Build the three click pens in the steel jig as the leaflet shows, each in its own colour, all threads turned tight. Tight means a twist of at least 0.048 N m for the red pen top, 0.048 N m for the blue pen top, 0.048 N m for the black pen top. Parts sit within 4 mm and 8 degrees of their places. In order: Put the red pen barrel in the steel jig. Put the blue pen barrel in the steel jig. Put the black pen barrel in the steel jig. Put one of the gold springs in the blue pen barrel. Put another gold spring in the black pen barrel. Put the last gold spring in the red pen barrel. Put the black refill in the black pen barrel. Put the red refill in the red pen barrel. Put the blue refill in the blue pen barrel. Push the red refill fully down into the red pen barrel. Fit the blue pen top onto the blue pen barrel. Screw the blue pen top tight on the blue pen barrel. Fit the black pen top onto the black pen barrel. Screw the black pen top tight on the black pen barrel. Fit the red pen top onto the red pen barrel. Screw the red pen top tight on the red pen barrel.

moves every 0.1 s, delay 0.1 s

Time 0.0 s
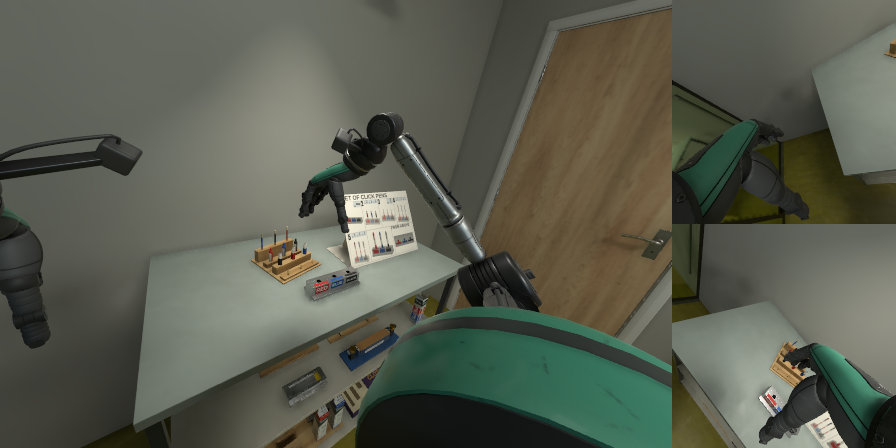C522 R495545364499600501419499559096t515488623i521606624m504606625r487607622l472604602e572554328 L419554296500600499581500442096t515512623i521394624m504394625r487393622l472396602e403525206 E446517

hold
B501498499
B502493495
B504485489
B506476483
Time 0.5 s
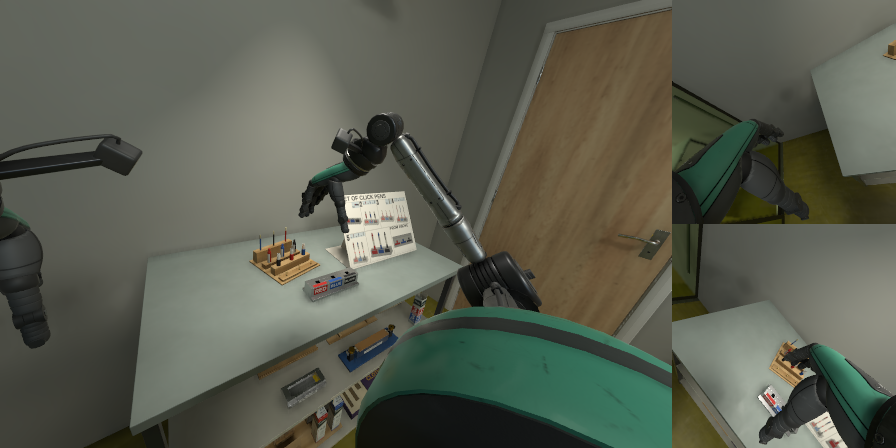C522 R495544364499600501419499559096t515488623i521606624m504606625r487607622l472604602e572554329 L419554296500600500581500442096t515512623i521394624m504394625r487393622l472396602e404525206 E446517

B508468478
R502502504 B510461473
B511454468
B512448464
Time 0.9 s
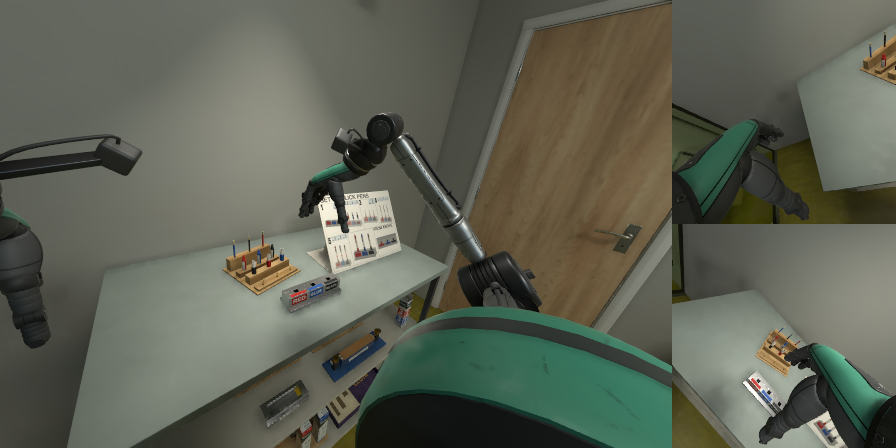C522 R495545364499600501419499559096t515488623i521606624m504606625r487607622l472604602e570554327 L419554296500600499581500442096t515512623i521394624m504394625r487393622l472396602e403525203 E446517

B513443461
L502499501 B515439457
B515435454
B516432452
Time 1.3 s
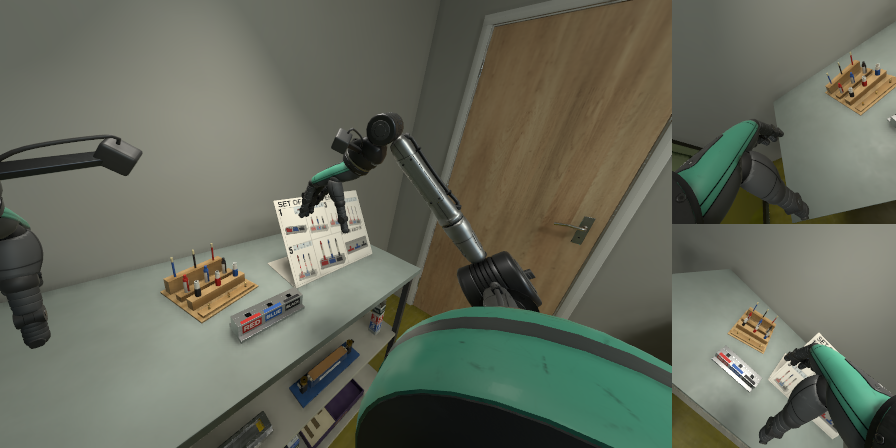C522 R495545364499600501419499559096t515488623i521606624m504606625r487607622l472604602e569554326 L419554296500600499581500442096t515512623i521394624m504394625r487393622l472396602e402525201 E446517

B516430452
B516429451
B516429450
B516430450
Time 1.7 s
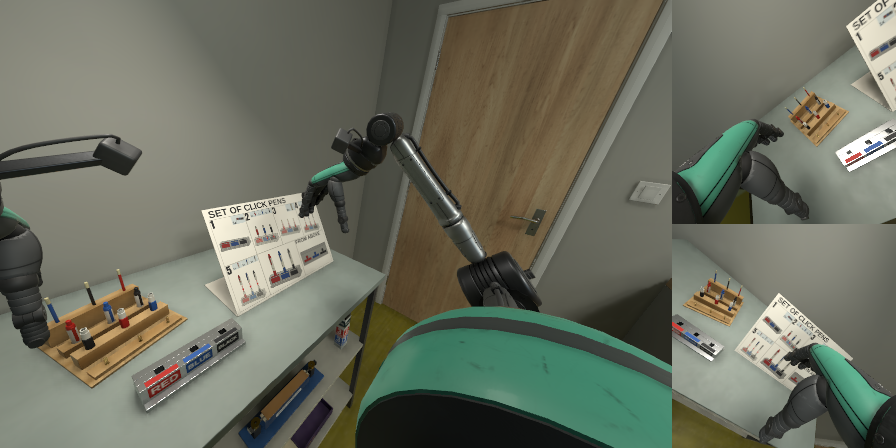C522 R495545364499600500419499559096t515488623i521606624m504606625r487607622l472604602e569554326 L419554296500600499581500442096t515512623i521394624m504394625r487393622l472396602e402525200 E446517

B516431452
B515434454
B514438457
B513442460
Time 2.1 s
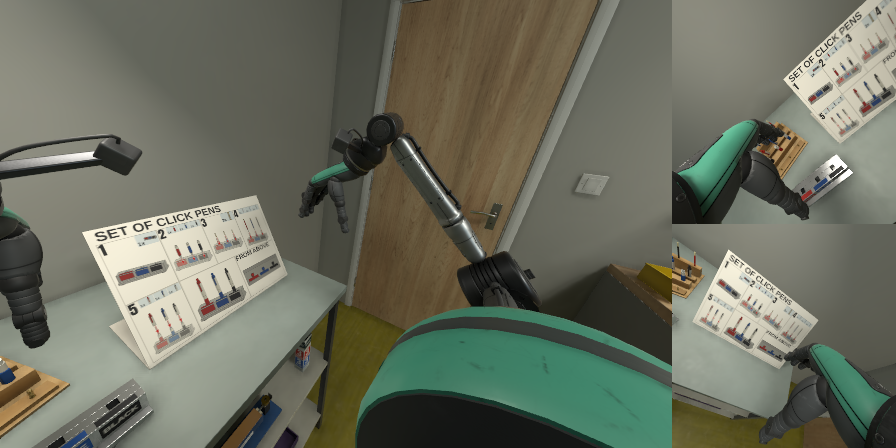C522 R495545364499600500419499559096t515488623i521606624m504606625r487607622l472604602e569554326 L419554296500600499581500442096t515512623i521394624m504394625r487393622l472396602e402525201 E446517

B513447463
B512453467
B510460472
B508467477
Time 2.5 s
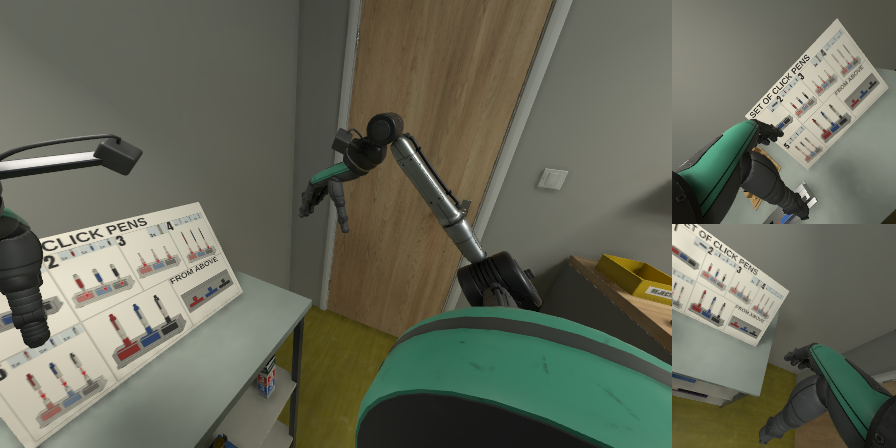C522 R495545364499600500419499559096t515488623i521606624m504606625r487607622l472604602e570554326 L419554296500600499581500442096t515512623i521394624m504394625r487393622l472396602e402525202 E446517

B507475482
B505483488
B503491493
hold
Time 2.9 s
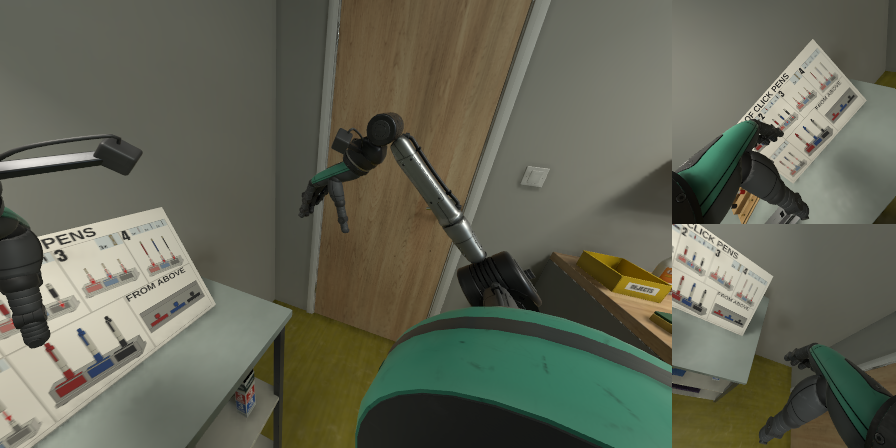C522 R495545364499600500419499559096t515488623i521606624m504606625r487607622l472604602e571554327 L419554296499600499581500442096t515512623i521394624m504394625r487393622l472396602e403525205 E446517

hold
hold
hold
hold
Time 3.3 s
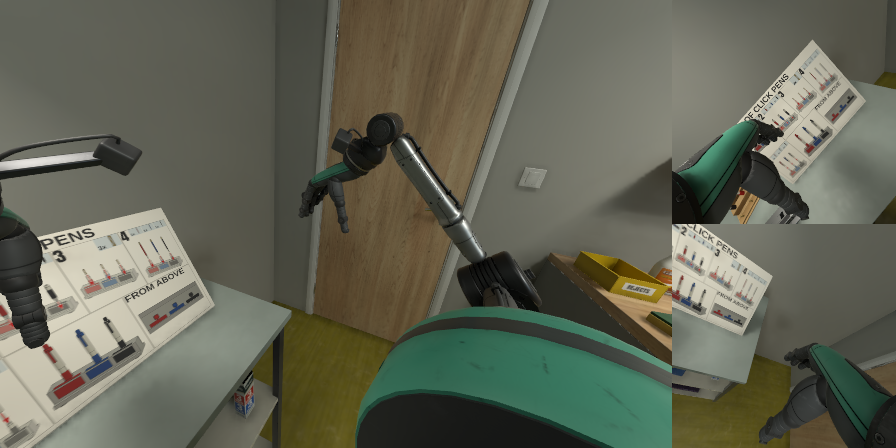C522 R495545364499600501419499559096t515488623i521606624m504606625r487607622l472604602e572554329 L419554296500600499581500442096t515512623i521394624m504394625r487393622l472396602e403525206 E446517

E502500
E514503
E539507
E571513
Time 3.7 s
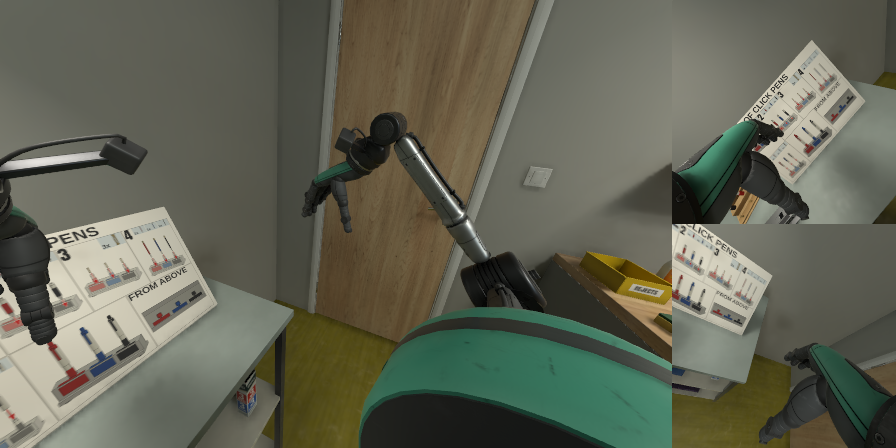C522 R498545364499600501421499561096t515488623i521606624m504606625r487607622l472604602e575554326 L420554298500600499580500440096t515512623i521394624m504394625r487393622l472396602e403525208 E447518

E604518
E632523
E652526
E662528
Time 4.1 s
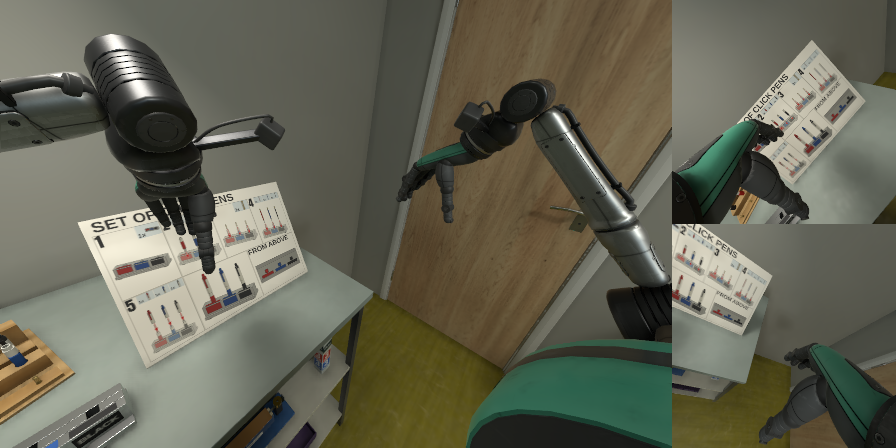C529 R556542351500600501453499588096t515488623i521606624m504606625r487607622l472604602e610551286 L457551323499600499548500412096t515512623i521394624m504394625r487393622l472396602e404522249 E472522

E661528
E651527
E631523
E602518
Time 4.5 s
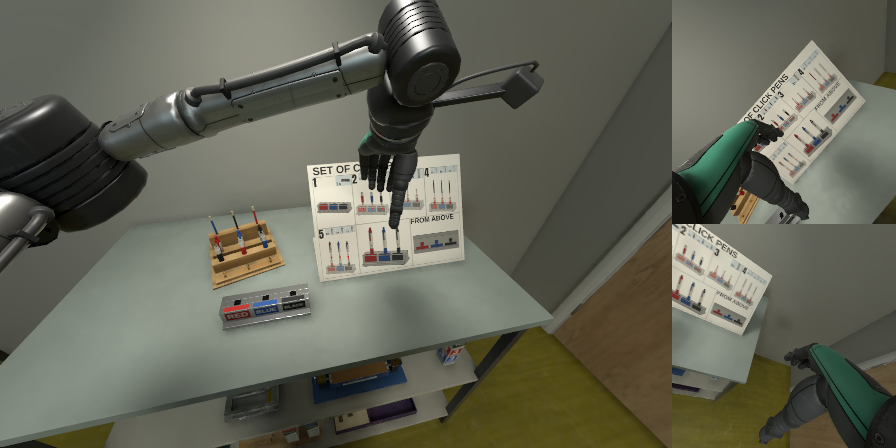C536 R621538290500600501516499599096t515488623i521606624m504606625r487607622l472604602e624548205 L526547328499600500484500401096t515512623i521394624m504394625r487393622l472396602e439518302 E510528

E567512
hold
hold
hold
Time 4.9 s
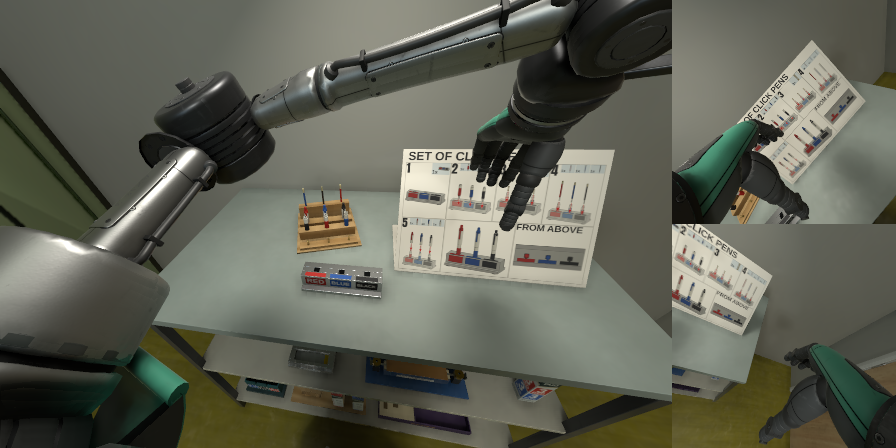C539 R635537253500600501544499590096t515488623i521606624m504606625r487607622l472604602e613547170 L555546316499600500457500410096t515512623i521394624m504394625r487393622l472396602e463517316 E526531

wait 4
Lm500502500
Li498500500m500519499r500511501l500502501
Li496500500m500544485r500542494l502524507
Li495500500m501556462r502564467l506554496
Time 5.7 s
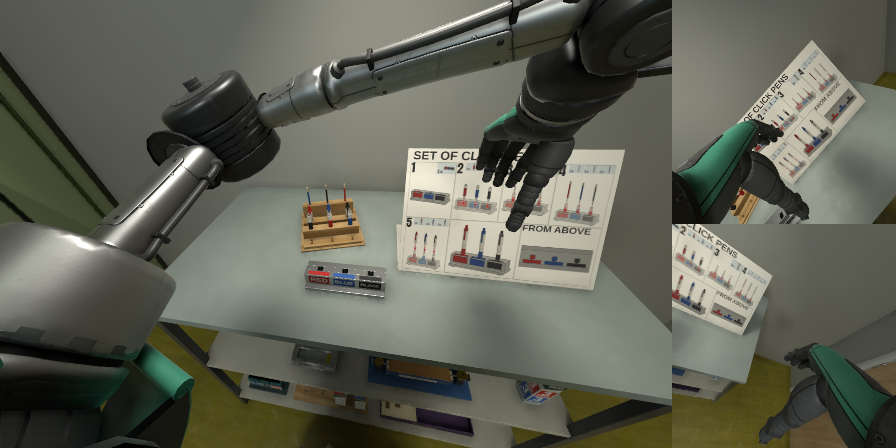C539 R635537251500600501545499589096t515488623i521606624m504606625r487607622l472604602e613547169 L555546315499600500456500410096t515512623i521394624m504399625r488395622l472396602e464517316 E527532

Lm502542456r503552448l507562468
Li498500500m502519468r502524453l504539454
hold
Lm501501494l500499484
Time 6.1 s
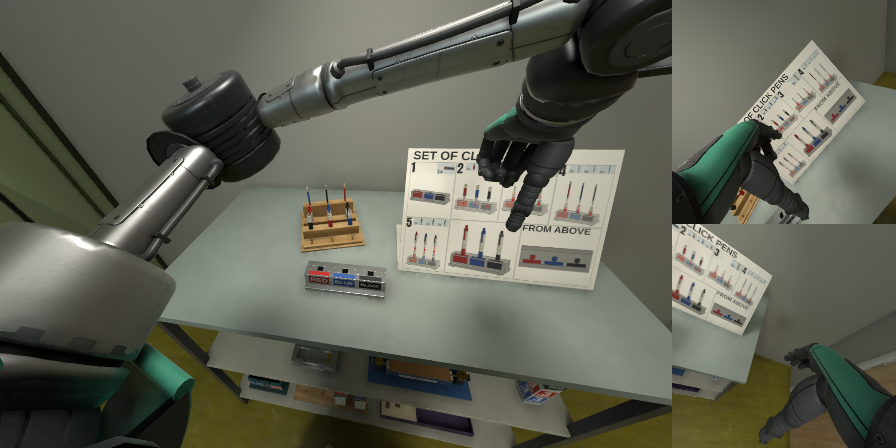C539 R635537251500600501545499589096t515488623i521606624m504606625r487607622l472604602e613547169 L555546315499600500456500410071t515512623i516396624m506456582r490460575l478462577e464517316 E527532

Li500501500m500500495r500500497l501500495
L496501503t500494501i500506501l501500497
L491502508500499500500t500489501i500511501l501500498
L482506517500497500500t500488501i500515501
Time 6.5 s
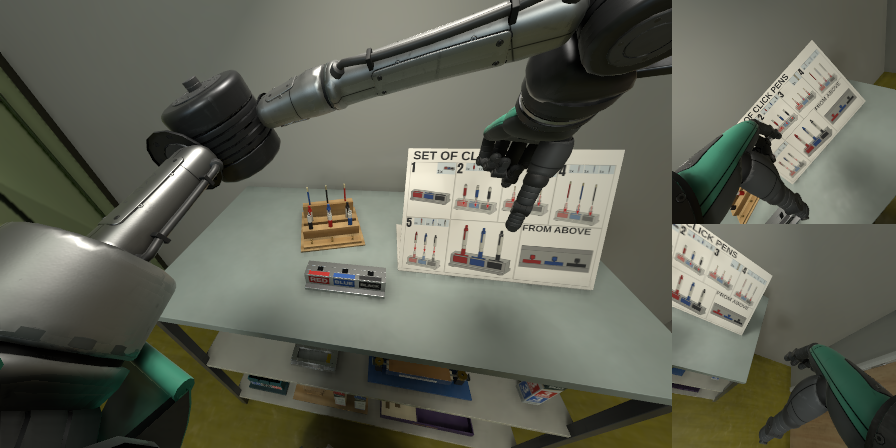C539 R635537251500600501545499589096t515488623i521606624m504606625r487607622l472604602e612547169 L555546316499600500456500410069t515511623i516397624m506456575r490460566l479461561e464518316 E527532

L474509526500495500500t500487500i500514500
L466512533500494500500t499487500i499513500
L462513537500492500500t499487500i499513500e463508505
L460515538500490500500t500487500i500513500
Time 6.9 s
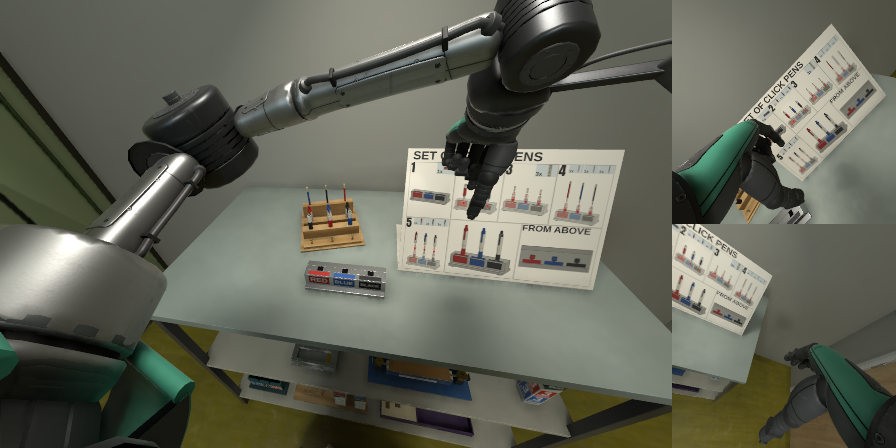C539 R635537251500600501545499589096t515488623i521606624m504606625r487607622l472604602e612547169 L545550325499600500461500408044t515495624i515415625m506456574r490460566l479461560e454521319 E527532

L460515539500489500500t500488500i500512500
L460516538500489500500t500490500i500507500
L460516539500489500500t500491500i500504500
L460517538500488500500t500502500e469507496
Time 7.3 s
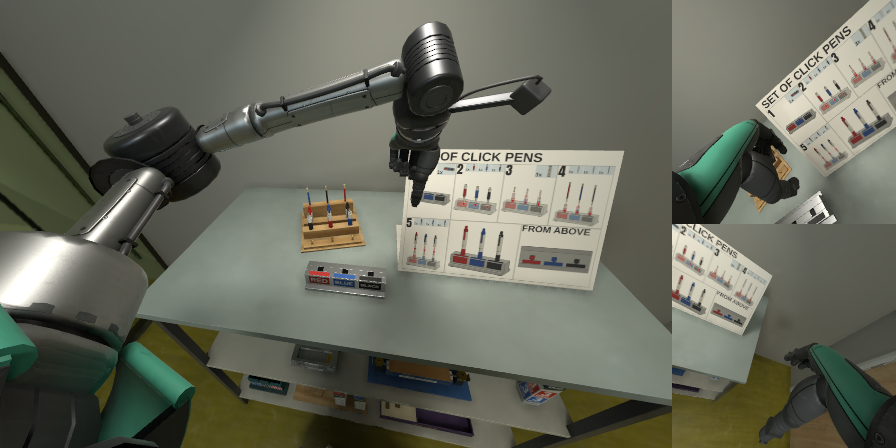C539 R635537251500600501545499589096t515488623i521606624m504606625r487607622l472604602e613547169 L529557341500600500475500403022t515480624i515429625m506457574r490460566l479461560e438526320 E527532

L460518538500488500500t501491498i501513497m500500499r500500499l500500498
L461518538500488500500t501498500i500502500m500500501r500499500l500500499
L461519538500489501500t501492499i501506499m500499500
L461521537501490500500t502481495i503516495m500500498r500499498l500500498
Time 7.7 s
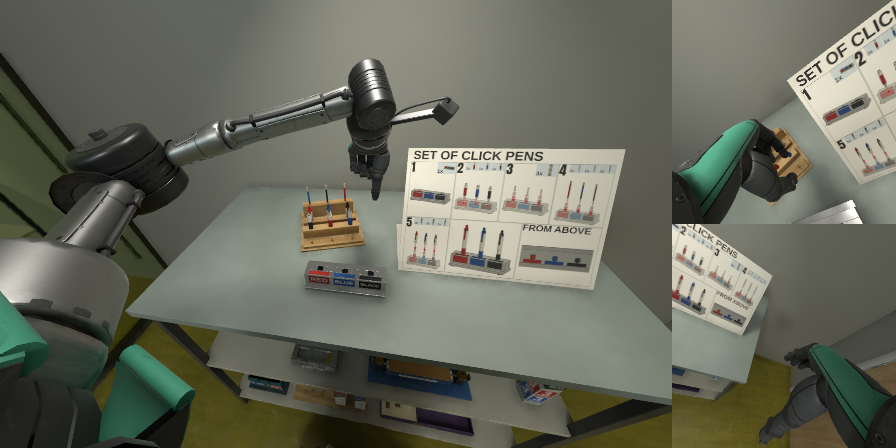C539 R635537251500600501545499589096t515488623i521606624m504606625r487607622l472604602e613546169 L512564357500600499492499400012t515474624i516437624m506457574r490460565l479461559e426529317 E527532

L461522536501490500500t500497500i500502500m500499500r500501500l500500501
L463524535500491500500t499505502i498493502m500500501r500501501e484506494
L465525534500492500500
L471525528501495500500
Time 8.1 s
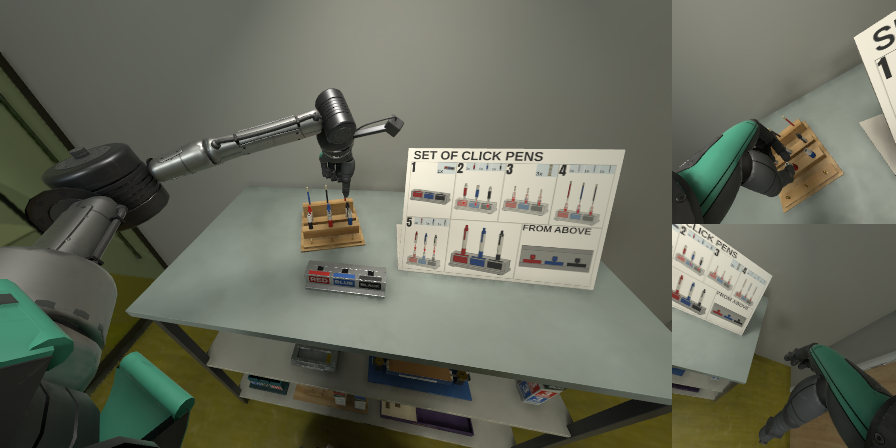C539 R635537251500600501545499589096t515488623i521606624m504606625r487607622l472604602e613547169 L496573372500600499506499400004t516467623i516440624m506456574r490460565l478461559e418534315 E527532

L479523520501497500500t500502500
L487518512
L493513507
L496510503
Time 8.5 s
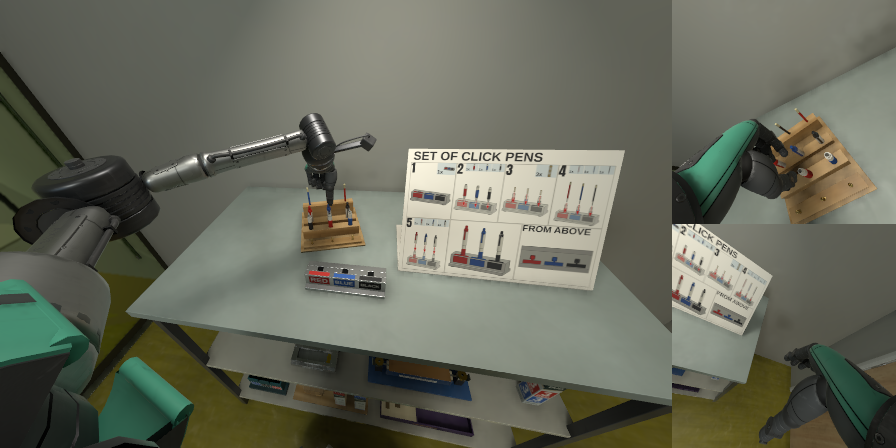C539 R635537251500600501545499589096t515488623i521606624m504606625r487607622l472604602e613547169 L487583381500600500511500401013t515473625i515433625m506456574r490460566l478461560e415537313 E527532

L499506501
L500504500
hold
hold
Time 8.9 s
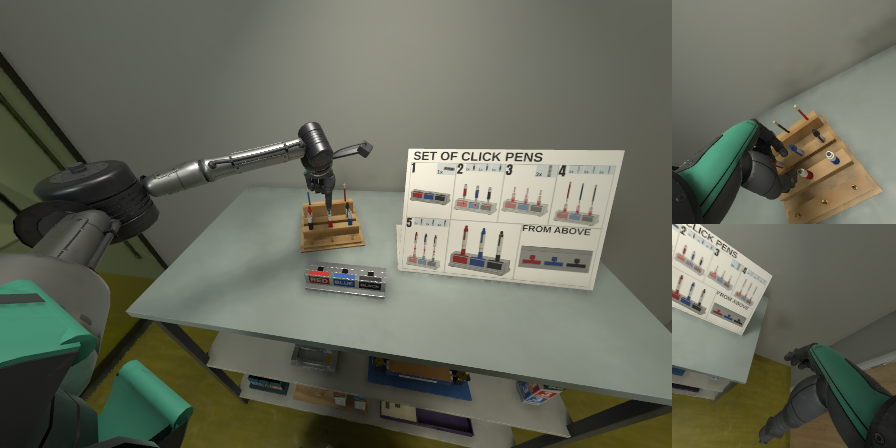C539 R635537251500600501545499589096t515488623i521606624m504606625r487607622l472604602e613547169 L486586382500600500511500401014t515473624i515433625m506456574r490460566l478461560e414538313 E527532

hold
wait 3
L500499497
L500500495500501500500
L500503495
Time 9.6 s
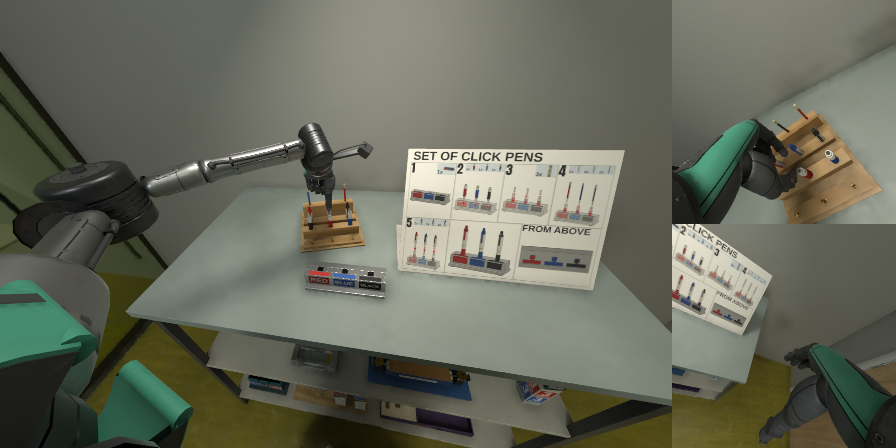C539 R635537251500600501545499589096t515488623i521606624m504606625r487607622l472604602e613547169 L486586381500600500511500401014t515473624i515433625m506456574r490460566l478461560e414538313 E527532

L500507497
L500512499
L500516500
L500519500
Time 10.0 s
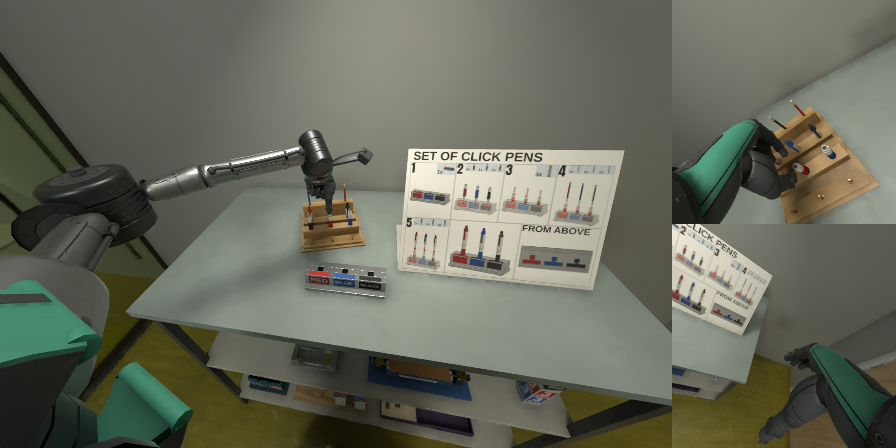C539 R635537251500600501545499589096t515488623i521606624m504606625r487607622l472604602e613547169 L486590380500600500510500401014t515473624i515433625m506456574r490460566l478461560e413539313 E527532

L500519499
L500515500
L500511500t500496500i500503500
L500507500t500494500i500505500
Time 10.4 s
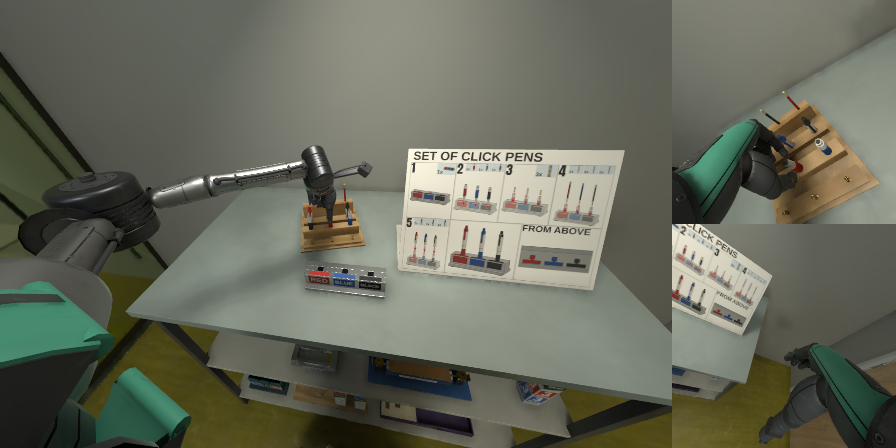C539 R635537251500600501545499589096t515488623i521606624m504606625r487607622l472604602e613547169 L486597380500600500510500401014t515473624i515433625m506456574r490460566l478461560e414541313 E527532

L500505500i500506500
Lt500495500i501506500
Lt500495500i501506500
Li501506500
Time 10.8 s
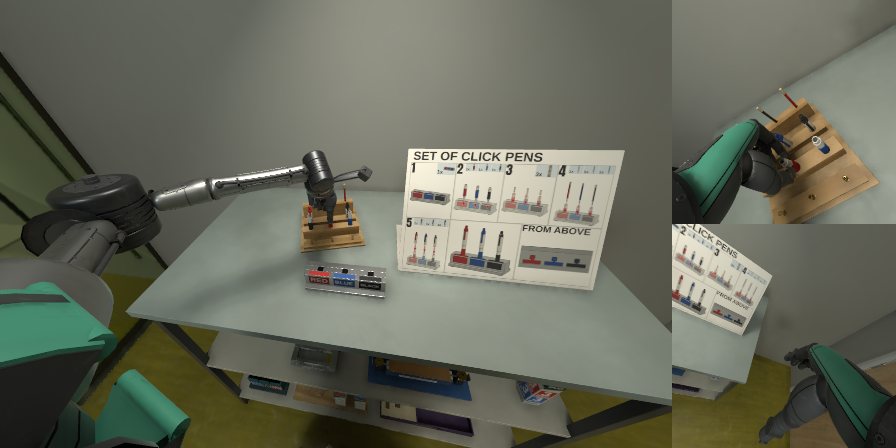C539 R635537251500600501545499589096t515488623i521606624m504606625r487607622l472604602e613547169 L486599380500600500510500401004t515467625i516440626m506456574r490460566l478461560e414542313 E527532

Lt500499499i500502499
Lt500496498i500505498m500500498r500499498l501500499
Lm500500497r500500497l501500497
Lt501494499i501505499
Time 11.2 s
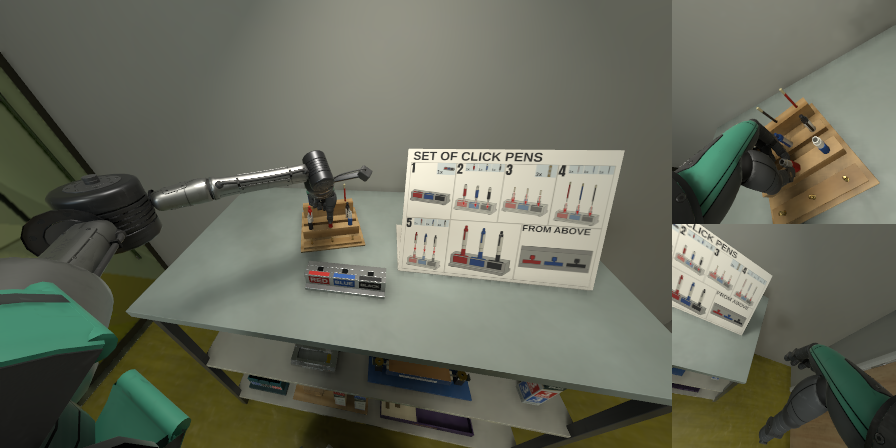C539 R635537251500600501545499589096t515488623i521606624m504606625r487607622l472604602e613547169 L486598380500600500510500401002t515466624i516442625m506456573r490460565l479461559e414542313 E527532

Lm500500497r500500497
Lm500500497l500499498
Lt500495499m500500497r500499498
hold
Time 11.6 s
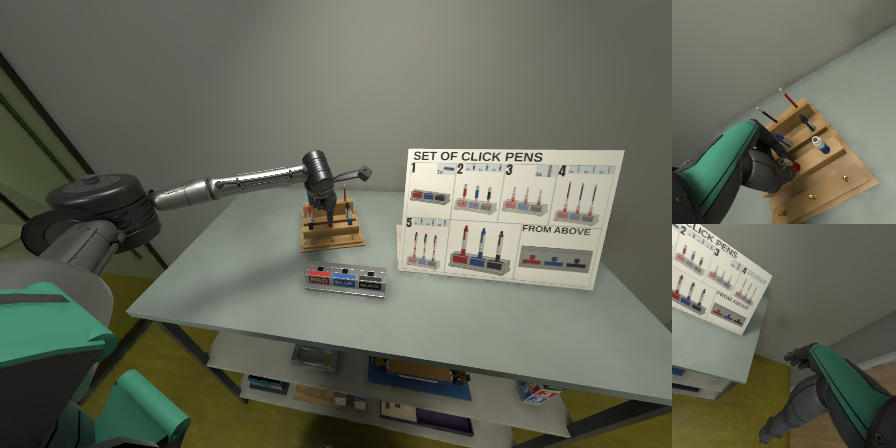C539 R635537251500600501545499589096t515488623i521606624m504606625r487607622l472604602e613547169 L486598380500600500510500401002t515465625i516442626m506456570r490460562l479460556e414542313 E527532

L499498500
L500496500
L500493500
L500492499
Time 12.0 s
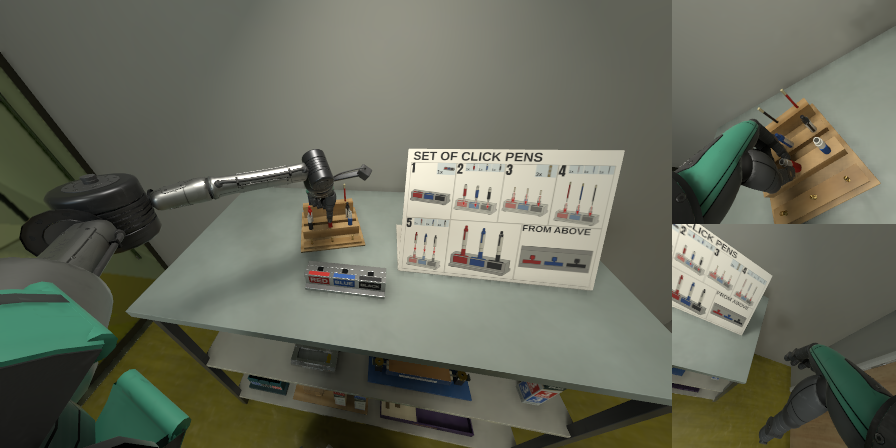C539 R635537251500600501545499589096t515488623i521606624m504606625r487607622l472604602e613547169 L486598380500600500510500401002t515466625i516442626m506456569r490459561l479460556e414542313 E527532

L500489499e499493500
L500486500
L500483500
L500482498500501501500
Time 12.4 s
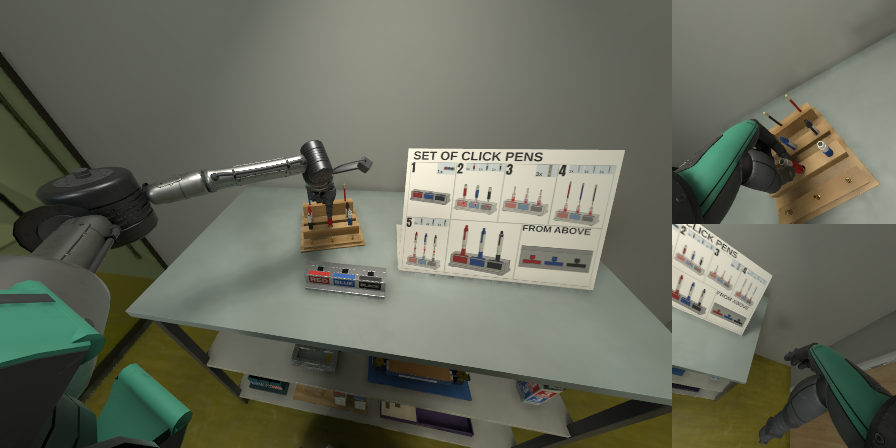C539 R635537251500600501545499589096t515488623i521606624m504606625r487607622l472604602e613547169 L486593380500600500510500401002t515466625i516442626m506456569r490459561l479460556e414540313 E527532

L499482490500502501500
L497483481500504500500
L495485467500506500500
L493486456500509500500
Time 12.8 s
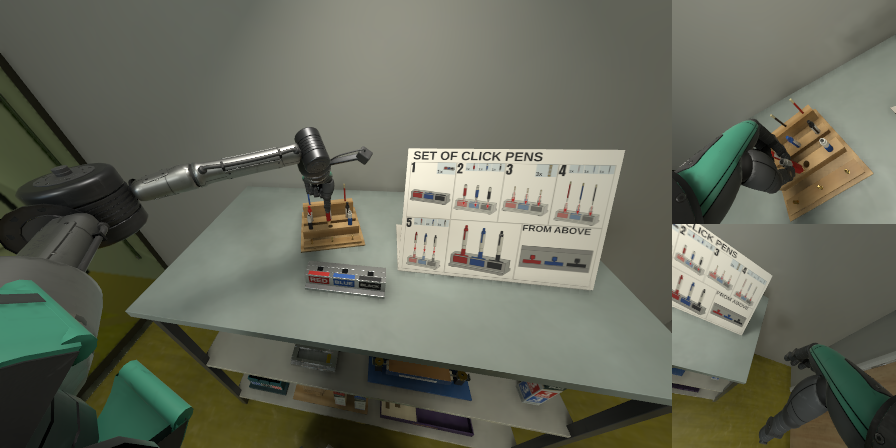C539 R635537251500600501545499589096t515488623i521606624m504606625r487607622l472604602e612547169 L485586375500600500506500400002t515466625i516442626m506456569r490459561l479460556e411538311 E527532

L493488450501512500500
L492490449501513500500
L493494450500512500500
L493496454499509500500
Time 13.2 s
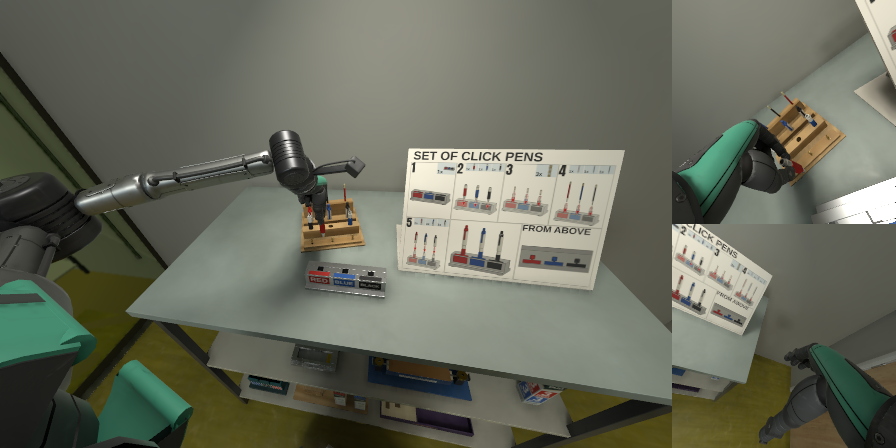C539 R635537251500600501545499589096t515488623i521606624m504606625r487607622l472604602e613547169 L482581355500600502490503401002t515466625i516442626m506456569r490459561l479460556e399537303 E527532

L495499463499507500500
L496500473
L498502482499502500500
L498503488
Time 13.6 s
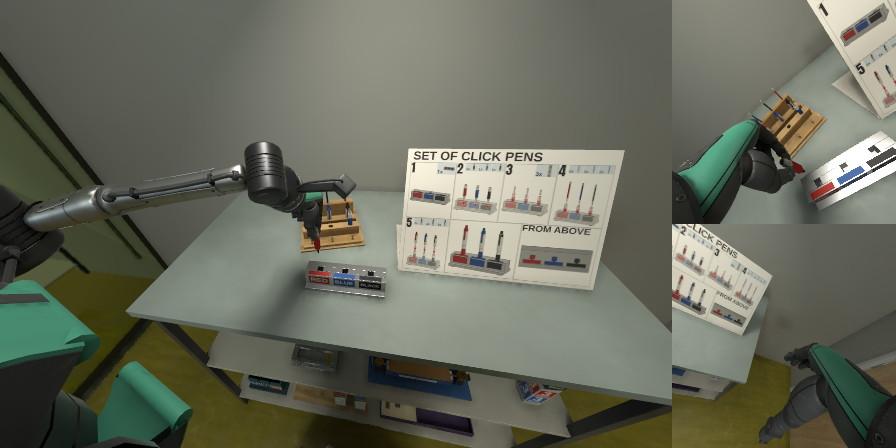C539 R635537251500600501545499589096t515488623i521606624m504606625r487607622l472604602e613547169 L480580341501600502482502402002t515466625i516442626m506456569r490459561l479460556e392537296 E527532

L499504493
L500504496
hold
hold
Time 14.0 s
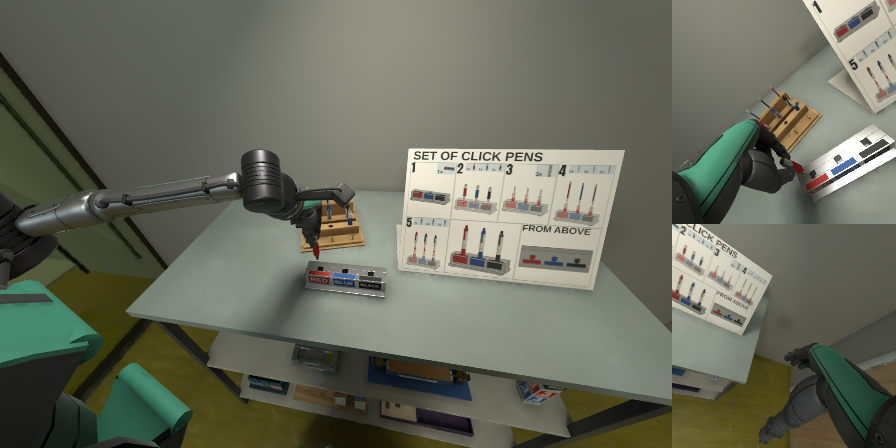C539 R635537251500600501545499589096t515488623i521606624m504606625r487607622l472604602e613547169 L480582338501600502482502402002t515466625i516442626m506456569r490459561l479460556e391537295 E527532

Lt501495499r500499499l500500499
hold
hold
hold
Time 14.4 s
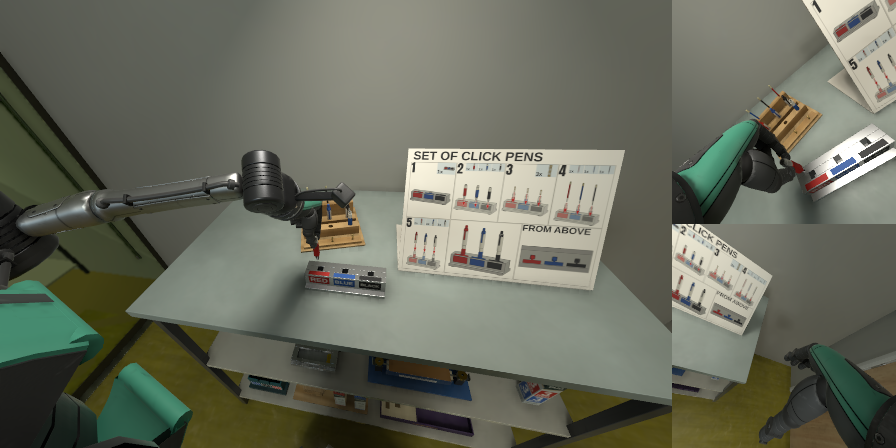C539 R635537251500600501545499589096t515488623i521606624m504606625r487607622l472604602e613547169 L480582338500600501482502402001t515465625i516442626m506456569r490459561l478460555e391537295 E527532

hold
L501500497
L503500495
L503503496
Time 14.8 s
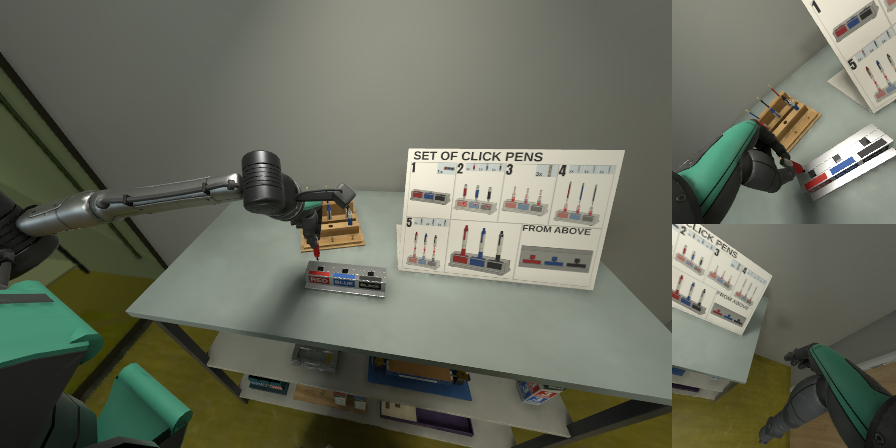C539 R635537251500600501545499589096t515488623i521606624m504606625r487607622l472604602e613547169 L481582337500600501481502402001t515465625i516442626m506456569r490458560l478460555e391537295 E527532

L502507498
L501513499
L500516500
L500515500
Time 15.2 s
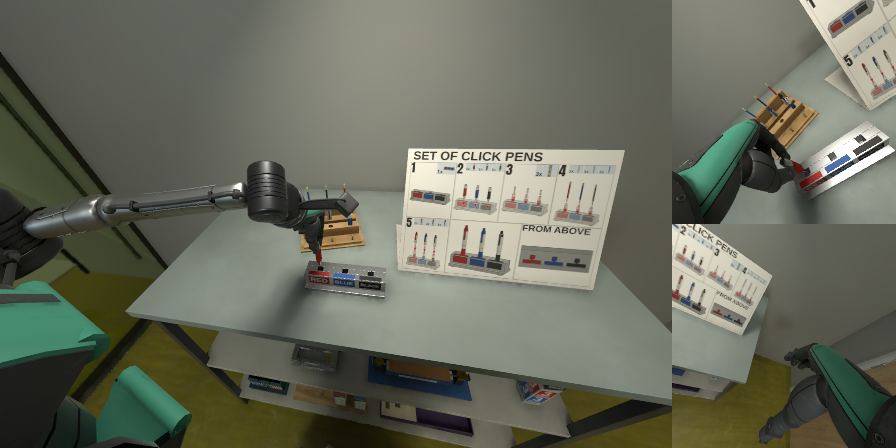C539 R635537251500600501545499589096t515488623i521606624m504606625r487607622l472604602e613547169 L481586336500600501481502402001t515465625i516442626m506456569r490458560l478460555e392538296 E527532

L500512500
L500508500
L500505500
L500503500
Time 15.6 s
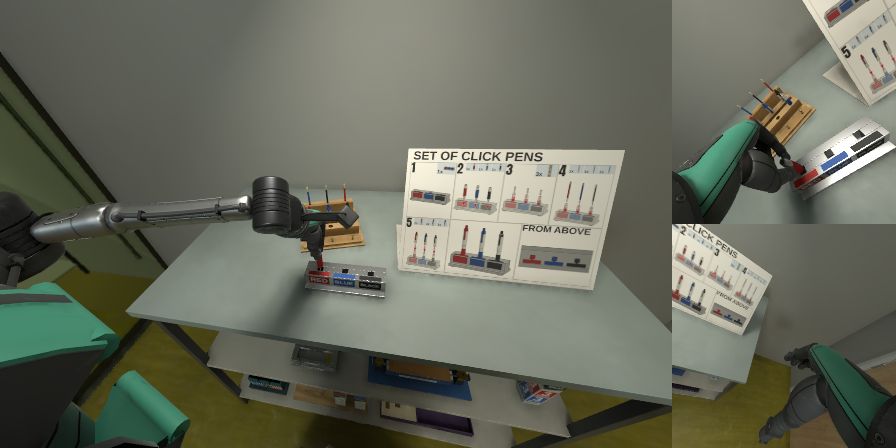C539 R635537251500600501545499589096t515488623i521606624m504606625r487607622l472604602e613547169 L481590336501600501481501402001t515465625i516442626m506456569r490458560l478460555e392539296 E527532

L500502500
hold
hold
hold
L500502499
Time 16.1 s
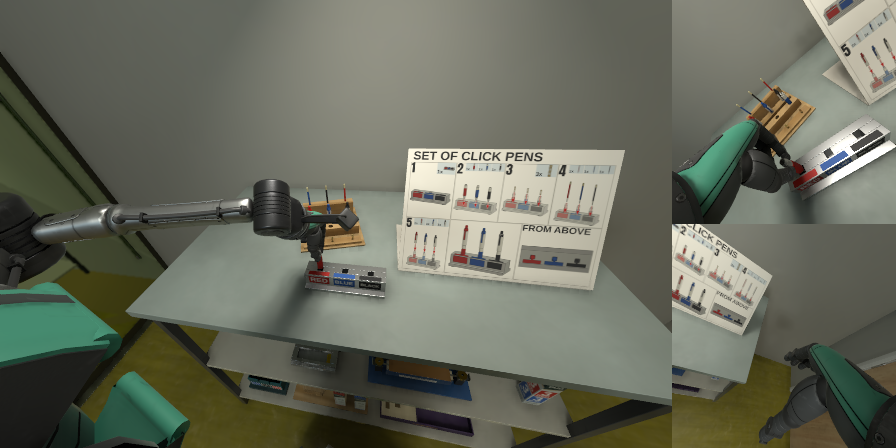C539 R635537251500600501545499589096t515488623i521606624m504606625r487607622l472604602e613547169 L481591337501600501481502402001t515465625i516442626m506456569r490458560l478460555e392539296 E527532

L500504499501500500500
L500507499
L500509500
L500509500
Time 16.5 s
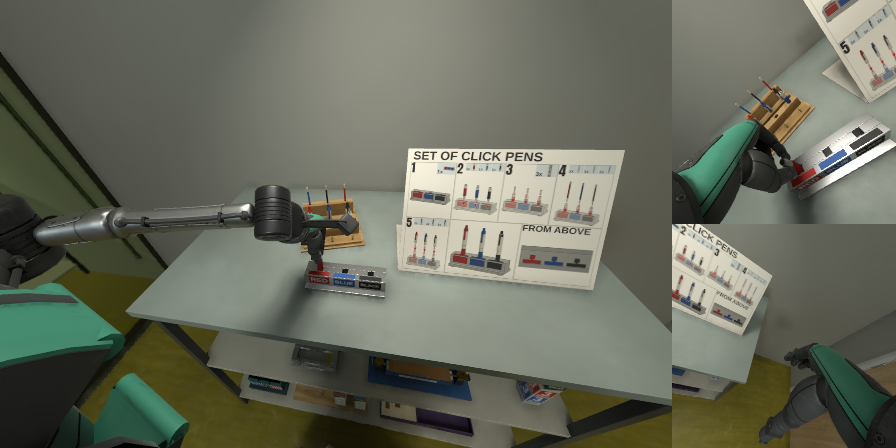C539 R635537251500600501545499589096t515488623i521606624m504606625r487607622l472604602e613547169 L481593336500600502482502402001t515465625i516442626m506456569r490458560l478460555e392540296 E527532

L500507500
L500505500
L500503500
L500502500
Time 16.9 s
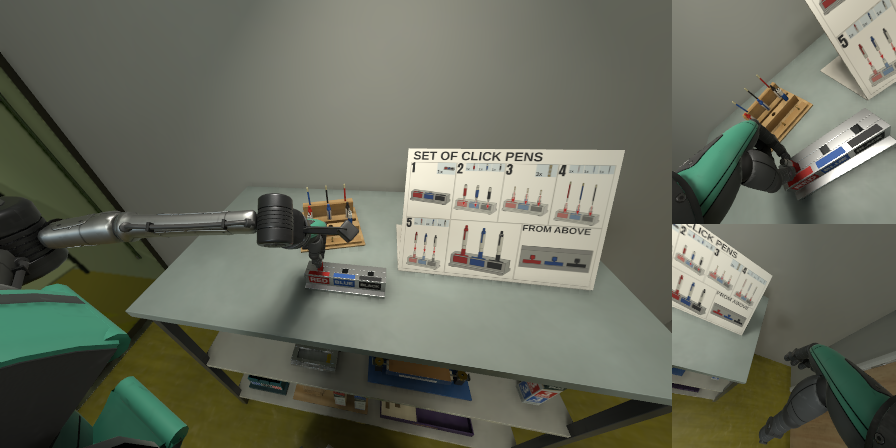C539 R635537251500600501545499589096t515488623i521606624m504606625r487607622l472604602e613547169 L481596336501600502481502402001t515465625i516442626m506456569r490458560l478460555e392540296 E527532

L499502500t500496499i500504499e500498500
Lt500499500i500501500e500496500
Lt500501500i500499500
Lt500502500i500499500
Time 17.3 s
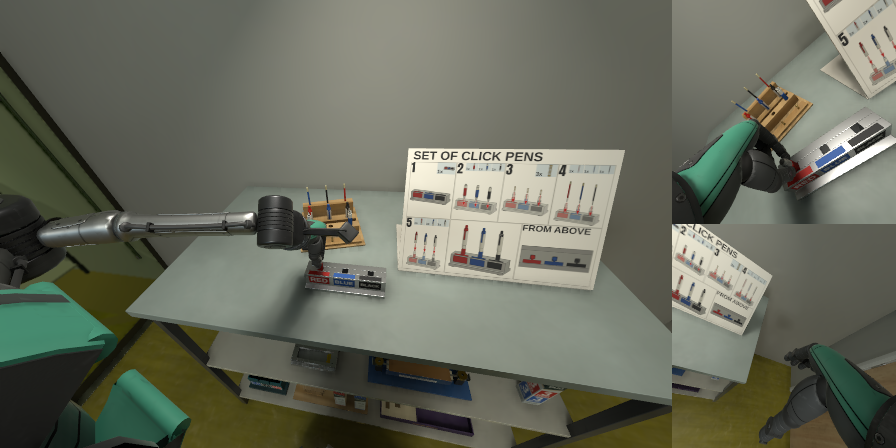C539 R635537251500600501545499589096t515488623i521606624m504606625r487607622l472604602e613547169 L481597336501600502482502402002t515466625i516441626m506456569r490458560l478460555e392540296 E527532

Lt500502500i500498500
L500498500t500503500i500497500
L500497500t500505500i499494500m500500501r500500501l500500501
L500495500t500506500i499492500m500500502r500500502l500500502
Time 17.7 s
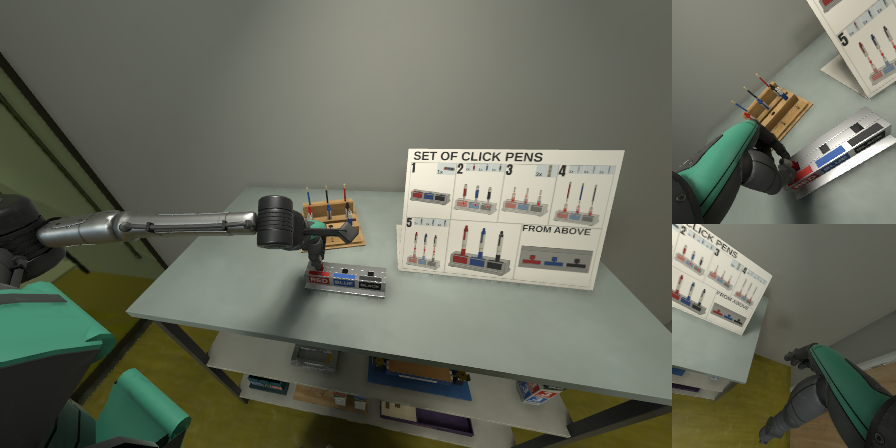C539 R635537251500600501545499589096t515488623i521606624m504606625r487607622l472604602e613547169 L481597336501600502481502402006t515469625i516439626m506456569r490458560l478460555e392540296 E527532

L500493500i499494499m500501504
L500491500r500500502l500500502
L500490499m500500503r500500502l500500502
L500488499
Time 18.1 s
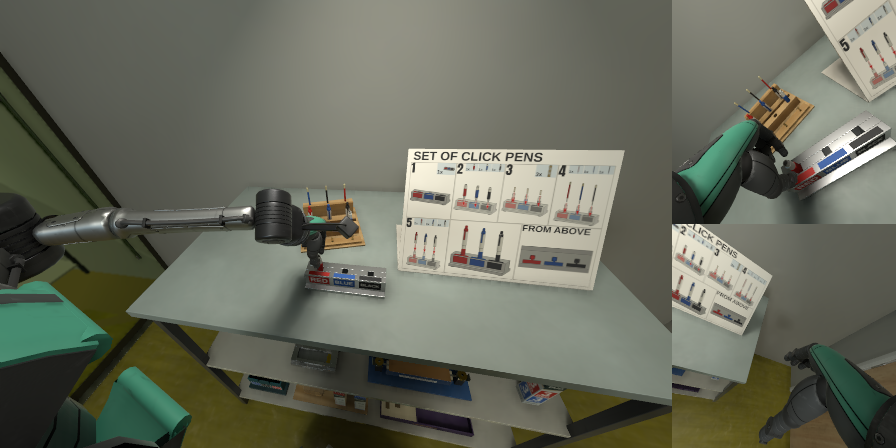C539 R635537251500600501545499589096t515488623i521606624m504606625r487607622l472604602e613547169 L481594336501600502482502402014t515474625i515433625m506457572r490459563l478460557e392539296 E527532

L501486501r500500502
L504486508500499500500m500500501
L507488516500497500500r500501501l501501501
L512491528500495500500i500501500r500501501
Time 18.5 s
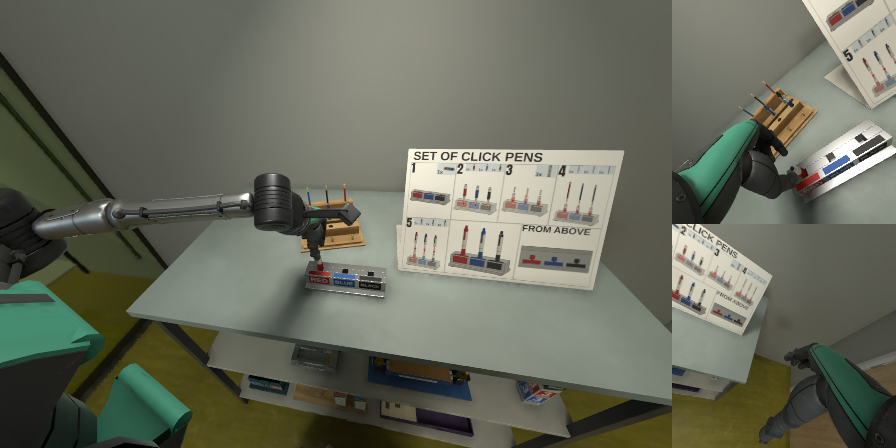C539 R635537251500600501545499589096t515488623i521606624m504606625r487607622l472604602e613547169 L482589338501600502483502402015t515474625i515432625m507456574r490459565l478460558e392538297 E527532

L516494537499493500500
L519496543499491500500
L521497546499490500500e534498526
L521499547500490500500e536498524
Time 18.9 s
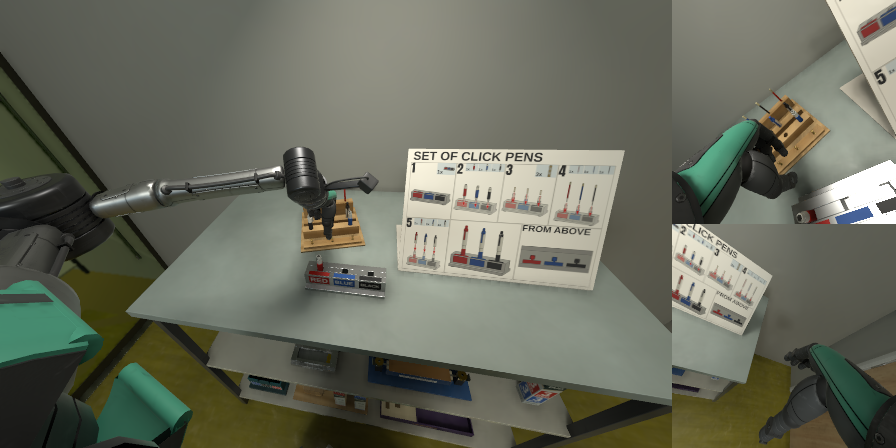C539 R635537251500600501545499589096t515488623i521606624m504606625r487607622l472604602e613547169 L489586354500600501493501400014t515474625i515433625m507456574r490460566l479461559e402538305 E527532

L520500546500490500500e537499521
L518502542500491500500e534501517
L516504538500493500500e532501514
L512505530501495500500
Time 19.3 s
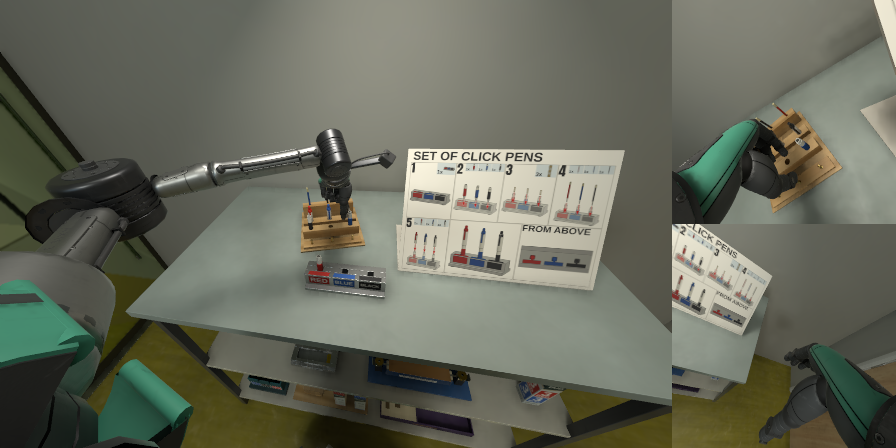C539 R635537251500600501545499589096t515488623i521606624m504606625r487607622l472604602e613546169 L497587372500600499506499400014t515474625i515433625m507456574r490460566l479461559e417538314 E527532

L509504522
L506504514
L504504509
L501504505
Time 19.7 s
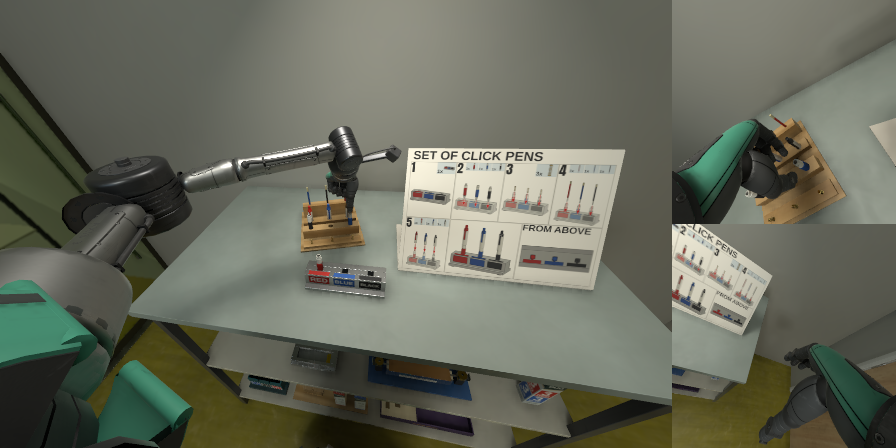C539 R635537251500600501545499589096t515488623i521606624m504606625r487607622l472604602e613547169 L500588380500600500509500400014t515474625i515433625m507456574r490460566l479461559e425539317 E527532

L501504502
hold
hold
hold
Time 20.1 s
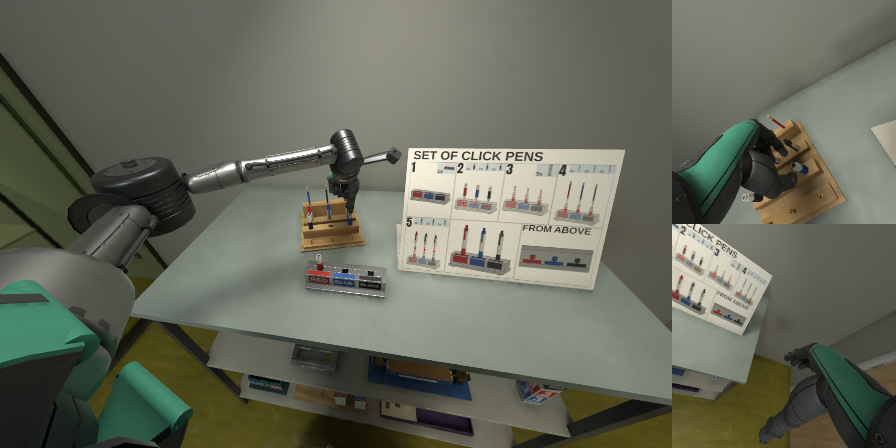C539 R635537251500600501545499589096t515488623i521606624m504606625r487607622l472604602e613547169 L501590381500600500509500400014t515474625i515433625m507456574r490460566l479461559e426539318 E527532

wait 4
L499503501
L499507501
L499513501
L500516501
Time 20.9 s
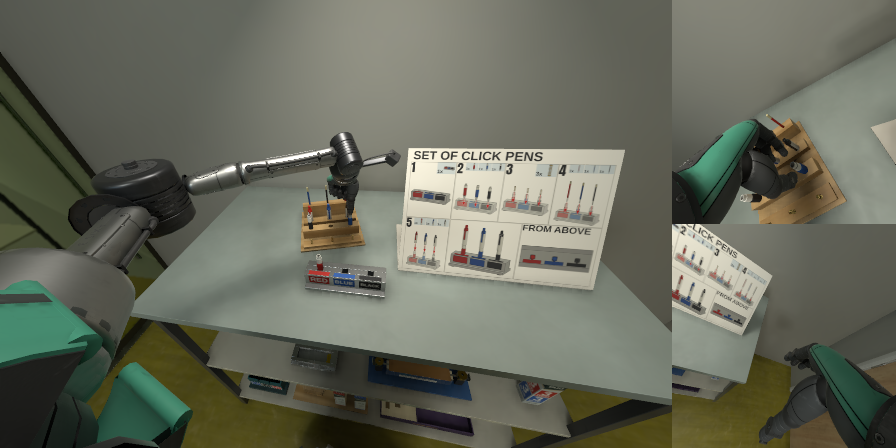C539 R635537251500600501545499589096t515488623i521606624m504606625r487607622l472604602e613547169 L501591382500600500509500400014t515474625i515433625m507456574r490460566l479461559e426540318 E527532

L500516500
L500512500t500495499i500502500
L499507500t500493499i500504500
L499505500
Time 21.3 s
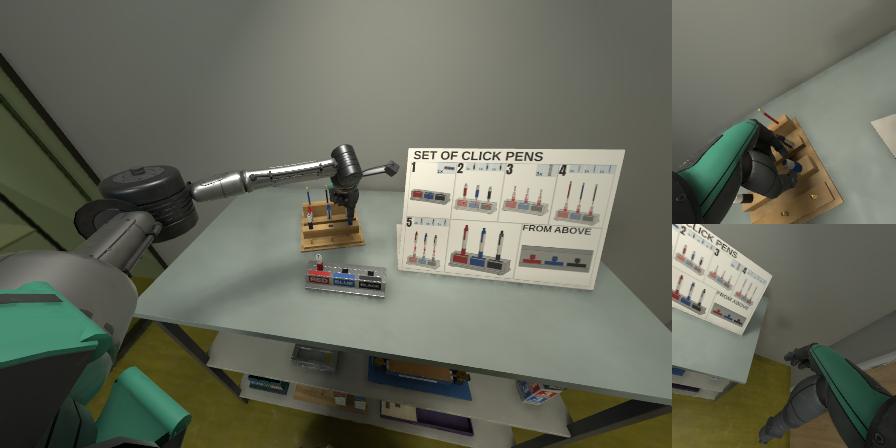C539 R635537251500600501545499589096t515488623i521606624m504606625r487607622l472604602e613547169 L501597382500600500509500400012t515472625i515433625m507456574r490460566l479461559e427542318 E527532

Lt500496500i500504500
L500501500t500497500i500504500
Lt500497500i501504500
Lt500497500i501504500
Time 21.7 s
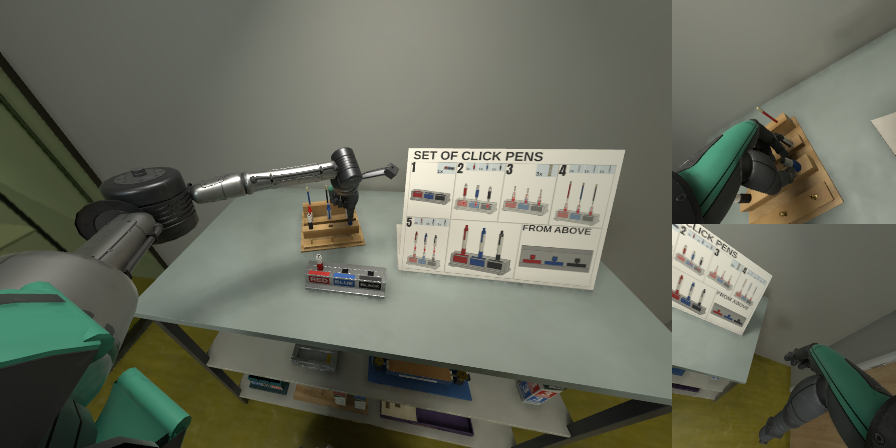C539 R635537251500600501545499589096t515488623i521606624m504606625r487607622l472604602e613547169 L501598382500600500509500400004t515466624i515438625m507456574r490460566l479461559e427543318 E527532

Lt500497500i501504500
Lt500501500i500501500
Lt500497499i500503499m500500499r500500499l500500499
Lm500500497r500500497l500500498
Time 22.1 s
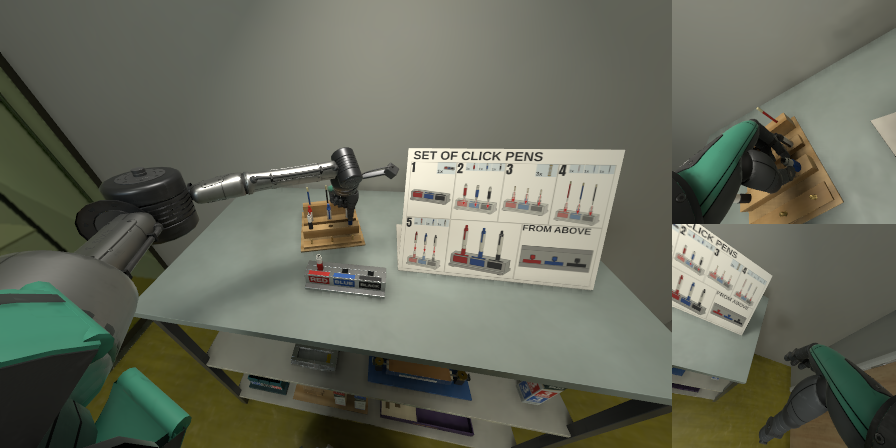C539 R635537251500600501545499589096t515488623i521606624m504606625r487607622l472604602e613547169 L501598382500600500509500400002t515466624i516440626m507456574r490460566l479461559e427543318 E527532

Lt500494499i500504499l500500497
Lm500500497r500500497
Lm500500497l500499498
L500498500t501496499r500499498
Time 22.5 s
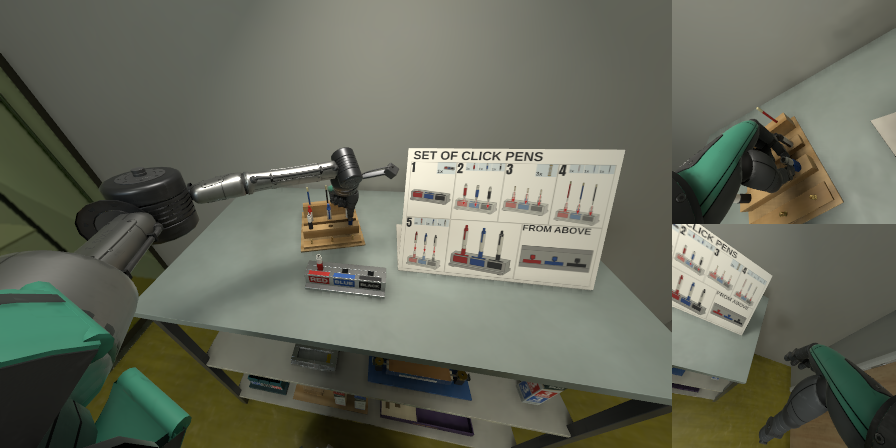C539 R635537251500600501545499589096t515488623i521606624m504606625r487607622l472604602e613547169 L501598382500600500509500400000t515464624i516441625m507456571r490460562l479461556e427543318 E527532

L500496500m500500498
L500493500
L500491499
L500489499
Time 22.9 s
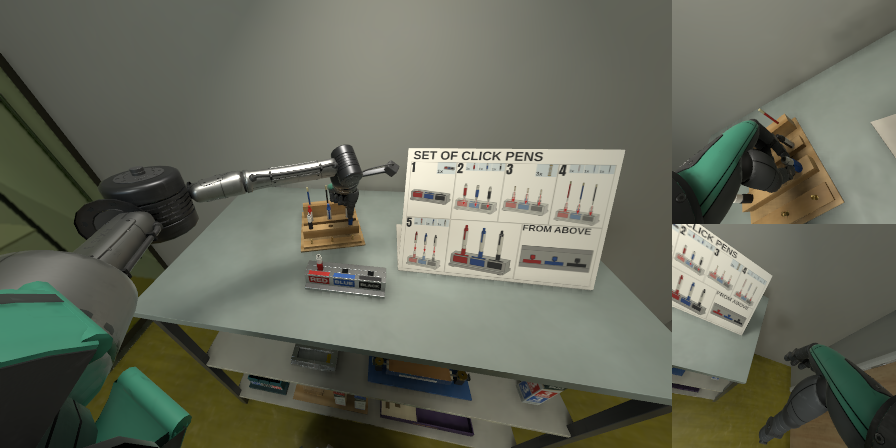C539 R635537251500600501545499589096t515488623i521606624m504606625r487607622l472604602e613547169 L501597382500600500509500400000t515464624i516441626m507456569r490459561l478460555e427542318 E527532

L500487500
L500484500e499491500
L499482498
L498482489500501500500
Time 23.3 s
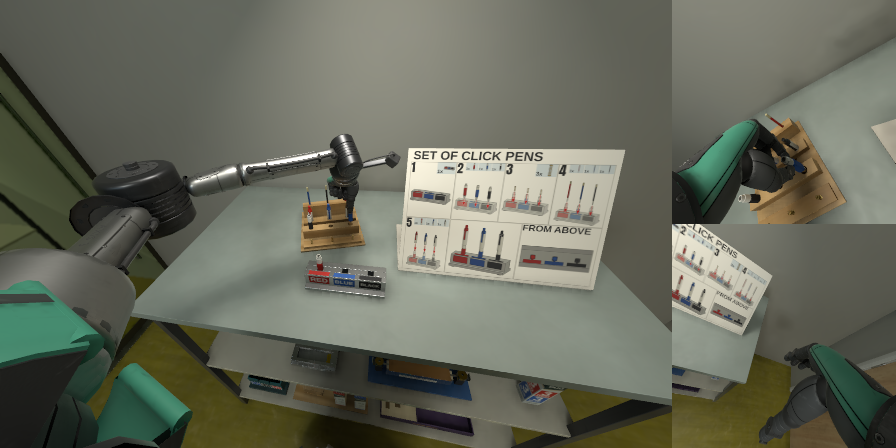C539 R635537251500600501545499589096t515488623i521606624m504606625r487607622l472604602e613547169 L501591382500600501509501400000t516464624i516441626m507456569r490459561l478460555e426540318 E527532

L498483478500503500500
L496485463500506500500
L495486452500509500500
L494488446500511500500
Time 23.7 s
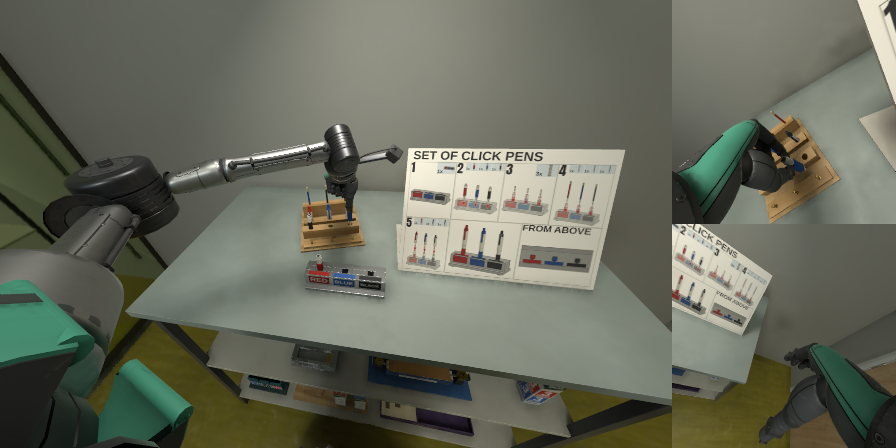C539 R635537251500600501545499589096t515488623i521606624m504606625r487607622l472604602e612546169 L499584371500600501504501400000t516464624i516441626m507456569r490459561l478460555e421538316 E527532

L494490444500512500500e474494487
L494494444500511500500
L495495447500510500500
L495498457500507500500t499497499i501505499
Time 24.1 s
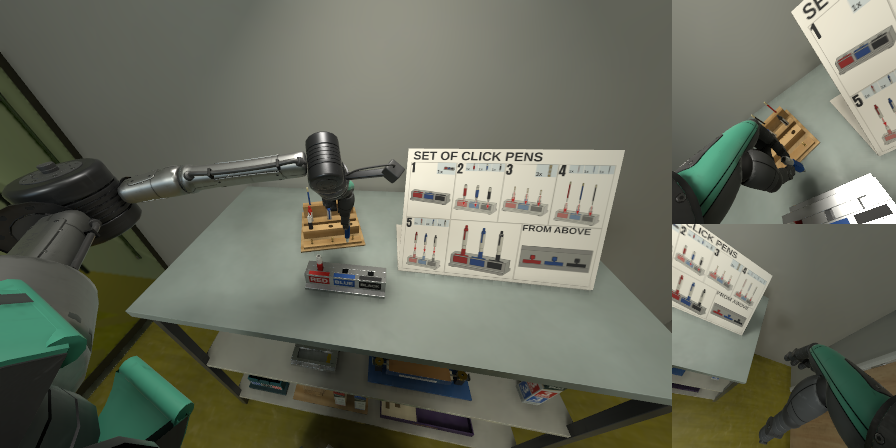C539 R635537251500600501545499589096t515488623i521606624m504606625r487607622l472604602e613547169 L497581348501600502488502401000t516464624i516441626m507456569r490459561l478460555e410536311 E527532

L496500467500504500500
L498503478499502500500
L499503486
L499504492
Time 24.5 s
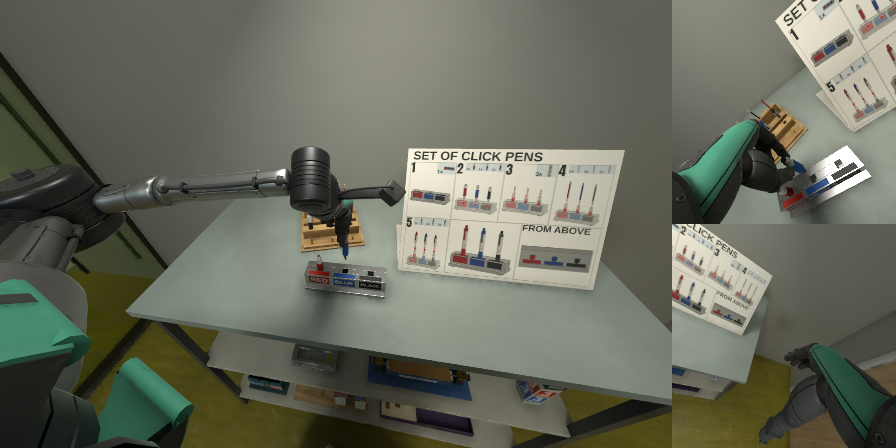C539 R635537251500600501545499589096t515488623i521606624m504606625r487607622l472604602e613547169 L496581336501600503482503402001t514465624i516442626m507456568r490459561l478460555e405537308 E527532

L500504495
hold
Lt501495499i500503499
hold
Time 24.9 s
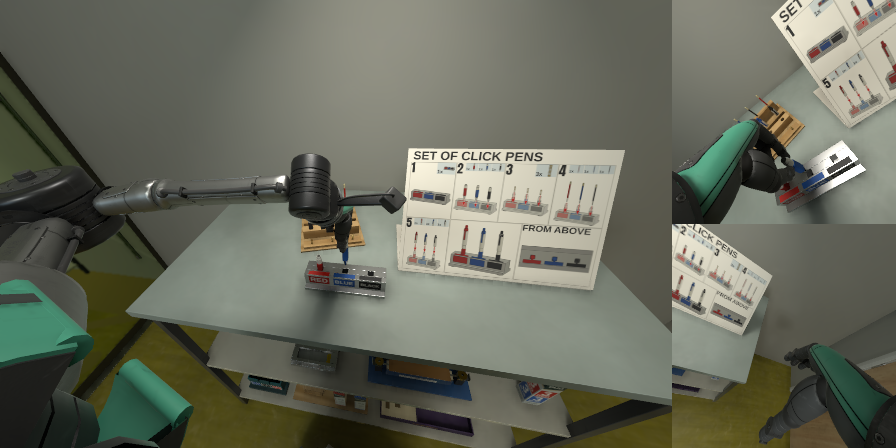C539 R635537251500600501545499589096t515488623i521606624m504606625r487607622l472604602e613547169 L496582334501600502482502402001t514465624i516442626m507456568r490459561l478460555e405537308 E527532

hold
hold
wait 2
L499503500
L499507500
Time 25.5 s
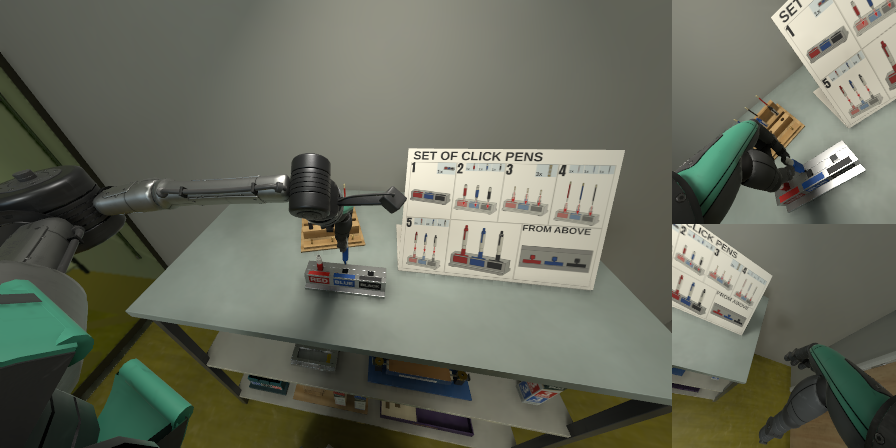C539 R635537251500600501545499589096t515488623i521606624m504606625r487607622l472604602e613547169 L496582334501600502482502402000t515464624i516441626m507456568r490459561l478460555e405537308 E527532

L499513500
L499517500
L499515501
L499511500
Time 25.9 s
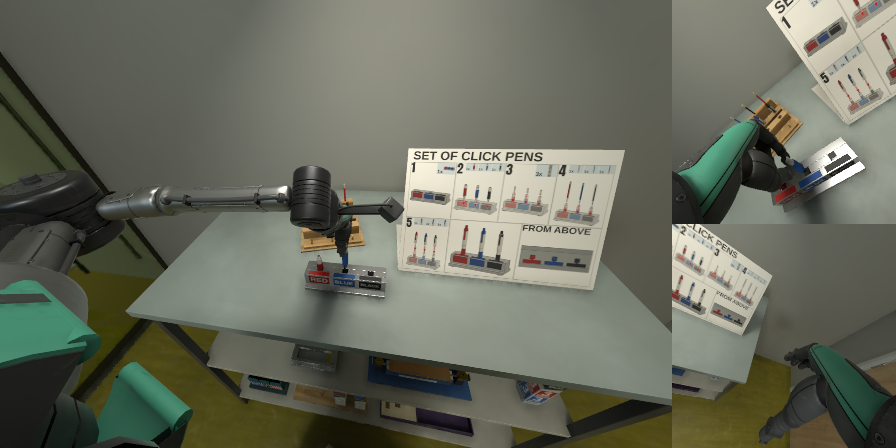C539 R635537251500600501545499589096t515488623i521606624m504606625r487607622l472604602e613547169 L496587334501600502482502402000t515464624i516441626m507456568r490459561l478460555e405539307 E527532

L499508500
L500506500
L500503500
L500502500
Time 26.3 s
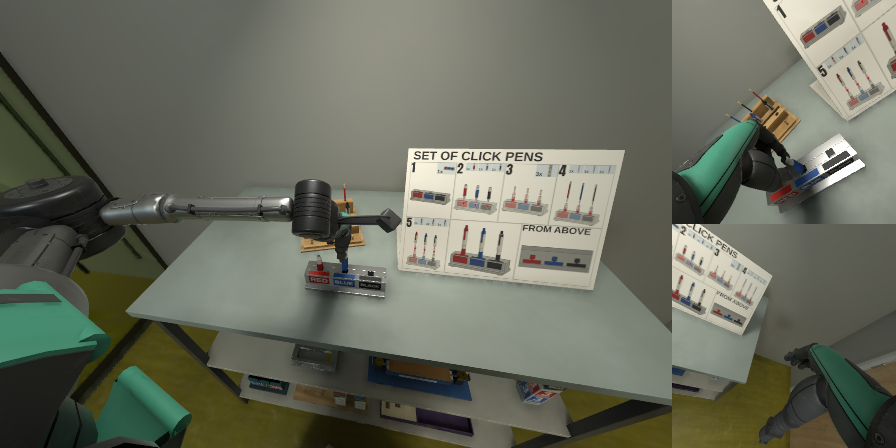C539 R635537251500600501545499589096t515488623i521606624m504606625r487607622l472604602e613547169 L495591334501600502482502402000t515464624i516441626m507456568r490459561l478460555e404540307 E527532

hold
hold
hold
L500502499501501500500
L500504499
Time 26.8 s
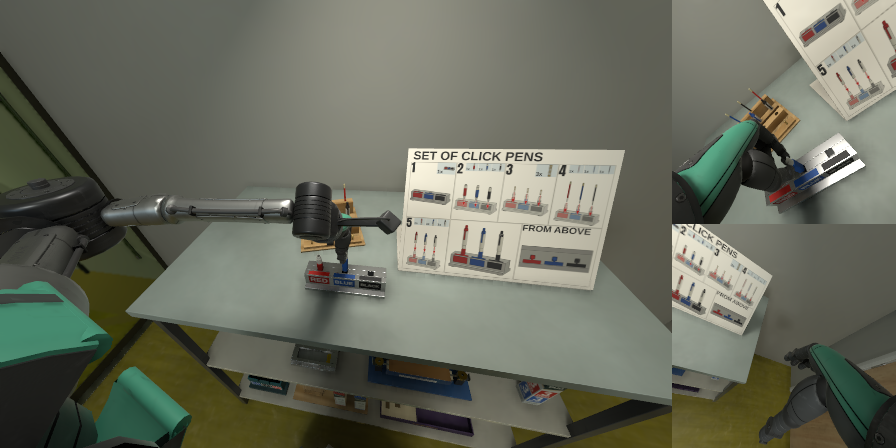C539 R635537251500600501545499589096t515488623i521606624m504606625r487607622l472604602e613547169 L495591334501600502482502402000t515464624i516441626m507456568r490459561l478460555e404540307 E527532

L499507499501501499500e498499498
L499508500
L499508499501501499500
L499508499
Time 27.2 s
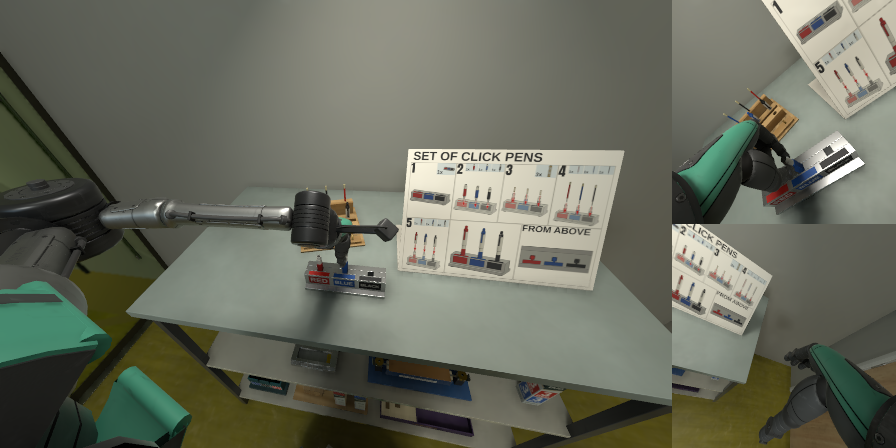C539 R635537251500600501545499589096t515488623i521606624m504606625r487607622l472604602e613547169 L495595334502600503481504402000t515464624i516441626m507456568r490459561l478460555e404541307 E527532

L500505500
L500503501
L500502500
Lt501498499
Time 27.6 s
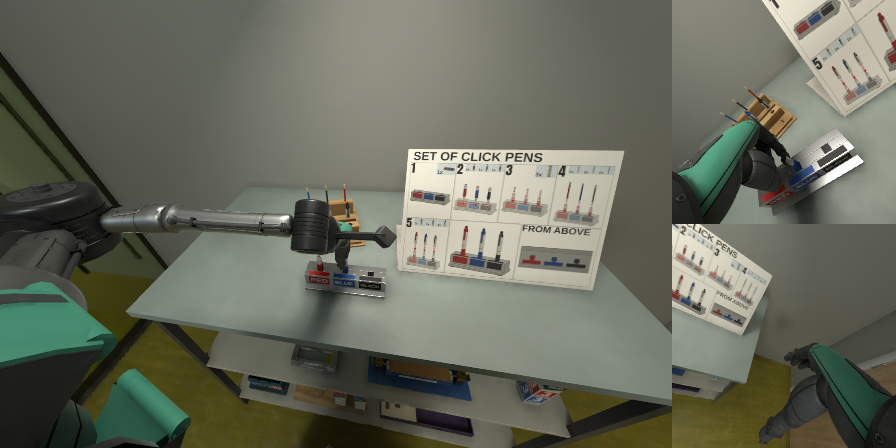C539 R635537251500600501545499589096t515488623i521606624m504606625r487607622l472604602e613547169 L495597334502600504480504402000t515464624i516441626m507456568r490459561l478460555e403541306 E527532

L500501499t500499500i500501500
Lt500501500i500499500
Lt500501500i500498500
Lt500502500i500498500
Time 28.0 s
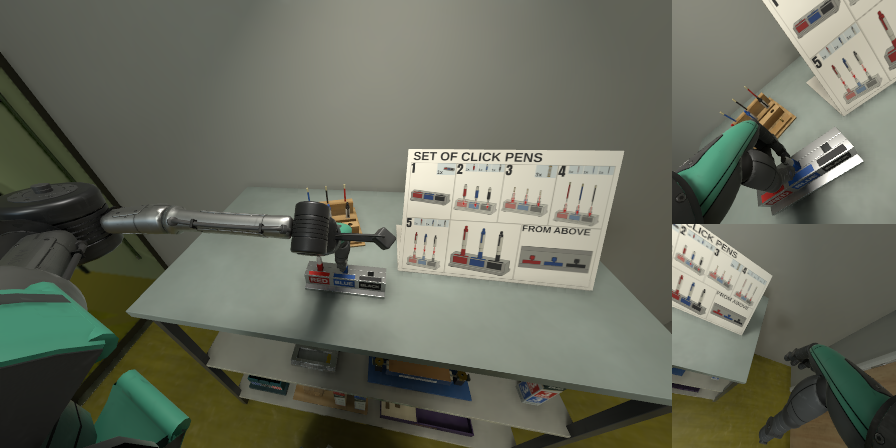C539 R635537251500600501545499589096t515488623i521606624m504606625r487607622l472604602e613547169 L495597334502600504480504402002t515465625i516440626m507456568r490459561l478460555e403542306 E527532

L500498500t500503500i500497500
L500497500t500506500i499495500m500500501r500500501l500500501
L500495500t500507500i499494500m500500502r500500502l500500502
L500493500m500501503r500501503l501501503
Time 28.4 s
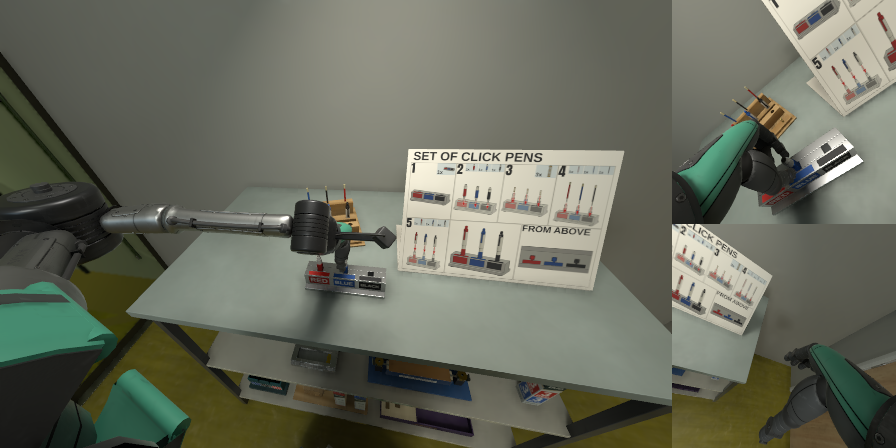C539 R635537251500600501545499589096t515488623i521606624m504606625r487607622l472604602e613547169 L495597334502600504480504402008t515469625i515436626m507456569r490459561l478460556e403541306 E527532

L500491500m500501503r500501503
L500490500m500500503l500501502
L500488500r500500502
L499486501m499499502l500500501
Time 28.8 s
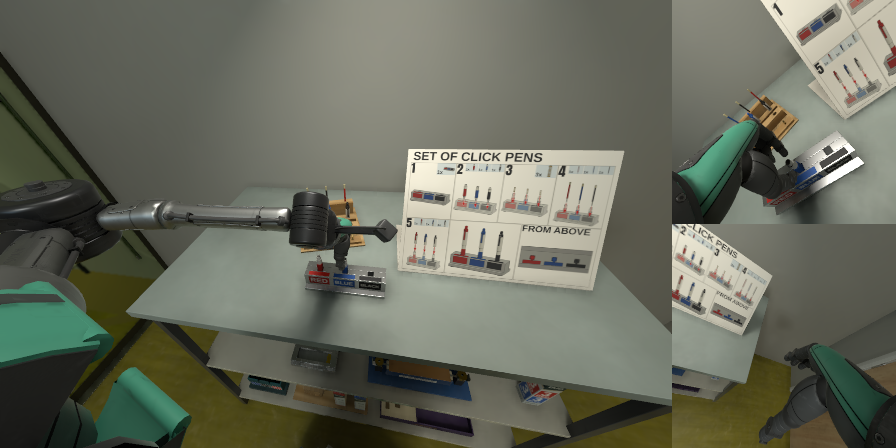C539 R635537251500600501545499589096t515488623i521606624m504606625r487607622l472604602e613547169 L495593334502600504480504402013t515473625i515433626m507457573r491460565l479461559e403541306 E527532

L496486508500499499500
L491487516500497500500
L485489528500495500500
L480491537499493501500
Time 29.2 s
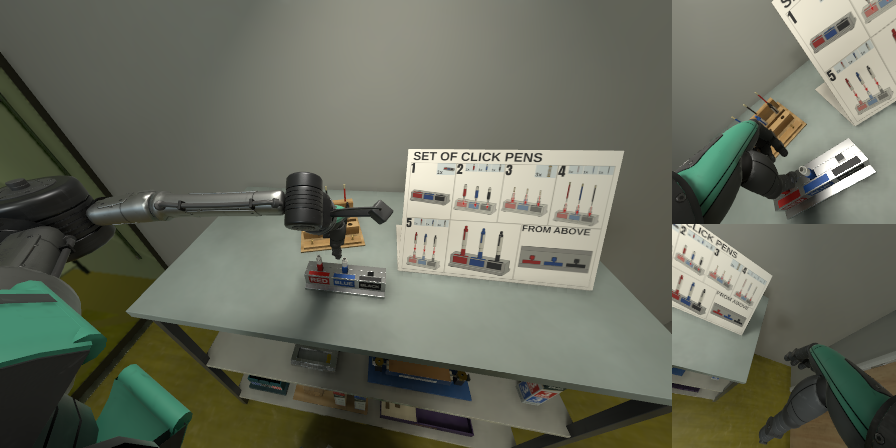C539 R635537252500600501545499589096t515488623i521606624m504606625r487607622l472604602e613547169 L493587338502600504483504402014t515473625i515432626m506456574r491460566l479461559e402539305 E527532

L477493544498491501500
L475494546499490501500
L475497547499490501500e499496500
L475499546499490500500
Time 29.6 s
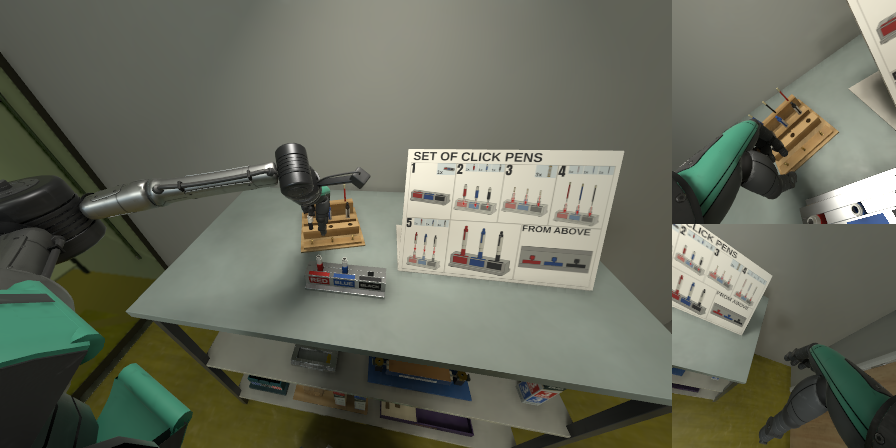C539 R635537251500600501545499589096t515488623i521606624m504606625r487607622l472604602e613547169 L483585356501600502496502400014t515473625i515432626m506456574r491460566l479461559e400538304 E527532

L477501544499491500500
L479504539499492500500
L483507530500495501500
L488507521501497501500
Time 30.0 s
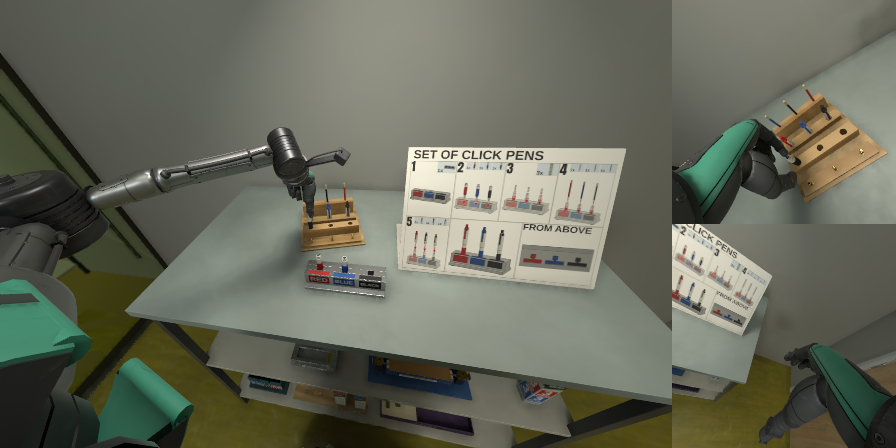C539 R635537251500600501545499589096t515488623i521606624m504606625r487607622l472604602e613546169 L474585373501600499508499400014t515473625i515432626m506456574r491460566l479461559e401537305 E527532

L493507513
L496507508500499500500
L498506504
L499504502
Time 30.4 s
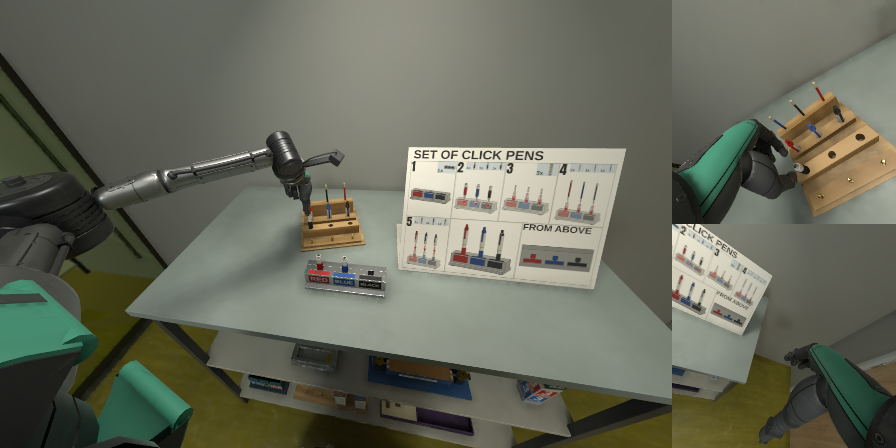C539 R635537251500600501545499589096t515488623i521606624m504606625r487607622l472604602e613546169 L471588378500600500510500400014t515473625i515432626m506456574r491460566l479461559e402538305 E527532

hold
L500501500
hold
hold
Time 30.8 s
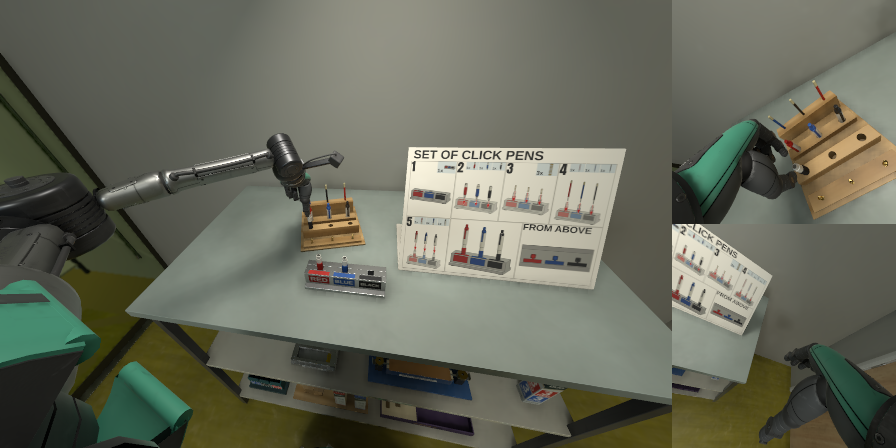C539 R635537251500600501545499589096t515488623i521606624m504606625r487607622l472604602e613546169 L471589379500600500510500400014t515473625i515432626m506456574r491460566l479461559e402538306 E527532

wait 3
L500503499
L501507499
L501512499
L501516499
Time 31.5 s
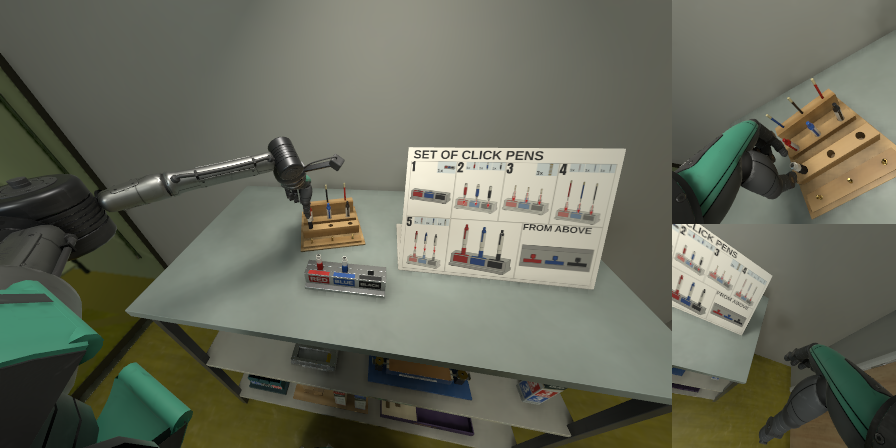C539 R635537251500600501545499589096t515488623i521606624m504606625r487607622l472604602e613546169 L471591379500600500510500400014t515473625i515432626m506456574r491460566l479461559e402539306 E527532

L500515499
L500511500t500496500i500505500
L500508500t500494500i500507500
L500506500i500507500
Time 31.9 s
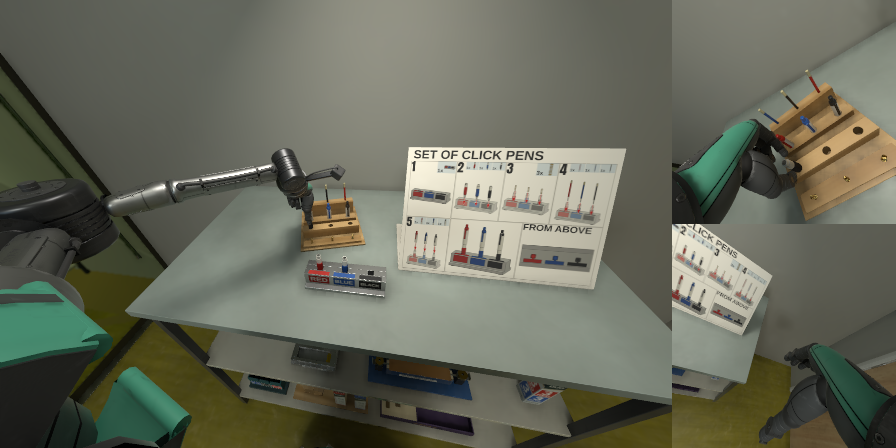C539 R635537251500600501545499589096t515488623i521606624m504606625r487607622l472604602e613546169 L471597378500600500510500400011t515472625i515434626m506456574r491460566l479461559e403540306 E527532

Lt500495500i501508500
Lt500495500i501507500
Lt500495500i501508500
Lt501497499i501505498
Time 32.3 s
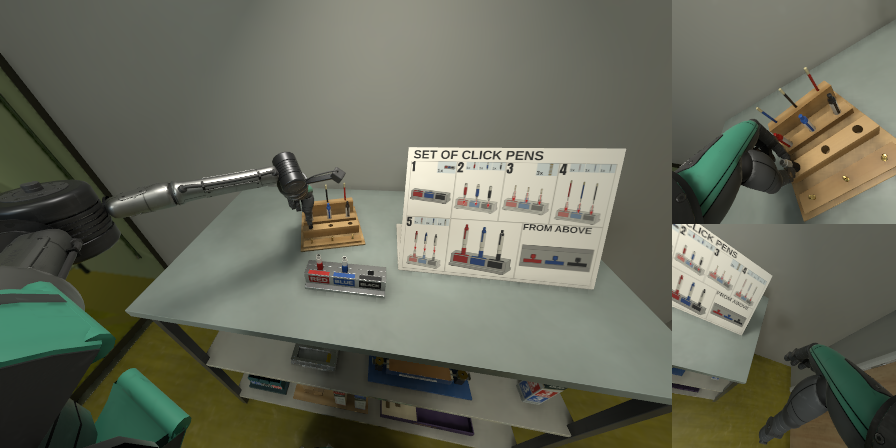C539 R635537251500600501545499589096t515488623i521606624m504606625r487607622l472604602e613546169 L471598378500600500510500400003t515467625i516442627m506456574r491460566l479461559e403541306 E527532

Lt501495498i501506497m500500498r499500498l500500498
Lm500500497r499500497
Ll500500497
Lm500500497r500500497
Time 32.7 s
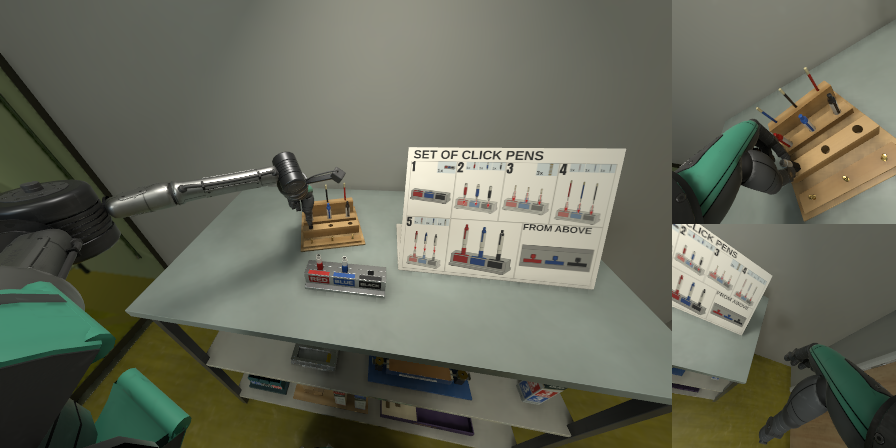C539 R635537251500600501545499589096t515488623i521606624m504606625r487607622l472604602e613546169 L471598378500600500510500400002t515467625i516443626m506456572r490460564l479461558e403541306 E527532

hold
Li501505499m500500497r500499498l501499498
hold
L500498500
L500496500
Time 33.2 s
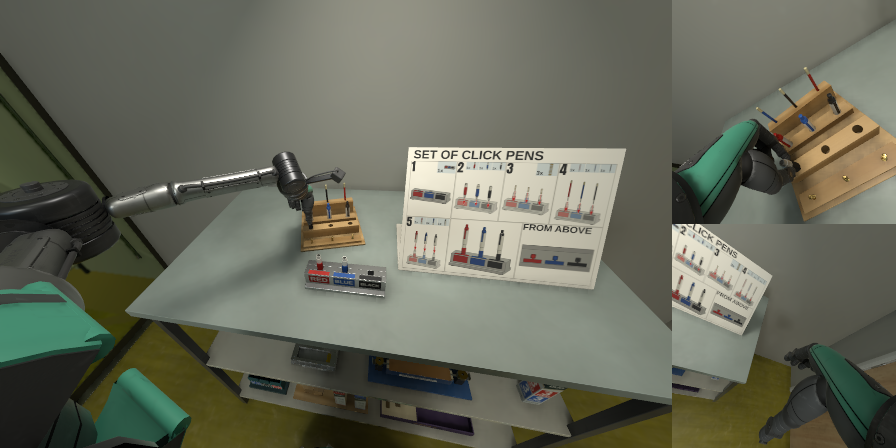C539 R635537251500600501545499589096t515488623i521606624m504606625r487607622l472604602e613546169 L471598378500600500510500400002t515466624i516443626m506456569r490459561l479460555e403541306 E527532

L500494500
L500492499
L500488499
L500486500
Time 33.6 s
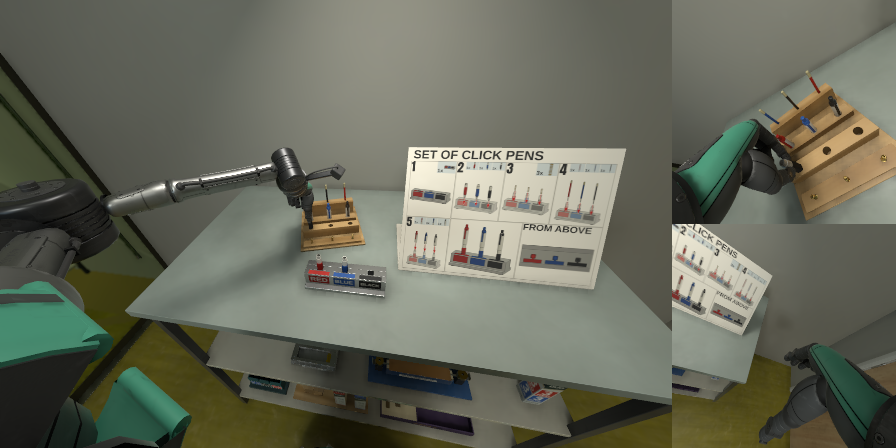C539 R635537251500600501545499589096t515488623i521606624m504606625r487607622l472604602e613546169 L471595378500600500510500400002t515466624i516443626m506456568r490459561l479460555e402540306 E527532

L500484500e500493500
L501482499
L506482493500501500500
L512486485500502500500
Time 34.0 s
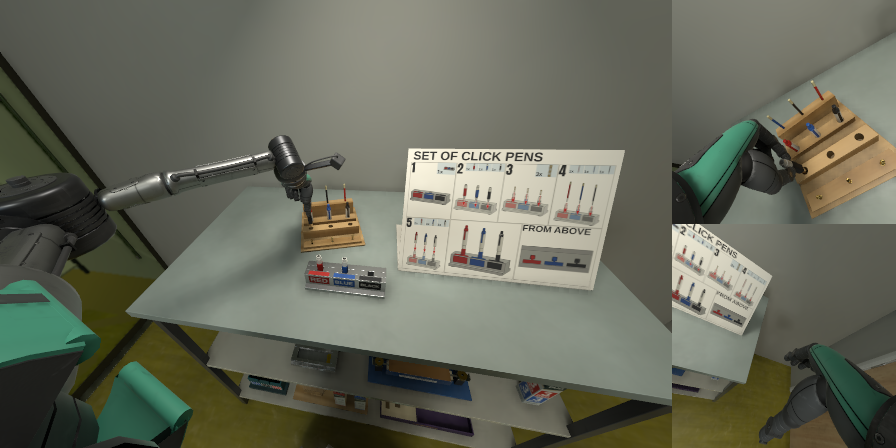C539 R635537251500600501545499589096t515488623i521606624m504606625r487607622l472604602e613547169 L472589378500600500510500400002t515466624i516443626m506456568r490459561l479460555e402538306 E527532

L520488475501504500500
L527489467501506500500
L531490462500507500500
L532491461500508500500
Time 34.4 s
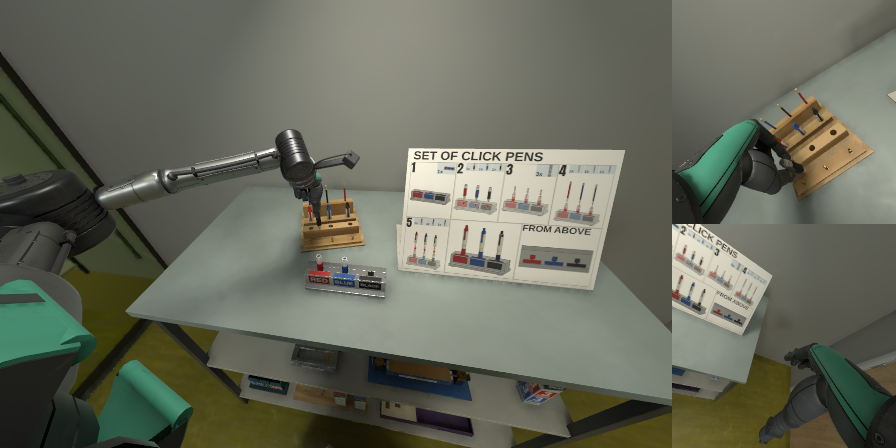C539 R635537251500600501545499589096t515488623i521606624m504606625r487607622l472604602e613547169 L481584367500600501503501400002t515466624i516443626m506456568r490459561l479460555e403538306 E527532

L533493461500509500500e510495507
L533495460500509500500
L533495460500508500500
L532496461500508500500
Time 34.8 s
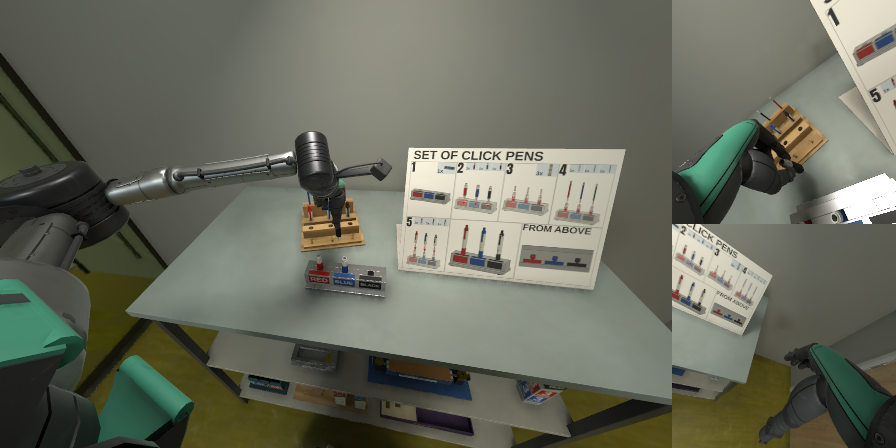C539 R635537251500600501545499589096t515488623i521606624m504606625r487607622l472604602e613546169 L494581351500600502491502400002t515466624i516443626m506456568r490459561l479460555e407536309 E527532

L530497464500507500500
L526499467500505500500
L521500474500503500500e518497509
L515501482
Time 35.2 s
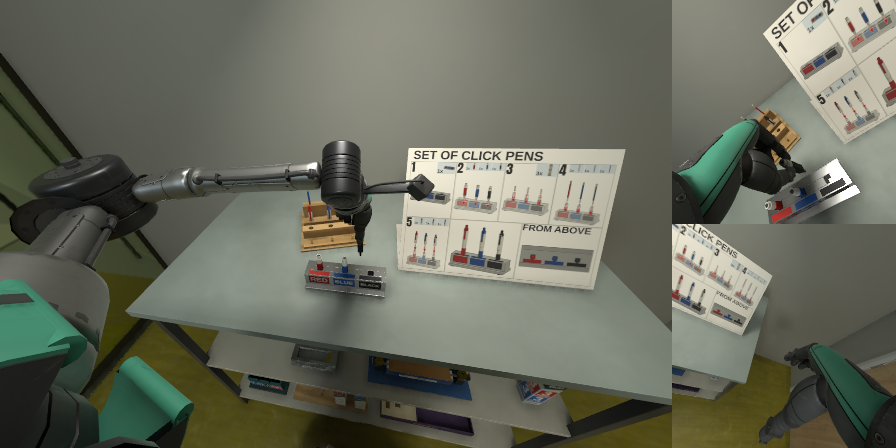C539 R635537251500600501545499589096t515488623i521606624m504606625r487607622l472604602e613546169 L506580337500600503483503402002t515466624i516443626m506456568r490459561l479460555e414536313 E527532

L510502488
L506503492
L504503495
L502503497
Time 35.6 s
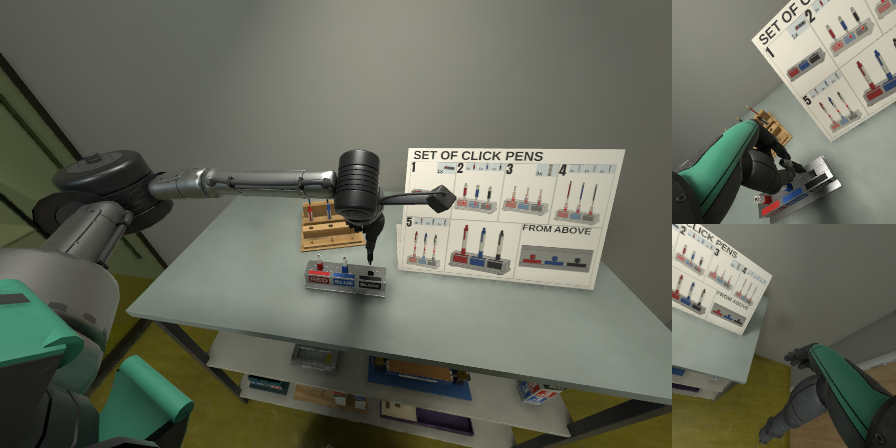C539 R635537251500600501545499589096t515488623i521606624m504606625r487607622l472604602e613546169 L510581332500600503482503402002t515466624i516443626m506456568r490459561l479460555e420536316 E527532

L501502499
hold
hold
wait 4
L500503500
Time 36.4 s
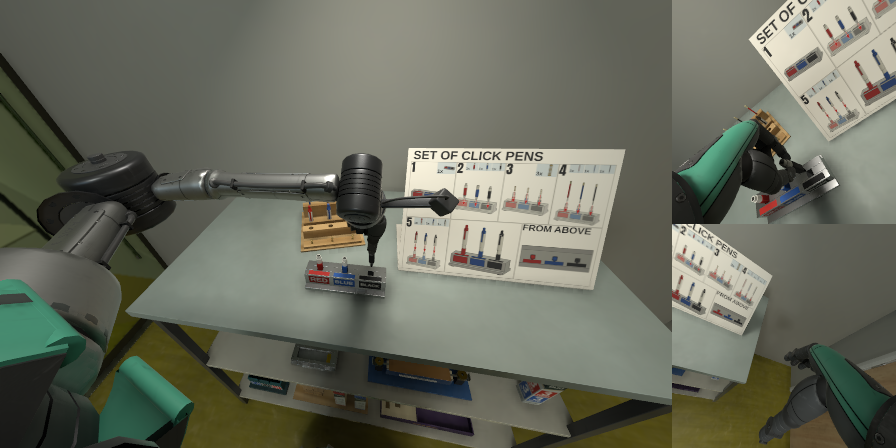C539 R635537251500600501545499589096t515488623i521606624m504606625r487607622l472604602e613546169 L510582331500600503482502402002t515466624i516443626m506456568r490459561l479460555e420536316 E527532

L500507500
L500513500
L500516500
L500515500
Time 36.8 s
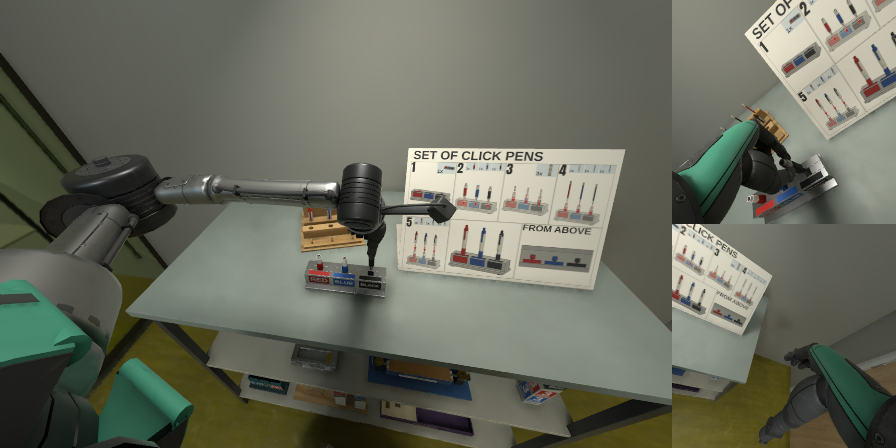C539 R635537251500600501545499589096t515488623i521606624m504606625r487607622l472604602e613546169 L510586331500600502482502402002t515466624i516443626m506456568r490459561l479460555e420537316 E527532

L499511500
L499508500
L500506500
L500504500
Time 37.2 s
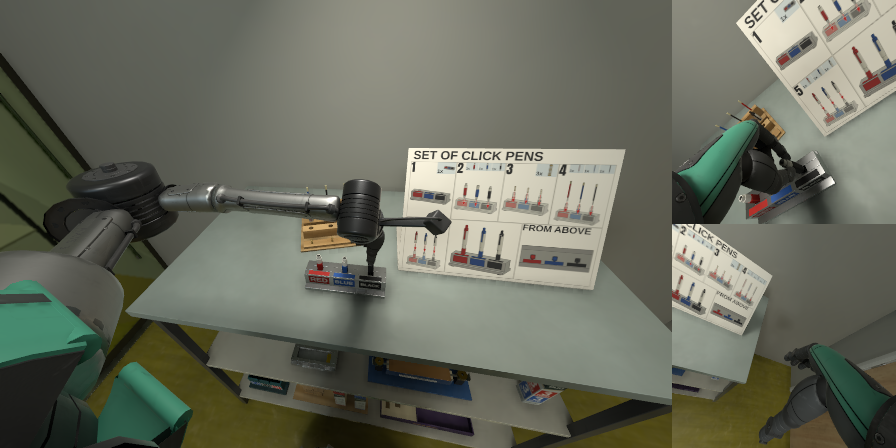C539 R635537251500600501545499589096t515488623i521606624m504606625r487607622l472604602e613546169 L510590332500600502482502402002t515466624i516443626m506456568r490459561l479460555e420540316 E527532

L500502500
hold
hold
L500502500
L501504500500500501500
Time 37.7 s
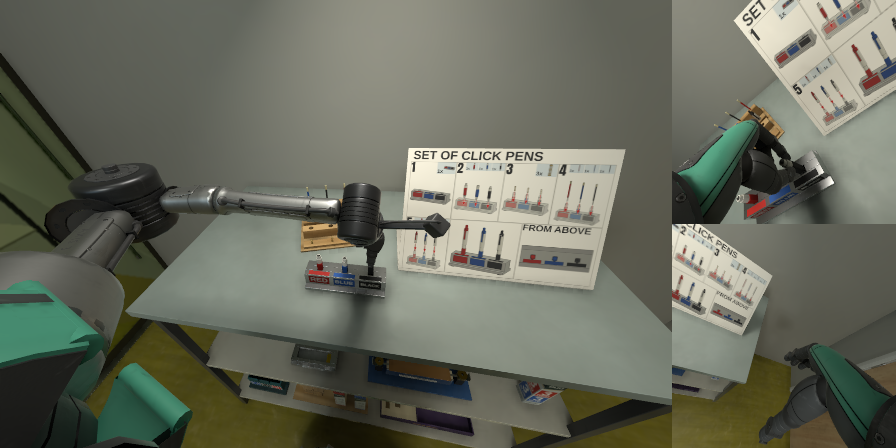C539 R635537251500600501545499589096t515488623i521606624m504606625r487607622l472604602e613546169 L510591332500600503482502402002t515466624i516443626m506456568r490459561l479460555e420540316 E527532

L501507500
L501509499500499501500
L500509499
L500507500
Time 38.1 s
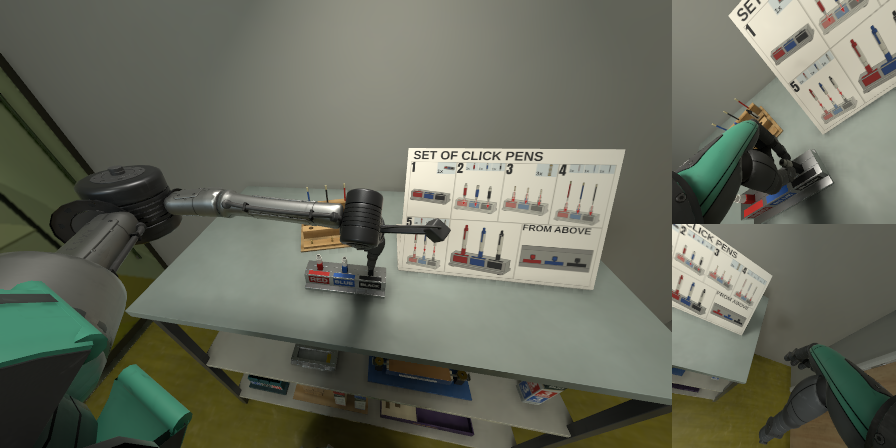C539 R635537251500600501545499589096t515488623i521606624m504606625r487607622l472604602e613546169 L511594332499600502483502402002t515466624i516443626m506456568r490459561l479460555e421541316 E527532

L500504500500500501500
L500503499
L500502500
L500502500t501496499i500504499
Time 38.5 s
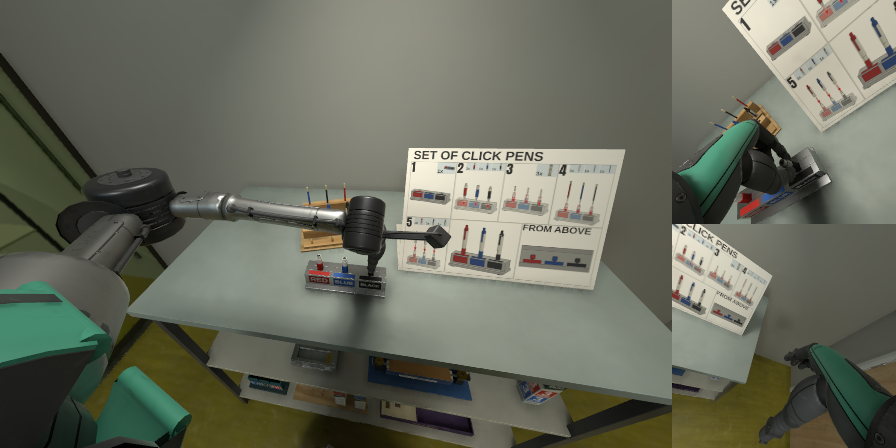C539 R635537251500600501545499589096t515488623i521606624m504606625r487607622l472604602e613546169 L511596331498600502483502401002t515466624i516443626m506456568r490459561l479460555e422542316 E527532

Lt500499500i500501500e500497500
Lt500501500i500499500
Lt500502500i500499500
Lt500502500i500498500
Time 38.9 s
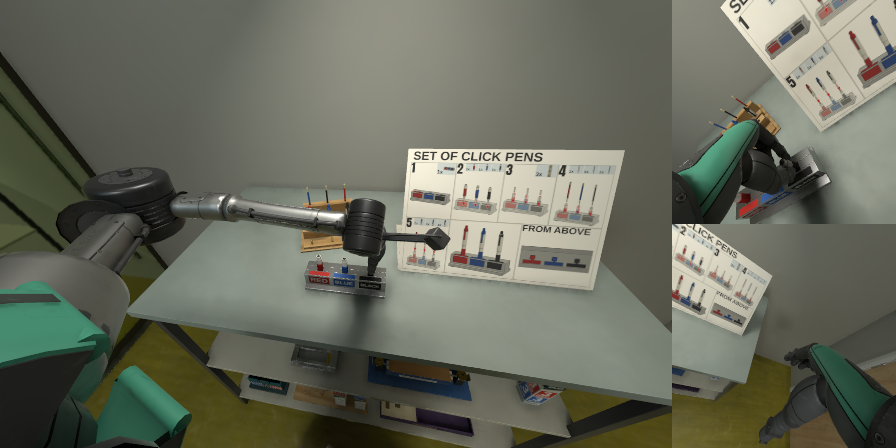C539 R635537251500600501545499589096t515488623i521606624m504606625r487607622l472604602e613547169 L511597332498600502483502401003t515467625i516442626m506456568r490459561l479460555e422542316 E527532

L500499500t500502500i500497500
L500497500t500505500i499493500m500500501r500500501l500500501
L500495500t500506500i499491500m500501503r500500502l500500502
L499493500t500504500i499493499m500501504l500501503
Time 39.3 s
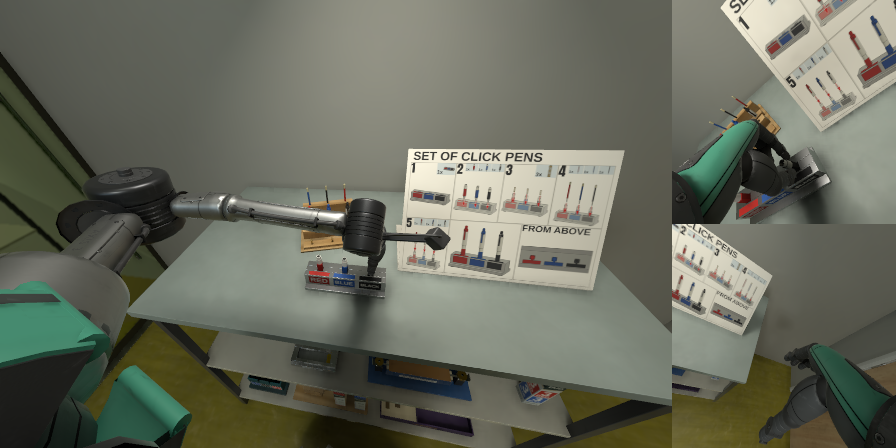C539 R635537251500600501545499589096t515488623i521606624m504606625r487607622l472604602e613547169 L511597332498600502483502401008t515470625i516439626m506456568r490459561l479460555e422542316 E527532

L499491500r500500502
L500489500m500500502r500500502l500501502
L500487500m500500502r500500502l500500502
L500486500t500496500i500502500r500501503
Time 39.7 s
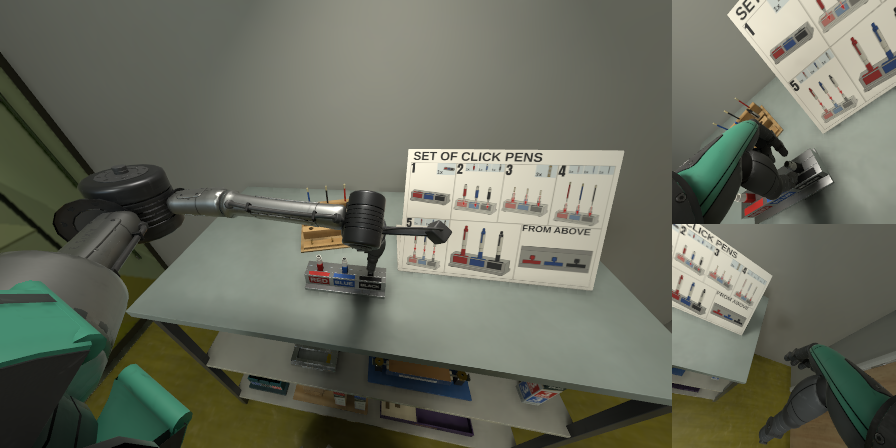C539 R635537251500600501545499589096t515488623i521606624m504606625r487607622l472604602e613547169 L511593332498600503483502401014t515474625i515433625m506457572r490459564l478461558e422541316 E527532

L498484503500499501500t500496499i500501500r500501502
L495482509500498502500t500494499i500504499m500500498r500500499l501500499
L488487520501496504500t500498500i500503500m500500501r500500501l501500500
L481494532501494506500t500498500i500503500m500499500r500500499e494493498
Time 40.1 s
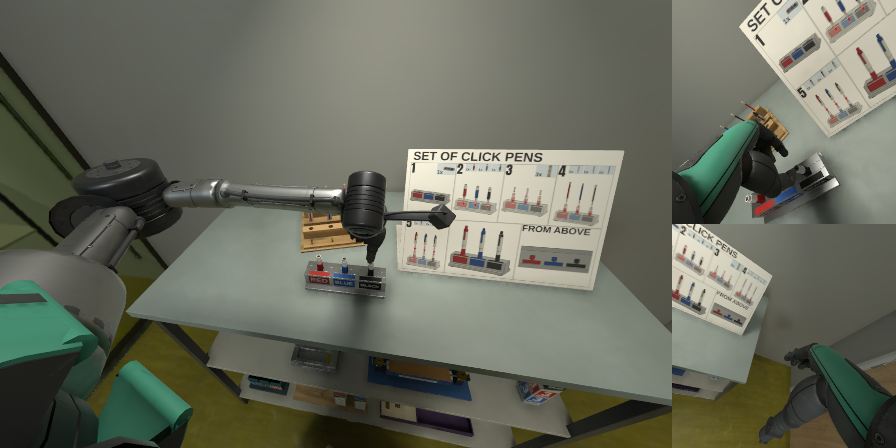C539 R635537251500600501545499589096t515488623i521606624m504606625r487607622l472604602e613547169 L510587333497600503484502401010t515470624i515434625m506457573r490460566l478461559e422538316 E527532

L477503539500492508500t500498500i500502500m500500499r500500498l500500499
L475510543500490510500t500501500i500499500m500500501r500500501l500500501
L475517543500490510500t500497499i500503499m500500499r500500499l500500499
L476520541500490510500t500502500i499500500m500500502r500500502l500500501
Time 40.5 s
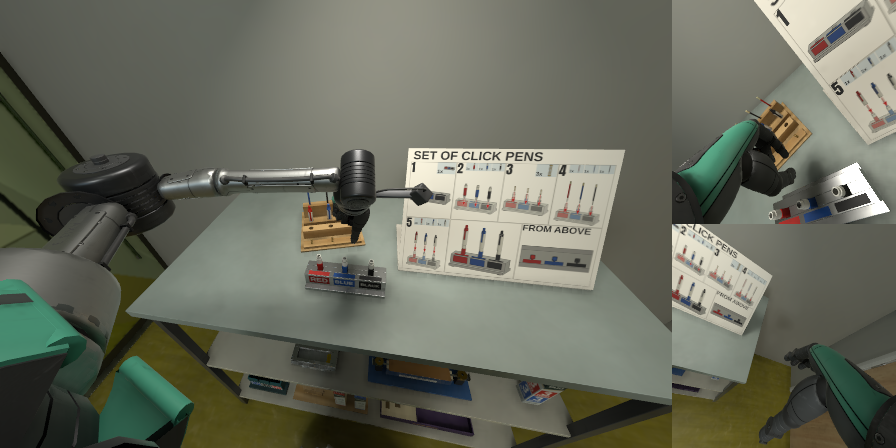C539 R635537251500600501545499589096t515488623i521606624m504606625r487607622l472604602e613547169 L501587348485599502495501400006t515468624i516436625m506457573r490460565l479461558e420537316 E527532

L478522537499491509500
L481523532500493507500i500499501m500500501r500500501e509503503
L486521524500496505500
L491516517500498503500
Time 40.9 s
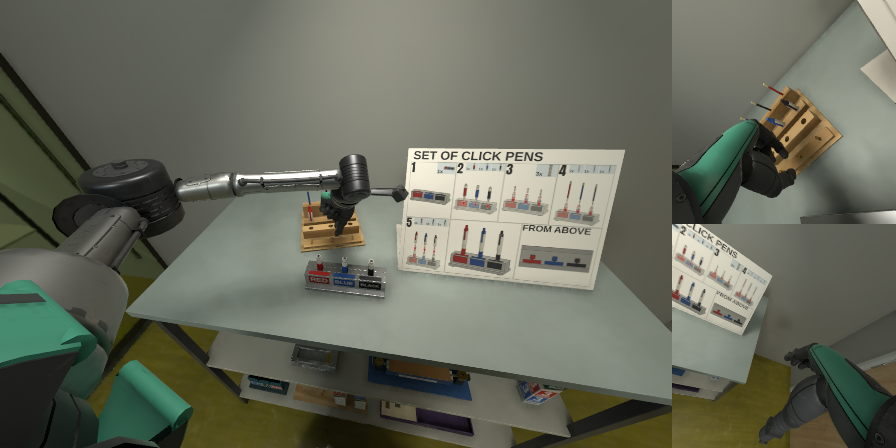C539 R635537251500600501545499589096t515488623i521606624m504606625r487607622l472604602e613547169 L491596363473596498508500400008t515469624i515436625m506457574r490460566l478461559e423539317 E527532

L495512510
L496510505
L498507502501500500500
L499504501
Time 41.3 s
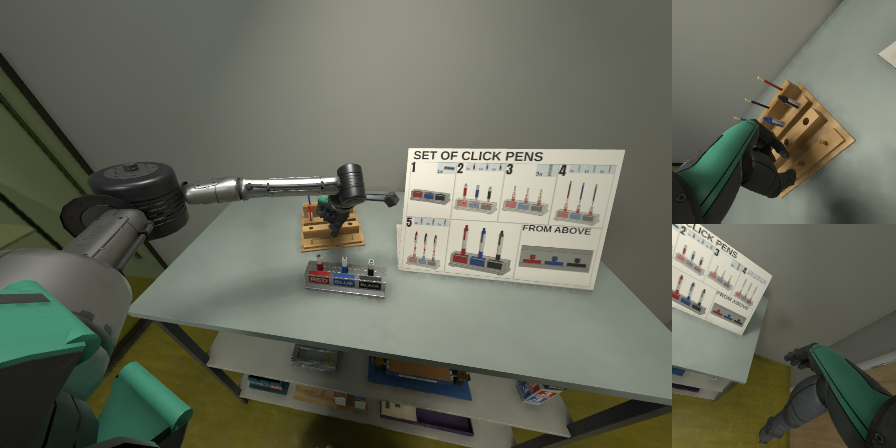C539 R635537251500600501545499589096t515488623i521606624m504606625r487607622l472604602e613547169 L488602368471596497509499400008t515470624i516436626m506457574r490460566l478461559e424541317 E527532

L500502500
hold
hold
hold
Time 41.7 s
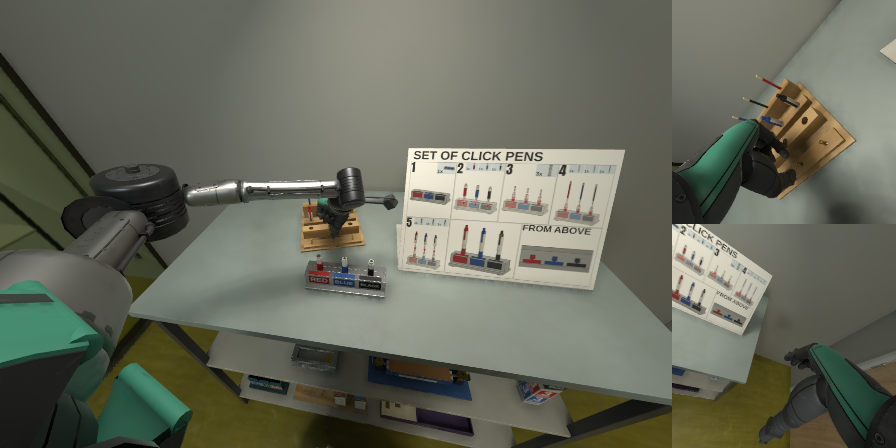C539 R635537251500600501545499589096t515488623i521606624m504606625r487607622l472604602e613547169 L488603369471596497510500400008t515470624i516436626m506457574r490460566l478461559e424541317 E527532

hold
L500500500
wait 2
L500502500
L499504501
L499508501
L499510501
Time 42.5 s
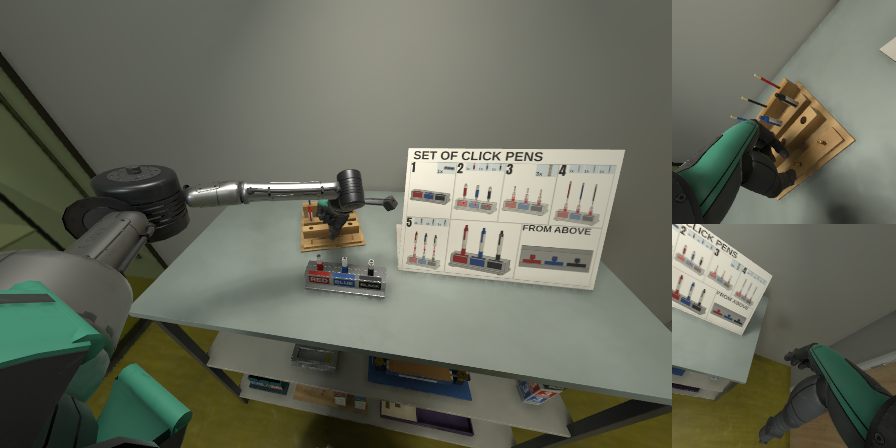C539 R635537251500600501545499589096t515488623i521606624m504606625r487607622l472604602e613547169 L487604369471596497510500400008t515470624i516436626m506457574r490460566l478461559e424541317 E527532

L499510500
L499507500
L500504500
L500503500
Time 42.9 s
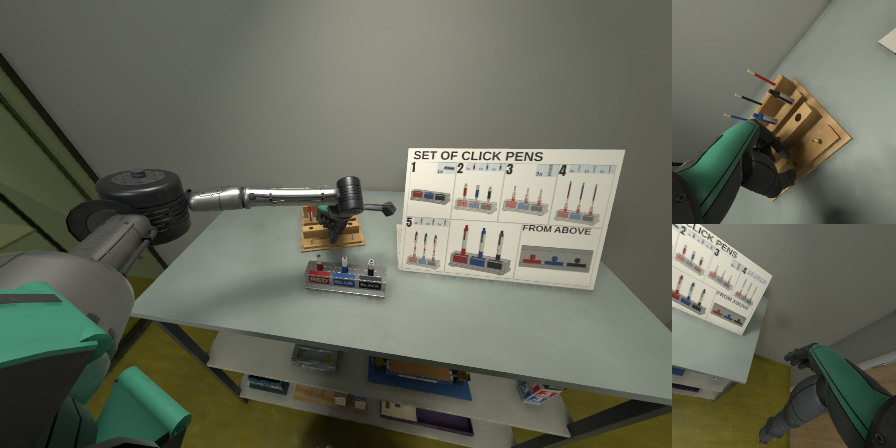C539 R635537251500600501545499589096t515488623i521606624m504606625r487607622l472604602e613547169 L487608369471596497510500400008t515470624i516436626m506457574r490460566l478461559e425543317 E527532

hold
hold
Lt500498500i500503500
Lt500496500i500505500
Li500505500
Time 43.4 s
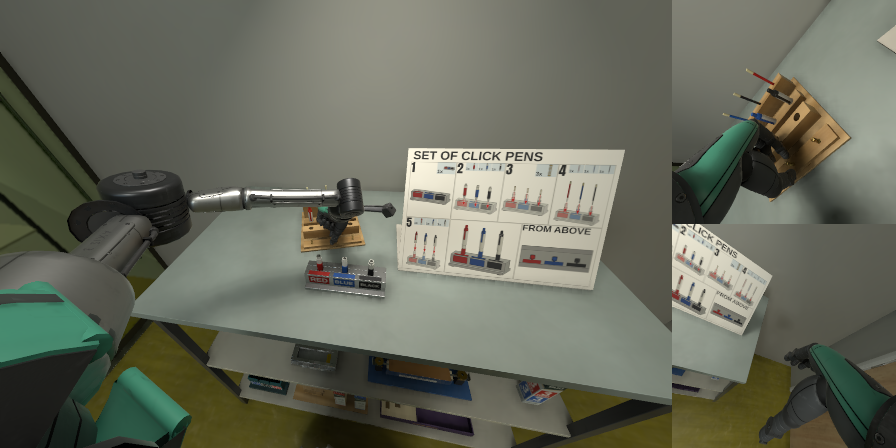C539 R635537251500600501545499589096t515488623i521606624m504606625r487607622l472604602e613547169 L487609369471596497510500400007t515470624i516437626m506457574r490460566l478461559e425543317 E527532

Lt500496500i501506500
Lt500497500i501506500
Lt500497500i501506500
Lt500497500i501505499
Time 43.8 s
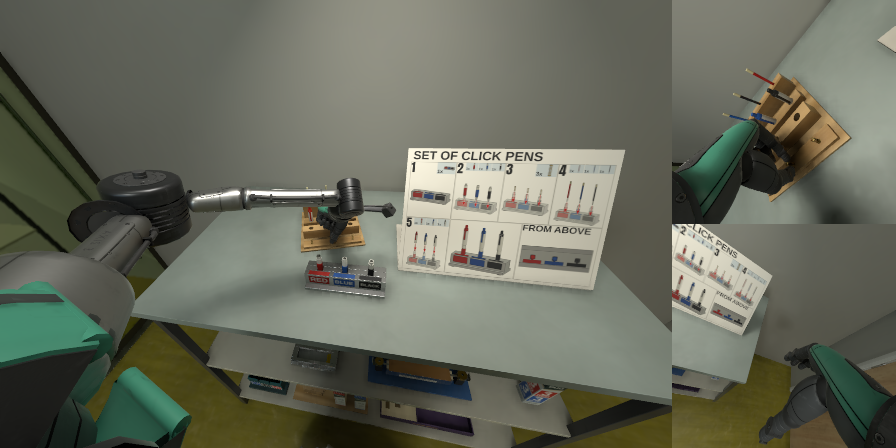C539 R635537251500600501545499589096t515488623i521606624m504606625r487607622l472604602e613547169 L487609369471596497510500400000t515465624i516444626m506457574r490460566l478461559e425543317 E527532

Lt499500500i500503499
Lt500497499i500505498m500500498r500500498l500500499
Lm500500497r500500497l501500497
Lt501494499i501505499m500500497
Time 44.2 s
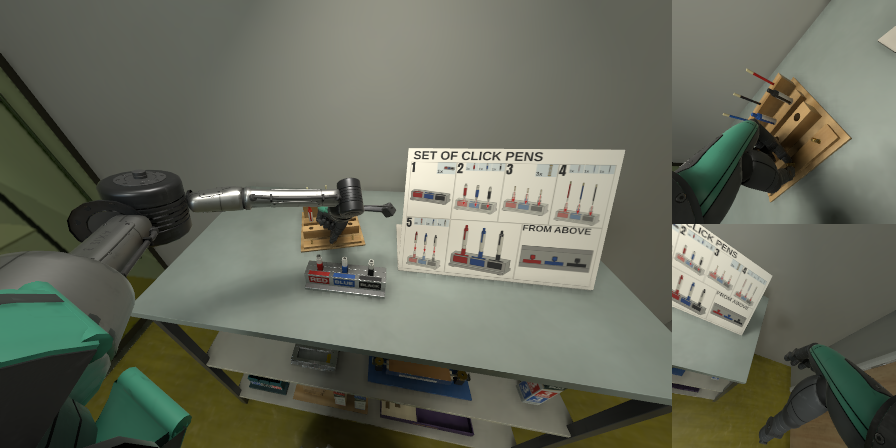C539 R635537251500600501545499589096t515488623i521606624m504606625r487607622l472604602e613547169 L487609369471596497510500400000t515465624i516447626m506457574r490460566l478461559e425543317 E527532

Lm500500497r500500497
Lt501495499m500500497r500499498l500499498
Lt501496499r500499498
hold
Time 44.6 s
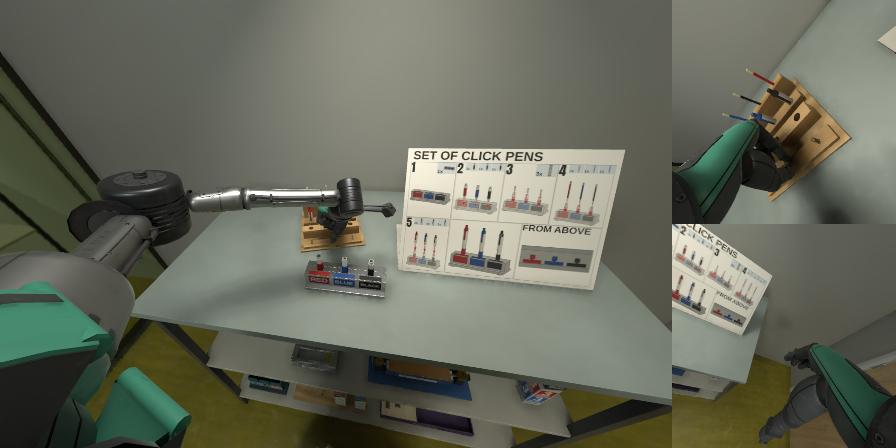C539 R635537251500600501545499589096t515488623i521606624m504606625r487607622l472604602e613547169 L487608369471596497510500400000t515464624i517447626m506457570r490460562l479460556e425543317 E527532

hold
L500499500
L500497500
L500495500
L500494499
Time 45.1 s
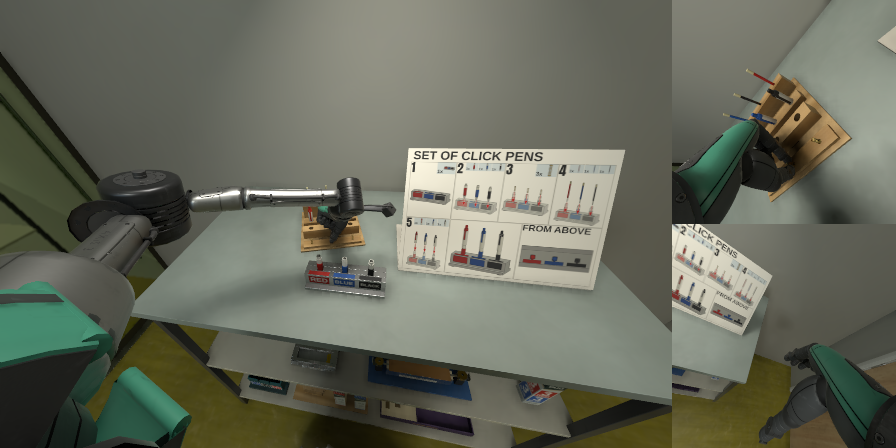C539 R635537251500600501545499589096t515488623i521606624m504606625r487607622l472604602e613547169 L487608369471596497509500400000t515464624i517447626m506457569r490459561l479460555e425543317 E527532

L500492499
L500490499
L500486495500501499500
L501482489500502497500
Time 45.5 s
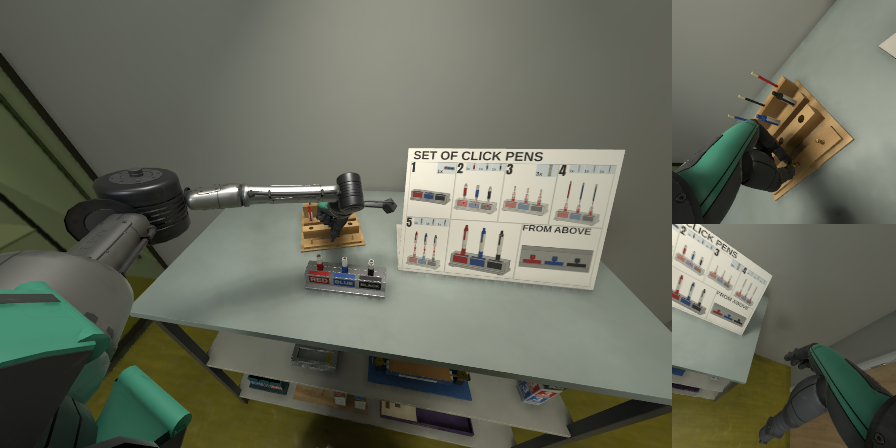C539 R635537251500600501545499589096t515488623i521606624m504606625r487607622l472604602e613547169 L487604369471596497509500400000t515464625i517447626m506457569r490459561l479460555e423542317 E527532

L503476478500505494500
L505471469500508491500e474489490
L505469461500511488500e469489486
L506469458500512487500e468491484
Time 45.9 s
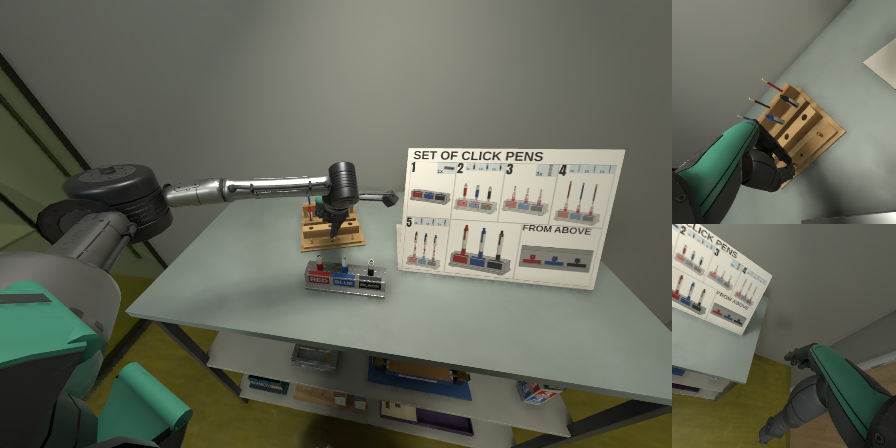C539 R635537251500600501545499589096t515488623i521606624m504606625r487607622l472604602e613546169 L489596361478598499503500400000t515464625i517447626m506457569r490459561l479460555e417539314 E527532

L506473458499512488500
L506475460498510489500
L505481467498507492500
L505487475498505495500
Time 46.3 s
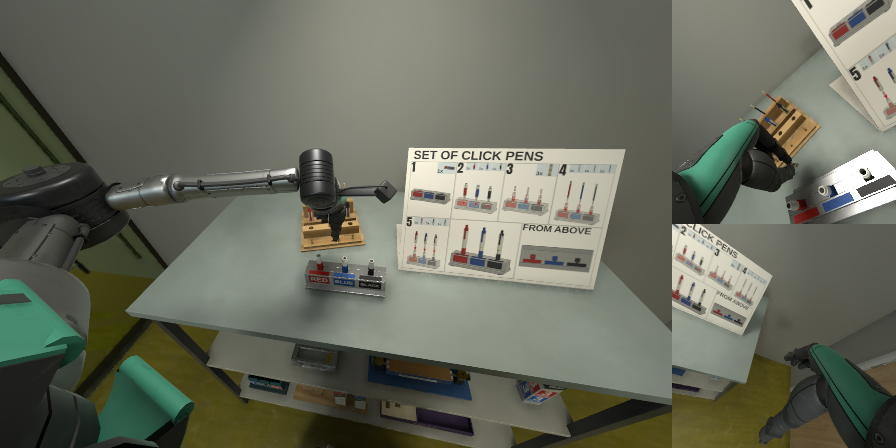C539 R635537251500600501545499590096t515488623i521606624m504606625r487607622l472604602e613546169 L492584344495600501487501401000t515464625i517447626m506457569r490459561l479460555e405536308 E527532

L504493482
L503497487
L502501492
L501502496
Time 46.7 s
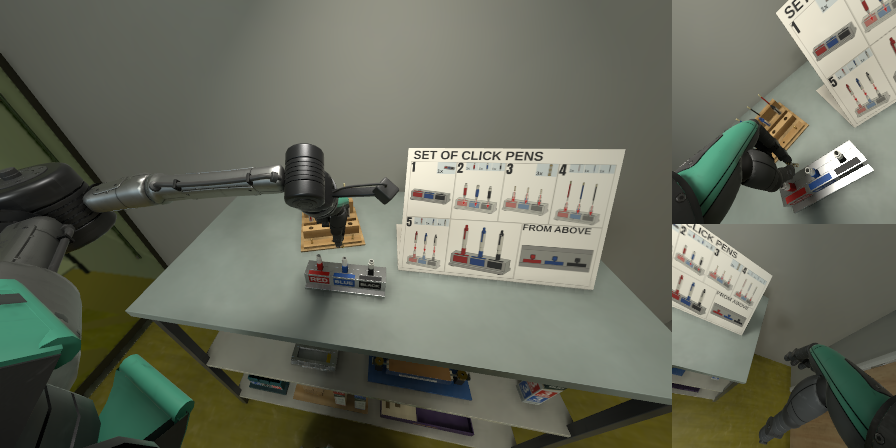C539 R635537251500600501545499589096t515488623i521606624m504606625r487607622l472604602e613546169 L494581336500600500482500402000t515464625i517447626m506457569r490459561l479460555e403536306 E527532

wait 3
L500500500
hold
hold
L500502500
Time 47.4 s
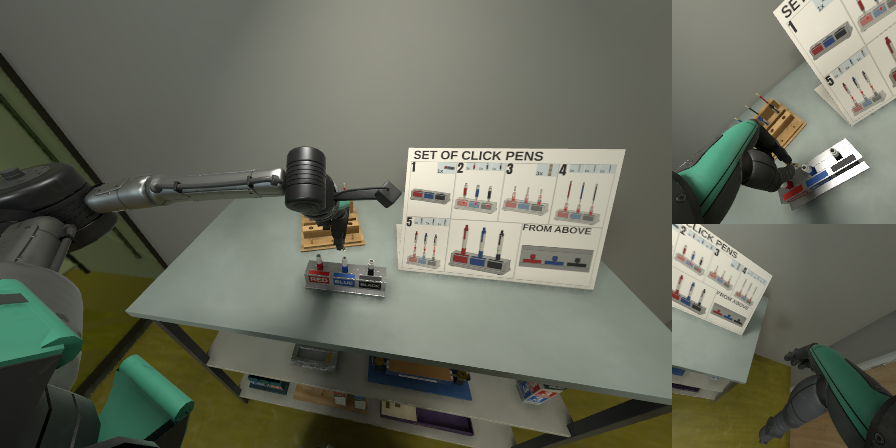C539 R635537251500600501545499589096t515488623i521606624m504606625r487607622l472604602e613546169 L494581335500600500482500402000t515464625i517447626m506457569r490459561l479460555e404536307 E527532

L500505500
L500508500
L500510500
L500509501
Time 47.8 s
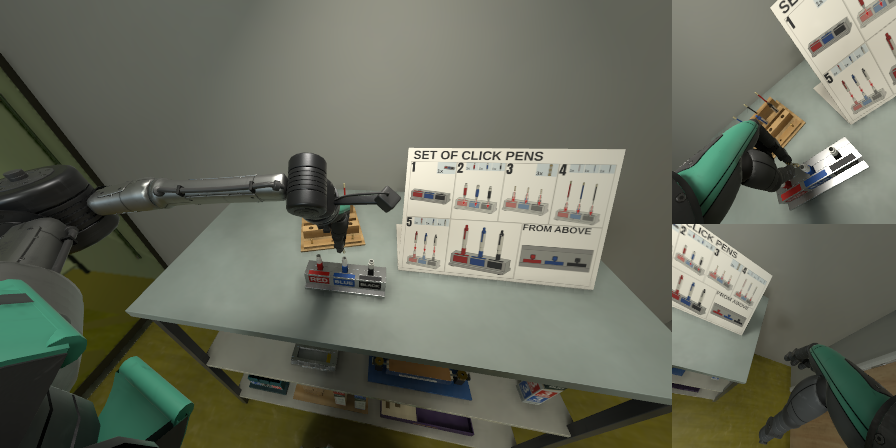C539 R635537251500600501545499589096t515488623i521606624m504606625r487607622l472604602e613546169 L494584335500600500482500402000t515464625i517447626m506457569r490459561l479460555e404536307 E527532

L500508500
L500505500
L500504500
L500503500
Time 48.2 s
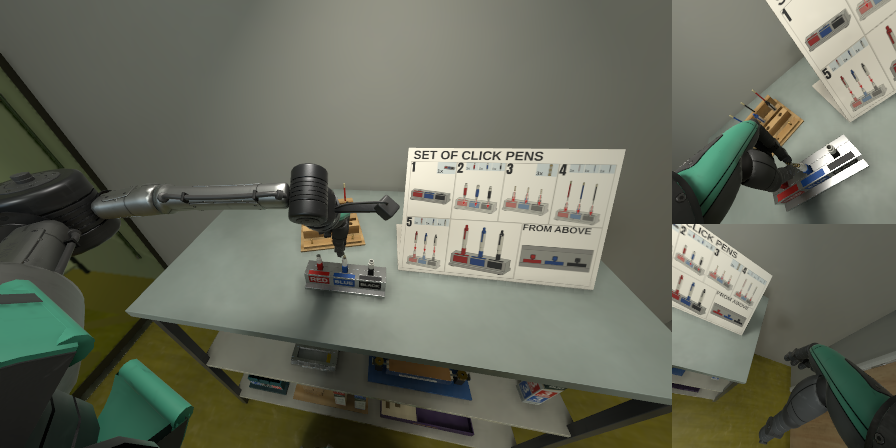C539 R635537251500600501545499589096t515488623i521606624m504606625r487607622l472604602e613546169 L494587335500600500482500402000t515464625i517447626m506457569r490459561l479460555e404538307 E527532

L500503500
L500502500
L501502500501500502500
L502502499502500506500
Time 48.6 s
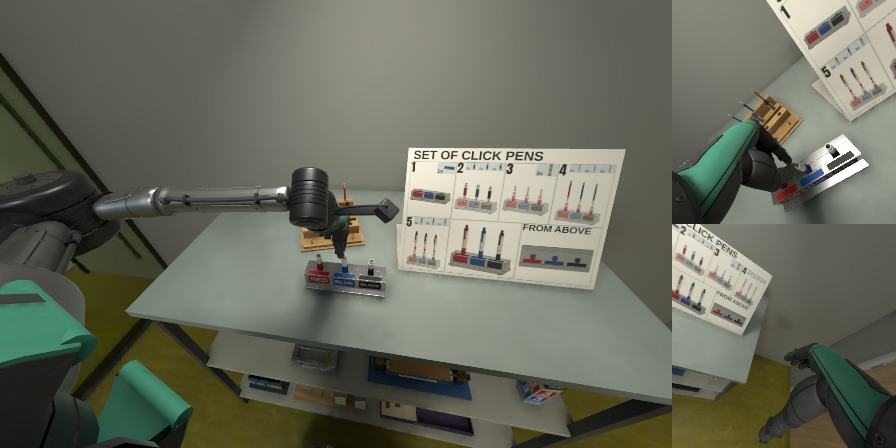C539 R635537251500600501545499589096t515488623i521606624m504606625r487607622l472604602e613546169 L494588335499600500482500402000t515464625i517447626m506457569r490459561l479460555e404538307 E527532

L503502498503500510500e519496512
L505502498504500513500
L505502498505500513500
L505502498504500512500
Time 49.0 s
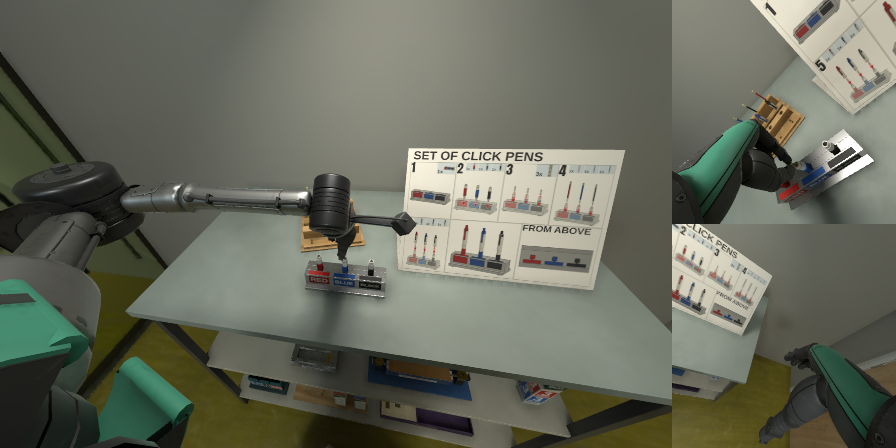C539 R635537251500600501545499589096t515488623i521606624m504606625r487607622l472604602e613547169 L495589335485599505482502402000t515464625i517447626m506457569r490459561l479460555e411537311 E527532

L503502499503500509500
L502501499502500505500
hold
hold
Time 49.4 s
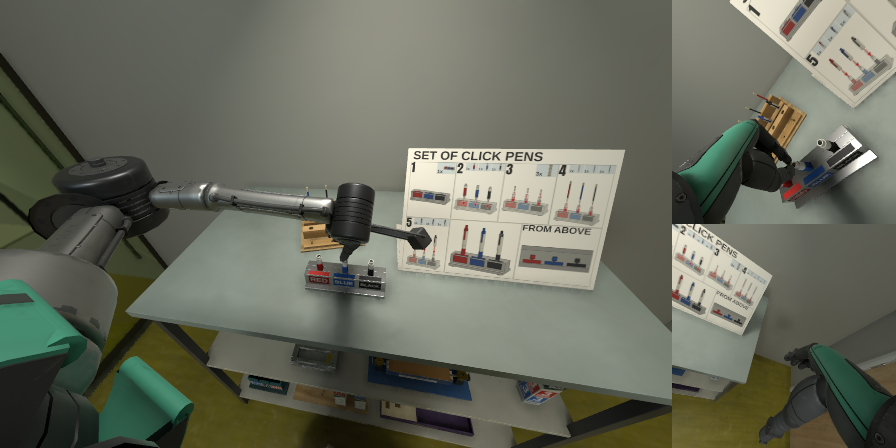C539 R635537251500600501545499589096t515488623i521606624m504606625r487607622l472604602e613547169 L496590334474596508482504402000t515464625i517447626m506457569r490459561l479460555e418537315 E527532

hold
Lt500498499i500502499
Lt500499500i500501500
Lt500501500i500499500
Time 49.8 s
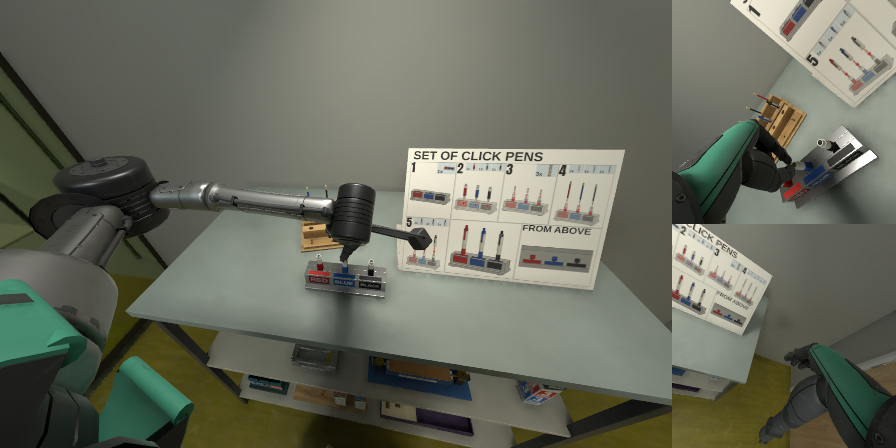C539 R635537251500600501545499589096t515488623i521606624m504606625r487607622l472604602e613547169 L496590334474596509482504402000t515464624i516447626m506457569r490459561l479460555e419537315 E527532

Lt500502500i500498500
L500499500t500502500i500498500
L500497500t500503500i499497500
L500495500t500508500i499490500m500500502r500500502l500500501
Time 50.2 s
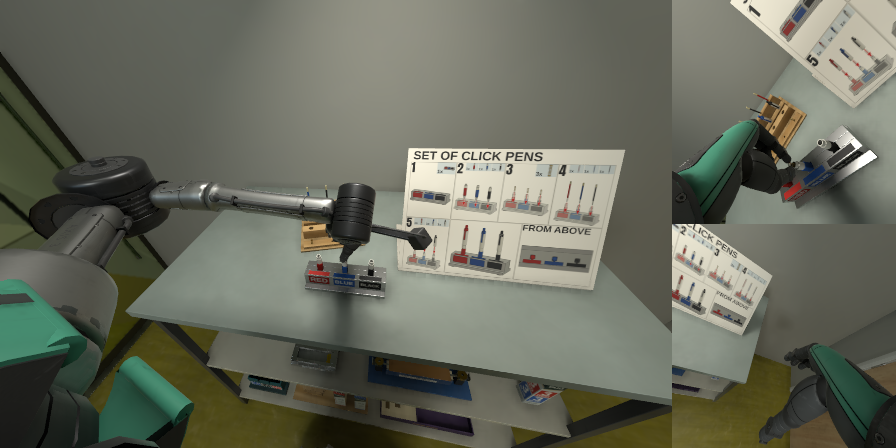C539 R635537251500600501545499589096t515488623i521606624m504606625r487607622l472604602e613547169 L496590334474596508482504402000t515466625i516445626m506457569r490459561l479460555e419537315 E527532

L500494500t500507500l500500502
L499492500t500503500m500500502r500501503
L500490501t500498500i499499500m500500502r500500502l500500502
L501491508499499500500i499500500m500500502r500500502
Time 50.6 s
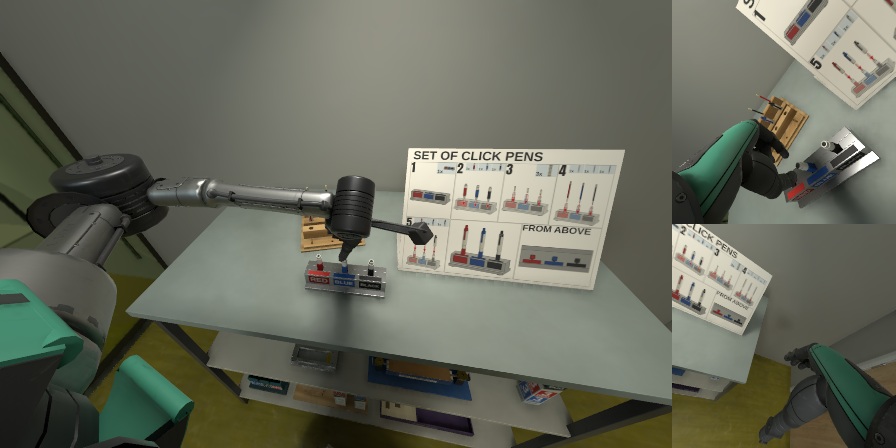C539 R635537251500600501545499589096t515488623i521606624m504606625r487607622l472604602e613547169 L496587334474596509482504402011t515472625i516436626m506457571r490460564l478460557e418536315 E527532

L503495517499497501500m500500502r500500502
L505501530499494501500m500500502l500501501
L508508540499492501500m500500502e516500506
L509515547499489501500e521502507
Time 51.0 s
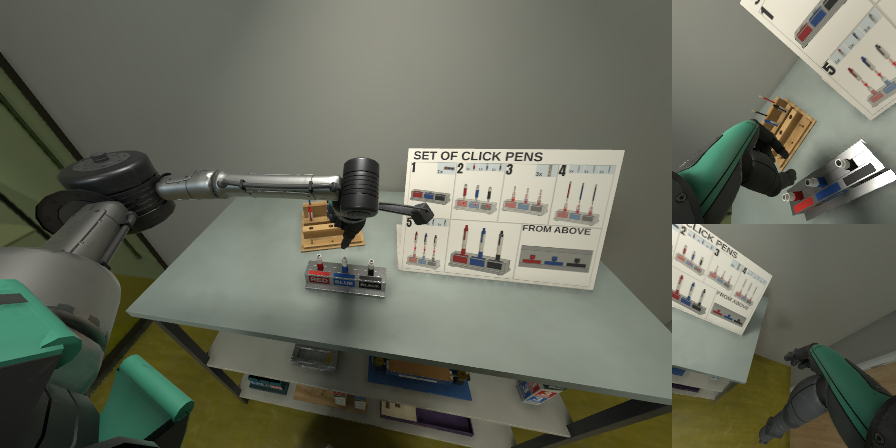C539 R635537251500600501545499589096t515488623i521606624m504606625r487607622l472604602e613547169 L497586343473596506488502401008t515470625i515436626m506457573r490460566l478460558e421536316 E527532

L509519549499488501500l501500501e526505508
L508523546499488501500l501500501e527508507
L507524541500490501500
L505521531500493500500
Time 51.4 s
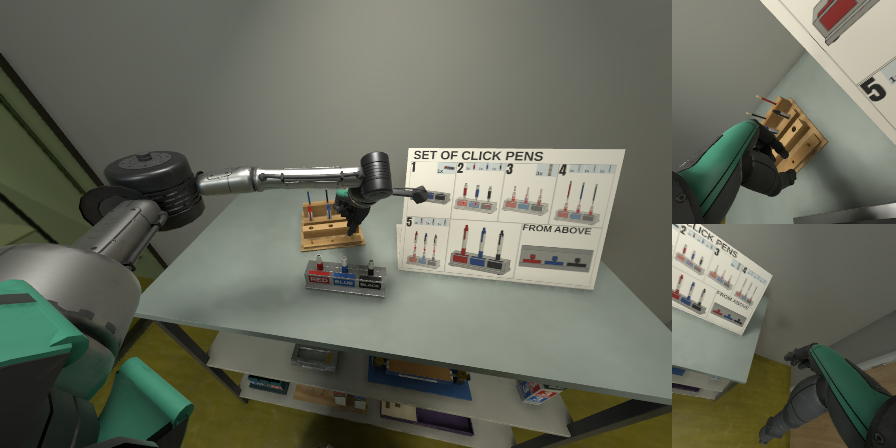C539 R635537251500600501545499589096t515488623i521606624m504606625r487607622l472604602e613547169 L501594362471596498504500400008t515470625i515436626m506457574r490460566l479461560e431538319 E527532

L503519521500496500500
L502514512501498500500
L501511507
L500508503
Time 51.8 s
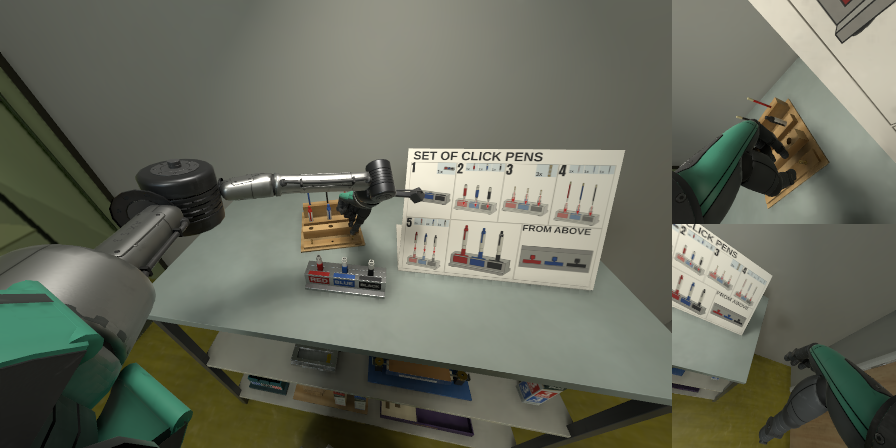C539 R635537251500600501545499589096t515488623i521606624m504606625r487607622l472604602e613547169 L502601370471596497510500400008t515470625i515436626m506457574r490460566l479461560e438541320 E527532

L500506501
hold
hold
hold
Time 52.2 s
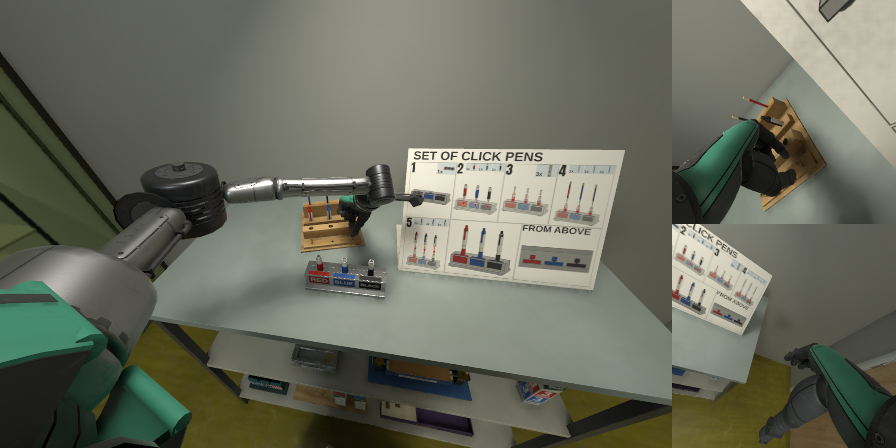C539 R635537251500600501545499589096t515488623i521606624m504606625r487607622l472604602e613547169 L502603371471596497510500400008t515470625i515436626m506457574r490460566l479461560e438542320 E527532

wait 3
L500502500
L500504500
L500508500
L500510500
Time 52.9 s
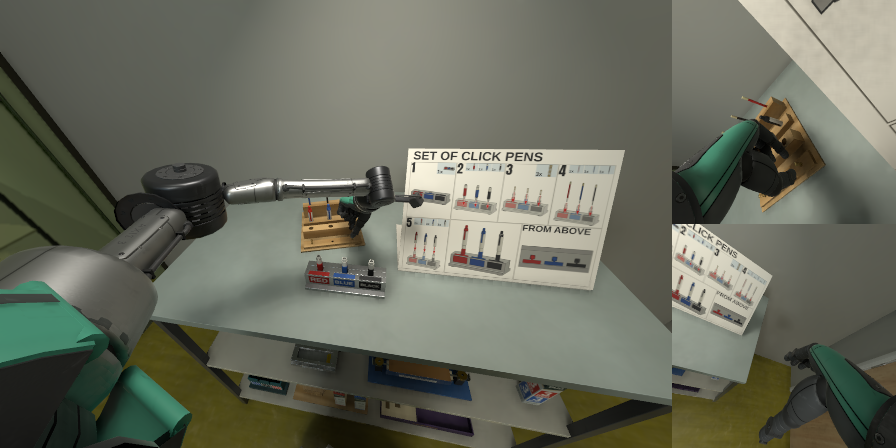C539 R635537251500600501545499589096t515488623i521606624m504606625r487607622l472604602e613547169 L502604371471596497510500400008t515470625i515436626m506457574r490460566l479461560e438543320 E527532

L500510500
L500507500
L500504500
L500503500
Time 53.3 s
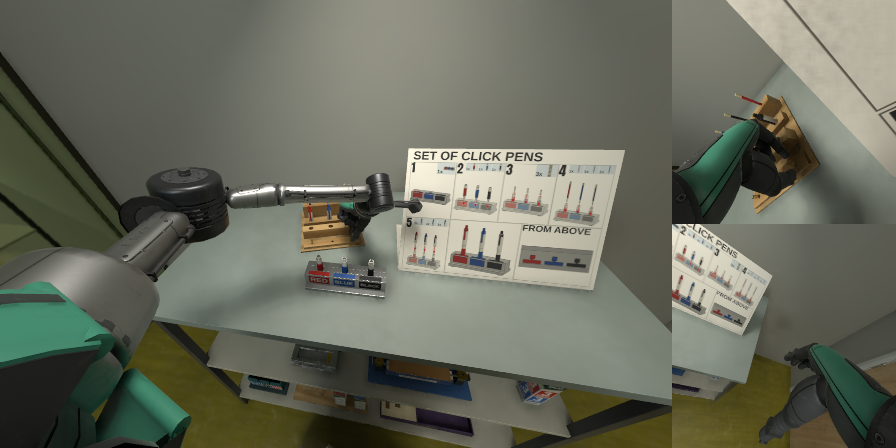C539 R635537251500600501545499589096t515488623i521606624m504606625r487607622l472604602e613547169 L502608371471596497510500400008t515470625i515436626m506457574r490460566l479461560e439544320 E527532

hold
hold
Lt500496500i501505500
Lt500494500i501507500
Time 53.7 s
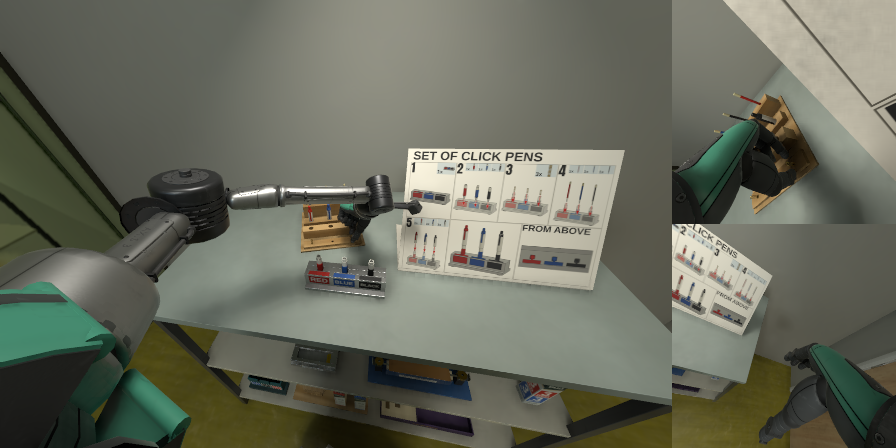C539 R635537251500600501545499589096t515488623i521606624m504606625r487607622l472604602e613547169 L502609371471596497510500400008t515470625i515437626m506457574r490460566l479461560e439545320 E527532

Lt500494500i501507500
Lt500494500i501507500
Lt500495499i501507499
Lt500495500
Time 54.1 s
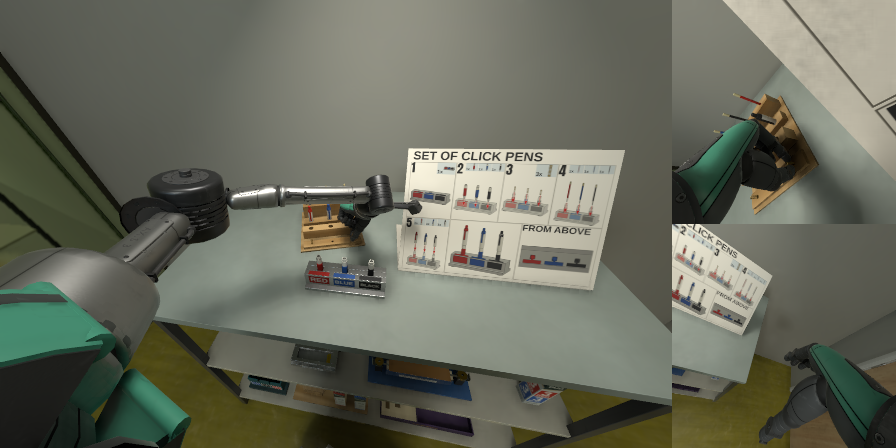C539 R635537251500600501545499589096t515488623i521606624m504606625r487607622l472604602e613547169 L502609371471596497510500400000t515463625i516444627m506457574r490460566l479461560e439545320 E527532

Lt501496498i501506498l500500499
Lt501494498i501506498m500500497r500500497l500500498
Ll500500497
Lt500495498m500500497r500500497
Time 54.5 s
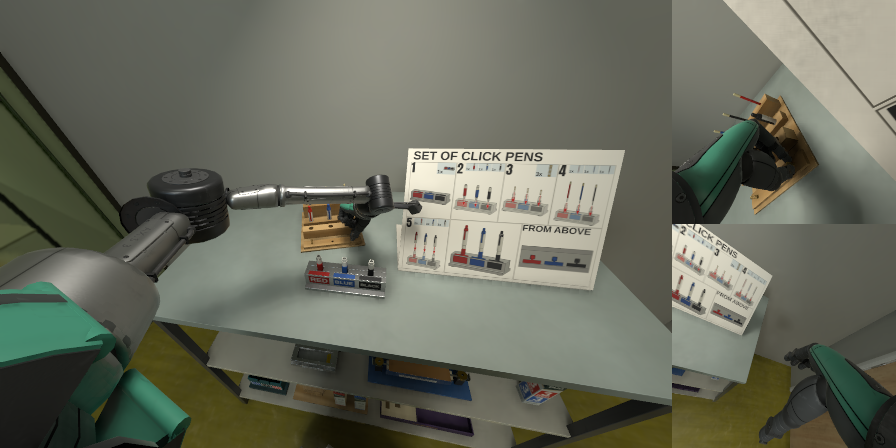C539 R635537251500600501545499589096t515488623i521606624m504606625r487607622l472604602e613547169 L502609371471596497510500400000t515463625i517446626m506457573r490460565l479461558e439545320 E527532

Lm500500497r500500498l500500498
hold
Lm500500498r499499498l500499498
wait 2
L500499500
L500497500
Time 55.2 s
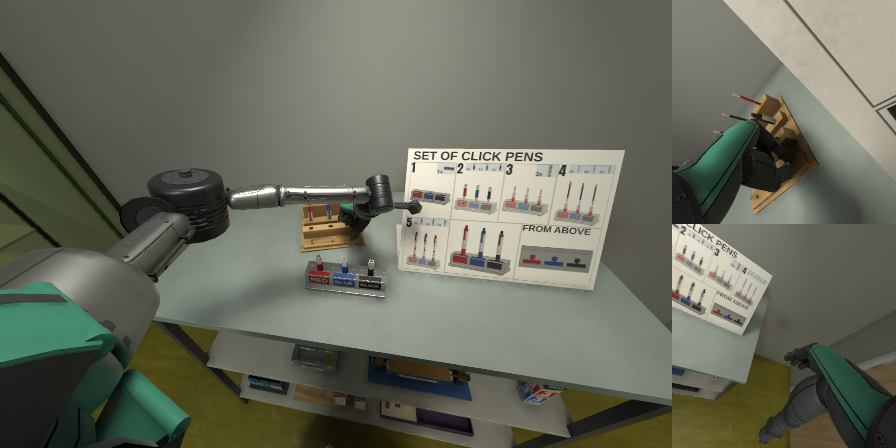C539 R635537251500600501545499589096t515488623i521606624m504606625r487607622l472604602e613547169 L502609371471596497510500400000t515463624i517446626m506457569r490459561l478460555e439545320 E527532

L500495500
L500493499
L500492499
L499490499
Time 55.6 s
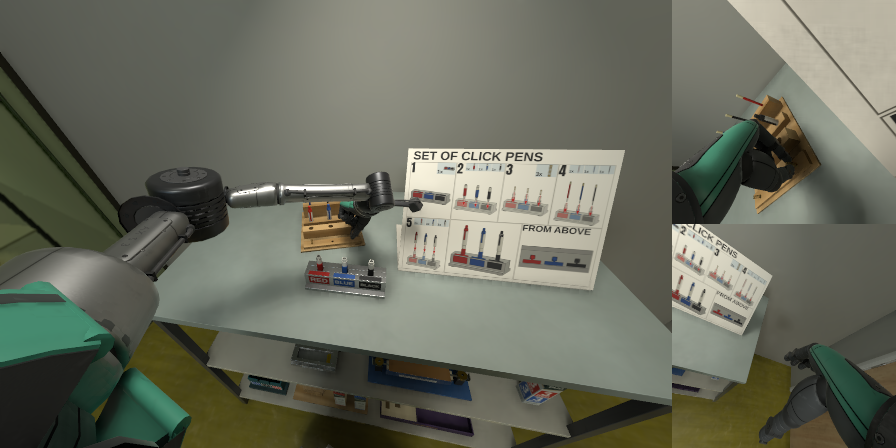C539 R635537251500600501545499589096t515488623i521606624m504606625r487607622l472604602e613547169 L502606371471596497510500400000t515463624i517446626m506457569r490459561l478460555e439544320 E527532

L500486494500501499500e495491500
L501482487500502497500
L503476475500505494500
L505472465500508491500
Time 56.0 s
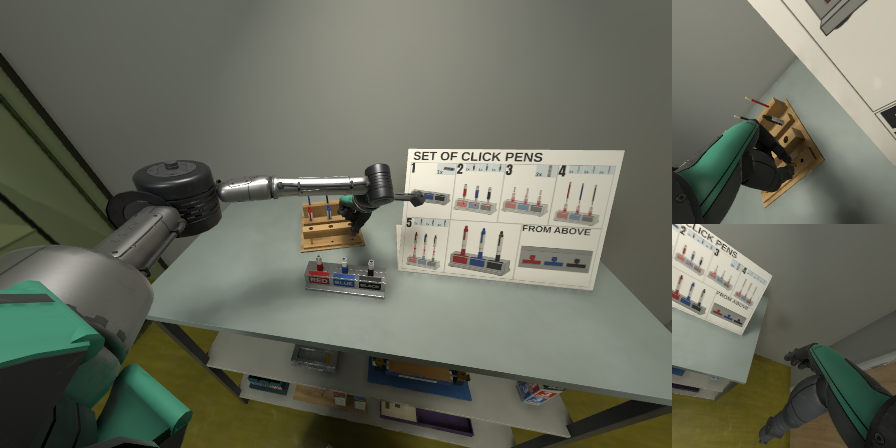C539 R635537251500600501545499589096t515488623i521606624m504606625r487607622l472604602e613547169 L503600367473596498507500400000t515463624i517446626m506457569r490459561l478460555e436541320 E527532

L505470457500511489500
L505470453499512488500
L506472452499511488500e472492492
L507475454498510489500e479492493
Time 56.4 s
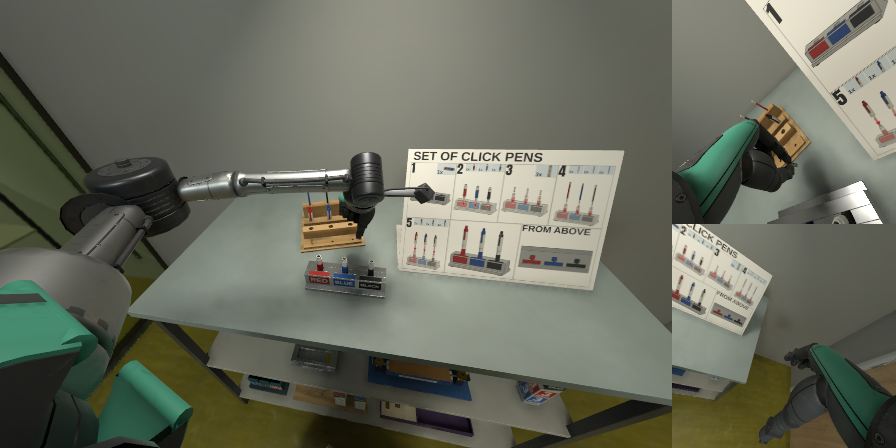C539 R635537251500600501545499589096t515488623i521606624m504606625r487607622l472604602e613547169 L506589350489599501492501400000t515463624i517446626m506457569r490459561l478460555e425539317 E527532

L506481462498508492500e486495495
L504487471498505495500e493497497
L503493479499502497500
L502497486
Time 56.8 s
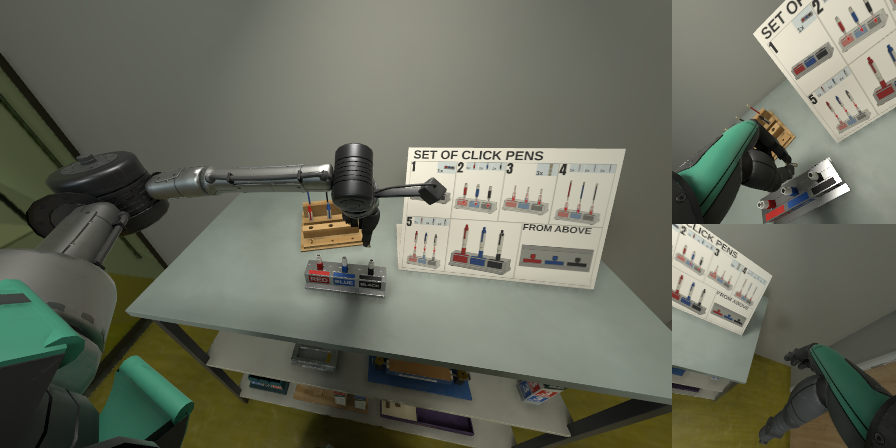C539 R635537251500600501545499589096t515488623i521606624m504606625r487607622l472604602e613546169 L508581335499600500483500402000t515463624i517446626m506457569r490459561l478460555e418536315 E527532

L502500492
L502502495
hold
Lt501495499
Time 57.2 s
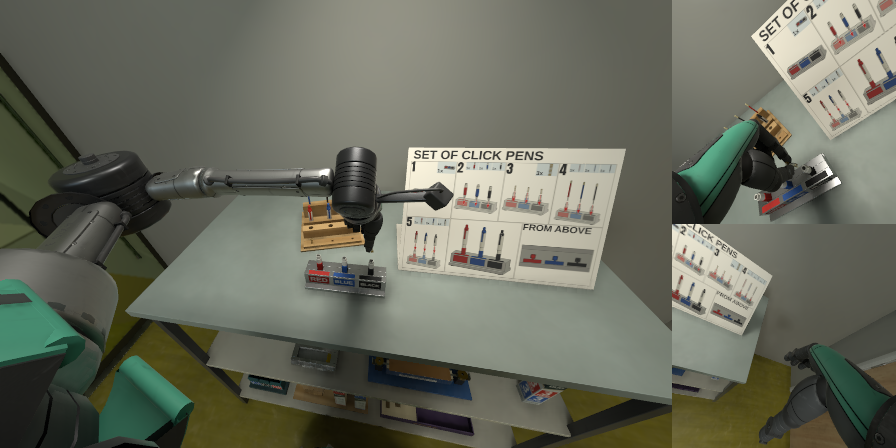C539 R635537251500600501545499589096t515488623i521606624m504606625r487607622l472604602e613546169 L509581332500600500483500402000t515463624i517446626m506457569r490459561l478460555e419536315 E527532

hold
hold
hold
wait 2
L499502500
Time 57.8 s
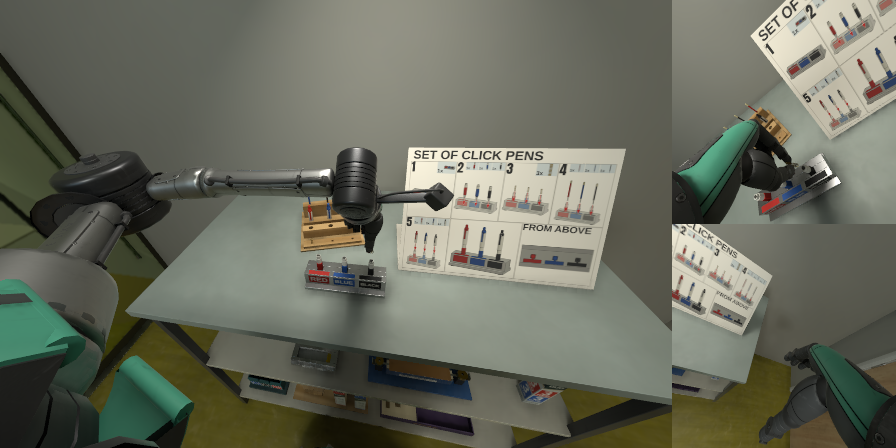C539 R635537251500600501545499589096t515488623i521606624m504606625r487607622l472604602e613546169 L509581332500600500483500402000t515463624i517446626m506457569r490459561l478460555e419536315 E527532

L499505500
L499508501
L500510501
L500509500
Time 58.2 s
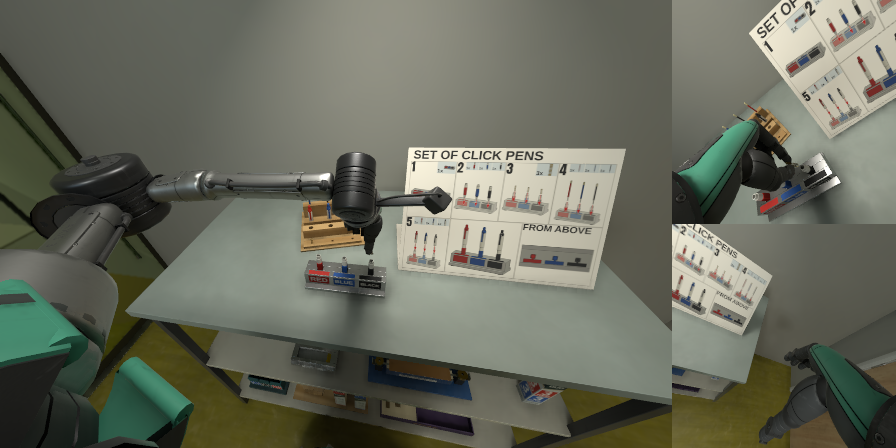C539 R635537251500600501545499589096t515488623i521606624m504606625r487607622l472604602e613546169 L509583332500600500483500402000t515463624i517446626m506457569r490459561l478460555e419537315 E527532

L500508500
L499505500
L499504500
L500503500
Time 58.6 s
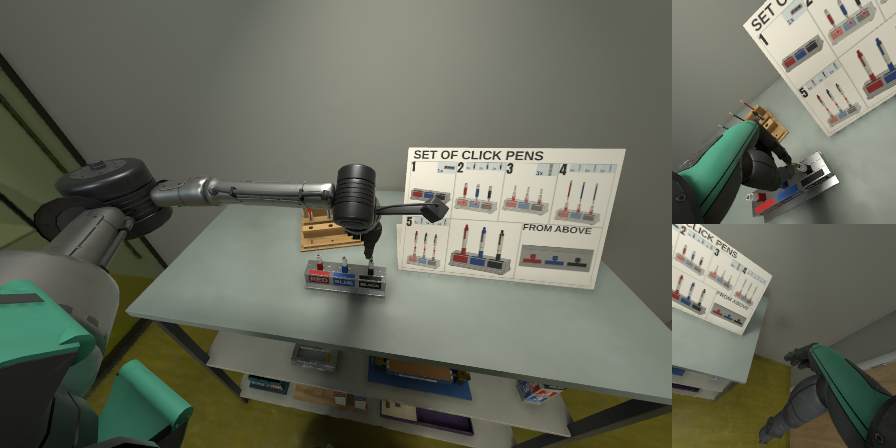C539 R635537251500600501545499589096t515488623i521606624m504606625r487607622l472604602e613546169 L509587332500600500483500402000t515463624i517446626m506457569r490459561l478460555e419538315 E527532

L500503500
L500502500500500501500
L501502499501500502500
L502502499503500506500
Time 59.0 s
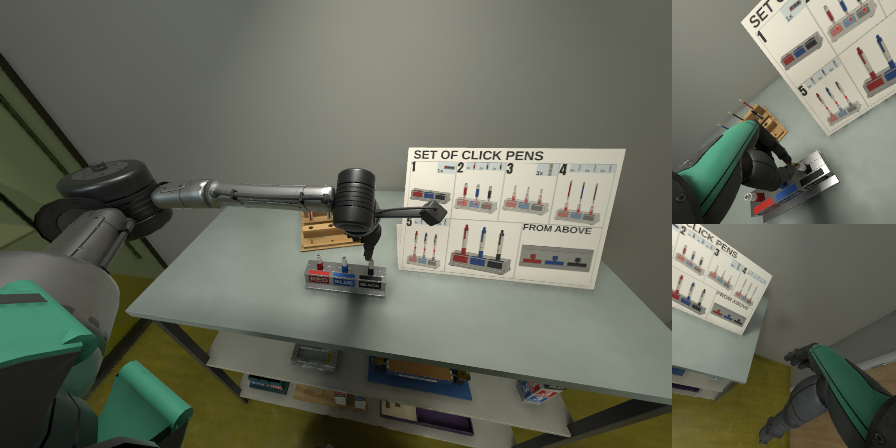C539 R635537251500600501545499589096t515488623i521606624m504606625r487607622l472604602e613546169 L509588332500600500483500402000t515463624i517446626m506457569r490459561l478460555e419539315 E527532

L503502498504500509500
L505502498505500512500
L505502498505500513500
L504502498505500511500e524494506
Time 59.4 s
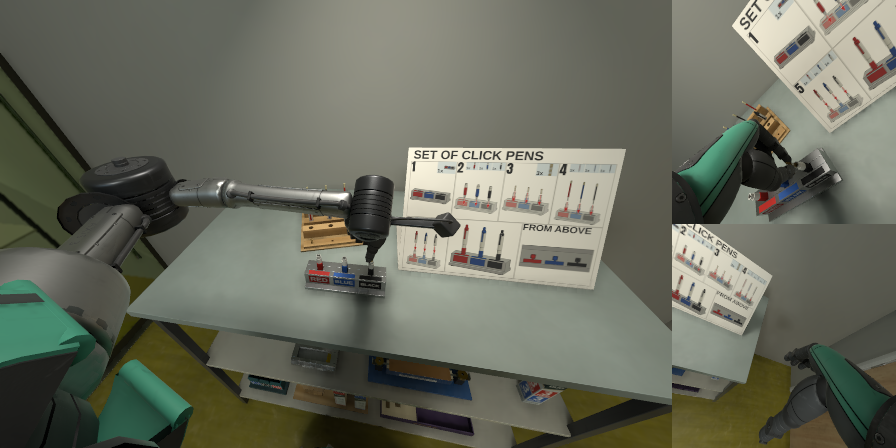C539 R635537251500600501545499589096t515488623i521606624m504606625r487607622l472604602e613546169 L509589332488599505482503402000t515463624i517446626m506457569r490459561l478460555e426538318 E527532

L503502498504500509500
hold
hold
hold
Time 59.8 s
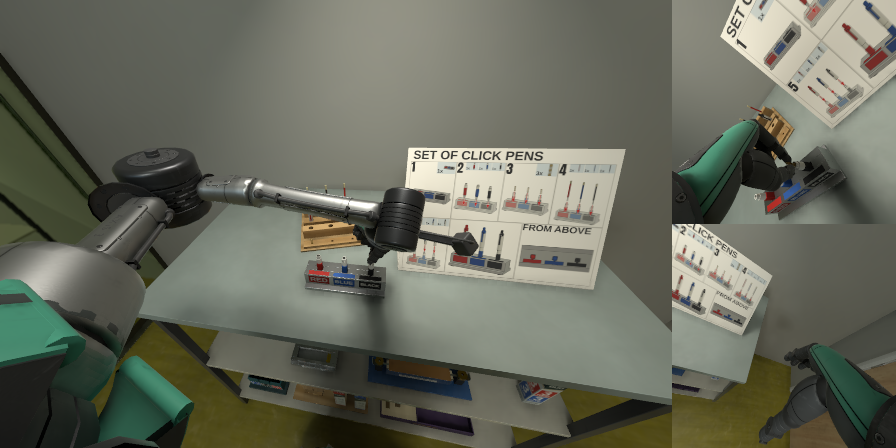C539 R635537251500600501545499589096t515488623i521606624m504606625r487607622l472604602e613546169 L510590331476596511482506402000t515463624i517446626m506457569r490459561l478460555e434537320 E527532

hold
hold
Lt501497499i500502499
L500500500t499500500i500501500
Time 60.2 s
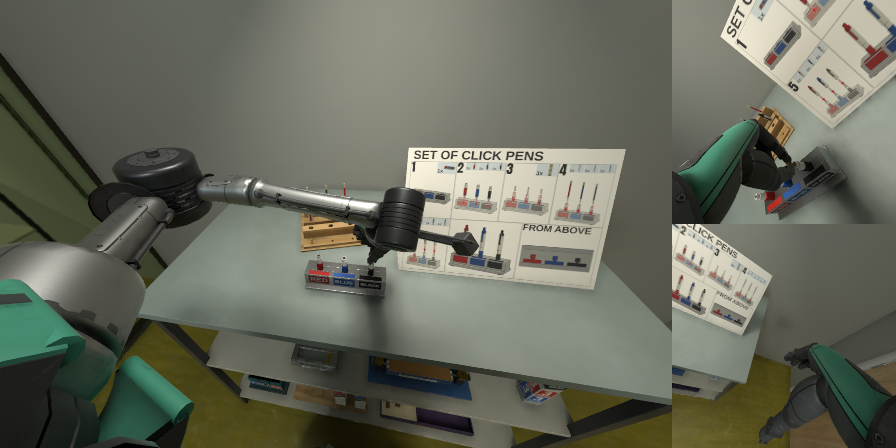C539 R635537251500600501545499589096t515488623i521606624m504606625r487607622l472604602e613546169 L510589331476596511482506402000t515463624i517446626m506457569r490459561l478460555e434537320 E527532

Lt500501500i500499500
Lt500502500i500499500
L500499500t500503500i500498500
L500497500t500503500i500497500
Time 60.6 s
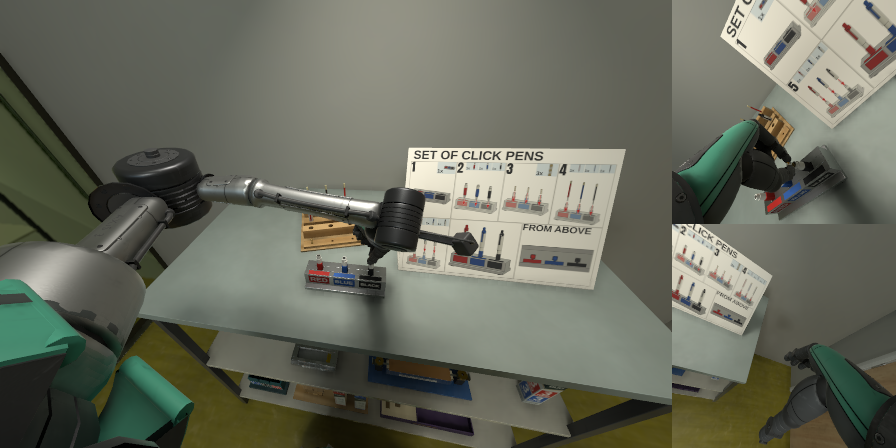C539 R635537251500600501545499589096t515488623i521606624m504606625r487607622l472604602e613546169 L510590331476596511482506402000t515465625i516445626m506457569r490459561l478460555e434537320 E527532

L500495500t500508500i499491499m500500502r500500502l500500502
L500493499t500506500m500500504l501501503
L500492499t500503500m500501503l501502503
L499490501t500499500i499498500m500500502r500500502l501501503
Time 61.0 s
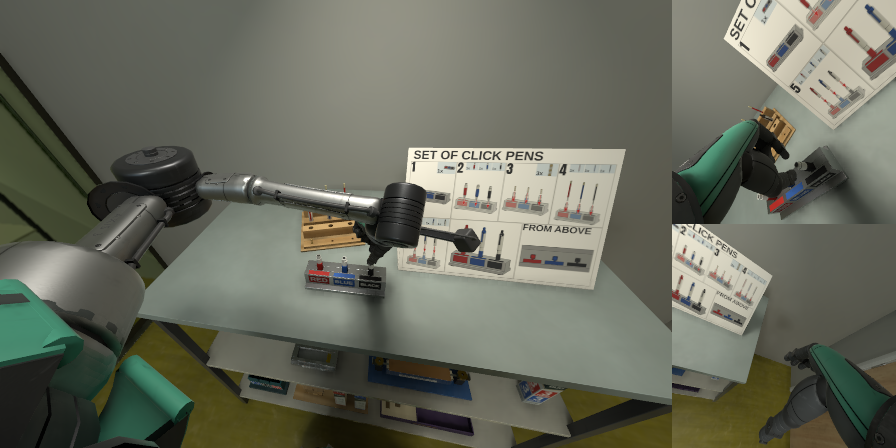C539 R635537251500600501545499589096t515488623i521606624m504606625r487607622l472604602e613546169 L510587331476596511482506402009t515471625i516437625m507457571r490459563l479460557e434536320 E527532

L493491506500499501500m500500502r500500502l500500502
L486493513499498501500r500500502
L476497523499496501500i500501500r500500502l500500501
L468501532499494501500
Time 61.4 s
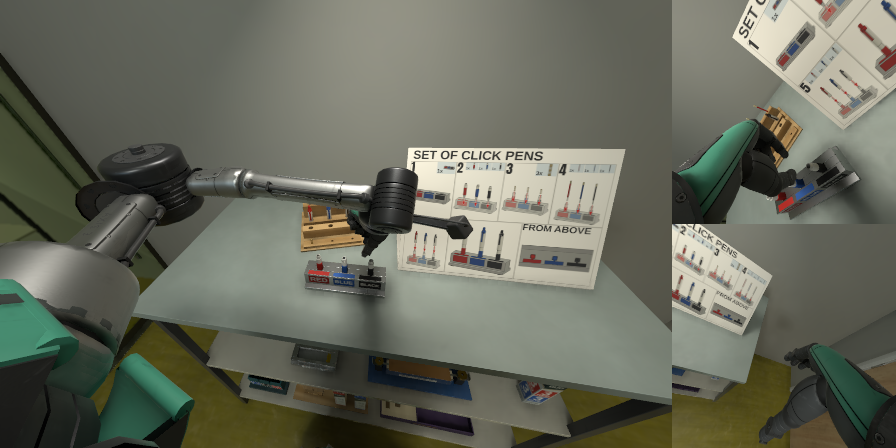C539 R635537251500600501545499589096t515488623i521606624m504606625r487607622l472604602e612546169 L506584335475596509484505401009t515470625i515436625m507457574r490459565l478461559e431535319 E527532

L462506537499492501500e470500490
L460510539498490501500e473500490
L460512540498490501500e476502490
L461516539498490501500e480505491
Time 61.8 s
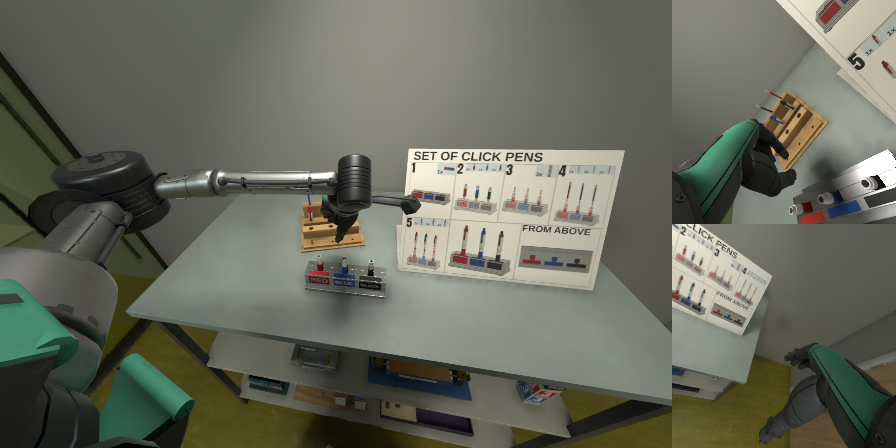C539 R635537251500600501545499589096t515488623i521606624m504606625r487607622l472604602e613546169 L491587350472596503496502400008t515470625i515437625m507457574r490459566l478461560e419535315 E527532

L463518537499491501500
L466522533499492501500
L474522525500495501500
L482519517500497501500
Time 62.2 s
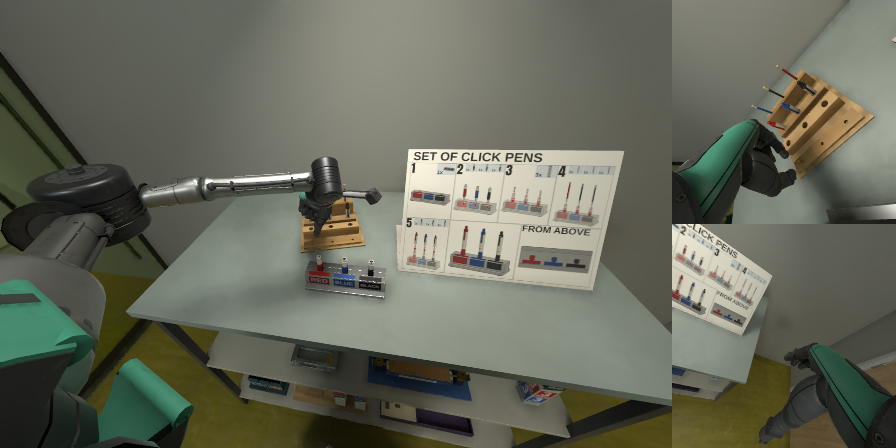C539 R635537252500600501545499589096t515488623i521606624m504606625r487607622l472604602e613547169 L476596364471596497508500400008t515470625i515437625m507457574r490459566l478461560e412538312 E527532

L490515509
L495511504
L499508502
L499506501
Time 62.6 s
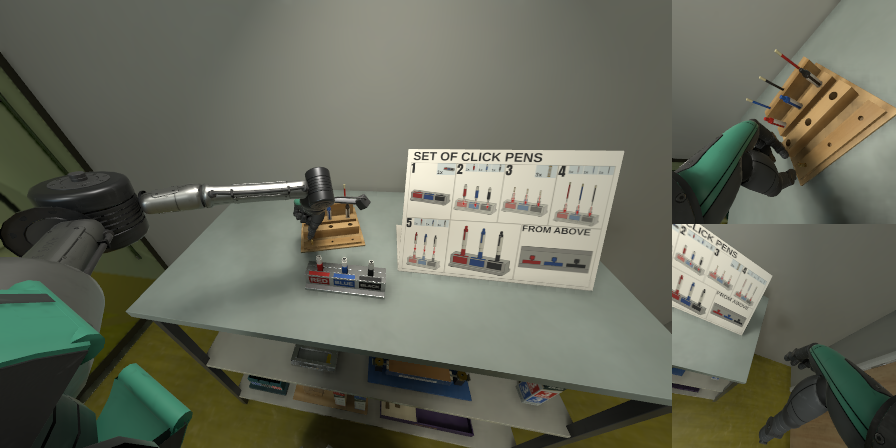C539 R635537252500600501545499589096t515488623i521606624m504606625r487607622l472604602e613547169 L472602368470595497510500400008t515470625i515437625m507457574r490459566l478461560e411540311 E527532

L500503500
hold
hold
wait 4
L500502499
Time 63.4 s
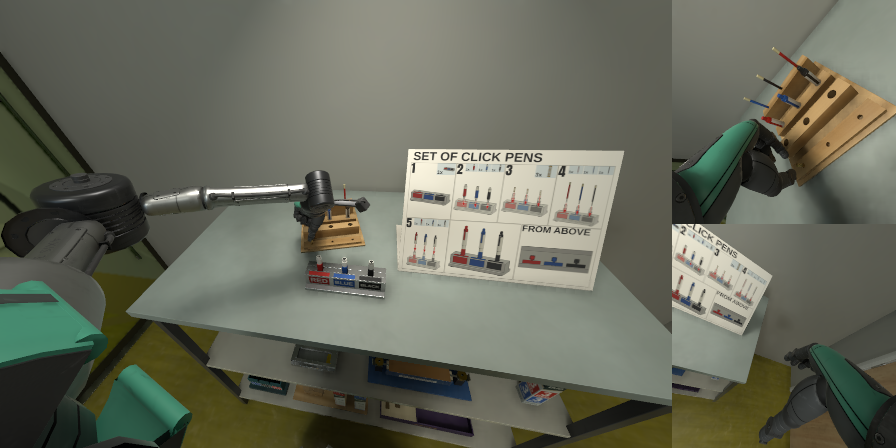C539 R635537252500600501545499589096t515488623i521606624m504606625r487607622l472604602e613547169 L472603368470595497510500400008t515470625i515437625m507457574r490459566l478461560e411541311 E527532

L501505499
L501508499
L500510499
L499510499
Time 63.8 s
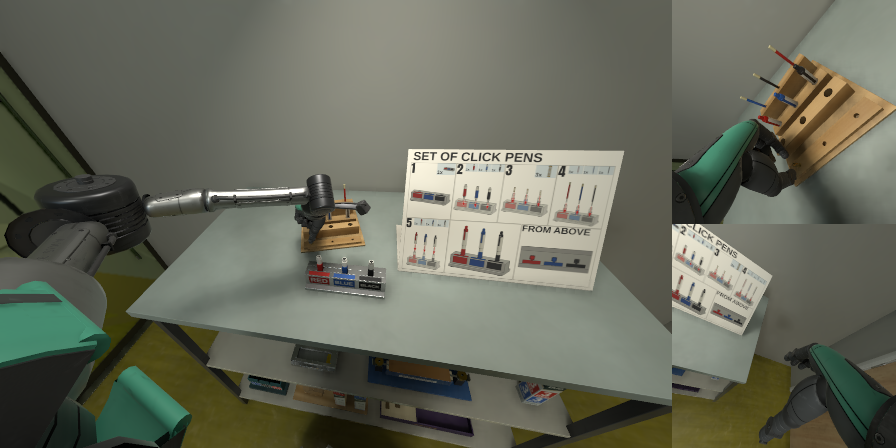C539 R635537252500600501545499589096t515488623i521606624m504606625r487607622l472604602e613547169 L473605368470596497510500400008t515470625i515437625m507457574r490459566l478461560e411542312 E527532

L499508500
L500504500
L500503500
hold
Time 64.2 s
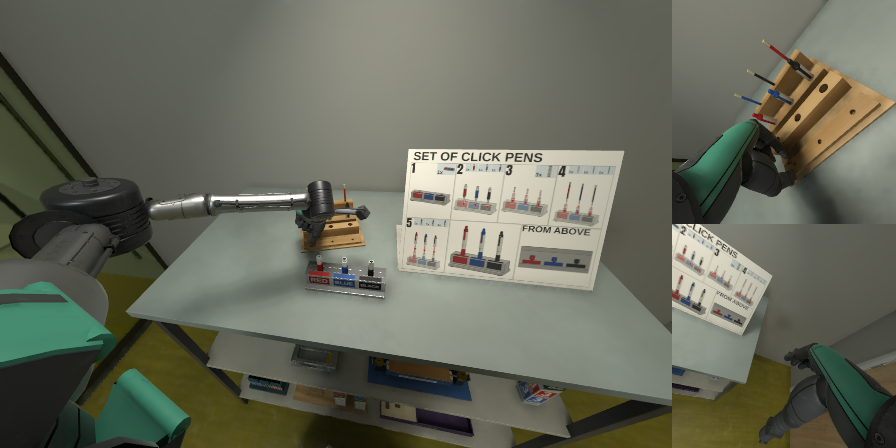C539 R635537252500600501545499589096t515488623i521606624m504606625r487607622l472604602e613547169 L473608368470595497510500400008t515470625i515437625m507457574r490459566l478461560e412543312 E527532

hold
Lt500497500i500502500
Lt500494500i501505500
hold
Lt500495500i501505500
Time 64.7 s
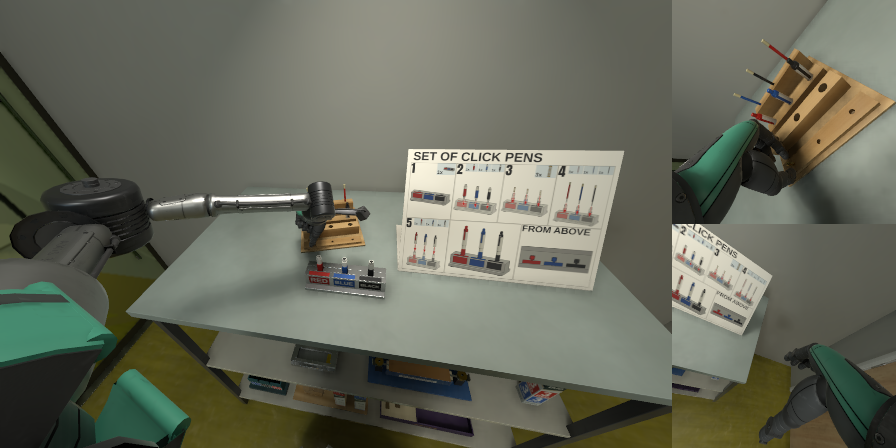C539 R635537252500600501545499589096t515488623i521606624m504606625r487607622l472604602e613547169 L473609368470595497510500400005t515467625i515439625m507457574r490459566l478461560e412543312 E527532

Lt500495500i500505500
Lt500495500i500505500
Lt500495500i500505500
Lt500496498i501504498r500500499l500500499
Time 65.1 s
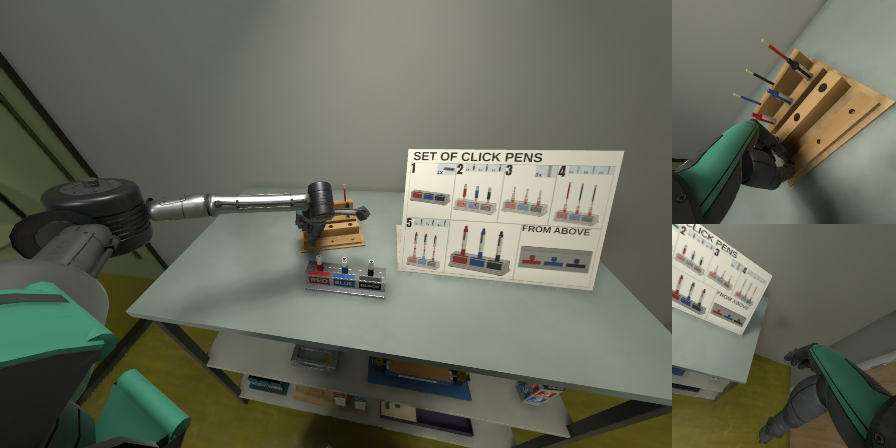C539 R635537252500600501545499589096t515488623i521606624m504606625r487607622l472604602e613547169 L473609368470595497510500400000t515462625i516444626m507457574r490459566l478461560e412543312 E527532

Lt501496498i501505498m500500498r500500497l501500498
Lm500500497l501500497
Li500504499m500500497r500500497
Lt500496499m500500497r500499497l500500498
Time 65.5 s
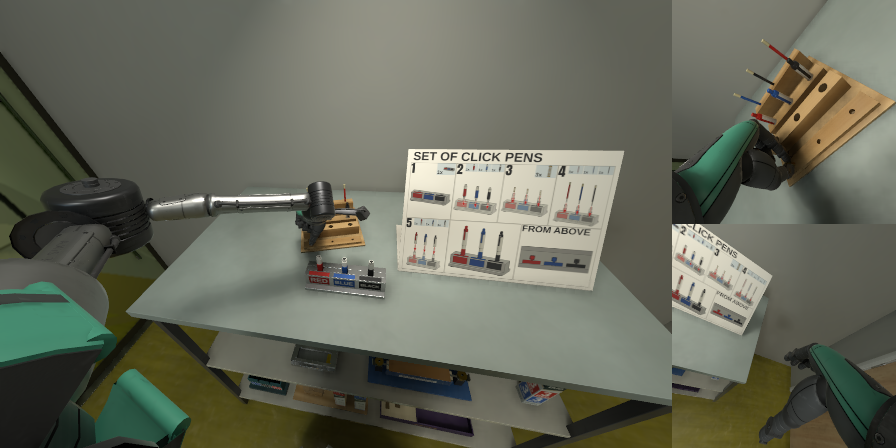C539 R635537252500600501545499589096t515488623i521606624m504606625r487607622l472604602e613547169 L473609368470595497510500400000t515462624i516445626m507457572r490459564l479461558e412543312 E527532

hold
hold
L500499500i501504498m500500498l500499499
L500497500
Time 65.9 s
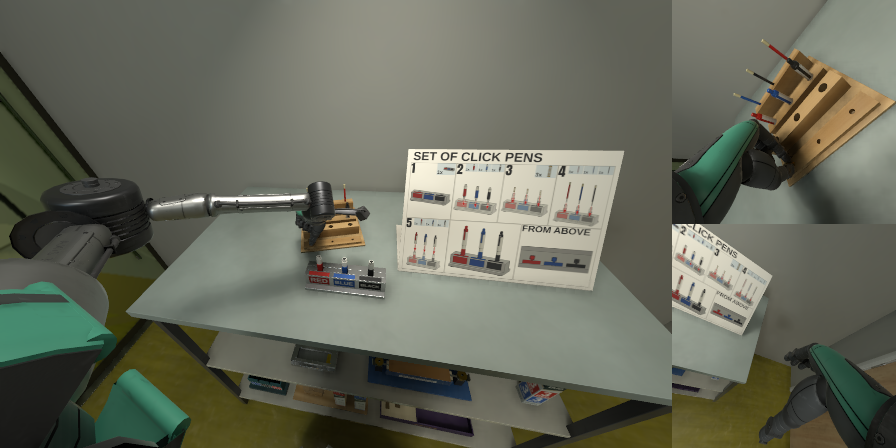C539 R635537252500600501545499589096t515488623i521606624m504606625r487607622l472604602e613547169 L472609368470595497510500400000t515462624i516445626m507457569r490459561l479461556e412543312 E527532

L500495500
L500493500
L500492500
L500490499e498493500
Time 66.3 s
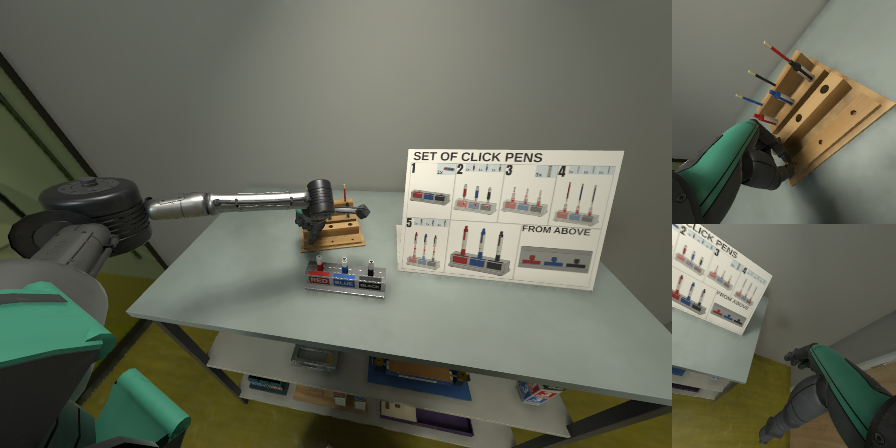C539 R635537252500600501545499589096t515488623i521606624m504606625r487607622l472604602e613547169 L473607368470595497510500400000t515462625i516445625m507457568r490459561l478460555e412543312 E527532

L500485496500501498500
L501481492500503497500
L503474483500506494500
L504469474500508491500
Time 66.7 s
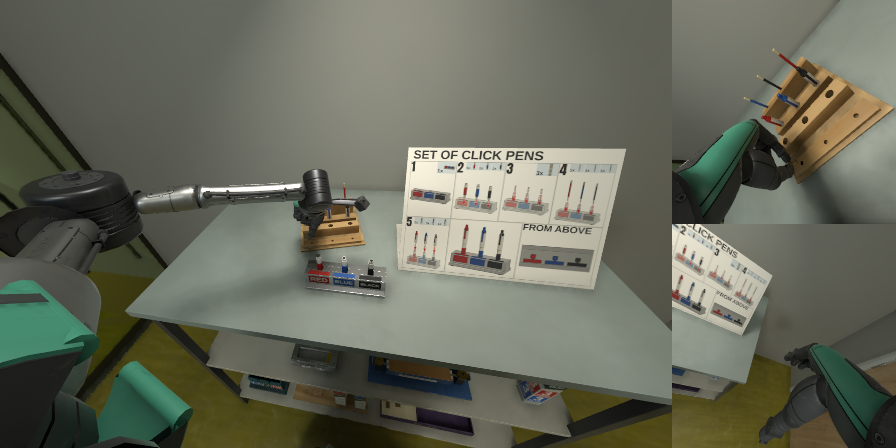C539 R635537251500600501545499590096t515488623i521606624m504606625r487607622l472604602e612546169 L473601366473596498508500400000t515462625i516445625m507457568r490459561l478460555e409539310 E527532

L505468467500510489500
L506470463500512487500
L506473462499512488500
L506476463498510489500
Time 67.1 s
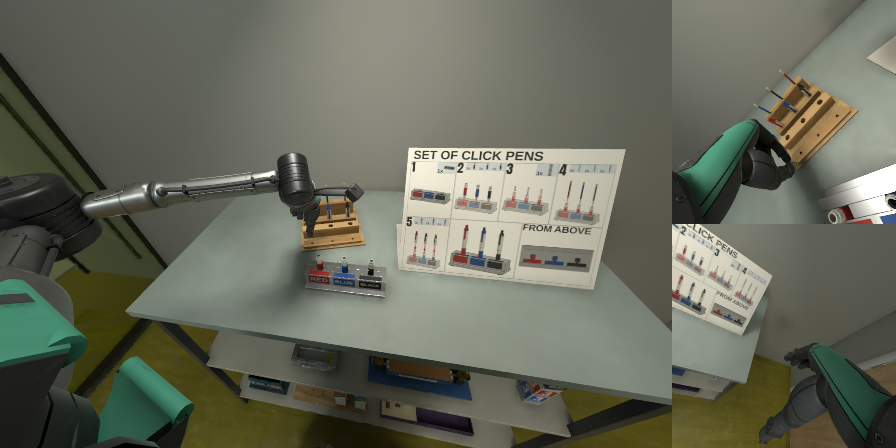C539 R635537251500600501545499590096t515488623i521606624m504606625r487607622l472604602e613546169 L476589354487599501494501400000t515462625i516445625m507457568r490459561l478460555e398537302 E527532

L506483469498507492500
L505489476499505495500
L504495484
L502498489499501499500
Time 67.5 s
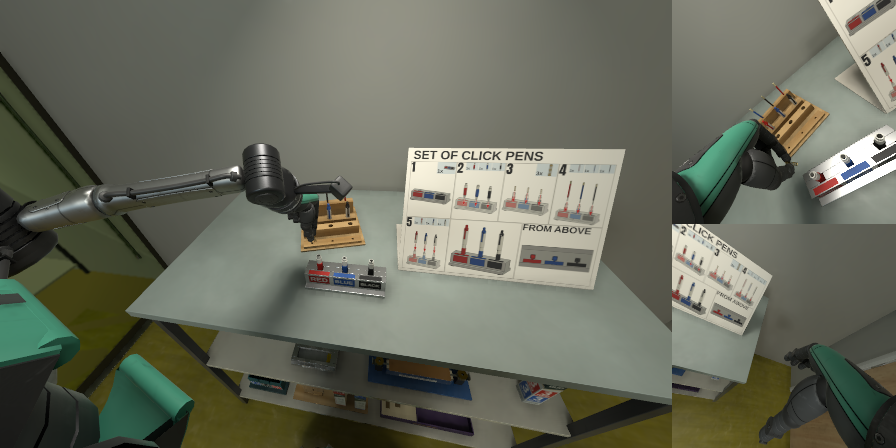C539 R635537251500600501545499589096t515488623i521606624m504606625r487607622l472604602e613546169 L478581341499600501483501401000t515462625i516445625m507457568r490459561l478460555e391536295 E527532

L501501493
L501502496
hold
hold
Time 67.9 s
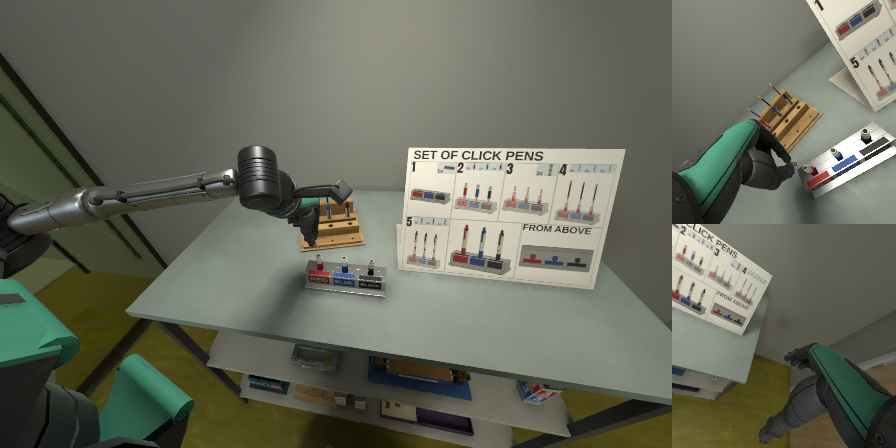C539 R635537251500600501545499589096t515488623i521606624m504606625r487607622l472604602e613546169 L479581337500600500482500402000t515462625i516445625m507457568r490459561l478460555e390536294 E527532

L500500500
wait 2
L500503499
L501505499
L501508499
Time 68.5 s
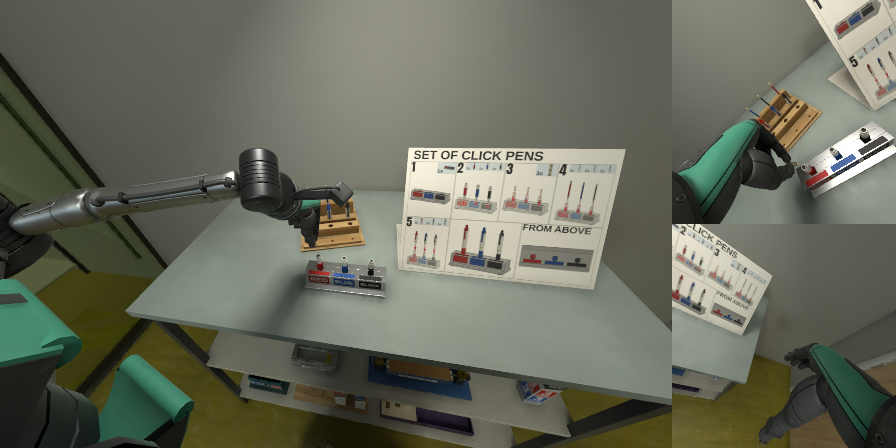C539 R635537251500600501545499589096t515488623i521606624m504606625r487607622l472604602e613546169 L479582337500600500482500402000t515462625i516445625m507457568r490459561l478460555e391536294 E527532

L500509499
L500509499
L500508500
L500506500
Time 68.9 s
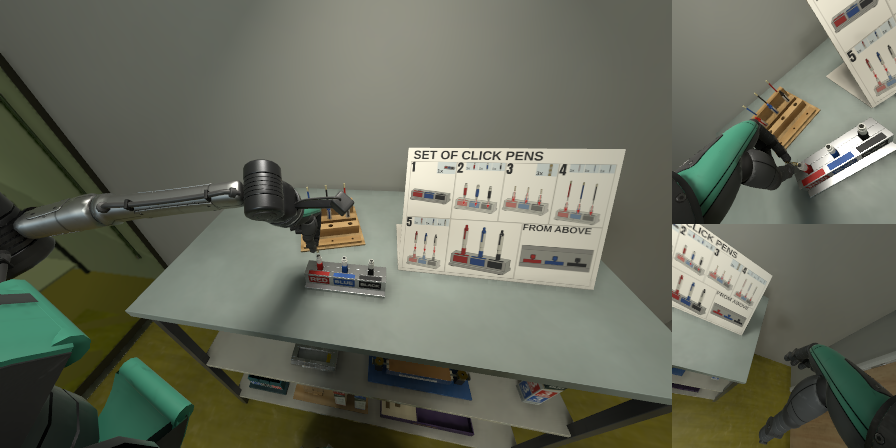C539 R635537251500600501545499589096t515488623i521606624m504606625r487607622l472604602e613546169 L480586337500600500482500402000t515462625i516445625m507457568r490459561l478460555e391537294 E527532

L500504500
L500503500
L500502500
L500502500
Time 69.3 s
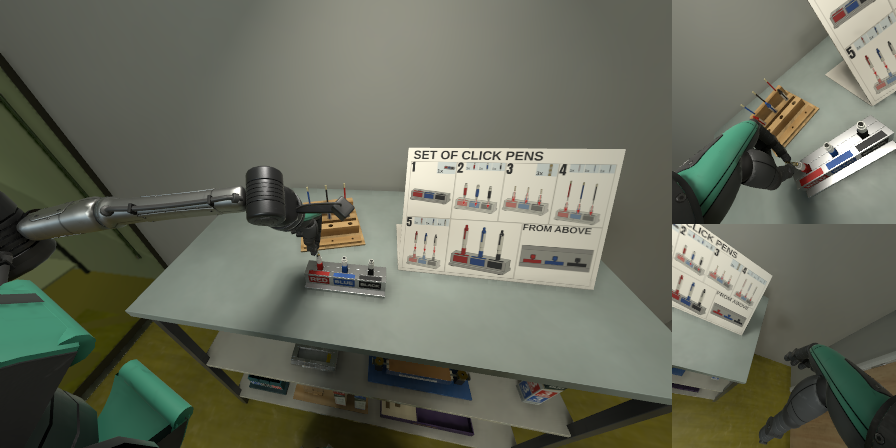C539 R635537251500600501545499589096t515488623i521606624m504606625r487607622l472604602e613546169 L480588337500600500482500402000t515462625i516445625m507457568r490459561l478460555e391537295 E527532

L500502500501500502500
L502502499502500506500
L504502499502500510500
L505502499503500513500e521497521
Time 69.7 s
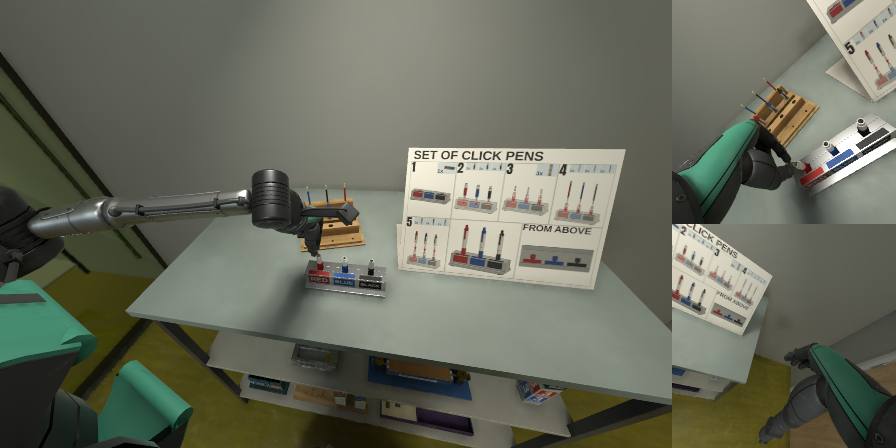C539 R635537251500600501545499589096t515488623i521606624m504606625r487607622l472604602e613546169 L480588337495600502482501402000t515462625i516445625m507457568r490459561l478460555e392538296 E527532

L505503499503500514500e525496522
L505502499503500512500
L503503498502500509500
L502500500501500505500
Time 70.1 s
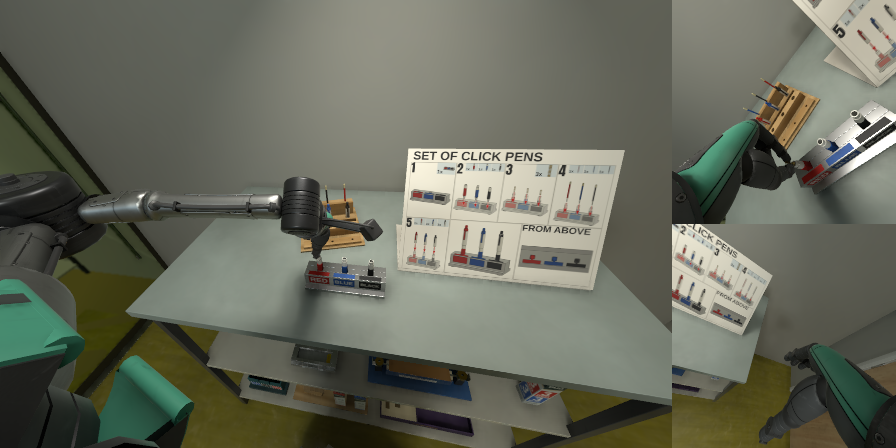C539 R635537251500600501545499589096t515488623i521606624m504606625r487607622l472604602e612547169 L481590336477597506482501402000t515462625i516445625m507457568r490459561l478460555e401537305 E527532

L501500500
hold
hold
Lt500497499i500502499
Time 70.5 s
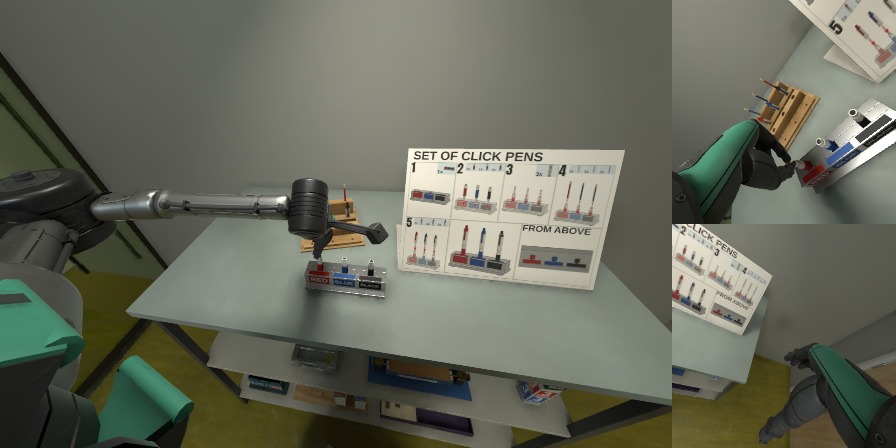C539 R635537251500600501545499589096t515488623i521606624m504606625r487607622l472604602e613547169 L481590337474596506482501402000t515462625i516445625m507457568r490459561l478460555e403537307 E527532

Lt500499500i500501500
Lt500501500i500499500
Lt500502500i500499500
L499499500t500503500i500498500
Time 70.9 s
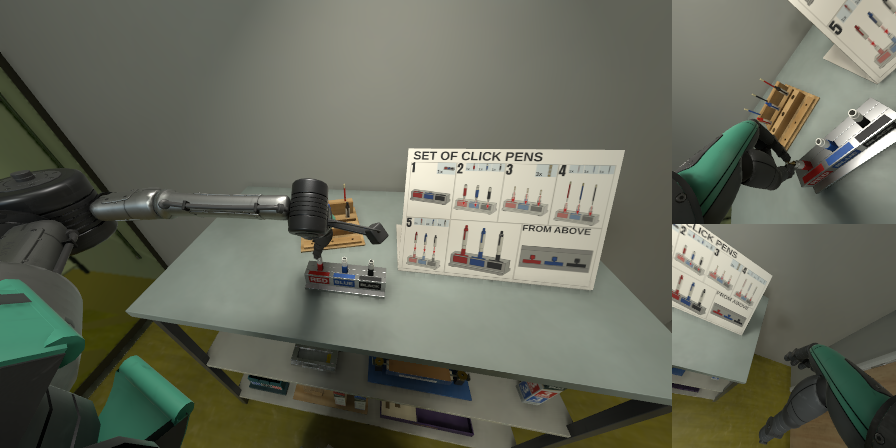C539 R635537251500600501545499589096t515488623i521606624m504606625r487607622l472604602e613547169 L481590336474596506482501402000t515463625i516444625m507457568r490459561l478460555e403537306 E527532

L499497500t500503500i500497500
L500495500t500508500i499493500m500500502r500500502l500500501
L500493500r500501503l500501502
L500492500t500505500i499495500m500499504l501501503
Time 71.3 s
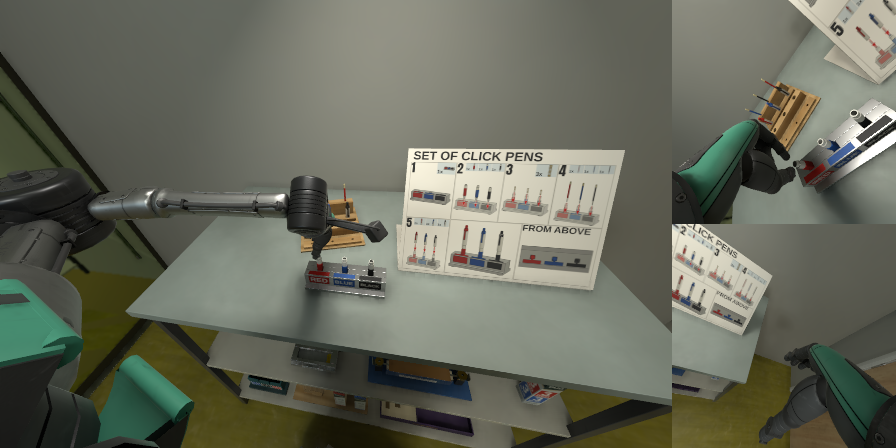C539 R635537251500600501545499589096t515488623i521606624m504606625r487607622l472604602e613547169 L481589337474596506482501402005t515468625i516439625m507457569r490459562l478460556e403537306 E527532

L500490501t500501500i500499500m500500502r500501503
L500489508500499500500t500499500m500500502r500500502
L500489518500498499500m499500502r500500502l500500501
L501490533499497497500l500500501
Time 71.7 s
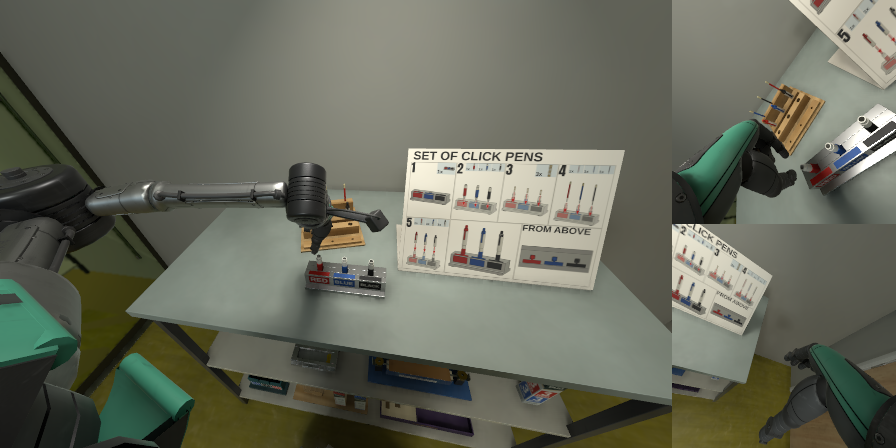C539 R635537251500600501545499589096t515488623i521606624m504606625r487607622l472604602e613547169 L481585339474596506482501402009t515470625i516437625m507457572r490460565l479461558e403536306 E527532

L501490545499495495500i499500500m500500502
L501491554499494494500
L500493557499493493500m500500501e511497507
L500494558500492492500e513496508
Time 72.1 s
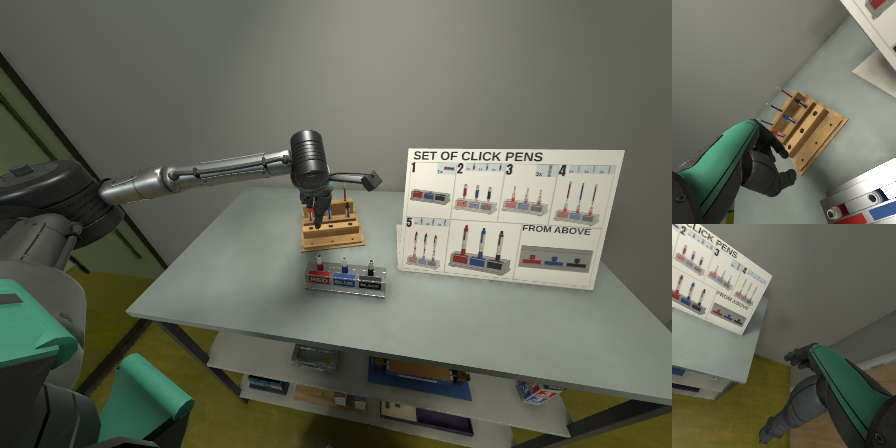C539 R635537251500600501545499589096t515488623i521606624m504606625r487607622l472604602e613547169 L482581357481598502490500401008t515470625i515436625m507457574r490460566l479461559e405535308 E527532

L500495558500491491500
L501497558501492491500
L501498558501492492500
L501498557501493493500
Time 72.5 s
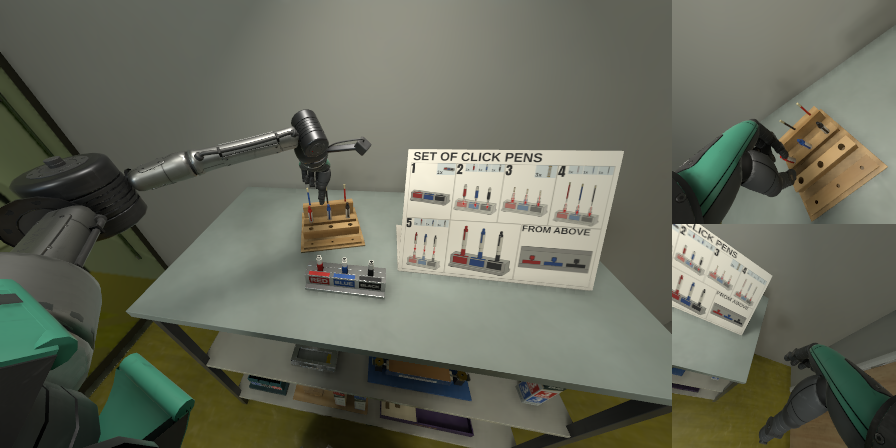C539 R635537252500600501545499589096t515488623i521606624m504606625r487607622l472604602e613547169 L483580381492600500501500400009t515470625i515436625m506456574r490460566l479461559e412535312 E527532

L501500554501494494500
L500502544501496496500e526499510
L500503533501497497500
L500503522
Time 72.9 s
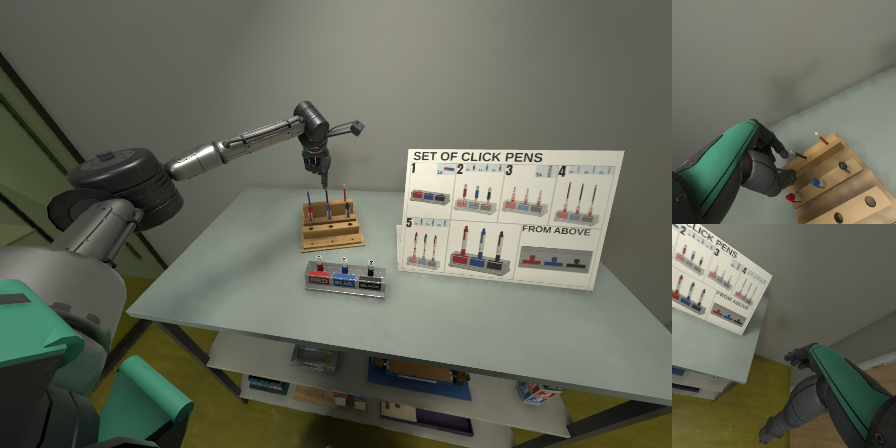C539 R635537251500600501545499589096t515488623i521606624m504606625r487607622l472604602e613547169 L483580401499600499509499400009t515470625i515436625m506456574r490460566l479461559e423536317 E527532

L500504514
L501503509
L500503505
L500502502
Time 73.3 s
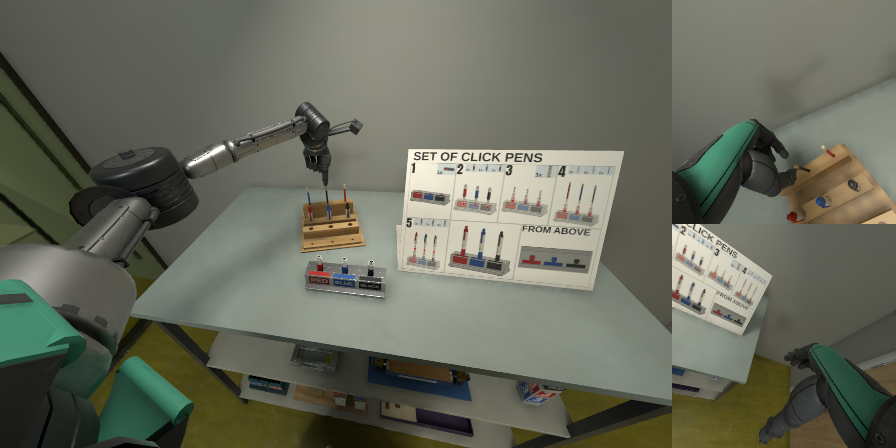C539 R635537252500600501545499589096t515488623i521606624m504606625r487607622l472604602e613547169 L483581407500600500510499400009t515470625i515436625m506456574r490460566l479461559e428536318 E527532

hold
hold
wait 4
L500502500
L500505500
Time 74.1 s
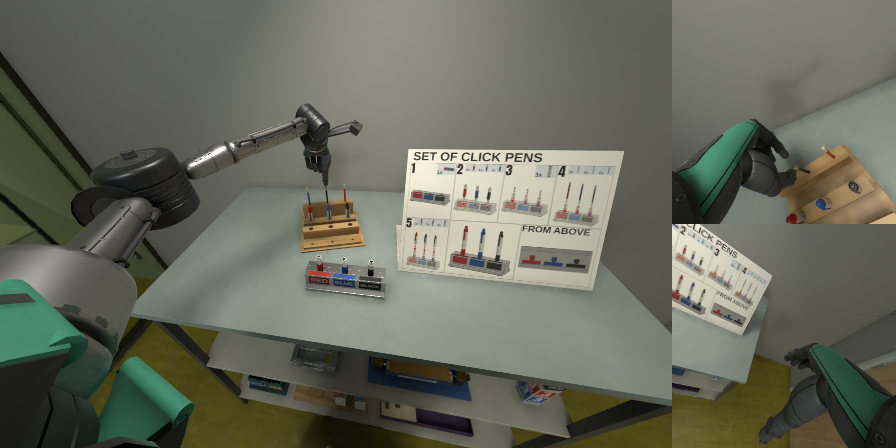C539 R635537252500600501545499589096t515488623i521606624m504606625r487607622l472604602e613547169 L483582408500600500510500400009t515470625i515436625m506456574r490460566l479461559e429536319 E527532

L499510499
L499513499
L499512500
L500508500t500497500i500502500
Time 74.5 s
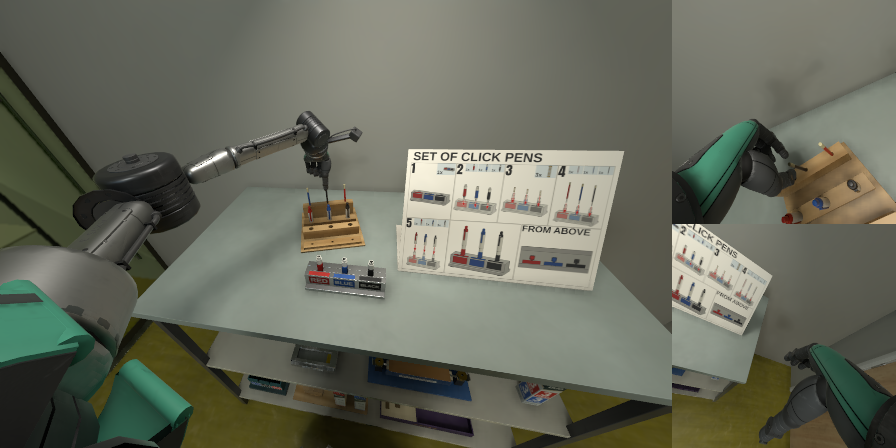C539 R635537252500600501545499589096t515488623i521606624m504606625r487607622l472604602e613547169 L483586407500600500510500400009t515470625i515436625m506456574r490460566l479461559e428538318 E527532

L500505500t500494500i501504500
L500504500i501505500
L500502500t500495500i501505500
Lt500495500i500505500
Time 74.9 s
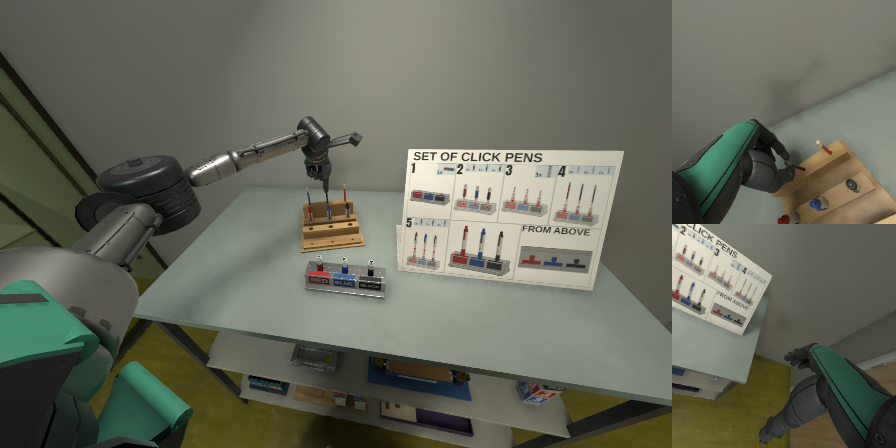C539 R635537252500600501545499589096t515488623i521606624m504606625r487607622l472604602e613547169 L483588408500600500510500400001t515465625i516440625m506456574r490460566l479461559e428539318 E527532

Lt500495500i500505500
Lt500495500i500505500
Lt500497499i500503499
Lt500494497i501506497m500500498r500500498l500500498
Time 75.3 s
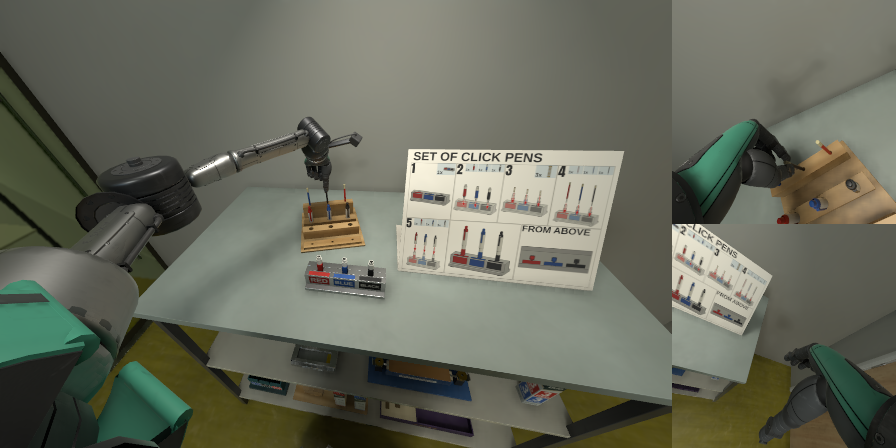C539 R635537252500600501545499589096t515488623i521606624m504606625r487607622l472604602e613547169 L483588408500600500510500400000t515462625i516444626m506456574r490460566l479461559e428539318 E527532

Lm500500497r500500497
Lt500491498i501508498m500500497l501500497
Lt501492498m500500497r500500497
L500498500m500500497r500500497l501499498
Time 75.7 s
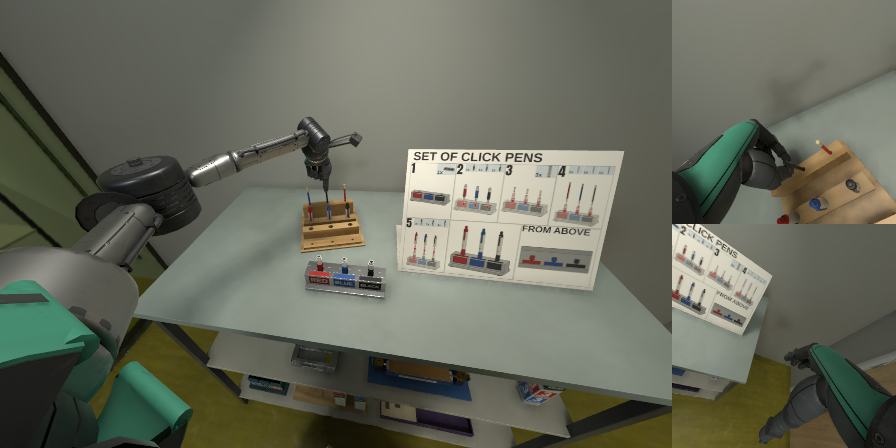C539 R635537252500600501545499589096t515488623i521606624m504606625r487607622l472604602e613547169 L483588408500600500510500400000t515461625i516444626m506456571r490460563l479461557e428539318 E527532

L500497500
L500494500m500500497r500499498l500499498
L500492499
L500489499
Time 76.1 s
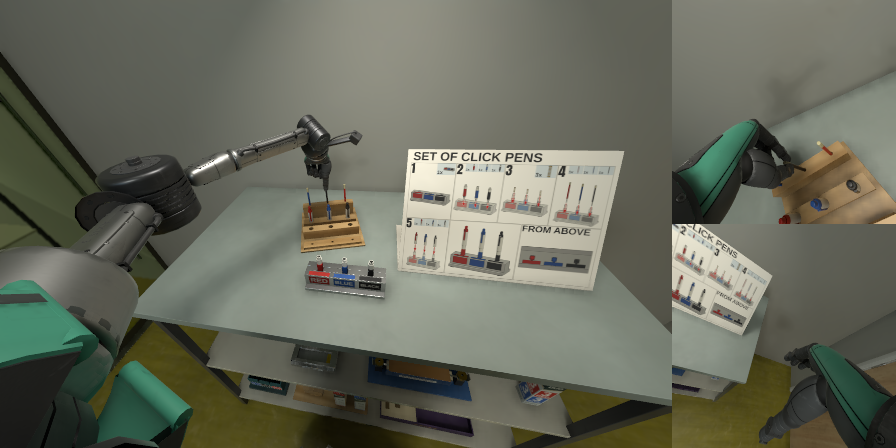C539 R635537252500600501545499589096t515488623i521606624m504606625r487607622l472604602e613547169 L483587408500600500510500400000t515461625i516445626m506456568r490459560l479460555e428539318 E527532

L500488500
L500485500
L500483500
L500480500
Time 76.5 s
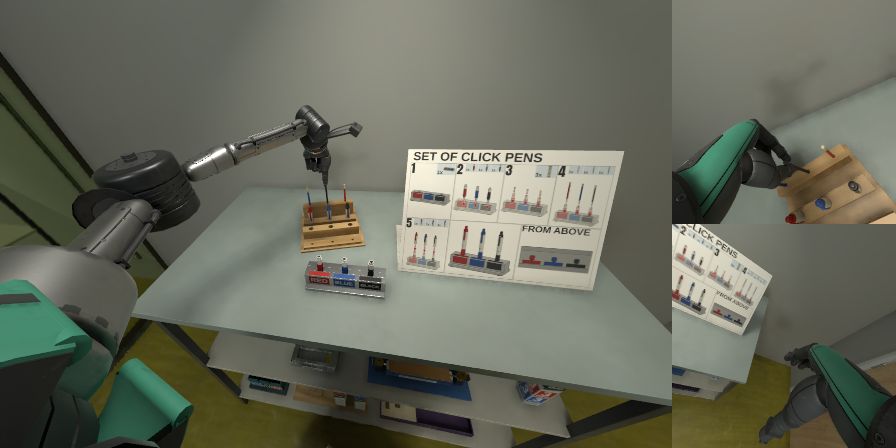C539 R635537252500600501545499589096t515488623i521606624m504606625r487607622l472604602e613547169 L483581407500600500510500400000t515461625i516445626m506456567r490459560l479460554e428537318 E527532

L500478499
L501474496500501500500e498488499
L503471492500502500500e496486498
L506468481499503500500
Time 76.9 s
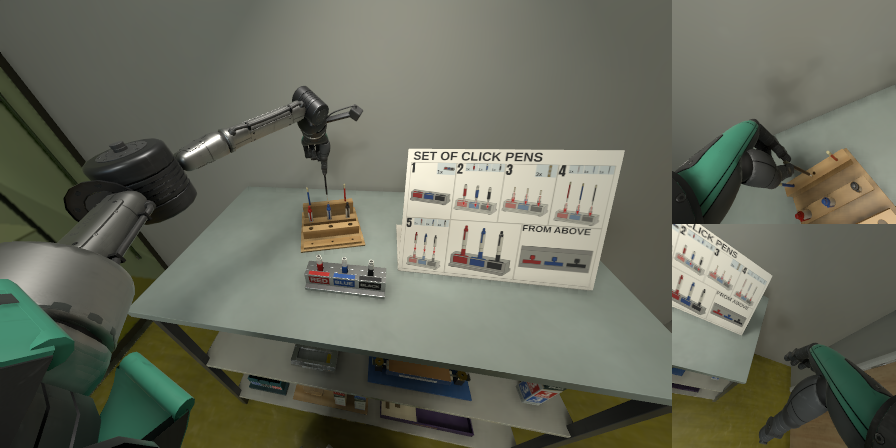C539 R635537251500600501545499590096t515488623i521606624m504606625r487607622l472604602e613546169 L483572406500600500509500400000t515461625i516445626m506456567r490459560l479460554e428533318 E527532

L511467470499504499500
L513473460499505499500
L515480455499505499500
L516486452498506498500
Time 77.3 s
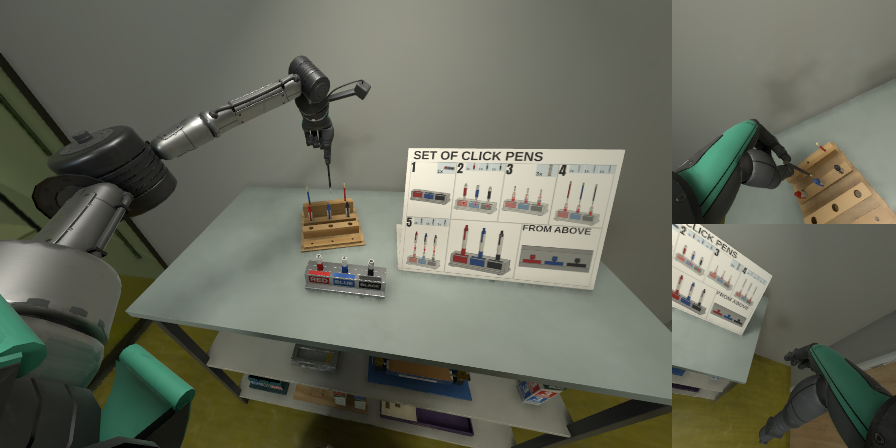C539 R635537251500600501545499589096t515488623i521606624m504606625r487607622l472604602e613546169 L488560393501600499503499400000t515461625i516445626m506456567r490459560l479460554e423529317 E527532

L517491451498506498500
L517495450498506499500
L518497450498506499500e490496495
L518499450498506498500
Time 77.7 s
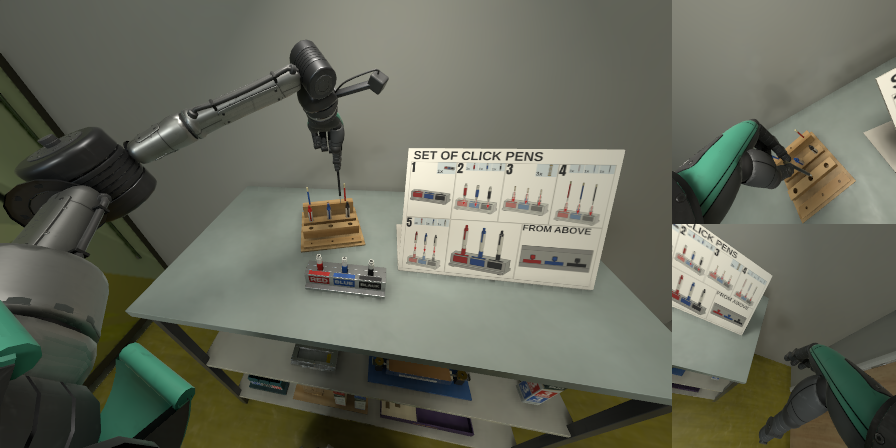C539 R635537251500600501545499589096t515488623i521606624m504606625r487607622l472604602e613546169 L495556373503600498495498400000t515461625i516445626m506456567r490459560l479460554e417529314 E527532

L518501450498506498500
L517504450497506499500
L517505451498506499500
L517507453498505499500
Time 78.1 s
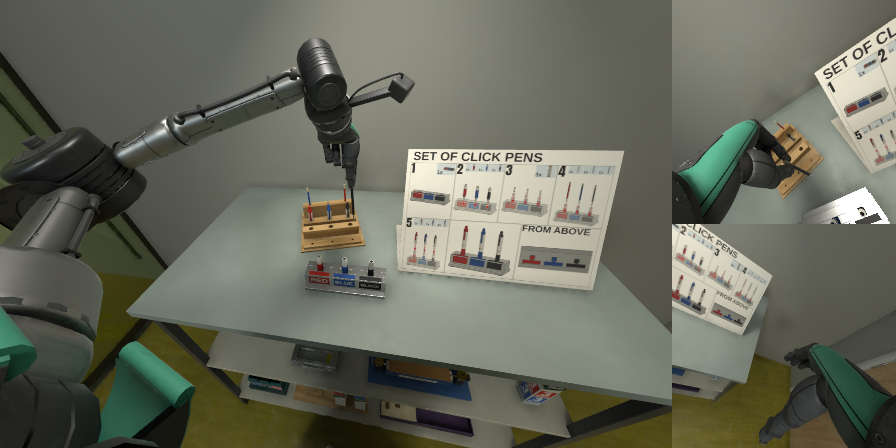C539 R635537251500600501545499589096t515488623i521606624m504606625r487607622l472604602e613547169 L503557350505600496485496401000t515461625i516445626m506456567r490459560l479460554e415528313 E527532

L515507458
L512507467498502500500
L508506476e506497502
L505506485e503497501
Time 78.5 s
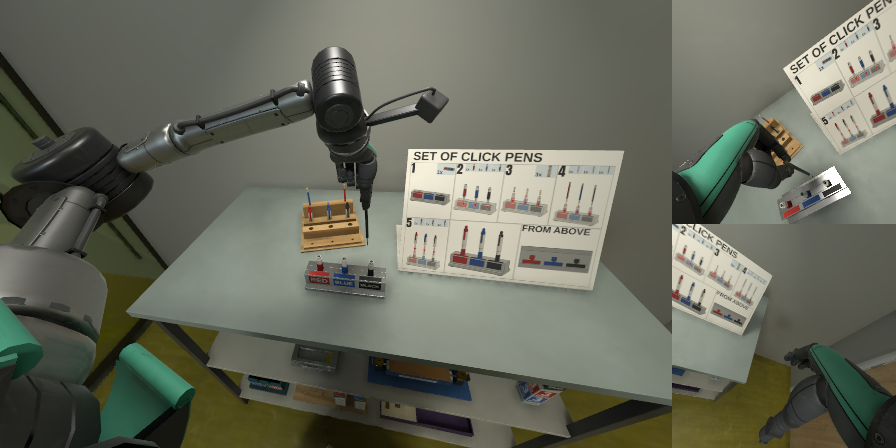C539 R635537251500600501545499589096t515488623i521606624m504606625r487607622l472604602e613547169 L508560337506600494482495402000t515461625i516445626m506456567r490459560l479460554e416529314 E527532

L504504490
L503503494
L501503496
hold
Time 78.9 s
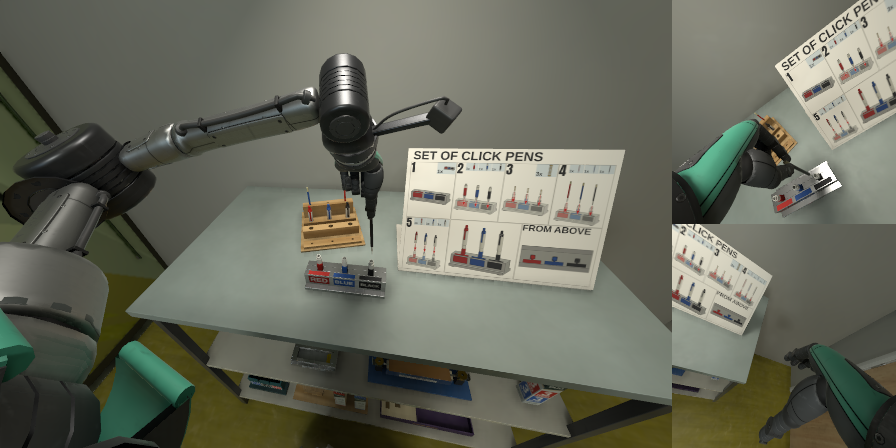C539 R635537251500600501545499589096t515488623i521606624m504606625r487607622l472604602e613547169 L509561333505600494482495402000t515461625i516445626m506456567r490459560l479460554e418528314 E527532

L500501500
hold
L500500500
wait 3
L499503500502500499500
L498507501503500498500t502493498m500500499r500499499
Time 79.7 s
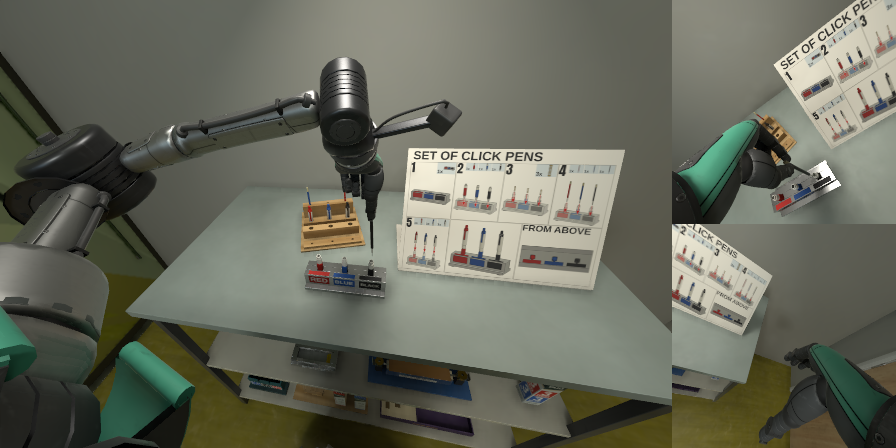C539 R635537251500600501545499589096t515488623i521606624m504606625r487607622l472604602e613547169 L509562333505600493482494402000t515461625i516445626m506456567r490459560l479460554e418528314 E527532

L498513501503500498500
L498516500502500499500
L500516499
L501513499
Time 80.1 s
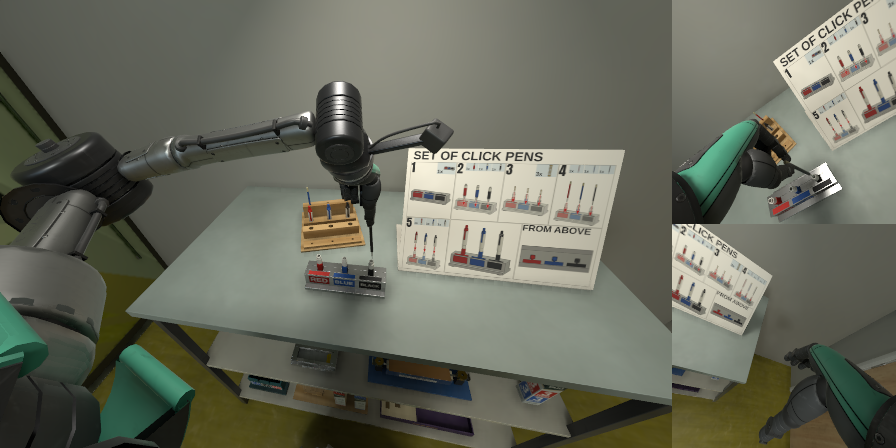C539 R635537251500600501545499589096t515488623i521606624m504606625r487607622l472604602e613547169 L509567333508600497482499402000t515461625i516445626m506456566r490458559l479460554e415530313 E527532

L502510498
L501508498
L501507498
L500506499
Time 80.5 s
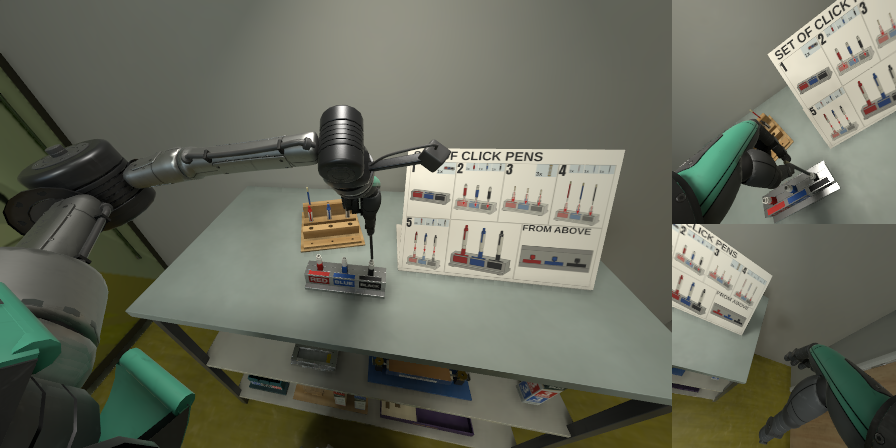C539 R635537251500600501545499589096t515488623i521606624m504606625r487607622l472604602e613547169 L509571333508600497482499402000t515461625i516445626m506456566r490458559l479460554e416532314 E527532

L500504500
L500502500
L500501500
hold
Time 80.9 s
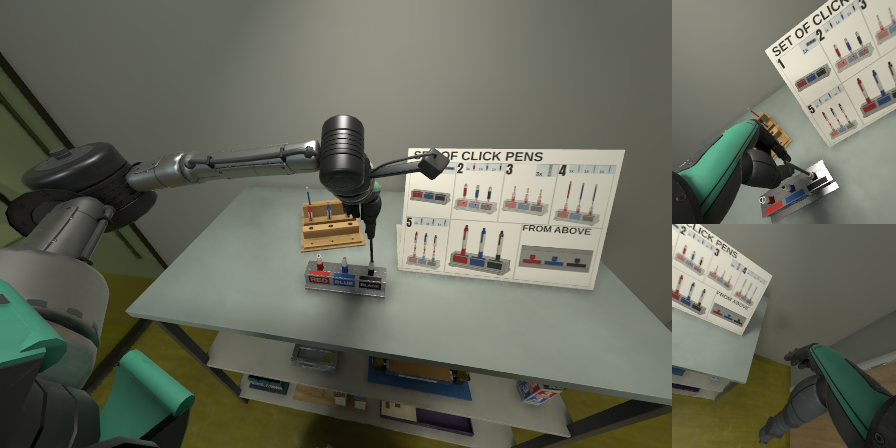C539 R635537251500600501545499589096t515488623i521606624m504606625r487607622l472604602e613547169 L510573332508600497482499402000t515461625i516445626m506456566r490458559l479460554e416533314 E527532

hold
hold
L501500498503500501500
L502500496505500503500
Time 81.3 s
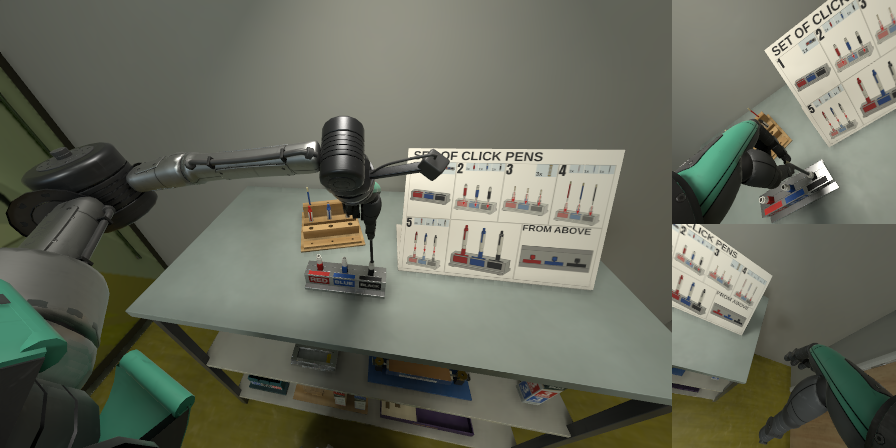C539 R635537251500600501545499589096t515488623i521606624m504606625r487607622l472604602e613547169 L510573332508600498482499402000t515461625i516445626m506456566r490458559l479460554e416533314 E527532

L503501496505500504500
L503503497504500503500
L502507498503500502500
L500509499502500501500
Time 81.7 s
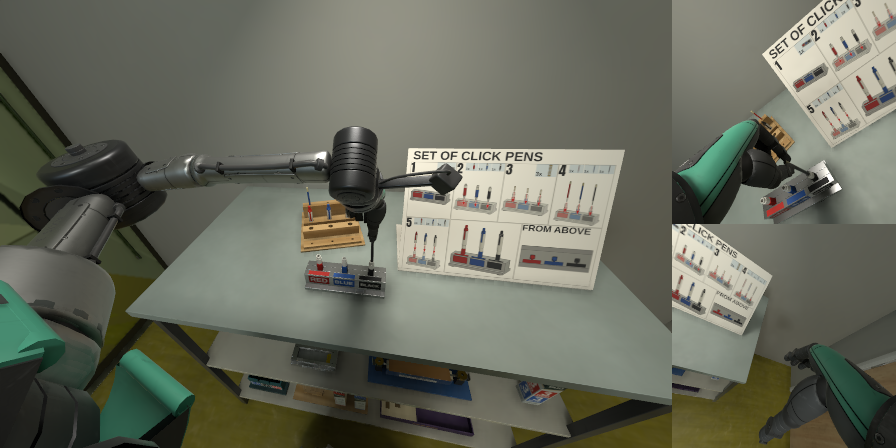C539 R635537251500600501545499589096t515488623i521606624m504606625r487607622l472604602e612547169 L510574331503600504482505402000t515461625i516445626m506456566r490458559l479460554e419532315 E527532

L500509499501500501500
L500508500t500494498
L500507500e501499500
L500505500
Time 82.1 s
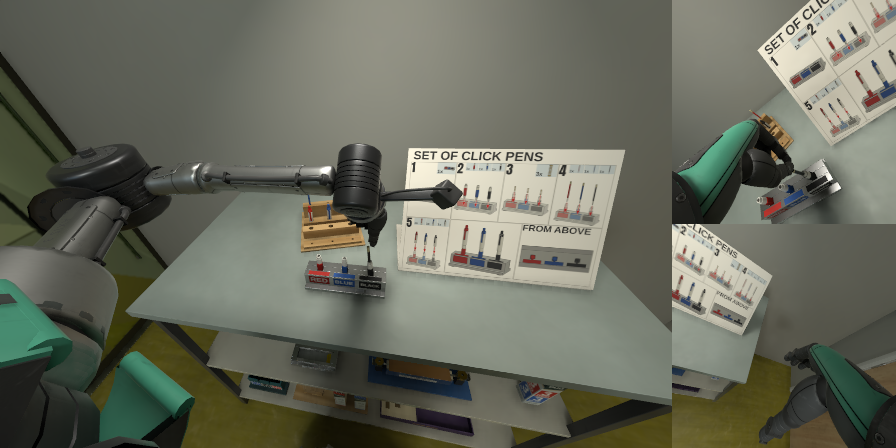C539 R635537251500600501545499589096t515488623i521606624m504606625r487607622l472604602e613547169 L511578331502600506482506402000t516458624i516447625m506456566r490458559l479460554e420534315 E527532

hold
hold
L500503500
L500506500t500496499i501503499m500500501
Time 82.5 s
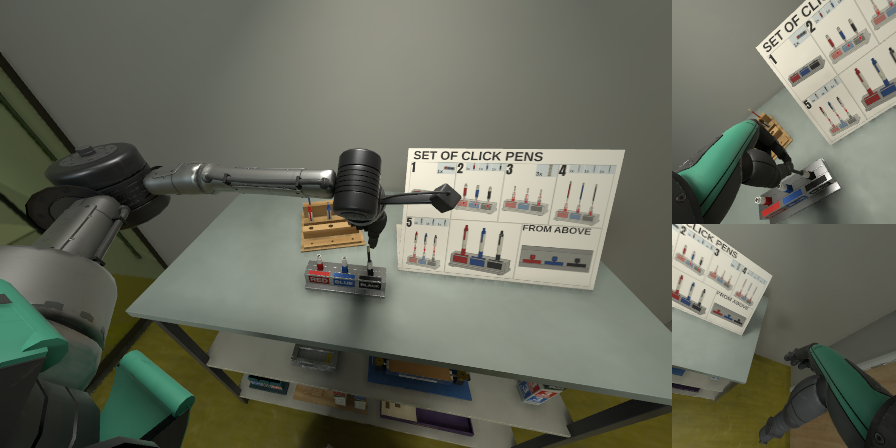C539 R635537251500600501545499589096t515488623i521606624m504606625r487607622l472604602e613547169 L511579331502600506482506402000t516458624i516447625m506456566r490458559l479460554e420533315 E527532

L500507500r500500501
L500507500l500500501
L499506500m500500501
L499505500t500497499i500503499
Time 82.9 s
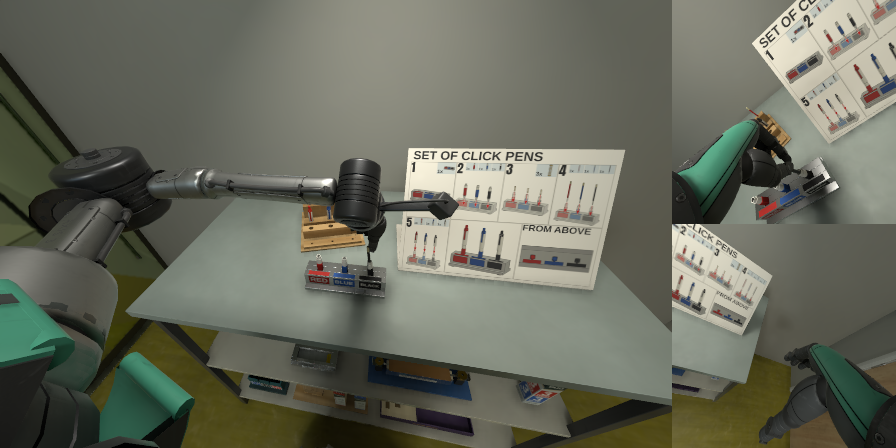C539 R635537251500600501545499589096t515488623i521606624m504606625r487607622l472604602e613547169 L511582331502600505482506402000t516458624i517447625m506456567r490458560l479460554e420534315 E527532

L500503500r500501500
L500502500
Lt500501499i500499499m500500502r500501501l500500501
L500500500t499508500i499493500r500501503l500500502
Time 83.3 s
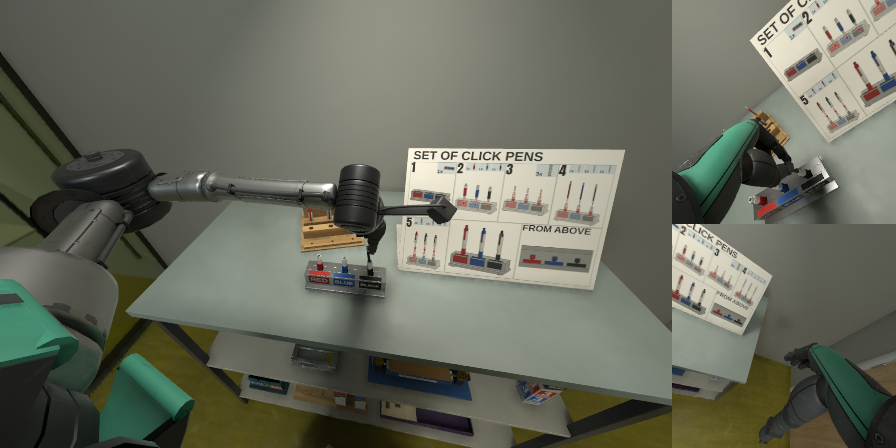C539 R635537251500600501545499589096t515488623i521606624m504606625r487607622l472604602e613547169 L510583331502600506482506402000t516458624i516447625m506456568r490459560l478460555e420535315 E527532

Lt500512500i499489500m500500502r500502504
Lt499511501i498490501m500500502l500500502
L500498500t500507500m500500502r500500502l500500502
L500496500t500503500m500500502r499499502l501501503
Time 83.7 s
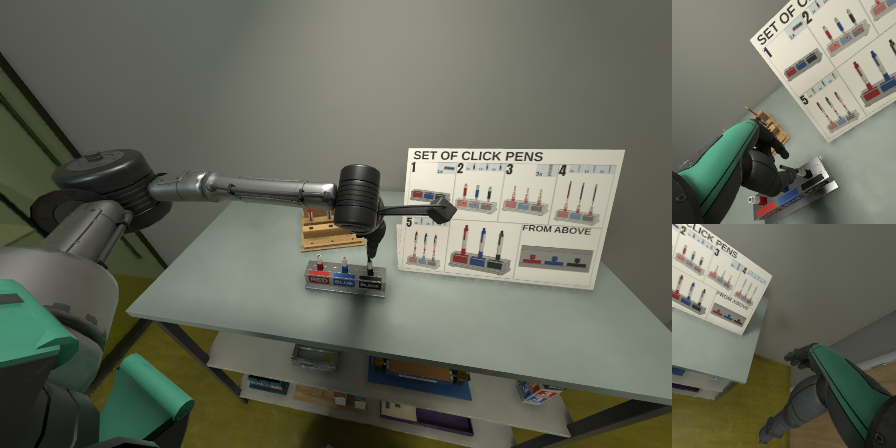C539 R635537251500600501545499589096t515488623i521606624m504606625r487607622l472604602e613547169 L511583331502600506482506402009t515470624i515436626m506456571r491461564l478460557e420535316 E527532

L500494500i500499500m500500502
L500492500m500500502
L500489500m500500502
L499487501i500501500
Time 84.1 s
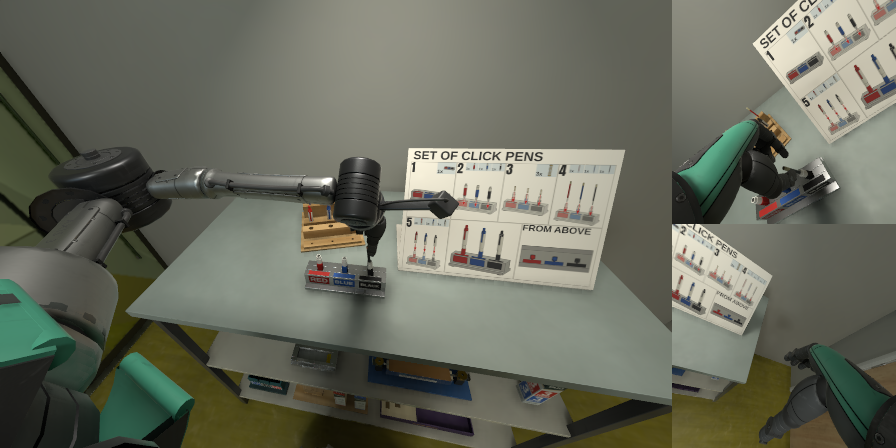C539 R635537251500600501545499589096t515488623i521606624m504606625r487607622l472604602e613547169 L511581331502600506482506402011t515471624i515435626m506456573r490460566l479461560e420535316 E527532

L498487508500499500500t500495499i500505499m500501500r500500499l500500499
L497487517500498500500t500498500i500501500m500500501r501500500l500501500
L495489531499497500500t500497499i500504499m499500500l500500499
L493491544499496500500t500501500i500498500m500500501r500500501l500500501e496496498
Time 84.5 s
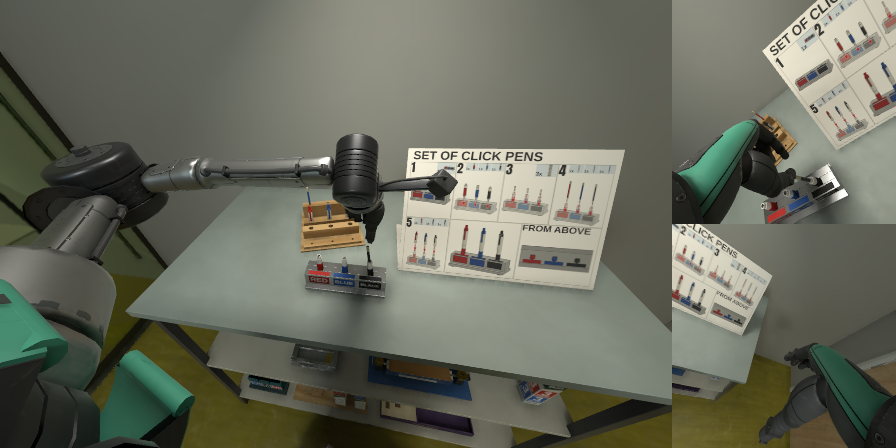C539 R635537251500600501545499589096t515488623i521606624m504606625r487607622l472604602e613547169 L510576336502600505484506402007t515469624i515438625m506457574r490460566l479461559e419533315 E527532

L492495552499495500500e498496499
L491498555499494500500t500501501
L491500555499493501500t500501501
L491501555499493501500
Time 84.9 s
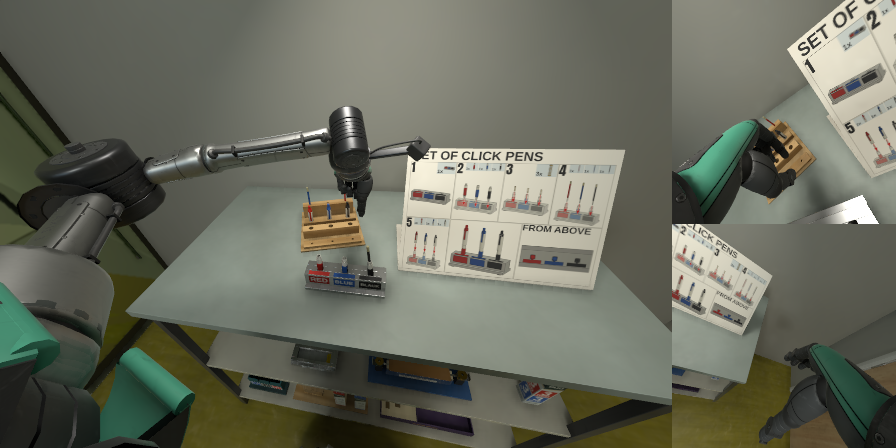C539 R635537251500600501545499589096t515488623i521606624m504606625r487607622l472604602e613547169 L506574357501600503491503400008t515470624i515436625m506457575r490460566l478461560e419532315 E527532

L492503555499493500500
L492504556500493500500
L492505555500493500500e520500506
L491506554500493500500e524499507
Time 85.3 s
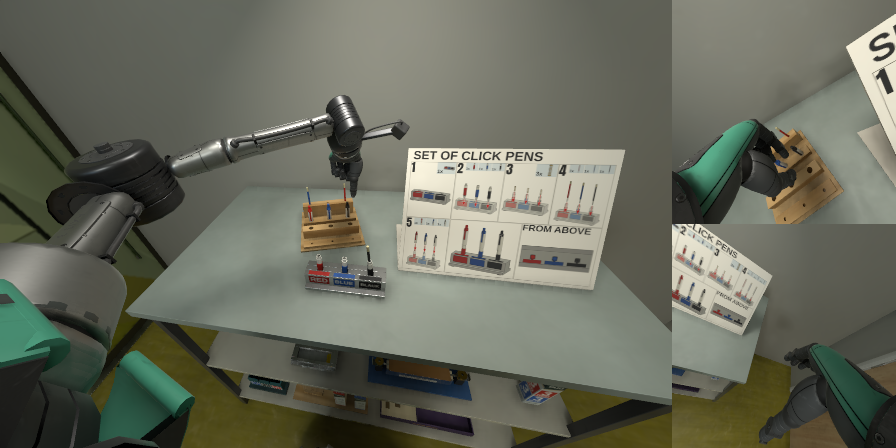C539 R635537251500600501545499589096t515488623i521606624m504606625r487607622l472604602e613547169 L503575380500600501501501400009t515470625i515436625m506457575r490460567l478461560e424533317 E527532

L492507553500494500500
L493508549500496500500
L494508539500497500500
L495508528
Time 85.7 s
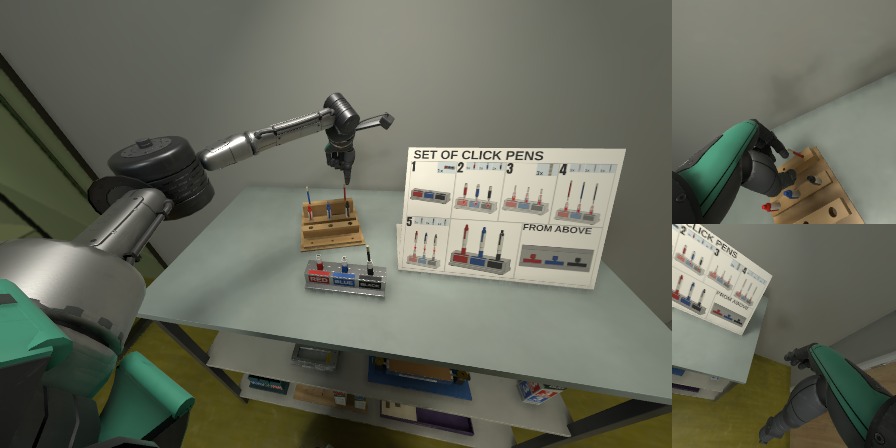C539 R635537251500600501545499589096t515488623i521606624m504606625r487607622l472604602e613546169 L499577401500600499508499400009t515470625i515436625m506457575r490460567l478461560e435533320 E527532

L498507518
L499506512
L499505507
L500504504
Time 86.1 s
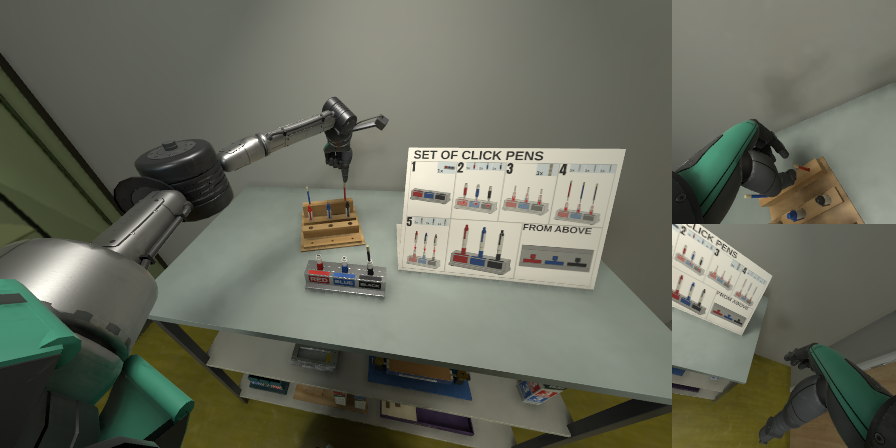C539 R635537251500600501545499589096t515488623i521606624m504606625r487607622l472604602e613546169 L498580408500600499509499400009t515470625i515436625m506457575r490460567l478461560e442535321 E527532

L500502502
hold
hold
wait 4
L499503499
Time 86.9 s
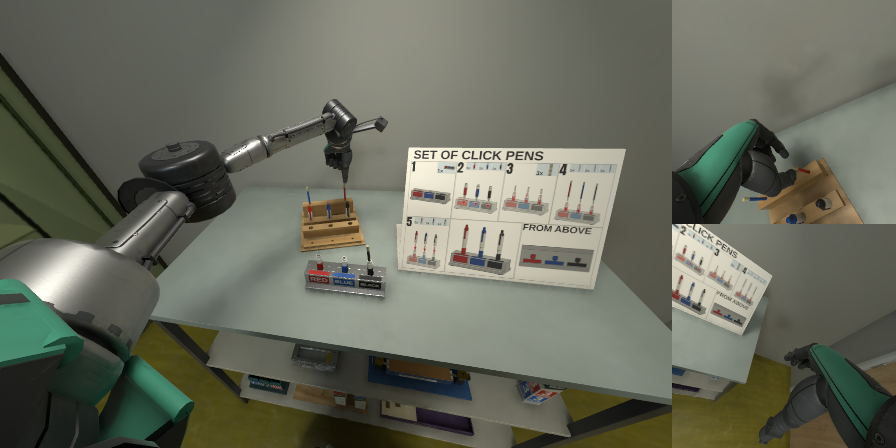C539 R635537251500600501545499589096t515488623i521606624m504606625r487607622l472604602e613546169 L498581409500600500509500400009t515470625i515436625m506457575r490460567l478461560e443535321 E527532

L498506499
L498510500
L498512500
L499512500
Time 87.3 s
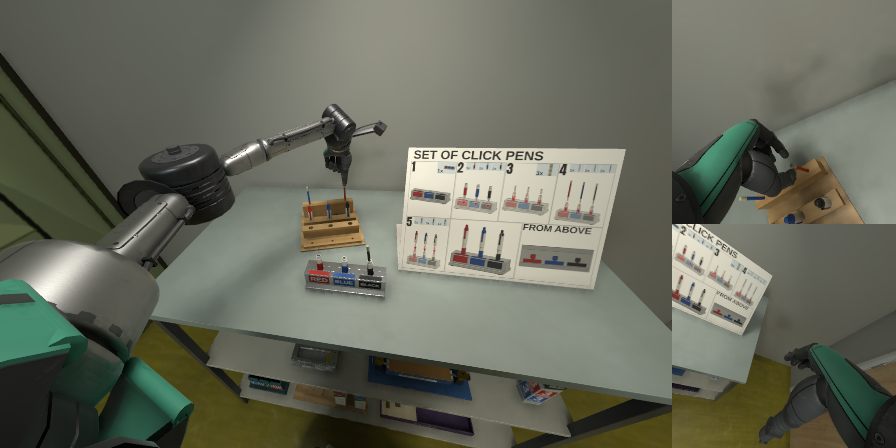C539 R635537251500600501545499589096t515488623i521606624m504606625r487607622l472604602e613546169 L498584409500600500509500400009t515470625i515436625m506457575r490460567l478461560e442536321 E527532

L499509500t500496500i500501500
L500505500t500494500i500503501
L500503500
Lt500495500i500505500
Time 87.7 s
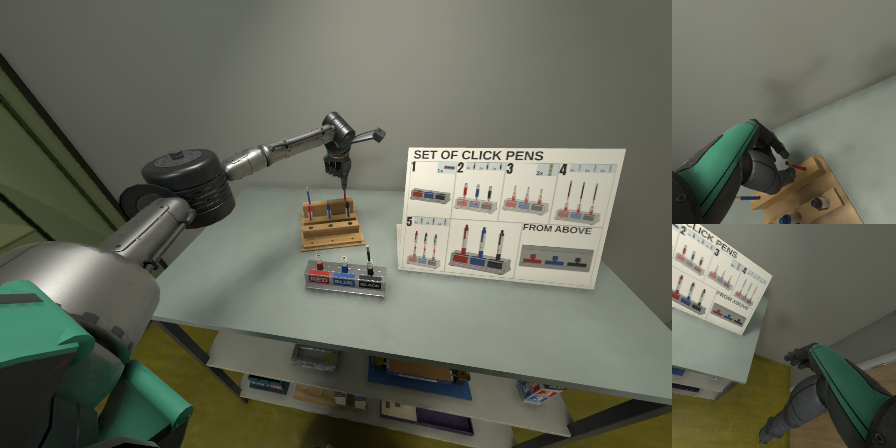C539 R635537251500600501545499589096t515488623i521606624m504606625r487607622l472604602e613546169 L497587409500600500509500400004t515466625i515437626m506457575r490460567l478461560e442538321 E527532

Lt500495500i501507500
L500500499t500495500i501507500
Lt500495500i501507500
Lt500498499l500500499
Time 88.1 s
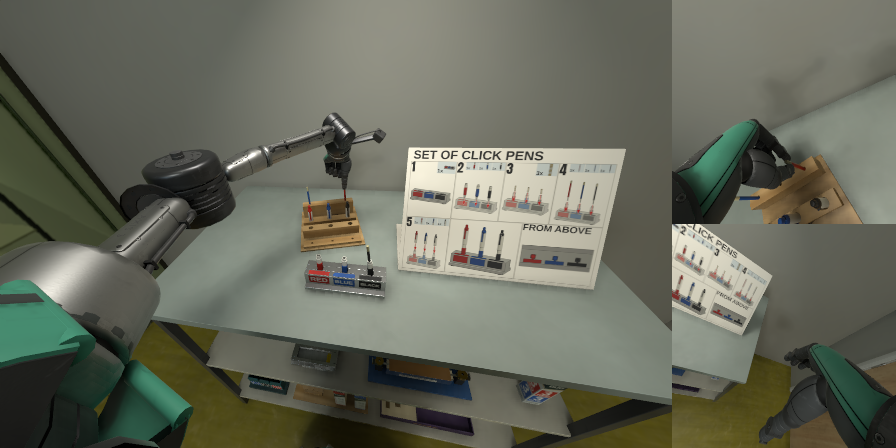C539 R635537251500600501545499589096t515488623i521606624m504606625r487607622l472604602e613546169 L497588409500600500509500400000t515462625i516443627m506457575r490460567l478461560e442538321 E527532

Lt500494498i501508497m500500498r500499498l501500498
Lt501493497i501507497m500500497r500500497l501500497
Li501504498m500500497r500500497
L500500500t501494498
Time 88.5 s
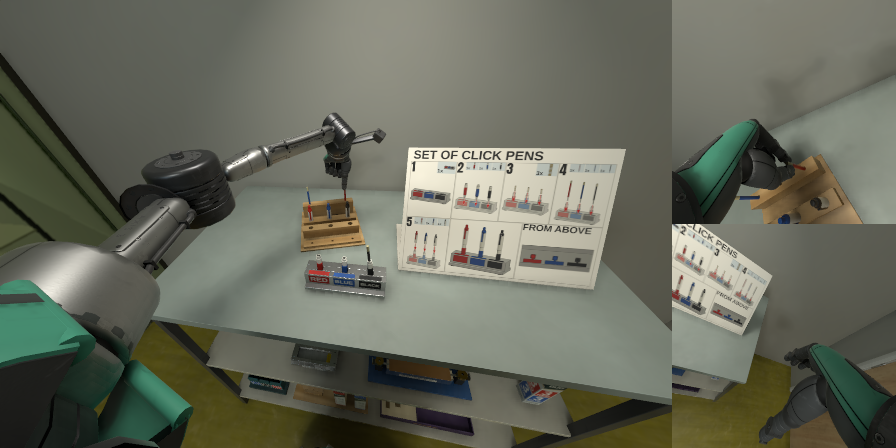C539 R635537251500600501545499589096t515488623i521606624m504606625r487607622l472604602e613546169 L497588409500600500509500400000t515464625i516448626m506457572r490460564l479461558e442538321 E527532

Lt500497499i500501500m500500501r500500501l500500501
Lt499500500i500499500m500500502
Lt500501500i499498501
L500500500t500501500i499497501
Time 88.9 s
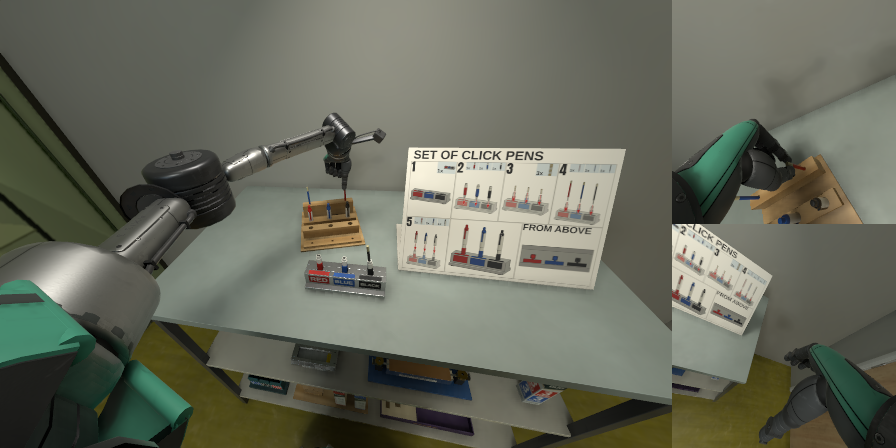C539 R635537251500600501545499589096t515488623i521606624m504606625r487607622l472604602e613546169 L497588409500600500509500400000t515465625i517447626m506457573r490460565l479461558e442538321 E527532

L501500500t500502500i499496501
Lt501494499i501504499m500500501r500500501l500500501
Lt501492499
hold
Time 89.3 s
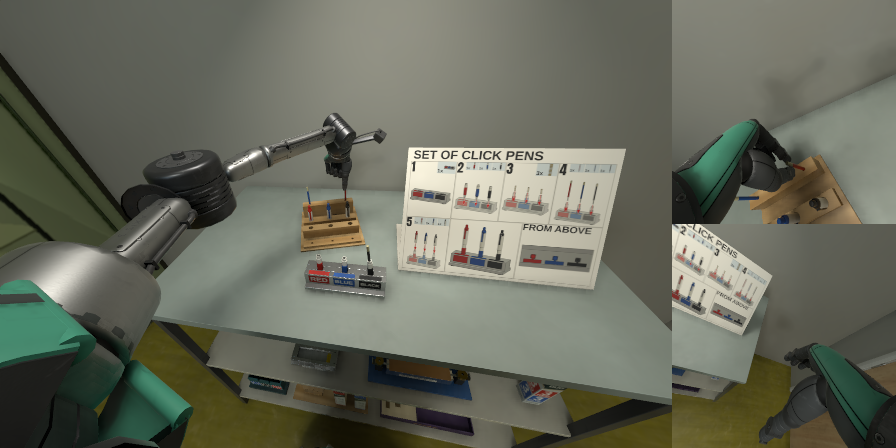C539 R635537251500600501545499589096t515488623i521606624m504606625r487607622l472604602e613546169 L498588409500600500509500400000t515464625i516446626m506457574r490460565l479461559e442538321 E527532

Lt500496498i501506498
Lt500494498i501510497m500500497r500499498l500500498
Lr500500497
Lt501493498i501508498m500500497l501500497
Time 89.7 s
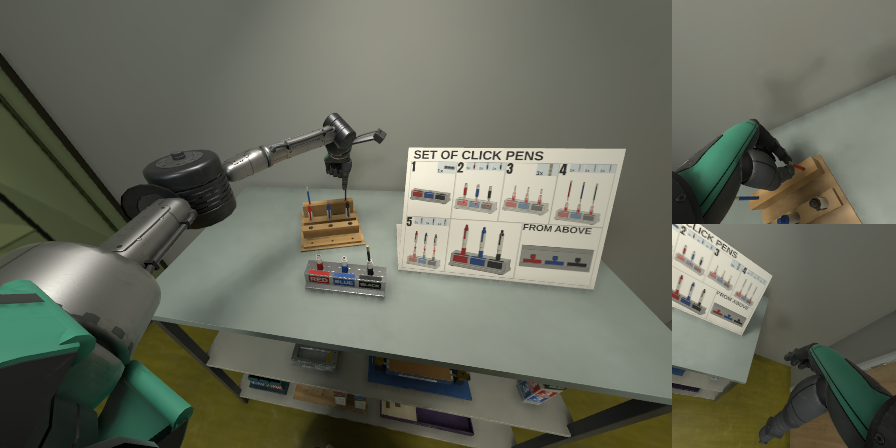C539 R635537251500600501545499589096t515488623i521606624m504606625r487607622l472604602e613546169 L498588409500600500509500400000t515463625i516448626m506457573r490460565l478461558e442538321 E527532

Li501505498m500500497r500500497
Lt502494498i501506498m500500497r500500497l501499498
Lt502494499i501504499m500500497r500499498l500499498
hold
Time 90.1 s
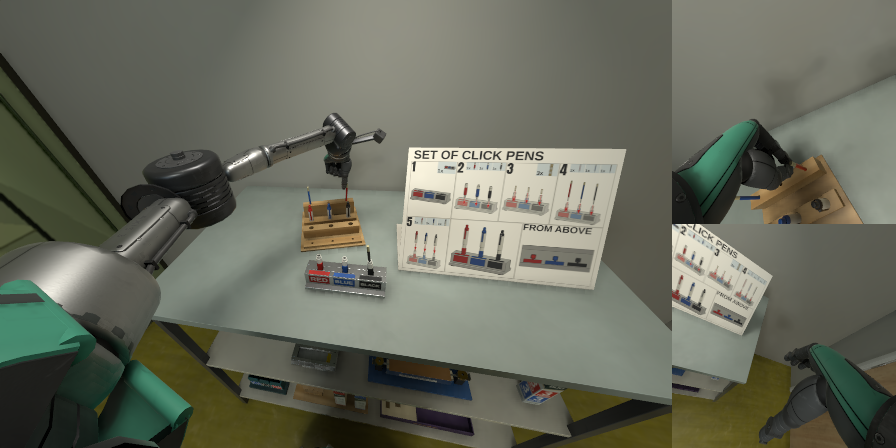C539 R635537251500600501545499589096t515488623i521606624m504606625r487607622l472604602e613546169 L498588409500600500509500400000t514461624i517452624m506457569r490460561l479460555e442538321 E527532

hold
Lt502493498
Lt502497499i499500500m500500502r500500501l500500501
Lt502503499i498491501m500500504r500500502l500500502
L500499500t501508500i497483502m500500506r500501505
L500498500500499500500t501508500i498487500l500500502
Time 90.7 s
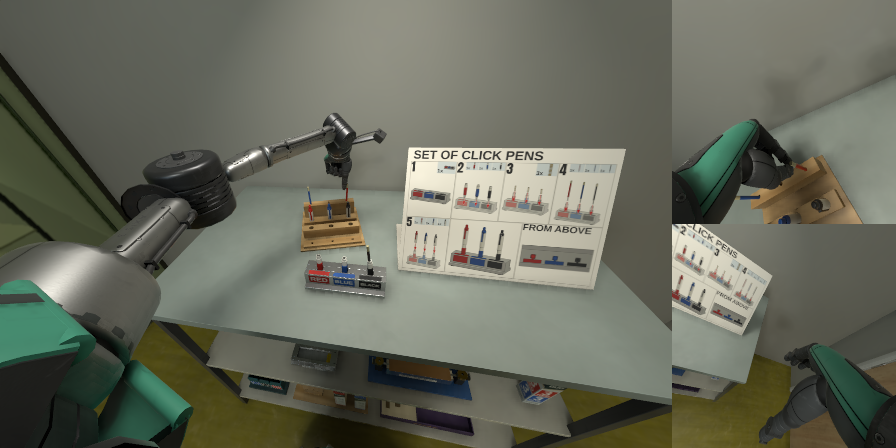C539 R635537251500600501545499589096t515488623i521606624m504606625r487607622l472604602e613546169 L498588409500600500509500400000t514462625i517450625m506457570r490459562l478460555e442538321 E527532

L500495500r500500502l500500502
L500492500r500500501
L500489500
L500486500l500501501
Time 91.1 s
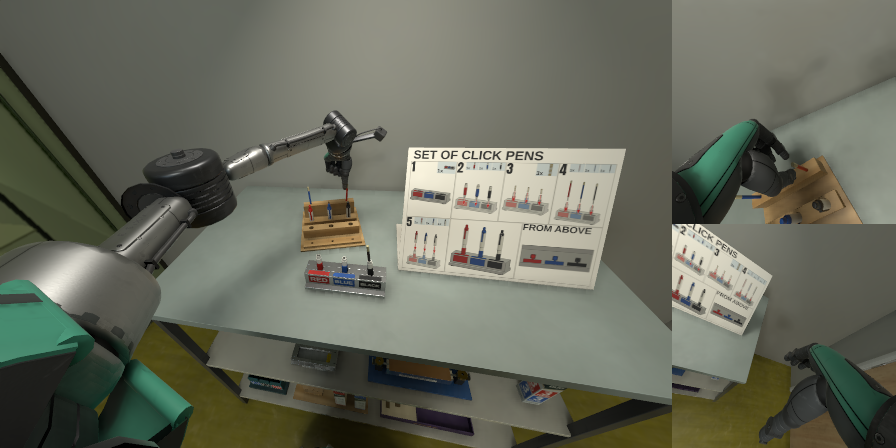C539 R635537251500600501545499589096t515488623i521606624m504606625r487607622l472604602e613546169 L498586409500600500510500401007t515470625i515438625m507457574r490460565l478460558e443538321 E527532

L500484500l501501502e500490499
L500484500
L500485501
L500495500
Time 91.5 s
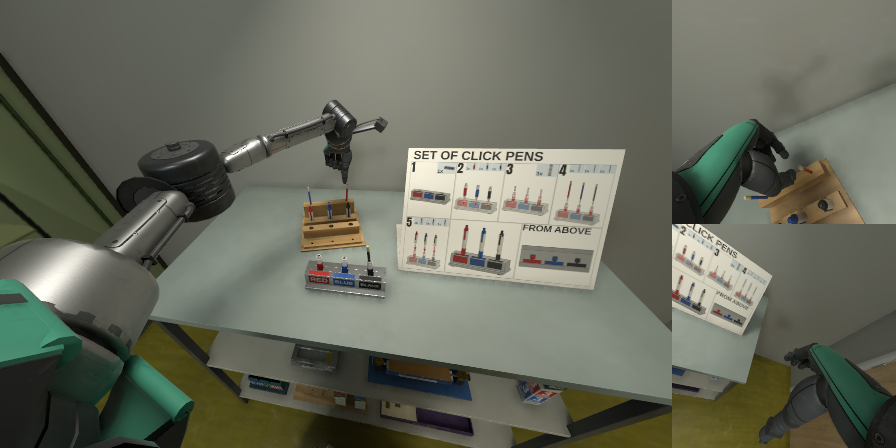C539 R635537251500600501545499589096t515488623i521606624m504606625r487607622l472604602e613546169 L498580409500600500510500401008t515470625i515437625m507457574r490460566l479461560e443535321 E527532

L500504500
L500508500
L500506500
L500503500
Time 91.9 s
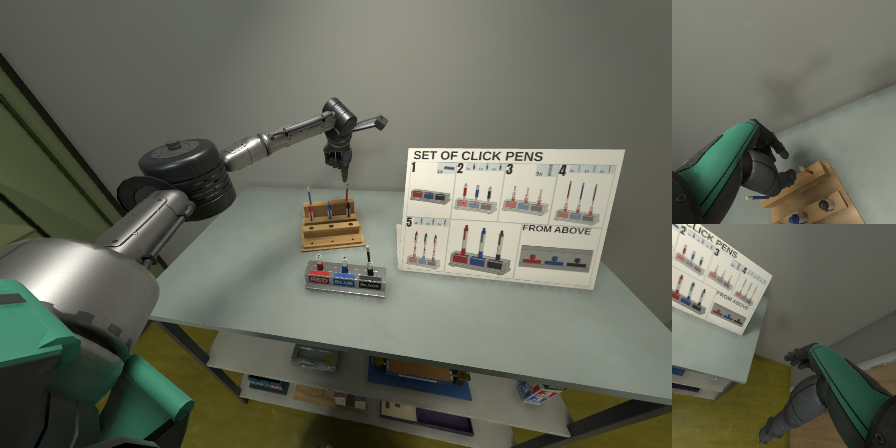C539 R635537251500600501545499589096t515488623i521606624m504606625r487607622l472604602e613547169 L498580409500600500510500401008t515470625i515437625m507457574r490460566l479461560e443535321 E527532

hold
hold
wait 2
L501502499500501500500
L503505498
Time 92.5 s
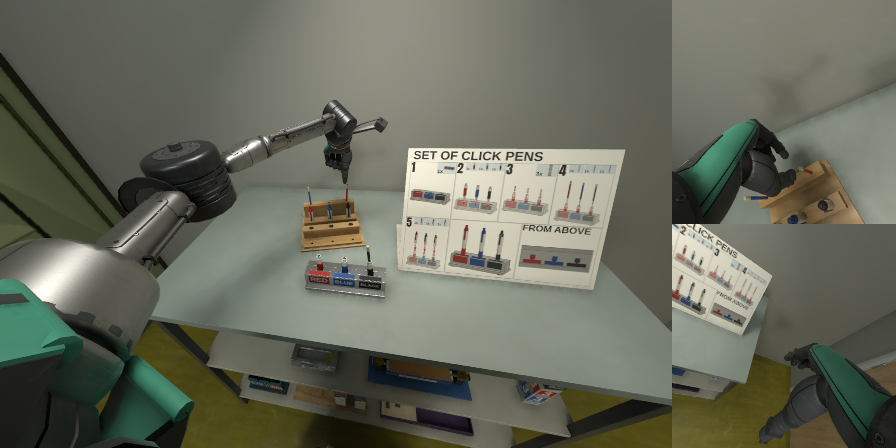C539 R635537251500600501545499589096t515488623i521606624m504606625r487607622l472604602e613546169 L498581409500600500510500401008t515470625i515437625m507457574r490460566l479461560e443535321 E527532

L503510498500502500500
L502512498
L500511499
L500509500t500496500i500502500
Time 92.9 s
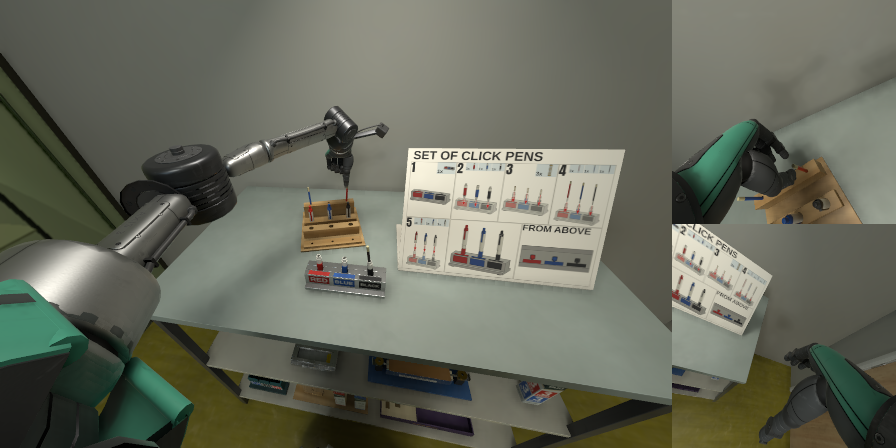C539 R635537251500600501545499589096t515488623i521606624m504606625r487607622l472604602e613546169 L499585409500600500508500400008t515470625i515437625m507457574r490460566l479461560e443537321 E527532

L500506500t500494500i500505500
L500504500
Lt500495500i500505500
Lt500495500i501505500
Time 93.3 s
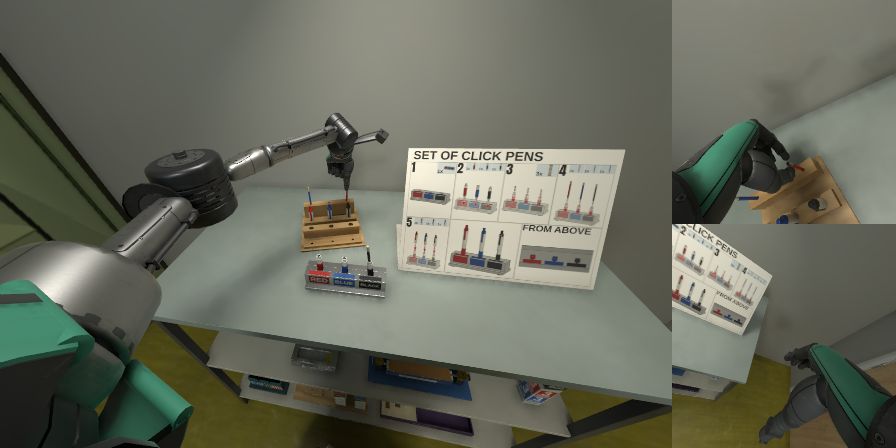C539 R635537251500600501545499589096t515488623i521606624m504606625r487607622l472604602e613546169 L499588408500600500508500400001t515465625i516441625m507457574r490460566l479461560e443538321 E527532

Lt500495500i501505500
Lt500495500i501505500
Lt500497499i500503499
Lt501495498i501505498m500500498r500499498l500500498
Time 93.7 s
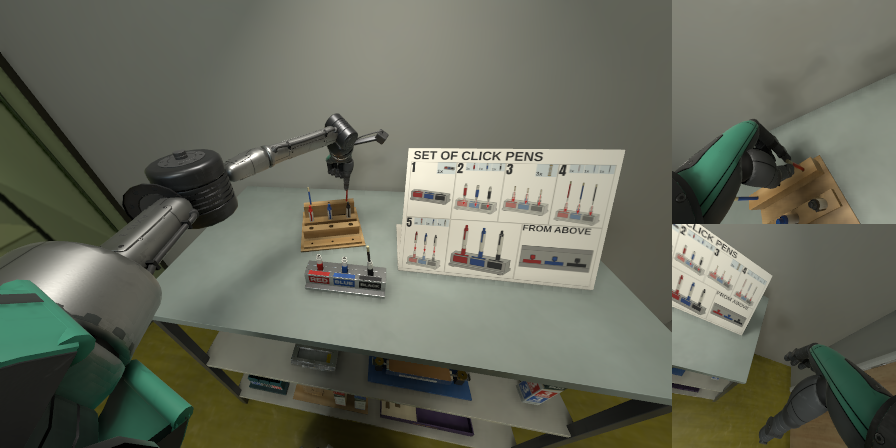C539 R635537251500600501545499589096t515488623i521606624m504606625r487607622l472604602e613546169 L499588409500600500508500400000t515461625i516444626m507457574r490460566l479461560e443538321 E527532

Lm500500497r500500497
Lt501492498i501508498m500500497l500500497
Lt501494499i501506499r500500498
Lt500498500i500502500m500500501r500500501l500500501
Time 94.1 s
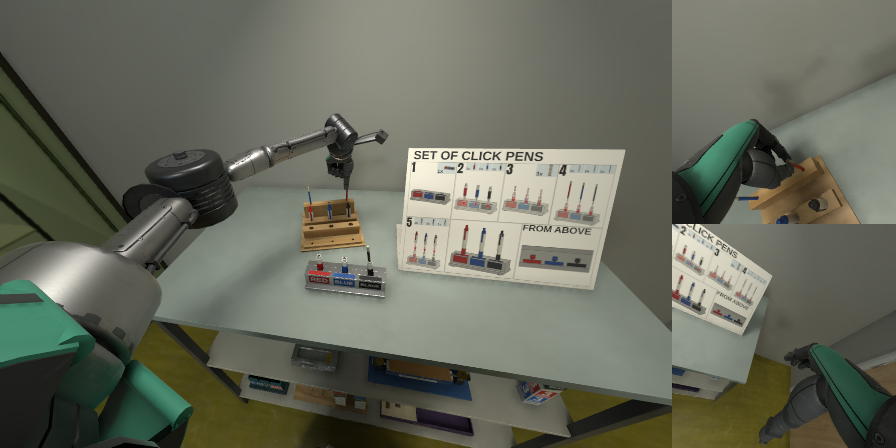C539 R635537251500600501545499589096t515488623i521606624m504606625r487607622l472604602e613546169 L499588409500600500508500400000t515461625i516445626m507457571r491460563l479461558e443538321 E527532

Lt500501500i500499500m500500502
Lt500502499i500498499
Lt500502499i500498499
L501500500t500503500i500497500
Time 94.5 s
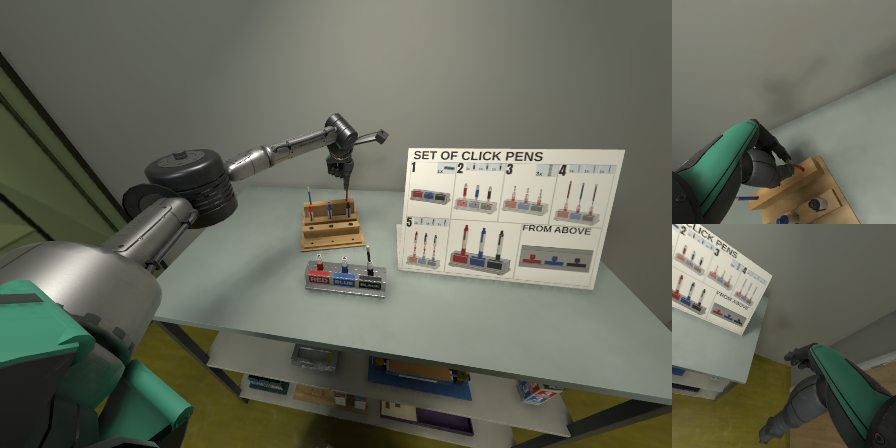C539 R635537251500600501545499589096t515488623i521606624m504606625r487607622l472604602e613546169 L499588409500600500508500400000t515462625i516444626m507457573r491460564l479461558e443538321 E527532

Lt500496500i500504500m500500501r499500502l500500501
L501499500
Lt501494500i501507500
Lt501496498i501504498
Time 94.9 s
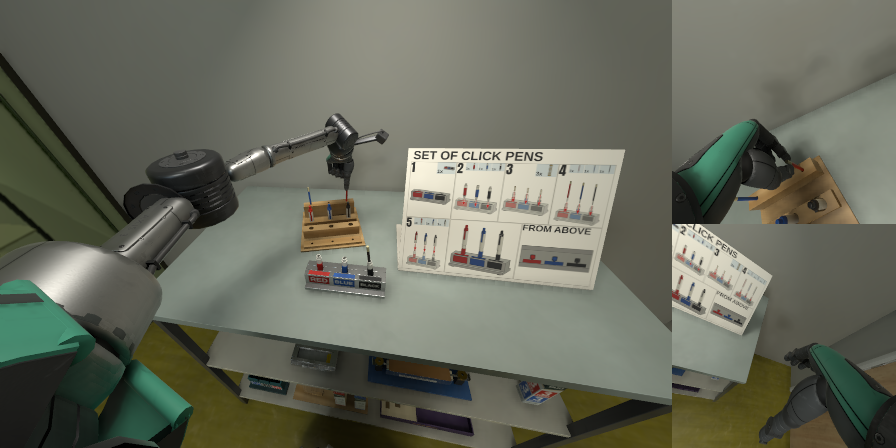C539 R635537251500600501545499589096t515488623i521606624m504606625r487607622l472604602e613546169 L499588409500600500508500400000t514462625i516444626m507457574r490460566l479461559e443538321 E527532

Lt501493497i501507497m500500498r500500497l500500498
Li501506497m500500497l501500497
Li501503498m500500497
Lt502492498m500500497r500500497l501499498
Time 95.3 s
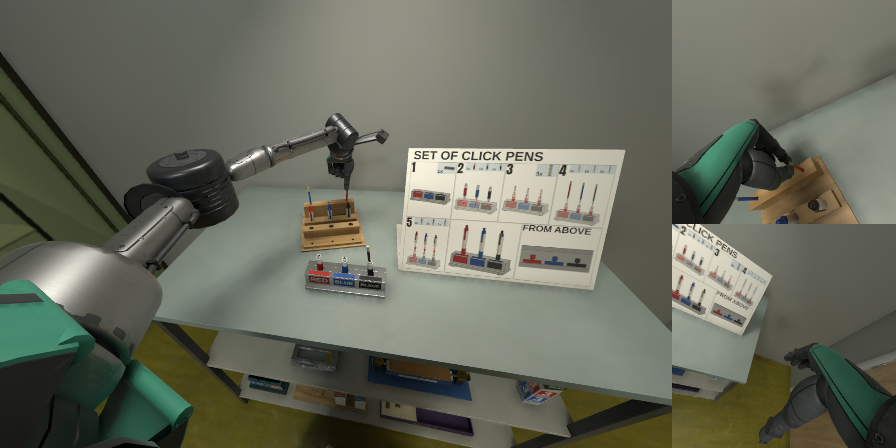C539 R635537251500600501545499589096t515488623i521606624m504606625r487607622l472604602e613546169 L500588409500600500508500400000t514463625i516448626m507457572r490460564l478461558e443538321 E527532

Lm500500497l500500498
hold
Li500502498m500500497r500499498l500500498
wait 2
L501498499
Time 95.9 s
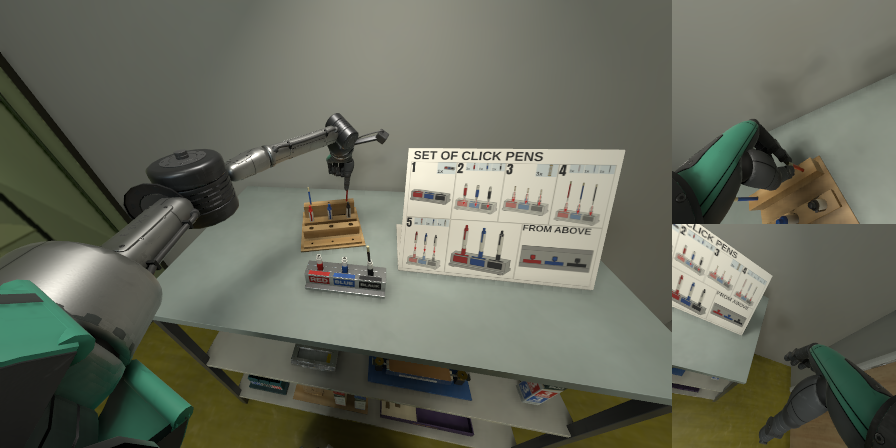C539 R635537251500600501545499589096t515488623i521606624m504606625r487607622l472604602e613546169 L500588409500600500508500400000t514463625i517448626m507456567r490460560l478460554e443538321 E527532

L501497500i500502498m500499500r500499499l500499499
L500494500
L500492500
L500489499i500501499
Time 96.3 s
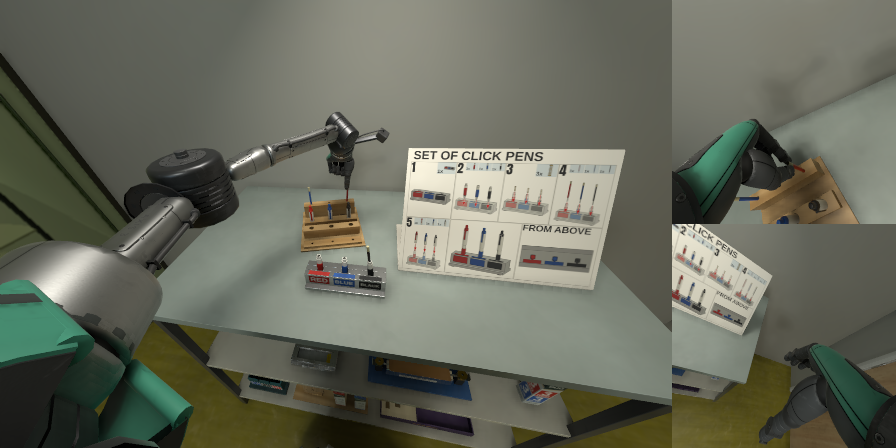C539 R635537251500600501545499589096t515488623i521606624m504606625r487607622l472604602e613546169 L500587409500600500508500400000t515463625i516448626m507456566r490459559l478459553e444538321 E527532

L500487500t501493498i500501499l501500501
L499485500i500501499m500500501r500500501
L499484500i500501499l501501501
L500481499i500501499
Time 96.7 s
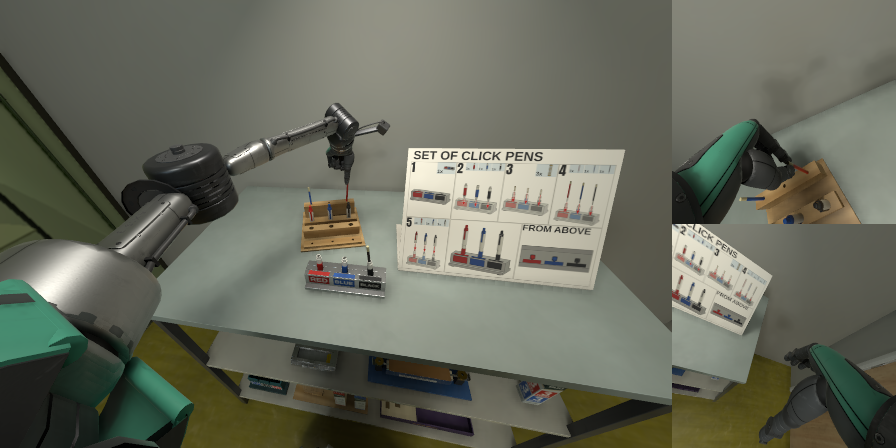C539 R635537251500600501545499589096t515488623i521606624m504606625r487607622l472604602e613546169 L500582409500600500508500400000t515463625i516448626m507456567r490459559l479459554e444536321 E527532

L500477499
L499473496500501500500e497486499
L497469491500502500500
L494466480500503499500
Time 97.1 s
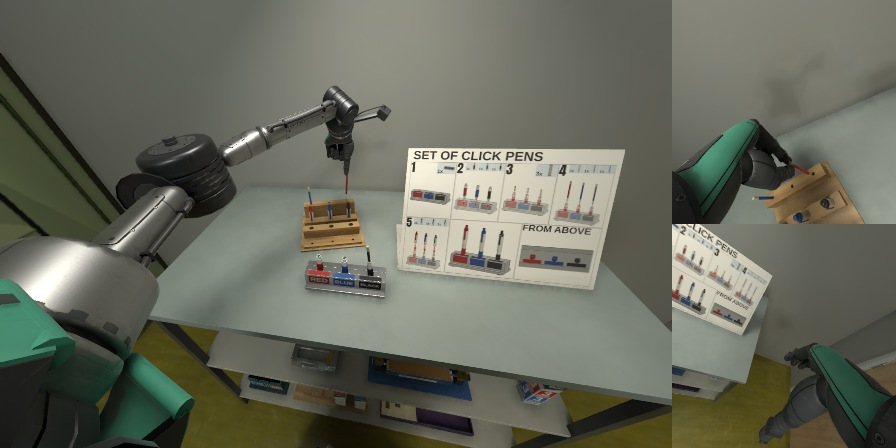C539 R635537251500600501545499589096t515488623i521606624m504606625r487607622l472604602e612547169 L499571408500600500507500400000t515463625i516448626m507456567r490459560l479460554e442531320 E527532

L490467467499504498500
L487473457499505498500
L485480452498506498500
L485487449498507498500e456498486
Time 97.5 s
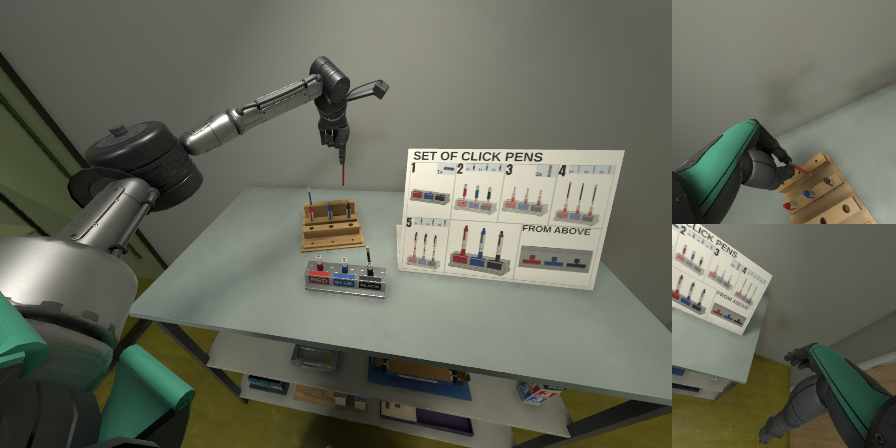C539 R635537251500600501545499589096t515488623i521606624m504606625r487607622l472604602e613547169 L496560396502600500502500400000t515463625i516448626m507456567r490459560l479460554e430528318 E527532

L485491448498507498500e457498483
L484496447497506499500t501492498i500501499
L484499447497506499500t501491497i500502498
L485502446497506499500m500500499r500500499
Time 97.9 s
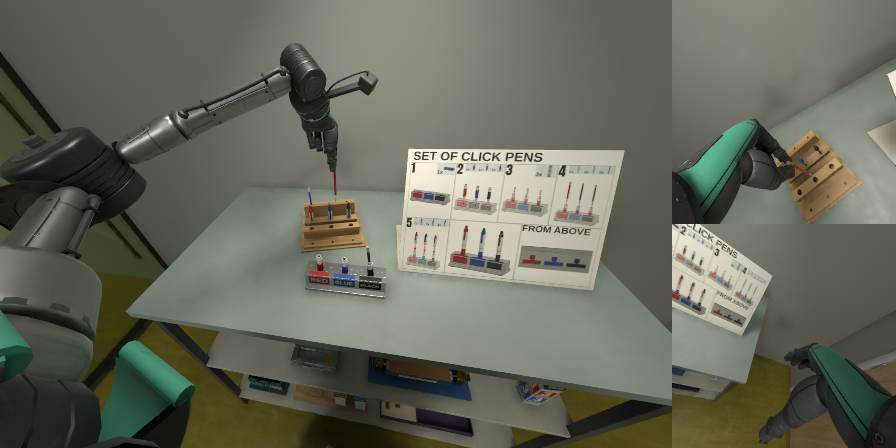C539 R635537251500600501545499589096t515488623i521606624m504606625r487607622l472604602e613547169 L490556375504600498493498400000t515463625i516448626m507456567r490459560l479460554e413528312 E527532

L485504447498506498500l500499499
L485506450498505499500i500502499
L486507454498504499500
L490508463498503499500t501492499i501505499
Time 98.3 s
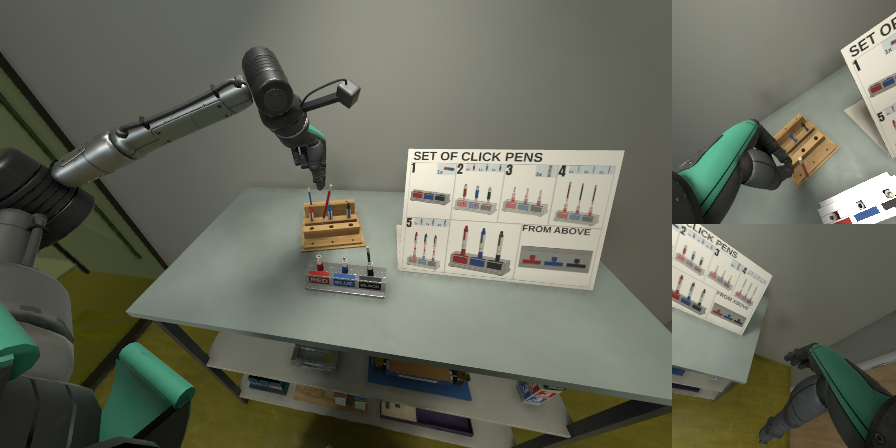C539 R635537251500600501545499589096t515488623i521606624m504606625r487607622l472604602e613547169 L484558353506600496485497401000t515460624i517450625m507456567r490459559l479459554e399531303 E527532

L493508472498502500500m500500501r500500501l500501501
L495506482t501491498i501505498
L497505488i501507498
L498505493m500500499r500500499l501500500
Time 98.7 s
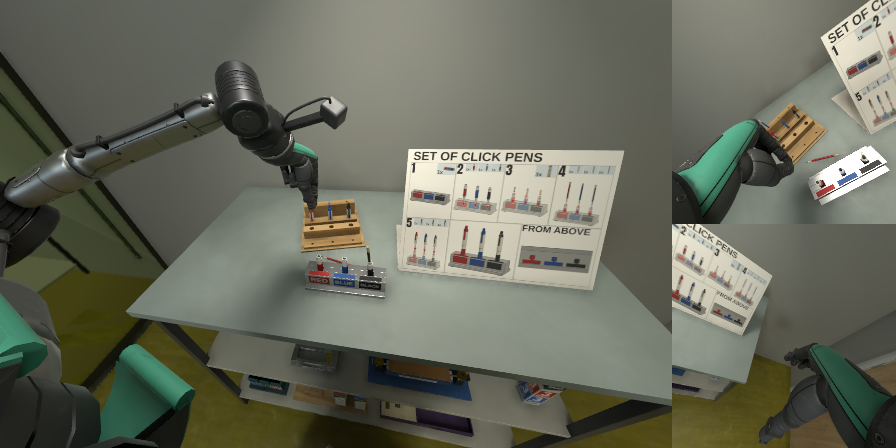C539 R635537251500600501545499589096t515488623i521606624m504606625r487607622l472604602e613547169 L481561341507600494482496402000t515459625i517448626m507456567r490459560l478460554e393533297 E527532

L499504496
Lt500495499i501506498m500501500
Lr500500501
Lt501496498i501505498m500500502l500500501
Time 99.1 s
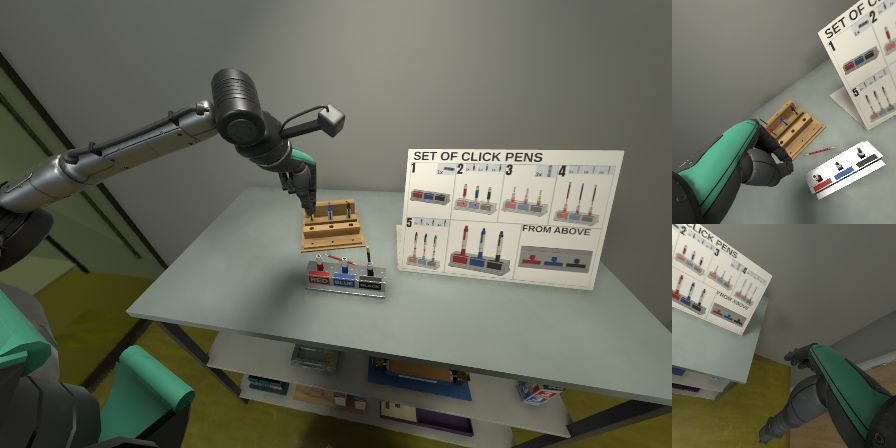C539 R635537251500600501545499589096t515488623i521606624m504606625r487607622l472604602e613547169 L480562339506600494482495402000t515458625i517448626m507456567r490459559l479460554e392533296 E527532

Lt501495498
Lm500500501
Lt500496498
hold
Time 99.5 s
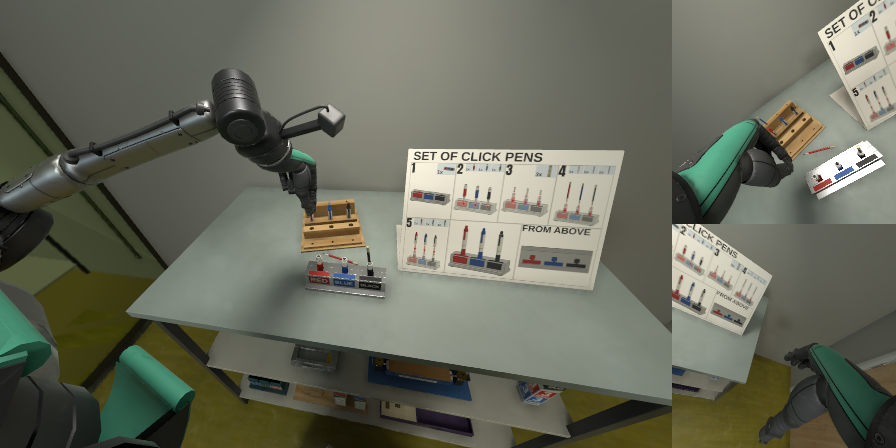C539 R635537251500600501545499589096t515488623i521606624m504606625r487607622l472604602e613547169 L480562339506600494482495402000t515458624i517447626m507456568r490459561l479460555e392533296 E527532

hold
Li501504499
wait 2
Lt500503501i499496501
Lt500518503i498477503m500500502r500500501
Lt499534503i498457500m500500504r500500502l500500501
Lt500546499i499455497m500500505r500501504l501501502
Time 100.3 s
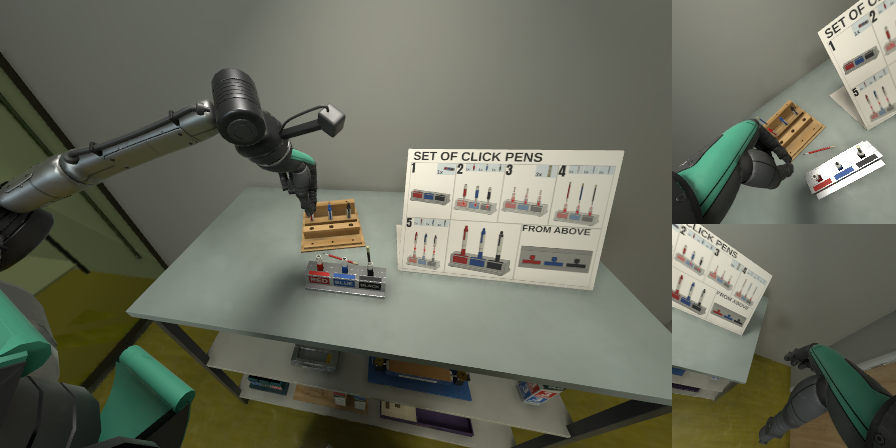C539 R635537251500600501545499589096t515488623i521606624m504606625r487607622l472604602e613547169 L480562339506600494482495402000t515463625i516441627m507456569r490459561l479460555e392533296 E527532

Lt501536497i500471496m500500502r500501505l500501504
Lt501522497i500484496m500500502r500501503
Lt500511497i500494498l500500502
hold
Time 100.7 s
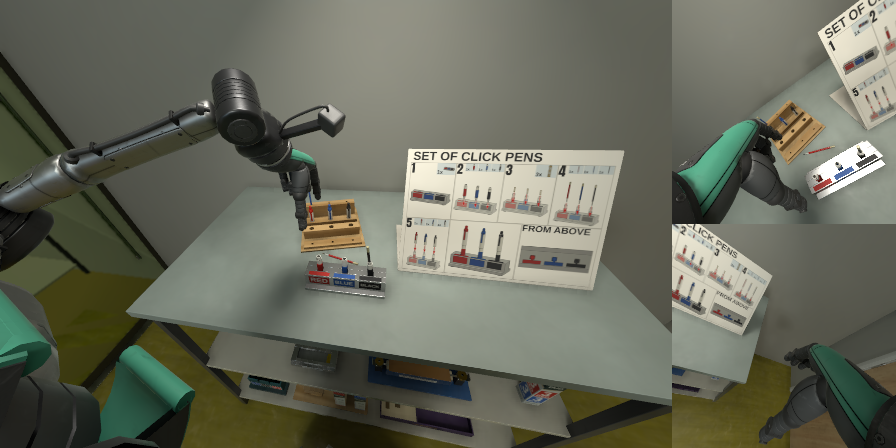C539 R635537251500600501545499589096t515488623i521606624m504606625r487607622l472604602e613547169 L480562339506600494482495402066t515508624i515397625m507456573r490460566l479461559e392533296 E527532

L500501500t500496501i500503501
L501503502t500489502i499509502
L502507504500501500500t500485502i499514502
L504512507500503499500i500514497
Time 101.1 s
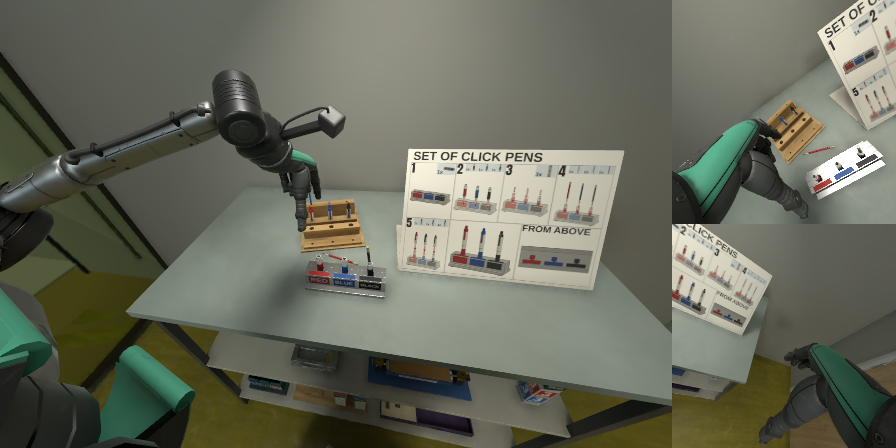C539 R635537251500600501545499589096t515488623i521606624m504606625r487607622l472604602e613547169 L481563339506600494482495402066t515508624i515398625m507457574r490460566l479461559e392533296 E527532

L505517510501504499500i500511494
L506523512501506499500i500510487
L508528514501508498500t500500497i501511485
L509532515501510498500t501496493i502510488
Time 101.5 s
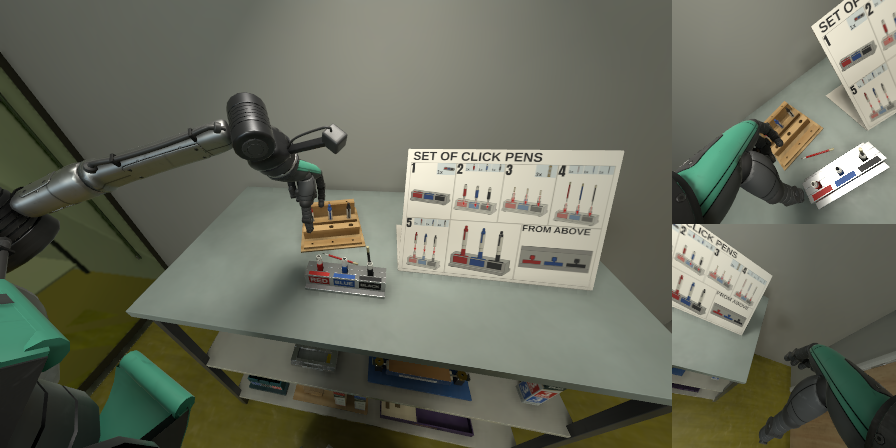C539 R635537251500600501545499589096t515488623i521606624m504606625r487607622l472604602e613547169 L483570343507600494477496403045t515496625i515416619m507456574r490460566l479461559e392535296 E527532

L509533516501512498500t500491486i502510494
L508534515501512497500t500489484i501509499
L508535514501512497500t500489487i500505500
L507536513501512497500t501490493i500503500e504504504
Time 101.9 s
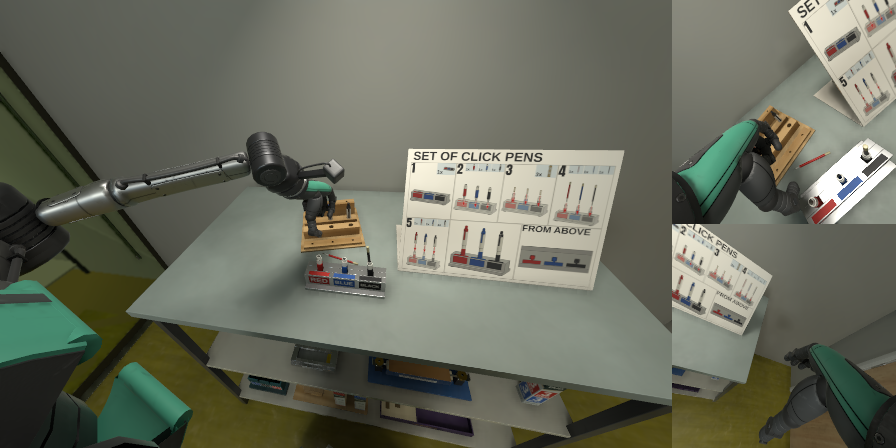C539 R635537251500600501545499589096t515488623i521606624m504606625r487607622l472604602e613547169 L486583349509599493461497408029t515487613i517429607m507456574r490460566l479461559e393538297 E527532

L507535512501511497500t501491498
L505532510501509497500t500500499i500502499
L504529507500507498500t500501500i500503499m500500497r500499498l500500498
L502523504500505499500t501500500i500501500m500500501r500500501l500500501
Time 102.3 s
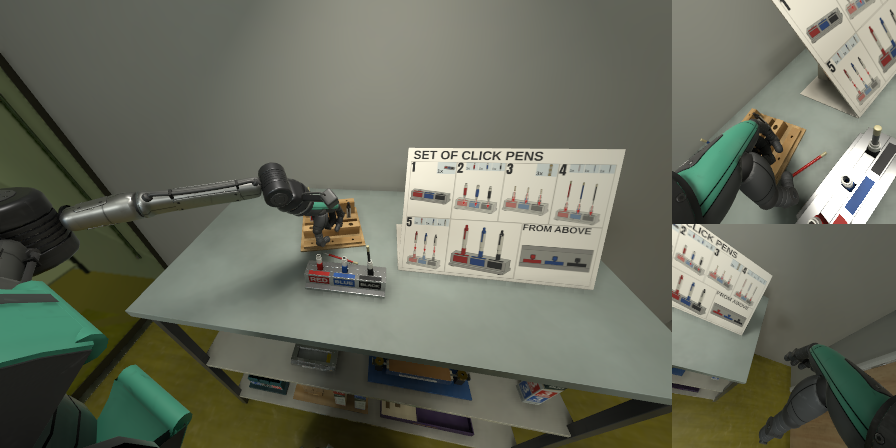C539 R635537251500600501545499589096t515488623i521606624m504606625r487607622l472604602e613546169 L489597354511599492447499415018t516477606i517432607m507456574r490460566l479461559e395539299 E527532

L501517503501503499500t501498500m500500501l500500501
L501513501t501495500i500499501
L501510501t500499500i500501500r499500500
L500508500t500498499i501503499m500500497r500500497l501500497
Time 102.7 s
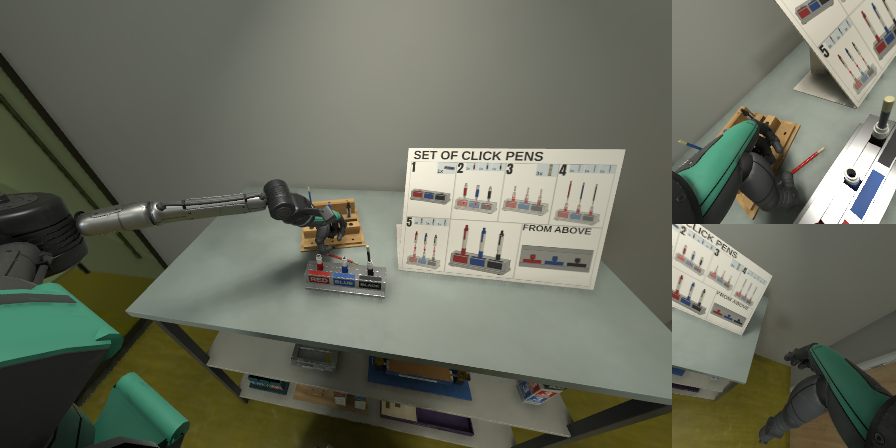C539 R635537251500600501545499589096t515488623i521606624m504606625r487607622l472604602e613546169 L490605355512599492443500418017t517477606i517433607m507457574r490460566l478461560e396541300 E527532

L500506500t500500499i500501500m499500500r500500499l501500500
L500504500t500498500i500498500m500500501
L500503500m500500502r500500502
Lr500500501l500500501
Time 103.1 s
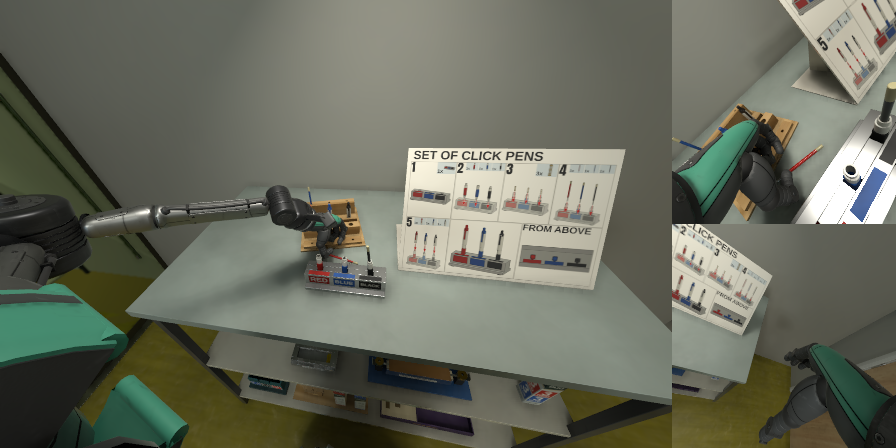C539 R635537251500600501545499589096t515488623i521606624m504606625r487607622l472604602e613546169 L490608355512599492443500418014t517475606i518434607m506457574r490460565l479461559e396542300 E527532

hold
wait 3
L500502500t500496500i500504500
L500504500t500498500i500502500m500500499r500500499l500500499
L500508500m499500500r499500500l500500499
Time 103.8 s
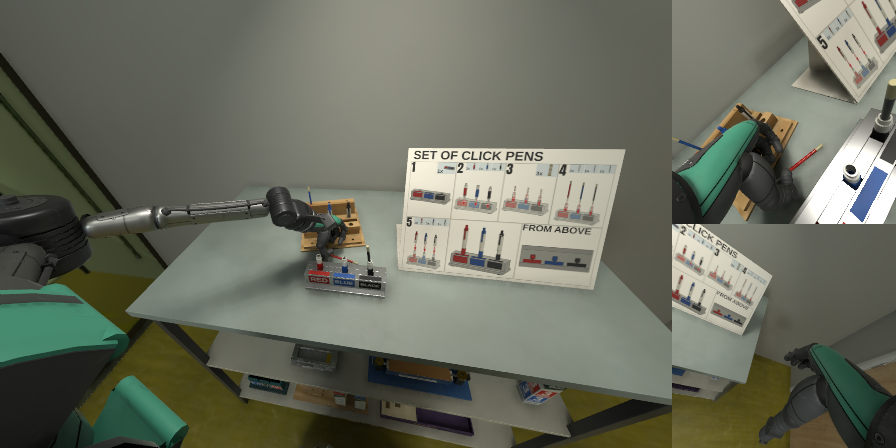C539 R635537251500600501545499589096t515488623i521606624m504606625r487607622l472604602e613546169 L490609355512599492443500418013t517473606i517433607m506457574r490460566l479461560e396542300 E527532

L500510500t500501500m499500500
L500511500t500498499i500503499m500500498r500499498l500500499
L500510500t501499500i500500501m501500500r500499500l500500501
L500508500i500502500m501500499r500500499l501500500
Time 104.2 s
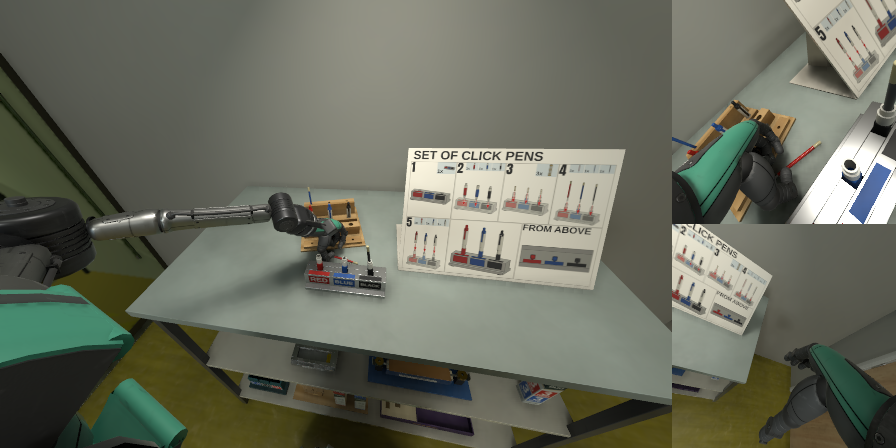C539 R635537251500600501545499589096t515488623i521606624m504606625r487607622l472604602e613546169 L490613355512599492443500418011t517471606i518435607m506457574r490460566l479461559e397543301 E527532

L500506500t500499501i500501501m500500501r500500501l500500501
L500504500t500499499i500502499
L500503500t500499500i500501500
hold
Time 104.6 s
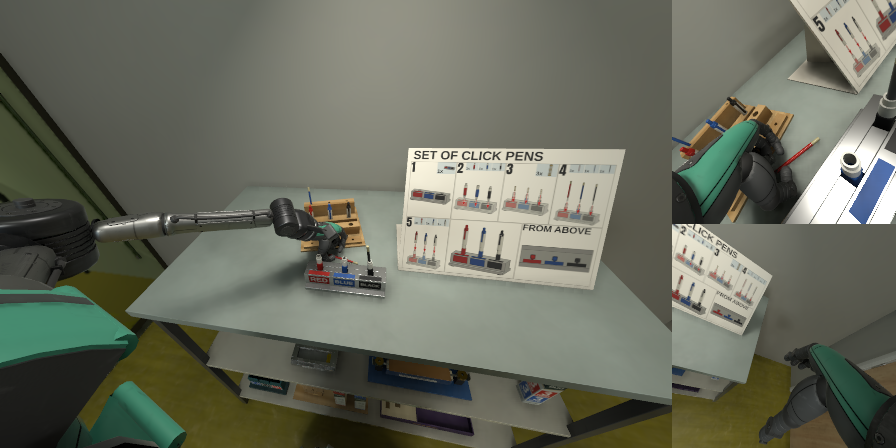C539 R635537251500600501545499589096t515488623i521606624m504606625r487607622l472604602e613546169 L490616355512599492443500418008t518470606i518436608m506457573r490460566l478461560e398544301 E527532

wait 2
L500500500
L500501500
hold
L500501499
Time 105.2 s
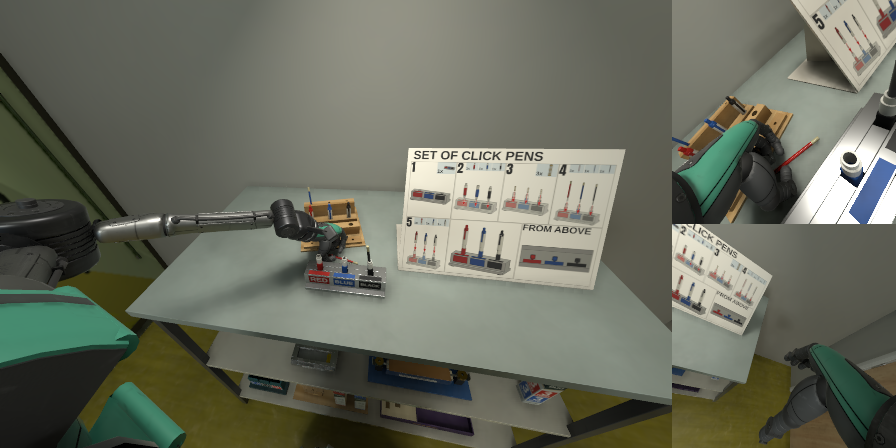C539 R635537251500600501545499589096t515488623i521606624m504606625r487607622l472604602e613546169 L490616355512599492443500418008t518469606i518436608m506457574r490460566l478461560e398544301 E527532

L500501499
L499502500
hold
L500501500
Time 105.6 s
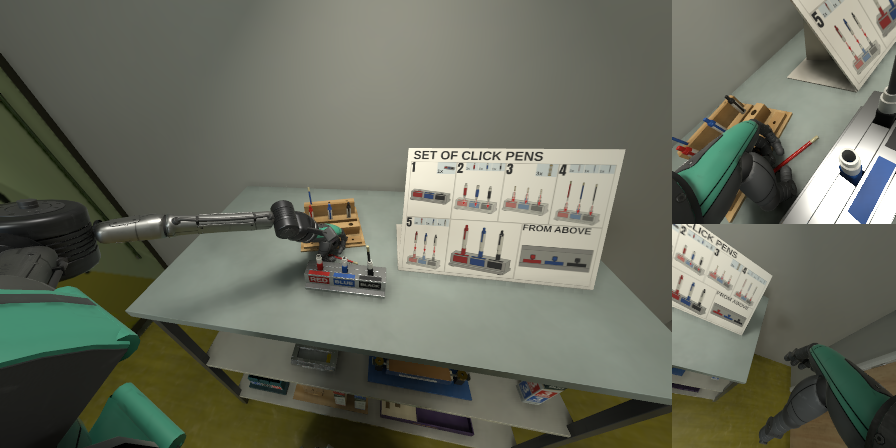C539 R635537251500600501545499589096t515488623i521606624m504606625r487607622l472604602e613546169 L490617355512599492443500418008t518469606i518436608m506457574r490460566l478461560e398545301 E527532

L500501500
L500502500
hold
hold
L500502500t500496500i501505500
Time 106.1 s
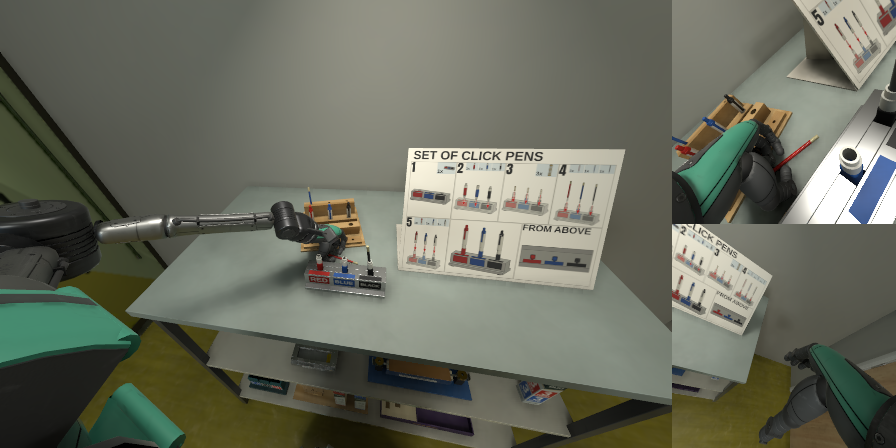C539 R635537251500600501545499589096t515488623i521606624m504606625r487607622l472604602e613546169 L490618356512599492443500418008t518469606i518436608m506457574r490460566l478461560e398545302 E527532

hold
L500501500i501505500
Li500505500
Lt500498500i500505500
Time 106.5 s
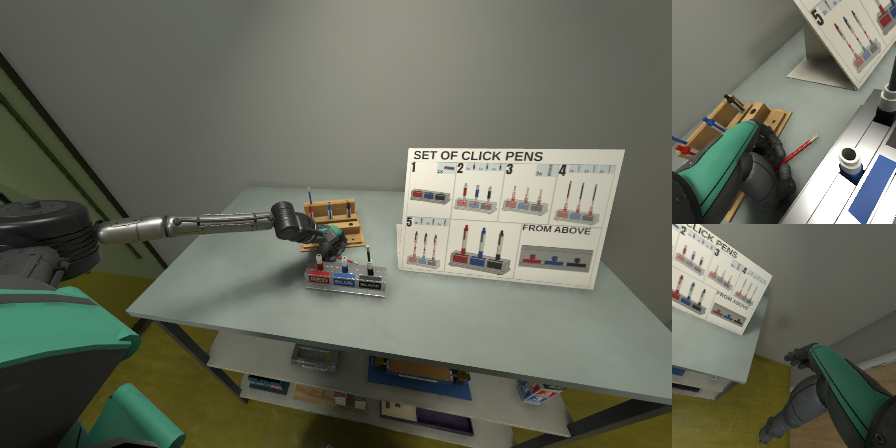C539 R635537251500600501545499589096t515488623i521606624m504606625r487607622l472604602e613546169 L490618356512599492443500418002t518466606i519441608m506457574r490460566l478461560e398545302 E527532

L500501500i500505500
Lt500497500i501505500
hold
Lt500501500i500500501
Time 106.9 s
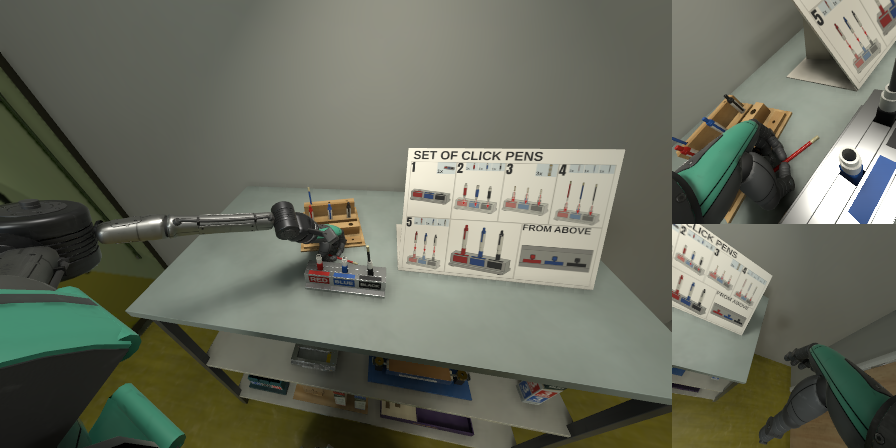C539 R635537251500600501545499589096t515488623i521606624m504606625r487607622l472604602e613546169 L490618356513599492443501418000t518464606i519447608m506457574r490460566l478461560e398545302 E527532

Lt500499499i500502499l501500499
Lt500497499i500503498m500500497r500500497l501500497
Lt500497499
Lt500496499m500500497r500500497
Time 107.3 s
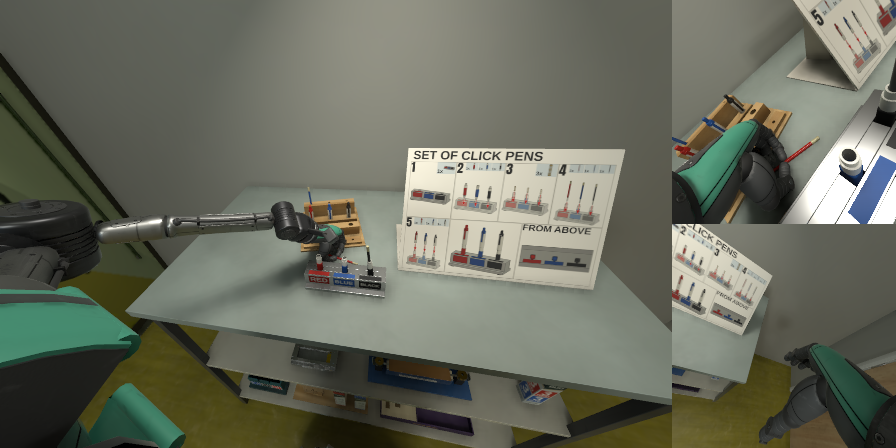C539 R635537251500600501545499589096t515488623i521606624m504606625r487607622l472604602e613546169 L490618356513599492443501418000t518464606i519447607m506457572r490460564l479461558e398545302 E527532

Li500503499m500500497r500500497l501500498
Lm500500497l501500498
Lm500500497r500500497l500500498
Li501504498m500500497r500500497l500500498
hold
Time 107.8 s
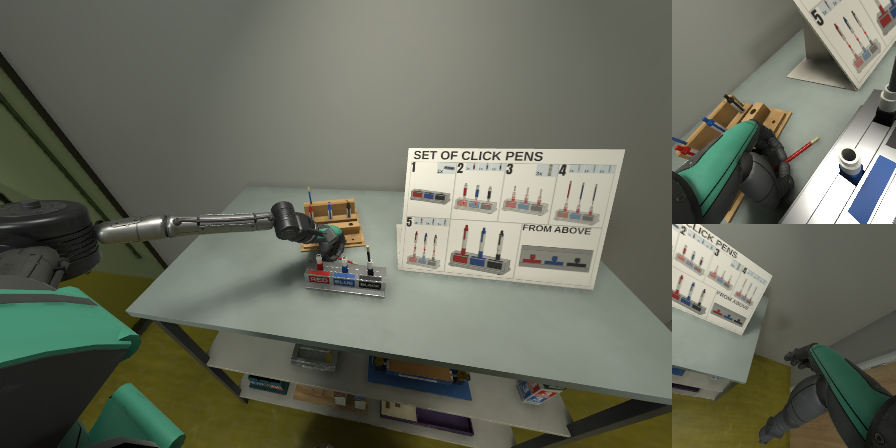C539 R635537251500600501545499589096t515488623i521606624m504606625r487607622l472604602e613546169 L490618356513599492443501418000t518463606i519447608m506457568r490460561l479461555e398545302 E527532

hold
Lm500499498r500499499l500499499
hold
hold
L500499500r499499499l500499499
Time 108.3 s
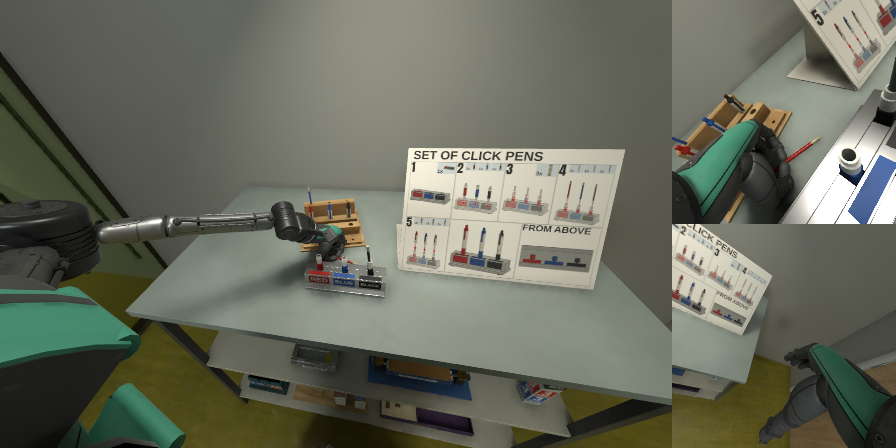C539 R635537251500600501545499589096t515488623i521606624m504606625r487607622l472604602e613546169 L490618356513599492443501418000t518463606i519448608m506456565r490459558l479460553e398545302 E527532

L500498500
L500496500
L500494500t501497499i500503499r500499500
L500493500t501499499i500502499m500500501r500499501l501500501
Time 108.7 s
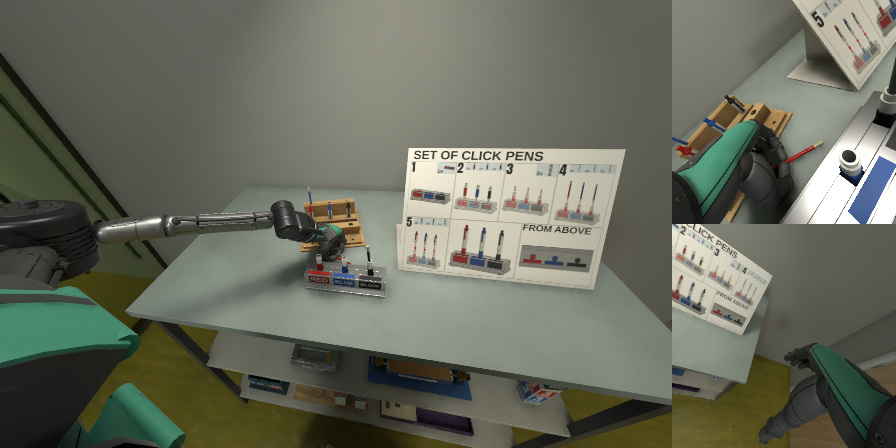C539 R635537251500600501545499589096t515488623i521606624m504606625r487607622l472604602e613546169 L490617355512599492443500418000t517463606i519448608m506456564r490458557l478459552e398545301 E527532

L500494500m500500502r500500502
L500496500m500500503l501501502
Lt500497499
hold
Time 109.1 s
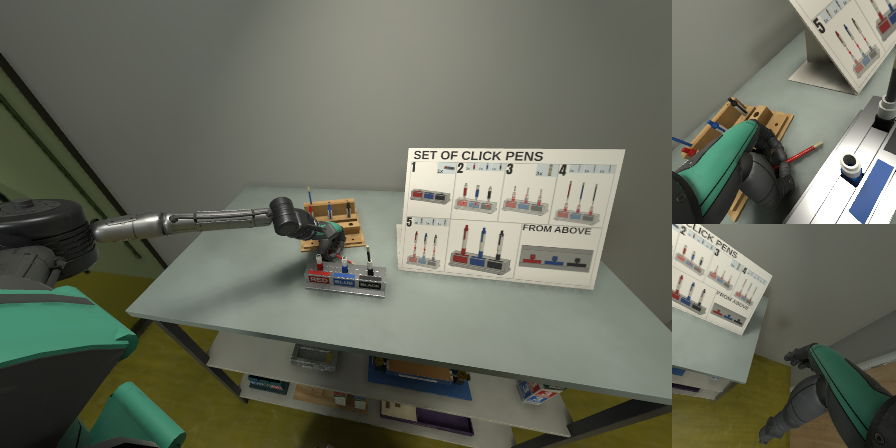C539 R635537251500600501545499589096t515488623i521606624m504606625r487607622l472604602e613546169 L490615355512599492443500418000t518464606i519448608m507456567r490458559l479460554e397544301 E527532

hold
L500499500
L500498500
L500496500
L500494500
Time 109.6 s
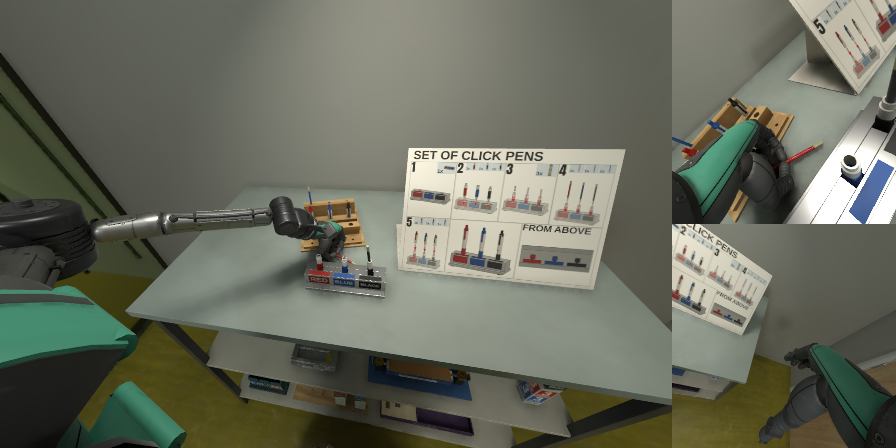C539 R635537251500600501545499589096t515488623i521606624m504606625r487607622l472604602e613546169 L490615355512599492443500418000t518463606i519447608m507456567r490458560l479460554e397544301 E527532

L499488500500496500500
L499480499500492500500
L498472498500487500500
L497468498499483500500
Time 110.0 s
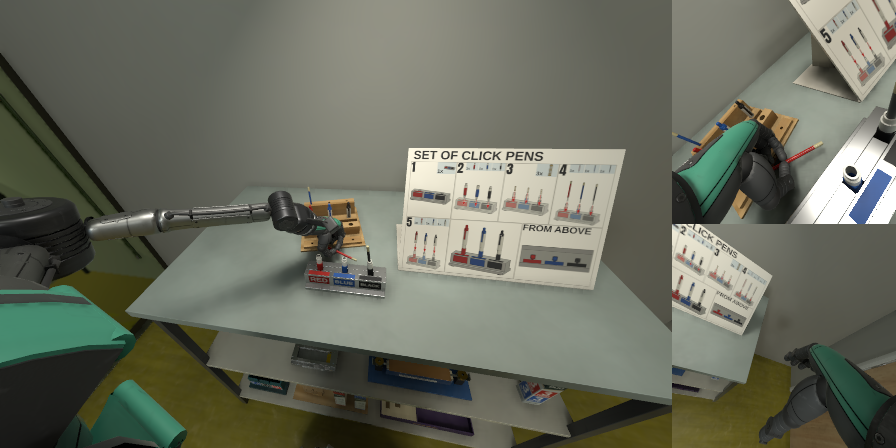C539 R635537251500600501545499589096t515488623i521606624m504606625r487607622l472604602e613546169 L490610355513599493448501415000t518463606i519447608m507456567r490458560l479460554e396543300 E527532

L495468498499481500500
L493470497500481500500
L492473496500481500500i500503498r500500501
L491475496500480500500i501504498
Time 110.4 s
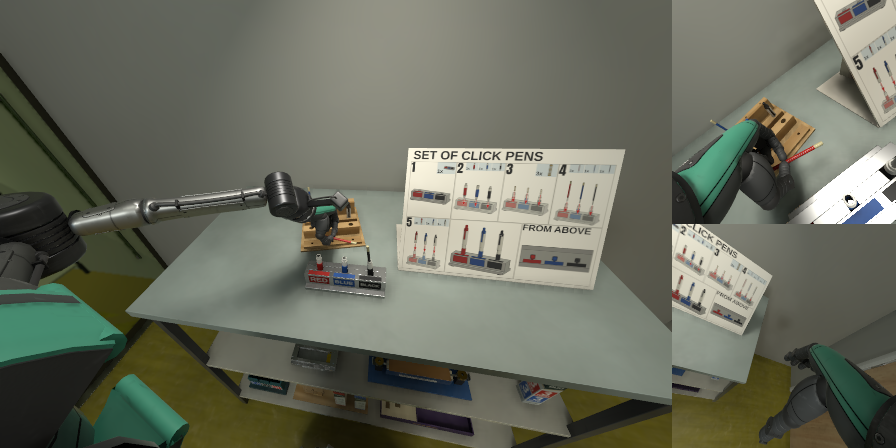C539 R635537251500600501545499589096t515488623i521606624m504606625r487607622l472604602e613546169 L488597355515599496471500404000t518463606i519447608m507456567r490458560l479460554e395541299 E527532

L489478495499480501500t501496499m500500499r500500499
L487481494499481501500t501496498l500499499
L485484493499481500500m500500498r500499498
L483486493500480500500r500499498l500499498
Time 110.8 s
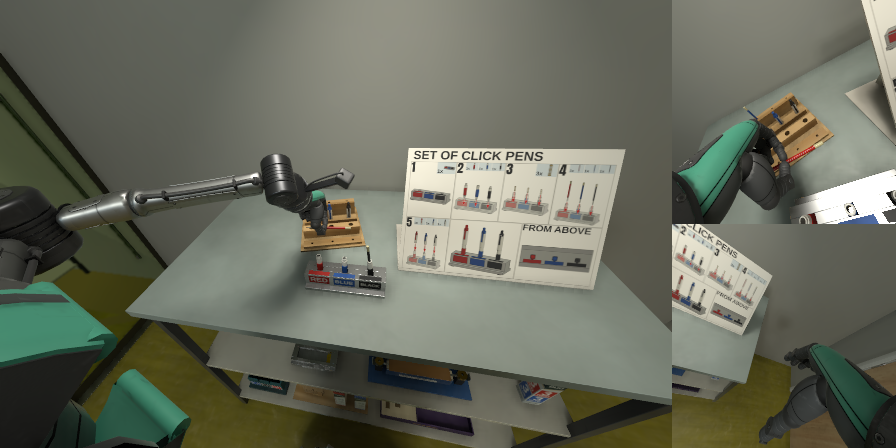C539 R635537251500600501545499589096t515488623i521606624m504606625r487607622l472604602e613546169 L483587353515599500499500400000t518463606i519448608m507456567r490459559l479460554e395539299 E527532

L482489493500480500500t500496498
L481493492499481501500
L480497492499481501500
L480499492500481500500
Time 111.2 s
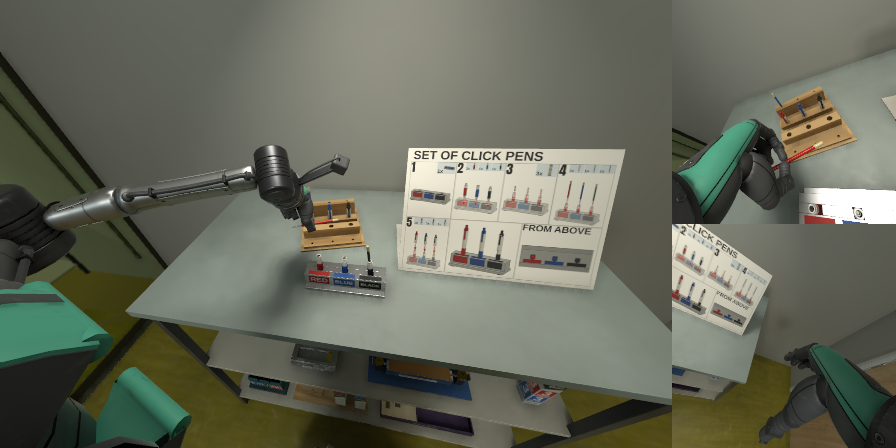C539 R635537251500600501545499589096t515488623i521606624m504606625r487607622l472604602e613546169 L476583350515599504527500404000t518463606i519448608m507456565r490458558l478459552e394538298 E527532

L480502492500480500500
L481504492499480500500t500497499m500500499
L481507492499481501500m500500501r500500501l500500501
L481509492499481501500t500498499i500503498e500498500
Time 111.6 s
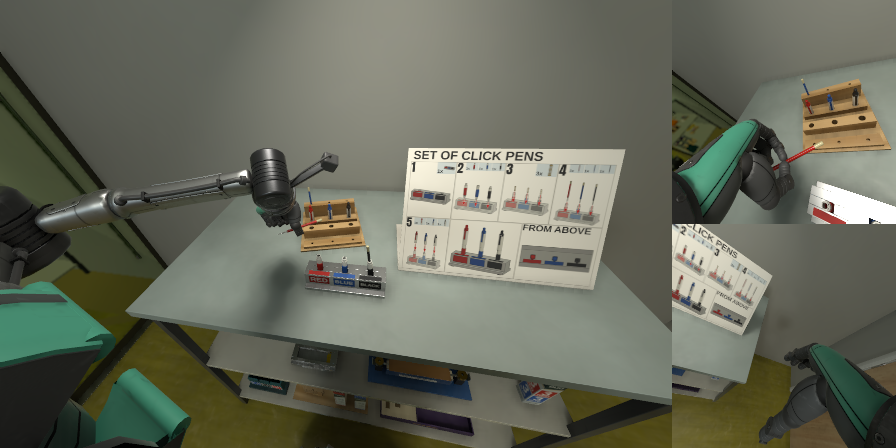C539 R635537251500600501545499589096t515488623i521606624m504606625r487607622l472604602e613546169 L468583347513599508553500415000t518463606i519448608m507456565r490458558l478459552e393538297 E527532

L481511492500481500500m500500502r500501502l501501502
L482511493500480500500
L482513493500480500500
L483515493499480500500
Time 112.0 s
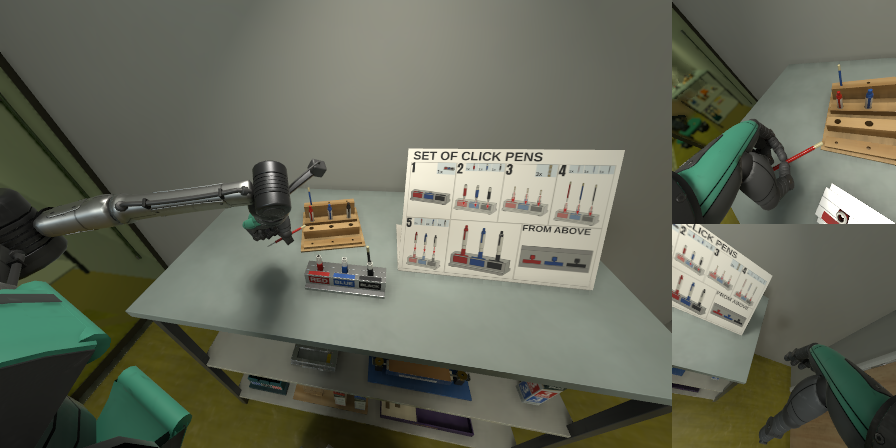C539 R635537251500600501545499589096t515488623i521606624m504606625r487607622l472604602e613547169 L460588344510599511574500433000t518463606i519448608m507456567r490458559l479460554e392539296 E527532

L483517493499481500500
L484519493499481501500
L484521494500480501500
L484523494500480500500
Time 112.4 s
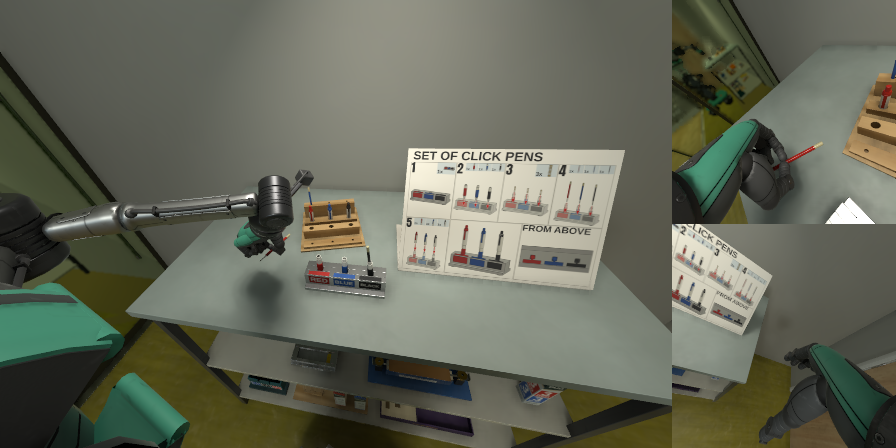C539 R635537251500600501545499589096t515488623i521606624m504606625r487607622l472604602e613547169 L453594341507599513590500457000t518463606i519448608m507456567r490459560l479460554e393540297 E527532

L484527494500481500500
L486531494500482500500
L489531495500486500500
L492528497500491500500
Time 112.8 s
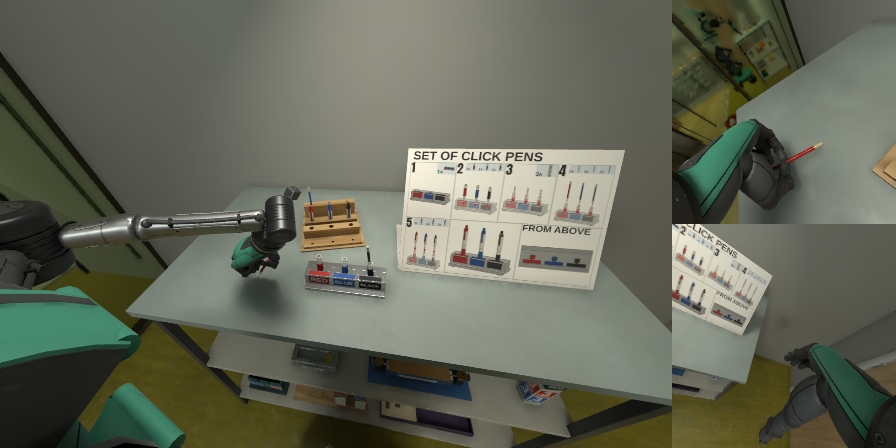C539 R635537251500600501545499589096t515488623i521606624m504606625r487607622l472604602e613547169 L446606338502599515599500483000t518463606i519448608m507456567r490459560l479460554e393543297 E527532

L495521498500495500500
L498515499
L500509500
L500506500
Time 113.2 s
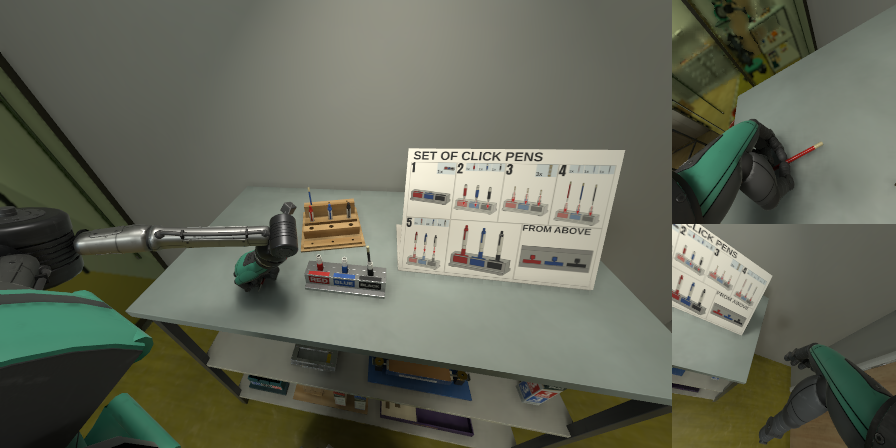C539 R635537251500600501545499589096t515488623i521606624m504606625r487607622l472604602e613547169 L444615337501599515600500492000t518463606i519448608m507456567r490459560l479460554e394545298 E527532

L500503500
hold
hold
hold
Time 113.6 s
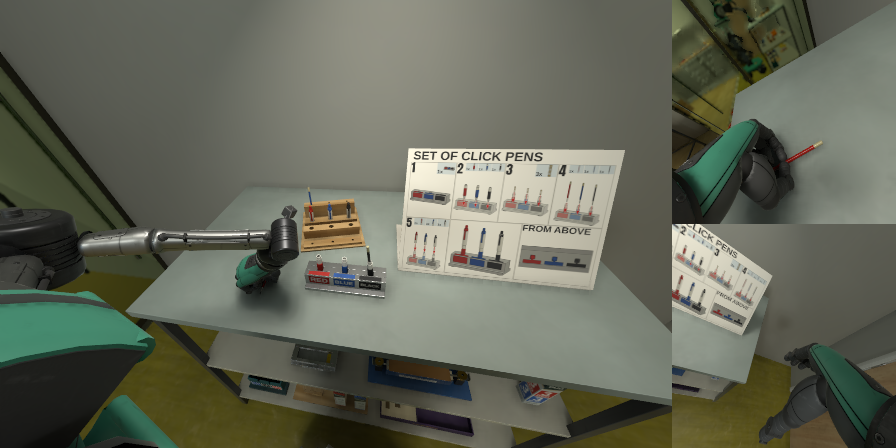C539 R635537251500600501545499589096t515488623i521606624m504606625r487607622l472604602e613547169 L444617337501599515600500492000t518463606i519448608m507456567r490459560l479460554e395546298 E527532

hold
L500501500
hold
L500502500
hold
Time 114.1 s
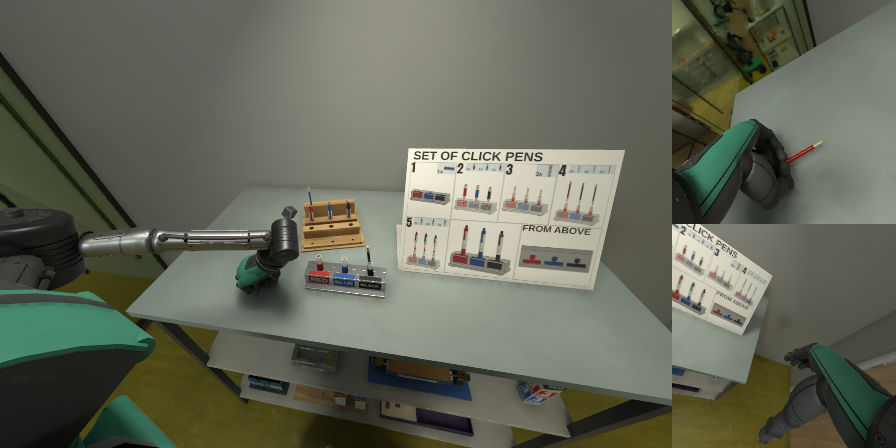C539 R635537251500600501545499589096t515488623i521606624m504606625r487607622l472604602e613547169 L444617337501599515600500492000t518463606i519448608m507456567r490459560l479460554e395546298 E527532

L500500500
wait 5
Lt501497499i500502499m500500501r500500501
Lt500499500i500501500
L499500500500501500500t500501500i500499500m500500499r500500499
Lm500500499r500500499
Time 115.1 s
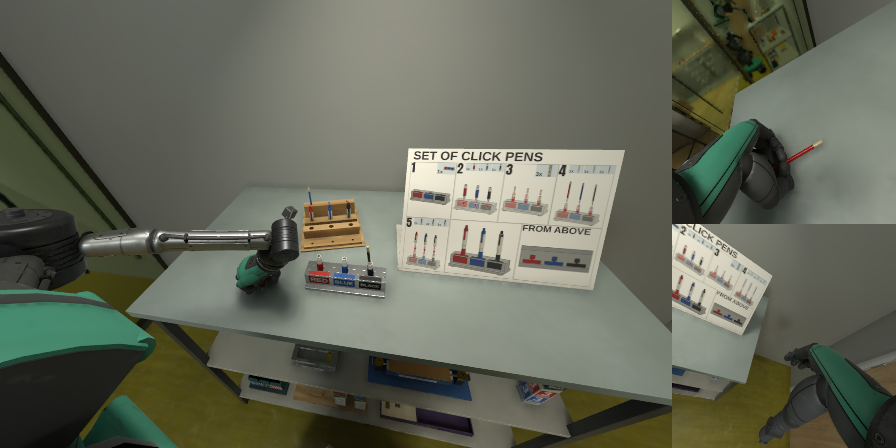C539 R635537251500600501545499589096t515488623i521606624m504606625r487607622l472604602e613547169 L444617338501599515600500492000t518463606i519448608m507456567r490459560l479460554e395546298 E527532

L500500499t500502500i500498500
L500499500t500503500i500497500
L500497500t500504500i499496500
L500495500500499500500t500509501i499489499m500500503r500500502l500500502
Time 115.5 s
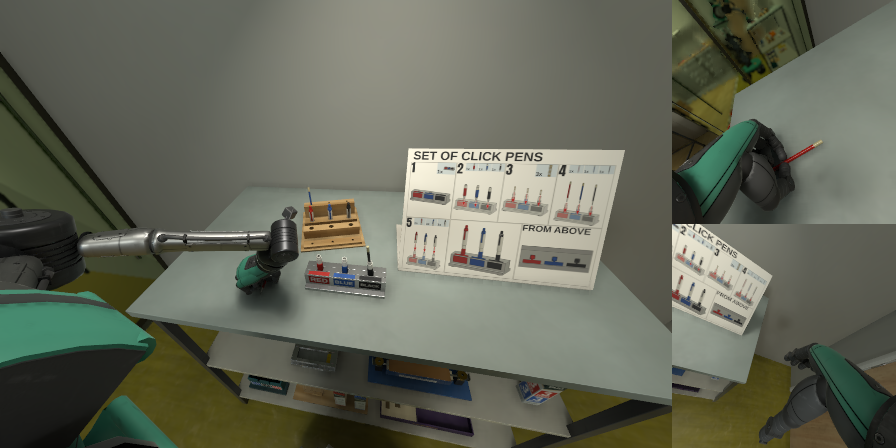C539 R635537251500600501545499589096t515488623i521606624m504606625r487607622l472604602e613547169 L444617337501599515600500491000t518465606i519446608m507456566r490459560l479460554e394546298 E527532

L500494500t499510501i498487500m500501505r500502503l500500503
L500493500m500500502r500502503
L500491500500502500500t500502499m500500505r500501503
L500490500501508500500l500500502
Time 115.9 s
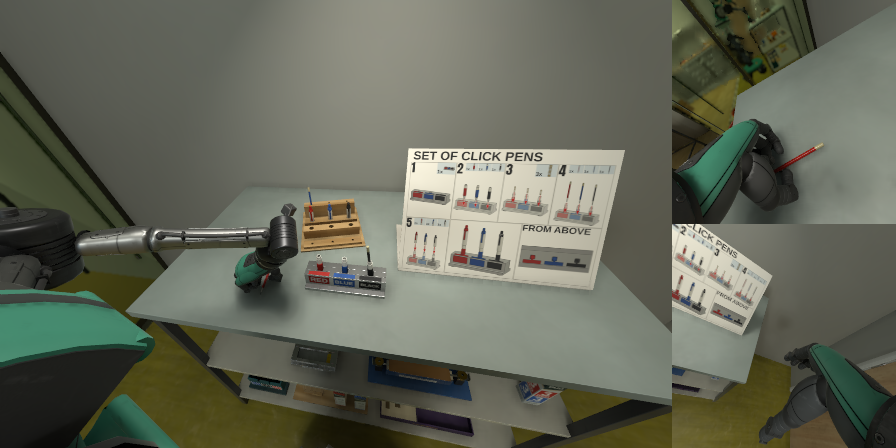C539 R635537251500600501545499589096t515488623i521606624m504606625r487607622l472604602e613547169 L444615337501599515600500492016t517475607i517433608m507457570r490460562l479460557e394545298 E527532

L500490500502515500500r500500502
L499491500502519499500r500500502
L499491500502520499500l500501501
L499492500503519499500r500499501
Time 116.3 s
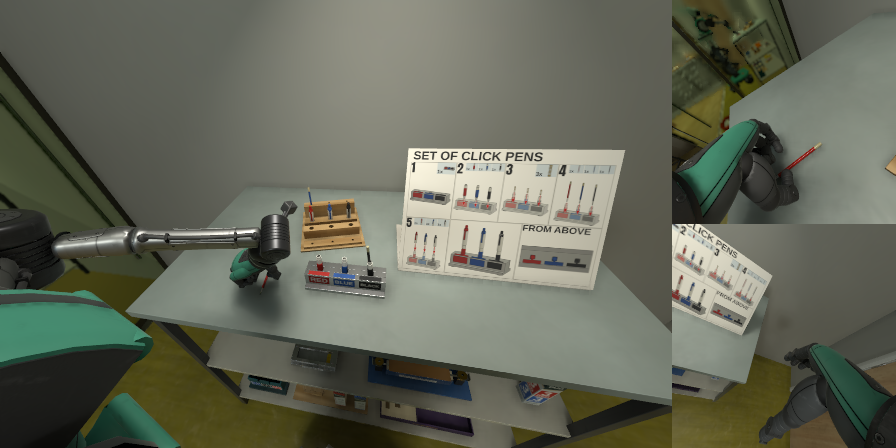C539 R635537251500600501545499589096t515488623i521606624m504606625r487607622l472604602e613547169 L444611338505599516597500474016t517475606i517431608m507456574r490460565l478460559e390543294 E527532

L499493500503519499500
L499493500502519499500
L499493500502520499500
L499494500502520499500
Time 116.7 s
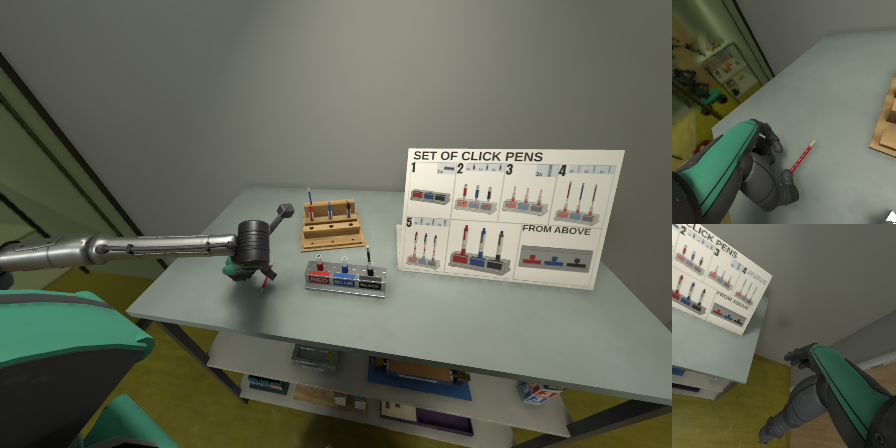C539 R635537251500600501545499589096t515488623i521606624m504606625r487607622l472604602e613547169 L444608338511598517586500449016t517475606i517431608m507456574r490460566l478461559e384540286 E527532

L499494501502519498500
L499494501502519498500
L498494501502519498500
L498494501502519498500
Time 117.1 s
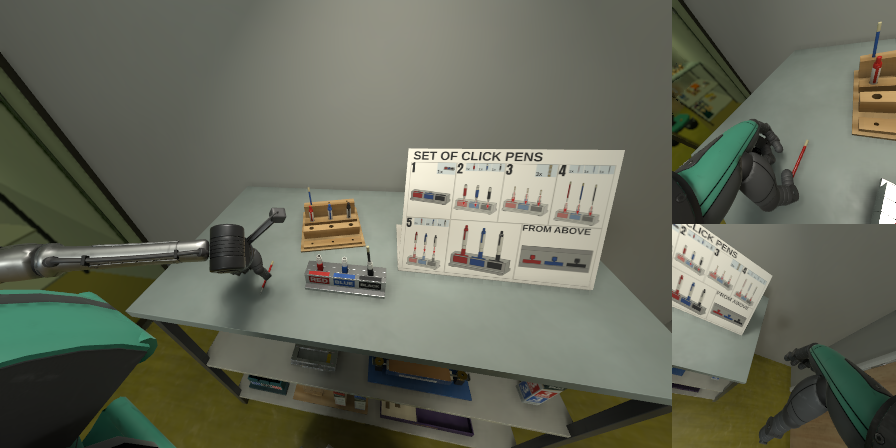C539 R635537251500600501545499589096t515488623i521606624m504606625r487607622l472604602e613547169 L444606338518597516568500427016t517475606i517431608m507456574r490460566l478461559e379535275 E527532

L499494502502519497500e491492471
L499494502502520497500
L499495502501520497500
L499495502501519498500
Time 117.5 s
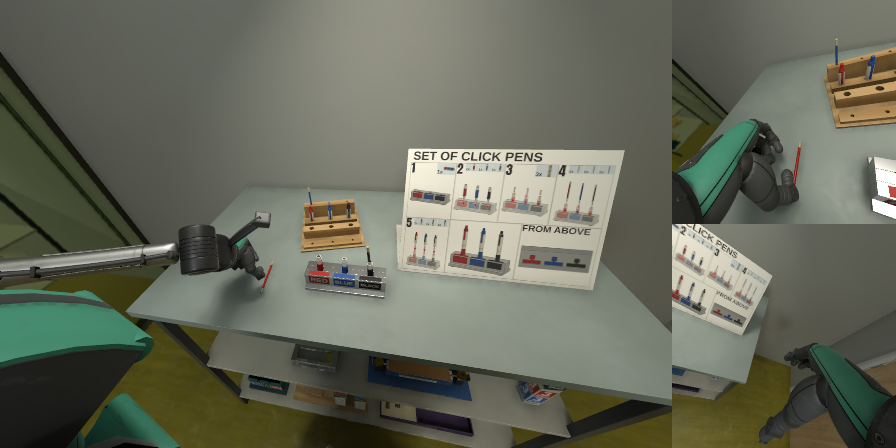C539 R635537251500600501545499589096t515488623i521606624m504606625r487607622l472604602e613547169 L444604339525596512545500411016t517475606i517431608m507456574r490460566l478461559e376531264 E527532

L499495502501519498500
L499495502501519497500
L499496502500519497500
L499495503500519497500
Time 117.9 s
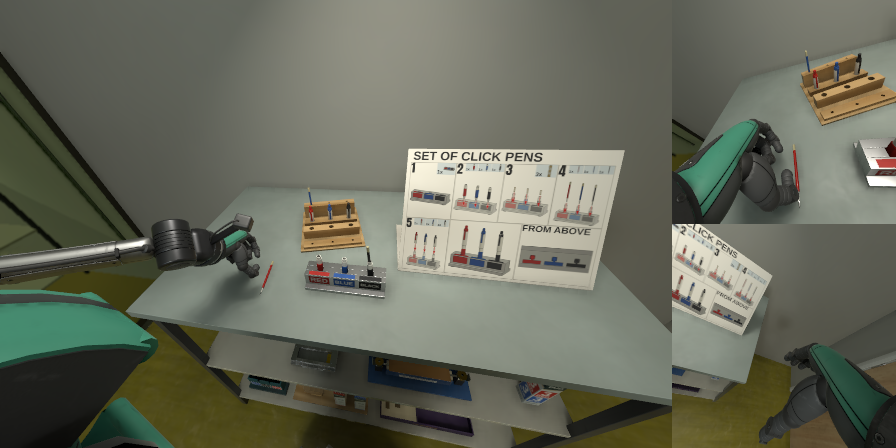C539 R635537251500600501545499589096t515488623i521606624m504606625r487607622l472604602e613547169 L444602339531595505519500402016t517475606i517431608m507456574r490460566l478461559e375527257 E527532

L500495504500520498500
L500496505500520498500
L500497505500519498500e502495506
L500497505500519497500e500502505
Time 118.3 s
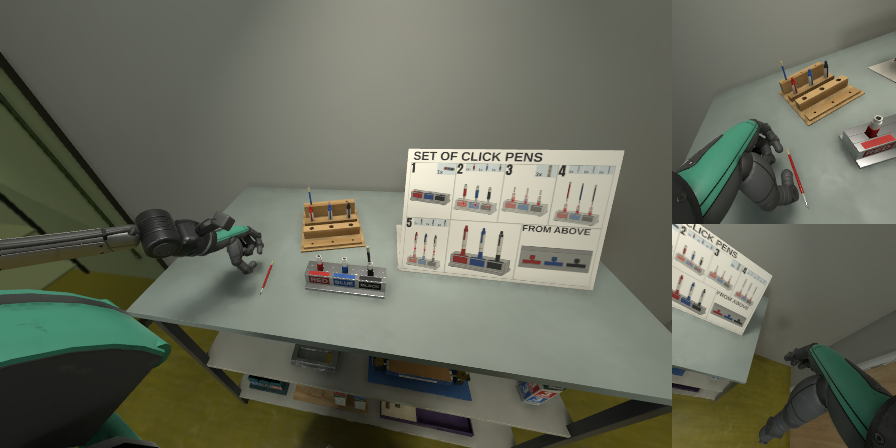C539 R635537251500600501545499589096t515488623i521606624m504606625r487607622l472604602e613547169 L444600340534594496491499400016t517475606i517431608m507456574r490460566l478461559e376522257 E527532

L500497505500519497500e499510506
L500498506500520497500
L501499506499520498500
L502500505499520498500
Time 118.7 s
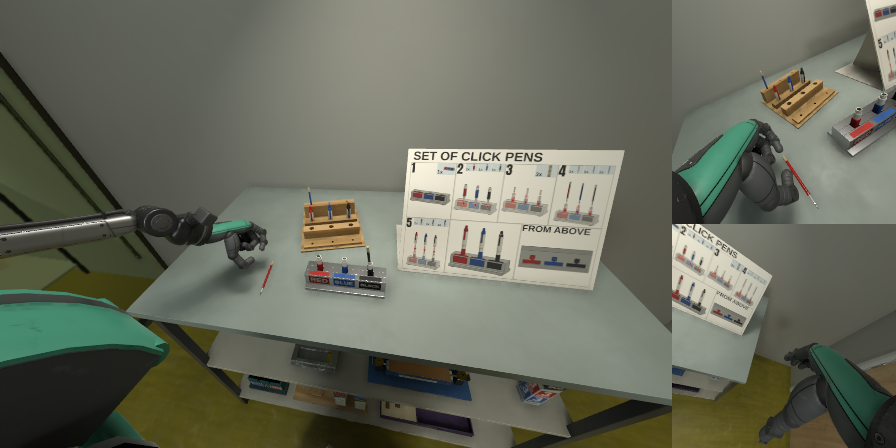C539 R635537251500600501545499589096t515488623i521606624m504606625r487607622l472604602e613547169 L444599342535592486465500406016t517475606i517431608m507456574r490460566l478461559e375526259 E527532

L502501505499520498500
L501501506499520498500
L501502506499520498500
L501503505498519498500
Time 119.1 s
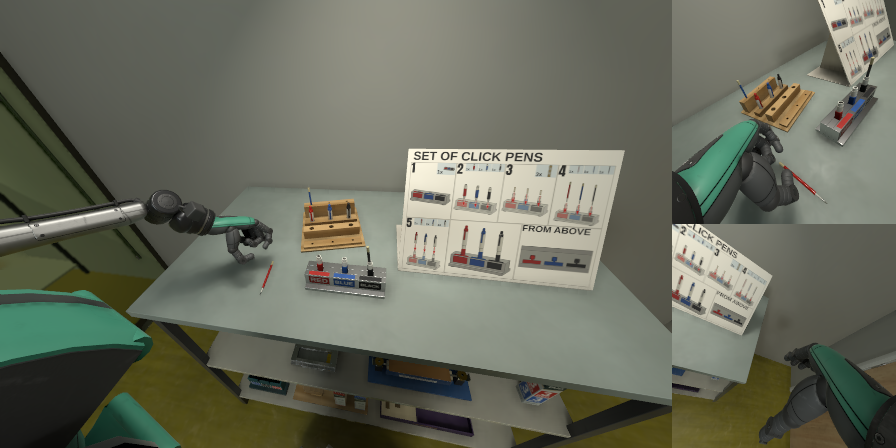C539 R635537251500600501545499589096t515488623i521606624m504606625r487607622l472604602e613547169 L444599344533591475440500420016t517475606i517431608m507456574r490460566l478461559e376532266 E527532

L502503505498519498500
L502503506498520499500
L502504505498520499500
L502505505498519499500
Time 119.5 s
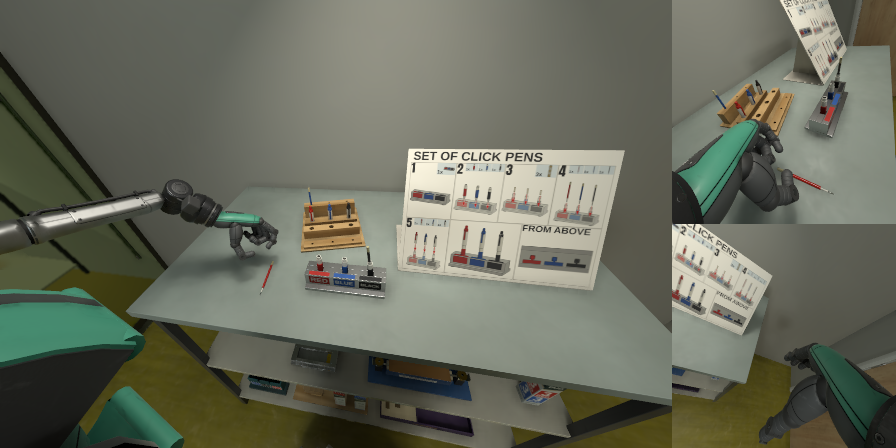C539 R635537251500600501545499589096t515488623i521606624m504606625r487607622l472604602e613547169 L445600346527589464420500440016t517475606i517431608m507456574r490460566l478461559e380536277 E527532

L501505505498519499500
L502505504498519499500
L502505504498519499500
L502506504498519500500
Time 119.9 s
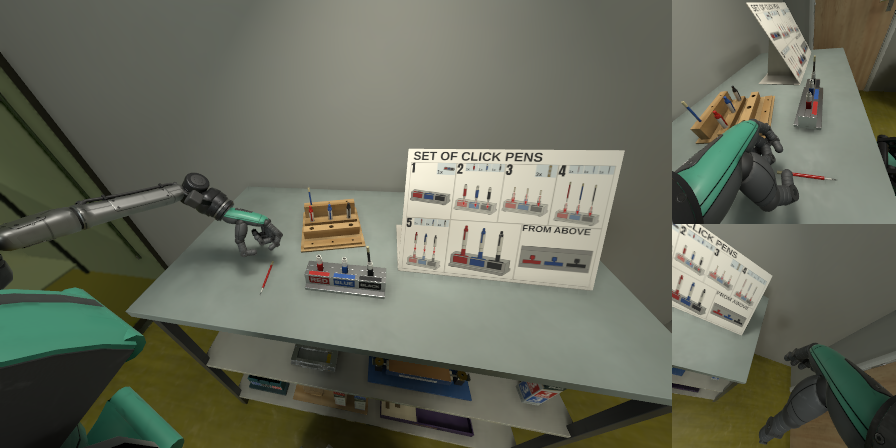C539 R635537251500600501545499589096t515488623i521606624m504606625r487607622l472604602e613547169 L445602348517588455406500465016t517475606i517431608m507456574r490460566l478461559e386540288 E527532

L502506505498520500500
L502507504497520500500
L503508504497519500500
L502509504498515500500
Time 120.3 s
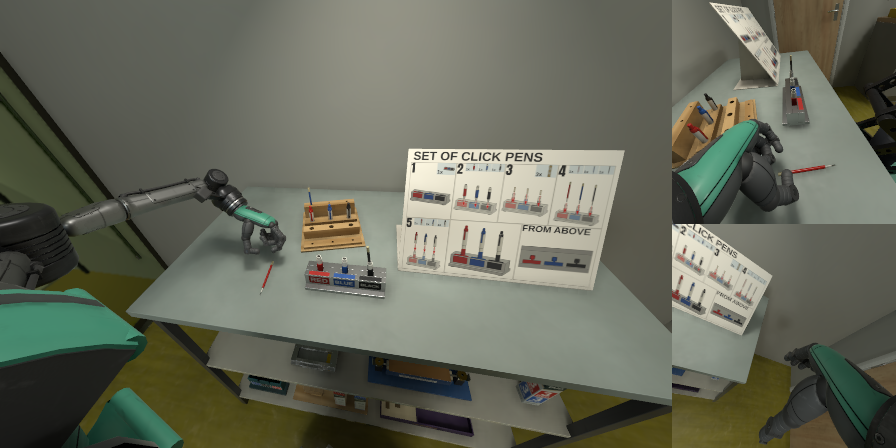C539 R635537251500600501545499589096t515488623i521606624m504606625r487607622l472604602e613547169 L445605349505586449400501492016t517475606i517431608m507456574r490460566l478461559e395544299 E527532

L502509504499511501500
L500507502
L500505500500502500500
L499503500
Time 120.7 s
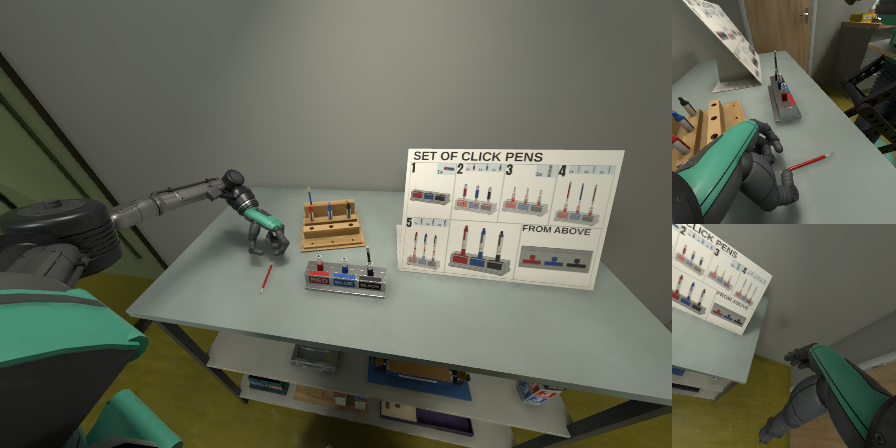C539 R635537251500600501545499589096t515488623i521606624m504606625r487607622l472604602e613547169 L445608351496585447400500509016t517475606i517431608m507456574r490460566l478461559e402547305 E527532

hold
hold
hold
hold
L501502500t500498501i501503500
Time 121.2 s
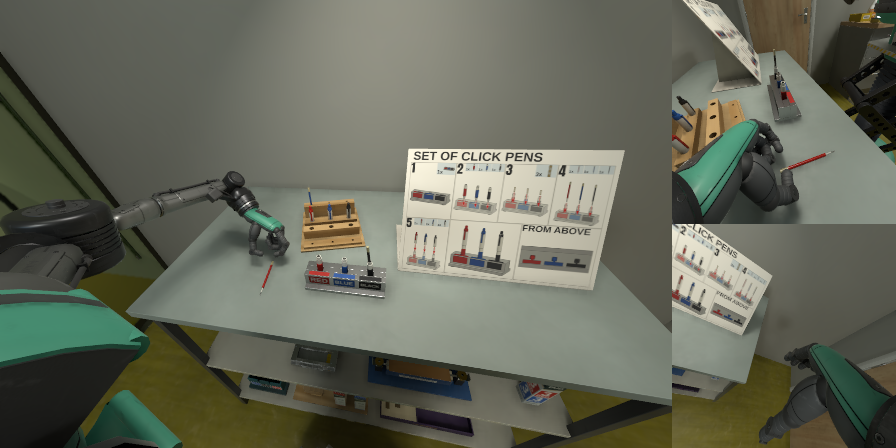C539 R635537251500600501545499589096t515488623i521606624m504606625r487607622l472604602e613547169 L445609351496585448400501509016t517475606i517431608m507456574r490460566l478461559e402547305 E527532

L502504500t500495501i501505500
L502507500
L501509500500499501500t500499499i500502499
L501511499t500498498i500503498m500500497r500500497l501500498
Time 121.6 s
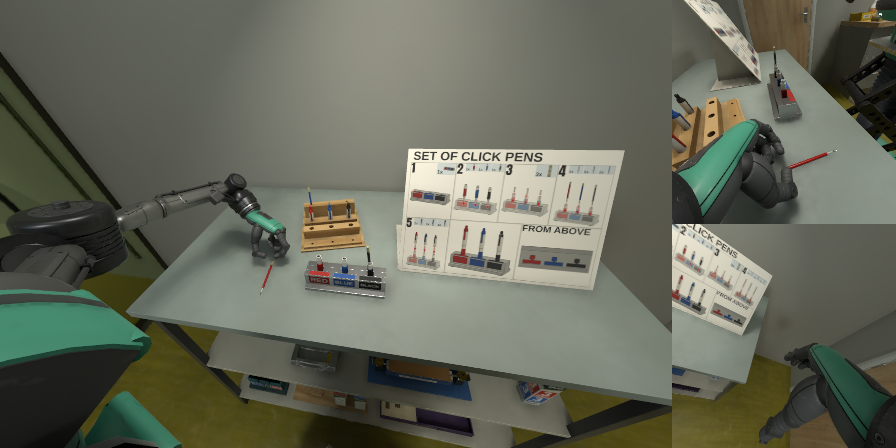C539 R635537251500600501545499589096t515488623i521606624m504606625r487607622l472604602e613547169 L446611351496585448400501509009t517471607i518436608m507456574r490460566l478461559e403548305 E527532

L500510500t500499500i499500500m499500500r499500500l501500500
L500508500t500501500i500502500
L500506500t500500501i500499501m500500502r500500502e502499502
L500504500m500500501
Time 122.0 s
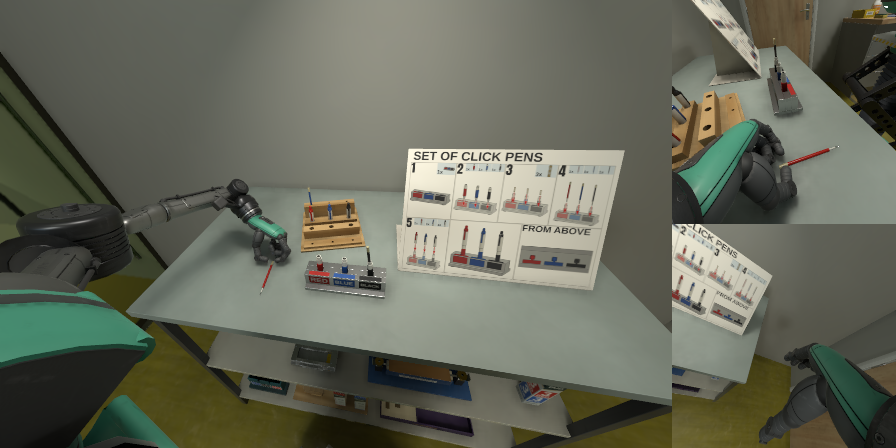C539 R635537251500600501545499589096t515488623i521606624m504606625r487607622l472604602e613547169 L446615351496585447400500508008t517470606i518437607m506456573r490460566l479461559e404549306 E527532

L500503500
hold
hold
hold
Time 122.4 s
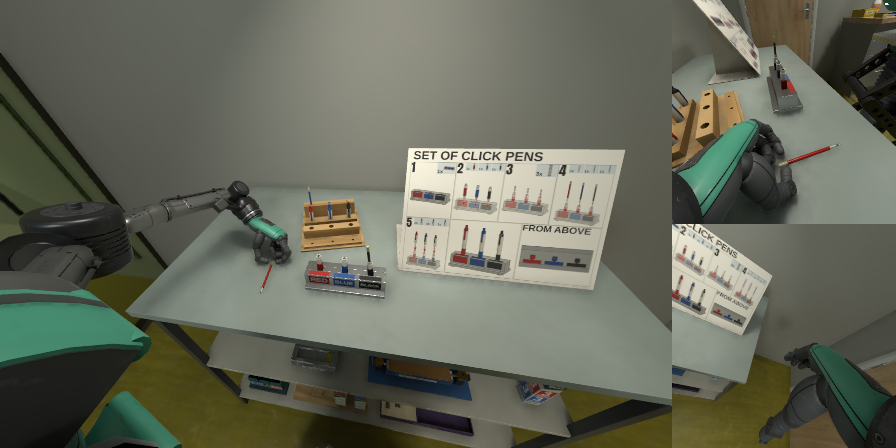C539 R635537251500600501545499589096t515488623i521606624m504606625r487607622l472604602e613547169 L446616351496585448400500508008t517470607i518436608m506456574r490460566l479461559e404549306 E527532

hold
L500500500
L500501500
hold
L500501500
L500501500
L500501500
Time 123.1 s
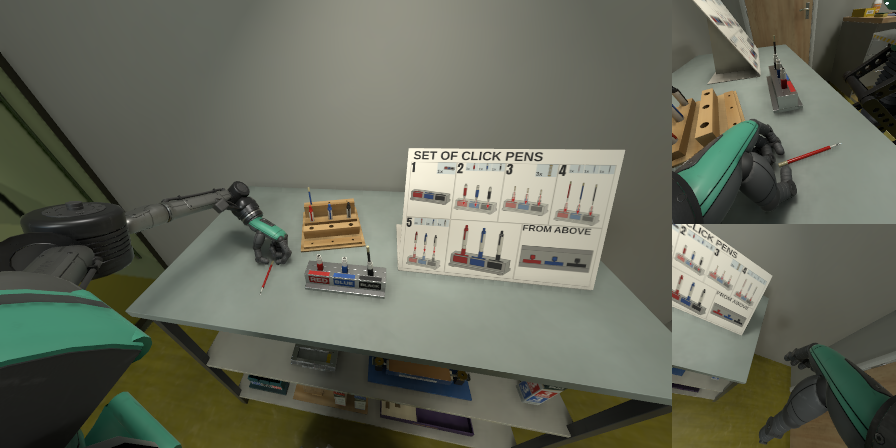C539 R635537251500600501545499589096t515488623i521606624m504606625r487607622l472604602e613547169 L446617351496585447400500508008t517470607i518436608m506456574r490460566l479461559e405549306 E527532

L500501500
L500501500
L500502500
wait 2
L500501500t499495500i500505500
hold
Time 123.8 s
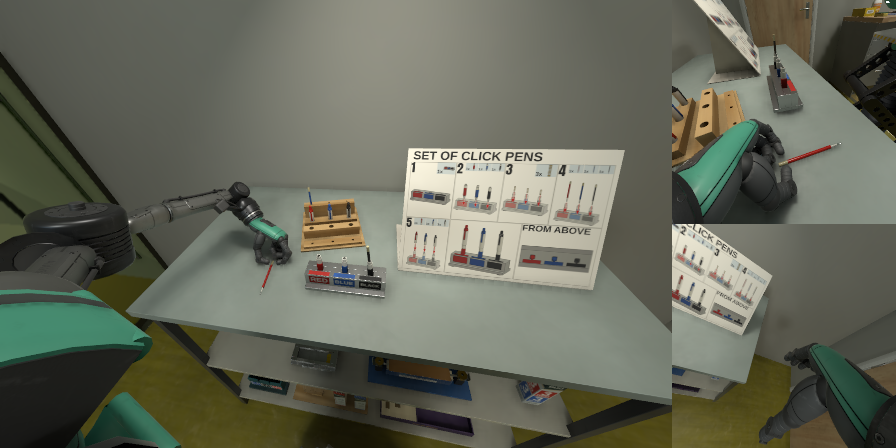C539 R635537251500600501545499589096t515488623i521606624m504606625r487607622l472604602e613547169 L446617351496585448400500508008t518470606i518436608m506456574r490460566l479461559e405549307 E527532

hold
L499501499t500498500i501505500
Li501505500
Lt500499500
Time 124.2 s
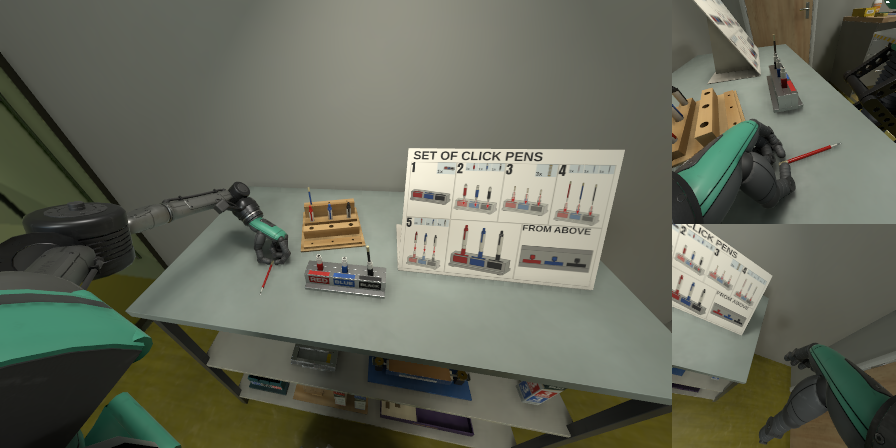C539 R635537251500600501545499589096t515488623i521606624m504606625r487607622l472604602e613547169 L446617351496585448400500508000t518465606i519442608m506456574r490460566l479461559e405549306 E527532

Lt500498500i500505500
Lt500497500i500504500
hold
Lt500501500i500501500
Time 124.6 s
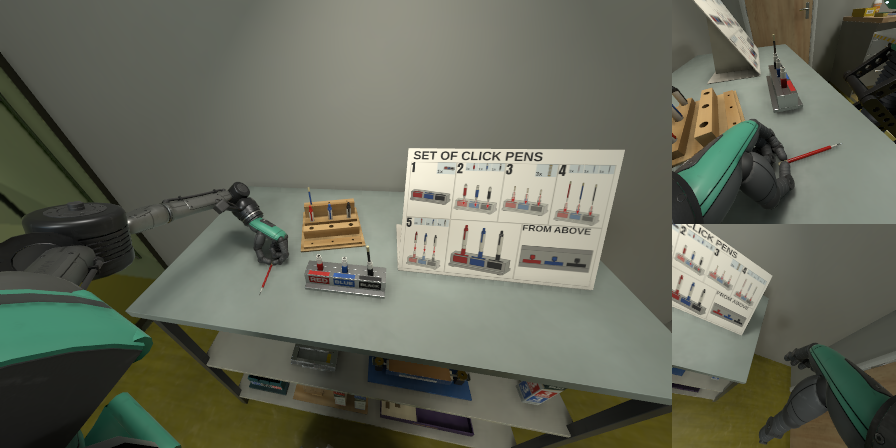C539 R635537251500600501545499589096t515488623i521606624m504606625r487607622l472604602e613547169 L446617351496585448400500508000t518463606i519447608m506456574r490460566l479461559e405549306 E527532

Lt500499498i501503498m500500499r500500499l500500499
Lt500498498i501504498m500500497r500500497l500500497
Lt500496498
Lt500497499m500500497r500500497
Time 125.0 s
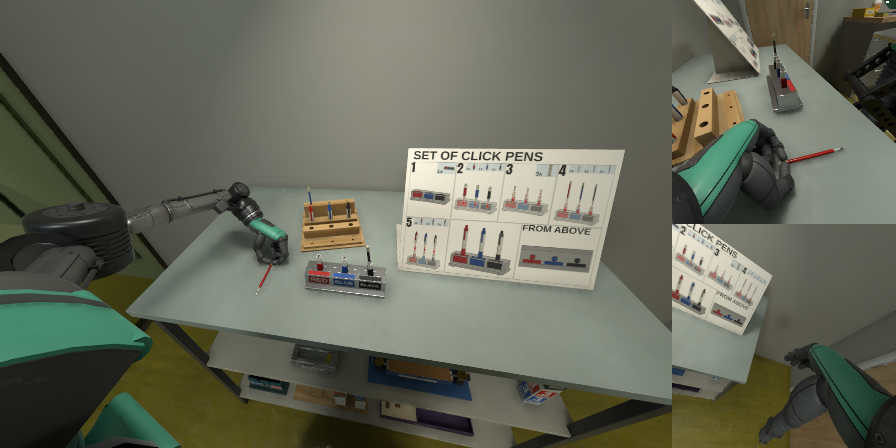C539 R635537251500600501545499589096t515488623i521606624m504606625r487607622l472604602e613547169 L446617351496585448400500508000t518464606i519447608m506456572r490460564l479461558e405549306 E527532

Lt500496499m500500497r500500497l501499498
Lm500500497r500500497l501499498
L500501500m500500497r500500497l501499498
Lm500500497r500500497l500500498
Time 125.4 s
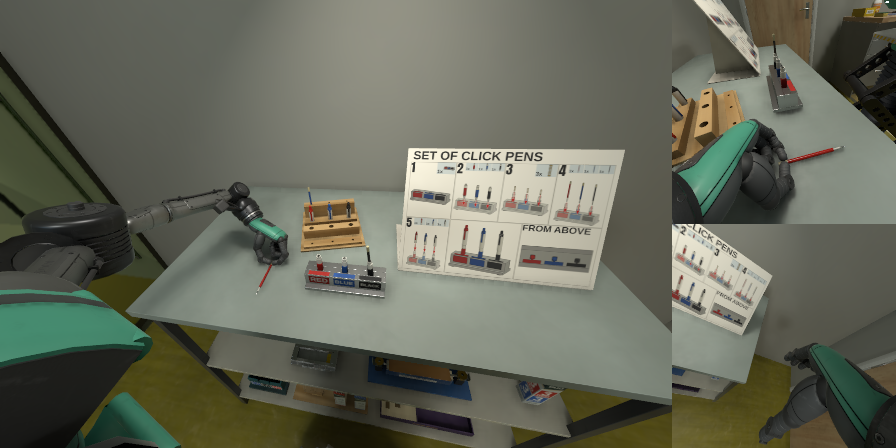C539 R635537251500600501545499589096t515488623i521606624m504606625r487607622l472604602e613547169 L446617351496585448400500508000t518463606i519447608m506456568r490460561l479460555e405549306 E527532

hold
Lm500499498r500499498l500499498
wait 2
L500499500m500500499r499499499
L500498500
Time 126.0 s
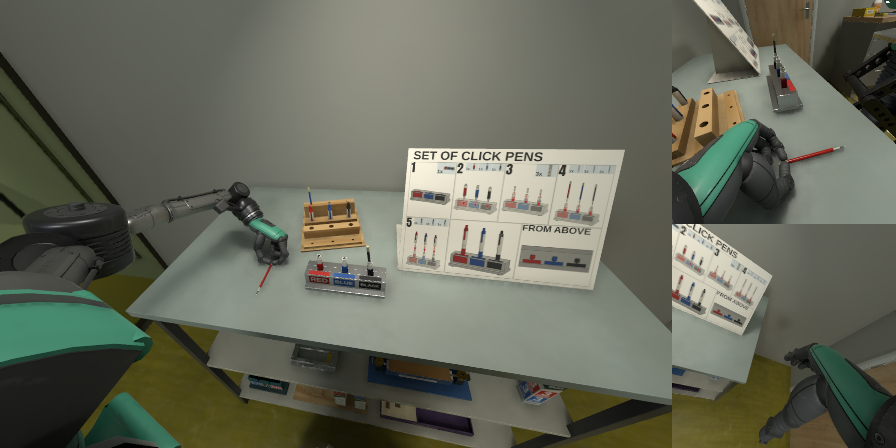C539 R635537251500600501545499589096t515488623i521606624m504606625r487607622l472604602e613547169 L446617351496585448400500508000t518463606i519447608m506455565r491459558l479459552e405549306 E527532

L500496500t500497499
L500494500t500498499i500502498m500500501r500500501l500500501
L500493500m500500502r500500502l500501502
L500493500m500501503
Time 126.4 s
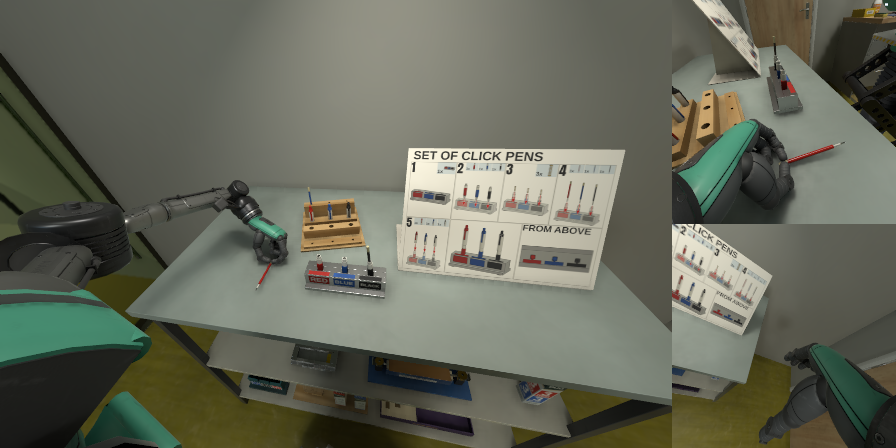C539 R635537251500600501545499589096t515488623i521606624m504606625r487607622l472604602e613547169 L446616351496585448400500508000t518463606i519447608m506456565r490458558l478459553e404549306 E527532

Lt501498499
hold
hold
L500498500
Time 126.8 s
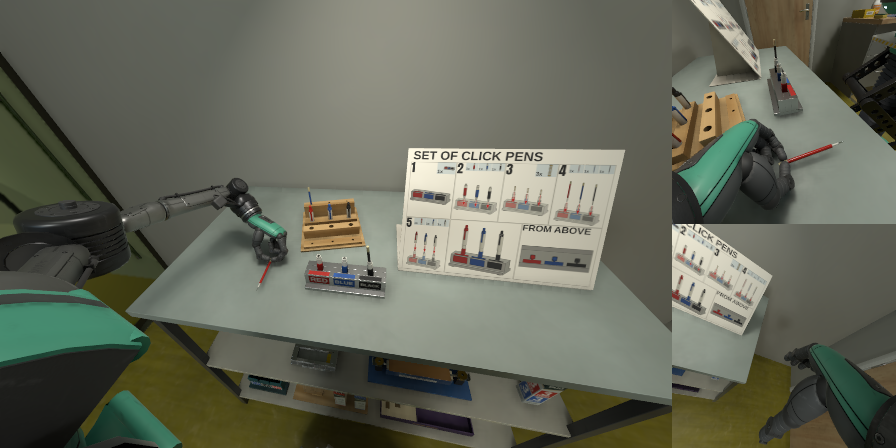C539 R635537251500600501545499589096t515488623i521606624m504606625r487607622l472604602e613547169 L446614351496585448400500508000t518463606i519447608m506457567r490458559l478460554e404548306 E527532

L500497500
L500495500
L500493499
L500491499
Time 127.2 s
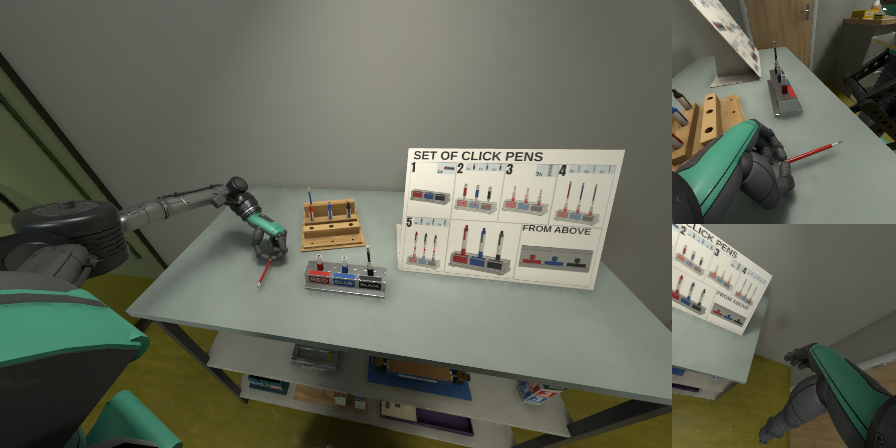C539 R635537251500600501545499589096t515488623i521606624m504606625r487607622l472604602e613547169 L446613351496585448400500508000t518463606i519447608m506457567r490458559l478460554e404548306 E527532

L500488500501500500500
L501483499505501499500
L502477498509503499500
L503473496513504498500
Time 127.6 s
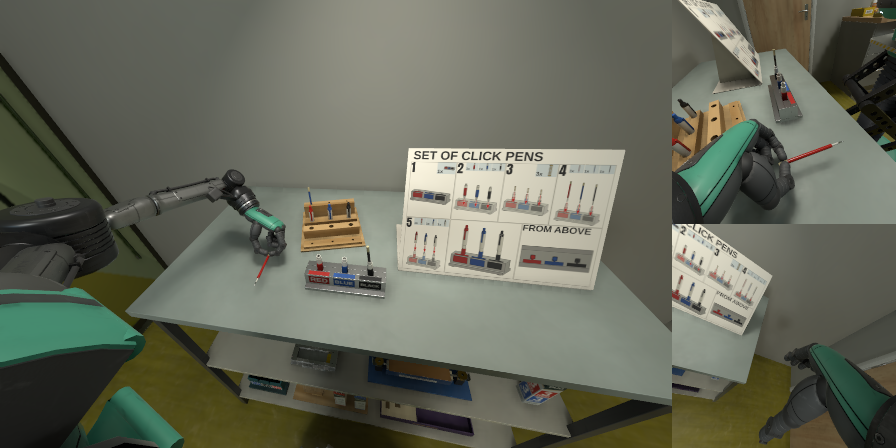C539 R635537251500600501545499589096t515488623i521606624m504606625r487607622l472604602e613546169 L446607350496587452400500509000t518463606i519447608m506457567r490458559l478460554e401546304 E527532

L505472495516504497500
L507473495517505497500
L508475495518505497500
L508478494518505497500
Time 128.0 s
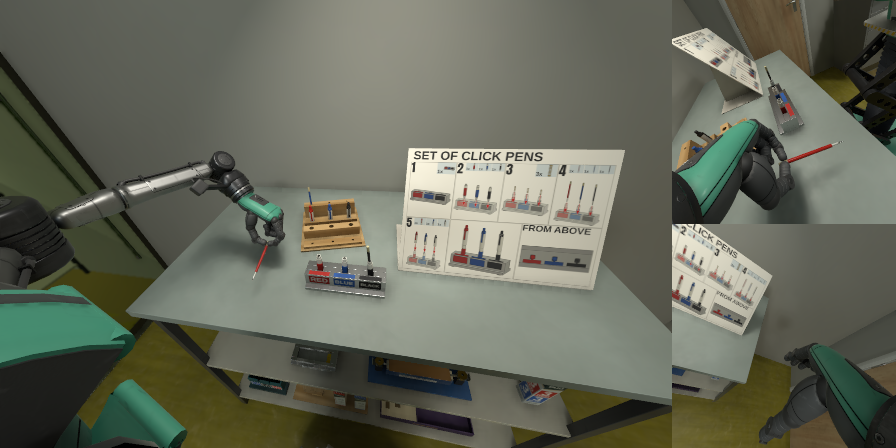C539 R635537251500600501545499589096t515488623i521606624m504606625r487607622l472604602e613547169 L449596350496596473401500516000t518463606i519447608m506457567r490458559l478460554e393541297 E527532

L508480494517505496500
L509482494517505495500
L510483494517504495500
L510484493517504495500
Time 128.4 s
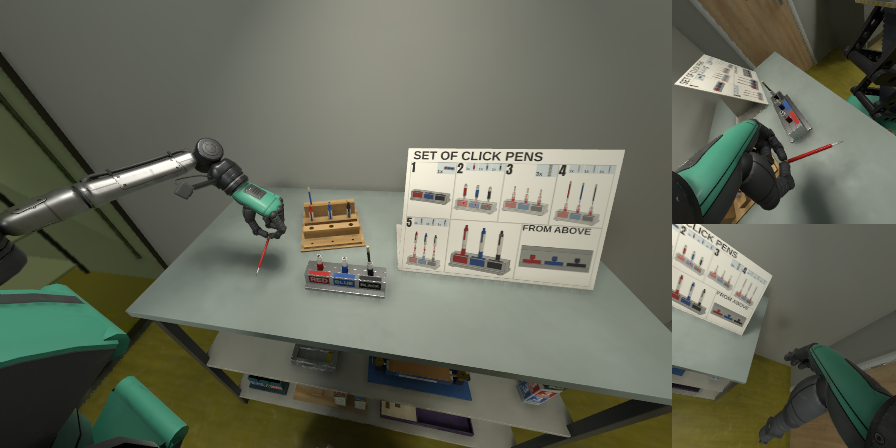C539 R635537251500600501545499589096t515488623i521606624m504606625r487607622l472604602e613546169 L453589348501600498403501523000t518463606i519447608m506457567r490458559l478460554e386538289 E527532

L509484493517505495500
L510484494517505495500
L510485494517505494500
L510487493517505494500
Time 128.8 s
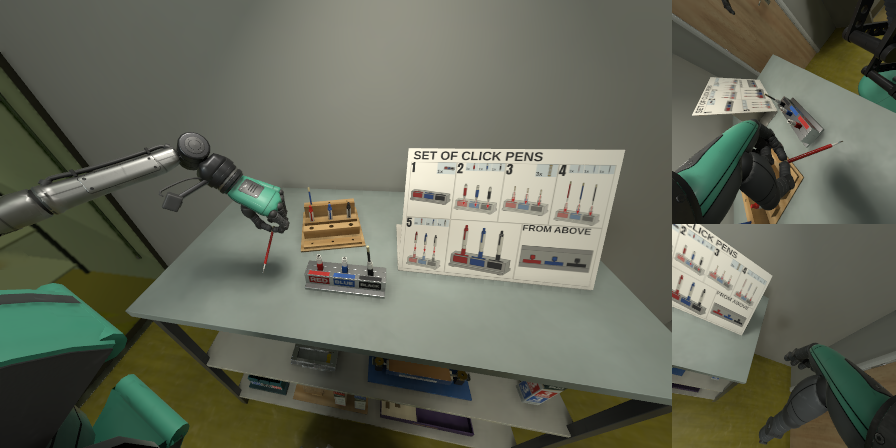C539 R635537251500600501545499589096t515488623i521606624m504606625r487607622l472604602e613547169 L457582347508597523404501530000t518463606i519447608m506457567r490458559l478460554e382536281 E527532

L511487493517505494500e490502480
L511487493517505493500e492502480
L512487493516505493500
L512488493516505493500
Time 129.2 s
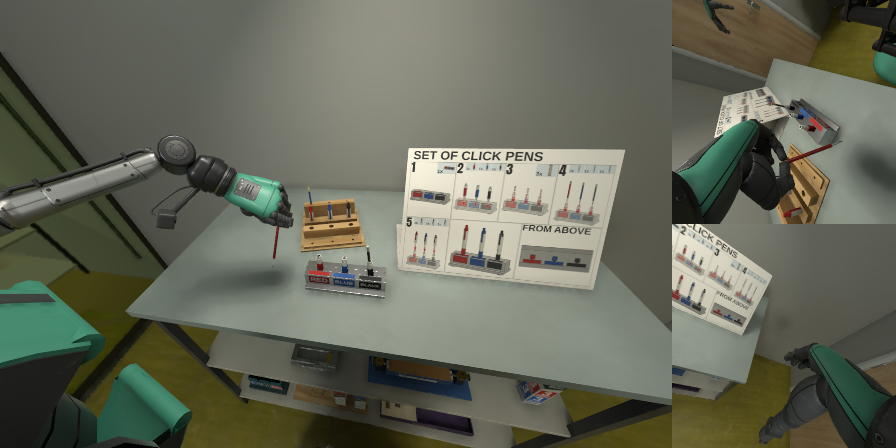C539 R635537251500600501545499589096t515488623i521606624m504606625r487607622l472604602e613546169 L462576345519587545407502537000t518463606i519447608m506457567r490458559l478460554e378536273 E527532

L514487493516505492500
L515488492516505492500
L516488492516505492500
L518487492516505492500
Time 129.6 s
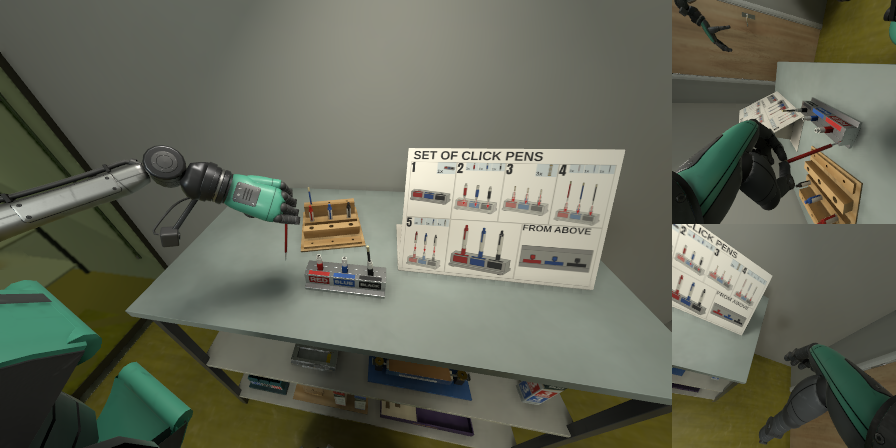C539 R635537251500600501545499589096t515488623i521606624m504606625r487607622l472604602e613546169 L470570342533570563410502544000t518463606i519447608m506457567r490458559l478460554e376536264 E527532

L521486491515505492500
L521488492512504493500
L520490493509503494500
L516493494
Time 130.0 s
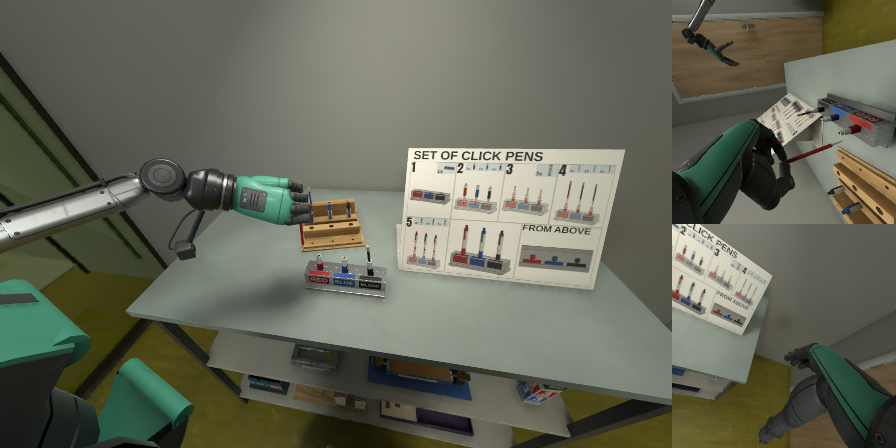C539 R635537251500600501545499589096t515488623i521606624m504606625r487607622l472604602e613546169 L477565339542555572413502549000t518463606i519447608m506457567r490458559l478460554e375537263 E527532

L513497495
L508500497
L504502499501500500500
hold
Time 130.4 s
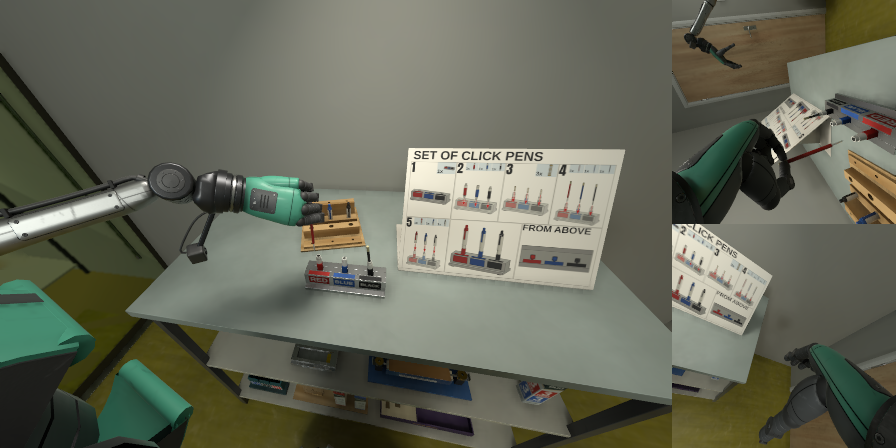C539 R635537251500600501545499589096t515488623i521606624m504606625r487607622l472604602e613546169 L482564338544553573413502550000t518463606i519447608m506457567r490458559l478460554e376536265 E527532

hold
hold
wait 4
L501501500500500501500
L503503500
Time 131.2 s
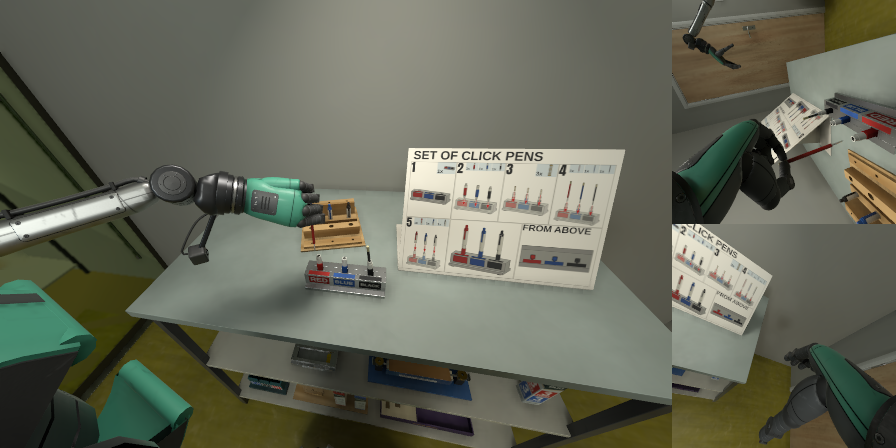C539 R635537251500600501545499589096t515488623i521606624m504606625r487607622l472604602e613546169 L482564338543552573413502550000t518463606i519447608m506457567r490458559l478460554e376536265 E527532

L504505501500500502500
L504506502500500503500
L504506502500500504500
L504506501500500503500
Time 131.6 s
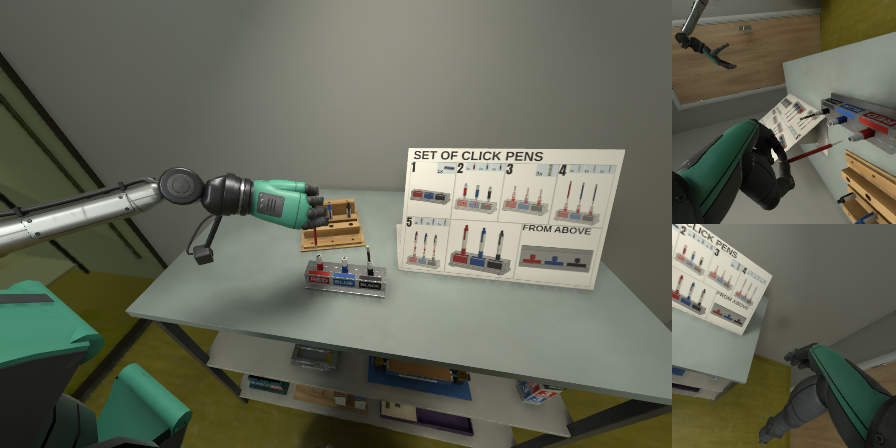C539 R635537251500600501545499589096t515488623i521606624m504606625r487607622l472604602e613546169 L484566338542554573413499550000t518463606i519447608m506457567r490458559l478460554e376536267 E527532

L503504501500500502500
L502503501500500502500
hold
hold
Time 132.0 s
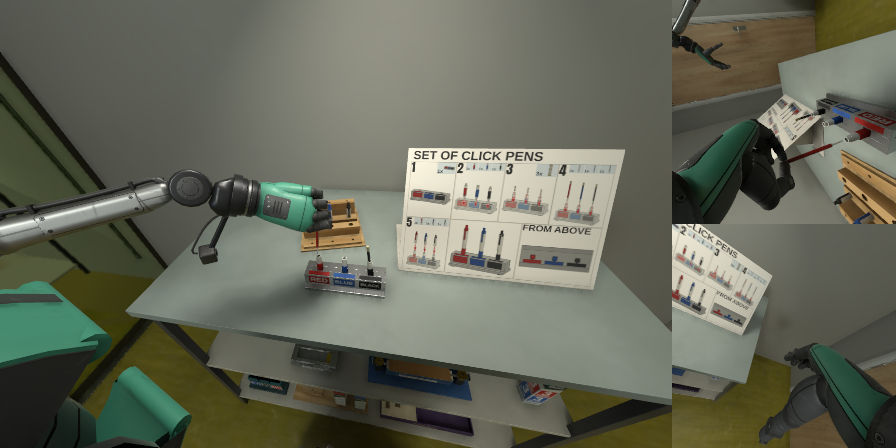C539 R635537251500600501545499589096t515488623i521606624m504606625r487607622l472604602e613546169 L485568339540555573414496550000t518463606i519447608m506457567r490458559l478460554e377535270 E527532

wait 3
L500501500
L500503501
L500506501
L500507500
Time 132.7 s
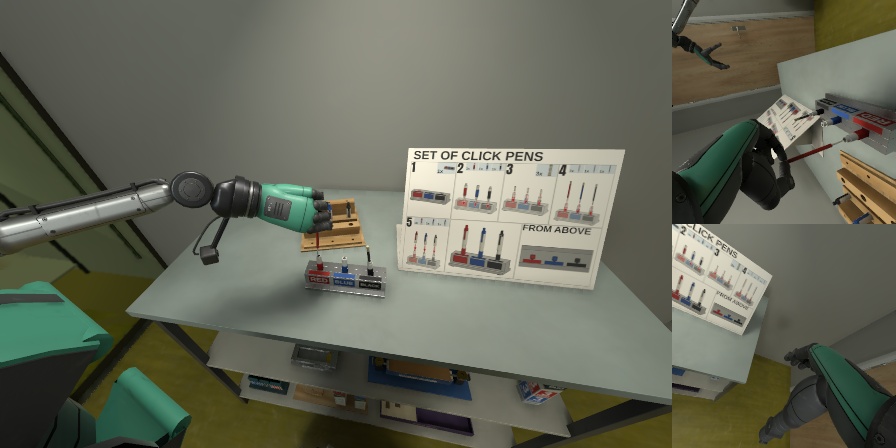C539 R635537251500600501545499589096t515488623i521606624m504606625r487607622l472604602e613546169 L485569339540555573414496550000t518463606i519447608m506457567r490458559l478460554e377535270 E527532

L499507499
L498507499
L498508498
L498508498
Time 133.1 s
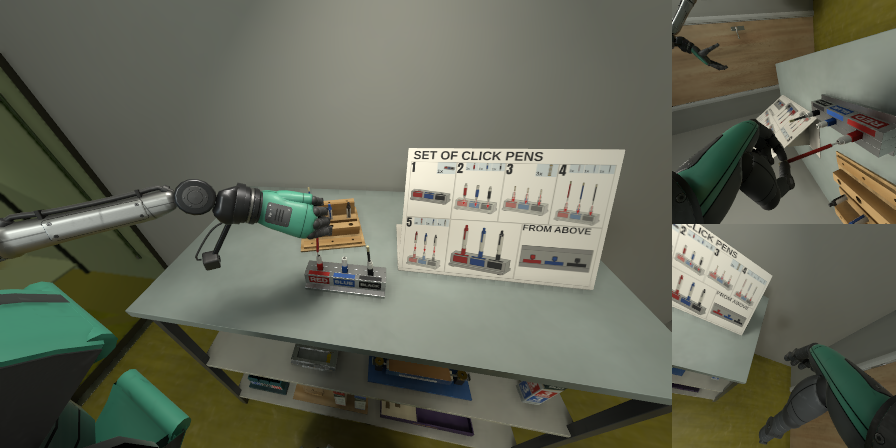C539 R635537251500600501545499589096t515488623i521606624m504606625r487607622l472604602e613546169 L484572339540555573414496550000t518463606i519447608m506457567r490458559l478460554e377535270 E527532

L498506499
L499505500
L500504500
L500503500
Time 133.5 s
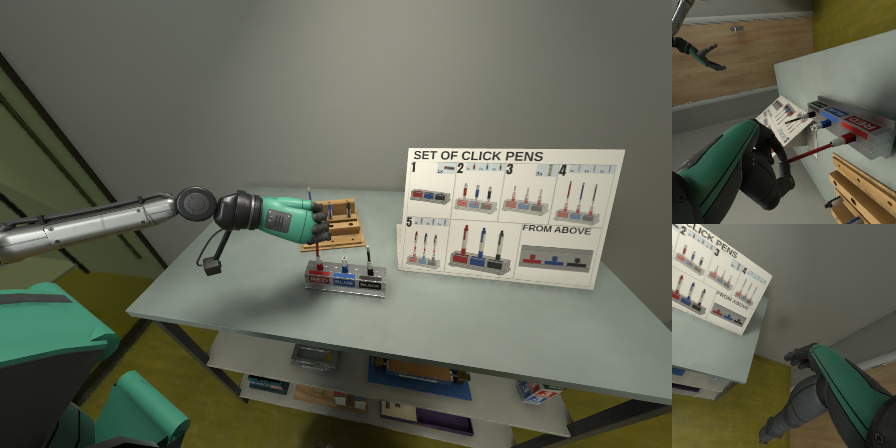C539 R635537251500600501545499589096t515488623i521606624m504606625r487607622l472604602e613546169 L484575338540555573414496550000t518463606i519447608m506457567r490458559l478460554e377535269 E527532

L500502500t499498499i500502500r500500501l501500501
hold
hold
hold
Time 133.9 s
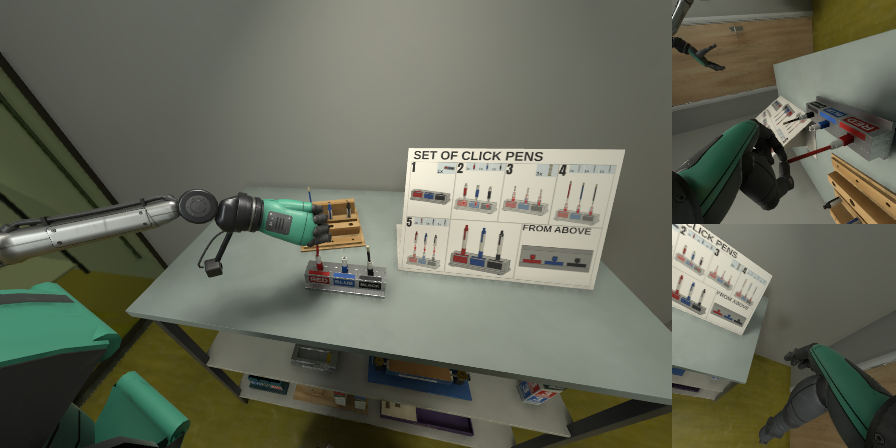C539 R635537251500600501545499589096t515488623i521606624m504606625r487607622l472604602e613546169 L484576338540555573414496550000t517463606i519447609m506457567r490459560l479460555e377535269 E527532

L498500498502500497500
L497501497504500495500
L497502498504500495500
L498504499503500496500
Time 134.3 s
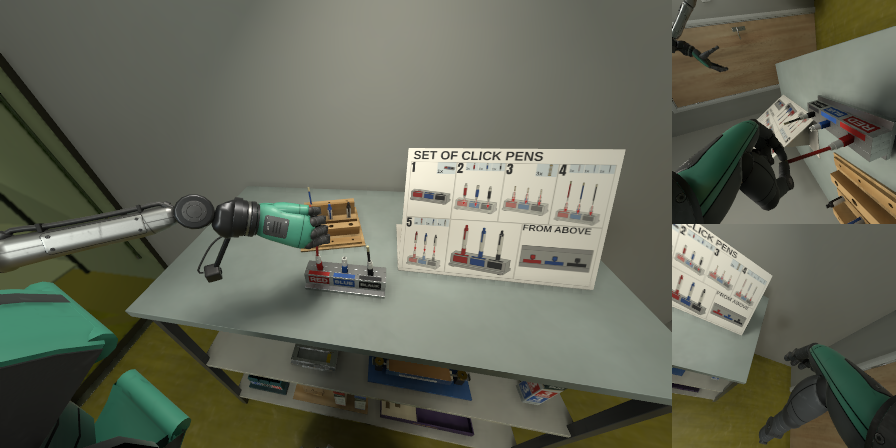C539 R635537251500600501545499589096t515488623i521606624m504606625r487607622l472604602e613546169 L483576338542551575413498550000t517463606i519447609m506457567r490458560l479460555e376536267 E527532

L498507500
L498508499501500498500
L499508499
L500508500
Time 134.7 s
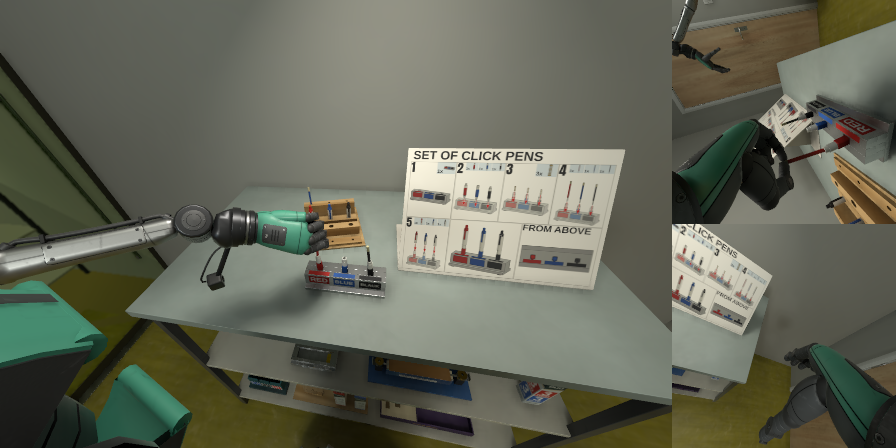C539 R635537251500600501545499589096t515488623i521606624m504606625r487607622l472604602e613546169 L483579337544547576413500550000t517463606i519447609m506457567r490458560l479460555e376537265 E527532

L500507500t501497499i501503498
L500505500
hold
hold
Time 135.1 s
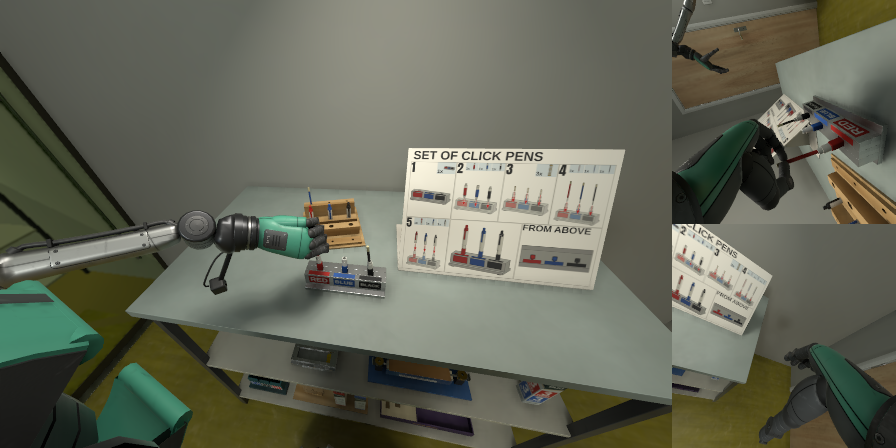C539 R635537251500600501545499589096t515488623i521606624m504606625r487607622l472604602e613546169 L483581337544547576413500550000t517463606i519447608m506457567r490458560l479460555e376538266 E527532

hold
L500503500
L500505500
L500507500
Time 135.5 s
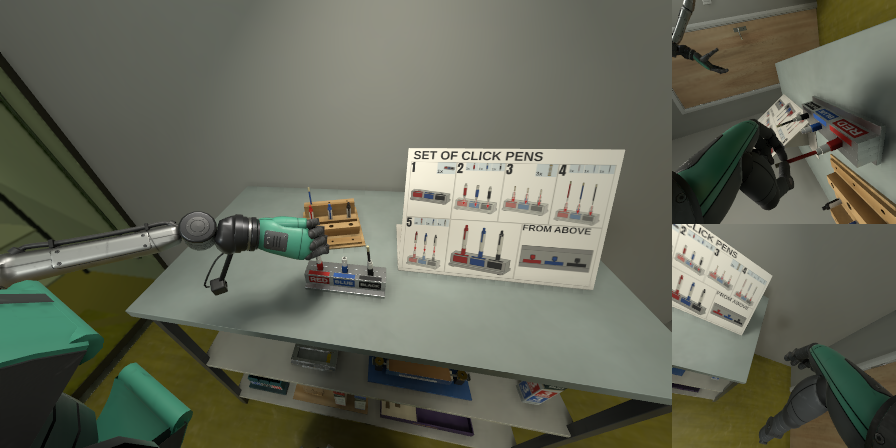C539 R635537251500600501545499589096t515488623i521606624m504606625r487607622l472604602e613546169 L483582337544547576413500550000t517463606i519447608m506457567r490458560l479460555e376538266 E527532

L500508500
L500507500
L500505500
L500503501
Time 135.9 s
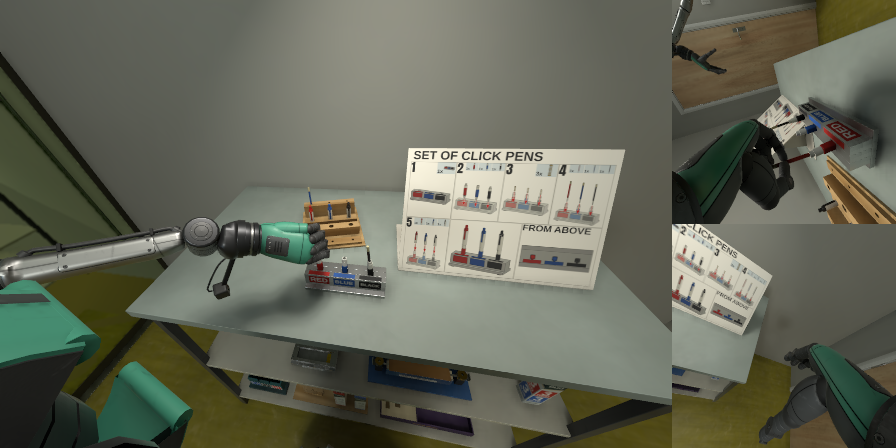C539 R635537251500600501545499589096t515488623i521606624m504606625r487607622l472604602e613546169 L483585337544547576413500550000t517463606i519447608m506457567r490458560l479460555e376538266 E527532

L500502501t501498499i500502499
Lt500499500i500501500
Lt500501500i500499500
Lt500502500i500498500
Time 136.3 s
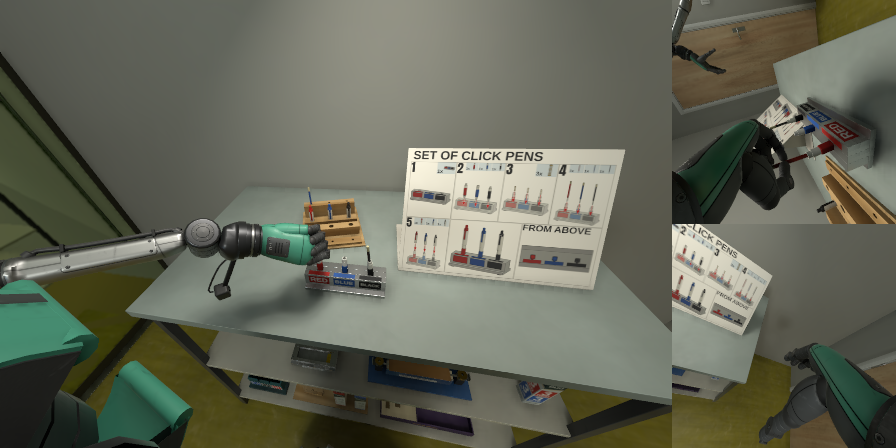C539 R635537251500600501545499589096t515488623i521606624m504606625r487607622l472604602e613546169 L483585338544547576413500550000t518463606i519447609m506457567r490458560l479460555e376539267 E527532

Lt500503500i500497500
L500498500t500506501i499492500m500500503r500500502l500500502
L500495500t499511500i498487499m500500504r500501503l500501502
L500492499t499509501m500500505r500502503l500501503
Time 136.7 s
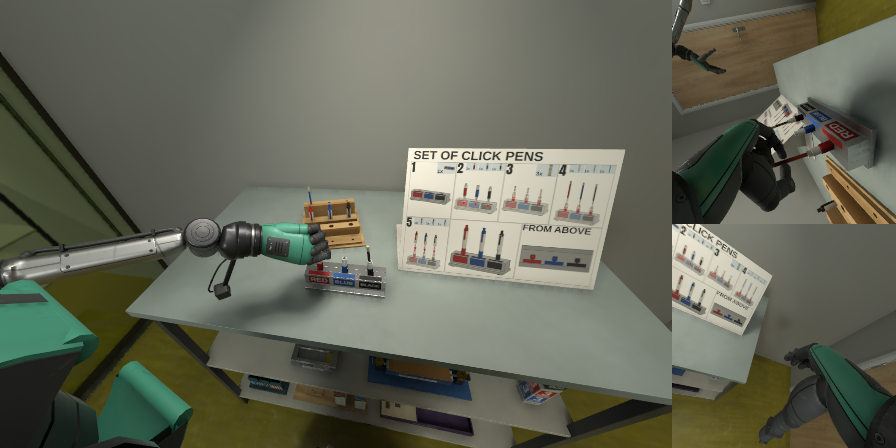C539 R635537251500600501545499589096t515488623i521606624m504606625r487607622l472604602e613546169 L483585338544547576413500550003t518468607i519441608m506457569r490459562l479460556e376539267 E527532

L500489499t500504500m500500504r500501503l500501503
L500486500l500500502
L500484500r500500502
L500485500
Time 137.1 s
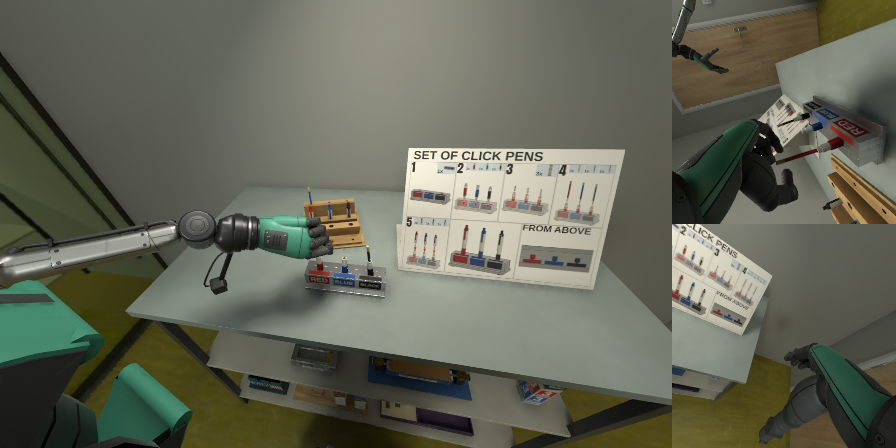C539 R635537251500600501545499589096t515488623i521606624m504606625r487607622l472604602e613546169 L483580338544547576413500550014t517474607i517432608m506457574r490460565l478461559e376538266 E527532

L500487500r500500501
L500492500l501500501
hold
hold
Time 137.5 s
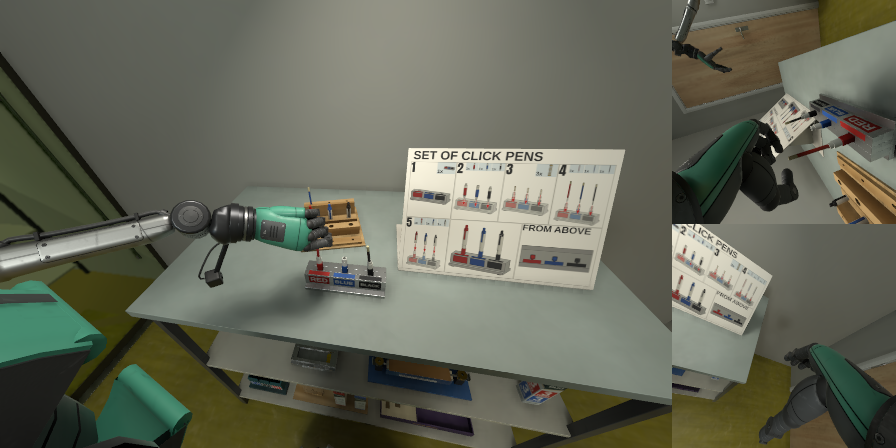C539 R635537251500600501545499589096t515488623i521606624m504606625r487607622l472604602e613546169 L483576337544547576413500550014t517474607i517432608m506457574r490460566l479461560e376537265 E527532

hold
Lt500503504i499496506
Lt500512513i497485515
Lt500526517i498471516
Lt499532512i500468509
Lt499525504
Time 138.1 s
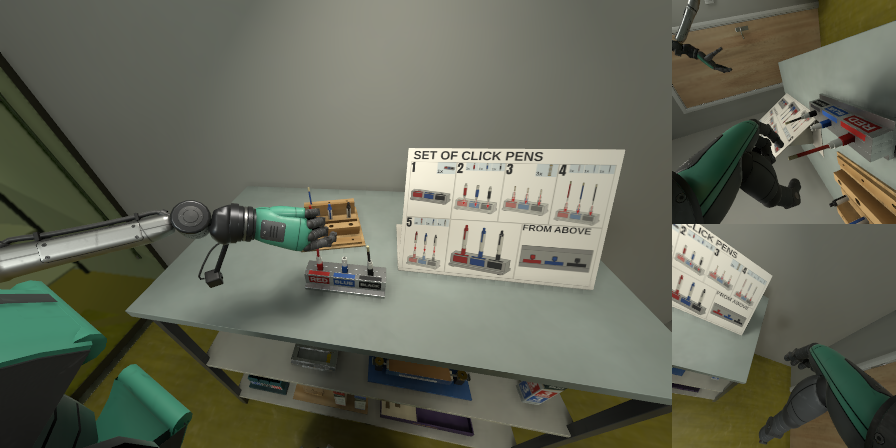C539 R635537251500600501545499589096t515488623i521606624m504606625r487607622l472604602e613546169 L483576337544547576413500550043t518491623i514409624m506457574r490460566l479461560e376537265 E527532

Lt498513500i501491499
Lt498506499
hold
hold
L500499500
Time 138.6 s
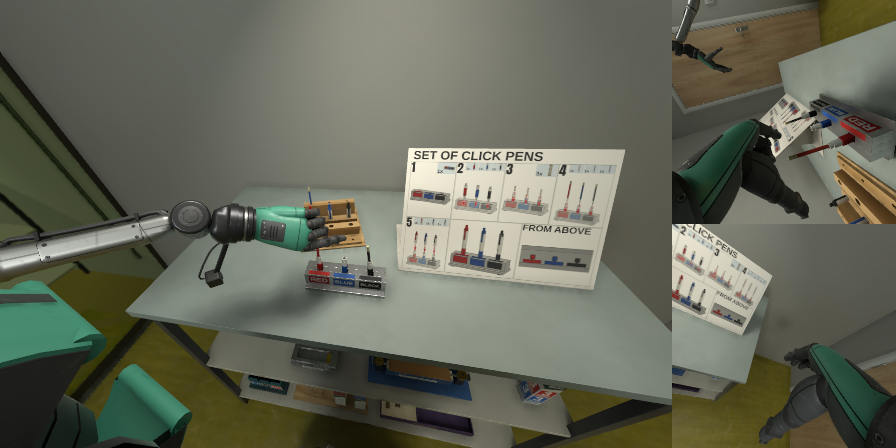C539 R635537251500600501545499589096t515488623i521606624m504606625r487607622l472604602e613546169 L483576337544547576413500550070t515511623i516395624m506457574r490460566l479461560e376537265 E527532

L500498500
L500497500
L500495501500499500500t500493501i499503501
L500492505499497501500t500488501i499508501
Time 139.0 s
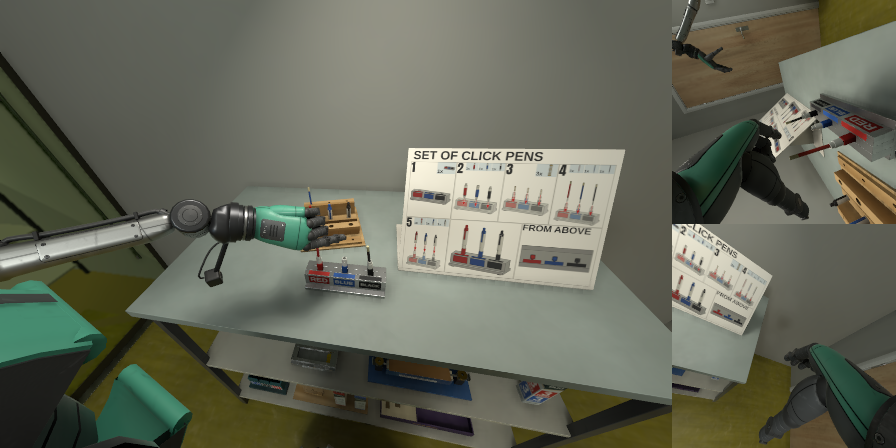C539 R635537251500600501545499589096t515488623i521606624m504606625r487607622l472604602e613546169 L483575337544547576413500550071t515512623i516395624m506457574r490460566l479461560e376537265 E527532

L499490510497493502500t500485501i500512501
L498490517495489502500t500487500i500512500
L498490522493486502500t500488500i500511500
L498491523492484502500t500486500i500512500
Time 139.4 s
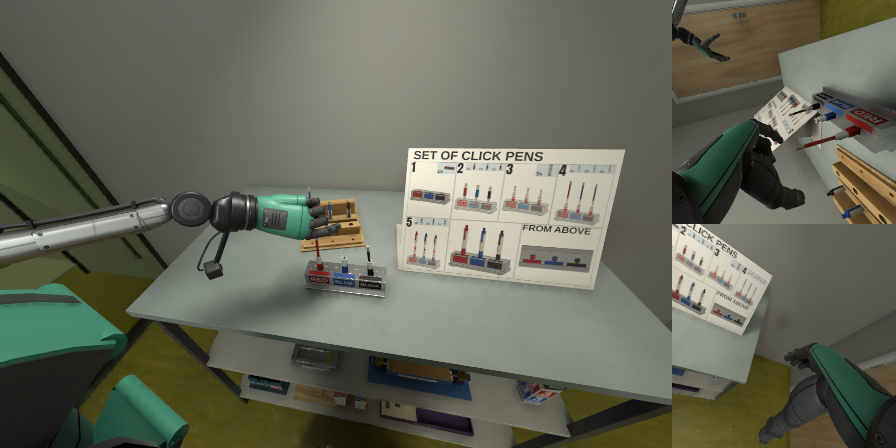C539 R635537251500600501545499589096t515488623i521606624m504606625r487607622l472604602e613546169 L482572342536551578409500542049t515497624i515408625m506457574r490460566l479461560e376534267 E527532

L498492522492483502500t500485500i500513500
L498493521492482502500t500488500i500512500
L498493520492482501500t500491500i500512500
L498494519492483501500t500492500i500512500
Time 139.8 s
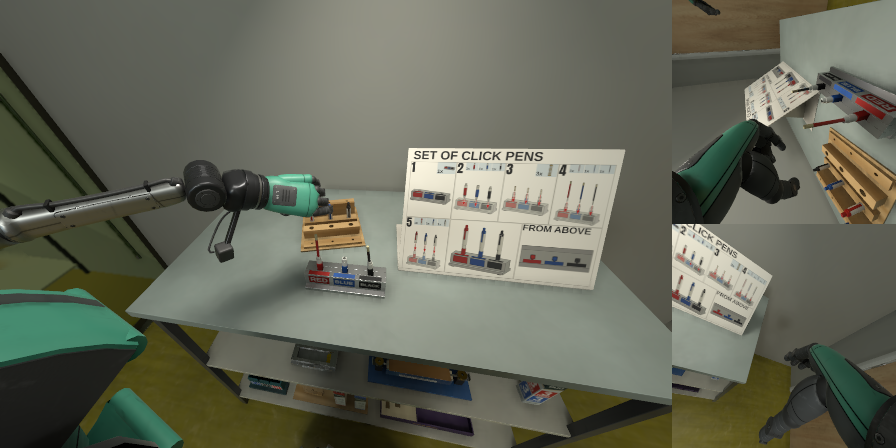C539 R635537251500600501545499589096t515488623i521606624m504606625r487607622l472604602e613546169 L480570351516561578402500520026t515480624i515423625m506457574r490460566l479461560e379533275 E527532

L498495519491483500500t500492500i500511500
L499496518491483499500t500497499i500505499r500500499l500500499
L499496518492483499500t500500499i500502500r500500499l500501500
L498496517492483499500t500501500i500501500r499500500l500501500
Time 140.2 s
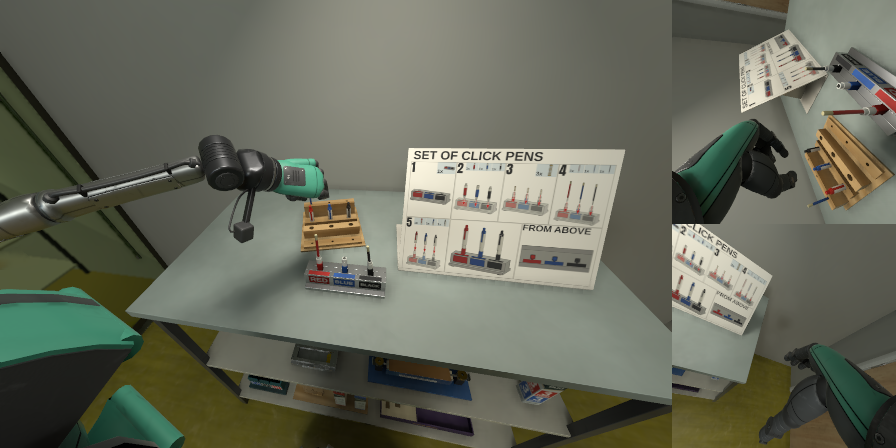C539 R635537251500600501545499589096t515488623i521606624m504606625r487607622l472604602e613546169 L479568359497571571400501495011t515472624i515435625m506457574r490460566l479461560e383536284 E527532

L498496517492483499500t500496499i500505499m500500499r500500499l500500499
L498497517492483498500t500500501i500502500m500500501r500500501l500499500
L499498517492483498500m500500501
L498498517492483497500t500497499i500503499m500500499r500500499l500500499e514500517
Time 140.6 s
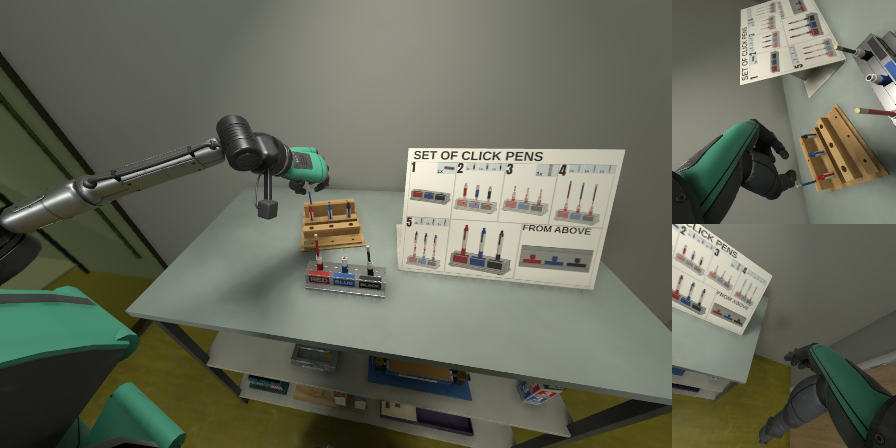C539 R635537251500600501545499589096t515488623i521606624m504606625r487607622l472604602e613546169 L477567366482578559404500471008t515471624i515438625m506457573r490460565l479461559e389538292 E527532

L498498517493483496500t500498500i500499500m500499500r500499500l501500500
L497498518493483496500t500498500r500499500
L498500517493484496500m500500501r500500501l500500501
L498499517493484496500
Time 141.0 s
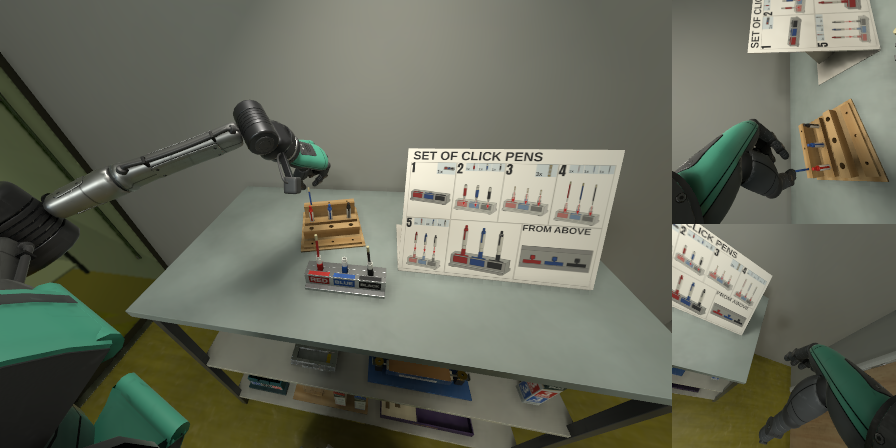C539 R635537251500600501545499589096t515488623i521606624m504606625r487607622l472604602e613547169 L476567372474585545414500449008t515470624i515437625m506456574r490459566l479461559e395538299 E527532

L497500517494483495500
L497500518494483494500
L497500518494484494500
L496500517495484494500
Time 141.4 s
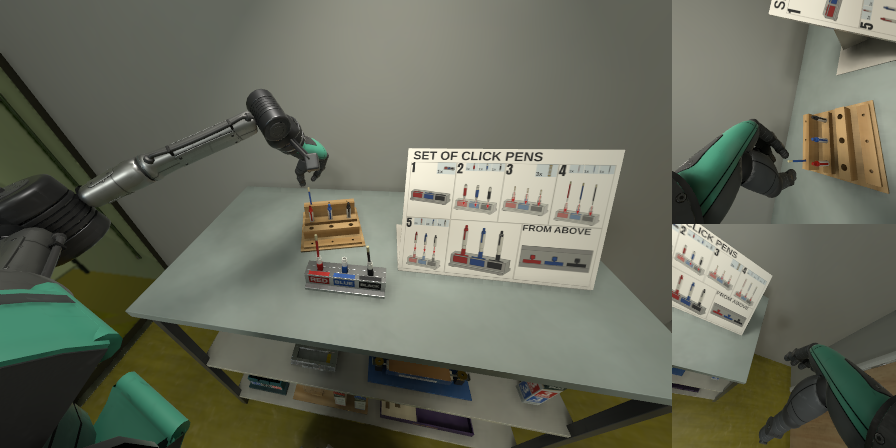C539 R635537251500600501545499589096t515488623i521606624m504606625r487607622l472604602e613547169 L475567379471591529429500429009t515470624i515437625m506456574r490460566l478461560e401539305 E527532

L496501517496483494500
L496502518496483493500
L496502518496483493500
L496503519496483493500
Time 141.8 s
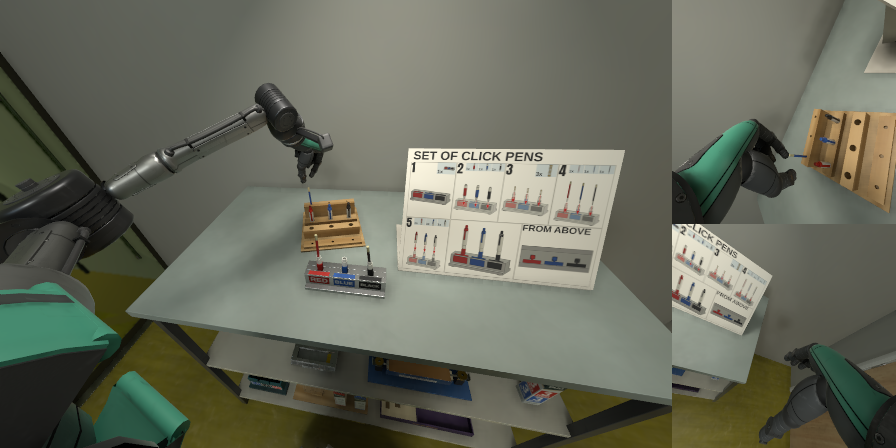C539 R635537251500600501545499589096t515488623i521606624m504606625r487607622l472604602e613547169 L474568386474595516448500415009t515470624i515437625m506456574r490460566l478461560e406540309 E527532

L496504519497484492500
L496505519497484492500e511500506
L495507519498483492500e510500505
L495509519499483492500e509499505
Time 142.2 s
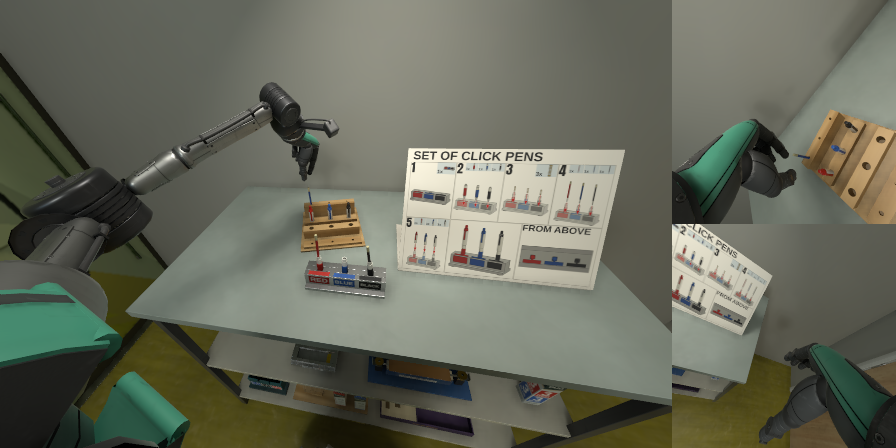C539 R635537251500600501545499589096t515488623i521606624m504606625r487607622l472604602e613547169 L472570394483598505470500405009t515470624i515437625m506456574r490460566l478461560e412540312 E527532

L495512519499484492500e510504505
L494515519499484492500e509505504
L495519518500484492500
L496521514500487494500
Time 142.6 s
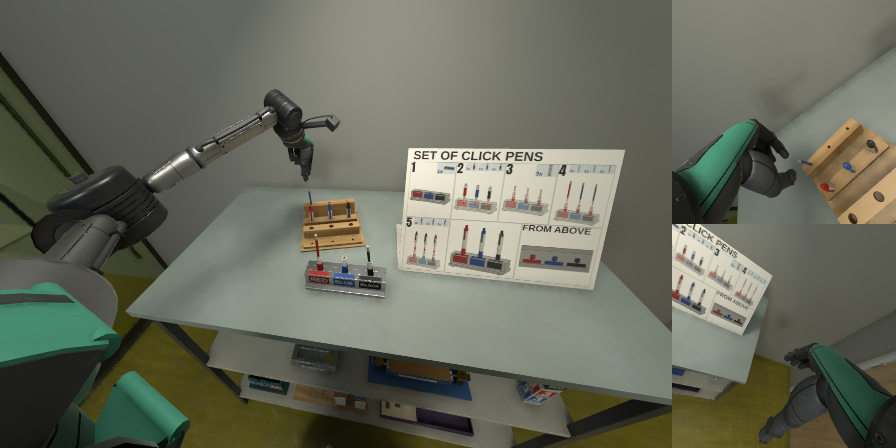C539 R635537251500600501545499589096t515488623i521606624m504606625r487607622l472604602e613547169 L470574401493600500493500400009t515470624i515437625m506456574r490460566l478461560e416541314 E527532

L497522509500491496500
L498518505
L499513503
L500508501
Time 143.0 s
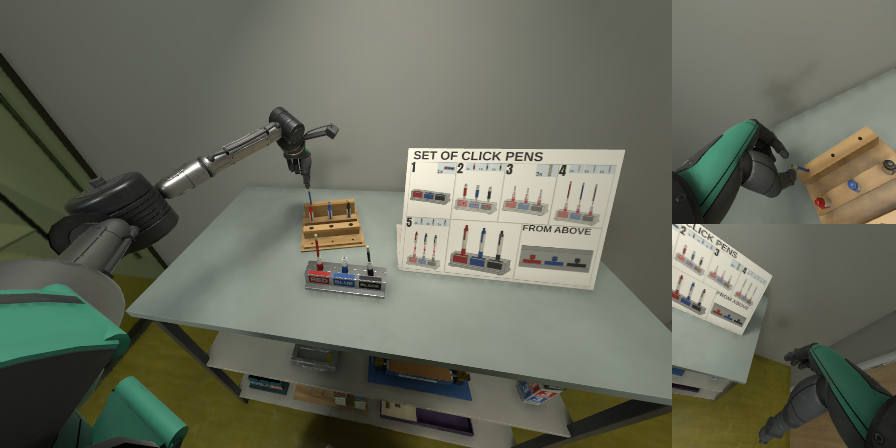C539 R635537251500600501545499589096t515488623i521606624m504606625r487607622l472604602e613547169 L469583406500600500507500400009t515470624i515437625m506456574r490460566l478461560e418544314 E527532

L500505500
L500503500
hold
hold
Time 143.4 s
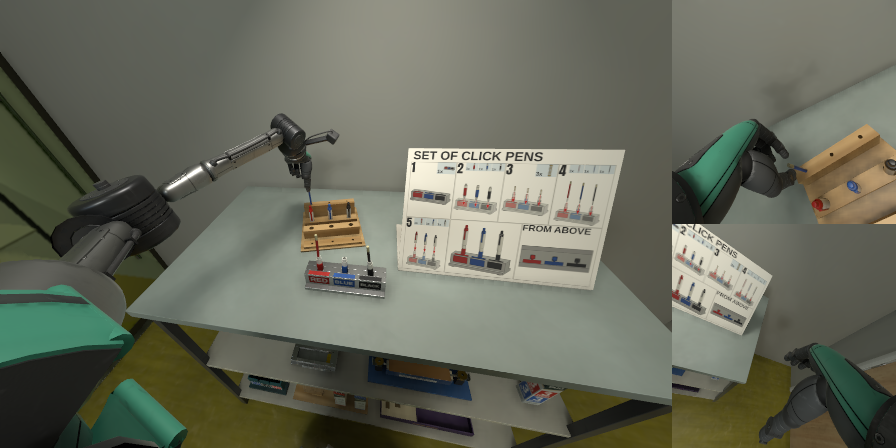C539 R635537251500600501545499589096t515488623i521606624m504606625r487607622l472604602e613547169 L469586406500600500507500400009t515470624i515437625m506456574r490460566l478461560e418545314 E527532

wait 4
L499502499
L499504499t500497500i500502500
L499505499t500495500i500504500
L500504499t500495500
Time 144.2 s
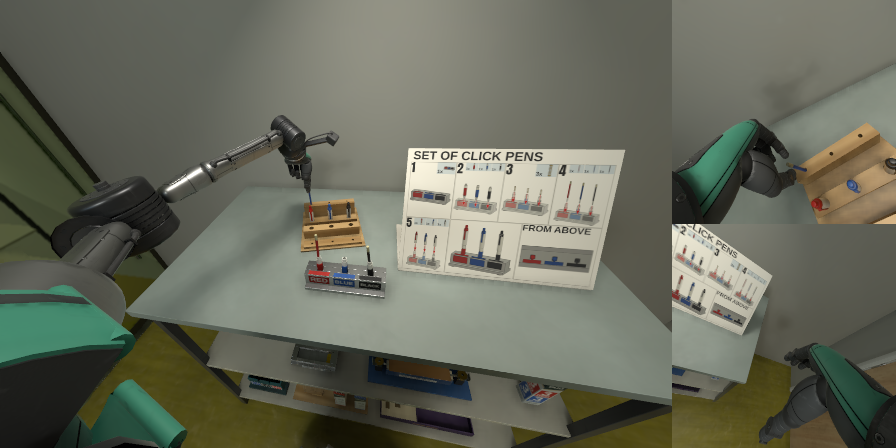C539 R635537251500600501545499589096t515488623i521606624m504606625r487607622l472604602e613547169 L469587406500600500507500400007t515469624i515437625m506456574r490460566l478461560e418545314 E527532

Lt500495500i500504500
L500501500t500496500i501504500
Lt500496500i501504500
Lt500496500i501505500
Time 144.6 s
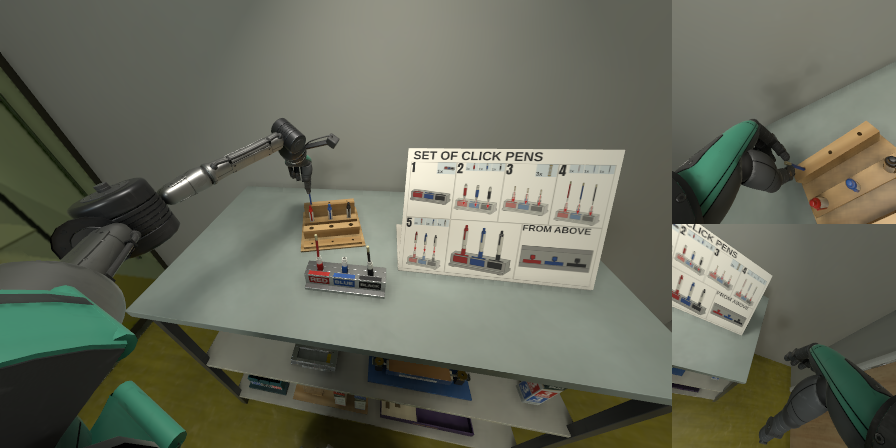C539 R635537251500600501545499589096t515488623i521606624m504606625r487607622l472604602e613547169 L469588406500600500507500400000t515464624i516442625m506456574r490460566l478461560e418546314 E527532

L500499500t500495500
Lt500497499i500503499r500500499
Lt500495498i500505498m500500497r500500497l501500497
hold
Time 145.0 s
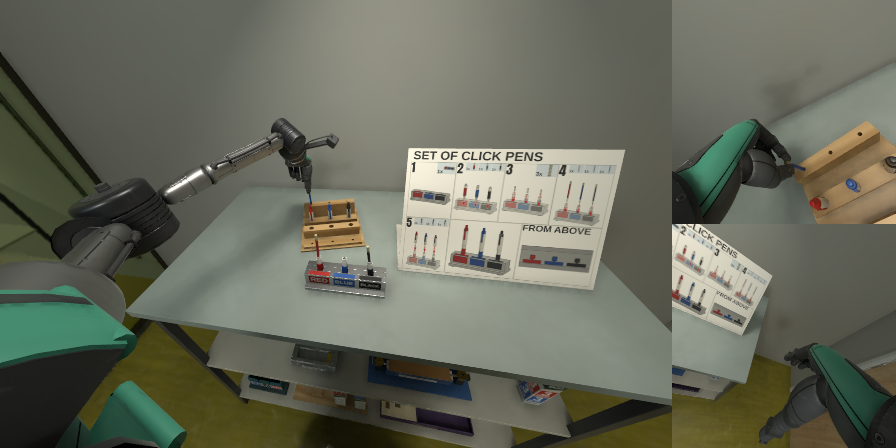C539 R635537251500600501545499589096t515488623i521606624m504606625r487607622l472604602e613547169 L469588406500600500507500400000t515462625i516444626m506456574r490460566l478461560e418546314 E527532

Lt500492498i501508498m500500497r500500497
L500498500t501492498m500500497r500500497l500500498
L500496500m500500497r500500497l500500498
L500494500
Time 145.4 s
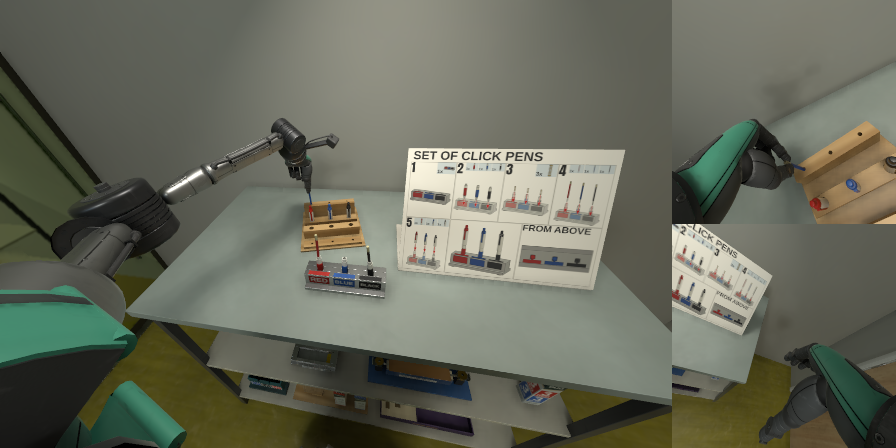C539 R635537251500600501545499589096t515488623i521606624m504606625r487607622l472604602e613547169 L469588406500600500507500400000t515461625i516444626m506456571r490460562l479461557e418546314 E527532

L500492499m500500497r500499498l500499498
L500490499
L499488500
L499485500
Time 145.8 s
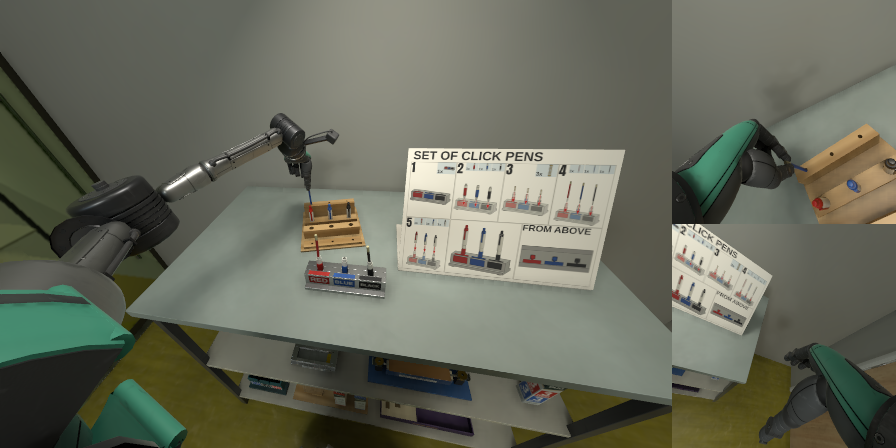C539 R635537251500600501545499589096t515488623i521606624m504606625r487607622l472604602e613547169 L469585406500600500507500400000t515461625i516445626m507456567r490459560l478460554e418545314 E527532

L500483500
L501480500
L500478499
L501473496500501500500
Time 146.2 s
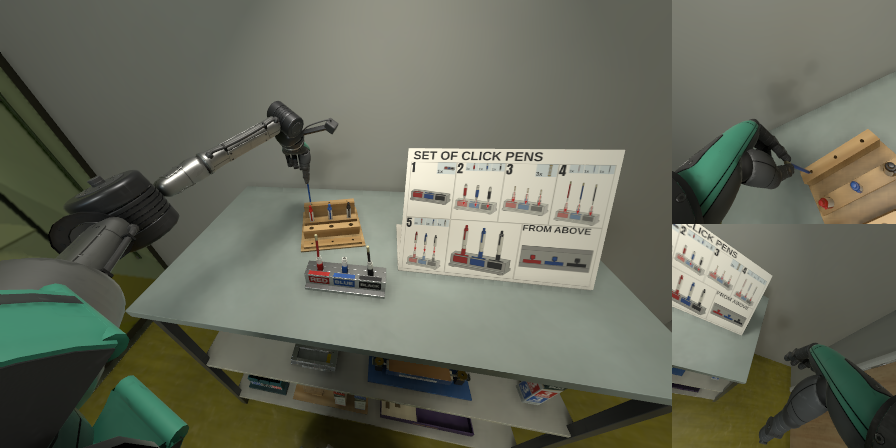C539 R635537251500600501545499589096t515488623i521606624m504606625r487607622l472604602e613547169 L469578406500600500507500400000t515461625i516445626m507456567r490459560l478460554e418543315 E527532

L503469491500502499500
L508466479499503499500
L512467466499504499500e486488494
L515473456499505499500
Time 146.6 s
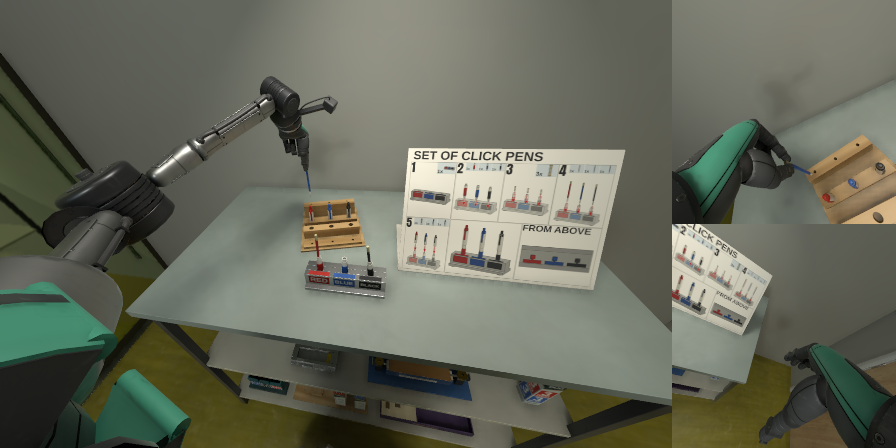C539 R635537251500600501545499589096t515488623i521606624m504606625r487607622l472604602e613547169 L471566402501600500505500400000t515461625i516445626m507456567r490459560l478460554e417539314 E527532

L516480451498505499500
L518487448498506499500
L519493447498506498500
L519497447497507498500
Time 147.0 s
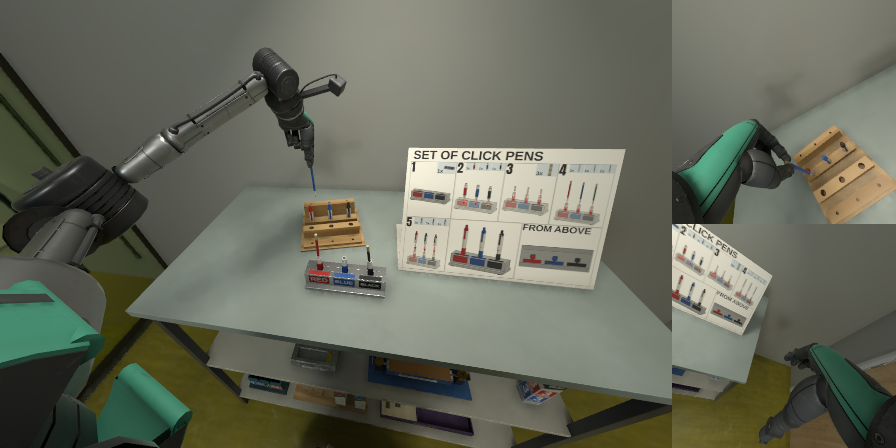C539 R635537251500600501545499589096t515488623i521606624m504606625r487607622l472604602e613546169 L478557383502600499497499400000t515461625i516445626m507456567r490459560l478460554e410537311 E527532

L519499447497507499500
L519502447498506499500
L520504447498505499500
L519506448497505499500
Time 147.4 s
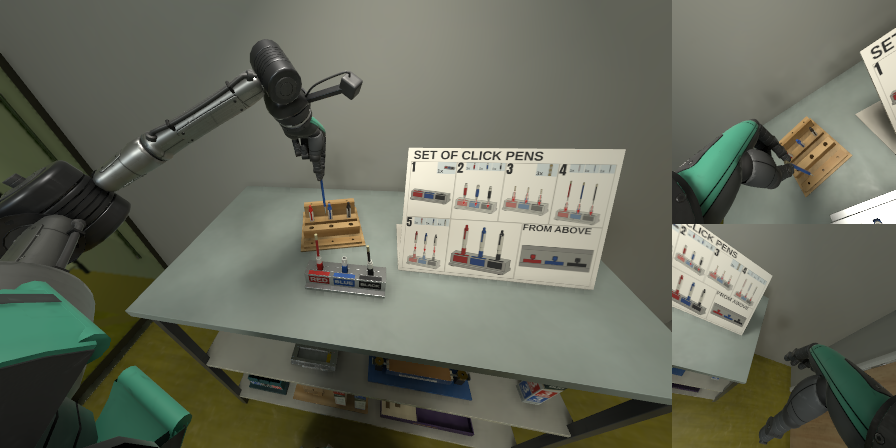C539 R635537251500600501545499589096t515488623i521606624m504606625r487607622l472604602e613546169 L485556361504600497488497401000t515461625i516445626m507456567r490459560l478460554e406537308 E527532

L517507452498504499500e499498499
L514508461498503499500
L511508471
L507508481
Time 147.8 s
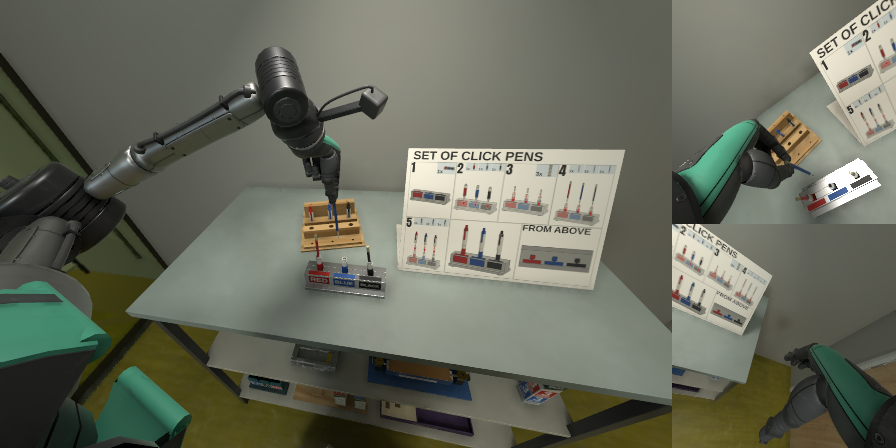C539 R635537251500600501545499589096t515488623i521606624m504606625r487607622l472604602e613547169 L492559342505600495483496402000t515461625i516445626m507456567r490459560l478460554e405537308 E527532

L504506488
L503504493
L502504496
hold
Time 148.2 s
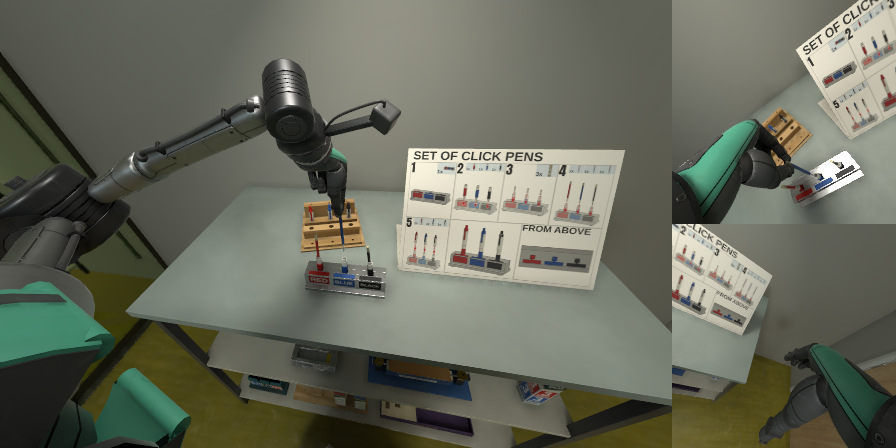C539 R635537251500600501545499589096t515488623i521606624m504606625r487607622l472604602e613547169 L495561336505600494482495402000t515461625i516445626m507456567r490459560l478460554e406538308 E527532

hold
hold
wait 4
L498503501501500499500
L497508502502500499500
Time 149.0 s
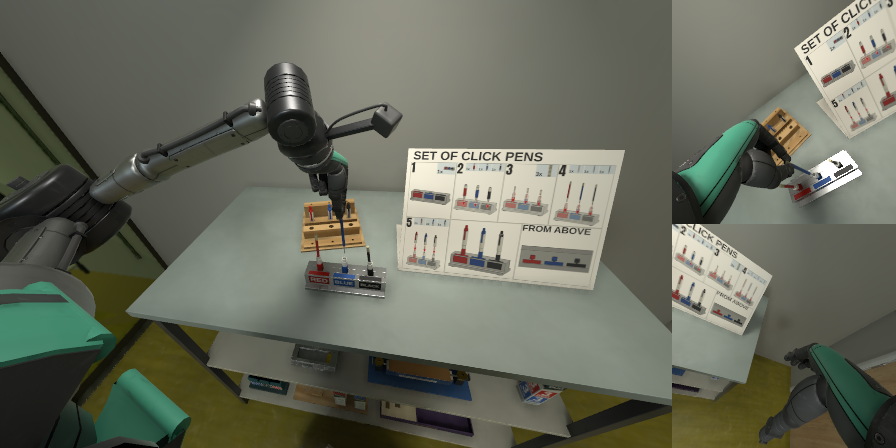C539 R635537251500600501545499589096t515488623i521606624m504606625r487607622l472604602e613547169 L495562335505600494482495402000t515461625i516445626m507456567r490459560l478460554e406538308 E527532

L497513502502500499500
L499515501502500499500
L500515500501500499500
L501513498
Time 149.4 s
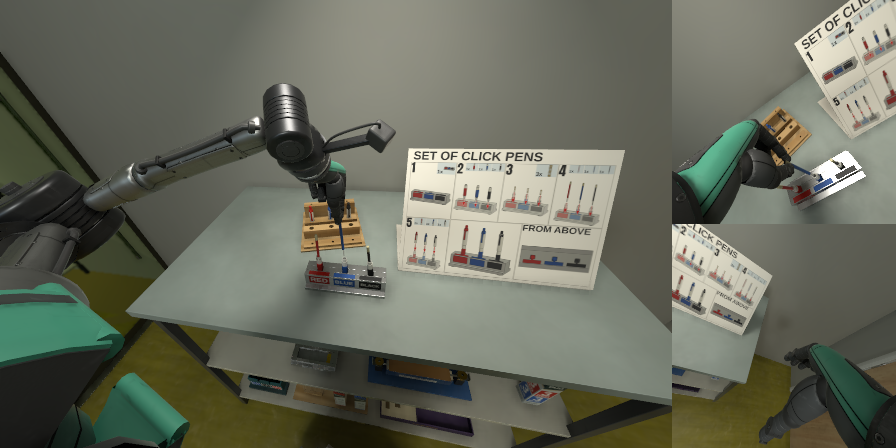C539 R635537251500600501545499589096t515488623i521606624m504606625r487607622l472604602e613547169 L494567336507600496482498402000t515461625i516445626m507456567r490459560l478460554e403539306 E527532

L502511497
L502509497
L501507499
L500505500
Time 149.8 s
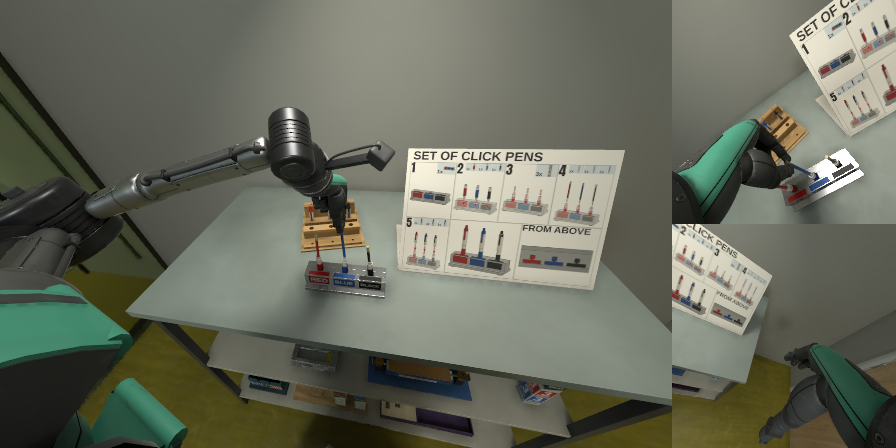C539 R635537251500600501545499589096t515488623i521606624m504606625r487607622l472604602e613547169 L495572335507600496482498402000t515461625i516445626m507456567r490459560l478460554e403541306 E527532

L500503500
L500502500
hold
hold
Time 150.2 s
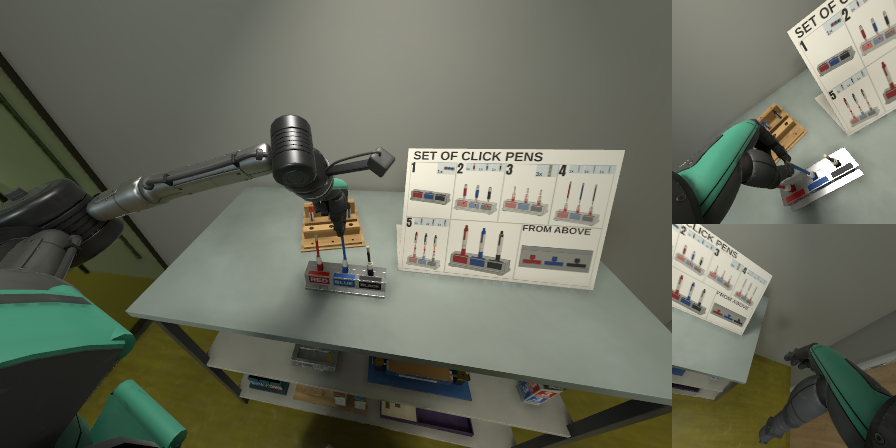C539 R635537251500600501545499589096t515488623i521606624m504606625r487607622l472604602e613547169 L495573335507600496482498402000t515461625i516445626m507456567r490459560l478460554e403541306 E527532

hold
L501500497503500502500
L502501496505500504500
L503502496505500504500
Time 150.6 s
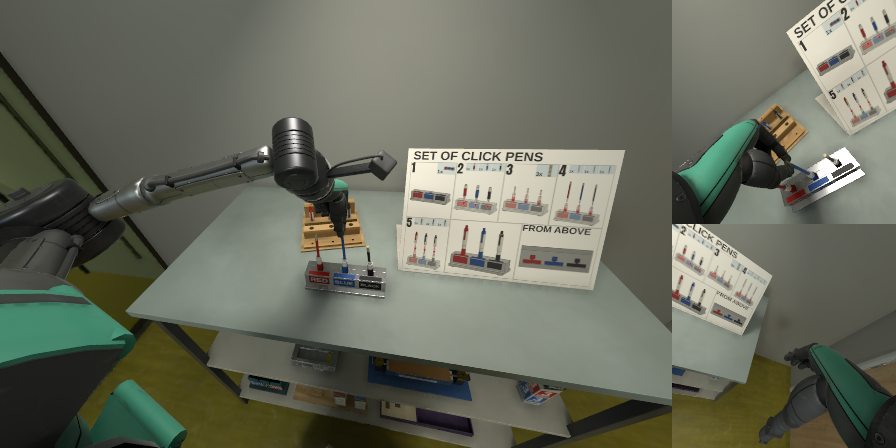C539 R635537251500600501545499589096t515488623i521606624m504606625r487607622l472604602e613547169 L495573335505600499482500402000t515461625i516445626m507456567r490459560l478460554e403541306 E527532

L502504497504500502500
L501507498503500502500
L501509498502500502500
L501509499
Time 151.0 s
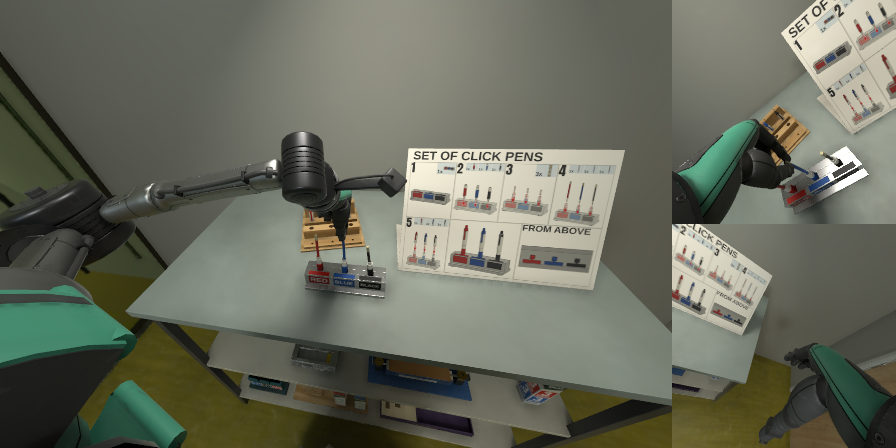C539 R635537251500600501545499589096t515488623i521606624m504606625r487607622l472604602e613547169 L496576334501600504482504402000t515461625i516445626m507456567r490459560l478460554e405542308 E527532

L500508500
L499506500
L499505500
hold
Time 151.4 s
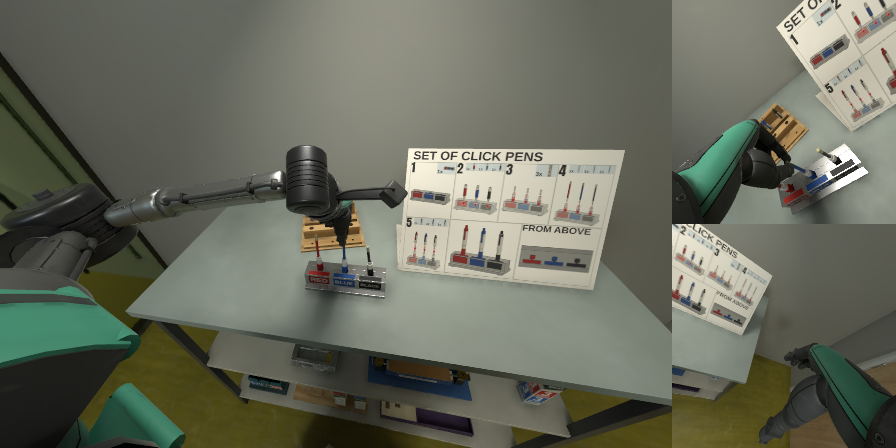C539 R635537251500600501545499589096t515488623i521606624m504606625r487607622l472604602e613547169 L496579334501600505482505402000t515461625i516445626m507456567r490459560l478460554e405544308 E527532

hold
hold
L500502500
L500505500
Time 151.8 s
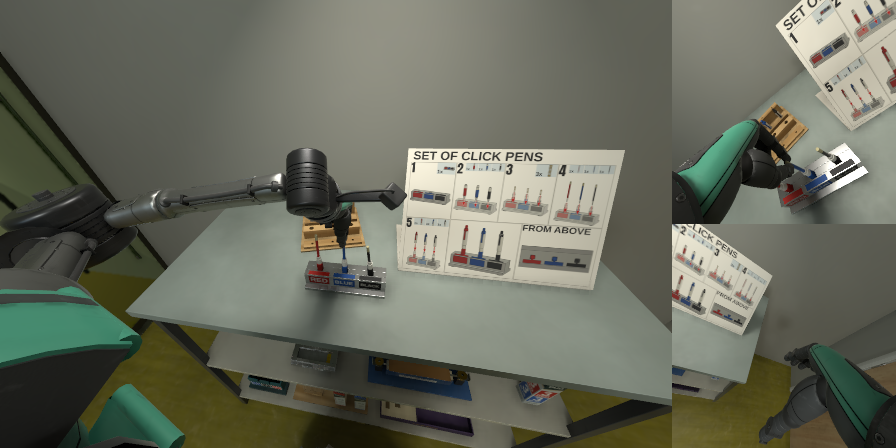C539 R635537251500600501545499589096t515488623i521606624m504606625r487607622l472604602e613547169 L496579334501600505482505402000t515461625i516445626m507456567r490459560l478460554e405544307 E527532

L500507500
L500507500
L500506500
L500505500
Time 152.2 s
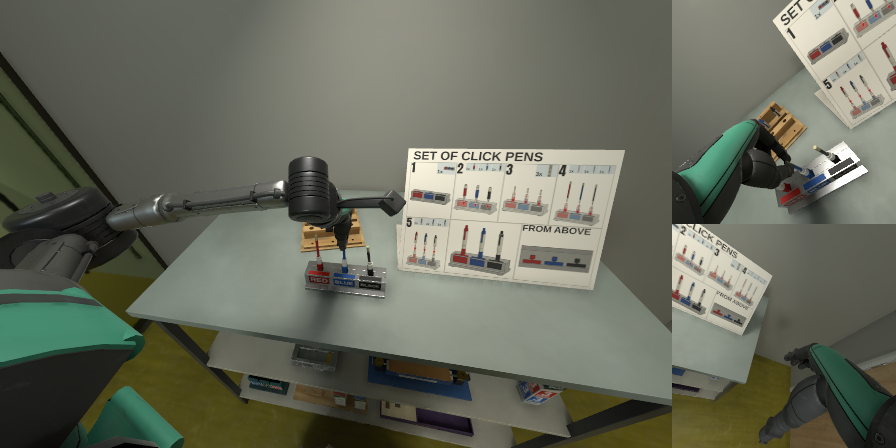C539 R635537251500600501545499589096t515488623i521606624m504606625r487607622l472604602e613547169 L496582334501600505482505402000t515461625i516445626m507456567r490459560l478460554e405545307 E527532

L500503500
Lt501495499i501506498r500499499
L500500500t500498499i500502499r500499500
Lt500501500i500499500r500501500
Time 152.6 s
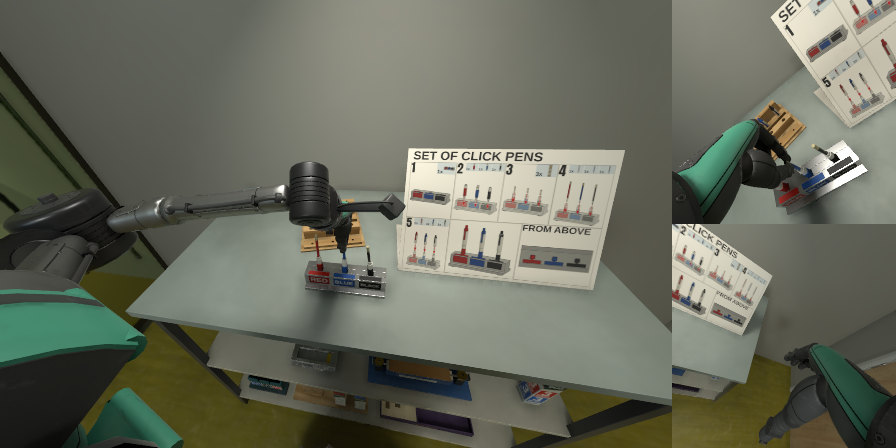C539 R635537251500600501545499589096t515488623i521606624m504606625r487607622l472604602e613547169 L496583334501600505482505402000t515461625i516445626m507456567r490459559l478460554e405545307 E527532

Lt500501500i500498500r500501500
Lt500502500i500498500
L500499500t500502500i500498500
L500497500t500505500i499495500m500500501r500500501l500500501
L500495500t500508500i499492500m500501503r500500503l500501502e500495501
L500493500i499494500m500500505r500500504l500501504
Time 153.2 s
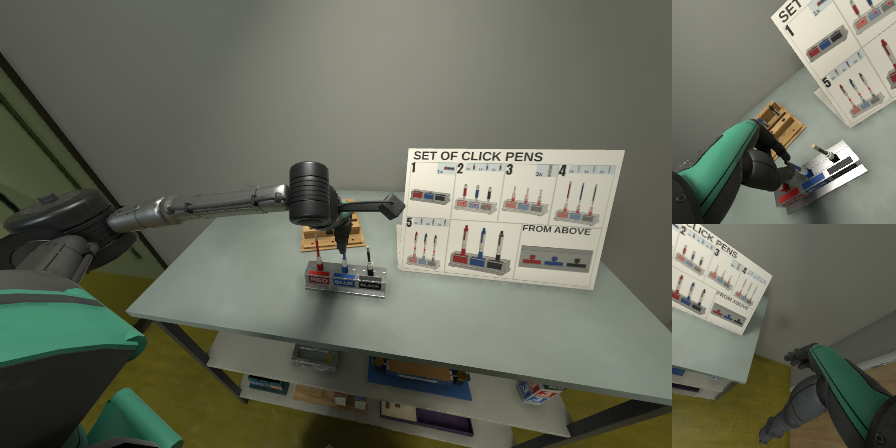C539 R635537251500600501545499589096t515488623i521606624m504606625r487607622l472604602e613547169 L496583334501600505482505402001t515465625i516441626m507456567r490459559l478460554e405545307 E527532

L500491499m500500505r500500504l501501504
L500489499m500500504
L500487500r500500502
L499485500t500499500i500501500r500500502l500500501
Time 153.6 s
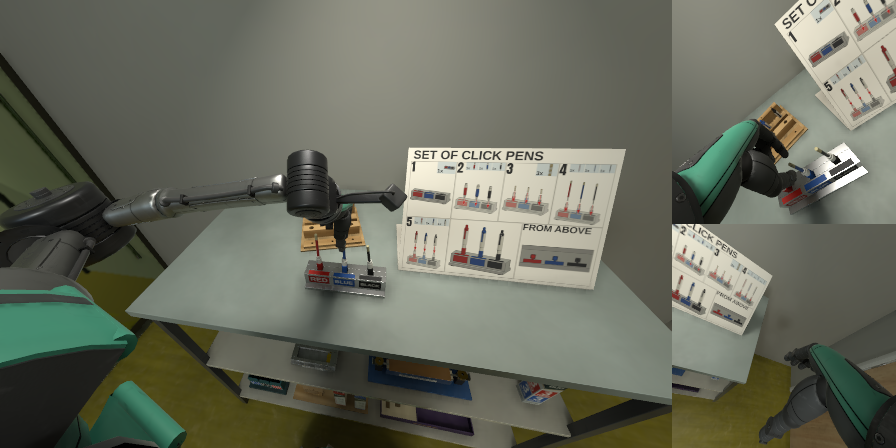C539 R635537251500600501545499589096t515488623i521606624m504606625r487607622l472604602e613546169 L496579334501600505482505402010t515471625i515435626m507457572r490460564l479461558e405543307 E527532

L494481501m500499501
L488478502499500500500l500500501
L477477504498500500500
L469481505497500501500
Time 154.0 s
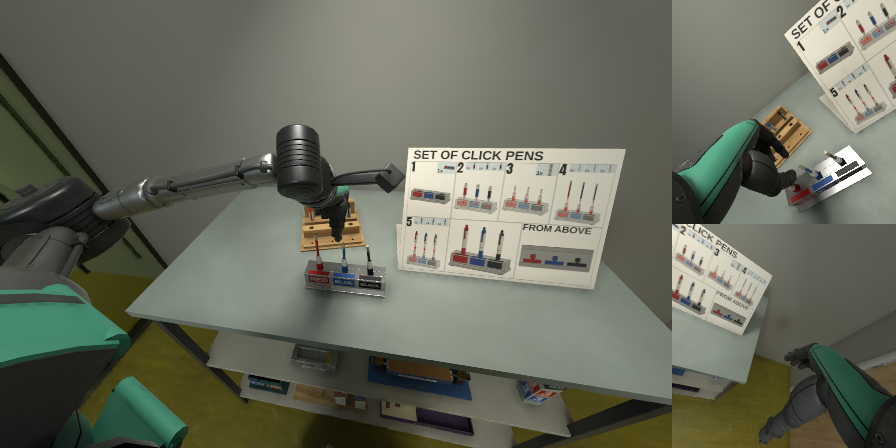C539 R635537251500600501545499589096t515488623i521606624m504606625r487607622l472604602e612546169 L493572334501600504482505402009t515470625i515436626m507456574r490460566l479461559e404541307 E527532

L471493505497500501500
L479506504
L488513503
L495513501499500500500
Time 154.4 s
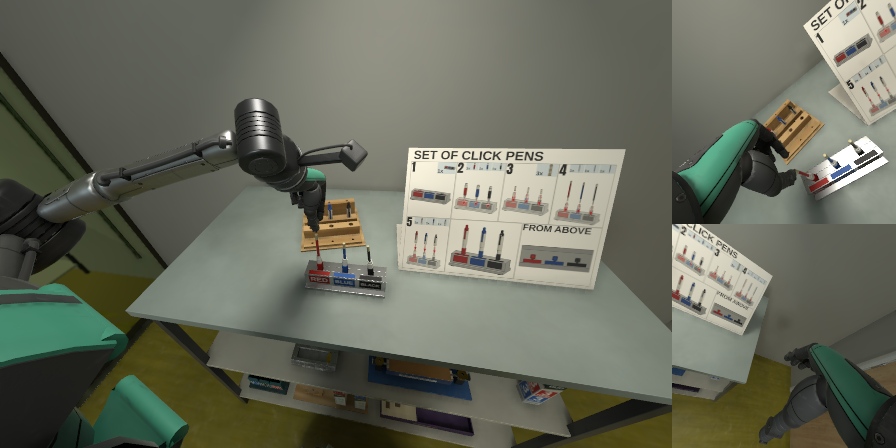C539 R635537251500600501545499589096t515488623i521606624m504606625r487607622l472604602e613546169 L483569336500600501482501402009t515470625i515436626m507456574r490460566l479461560e395538299 E527532

L499509500
L500506500
L500503500
hold
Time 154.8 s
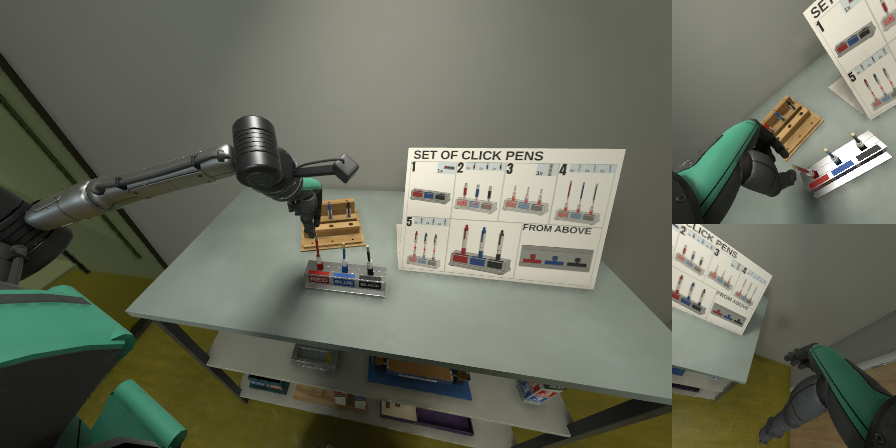C539 R635537251500600501545499589096t515488623i521606624m504606625r487607622l472604602e613546169 L481573336500600500482500402009t515470625i515436626m507456574r490460566l479461560e393539297 E527532

hold
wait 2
L501503499502500501500
L501506498503500502500
L501509498
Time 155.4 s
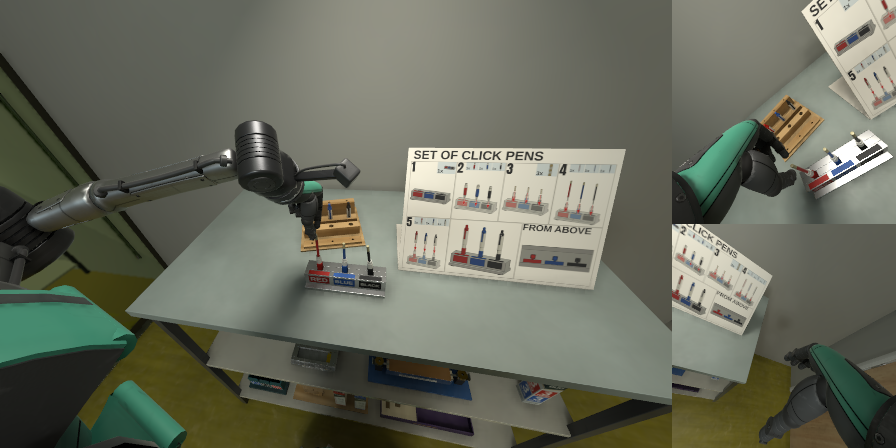C539 R635537251500600501545499589096t515488623i521606624m504606625r487607622l472604602e613546169 L481574336499600502482501402009t515470625i515436626m507456574r490460566l479461560e393539297 E527532

L500509499t500496500i500505500
L500508500t500494500i501507500
L499506500t500494500i501507500
Lt500494500i501507500
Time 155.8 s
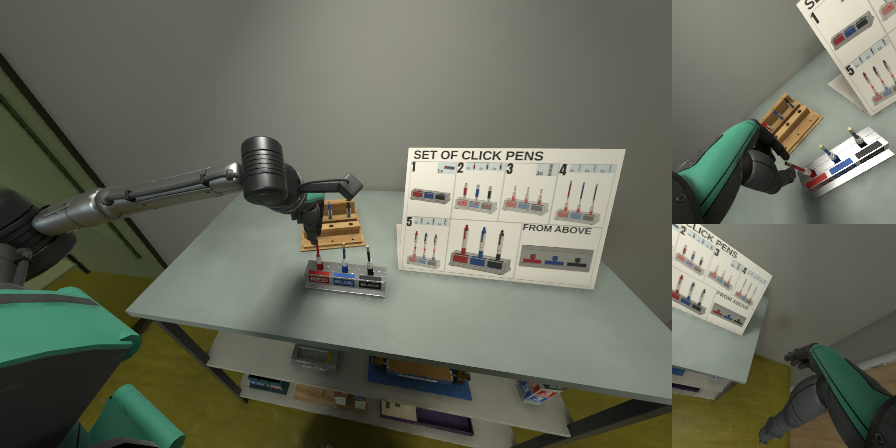C539 R635537251500600501545499589096t515488623i521606624m504606625r487607622l472604602e613546169 L482577336499600502482502402003t515466625i516441626m507456574r490460566l479461560e393540297 E527532

Lt500494499i501507499
Lt500494499i501506499
Lt500497499
Lt501493497i501508497m500500498r500500498l500500498
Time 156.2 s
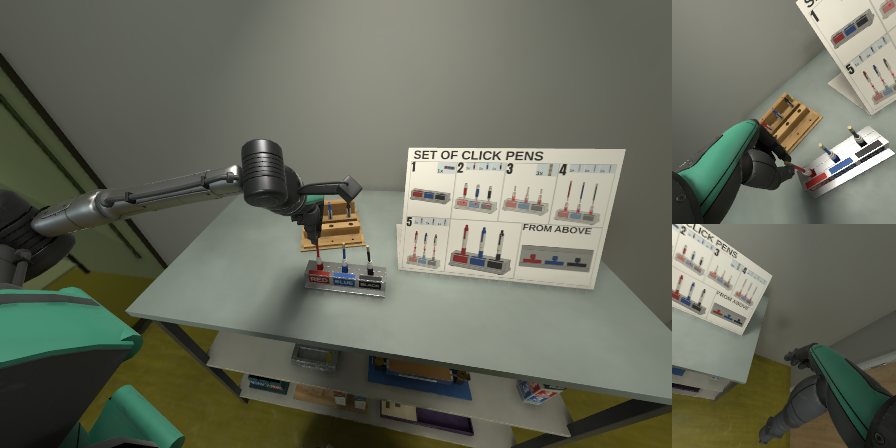C539 R635537251500600501545499589096t515488623i521606624m504606625r487607622l472604602e613546169 L481578336499600503482502402000t515463625i516445626m507456574r490460566l479461560e393540297 E527532

Lt501493498m500500497r500500497
Lt501492498m500500497l501500497
Lm500500497r500500497
Lm500500497r500500497l501499497
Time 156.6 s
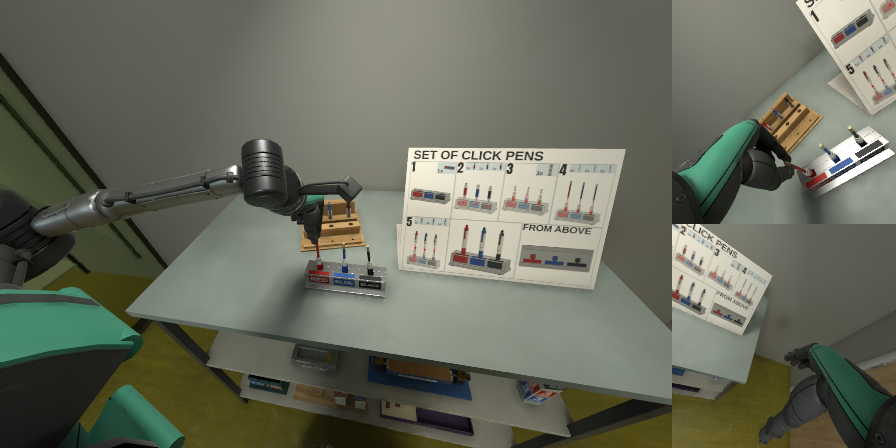C539 R635537251500600501545499589096t515488623i521606624m504606625r487607622l472604602e613546169 L481578336499600503482502402000t515462625i516446626m507456571r490460563l479461557e393540297 E527532

L500498500
L500497500i501508498m500500497r499499498
L500498501499500499500r499499498l500499499
L499499502498500497500
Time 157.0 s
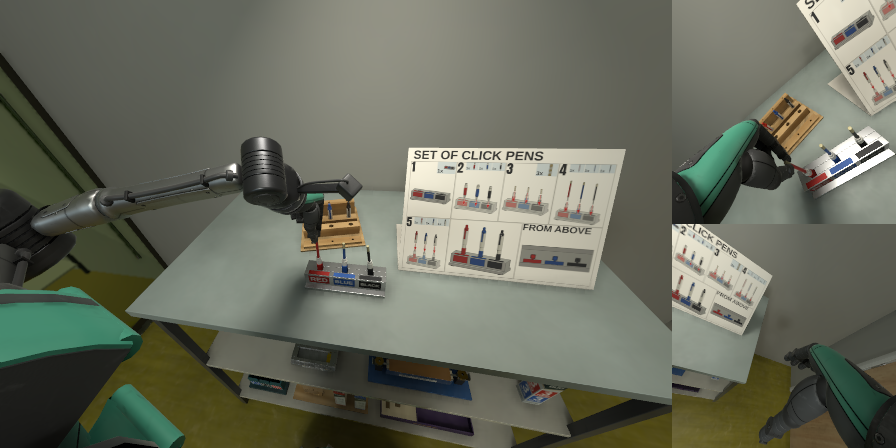C539 R635537251500600501545499589096t515488623i521606624m504606625r487607622l472604602e613546169 L481577336499600502482502402000t515462625i516445626m507456568r490459560l479460555e393540297 E527532

L498499502497500497500
L498500502498500497500
hold
L500501500
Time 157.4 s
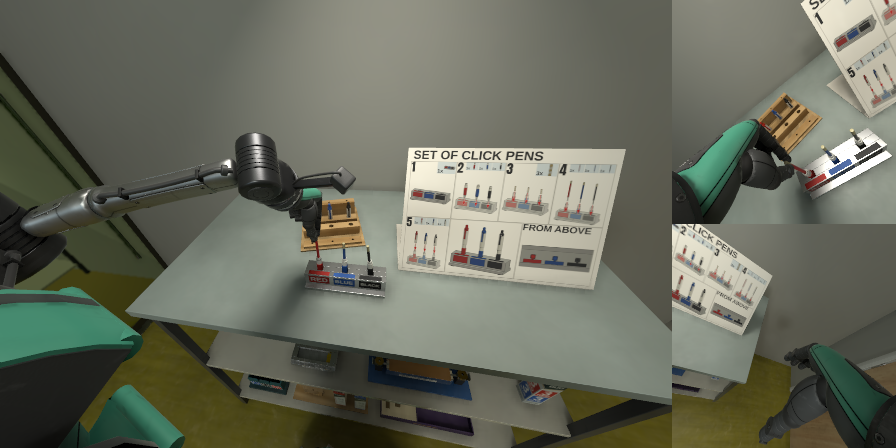C539 R635537251500600501545499589096t515488623i521606624m504606625r487607622l472604602e613546169 L481577337503600499482500402000t515462625i516446626m507456567r490459559l479459554e392539296 E527532

L500502499
L500504500
L500504500
L500503500
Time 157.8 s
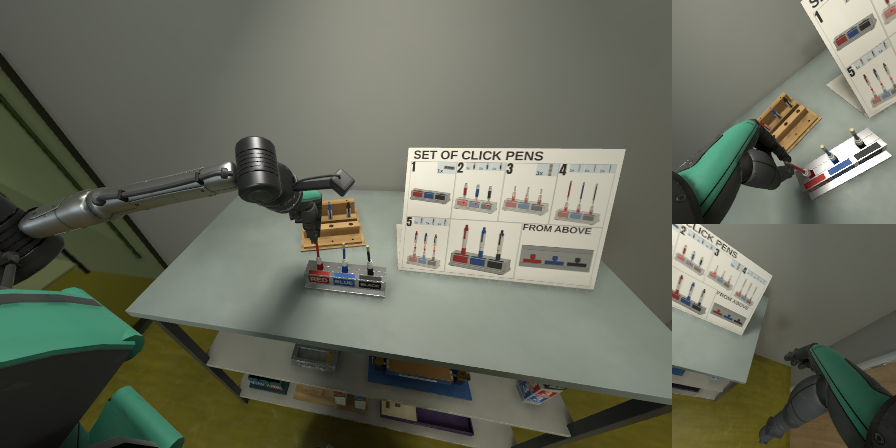C539 R635537251500600501545499589096t515488623i521606624m504606625r487607622l472604602e613546169 L481578337503600500482500402000t515462625i516446626m507456567r490459559l479459554e391539295 E527532

L500504500499500500500
L500504500
L500503500
hold
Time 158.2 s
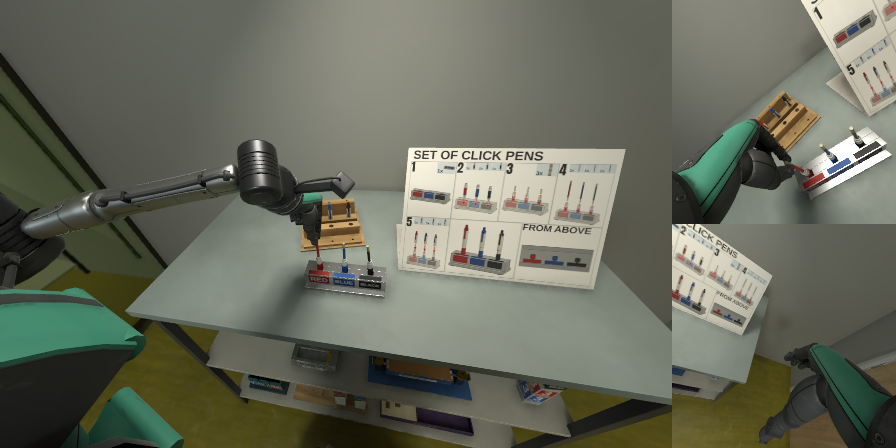C539 R635537251500600501545499589096t515488623i521606624m504606625r487607622l472604602e613546169 L481579336503600499482499402000t515462625i516446626m507456567r490459559l479459554e391539295 E527532

hold
hold
hold
L500502500
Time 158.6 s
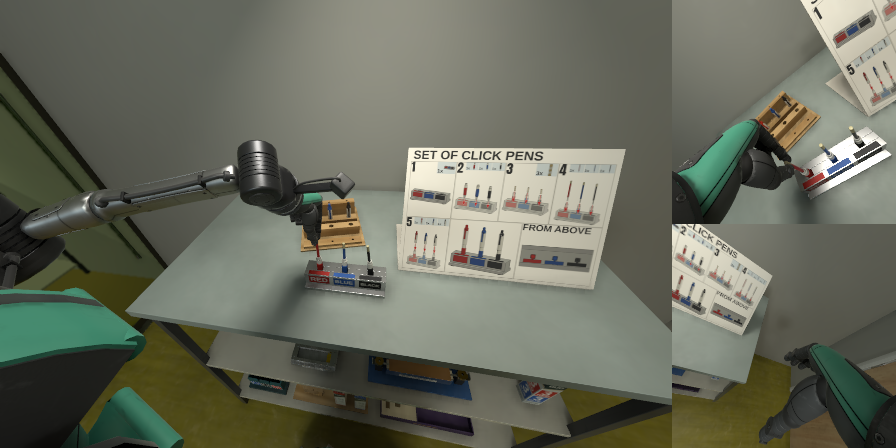C539 R635537251500600501545499589096t515488623i521606624m504606625r487607622l472604602e613546169 L481579336503600499482499402000t515462625i516446626m507456567r490459559l479459554e391539295 E527532

L500505500
L500507500
L500507500
L499505500
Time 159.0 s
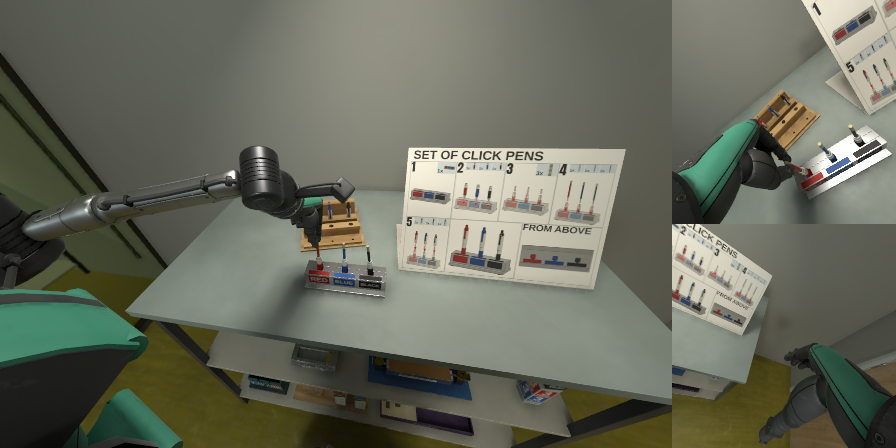C539 R635537251500600501545499589096t515488623i521606624m504606625r487607622l472604602e613546169 L481582336503600499482499402000t515462625i516446626m507456567r490459559l479459554e391540295 E527532

L499504500
L500503499
L500502499t502494498i501506498
L500501500t500498499i500502499
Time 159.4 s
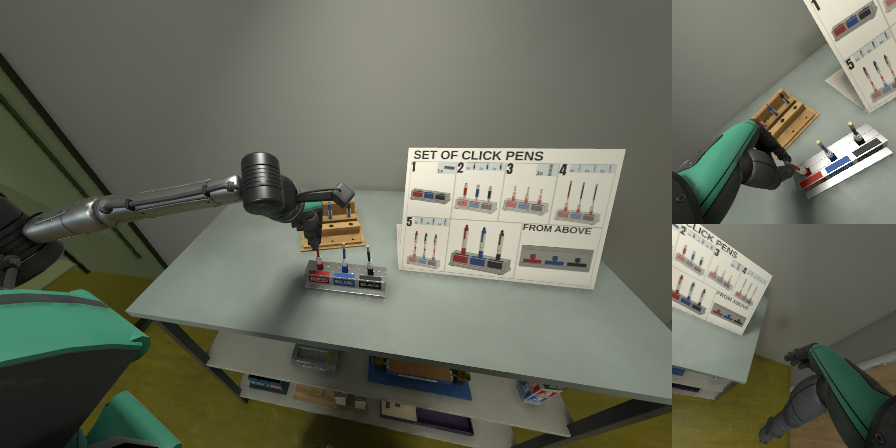C539 R635537251500600501545499589096t515488623i521606624m504606625r487607622l472604602e613546169 L481583336503600499482499402000t515462625i516446626m507456567r490459559l479459554e391540295 E527532

Lt500501500i500499500
Lt500501500i500499500
Lt500502500i500498500
L500498500t500502500i500498500
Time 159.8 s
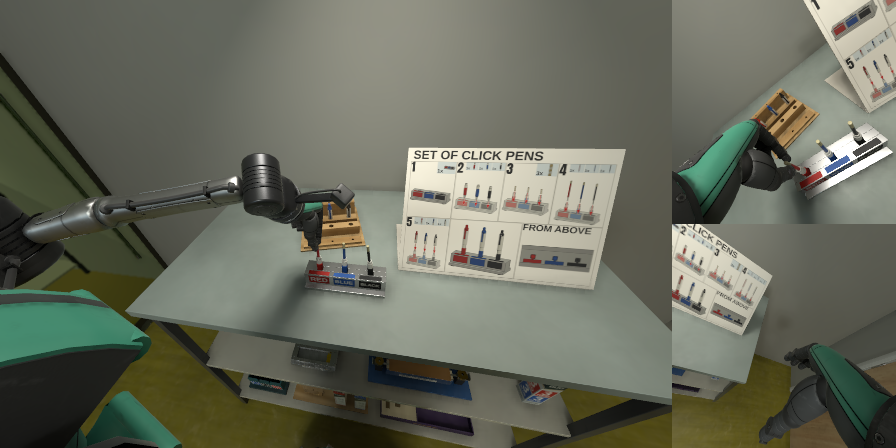C539 R635537251500600501545499589096t515488623i521606624m504606625r487607622l472604602e613546169 L481583336503600499482499402000t515464625i516444626m507456567r490459559l479459554e391540295 E527532

L500496500t500505500i499493500m500500501r500500501l500500501
L500493500t500508500i499490500m500501503r500500502l500501502
L500490499t500506499i499492499m500501505r500500503l500502503
L500488499i499496499m499500505r500499503l500501504
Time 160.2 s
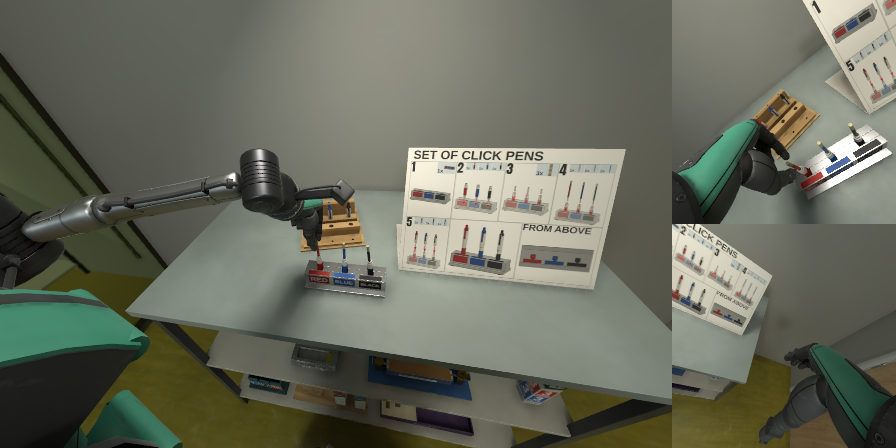C539 R635537251500600501545499589096t515488623i521606624m504606625r487607622l472604602e613546169 L481581336503600499482499402010t514471625i515436626m507457570r490459561l478460556e391540295 E527532

L500486500t501500500m500501503r500500503l501501503
L500486500m500500502
L500488500m500500502r500500502l501500501
Lr500501501l500500501
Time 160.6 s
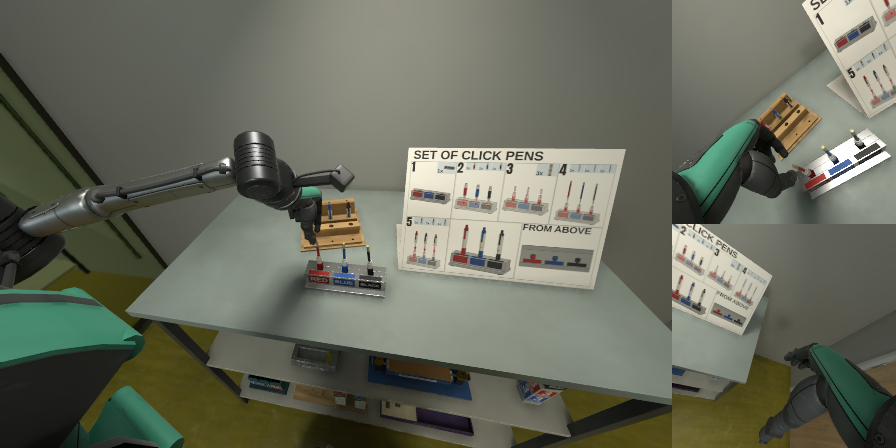C539 R635537251500600501545499589096t515488623i521606624m504606625r487607622l472604602e613546169 L481576336503600499482499402010t515471625i515435625m507457573r490459564l479461559e391539295 E527532

L500498500r500501501
Lr500501501
Li500501500
hold
Lt500504501i500494502m500500504
Lt499517502i499481502m499495522
Lt499531501i505469501m498472544
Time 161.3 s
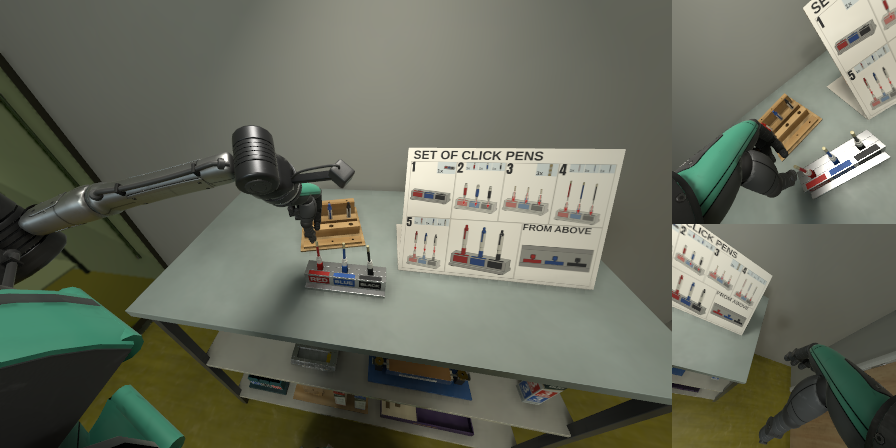C539 R635537251500600501545499589096t515488623i521606624m504606625r487607622l472604602e613546169 L481575336503600499482499402011t515472625i515434626m506457575r490460566l479461560e392539296 E527532

Lt500535498i508468498m498447545
Lt501526496i508478496m500448527
Li505489497m503462508
Lm502482500
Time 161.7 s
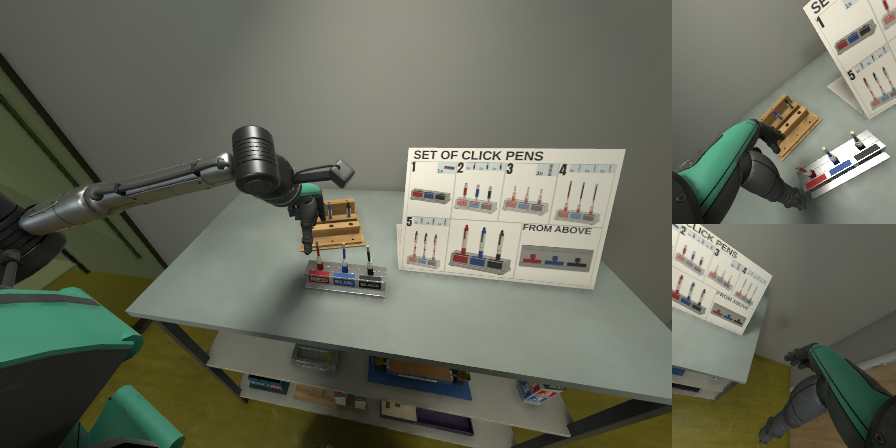C539 R635537251500600501545499589096t515488623i521606624m504606625r487607622l472604602e613546169 L481575336503600499482499402086t515507625i522399626m504412625r490460566l479461560e392539296 E527532

hold
hold
L500499500
L500498500
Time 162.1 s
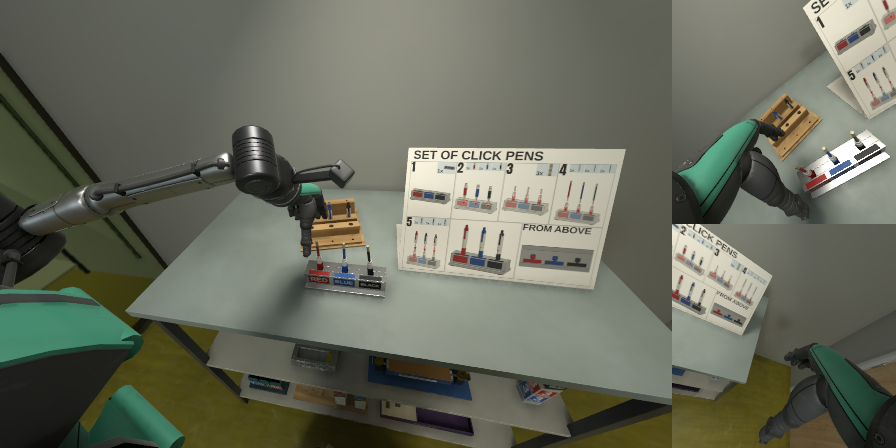C539 R635537251500600501545499589096t515488623i521606624m504606625r487607622l472604602e613546169 L481575336503600499482499402096t515512623i524395624m506394625r490460566l479461560e392539296 E527532

L500496500
L500496500t500493501i500503501m500503500
L500495503t500487501i500509501m500508500
L500495507500499500500t500484501i500512501m500512500
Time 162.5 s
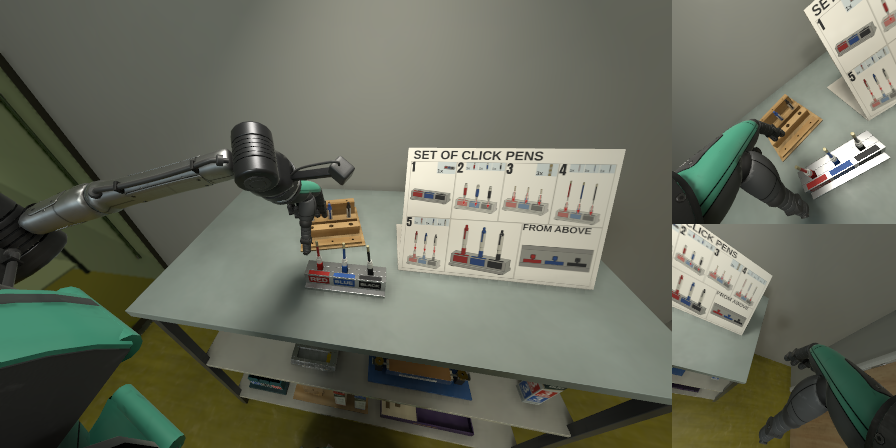C539 R635537251500600501545499589096t515488623i521606624m504606625r487607622l472604602e613546169 L481574336503600499482499402096t515509624i523397625m506395625r490460566l479461560e392539296 E527532

L501496514t499487500i500510500m500512500
L502498521500498500500t499487500i500509499m500512500e506499507
L503501528501497500500t500486500i500510500m500512500
L503503534501496501500t500485500i500511500m500512500
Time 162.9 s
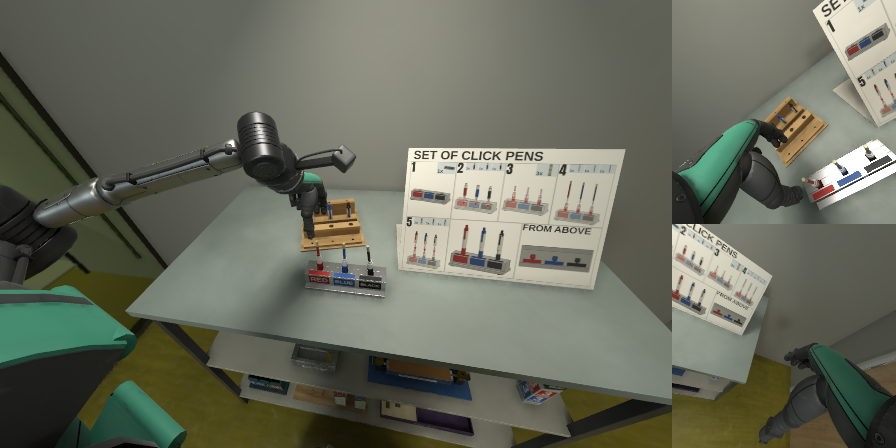C539 R635537251500600501545499589096t515488623i521606624m504606625r487607622l472604602e613547169 L482573343503600499484499401065t515491624i523411625m506411625r490460566l479461560e394539298 E527532

L503506537500495501500t500488500i500512500m500512500
L503506538500494501500t500491500i500511500m500512500
L503507538501494500500t500494500i500512500m500512500
L503508538501494500500t500499500i500505500m500505500
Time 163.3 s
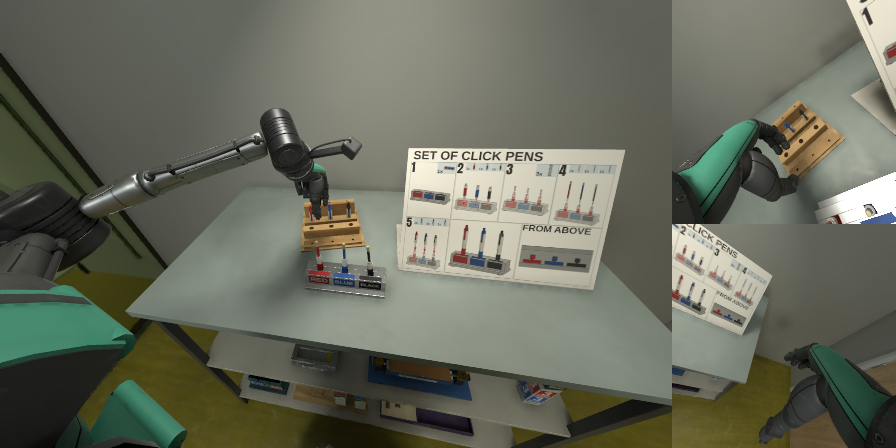C539 R635537251500600501545499589096t515488623i521606624m504606625r487607622l472604602e613547169 L483575359502600499491499400036t515477624i523425626m506426625r490460566l479461560e400541303 E527532

L503510538501494501500t500498500i500506500m500505500
L503510538501494501500t500498499i500502499m500502499l500500499
L503511538501494500500t500499500i500503500m500502500l501500500e520502512
L503512537501494500500t500498500i500502500m500501500
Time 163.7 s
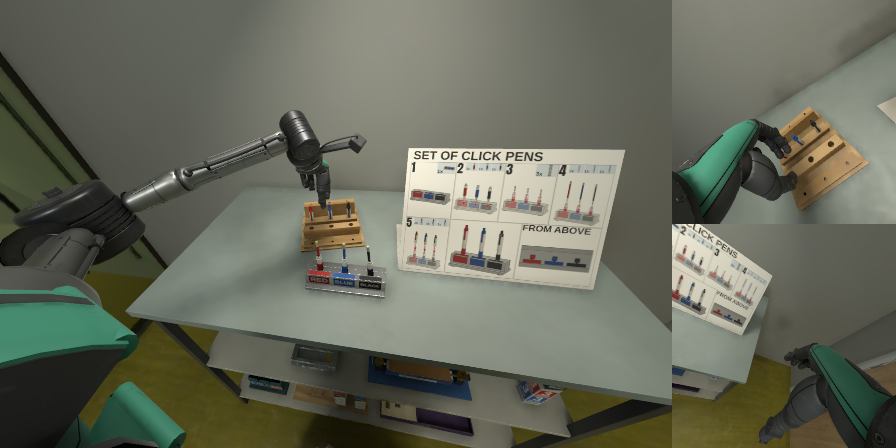C539 R635537251500600501545499589096t515488623i521606624m504606625r487607622l472604602e613547169 L484579375501600499500499400027t515474624i523432625m506432625r490460566l478461559e408544309 E527532

L503512534501495500500t501496500i500503500m500502500r500500498l500499498
L502514529501497501500t500499500i500501500m500501500r500500501l500499500
L501512523501498500500t500501500i500499500r500500501l500500501
L501511517501498500500l500500501
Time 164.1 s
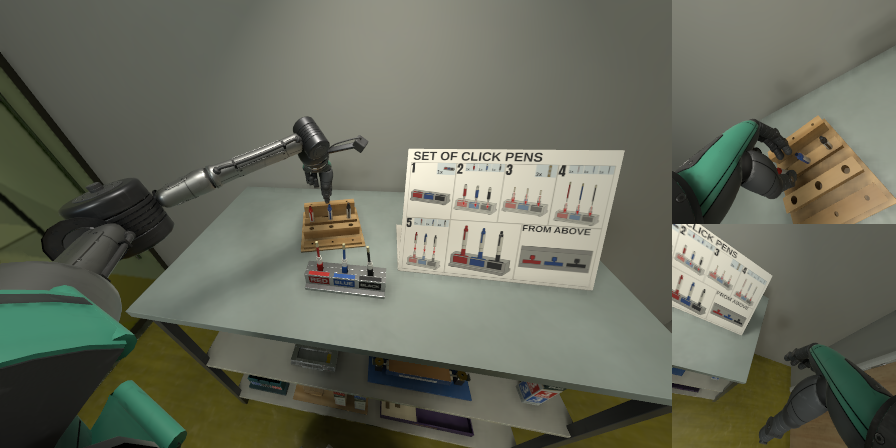C539 R635537251500600501545499589096t515488623i521606624m504606625r487607622l472604602e613547169 L485585388500600499506499400023t515472624i523434625m506433625r490460565l479460559e416545313 E527532

L501509511
L501507507
L501506504
L500505503
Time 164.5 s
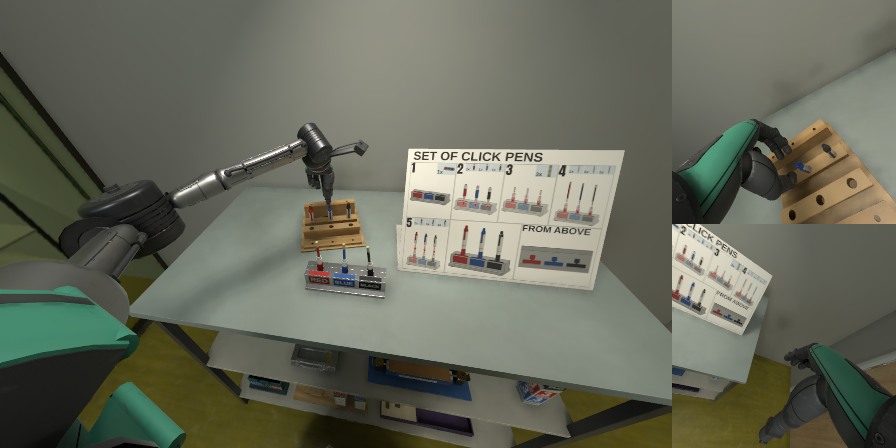C539 R635537251500600501545499589096t515488623i521606624m504606625r487607622l472604602e613547169 L485588393500600500507500400026t515474624i523433625m506433625r490460566l478461559e419547315 E527532

L500504502
L500503501
hold
hold
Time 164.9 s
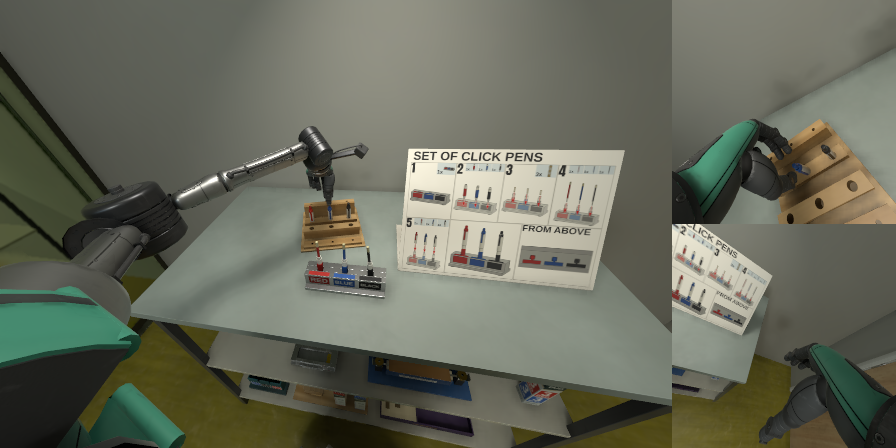C539 R635537251500600501545499589096t515488623i521606624m504606625r487607622l472604602e613547169 L486590393500600500507500400026t515474624i523433625m506433625r490460566l478461559e420547315 E527532

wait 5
L499503500
L500507500
L500513500
L500516500
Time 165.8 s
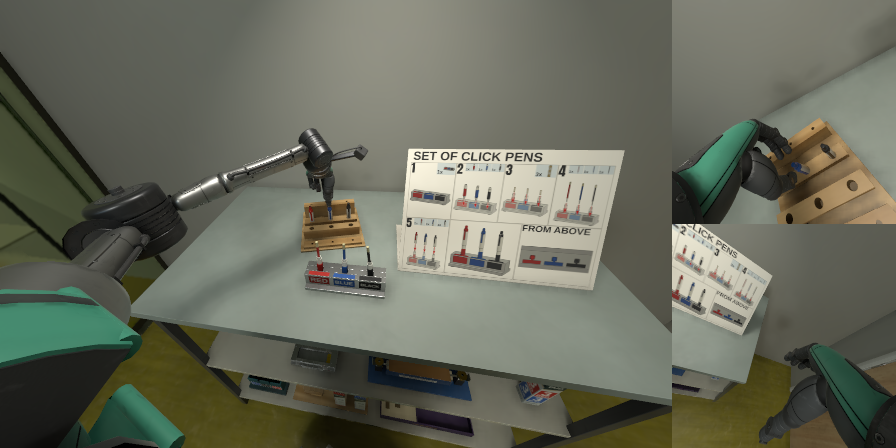C539 R635537251500600501545499589096t515488623i521606624m504606625r487607622l472604602e613547169 L485592393500600500507500400026t515474624i523433625m506433625r490460566l478461559e420548315 E527532

L500516500
L500512500t500498500i500503500m500502500
L501507500t500496500i500505500m500505500
L500505500t500496500i500505500
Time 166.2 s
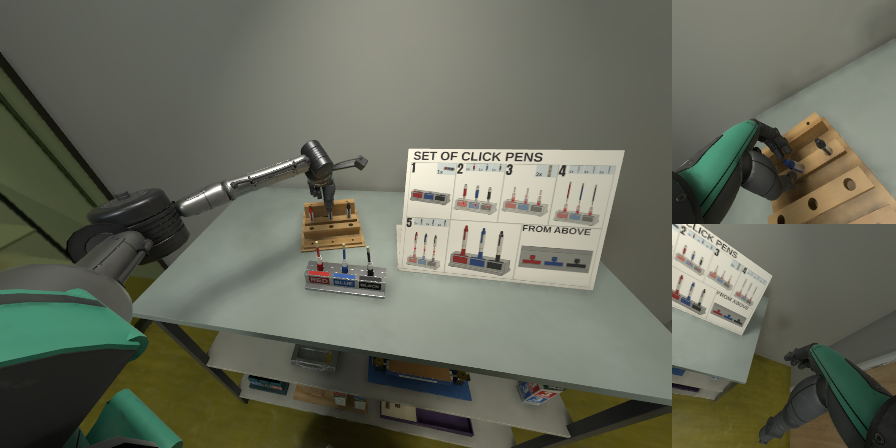C539 R635537251500600501545499589096t515488623i521606624m504606625r487607622l472604602e613547169 L485598393500600500507500400025t515473624i523433625m506433625r490460566l478461559e420550314 E527532

Lt500496500i500505500m500505500
Lt500496500i500505500m500505500
Li500505500m500505500
Lt500496500i500506500m500505500
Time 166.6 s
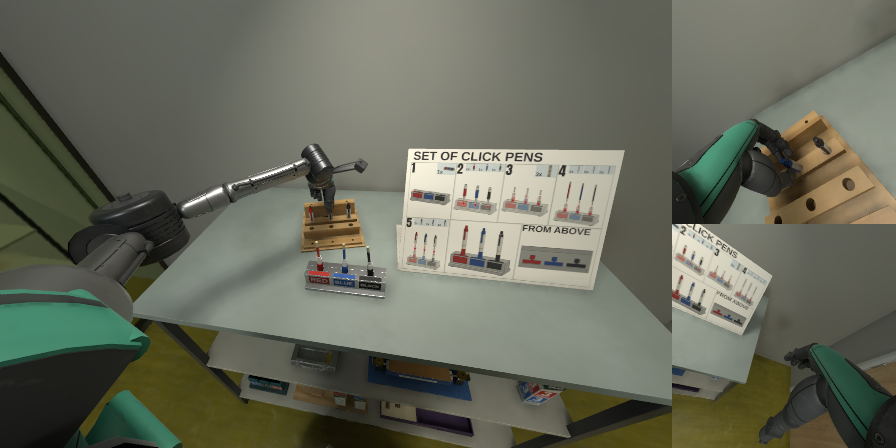C539 R635537251500600501545499589096t515488623i521606624m504606625r487607622l472604602e613547169 L486599393500600500507500400014t515468624i523439626m506440625r490460566l478461559e420551314 E527532

Lt500498500i500506500m500505500
Lt500501500i500501500m500505500
Lt500495499i500502499m500501499r500500499
Lr500500497l501500498
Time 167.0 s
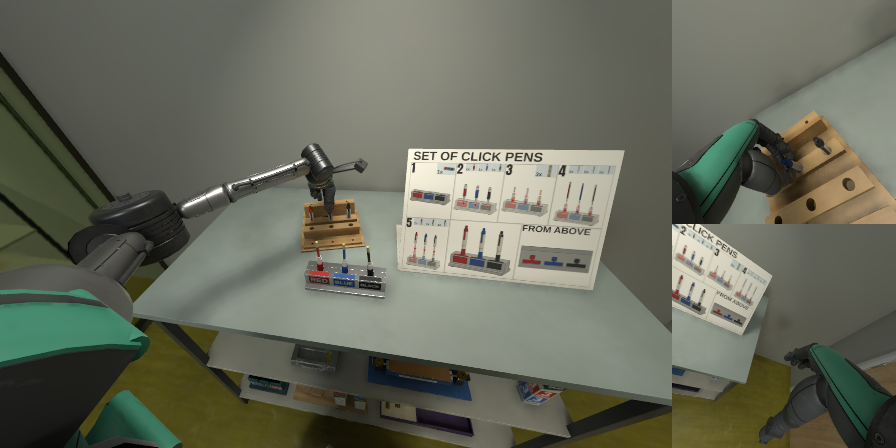C539 R635537251500600501545499589096t515488623i521606624m504606625r487607622l472604602e613547169 L486599393500600500507500400009t515469625i524444626m506444626r490460566l478461559e420551314 E527532

Lt501492498i500504499m500501499
Li499504499r500500497l500500497
Lm500503499r500500497
L500498499
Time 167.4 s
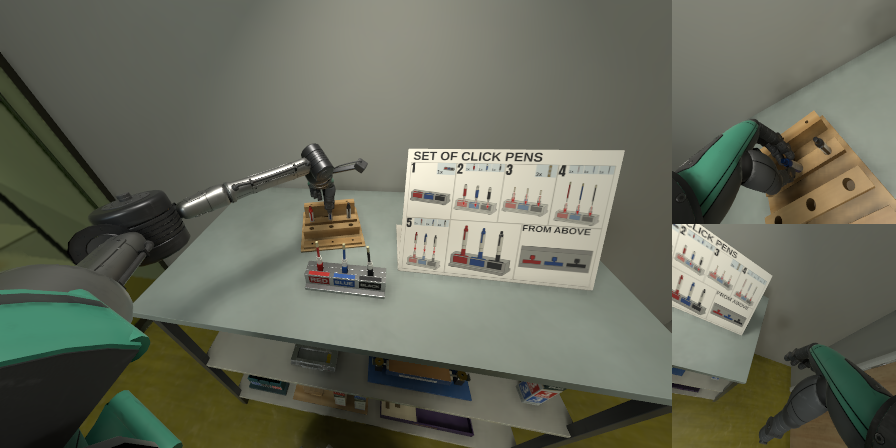C539 R635537251500600501545499589096t515488623i521606624m504606625r487607622l472604602e613547169 L486599393500600500507500400008t515467624i524444626m506443626r490460563l479460557e420550314 E527532

L500496499
L500492500
L500490500r500499499l501499499
L500487500
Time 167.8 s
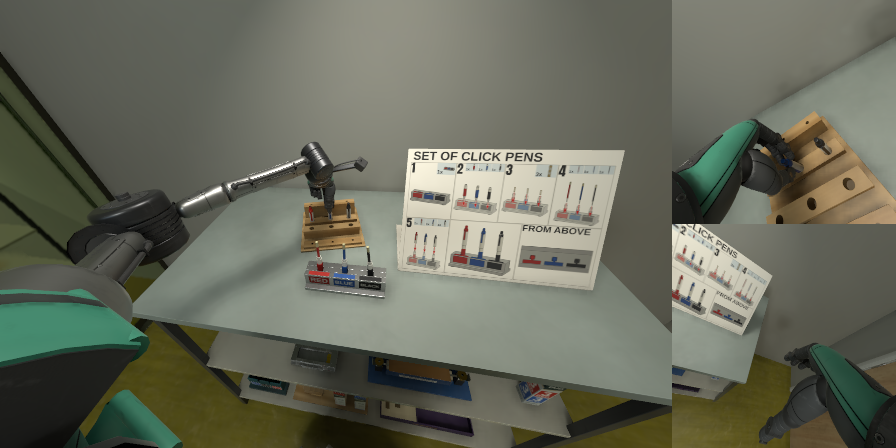C539 R635537251500600501545499589096t515488623i521606624m504606625r487607622l472604602e613547169 L486598393500600500507500400008t515467624i524444626m506444626r490460561l478460556e420550314 E527532

L500484499e498490501
L501481492499501500500e496490500
L502479483499502500500
L505476471499503500500
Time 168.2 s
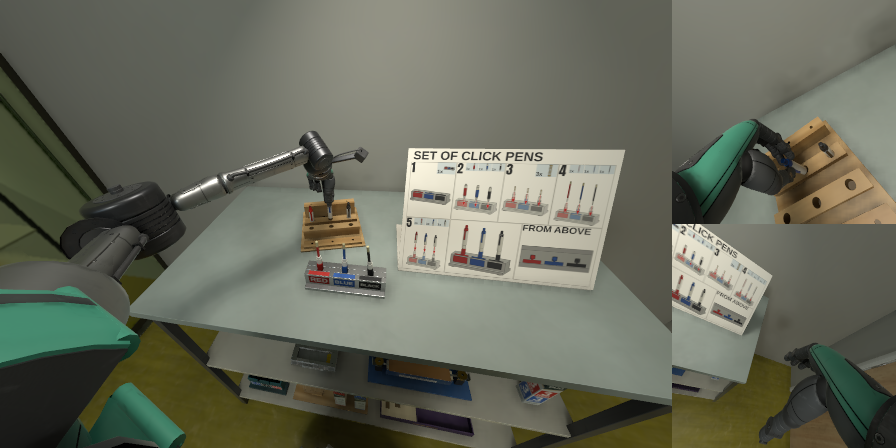C539 R635537251500600501545499589096t515488623i521606624m504606625r487607622l472604602e613547169 L486591392500600500507500400008t515467624i524444626m506444626r490459561l479459555e419547315 E527532

L507473462499504500500
L507471457498505500500
L508471454498506500500
L508472453498507500500
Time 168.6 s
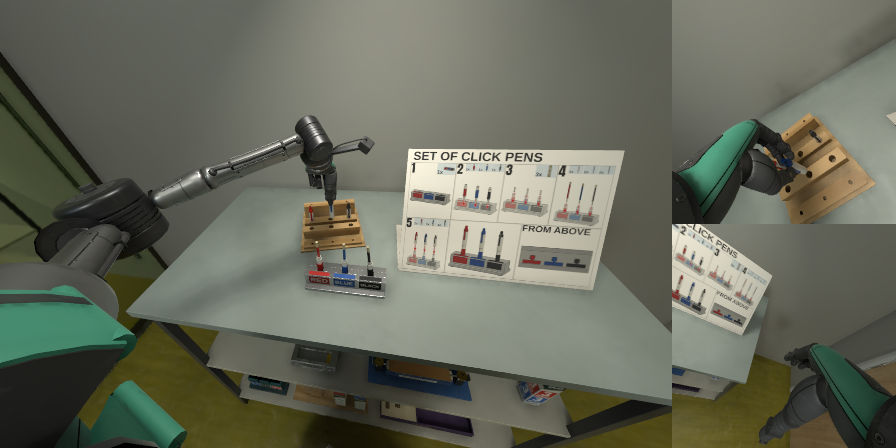C539 R635537251500600501545499589096t515488623i521606624m504606625r487607622l472604602e613547169 L488581378500600499501499400008t515467624i524444626m506444626r490459561l479459555e414544312 E527532

L508473452497507500500
L508474451497507500500e493489497
L509475450497507500500
L508479452497506500500
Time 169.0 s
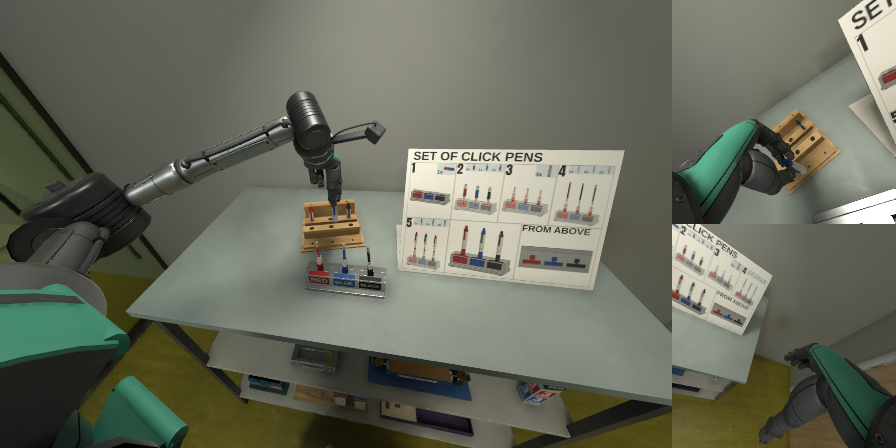C539 R635537251500600501545499590096t515488623i521606624m504606625r487607622l472604602e613547169 L492568356500600496491496401008t515467624i524444626m506444626r490459561l479459555e409540310 E527532

L508481455498504500500
L507487463498503500500
L505492472
L504497481
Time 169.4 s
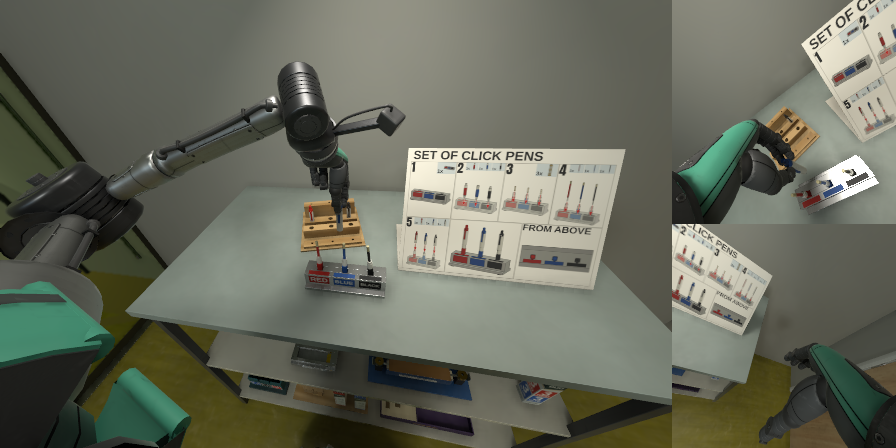C539 R635537251500600501545499589096t515488623i521606624m504606625r487607622l472604602e613546169 L495562340500600495486495401008t515467624i524444626m506444626r490459561l479459555e409538310 E527532

L503500487
L501503493
L500504496
hold
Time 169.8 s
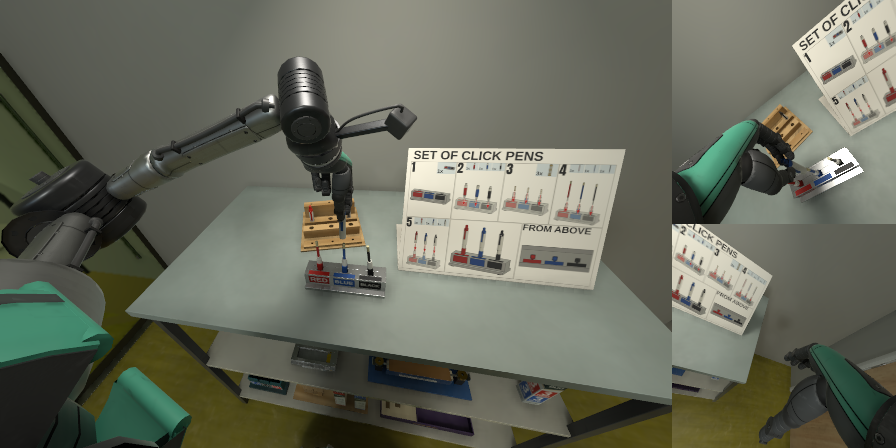C539 R635537251500600501545499589096t515488623i521606624m504606625r487607622l472604602e613546169 L496562334500600494485494401008t515467624i524444626m506444626r490459561l479459555e410538311 E527532

hold
L500500500
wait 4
L500500500503501499500
L500500500506501498500
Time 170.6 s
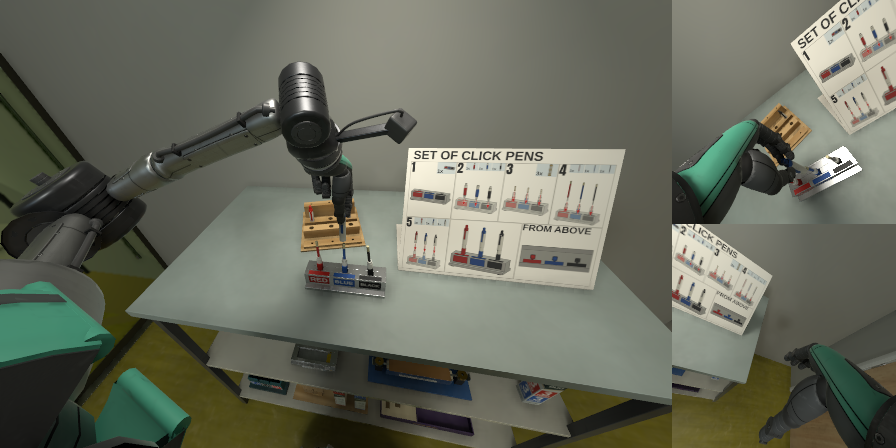C539 R635537251500600501545499589096t515488623i521606624m504606625r487607622l472604602e613546169 L496563334500600493485494401008t515467624i524444626m506444626r490459561l479459555e410538311 E527532

L499501500506501498500
L499503500
L500506500502500499500
L500508500502500499500
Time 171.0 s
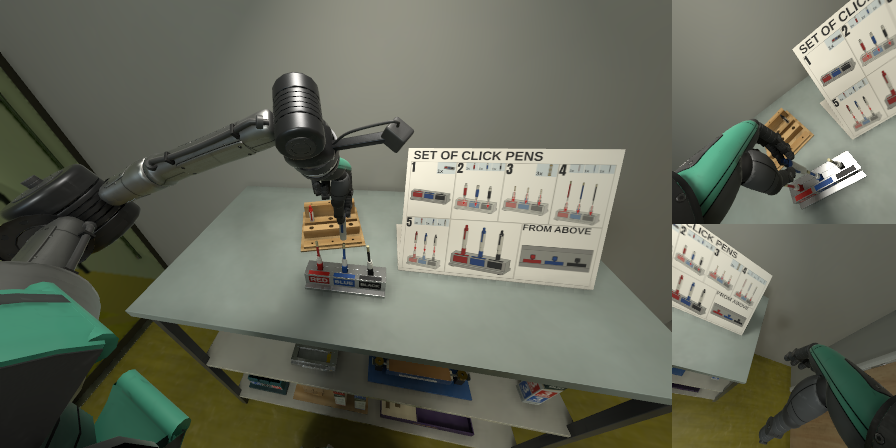C539 R635537251500600501545499589096t515488623i521606624m504606625r487607622l472604602e613546169 L496563334502600500484500401008t515467624i524444626m506444626r490459561l479459555e408539310 E527532

L500509500
L500509500
L500510500
L500511500
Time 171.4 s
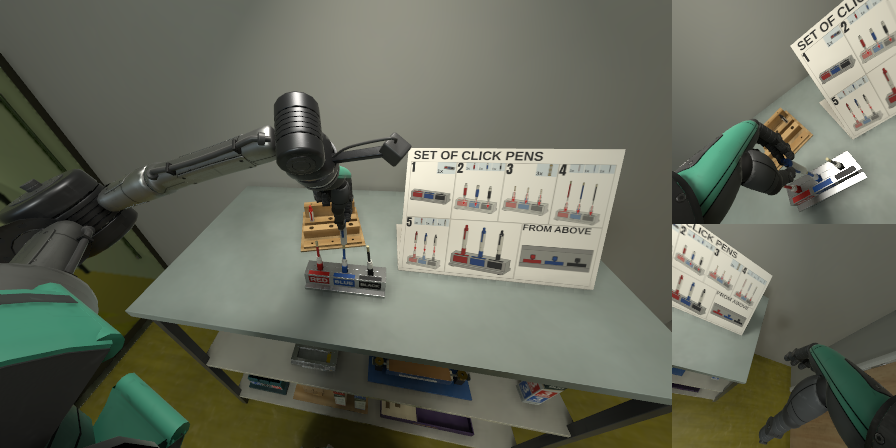C539 R635537251500600501545499589096t515488623i521606624m504606625r487607622l472604602e613546169 L496567334503600502484502401008t515467624i524444626m506444626r490459561l479459555e407540309 E527532

L500512500
L500514500
L499515499
L499514500e496501497
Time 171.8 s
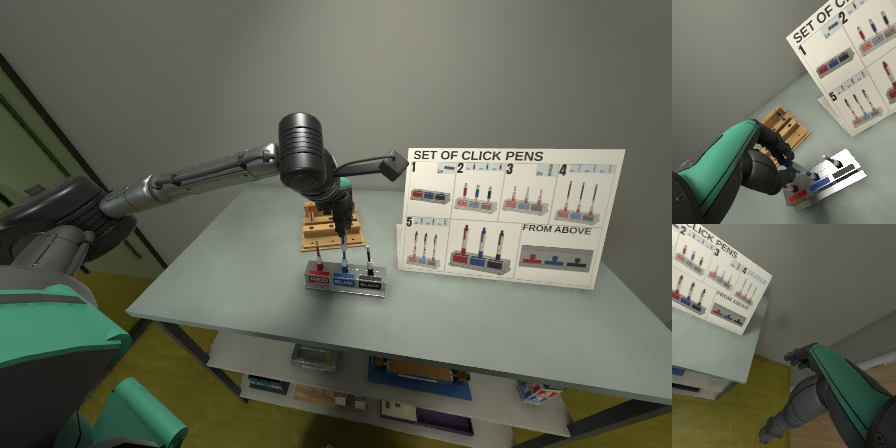C539 R635537251500600501545499589096t515488623i521606624m504606625r487607622l472604602e613546169 L496572334503600502483502401008t515467624i524444626m506444626r490459561l479459555e406542308 E527532

L500512500e497500498
L500509500
L500507499
L500504500
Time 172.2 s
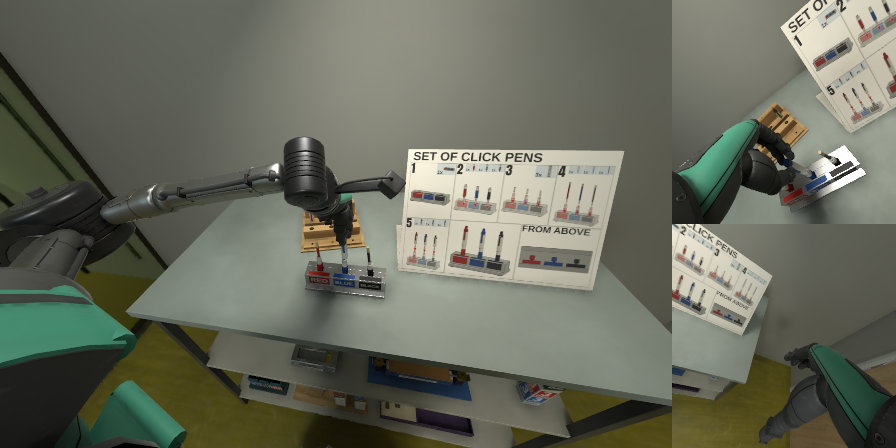C539 R635537252500600501545499589096t515488623i521606624m504606625r487607622l472604602e613547169 L496578334503600502484502401008t515467624i524444626m506444626r490459561l479459555e405543307 E527532

L500502500
L500502500
hold
hold
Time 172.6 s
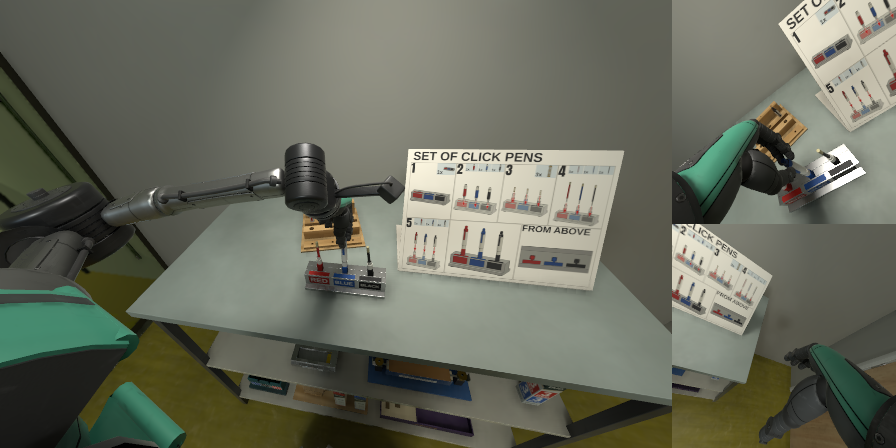C539 R635537251500600501545499589096t515488623i521606624m504606625r487607622l472604602e613547169 L496579334503600502484502401008t515467624i524444626m506444626r490459561l479459555e405543307 E527532

hold
L500500500500515500500t502493498i499505498m500504498
L500500500500532500500t502491498i499506498m500505498r500499498l500500499
L498500500501545500500t501490498l500500498
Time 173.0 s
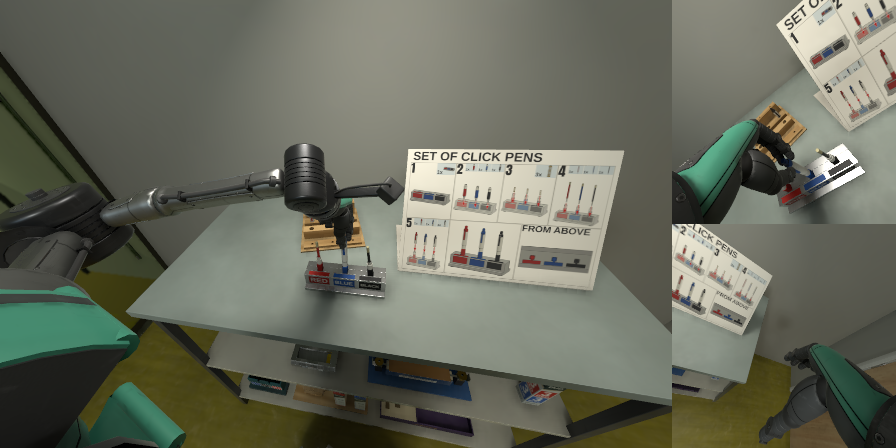C539 R635537251500600501545499589096t515488623i521606624m504606625r487607622l472604602e612547169 L496579334503600501477502403008t516467624i524444626m506444625r490459561l479459555e403543306 E527532

L498500500501551500500r500499497
L499500501501552500500l500499498
L500500502500551499500i498506498r499499498l500499498
L500500503500551499500
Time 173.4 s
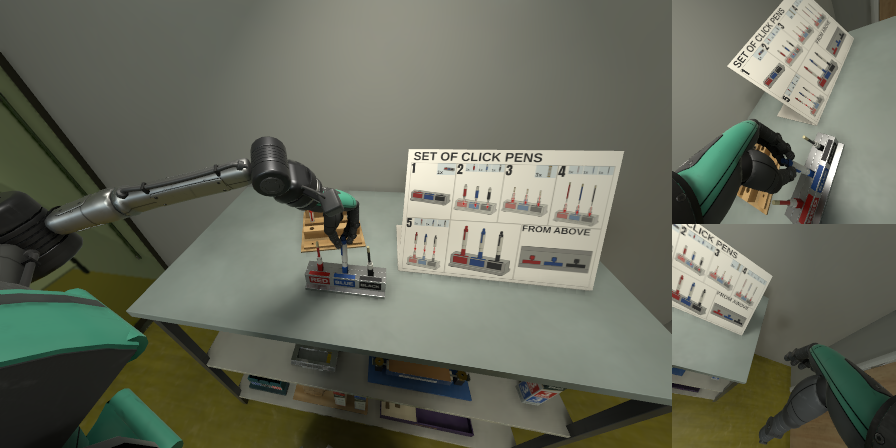C539 R635537252500600501545499589096t515488623i521606624m504606625r487607622l472604602e613547169 L496579334502600500421501439007t517466625i524444626m507445625r490458558l479459553e394541298 E527532

L500500502500552499500
L500500501500553499500e522507520
L501500501500554500500
L501500501500555500500
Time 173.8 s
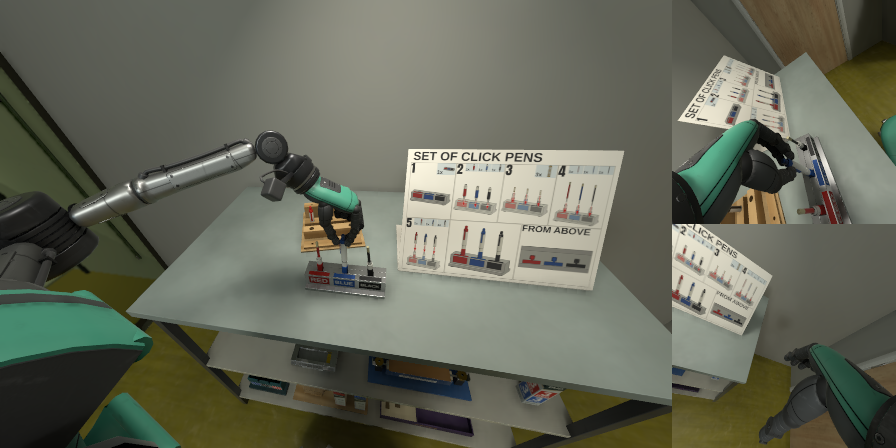C539 R635537251500600501545499589096t515488623i521606624m504606625r487607622l472604602e613547169 L496579334502600497400502508007t517466625i524444626m507445625r490457557l478458552e398543302 E527532

L502501500500556500500
L501501499500556500500e548505526
L501501499501555500500
L501501499501555501500e549497519
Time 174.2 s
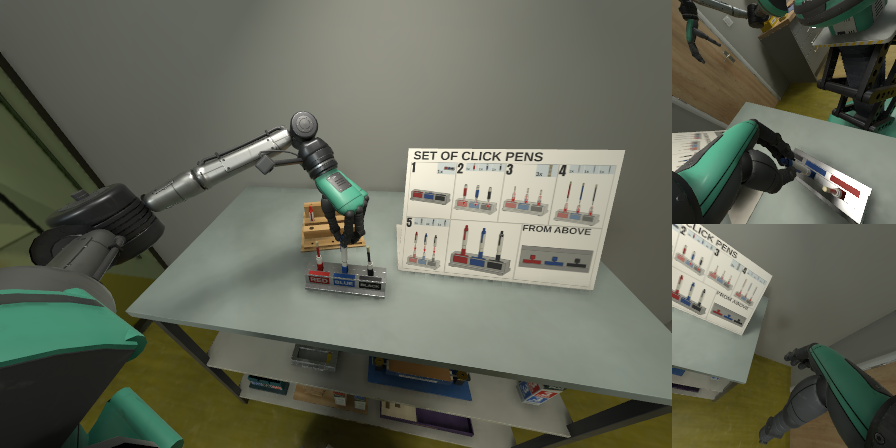C539 R635537251500600501545499589096t515488623i521606624m504606625r487607622l472604602e613547169 L496579334500600496435503576007t517466625i524444626m507445625r490457557l478458552e415546313 E527532

L501501499501555501500t499491497r500499499l500500499e545485516
L501501499501553501500e538468512
L501501499501550501500e532453507
L500501500501548501500e531446502
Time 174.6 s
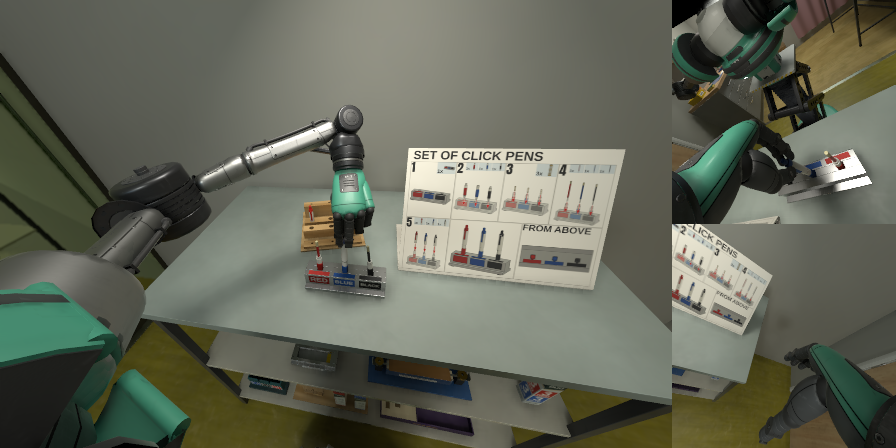C539 R635537251500600501545499589096t515488623i521606624m504606625r487607622l472604602e613546169 L496579334499600497507503600007t516467625i524444626m507445625r490457556l478458551e432540319 E527532

L500501500501550501500e529449497
L500500500501551500500e523458494
L499501500501547500500e517471494
L499500500501536500500
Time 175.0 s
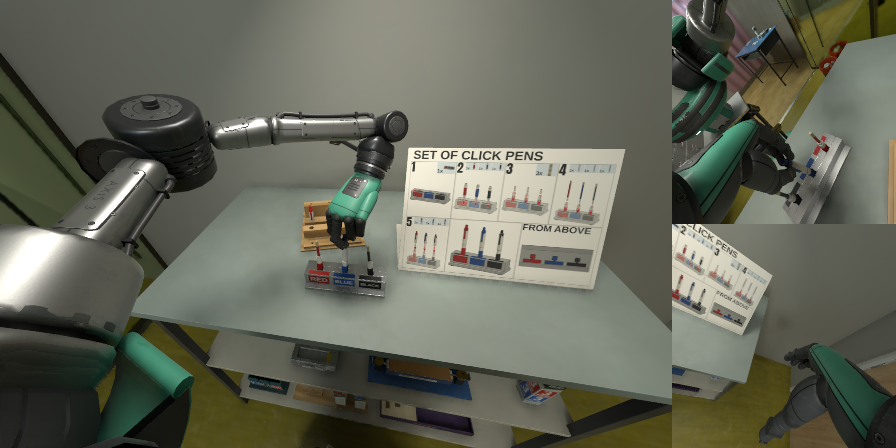C539 R635537251500600501545499589096t515488623i521606624m504606625r487607622l472604602e613546169 L496579334497600500570502572007t516467625i524444626m507445625r490457556l478458551e443520319 E527532

L499501499500519501500
hold
hold
hold
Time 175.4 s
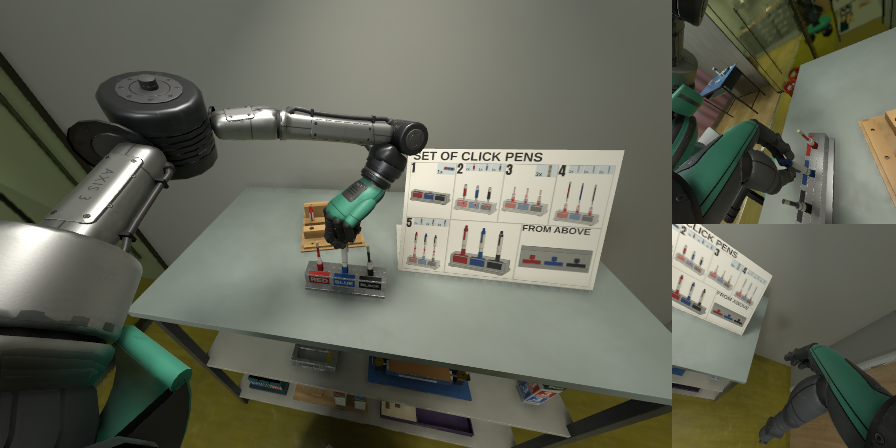C539 R635537251500600501545499589096t515488623i521606624m504606625r487607622l472604602e613547169 L496579334496600501589503545007t516467625i524444626m507445625r490457556l478458551e446516318 E527532

hold
L500500500500501498500t499494498i500503499m500502499
L500500501499501496500t500499500i500501500m500501500
Lt500501500i500499500m500499500
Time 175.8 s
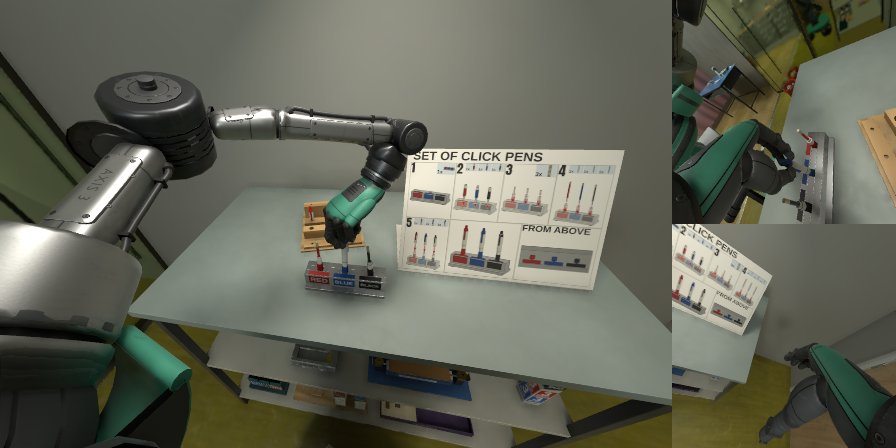C539 R635537251500600501545499589096t515488623i521606624m504606625r487607622l472604602e613547169 L496579334498600501590502544008t516467625i524444626m507445625r490457556l478458551e445516318 E527532

L499501500499497499500t500501500i499498500m500498500
L500501500500484500500t500502500i499497500m500497500
L500500500500469500500t500502500i500497500m500497500e495503500
L499500500500455499500t500507500i500490500m500490500r500502502l501501502
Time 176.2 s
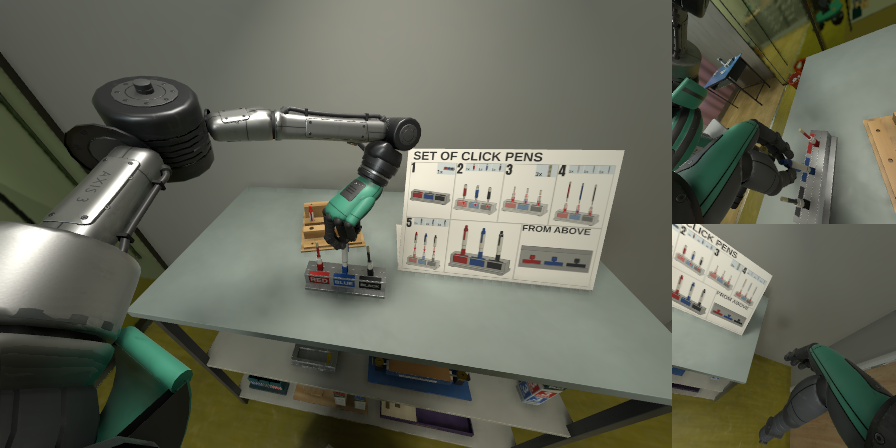C539 R635537251500600501545499589096t515488623i521606624m504606625r487607622l472604602e613547169 L496579334500600500582500557012t516469625i523441626m507442625r490457556l478458551e444517318 E527532

Re500499499 L499500500500447499500t500507500i500490500m500489500r500501503l500501503e481503499
L499500500499443500500t500504500r500502507l501502506
L500499501499443500500r500500505l500501504e467504495
L500498501500443499500m500499500r500501503
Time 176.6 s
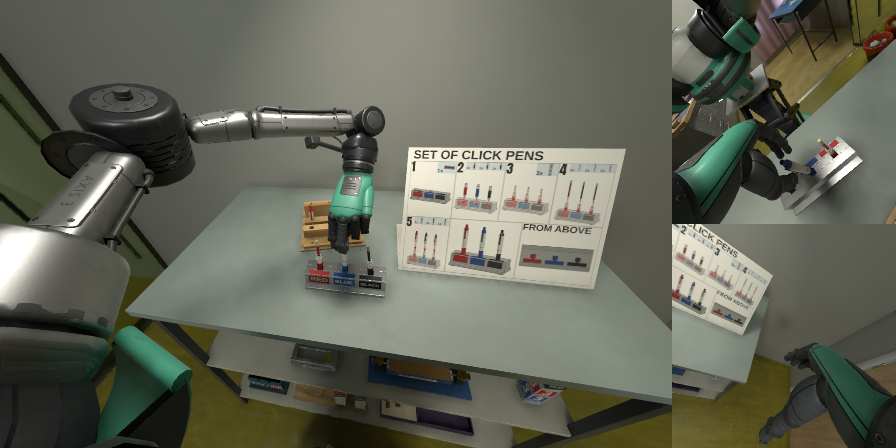C539 R635537251500600501545499590096t515488623i521606624m504606625r487607622l472604602e612546169 L496579334499600500521500598029t516475625i523431626m507431625r490459561l478460555e437519318 E527532

L499499500500442499500t499500500r500500502l500500502e454500487
L499499500500442499500r500500502
L499499500500442499500r500500502
L499500500500443499500r500500502l501500502
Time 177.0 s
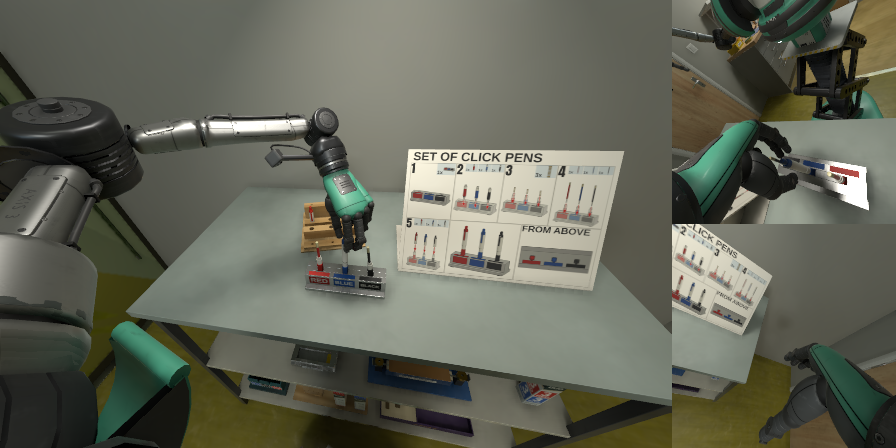C539 R635537252500600501545499589096t515488623i521606624m504606625r487607622l472604602e613546169 L496580334499600500443499582029t515475625i523431626m507431625r490459564l478461558e420520313 E527532

L500499500500443498500
L500499500500445498500r500501501
L500499499500447499500r500501501
L500499499500450499500
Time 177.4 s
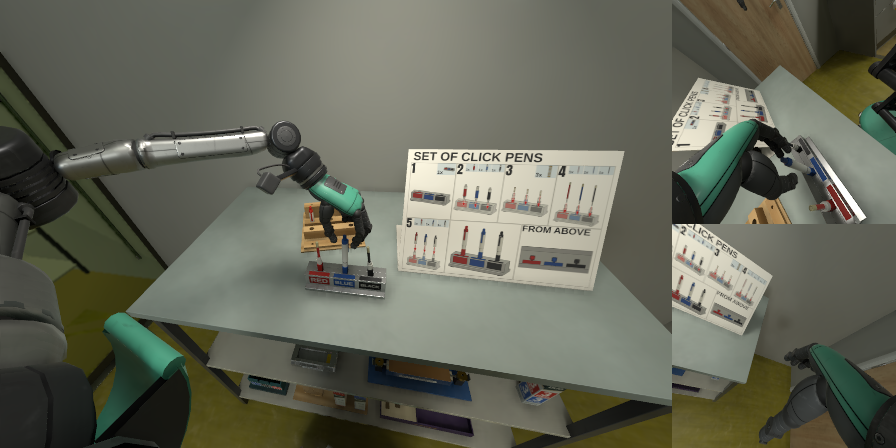C539 R635537252500600501545499589096t515488623i521606624m504606625r487607622l472604602e613546169 L496580334500600500401500516029t515475625i523431626m507431625r490459566l479461559e401524303 E527532

L501498499500452499500
L500499499500453499500e490508492
L500499500500453500500e499508501
L500500500500452500500
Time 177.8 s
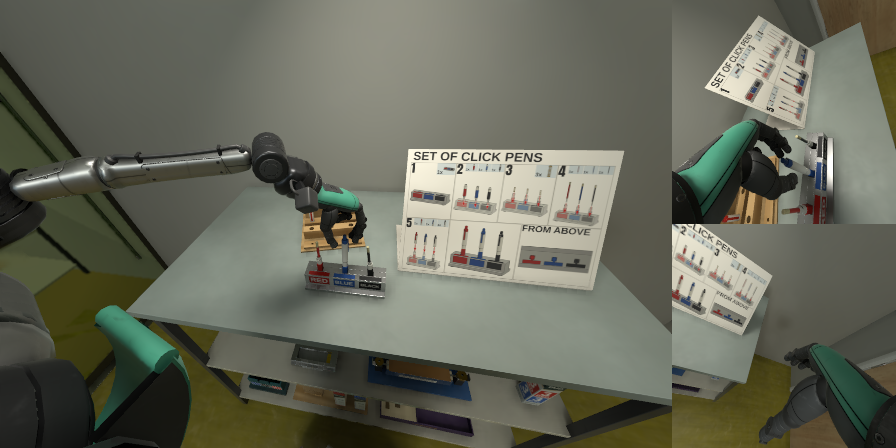C539 R635537251500600501545499590096t515488623i521606624m504606625r487607622l472604602e612546169 L496580334500600500413500450029t515475625i523431626m507431625r490460566l479461559e394526297 E527532

L501500500500448500500e518494517
L501500500500444500500
L501500500499442500500
L500499501500442500500e552476528
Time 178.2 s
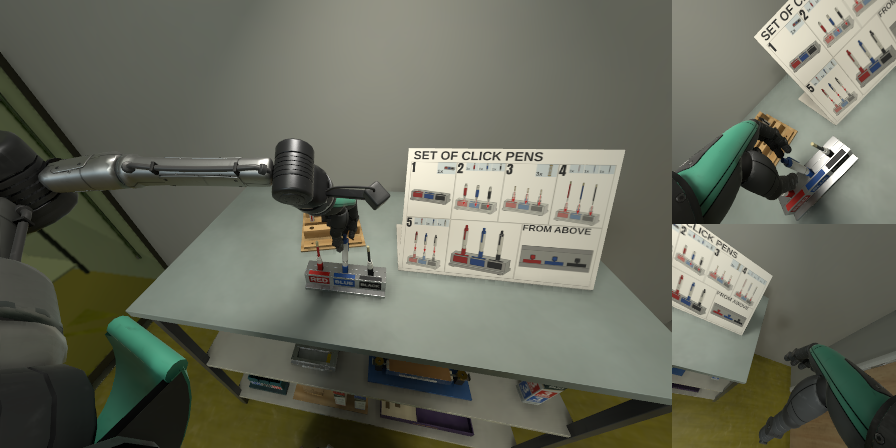C539 R635537251500600501545499589096t515488623i521606624m504606625r487607622l472604602e613546169 L496579334501600500470500404029t515475625i523431626m507431625r490460566l479461559e401525303 E527532

L500500500499442501500e557475525
L500500499499442502500
L500500499499442502500e556482515
L500501498499443501500e552476506
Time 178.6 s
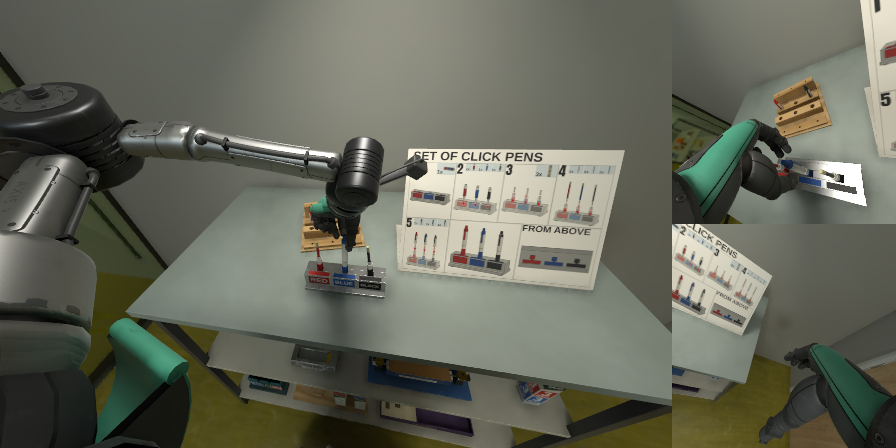C539 R635537251501600501545499589096t515488623i521606624m504606625r487607622l472604602e612546169 L496579334501600500550499413029t515475625i523431626m507431625r490460566l479461559e421517313 E527532

L500499499499448501500e544473499
L500499499499456501500e533482498
L500499500499473501500
hold
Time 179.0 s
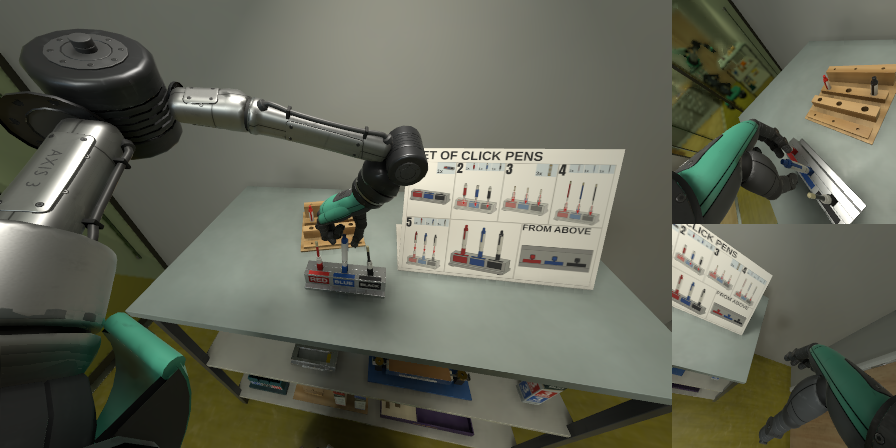C539 R635537251500600501545499589096t515488623i521606624m504606625r487607622l472604602e612546169 L496579334500600501593500464029t515475625i523431626m507431625r490460566l479461559e439508314 E527532

L499500499499498500500
hold
L500500500500500500500
L500500500
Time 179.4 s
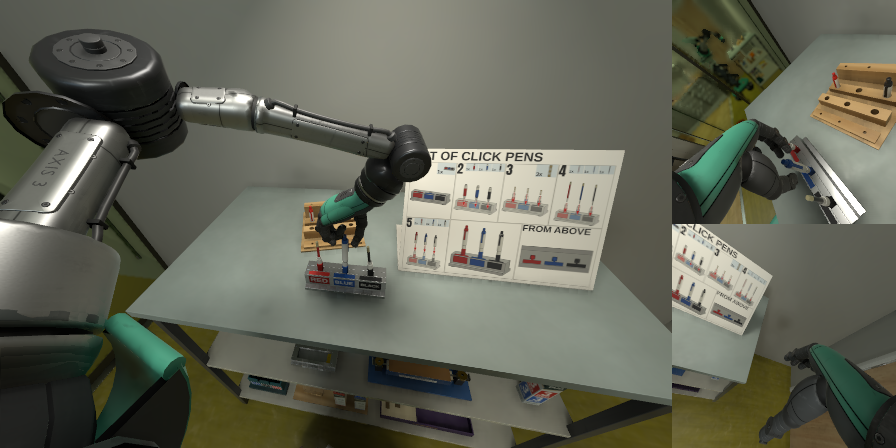C539 R635537251500600501545499589096t515488623i521606624m504606625r487607622l472604602e613546169 L496579334500600500595500468029t515475625i523431626m507431625r490460566l479461559e441508314 E527532

hold
hold
L501499501t500496500i500505500m500503500
Lt500493500i500507500m500505500
L501499501500501500500i500508500m500505500
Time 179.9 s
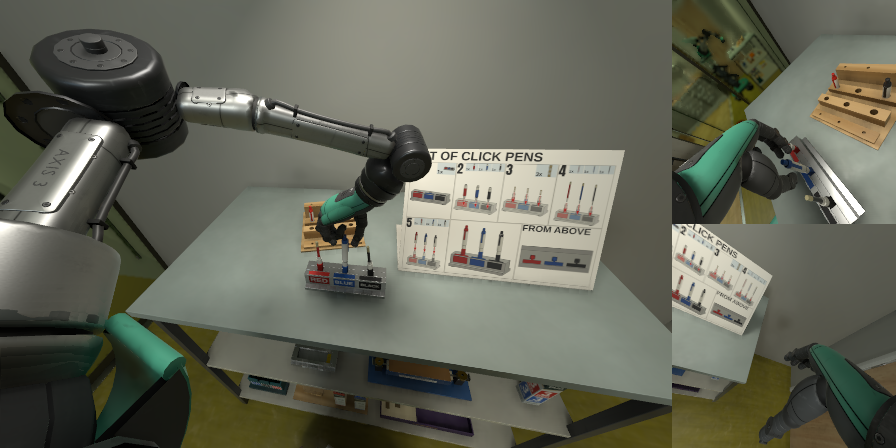C539 R635537251500600501545499589096t515488623i521606624m504606625r487607622l472604602e613546169 L496579334500600500595500468026t515474625i523433626m507432625r490460566l479461559e441508314 E527532

Lt500494500i500508500m500505500
Lt500494500i500508500m500505500
Lt500494500i500508499m500505500
Lt500494500i500508499m500506500
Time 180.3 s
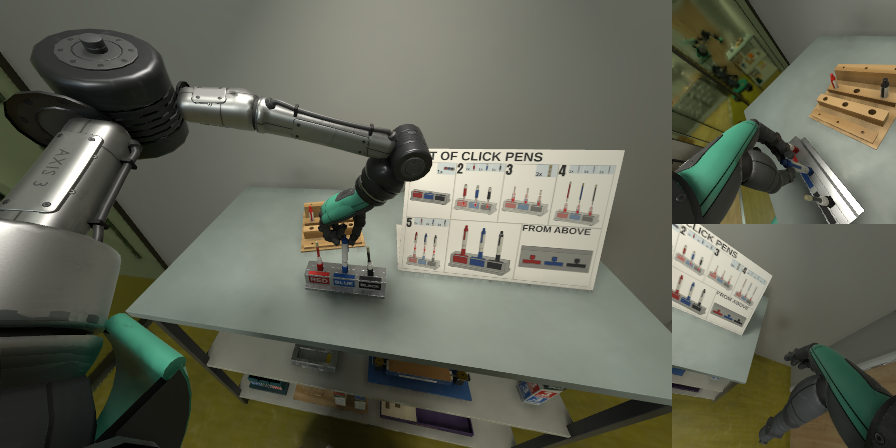C539 R635537251500600501545499589096t515488623i521606624m504606625r487607622l472604602e612546169 L496579334500600500594500467010t515466625i524443626m507439626r490460566l479461559e441508314 E527532

L500500500500503500500t500499499i500503499m500506500
L500500500500516500500t501496499i500503499m500501499
L499500500500531500500t501491497i499503498m499502498r500500499e483496496
L498500499501544500500t501486496i499505498m499503498r500500497l500500497
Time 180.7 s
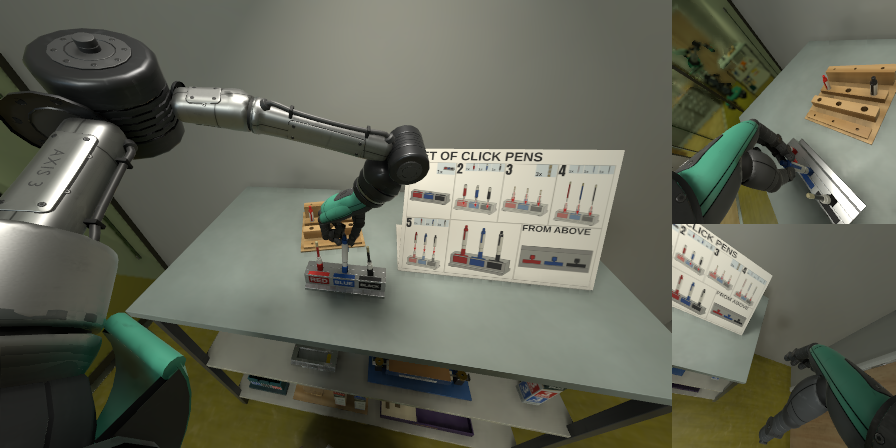C539 R635537251500600501545499589096t515488623i521606624m504606625r487607622l472604602e612546169 L496579334500600500589500454007t515466625i524446626m507442626r490460566l479461559e439508314 E527532

L498500499501553500500t500487496i498506498l501500497e461499491
L498499500501557500500m500505498r500500497
L499499500500557500500m500506497r500500497l501499498e446511485
L499500499500557500500l501500498
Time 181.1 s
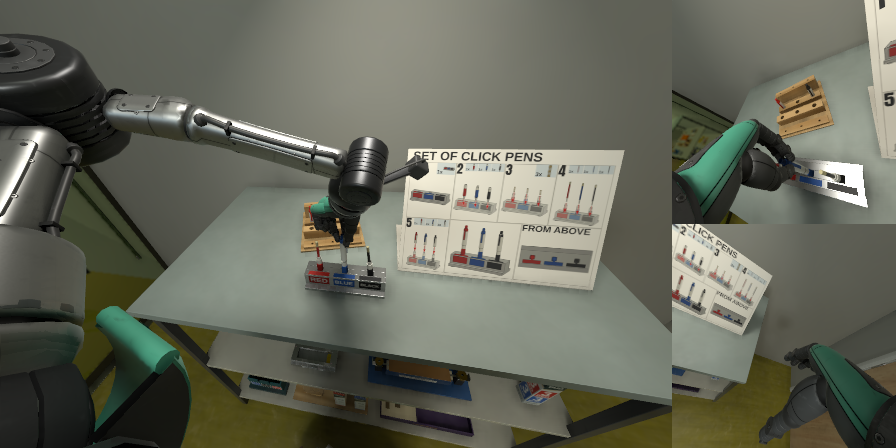C539 R635537251500600501545499589096t515488623i521606624m504606625r487607622l472604602e612546169 L496579334500600500533500406004t515463624i524447626m506441626r490460563l479461557e424508311 E527532

L500500500501557500500r500500497l500500498e442535480
L499500500501556500500r500500497l500500498
L499500501501555500500
L499499501500552499500r500499497l500499498
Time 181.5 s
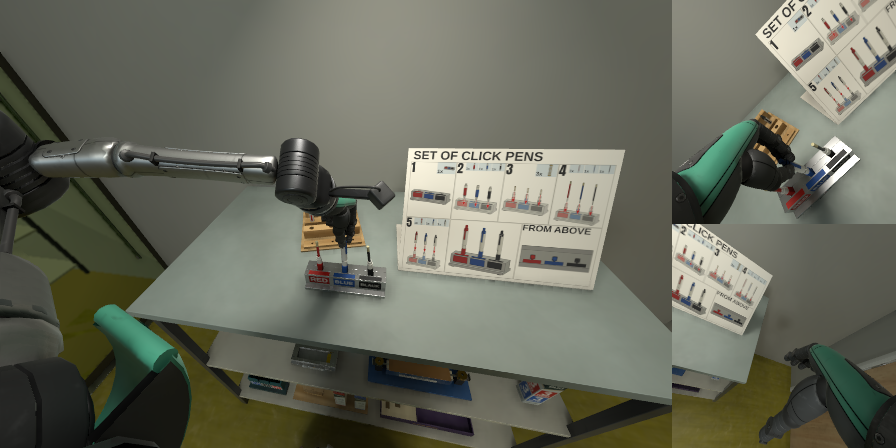C539 R635537251500600501545499590096t515488623i521606624m504606625r487607622l472604602e613546169 L496579334499600500455499411004t515463625i524447626m506441625r490460559l479460554e402519303 E527532

L499499502500550499500
L500499502500548499500
L500500501500546499500t499489497r500499499l500499499
L500500501500546499500
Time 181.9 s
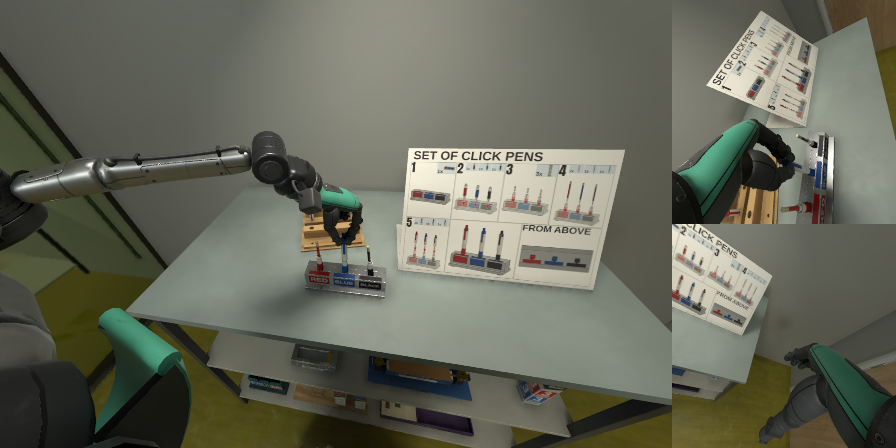C539 R635537251500600501545499589096t515488623i521606624m504606625r487607622l472604602e613546169 L496579334499600501408499462004t515463625i524447626m506441625r490459557l478459552e394527297 E527532

L500500501499549500500
L500500501499553500500r500499499
L501500500499556500500
L501500500500557500500
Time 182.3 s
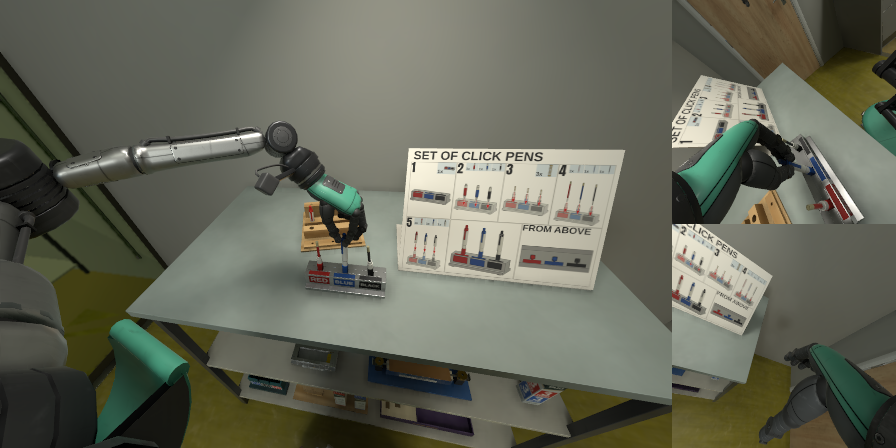C539 R635537251500600501545499589096t515488623i521606624m504606625r487607622l472604602e613546169 L496579334500600500405500532004t515463625i524447626m506441625r490458556l478458551e400527303 E527532

L501500499500558500500
L501500499500558500500
L501500499500558501500e550496521
L500500499500558501500e549491516
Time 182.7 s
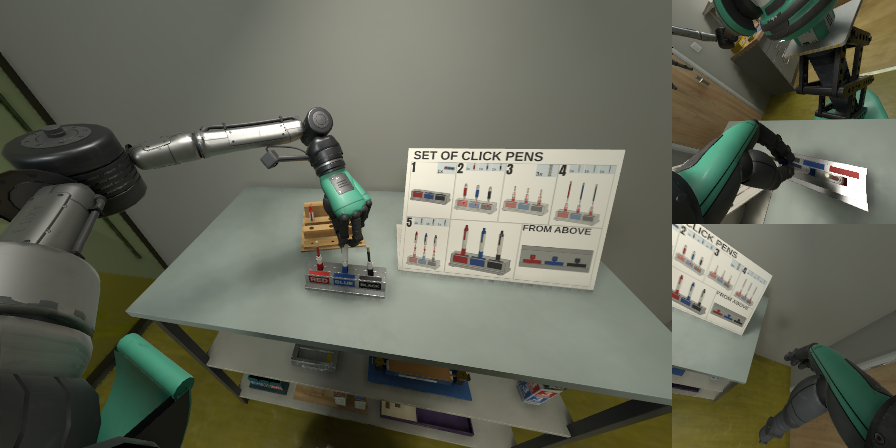C539 R635537251500600501545499589096t515488623i521606624m504606625r487607622l472604602e612546169 L496579334501600501458500591003t515463625i524447626m506441625r490458556l478458551e416527313 E527532

L500500499500558501500
L500500499500558502500e542493508
L500499500501558502500
L500499500501557501500e529485501
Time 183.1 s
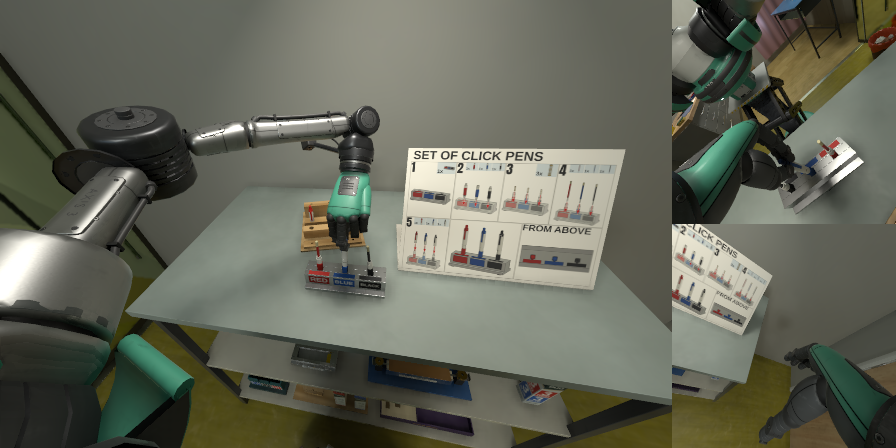C539 R635537251500600501545499589096t515488623i521606624m504606625r487607622l472604602e612546169 L496579334501600500538500592003t514463625i524447626m506441625r490458556l478458551e434524318 E527532

L500499499501552501500e520483497
L499499500501544501500t499492497i499504499m500505498e513484497
L499499500501527501500t500497499i500501499m500502499
Lt500501500i500499500m500499500
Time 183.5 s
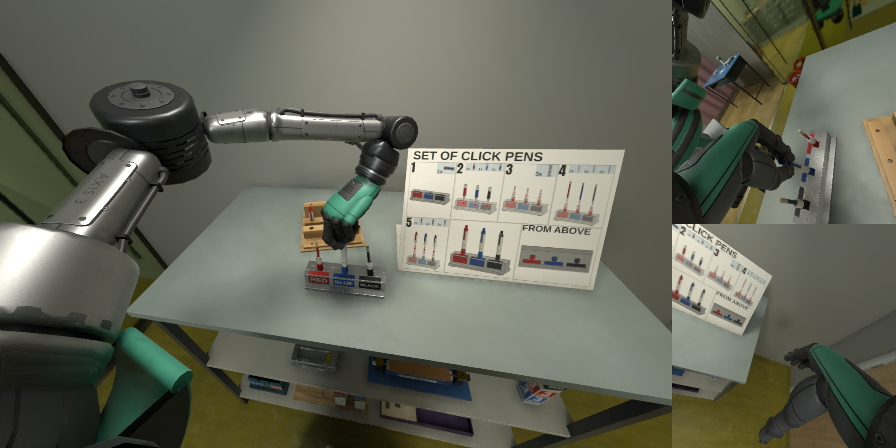C539 R635537251500600501545499589096t515488623i521606624m504606625r487607622l472604602e612546169 L495579334501600500588499547004t514463625i524447626m506441625r490458556l478458551e442518318 E527532

Lt500501500
L500500500500498500500t500502500i500498500m500498500
L500500500500485500500t500502500i500498500m500498500
L500500500499469500500t500505500i500493500m500495500r500500501l500500501e497504502
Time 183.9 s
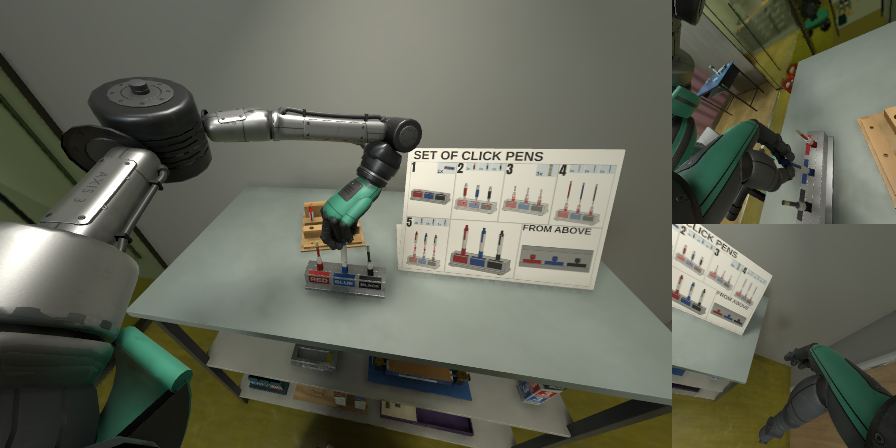C539 R635537251500600501545499589096t515488623i521606624m504606625r487607622l472604602e612546169 L495579334500600500589500546008t514465625i524445626m506439626r490458556l478458551e443517318 E527532

L500500500499455500500t500509500i500487500m500490500r500500503
L500500500500447500500t500509500i500488500r500501503l501502505e483504500
L500500500500443500500m500496500r500502507l500501503
L500499501499442499500m500501500e465503495
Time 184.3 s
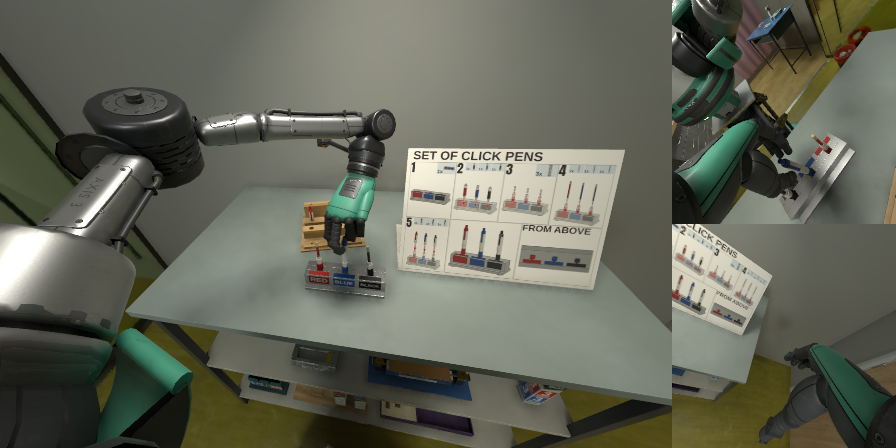C539 R635537251500600501545499589096t515488623i521606624m504606625r487607622l472604602e612546169 L496580334499600501542500591027t514474625i524433626m506430626r490458559l478460554e439520318 E527532

L499499500499441499500r500500504l501502503
Re500501500 L499498500500441499500r500500502l501501504e454501487
L499499500500441499500r500500502l501501503
L500499500500442499500l500500502e450502478
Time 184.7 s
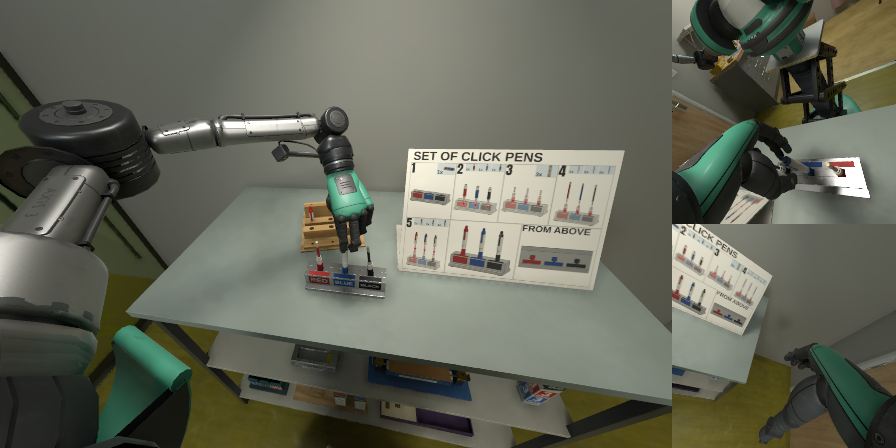C539 R635537251500600501545499589096t515488623i521606624m504606625r487607622l472604602e613546169 L496580334499600500461499592029t514475625i524431626m506431626r490460565l479461558e424521315 E527532

L500500500500442499500
L500499500500442499500
L499499500500444498500e462506473
L500499499501447499500
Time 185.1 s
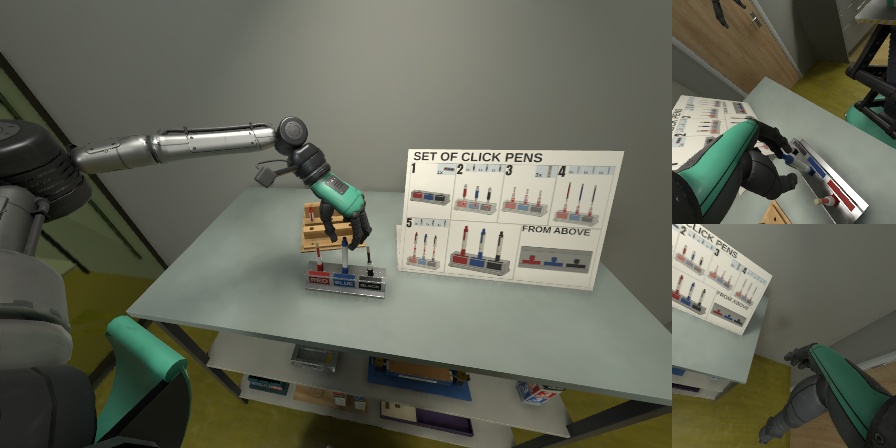C539 R635537252500600501545499589096t515488623i521606624m504606625r487607622l472604602e613546169 L496580334499600499406499533029t514475625i524431626m506431626r490460566l479461559e405523306 E527532

L501499499500451499500
L501499499500454499500e483511487
L500499499500454499500e489513493
L500500499500453500500
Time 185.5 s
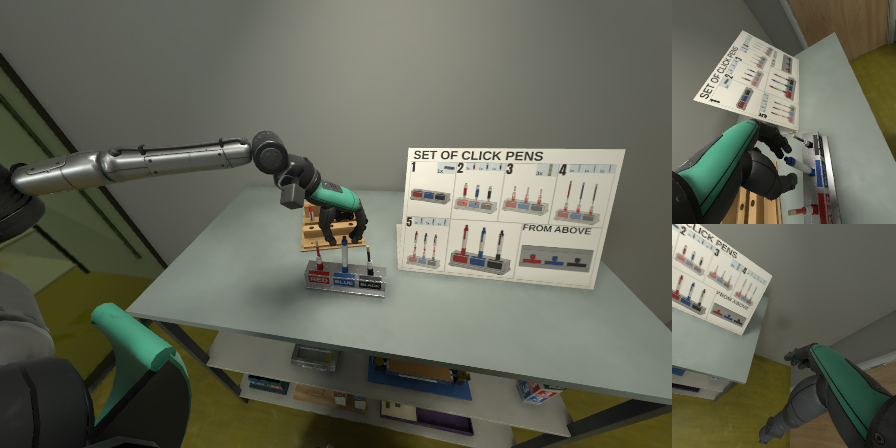C539 R635537251500600501545499589096t515488623i521606624m504606625r487607622l472604602e612546169 L496580334500600500406500465029t514475625i524431626m506431626r490460566l479461559e395525298 E527532

L500500500500452500500e507502508
L500499501500449500500e517500517
L500500501500445500500
L501499500500442500500
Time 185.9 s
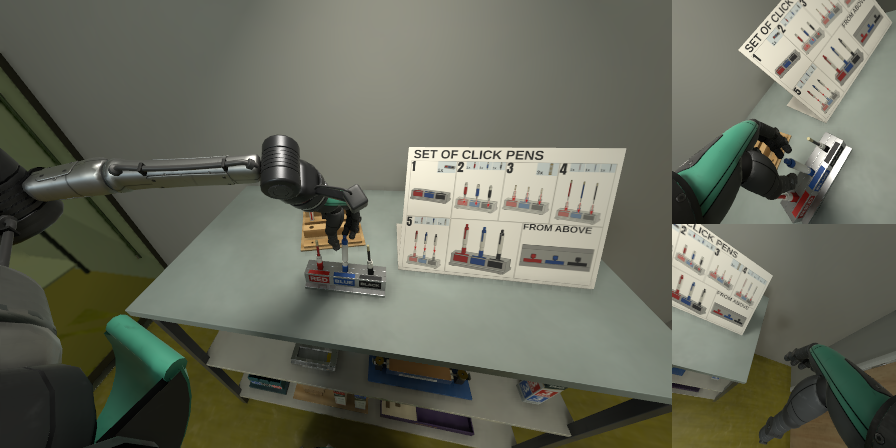C539 R635537251500600501545499589096t515488623i521606624m504606625r487607622l472604602e613546169 L495579334500600499451500413029t514475625i524431626m506431626r490460566l479461559e397527300 E527532

L501501500500441500500e552476530
L501500500499441501500e557473526
L500500500499441501500
L500500499499441501500e556479514
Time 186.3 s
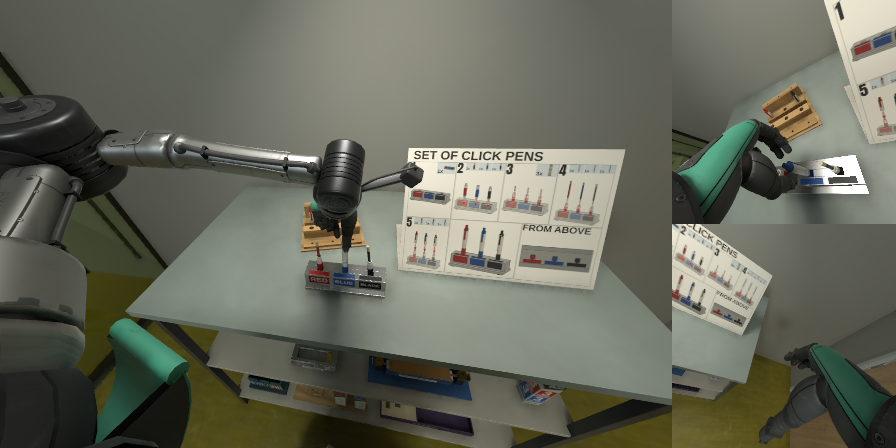C539 R635537251500600501545499589096t515488623i521606624m504606625r487607622l472604602e612546169 L496579334501600500531499405029t514475625i524431626m506431626r490460566l479461559e415519311 E527532

L500501499499441501500e555470505
L500499499499441502500e551467498
L500499499498441501500e542476496
L500498500499450501500e529487497
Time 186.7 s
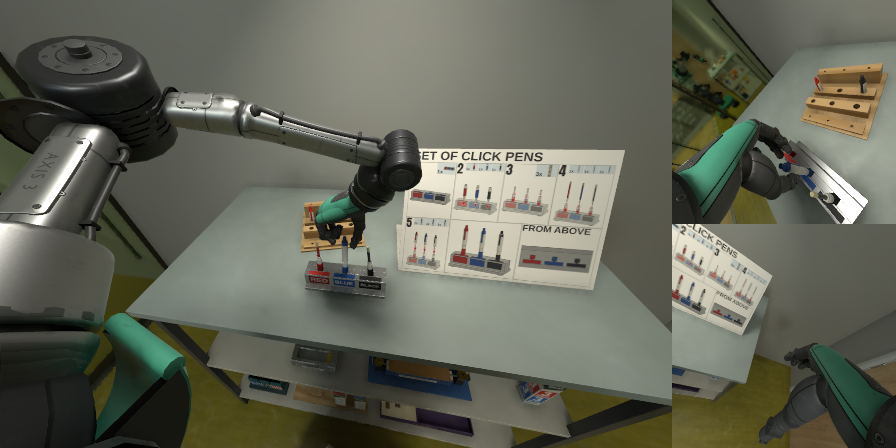C539 R635537251500600501545499589096t515488623i521606624m504606625r487607622l472604602e612546169 L495580334500600500591500459029t514475625i524431626m506431626r490460566l479461559e437509314 E527532

L500499500499463501500e523484493
L500501499499473500500e529468482
L500499499500479500500e531463476
L500496500500487500500e520476483
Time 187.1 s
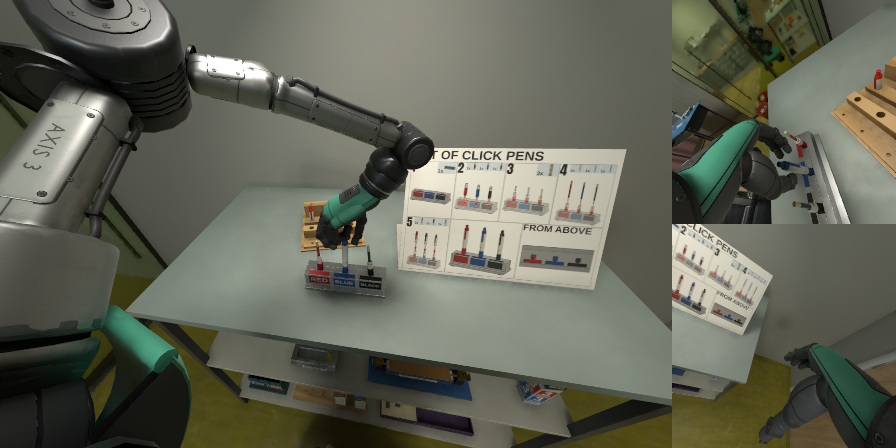C539 R635537251500600501545499590096t515488623i521606624m504606625r487607622l472604602e613546168 L496580334500600500599500510029t514475625i524431626m506431626r490460566l479461559e449500310 E527532

L500499500e507492494
hold
hold
hold
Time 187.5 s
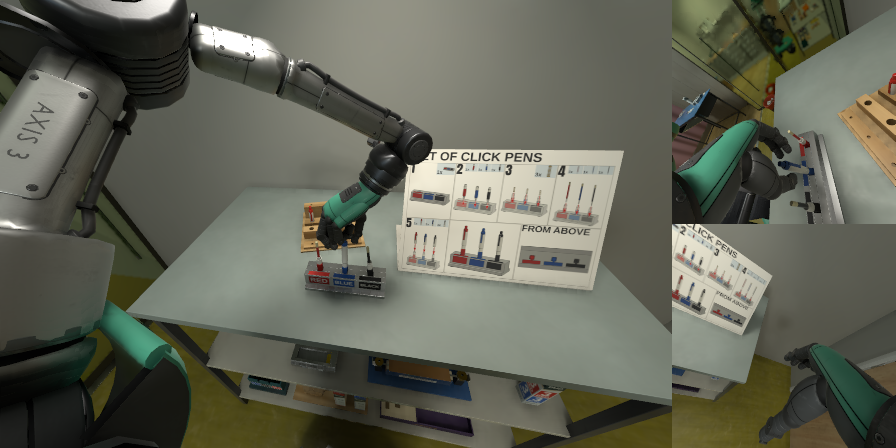C539 R635537251500600501545499589096t515488623i521606624m504606625r487607622l472604602e613546169 L496580334500600500598500518029t514475625i524431626m506431626r490460566l479461559e454494306 E527532

hold
hold
L500499497
L500499496t501495500i500504500m500503500e501496496
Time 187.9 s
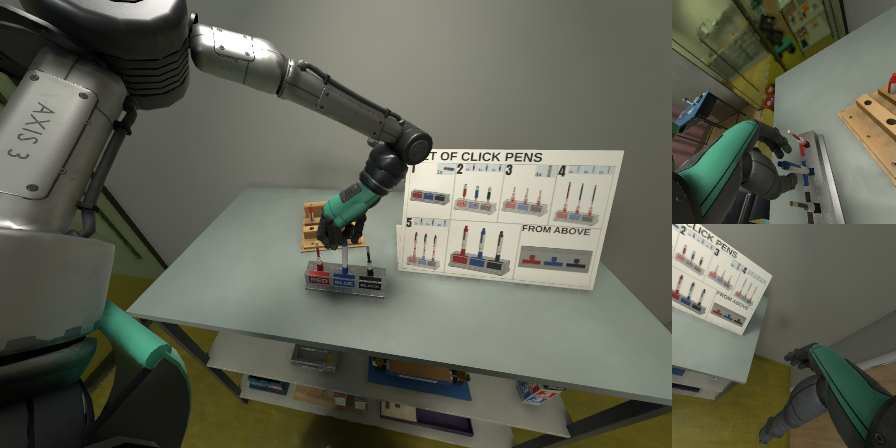C539 R635537251500600501545499589096t515488623i521606624m504606625r487607622l472604602e612546169 L495580334500600500598500517029t514475625i524431626m506431626r490460566l479461559e454494307 E527532

L500499496t501493500i500506500m500506500
Li500506500
L500500500500501500500t500494500i500506500m500506500
Lt500494500i500506500m500506500
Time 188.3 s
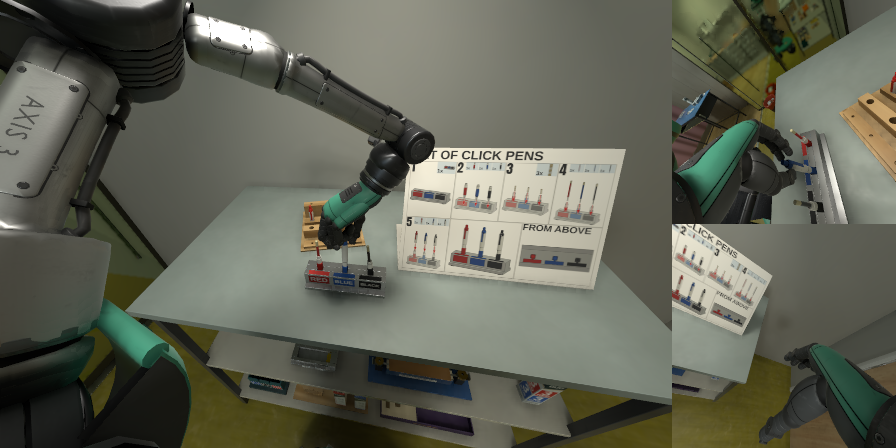C539 R635537251500600501545499590096t515488623i521606624m504606625r487607622l472604602e612546169 L496579333500600500598500517017t515469625i524437626m506437626r490460566l479461559e454493305 E527532

L500500500t500494500i500506500m500506500
Lt500494500i500506500m500506500
Lt500499499i500502499m500506499
L500500500501503500500t500496499i499503499m500502499
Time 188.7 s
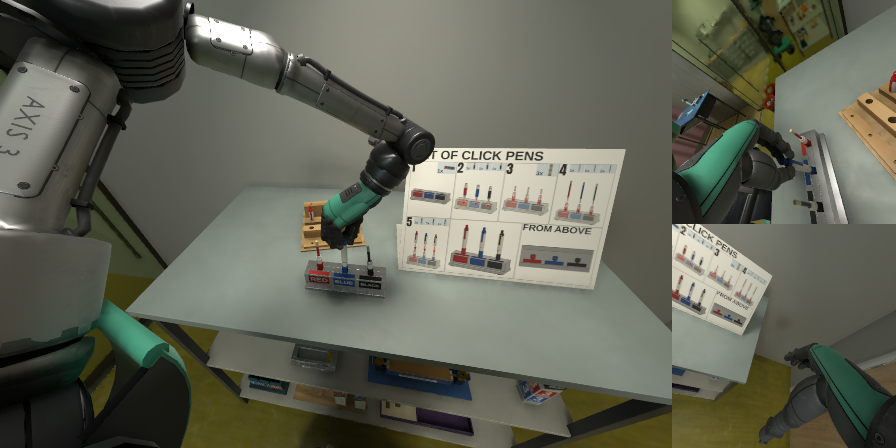C539 R635537251500600501545499589096t515488623i521606624m504606625r487607622l472604602e613546169 L496579333500600500599500517007t515465626i524443626m506443626r490460566l479461559e454493305 E527532

L500500500501516500500t501491497i499504498m500502498r500500499
L500500501500531500500t501486496i499506498m500503498r500500497l500500498
L499500501500545500500t501486496i499507498m500504498l501500497e477499502
L499500501500554500500r500500497e462508508
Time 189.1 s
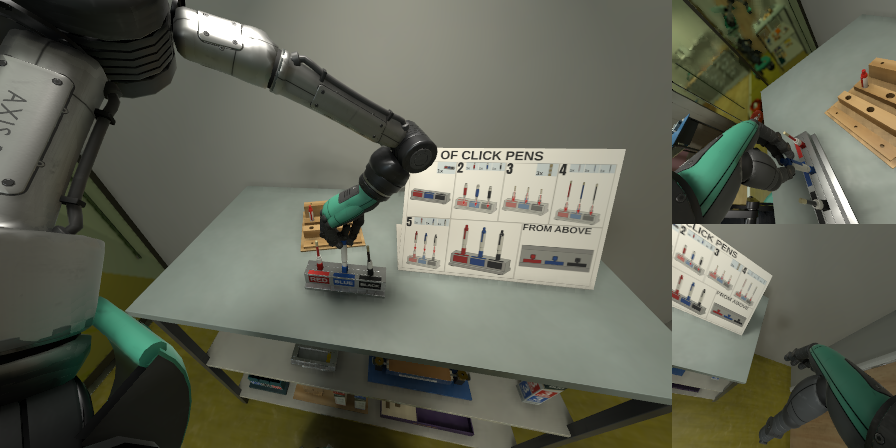C539 R635537251500600501545499590096t515488623i521606624m504606625r487607622l472604602e612546169 L496579333500600500599500487005t515463625i524443626m506444625r491460564l479461558e453491304 E527532

L499500501500558500500t500488496i498507498m500505498r500500497l501499497e450521513
L499500501501558500500e443529512
L500500502501558499500r499500497l500500498e439535507
L500499502501558499500r499500497l500500498e437537499
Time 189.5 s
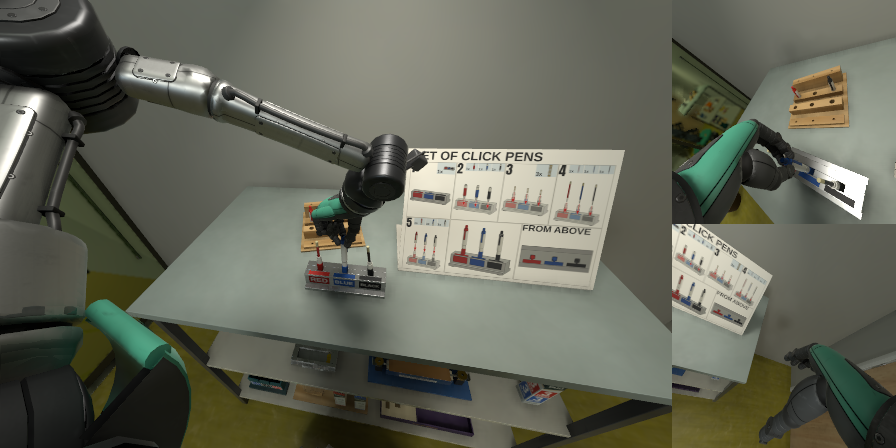C539 R635537251500600501545499590096t515488623i521606624m504606625r487607622l472604602e613546169 L496580334500600499558500418005t515463625i524443626m506444625r491460561l479460555e434499309 E527532

L499500501501558500500e436539491
L499500501501558500500t501489496r500499497l500499498
L499500500501558500500e442543478
L499500501501557499500
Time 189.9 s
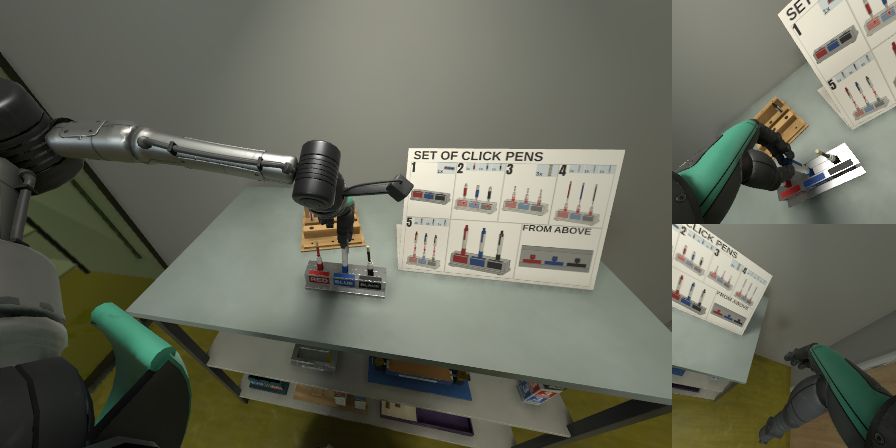C539 R635537251500600501545499590096t515488623i521606624m504606625r487607622l472604602e613546169 L496580334499600500479499402005t515463625i524443626m506444625r490459558l479460553e409514306 E527532

L499500501500554499500r500499499l500499499
L500500501500551499500
L500500501500548499500
L500500501500547500500r500498499l500499499
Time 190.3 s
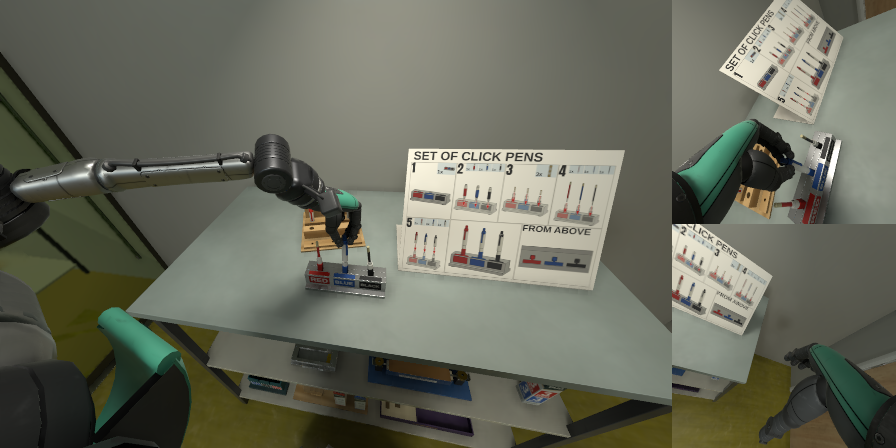C539 R635537251500600501545499589096t515488623i521606624m504606625r487607622l472604602e613546169 L496580334499600500417500444005t515463625i524443626m506444625r490458556l478459551e395527298 E527532

L500500501500547500500
L501500501499549500500e514504516
L501500501499552500500
L501500500499555500500
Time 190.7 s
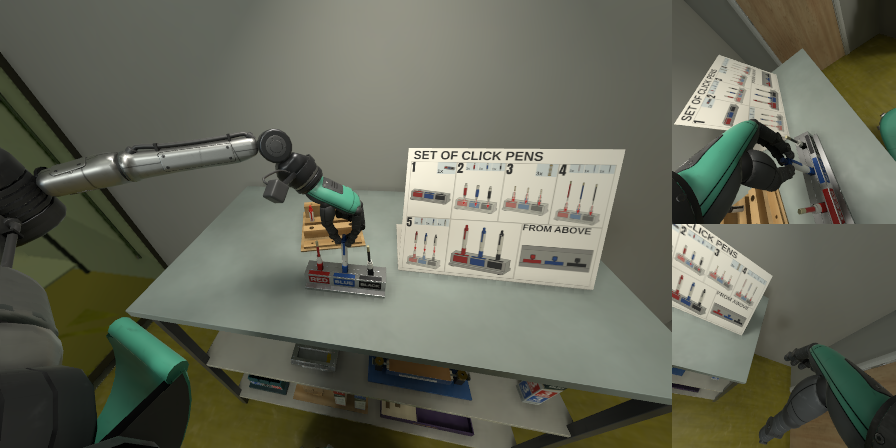C539 R635537251500600501545499590096t515488623i521606624m504606625r487607622l472604602e613546169 L496579334499600500400499509005t515463625i524443626m506444625r490457556l478458551e397527300 E527532

L501499500500558500500
L500500499500559500500e543494526
L500500499500559500500
L500500499500559500500
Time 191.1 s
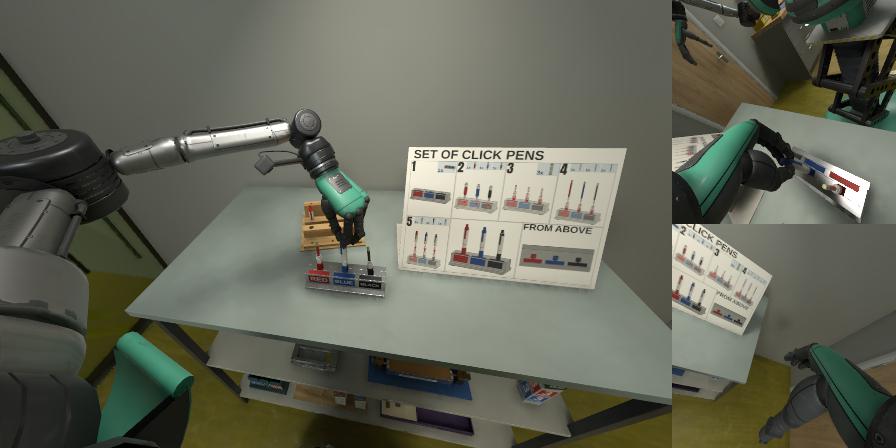C539 R635537251500600501545499589096t515488623i521606624m504606625r487607622l472604602e613546169 L496579334500600500439500579005t515463625i524443626m506444625r490457556l478458551e411528311 E527532

L501501499500559501500e550494517
L500500500501559501500e547489512
L500500501502558501500
L499500500502558501500e535488504
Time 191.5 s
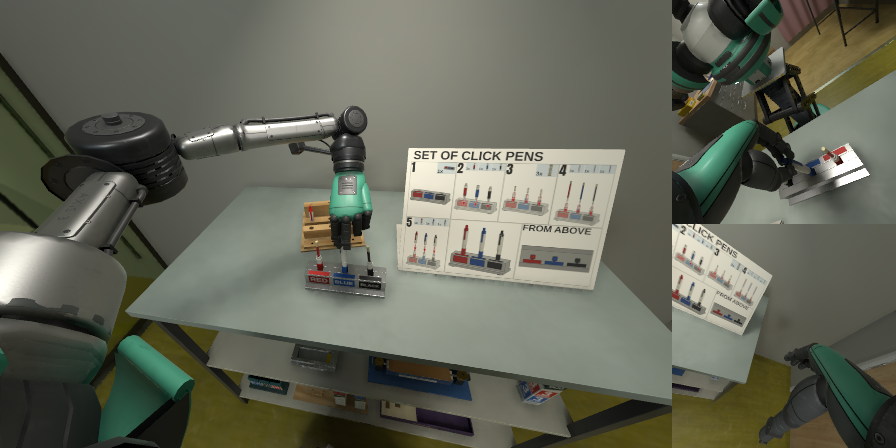C539 R635537251500600501545499589096t515488623i521606624m504606625r487607622l472604602e612546169 L496579334501600499517500598005t515463624i524443626m506444625r490457556l478458551e430525318 E527532

L499500500501558501500e528483500
Re500499500 L499499500501553501500e522477497
L499499500502545502500t500491497i499506498m500504498
L500499501502527501500t500497499i499502499m500501499e508490498
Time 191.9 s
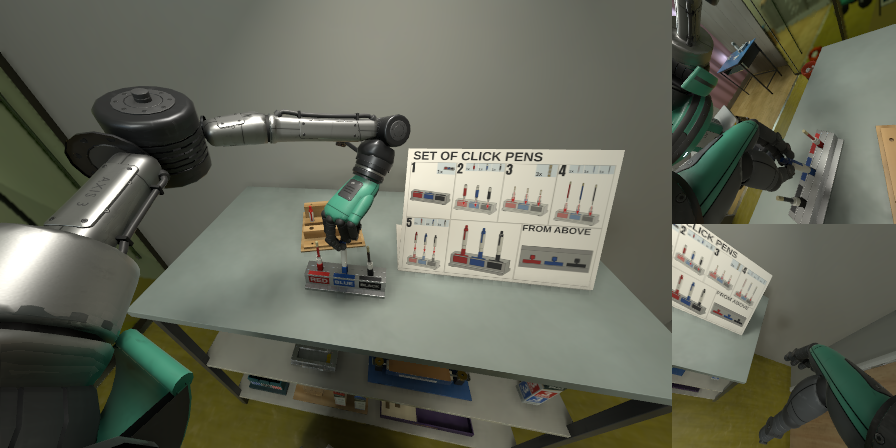C539 R635537251500600501545499590096t515488623i521606624m504606625r487607622l472604602e612546169 L496580334501600499581500558005t515463624i524443626m506444625r490457556l478458551e441519318 E527532

Lt500501500i500499500m500499500
Lt500501500i500498500
L499500500500498500500t500501500i500498500m500498500
L499500500500486500500t500502500i500498500m500497500
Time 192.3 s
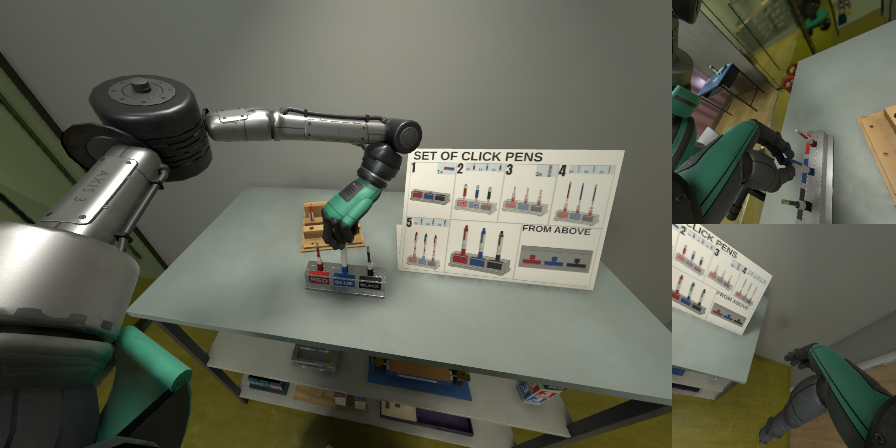C539 R635537251500600501545499589096t515488623i521606624m504606625r487607622l472604602e613546169 L496580334500600500589500545008t515465625i525441626m506443625r490457556l478458551e443517318 E527532

L499500500500470500500t500505500i500494500m500494500r500501501l500500501
L500500500500455500500t500510500i499490500m500489500r500502504l500502504e490504501
L500500500499447500500m500491500l500501503
L500499500499443500500i499495500r500502506l501501504e474503498
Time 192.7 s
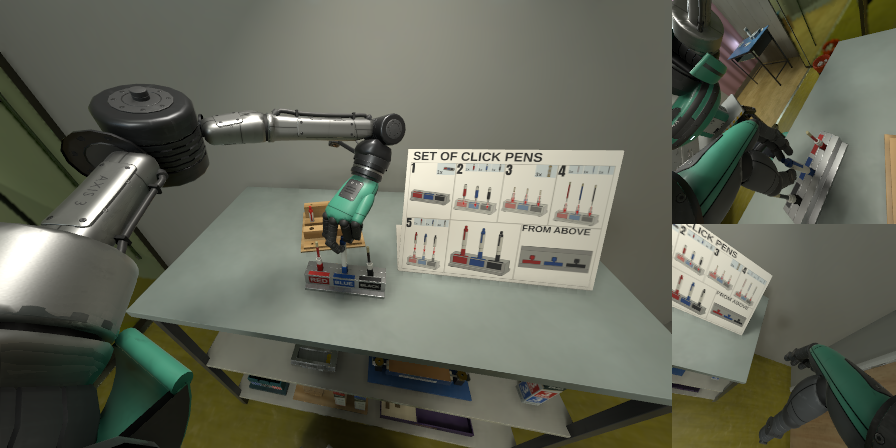C539 R635538252500600501545499589096t515488623i521606624m504606625r487607622l472604602e612547169 L496580334500600500559500580023t515472625i524434626m506434625r490458558l478459553e441519318 E527532

L499500500500441500500m500499500r500500504
Re500500499 L500499501500441499500r500500504l501502504e459502492
Re501503503 L500499501500441499500r500500503
L500499500500442499500i500501499l500501503
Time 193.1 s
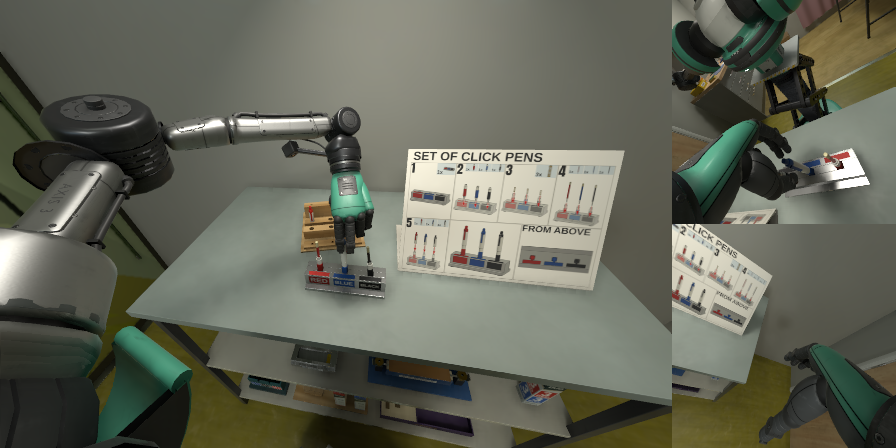C539 R635537251500600501545499590096t515488623i521606624m504606625r487607622l472604602e612546168 L496580334499600500481500598029t515475625i523431626m506431625r490459563l479461557e429520316 E527532

L499499500500442499500r500500502e450505479
L499499500500441499500
L499500499500441499500r500500501
L500499499500444498500
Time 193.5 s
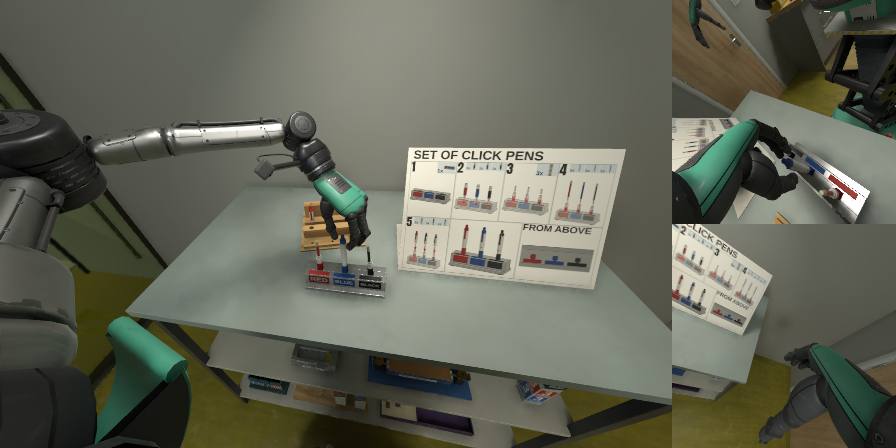C539 R635537251500600501545499589096t515488623i521606624m504606625r487607622l472604602e613547169 L496580334498600500414499551029t515476625i523432625m506431625r490459566l478461559e409521308 E527532

L500499499500448498500
L501499500500451499500
L501499499500453499500
L501499499500454499500e490509493
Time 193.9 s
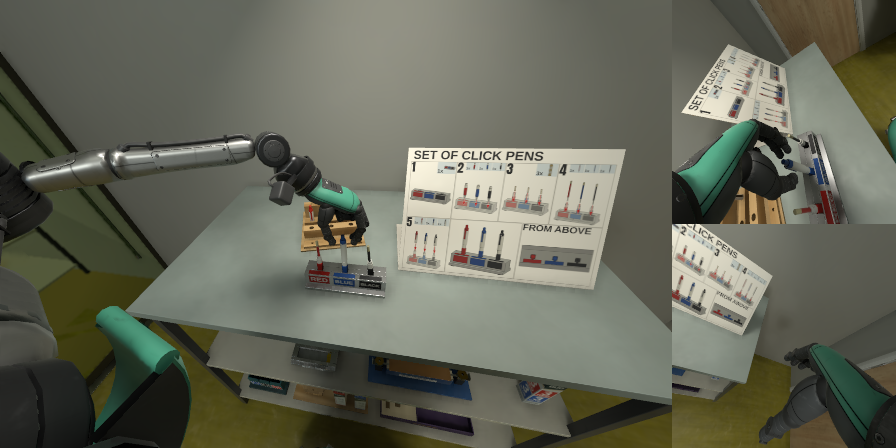C539 R635537251500600501545499589096t515488623i521606624m504606625r487607622l472604602e613547169 L496580334499600500402499481029t515476625i523432625m506432625r490459566l478461559e396525299 E527532

L500500500500454500500
L500500501500452500500e508502509
L501500500500449500500
L501500500500445500500
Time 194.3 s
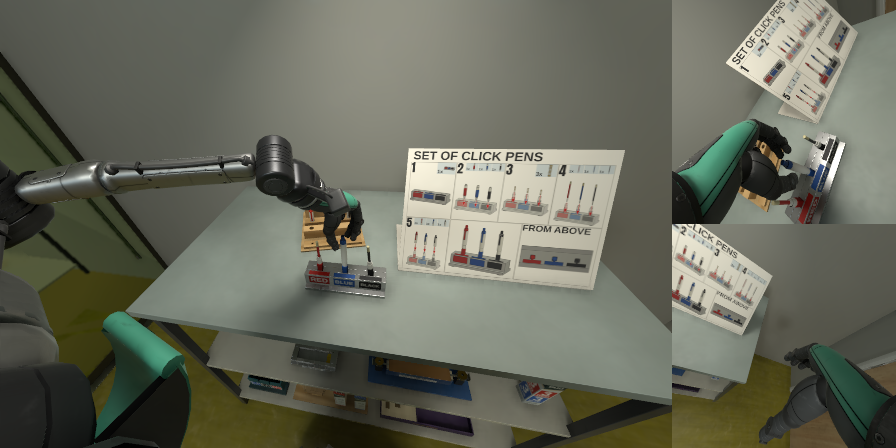C539 R635537251500600501545499589096t515488623i521606624m504606625r487607622l472604602e613547169 L496580334500600500435500424029t515476625i523432625m506432625r490459566l478461559e395527298 E527532

L500499500500442500500
L500500500500441500500
L500500500499441501500e557480527
L500500500499441501500e559482522
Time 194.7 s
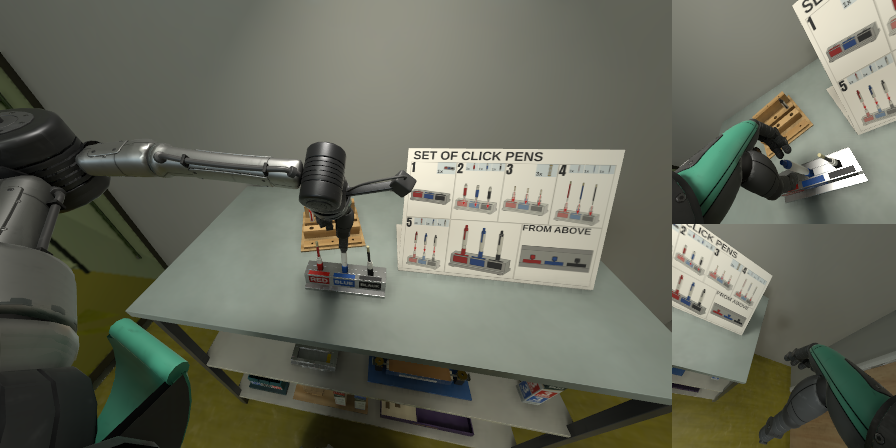C539 R635537251500600501545499589096t515488623i521606624m504606625r487607622l472604602e613547169 L496580334501600500511500401029t515476625i523432625m506432625r490459566l478461559e410521309 E527532

L500500500499441501500e557478514
L500500499499441501500e555470505
L499500499498441501500e549471499
L499499499498441501500e542476496
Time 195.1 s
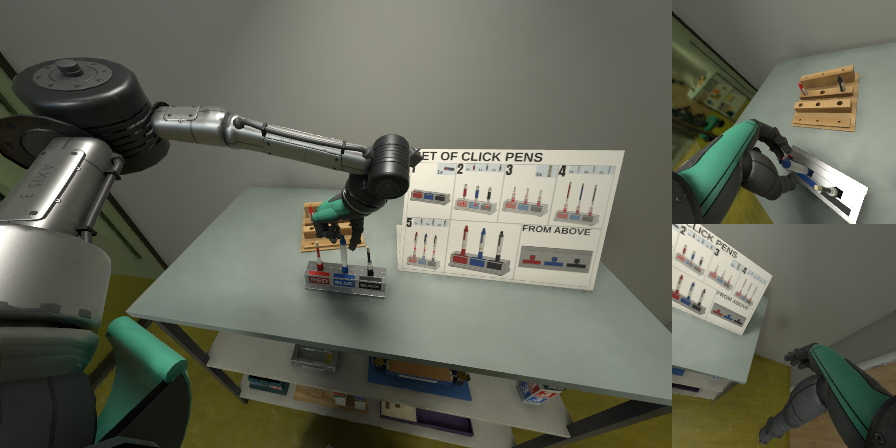C539 R635537251500600501545499589096t515488623i521606624m504606625r487607622l472604602e613547169 L496580334501600501581499441029t515476625i523432625m506432625r490459566l478461559e432512315 E527532

L500499499499455501500e529487497
L500498500500478501500
hold
L499499500
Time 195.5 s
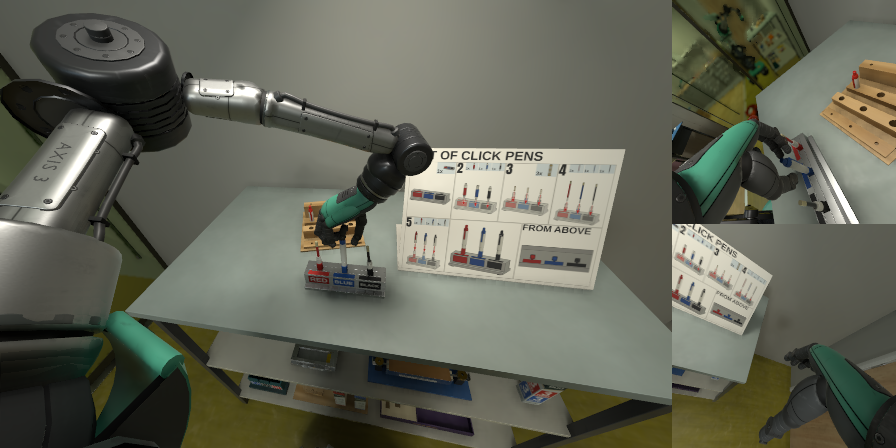C539 R635537251500600501545499589096t515488623i521606624m504606625r487607622l472604602e612547169 L495580334500600500599500488029t515476625i523432625m506432625r490459566l478461559e443506314 E527532

hold
hold
L500500500499490500500e505497499
L501501499499481500500e519477488
L501500499500476500500e532460476
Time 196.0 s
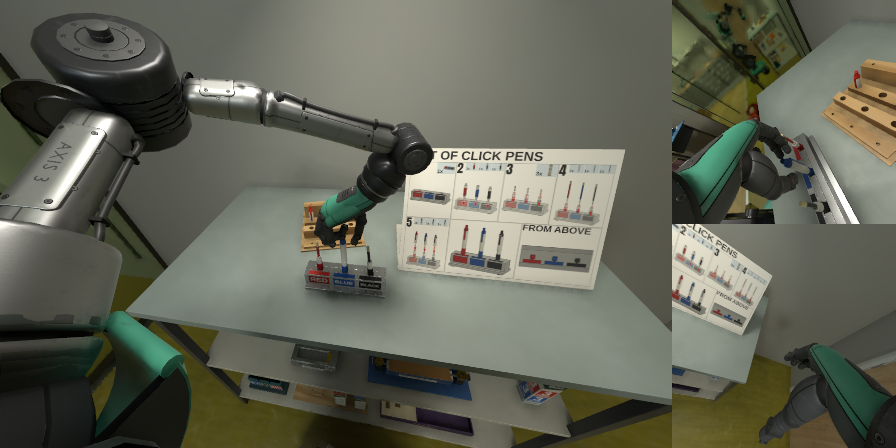C539 R635537251500600501545499589096t515488623i521606624m504606625r487607622l472604602e613547169 L495580334500600500600500493029t515476625i523432625m506432625r490459566l478461559e444506314 E527532

L500498500501482500500e527466477
hold
hold
hold
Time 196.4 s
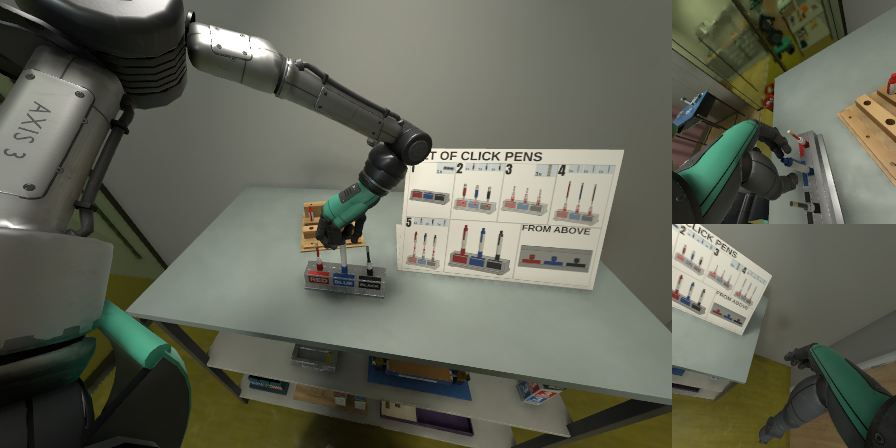C539 R635537251500600501545499589096t515488623i521606624m504606625r487607622l472604602e612547170 L495580334500600501599500517029t515476625i523432625m506432625r490459566l478461559e453494307 E527532

hold
hold
hold
hold
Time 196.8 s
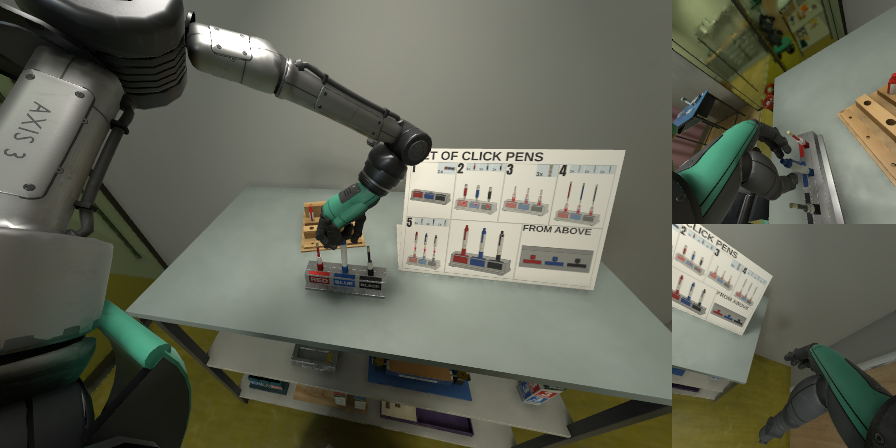C539 R635537251500600501545499589096t515488623i521606624m504606625r487607622l472604602e613547169 L495580334500600500599500517029t515476625i523432625m506432625r490459566l478461559e454494306 E527532

L500499500
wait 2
L499500500t500498500m500501500
Lt500494500i500504500m500505500
hold
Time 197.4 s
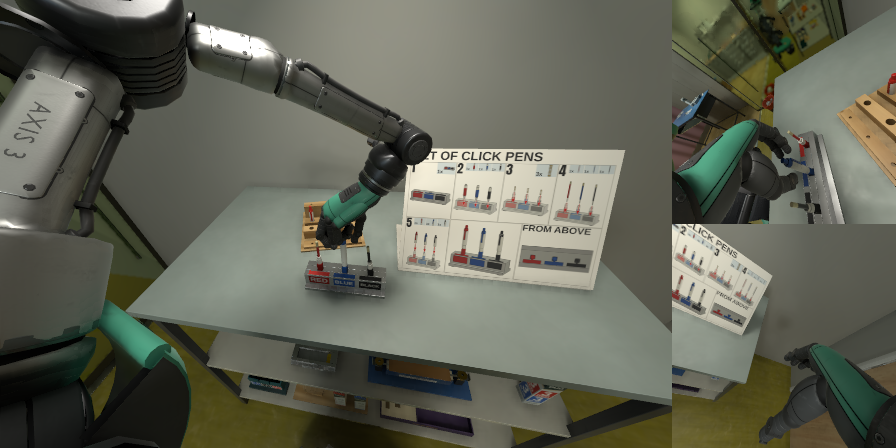C539 R635537251500600501545499589096t515488623i521606624m504606625r487607622l472604602e613547169 L495580334500600500599500517028t515475625i523432625m506432625r490459566l478461559e454494306 E527532

L499499500t500494500i500504500m500505500
Lt500495500i500504500m500505500
Lt500495500i500504500m500505500
L500500500500501500500t500495500i500504500m500505500
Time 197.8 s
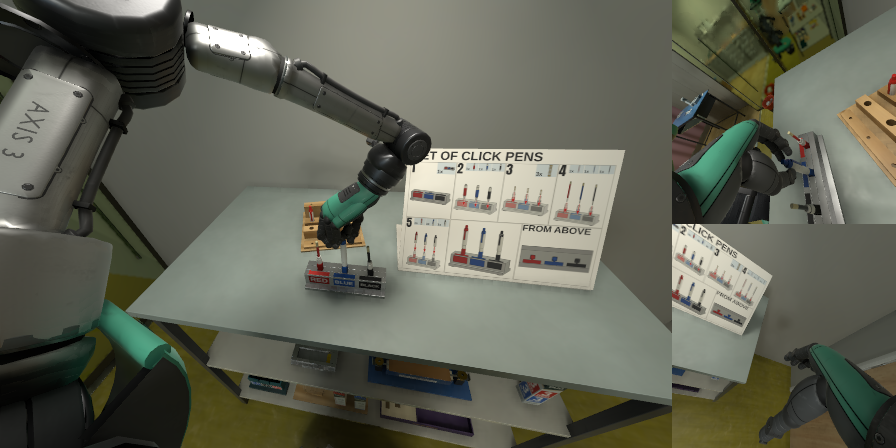C539 R635537251500600501545499589096t515488623i521606624m504606625r487607622l472604602e613547169 L495579334500600500599500517016t515468625i523436625m506438625r490459566l478461559e453494306 E527532

L500500500500503500500t500495500i500504500m500505500
L501500499500513500500t500494500i500504501m500505500
L501500499500525500500t499499499i500504500m500500499
L501500500500536500500t500493498i500502499m500503499e486496498
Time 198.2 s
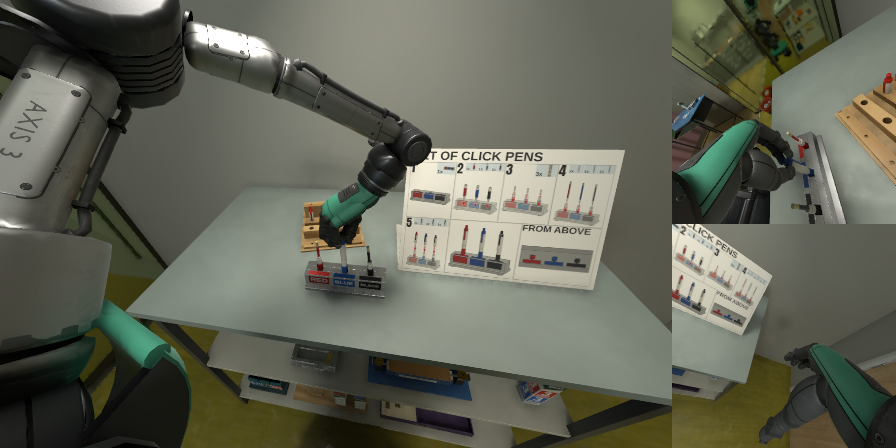C539 R635537251500600501545499589096t515488623i521606624m504606625r487607622l472604602e613547169 L495579334500600500600500509008t516464625i524440626m506443626r490459566l478461559e453494306 E527532

L500501500500543500500t501486495i499505497m500506497r500500498l501500498e475504504
L500500500500546500500t502478492i498507497m499510496r500500497e466511508
L500500500501546500500t502479491i498509496m499510495l501499497e461515508
L500500500501546500500i498510497m499510495r500500497e457519507
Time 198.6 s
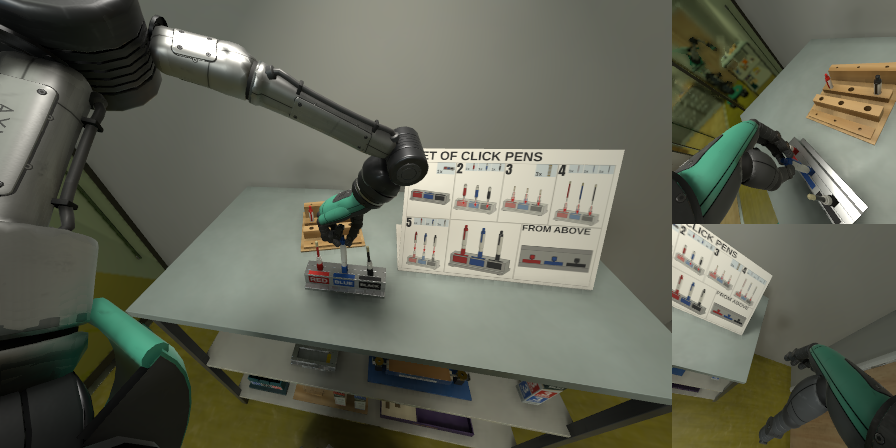C539 R635537251500600501545499589096t515488623i521606624m504606625r487607622l472604602e613547169 L495580334500600499588500453005t516463625i524441625m507443626r490459564l479461558e444495307 E527532

L500500500501546500500t501481492r500500497l500500498e453525506
L501499500501546500500l500500498e449532504
L500499500501546500500t501481493i499510496r499500497l500500498
L500500500500547500500e448531491
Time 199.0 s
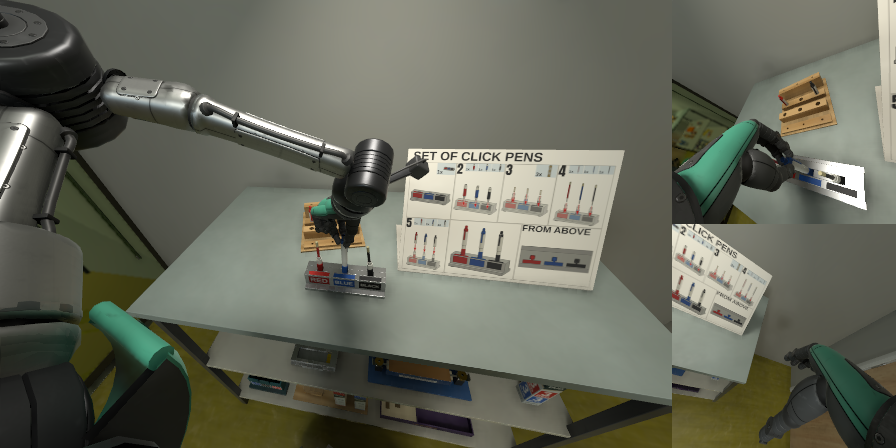C539 R635537251500600501545499589096t515488623i521606624m504606625r487607622l472604602e613547169 L496580334500600500541500409004t516462624i523441626m506444625r491460561l479460555e425505310 E527532

L500499500500547500500r500499497l500499498
L499500500501547500500
L499500500501547499500e456534479
L499500500500546500500r500499498l500499498
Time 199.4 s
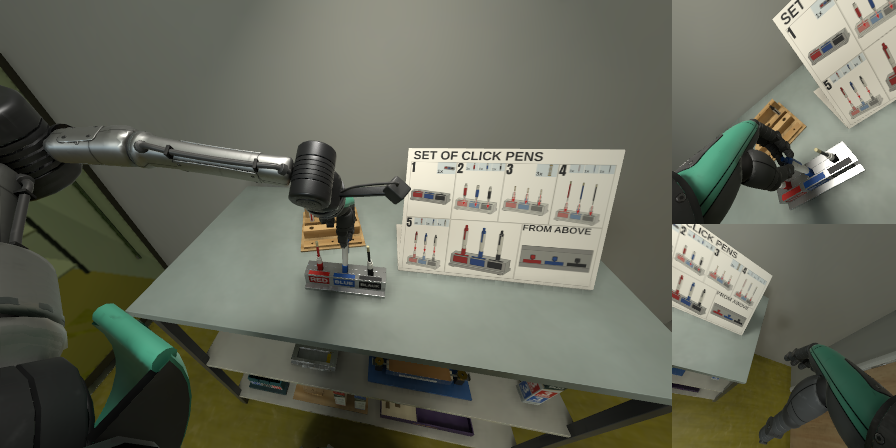C539 R635537251500600501545499589096t515488623i521606624m504606625r487607622l472604602e613547169 L496580334499600500475500403004t515462624i524442625m506444625r490459558l479459553e405517304 E527532

L499500501500546500500
L500500501500547500500
L500500501500547499500i497510496r499499499
L500500501500547500500
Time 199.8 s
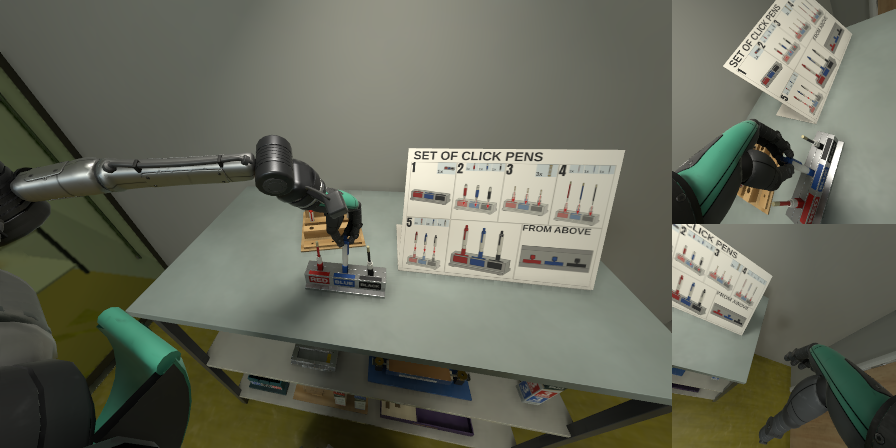C539 R635537251500600501545499589096t515488623i521606624m504606625r487607622l472604602e613547169 L496580334499600500421499439003t515461624i524441625m506445625r490458556l478458551e394527298 E527532

L500500501500546500500
L501500500499541500500
L501500500499535500500
L501500500500528500500e514494511
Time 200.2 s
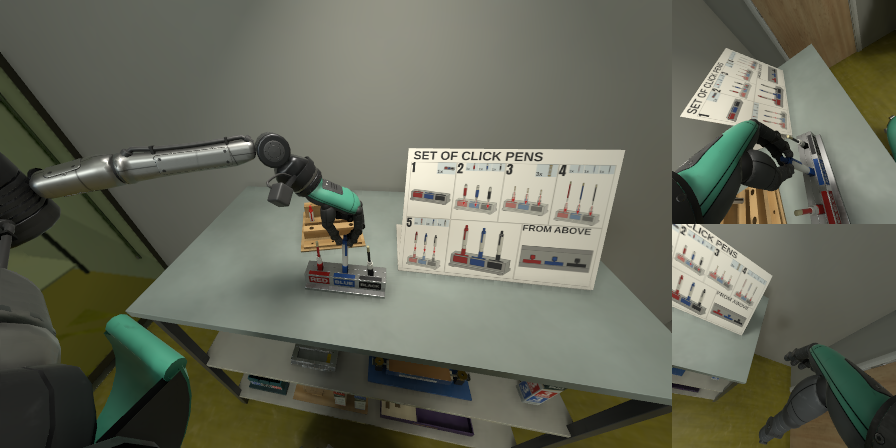C539 R635537251500600501545499589096t515488623i521606624m504606625r487607622l472604602e613547169 L496580334500600500400500498003t515461624i523441625m506445625r490457556l478458551e397528300 E527532

L500500500500523499500
L500500500500520500500i498512496m500507497
L500500499500519500500
L500500499500518500500
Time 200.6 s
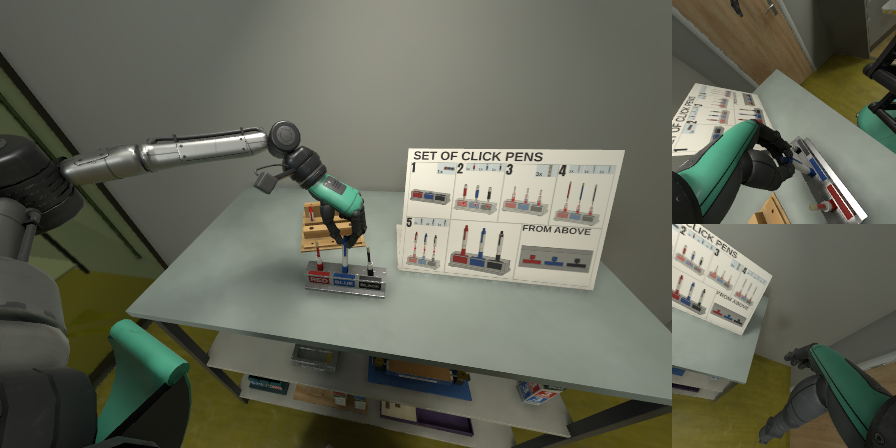C539 R635537251500600501545499589096t515488623i521606624m504606625r487607622l472604602e613547169 L496580334500600500406500533004t516462624i523440625m506446624r490457556l478458551e402526304 E527532

L500500500500518500500
L500500500500519501500m500504498
L500500500500518500500e514497509
L500500499500514500500
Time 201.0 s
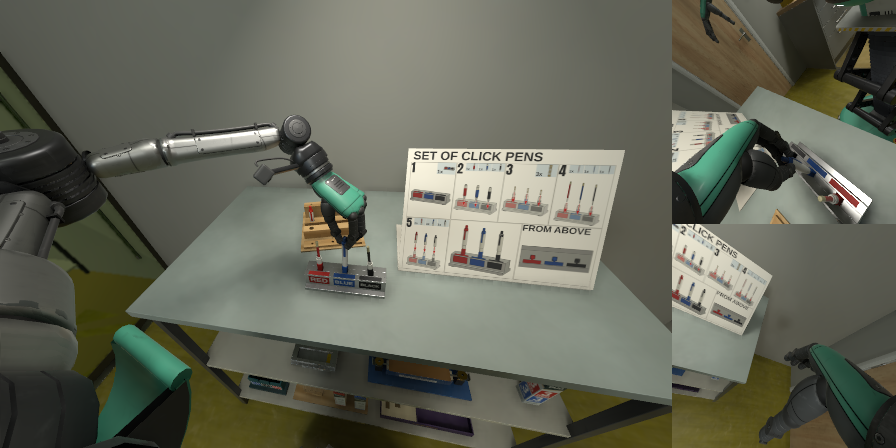C539 R635537251500600501545499589096t515488623i521606624m504606625r487607622l472604602e613547169 L496580334500600500418500557003t517462624i523440626m506447624r490457556l478458551e407526308 E527532

L500500499500509500500t498481493i498514495m500503499
L499500499500506500500
L500500500500500500500
L500500500t497481492m500502499
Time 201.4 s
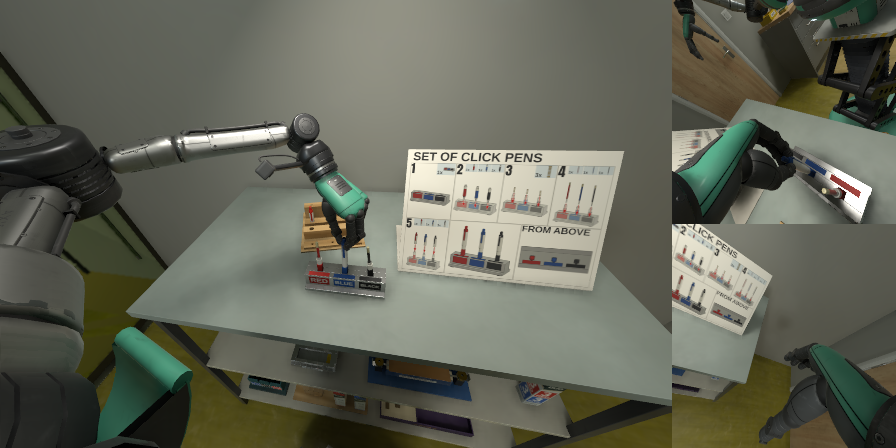C539 R635537252500600501545499589096t515488623i521606624m504606625r487607622l472604602e613547169 L496580334501600500427501569003t518462624i523440626m506447624r490457556l478458551e410526310 E527532

hold
hold
hold
L500500500500492500500t496481492
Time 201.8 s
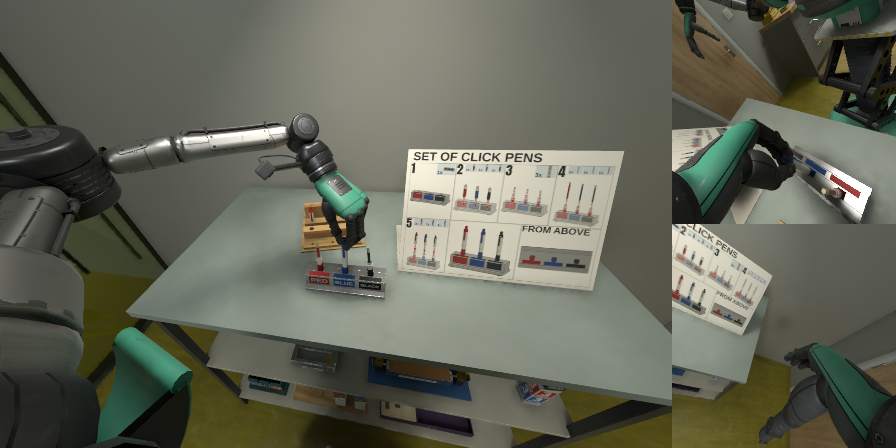C539 R635537252500600501545499589096t515488623i521606624m504606625r487607622l472604602e613547169 L496580334500600499426501567003t518462624i523440626m506447624r490457556l478458551e410526310 E527532

L500500500500483500500t495485494i499511496m500501500
L499500500501478500500t495487495i499510496m500500501
L499500500500477500500t496489496i499509497
L500500500500481500500t497490496i499508497
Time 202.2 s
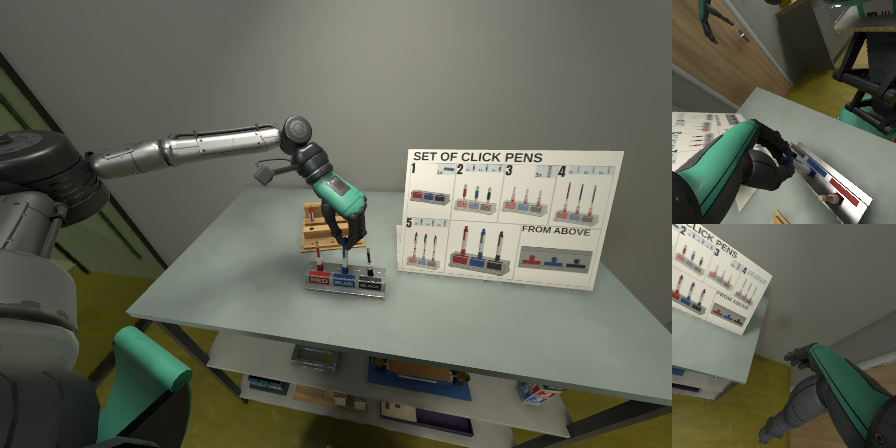C539 R635537252500600501545499589096t515488623i521606624m504606625r487607622l472604602e613547169 L496580334500600500414500551004t516461624i524440625m506446625r490457556l478458551e406527307 E527532

L500500500500487500500t498491497
L500500500500494500500m500501499
Lt499494498i499505498m500500499
Lr500500501l500500501
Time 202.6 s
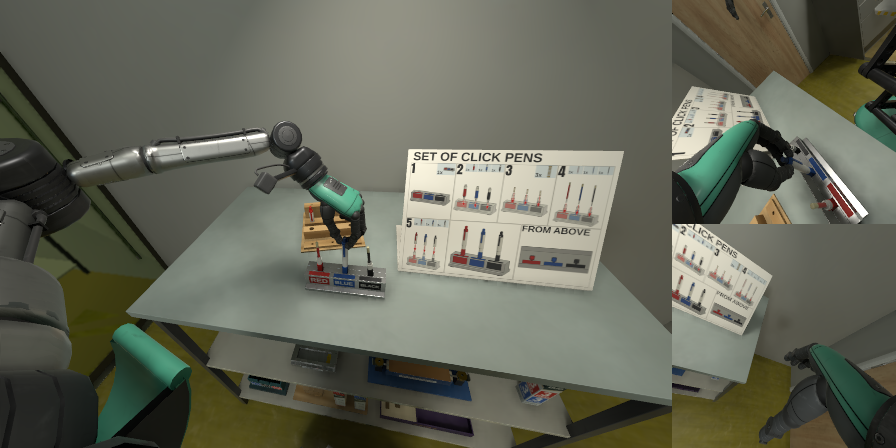C539 R635537252500600501545499589096t515488623i521606624m504606625r487607622l472604602e613547169 L496580334500600500406500533004t514462624i524441625m506445625r490457556l478458551e402527304 E527532

hold
Li499505499r500500502
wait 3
Lt500494498l501501501
hold
L499500500
hold
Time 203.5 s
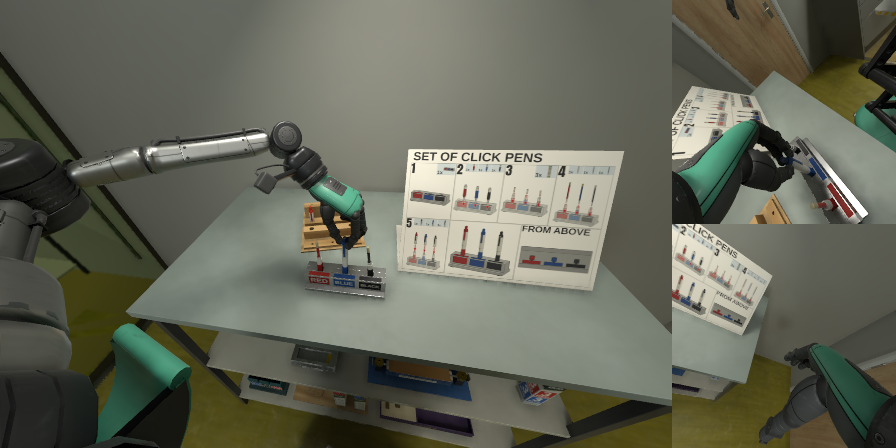C539 R635537252500600501545499589096t515488623i521606624m504606625r487607622l472604602e613547169 L496580334500600500406500533005t515463624i524441625m506444625r490458558l478459553e402527304 E527532

hold
L500500500
hold
L500500501t501493498i498506498r500500499l500499499
L499500501
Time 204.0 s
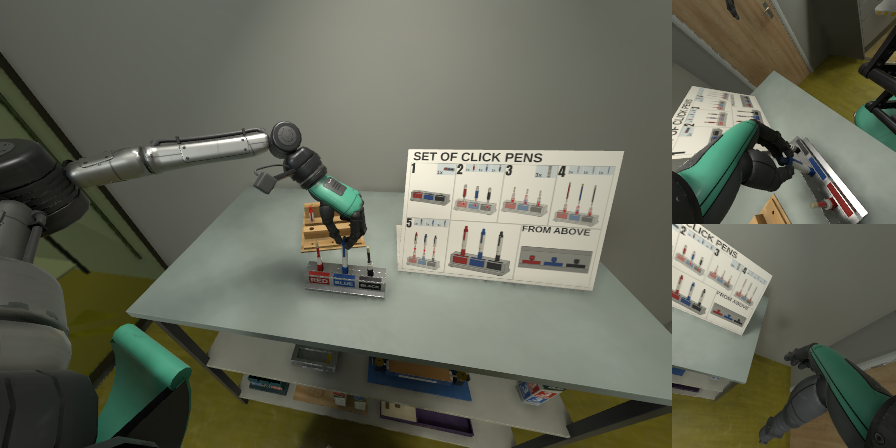C539 R635537252500600501545499589096t515488623i521606624m504606625r487607622l472604602e613547169 L496580334500600500406500533005t515463624i524441625m506444625r490458558l478459553e402527304 E527532

Lt501492498e500497498
L499500500t500492498
L499500500
Lt500494498i499505498
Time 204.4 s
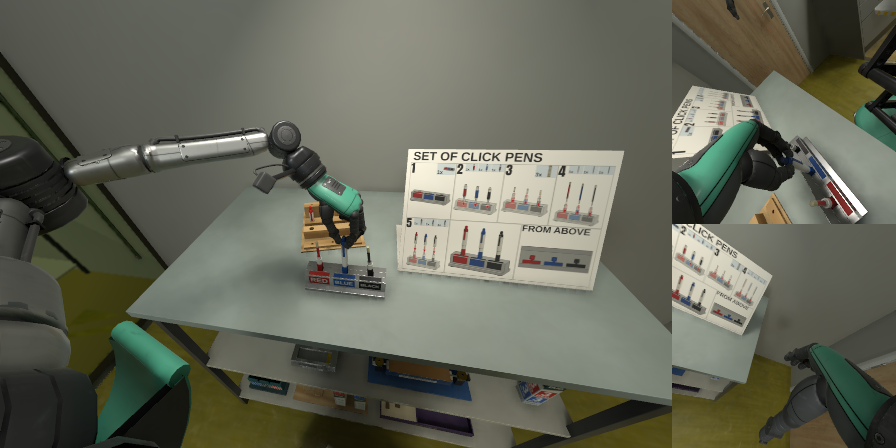C539 R635537251500600501545499589096t515488623i521606624m504606625r487607622l472604602e613547169 L495580334500600500406500533005t515462625i524441625m506444625r490458557l478458552e402527304 E527532

Lt500498499i500502499
L500500500500499500500t500501500i500499500m500499500
Lt500501500i500499500m500498500
Lt500502500i500498500m500497500
Lt500503500i500497500m500497500
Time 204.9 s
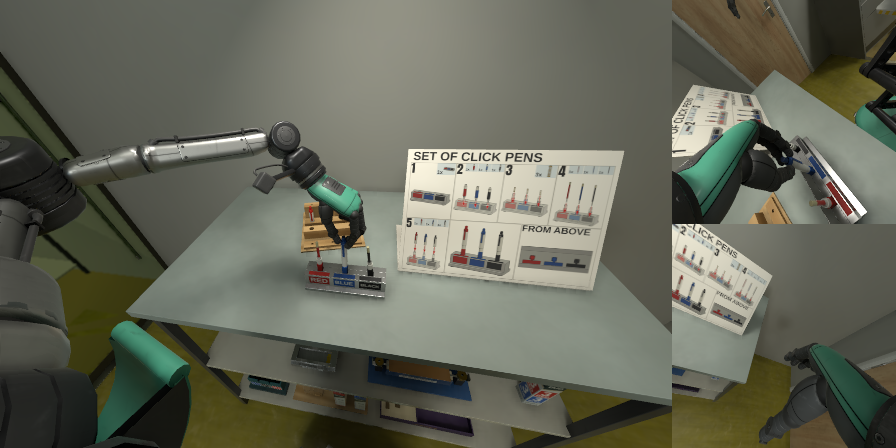C539 R635537251500600501545499589096t515488623i521606624m504606625r487607622l472604602e613547169 L495580334500600500405500532008t515464625i524439625m506444624r490458557l478458552e401527304 E527532

Lt500507500i499494500m500493501r500501501l500501501
L500498500t500510500i500491500m500489501r500500503l501502503
L500497500i500495500m500491501r500500504l500501503
L500495500500499500500r500501503l501501506
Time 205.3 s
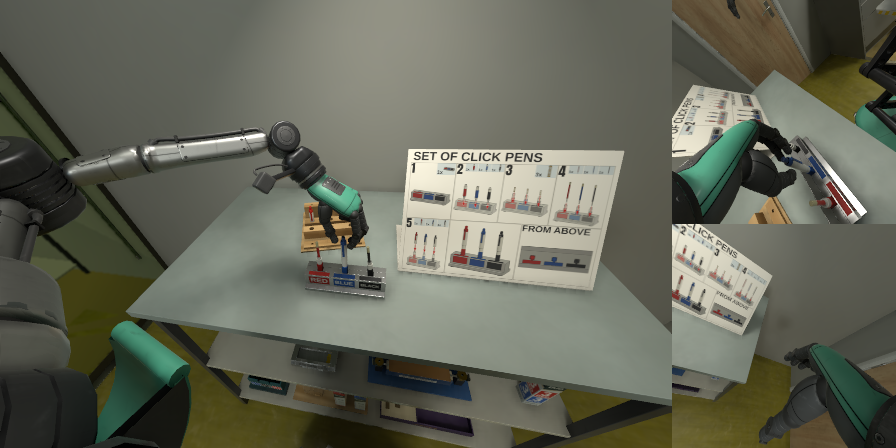C539 R635537251500600501545499589096t515488623i521606624m504606625r487607622l472604602e613547169 L495580334500600500405500532024t515472625i524432625m506434625r490458559l478460553e401527304 E527532

L500493500r500500502
L499491500r500500502
L499489500r500500502
L500488500r500500502l500500501
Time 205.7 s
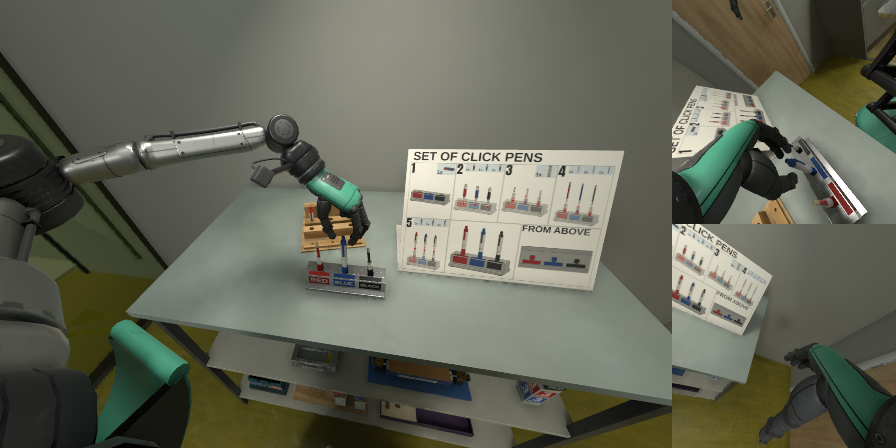C539 R635537251500600501545499589096t515488623i521606624m504606625r487607622l472604602e613547169 L495577335500600500405500531028t515475625i524431625m506432626r490458563l479460558e401526304 E527532

L500486501t500498500m500501500r500501503
L501486508500495500500t500499500i500501500r500500502
L501488515500489500500r500501501
L502493521500484500500r500501501
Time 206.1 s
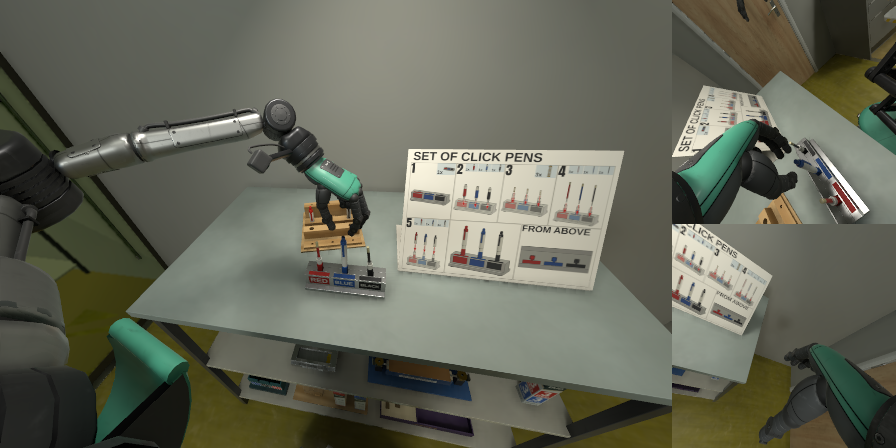C539 R635537251500600501545499589096t515488623i521606624m504606625r487607622l472604602e613547169 L495572337500600500404500527027t515474625i524432625m506432626r490459565l478461559e401525304 E527532

L502497523500482500500
L502500523500481500500e503495501
L502502522500481500500e502494500
L502502520501481500500
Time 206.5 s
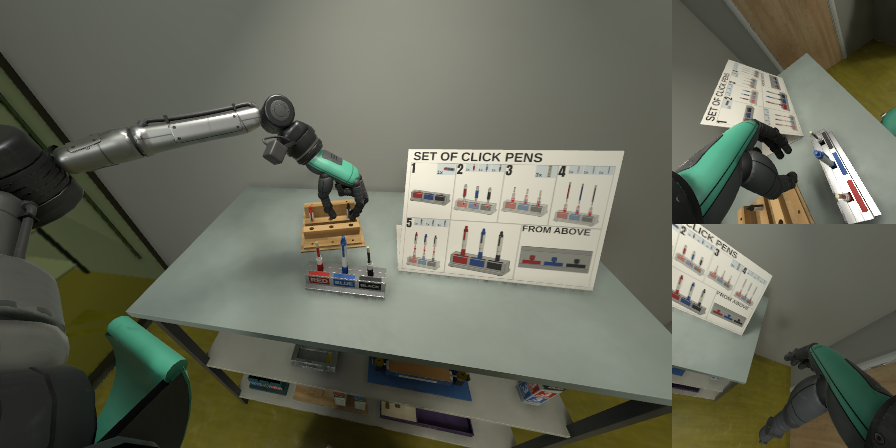C539 R635537252500600501545499589096t515488623i521606624m504606625r487607622l472604602e613547169 L496571346500600499400500501026t515474625i524432625m506432626r490460566l478461559e402524304 E527532

L502503519501481500500
L502502518500481499500
L501503518500481499500
L501503517500481500500
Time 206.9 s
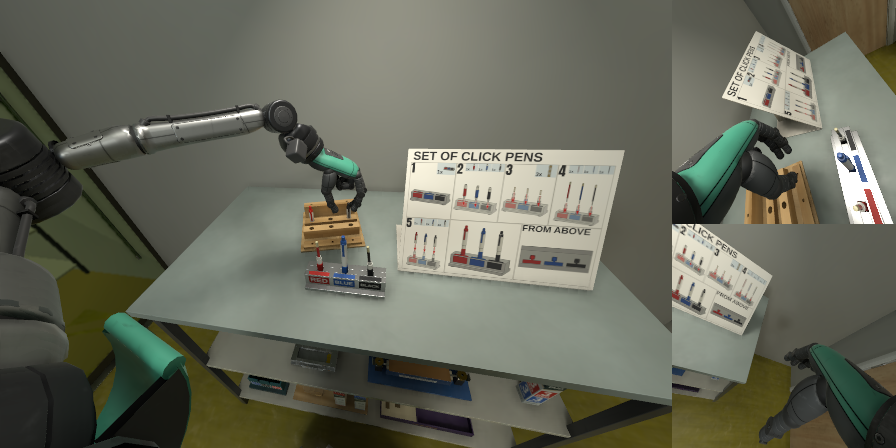C539 R635537251500600501545499589096t515488623i521606624m504606625r487607622l472604602e613547169 L497572354500600500403500474026t515474625i524432625m506432626r490460566l478461559e403522304 E527532

L501503516501481500500
L502503516501481500500
L502504516500481500500e506491502
L502504516500481500500
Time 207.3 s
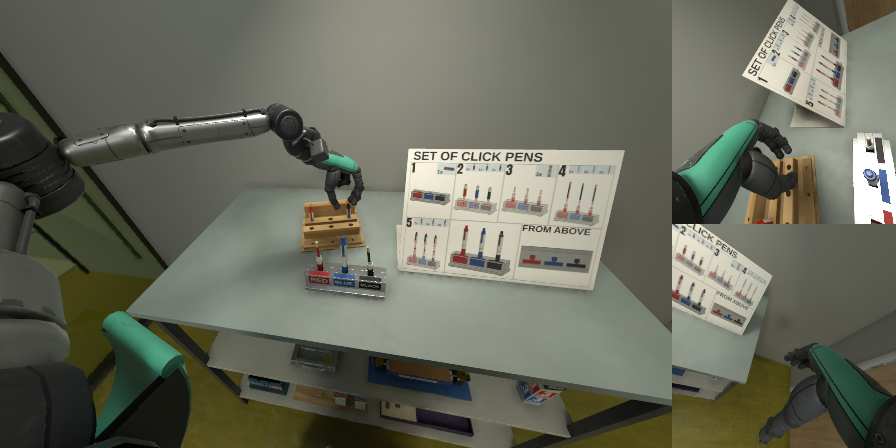C539 R635537251500600501545499589096t515488623i521606624m504606625r487607622l472604602e613547169 L498574361500600500414500449026t515474625i524432625m506432626r490460566l478461559e404521305 E527532

L501504516500481500500
L501505516500481500500
L502504516500481500500e510499506
L502504516500481500500e511501507
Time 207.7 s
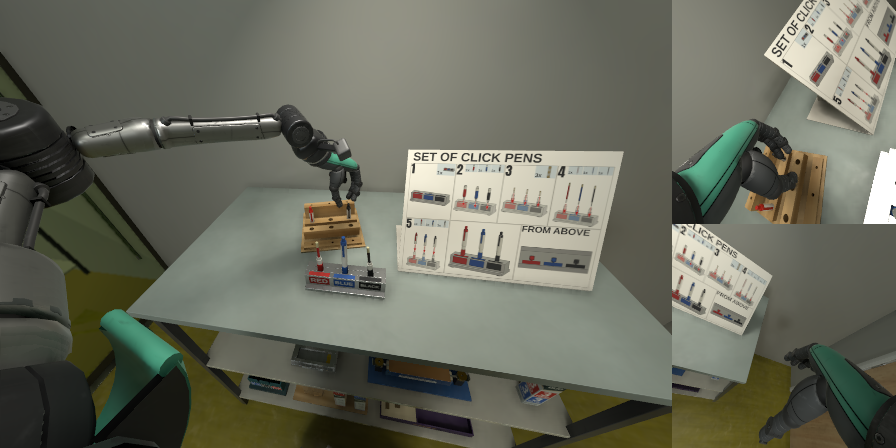C539 R635538252500600501545499589096t515488623i521606624m504606625r487607622l472604602e613547169 L498576368500600500431500428026t515474625i524432625m506432626r490460566l478461559e408518307 E527532

L501505516500481500500e513498507
L501505516501481500500
L502506516500481500500
L502507516500481500500
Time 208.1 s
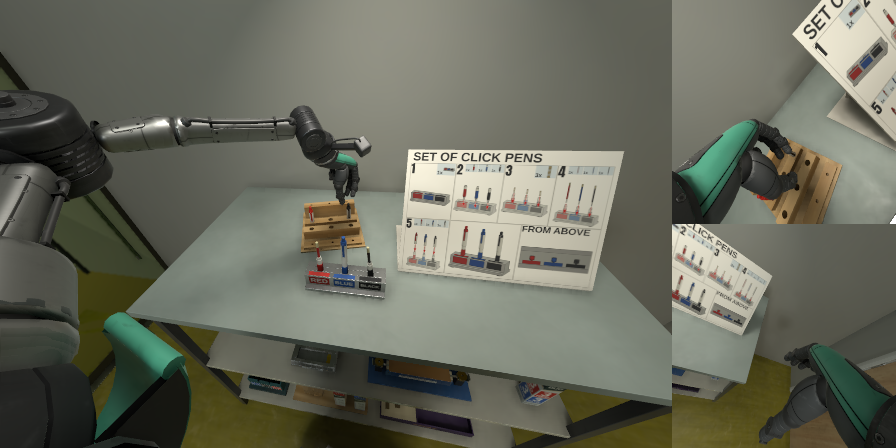C539 R635537252500600501545499589096t515488623i521606624m504606625r487607622l472604602e613547169 L499578375500600500453500412026t515474625i524432625m506432626r490460566l478461559e413518310 E527532

L502507518500481500500
L502507519500481500500
L502508519500481500500
L502509520501481500500
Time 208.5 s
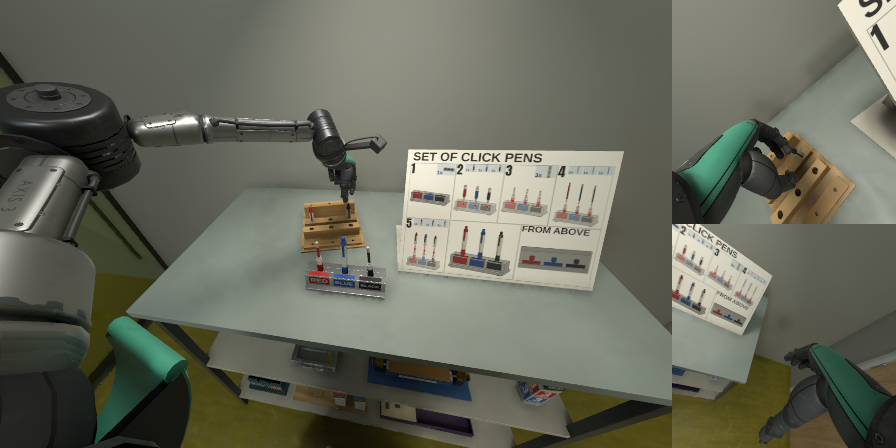C539 R635538252500600501545499589096t515488623i521606624m504606625r487607622l472604602e613547169 L499581382500600500479500402026t515474625i524432625m506432626r490460566l478461559e421517313 E527532

L502512521500481500500e528500508
L502514522500484500500
L502514520500488500500
L501513514
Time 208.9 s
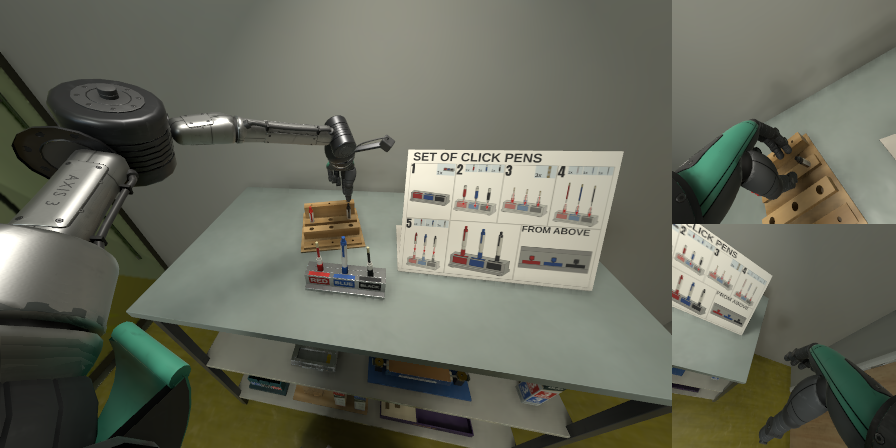C539 R635538252500600501545499589096t515488623i521606624m504606625r487607622l472604602e613547169 L500586391500600500504500400026t515474625i524432625m506432626r490460566l478461559e432517317 E527532

L501510509501498500500
L500507504e501509502
L499505501e497511502
L499503500e497507501
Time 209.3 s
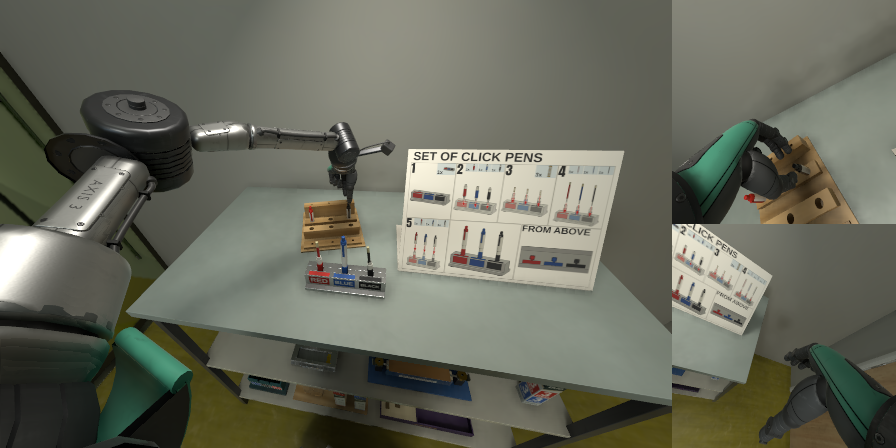C539 R635537251500600501545499589096t515488623i521606624m504606625r487607622l472604602e613547169 L500590394500600500507500400026t515474625i524432625m506432626r490460566l478461559e436520318 E527532

hold
L500500500
hold
hold
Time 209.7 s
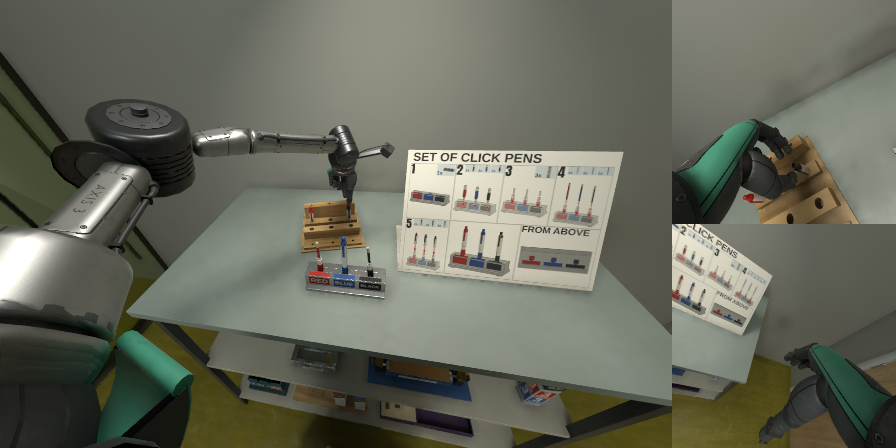C539 R635538252500600501545499589096t515488623i521606624m504606625r487607622l472604602e613547169 L500591395500600500507500400026t515474625i524432625m506432626r490460566l478461559e436523319 E527532

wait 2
L500503500
L500507500
L500513500
L500516500
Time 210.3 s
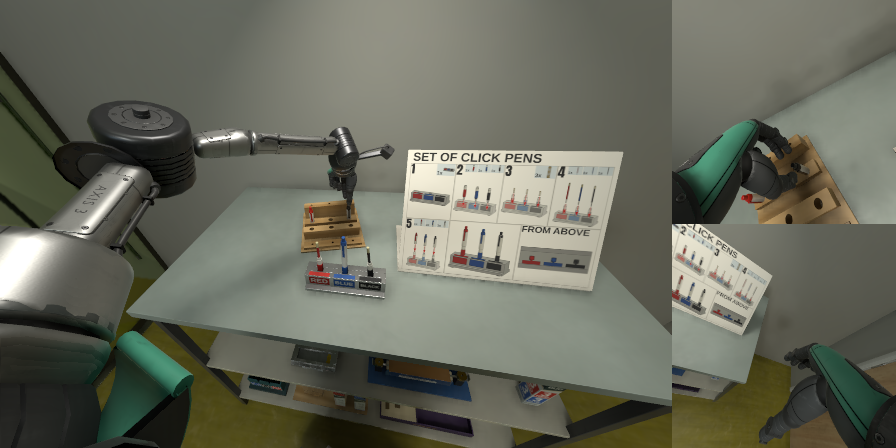C539 R635538252500600501545499589096t515488623i521606624m504606625r487607622l472604602e613547169 L500592395500600500507500400026t515474625i524432625m506432626r490460566l478461559e436523319 E527532

L500515500
L500510500t500497500i500503500m500503500
L499507500t500495500i500505500m500505500
L499505500t500495500i500505500m500506500
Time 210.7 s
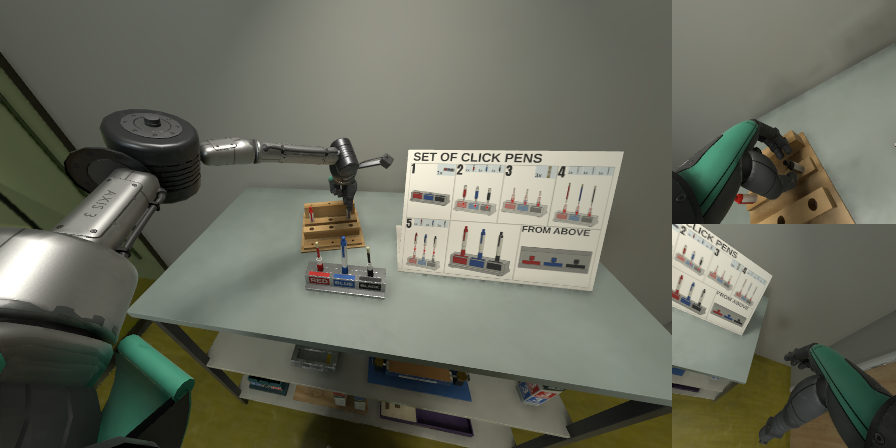C539 R635538252500600501545499589096t515488623i521606624m504606625r487607622l472604602e613547169 L500598395500600500507500400026t515473625i524433625m506433626r490460566l478461559e437526319 E527532

L500503500t500495500i500505500m500506500
Lt500495500i500505500m500506500
Lt500495500i500505500m500506500
Lt500495500i500505500m500506500
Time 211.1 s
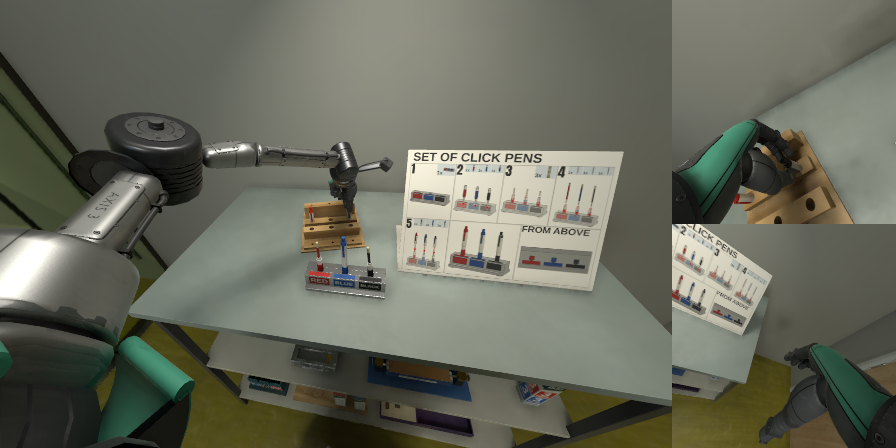C539 R635538252500600501545499589096t515488623i521606624m504606625r487607622l472604602e613547169 L500600395500600500507500400012t515467625i524439626m506440626r490460566l478461559e437527319 E527532

Lt500500499i500505500m500500499
Li500506500
Lt500493498i499502499m500504498r500500499
Lt500491498m500505499r500500497l501500498
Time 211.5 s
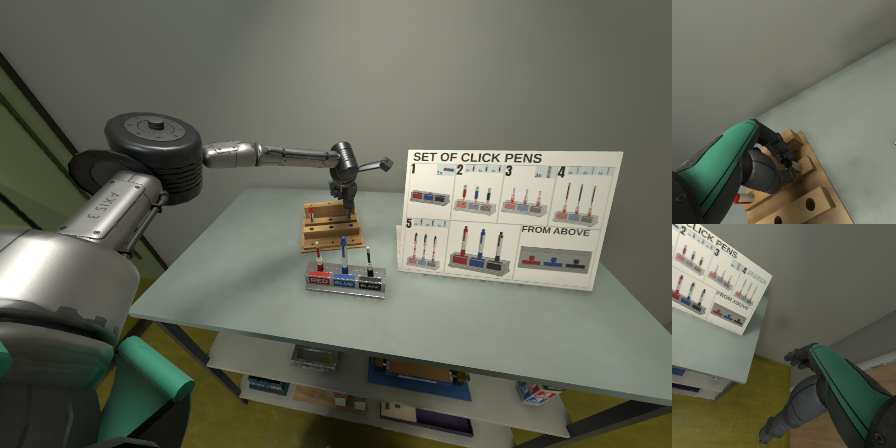C539 R635538252500600501545499589096t515488623i521606624m504606625r487607622l472604602e613547169 L500599395500600500507500400010t515468625i524444626m506442626r490460566l478461559e437527319 E527532

hold
Lt501493499r500500497l500500497
Li500503499r500499498
L499498500r500499498l500499498
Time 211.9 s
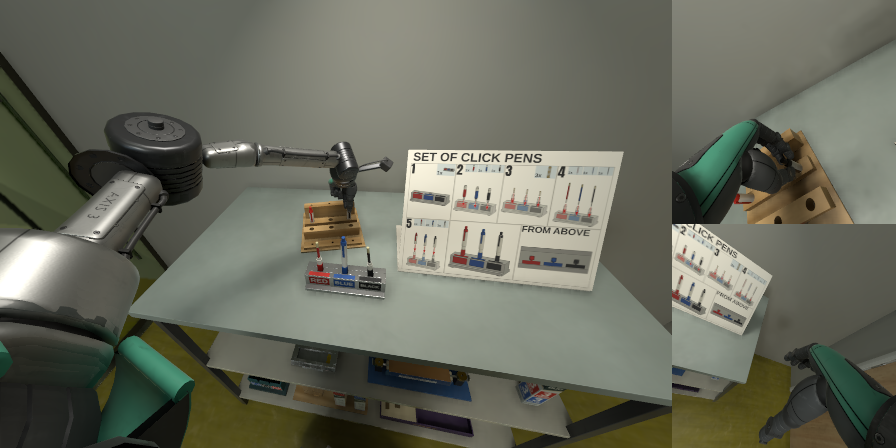C539 R635538252500600501545499589096t515488623i521606624m504606625r487607622l472604602e613547169 L500600395500600500507500400008t515466625i524443626m506442626r490460563l479460557e437527319 E527532

L499496500
L500492500
L500489500
L500486499
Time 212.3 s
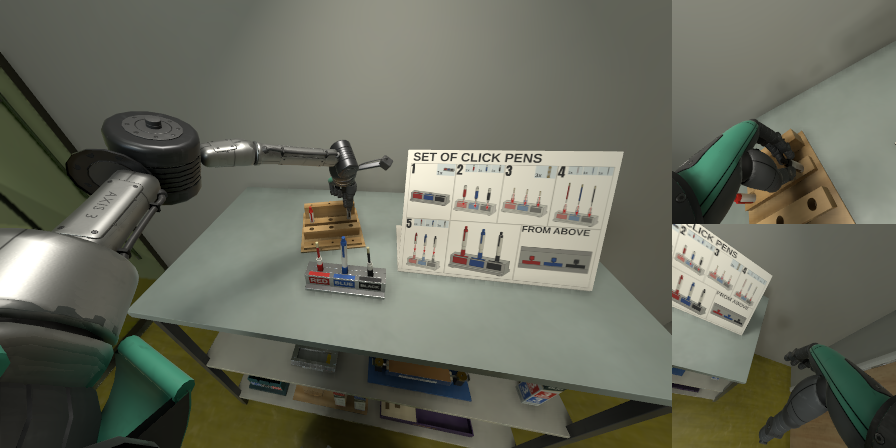C539 R635538252500600501545499589096t515488623i521606624m504606625r487607622l472604602e613547169 L500598395500600500507500400008t516466625i524443626m506443626r490459561l479460555e436526319 E527532

L500485498e498491498
L501481493e496488497
L503477485499502500500
L505473472499503500500
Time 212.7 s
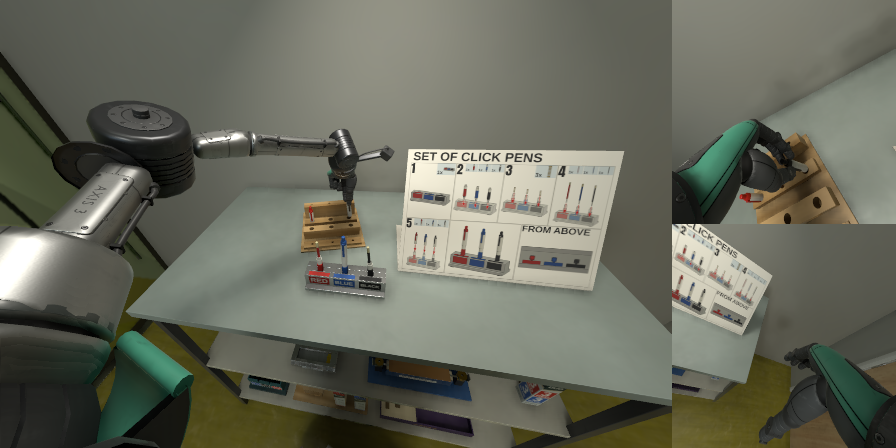C539 R635538252500600501545499589096t515488623i521606624m504606625r487607622l472604602e613547169 L500592394500600500507500400008t516466625i524443626m506443626r490459561l479459555e435523318 E527532

L506473460498505500500
L507472453498506500500
L507473450498507500500e481485490
L508475449498507501500t500494498m500505498r500499499e484485490
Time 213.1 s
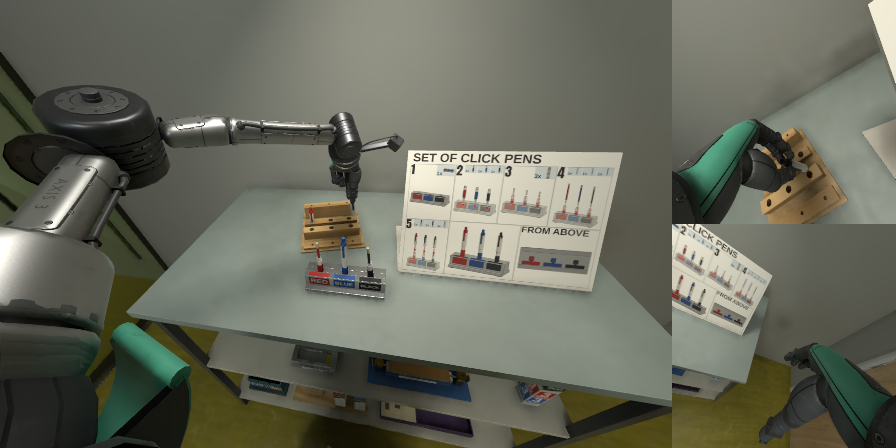C538 R635538252500600501545499589096t515488623i521606624m504606625r487607622l472604602e613547169 L503581379500600499501499400008t516466625i524443626m506443626r490459561l479459555e428518316 E527532

L508477449497507501500e487487491
L509477448497508500500e489487491
L508479447497507500500
L508480448498506501500
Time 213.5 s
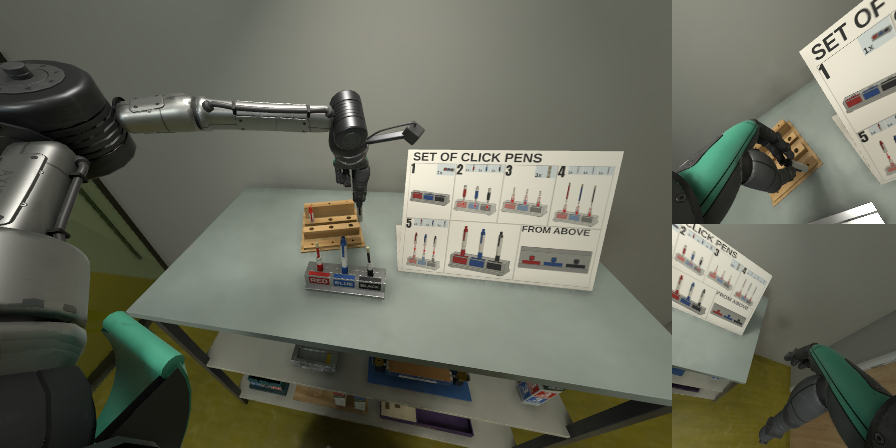C539 R635537252500600501545499589096t515488623i521606624m504606625r487607622l472604602e613547169 L506571358500600496490496401008t516466625i524443626m506443626r490458561l479459555e422511311 E527532

L508482451498505501500
L507487460498504500500
L505492469
L503496479
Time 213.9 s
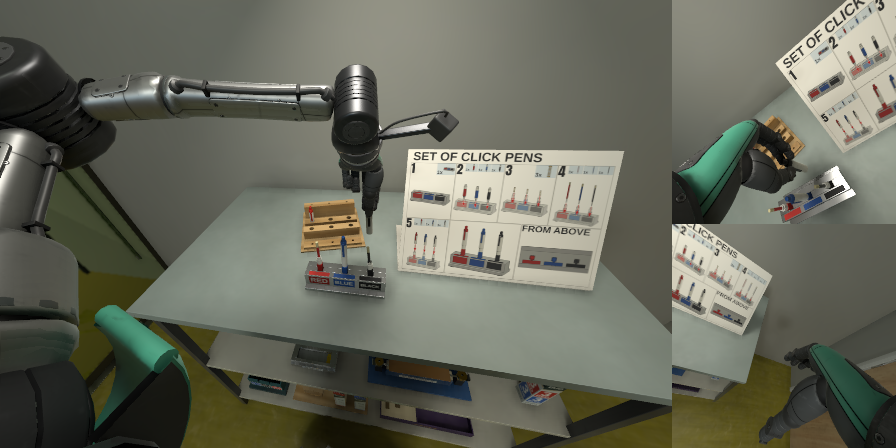C539 R635537252500600501545499589096t515488623i521606624m504606625r487607622l472604602e613547169 L509564338499600495483495402008t516466625i524443626m507443626r490458561l479459555e420508309 E527532

L502498485
L501500491
L501502495
hold
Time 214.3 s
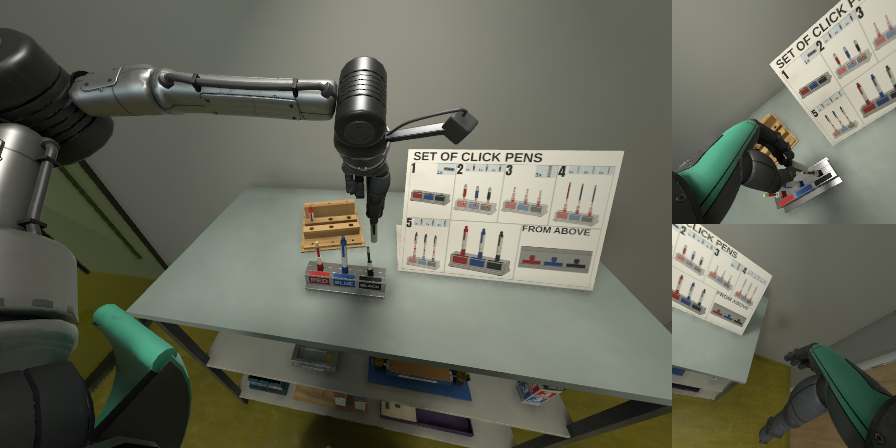C539 R635537252500600501545499589096t515488623i521606624m504606625r487607622l472604602e613547169 L510563332499600494483494402008t516466625i524443626m507443626r490458561l479459555e420507309 E527532

hold
L500500500
hold
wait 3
L498500499503502501500e499497498
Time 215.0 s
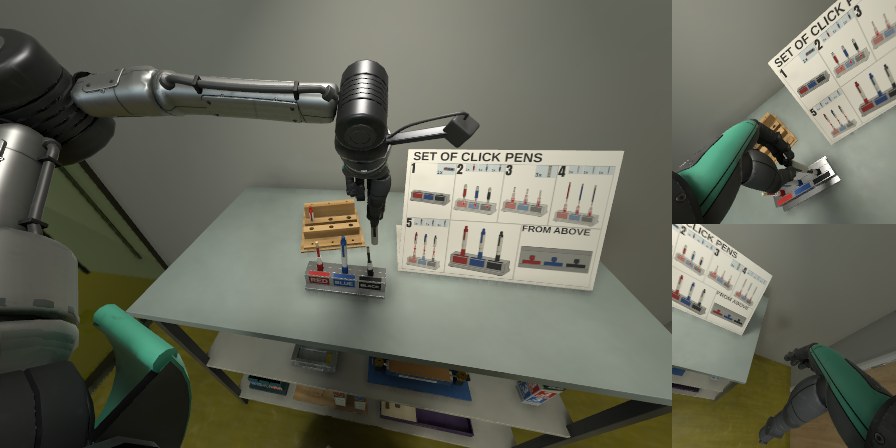C539 R635537252500600501545499589096t515488623i521606624m504606625r487607622l472604602e613547169 L511563331499600494483494402008t516466625i524443626m507443626r490458561l479459555e421507309 E527532

L496500499506503502500
L496501499506503502500
L497503499504502501500
L498506500503501501500
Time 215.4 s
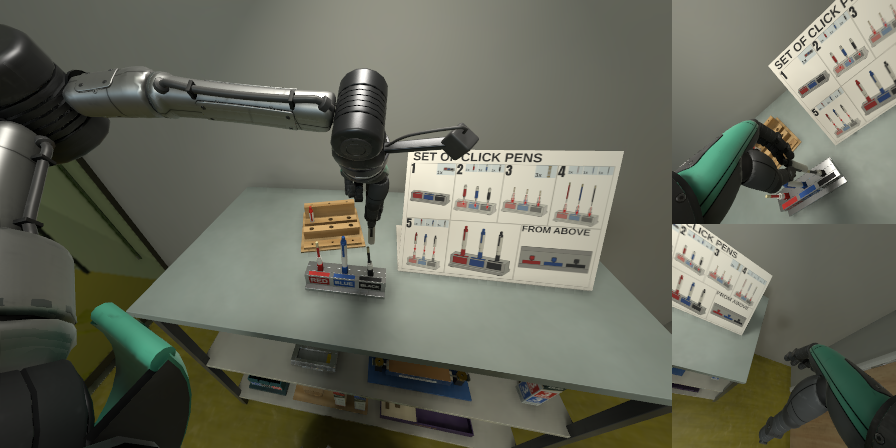C539 R635537252500600501545499589096t515488623i521606624m504606625r487607622l472604602e613547169 L509564331497600500479500402008t516466625i524443626m507443626r490458561l479459555e420506308 E527532

L498508500
L499509500501500500500
L500509500501500500500
L501510500
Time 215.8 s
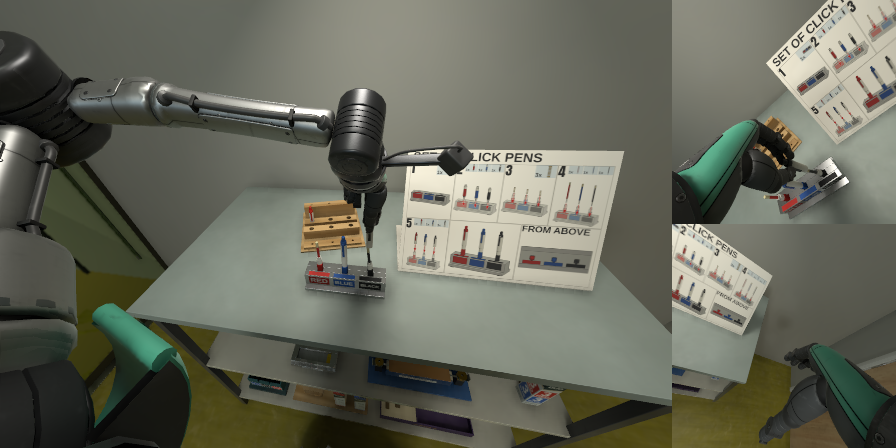C539 R635537252500600501545499589096t515488623i521606624m504606625r487607622l472604602e613547169 L509567331496600503479502402008t516466625i524443626m507443626r490458561l479459555e420507309 E527532

L501511500
L501513500
L500514500e503502502
L500517500e503501502
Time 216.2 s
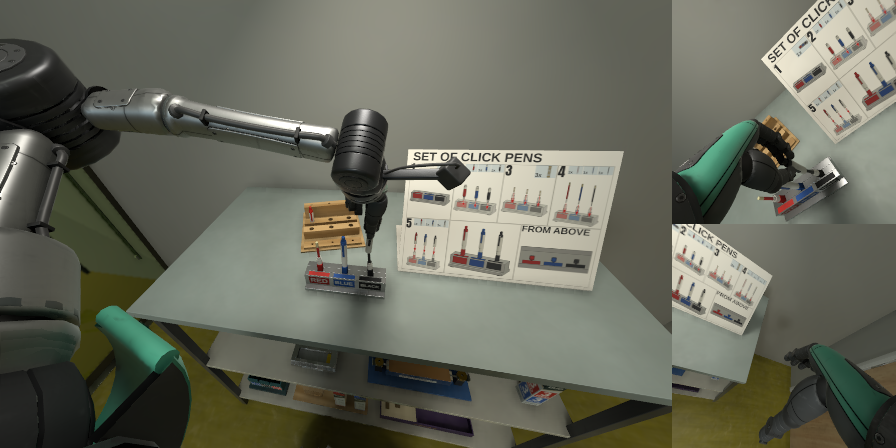C539 R635537252500600501545499589096t515488623i521606624m504606625r487607622l472604602e613547169 L509572331496600503479502402008t516466625i524443626m506443626r490458561l479459555e421508310 E527532

L501514500
L500512500
L500509500
L500506500
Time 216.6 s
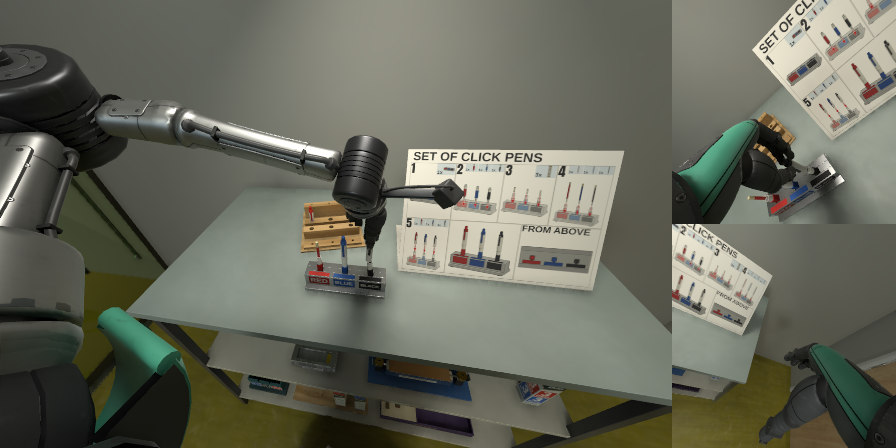C539 R635537252500600501545499589096t515488623i521606624m504606625r487607622l472604602e613547169 L509578331496600503478502402008t516466625i524443626m506443626r490458561l479459555e422509311 E527532

L500504500
L499502500
L499502500
hold
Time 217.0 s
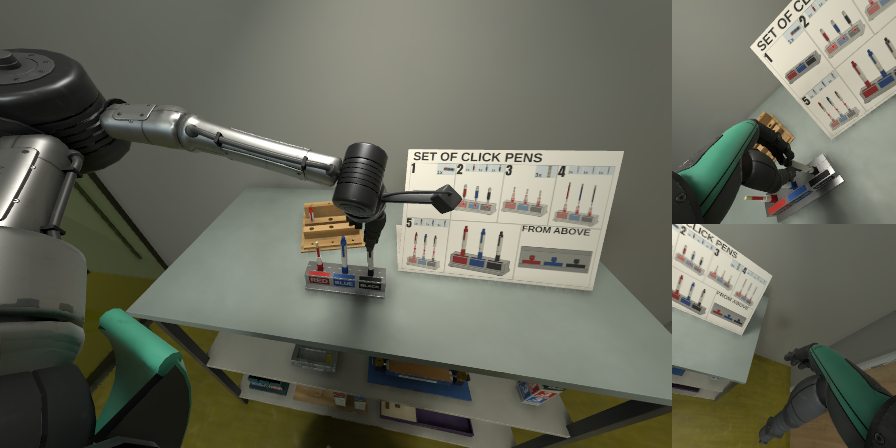C539 R635537252500600501545499589096t515488623i521606624m504606625r487607622l472604602e613547169 L509579331496600503479502402008t516466625i524443625m506443626r490458561l479459555e422510311 E527532

hold
L500501500500517500500
L500501500500534500500t500490497m499506497r500500499l500500499
L498501500500542500500i499503499r500500498l500500498e462517487
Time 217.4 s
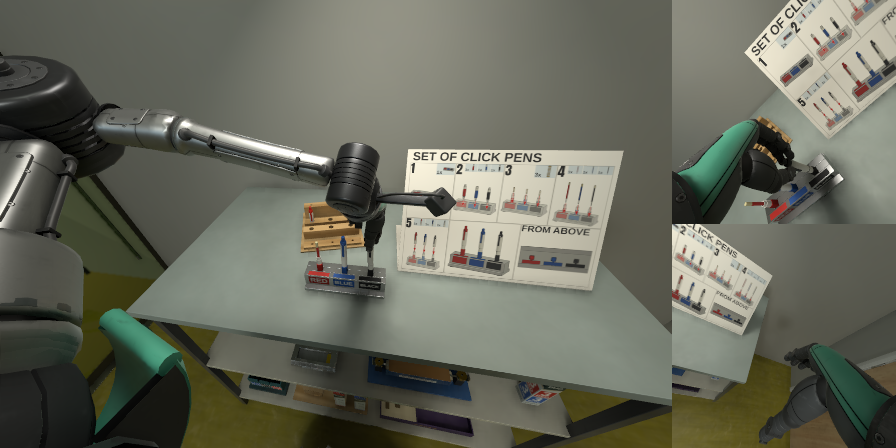C539 R635538252500600501545499589096t515488623i521606624m504606625r487607622l472604602e612547169 L509579331496600504464502407008t516466625i524443625m506443626r490458561l479459555e420511311 E527532

L498501500501539500500r500499497
L499500500501526500500m500506497l500499498
Lr499499498l500499498
hold
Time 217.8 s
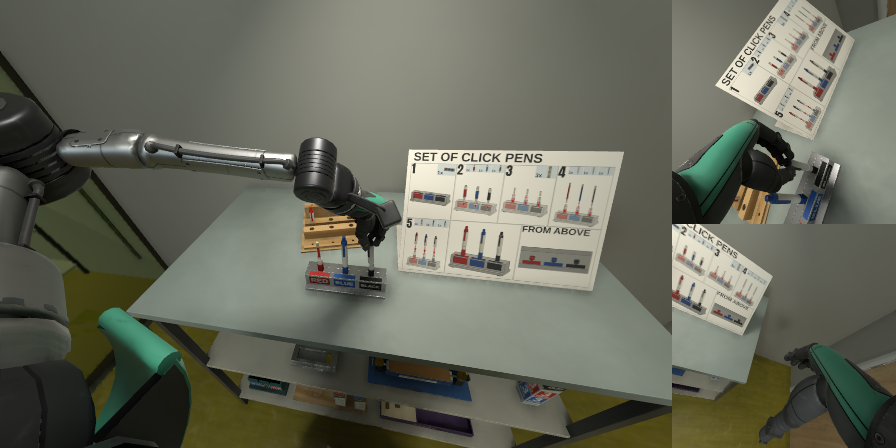C539 R635537252500600501545499589096t515488623i521606624m504606625r487607622l472604602e613547169 L509579331498600506427502431007t516465625i524443625m506444625r490458558l478459553e408517306 E527532

Lt500493498i499502499m500505498
Ll501500500
Lt499493498r500500501l501501501
hold
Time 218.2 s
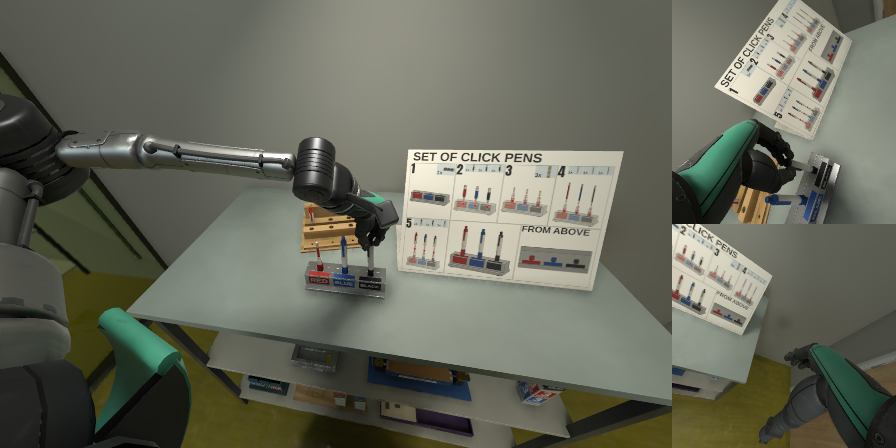C539 R635538252500600501545499589096t515488623i521606624m504606625r487607622l472604602e613547169 L509579331498600506427502432007t516466625i524443625m506444626r490457557l478458552e408517306 E527532

hold
L500501501500514500500
L500501501500529500500t499492498i500503499
L499501501500538500500t499491498m500506497
L499501501500541500500t499490497i499504499r500500499l500499499
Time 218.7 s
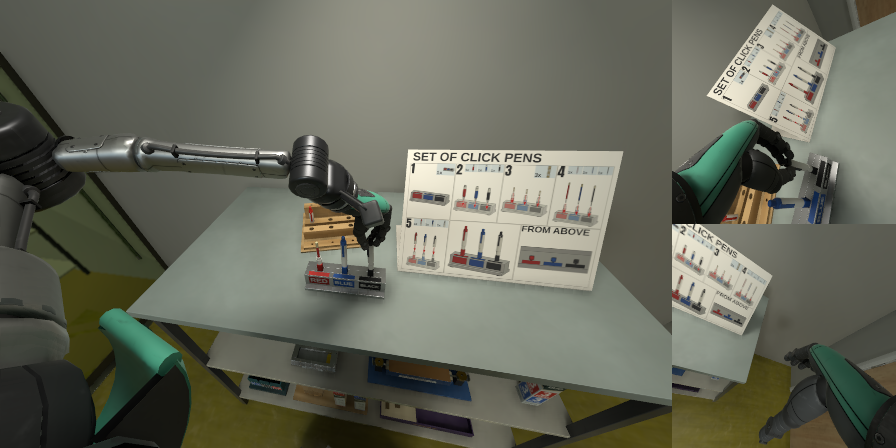C539 R635538252500600501545499589096t515488623i521606624m504606625r487607622l472604602e612547170 L509579331499600506415502447007t516466625i524443625m506444625r490458558l479459553e405520305 E527532

L500501501500542500500t499489497m500507497e500515504
L501500502500544500500r500499498
L501500501500546500500l500500499
L501500501500549500500
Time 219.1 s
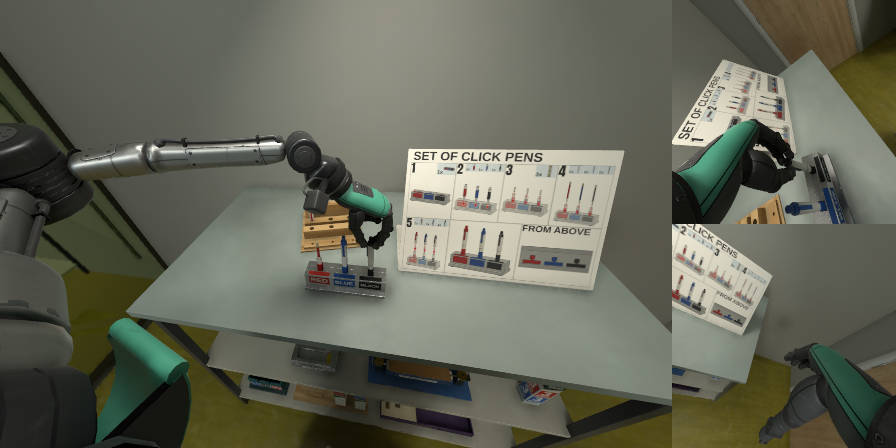C539 R635537251500600501545499589096t515488623i521606624m504606625r487607622l472604602e613547169 L509579331502600505400501503007t516465625i524443625m506444625r490457557l478458552e405525306 E527532

L501500500500551500500
L502500500500552500500
L502500500500552500500
L502500500500552500500e548500516
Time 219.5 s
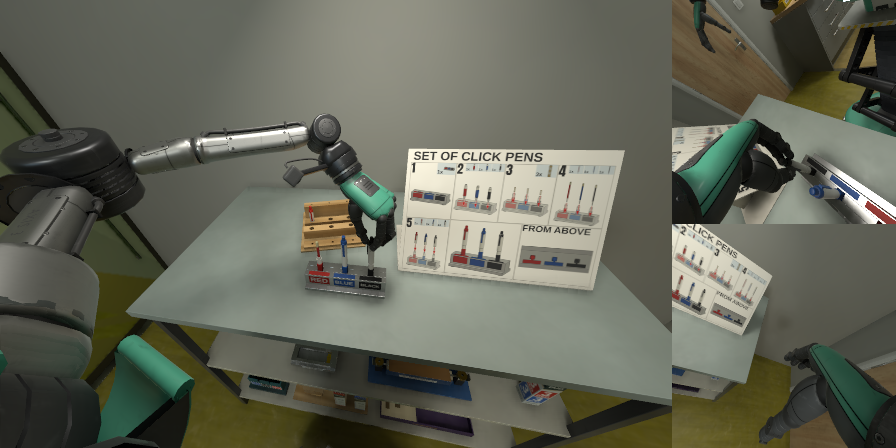C539 R635537251500600501545499589096t515488623i521606624m504606625r487607622l472604602e613547169 L510579331504600502426502568007t516465625i524443625m506444626r490457556l478459551e417528314 E527532

L502500500501552500500
L502500500501552501500e551496509
L501501500501552501500e548495505
L501500500501552501500
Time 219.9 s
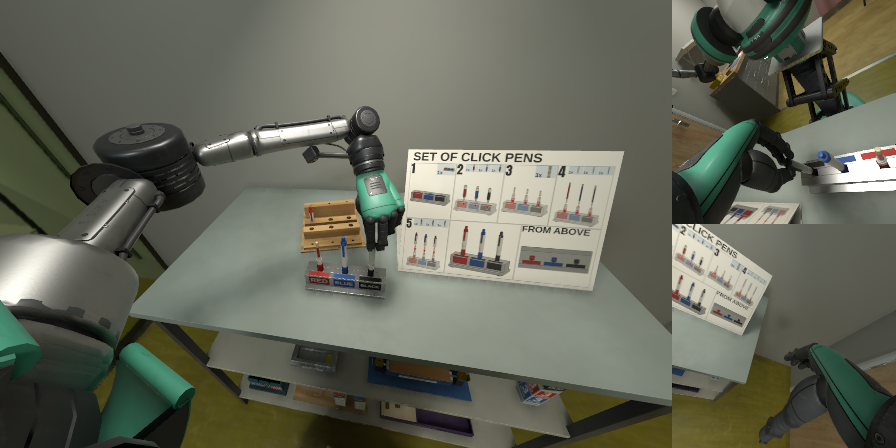C539 R635537252500600501545499589096t515488623i521606624m504606625r487607622l472604602e613547169 L511579332506600498491503600007t516465625i524443626m506444626r490457556l478459551e437528320 E527532

L500500500501552501500e538495499
L500501500502553501500e535483496
L500500500502551501500e529471492
L500500500502545501500e521471491
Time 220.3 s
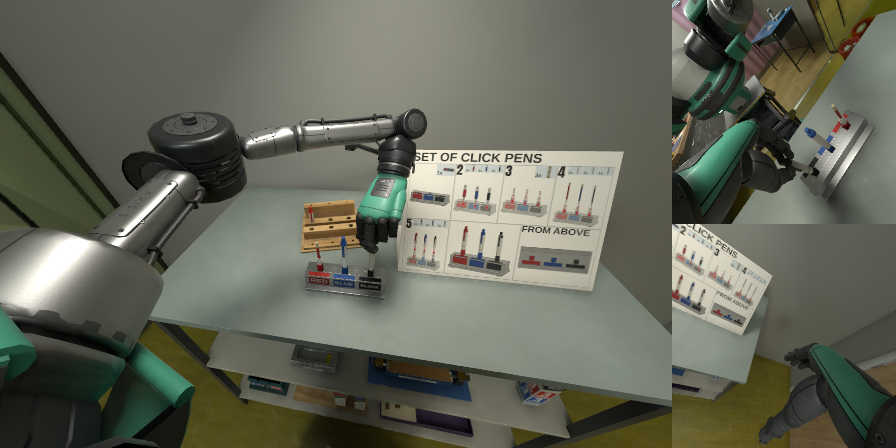C539 R635538252500600501545499589096t515488623i521606624m504606625r487607622l472604602e613547169 L511580331503600494561503579007t516465625i524443626m506444626r490457556l478459551e453525319 E527532

L500500500502534501500t499493498i500503499m500505497
L500500500504517501500t500498500i500501500m500501500
L500500500505503500500t500501500i500499500m500499500e499494499
L500500500504498500500t500501500i499498500m500498500
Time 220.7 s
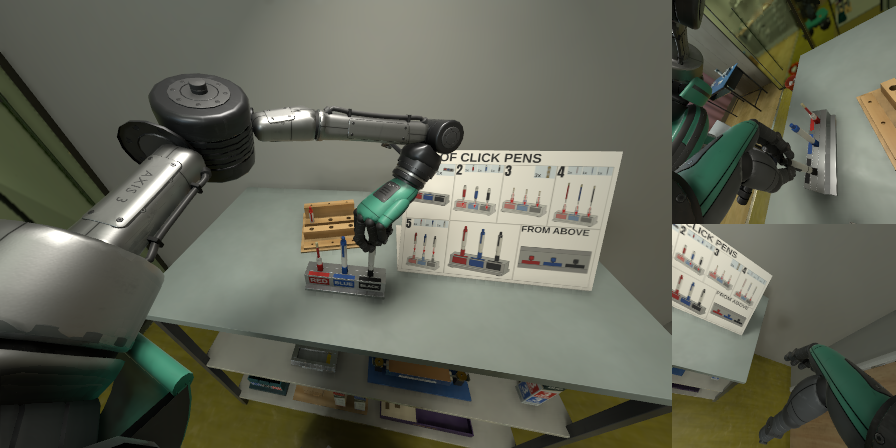C539 R635538252500600501545499589096t515488623i521606624m504606625r487607622l472604602e613547170 L511580332500600497591502542008t516466625i524443626m507443626r490457556l478459551e458518317 E527532

L499500500502494500500t500502500i500497500m500498500
L499501499500481500500t500502500i500497500m500497500
L500500500500465499500t500507500i500493500m500492500r500501502l500501501e492504503
L500500501500453500500t499508500i500491500m500490500r500500504l501502503
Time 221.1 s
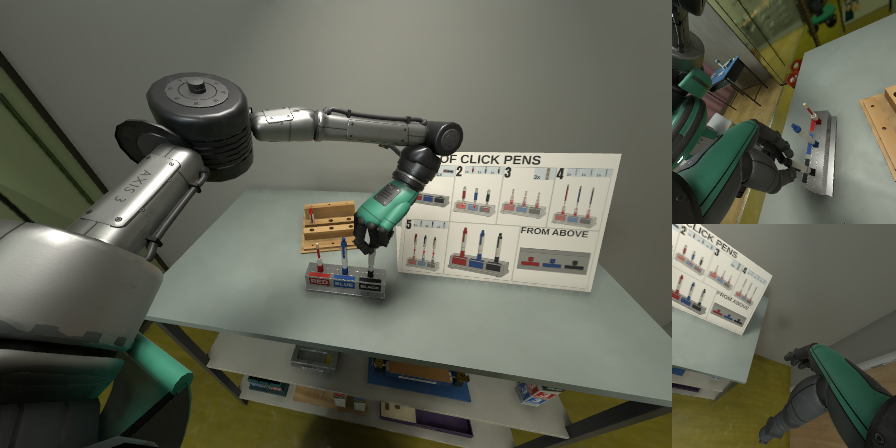C538 R635538252500600501545499589096t515488623i521606624m504606625r487607622l472604602e613548170 L511580332500600500585500553013t516468625i524440626m506441626r490457556l478459551e458518318 E527532

L499499501500446500500i500493500r500501505l501502505e478504504
L499499500499443499500t499503499r500501503
L499499500499442499500t500500499r500503504e460499501
L499499500499442499500r500502504l500500502e453503499
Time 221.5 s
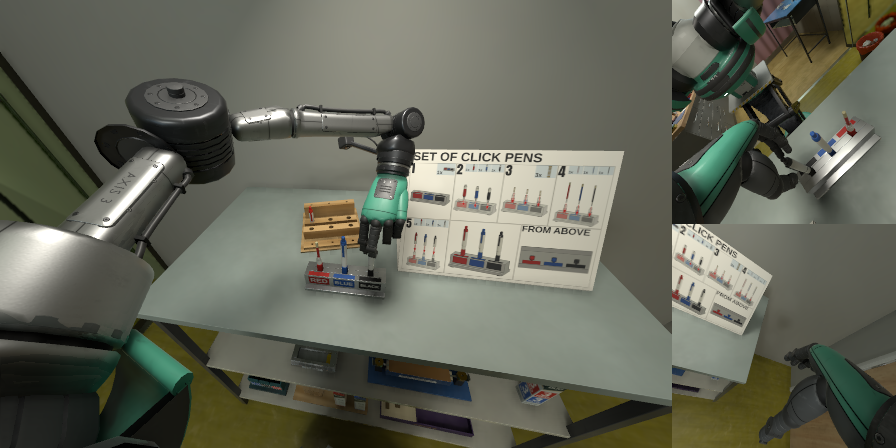C539 R635538252500600501545499589096t515488623i521606624m504606625r487607622l472604602e612547169 L511580331499600501528499596029t515476625i524431626m506431626r490458561l478461555e449519318 E527532

L500499500500442499500
L499500500500443499500r500500502l500500502
L500498501500443499500r500500502e448496485
L499499500500442499500l501500502
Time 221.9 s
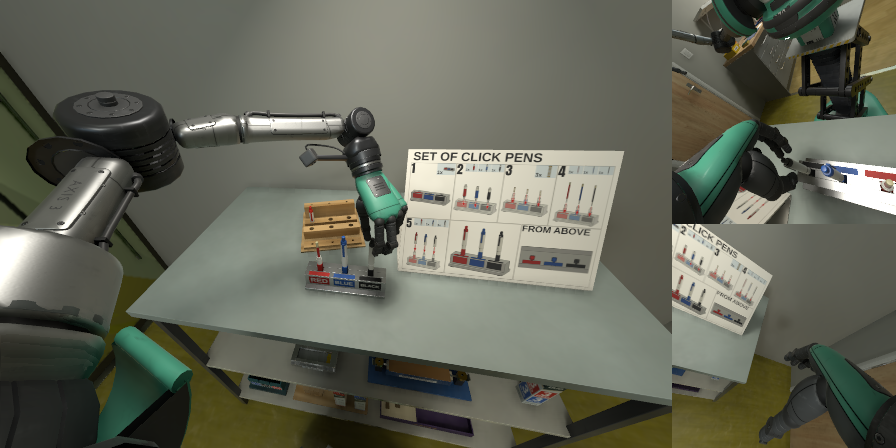C539 R635537252500600501545499589096t515488623i521606624m504606625r487607622l472604602e613547169 L511580331499600500449499586029t515475624i524431626m506431626r490460565l478461558e429520316 E527532

L499499499500443499500
L499499499500447498500e463499481
L500499500501451498500
L501499500501456499500
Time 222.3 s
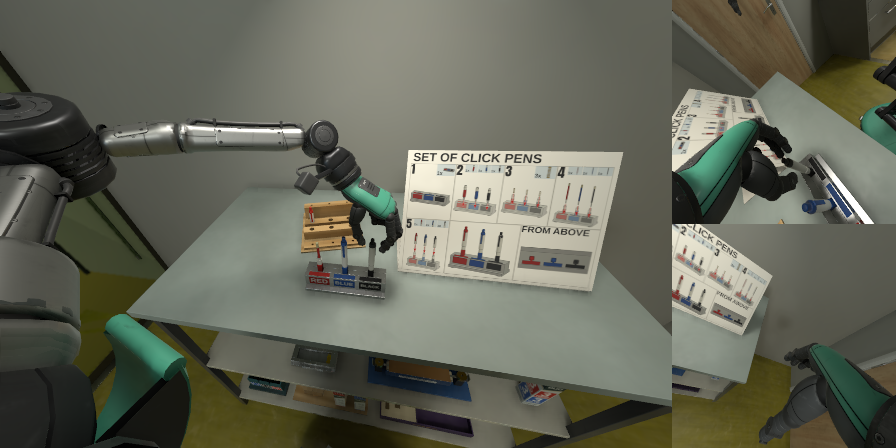C539 R635538252500600501545499589096t515488623i521606624m504606625r487607622l472604602e613547170 L511580332499600500403499523029t515475624i524431626m506431626r490460566l479461559e412518309 E527532

L501498499500460499500
L500499499499461499500e497490494
L500500499499459500500e500501501
L500500500500457500500e505508507
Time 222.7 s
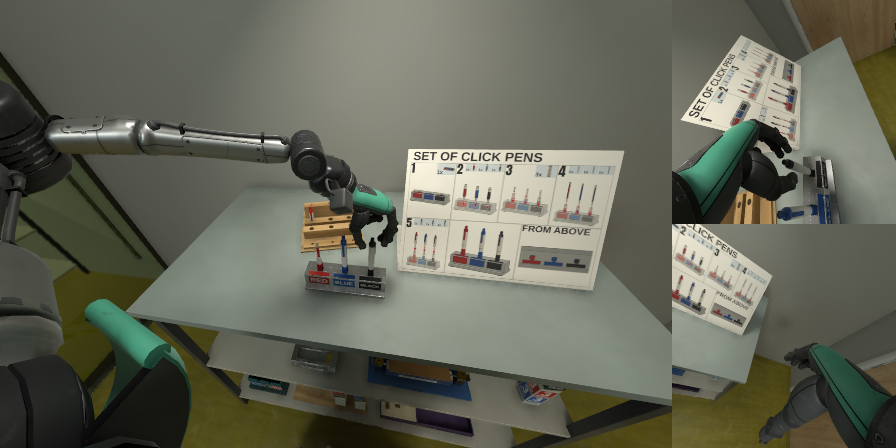C539 R635537252500600501545499589096t515488623i521606624m504606625r487607622l472604602e613547169 L510580331500600500407500464029t515475624i524431626m506431626r490460566l479461559e407513304 E527532

L500500501500454500500e514511513
L500500501500449500500
L501499501500444500500
L501499500500442500500
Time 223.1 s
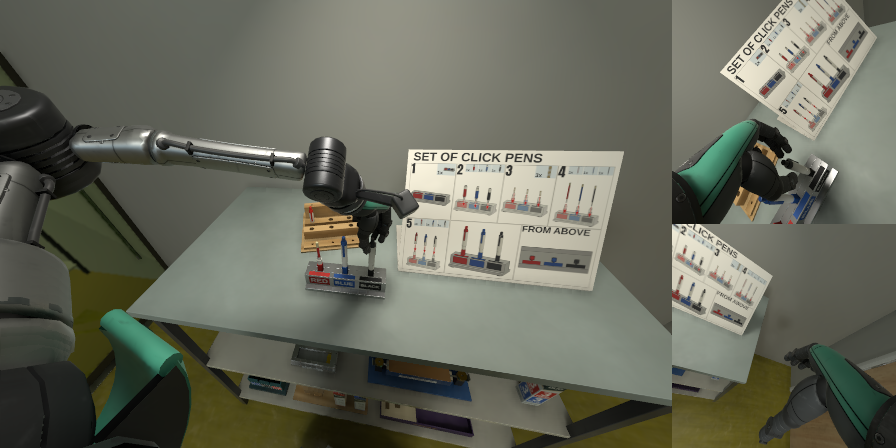C539 R635537252500600501545499589096t515488623i521606624m504606625r487607622l472604602e613547169 L510580332500600499448499415029t515475624i524431626m506431626r490460566l479461559e413516309 E527532

L500500500500442500500e557484513
L500501500499442501500e558486509
L500500500499442501500e556489505
L500500499499442501500
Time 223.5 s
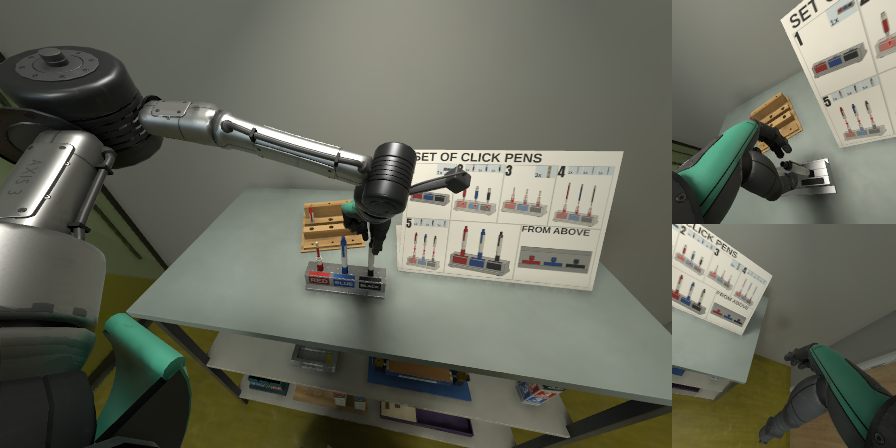C539 R635538252500600501545499589096t515488623i521606624m504606625r487607622l472604602e613547169 L510580332501600500526500404029t515475624i524431626m506431626r490460566l479461559e434509314 E527532

L499500498499444501500e543495499
L499501498499450501500e539488493
L500499499500461500500e528487492
L500499500500478500500
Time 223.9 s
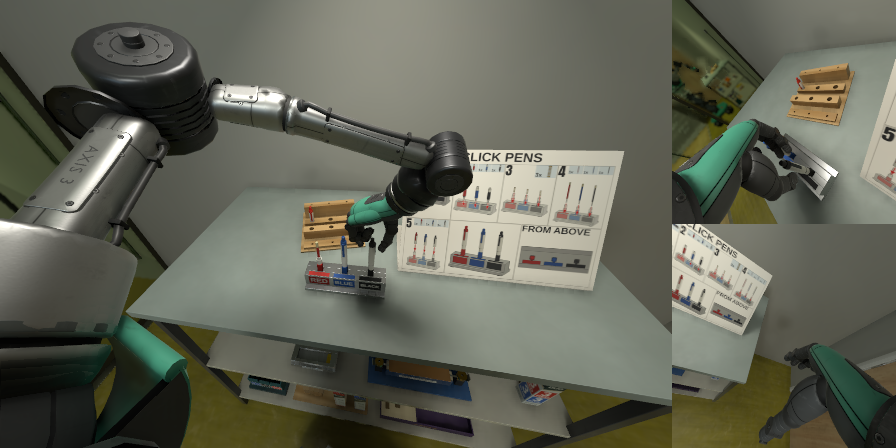C539 R635537252500600501545499589096t515488623i521606624m504606625r487607622l472604602e613547169 L510580332500600500587500450029t515475624i524431626m506431626r490460566l479461559e452506314 E527532

L500499500
L499500500
hold
hold
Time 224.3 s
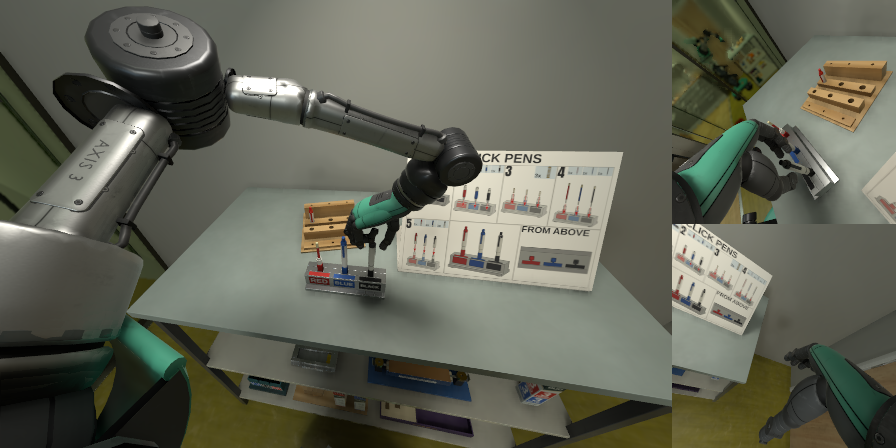C539 R635538252500600501545499589096t515488623i521606624m504606625r487607622l472604602e613547169 L510580332500600501595500468029t515475624i524431626m506431626r490460566l479461559e456506313 E527532

L500499499i500502499m500502499
L499499498t500496500i500506499m500506499
Li500505500
L499500499499501500500t500496500m500505500
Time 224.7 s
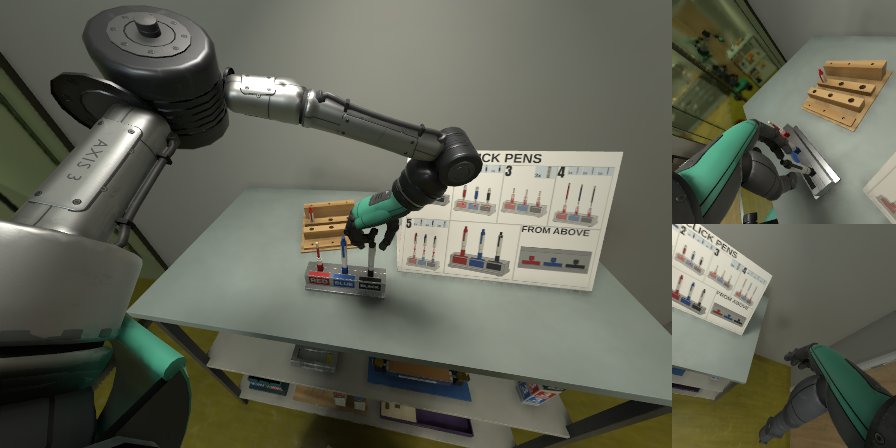C539 R635538252500600501545499589096t515488623i521606624m504606625r487607622l472604602e613547169 L510580331500600501595500467023t515473624i524435625m506435625r490460566l479461559e455505313 E527532

Lt500496500i500504500m500504500
Li500505500m500504500
Lt500496500i500505500m500505500
L500500500500503500500t500496500i500505500m500505500
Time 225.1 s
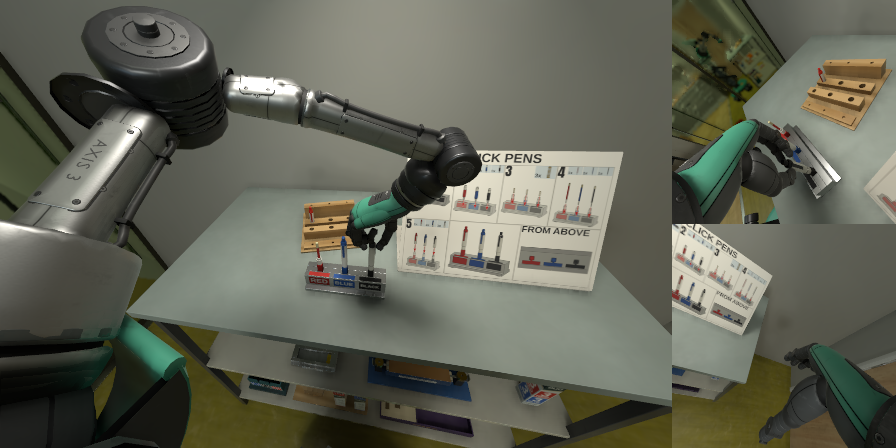C539 R635538252500600501545499589096t515488623i521606624m504606625r487607622l472604602e613547169 L510580331500600500594500467014t515469624i524440625m506440625r490460566l479461559e455505313 E527532

L500500501501516500500t500496500i500505500m500505500
L500499501501531500500t500496500i500505500m500505500e486492497
L500499501500544500500t499500500i499501500m499500500
L500500501500552500500t500495498i499502499m500501499r500500499e465493497
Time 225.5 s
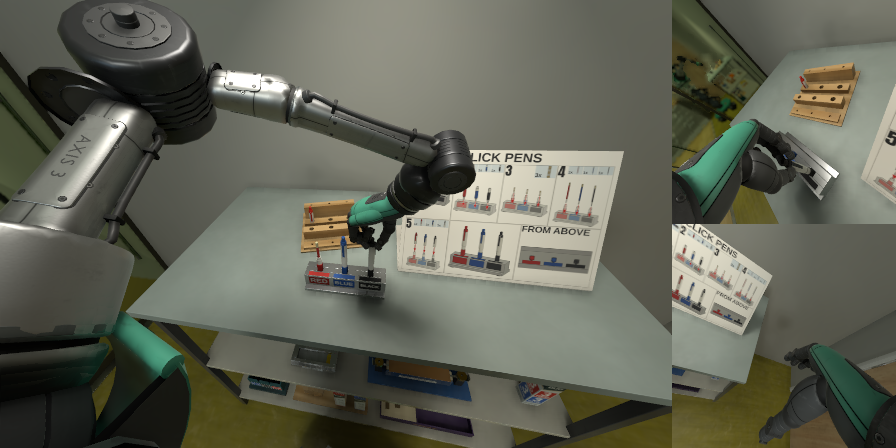C539 R635538252500600501545499589096t515488623i521606624m504606625r487607622l472604602e613547169 L510579332500600500580500440007t516467625i524444626m507445626r490460566l479461559e452504313 E527532

L500500501501557500500t500490497i499504498m500502498r500500497l500500498
L500500500501558500500t500489497i499505498m500504498l501500497e450501495
L500499500501557500500i499506498r500500497
L500499500500557500500r500500497l501499497
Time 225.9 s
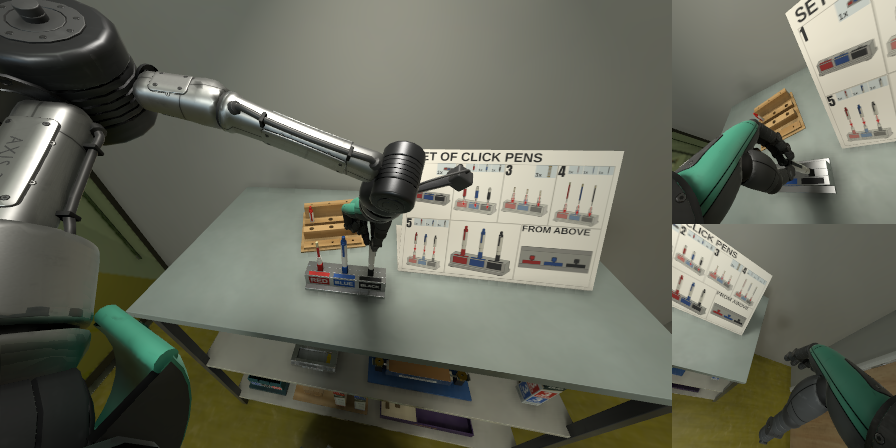C539 R635537252500600501545499589096t515488623i521606624m504606625r487607622l472604602e613547169 L510580332500600500513500401005t516465624i524444626m506445625r490460564l479461557e436502311 E527532

L500500500500557500500m500504498r500500497
L500499500501557499500r500500497l500500498
L499499500501552499500r500500497l500500498
L499499501500547499500
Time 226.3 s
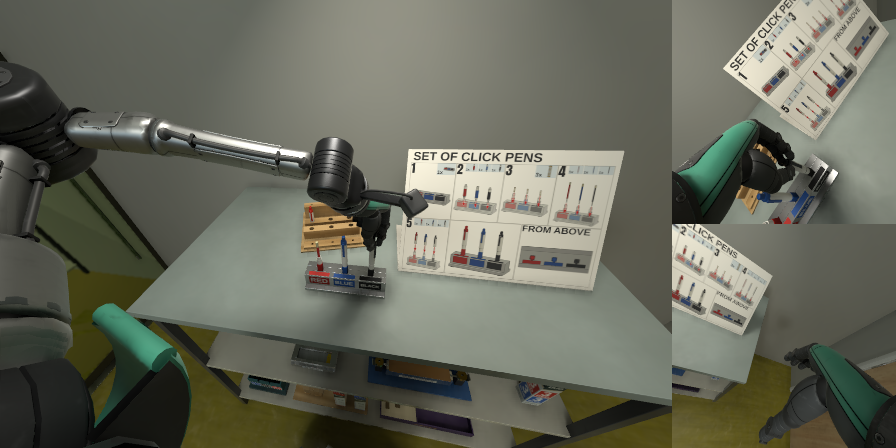C539 R635537251500600501545499589096t515488623i521606624m504606625r487607622l472604602e613547169 L511580331499600500437500422005t516465624i524444626m506445625r490460560l479460554e414512308 E527532

L500500501500544500500r500499497l500499498
L501500501500543499500e492520501
L500500501500542499500e499525506
Re500499500 L499500501500545500500r500499499l500499499e506528511
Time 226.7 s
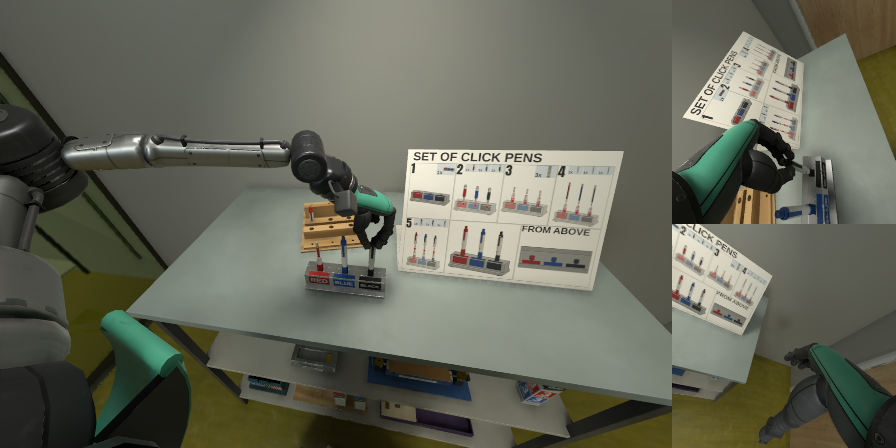C539 R635538252500600501545499589096t515488623i521606624m504606625r487607622l472604602e613547169 L511580331500600501403500474005t516465624i524444626m506445625r490459557l479459552e406520306 E527532

L499500501500549501500e516528515
L500500500500553500500
L501500499500556500500r499499499
L501500499500558500500e545503520
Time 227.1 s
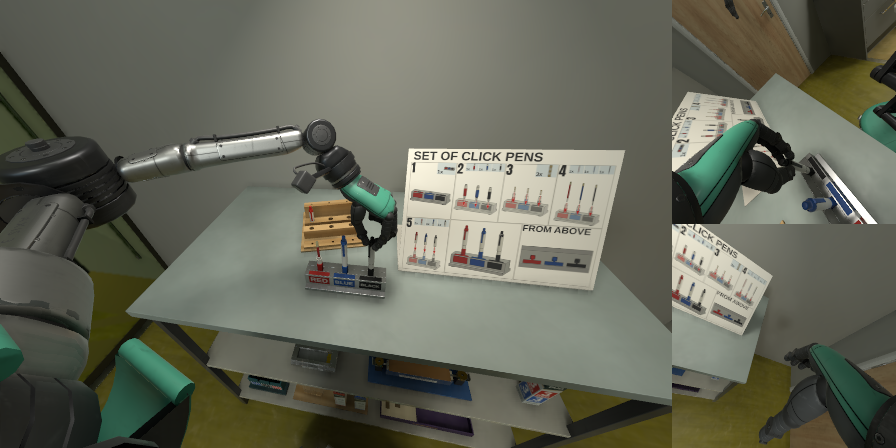C539 R635537251500600501545499589096t515488623i521606624m504606625r487607622l472604602e613547169 L510580331500600501410500543005t516465624i524444626m506445625r490459557l478458551e412530311 E527532

L501500499500558500500
L500500499500558500500
L500501499501558501500e553496511
L500501500501558501500
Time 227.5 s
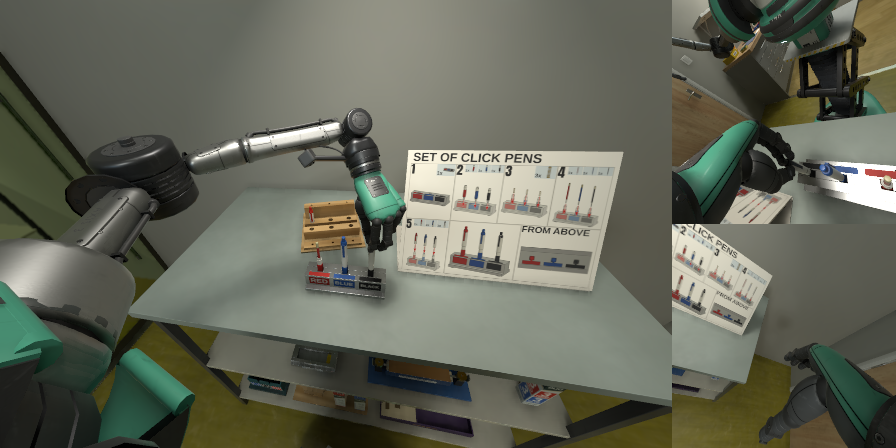C539 R635538252500600501545499589096t515488623i521606624m504606625r487607622l472604602e613547169 L511580331501600499470501596005t516465624i524444626m506445625r490458556l478458551e430532319 E527532

L500500500502558501500e547491503
L500500500502558501500e541481498
L499500500502558501500e536469494
L499499501502554502500e528470492
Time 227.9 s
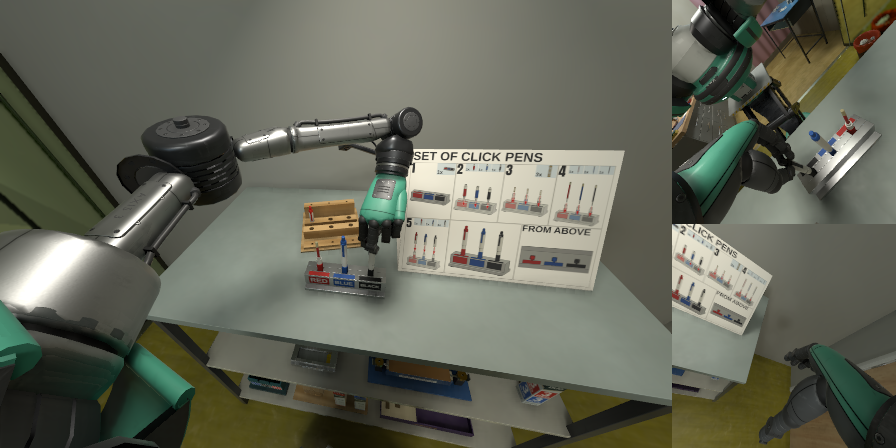C539 R635537251500600501545499589096t515488623i521606624m504606625r487607622l472604602e613547169 L511580331502600499550500587005t516465624i524444626m506445625r490458556l478458551e449528320 E527532

L499499501502548502500e519478493
L499499501502534501500t500495499i499503499m500502500
L499499501501517501500t500499500i500501500m500501500
L499500501501504500500t500501500i500499500m500499500
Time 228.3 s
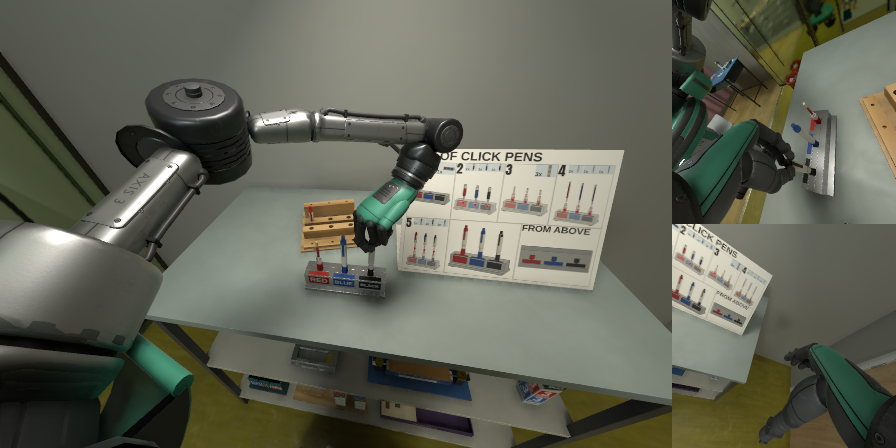C539 R635537251500600501545499589096t515488623i521606624m504606625r487607622l472604602e612547169 L510579331500600500589500545006t516465624i524444626m507444625r490458556l478458551e457519318 E527532

Lt500501500i500498500m500498500
L500500500500491500500t500502500i500497500m500497500
L500499500500476500500t500503500i500497500m500497500e497502501
L500500500500460500500t500508500i500491500m500490500r500501504l500501502
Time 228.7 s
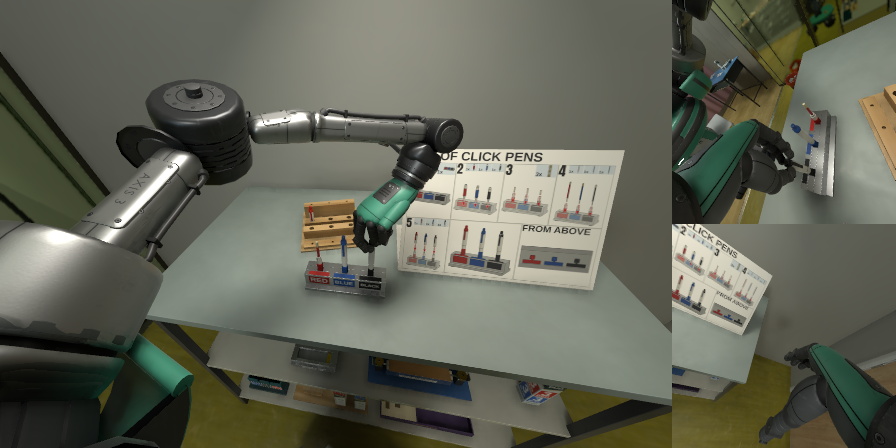C539 R635537251500600501545499589096t515488623i521606624m504606625r487607622l472604602e613547169 L510580331500600500586500551011t516467625i524441626m507442625r490458556l478458551e457519318 E527532

L499500500500449500500i500490500m500490500l501503503e483504503
L499501500499444500500i499492500r501503504l501502505
L499499501500442499500i499497500r500501505l500501503e465501502
L499499501500442499500l500500502
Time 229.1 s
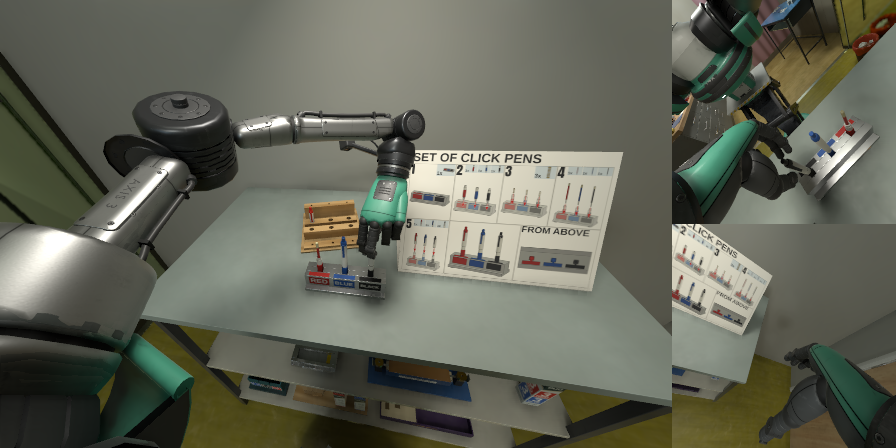C539 R635538252500600501545499589096t515488623i521606624m504606625r487607622l472604602e613547169 L511580331499600500531500595028t516474625i524431626m507432625r490460561l479461555e451521319 E527532

L499498500500442499500t499501500r500499503l500500502e451498496
L500499500499441499500r500500502l501501502
L500499500499441499500r500500502l501500502e447495486
L500498500500441499500l501500502
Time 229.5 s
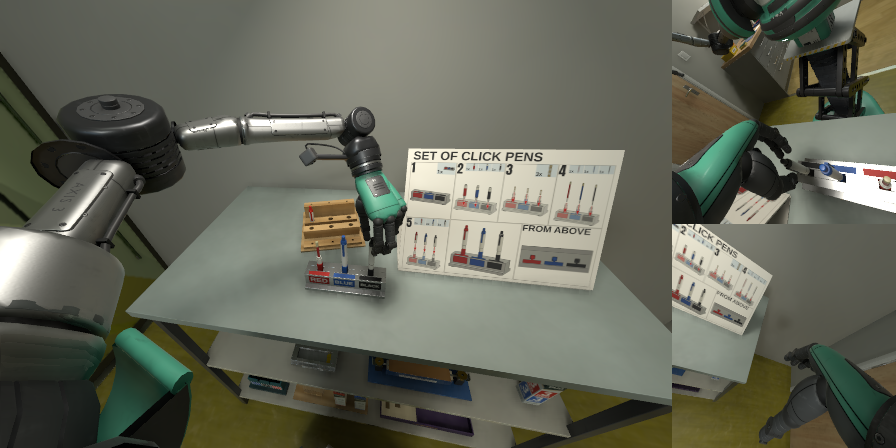C539 R635537251500600501545499589096t515488623i521606624m504606625r487607622l472604602e613547169 L510580331499600500450499587029t515475625i523431626m507432625r490460565l479461558e432521317 E527532

L499499500501442499500e452491479
L499500499501444498500l500500501
L500499499500449498500e471486480
L501498499500453498500
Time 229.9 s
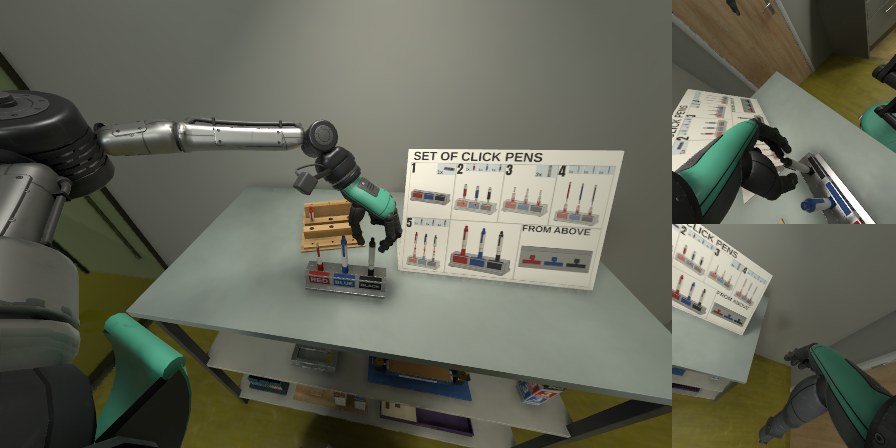C539 R635537251500600501545499589096t515488623i521606624m504606625r487607622l472604602e613547169 L510580331499600500403499523029t515475625i523431626m507432625r490460566l479461559e414518310 E527532

L501498500500457499500
L500499499500461499500e497483490
L500500499500462500500e500492496
L500501499499460500500e503503503
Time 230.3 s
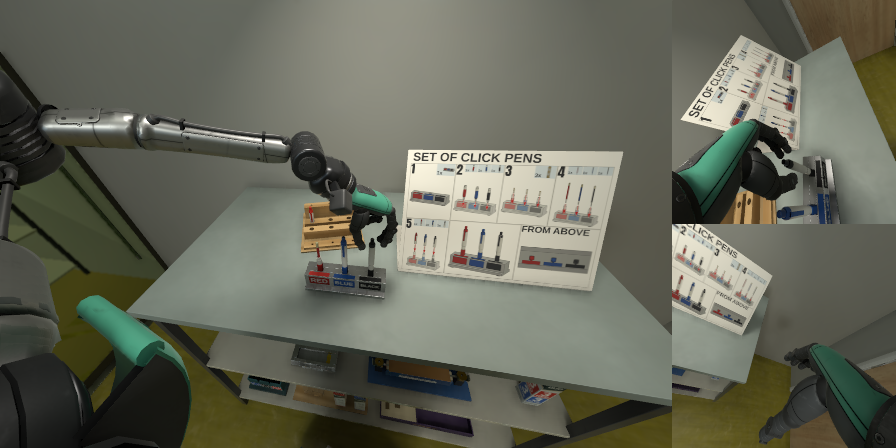C539 R635538252500600501545499589096t515488623i521606624m504606625r487607622l472604602e613547169 L510580332500600500406500465029t515475625i523431626m507432625r490460566l479461559e409510304 E527532

L500500501500457500500e508509509
L500499502500453500500e517505513
L500499501500447500500
L501499500500443500500
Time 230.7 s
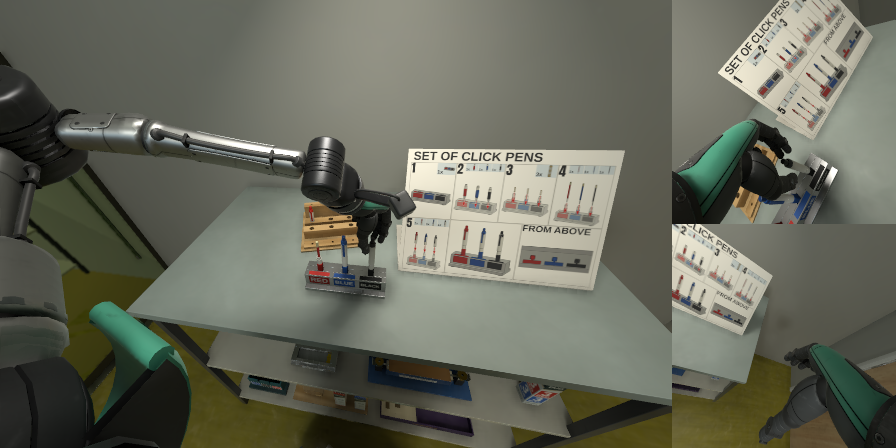C539 R635537251500600501545499589096t515488623i521606624m504606625r487607622l472604602e613547169 L510580332500600499445499416029t515475625i523431626m507432625r490460566l479461559e412512306 E527532

L501500500500441500500e557480513
L501500500500441500500
L500500500500441500500e558488506
L499501499499441501500e555491502
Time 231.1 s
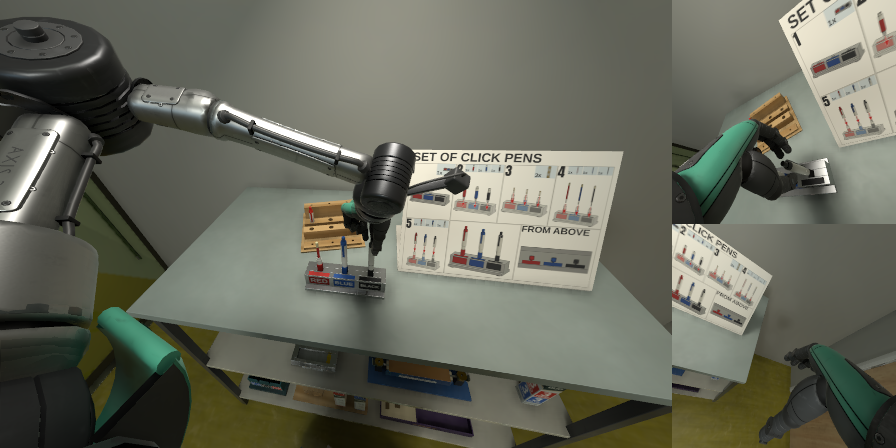C539 R635538252500600501545499589096t515488623i521606624m504606625r487607622l472604602e612547169 L510580332501600501525500403029t515475625i523431626m507432625r490460566l479461559e432505312 E527532

L499500499498441501500
L500500499498441501500e541506502
L499500499499441500500e536504499
L500500499499445500500e528499496
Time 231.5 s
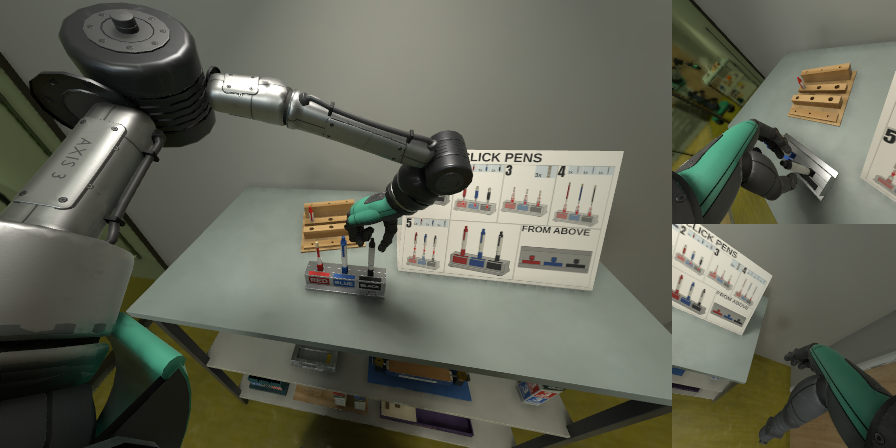C539 R635537252500600501545499589096t515488623i521606624m504606625r487607622l472604602e613547169 L510580332500600500589500454029t515475625i523431626m507432625r490460566l479461559e451505313 E527532

L500500498499455501500e528487488
L500500499499465501500e534470474
L500499500500478500500e528472474
L501497501501490499500
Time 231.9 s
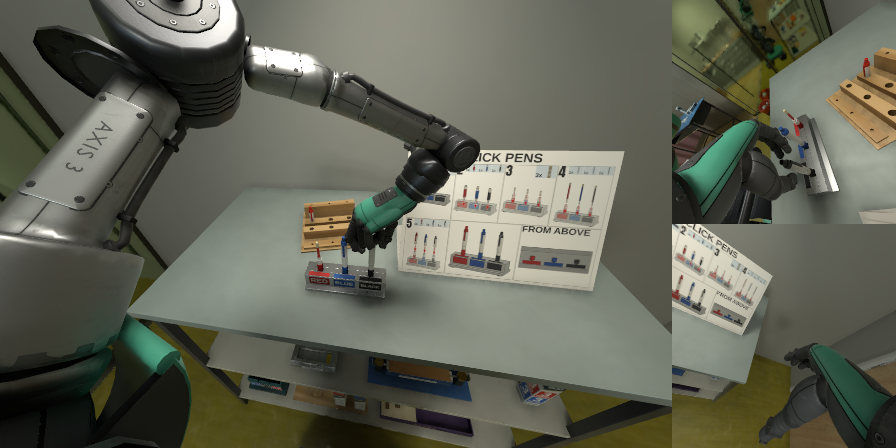C539 R635538252500600501545499589096t515488623i521606624m504606625r487607622l472604602e613547169 L510580332499600500599501513029t515475625i523431626m507432625r490460566l479461559e464499308 E527532

hold
hold
hold
hold
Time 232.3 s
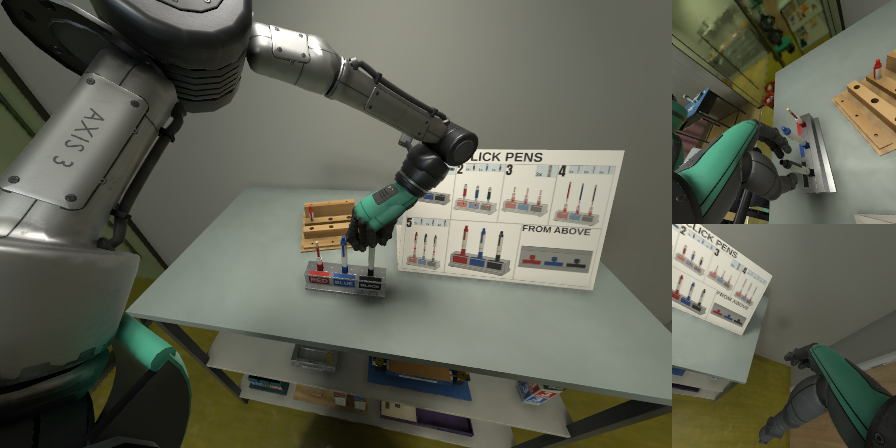C539 R635537251500600501545499589096t515488623i521606624m504606625r487607622l472604602e613547169 L510579332500600501599500517029t515475625i523431626m507432625r490460566l479461559e468495304 E527532

L500500499
hold
Lt500494500i500506500m500505500
hold
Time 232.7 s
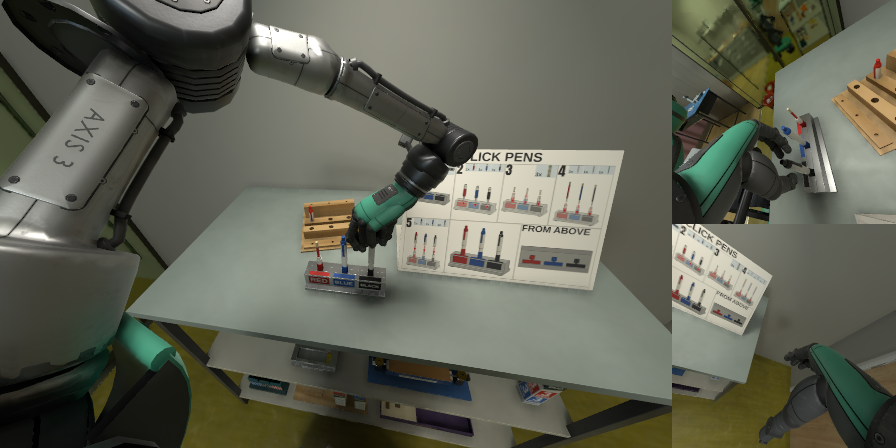C539 R635537251500600501545499589096t515488623i521606624m504606625r487607622l472604602e613547169 L510580332500600500599500517028t515475625i523432626m507432625r490460566l479461559e467496304 E527532

L500499499t500494500i500507500m500505500
L500499498500501500500t500495500i500507500m500505500
Lt500495500i500507500m500505500
Lt500495500i500507500m500505500
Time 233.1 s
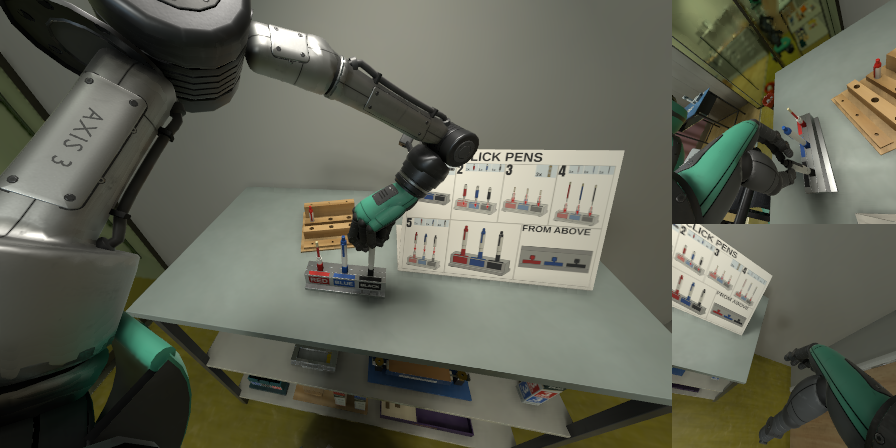C539 R635537251500600501545499589096t515488623i521606624m504606625r487607622l472604602e613547169 L510579331500600500599500516013t515468625i524440626m507439625r490460566l479461559e467495304 E527532

Lt500495500i500507500m500505500
Lt500500499i500502499m500505500
L500500501500506500500m500505500
L500501501500521500500t500497499i499502499m500501500e489504507
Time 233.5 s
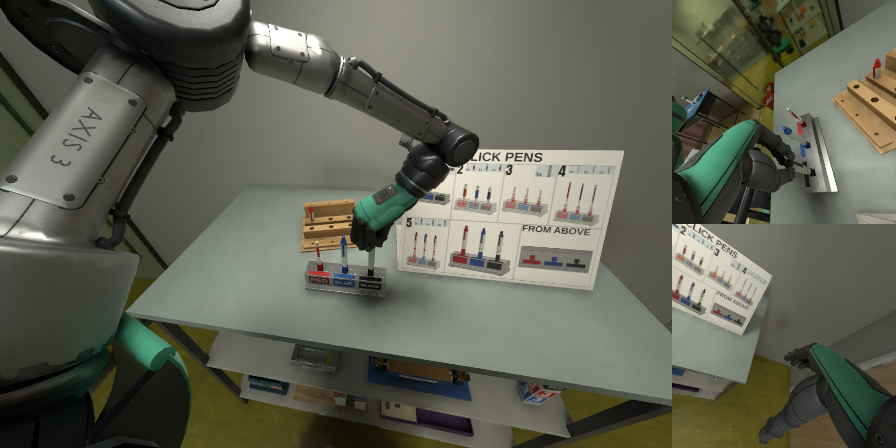C539 R635537251500600501545499589096t515488623i521606624m504606625r487607622l472604602e613547169 L510579331500600500599500515008t515467625i524444627m507444626r490460566l479461559e467495304 E527532

L500500501500536500500t501490498i499507499m500501499e480505510
L499500501500548500500t501486497i499509498m499502498r500500497l501500498
L500501501500555500500t501486496i498510497m499504498
L500500499501558500500r500500497l501500497e465494502
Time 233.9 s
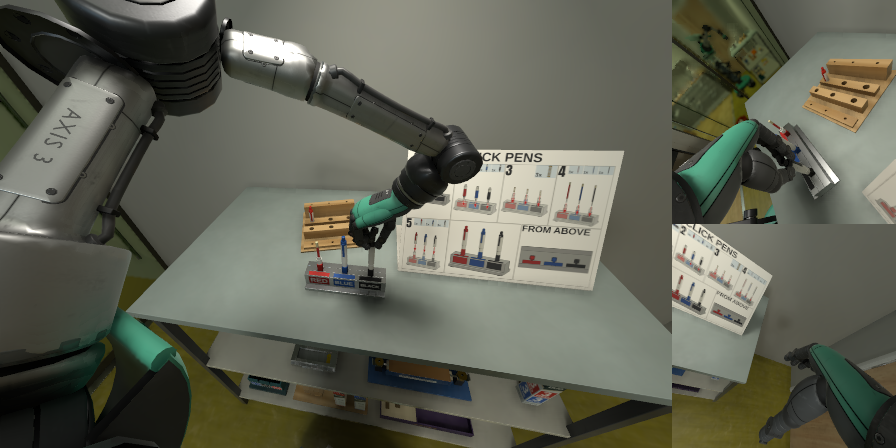C539 R635537252500600501545499590096t515488623i521606624m504606625r487607622l472604602e613547169 L510580332500600500592500461005t515465625i525446627m506445625r490460564l479461558e461496306 E527532

L500500499501558500500m500504498r500500497l501500497e455505508
L500500500501558500500r500500497e448511508
L500501501500558500500e442518507
L500500500500558500500r500500497l500500498e438524504
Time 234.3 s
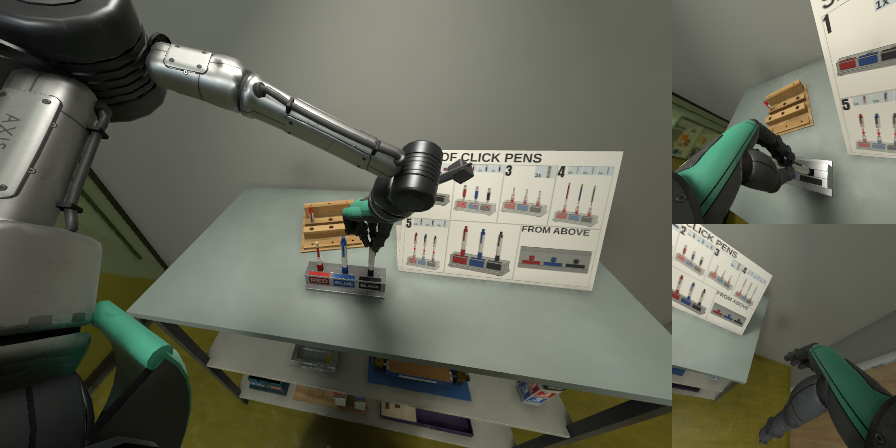C539 R635538252500600501545499590096t515488623i521606624m504606625r487607622l472604602e613547169 L510580332500600500533500406005t514465625i524446627m506445625r490460561l479461555e444496309 E527532

L499500500500558500500e435534501
L499500500501558500500
L499500501501556499500r500499498l500499498
L499500501501551499500
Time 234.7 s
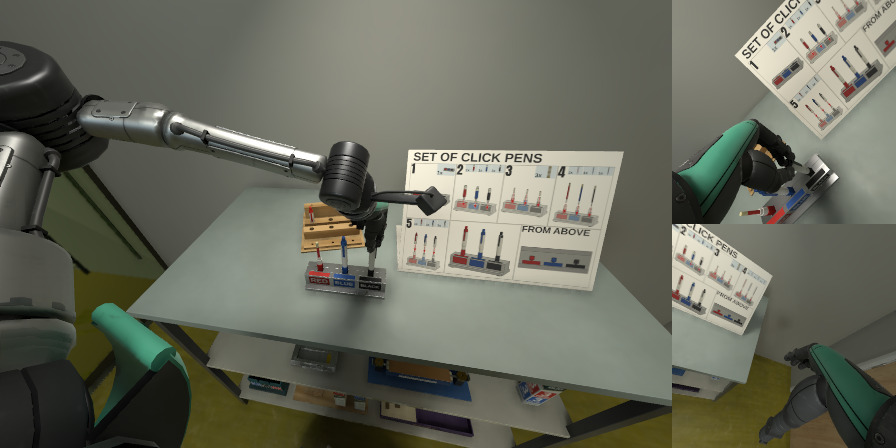C539 R635538252500600501545499589096t515488623i521606624m504606625r487607622l472604602e613547169 L511580331499600500453500412005t514465625i524446627m506445625r490461559l479461553e419508309 E527532

L499500501500546500500
L499500501500544500500r500499499l500499499
L500500501499543499500e492521501
L500500502499543500500e498528507
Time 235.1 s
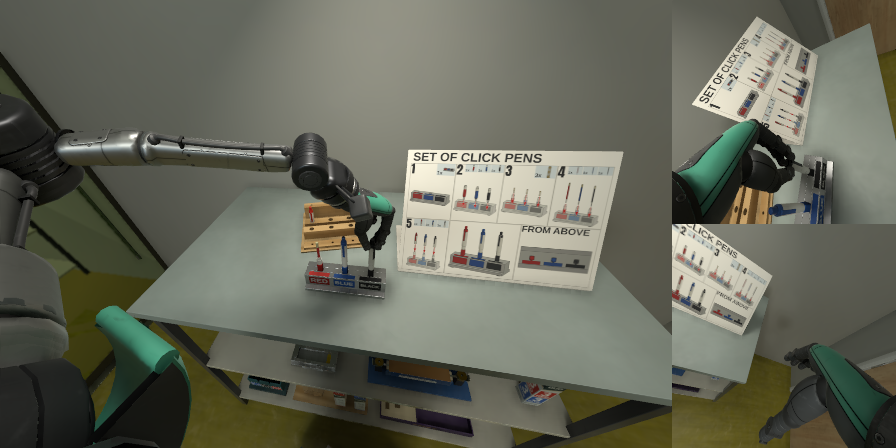C539 R635538252500600501545499589096t515488623i521606624m504606625r487607622l472604602e613547169 L510580331499600501408500460005t514465625i524446627m506445625r490459557l479460552e407517306 E527532

Re500501500 L499500502500546500500r499498499l500499499e507531512
L499501501500549500500
L500501500500553500500
L501500499500556500500
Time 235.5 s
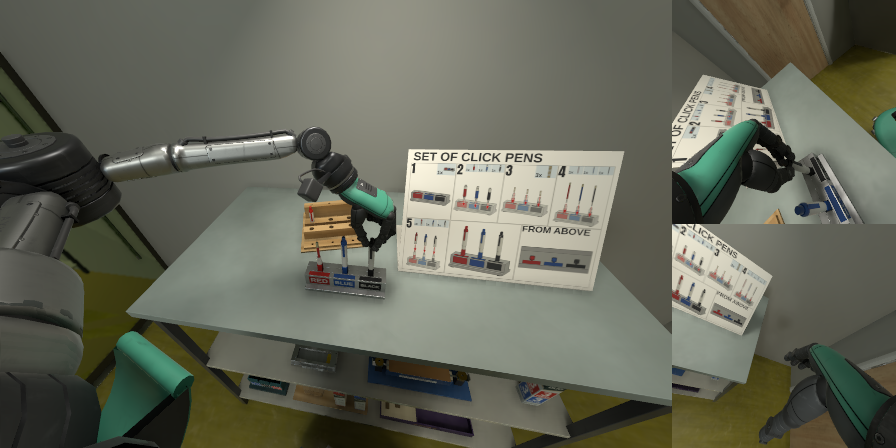C539 R635537252500600501545499589096t515488623i521606624m504606625r487607622l472604602e613547169 L510580331500600500403499525005t514465625i524446627m506445625r490458556l478458551e409528309 E527532

L501500499500558500500
L500500499500559500500e549503518
L500501499501559501500
L500501500501559501500e553495510
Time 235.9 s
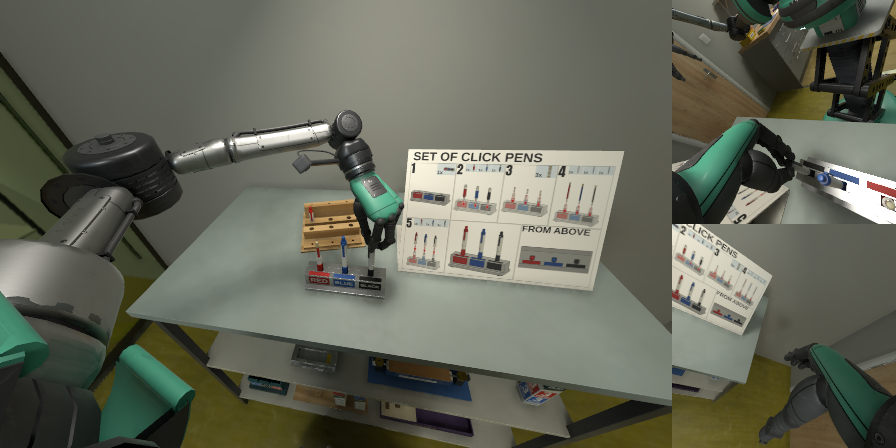C539 R635537252500600501545499589096t515488623i521606624m504606625r487607622l472604602e613547169 L510580331501600500453501588005t514465625i524446627m506445625r490457556l478458551e425531317 E527532

L500500500501559501500
L500500500501559501500e547492502
L500501500502559501500e541483498
L500500500502559501500e534473494
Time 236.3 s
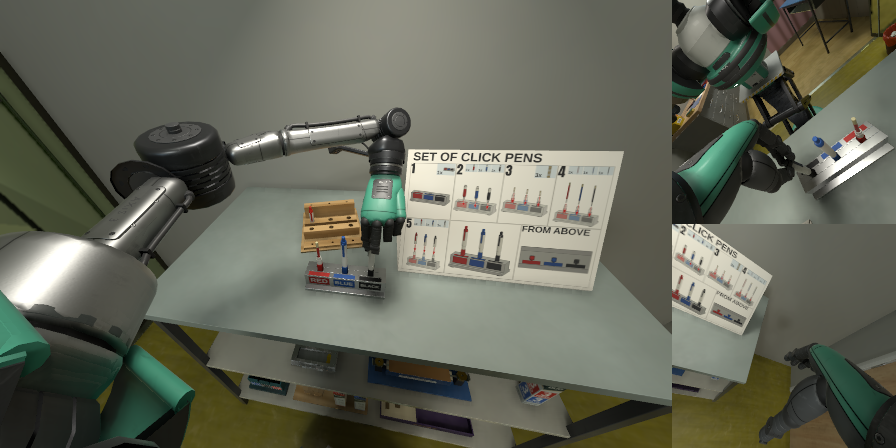C539 R635538252500600501545499589096t515488623i521606624m504606625r487607622l472604602e613547169 L510580331501600499534501594004t514465625i524446627m506445625r490457556l478458551e445529320 E527532

L499500500502554501500e525477494
L499500501502546502500t502489497e516482494
L499500502502531501500t501495499i499504499m500502499
Lt500501500i500499500m500499500
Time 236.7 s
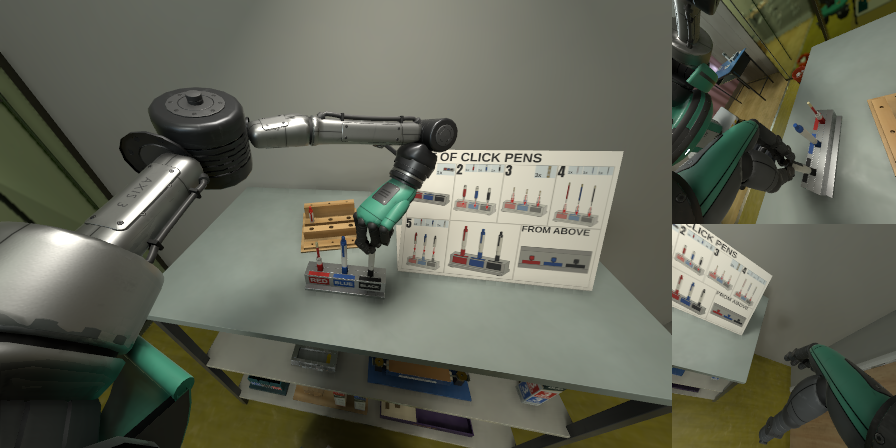C539 R635538252500600501545499589096t515488623i521606624m504606625r487607622l472604602e613547169 L510580331500600499587500549005t514465625i524446627m506445625r490457556l478458551e456521318 E527532

hold
Lt500501500i500498500m500498500
L500500500500488500500t500502500i500498500m500497500e501498500
L500500500500473500500t500504500i500496500m500495500
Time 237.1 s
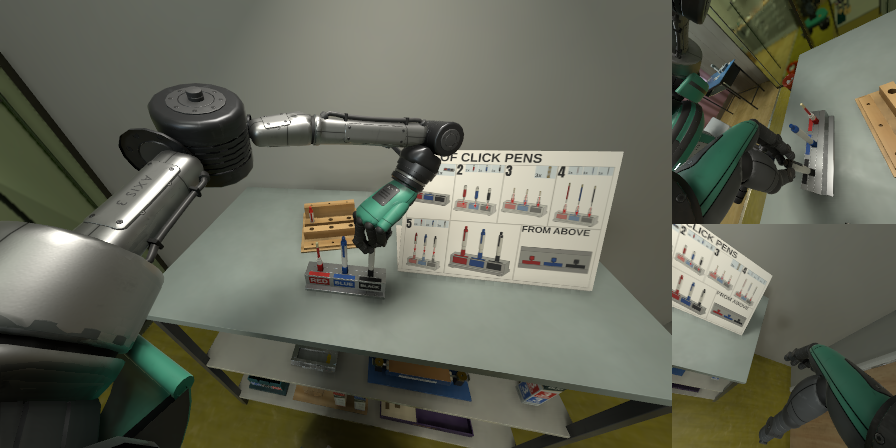C539 R635538252500600501545499589096t515488623i521606624m504606625r487607622l472604602e613547169 L510580331500600500589500545008t514467625i524444627m506443625r490457556l478458551e457520318 E527532

L500500500500458500500t500509499i499487498m500490500r500500503l500501504
L499499500500448500500m500490500r500501504l500501503e481504503
L499500500499443500500t501505500i499491499r500502507l501502506
L499499500499441499500t501501500i500497500r500501504l501501503e462501501
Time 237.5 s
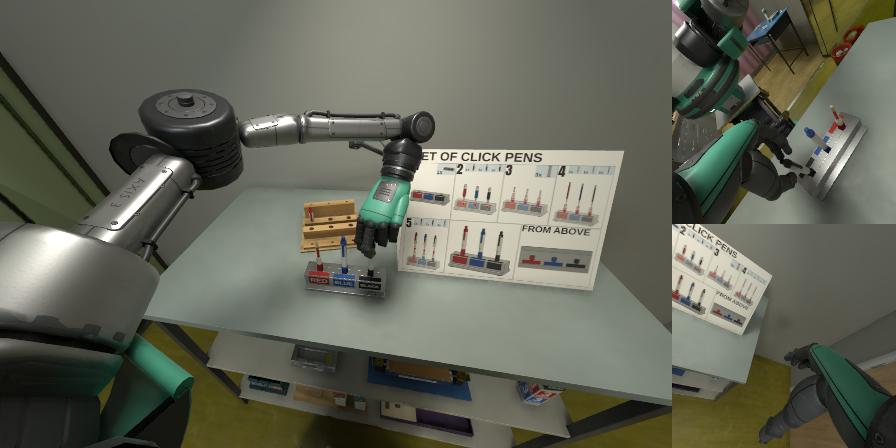C539 R635538252500600501545499589096t515488623i521606624m504606625r487607622l472604602e613547169 L510580331500600501546500589027t514475624i524432625m506433625r490458559l478459554e453521319 E527532

L499500500499441499500r500499504
L499499501500441499500r500500502l500500502e450497495
L500499501500442499500r500500502
L500499500500442499500e448496486
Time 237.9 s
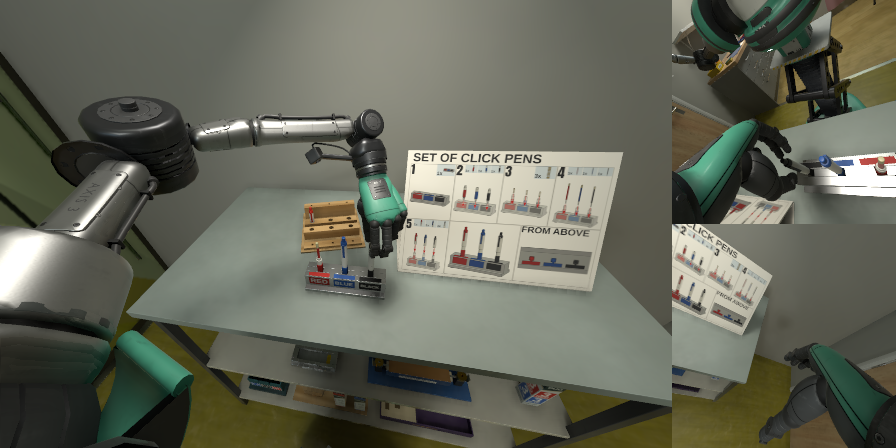C539 R635538252500600501545499589096t515488623i521606624m504606625r487607622l472604602e613547169 L510581331499600500465499594029t515475624i524431625m506431625r490459564l478460557e436521318 E527532

L499499500500441499500r500500501l500500502
L499499500500441499500r500501501e454491479
L499500500500445498500l501500501
L500499500500450498500r500501501
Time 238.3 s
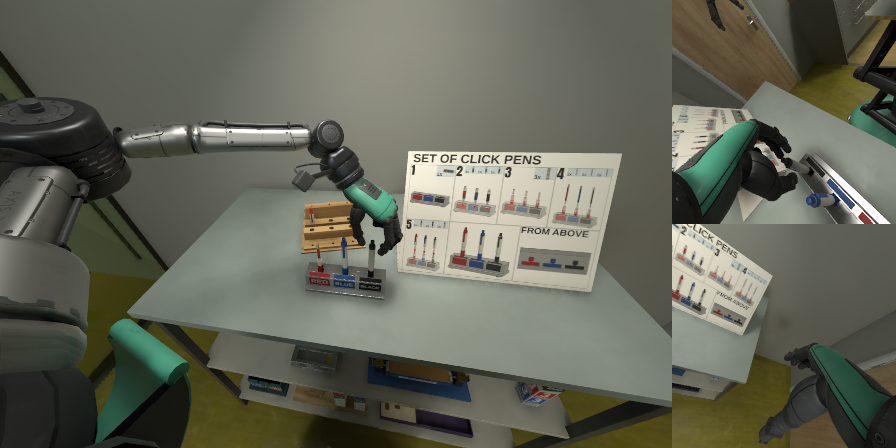C539 R635538252500600501545499589096t515488623i521606624m504606625r487607622l472604602e613547170 L510581332499600500404499529029t515475624i524431625m506431625r490460565l478461559e413518310 E527531

L501498499500454499500e484479483
L501499499500458499500
L500499499500461499500e497484491
L500500499499461500500e499497498
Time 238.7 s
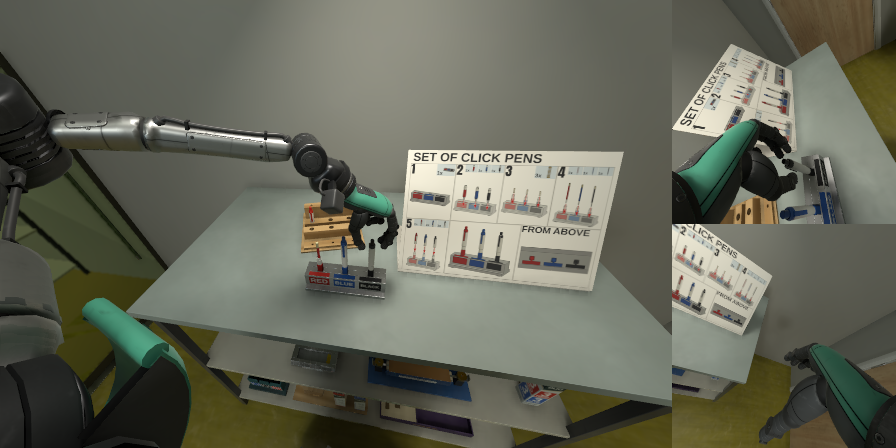C538 R635538252500600501545499589096t515488623i521606624m504606625r487607622l472604602e613547170 L510581332500600500405500469029t515475624i524431625m506431625r490460566l479461559e408511304 E527532

L500500500499459500500e503507505
L500499501500456500500e509510510
L500499501500452500500e520504514
L500500501500447500500
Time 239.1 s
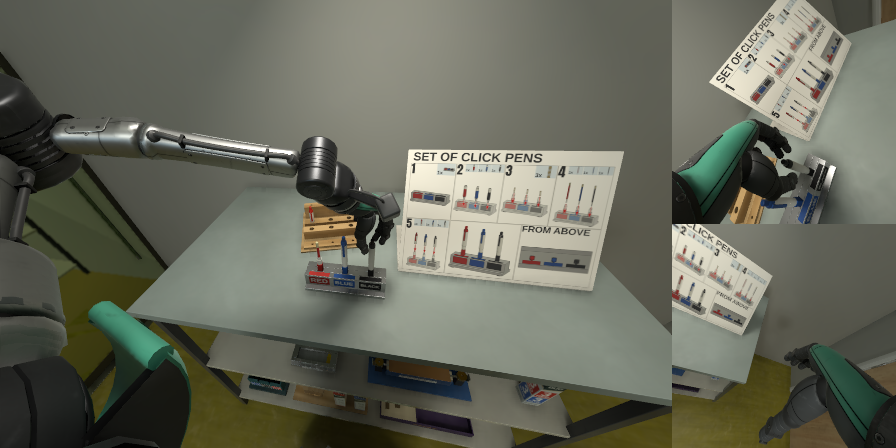C539 R635537252500600501545499589096t515488623i521606624m504606625r487607622l472604602e613547169 L510580331500600500434499425029t515475624i524431625m506431625r490460566l479461559e410512306 E527532

L501499501500443500500e550481515
L501500500500441500500
L500500500500441500500e559486510
L500500500499441501500e558489506
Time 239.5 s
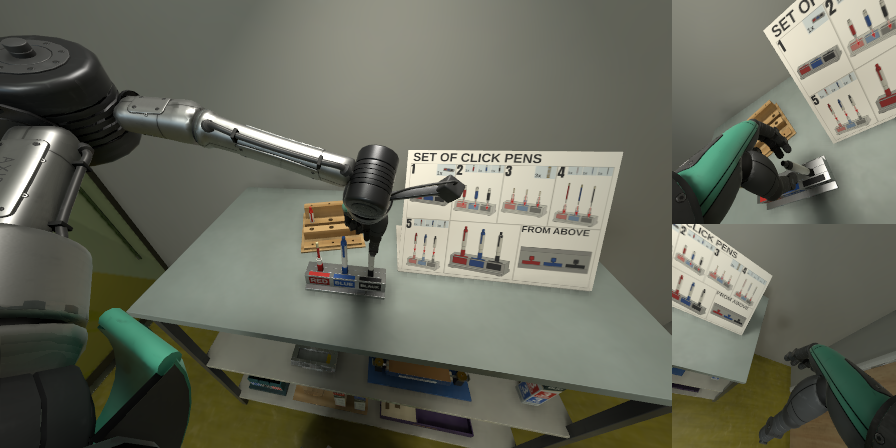C539 R635538252500600501545499589096t515488623i521606624m504606625r487607622l472604602e613547169 L510580332501600500508500400029t515475624i524431625m506431625r490460566l479461559e427508312 E527532

L500500499499441501500e555492502
L500500499499441501500
L499501499499441501500e541505501
L499500499498441500500e536498496
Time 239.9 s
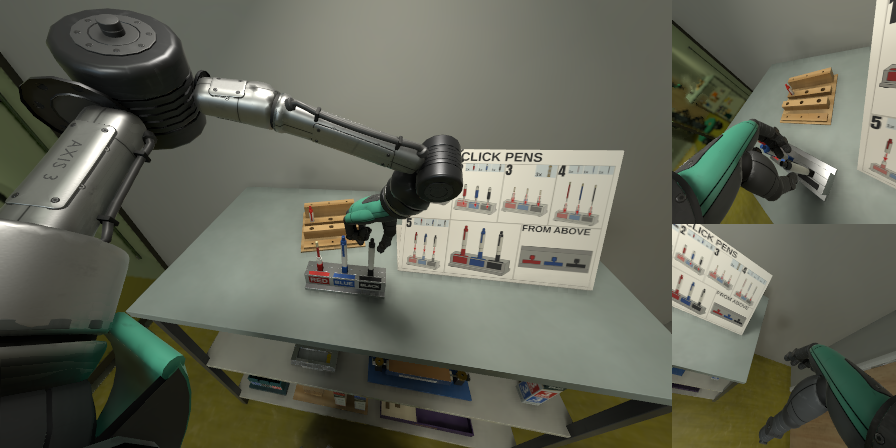C539 R635537251500600501545499589096t515488623i521606624m504606625r487607622l472604602e613547169 L510580332500600501579500439029t515475624i524431625m506431625r490460566l479461559e448505314 E527532

L500499499499447500500e529495494
L501499499499458500500e529482485
L500501499499467500500e533468473
L500498500500480500500e527473475
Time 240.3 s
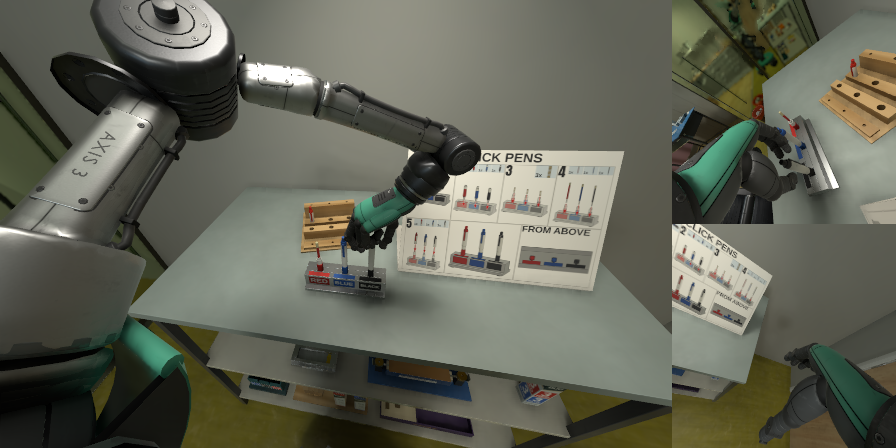C539 R635537252500600501545499589096t515488623i521606624m504606625r487607622l472604602e613547169 L510581331500600500600500504029t515475624i524431625m506431625r490460566l479461559e461503311 E527532

L500497500500492500500
hold
L499500501500500499500
hold
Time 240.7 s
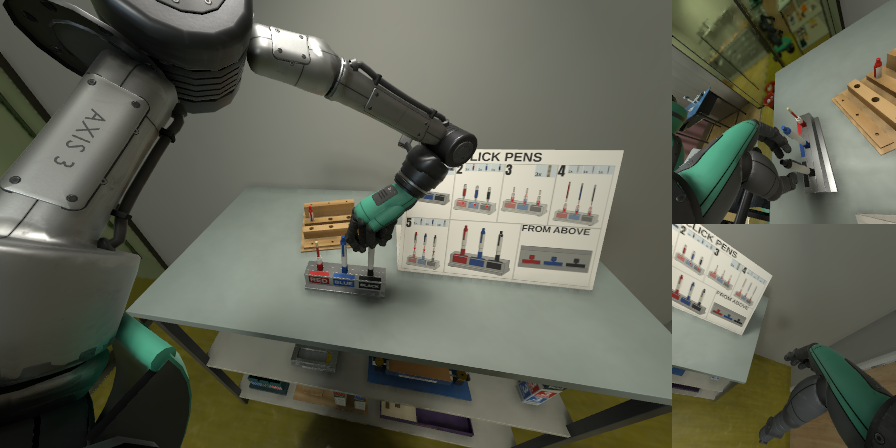C539 R635537251500600501545499589096t515488623i521606624m504606625r487607622l472604602e613547169 L510580332500600500599500517029t515475624i524431625m506431625r490460566l479461559e467496304 E527531

hold
hold
hold
L500500499t500496500i500505500m500505500
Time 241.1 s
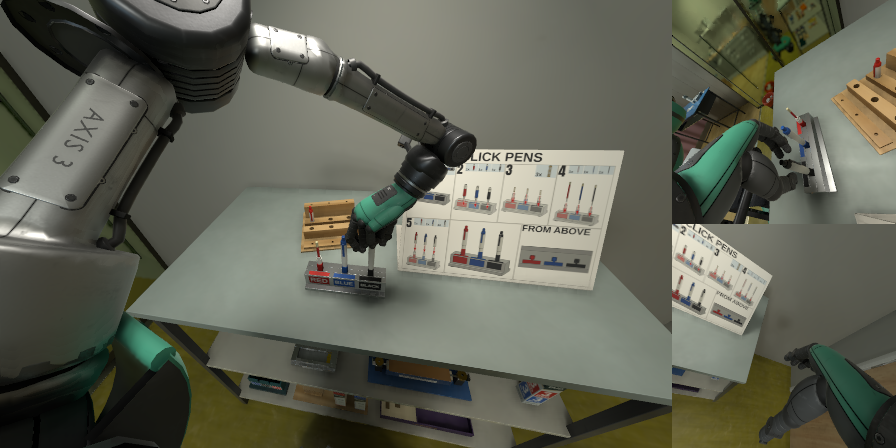C539 R635537251500600501545499589096t515488623i521606624m504606625r487607622l472604602e613547169 L510580332500600500599500517029t515475624i524431625m506431625r490460566l479461559e467496305 E527532

L500500498
L500499498t500496500i500505500m500505500
L500499499500501500500t500496500i500505500m500505500
Lt500496500i500505500m500505500
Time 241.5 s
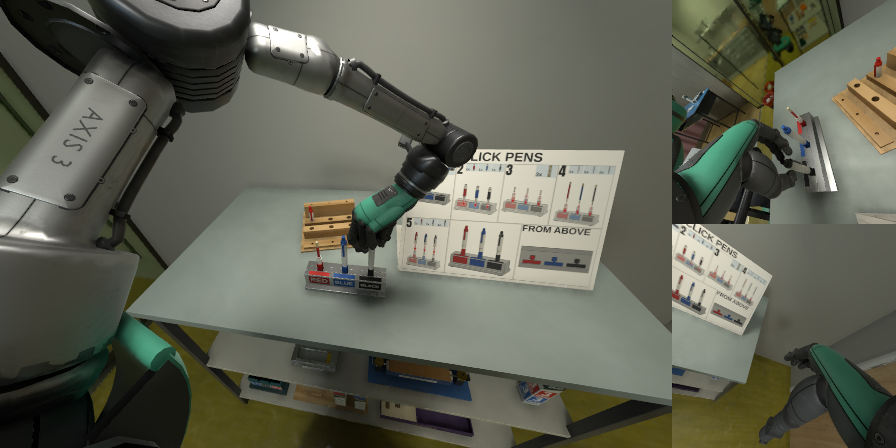C539 R635537251500600501545499589096t515488623i521606624m504606625r487607622l472604602e613547169 L510580331500600500599500516020t515471624i524436625m506437625r490460566l479461559e467495304 E527532

Li500505500m500505500
Lt500496500i500505500m500505500
L500500500500502500500t500496500i500505500m500505500
L500500500500513501500t500496500i500505500m500505500e492503505
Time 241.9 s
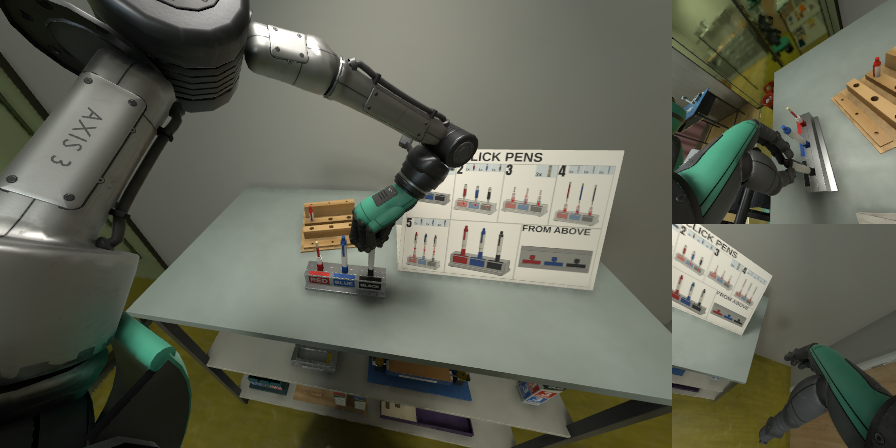C539 R635537251500600501545499589096t515488623i521606624m504606625r487607622l472604602e613547169 L510580331500600500599500516010t515467624i524442626m506443625r490460566l479461559e467495304 E527532

L500500501500526501500t500501500i500500499m500505500e485506509
L499500502500537500500t500496499i499503499m500501499
L500500501500544500500t501488496i498506497m500503497r500499498l500500499
L501499500501548500500t501480493i498510497m500505497r500500497l500500497
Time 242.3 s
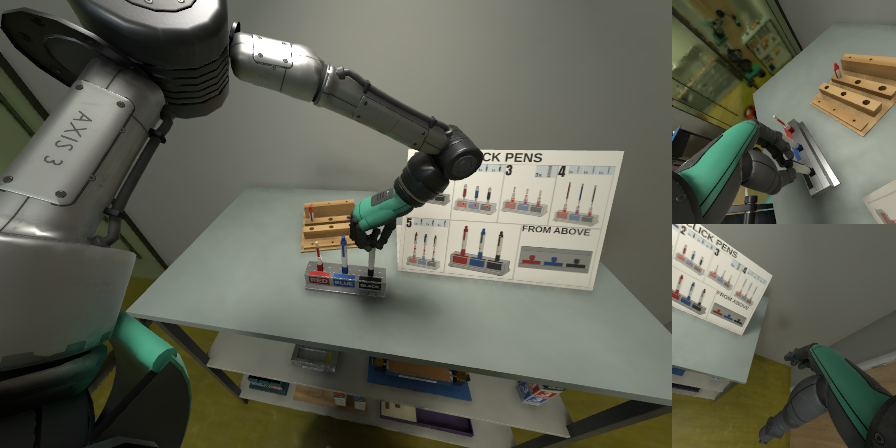C539 R635538252500600501545499590096t515488623i521606624m504606625r487607622l472604602e613547169 L510580332500600500597500476008t516467625i524443626m506446625r490460566l479461559e463497306 E527532

L501500500501549500500t502479492i498511496m499508496e471494501
L500499500500548500500i498511496r500500497e462503507
L499499500500548500500i498512496r500500497l501499498e455512511
L500500500501548499500i497513495m500504498l501499498
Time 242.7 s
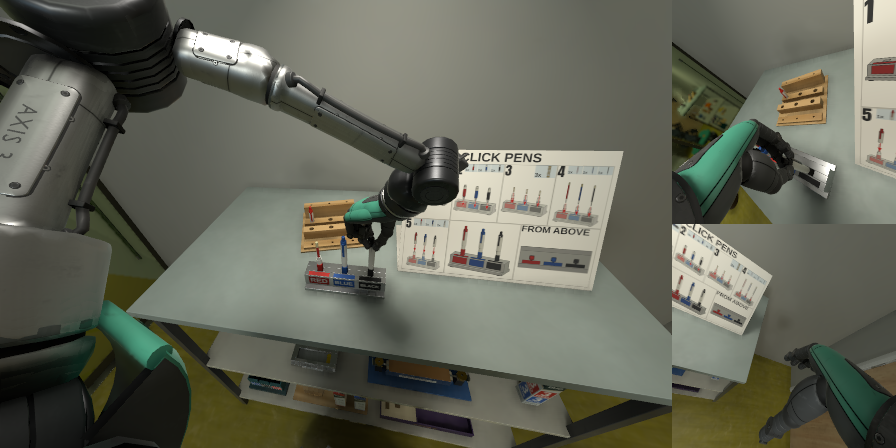C539 R635538252500600501545499589096t515488623i521606624m504606625r487607622l472604602e613547170 L510580332499600499559500419002t515463623i524443626m505449623r490460562l479460556e451495307 E527532

L500500500501548499500t503483494r500500497l501499498e450517505
L500500500501548500500t503483494i496514494l500500498
L500500500500548500500e446530501
L499499500500548500500m500501500r500499497l500500498
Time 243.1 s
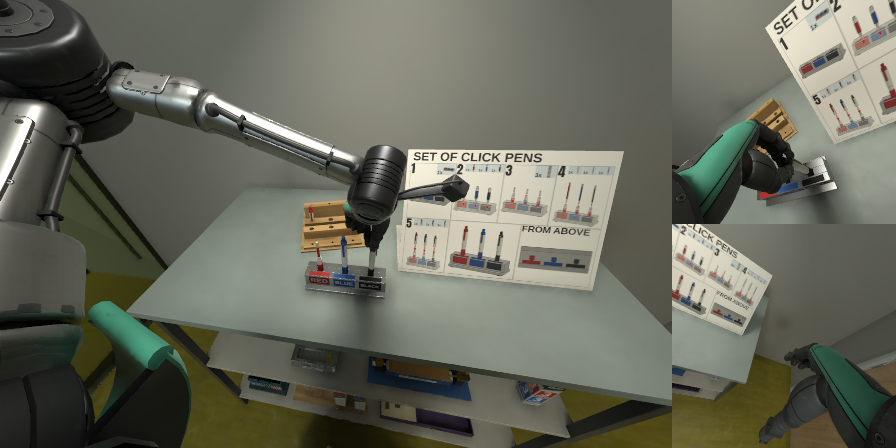C539 R635538252500600501545499589096t515488623i521606624m504606625r487607622l472604602e613547169 L510580332500600500493500400001t514463623i524443626m505450623r490460559l479460554e431501309 E527532

L498500501500548500500e450537495
L499500501501548500500
L499500501500547500500i497515494r500499499l500499499
L499500500500546500500
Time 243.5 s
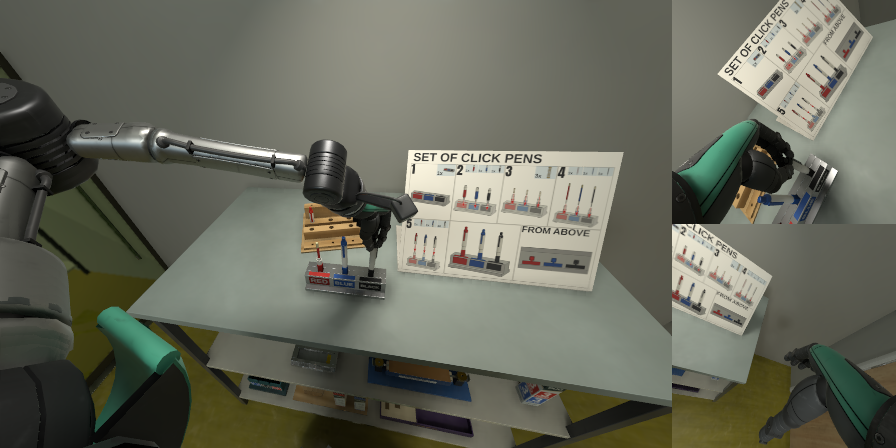C539 R635538252500600501545499589096t515488623i521606624m504606625r487607622l472604602e613547169 L511581331499600501431500427001t514462623i524442626m505450623r490459557l479459552e412515308 E527532

L500500501500544500500
L500500502499544500500r499499499e497518503
L500500501499544500500e503523508
L500501501499545500500
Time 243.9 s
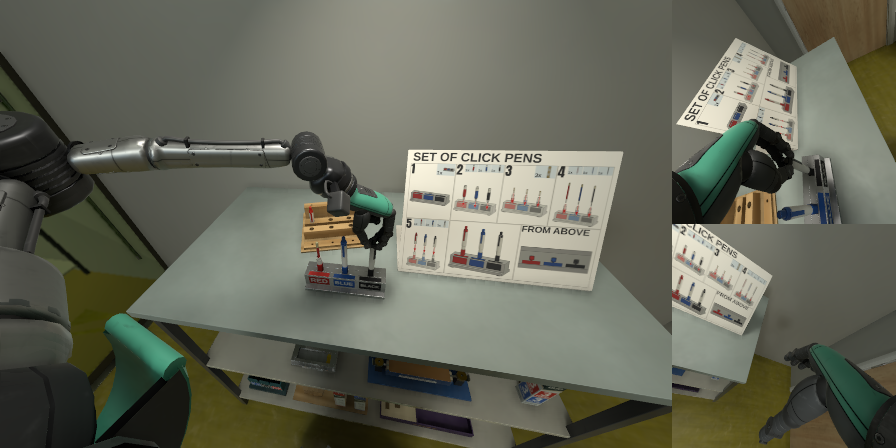C539 R635537252500600501545499589096t515488623i521606624m504606625r487607622l472604602e613547169 L510580331499600501401499483001t514462623i524442626m505450623r490458556l478458551e406521306 E527532

L500501500499546500500
L501500500499545500500
L500500499500540500500
L500500499500532500500e523502511
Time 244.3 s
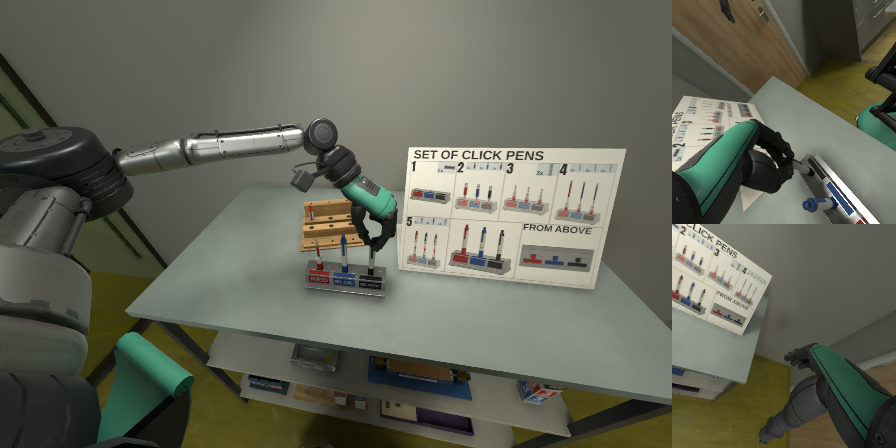C539 R635537251500600501545499589096t515488623i521606624m504606625r487607622l472604602e613547169 L510580331500600500410500545001t514462623i524443626m505450623r490458556l478458551e412527311 E527532

L500500500500525500500
L500500500500520500500
L500501500500519500500
L500500500500519500500t505483494i496516494m501500500r500499500e518498506
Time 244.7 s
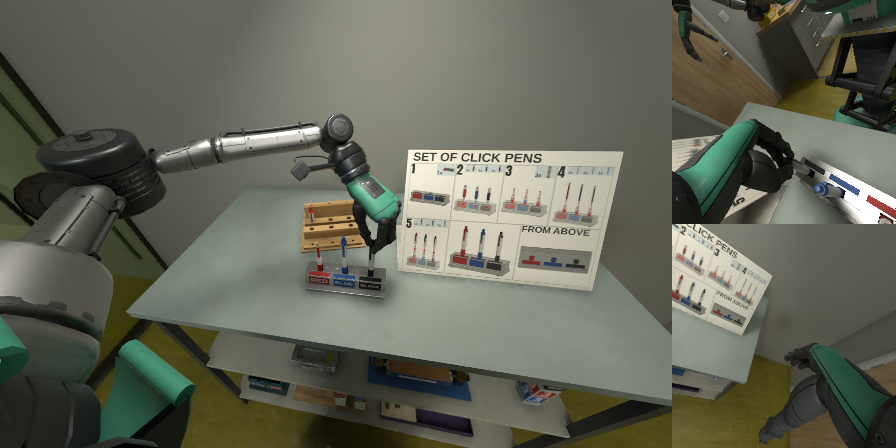C539 R635538252500600501545499589096t515488623i521606624m504606625r487607622l472604602e613547169 L510581331500600500431500573001t514462623i524443626m505450623r490458556l478458551e421529316 E527532

L500500500501519500500
L500499500501519501500
L500500499500519501500t503483494i497515494
L500500500500519500500
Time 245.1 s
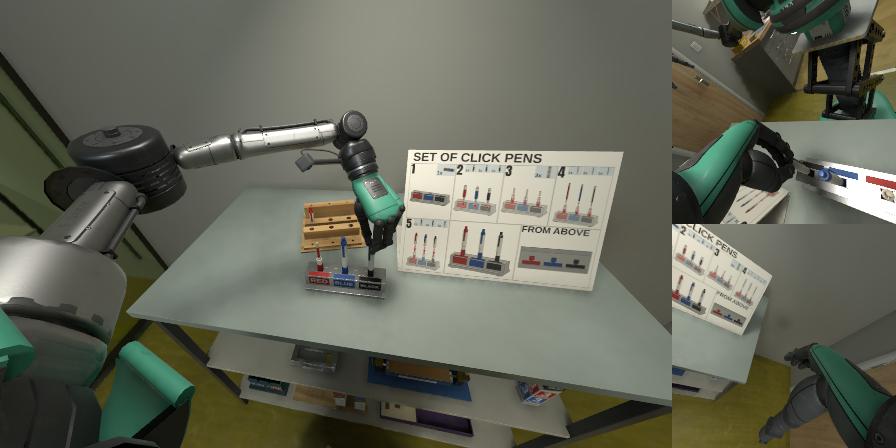C539 R635538252500600501545499589096t515488623i521606624m504606625r487607622l472604602e613547169 L510581331500600500454500589002t516462624i523441626m506450623r490457556l478458551e428529318 E527532

L500500500500519500500i498517493
L500500500501519500500
L500500499501519500500e518497503
L500500499500519501500
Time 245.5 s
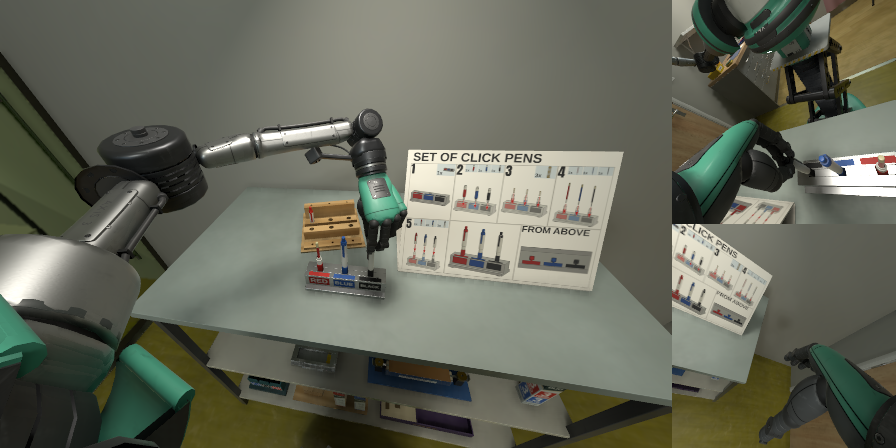C539 R635538252500600501545499589096t515488623i521606624m504606625r487607622l472604602e613547169 L511581331500600500480500598001t516462624i525442626m506450623r490457556l478458551e435530319 E527532

L499500500500519501500t501483493i495517493m500499501e517494501
L499500500500516500500
L500499500500511500500
L500500499500507500500
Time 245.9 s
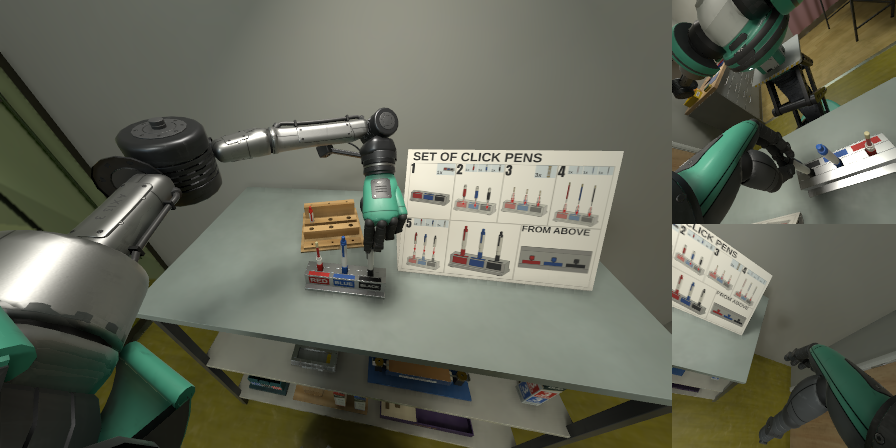C539 R635538252500600501545499589096t515488623i521606624m504606625r487607622l472604602e613547169 L510580331500600500505500600002t516463624i525442626m506450624r490457556l478458551e442528320 E527532

L499500500500498500500
hold
hold
hold
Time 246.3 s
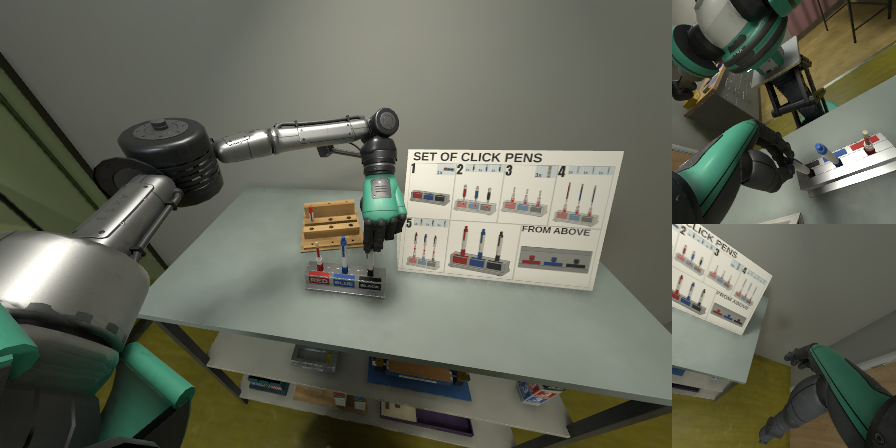C539 R635537252500600501545499589096t515488623i521606624m504606625r487607622l472604602e613547169 L510580331500600499503501600002t516462624i525442626m506450624r490457556l478458551e442528320 E527532

hold
L500499500501492500500t501485494i496515494m500498501
L500499500501483500500t501488496i497514495m500496502
L500499500500477500500t501490496i497513495
L500500500500477499500t501491497i498512496e480498497
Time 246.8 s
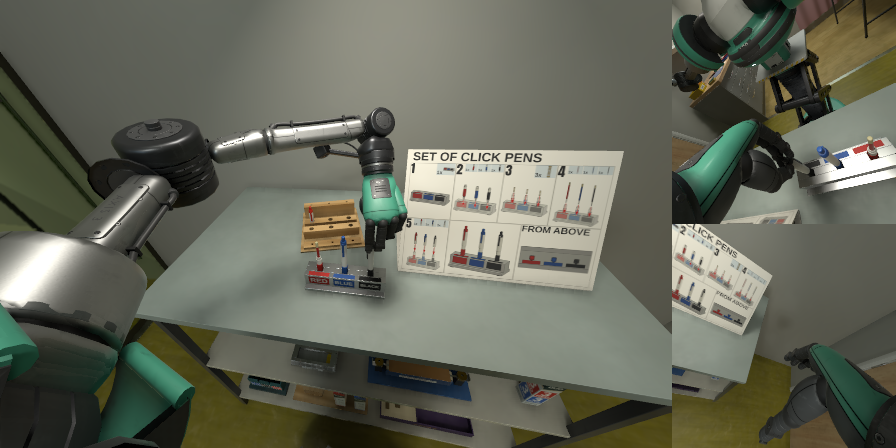C539 R635538252500600501545499589096t515488623i521606624m504606625r487607622l472604602e612547169 L510580331500600500492500600002t515462624i524442626m506449624r490457556l478458551e439528320 E527532

L500500500500481499500t501492498i497511496m500498501
L500499500500487500500t502493498
Li498510497
L500499500500498500500
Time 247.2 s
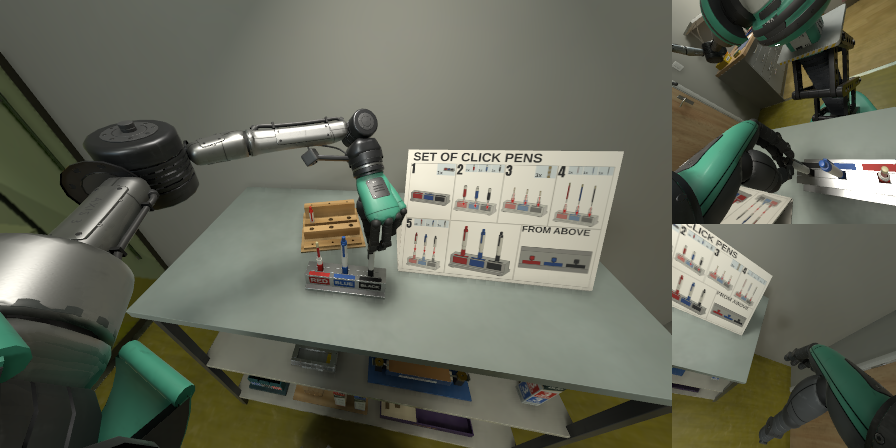C539 R635537252500600501545499589096t515488623i521606624m504606625r487607622l472604602e613547169 L511581331500600500465500594003t514463624i524442626m506448625r490457556l478458551e432528319 E527532

Lt502493498
L500500500
Lt502495498i497508497
Lt502496499i497507498m501498501
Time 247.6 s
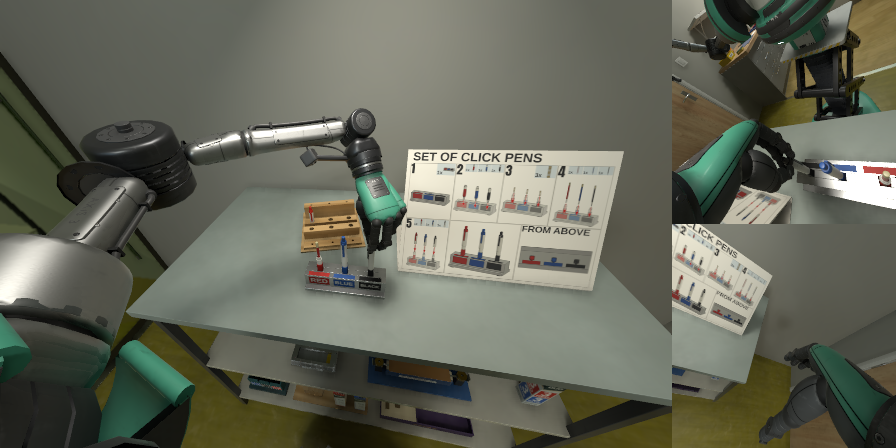C539 R635538252500600501545499589096t515488623i521606624m504606625r487607622l472604602e613547169 L510580331500600500464500593003t514463624i525443626m506448625r490457556l478458551e432528319 E527532

Lr500500501l500500501
Lt503496499
Lm500497501r500501502l501501501
hold
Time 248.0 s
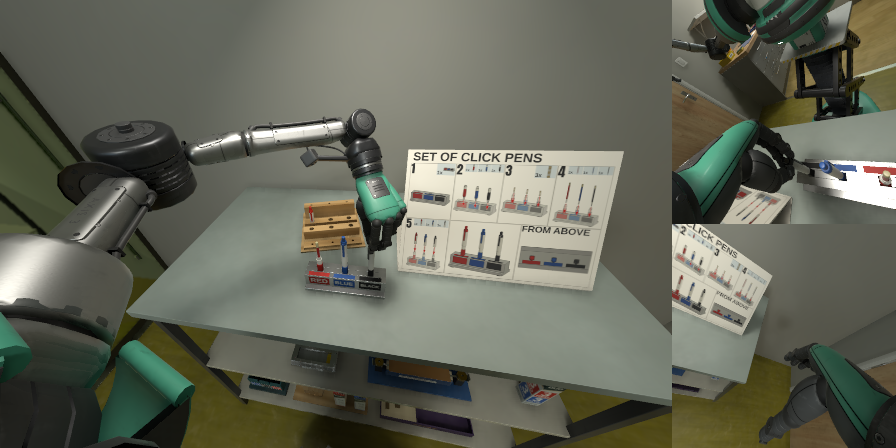C539 R635538252500600501545499589096t515488623i521606624m504606625r487607622l472604602e613547169 L511581331500600500464500593004t515464624i524442627m506448625r490457557l478458552e432528319 E527532

L500499501
hold
L500500502
hold
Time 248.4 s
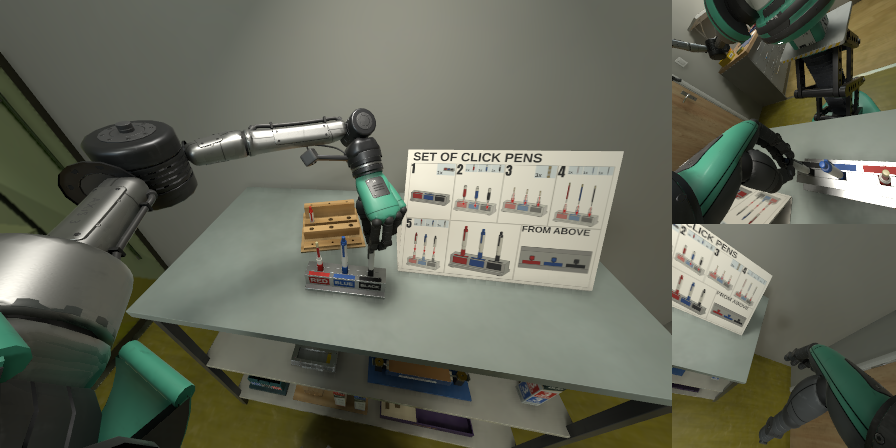C539 R635538252500600501545499589096t515488623i521606624m504606625r487607622l472604602e613547169 L511580332500600500464500593005t515465624i524443627m506447625r490458558l479459553e432528319 E527532

L500500501
Lt501496499i499505498m500499500
Lt500499500i500501500
Lt500501500i500499500
Lt500501500i500498500m500498500
L500500500500499500500t500502500i499498500m500497501
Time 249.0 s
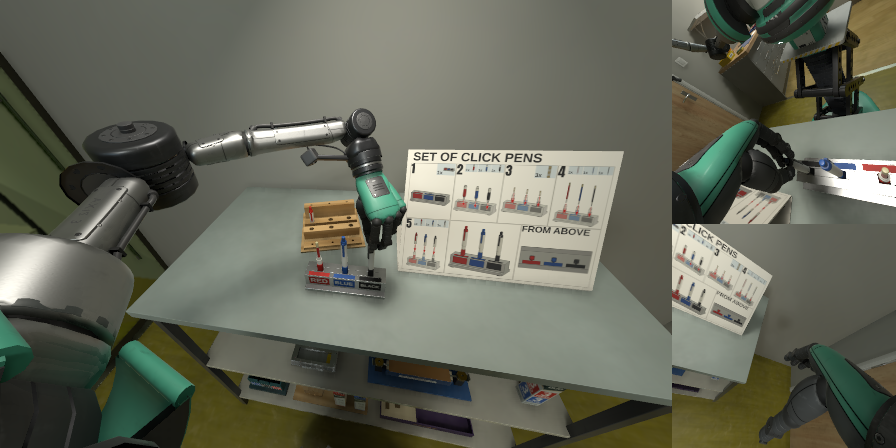C539 R635538252500600501545499589096t515488623i521606624m504606625r487607622l472604602e613547169 L511580332500600500464500593006t515465624i524441627m506447625r490458558l479459553e432528319 E527532

Lt500503500i499498500m500496501
L500499500t500506500i500493499m500490500r500501502l500501501
L500498500t500510500i500490499m500487500r500500503
L500497500t500507500i500492499r500500504l501502503
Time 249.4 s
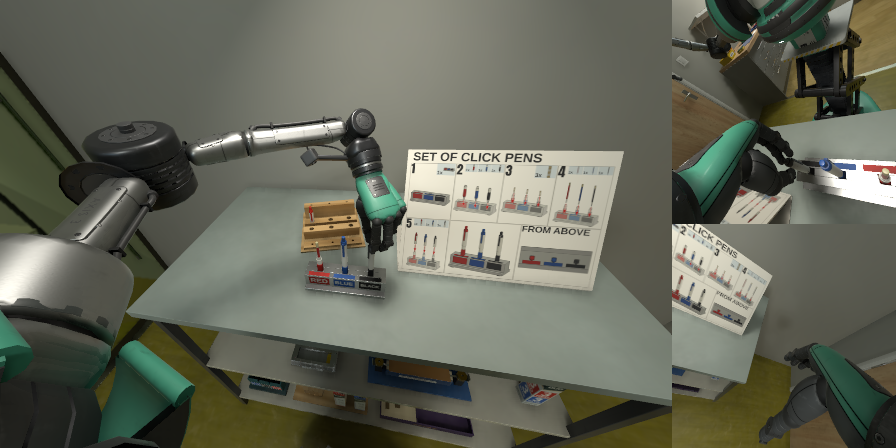C539 R635538252500600501545499589096t515488623i521606624m504606625r487607622l472604602e613547169 L511580332500600500463500593020t515471624i524435626m506437625r490459560l478460553e432528319 E527532

L500495500r500500504l500501505
L500493500i500500499r500500503
L500491499i500501500r500500502
L500489499r500500502l501500502
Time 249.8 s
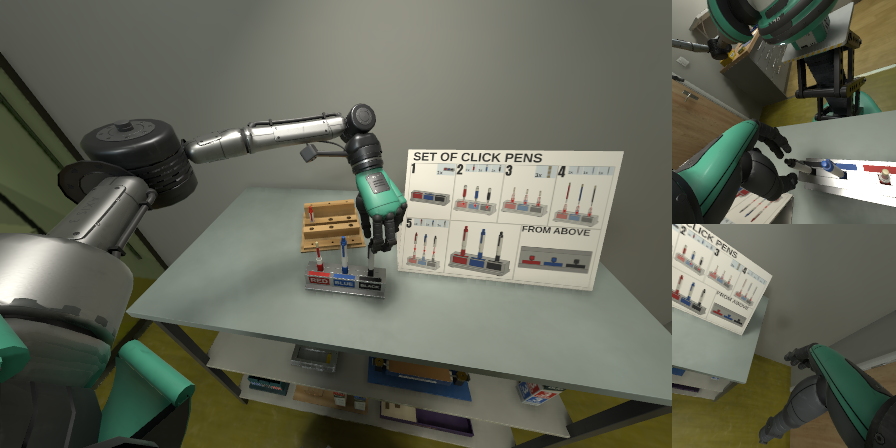C539 R635538252500600501545499589096t515488623i521606624m504606625r487607622l472604602e613547169 L511578332500600500463500593029t515475624i524431625m506431625r490459564l478461558e432527319 E527532

L499487500
L498486502500498500500t500498500m500501500r500501502
L495486507500493500500t501494499i500503499m500503499r500501500l500499500
L491488513500487500500t500499500i500501500m500501500r500501501e488492496
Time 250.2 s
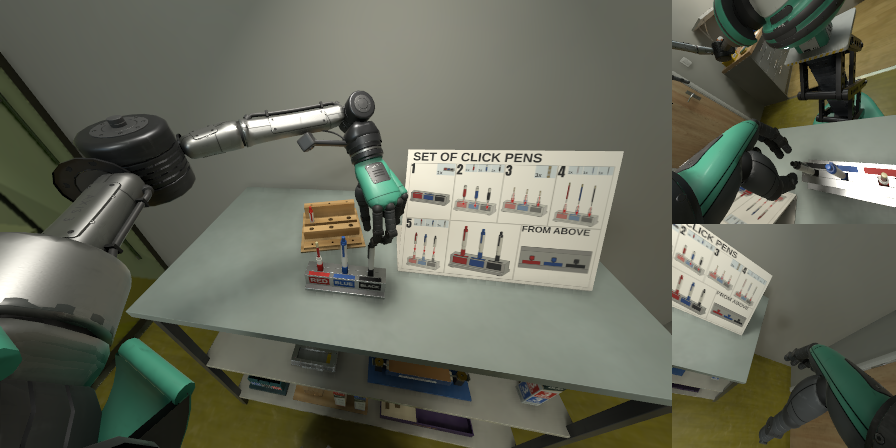C539 R635538252500600501545499589096t515488623i521606624m504606625r487607622l472604602e613547169 L510573333500600500461500592028t515475624i524432626m506432625r490459566l479461559e432526318 E527532

L488492517500483500500
L488496518500481500500
L488499518500481499500t500501500
L489499517500481499500
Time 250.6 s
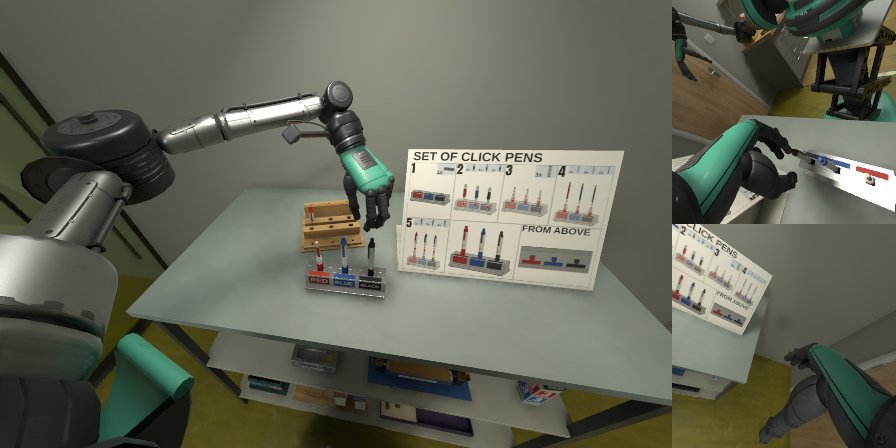C539 R635537252500600501545499589096t515488623i521606624m504606625r487607622l472604602e613547169 L506570339500600500440500580026t515474624i524433626m506433625r490460566l479461559e426524317 E527532

L489500515500481500500
L490500514500481500500
L490501514500481500500
L491501514500481500500e485497493
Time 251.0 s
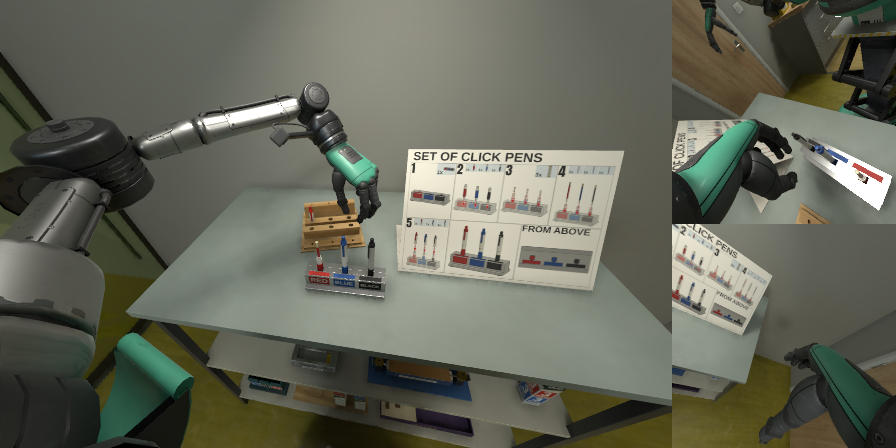C539 R635537252500600501545499589096t515488623i521606624m504606625r487607622l472604602e613547169 L502570346500600500421500561026t515474624i524433626m506433625r490460566l479461559e419525314 E527532

L491501513500480500500e484497492
L491501512500481500500
L491502512500481500500
L492501513500481500500
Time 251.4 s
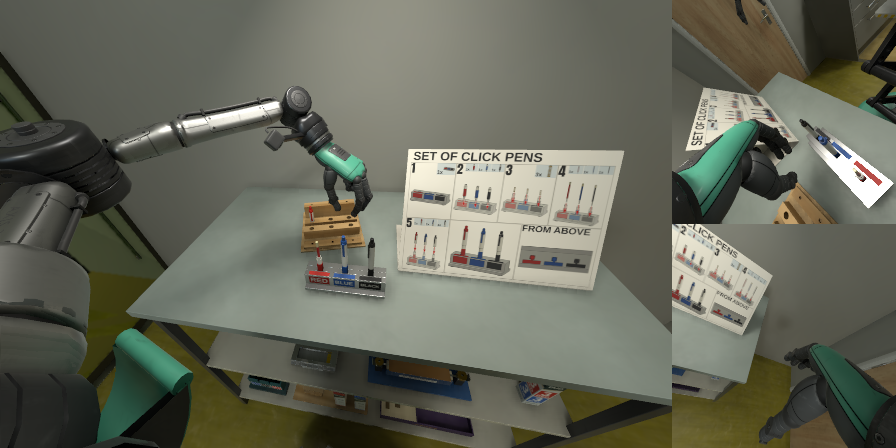C539 R635537251500600501545499589096t515488623i521606624m504606625r487607622l472604602e613547169 L498571351500600500407500536026t515474624i524433626m506433625r490460566l479461559e413525311 E527532

L492501512500481500500
L492502512500481500500
L492502511500481499500
L492502511500481499500
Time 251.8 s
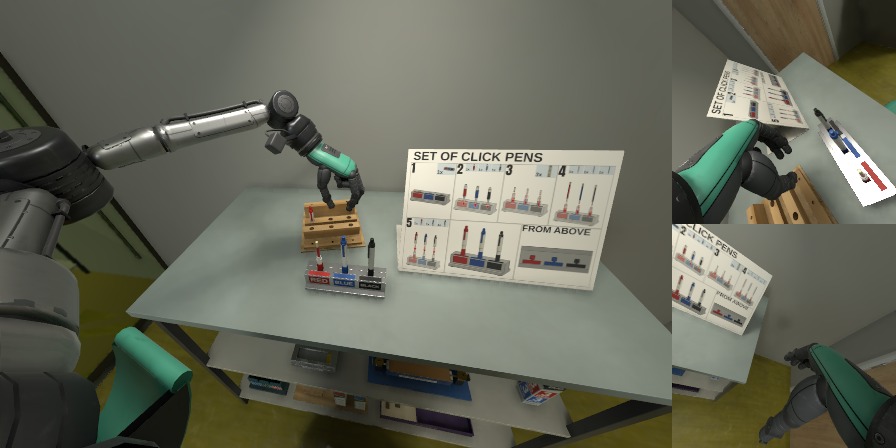C539 R635537251500600501545499589096t515488623i521606624m504606625r487607622l472604602e613547169 L495572356500600500400500509026t515474624i524433626m506433625r490460566l479461559e408526308 E527532

L492502511500481500500
L492502512500481500500e491498492
L492502512501480500500e491498493
L492502511501480500500e493498494
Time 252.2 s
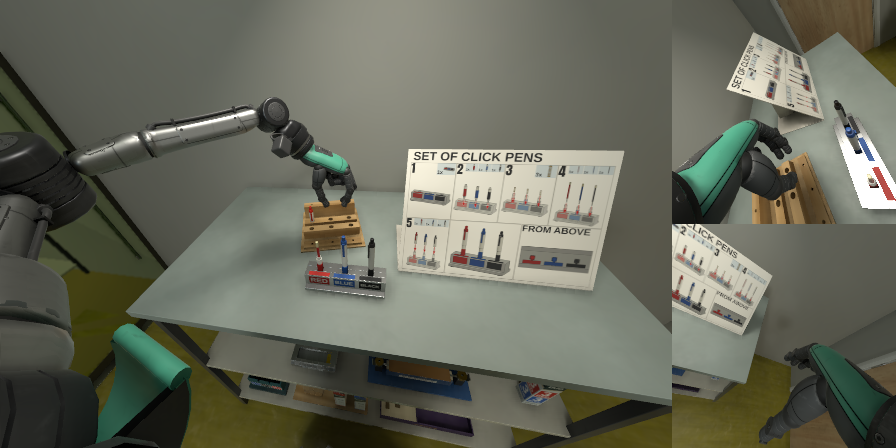C539 R635537251500600501545499589096t515488623i521606624m504606625r487607622l472604602e613547169 L491573361501600500402501482026t515474624i524433626m506433625r490460566l479461559e404526306 E527532

L492503511500481500500
L493502511500481500500
L492503512500481500500
L492503511500481500500
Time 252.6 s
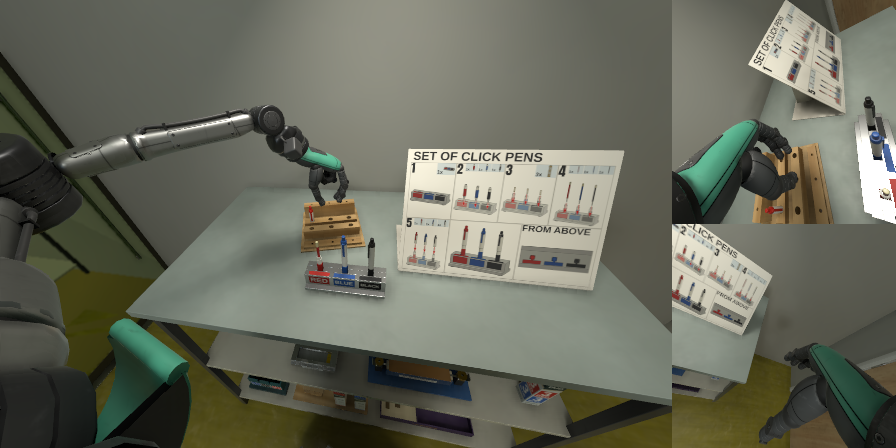C539 R635537251500600501545499589096t515488623i521606624m504606625r487607622l472604602e613547169 L488574366501600500411501455026t515474624i524433626m506433625r490460566l479461559e401526303 E527532

L492503511500481500500
L493503511500481500500
L492503512500481500500
L492504512500481500500
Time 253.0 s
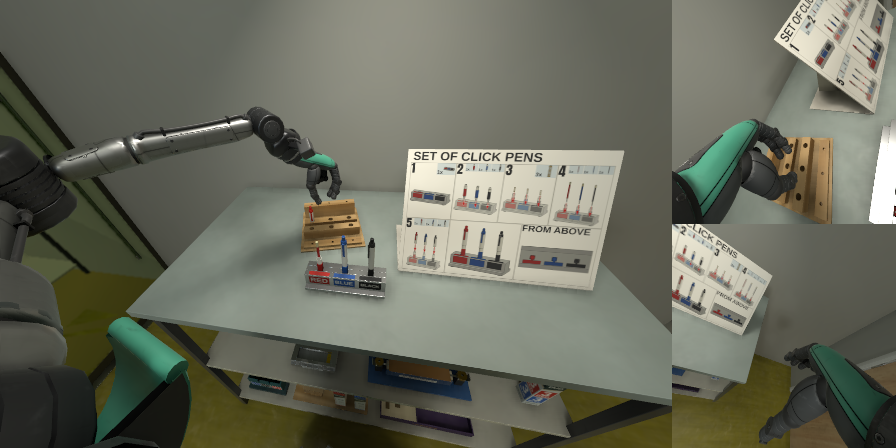C539 R635537251500600501545499589096t515488623i521606624m504606625r487607622l472604602e613547169 L485575371501600500426501433026t515474624i524433626m506433625r490460566l479461559e400526303 E527532

L492504512500480500500e503494501
L492504512500480500500
L492504512500481500500
L491506513500481500500
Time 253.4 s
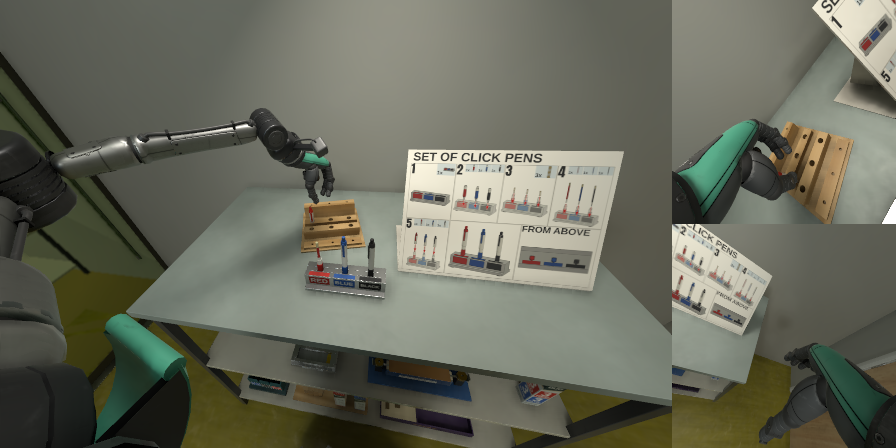C539 R635538252500600501545499589096t515488623i521606624m504606625r487607622l472604602e613547169 L481577376501600500448500415026t515474624i524433626m506433625r490460566l479461559e401525303 E527532

L491505514500481500500
L491506514500481500500
L491507514500481500500
L490508515500480500500
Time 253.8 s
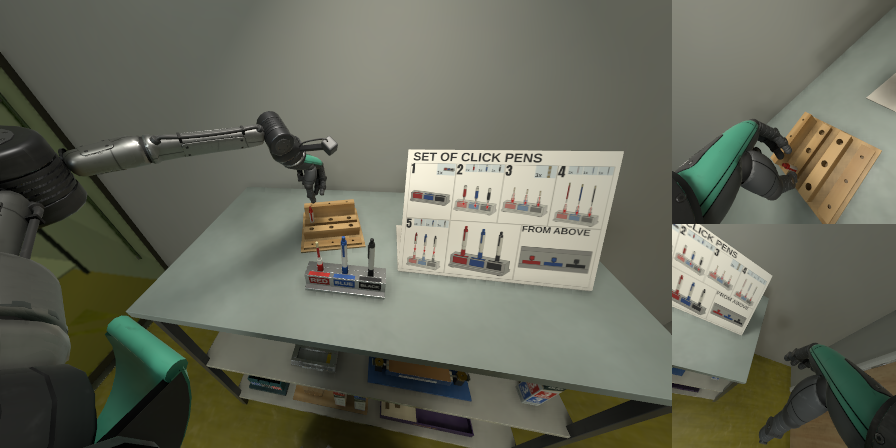C539 R635538252500600501545499589096t515488623i521606624m504606625r487607622l472604602e613547169 L478580381501600500473500404026t515474624i524433626m506433625r490460566l479461559e403524305 E527532

L489509516500480500500
L489512517500482500500
L489514517500485500500e512498507
L490515515500489501500
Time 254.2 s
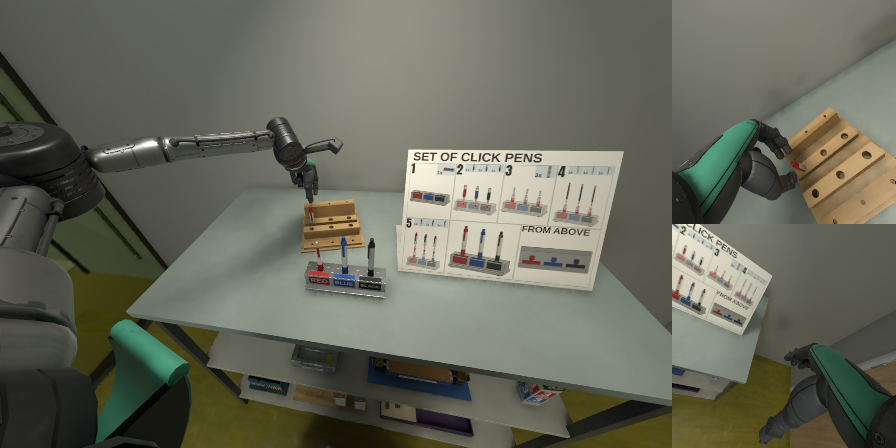C539 R635538252500600501545499589096t515488623i521606624m504606625r487607622l472604602e613547169 L473584388501600500500500400026t515474624i524433626m506433625r490460566l479461559e407524308 E527532

L493512511
L496511506
L497508503500500500500
L499505501
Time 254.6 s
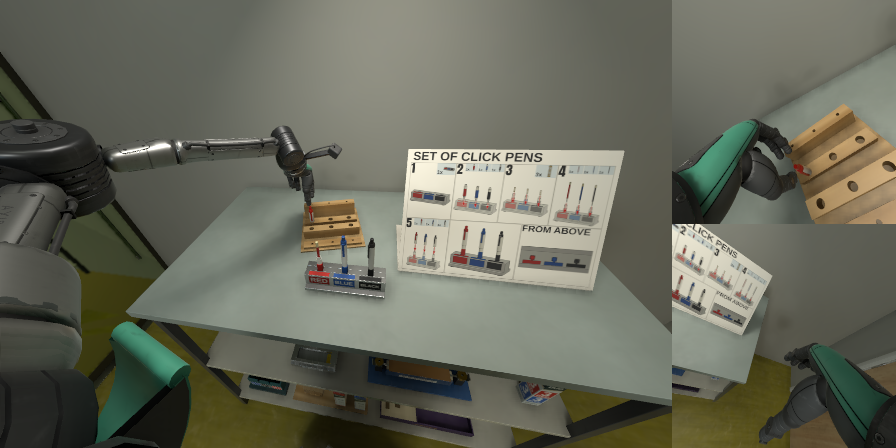C539 R635537251500600501545499589096t515488623i521606624m504606625r487607622l472604602e613547169 L470589392500600500507500400026t515474624i524433626m506433625r490460566l479461559e410524310 E527532

L500502500
hold
hold
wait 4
L500503499
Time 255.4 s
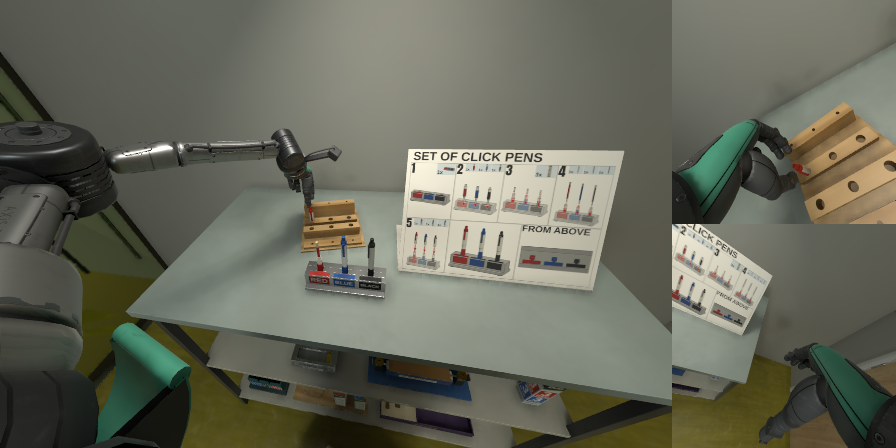C539 R635537251500600501545499589096t515488623i521606624m504606625r487607622l472604602e613547169 L470591392500600500507500400026t515474624i524433626m506433625r490460566l479461559e411525310 E527532

L500507499
L500513499
L500516499
L500516499
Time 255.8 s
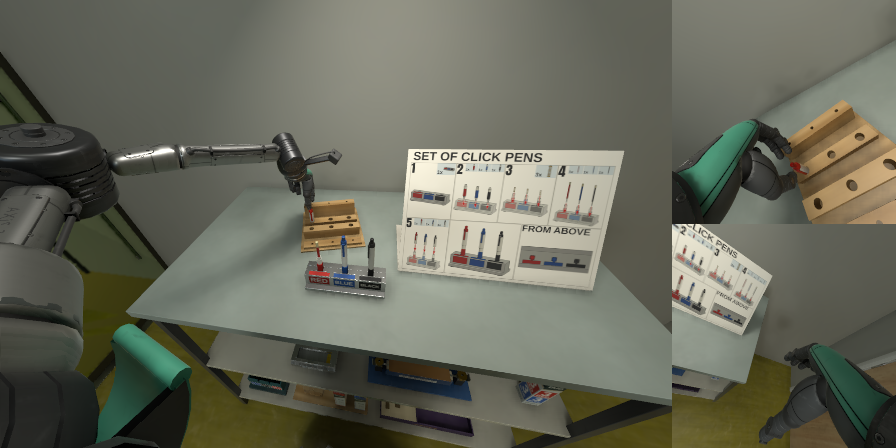C539 R635537251500600501545499589096t515488623i521606624m504606625r487607622l472604602e613547169 L470593392500600500507500400026t515474624i524433626m506433625r490460566l479461559e411526310 E527532

L500511500t500498500i500504500m500503500e500508501
L500507500t500495500i500506500m500505500
L500505500i500506500
L500503500t500496500i500506500m500505500
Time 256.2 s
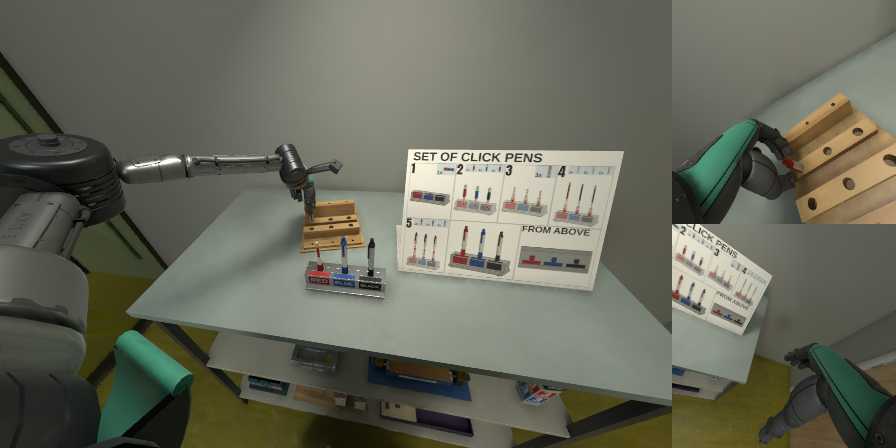C539 R635537252500600501545499589096t515488623i521606624m504606625r487607622l472604602e613547169 L470599392500600500507500400022t515472624i524436626m506435625r490460566l479461559e411528311 E527532

Lt500496500i500506500m500505500
Lt500496500i500506500m500505500
Lt500496500i500506500m500505500
Lt500501500i500502499m500505500
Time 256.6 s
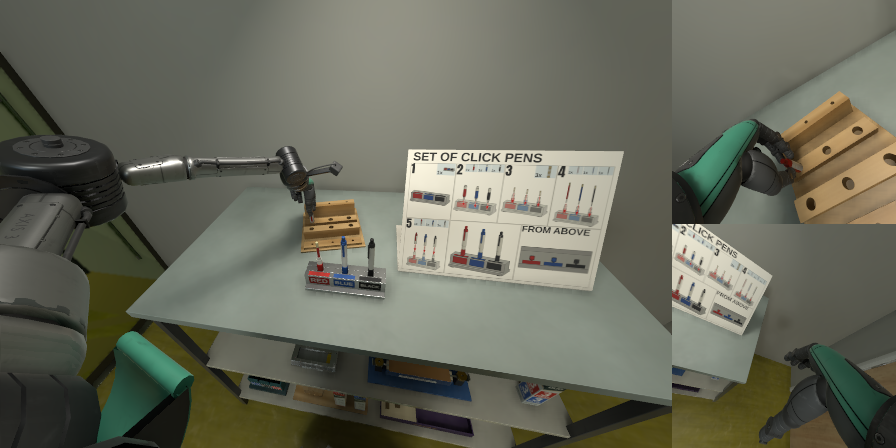C539 R635538252500600501545499589096t515488623i521606624m504606625r487607622l472604602e613547169 L470599392500600500507500400011t515467624i524442626m506441625r490460566l479461559e411529311 E527532

Lt500499500i500503499m500501500
Lt500494498i499504498m500501498r500500498l500500499
Lm500500499r500500497l500500498
Lt501493498i499503499m500501499l500500497
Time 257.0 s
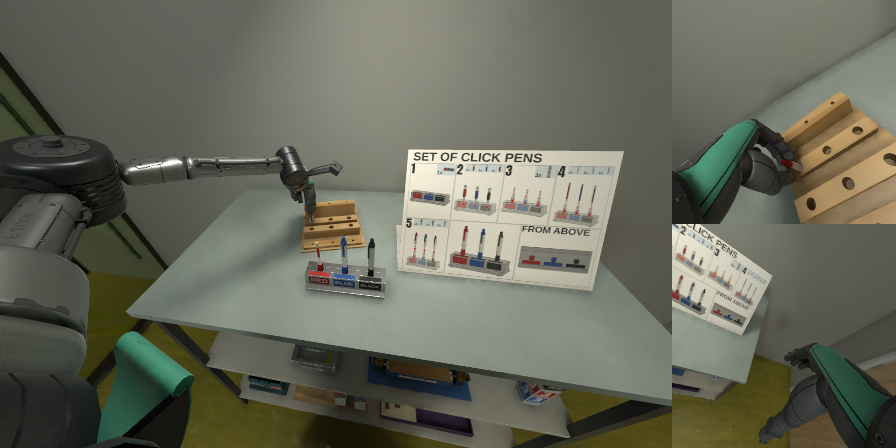C539 R635538252500600501545499589096t515488623i521606624m504606625r487607622l472604602e613547169 L470599392500600500507500400009t515468625i524445626m506443626r490460566l479460559e411529311 E527532

Lr500500497
Lt501495499m500503499l500500498
L500498500r500499498
L500496500
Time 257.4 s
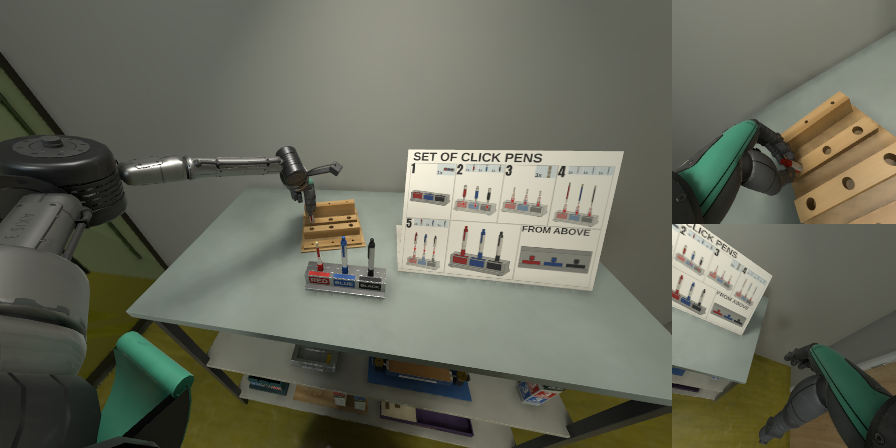C539 R635538252500600501545499589096t515488623i521606624m504606625r487607622l472604602e613547169 L470599392500600500507500400008t515467624i524444626m506443625r490460562l478460556e411529311 E527532

L500492500
L500489499
L500486499
L500484499
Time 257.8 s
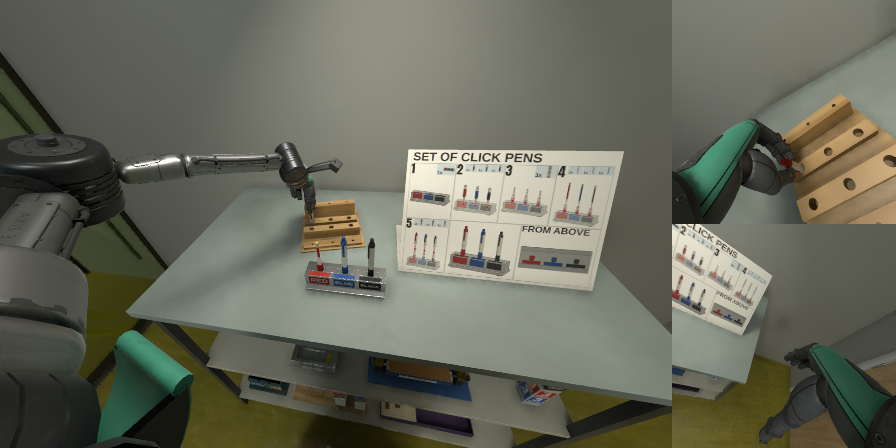C539 R635538252500600501545499589096t515488623i521606624m504606625r487607622l472604602e613547169 L470597392500600500507500400008t515467624i524445626m506443625r490459561l478460555e411528311 E527532

L501482493
L502480485500501500500
L504476474499504500500
L506473465498506500500
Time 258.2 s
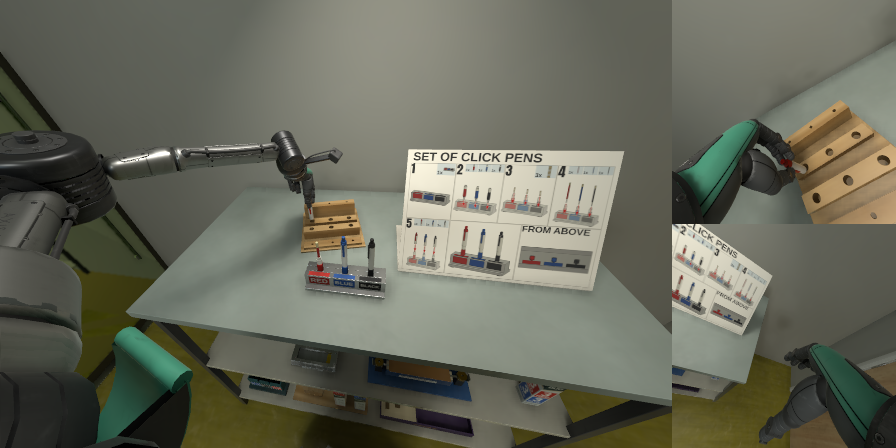C539 R635538252500600501545499589096t515488623i521606624m504606625r487607622l472604602e613547169 L471590389500600500506500400008t515467624i524445626m506443625r490459561l478460555e408527309 E527532

L508471459498507500500
L508471456498508500500
L508472455497508500500
L508473455497508500500e485496486
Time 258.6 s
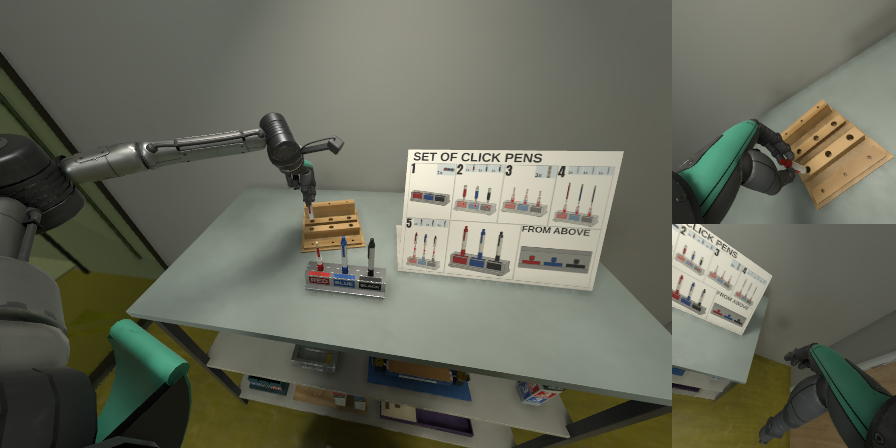C539 R635538252500600501545499589096t515488623i521606624m504606625r487607622l472604602e613547169 L474578373500600499497499400008t515467624i524445626m506443625r490459561l478460555e400526303 E527532

L508474454497508500500
L508475453497508501500
L508479455498507501500
L508482459498506500500
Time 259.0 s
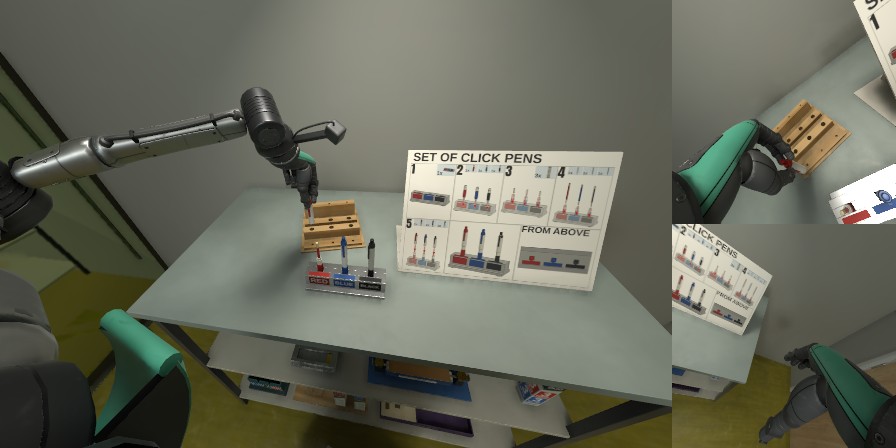C539 R635538252500600501545499589096t515488623i521606624m504606625r487607622l472604602e613547169 L477568354500600496486495401008t515467624i524445626m506443625r490459561l478460555e395525298 E527532

L506488466498504500500
L504493475
L503498483499501500500
L503501488t502494498m500502499r500500499l501499499
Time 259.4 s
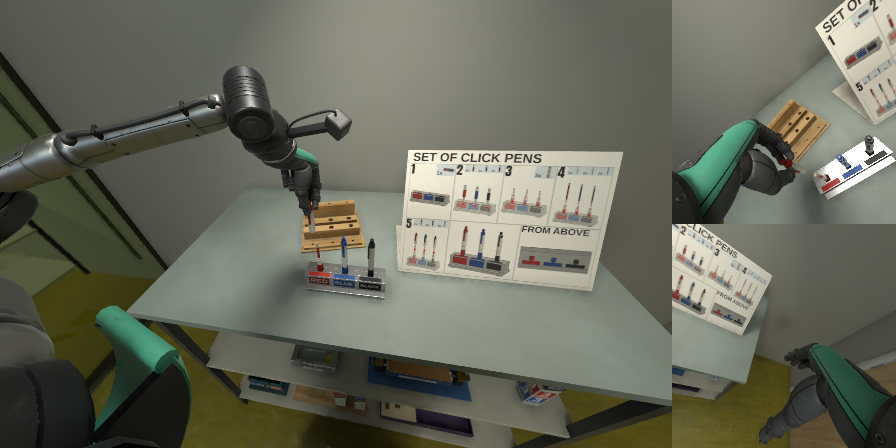C539 R635538252500600501545499589096t515488623i521606624m504606625r487607622l472604602e613547169 L480562340499600494480494402008t515467624i524445626m506443625r490459561l478460555e393525296 E527532

L502503493
L501504497
hold
hold
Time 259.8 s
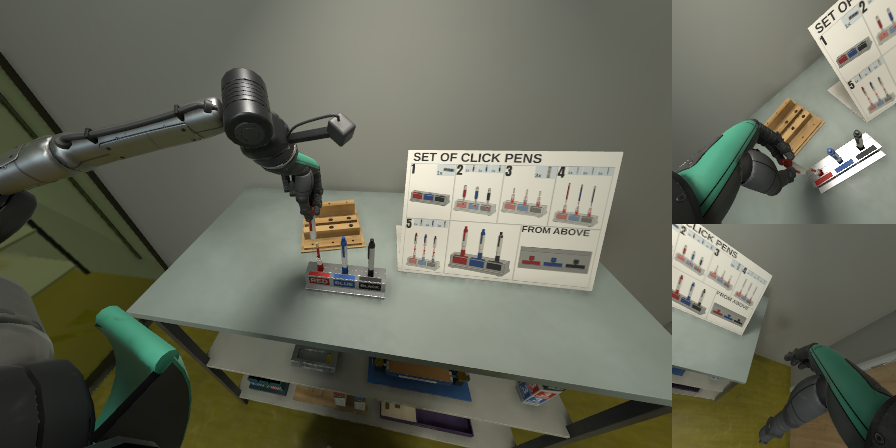C539 R635538252500600501545499589096t515488623i521606624m504606625r487607622l472604602e613547169 L481563337499600494480494402008t516467624i524444626m506443625r490459561l479460555e393526296 E527532

hold
hold
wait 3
L500500499503500499500
L501500498506500497500
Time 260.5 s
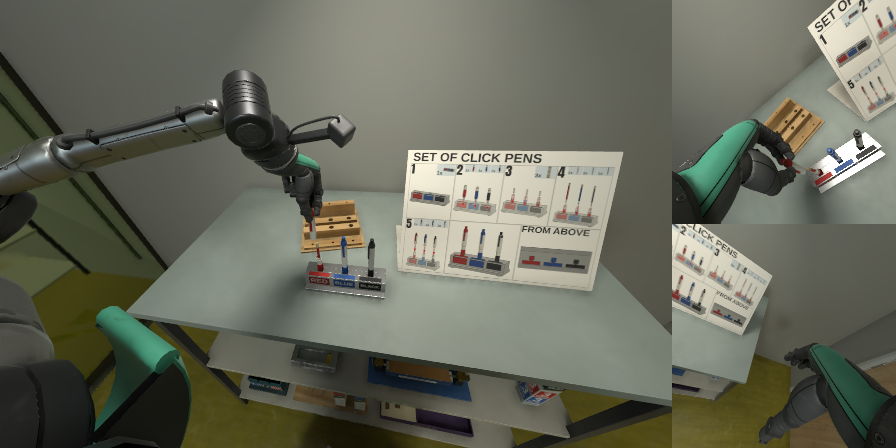C539 R635538252500600501545499589096t515488623i521606624m504606625r487607622l472604602e613547169 L481563337499600494480494402008t516467624i524444626m506443625r490459561l479460554e393526296 E527532

L501501498506500497500
L500503499504500498500t500495499
L500507499502500498500
L500508500502499498500
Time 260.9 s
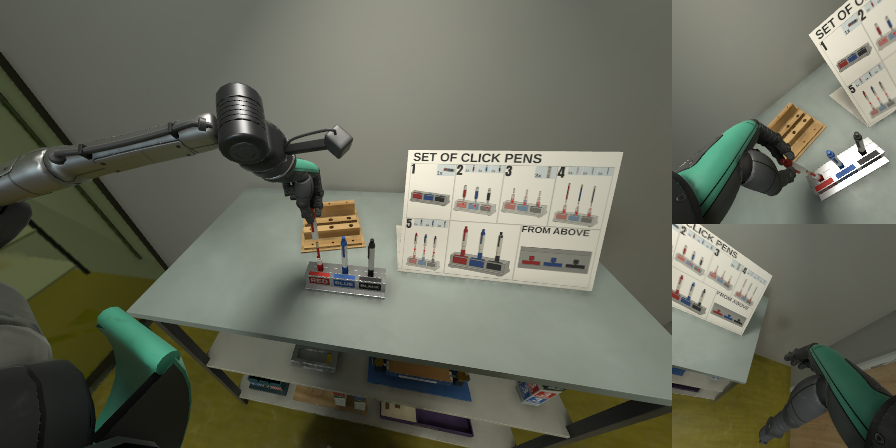C539 R635538252500600501545499589096t515488623i521606624m504606625r487607622l472604602e613547169 L481564337503600501479502402008t516467624i524444626m506443625r490459561l479460554e391528294 E527532

L500509500
L500509499
L500510500
L500511500
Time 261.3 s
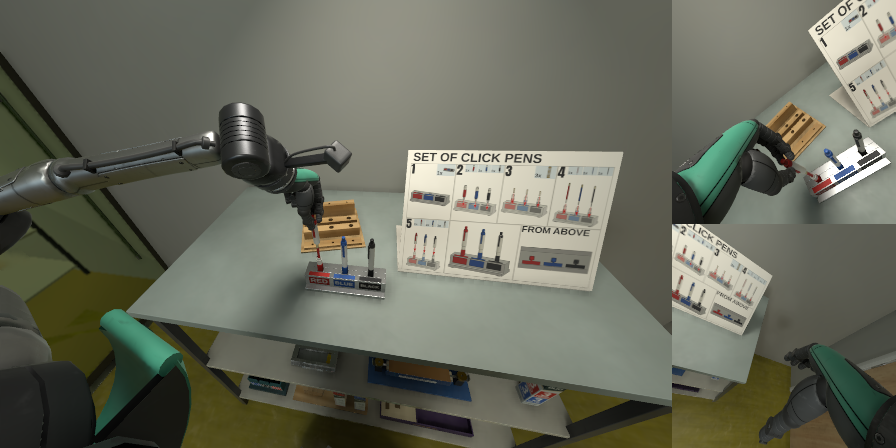C539 R635538252500600501545499589096t515488623i521606624m504606625r487607622l472604602e613547169 L481568336504600503480504402008t515467624i524444626m506443625r490459561l479460554e390529293 E527532

L500513500
L500514500
L500514500
L500514500
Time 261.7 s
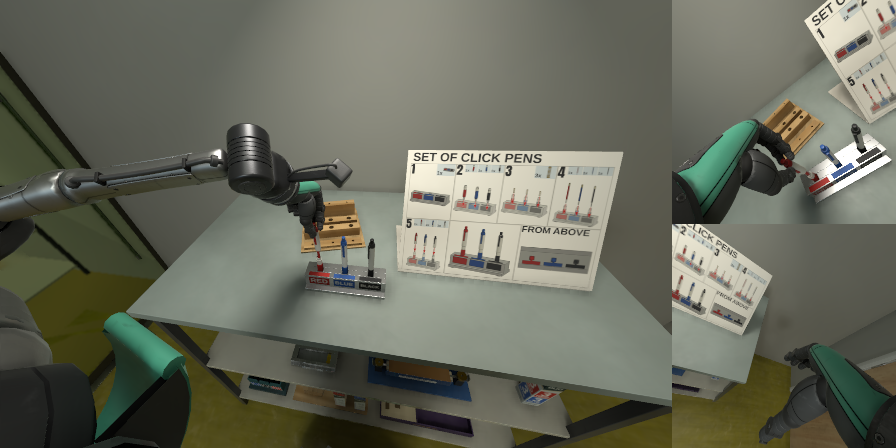C539 R635538252500600501545499589096t515488623i521606624m504606625r487607622l472604602e613547169 L481574337504600503480503402008t515467624i524444626m506443625r490459561l479460554e390531293 E527532

L499512500
L499509500
L500506500
L501504500
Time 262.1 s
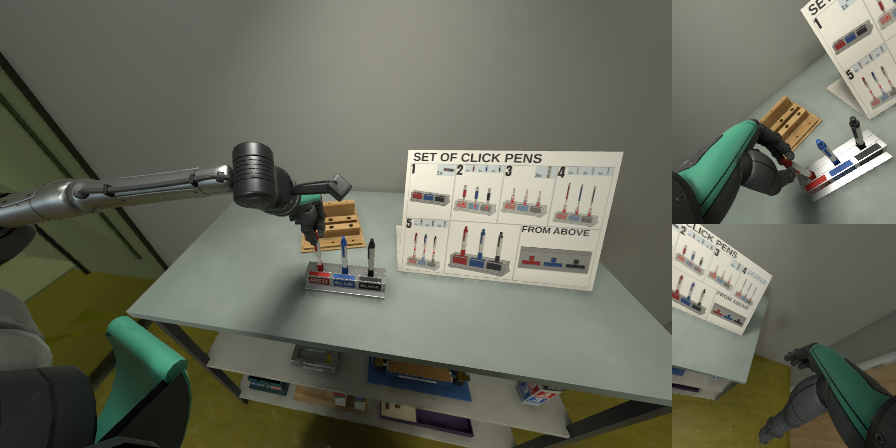C539 R635538252500600501545499589096t515488623i521606624m504606625r487607622l472604602e613547169 L481578337504600503480503402008t515467624i524444626m506443625r490459561l479460554e390532293 E527532

L500503500
hold
hold
L500502500
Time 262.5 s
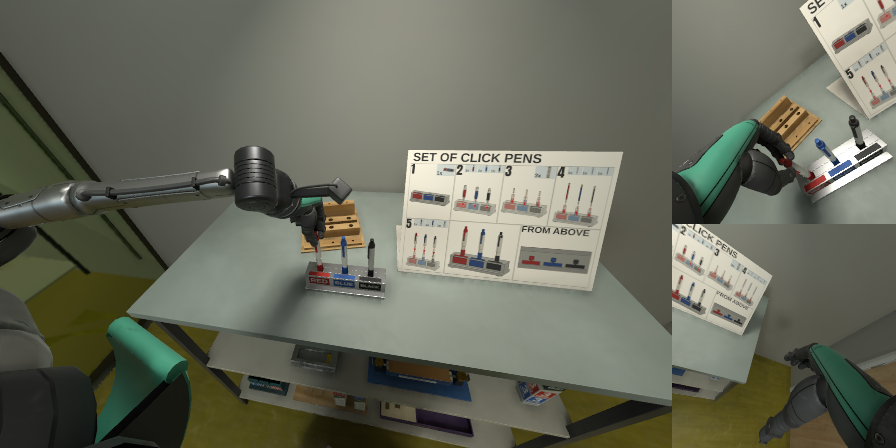C538 R635538252500600501545499589096t515488623i521606624m504606625r487607622l472604602e613547170 L481579337504600503480504402008t515467624i524445626m506443625r490459561l479460554e390532293 E527532

hold
hold
L499502500500517501500t500492498
L499502500500534501500t500490498i499505499m500503499r500499498l500500499
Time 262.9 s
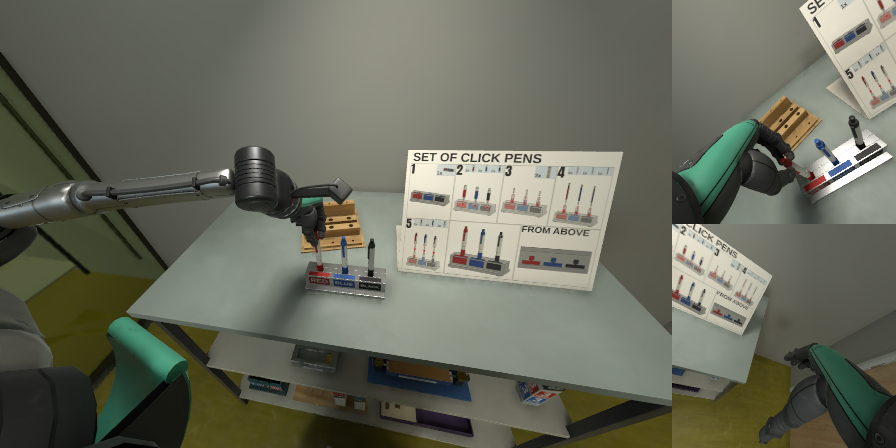C538 R635538252500600501545499589096t515488623i521606624m504606625r487607622l472604602e613547170 L481579337504600503478504402008t515467624i524445626m506443625r490459561l479460554e390532293 E527532

L498502500500541500500l500499498
L498501500500539500500m500504498r500499497
L499501501501526499500l500499498
L501500502501511499500r499499498
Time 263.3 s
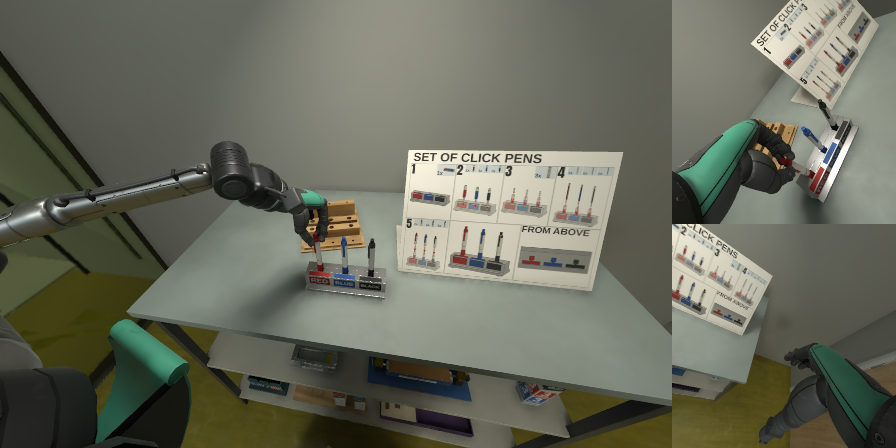C539 R635538252500600501545499589096t515488623i521606624m504606625r487607622l472604602e613547169 L481580337504600500431503428007t515466624i524444626m506443625r490458558l479459553e385537286 E527531

hold
hold
hold
L499500500500514500500t501491497i498506498m500505498r500499499l500500499
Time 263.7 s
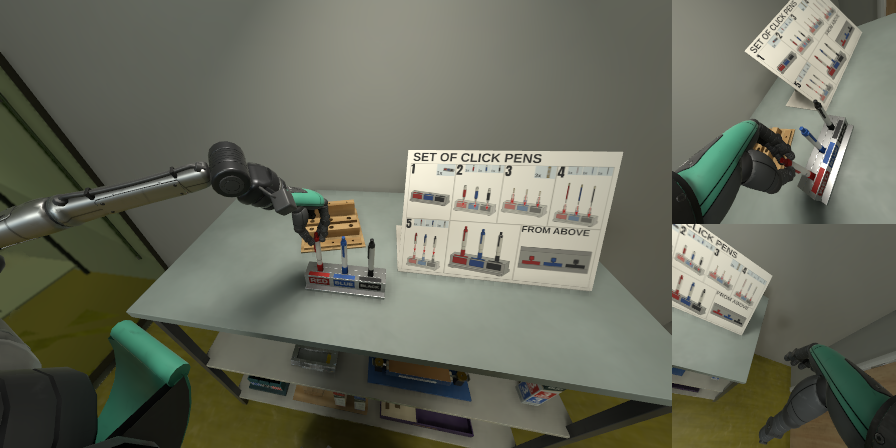C539 R635538252500600501545499589096t515488623i521606624m504606625r487607622l472604602e613547169 L481580337505600501428504431007t515466625i524444626m506443625r490457557l478458552e384537285 E527532

L499500500500529501500t501490497
L499500501500541501500
L500500501500546500500
L500500501500550500500
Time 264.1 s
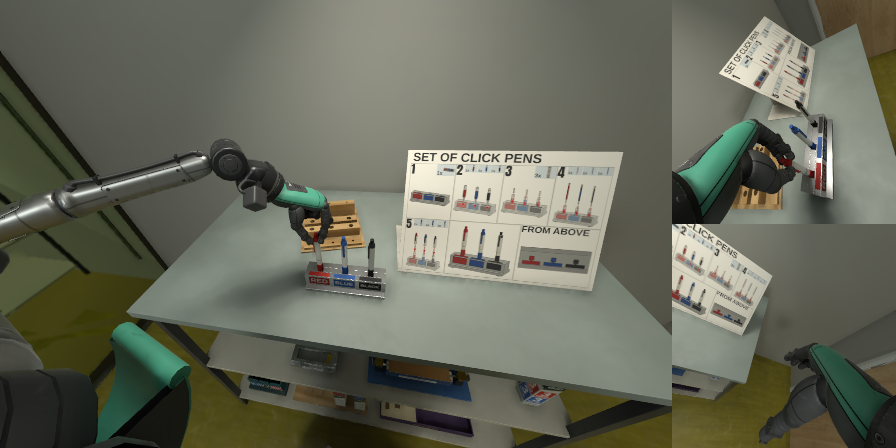C539 R635538252500600501545499589096t515488623i521606624m504606625r487607622l472604602e613547170 L481580337504600498406503467007t516465624i524444626m506443625r490457556l478458551e385537286 E527532

L500500501500552500500
L501501500500552500500e528485533
L501500500500552500500
L501500500501552500500
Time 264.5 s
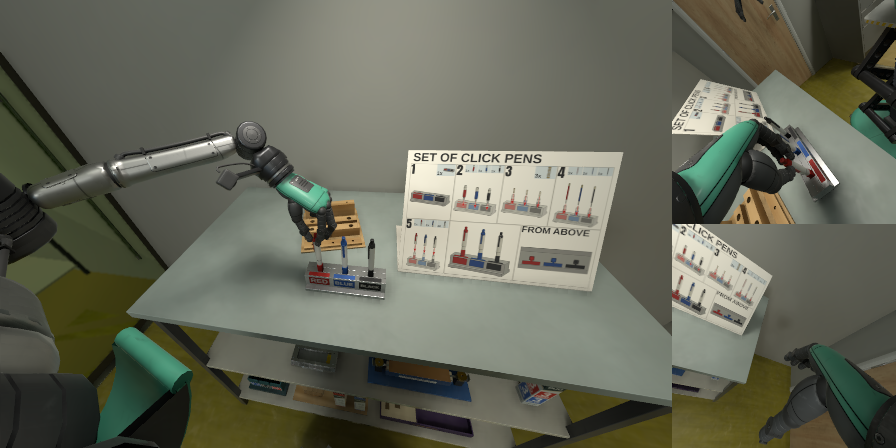C538 R635538252500600501545499589096t515488623i521606624m504606625r487607622l472604602e613547169 L481580337502600496408503538007t516466624i524444626m506443625r490457556l478458551e393532297 E527532

L501501500500553500500e541489531
L501500500500552500500
L501500500501552501500
L501501499501552501500e540494519
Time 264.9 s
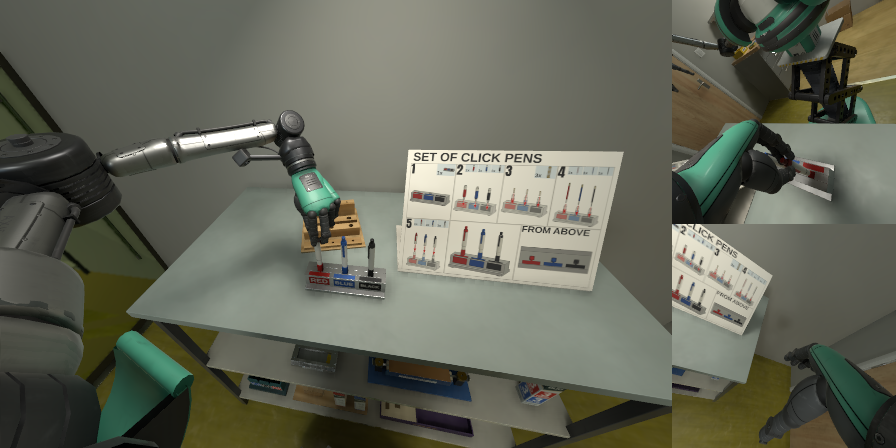C539 R635538252500600501545499589096t515488623i521606624m504606625r487607622l472604602e613547169 L481579337500600495457504590007t516466624i524444626m506443625r490457556l478458551e409528310 E527532

L500501499501553501500
L500500499501552501500e533493511
L500501500501552501500e529487507
L500500500501552501500e525478503
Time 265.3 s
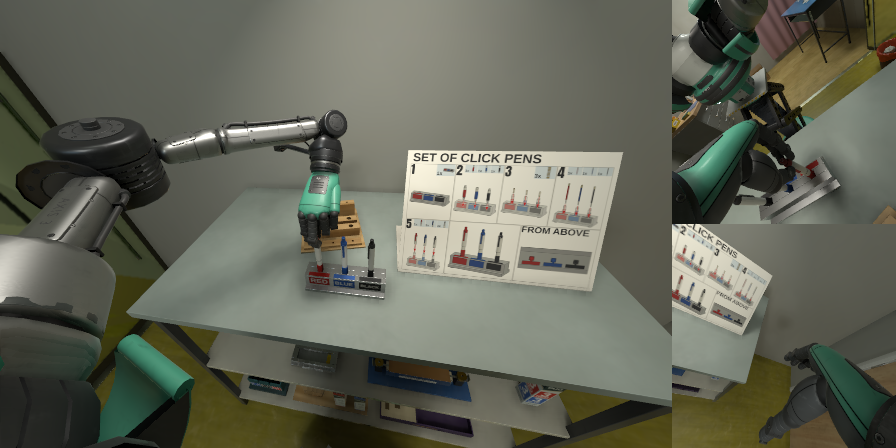C538 R635538252500600501545499589096t515488623i521606624m504606625r487607622l472604602e613547169 L481580337497600497530504595007t516466624i524444626m506443625r490457556l478458551e424526316 E527532

L500500500501552501500e521475499
L500500499501547501500e513478497
L499501499501539501500t499492497i499505498m500504498
L499500500501523498500t500497499i500502499m500501499e497492497
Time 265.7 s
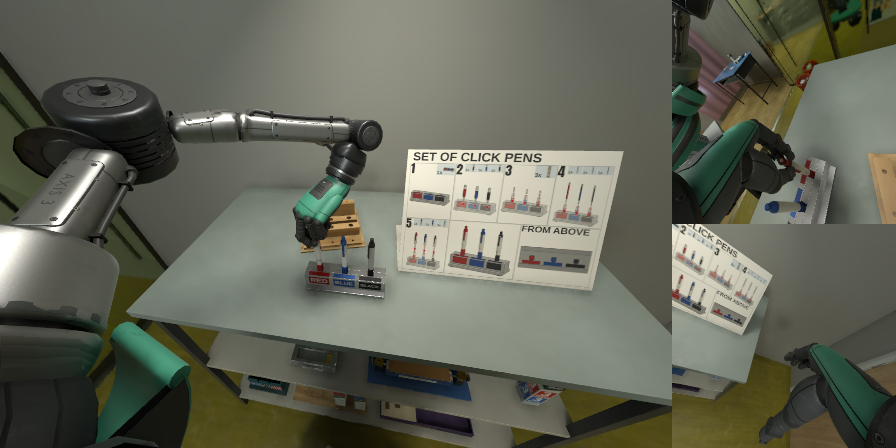C539 R635538252500600501545499589096t515488623i521606624m504606625r487607622l472604602e612547169 L481579337496600500584504555007t516466624i524444626m506443625r490457556l478458551e432517317 E527532

L499500501500507495500t500501500i500499500m500499500
Lt500501500i500498500m500498500
L499500500499497499500t500502500i499498500m500498500
L500500500499485500500t500502500i499497500m500497500
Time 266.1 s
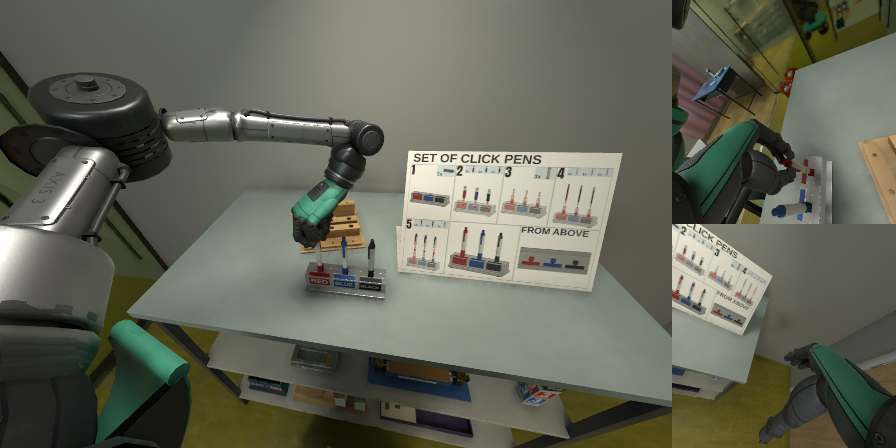C538 R635538252500600501545499589096t515488623i521606624m504606625r487607622l472604602e613547169 L481580337500600500590500544010t516467624i524443626m506442625r490457556l478458551e431515316 E527532

L500500500500470500500t500505500i500494500m500495500r500501501l500500501
L500500500500456499500t500509500i500488499m500491500r500502503l500502504e491505499
L499500500500448499500t500506500i500491499r500503505l500501503
L499500500499444499500r500502506l501502505e478506495
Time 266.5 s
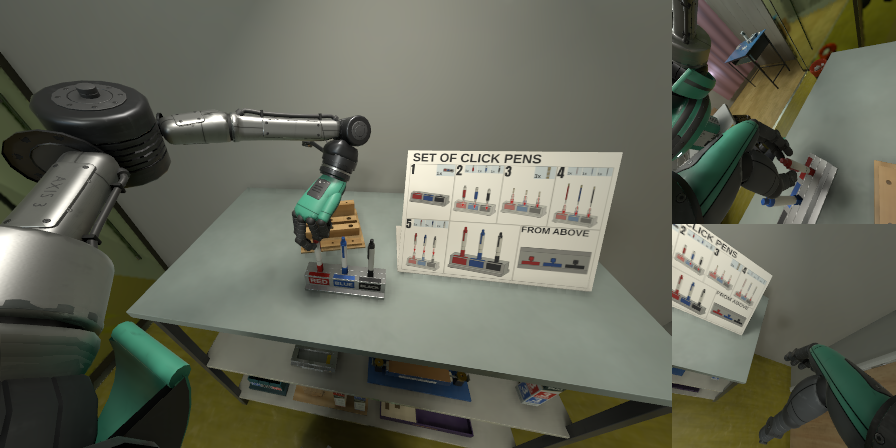C539 R635538252500600501545499589096t515488623i521606624m504606625r487607622l472604602e612547169 L481580337500600500560500580024t516474624i524434626m506434625r490458558l478459553e429517316 E527532

L500500500499442500500r500501504l501500503
L500499500499442500500l500500503e466505488
L500499500500442499500r500500502l500500502e458511484
L499499500500443499500r500500502
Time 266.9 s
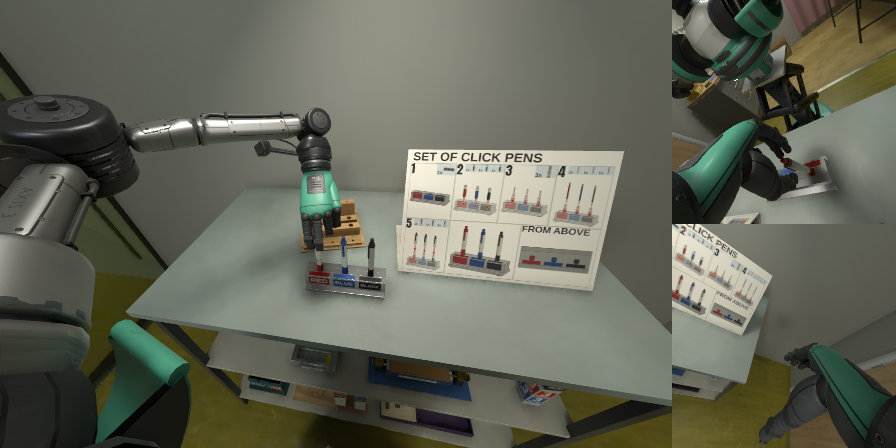C539 R635537252500600501545499589096t515488623i521606624m504606625r487607622l472604602e613547169 L481580337499600500483500599029t515475624i524431625m506431625r490460563l478460557e419519313 E527532

L499499500500443499500r500500502l501500501
L499499500500442499500r500500502l501500501
L499499499500442499500
L500499499500443499500
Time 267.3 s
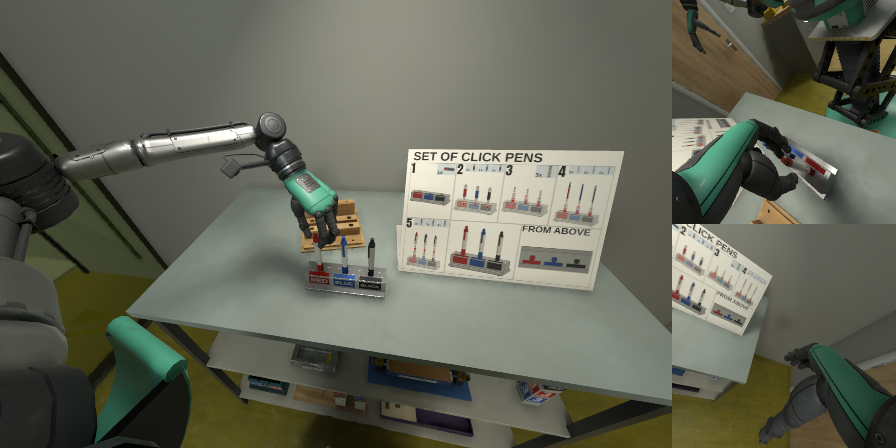C539 R635537252500600501545499589096t515488623i521606624m504606625r487607622l472604602e613547169 L481580337499600500416499554029t515475624i524431625m506431625r490460565l479460558e401525303 E527532

L500500499501443499500l500501501
L500499500501444499500
L500499499500446499500
L501499499500448499500
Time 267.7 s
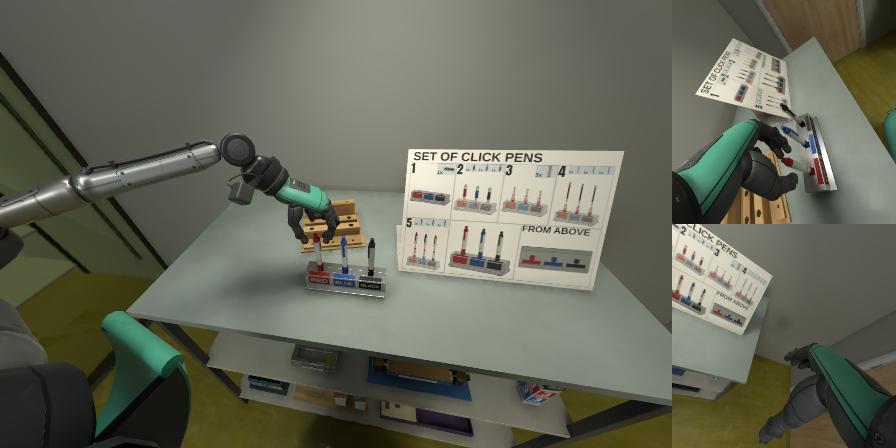C539 R635537252500600501545499589096t515488623i521606624m504606625r487607622l472604602e613547169 L481580337499600500403499478029t515475624i524431625m506431625r490460566l478461559e387534290 E527532

L501500500500450499500
L500500500500449500500
L500499500500447500500
L501500500500445500500e523477527
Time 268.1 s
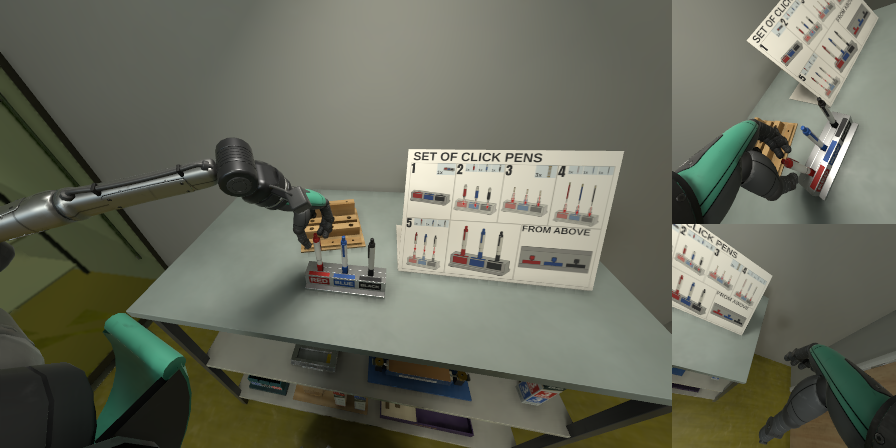C539 R635537252500600501545499589096t515488623i521606624m504606625r487607622l472604602e613547169 L481580337500600500442500418029t515475624i524431625m506431625r490460566l478461560e386536288 E527532

L501500501500444500500
L500499501499443500500e544464538
L500500500499442500500
L500500500499442501500e555468532
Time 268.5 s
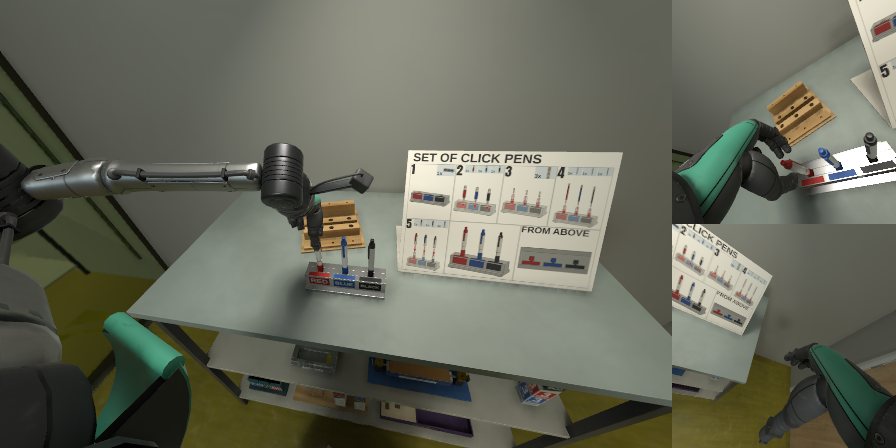C538 R635538252500600501545499589096t515488623i521606624m504606625r487607622l472604602e613547169 L481580337502600500518499402029t515475624i524431625m506431625r490460566l478461560e397526300 E527532

L499501500499442502500
L499499500499444502500e548486521
L500499499498450501500e539486513
L500499499499462501500e528481505
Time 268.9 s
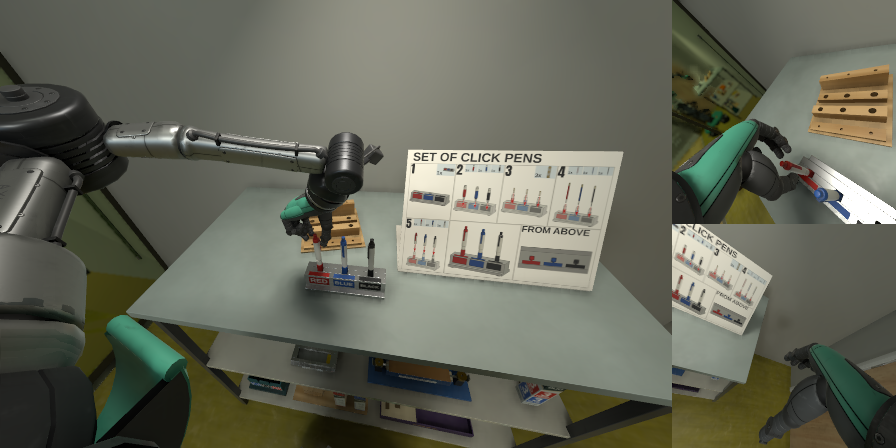C539 R635538252500600501545499589096t515488623i521606624m504606625r487607622l472604602e612547169 L481580337501600501583500444029t515475624i524431625m506431625r490460566l478461560e417517311 E527532

L499500499499480501500
hold
hold
L499499500500500500500
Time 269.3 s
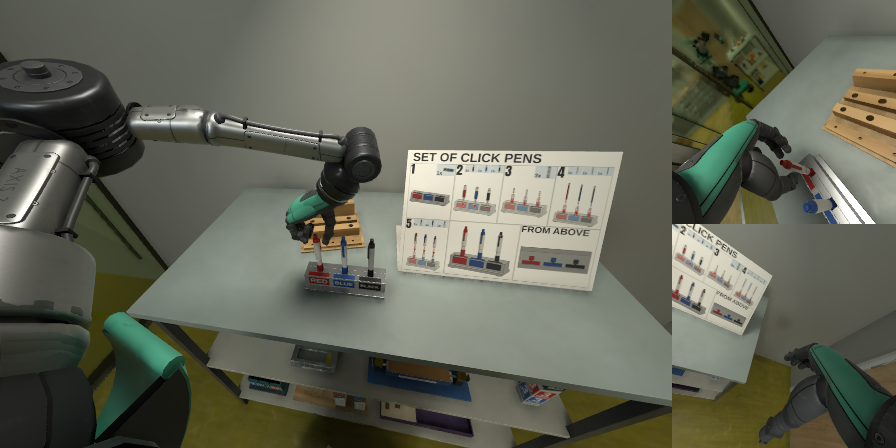C539 R635538252500600501545499589096t515488623i521606624m504606625r487607622l472604602e613547169 L481580337500600500595500467029t515475624i524431625m506431625r490460566l478461560e425512313 E527532

hold
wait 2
L500500499t500495500i500504500m500504500
Lm500505500
L500500499500501500500t499495500i500504500
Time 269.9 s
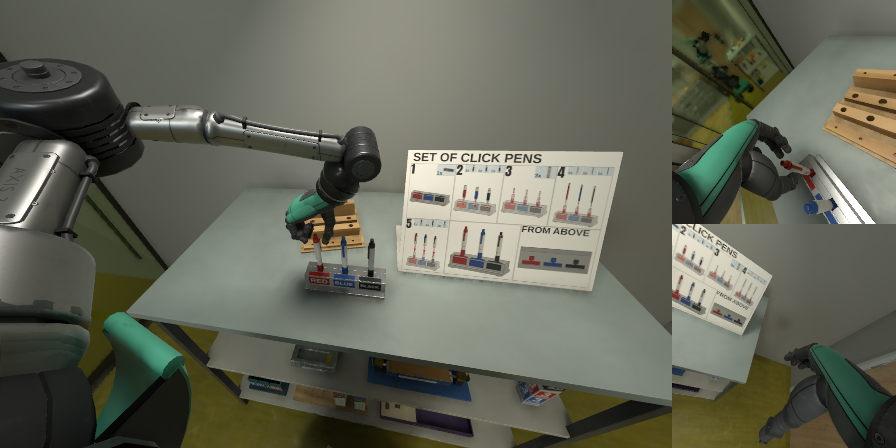C539 R635538252500600501545499589096t515488623i521606624m504606625r487607622l472604602e613547169 L481580337500600500595500468028t516475624i524432625m506432625r490460566l478461560e425512313 E527532

Lt499495500i500504500m500505500
Li500504500m500505500
Lt500495500i500504500m500505500
Lt500495500i500505500m500505500
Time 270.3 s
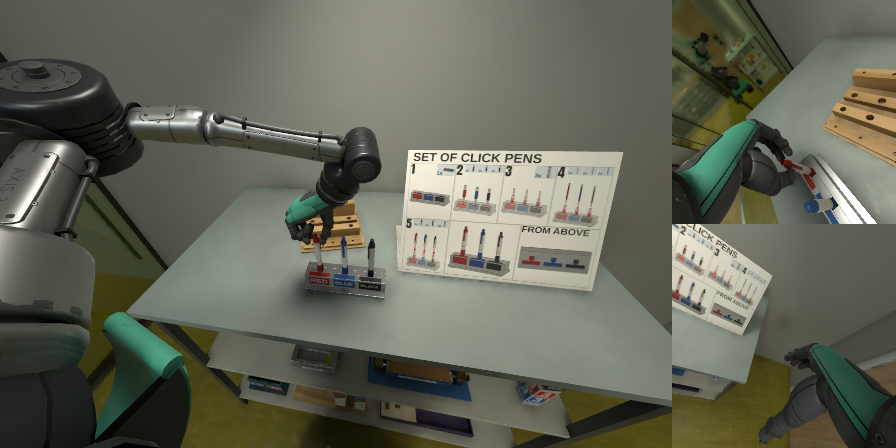C539 R635538252500600501545499589096t515488623i521606624m504606625r487607622l472604602e613547169 L481580337500600500594500467015t515468625i524437625m506439625r490460566l478461560e425512313 E527532

L500500500500503500500t500495500i500505500m500505500
L500500500500516500500t500495500i500505500m500505500
L500500501500531500500t500500499i500505500m500500499
L500500501500544500500t500495498i500501499m500502499e470501488
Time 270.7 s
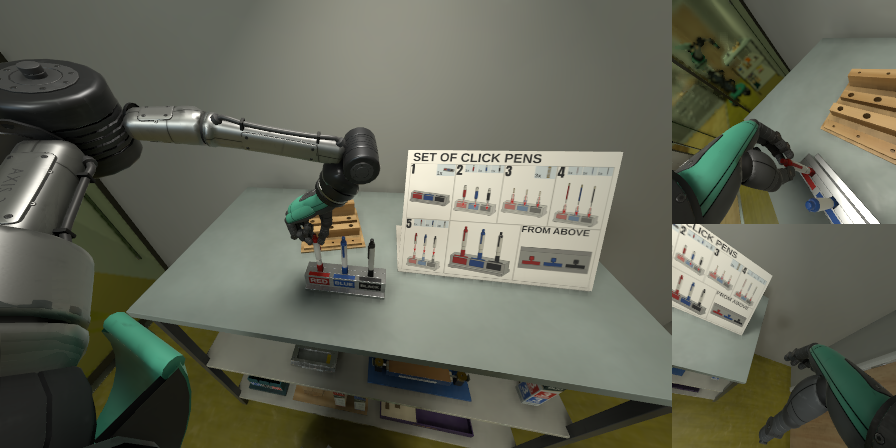C539 R635538252500600501545499589096t515488623i521606624m504606625r487607622l472604602e612547169 L481580337500600500591500459007t515465625i524442626m506443626r490460566l478461560e423512312 E527532

L499500501501552500500t500490497i499502499m500503498r500500498l501499498
L500500500501557500500t501487496i499503498m500505498r500500497
L500500499501558500500i499505498l501499497
L500500499501558500500t500490497r500500497
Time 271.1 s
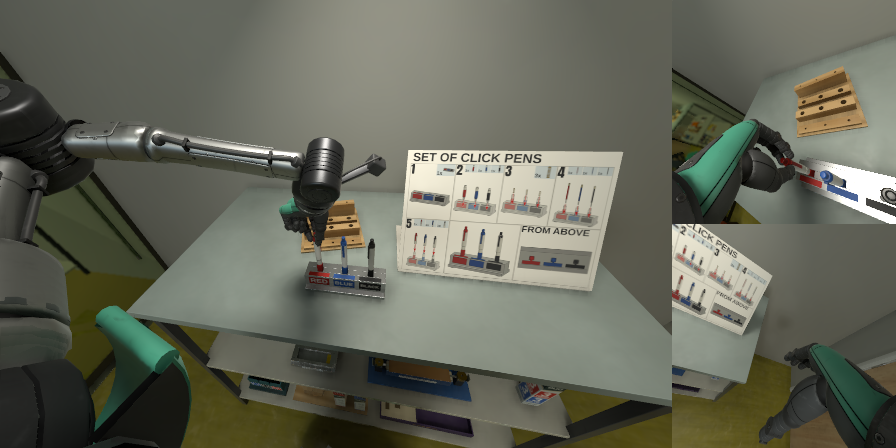C539 R635538252500600501545499589096t515488623i521606624m504606625r487607622l472604602e613547169 L481580337500600499543499410006t516463624i524442626m507443625r490460564l479460558e408516306 E527532

L499500500501557500500m499505498r500500497l500500498
L499500500501556500500l500500498
L499500500500555500500r500500497l500500498
L500499501500553499500
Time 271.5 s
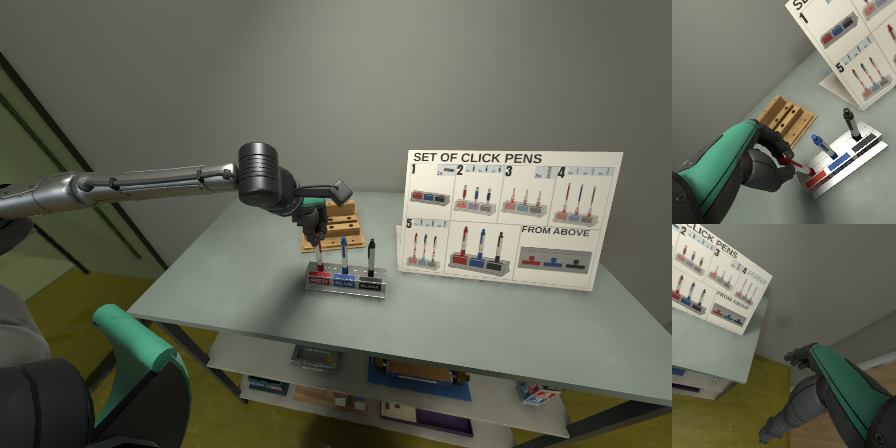C539 R635538252500600501545499589096t515488623i521606624m504606625r487607622l472604602e613547169 L481580337499600500463499407005t516463624i524442625m506444625r490460561l479460555e389531292 E527532

L500499501500551499500r500499497l500499498
L500500501500550499500
L499500501500551499500
L500500501500553500500t499490497r500499498l500499498
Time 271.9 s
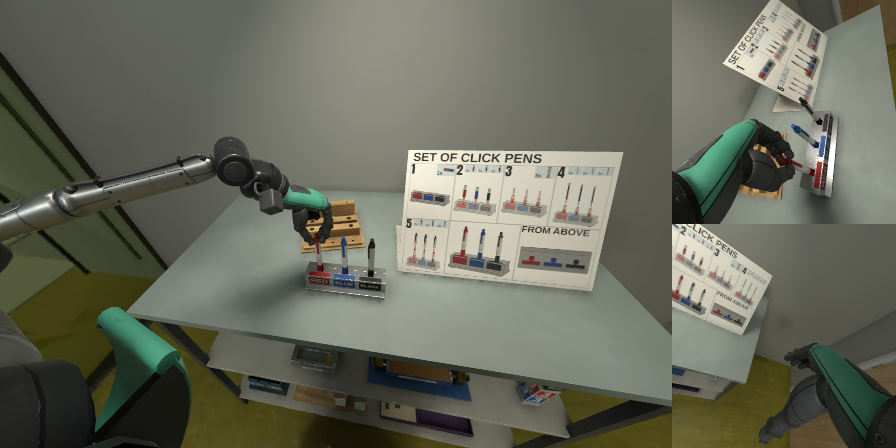C539 R635538252500600501545499589096t515488623i521606624m504606625r487607622l472604602e613547169 L481580336499600500410499456005t516463624i524442625m506444625r490459558l478459553e385536287 E527532

L500500500500556500500
L501500500500557500500
L501500500500558500500r500499499e535482533
L501500500500558500500
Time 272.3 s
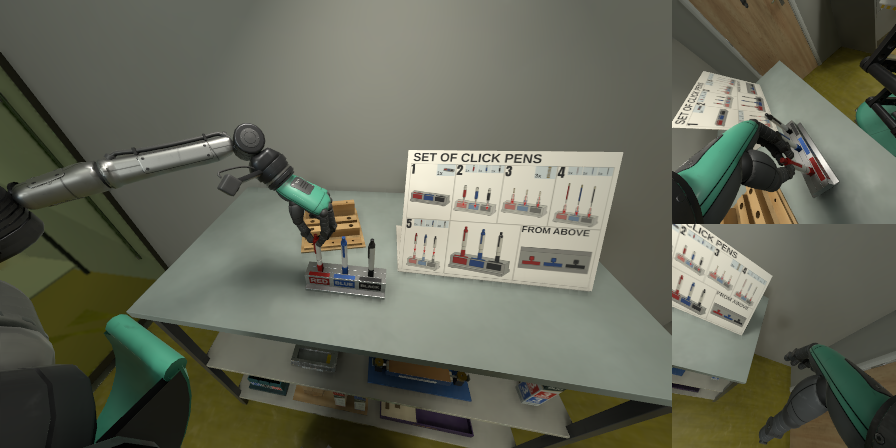C539 R635538252500600501545499589096t515488623i521606624m504606625r487607622l472604602e613547169 L481580337500600500405499532005t516463624i524443625m506444625r490459556l478458551e393530297 E527532

L500500500500558500500e544485531
L500500499500558500500
L500500499501558501500e544490523
L500500499501558501500e543488518
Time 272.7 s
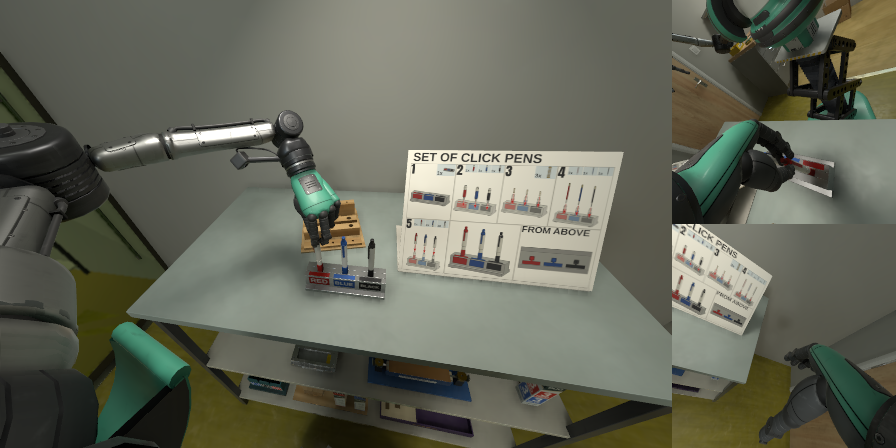C539 R635538252501600501545499589096t515488623i521606624m504606625r487607622l472604602e613547169 L481580337501600500459500591005t515463624i524443625m506444625r490458556l478458551e410524309 E527532

L500500500501558501500
L499500500501558501500e532490509
L499500500501558501500
L499500500502555502500
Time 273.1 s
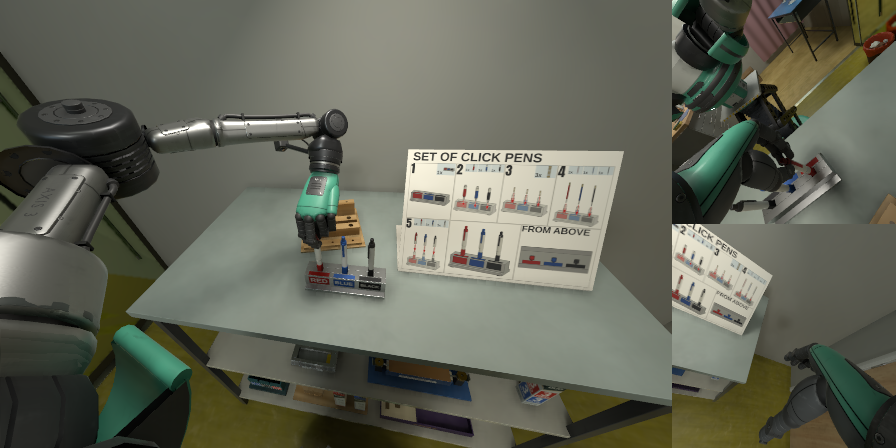C539 R635538252500600501545499589096t515488623i521606624m504606625r487607622l472604602e613547169 L481580336501600499539500592005t515463624i524443625m506444625r490458556l478458551e425520315 E527532

L499500500502548501500e510494501
L499499501501536501500t499495498i499503499m500503499
L499499501500518501500t500499500i500501500m500501500
L500500500t500501500i500499500m500499500
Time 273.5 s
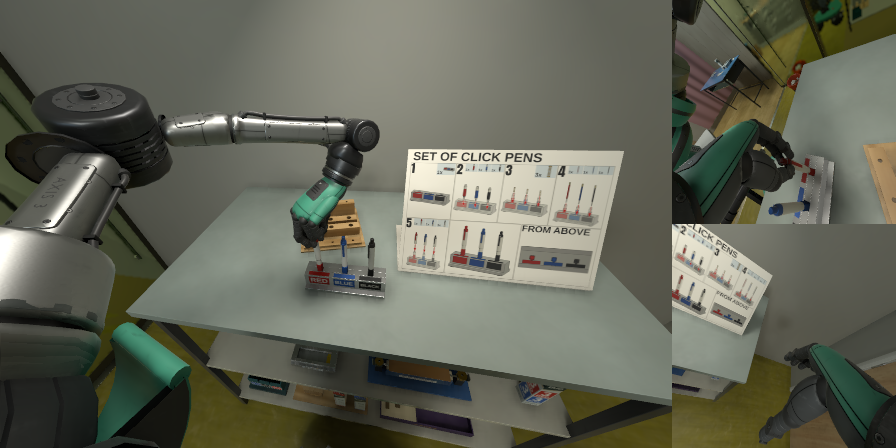C539 R635537252500600501545499589096t515488623i521606624m504606625r487607622l472604602e613547169 L481580337500600500588500548005t515463624i524442625m506444625r490458556l478458551e430518316 E527532

Lt500501500i500498500m500498500
L500500500501492500500t500502500i500497500m500497500
L500500500500478500500t500502500i500497500m500497500e500500500
L500500500500462500500t500508500i500492500m500491500r500502502l500501501
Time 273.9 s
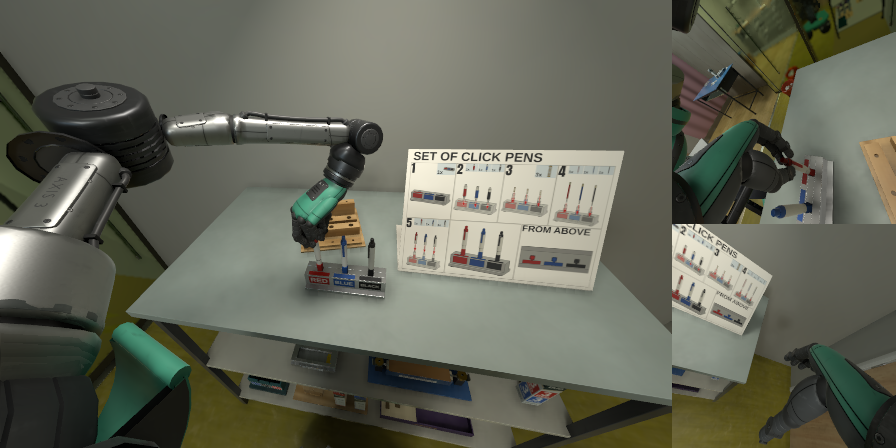C539 R635537252500600501545499589096t515488623i521606624m504606625r487607622l472604602e613547169 L481580337500600500588500547009t516465625i524440625m506442625r490458556l478458551e430518316 E527532

L500499500500450499500t500509500i500492500m500491500r500502506l500501503
L499500500500444499500e481506496
L499500500499442499500l501502506
L499499500499442499500r500500502e468505489
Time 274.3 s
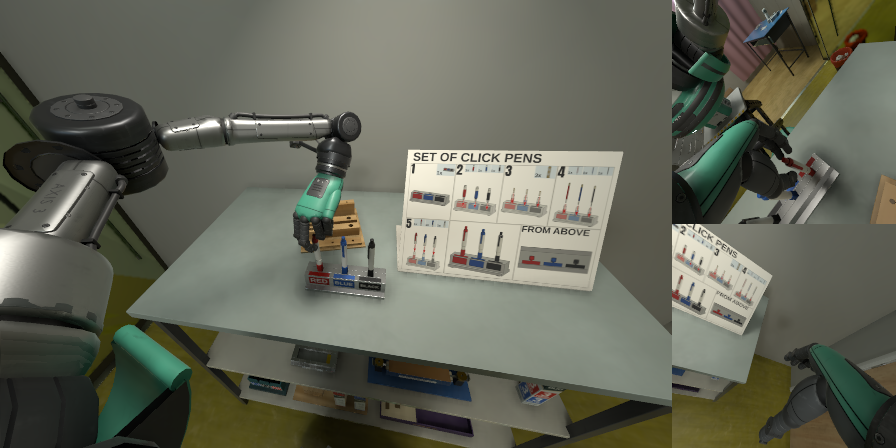C539 R635538252500600501545499589096t515488623i521606624m504606625r487607622l472604602e613547169 L481580337500600501542500591026t515474625i524432625m506433625r490460561l478459553e426520316 E527532

L499500500499442499500r500500502l500500503
L500499500500442499500r500500502l500500502e457507480
L500499500500441499500r500500502
L499499500500441499500r500500502
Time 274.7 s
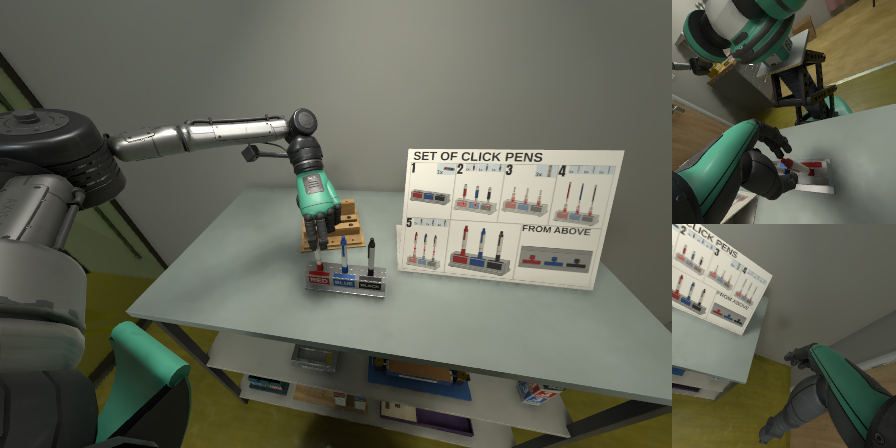C539 R635538252500600501545499589096t515488623i521606624m504606625r487607622l472604602e613547169 L481580337499600500462500592028t515475625i524431625m506432626r490460563l478460558e411522310 E527532

L499500499500441499500r500500502
L500499500500442499500
L501499499500442499500
L501499499501443499500
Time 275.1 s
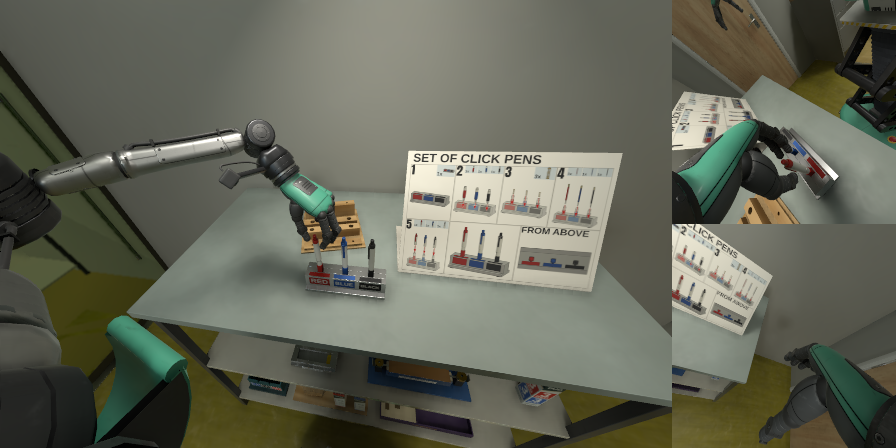C538 R635538252500600501545499589096t515488623i521606624m504606625r487607622l472604602e613548169 L481581337499600499406499533029t515475625i524431625m506432626r490460566l478461559e394529298 E527532

L500499499501446499500
L500499500501449499500
L500499500500449499500
L501499500500449499500
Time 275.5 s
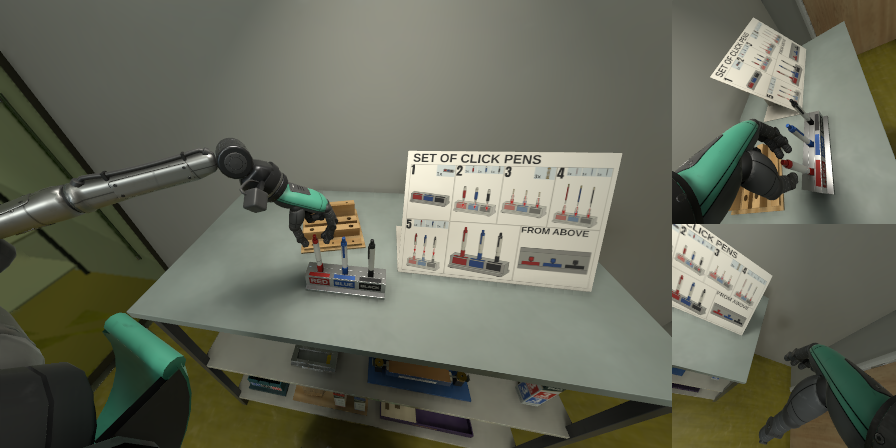C538 R635538252500600501545499589096t515488623i521606624m504606625r487607622l472604602e613547170 L481581337499600500409499457029t515475625i524431625m506432626r490460566l478461559e385536287 E527532

L501499500500448500500
Re500500499 L501500500500446500500e520480525
L501500500500443500500
L500499500500442500500
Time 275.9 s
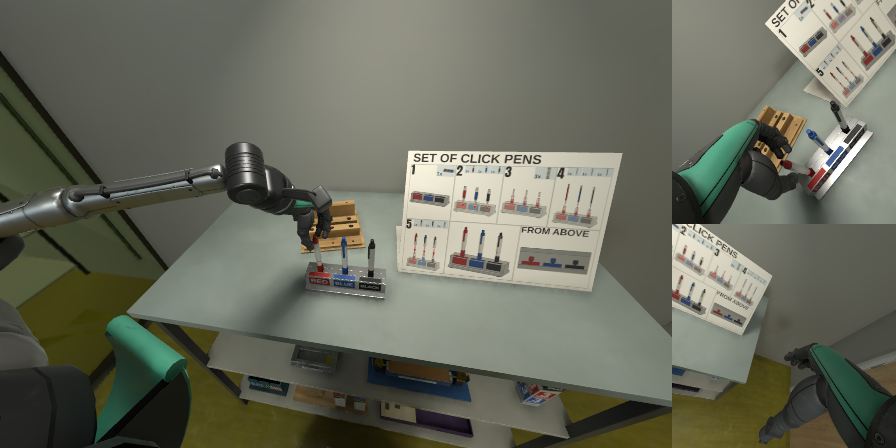C538 R635538252501600501545499589096t515488623i521606624m504606625r487607622l472604602e613547169 L481581337500600500462500407029t515475625i524431625m506432626r490460566l478461559e389533292 E527532

L500500500499441500500e550465538
L500500500499441501500e555465534
L499499500499441501500
L500499500499441501500e549482522
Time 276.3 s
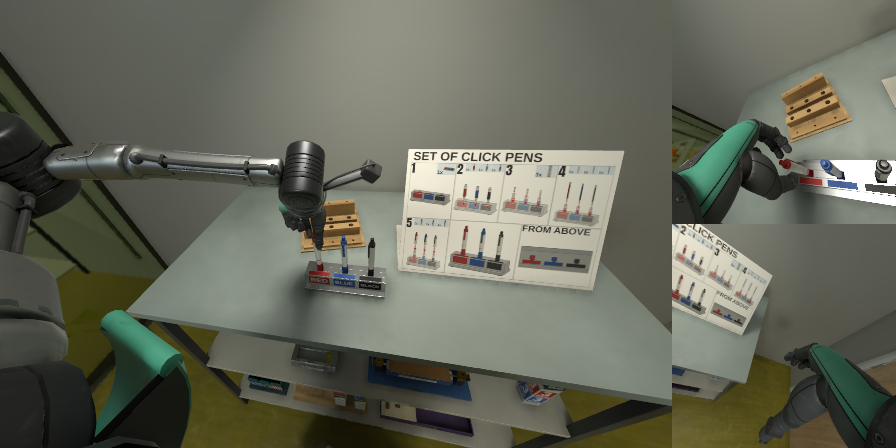C539 R635537252500600501545499589096t515488623i521606624m504606625r487607622l472604602e613547169 L481580337502600500543500410029t515475625i524431625m506432626r490460566l478461559e407519306 E527532

L499500499498441501500e546485516
L499500499498442501500e541481509
L500499499498453501500e530481503
L500499500499469501500
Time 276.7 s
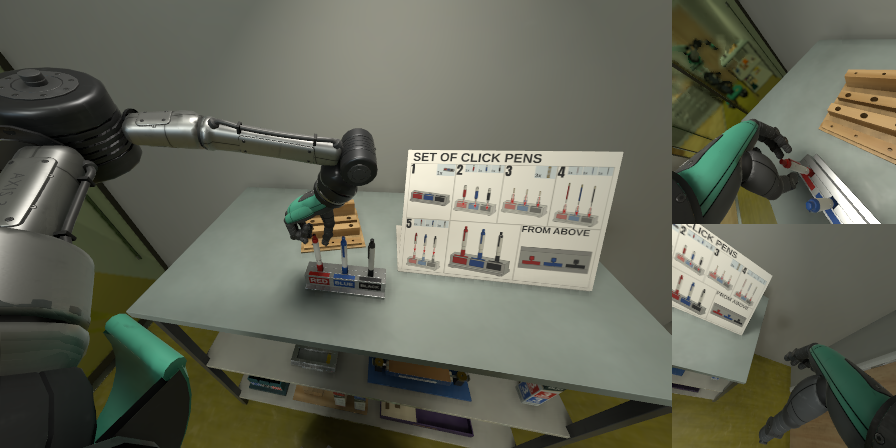C539 R635538252500600501545499589096t515488623i521606624m504606625r487607622l472604602e613547169 L481580337501600500596499471029t515475625i524431625m506432626r490460566l478461559e425513313 E527532

L500499499499480500500e511493500
L501500498499484500500e518474492
L500500500500485500500e527457483
L500498501501489500500e521466485
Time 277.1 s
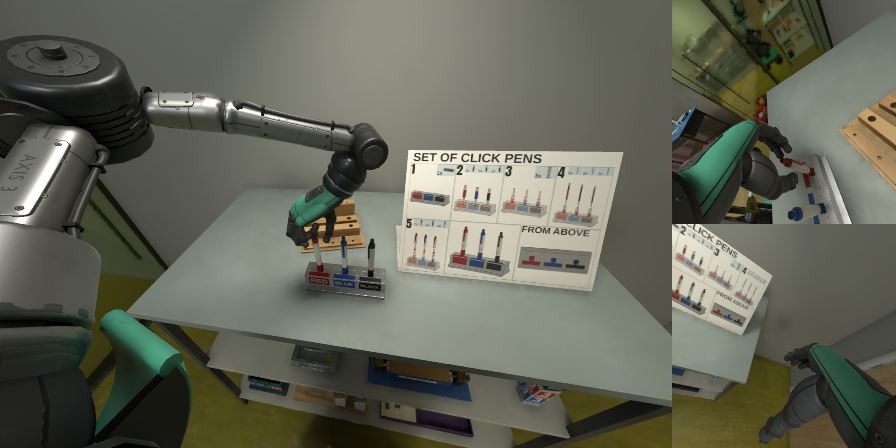C539 R635538252500600501545499589096t515488623i521606624m504606625r487607622l472604602e613547169 L481580336500600499600500507029t515475625i524431625m506432626r490460566l478461559e432506312 E527532

hold
L499499500
L498501500499500500500
hold
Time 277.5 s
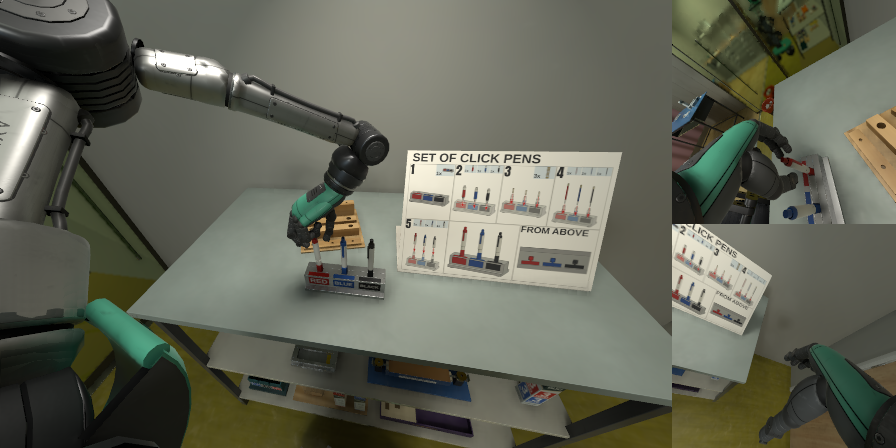C538 R635538252500600501545499589096t515488623i521606624m504606625r487607622l472604602e612547169 L481580337500600501599500517029t515475625i524431625m506432626r490460566l478461559e437498309 E527531

hold
hold
hold
L499500500t500494500i499505500m500505500
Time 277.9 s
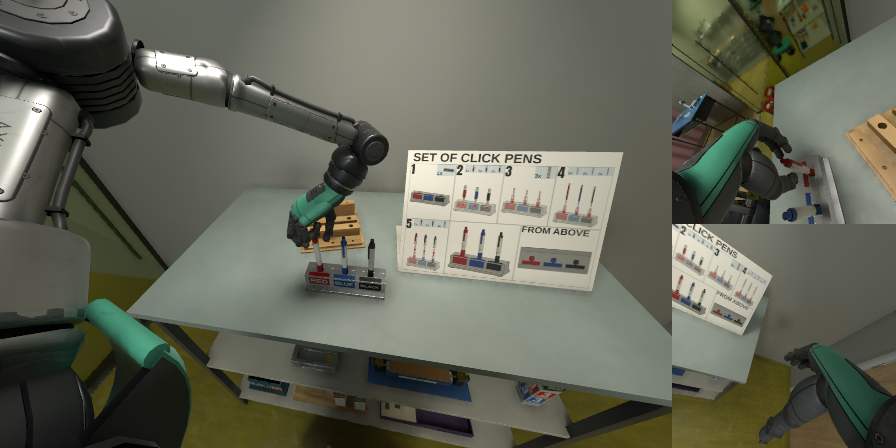C538 R635538252500600501545499589096t515488623i521606624m504606625r487607622l472604602e612547169 L481580337500600500599500517029t515475625i524431625m506432626r490460566l478461559e437498309 E527532

L498500499
Lt500494500i500505500m500506500
L499499499500501500500t500495500i500505500m500506500
Lt499495500i500505500m500506500
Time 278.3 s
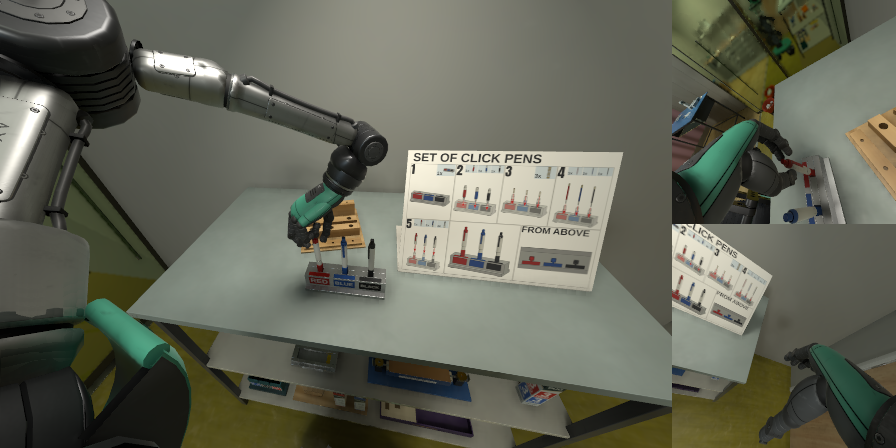C539 R635538252500600501545499589096t515488623i521606624m504606625r487607622l472604602e613547169 L480580337500600500599500517018t516470625i523436625m506437626r490460566l478461559e437498309 E527532

L500500500t499495500i500505500m500506500
Lt500494500i500506500m500506500
L500500500500503500500t500496500i500505500m500506500
L500500500500516500500t500499499m500500499
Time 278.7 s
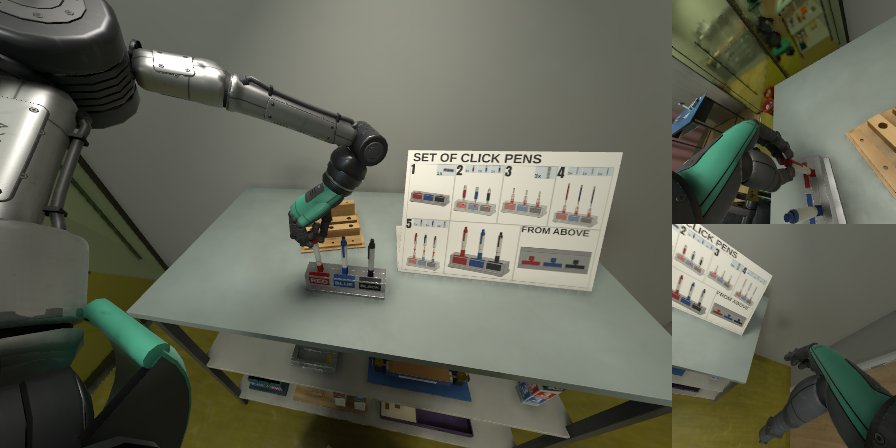C538 R635538252500600501545499589096t515488623i521606624m504606625r487607622l472604602e613547169 L480580337500600500599500516008t515465625i524442626m506443626r490460566l478461559e437498309 E527532

L501500500500531500500t500493498i499502499m500503498
L501501500501545500500t501488496i499503498m500504497r500500497l501500498e480501496
L501500500501554500500t501487496i499504498m500505498e465514499
L501500500501558500500t500488496i499505498r500500497l501499497e452526500
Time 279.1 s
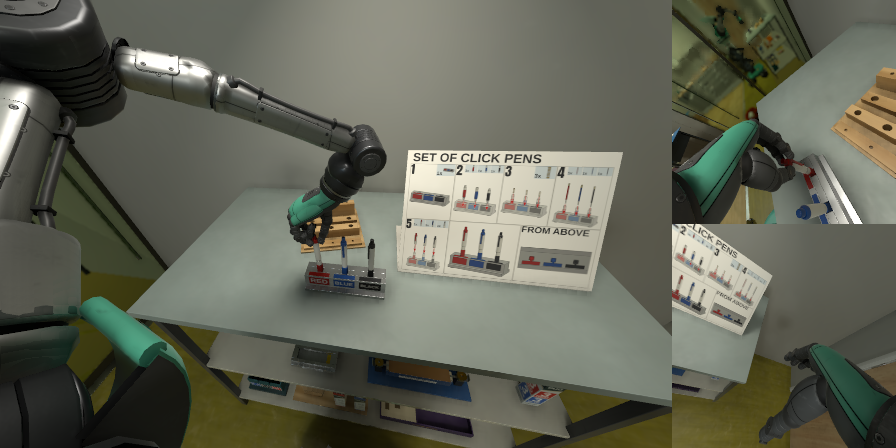C538 R635538252500600501545499589096t515488623i521606624m504606625r487607622l472604602e612547169 L480580337500600500597500477006t515464625i524443626m506444625r490460565l479461559e432497307 E527532

L500500501501558500500i499506498m500505498r500500497e445537497
L500500501501558500500r500500497l500500498e440550492
L500500500501558500500t499490497r500500497l500500498e438556483
L499500500501557500500
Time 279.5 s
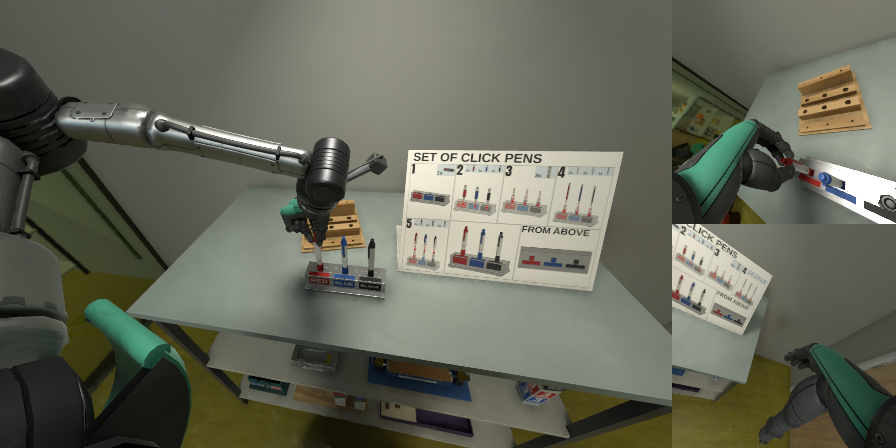C539 R635538252500600501545499589096t515488623i521606624m504606625r487607622l472604602e613547169 L481580337500600499548499412005t516463625i524442626m506444625r490460561l479460556e411511306 E527532

L499500500501557500500r500500497l500499498
L499500500501557500500
L500500500501557500500
L500500501500554500500r499499498l500499498
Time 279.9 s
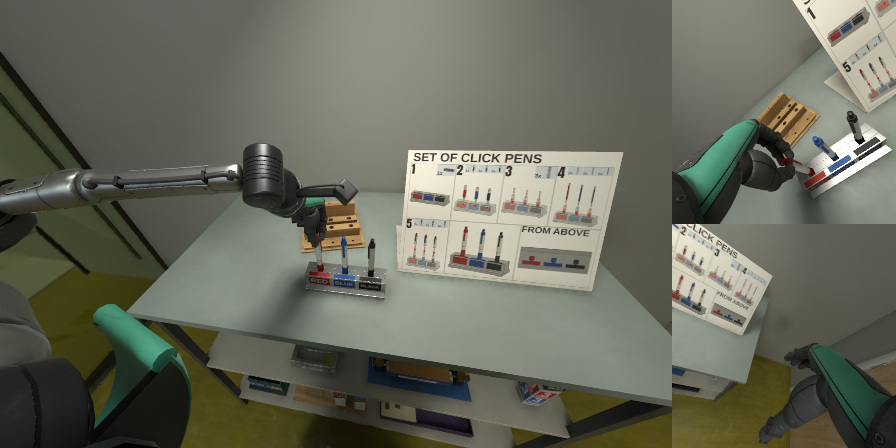C538 R635538252500600501545499589096t515488623i521606624m504606625r487607622l472604602e613547169 L481580337499600500469500405005t516464625i524442626m506444625r491460558l479459553e390530293 E527532

L500500501500552499500
L500500501499551499500
L500500501499550499500r500498499
L501500501500552500500
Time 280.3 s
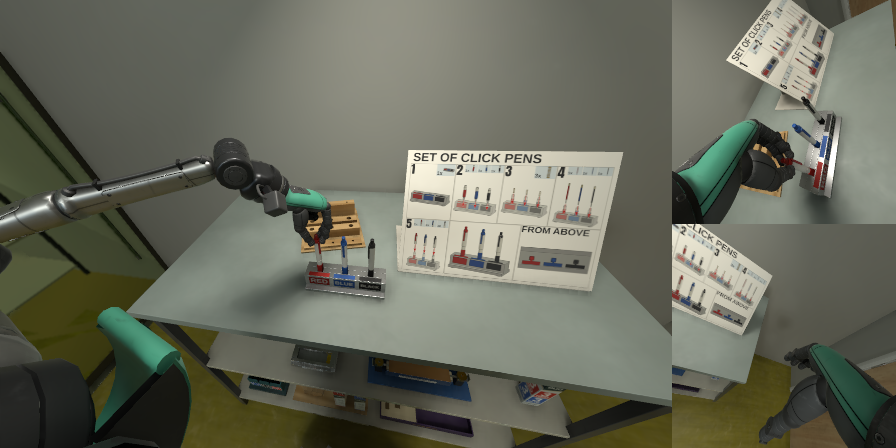C539 R635538252500600501545499589096t515488623i521606624m504606625r487607622l472604602e613547169 L481580336499600500412499452005t516464625i524443626m506444625r490459556l478458551e385536287 E527532

L501500501500555500500
L501500500500557500500
L500500500500558500500
L500500500500559500500e540481533
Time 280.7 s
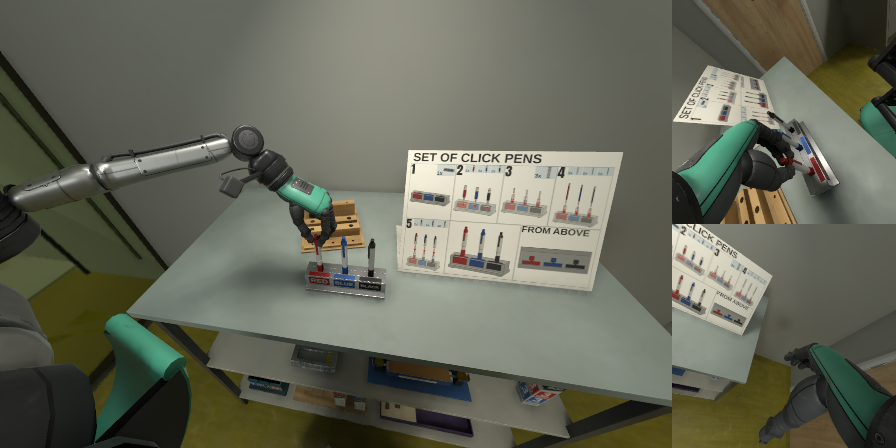C539 R635538252500600501545499589096t515488623i521606624m504606625r487607622l472604602e613547169 L481580337499600500404499526005t516464625i524443626m506444625r490458556l478458551e393530296 E527532

L501500500500559500500
L501500500500559500500
L500501499500559501500e544492524
L500501499501559501500e543489519
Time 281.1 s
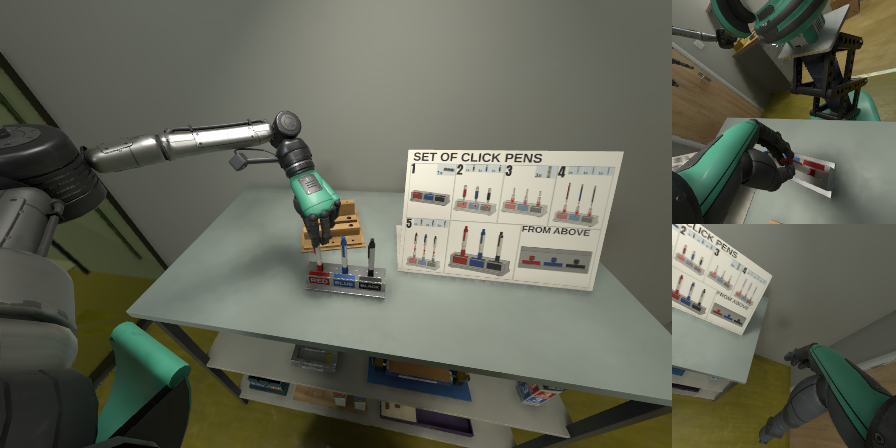C539 R635538252500600501545499589096t515488623i521606624m504606625r487607622l472604602e613547169 L481580337501600500455500589005t516464625i524443626m506444625r490458556l478458551e409524309 E527532

L499500500501559501500e540487514
L499500500501559501500
L499500500501559501500e526491506
L499500500502556501500
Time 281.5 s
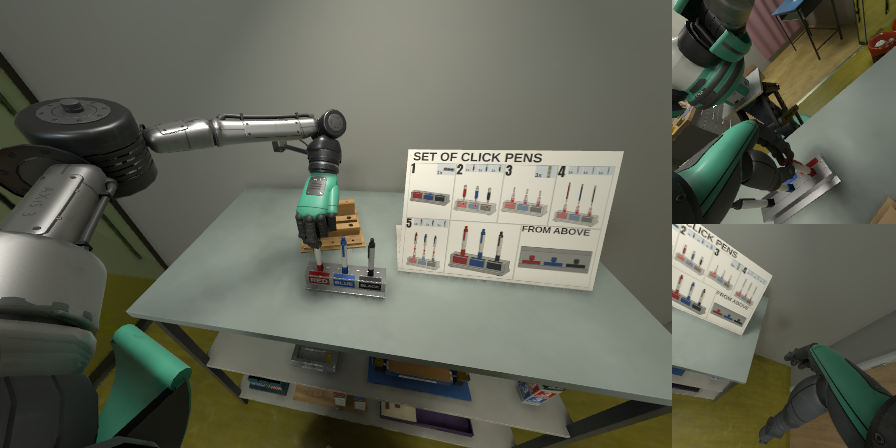C539 R635538252500600501545499589096t515488623i521606624m504606625r487607622l472604602e612547169 L481580336501600499536500593005t516464625i524443626m506444625r490458556l478458551e425520315 E527532

L499500500502550501500
L499500500501538501500t499493498i499503499m500503499e506495500
L500500501501520501500t500499500i500501500m500501500
L500500501t500501500i500499500m500499500
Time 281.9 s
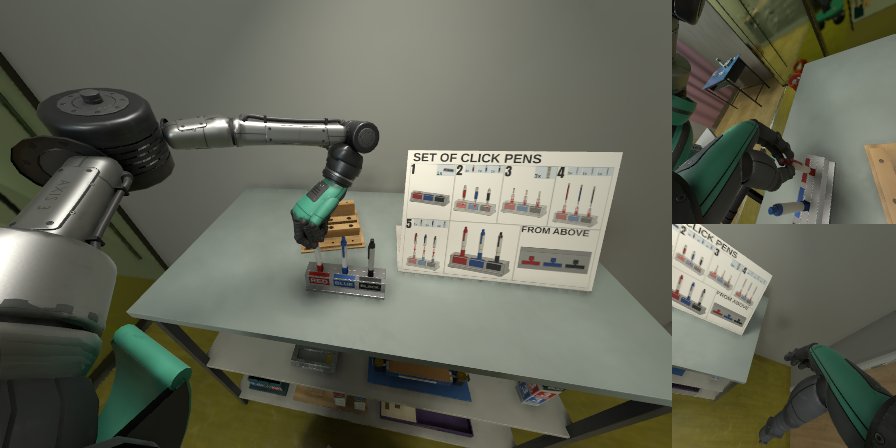C539 R635538252500600501545499589096t515488623i521606624m504606625r487607622l472604602e613547169 L481580337501600499587500548005t516464625i524443626m506444626r490458556l478458551e430518316 E527532

Lt500501500i500498500m500498500
L499500500500493500500t500502500i500498500m500497500
L499500500500479500500t500502500i500497500m500497500
L500500500500464500500t500507500i500493500m500491500r500501502l500501501e495505500
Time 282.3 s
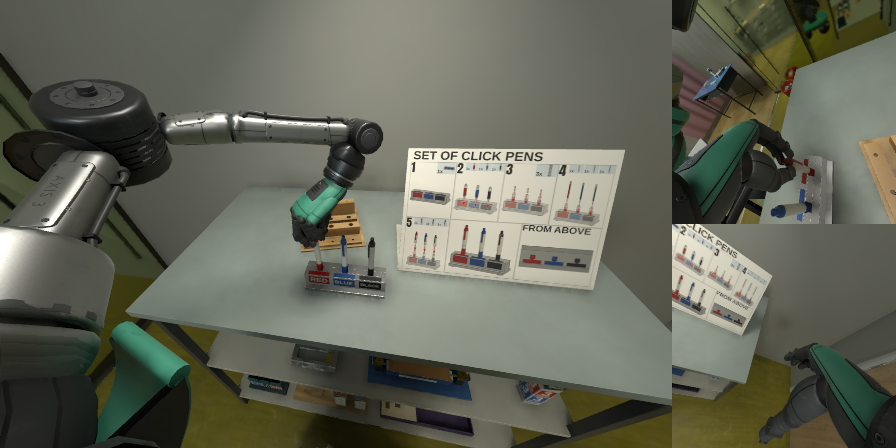C539 R635537251500600501545499589096t515488623i521606624m504606625r487607622l472604602e613547169 L481580336500600500589500546009t516466625i524440626m506443626r490458556l478458551e430517316 E527532

L500500500499451500500t499509500i500491500m500490500r500501504l501503503
L500500500499444499500l500502505e483505496
L499501500499442499500i500497500r500501506l500501503
L499499500500442499500r500501505l500500502e468504489
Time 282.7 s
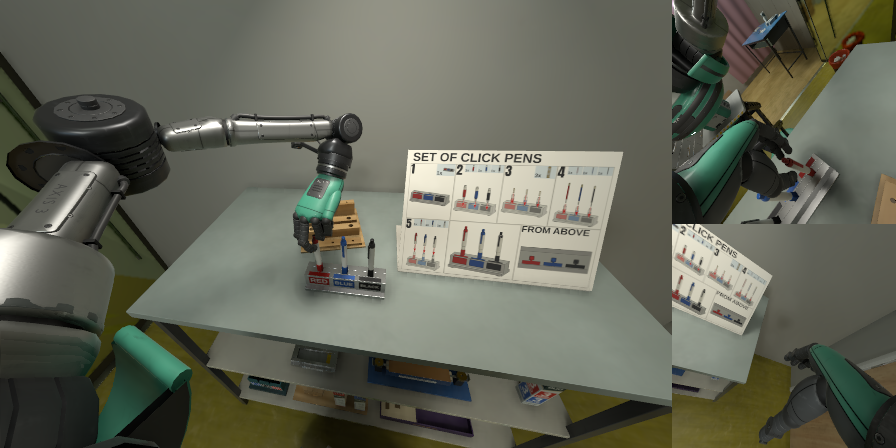C539 R635538252500600501545499589096t515488623i521606624m504606625r487607622l472604602e612547169 L481580337500600500544500590027t515474625i524432626m506433626r490459559l479461554e426520316 E527532

L499499500500442500500r500501505l501500502
L500499500500441499500r500500502
L500499500500441499500r500500502e455507475
L500499500500441499500l500500502
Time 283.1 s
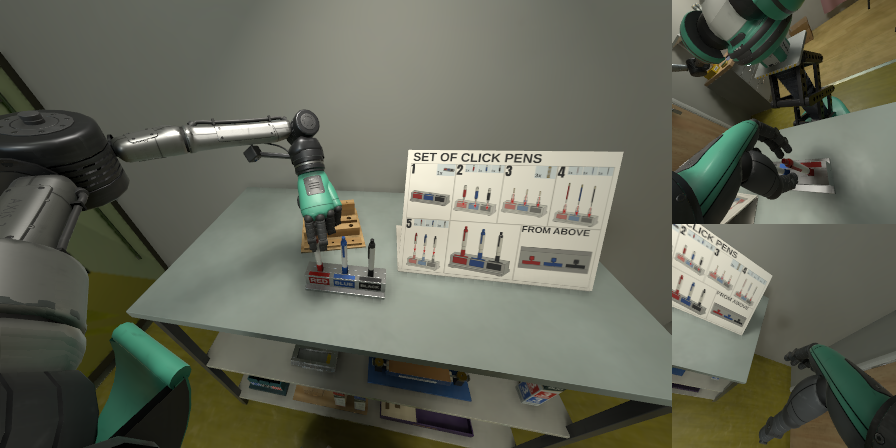C539 R635538252500600501545499589096t515488623i521606624m504606625r487607622l472604602e612547169 L481580337499600500463499593029t515475625i524431626m506431626r490460565l479461557e412523310 E527532

L500499499500442499500
L500500499500442499500l500500502
L500500499500442499500
L500499500501443498500
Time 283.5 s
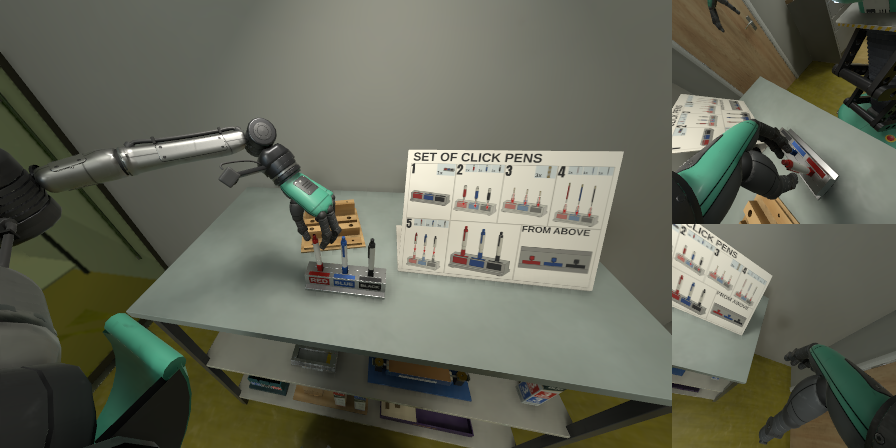C539 R635538252500600501545499589096t515488623i521606624m504606625r487607622l472604602e613547169 L481581337499600500406499535029t515475625i524431626m506431626r490460566l479461559e395528298 E527532

L500499500501445498500
L500499499500448499500
L501499499500449500500
L501499500500449500500
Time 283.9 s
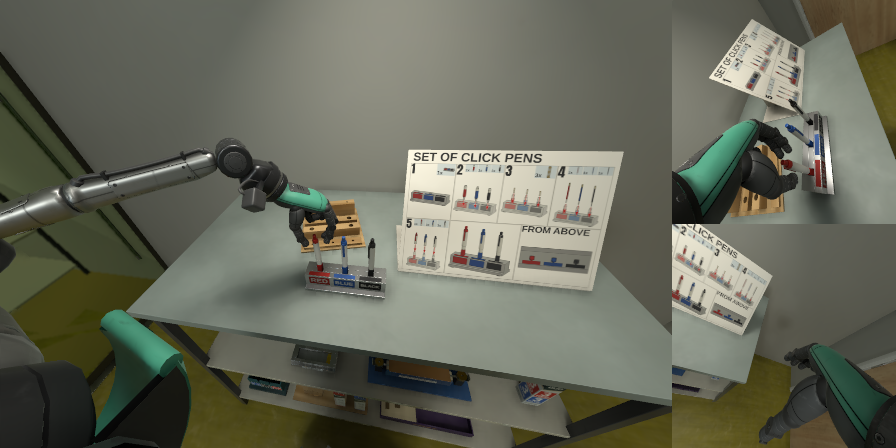C539 R635538252500600501545499589096t515488623i521606624m504606625r487607622l472604602e613547169 L481581337500600500409500459029t515475625i524431626m506431626r490460566l479461559e385536287 E527532

L501499500500448500500
L500500500500446500500
L501500500500444500500e530472533
L501500500500442500500t500500499
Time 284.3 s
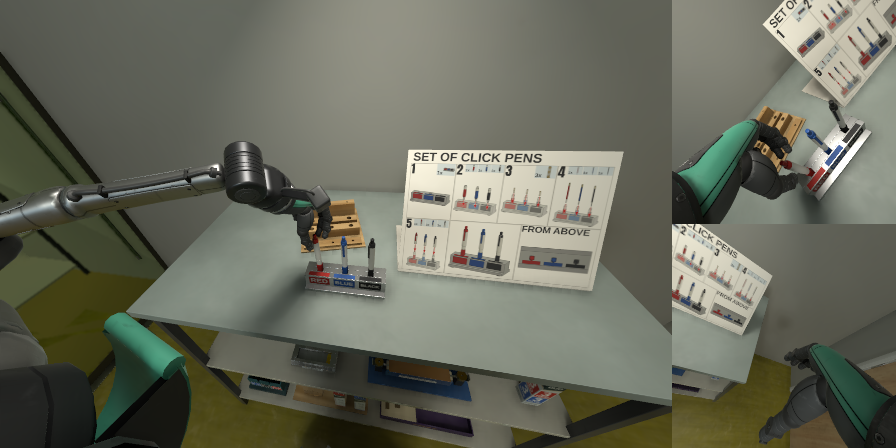C539 R635538252500600501545499589096t515488623i521606624m504606625r487607622l472604602e613547169 L481580336500600499461500408029t515475625i524431626m506431626r490460566l479461559e388533291 E527532

L500499501500441500500e551465539
L500500500499441501500e555467535
L499499500499441501500e554472528
L499500499499441501500
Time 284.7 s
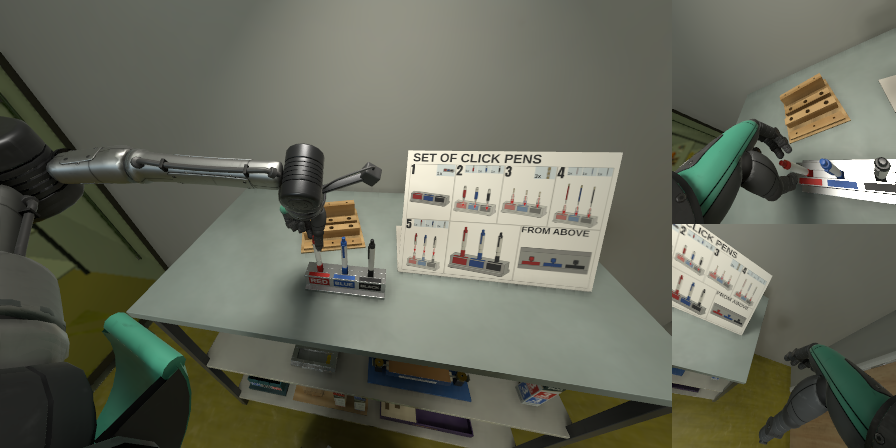C538 R635538252501600501545499589096t515488623i521606624m504606625r487607622l472604602e613547169 L481581337502600500541500409029t515475624i524431626m506431626r490460566l479461559e406521306 E527532

L500500499498441501500e546484516
L500500499498442501500e542479509
L499499499498452501500e532479503
L499498499499468501500
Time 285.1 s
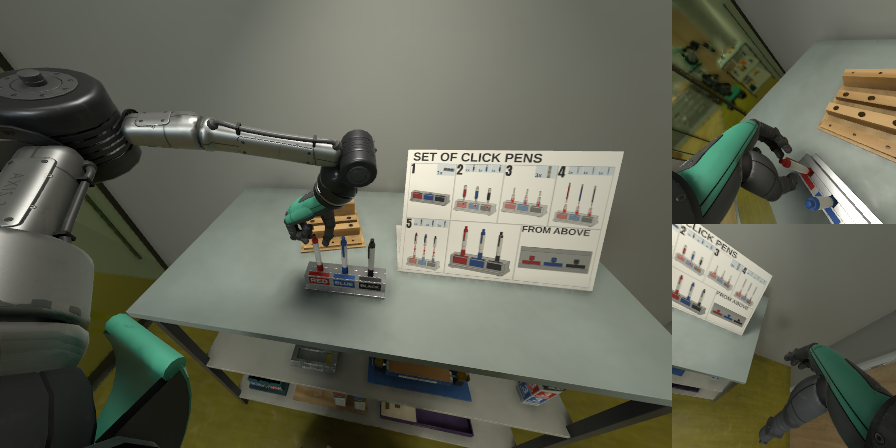C539 R635538252501600501545499589096t515488623i521606624m504606625r487607622l472604602e613547169 L481580337501600501595499469029t515475624i524431626m506431626r490460566l479461559e425513313 E527532

L500498500499479500500e511493500
L501501499499484500500e518476493
L501500500500485500500e527458484
L500498500500488500500e523464484
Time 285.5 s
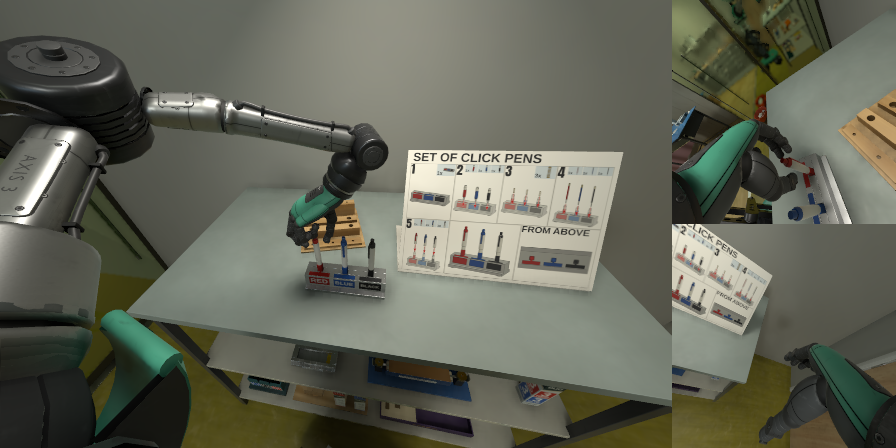C539 R635538252500600501545499589096t515488623i521606624m504606625r487607622l472604602e613547169 L481581336500600500600500506029t515475624i524431626m506431626r490460566l479461559e432506312 E527531

hold
hold
L499500501500500500500
hold
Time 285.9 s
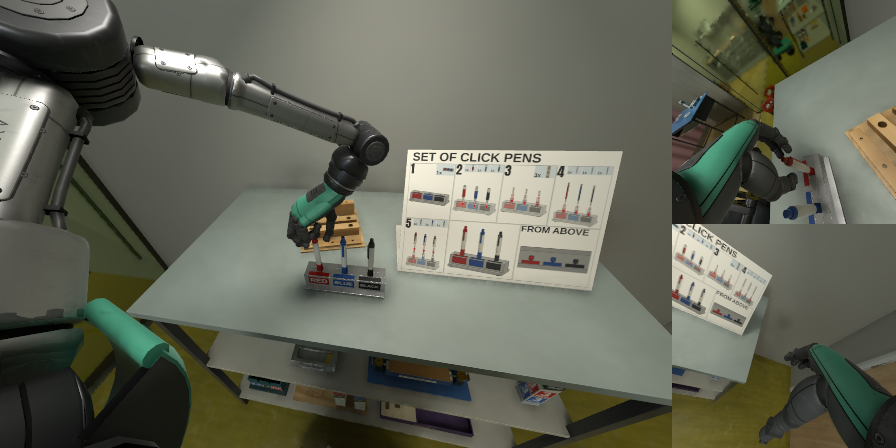C539 R635538252500600501545499589096t515488623i521606624m504606625r487607622l472604602e612547169 L481580337500600500599500517029t515475624i524431626m506431626r490460566l479461559e438497308 E527531

Li500502499m500502499
L500500499t500496500i500507499m500506499
L498500499i500506500
L497500500t500496500
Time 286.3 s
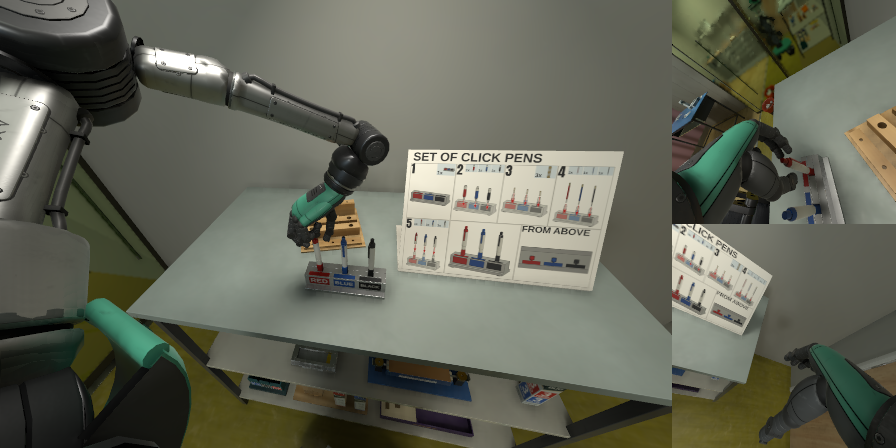C539 R635538252500600501545499589096t515488623i521606624m504606625r487607622l472604602e612547169 L481580337500600500599500517026t515475624i524434625m506434625r490460566l479461559e438497308 E527532

L498499500500501500500t500496500i500504500m500504500
Li500505500m500504500
Lt500496500i500505500m500504500
L500500500t500496500i499505500m500504500
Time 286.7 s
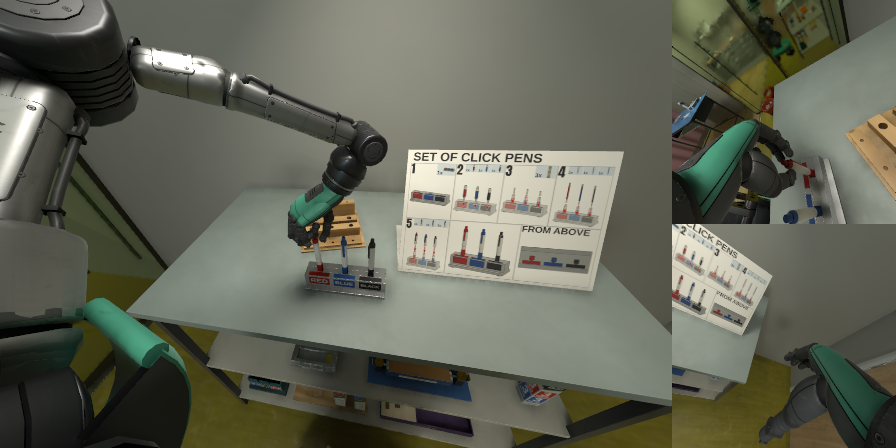C539 R635538252500600501545499589096t515488623i521606624m504606625r487607622l472604602e613547169 L480580337500600500599500516015t515470624i524440625m506439625r490460566l479461559e437497308 E527532

Lt500496500i499506500m500504500
L500500500500508500500t500501500i500501499m500504500
L501500500500521500500i500500499m500504500
L501500500500533500500m500504500
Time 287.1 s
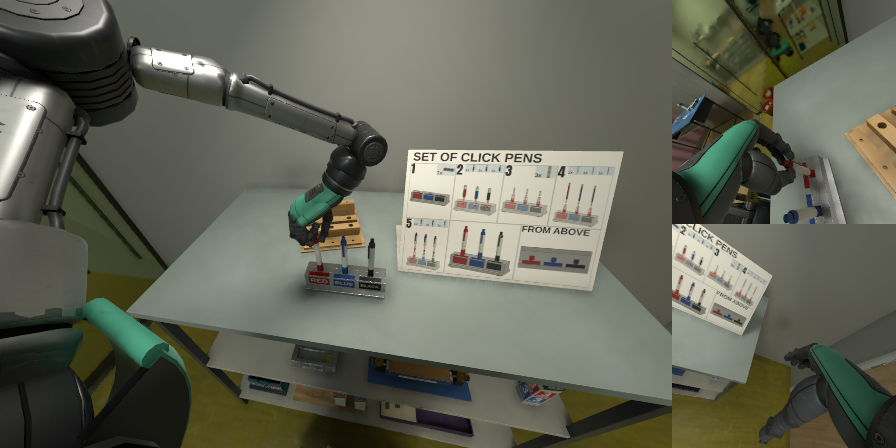C539 R635538252500600501545499589096t515488623i521606624m504606625r487607622l472604602e613547169 L480580337500600500599500512009t515468625i524444626m506444625r490460566l479461559e437497308 E527532

L501500500501542500500m500504500e478506499
L501500500501547500500t500490498i499504499m500501499r500500499l500500499e467515501
L501500500501548500500t501483495i498508497m499503497r500500497l500500497e460523501
L500500500500548500500t501478492i498511496m499505496l501500497e455528498
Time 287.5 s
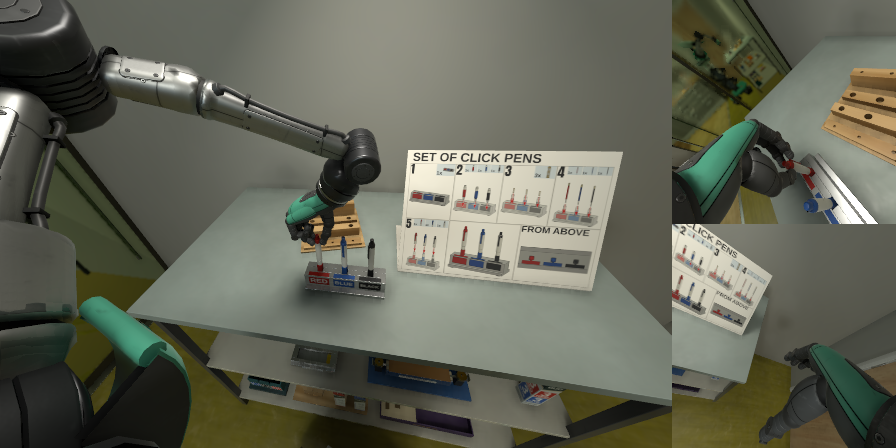C538 R635538252500600501545499589096t515488623i521606624m504606625r487607622l472604602e612547169 L481580337500600500590500457009t515469624i524443625m506448625r490460566l479461559e428499308 E527532

L500500500501548500500t501481494r500500497e452533494
L500500500501548500500i498512496m500507497r500500497l501499498e449542490
L500500500501548500500l501499498e448549484
L499500501501547500500r500500497l500500498
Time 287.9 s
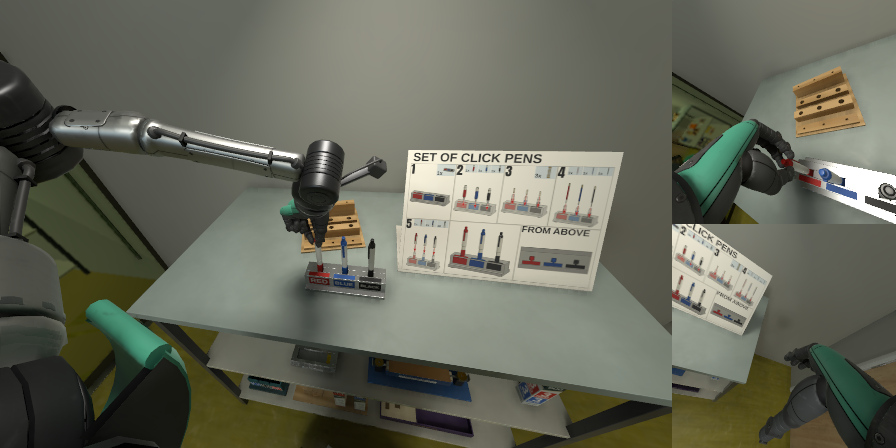C539 R635538252500600501545499589096t515488623i521606624m504606625r487607622l472604602e613547169 L481581337500600500543500410005t514465624i525443625m506448624r490460562l479461556e409513305 E527532

L499500500501547500500t503483494r500500497l500500498
L499500500501548500500
L500500500500549500500i496512495m499506497r500499497l500499498
L500500500500548500500
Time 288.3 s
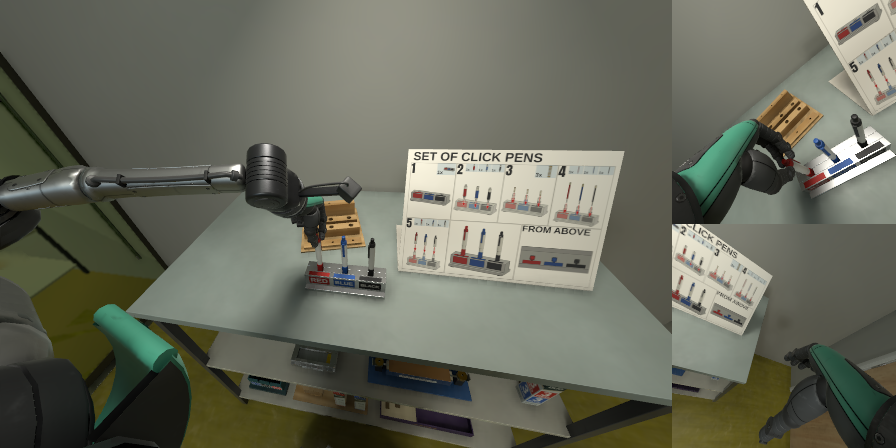C539 R635537252500600501545499589096t515488623i521606624m504606625r487607622l472604602e613547169 L481580337500600500476500403005t515465624i525443626m506448624r490460559l479460553e391529294 E527532

L500500500500548500500
L500501500500548500500r499499499l500499499
L500500501500548499500
L500500501499548499500
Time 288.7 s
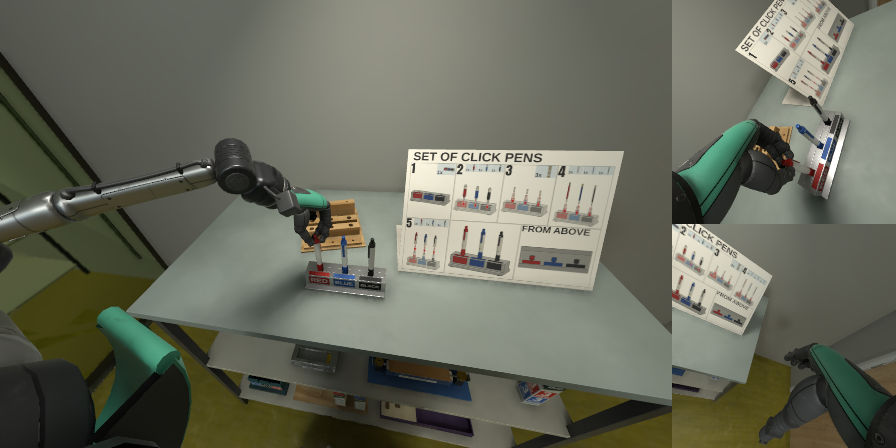C539 R635537252500600501545499589096t515488623i521606624m504606625r487607622l472604602e613547169 L481580336499600501420499440005t515465624i523443626m505449624r490459557l479459552e385536287 E527532

L500500501499548500500i498513495m500504498r500498499
L501500500500549500500
L501500500500549500500
L501500500500545500500e526483526
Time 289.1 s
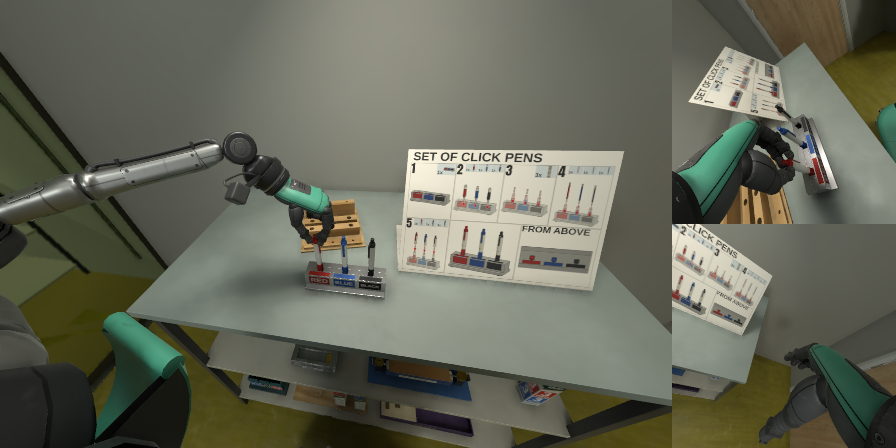C539 R635537252500600501545499589096t515488623i521606624m504606625r487607622l472604602e613547169 L481580336499600500400499504005t515465624i524443626m505449624r490457556l478459551e389533292 E527532

L501500500500539500500
L500500500500532500500
L500500500500525500500t501486495i497512495m501503498
L500500500500521500500t501489496i498511496m501502499e516492511
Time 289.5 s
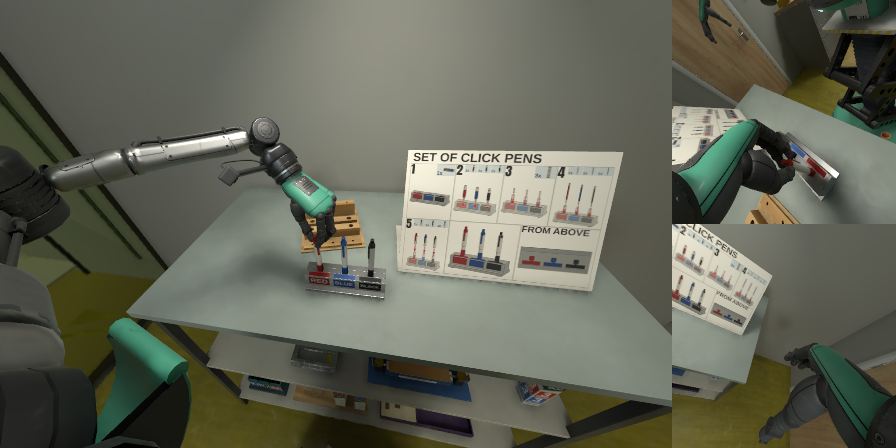C539 R635538252500600501545499589096t515488623i521606624m504606625r487607622l472604602e613547169 L481581336500600500418500558005t515465624i524443626m505448624r490457556l478459551e399528302 E527532

L500500500500519500500
L500500500500519501500t501488496i498510496m500502499
L500500500500519501500
L500500500500519500500
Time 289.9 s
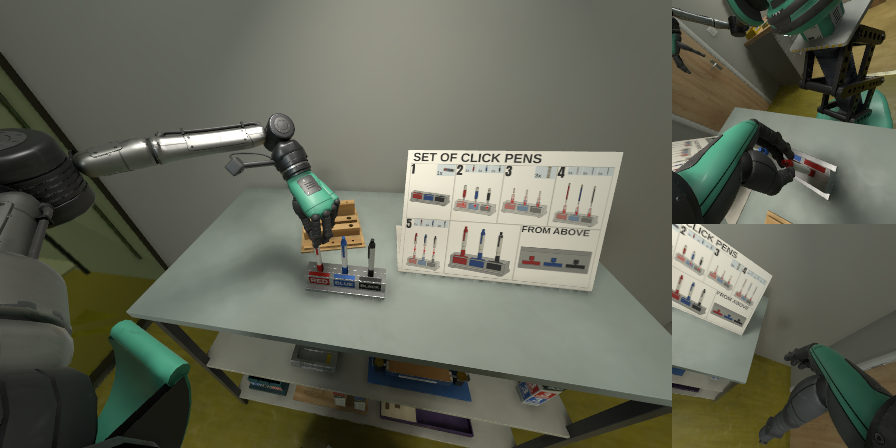C539 R635538252500600501545499589096t515488623i521606624m504606625r487607622l472604602e613547169 L481581337500600500438500579005t515466624i524443625m506448624r490457556l478459551e405525307 E527532

L500500500501519500500
L500500500501519500500
L500500500500519501500e515496507
L500500500500519501500
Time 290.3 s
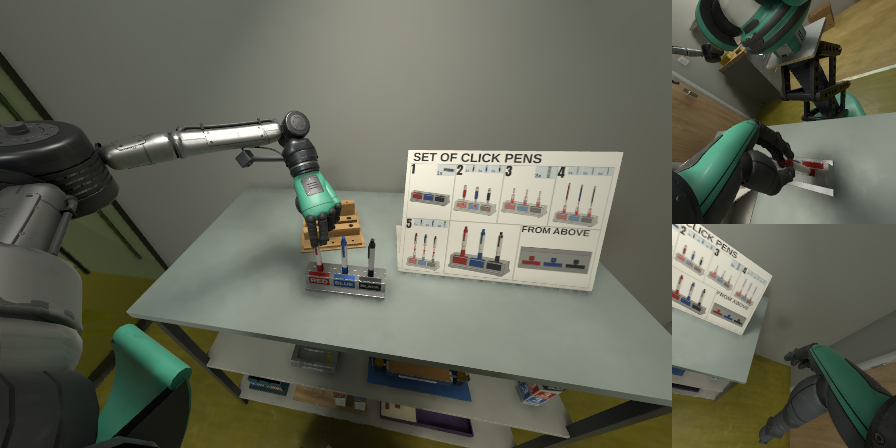C539 R635538252500600501545499589096t515488623i521606624m504606625r487607622l472604602e613547169 L481581337501600500462500593006t515466624i524443625m506448624r490457556l478459551e411524310 E527532

L500500500500519500500
L500500500500516500500
L499500500500511500500
L499500500500508500500e507496501
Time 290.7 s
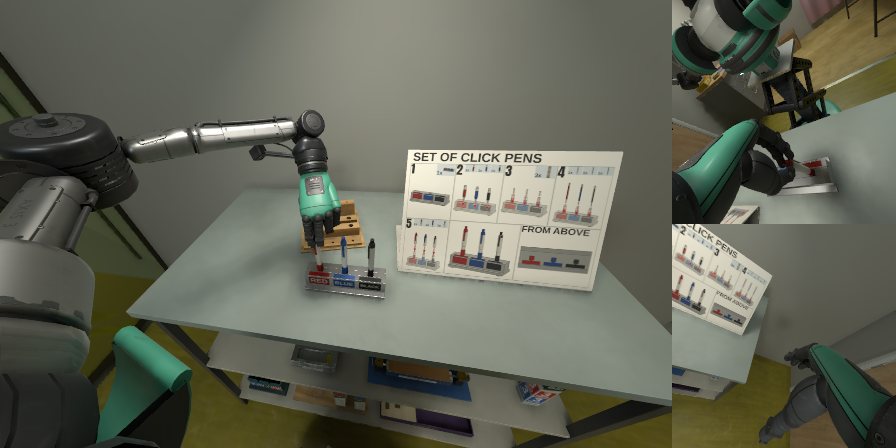C539 R635538252500600501545499589096t515488623i521606624m504606625r487607622l472604602e612547169 L481580337500600500487500599006t515466624i524443625m506448624r490457556l478459551e416523313 E527532

L499500500500506500500
L500500500500506500500t500486495i498512495
L500500500500506500500t500484495i498513495m500503499
L500500500501510500500t500482494i497514495
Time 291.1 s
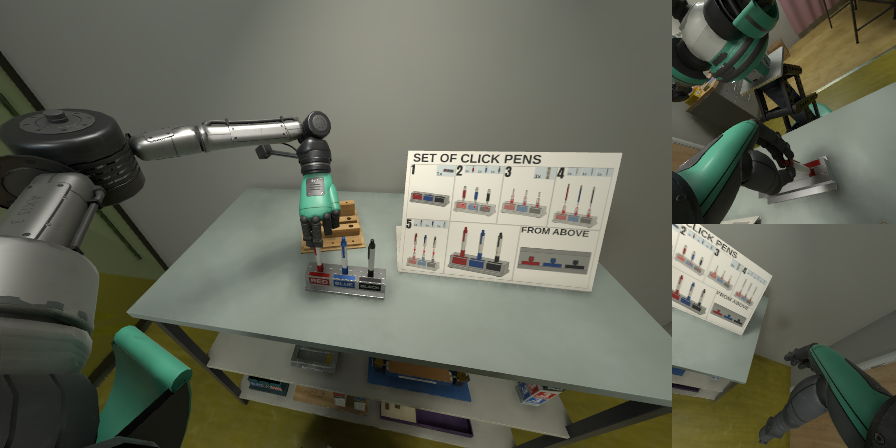C538 R635538252500600501545499589096t515488623i521606624m504606625r487607622l472604602e613547169 L481581337500600500497500600005t516466624i524443625m506448624r490457556l478459551e419523314 E527532

L500500500500499500500
hold
Li497514494
hold
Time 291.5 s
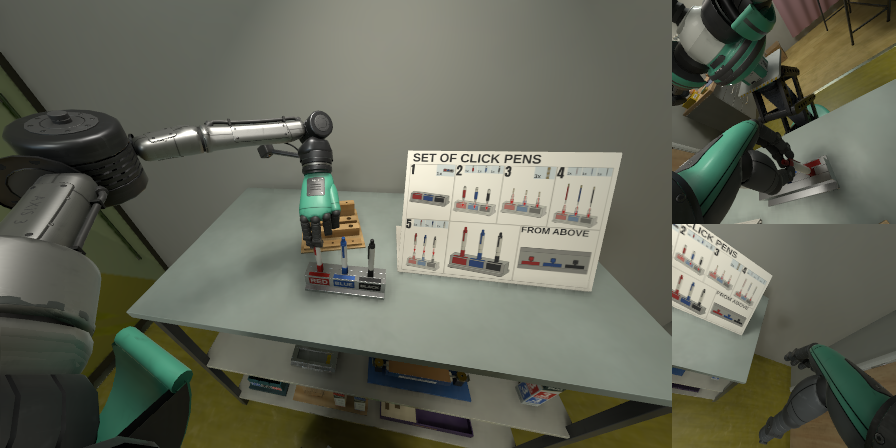C538 R635538252500600501545499589096t515488623i521606624m504606625r487607622l472604602e612547169 L481581337500600499498501600005t515466624i524443626m506448624r490457556l478459551e419523314 E527532

hold
L500500500500491500500t500486495i498511496m500502499
L499500500500483501500t500487496m500501499
L499500501500478500500t500491497i498509497m500499500e485501494
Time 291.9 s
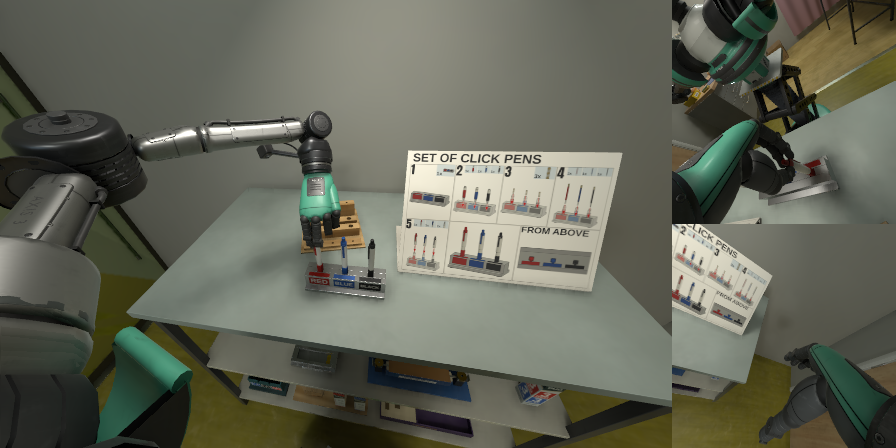C538 R635538252500600501545499589096t515488623i521606624m504606625r487607622l472604602e612547169 L481581337500600500494500600005t515466624i524443626m506448624r490457556l478459551e418523314 E527532

L499500501500477500500t500494498i498507497
L500500500500481500500
L500501500500487500500t501495499i498506498
Lt502495499r500500501
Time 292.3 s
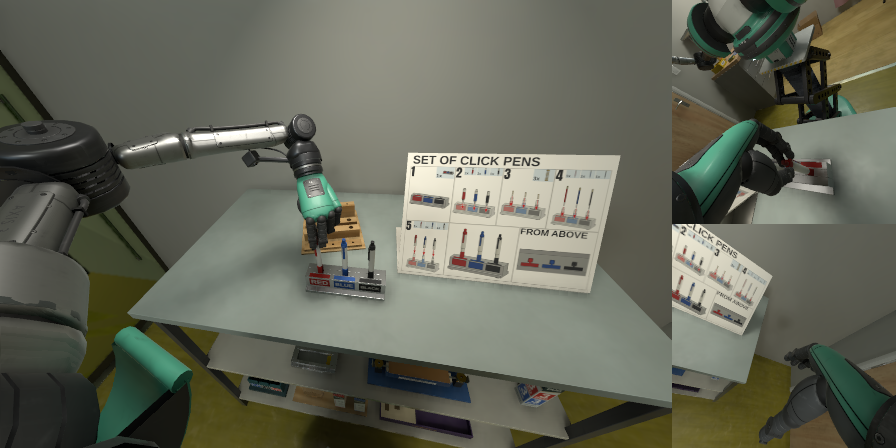C538 R635539252500600501545499589096t515488623i521606624m504606625r487607622l472604602e613548169 L481582337500600499465500594006t514466624i524443625m506447625r490457556l478459551e413525311 E527532

L500500500500498500500
Lm500499501l500500501
Lr500501501
hold
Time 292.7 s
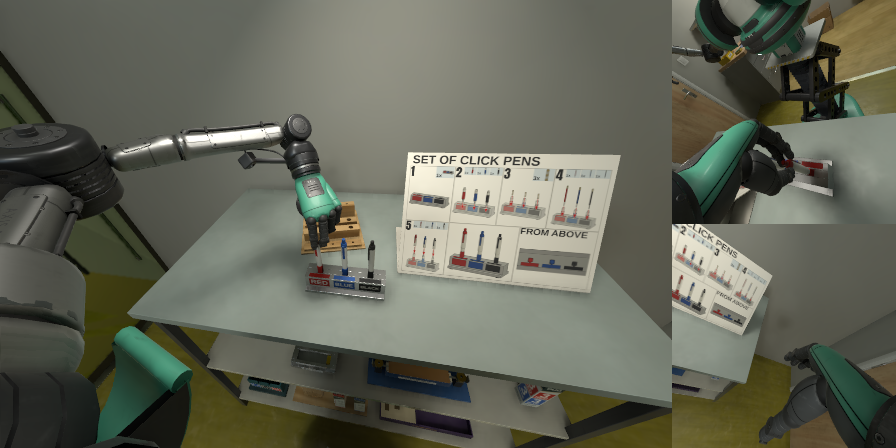C538 R635539252500600501545499589096t515488623i521606624m504606625r487607622l472604602e612548169 L481582337500600499459500591007t514467624i524443626m506447625r490457557l478459552e411525311 E527532

hold
L500501500501505500500t502491497i498508497m500501499
L500500500501511500500t503487496i498509496m500503498
L501500500500516500500t503486496i498510496m500504498r500499499l501500499e512496506
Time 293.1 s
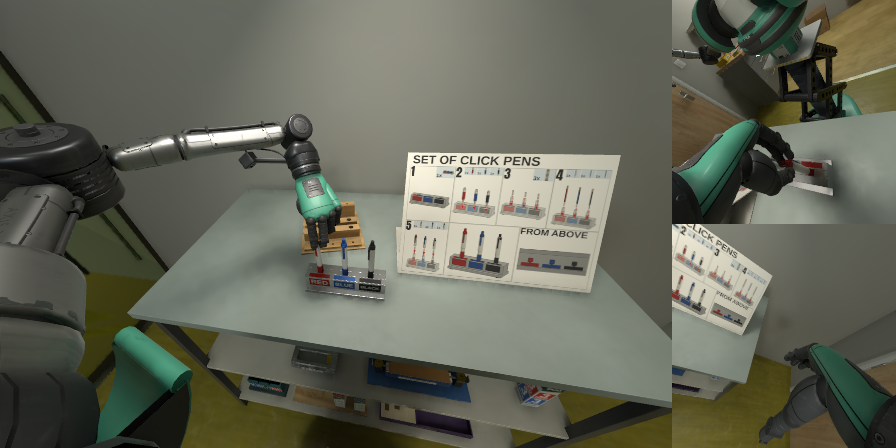C538 R635539252500600501545499589096t515488623i521606624m504606625r487607622l472604602e613548169 L481582337500600500464500593006t514467624i524443625m506447624r490458558l478459552e411525311 E527532

L501500500500519500500t503488496m500503499
L501500499500520500500r500499498l500500499
L501500499500519500500m500502499
L501500500500518500500
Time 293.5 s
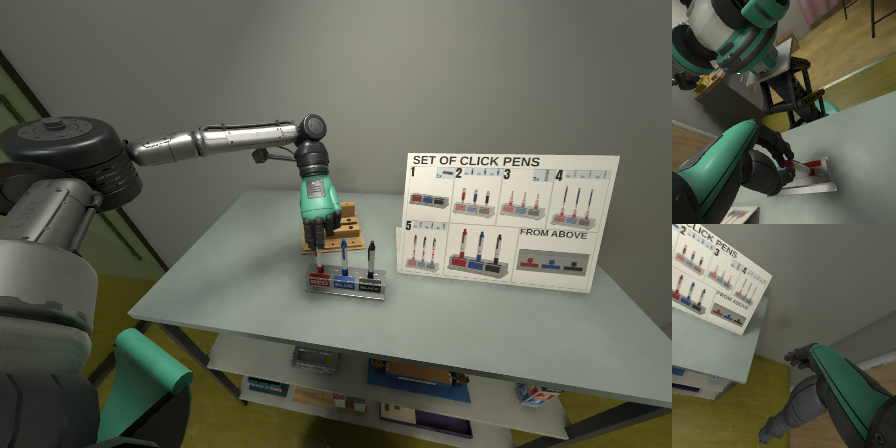C538 R635539252500600501545499589096t515488623i521606624m504606625r487607622l472604602e612548169 L481582337500600500489500599006t515466624i524443625m506448624r490457556l478459551e417524313 E527532

Re500500499 L500500500500517500500e512495504
L500500500500517500500
L500500500501517500500t500488496m500501500
L500500500501516500500t499487496i498511496
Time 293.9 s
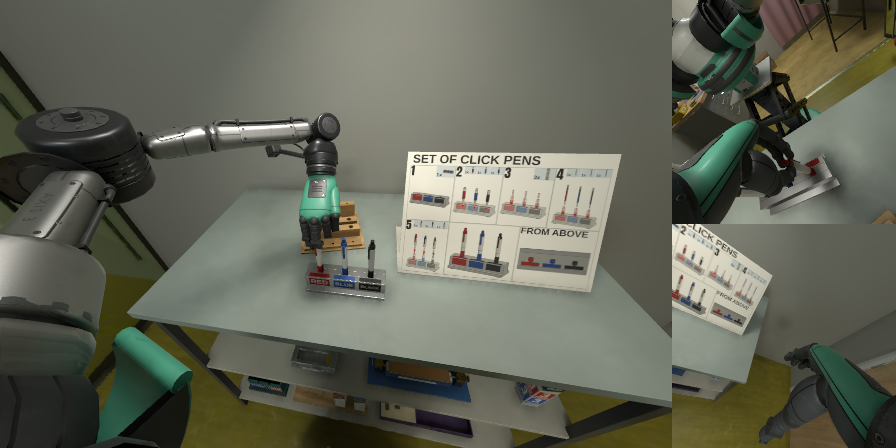C538 R635539252500600501545499589096t515488623i521606624m504606625r487607622l472604602e612547169 L482581337500600500514500599006t517466624i524443625m506448624r490457556l478459551e422523315 E527532

L500500500500514501500t499485495i498512495
L500500500500514501500t499483495i497514495m499502499
L500500500500513500500t499482494
L500500500500510500500
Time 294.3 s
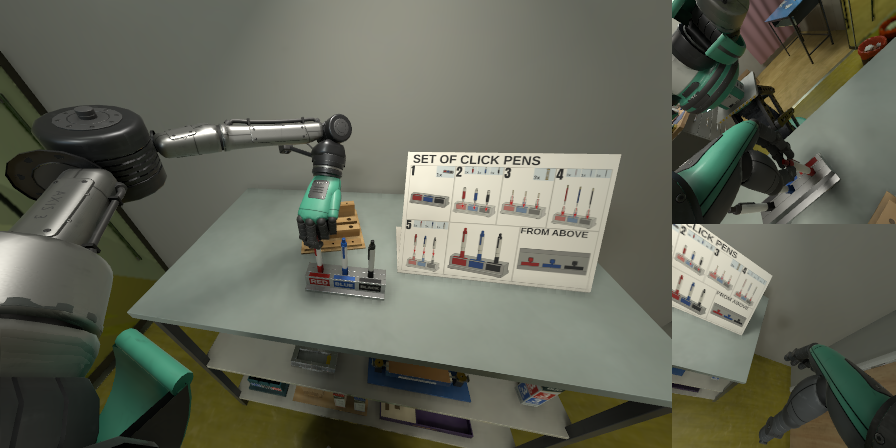C538 R635538252500600501545499589096t515488623i521606624m504606625r487607622l472604602e612547169 L482581337500600500534500594005t517466624i524442626m506449624r490457556l478459551e425523316 E527532

L499500500500507500500t498483494i497515494m500502499
L500500500501505500500
L500500500500505500500
L500500500500505500500t497490497i498512495m501499500
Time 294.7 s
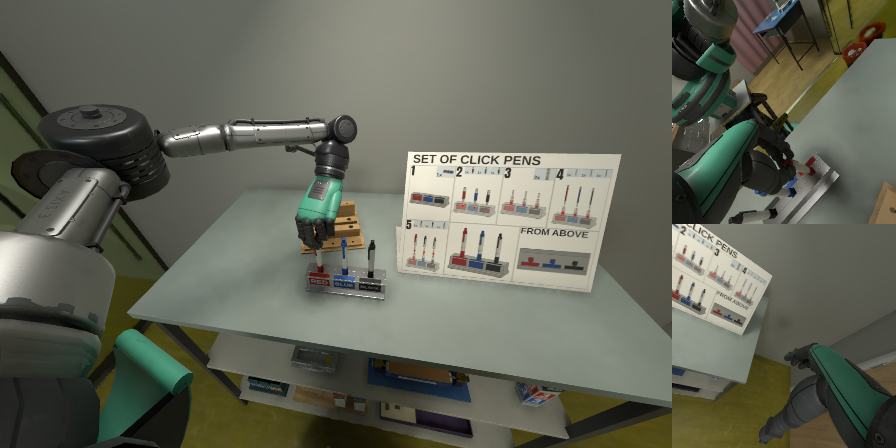C538 R635539252500600501545499589096t515488623i521606624m504606625r487607622l472604602e612547169 L482581337500600501543499590003t517464624i524443625m505449624r490457556l478459551e426523316 E527532

L500500500500505500500t499490496i499507497m500503498e502496500
L500500500500508500500
L500500500500512500500
L499500499501514500500
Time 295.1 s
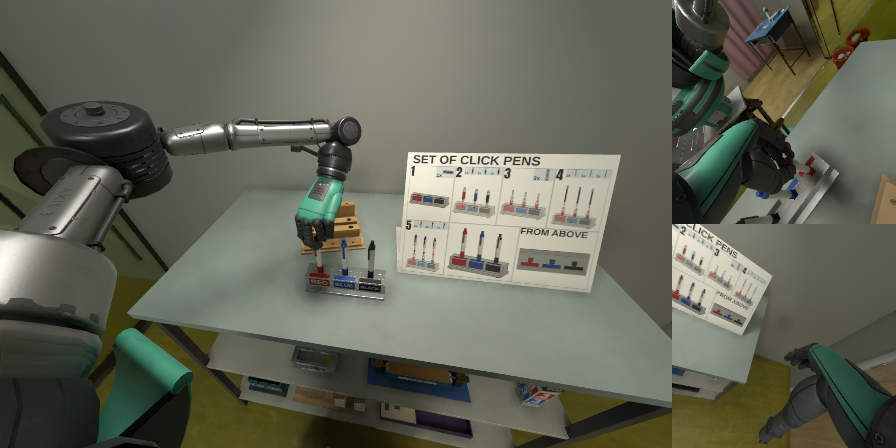C538 R635539252500600501545499589096t515488623i521606624m504606625r487607622l472604602e612547169 L482582337500600500552500585002t518463623i525443625m505449623r490457556l478459551e427522317 E527532

L500500499501513500500
L500500500500508500500
Lt497489496i497509497
Lt496487496i497510497m500503499
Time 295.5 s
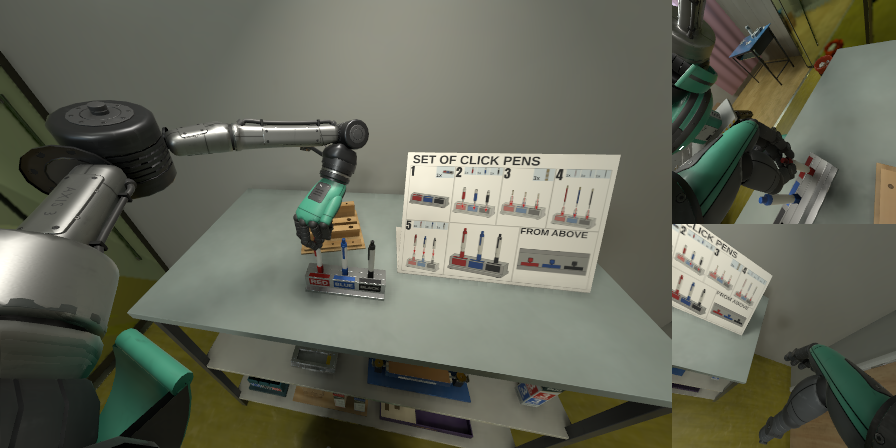C538 R635539252500600501545499589096t515488623i521606624m504606625r487607622l472604602e612547169 L481582337500600500564500577002t519463623i525443625m505450623r490457556l478459551e428522317 E527532

Lt497485495i497511496m500503498
Lt497482493i498513495m500505497
L500500500500502500500t496487495i498510496m500503498
L500500500500503500500
L500500500500505500500t496485494i497511496m500504498
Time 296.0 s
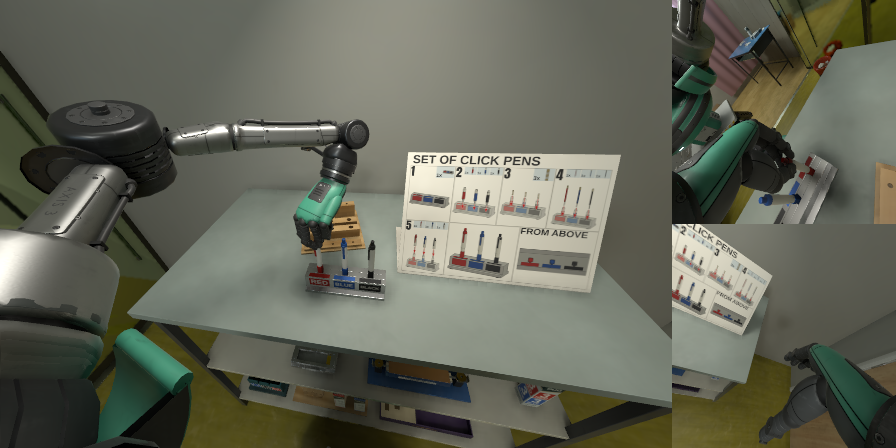C538 R635539252500600501545499589096t515488623i521606624m504606625r487607622l472604602e612547169 L481582337500600500565500576001t519463623i524443625m505450623r490457556l478459551e429522317 E527532

L500500500500507500500t496482493i497513495m500505498
L500500499500506500500t497480491i497514494m500506497
L500500499500505500500i497515494m500505497
L499500500500504500500t496480491
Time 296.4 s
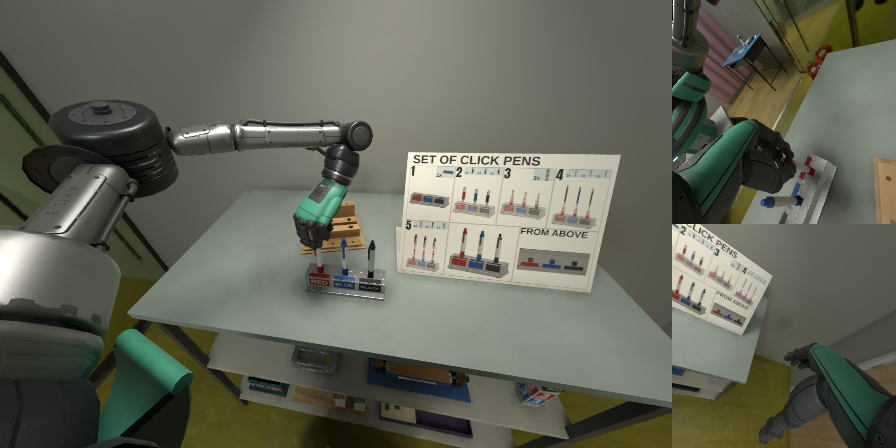C538 R635539252500600501545499589096t515488623i521606624m504606625r487607622l472604602e612547169 L482582337500600500571500571000t519462623i524443625m505451623r490457556l478459551e429522317 E527532

L499500500500503500500
L500500500500503500500
L500500500500504500500
Re500500499 L500500500500506500500e502495499
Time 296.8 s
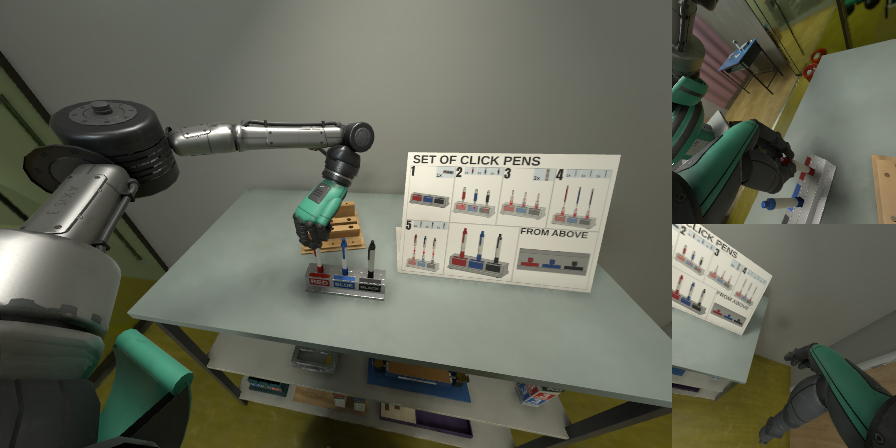C538 R635539252500600501545499589096t515488623i521606624m504606625r487607622l472604602e612547169 L481582337500600500574500567000t520462623i524442626m505451623r490457556l478459551e429522317 E527532

L500500500500508500500
L500499499500510500500t495481492m500504498
L500499500500510500500
L500500500501507500500t494485494i497514495m500502499
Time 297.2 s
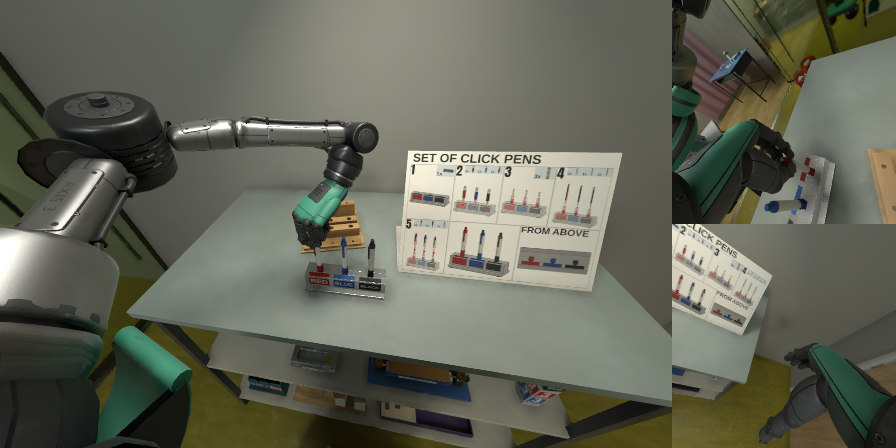C538 R635538252500600501545499589096t515488623i521606624m504606625r487607622l472604602e612547169 L481581337500600500582500558000t520462623i524442626m505451623r490457556l478459551e430520317 E527532

L500500500501504500500t494483492i497515494m500503498
L500500500500503500500t494481492
L500500500500503500500
L500500500500503500500
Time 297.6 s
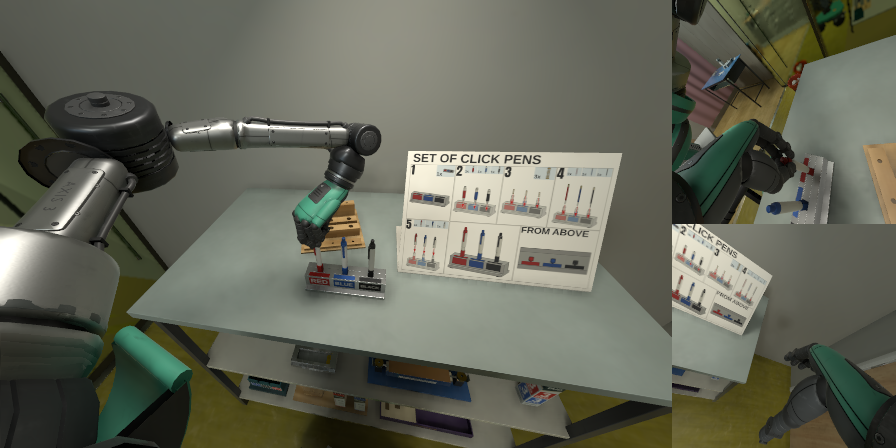C538 R635538252500600501545499589096t515488623i521606624m504606625r487607622l472604602e612547169 L481581337500600500585500553000t520461623i525443626m505451622r490457556l478459551e430520317 E527532

L499499499500503500500
hold
L500500500
Lt493482492
hold
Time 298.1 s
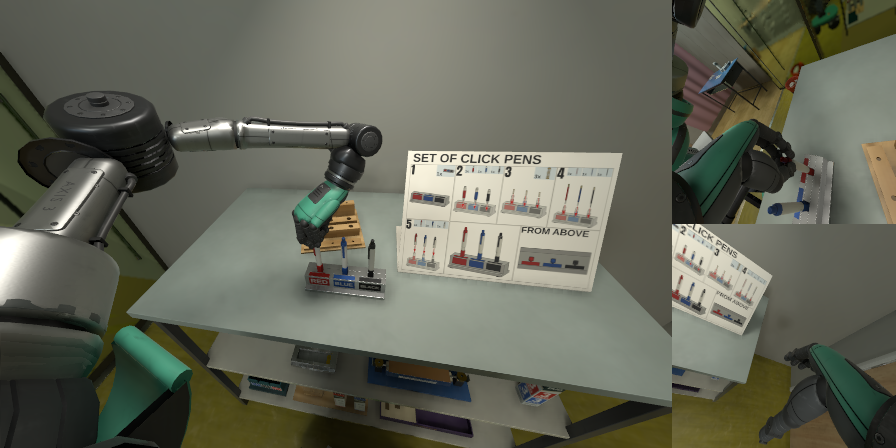C538 R635538252500600501545499589096t515488623i521606624m504606625r487607622l472604602e612547169 L481581337500600500587500550000t520461623i525443626m505451622r490457556l478459551e430520317 E527532

L499500500500499500500t492485494i496513495m500502500
L499500500500492499500t491489495i496511495m501500500e498499499
L499500500500484499500t491492496i497510496m501499501
L499500500500478499500t491493497i498509497m501498501
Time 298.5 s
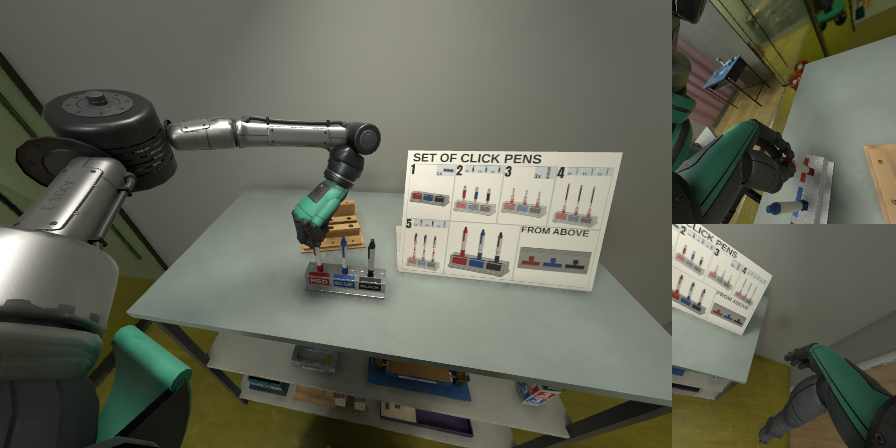C539 R635538252500600501545499589096t515488623i521606624m504606625r487607622l472604602e612546169 L481581337500600500583500556000t519462623i524442626m505451623r490457556l478459551e430519317 E527532

L499499500500477500500t492494498i498509497m501497502
L499499500500480500500t495494498e497499499
L499500500500485500500t501496499i497508497
Lt503497499
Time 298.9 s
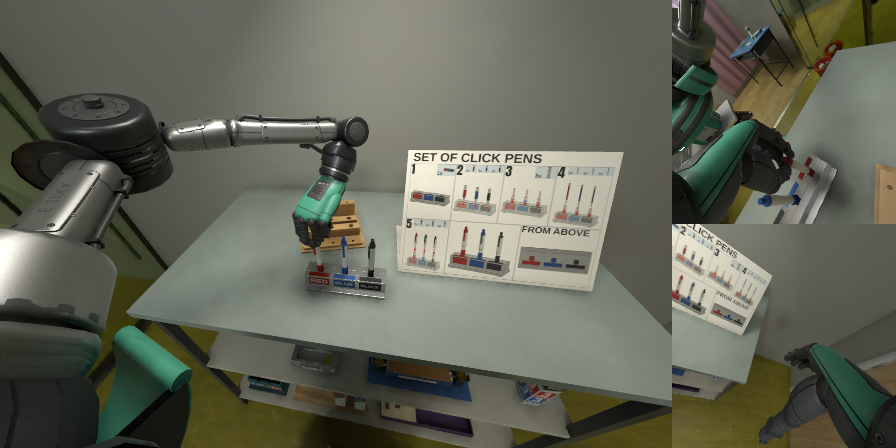C538 R635538252500600501545499589096t515488623i521606624m504606625r487607622l472604602e613547169 L481581337500600501562500578001t511462623i525442626m506450624r490457556l478459551e429520316 E527532

Lt504497499
L500500500500500500500m500497501
hold
Lt503496499m500496502
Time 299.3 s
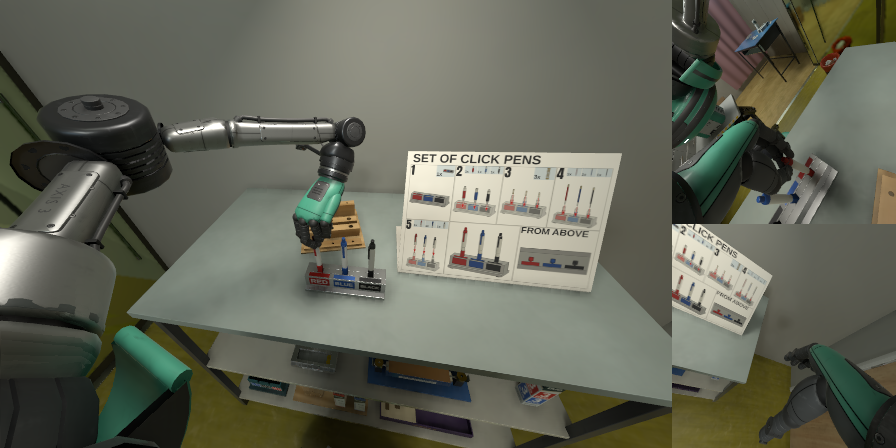C538 R635538252500600501545499589096t515488623i521606624m504606625r487607622l472604602e612547169 L481581337500600500559500581002t513463623i524442626m506450623r490457556l478459551e428520316 E527532

Lt504496499
hold
Lt505496499m500498501
Lt505499500i499506498m501497501
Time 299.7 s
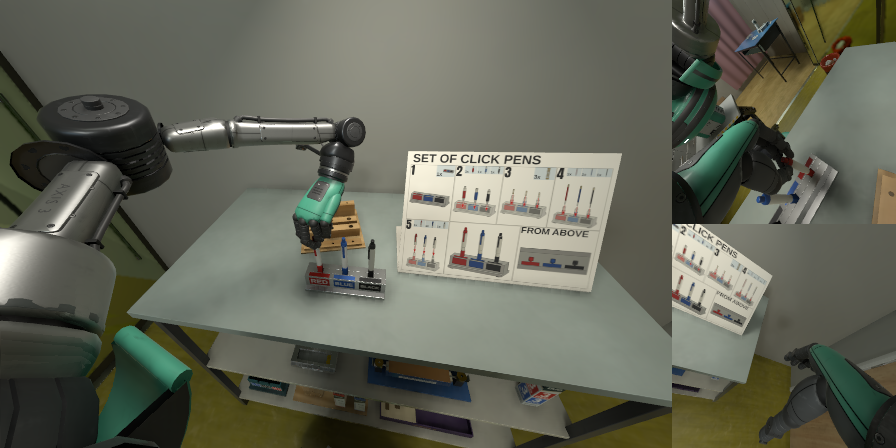C538 R635538252500600501545499589096t515488623i521606624m504606625r487607622l472604602e612547169 L481581337500600500559500581002t513463623i524442626m506449624r490457556l478459551e428520316 E527532

L501500500r500500501l501500501
L502500500r500501502
L503500500i498506498
Ll500500501
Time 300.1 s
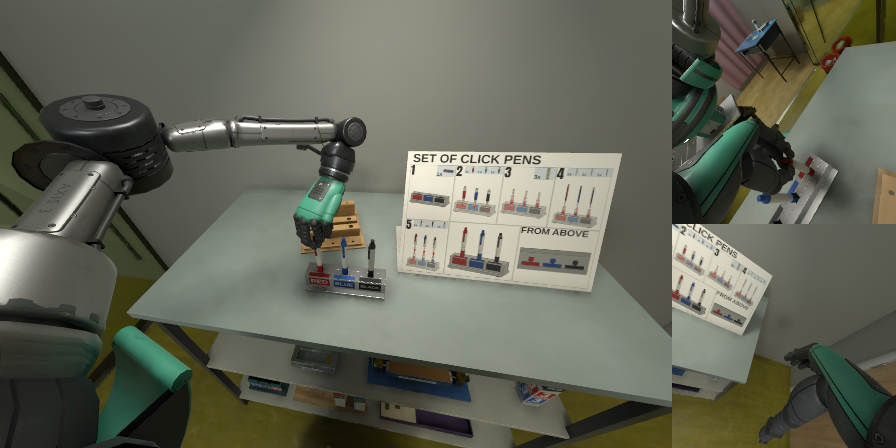C538 R635538252500600501545499589096t515488623i521606624m504606625r487607622l472604602e612547169 L481581337500600500559500581003t516464623i525442626m506449624r490458557l478459552e428520317 E527532

hold
Li499505498m500498501
L500499500500499499500t500499500i500502500m500499501
Lt500501500i500499500m500499500
Lt500502500i500499500m500498500l500500499
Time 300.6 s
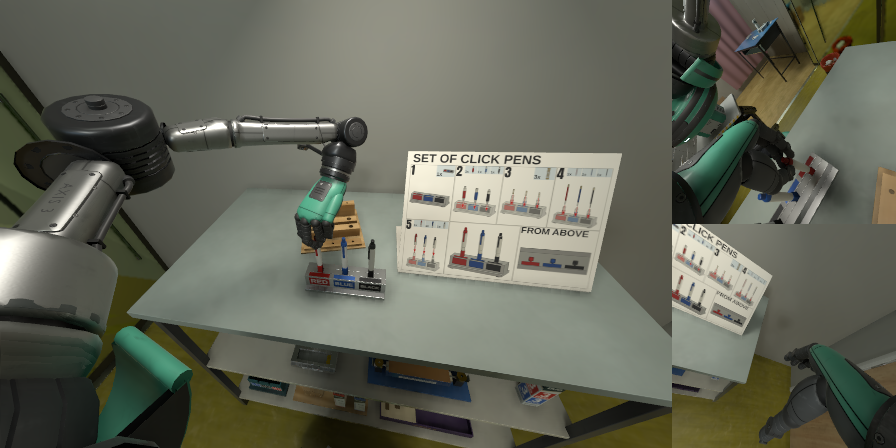C538 R635538252500600501545499589096t515488623i521606624m504606625r487607622l472604602e612547169 L482581337500600500559500581004t516464623i525442626m506449624r490458558l478459553e429520317 E527532

L500500500t500502500i499498500m500497500
Lt500503500i499498499m500496500
L500500500500499500500t500506500i500494499m500491500r500500501l501500501
L500499500t500509500i500491499m501483501r500502503l500500501
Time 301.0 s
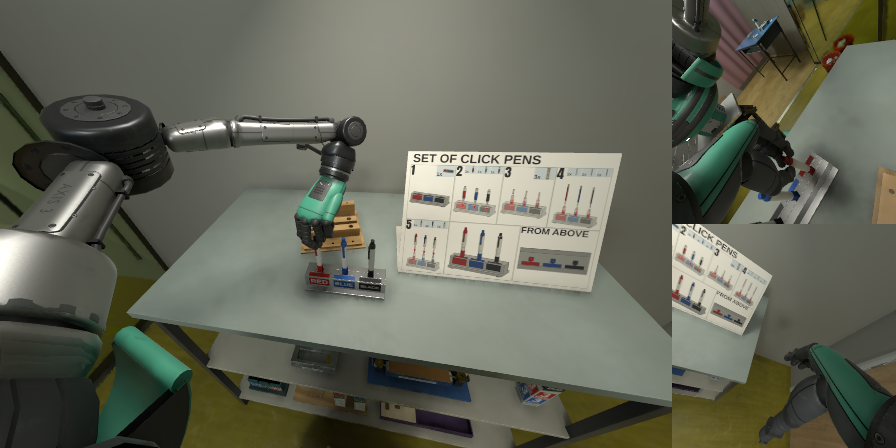C538 R635538252500600501545499589096t515488623i521606624m504606625r487607622l472604602e612547169 L482581337500600500558499581009t516467624i525439626m506447623r490458558l478459552e429520317 E527532

L500497500t499507501i499491499m501481502r500503504l501503503
L500495500i498495500m500487502r500503504l501503504
L500493500i499500500m500498501r500500502l500501503
L500491500m500503500r500500502l500500502
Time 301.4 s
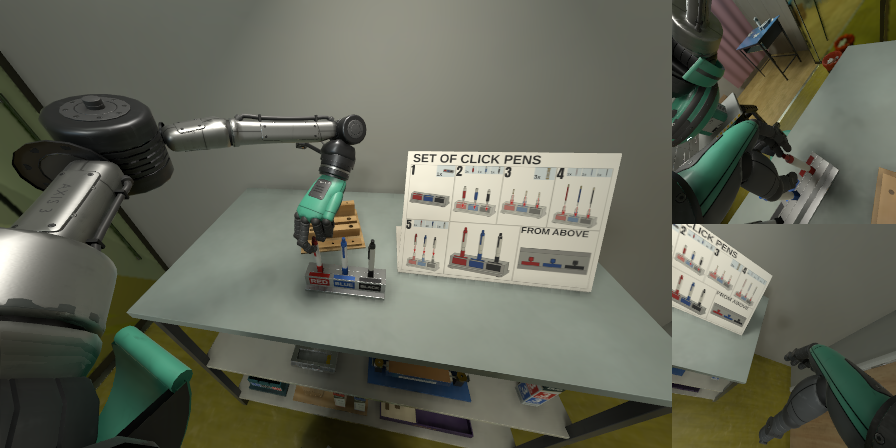C538 R635538252500600501545499589096t515488623i521606624m504606625r487607622l472604602e612547169 L482580337500600500558499582031t515475624i524429625m507428625r490461562l479461555e428520316 E527532

L500489499i500502500r500500502l500500502
L500488499m500502500
L499486499r500500502l501500502
L497483497500498500500r500499501e497489496
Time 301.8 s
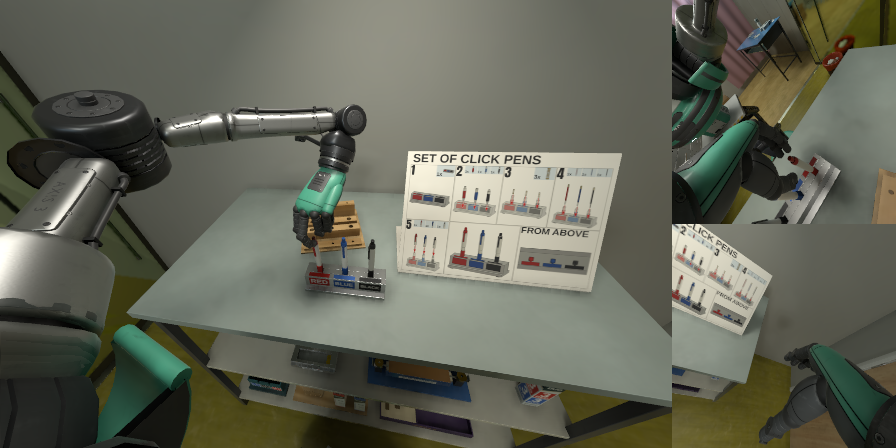C538 R635538252500600501545499589096t515488623i521606624m504606625r487607622l472604602e612547169 L482576337501600500558499582029t515475625i524431625m507431625r490461564l479461557e428519316 E527532

L493479493500496500500l500500502e493483493
Re501503503 L487473486500493500500r500499501e484481489
L482468480499490500500e476481484
L479468477499489500500e473483482
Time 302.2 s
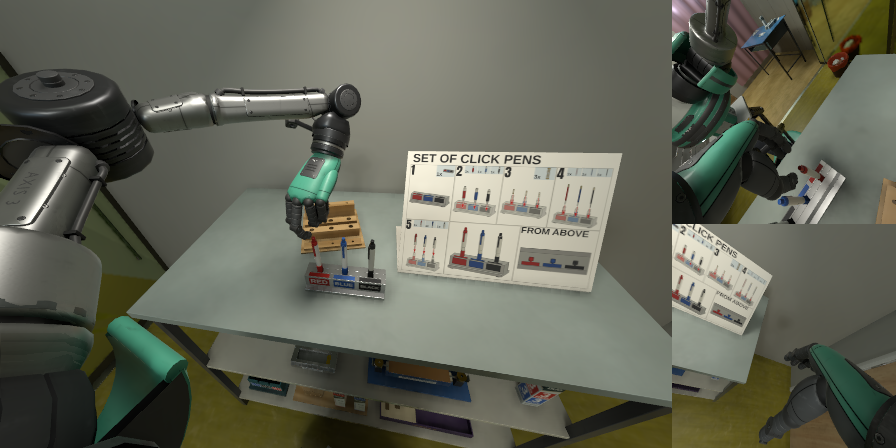C538 R635538252500600501545499589096t515488623i521606624m504606625r487607622l472604602e612547169 L479568334500600501553499585029t515475625i524431625m507431625r491460565l479461559e424513313 E527532

L479471478499490500500e474485481
L483478482500492501500e479488484
L487486486499495501500e485493488
L491491490499497500500e489495491
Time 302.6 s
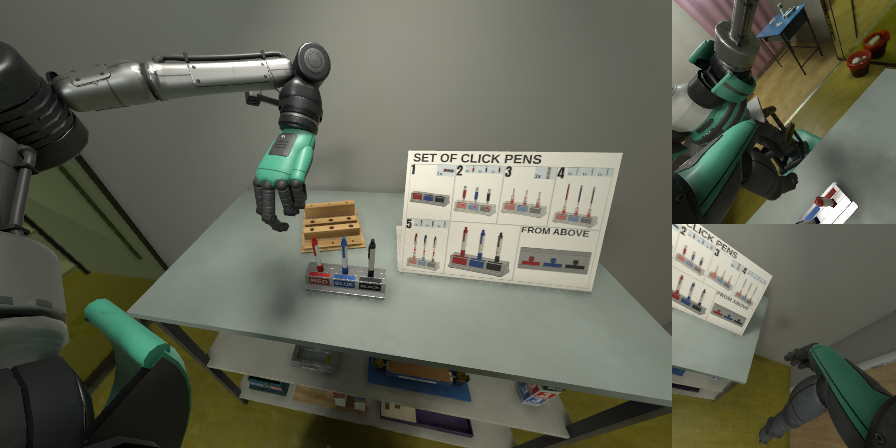C538 R635538252500600501545499589096t515488623i521606624m504606625r487607622l472604602e613547170 L471556325501600501541499591029t515475625i524431625m507431625r491460566l479461560e414507306 E527532

L493496492e492498494
L496499495
L497502498
L499502499
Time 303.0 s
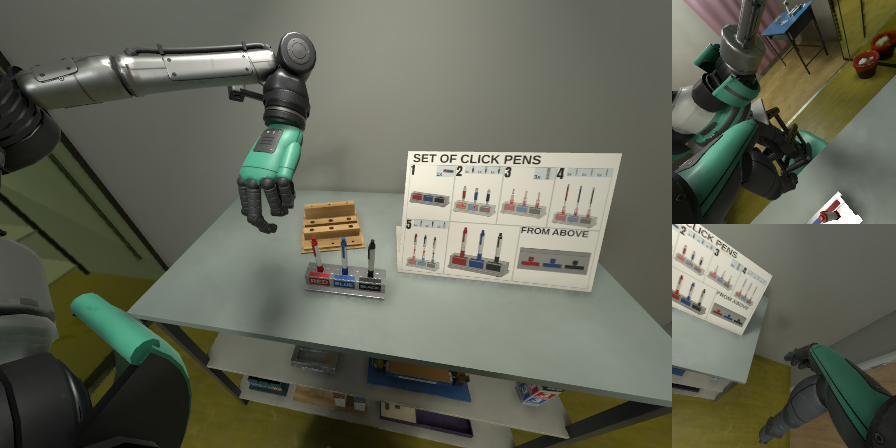C538 R635538252500600501545499589096t515488623i521606624m504606625r487607622l472604602e613548169 L468554322501600500538500592029t515475625i524431625m507431625r491460566l479461560e410506303 E527532

hold
hold
hold
hold
L503502504500495500500
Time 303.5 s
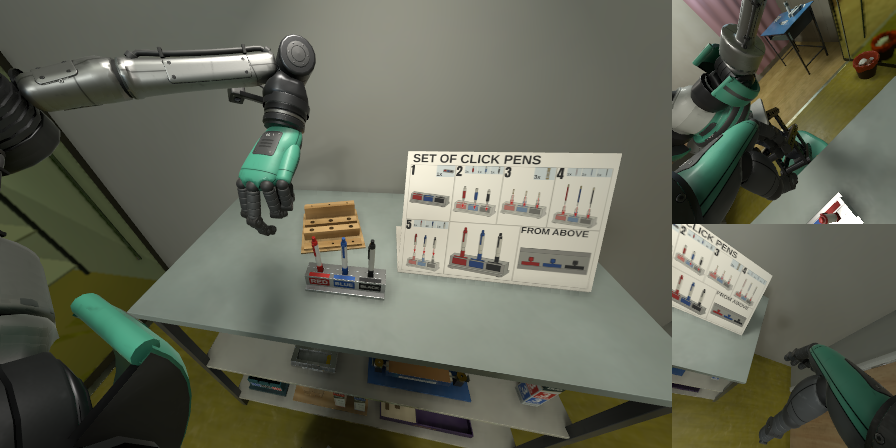C538 R635538252500600501545499589096t515488623i521606624m504606625r487607622l472604602e613548169 L468554322500600500538500592029t515475625i524431625m507431625r491460566l479461560e410506303 E527532

L507504508500489500500
L509506510500484500500
L509506510500482500500e501509505
L507506509500482500500
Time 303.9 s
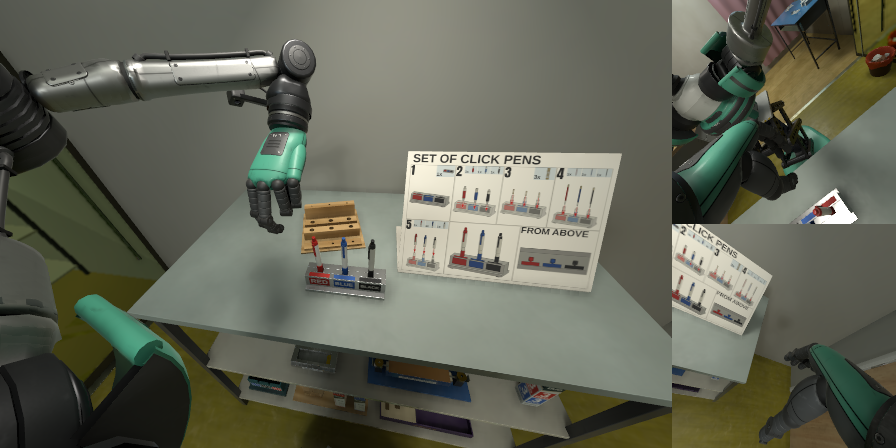C538 R635538252500600501545499589096t515488623i521606624m504606625r487607622l472604602e613548169 L470556324500600500526500597029t515475625i524431625m507431625r491460566l479461560e411507304 E527532

L506506508500482500500
L506505507500482500500e495511502
L506505506500482500500
L506505507500481499500
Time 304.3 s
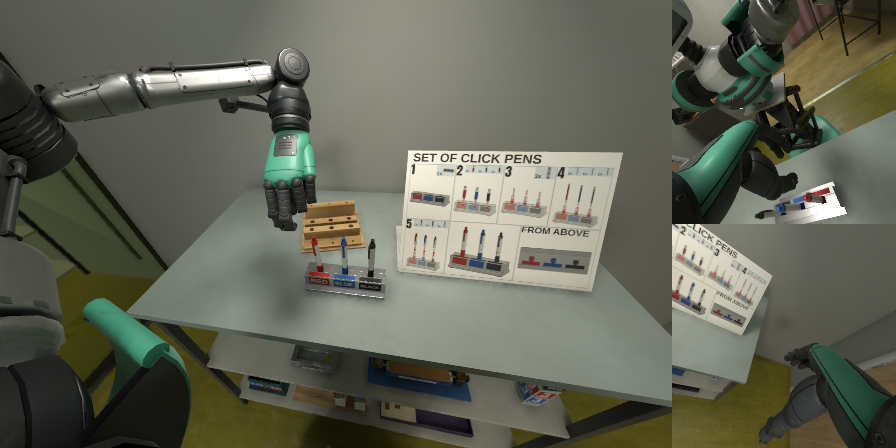C538 R635538252500600501545499589096t515488623i521606624m504606625r487607622l472604602e613547169 L473558328500600500500500600029t515475625i524431625m507431625r491460566l479461560e411510305 E527532

L506505507500481499500e493511500
L505506506500482500500
L505506506500482500500
L505505506500482500500
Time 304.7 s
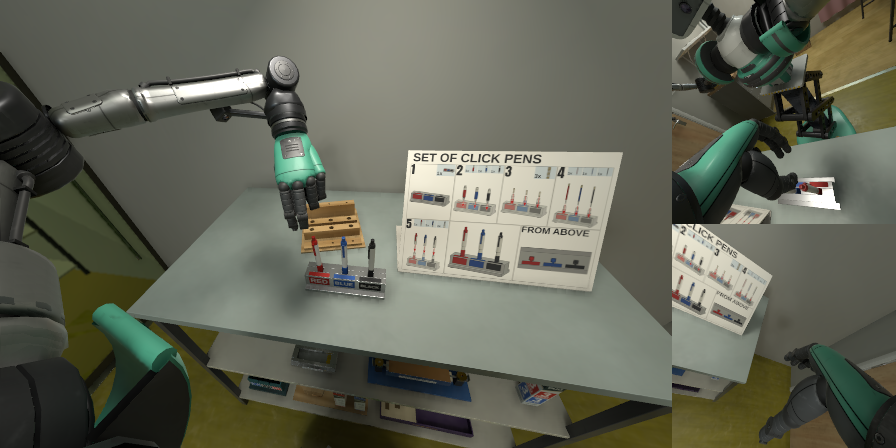C539 R635538252500600501545499589096t515488623i521606624m504606625r487607622l472604602e613547169 L476561331500600500471500596029t515475625i524431625m507431625r491460566l479461560e407515305 E527532

L505506506500482499500e491512498
L505507506500481499500
L505508506500481500500
L505508506501482500500
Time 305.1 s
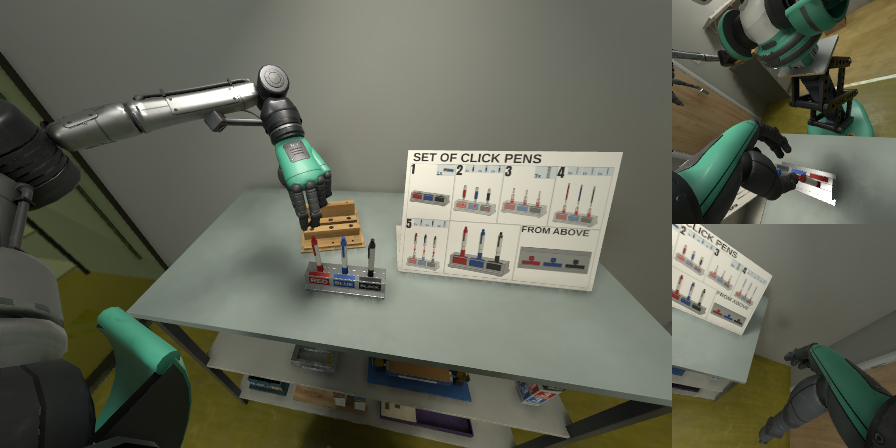C538 R635538252500600501545499589096t515488623i521606624m504606625r487607622l472604602e613547169 L478563333500600499449501586029t515475625i524431625m507431625r491460566l479461560e405519305 E527532

L505509506501482500500
L505511506500482499500
L504512505500483499500
L503512504500488500500
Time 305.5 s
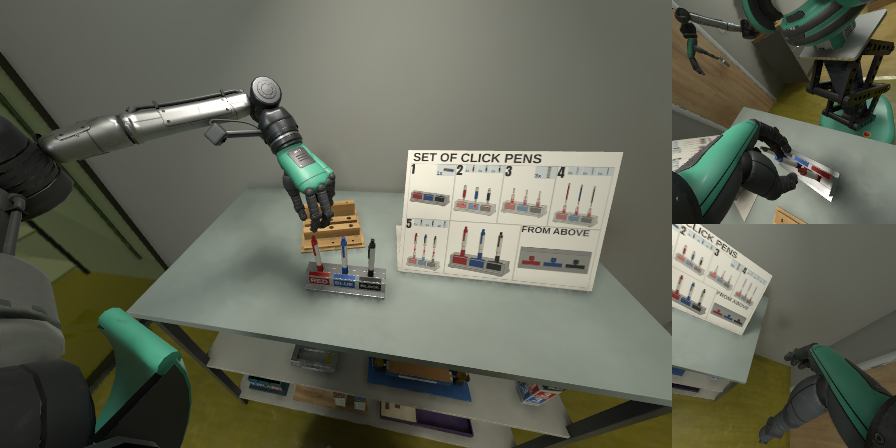C538 R635538252500600501545499589096t515488623i521606624m504606625r487607622l472604602e613547169 L480567335500600500428500570029t515475625i524431625m507431625r491460566l479461560e402521303 E527532

L502511502500493500500
L501508501
L501505500
L500502500
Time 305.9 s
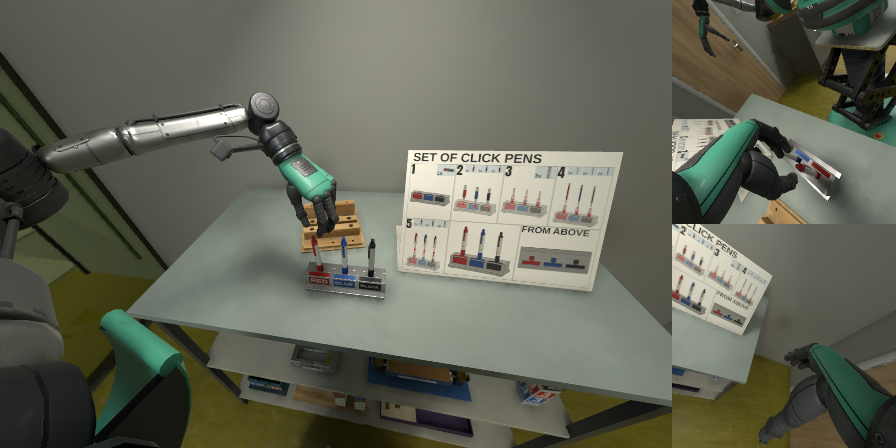C539 R635538252500600501545499589096t515488623i521606624m504606625r487607622l472604602e613547169 L481572336500600500420500560029t515475625i524431625m507431625r491460566l479461560e400523302 E527532

L500501500
hold
hold
hold
L498503499
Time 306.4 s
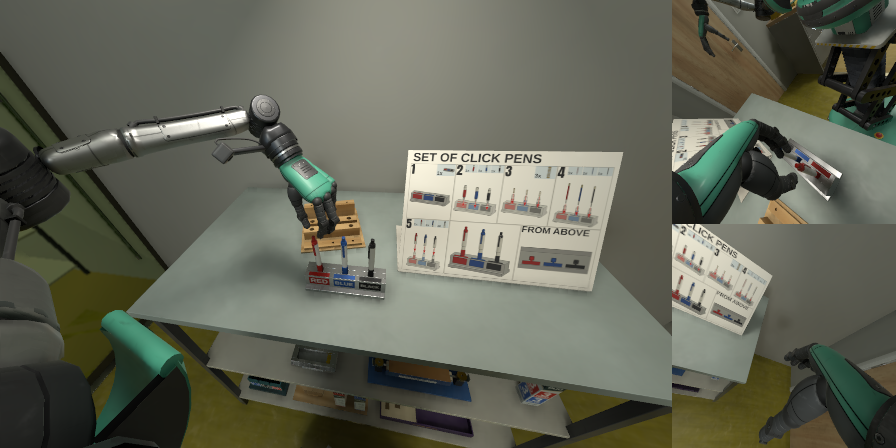C539 R635538252500600501545499589096t515488623i521606624m504606625r487607622l472604602e613547169 L481572337500600500420500561029t515475625i524431625m507431625r491460566l479461560e400523302 E527532

L497507498
L497512498500499500500
L498515499
L498514500
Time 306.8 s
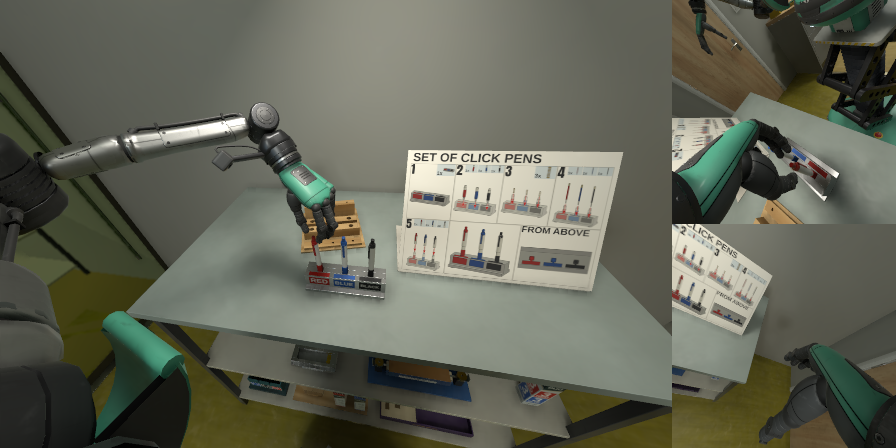C539 R635538252500600501545499589096t515488623i521606624m504606625r487607622l472604602e613547169 L480576336500600500420500560029t515475625i524431625m507431625r491460566l479461560e399525302 E527532

L499511500t500497500i500502500m500503500
L500508500t500494500i500504500m500505500
L500505500m500505500
L500502500t500495500i500504500m500505500
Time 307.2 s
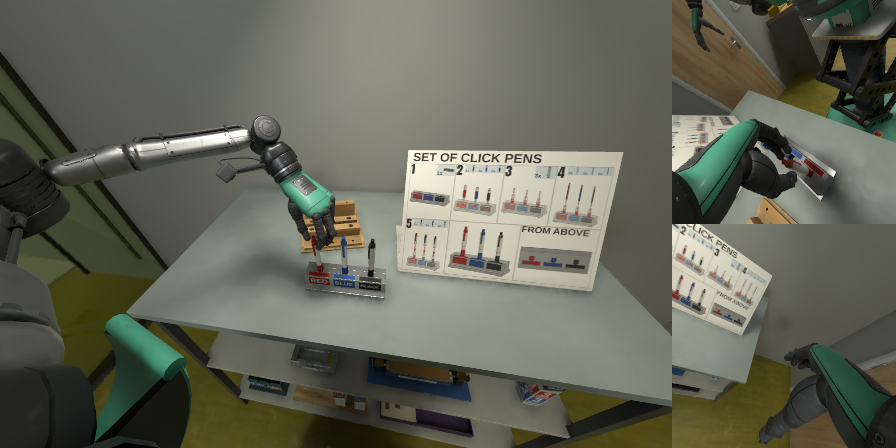C539 R635538252500600501545499589096t515488623i521606624m504606625r487607622l472604602e613547169 L480580336500600500420500560022t515472625i524433625m507435625r491460566l479461560e399526302 E527532

L500501500t500495500i500504500m500505500
L500500500500501500500t500495500i500504500m500505500
Lt500495500i500504500m500505500
Lt500495500i500504500m500505500
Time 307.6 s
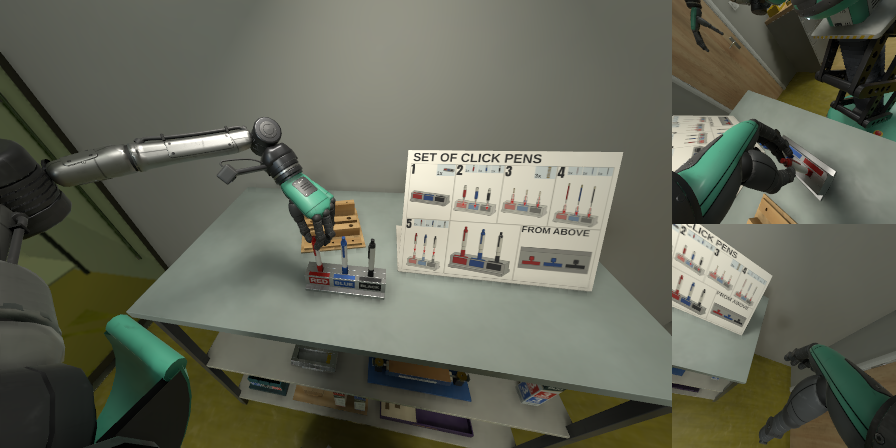C539 R635538252500600501545499589096t515488623i521606624m504606625r487607622l472604602e613547169 L480581336500600500420500561011t515466625i524438625m507441625r491460566l479461560e399526302 E527532

Lt500499500i500504500m500503500
Li500505500m500500499
Lt500495499i500501500m500503499
L501500500t500490497i499501499m499504498r500500498l500499498
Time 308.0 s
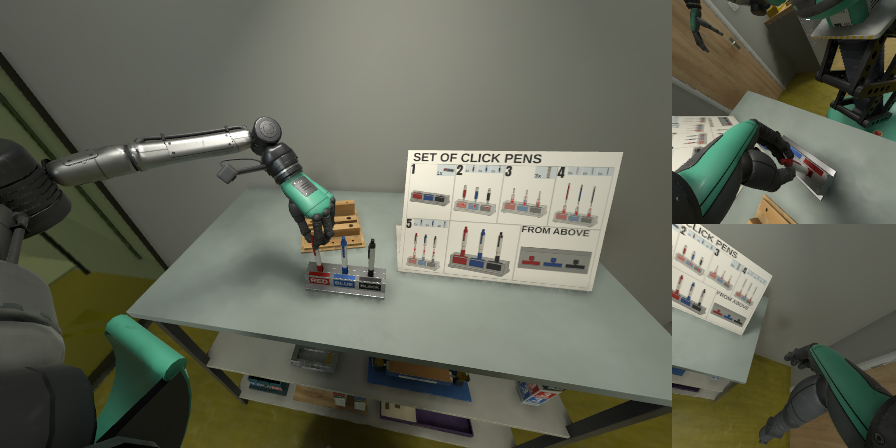C538 R635538252500600501545499589096t515488623i521606624m504606625r487607622l472604602e613547169 L480581336500600500420500561009t515466625i524442626m507442626r491460566l479461560e399526302 E527532

L501500501t501492498i500499499r500500497l501500497
L502500501500499500500i500501499l501500497
L502500501t500495499m500503499r500500497l501500498
L502500501i499503499l500499498
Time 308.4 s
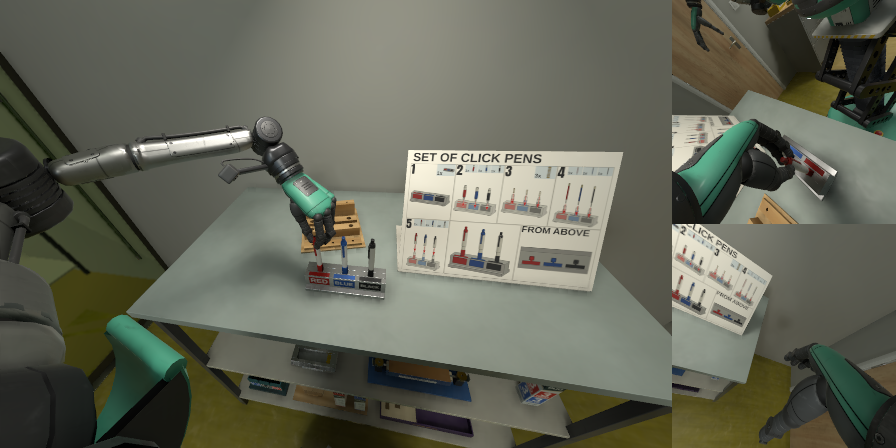C539 R635538252500600501545499589096t515488623i521606624m504606625r487607622l472604602e613547169 L481581336500600500420500560006t515463625i524440625m506443625r491460563l479461557e399526302 E527532

hold
Lr499499499
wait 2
Lt500495498r500499499l500500499
Lm500503499
hold
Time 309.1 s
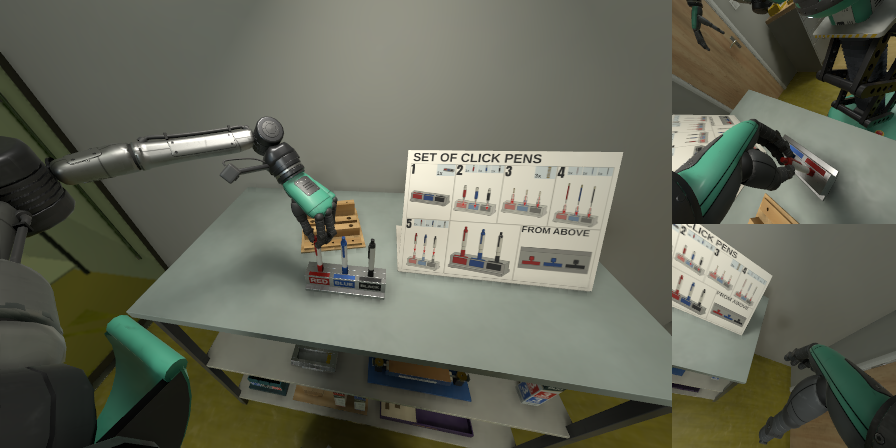C539 R635538252500600501545499589096t515488623i521606624m504606625r487607622l472604602e613547169 L481581337500600500420500560006t515463625i524440625m506443626r490459560l478460555e400526302 E527532

hold
L500500501r500500499
Lt500494499
L500499501l500499499
L500499501t500494498
L500500501
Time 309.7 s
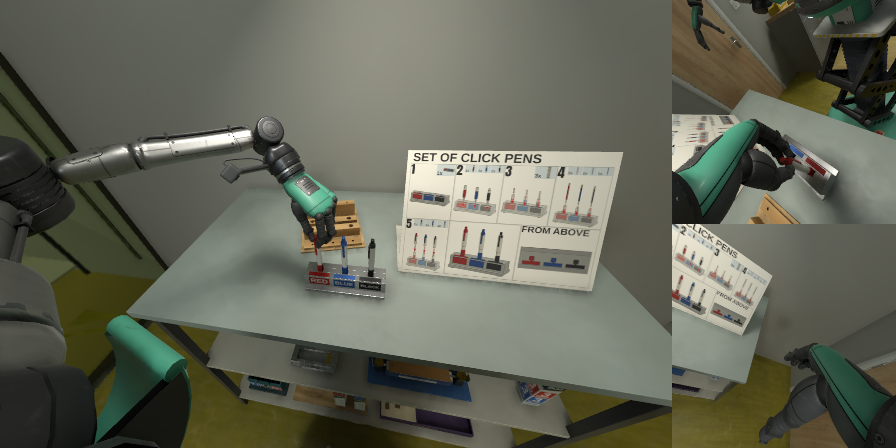C539 R635538252500600501545499589096t515488623i521606624m504606625r487607622l472604602e613547169 L481581337500600500420500560006t515463625i524441625m506443626r490458560l478460554e400526303 E527532

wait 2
Lt500496499
Lt500499500i500501500m500501500
Lt500501500i500499500m500499500
Lt500501500i500498500m500498500
Lt500502500i500497500m500497500
L499500500500499500500t500502500i500497500m500497500
Lt500506500i500494500m500493500r500500501l500500501
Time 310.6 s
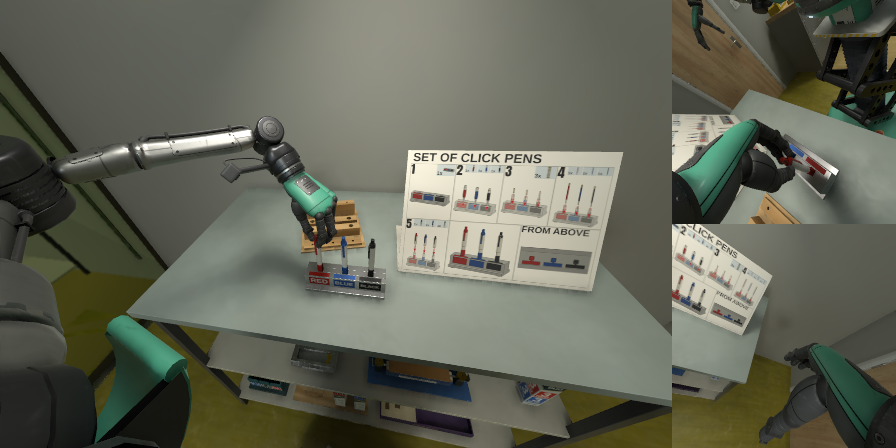C539 R635538252500600501545499589096t515488623i521606624m504606625r487607622l472604602e613547169 L481581337500600500420500560010t515465625i524439625m506441626r490458559l478459554e400526303 E527532

Lt500509500i500492500m500491500r500501503l501502503
Li500494501r500502503
Li500498501r500502503l501501504
Li500501500r500501503l500500503
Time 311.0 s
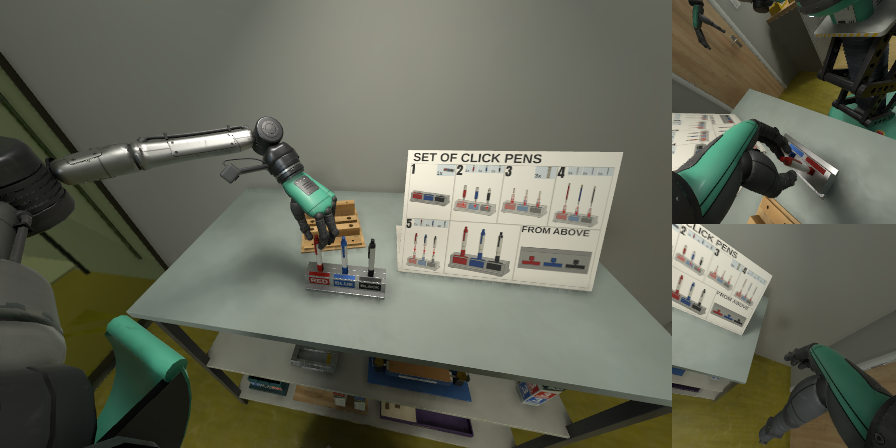C539 R635538252500600501545499589096t515488623i521606624m504606625r487607622l472604602e613547169 L481581337500600500419500559026t515473625i524431625m506432626r490460562l479461556e400526302 E527532

L500499500l500500502
L500498500l500500502
L500496500r500499501
L500494500i500499500r500499501
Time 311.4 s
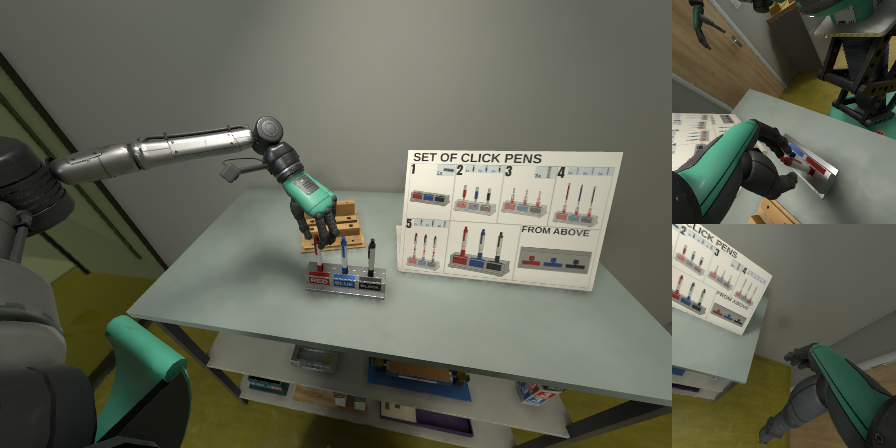C539 R635538252500600501545499589096t515488623i521606624m504606625r487607622l472604602e613547169 L481581337500600500419500559028t515474625i524432625m506431626r490461565l479461559e400526302 E527532

L500492500
L500490500
L500488499
L500485499
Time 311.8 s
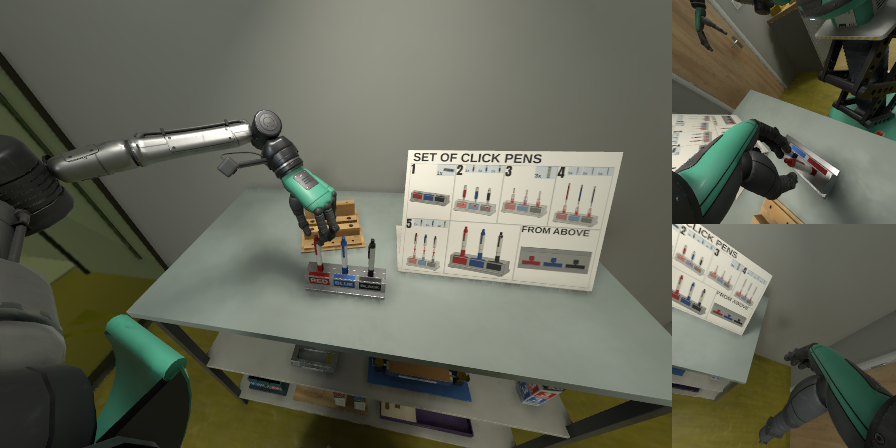C539 R635538252500600501545499589096t515488623i521606624m504606625r487607622l472604602e613547169 L481578337500600500419500559028t515475625i524431625m506431626r490460566l479461560e400525302 E527532

L499482500
L495479503
L490475505
L481469510
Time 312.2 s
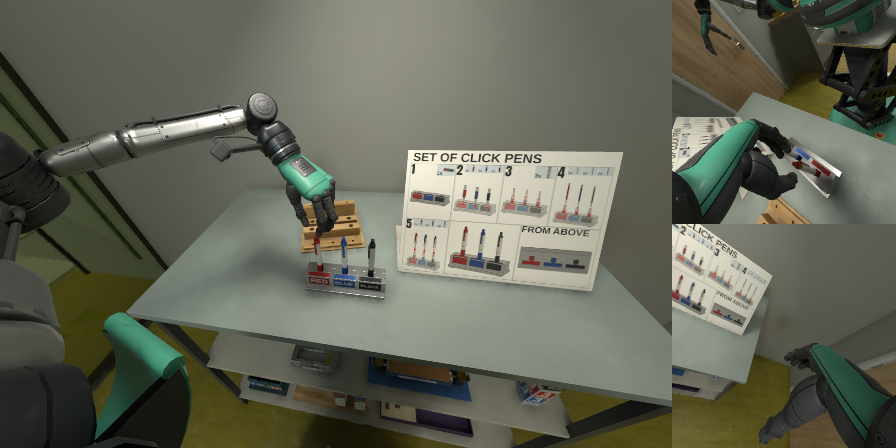C539 R635538252500600501545499589096t515488623i521606624m504606625r487607622l472604602e613547169 L480571338500600500419500559028t515475625i524431625m506431626r490460566l479461560e399524302 E527532

L474464514e497492495
L470465515
L471467515
L475475513
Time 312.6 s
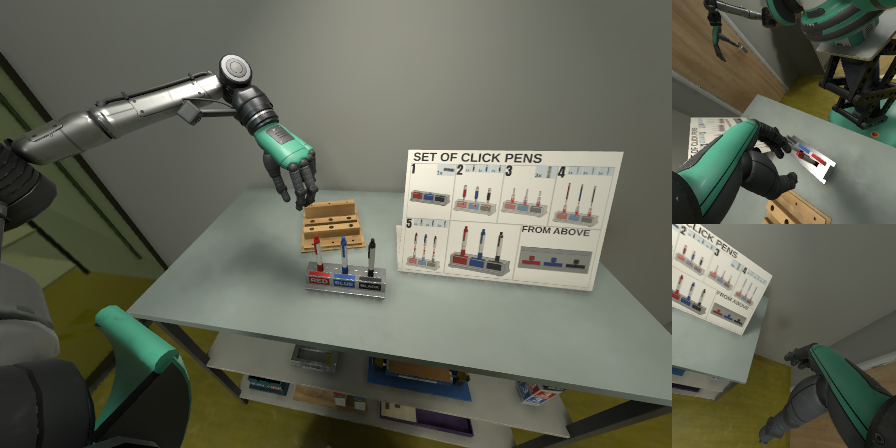C539 R635538252500600501545499589096t515488623i521606624m504606625r487607622l472604602e613547169 L471557343500600500419500559028t515475625i524431625m506431626r490460566l479461560e398522300 E527532

L481483510
L487490507
L491494505
L494498503
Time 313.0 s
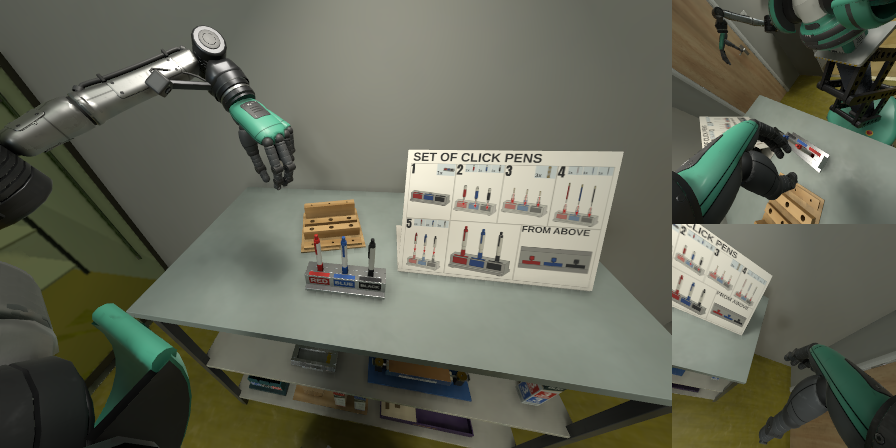C539 R635538252500600501545499589096t515488623i521606624m504606625r487607622l472604602e613547169 L462549347501600500419500559028t515475625i524431625m506431626r490460566l479461560e398521300 E527532

L496501502
L498502501
hold
hold
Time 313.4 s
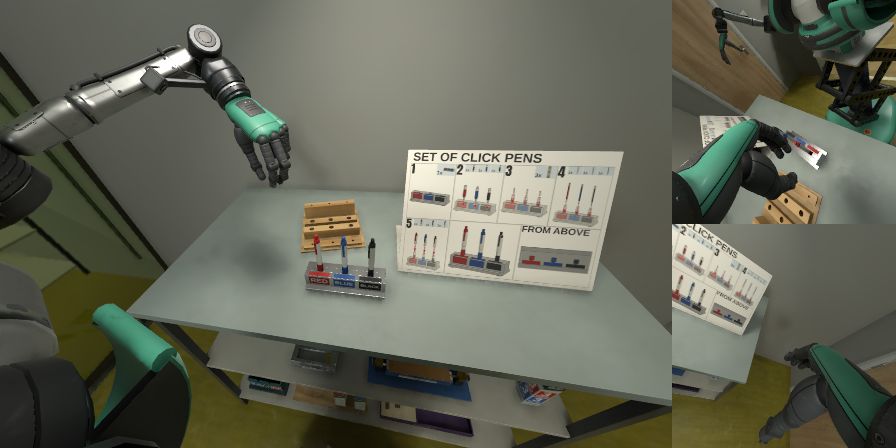C539 R635538252500600501545499589096t515488623i521606624m504606625r487607622l472604602e613547169 L460549348500600500419500559028t515475625i524431625m506431626r490460566l479461560e398521300 E527532

hold
hold
hold
hold
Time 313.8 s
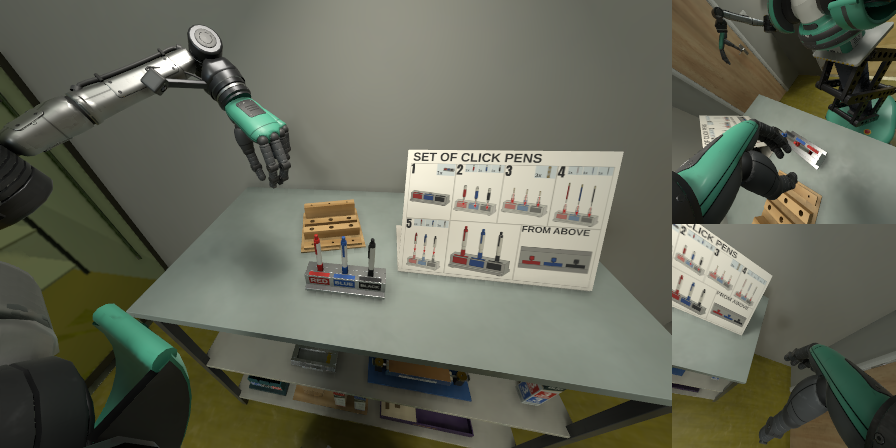C539 R635538252500600501545499589096t515488623i521606624m504606625r487607622l472604602e613547169 L460549348500600500419500559028t515475625i524431625m506431626r490460566l479461560e398521300 E527532

hold
hold
hold
hold
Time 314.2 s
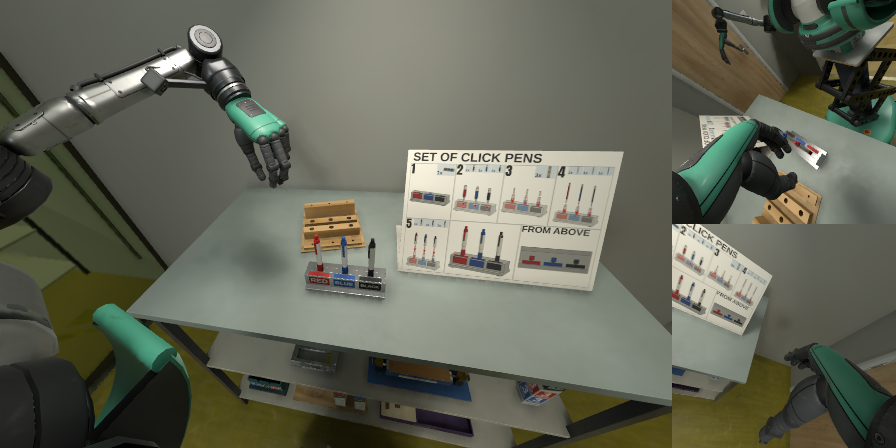C539 R635538252500600501545499589096t515488623i521606624m504606625r487607622l472604602e613547169 L460549348500600500419500559028t515475625i524431625m506431626r490460566l479461560e398521300 E527532

done
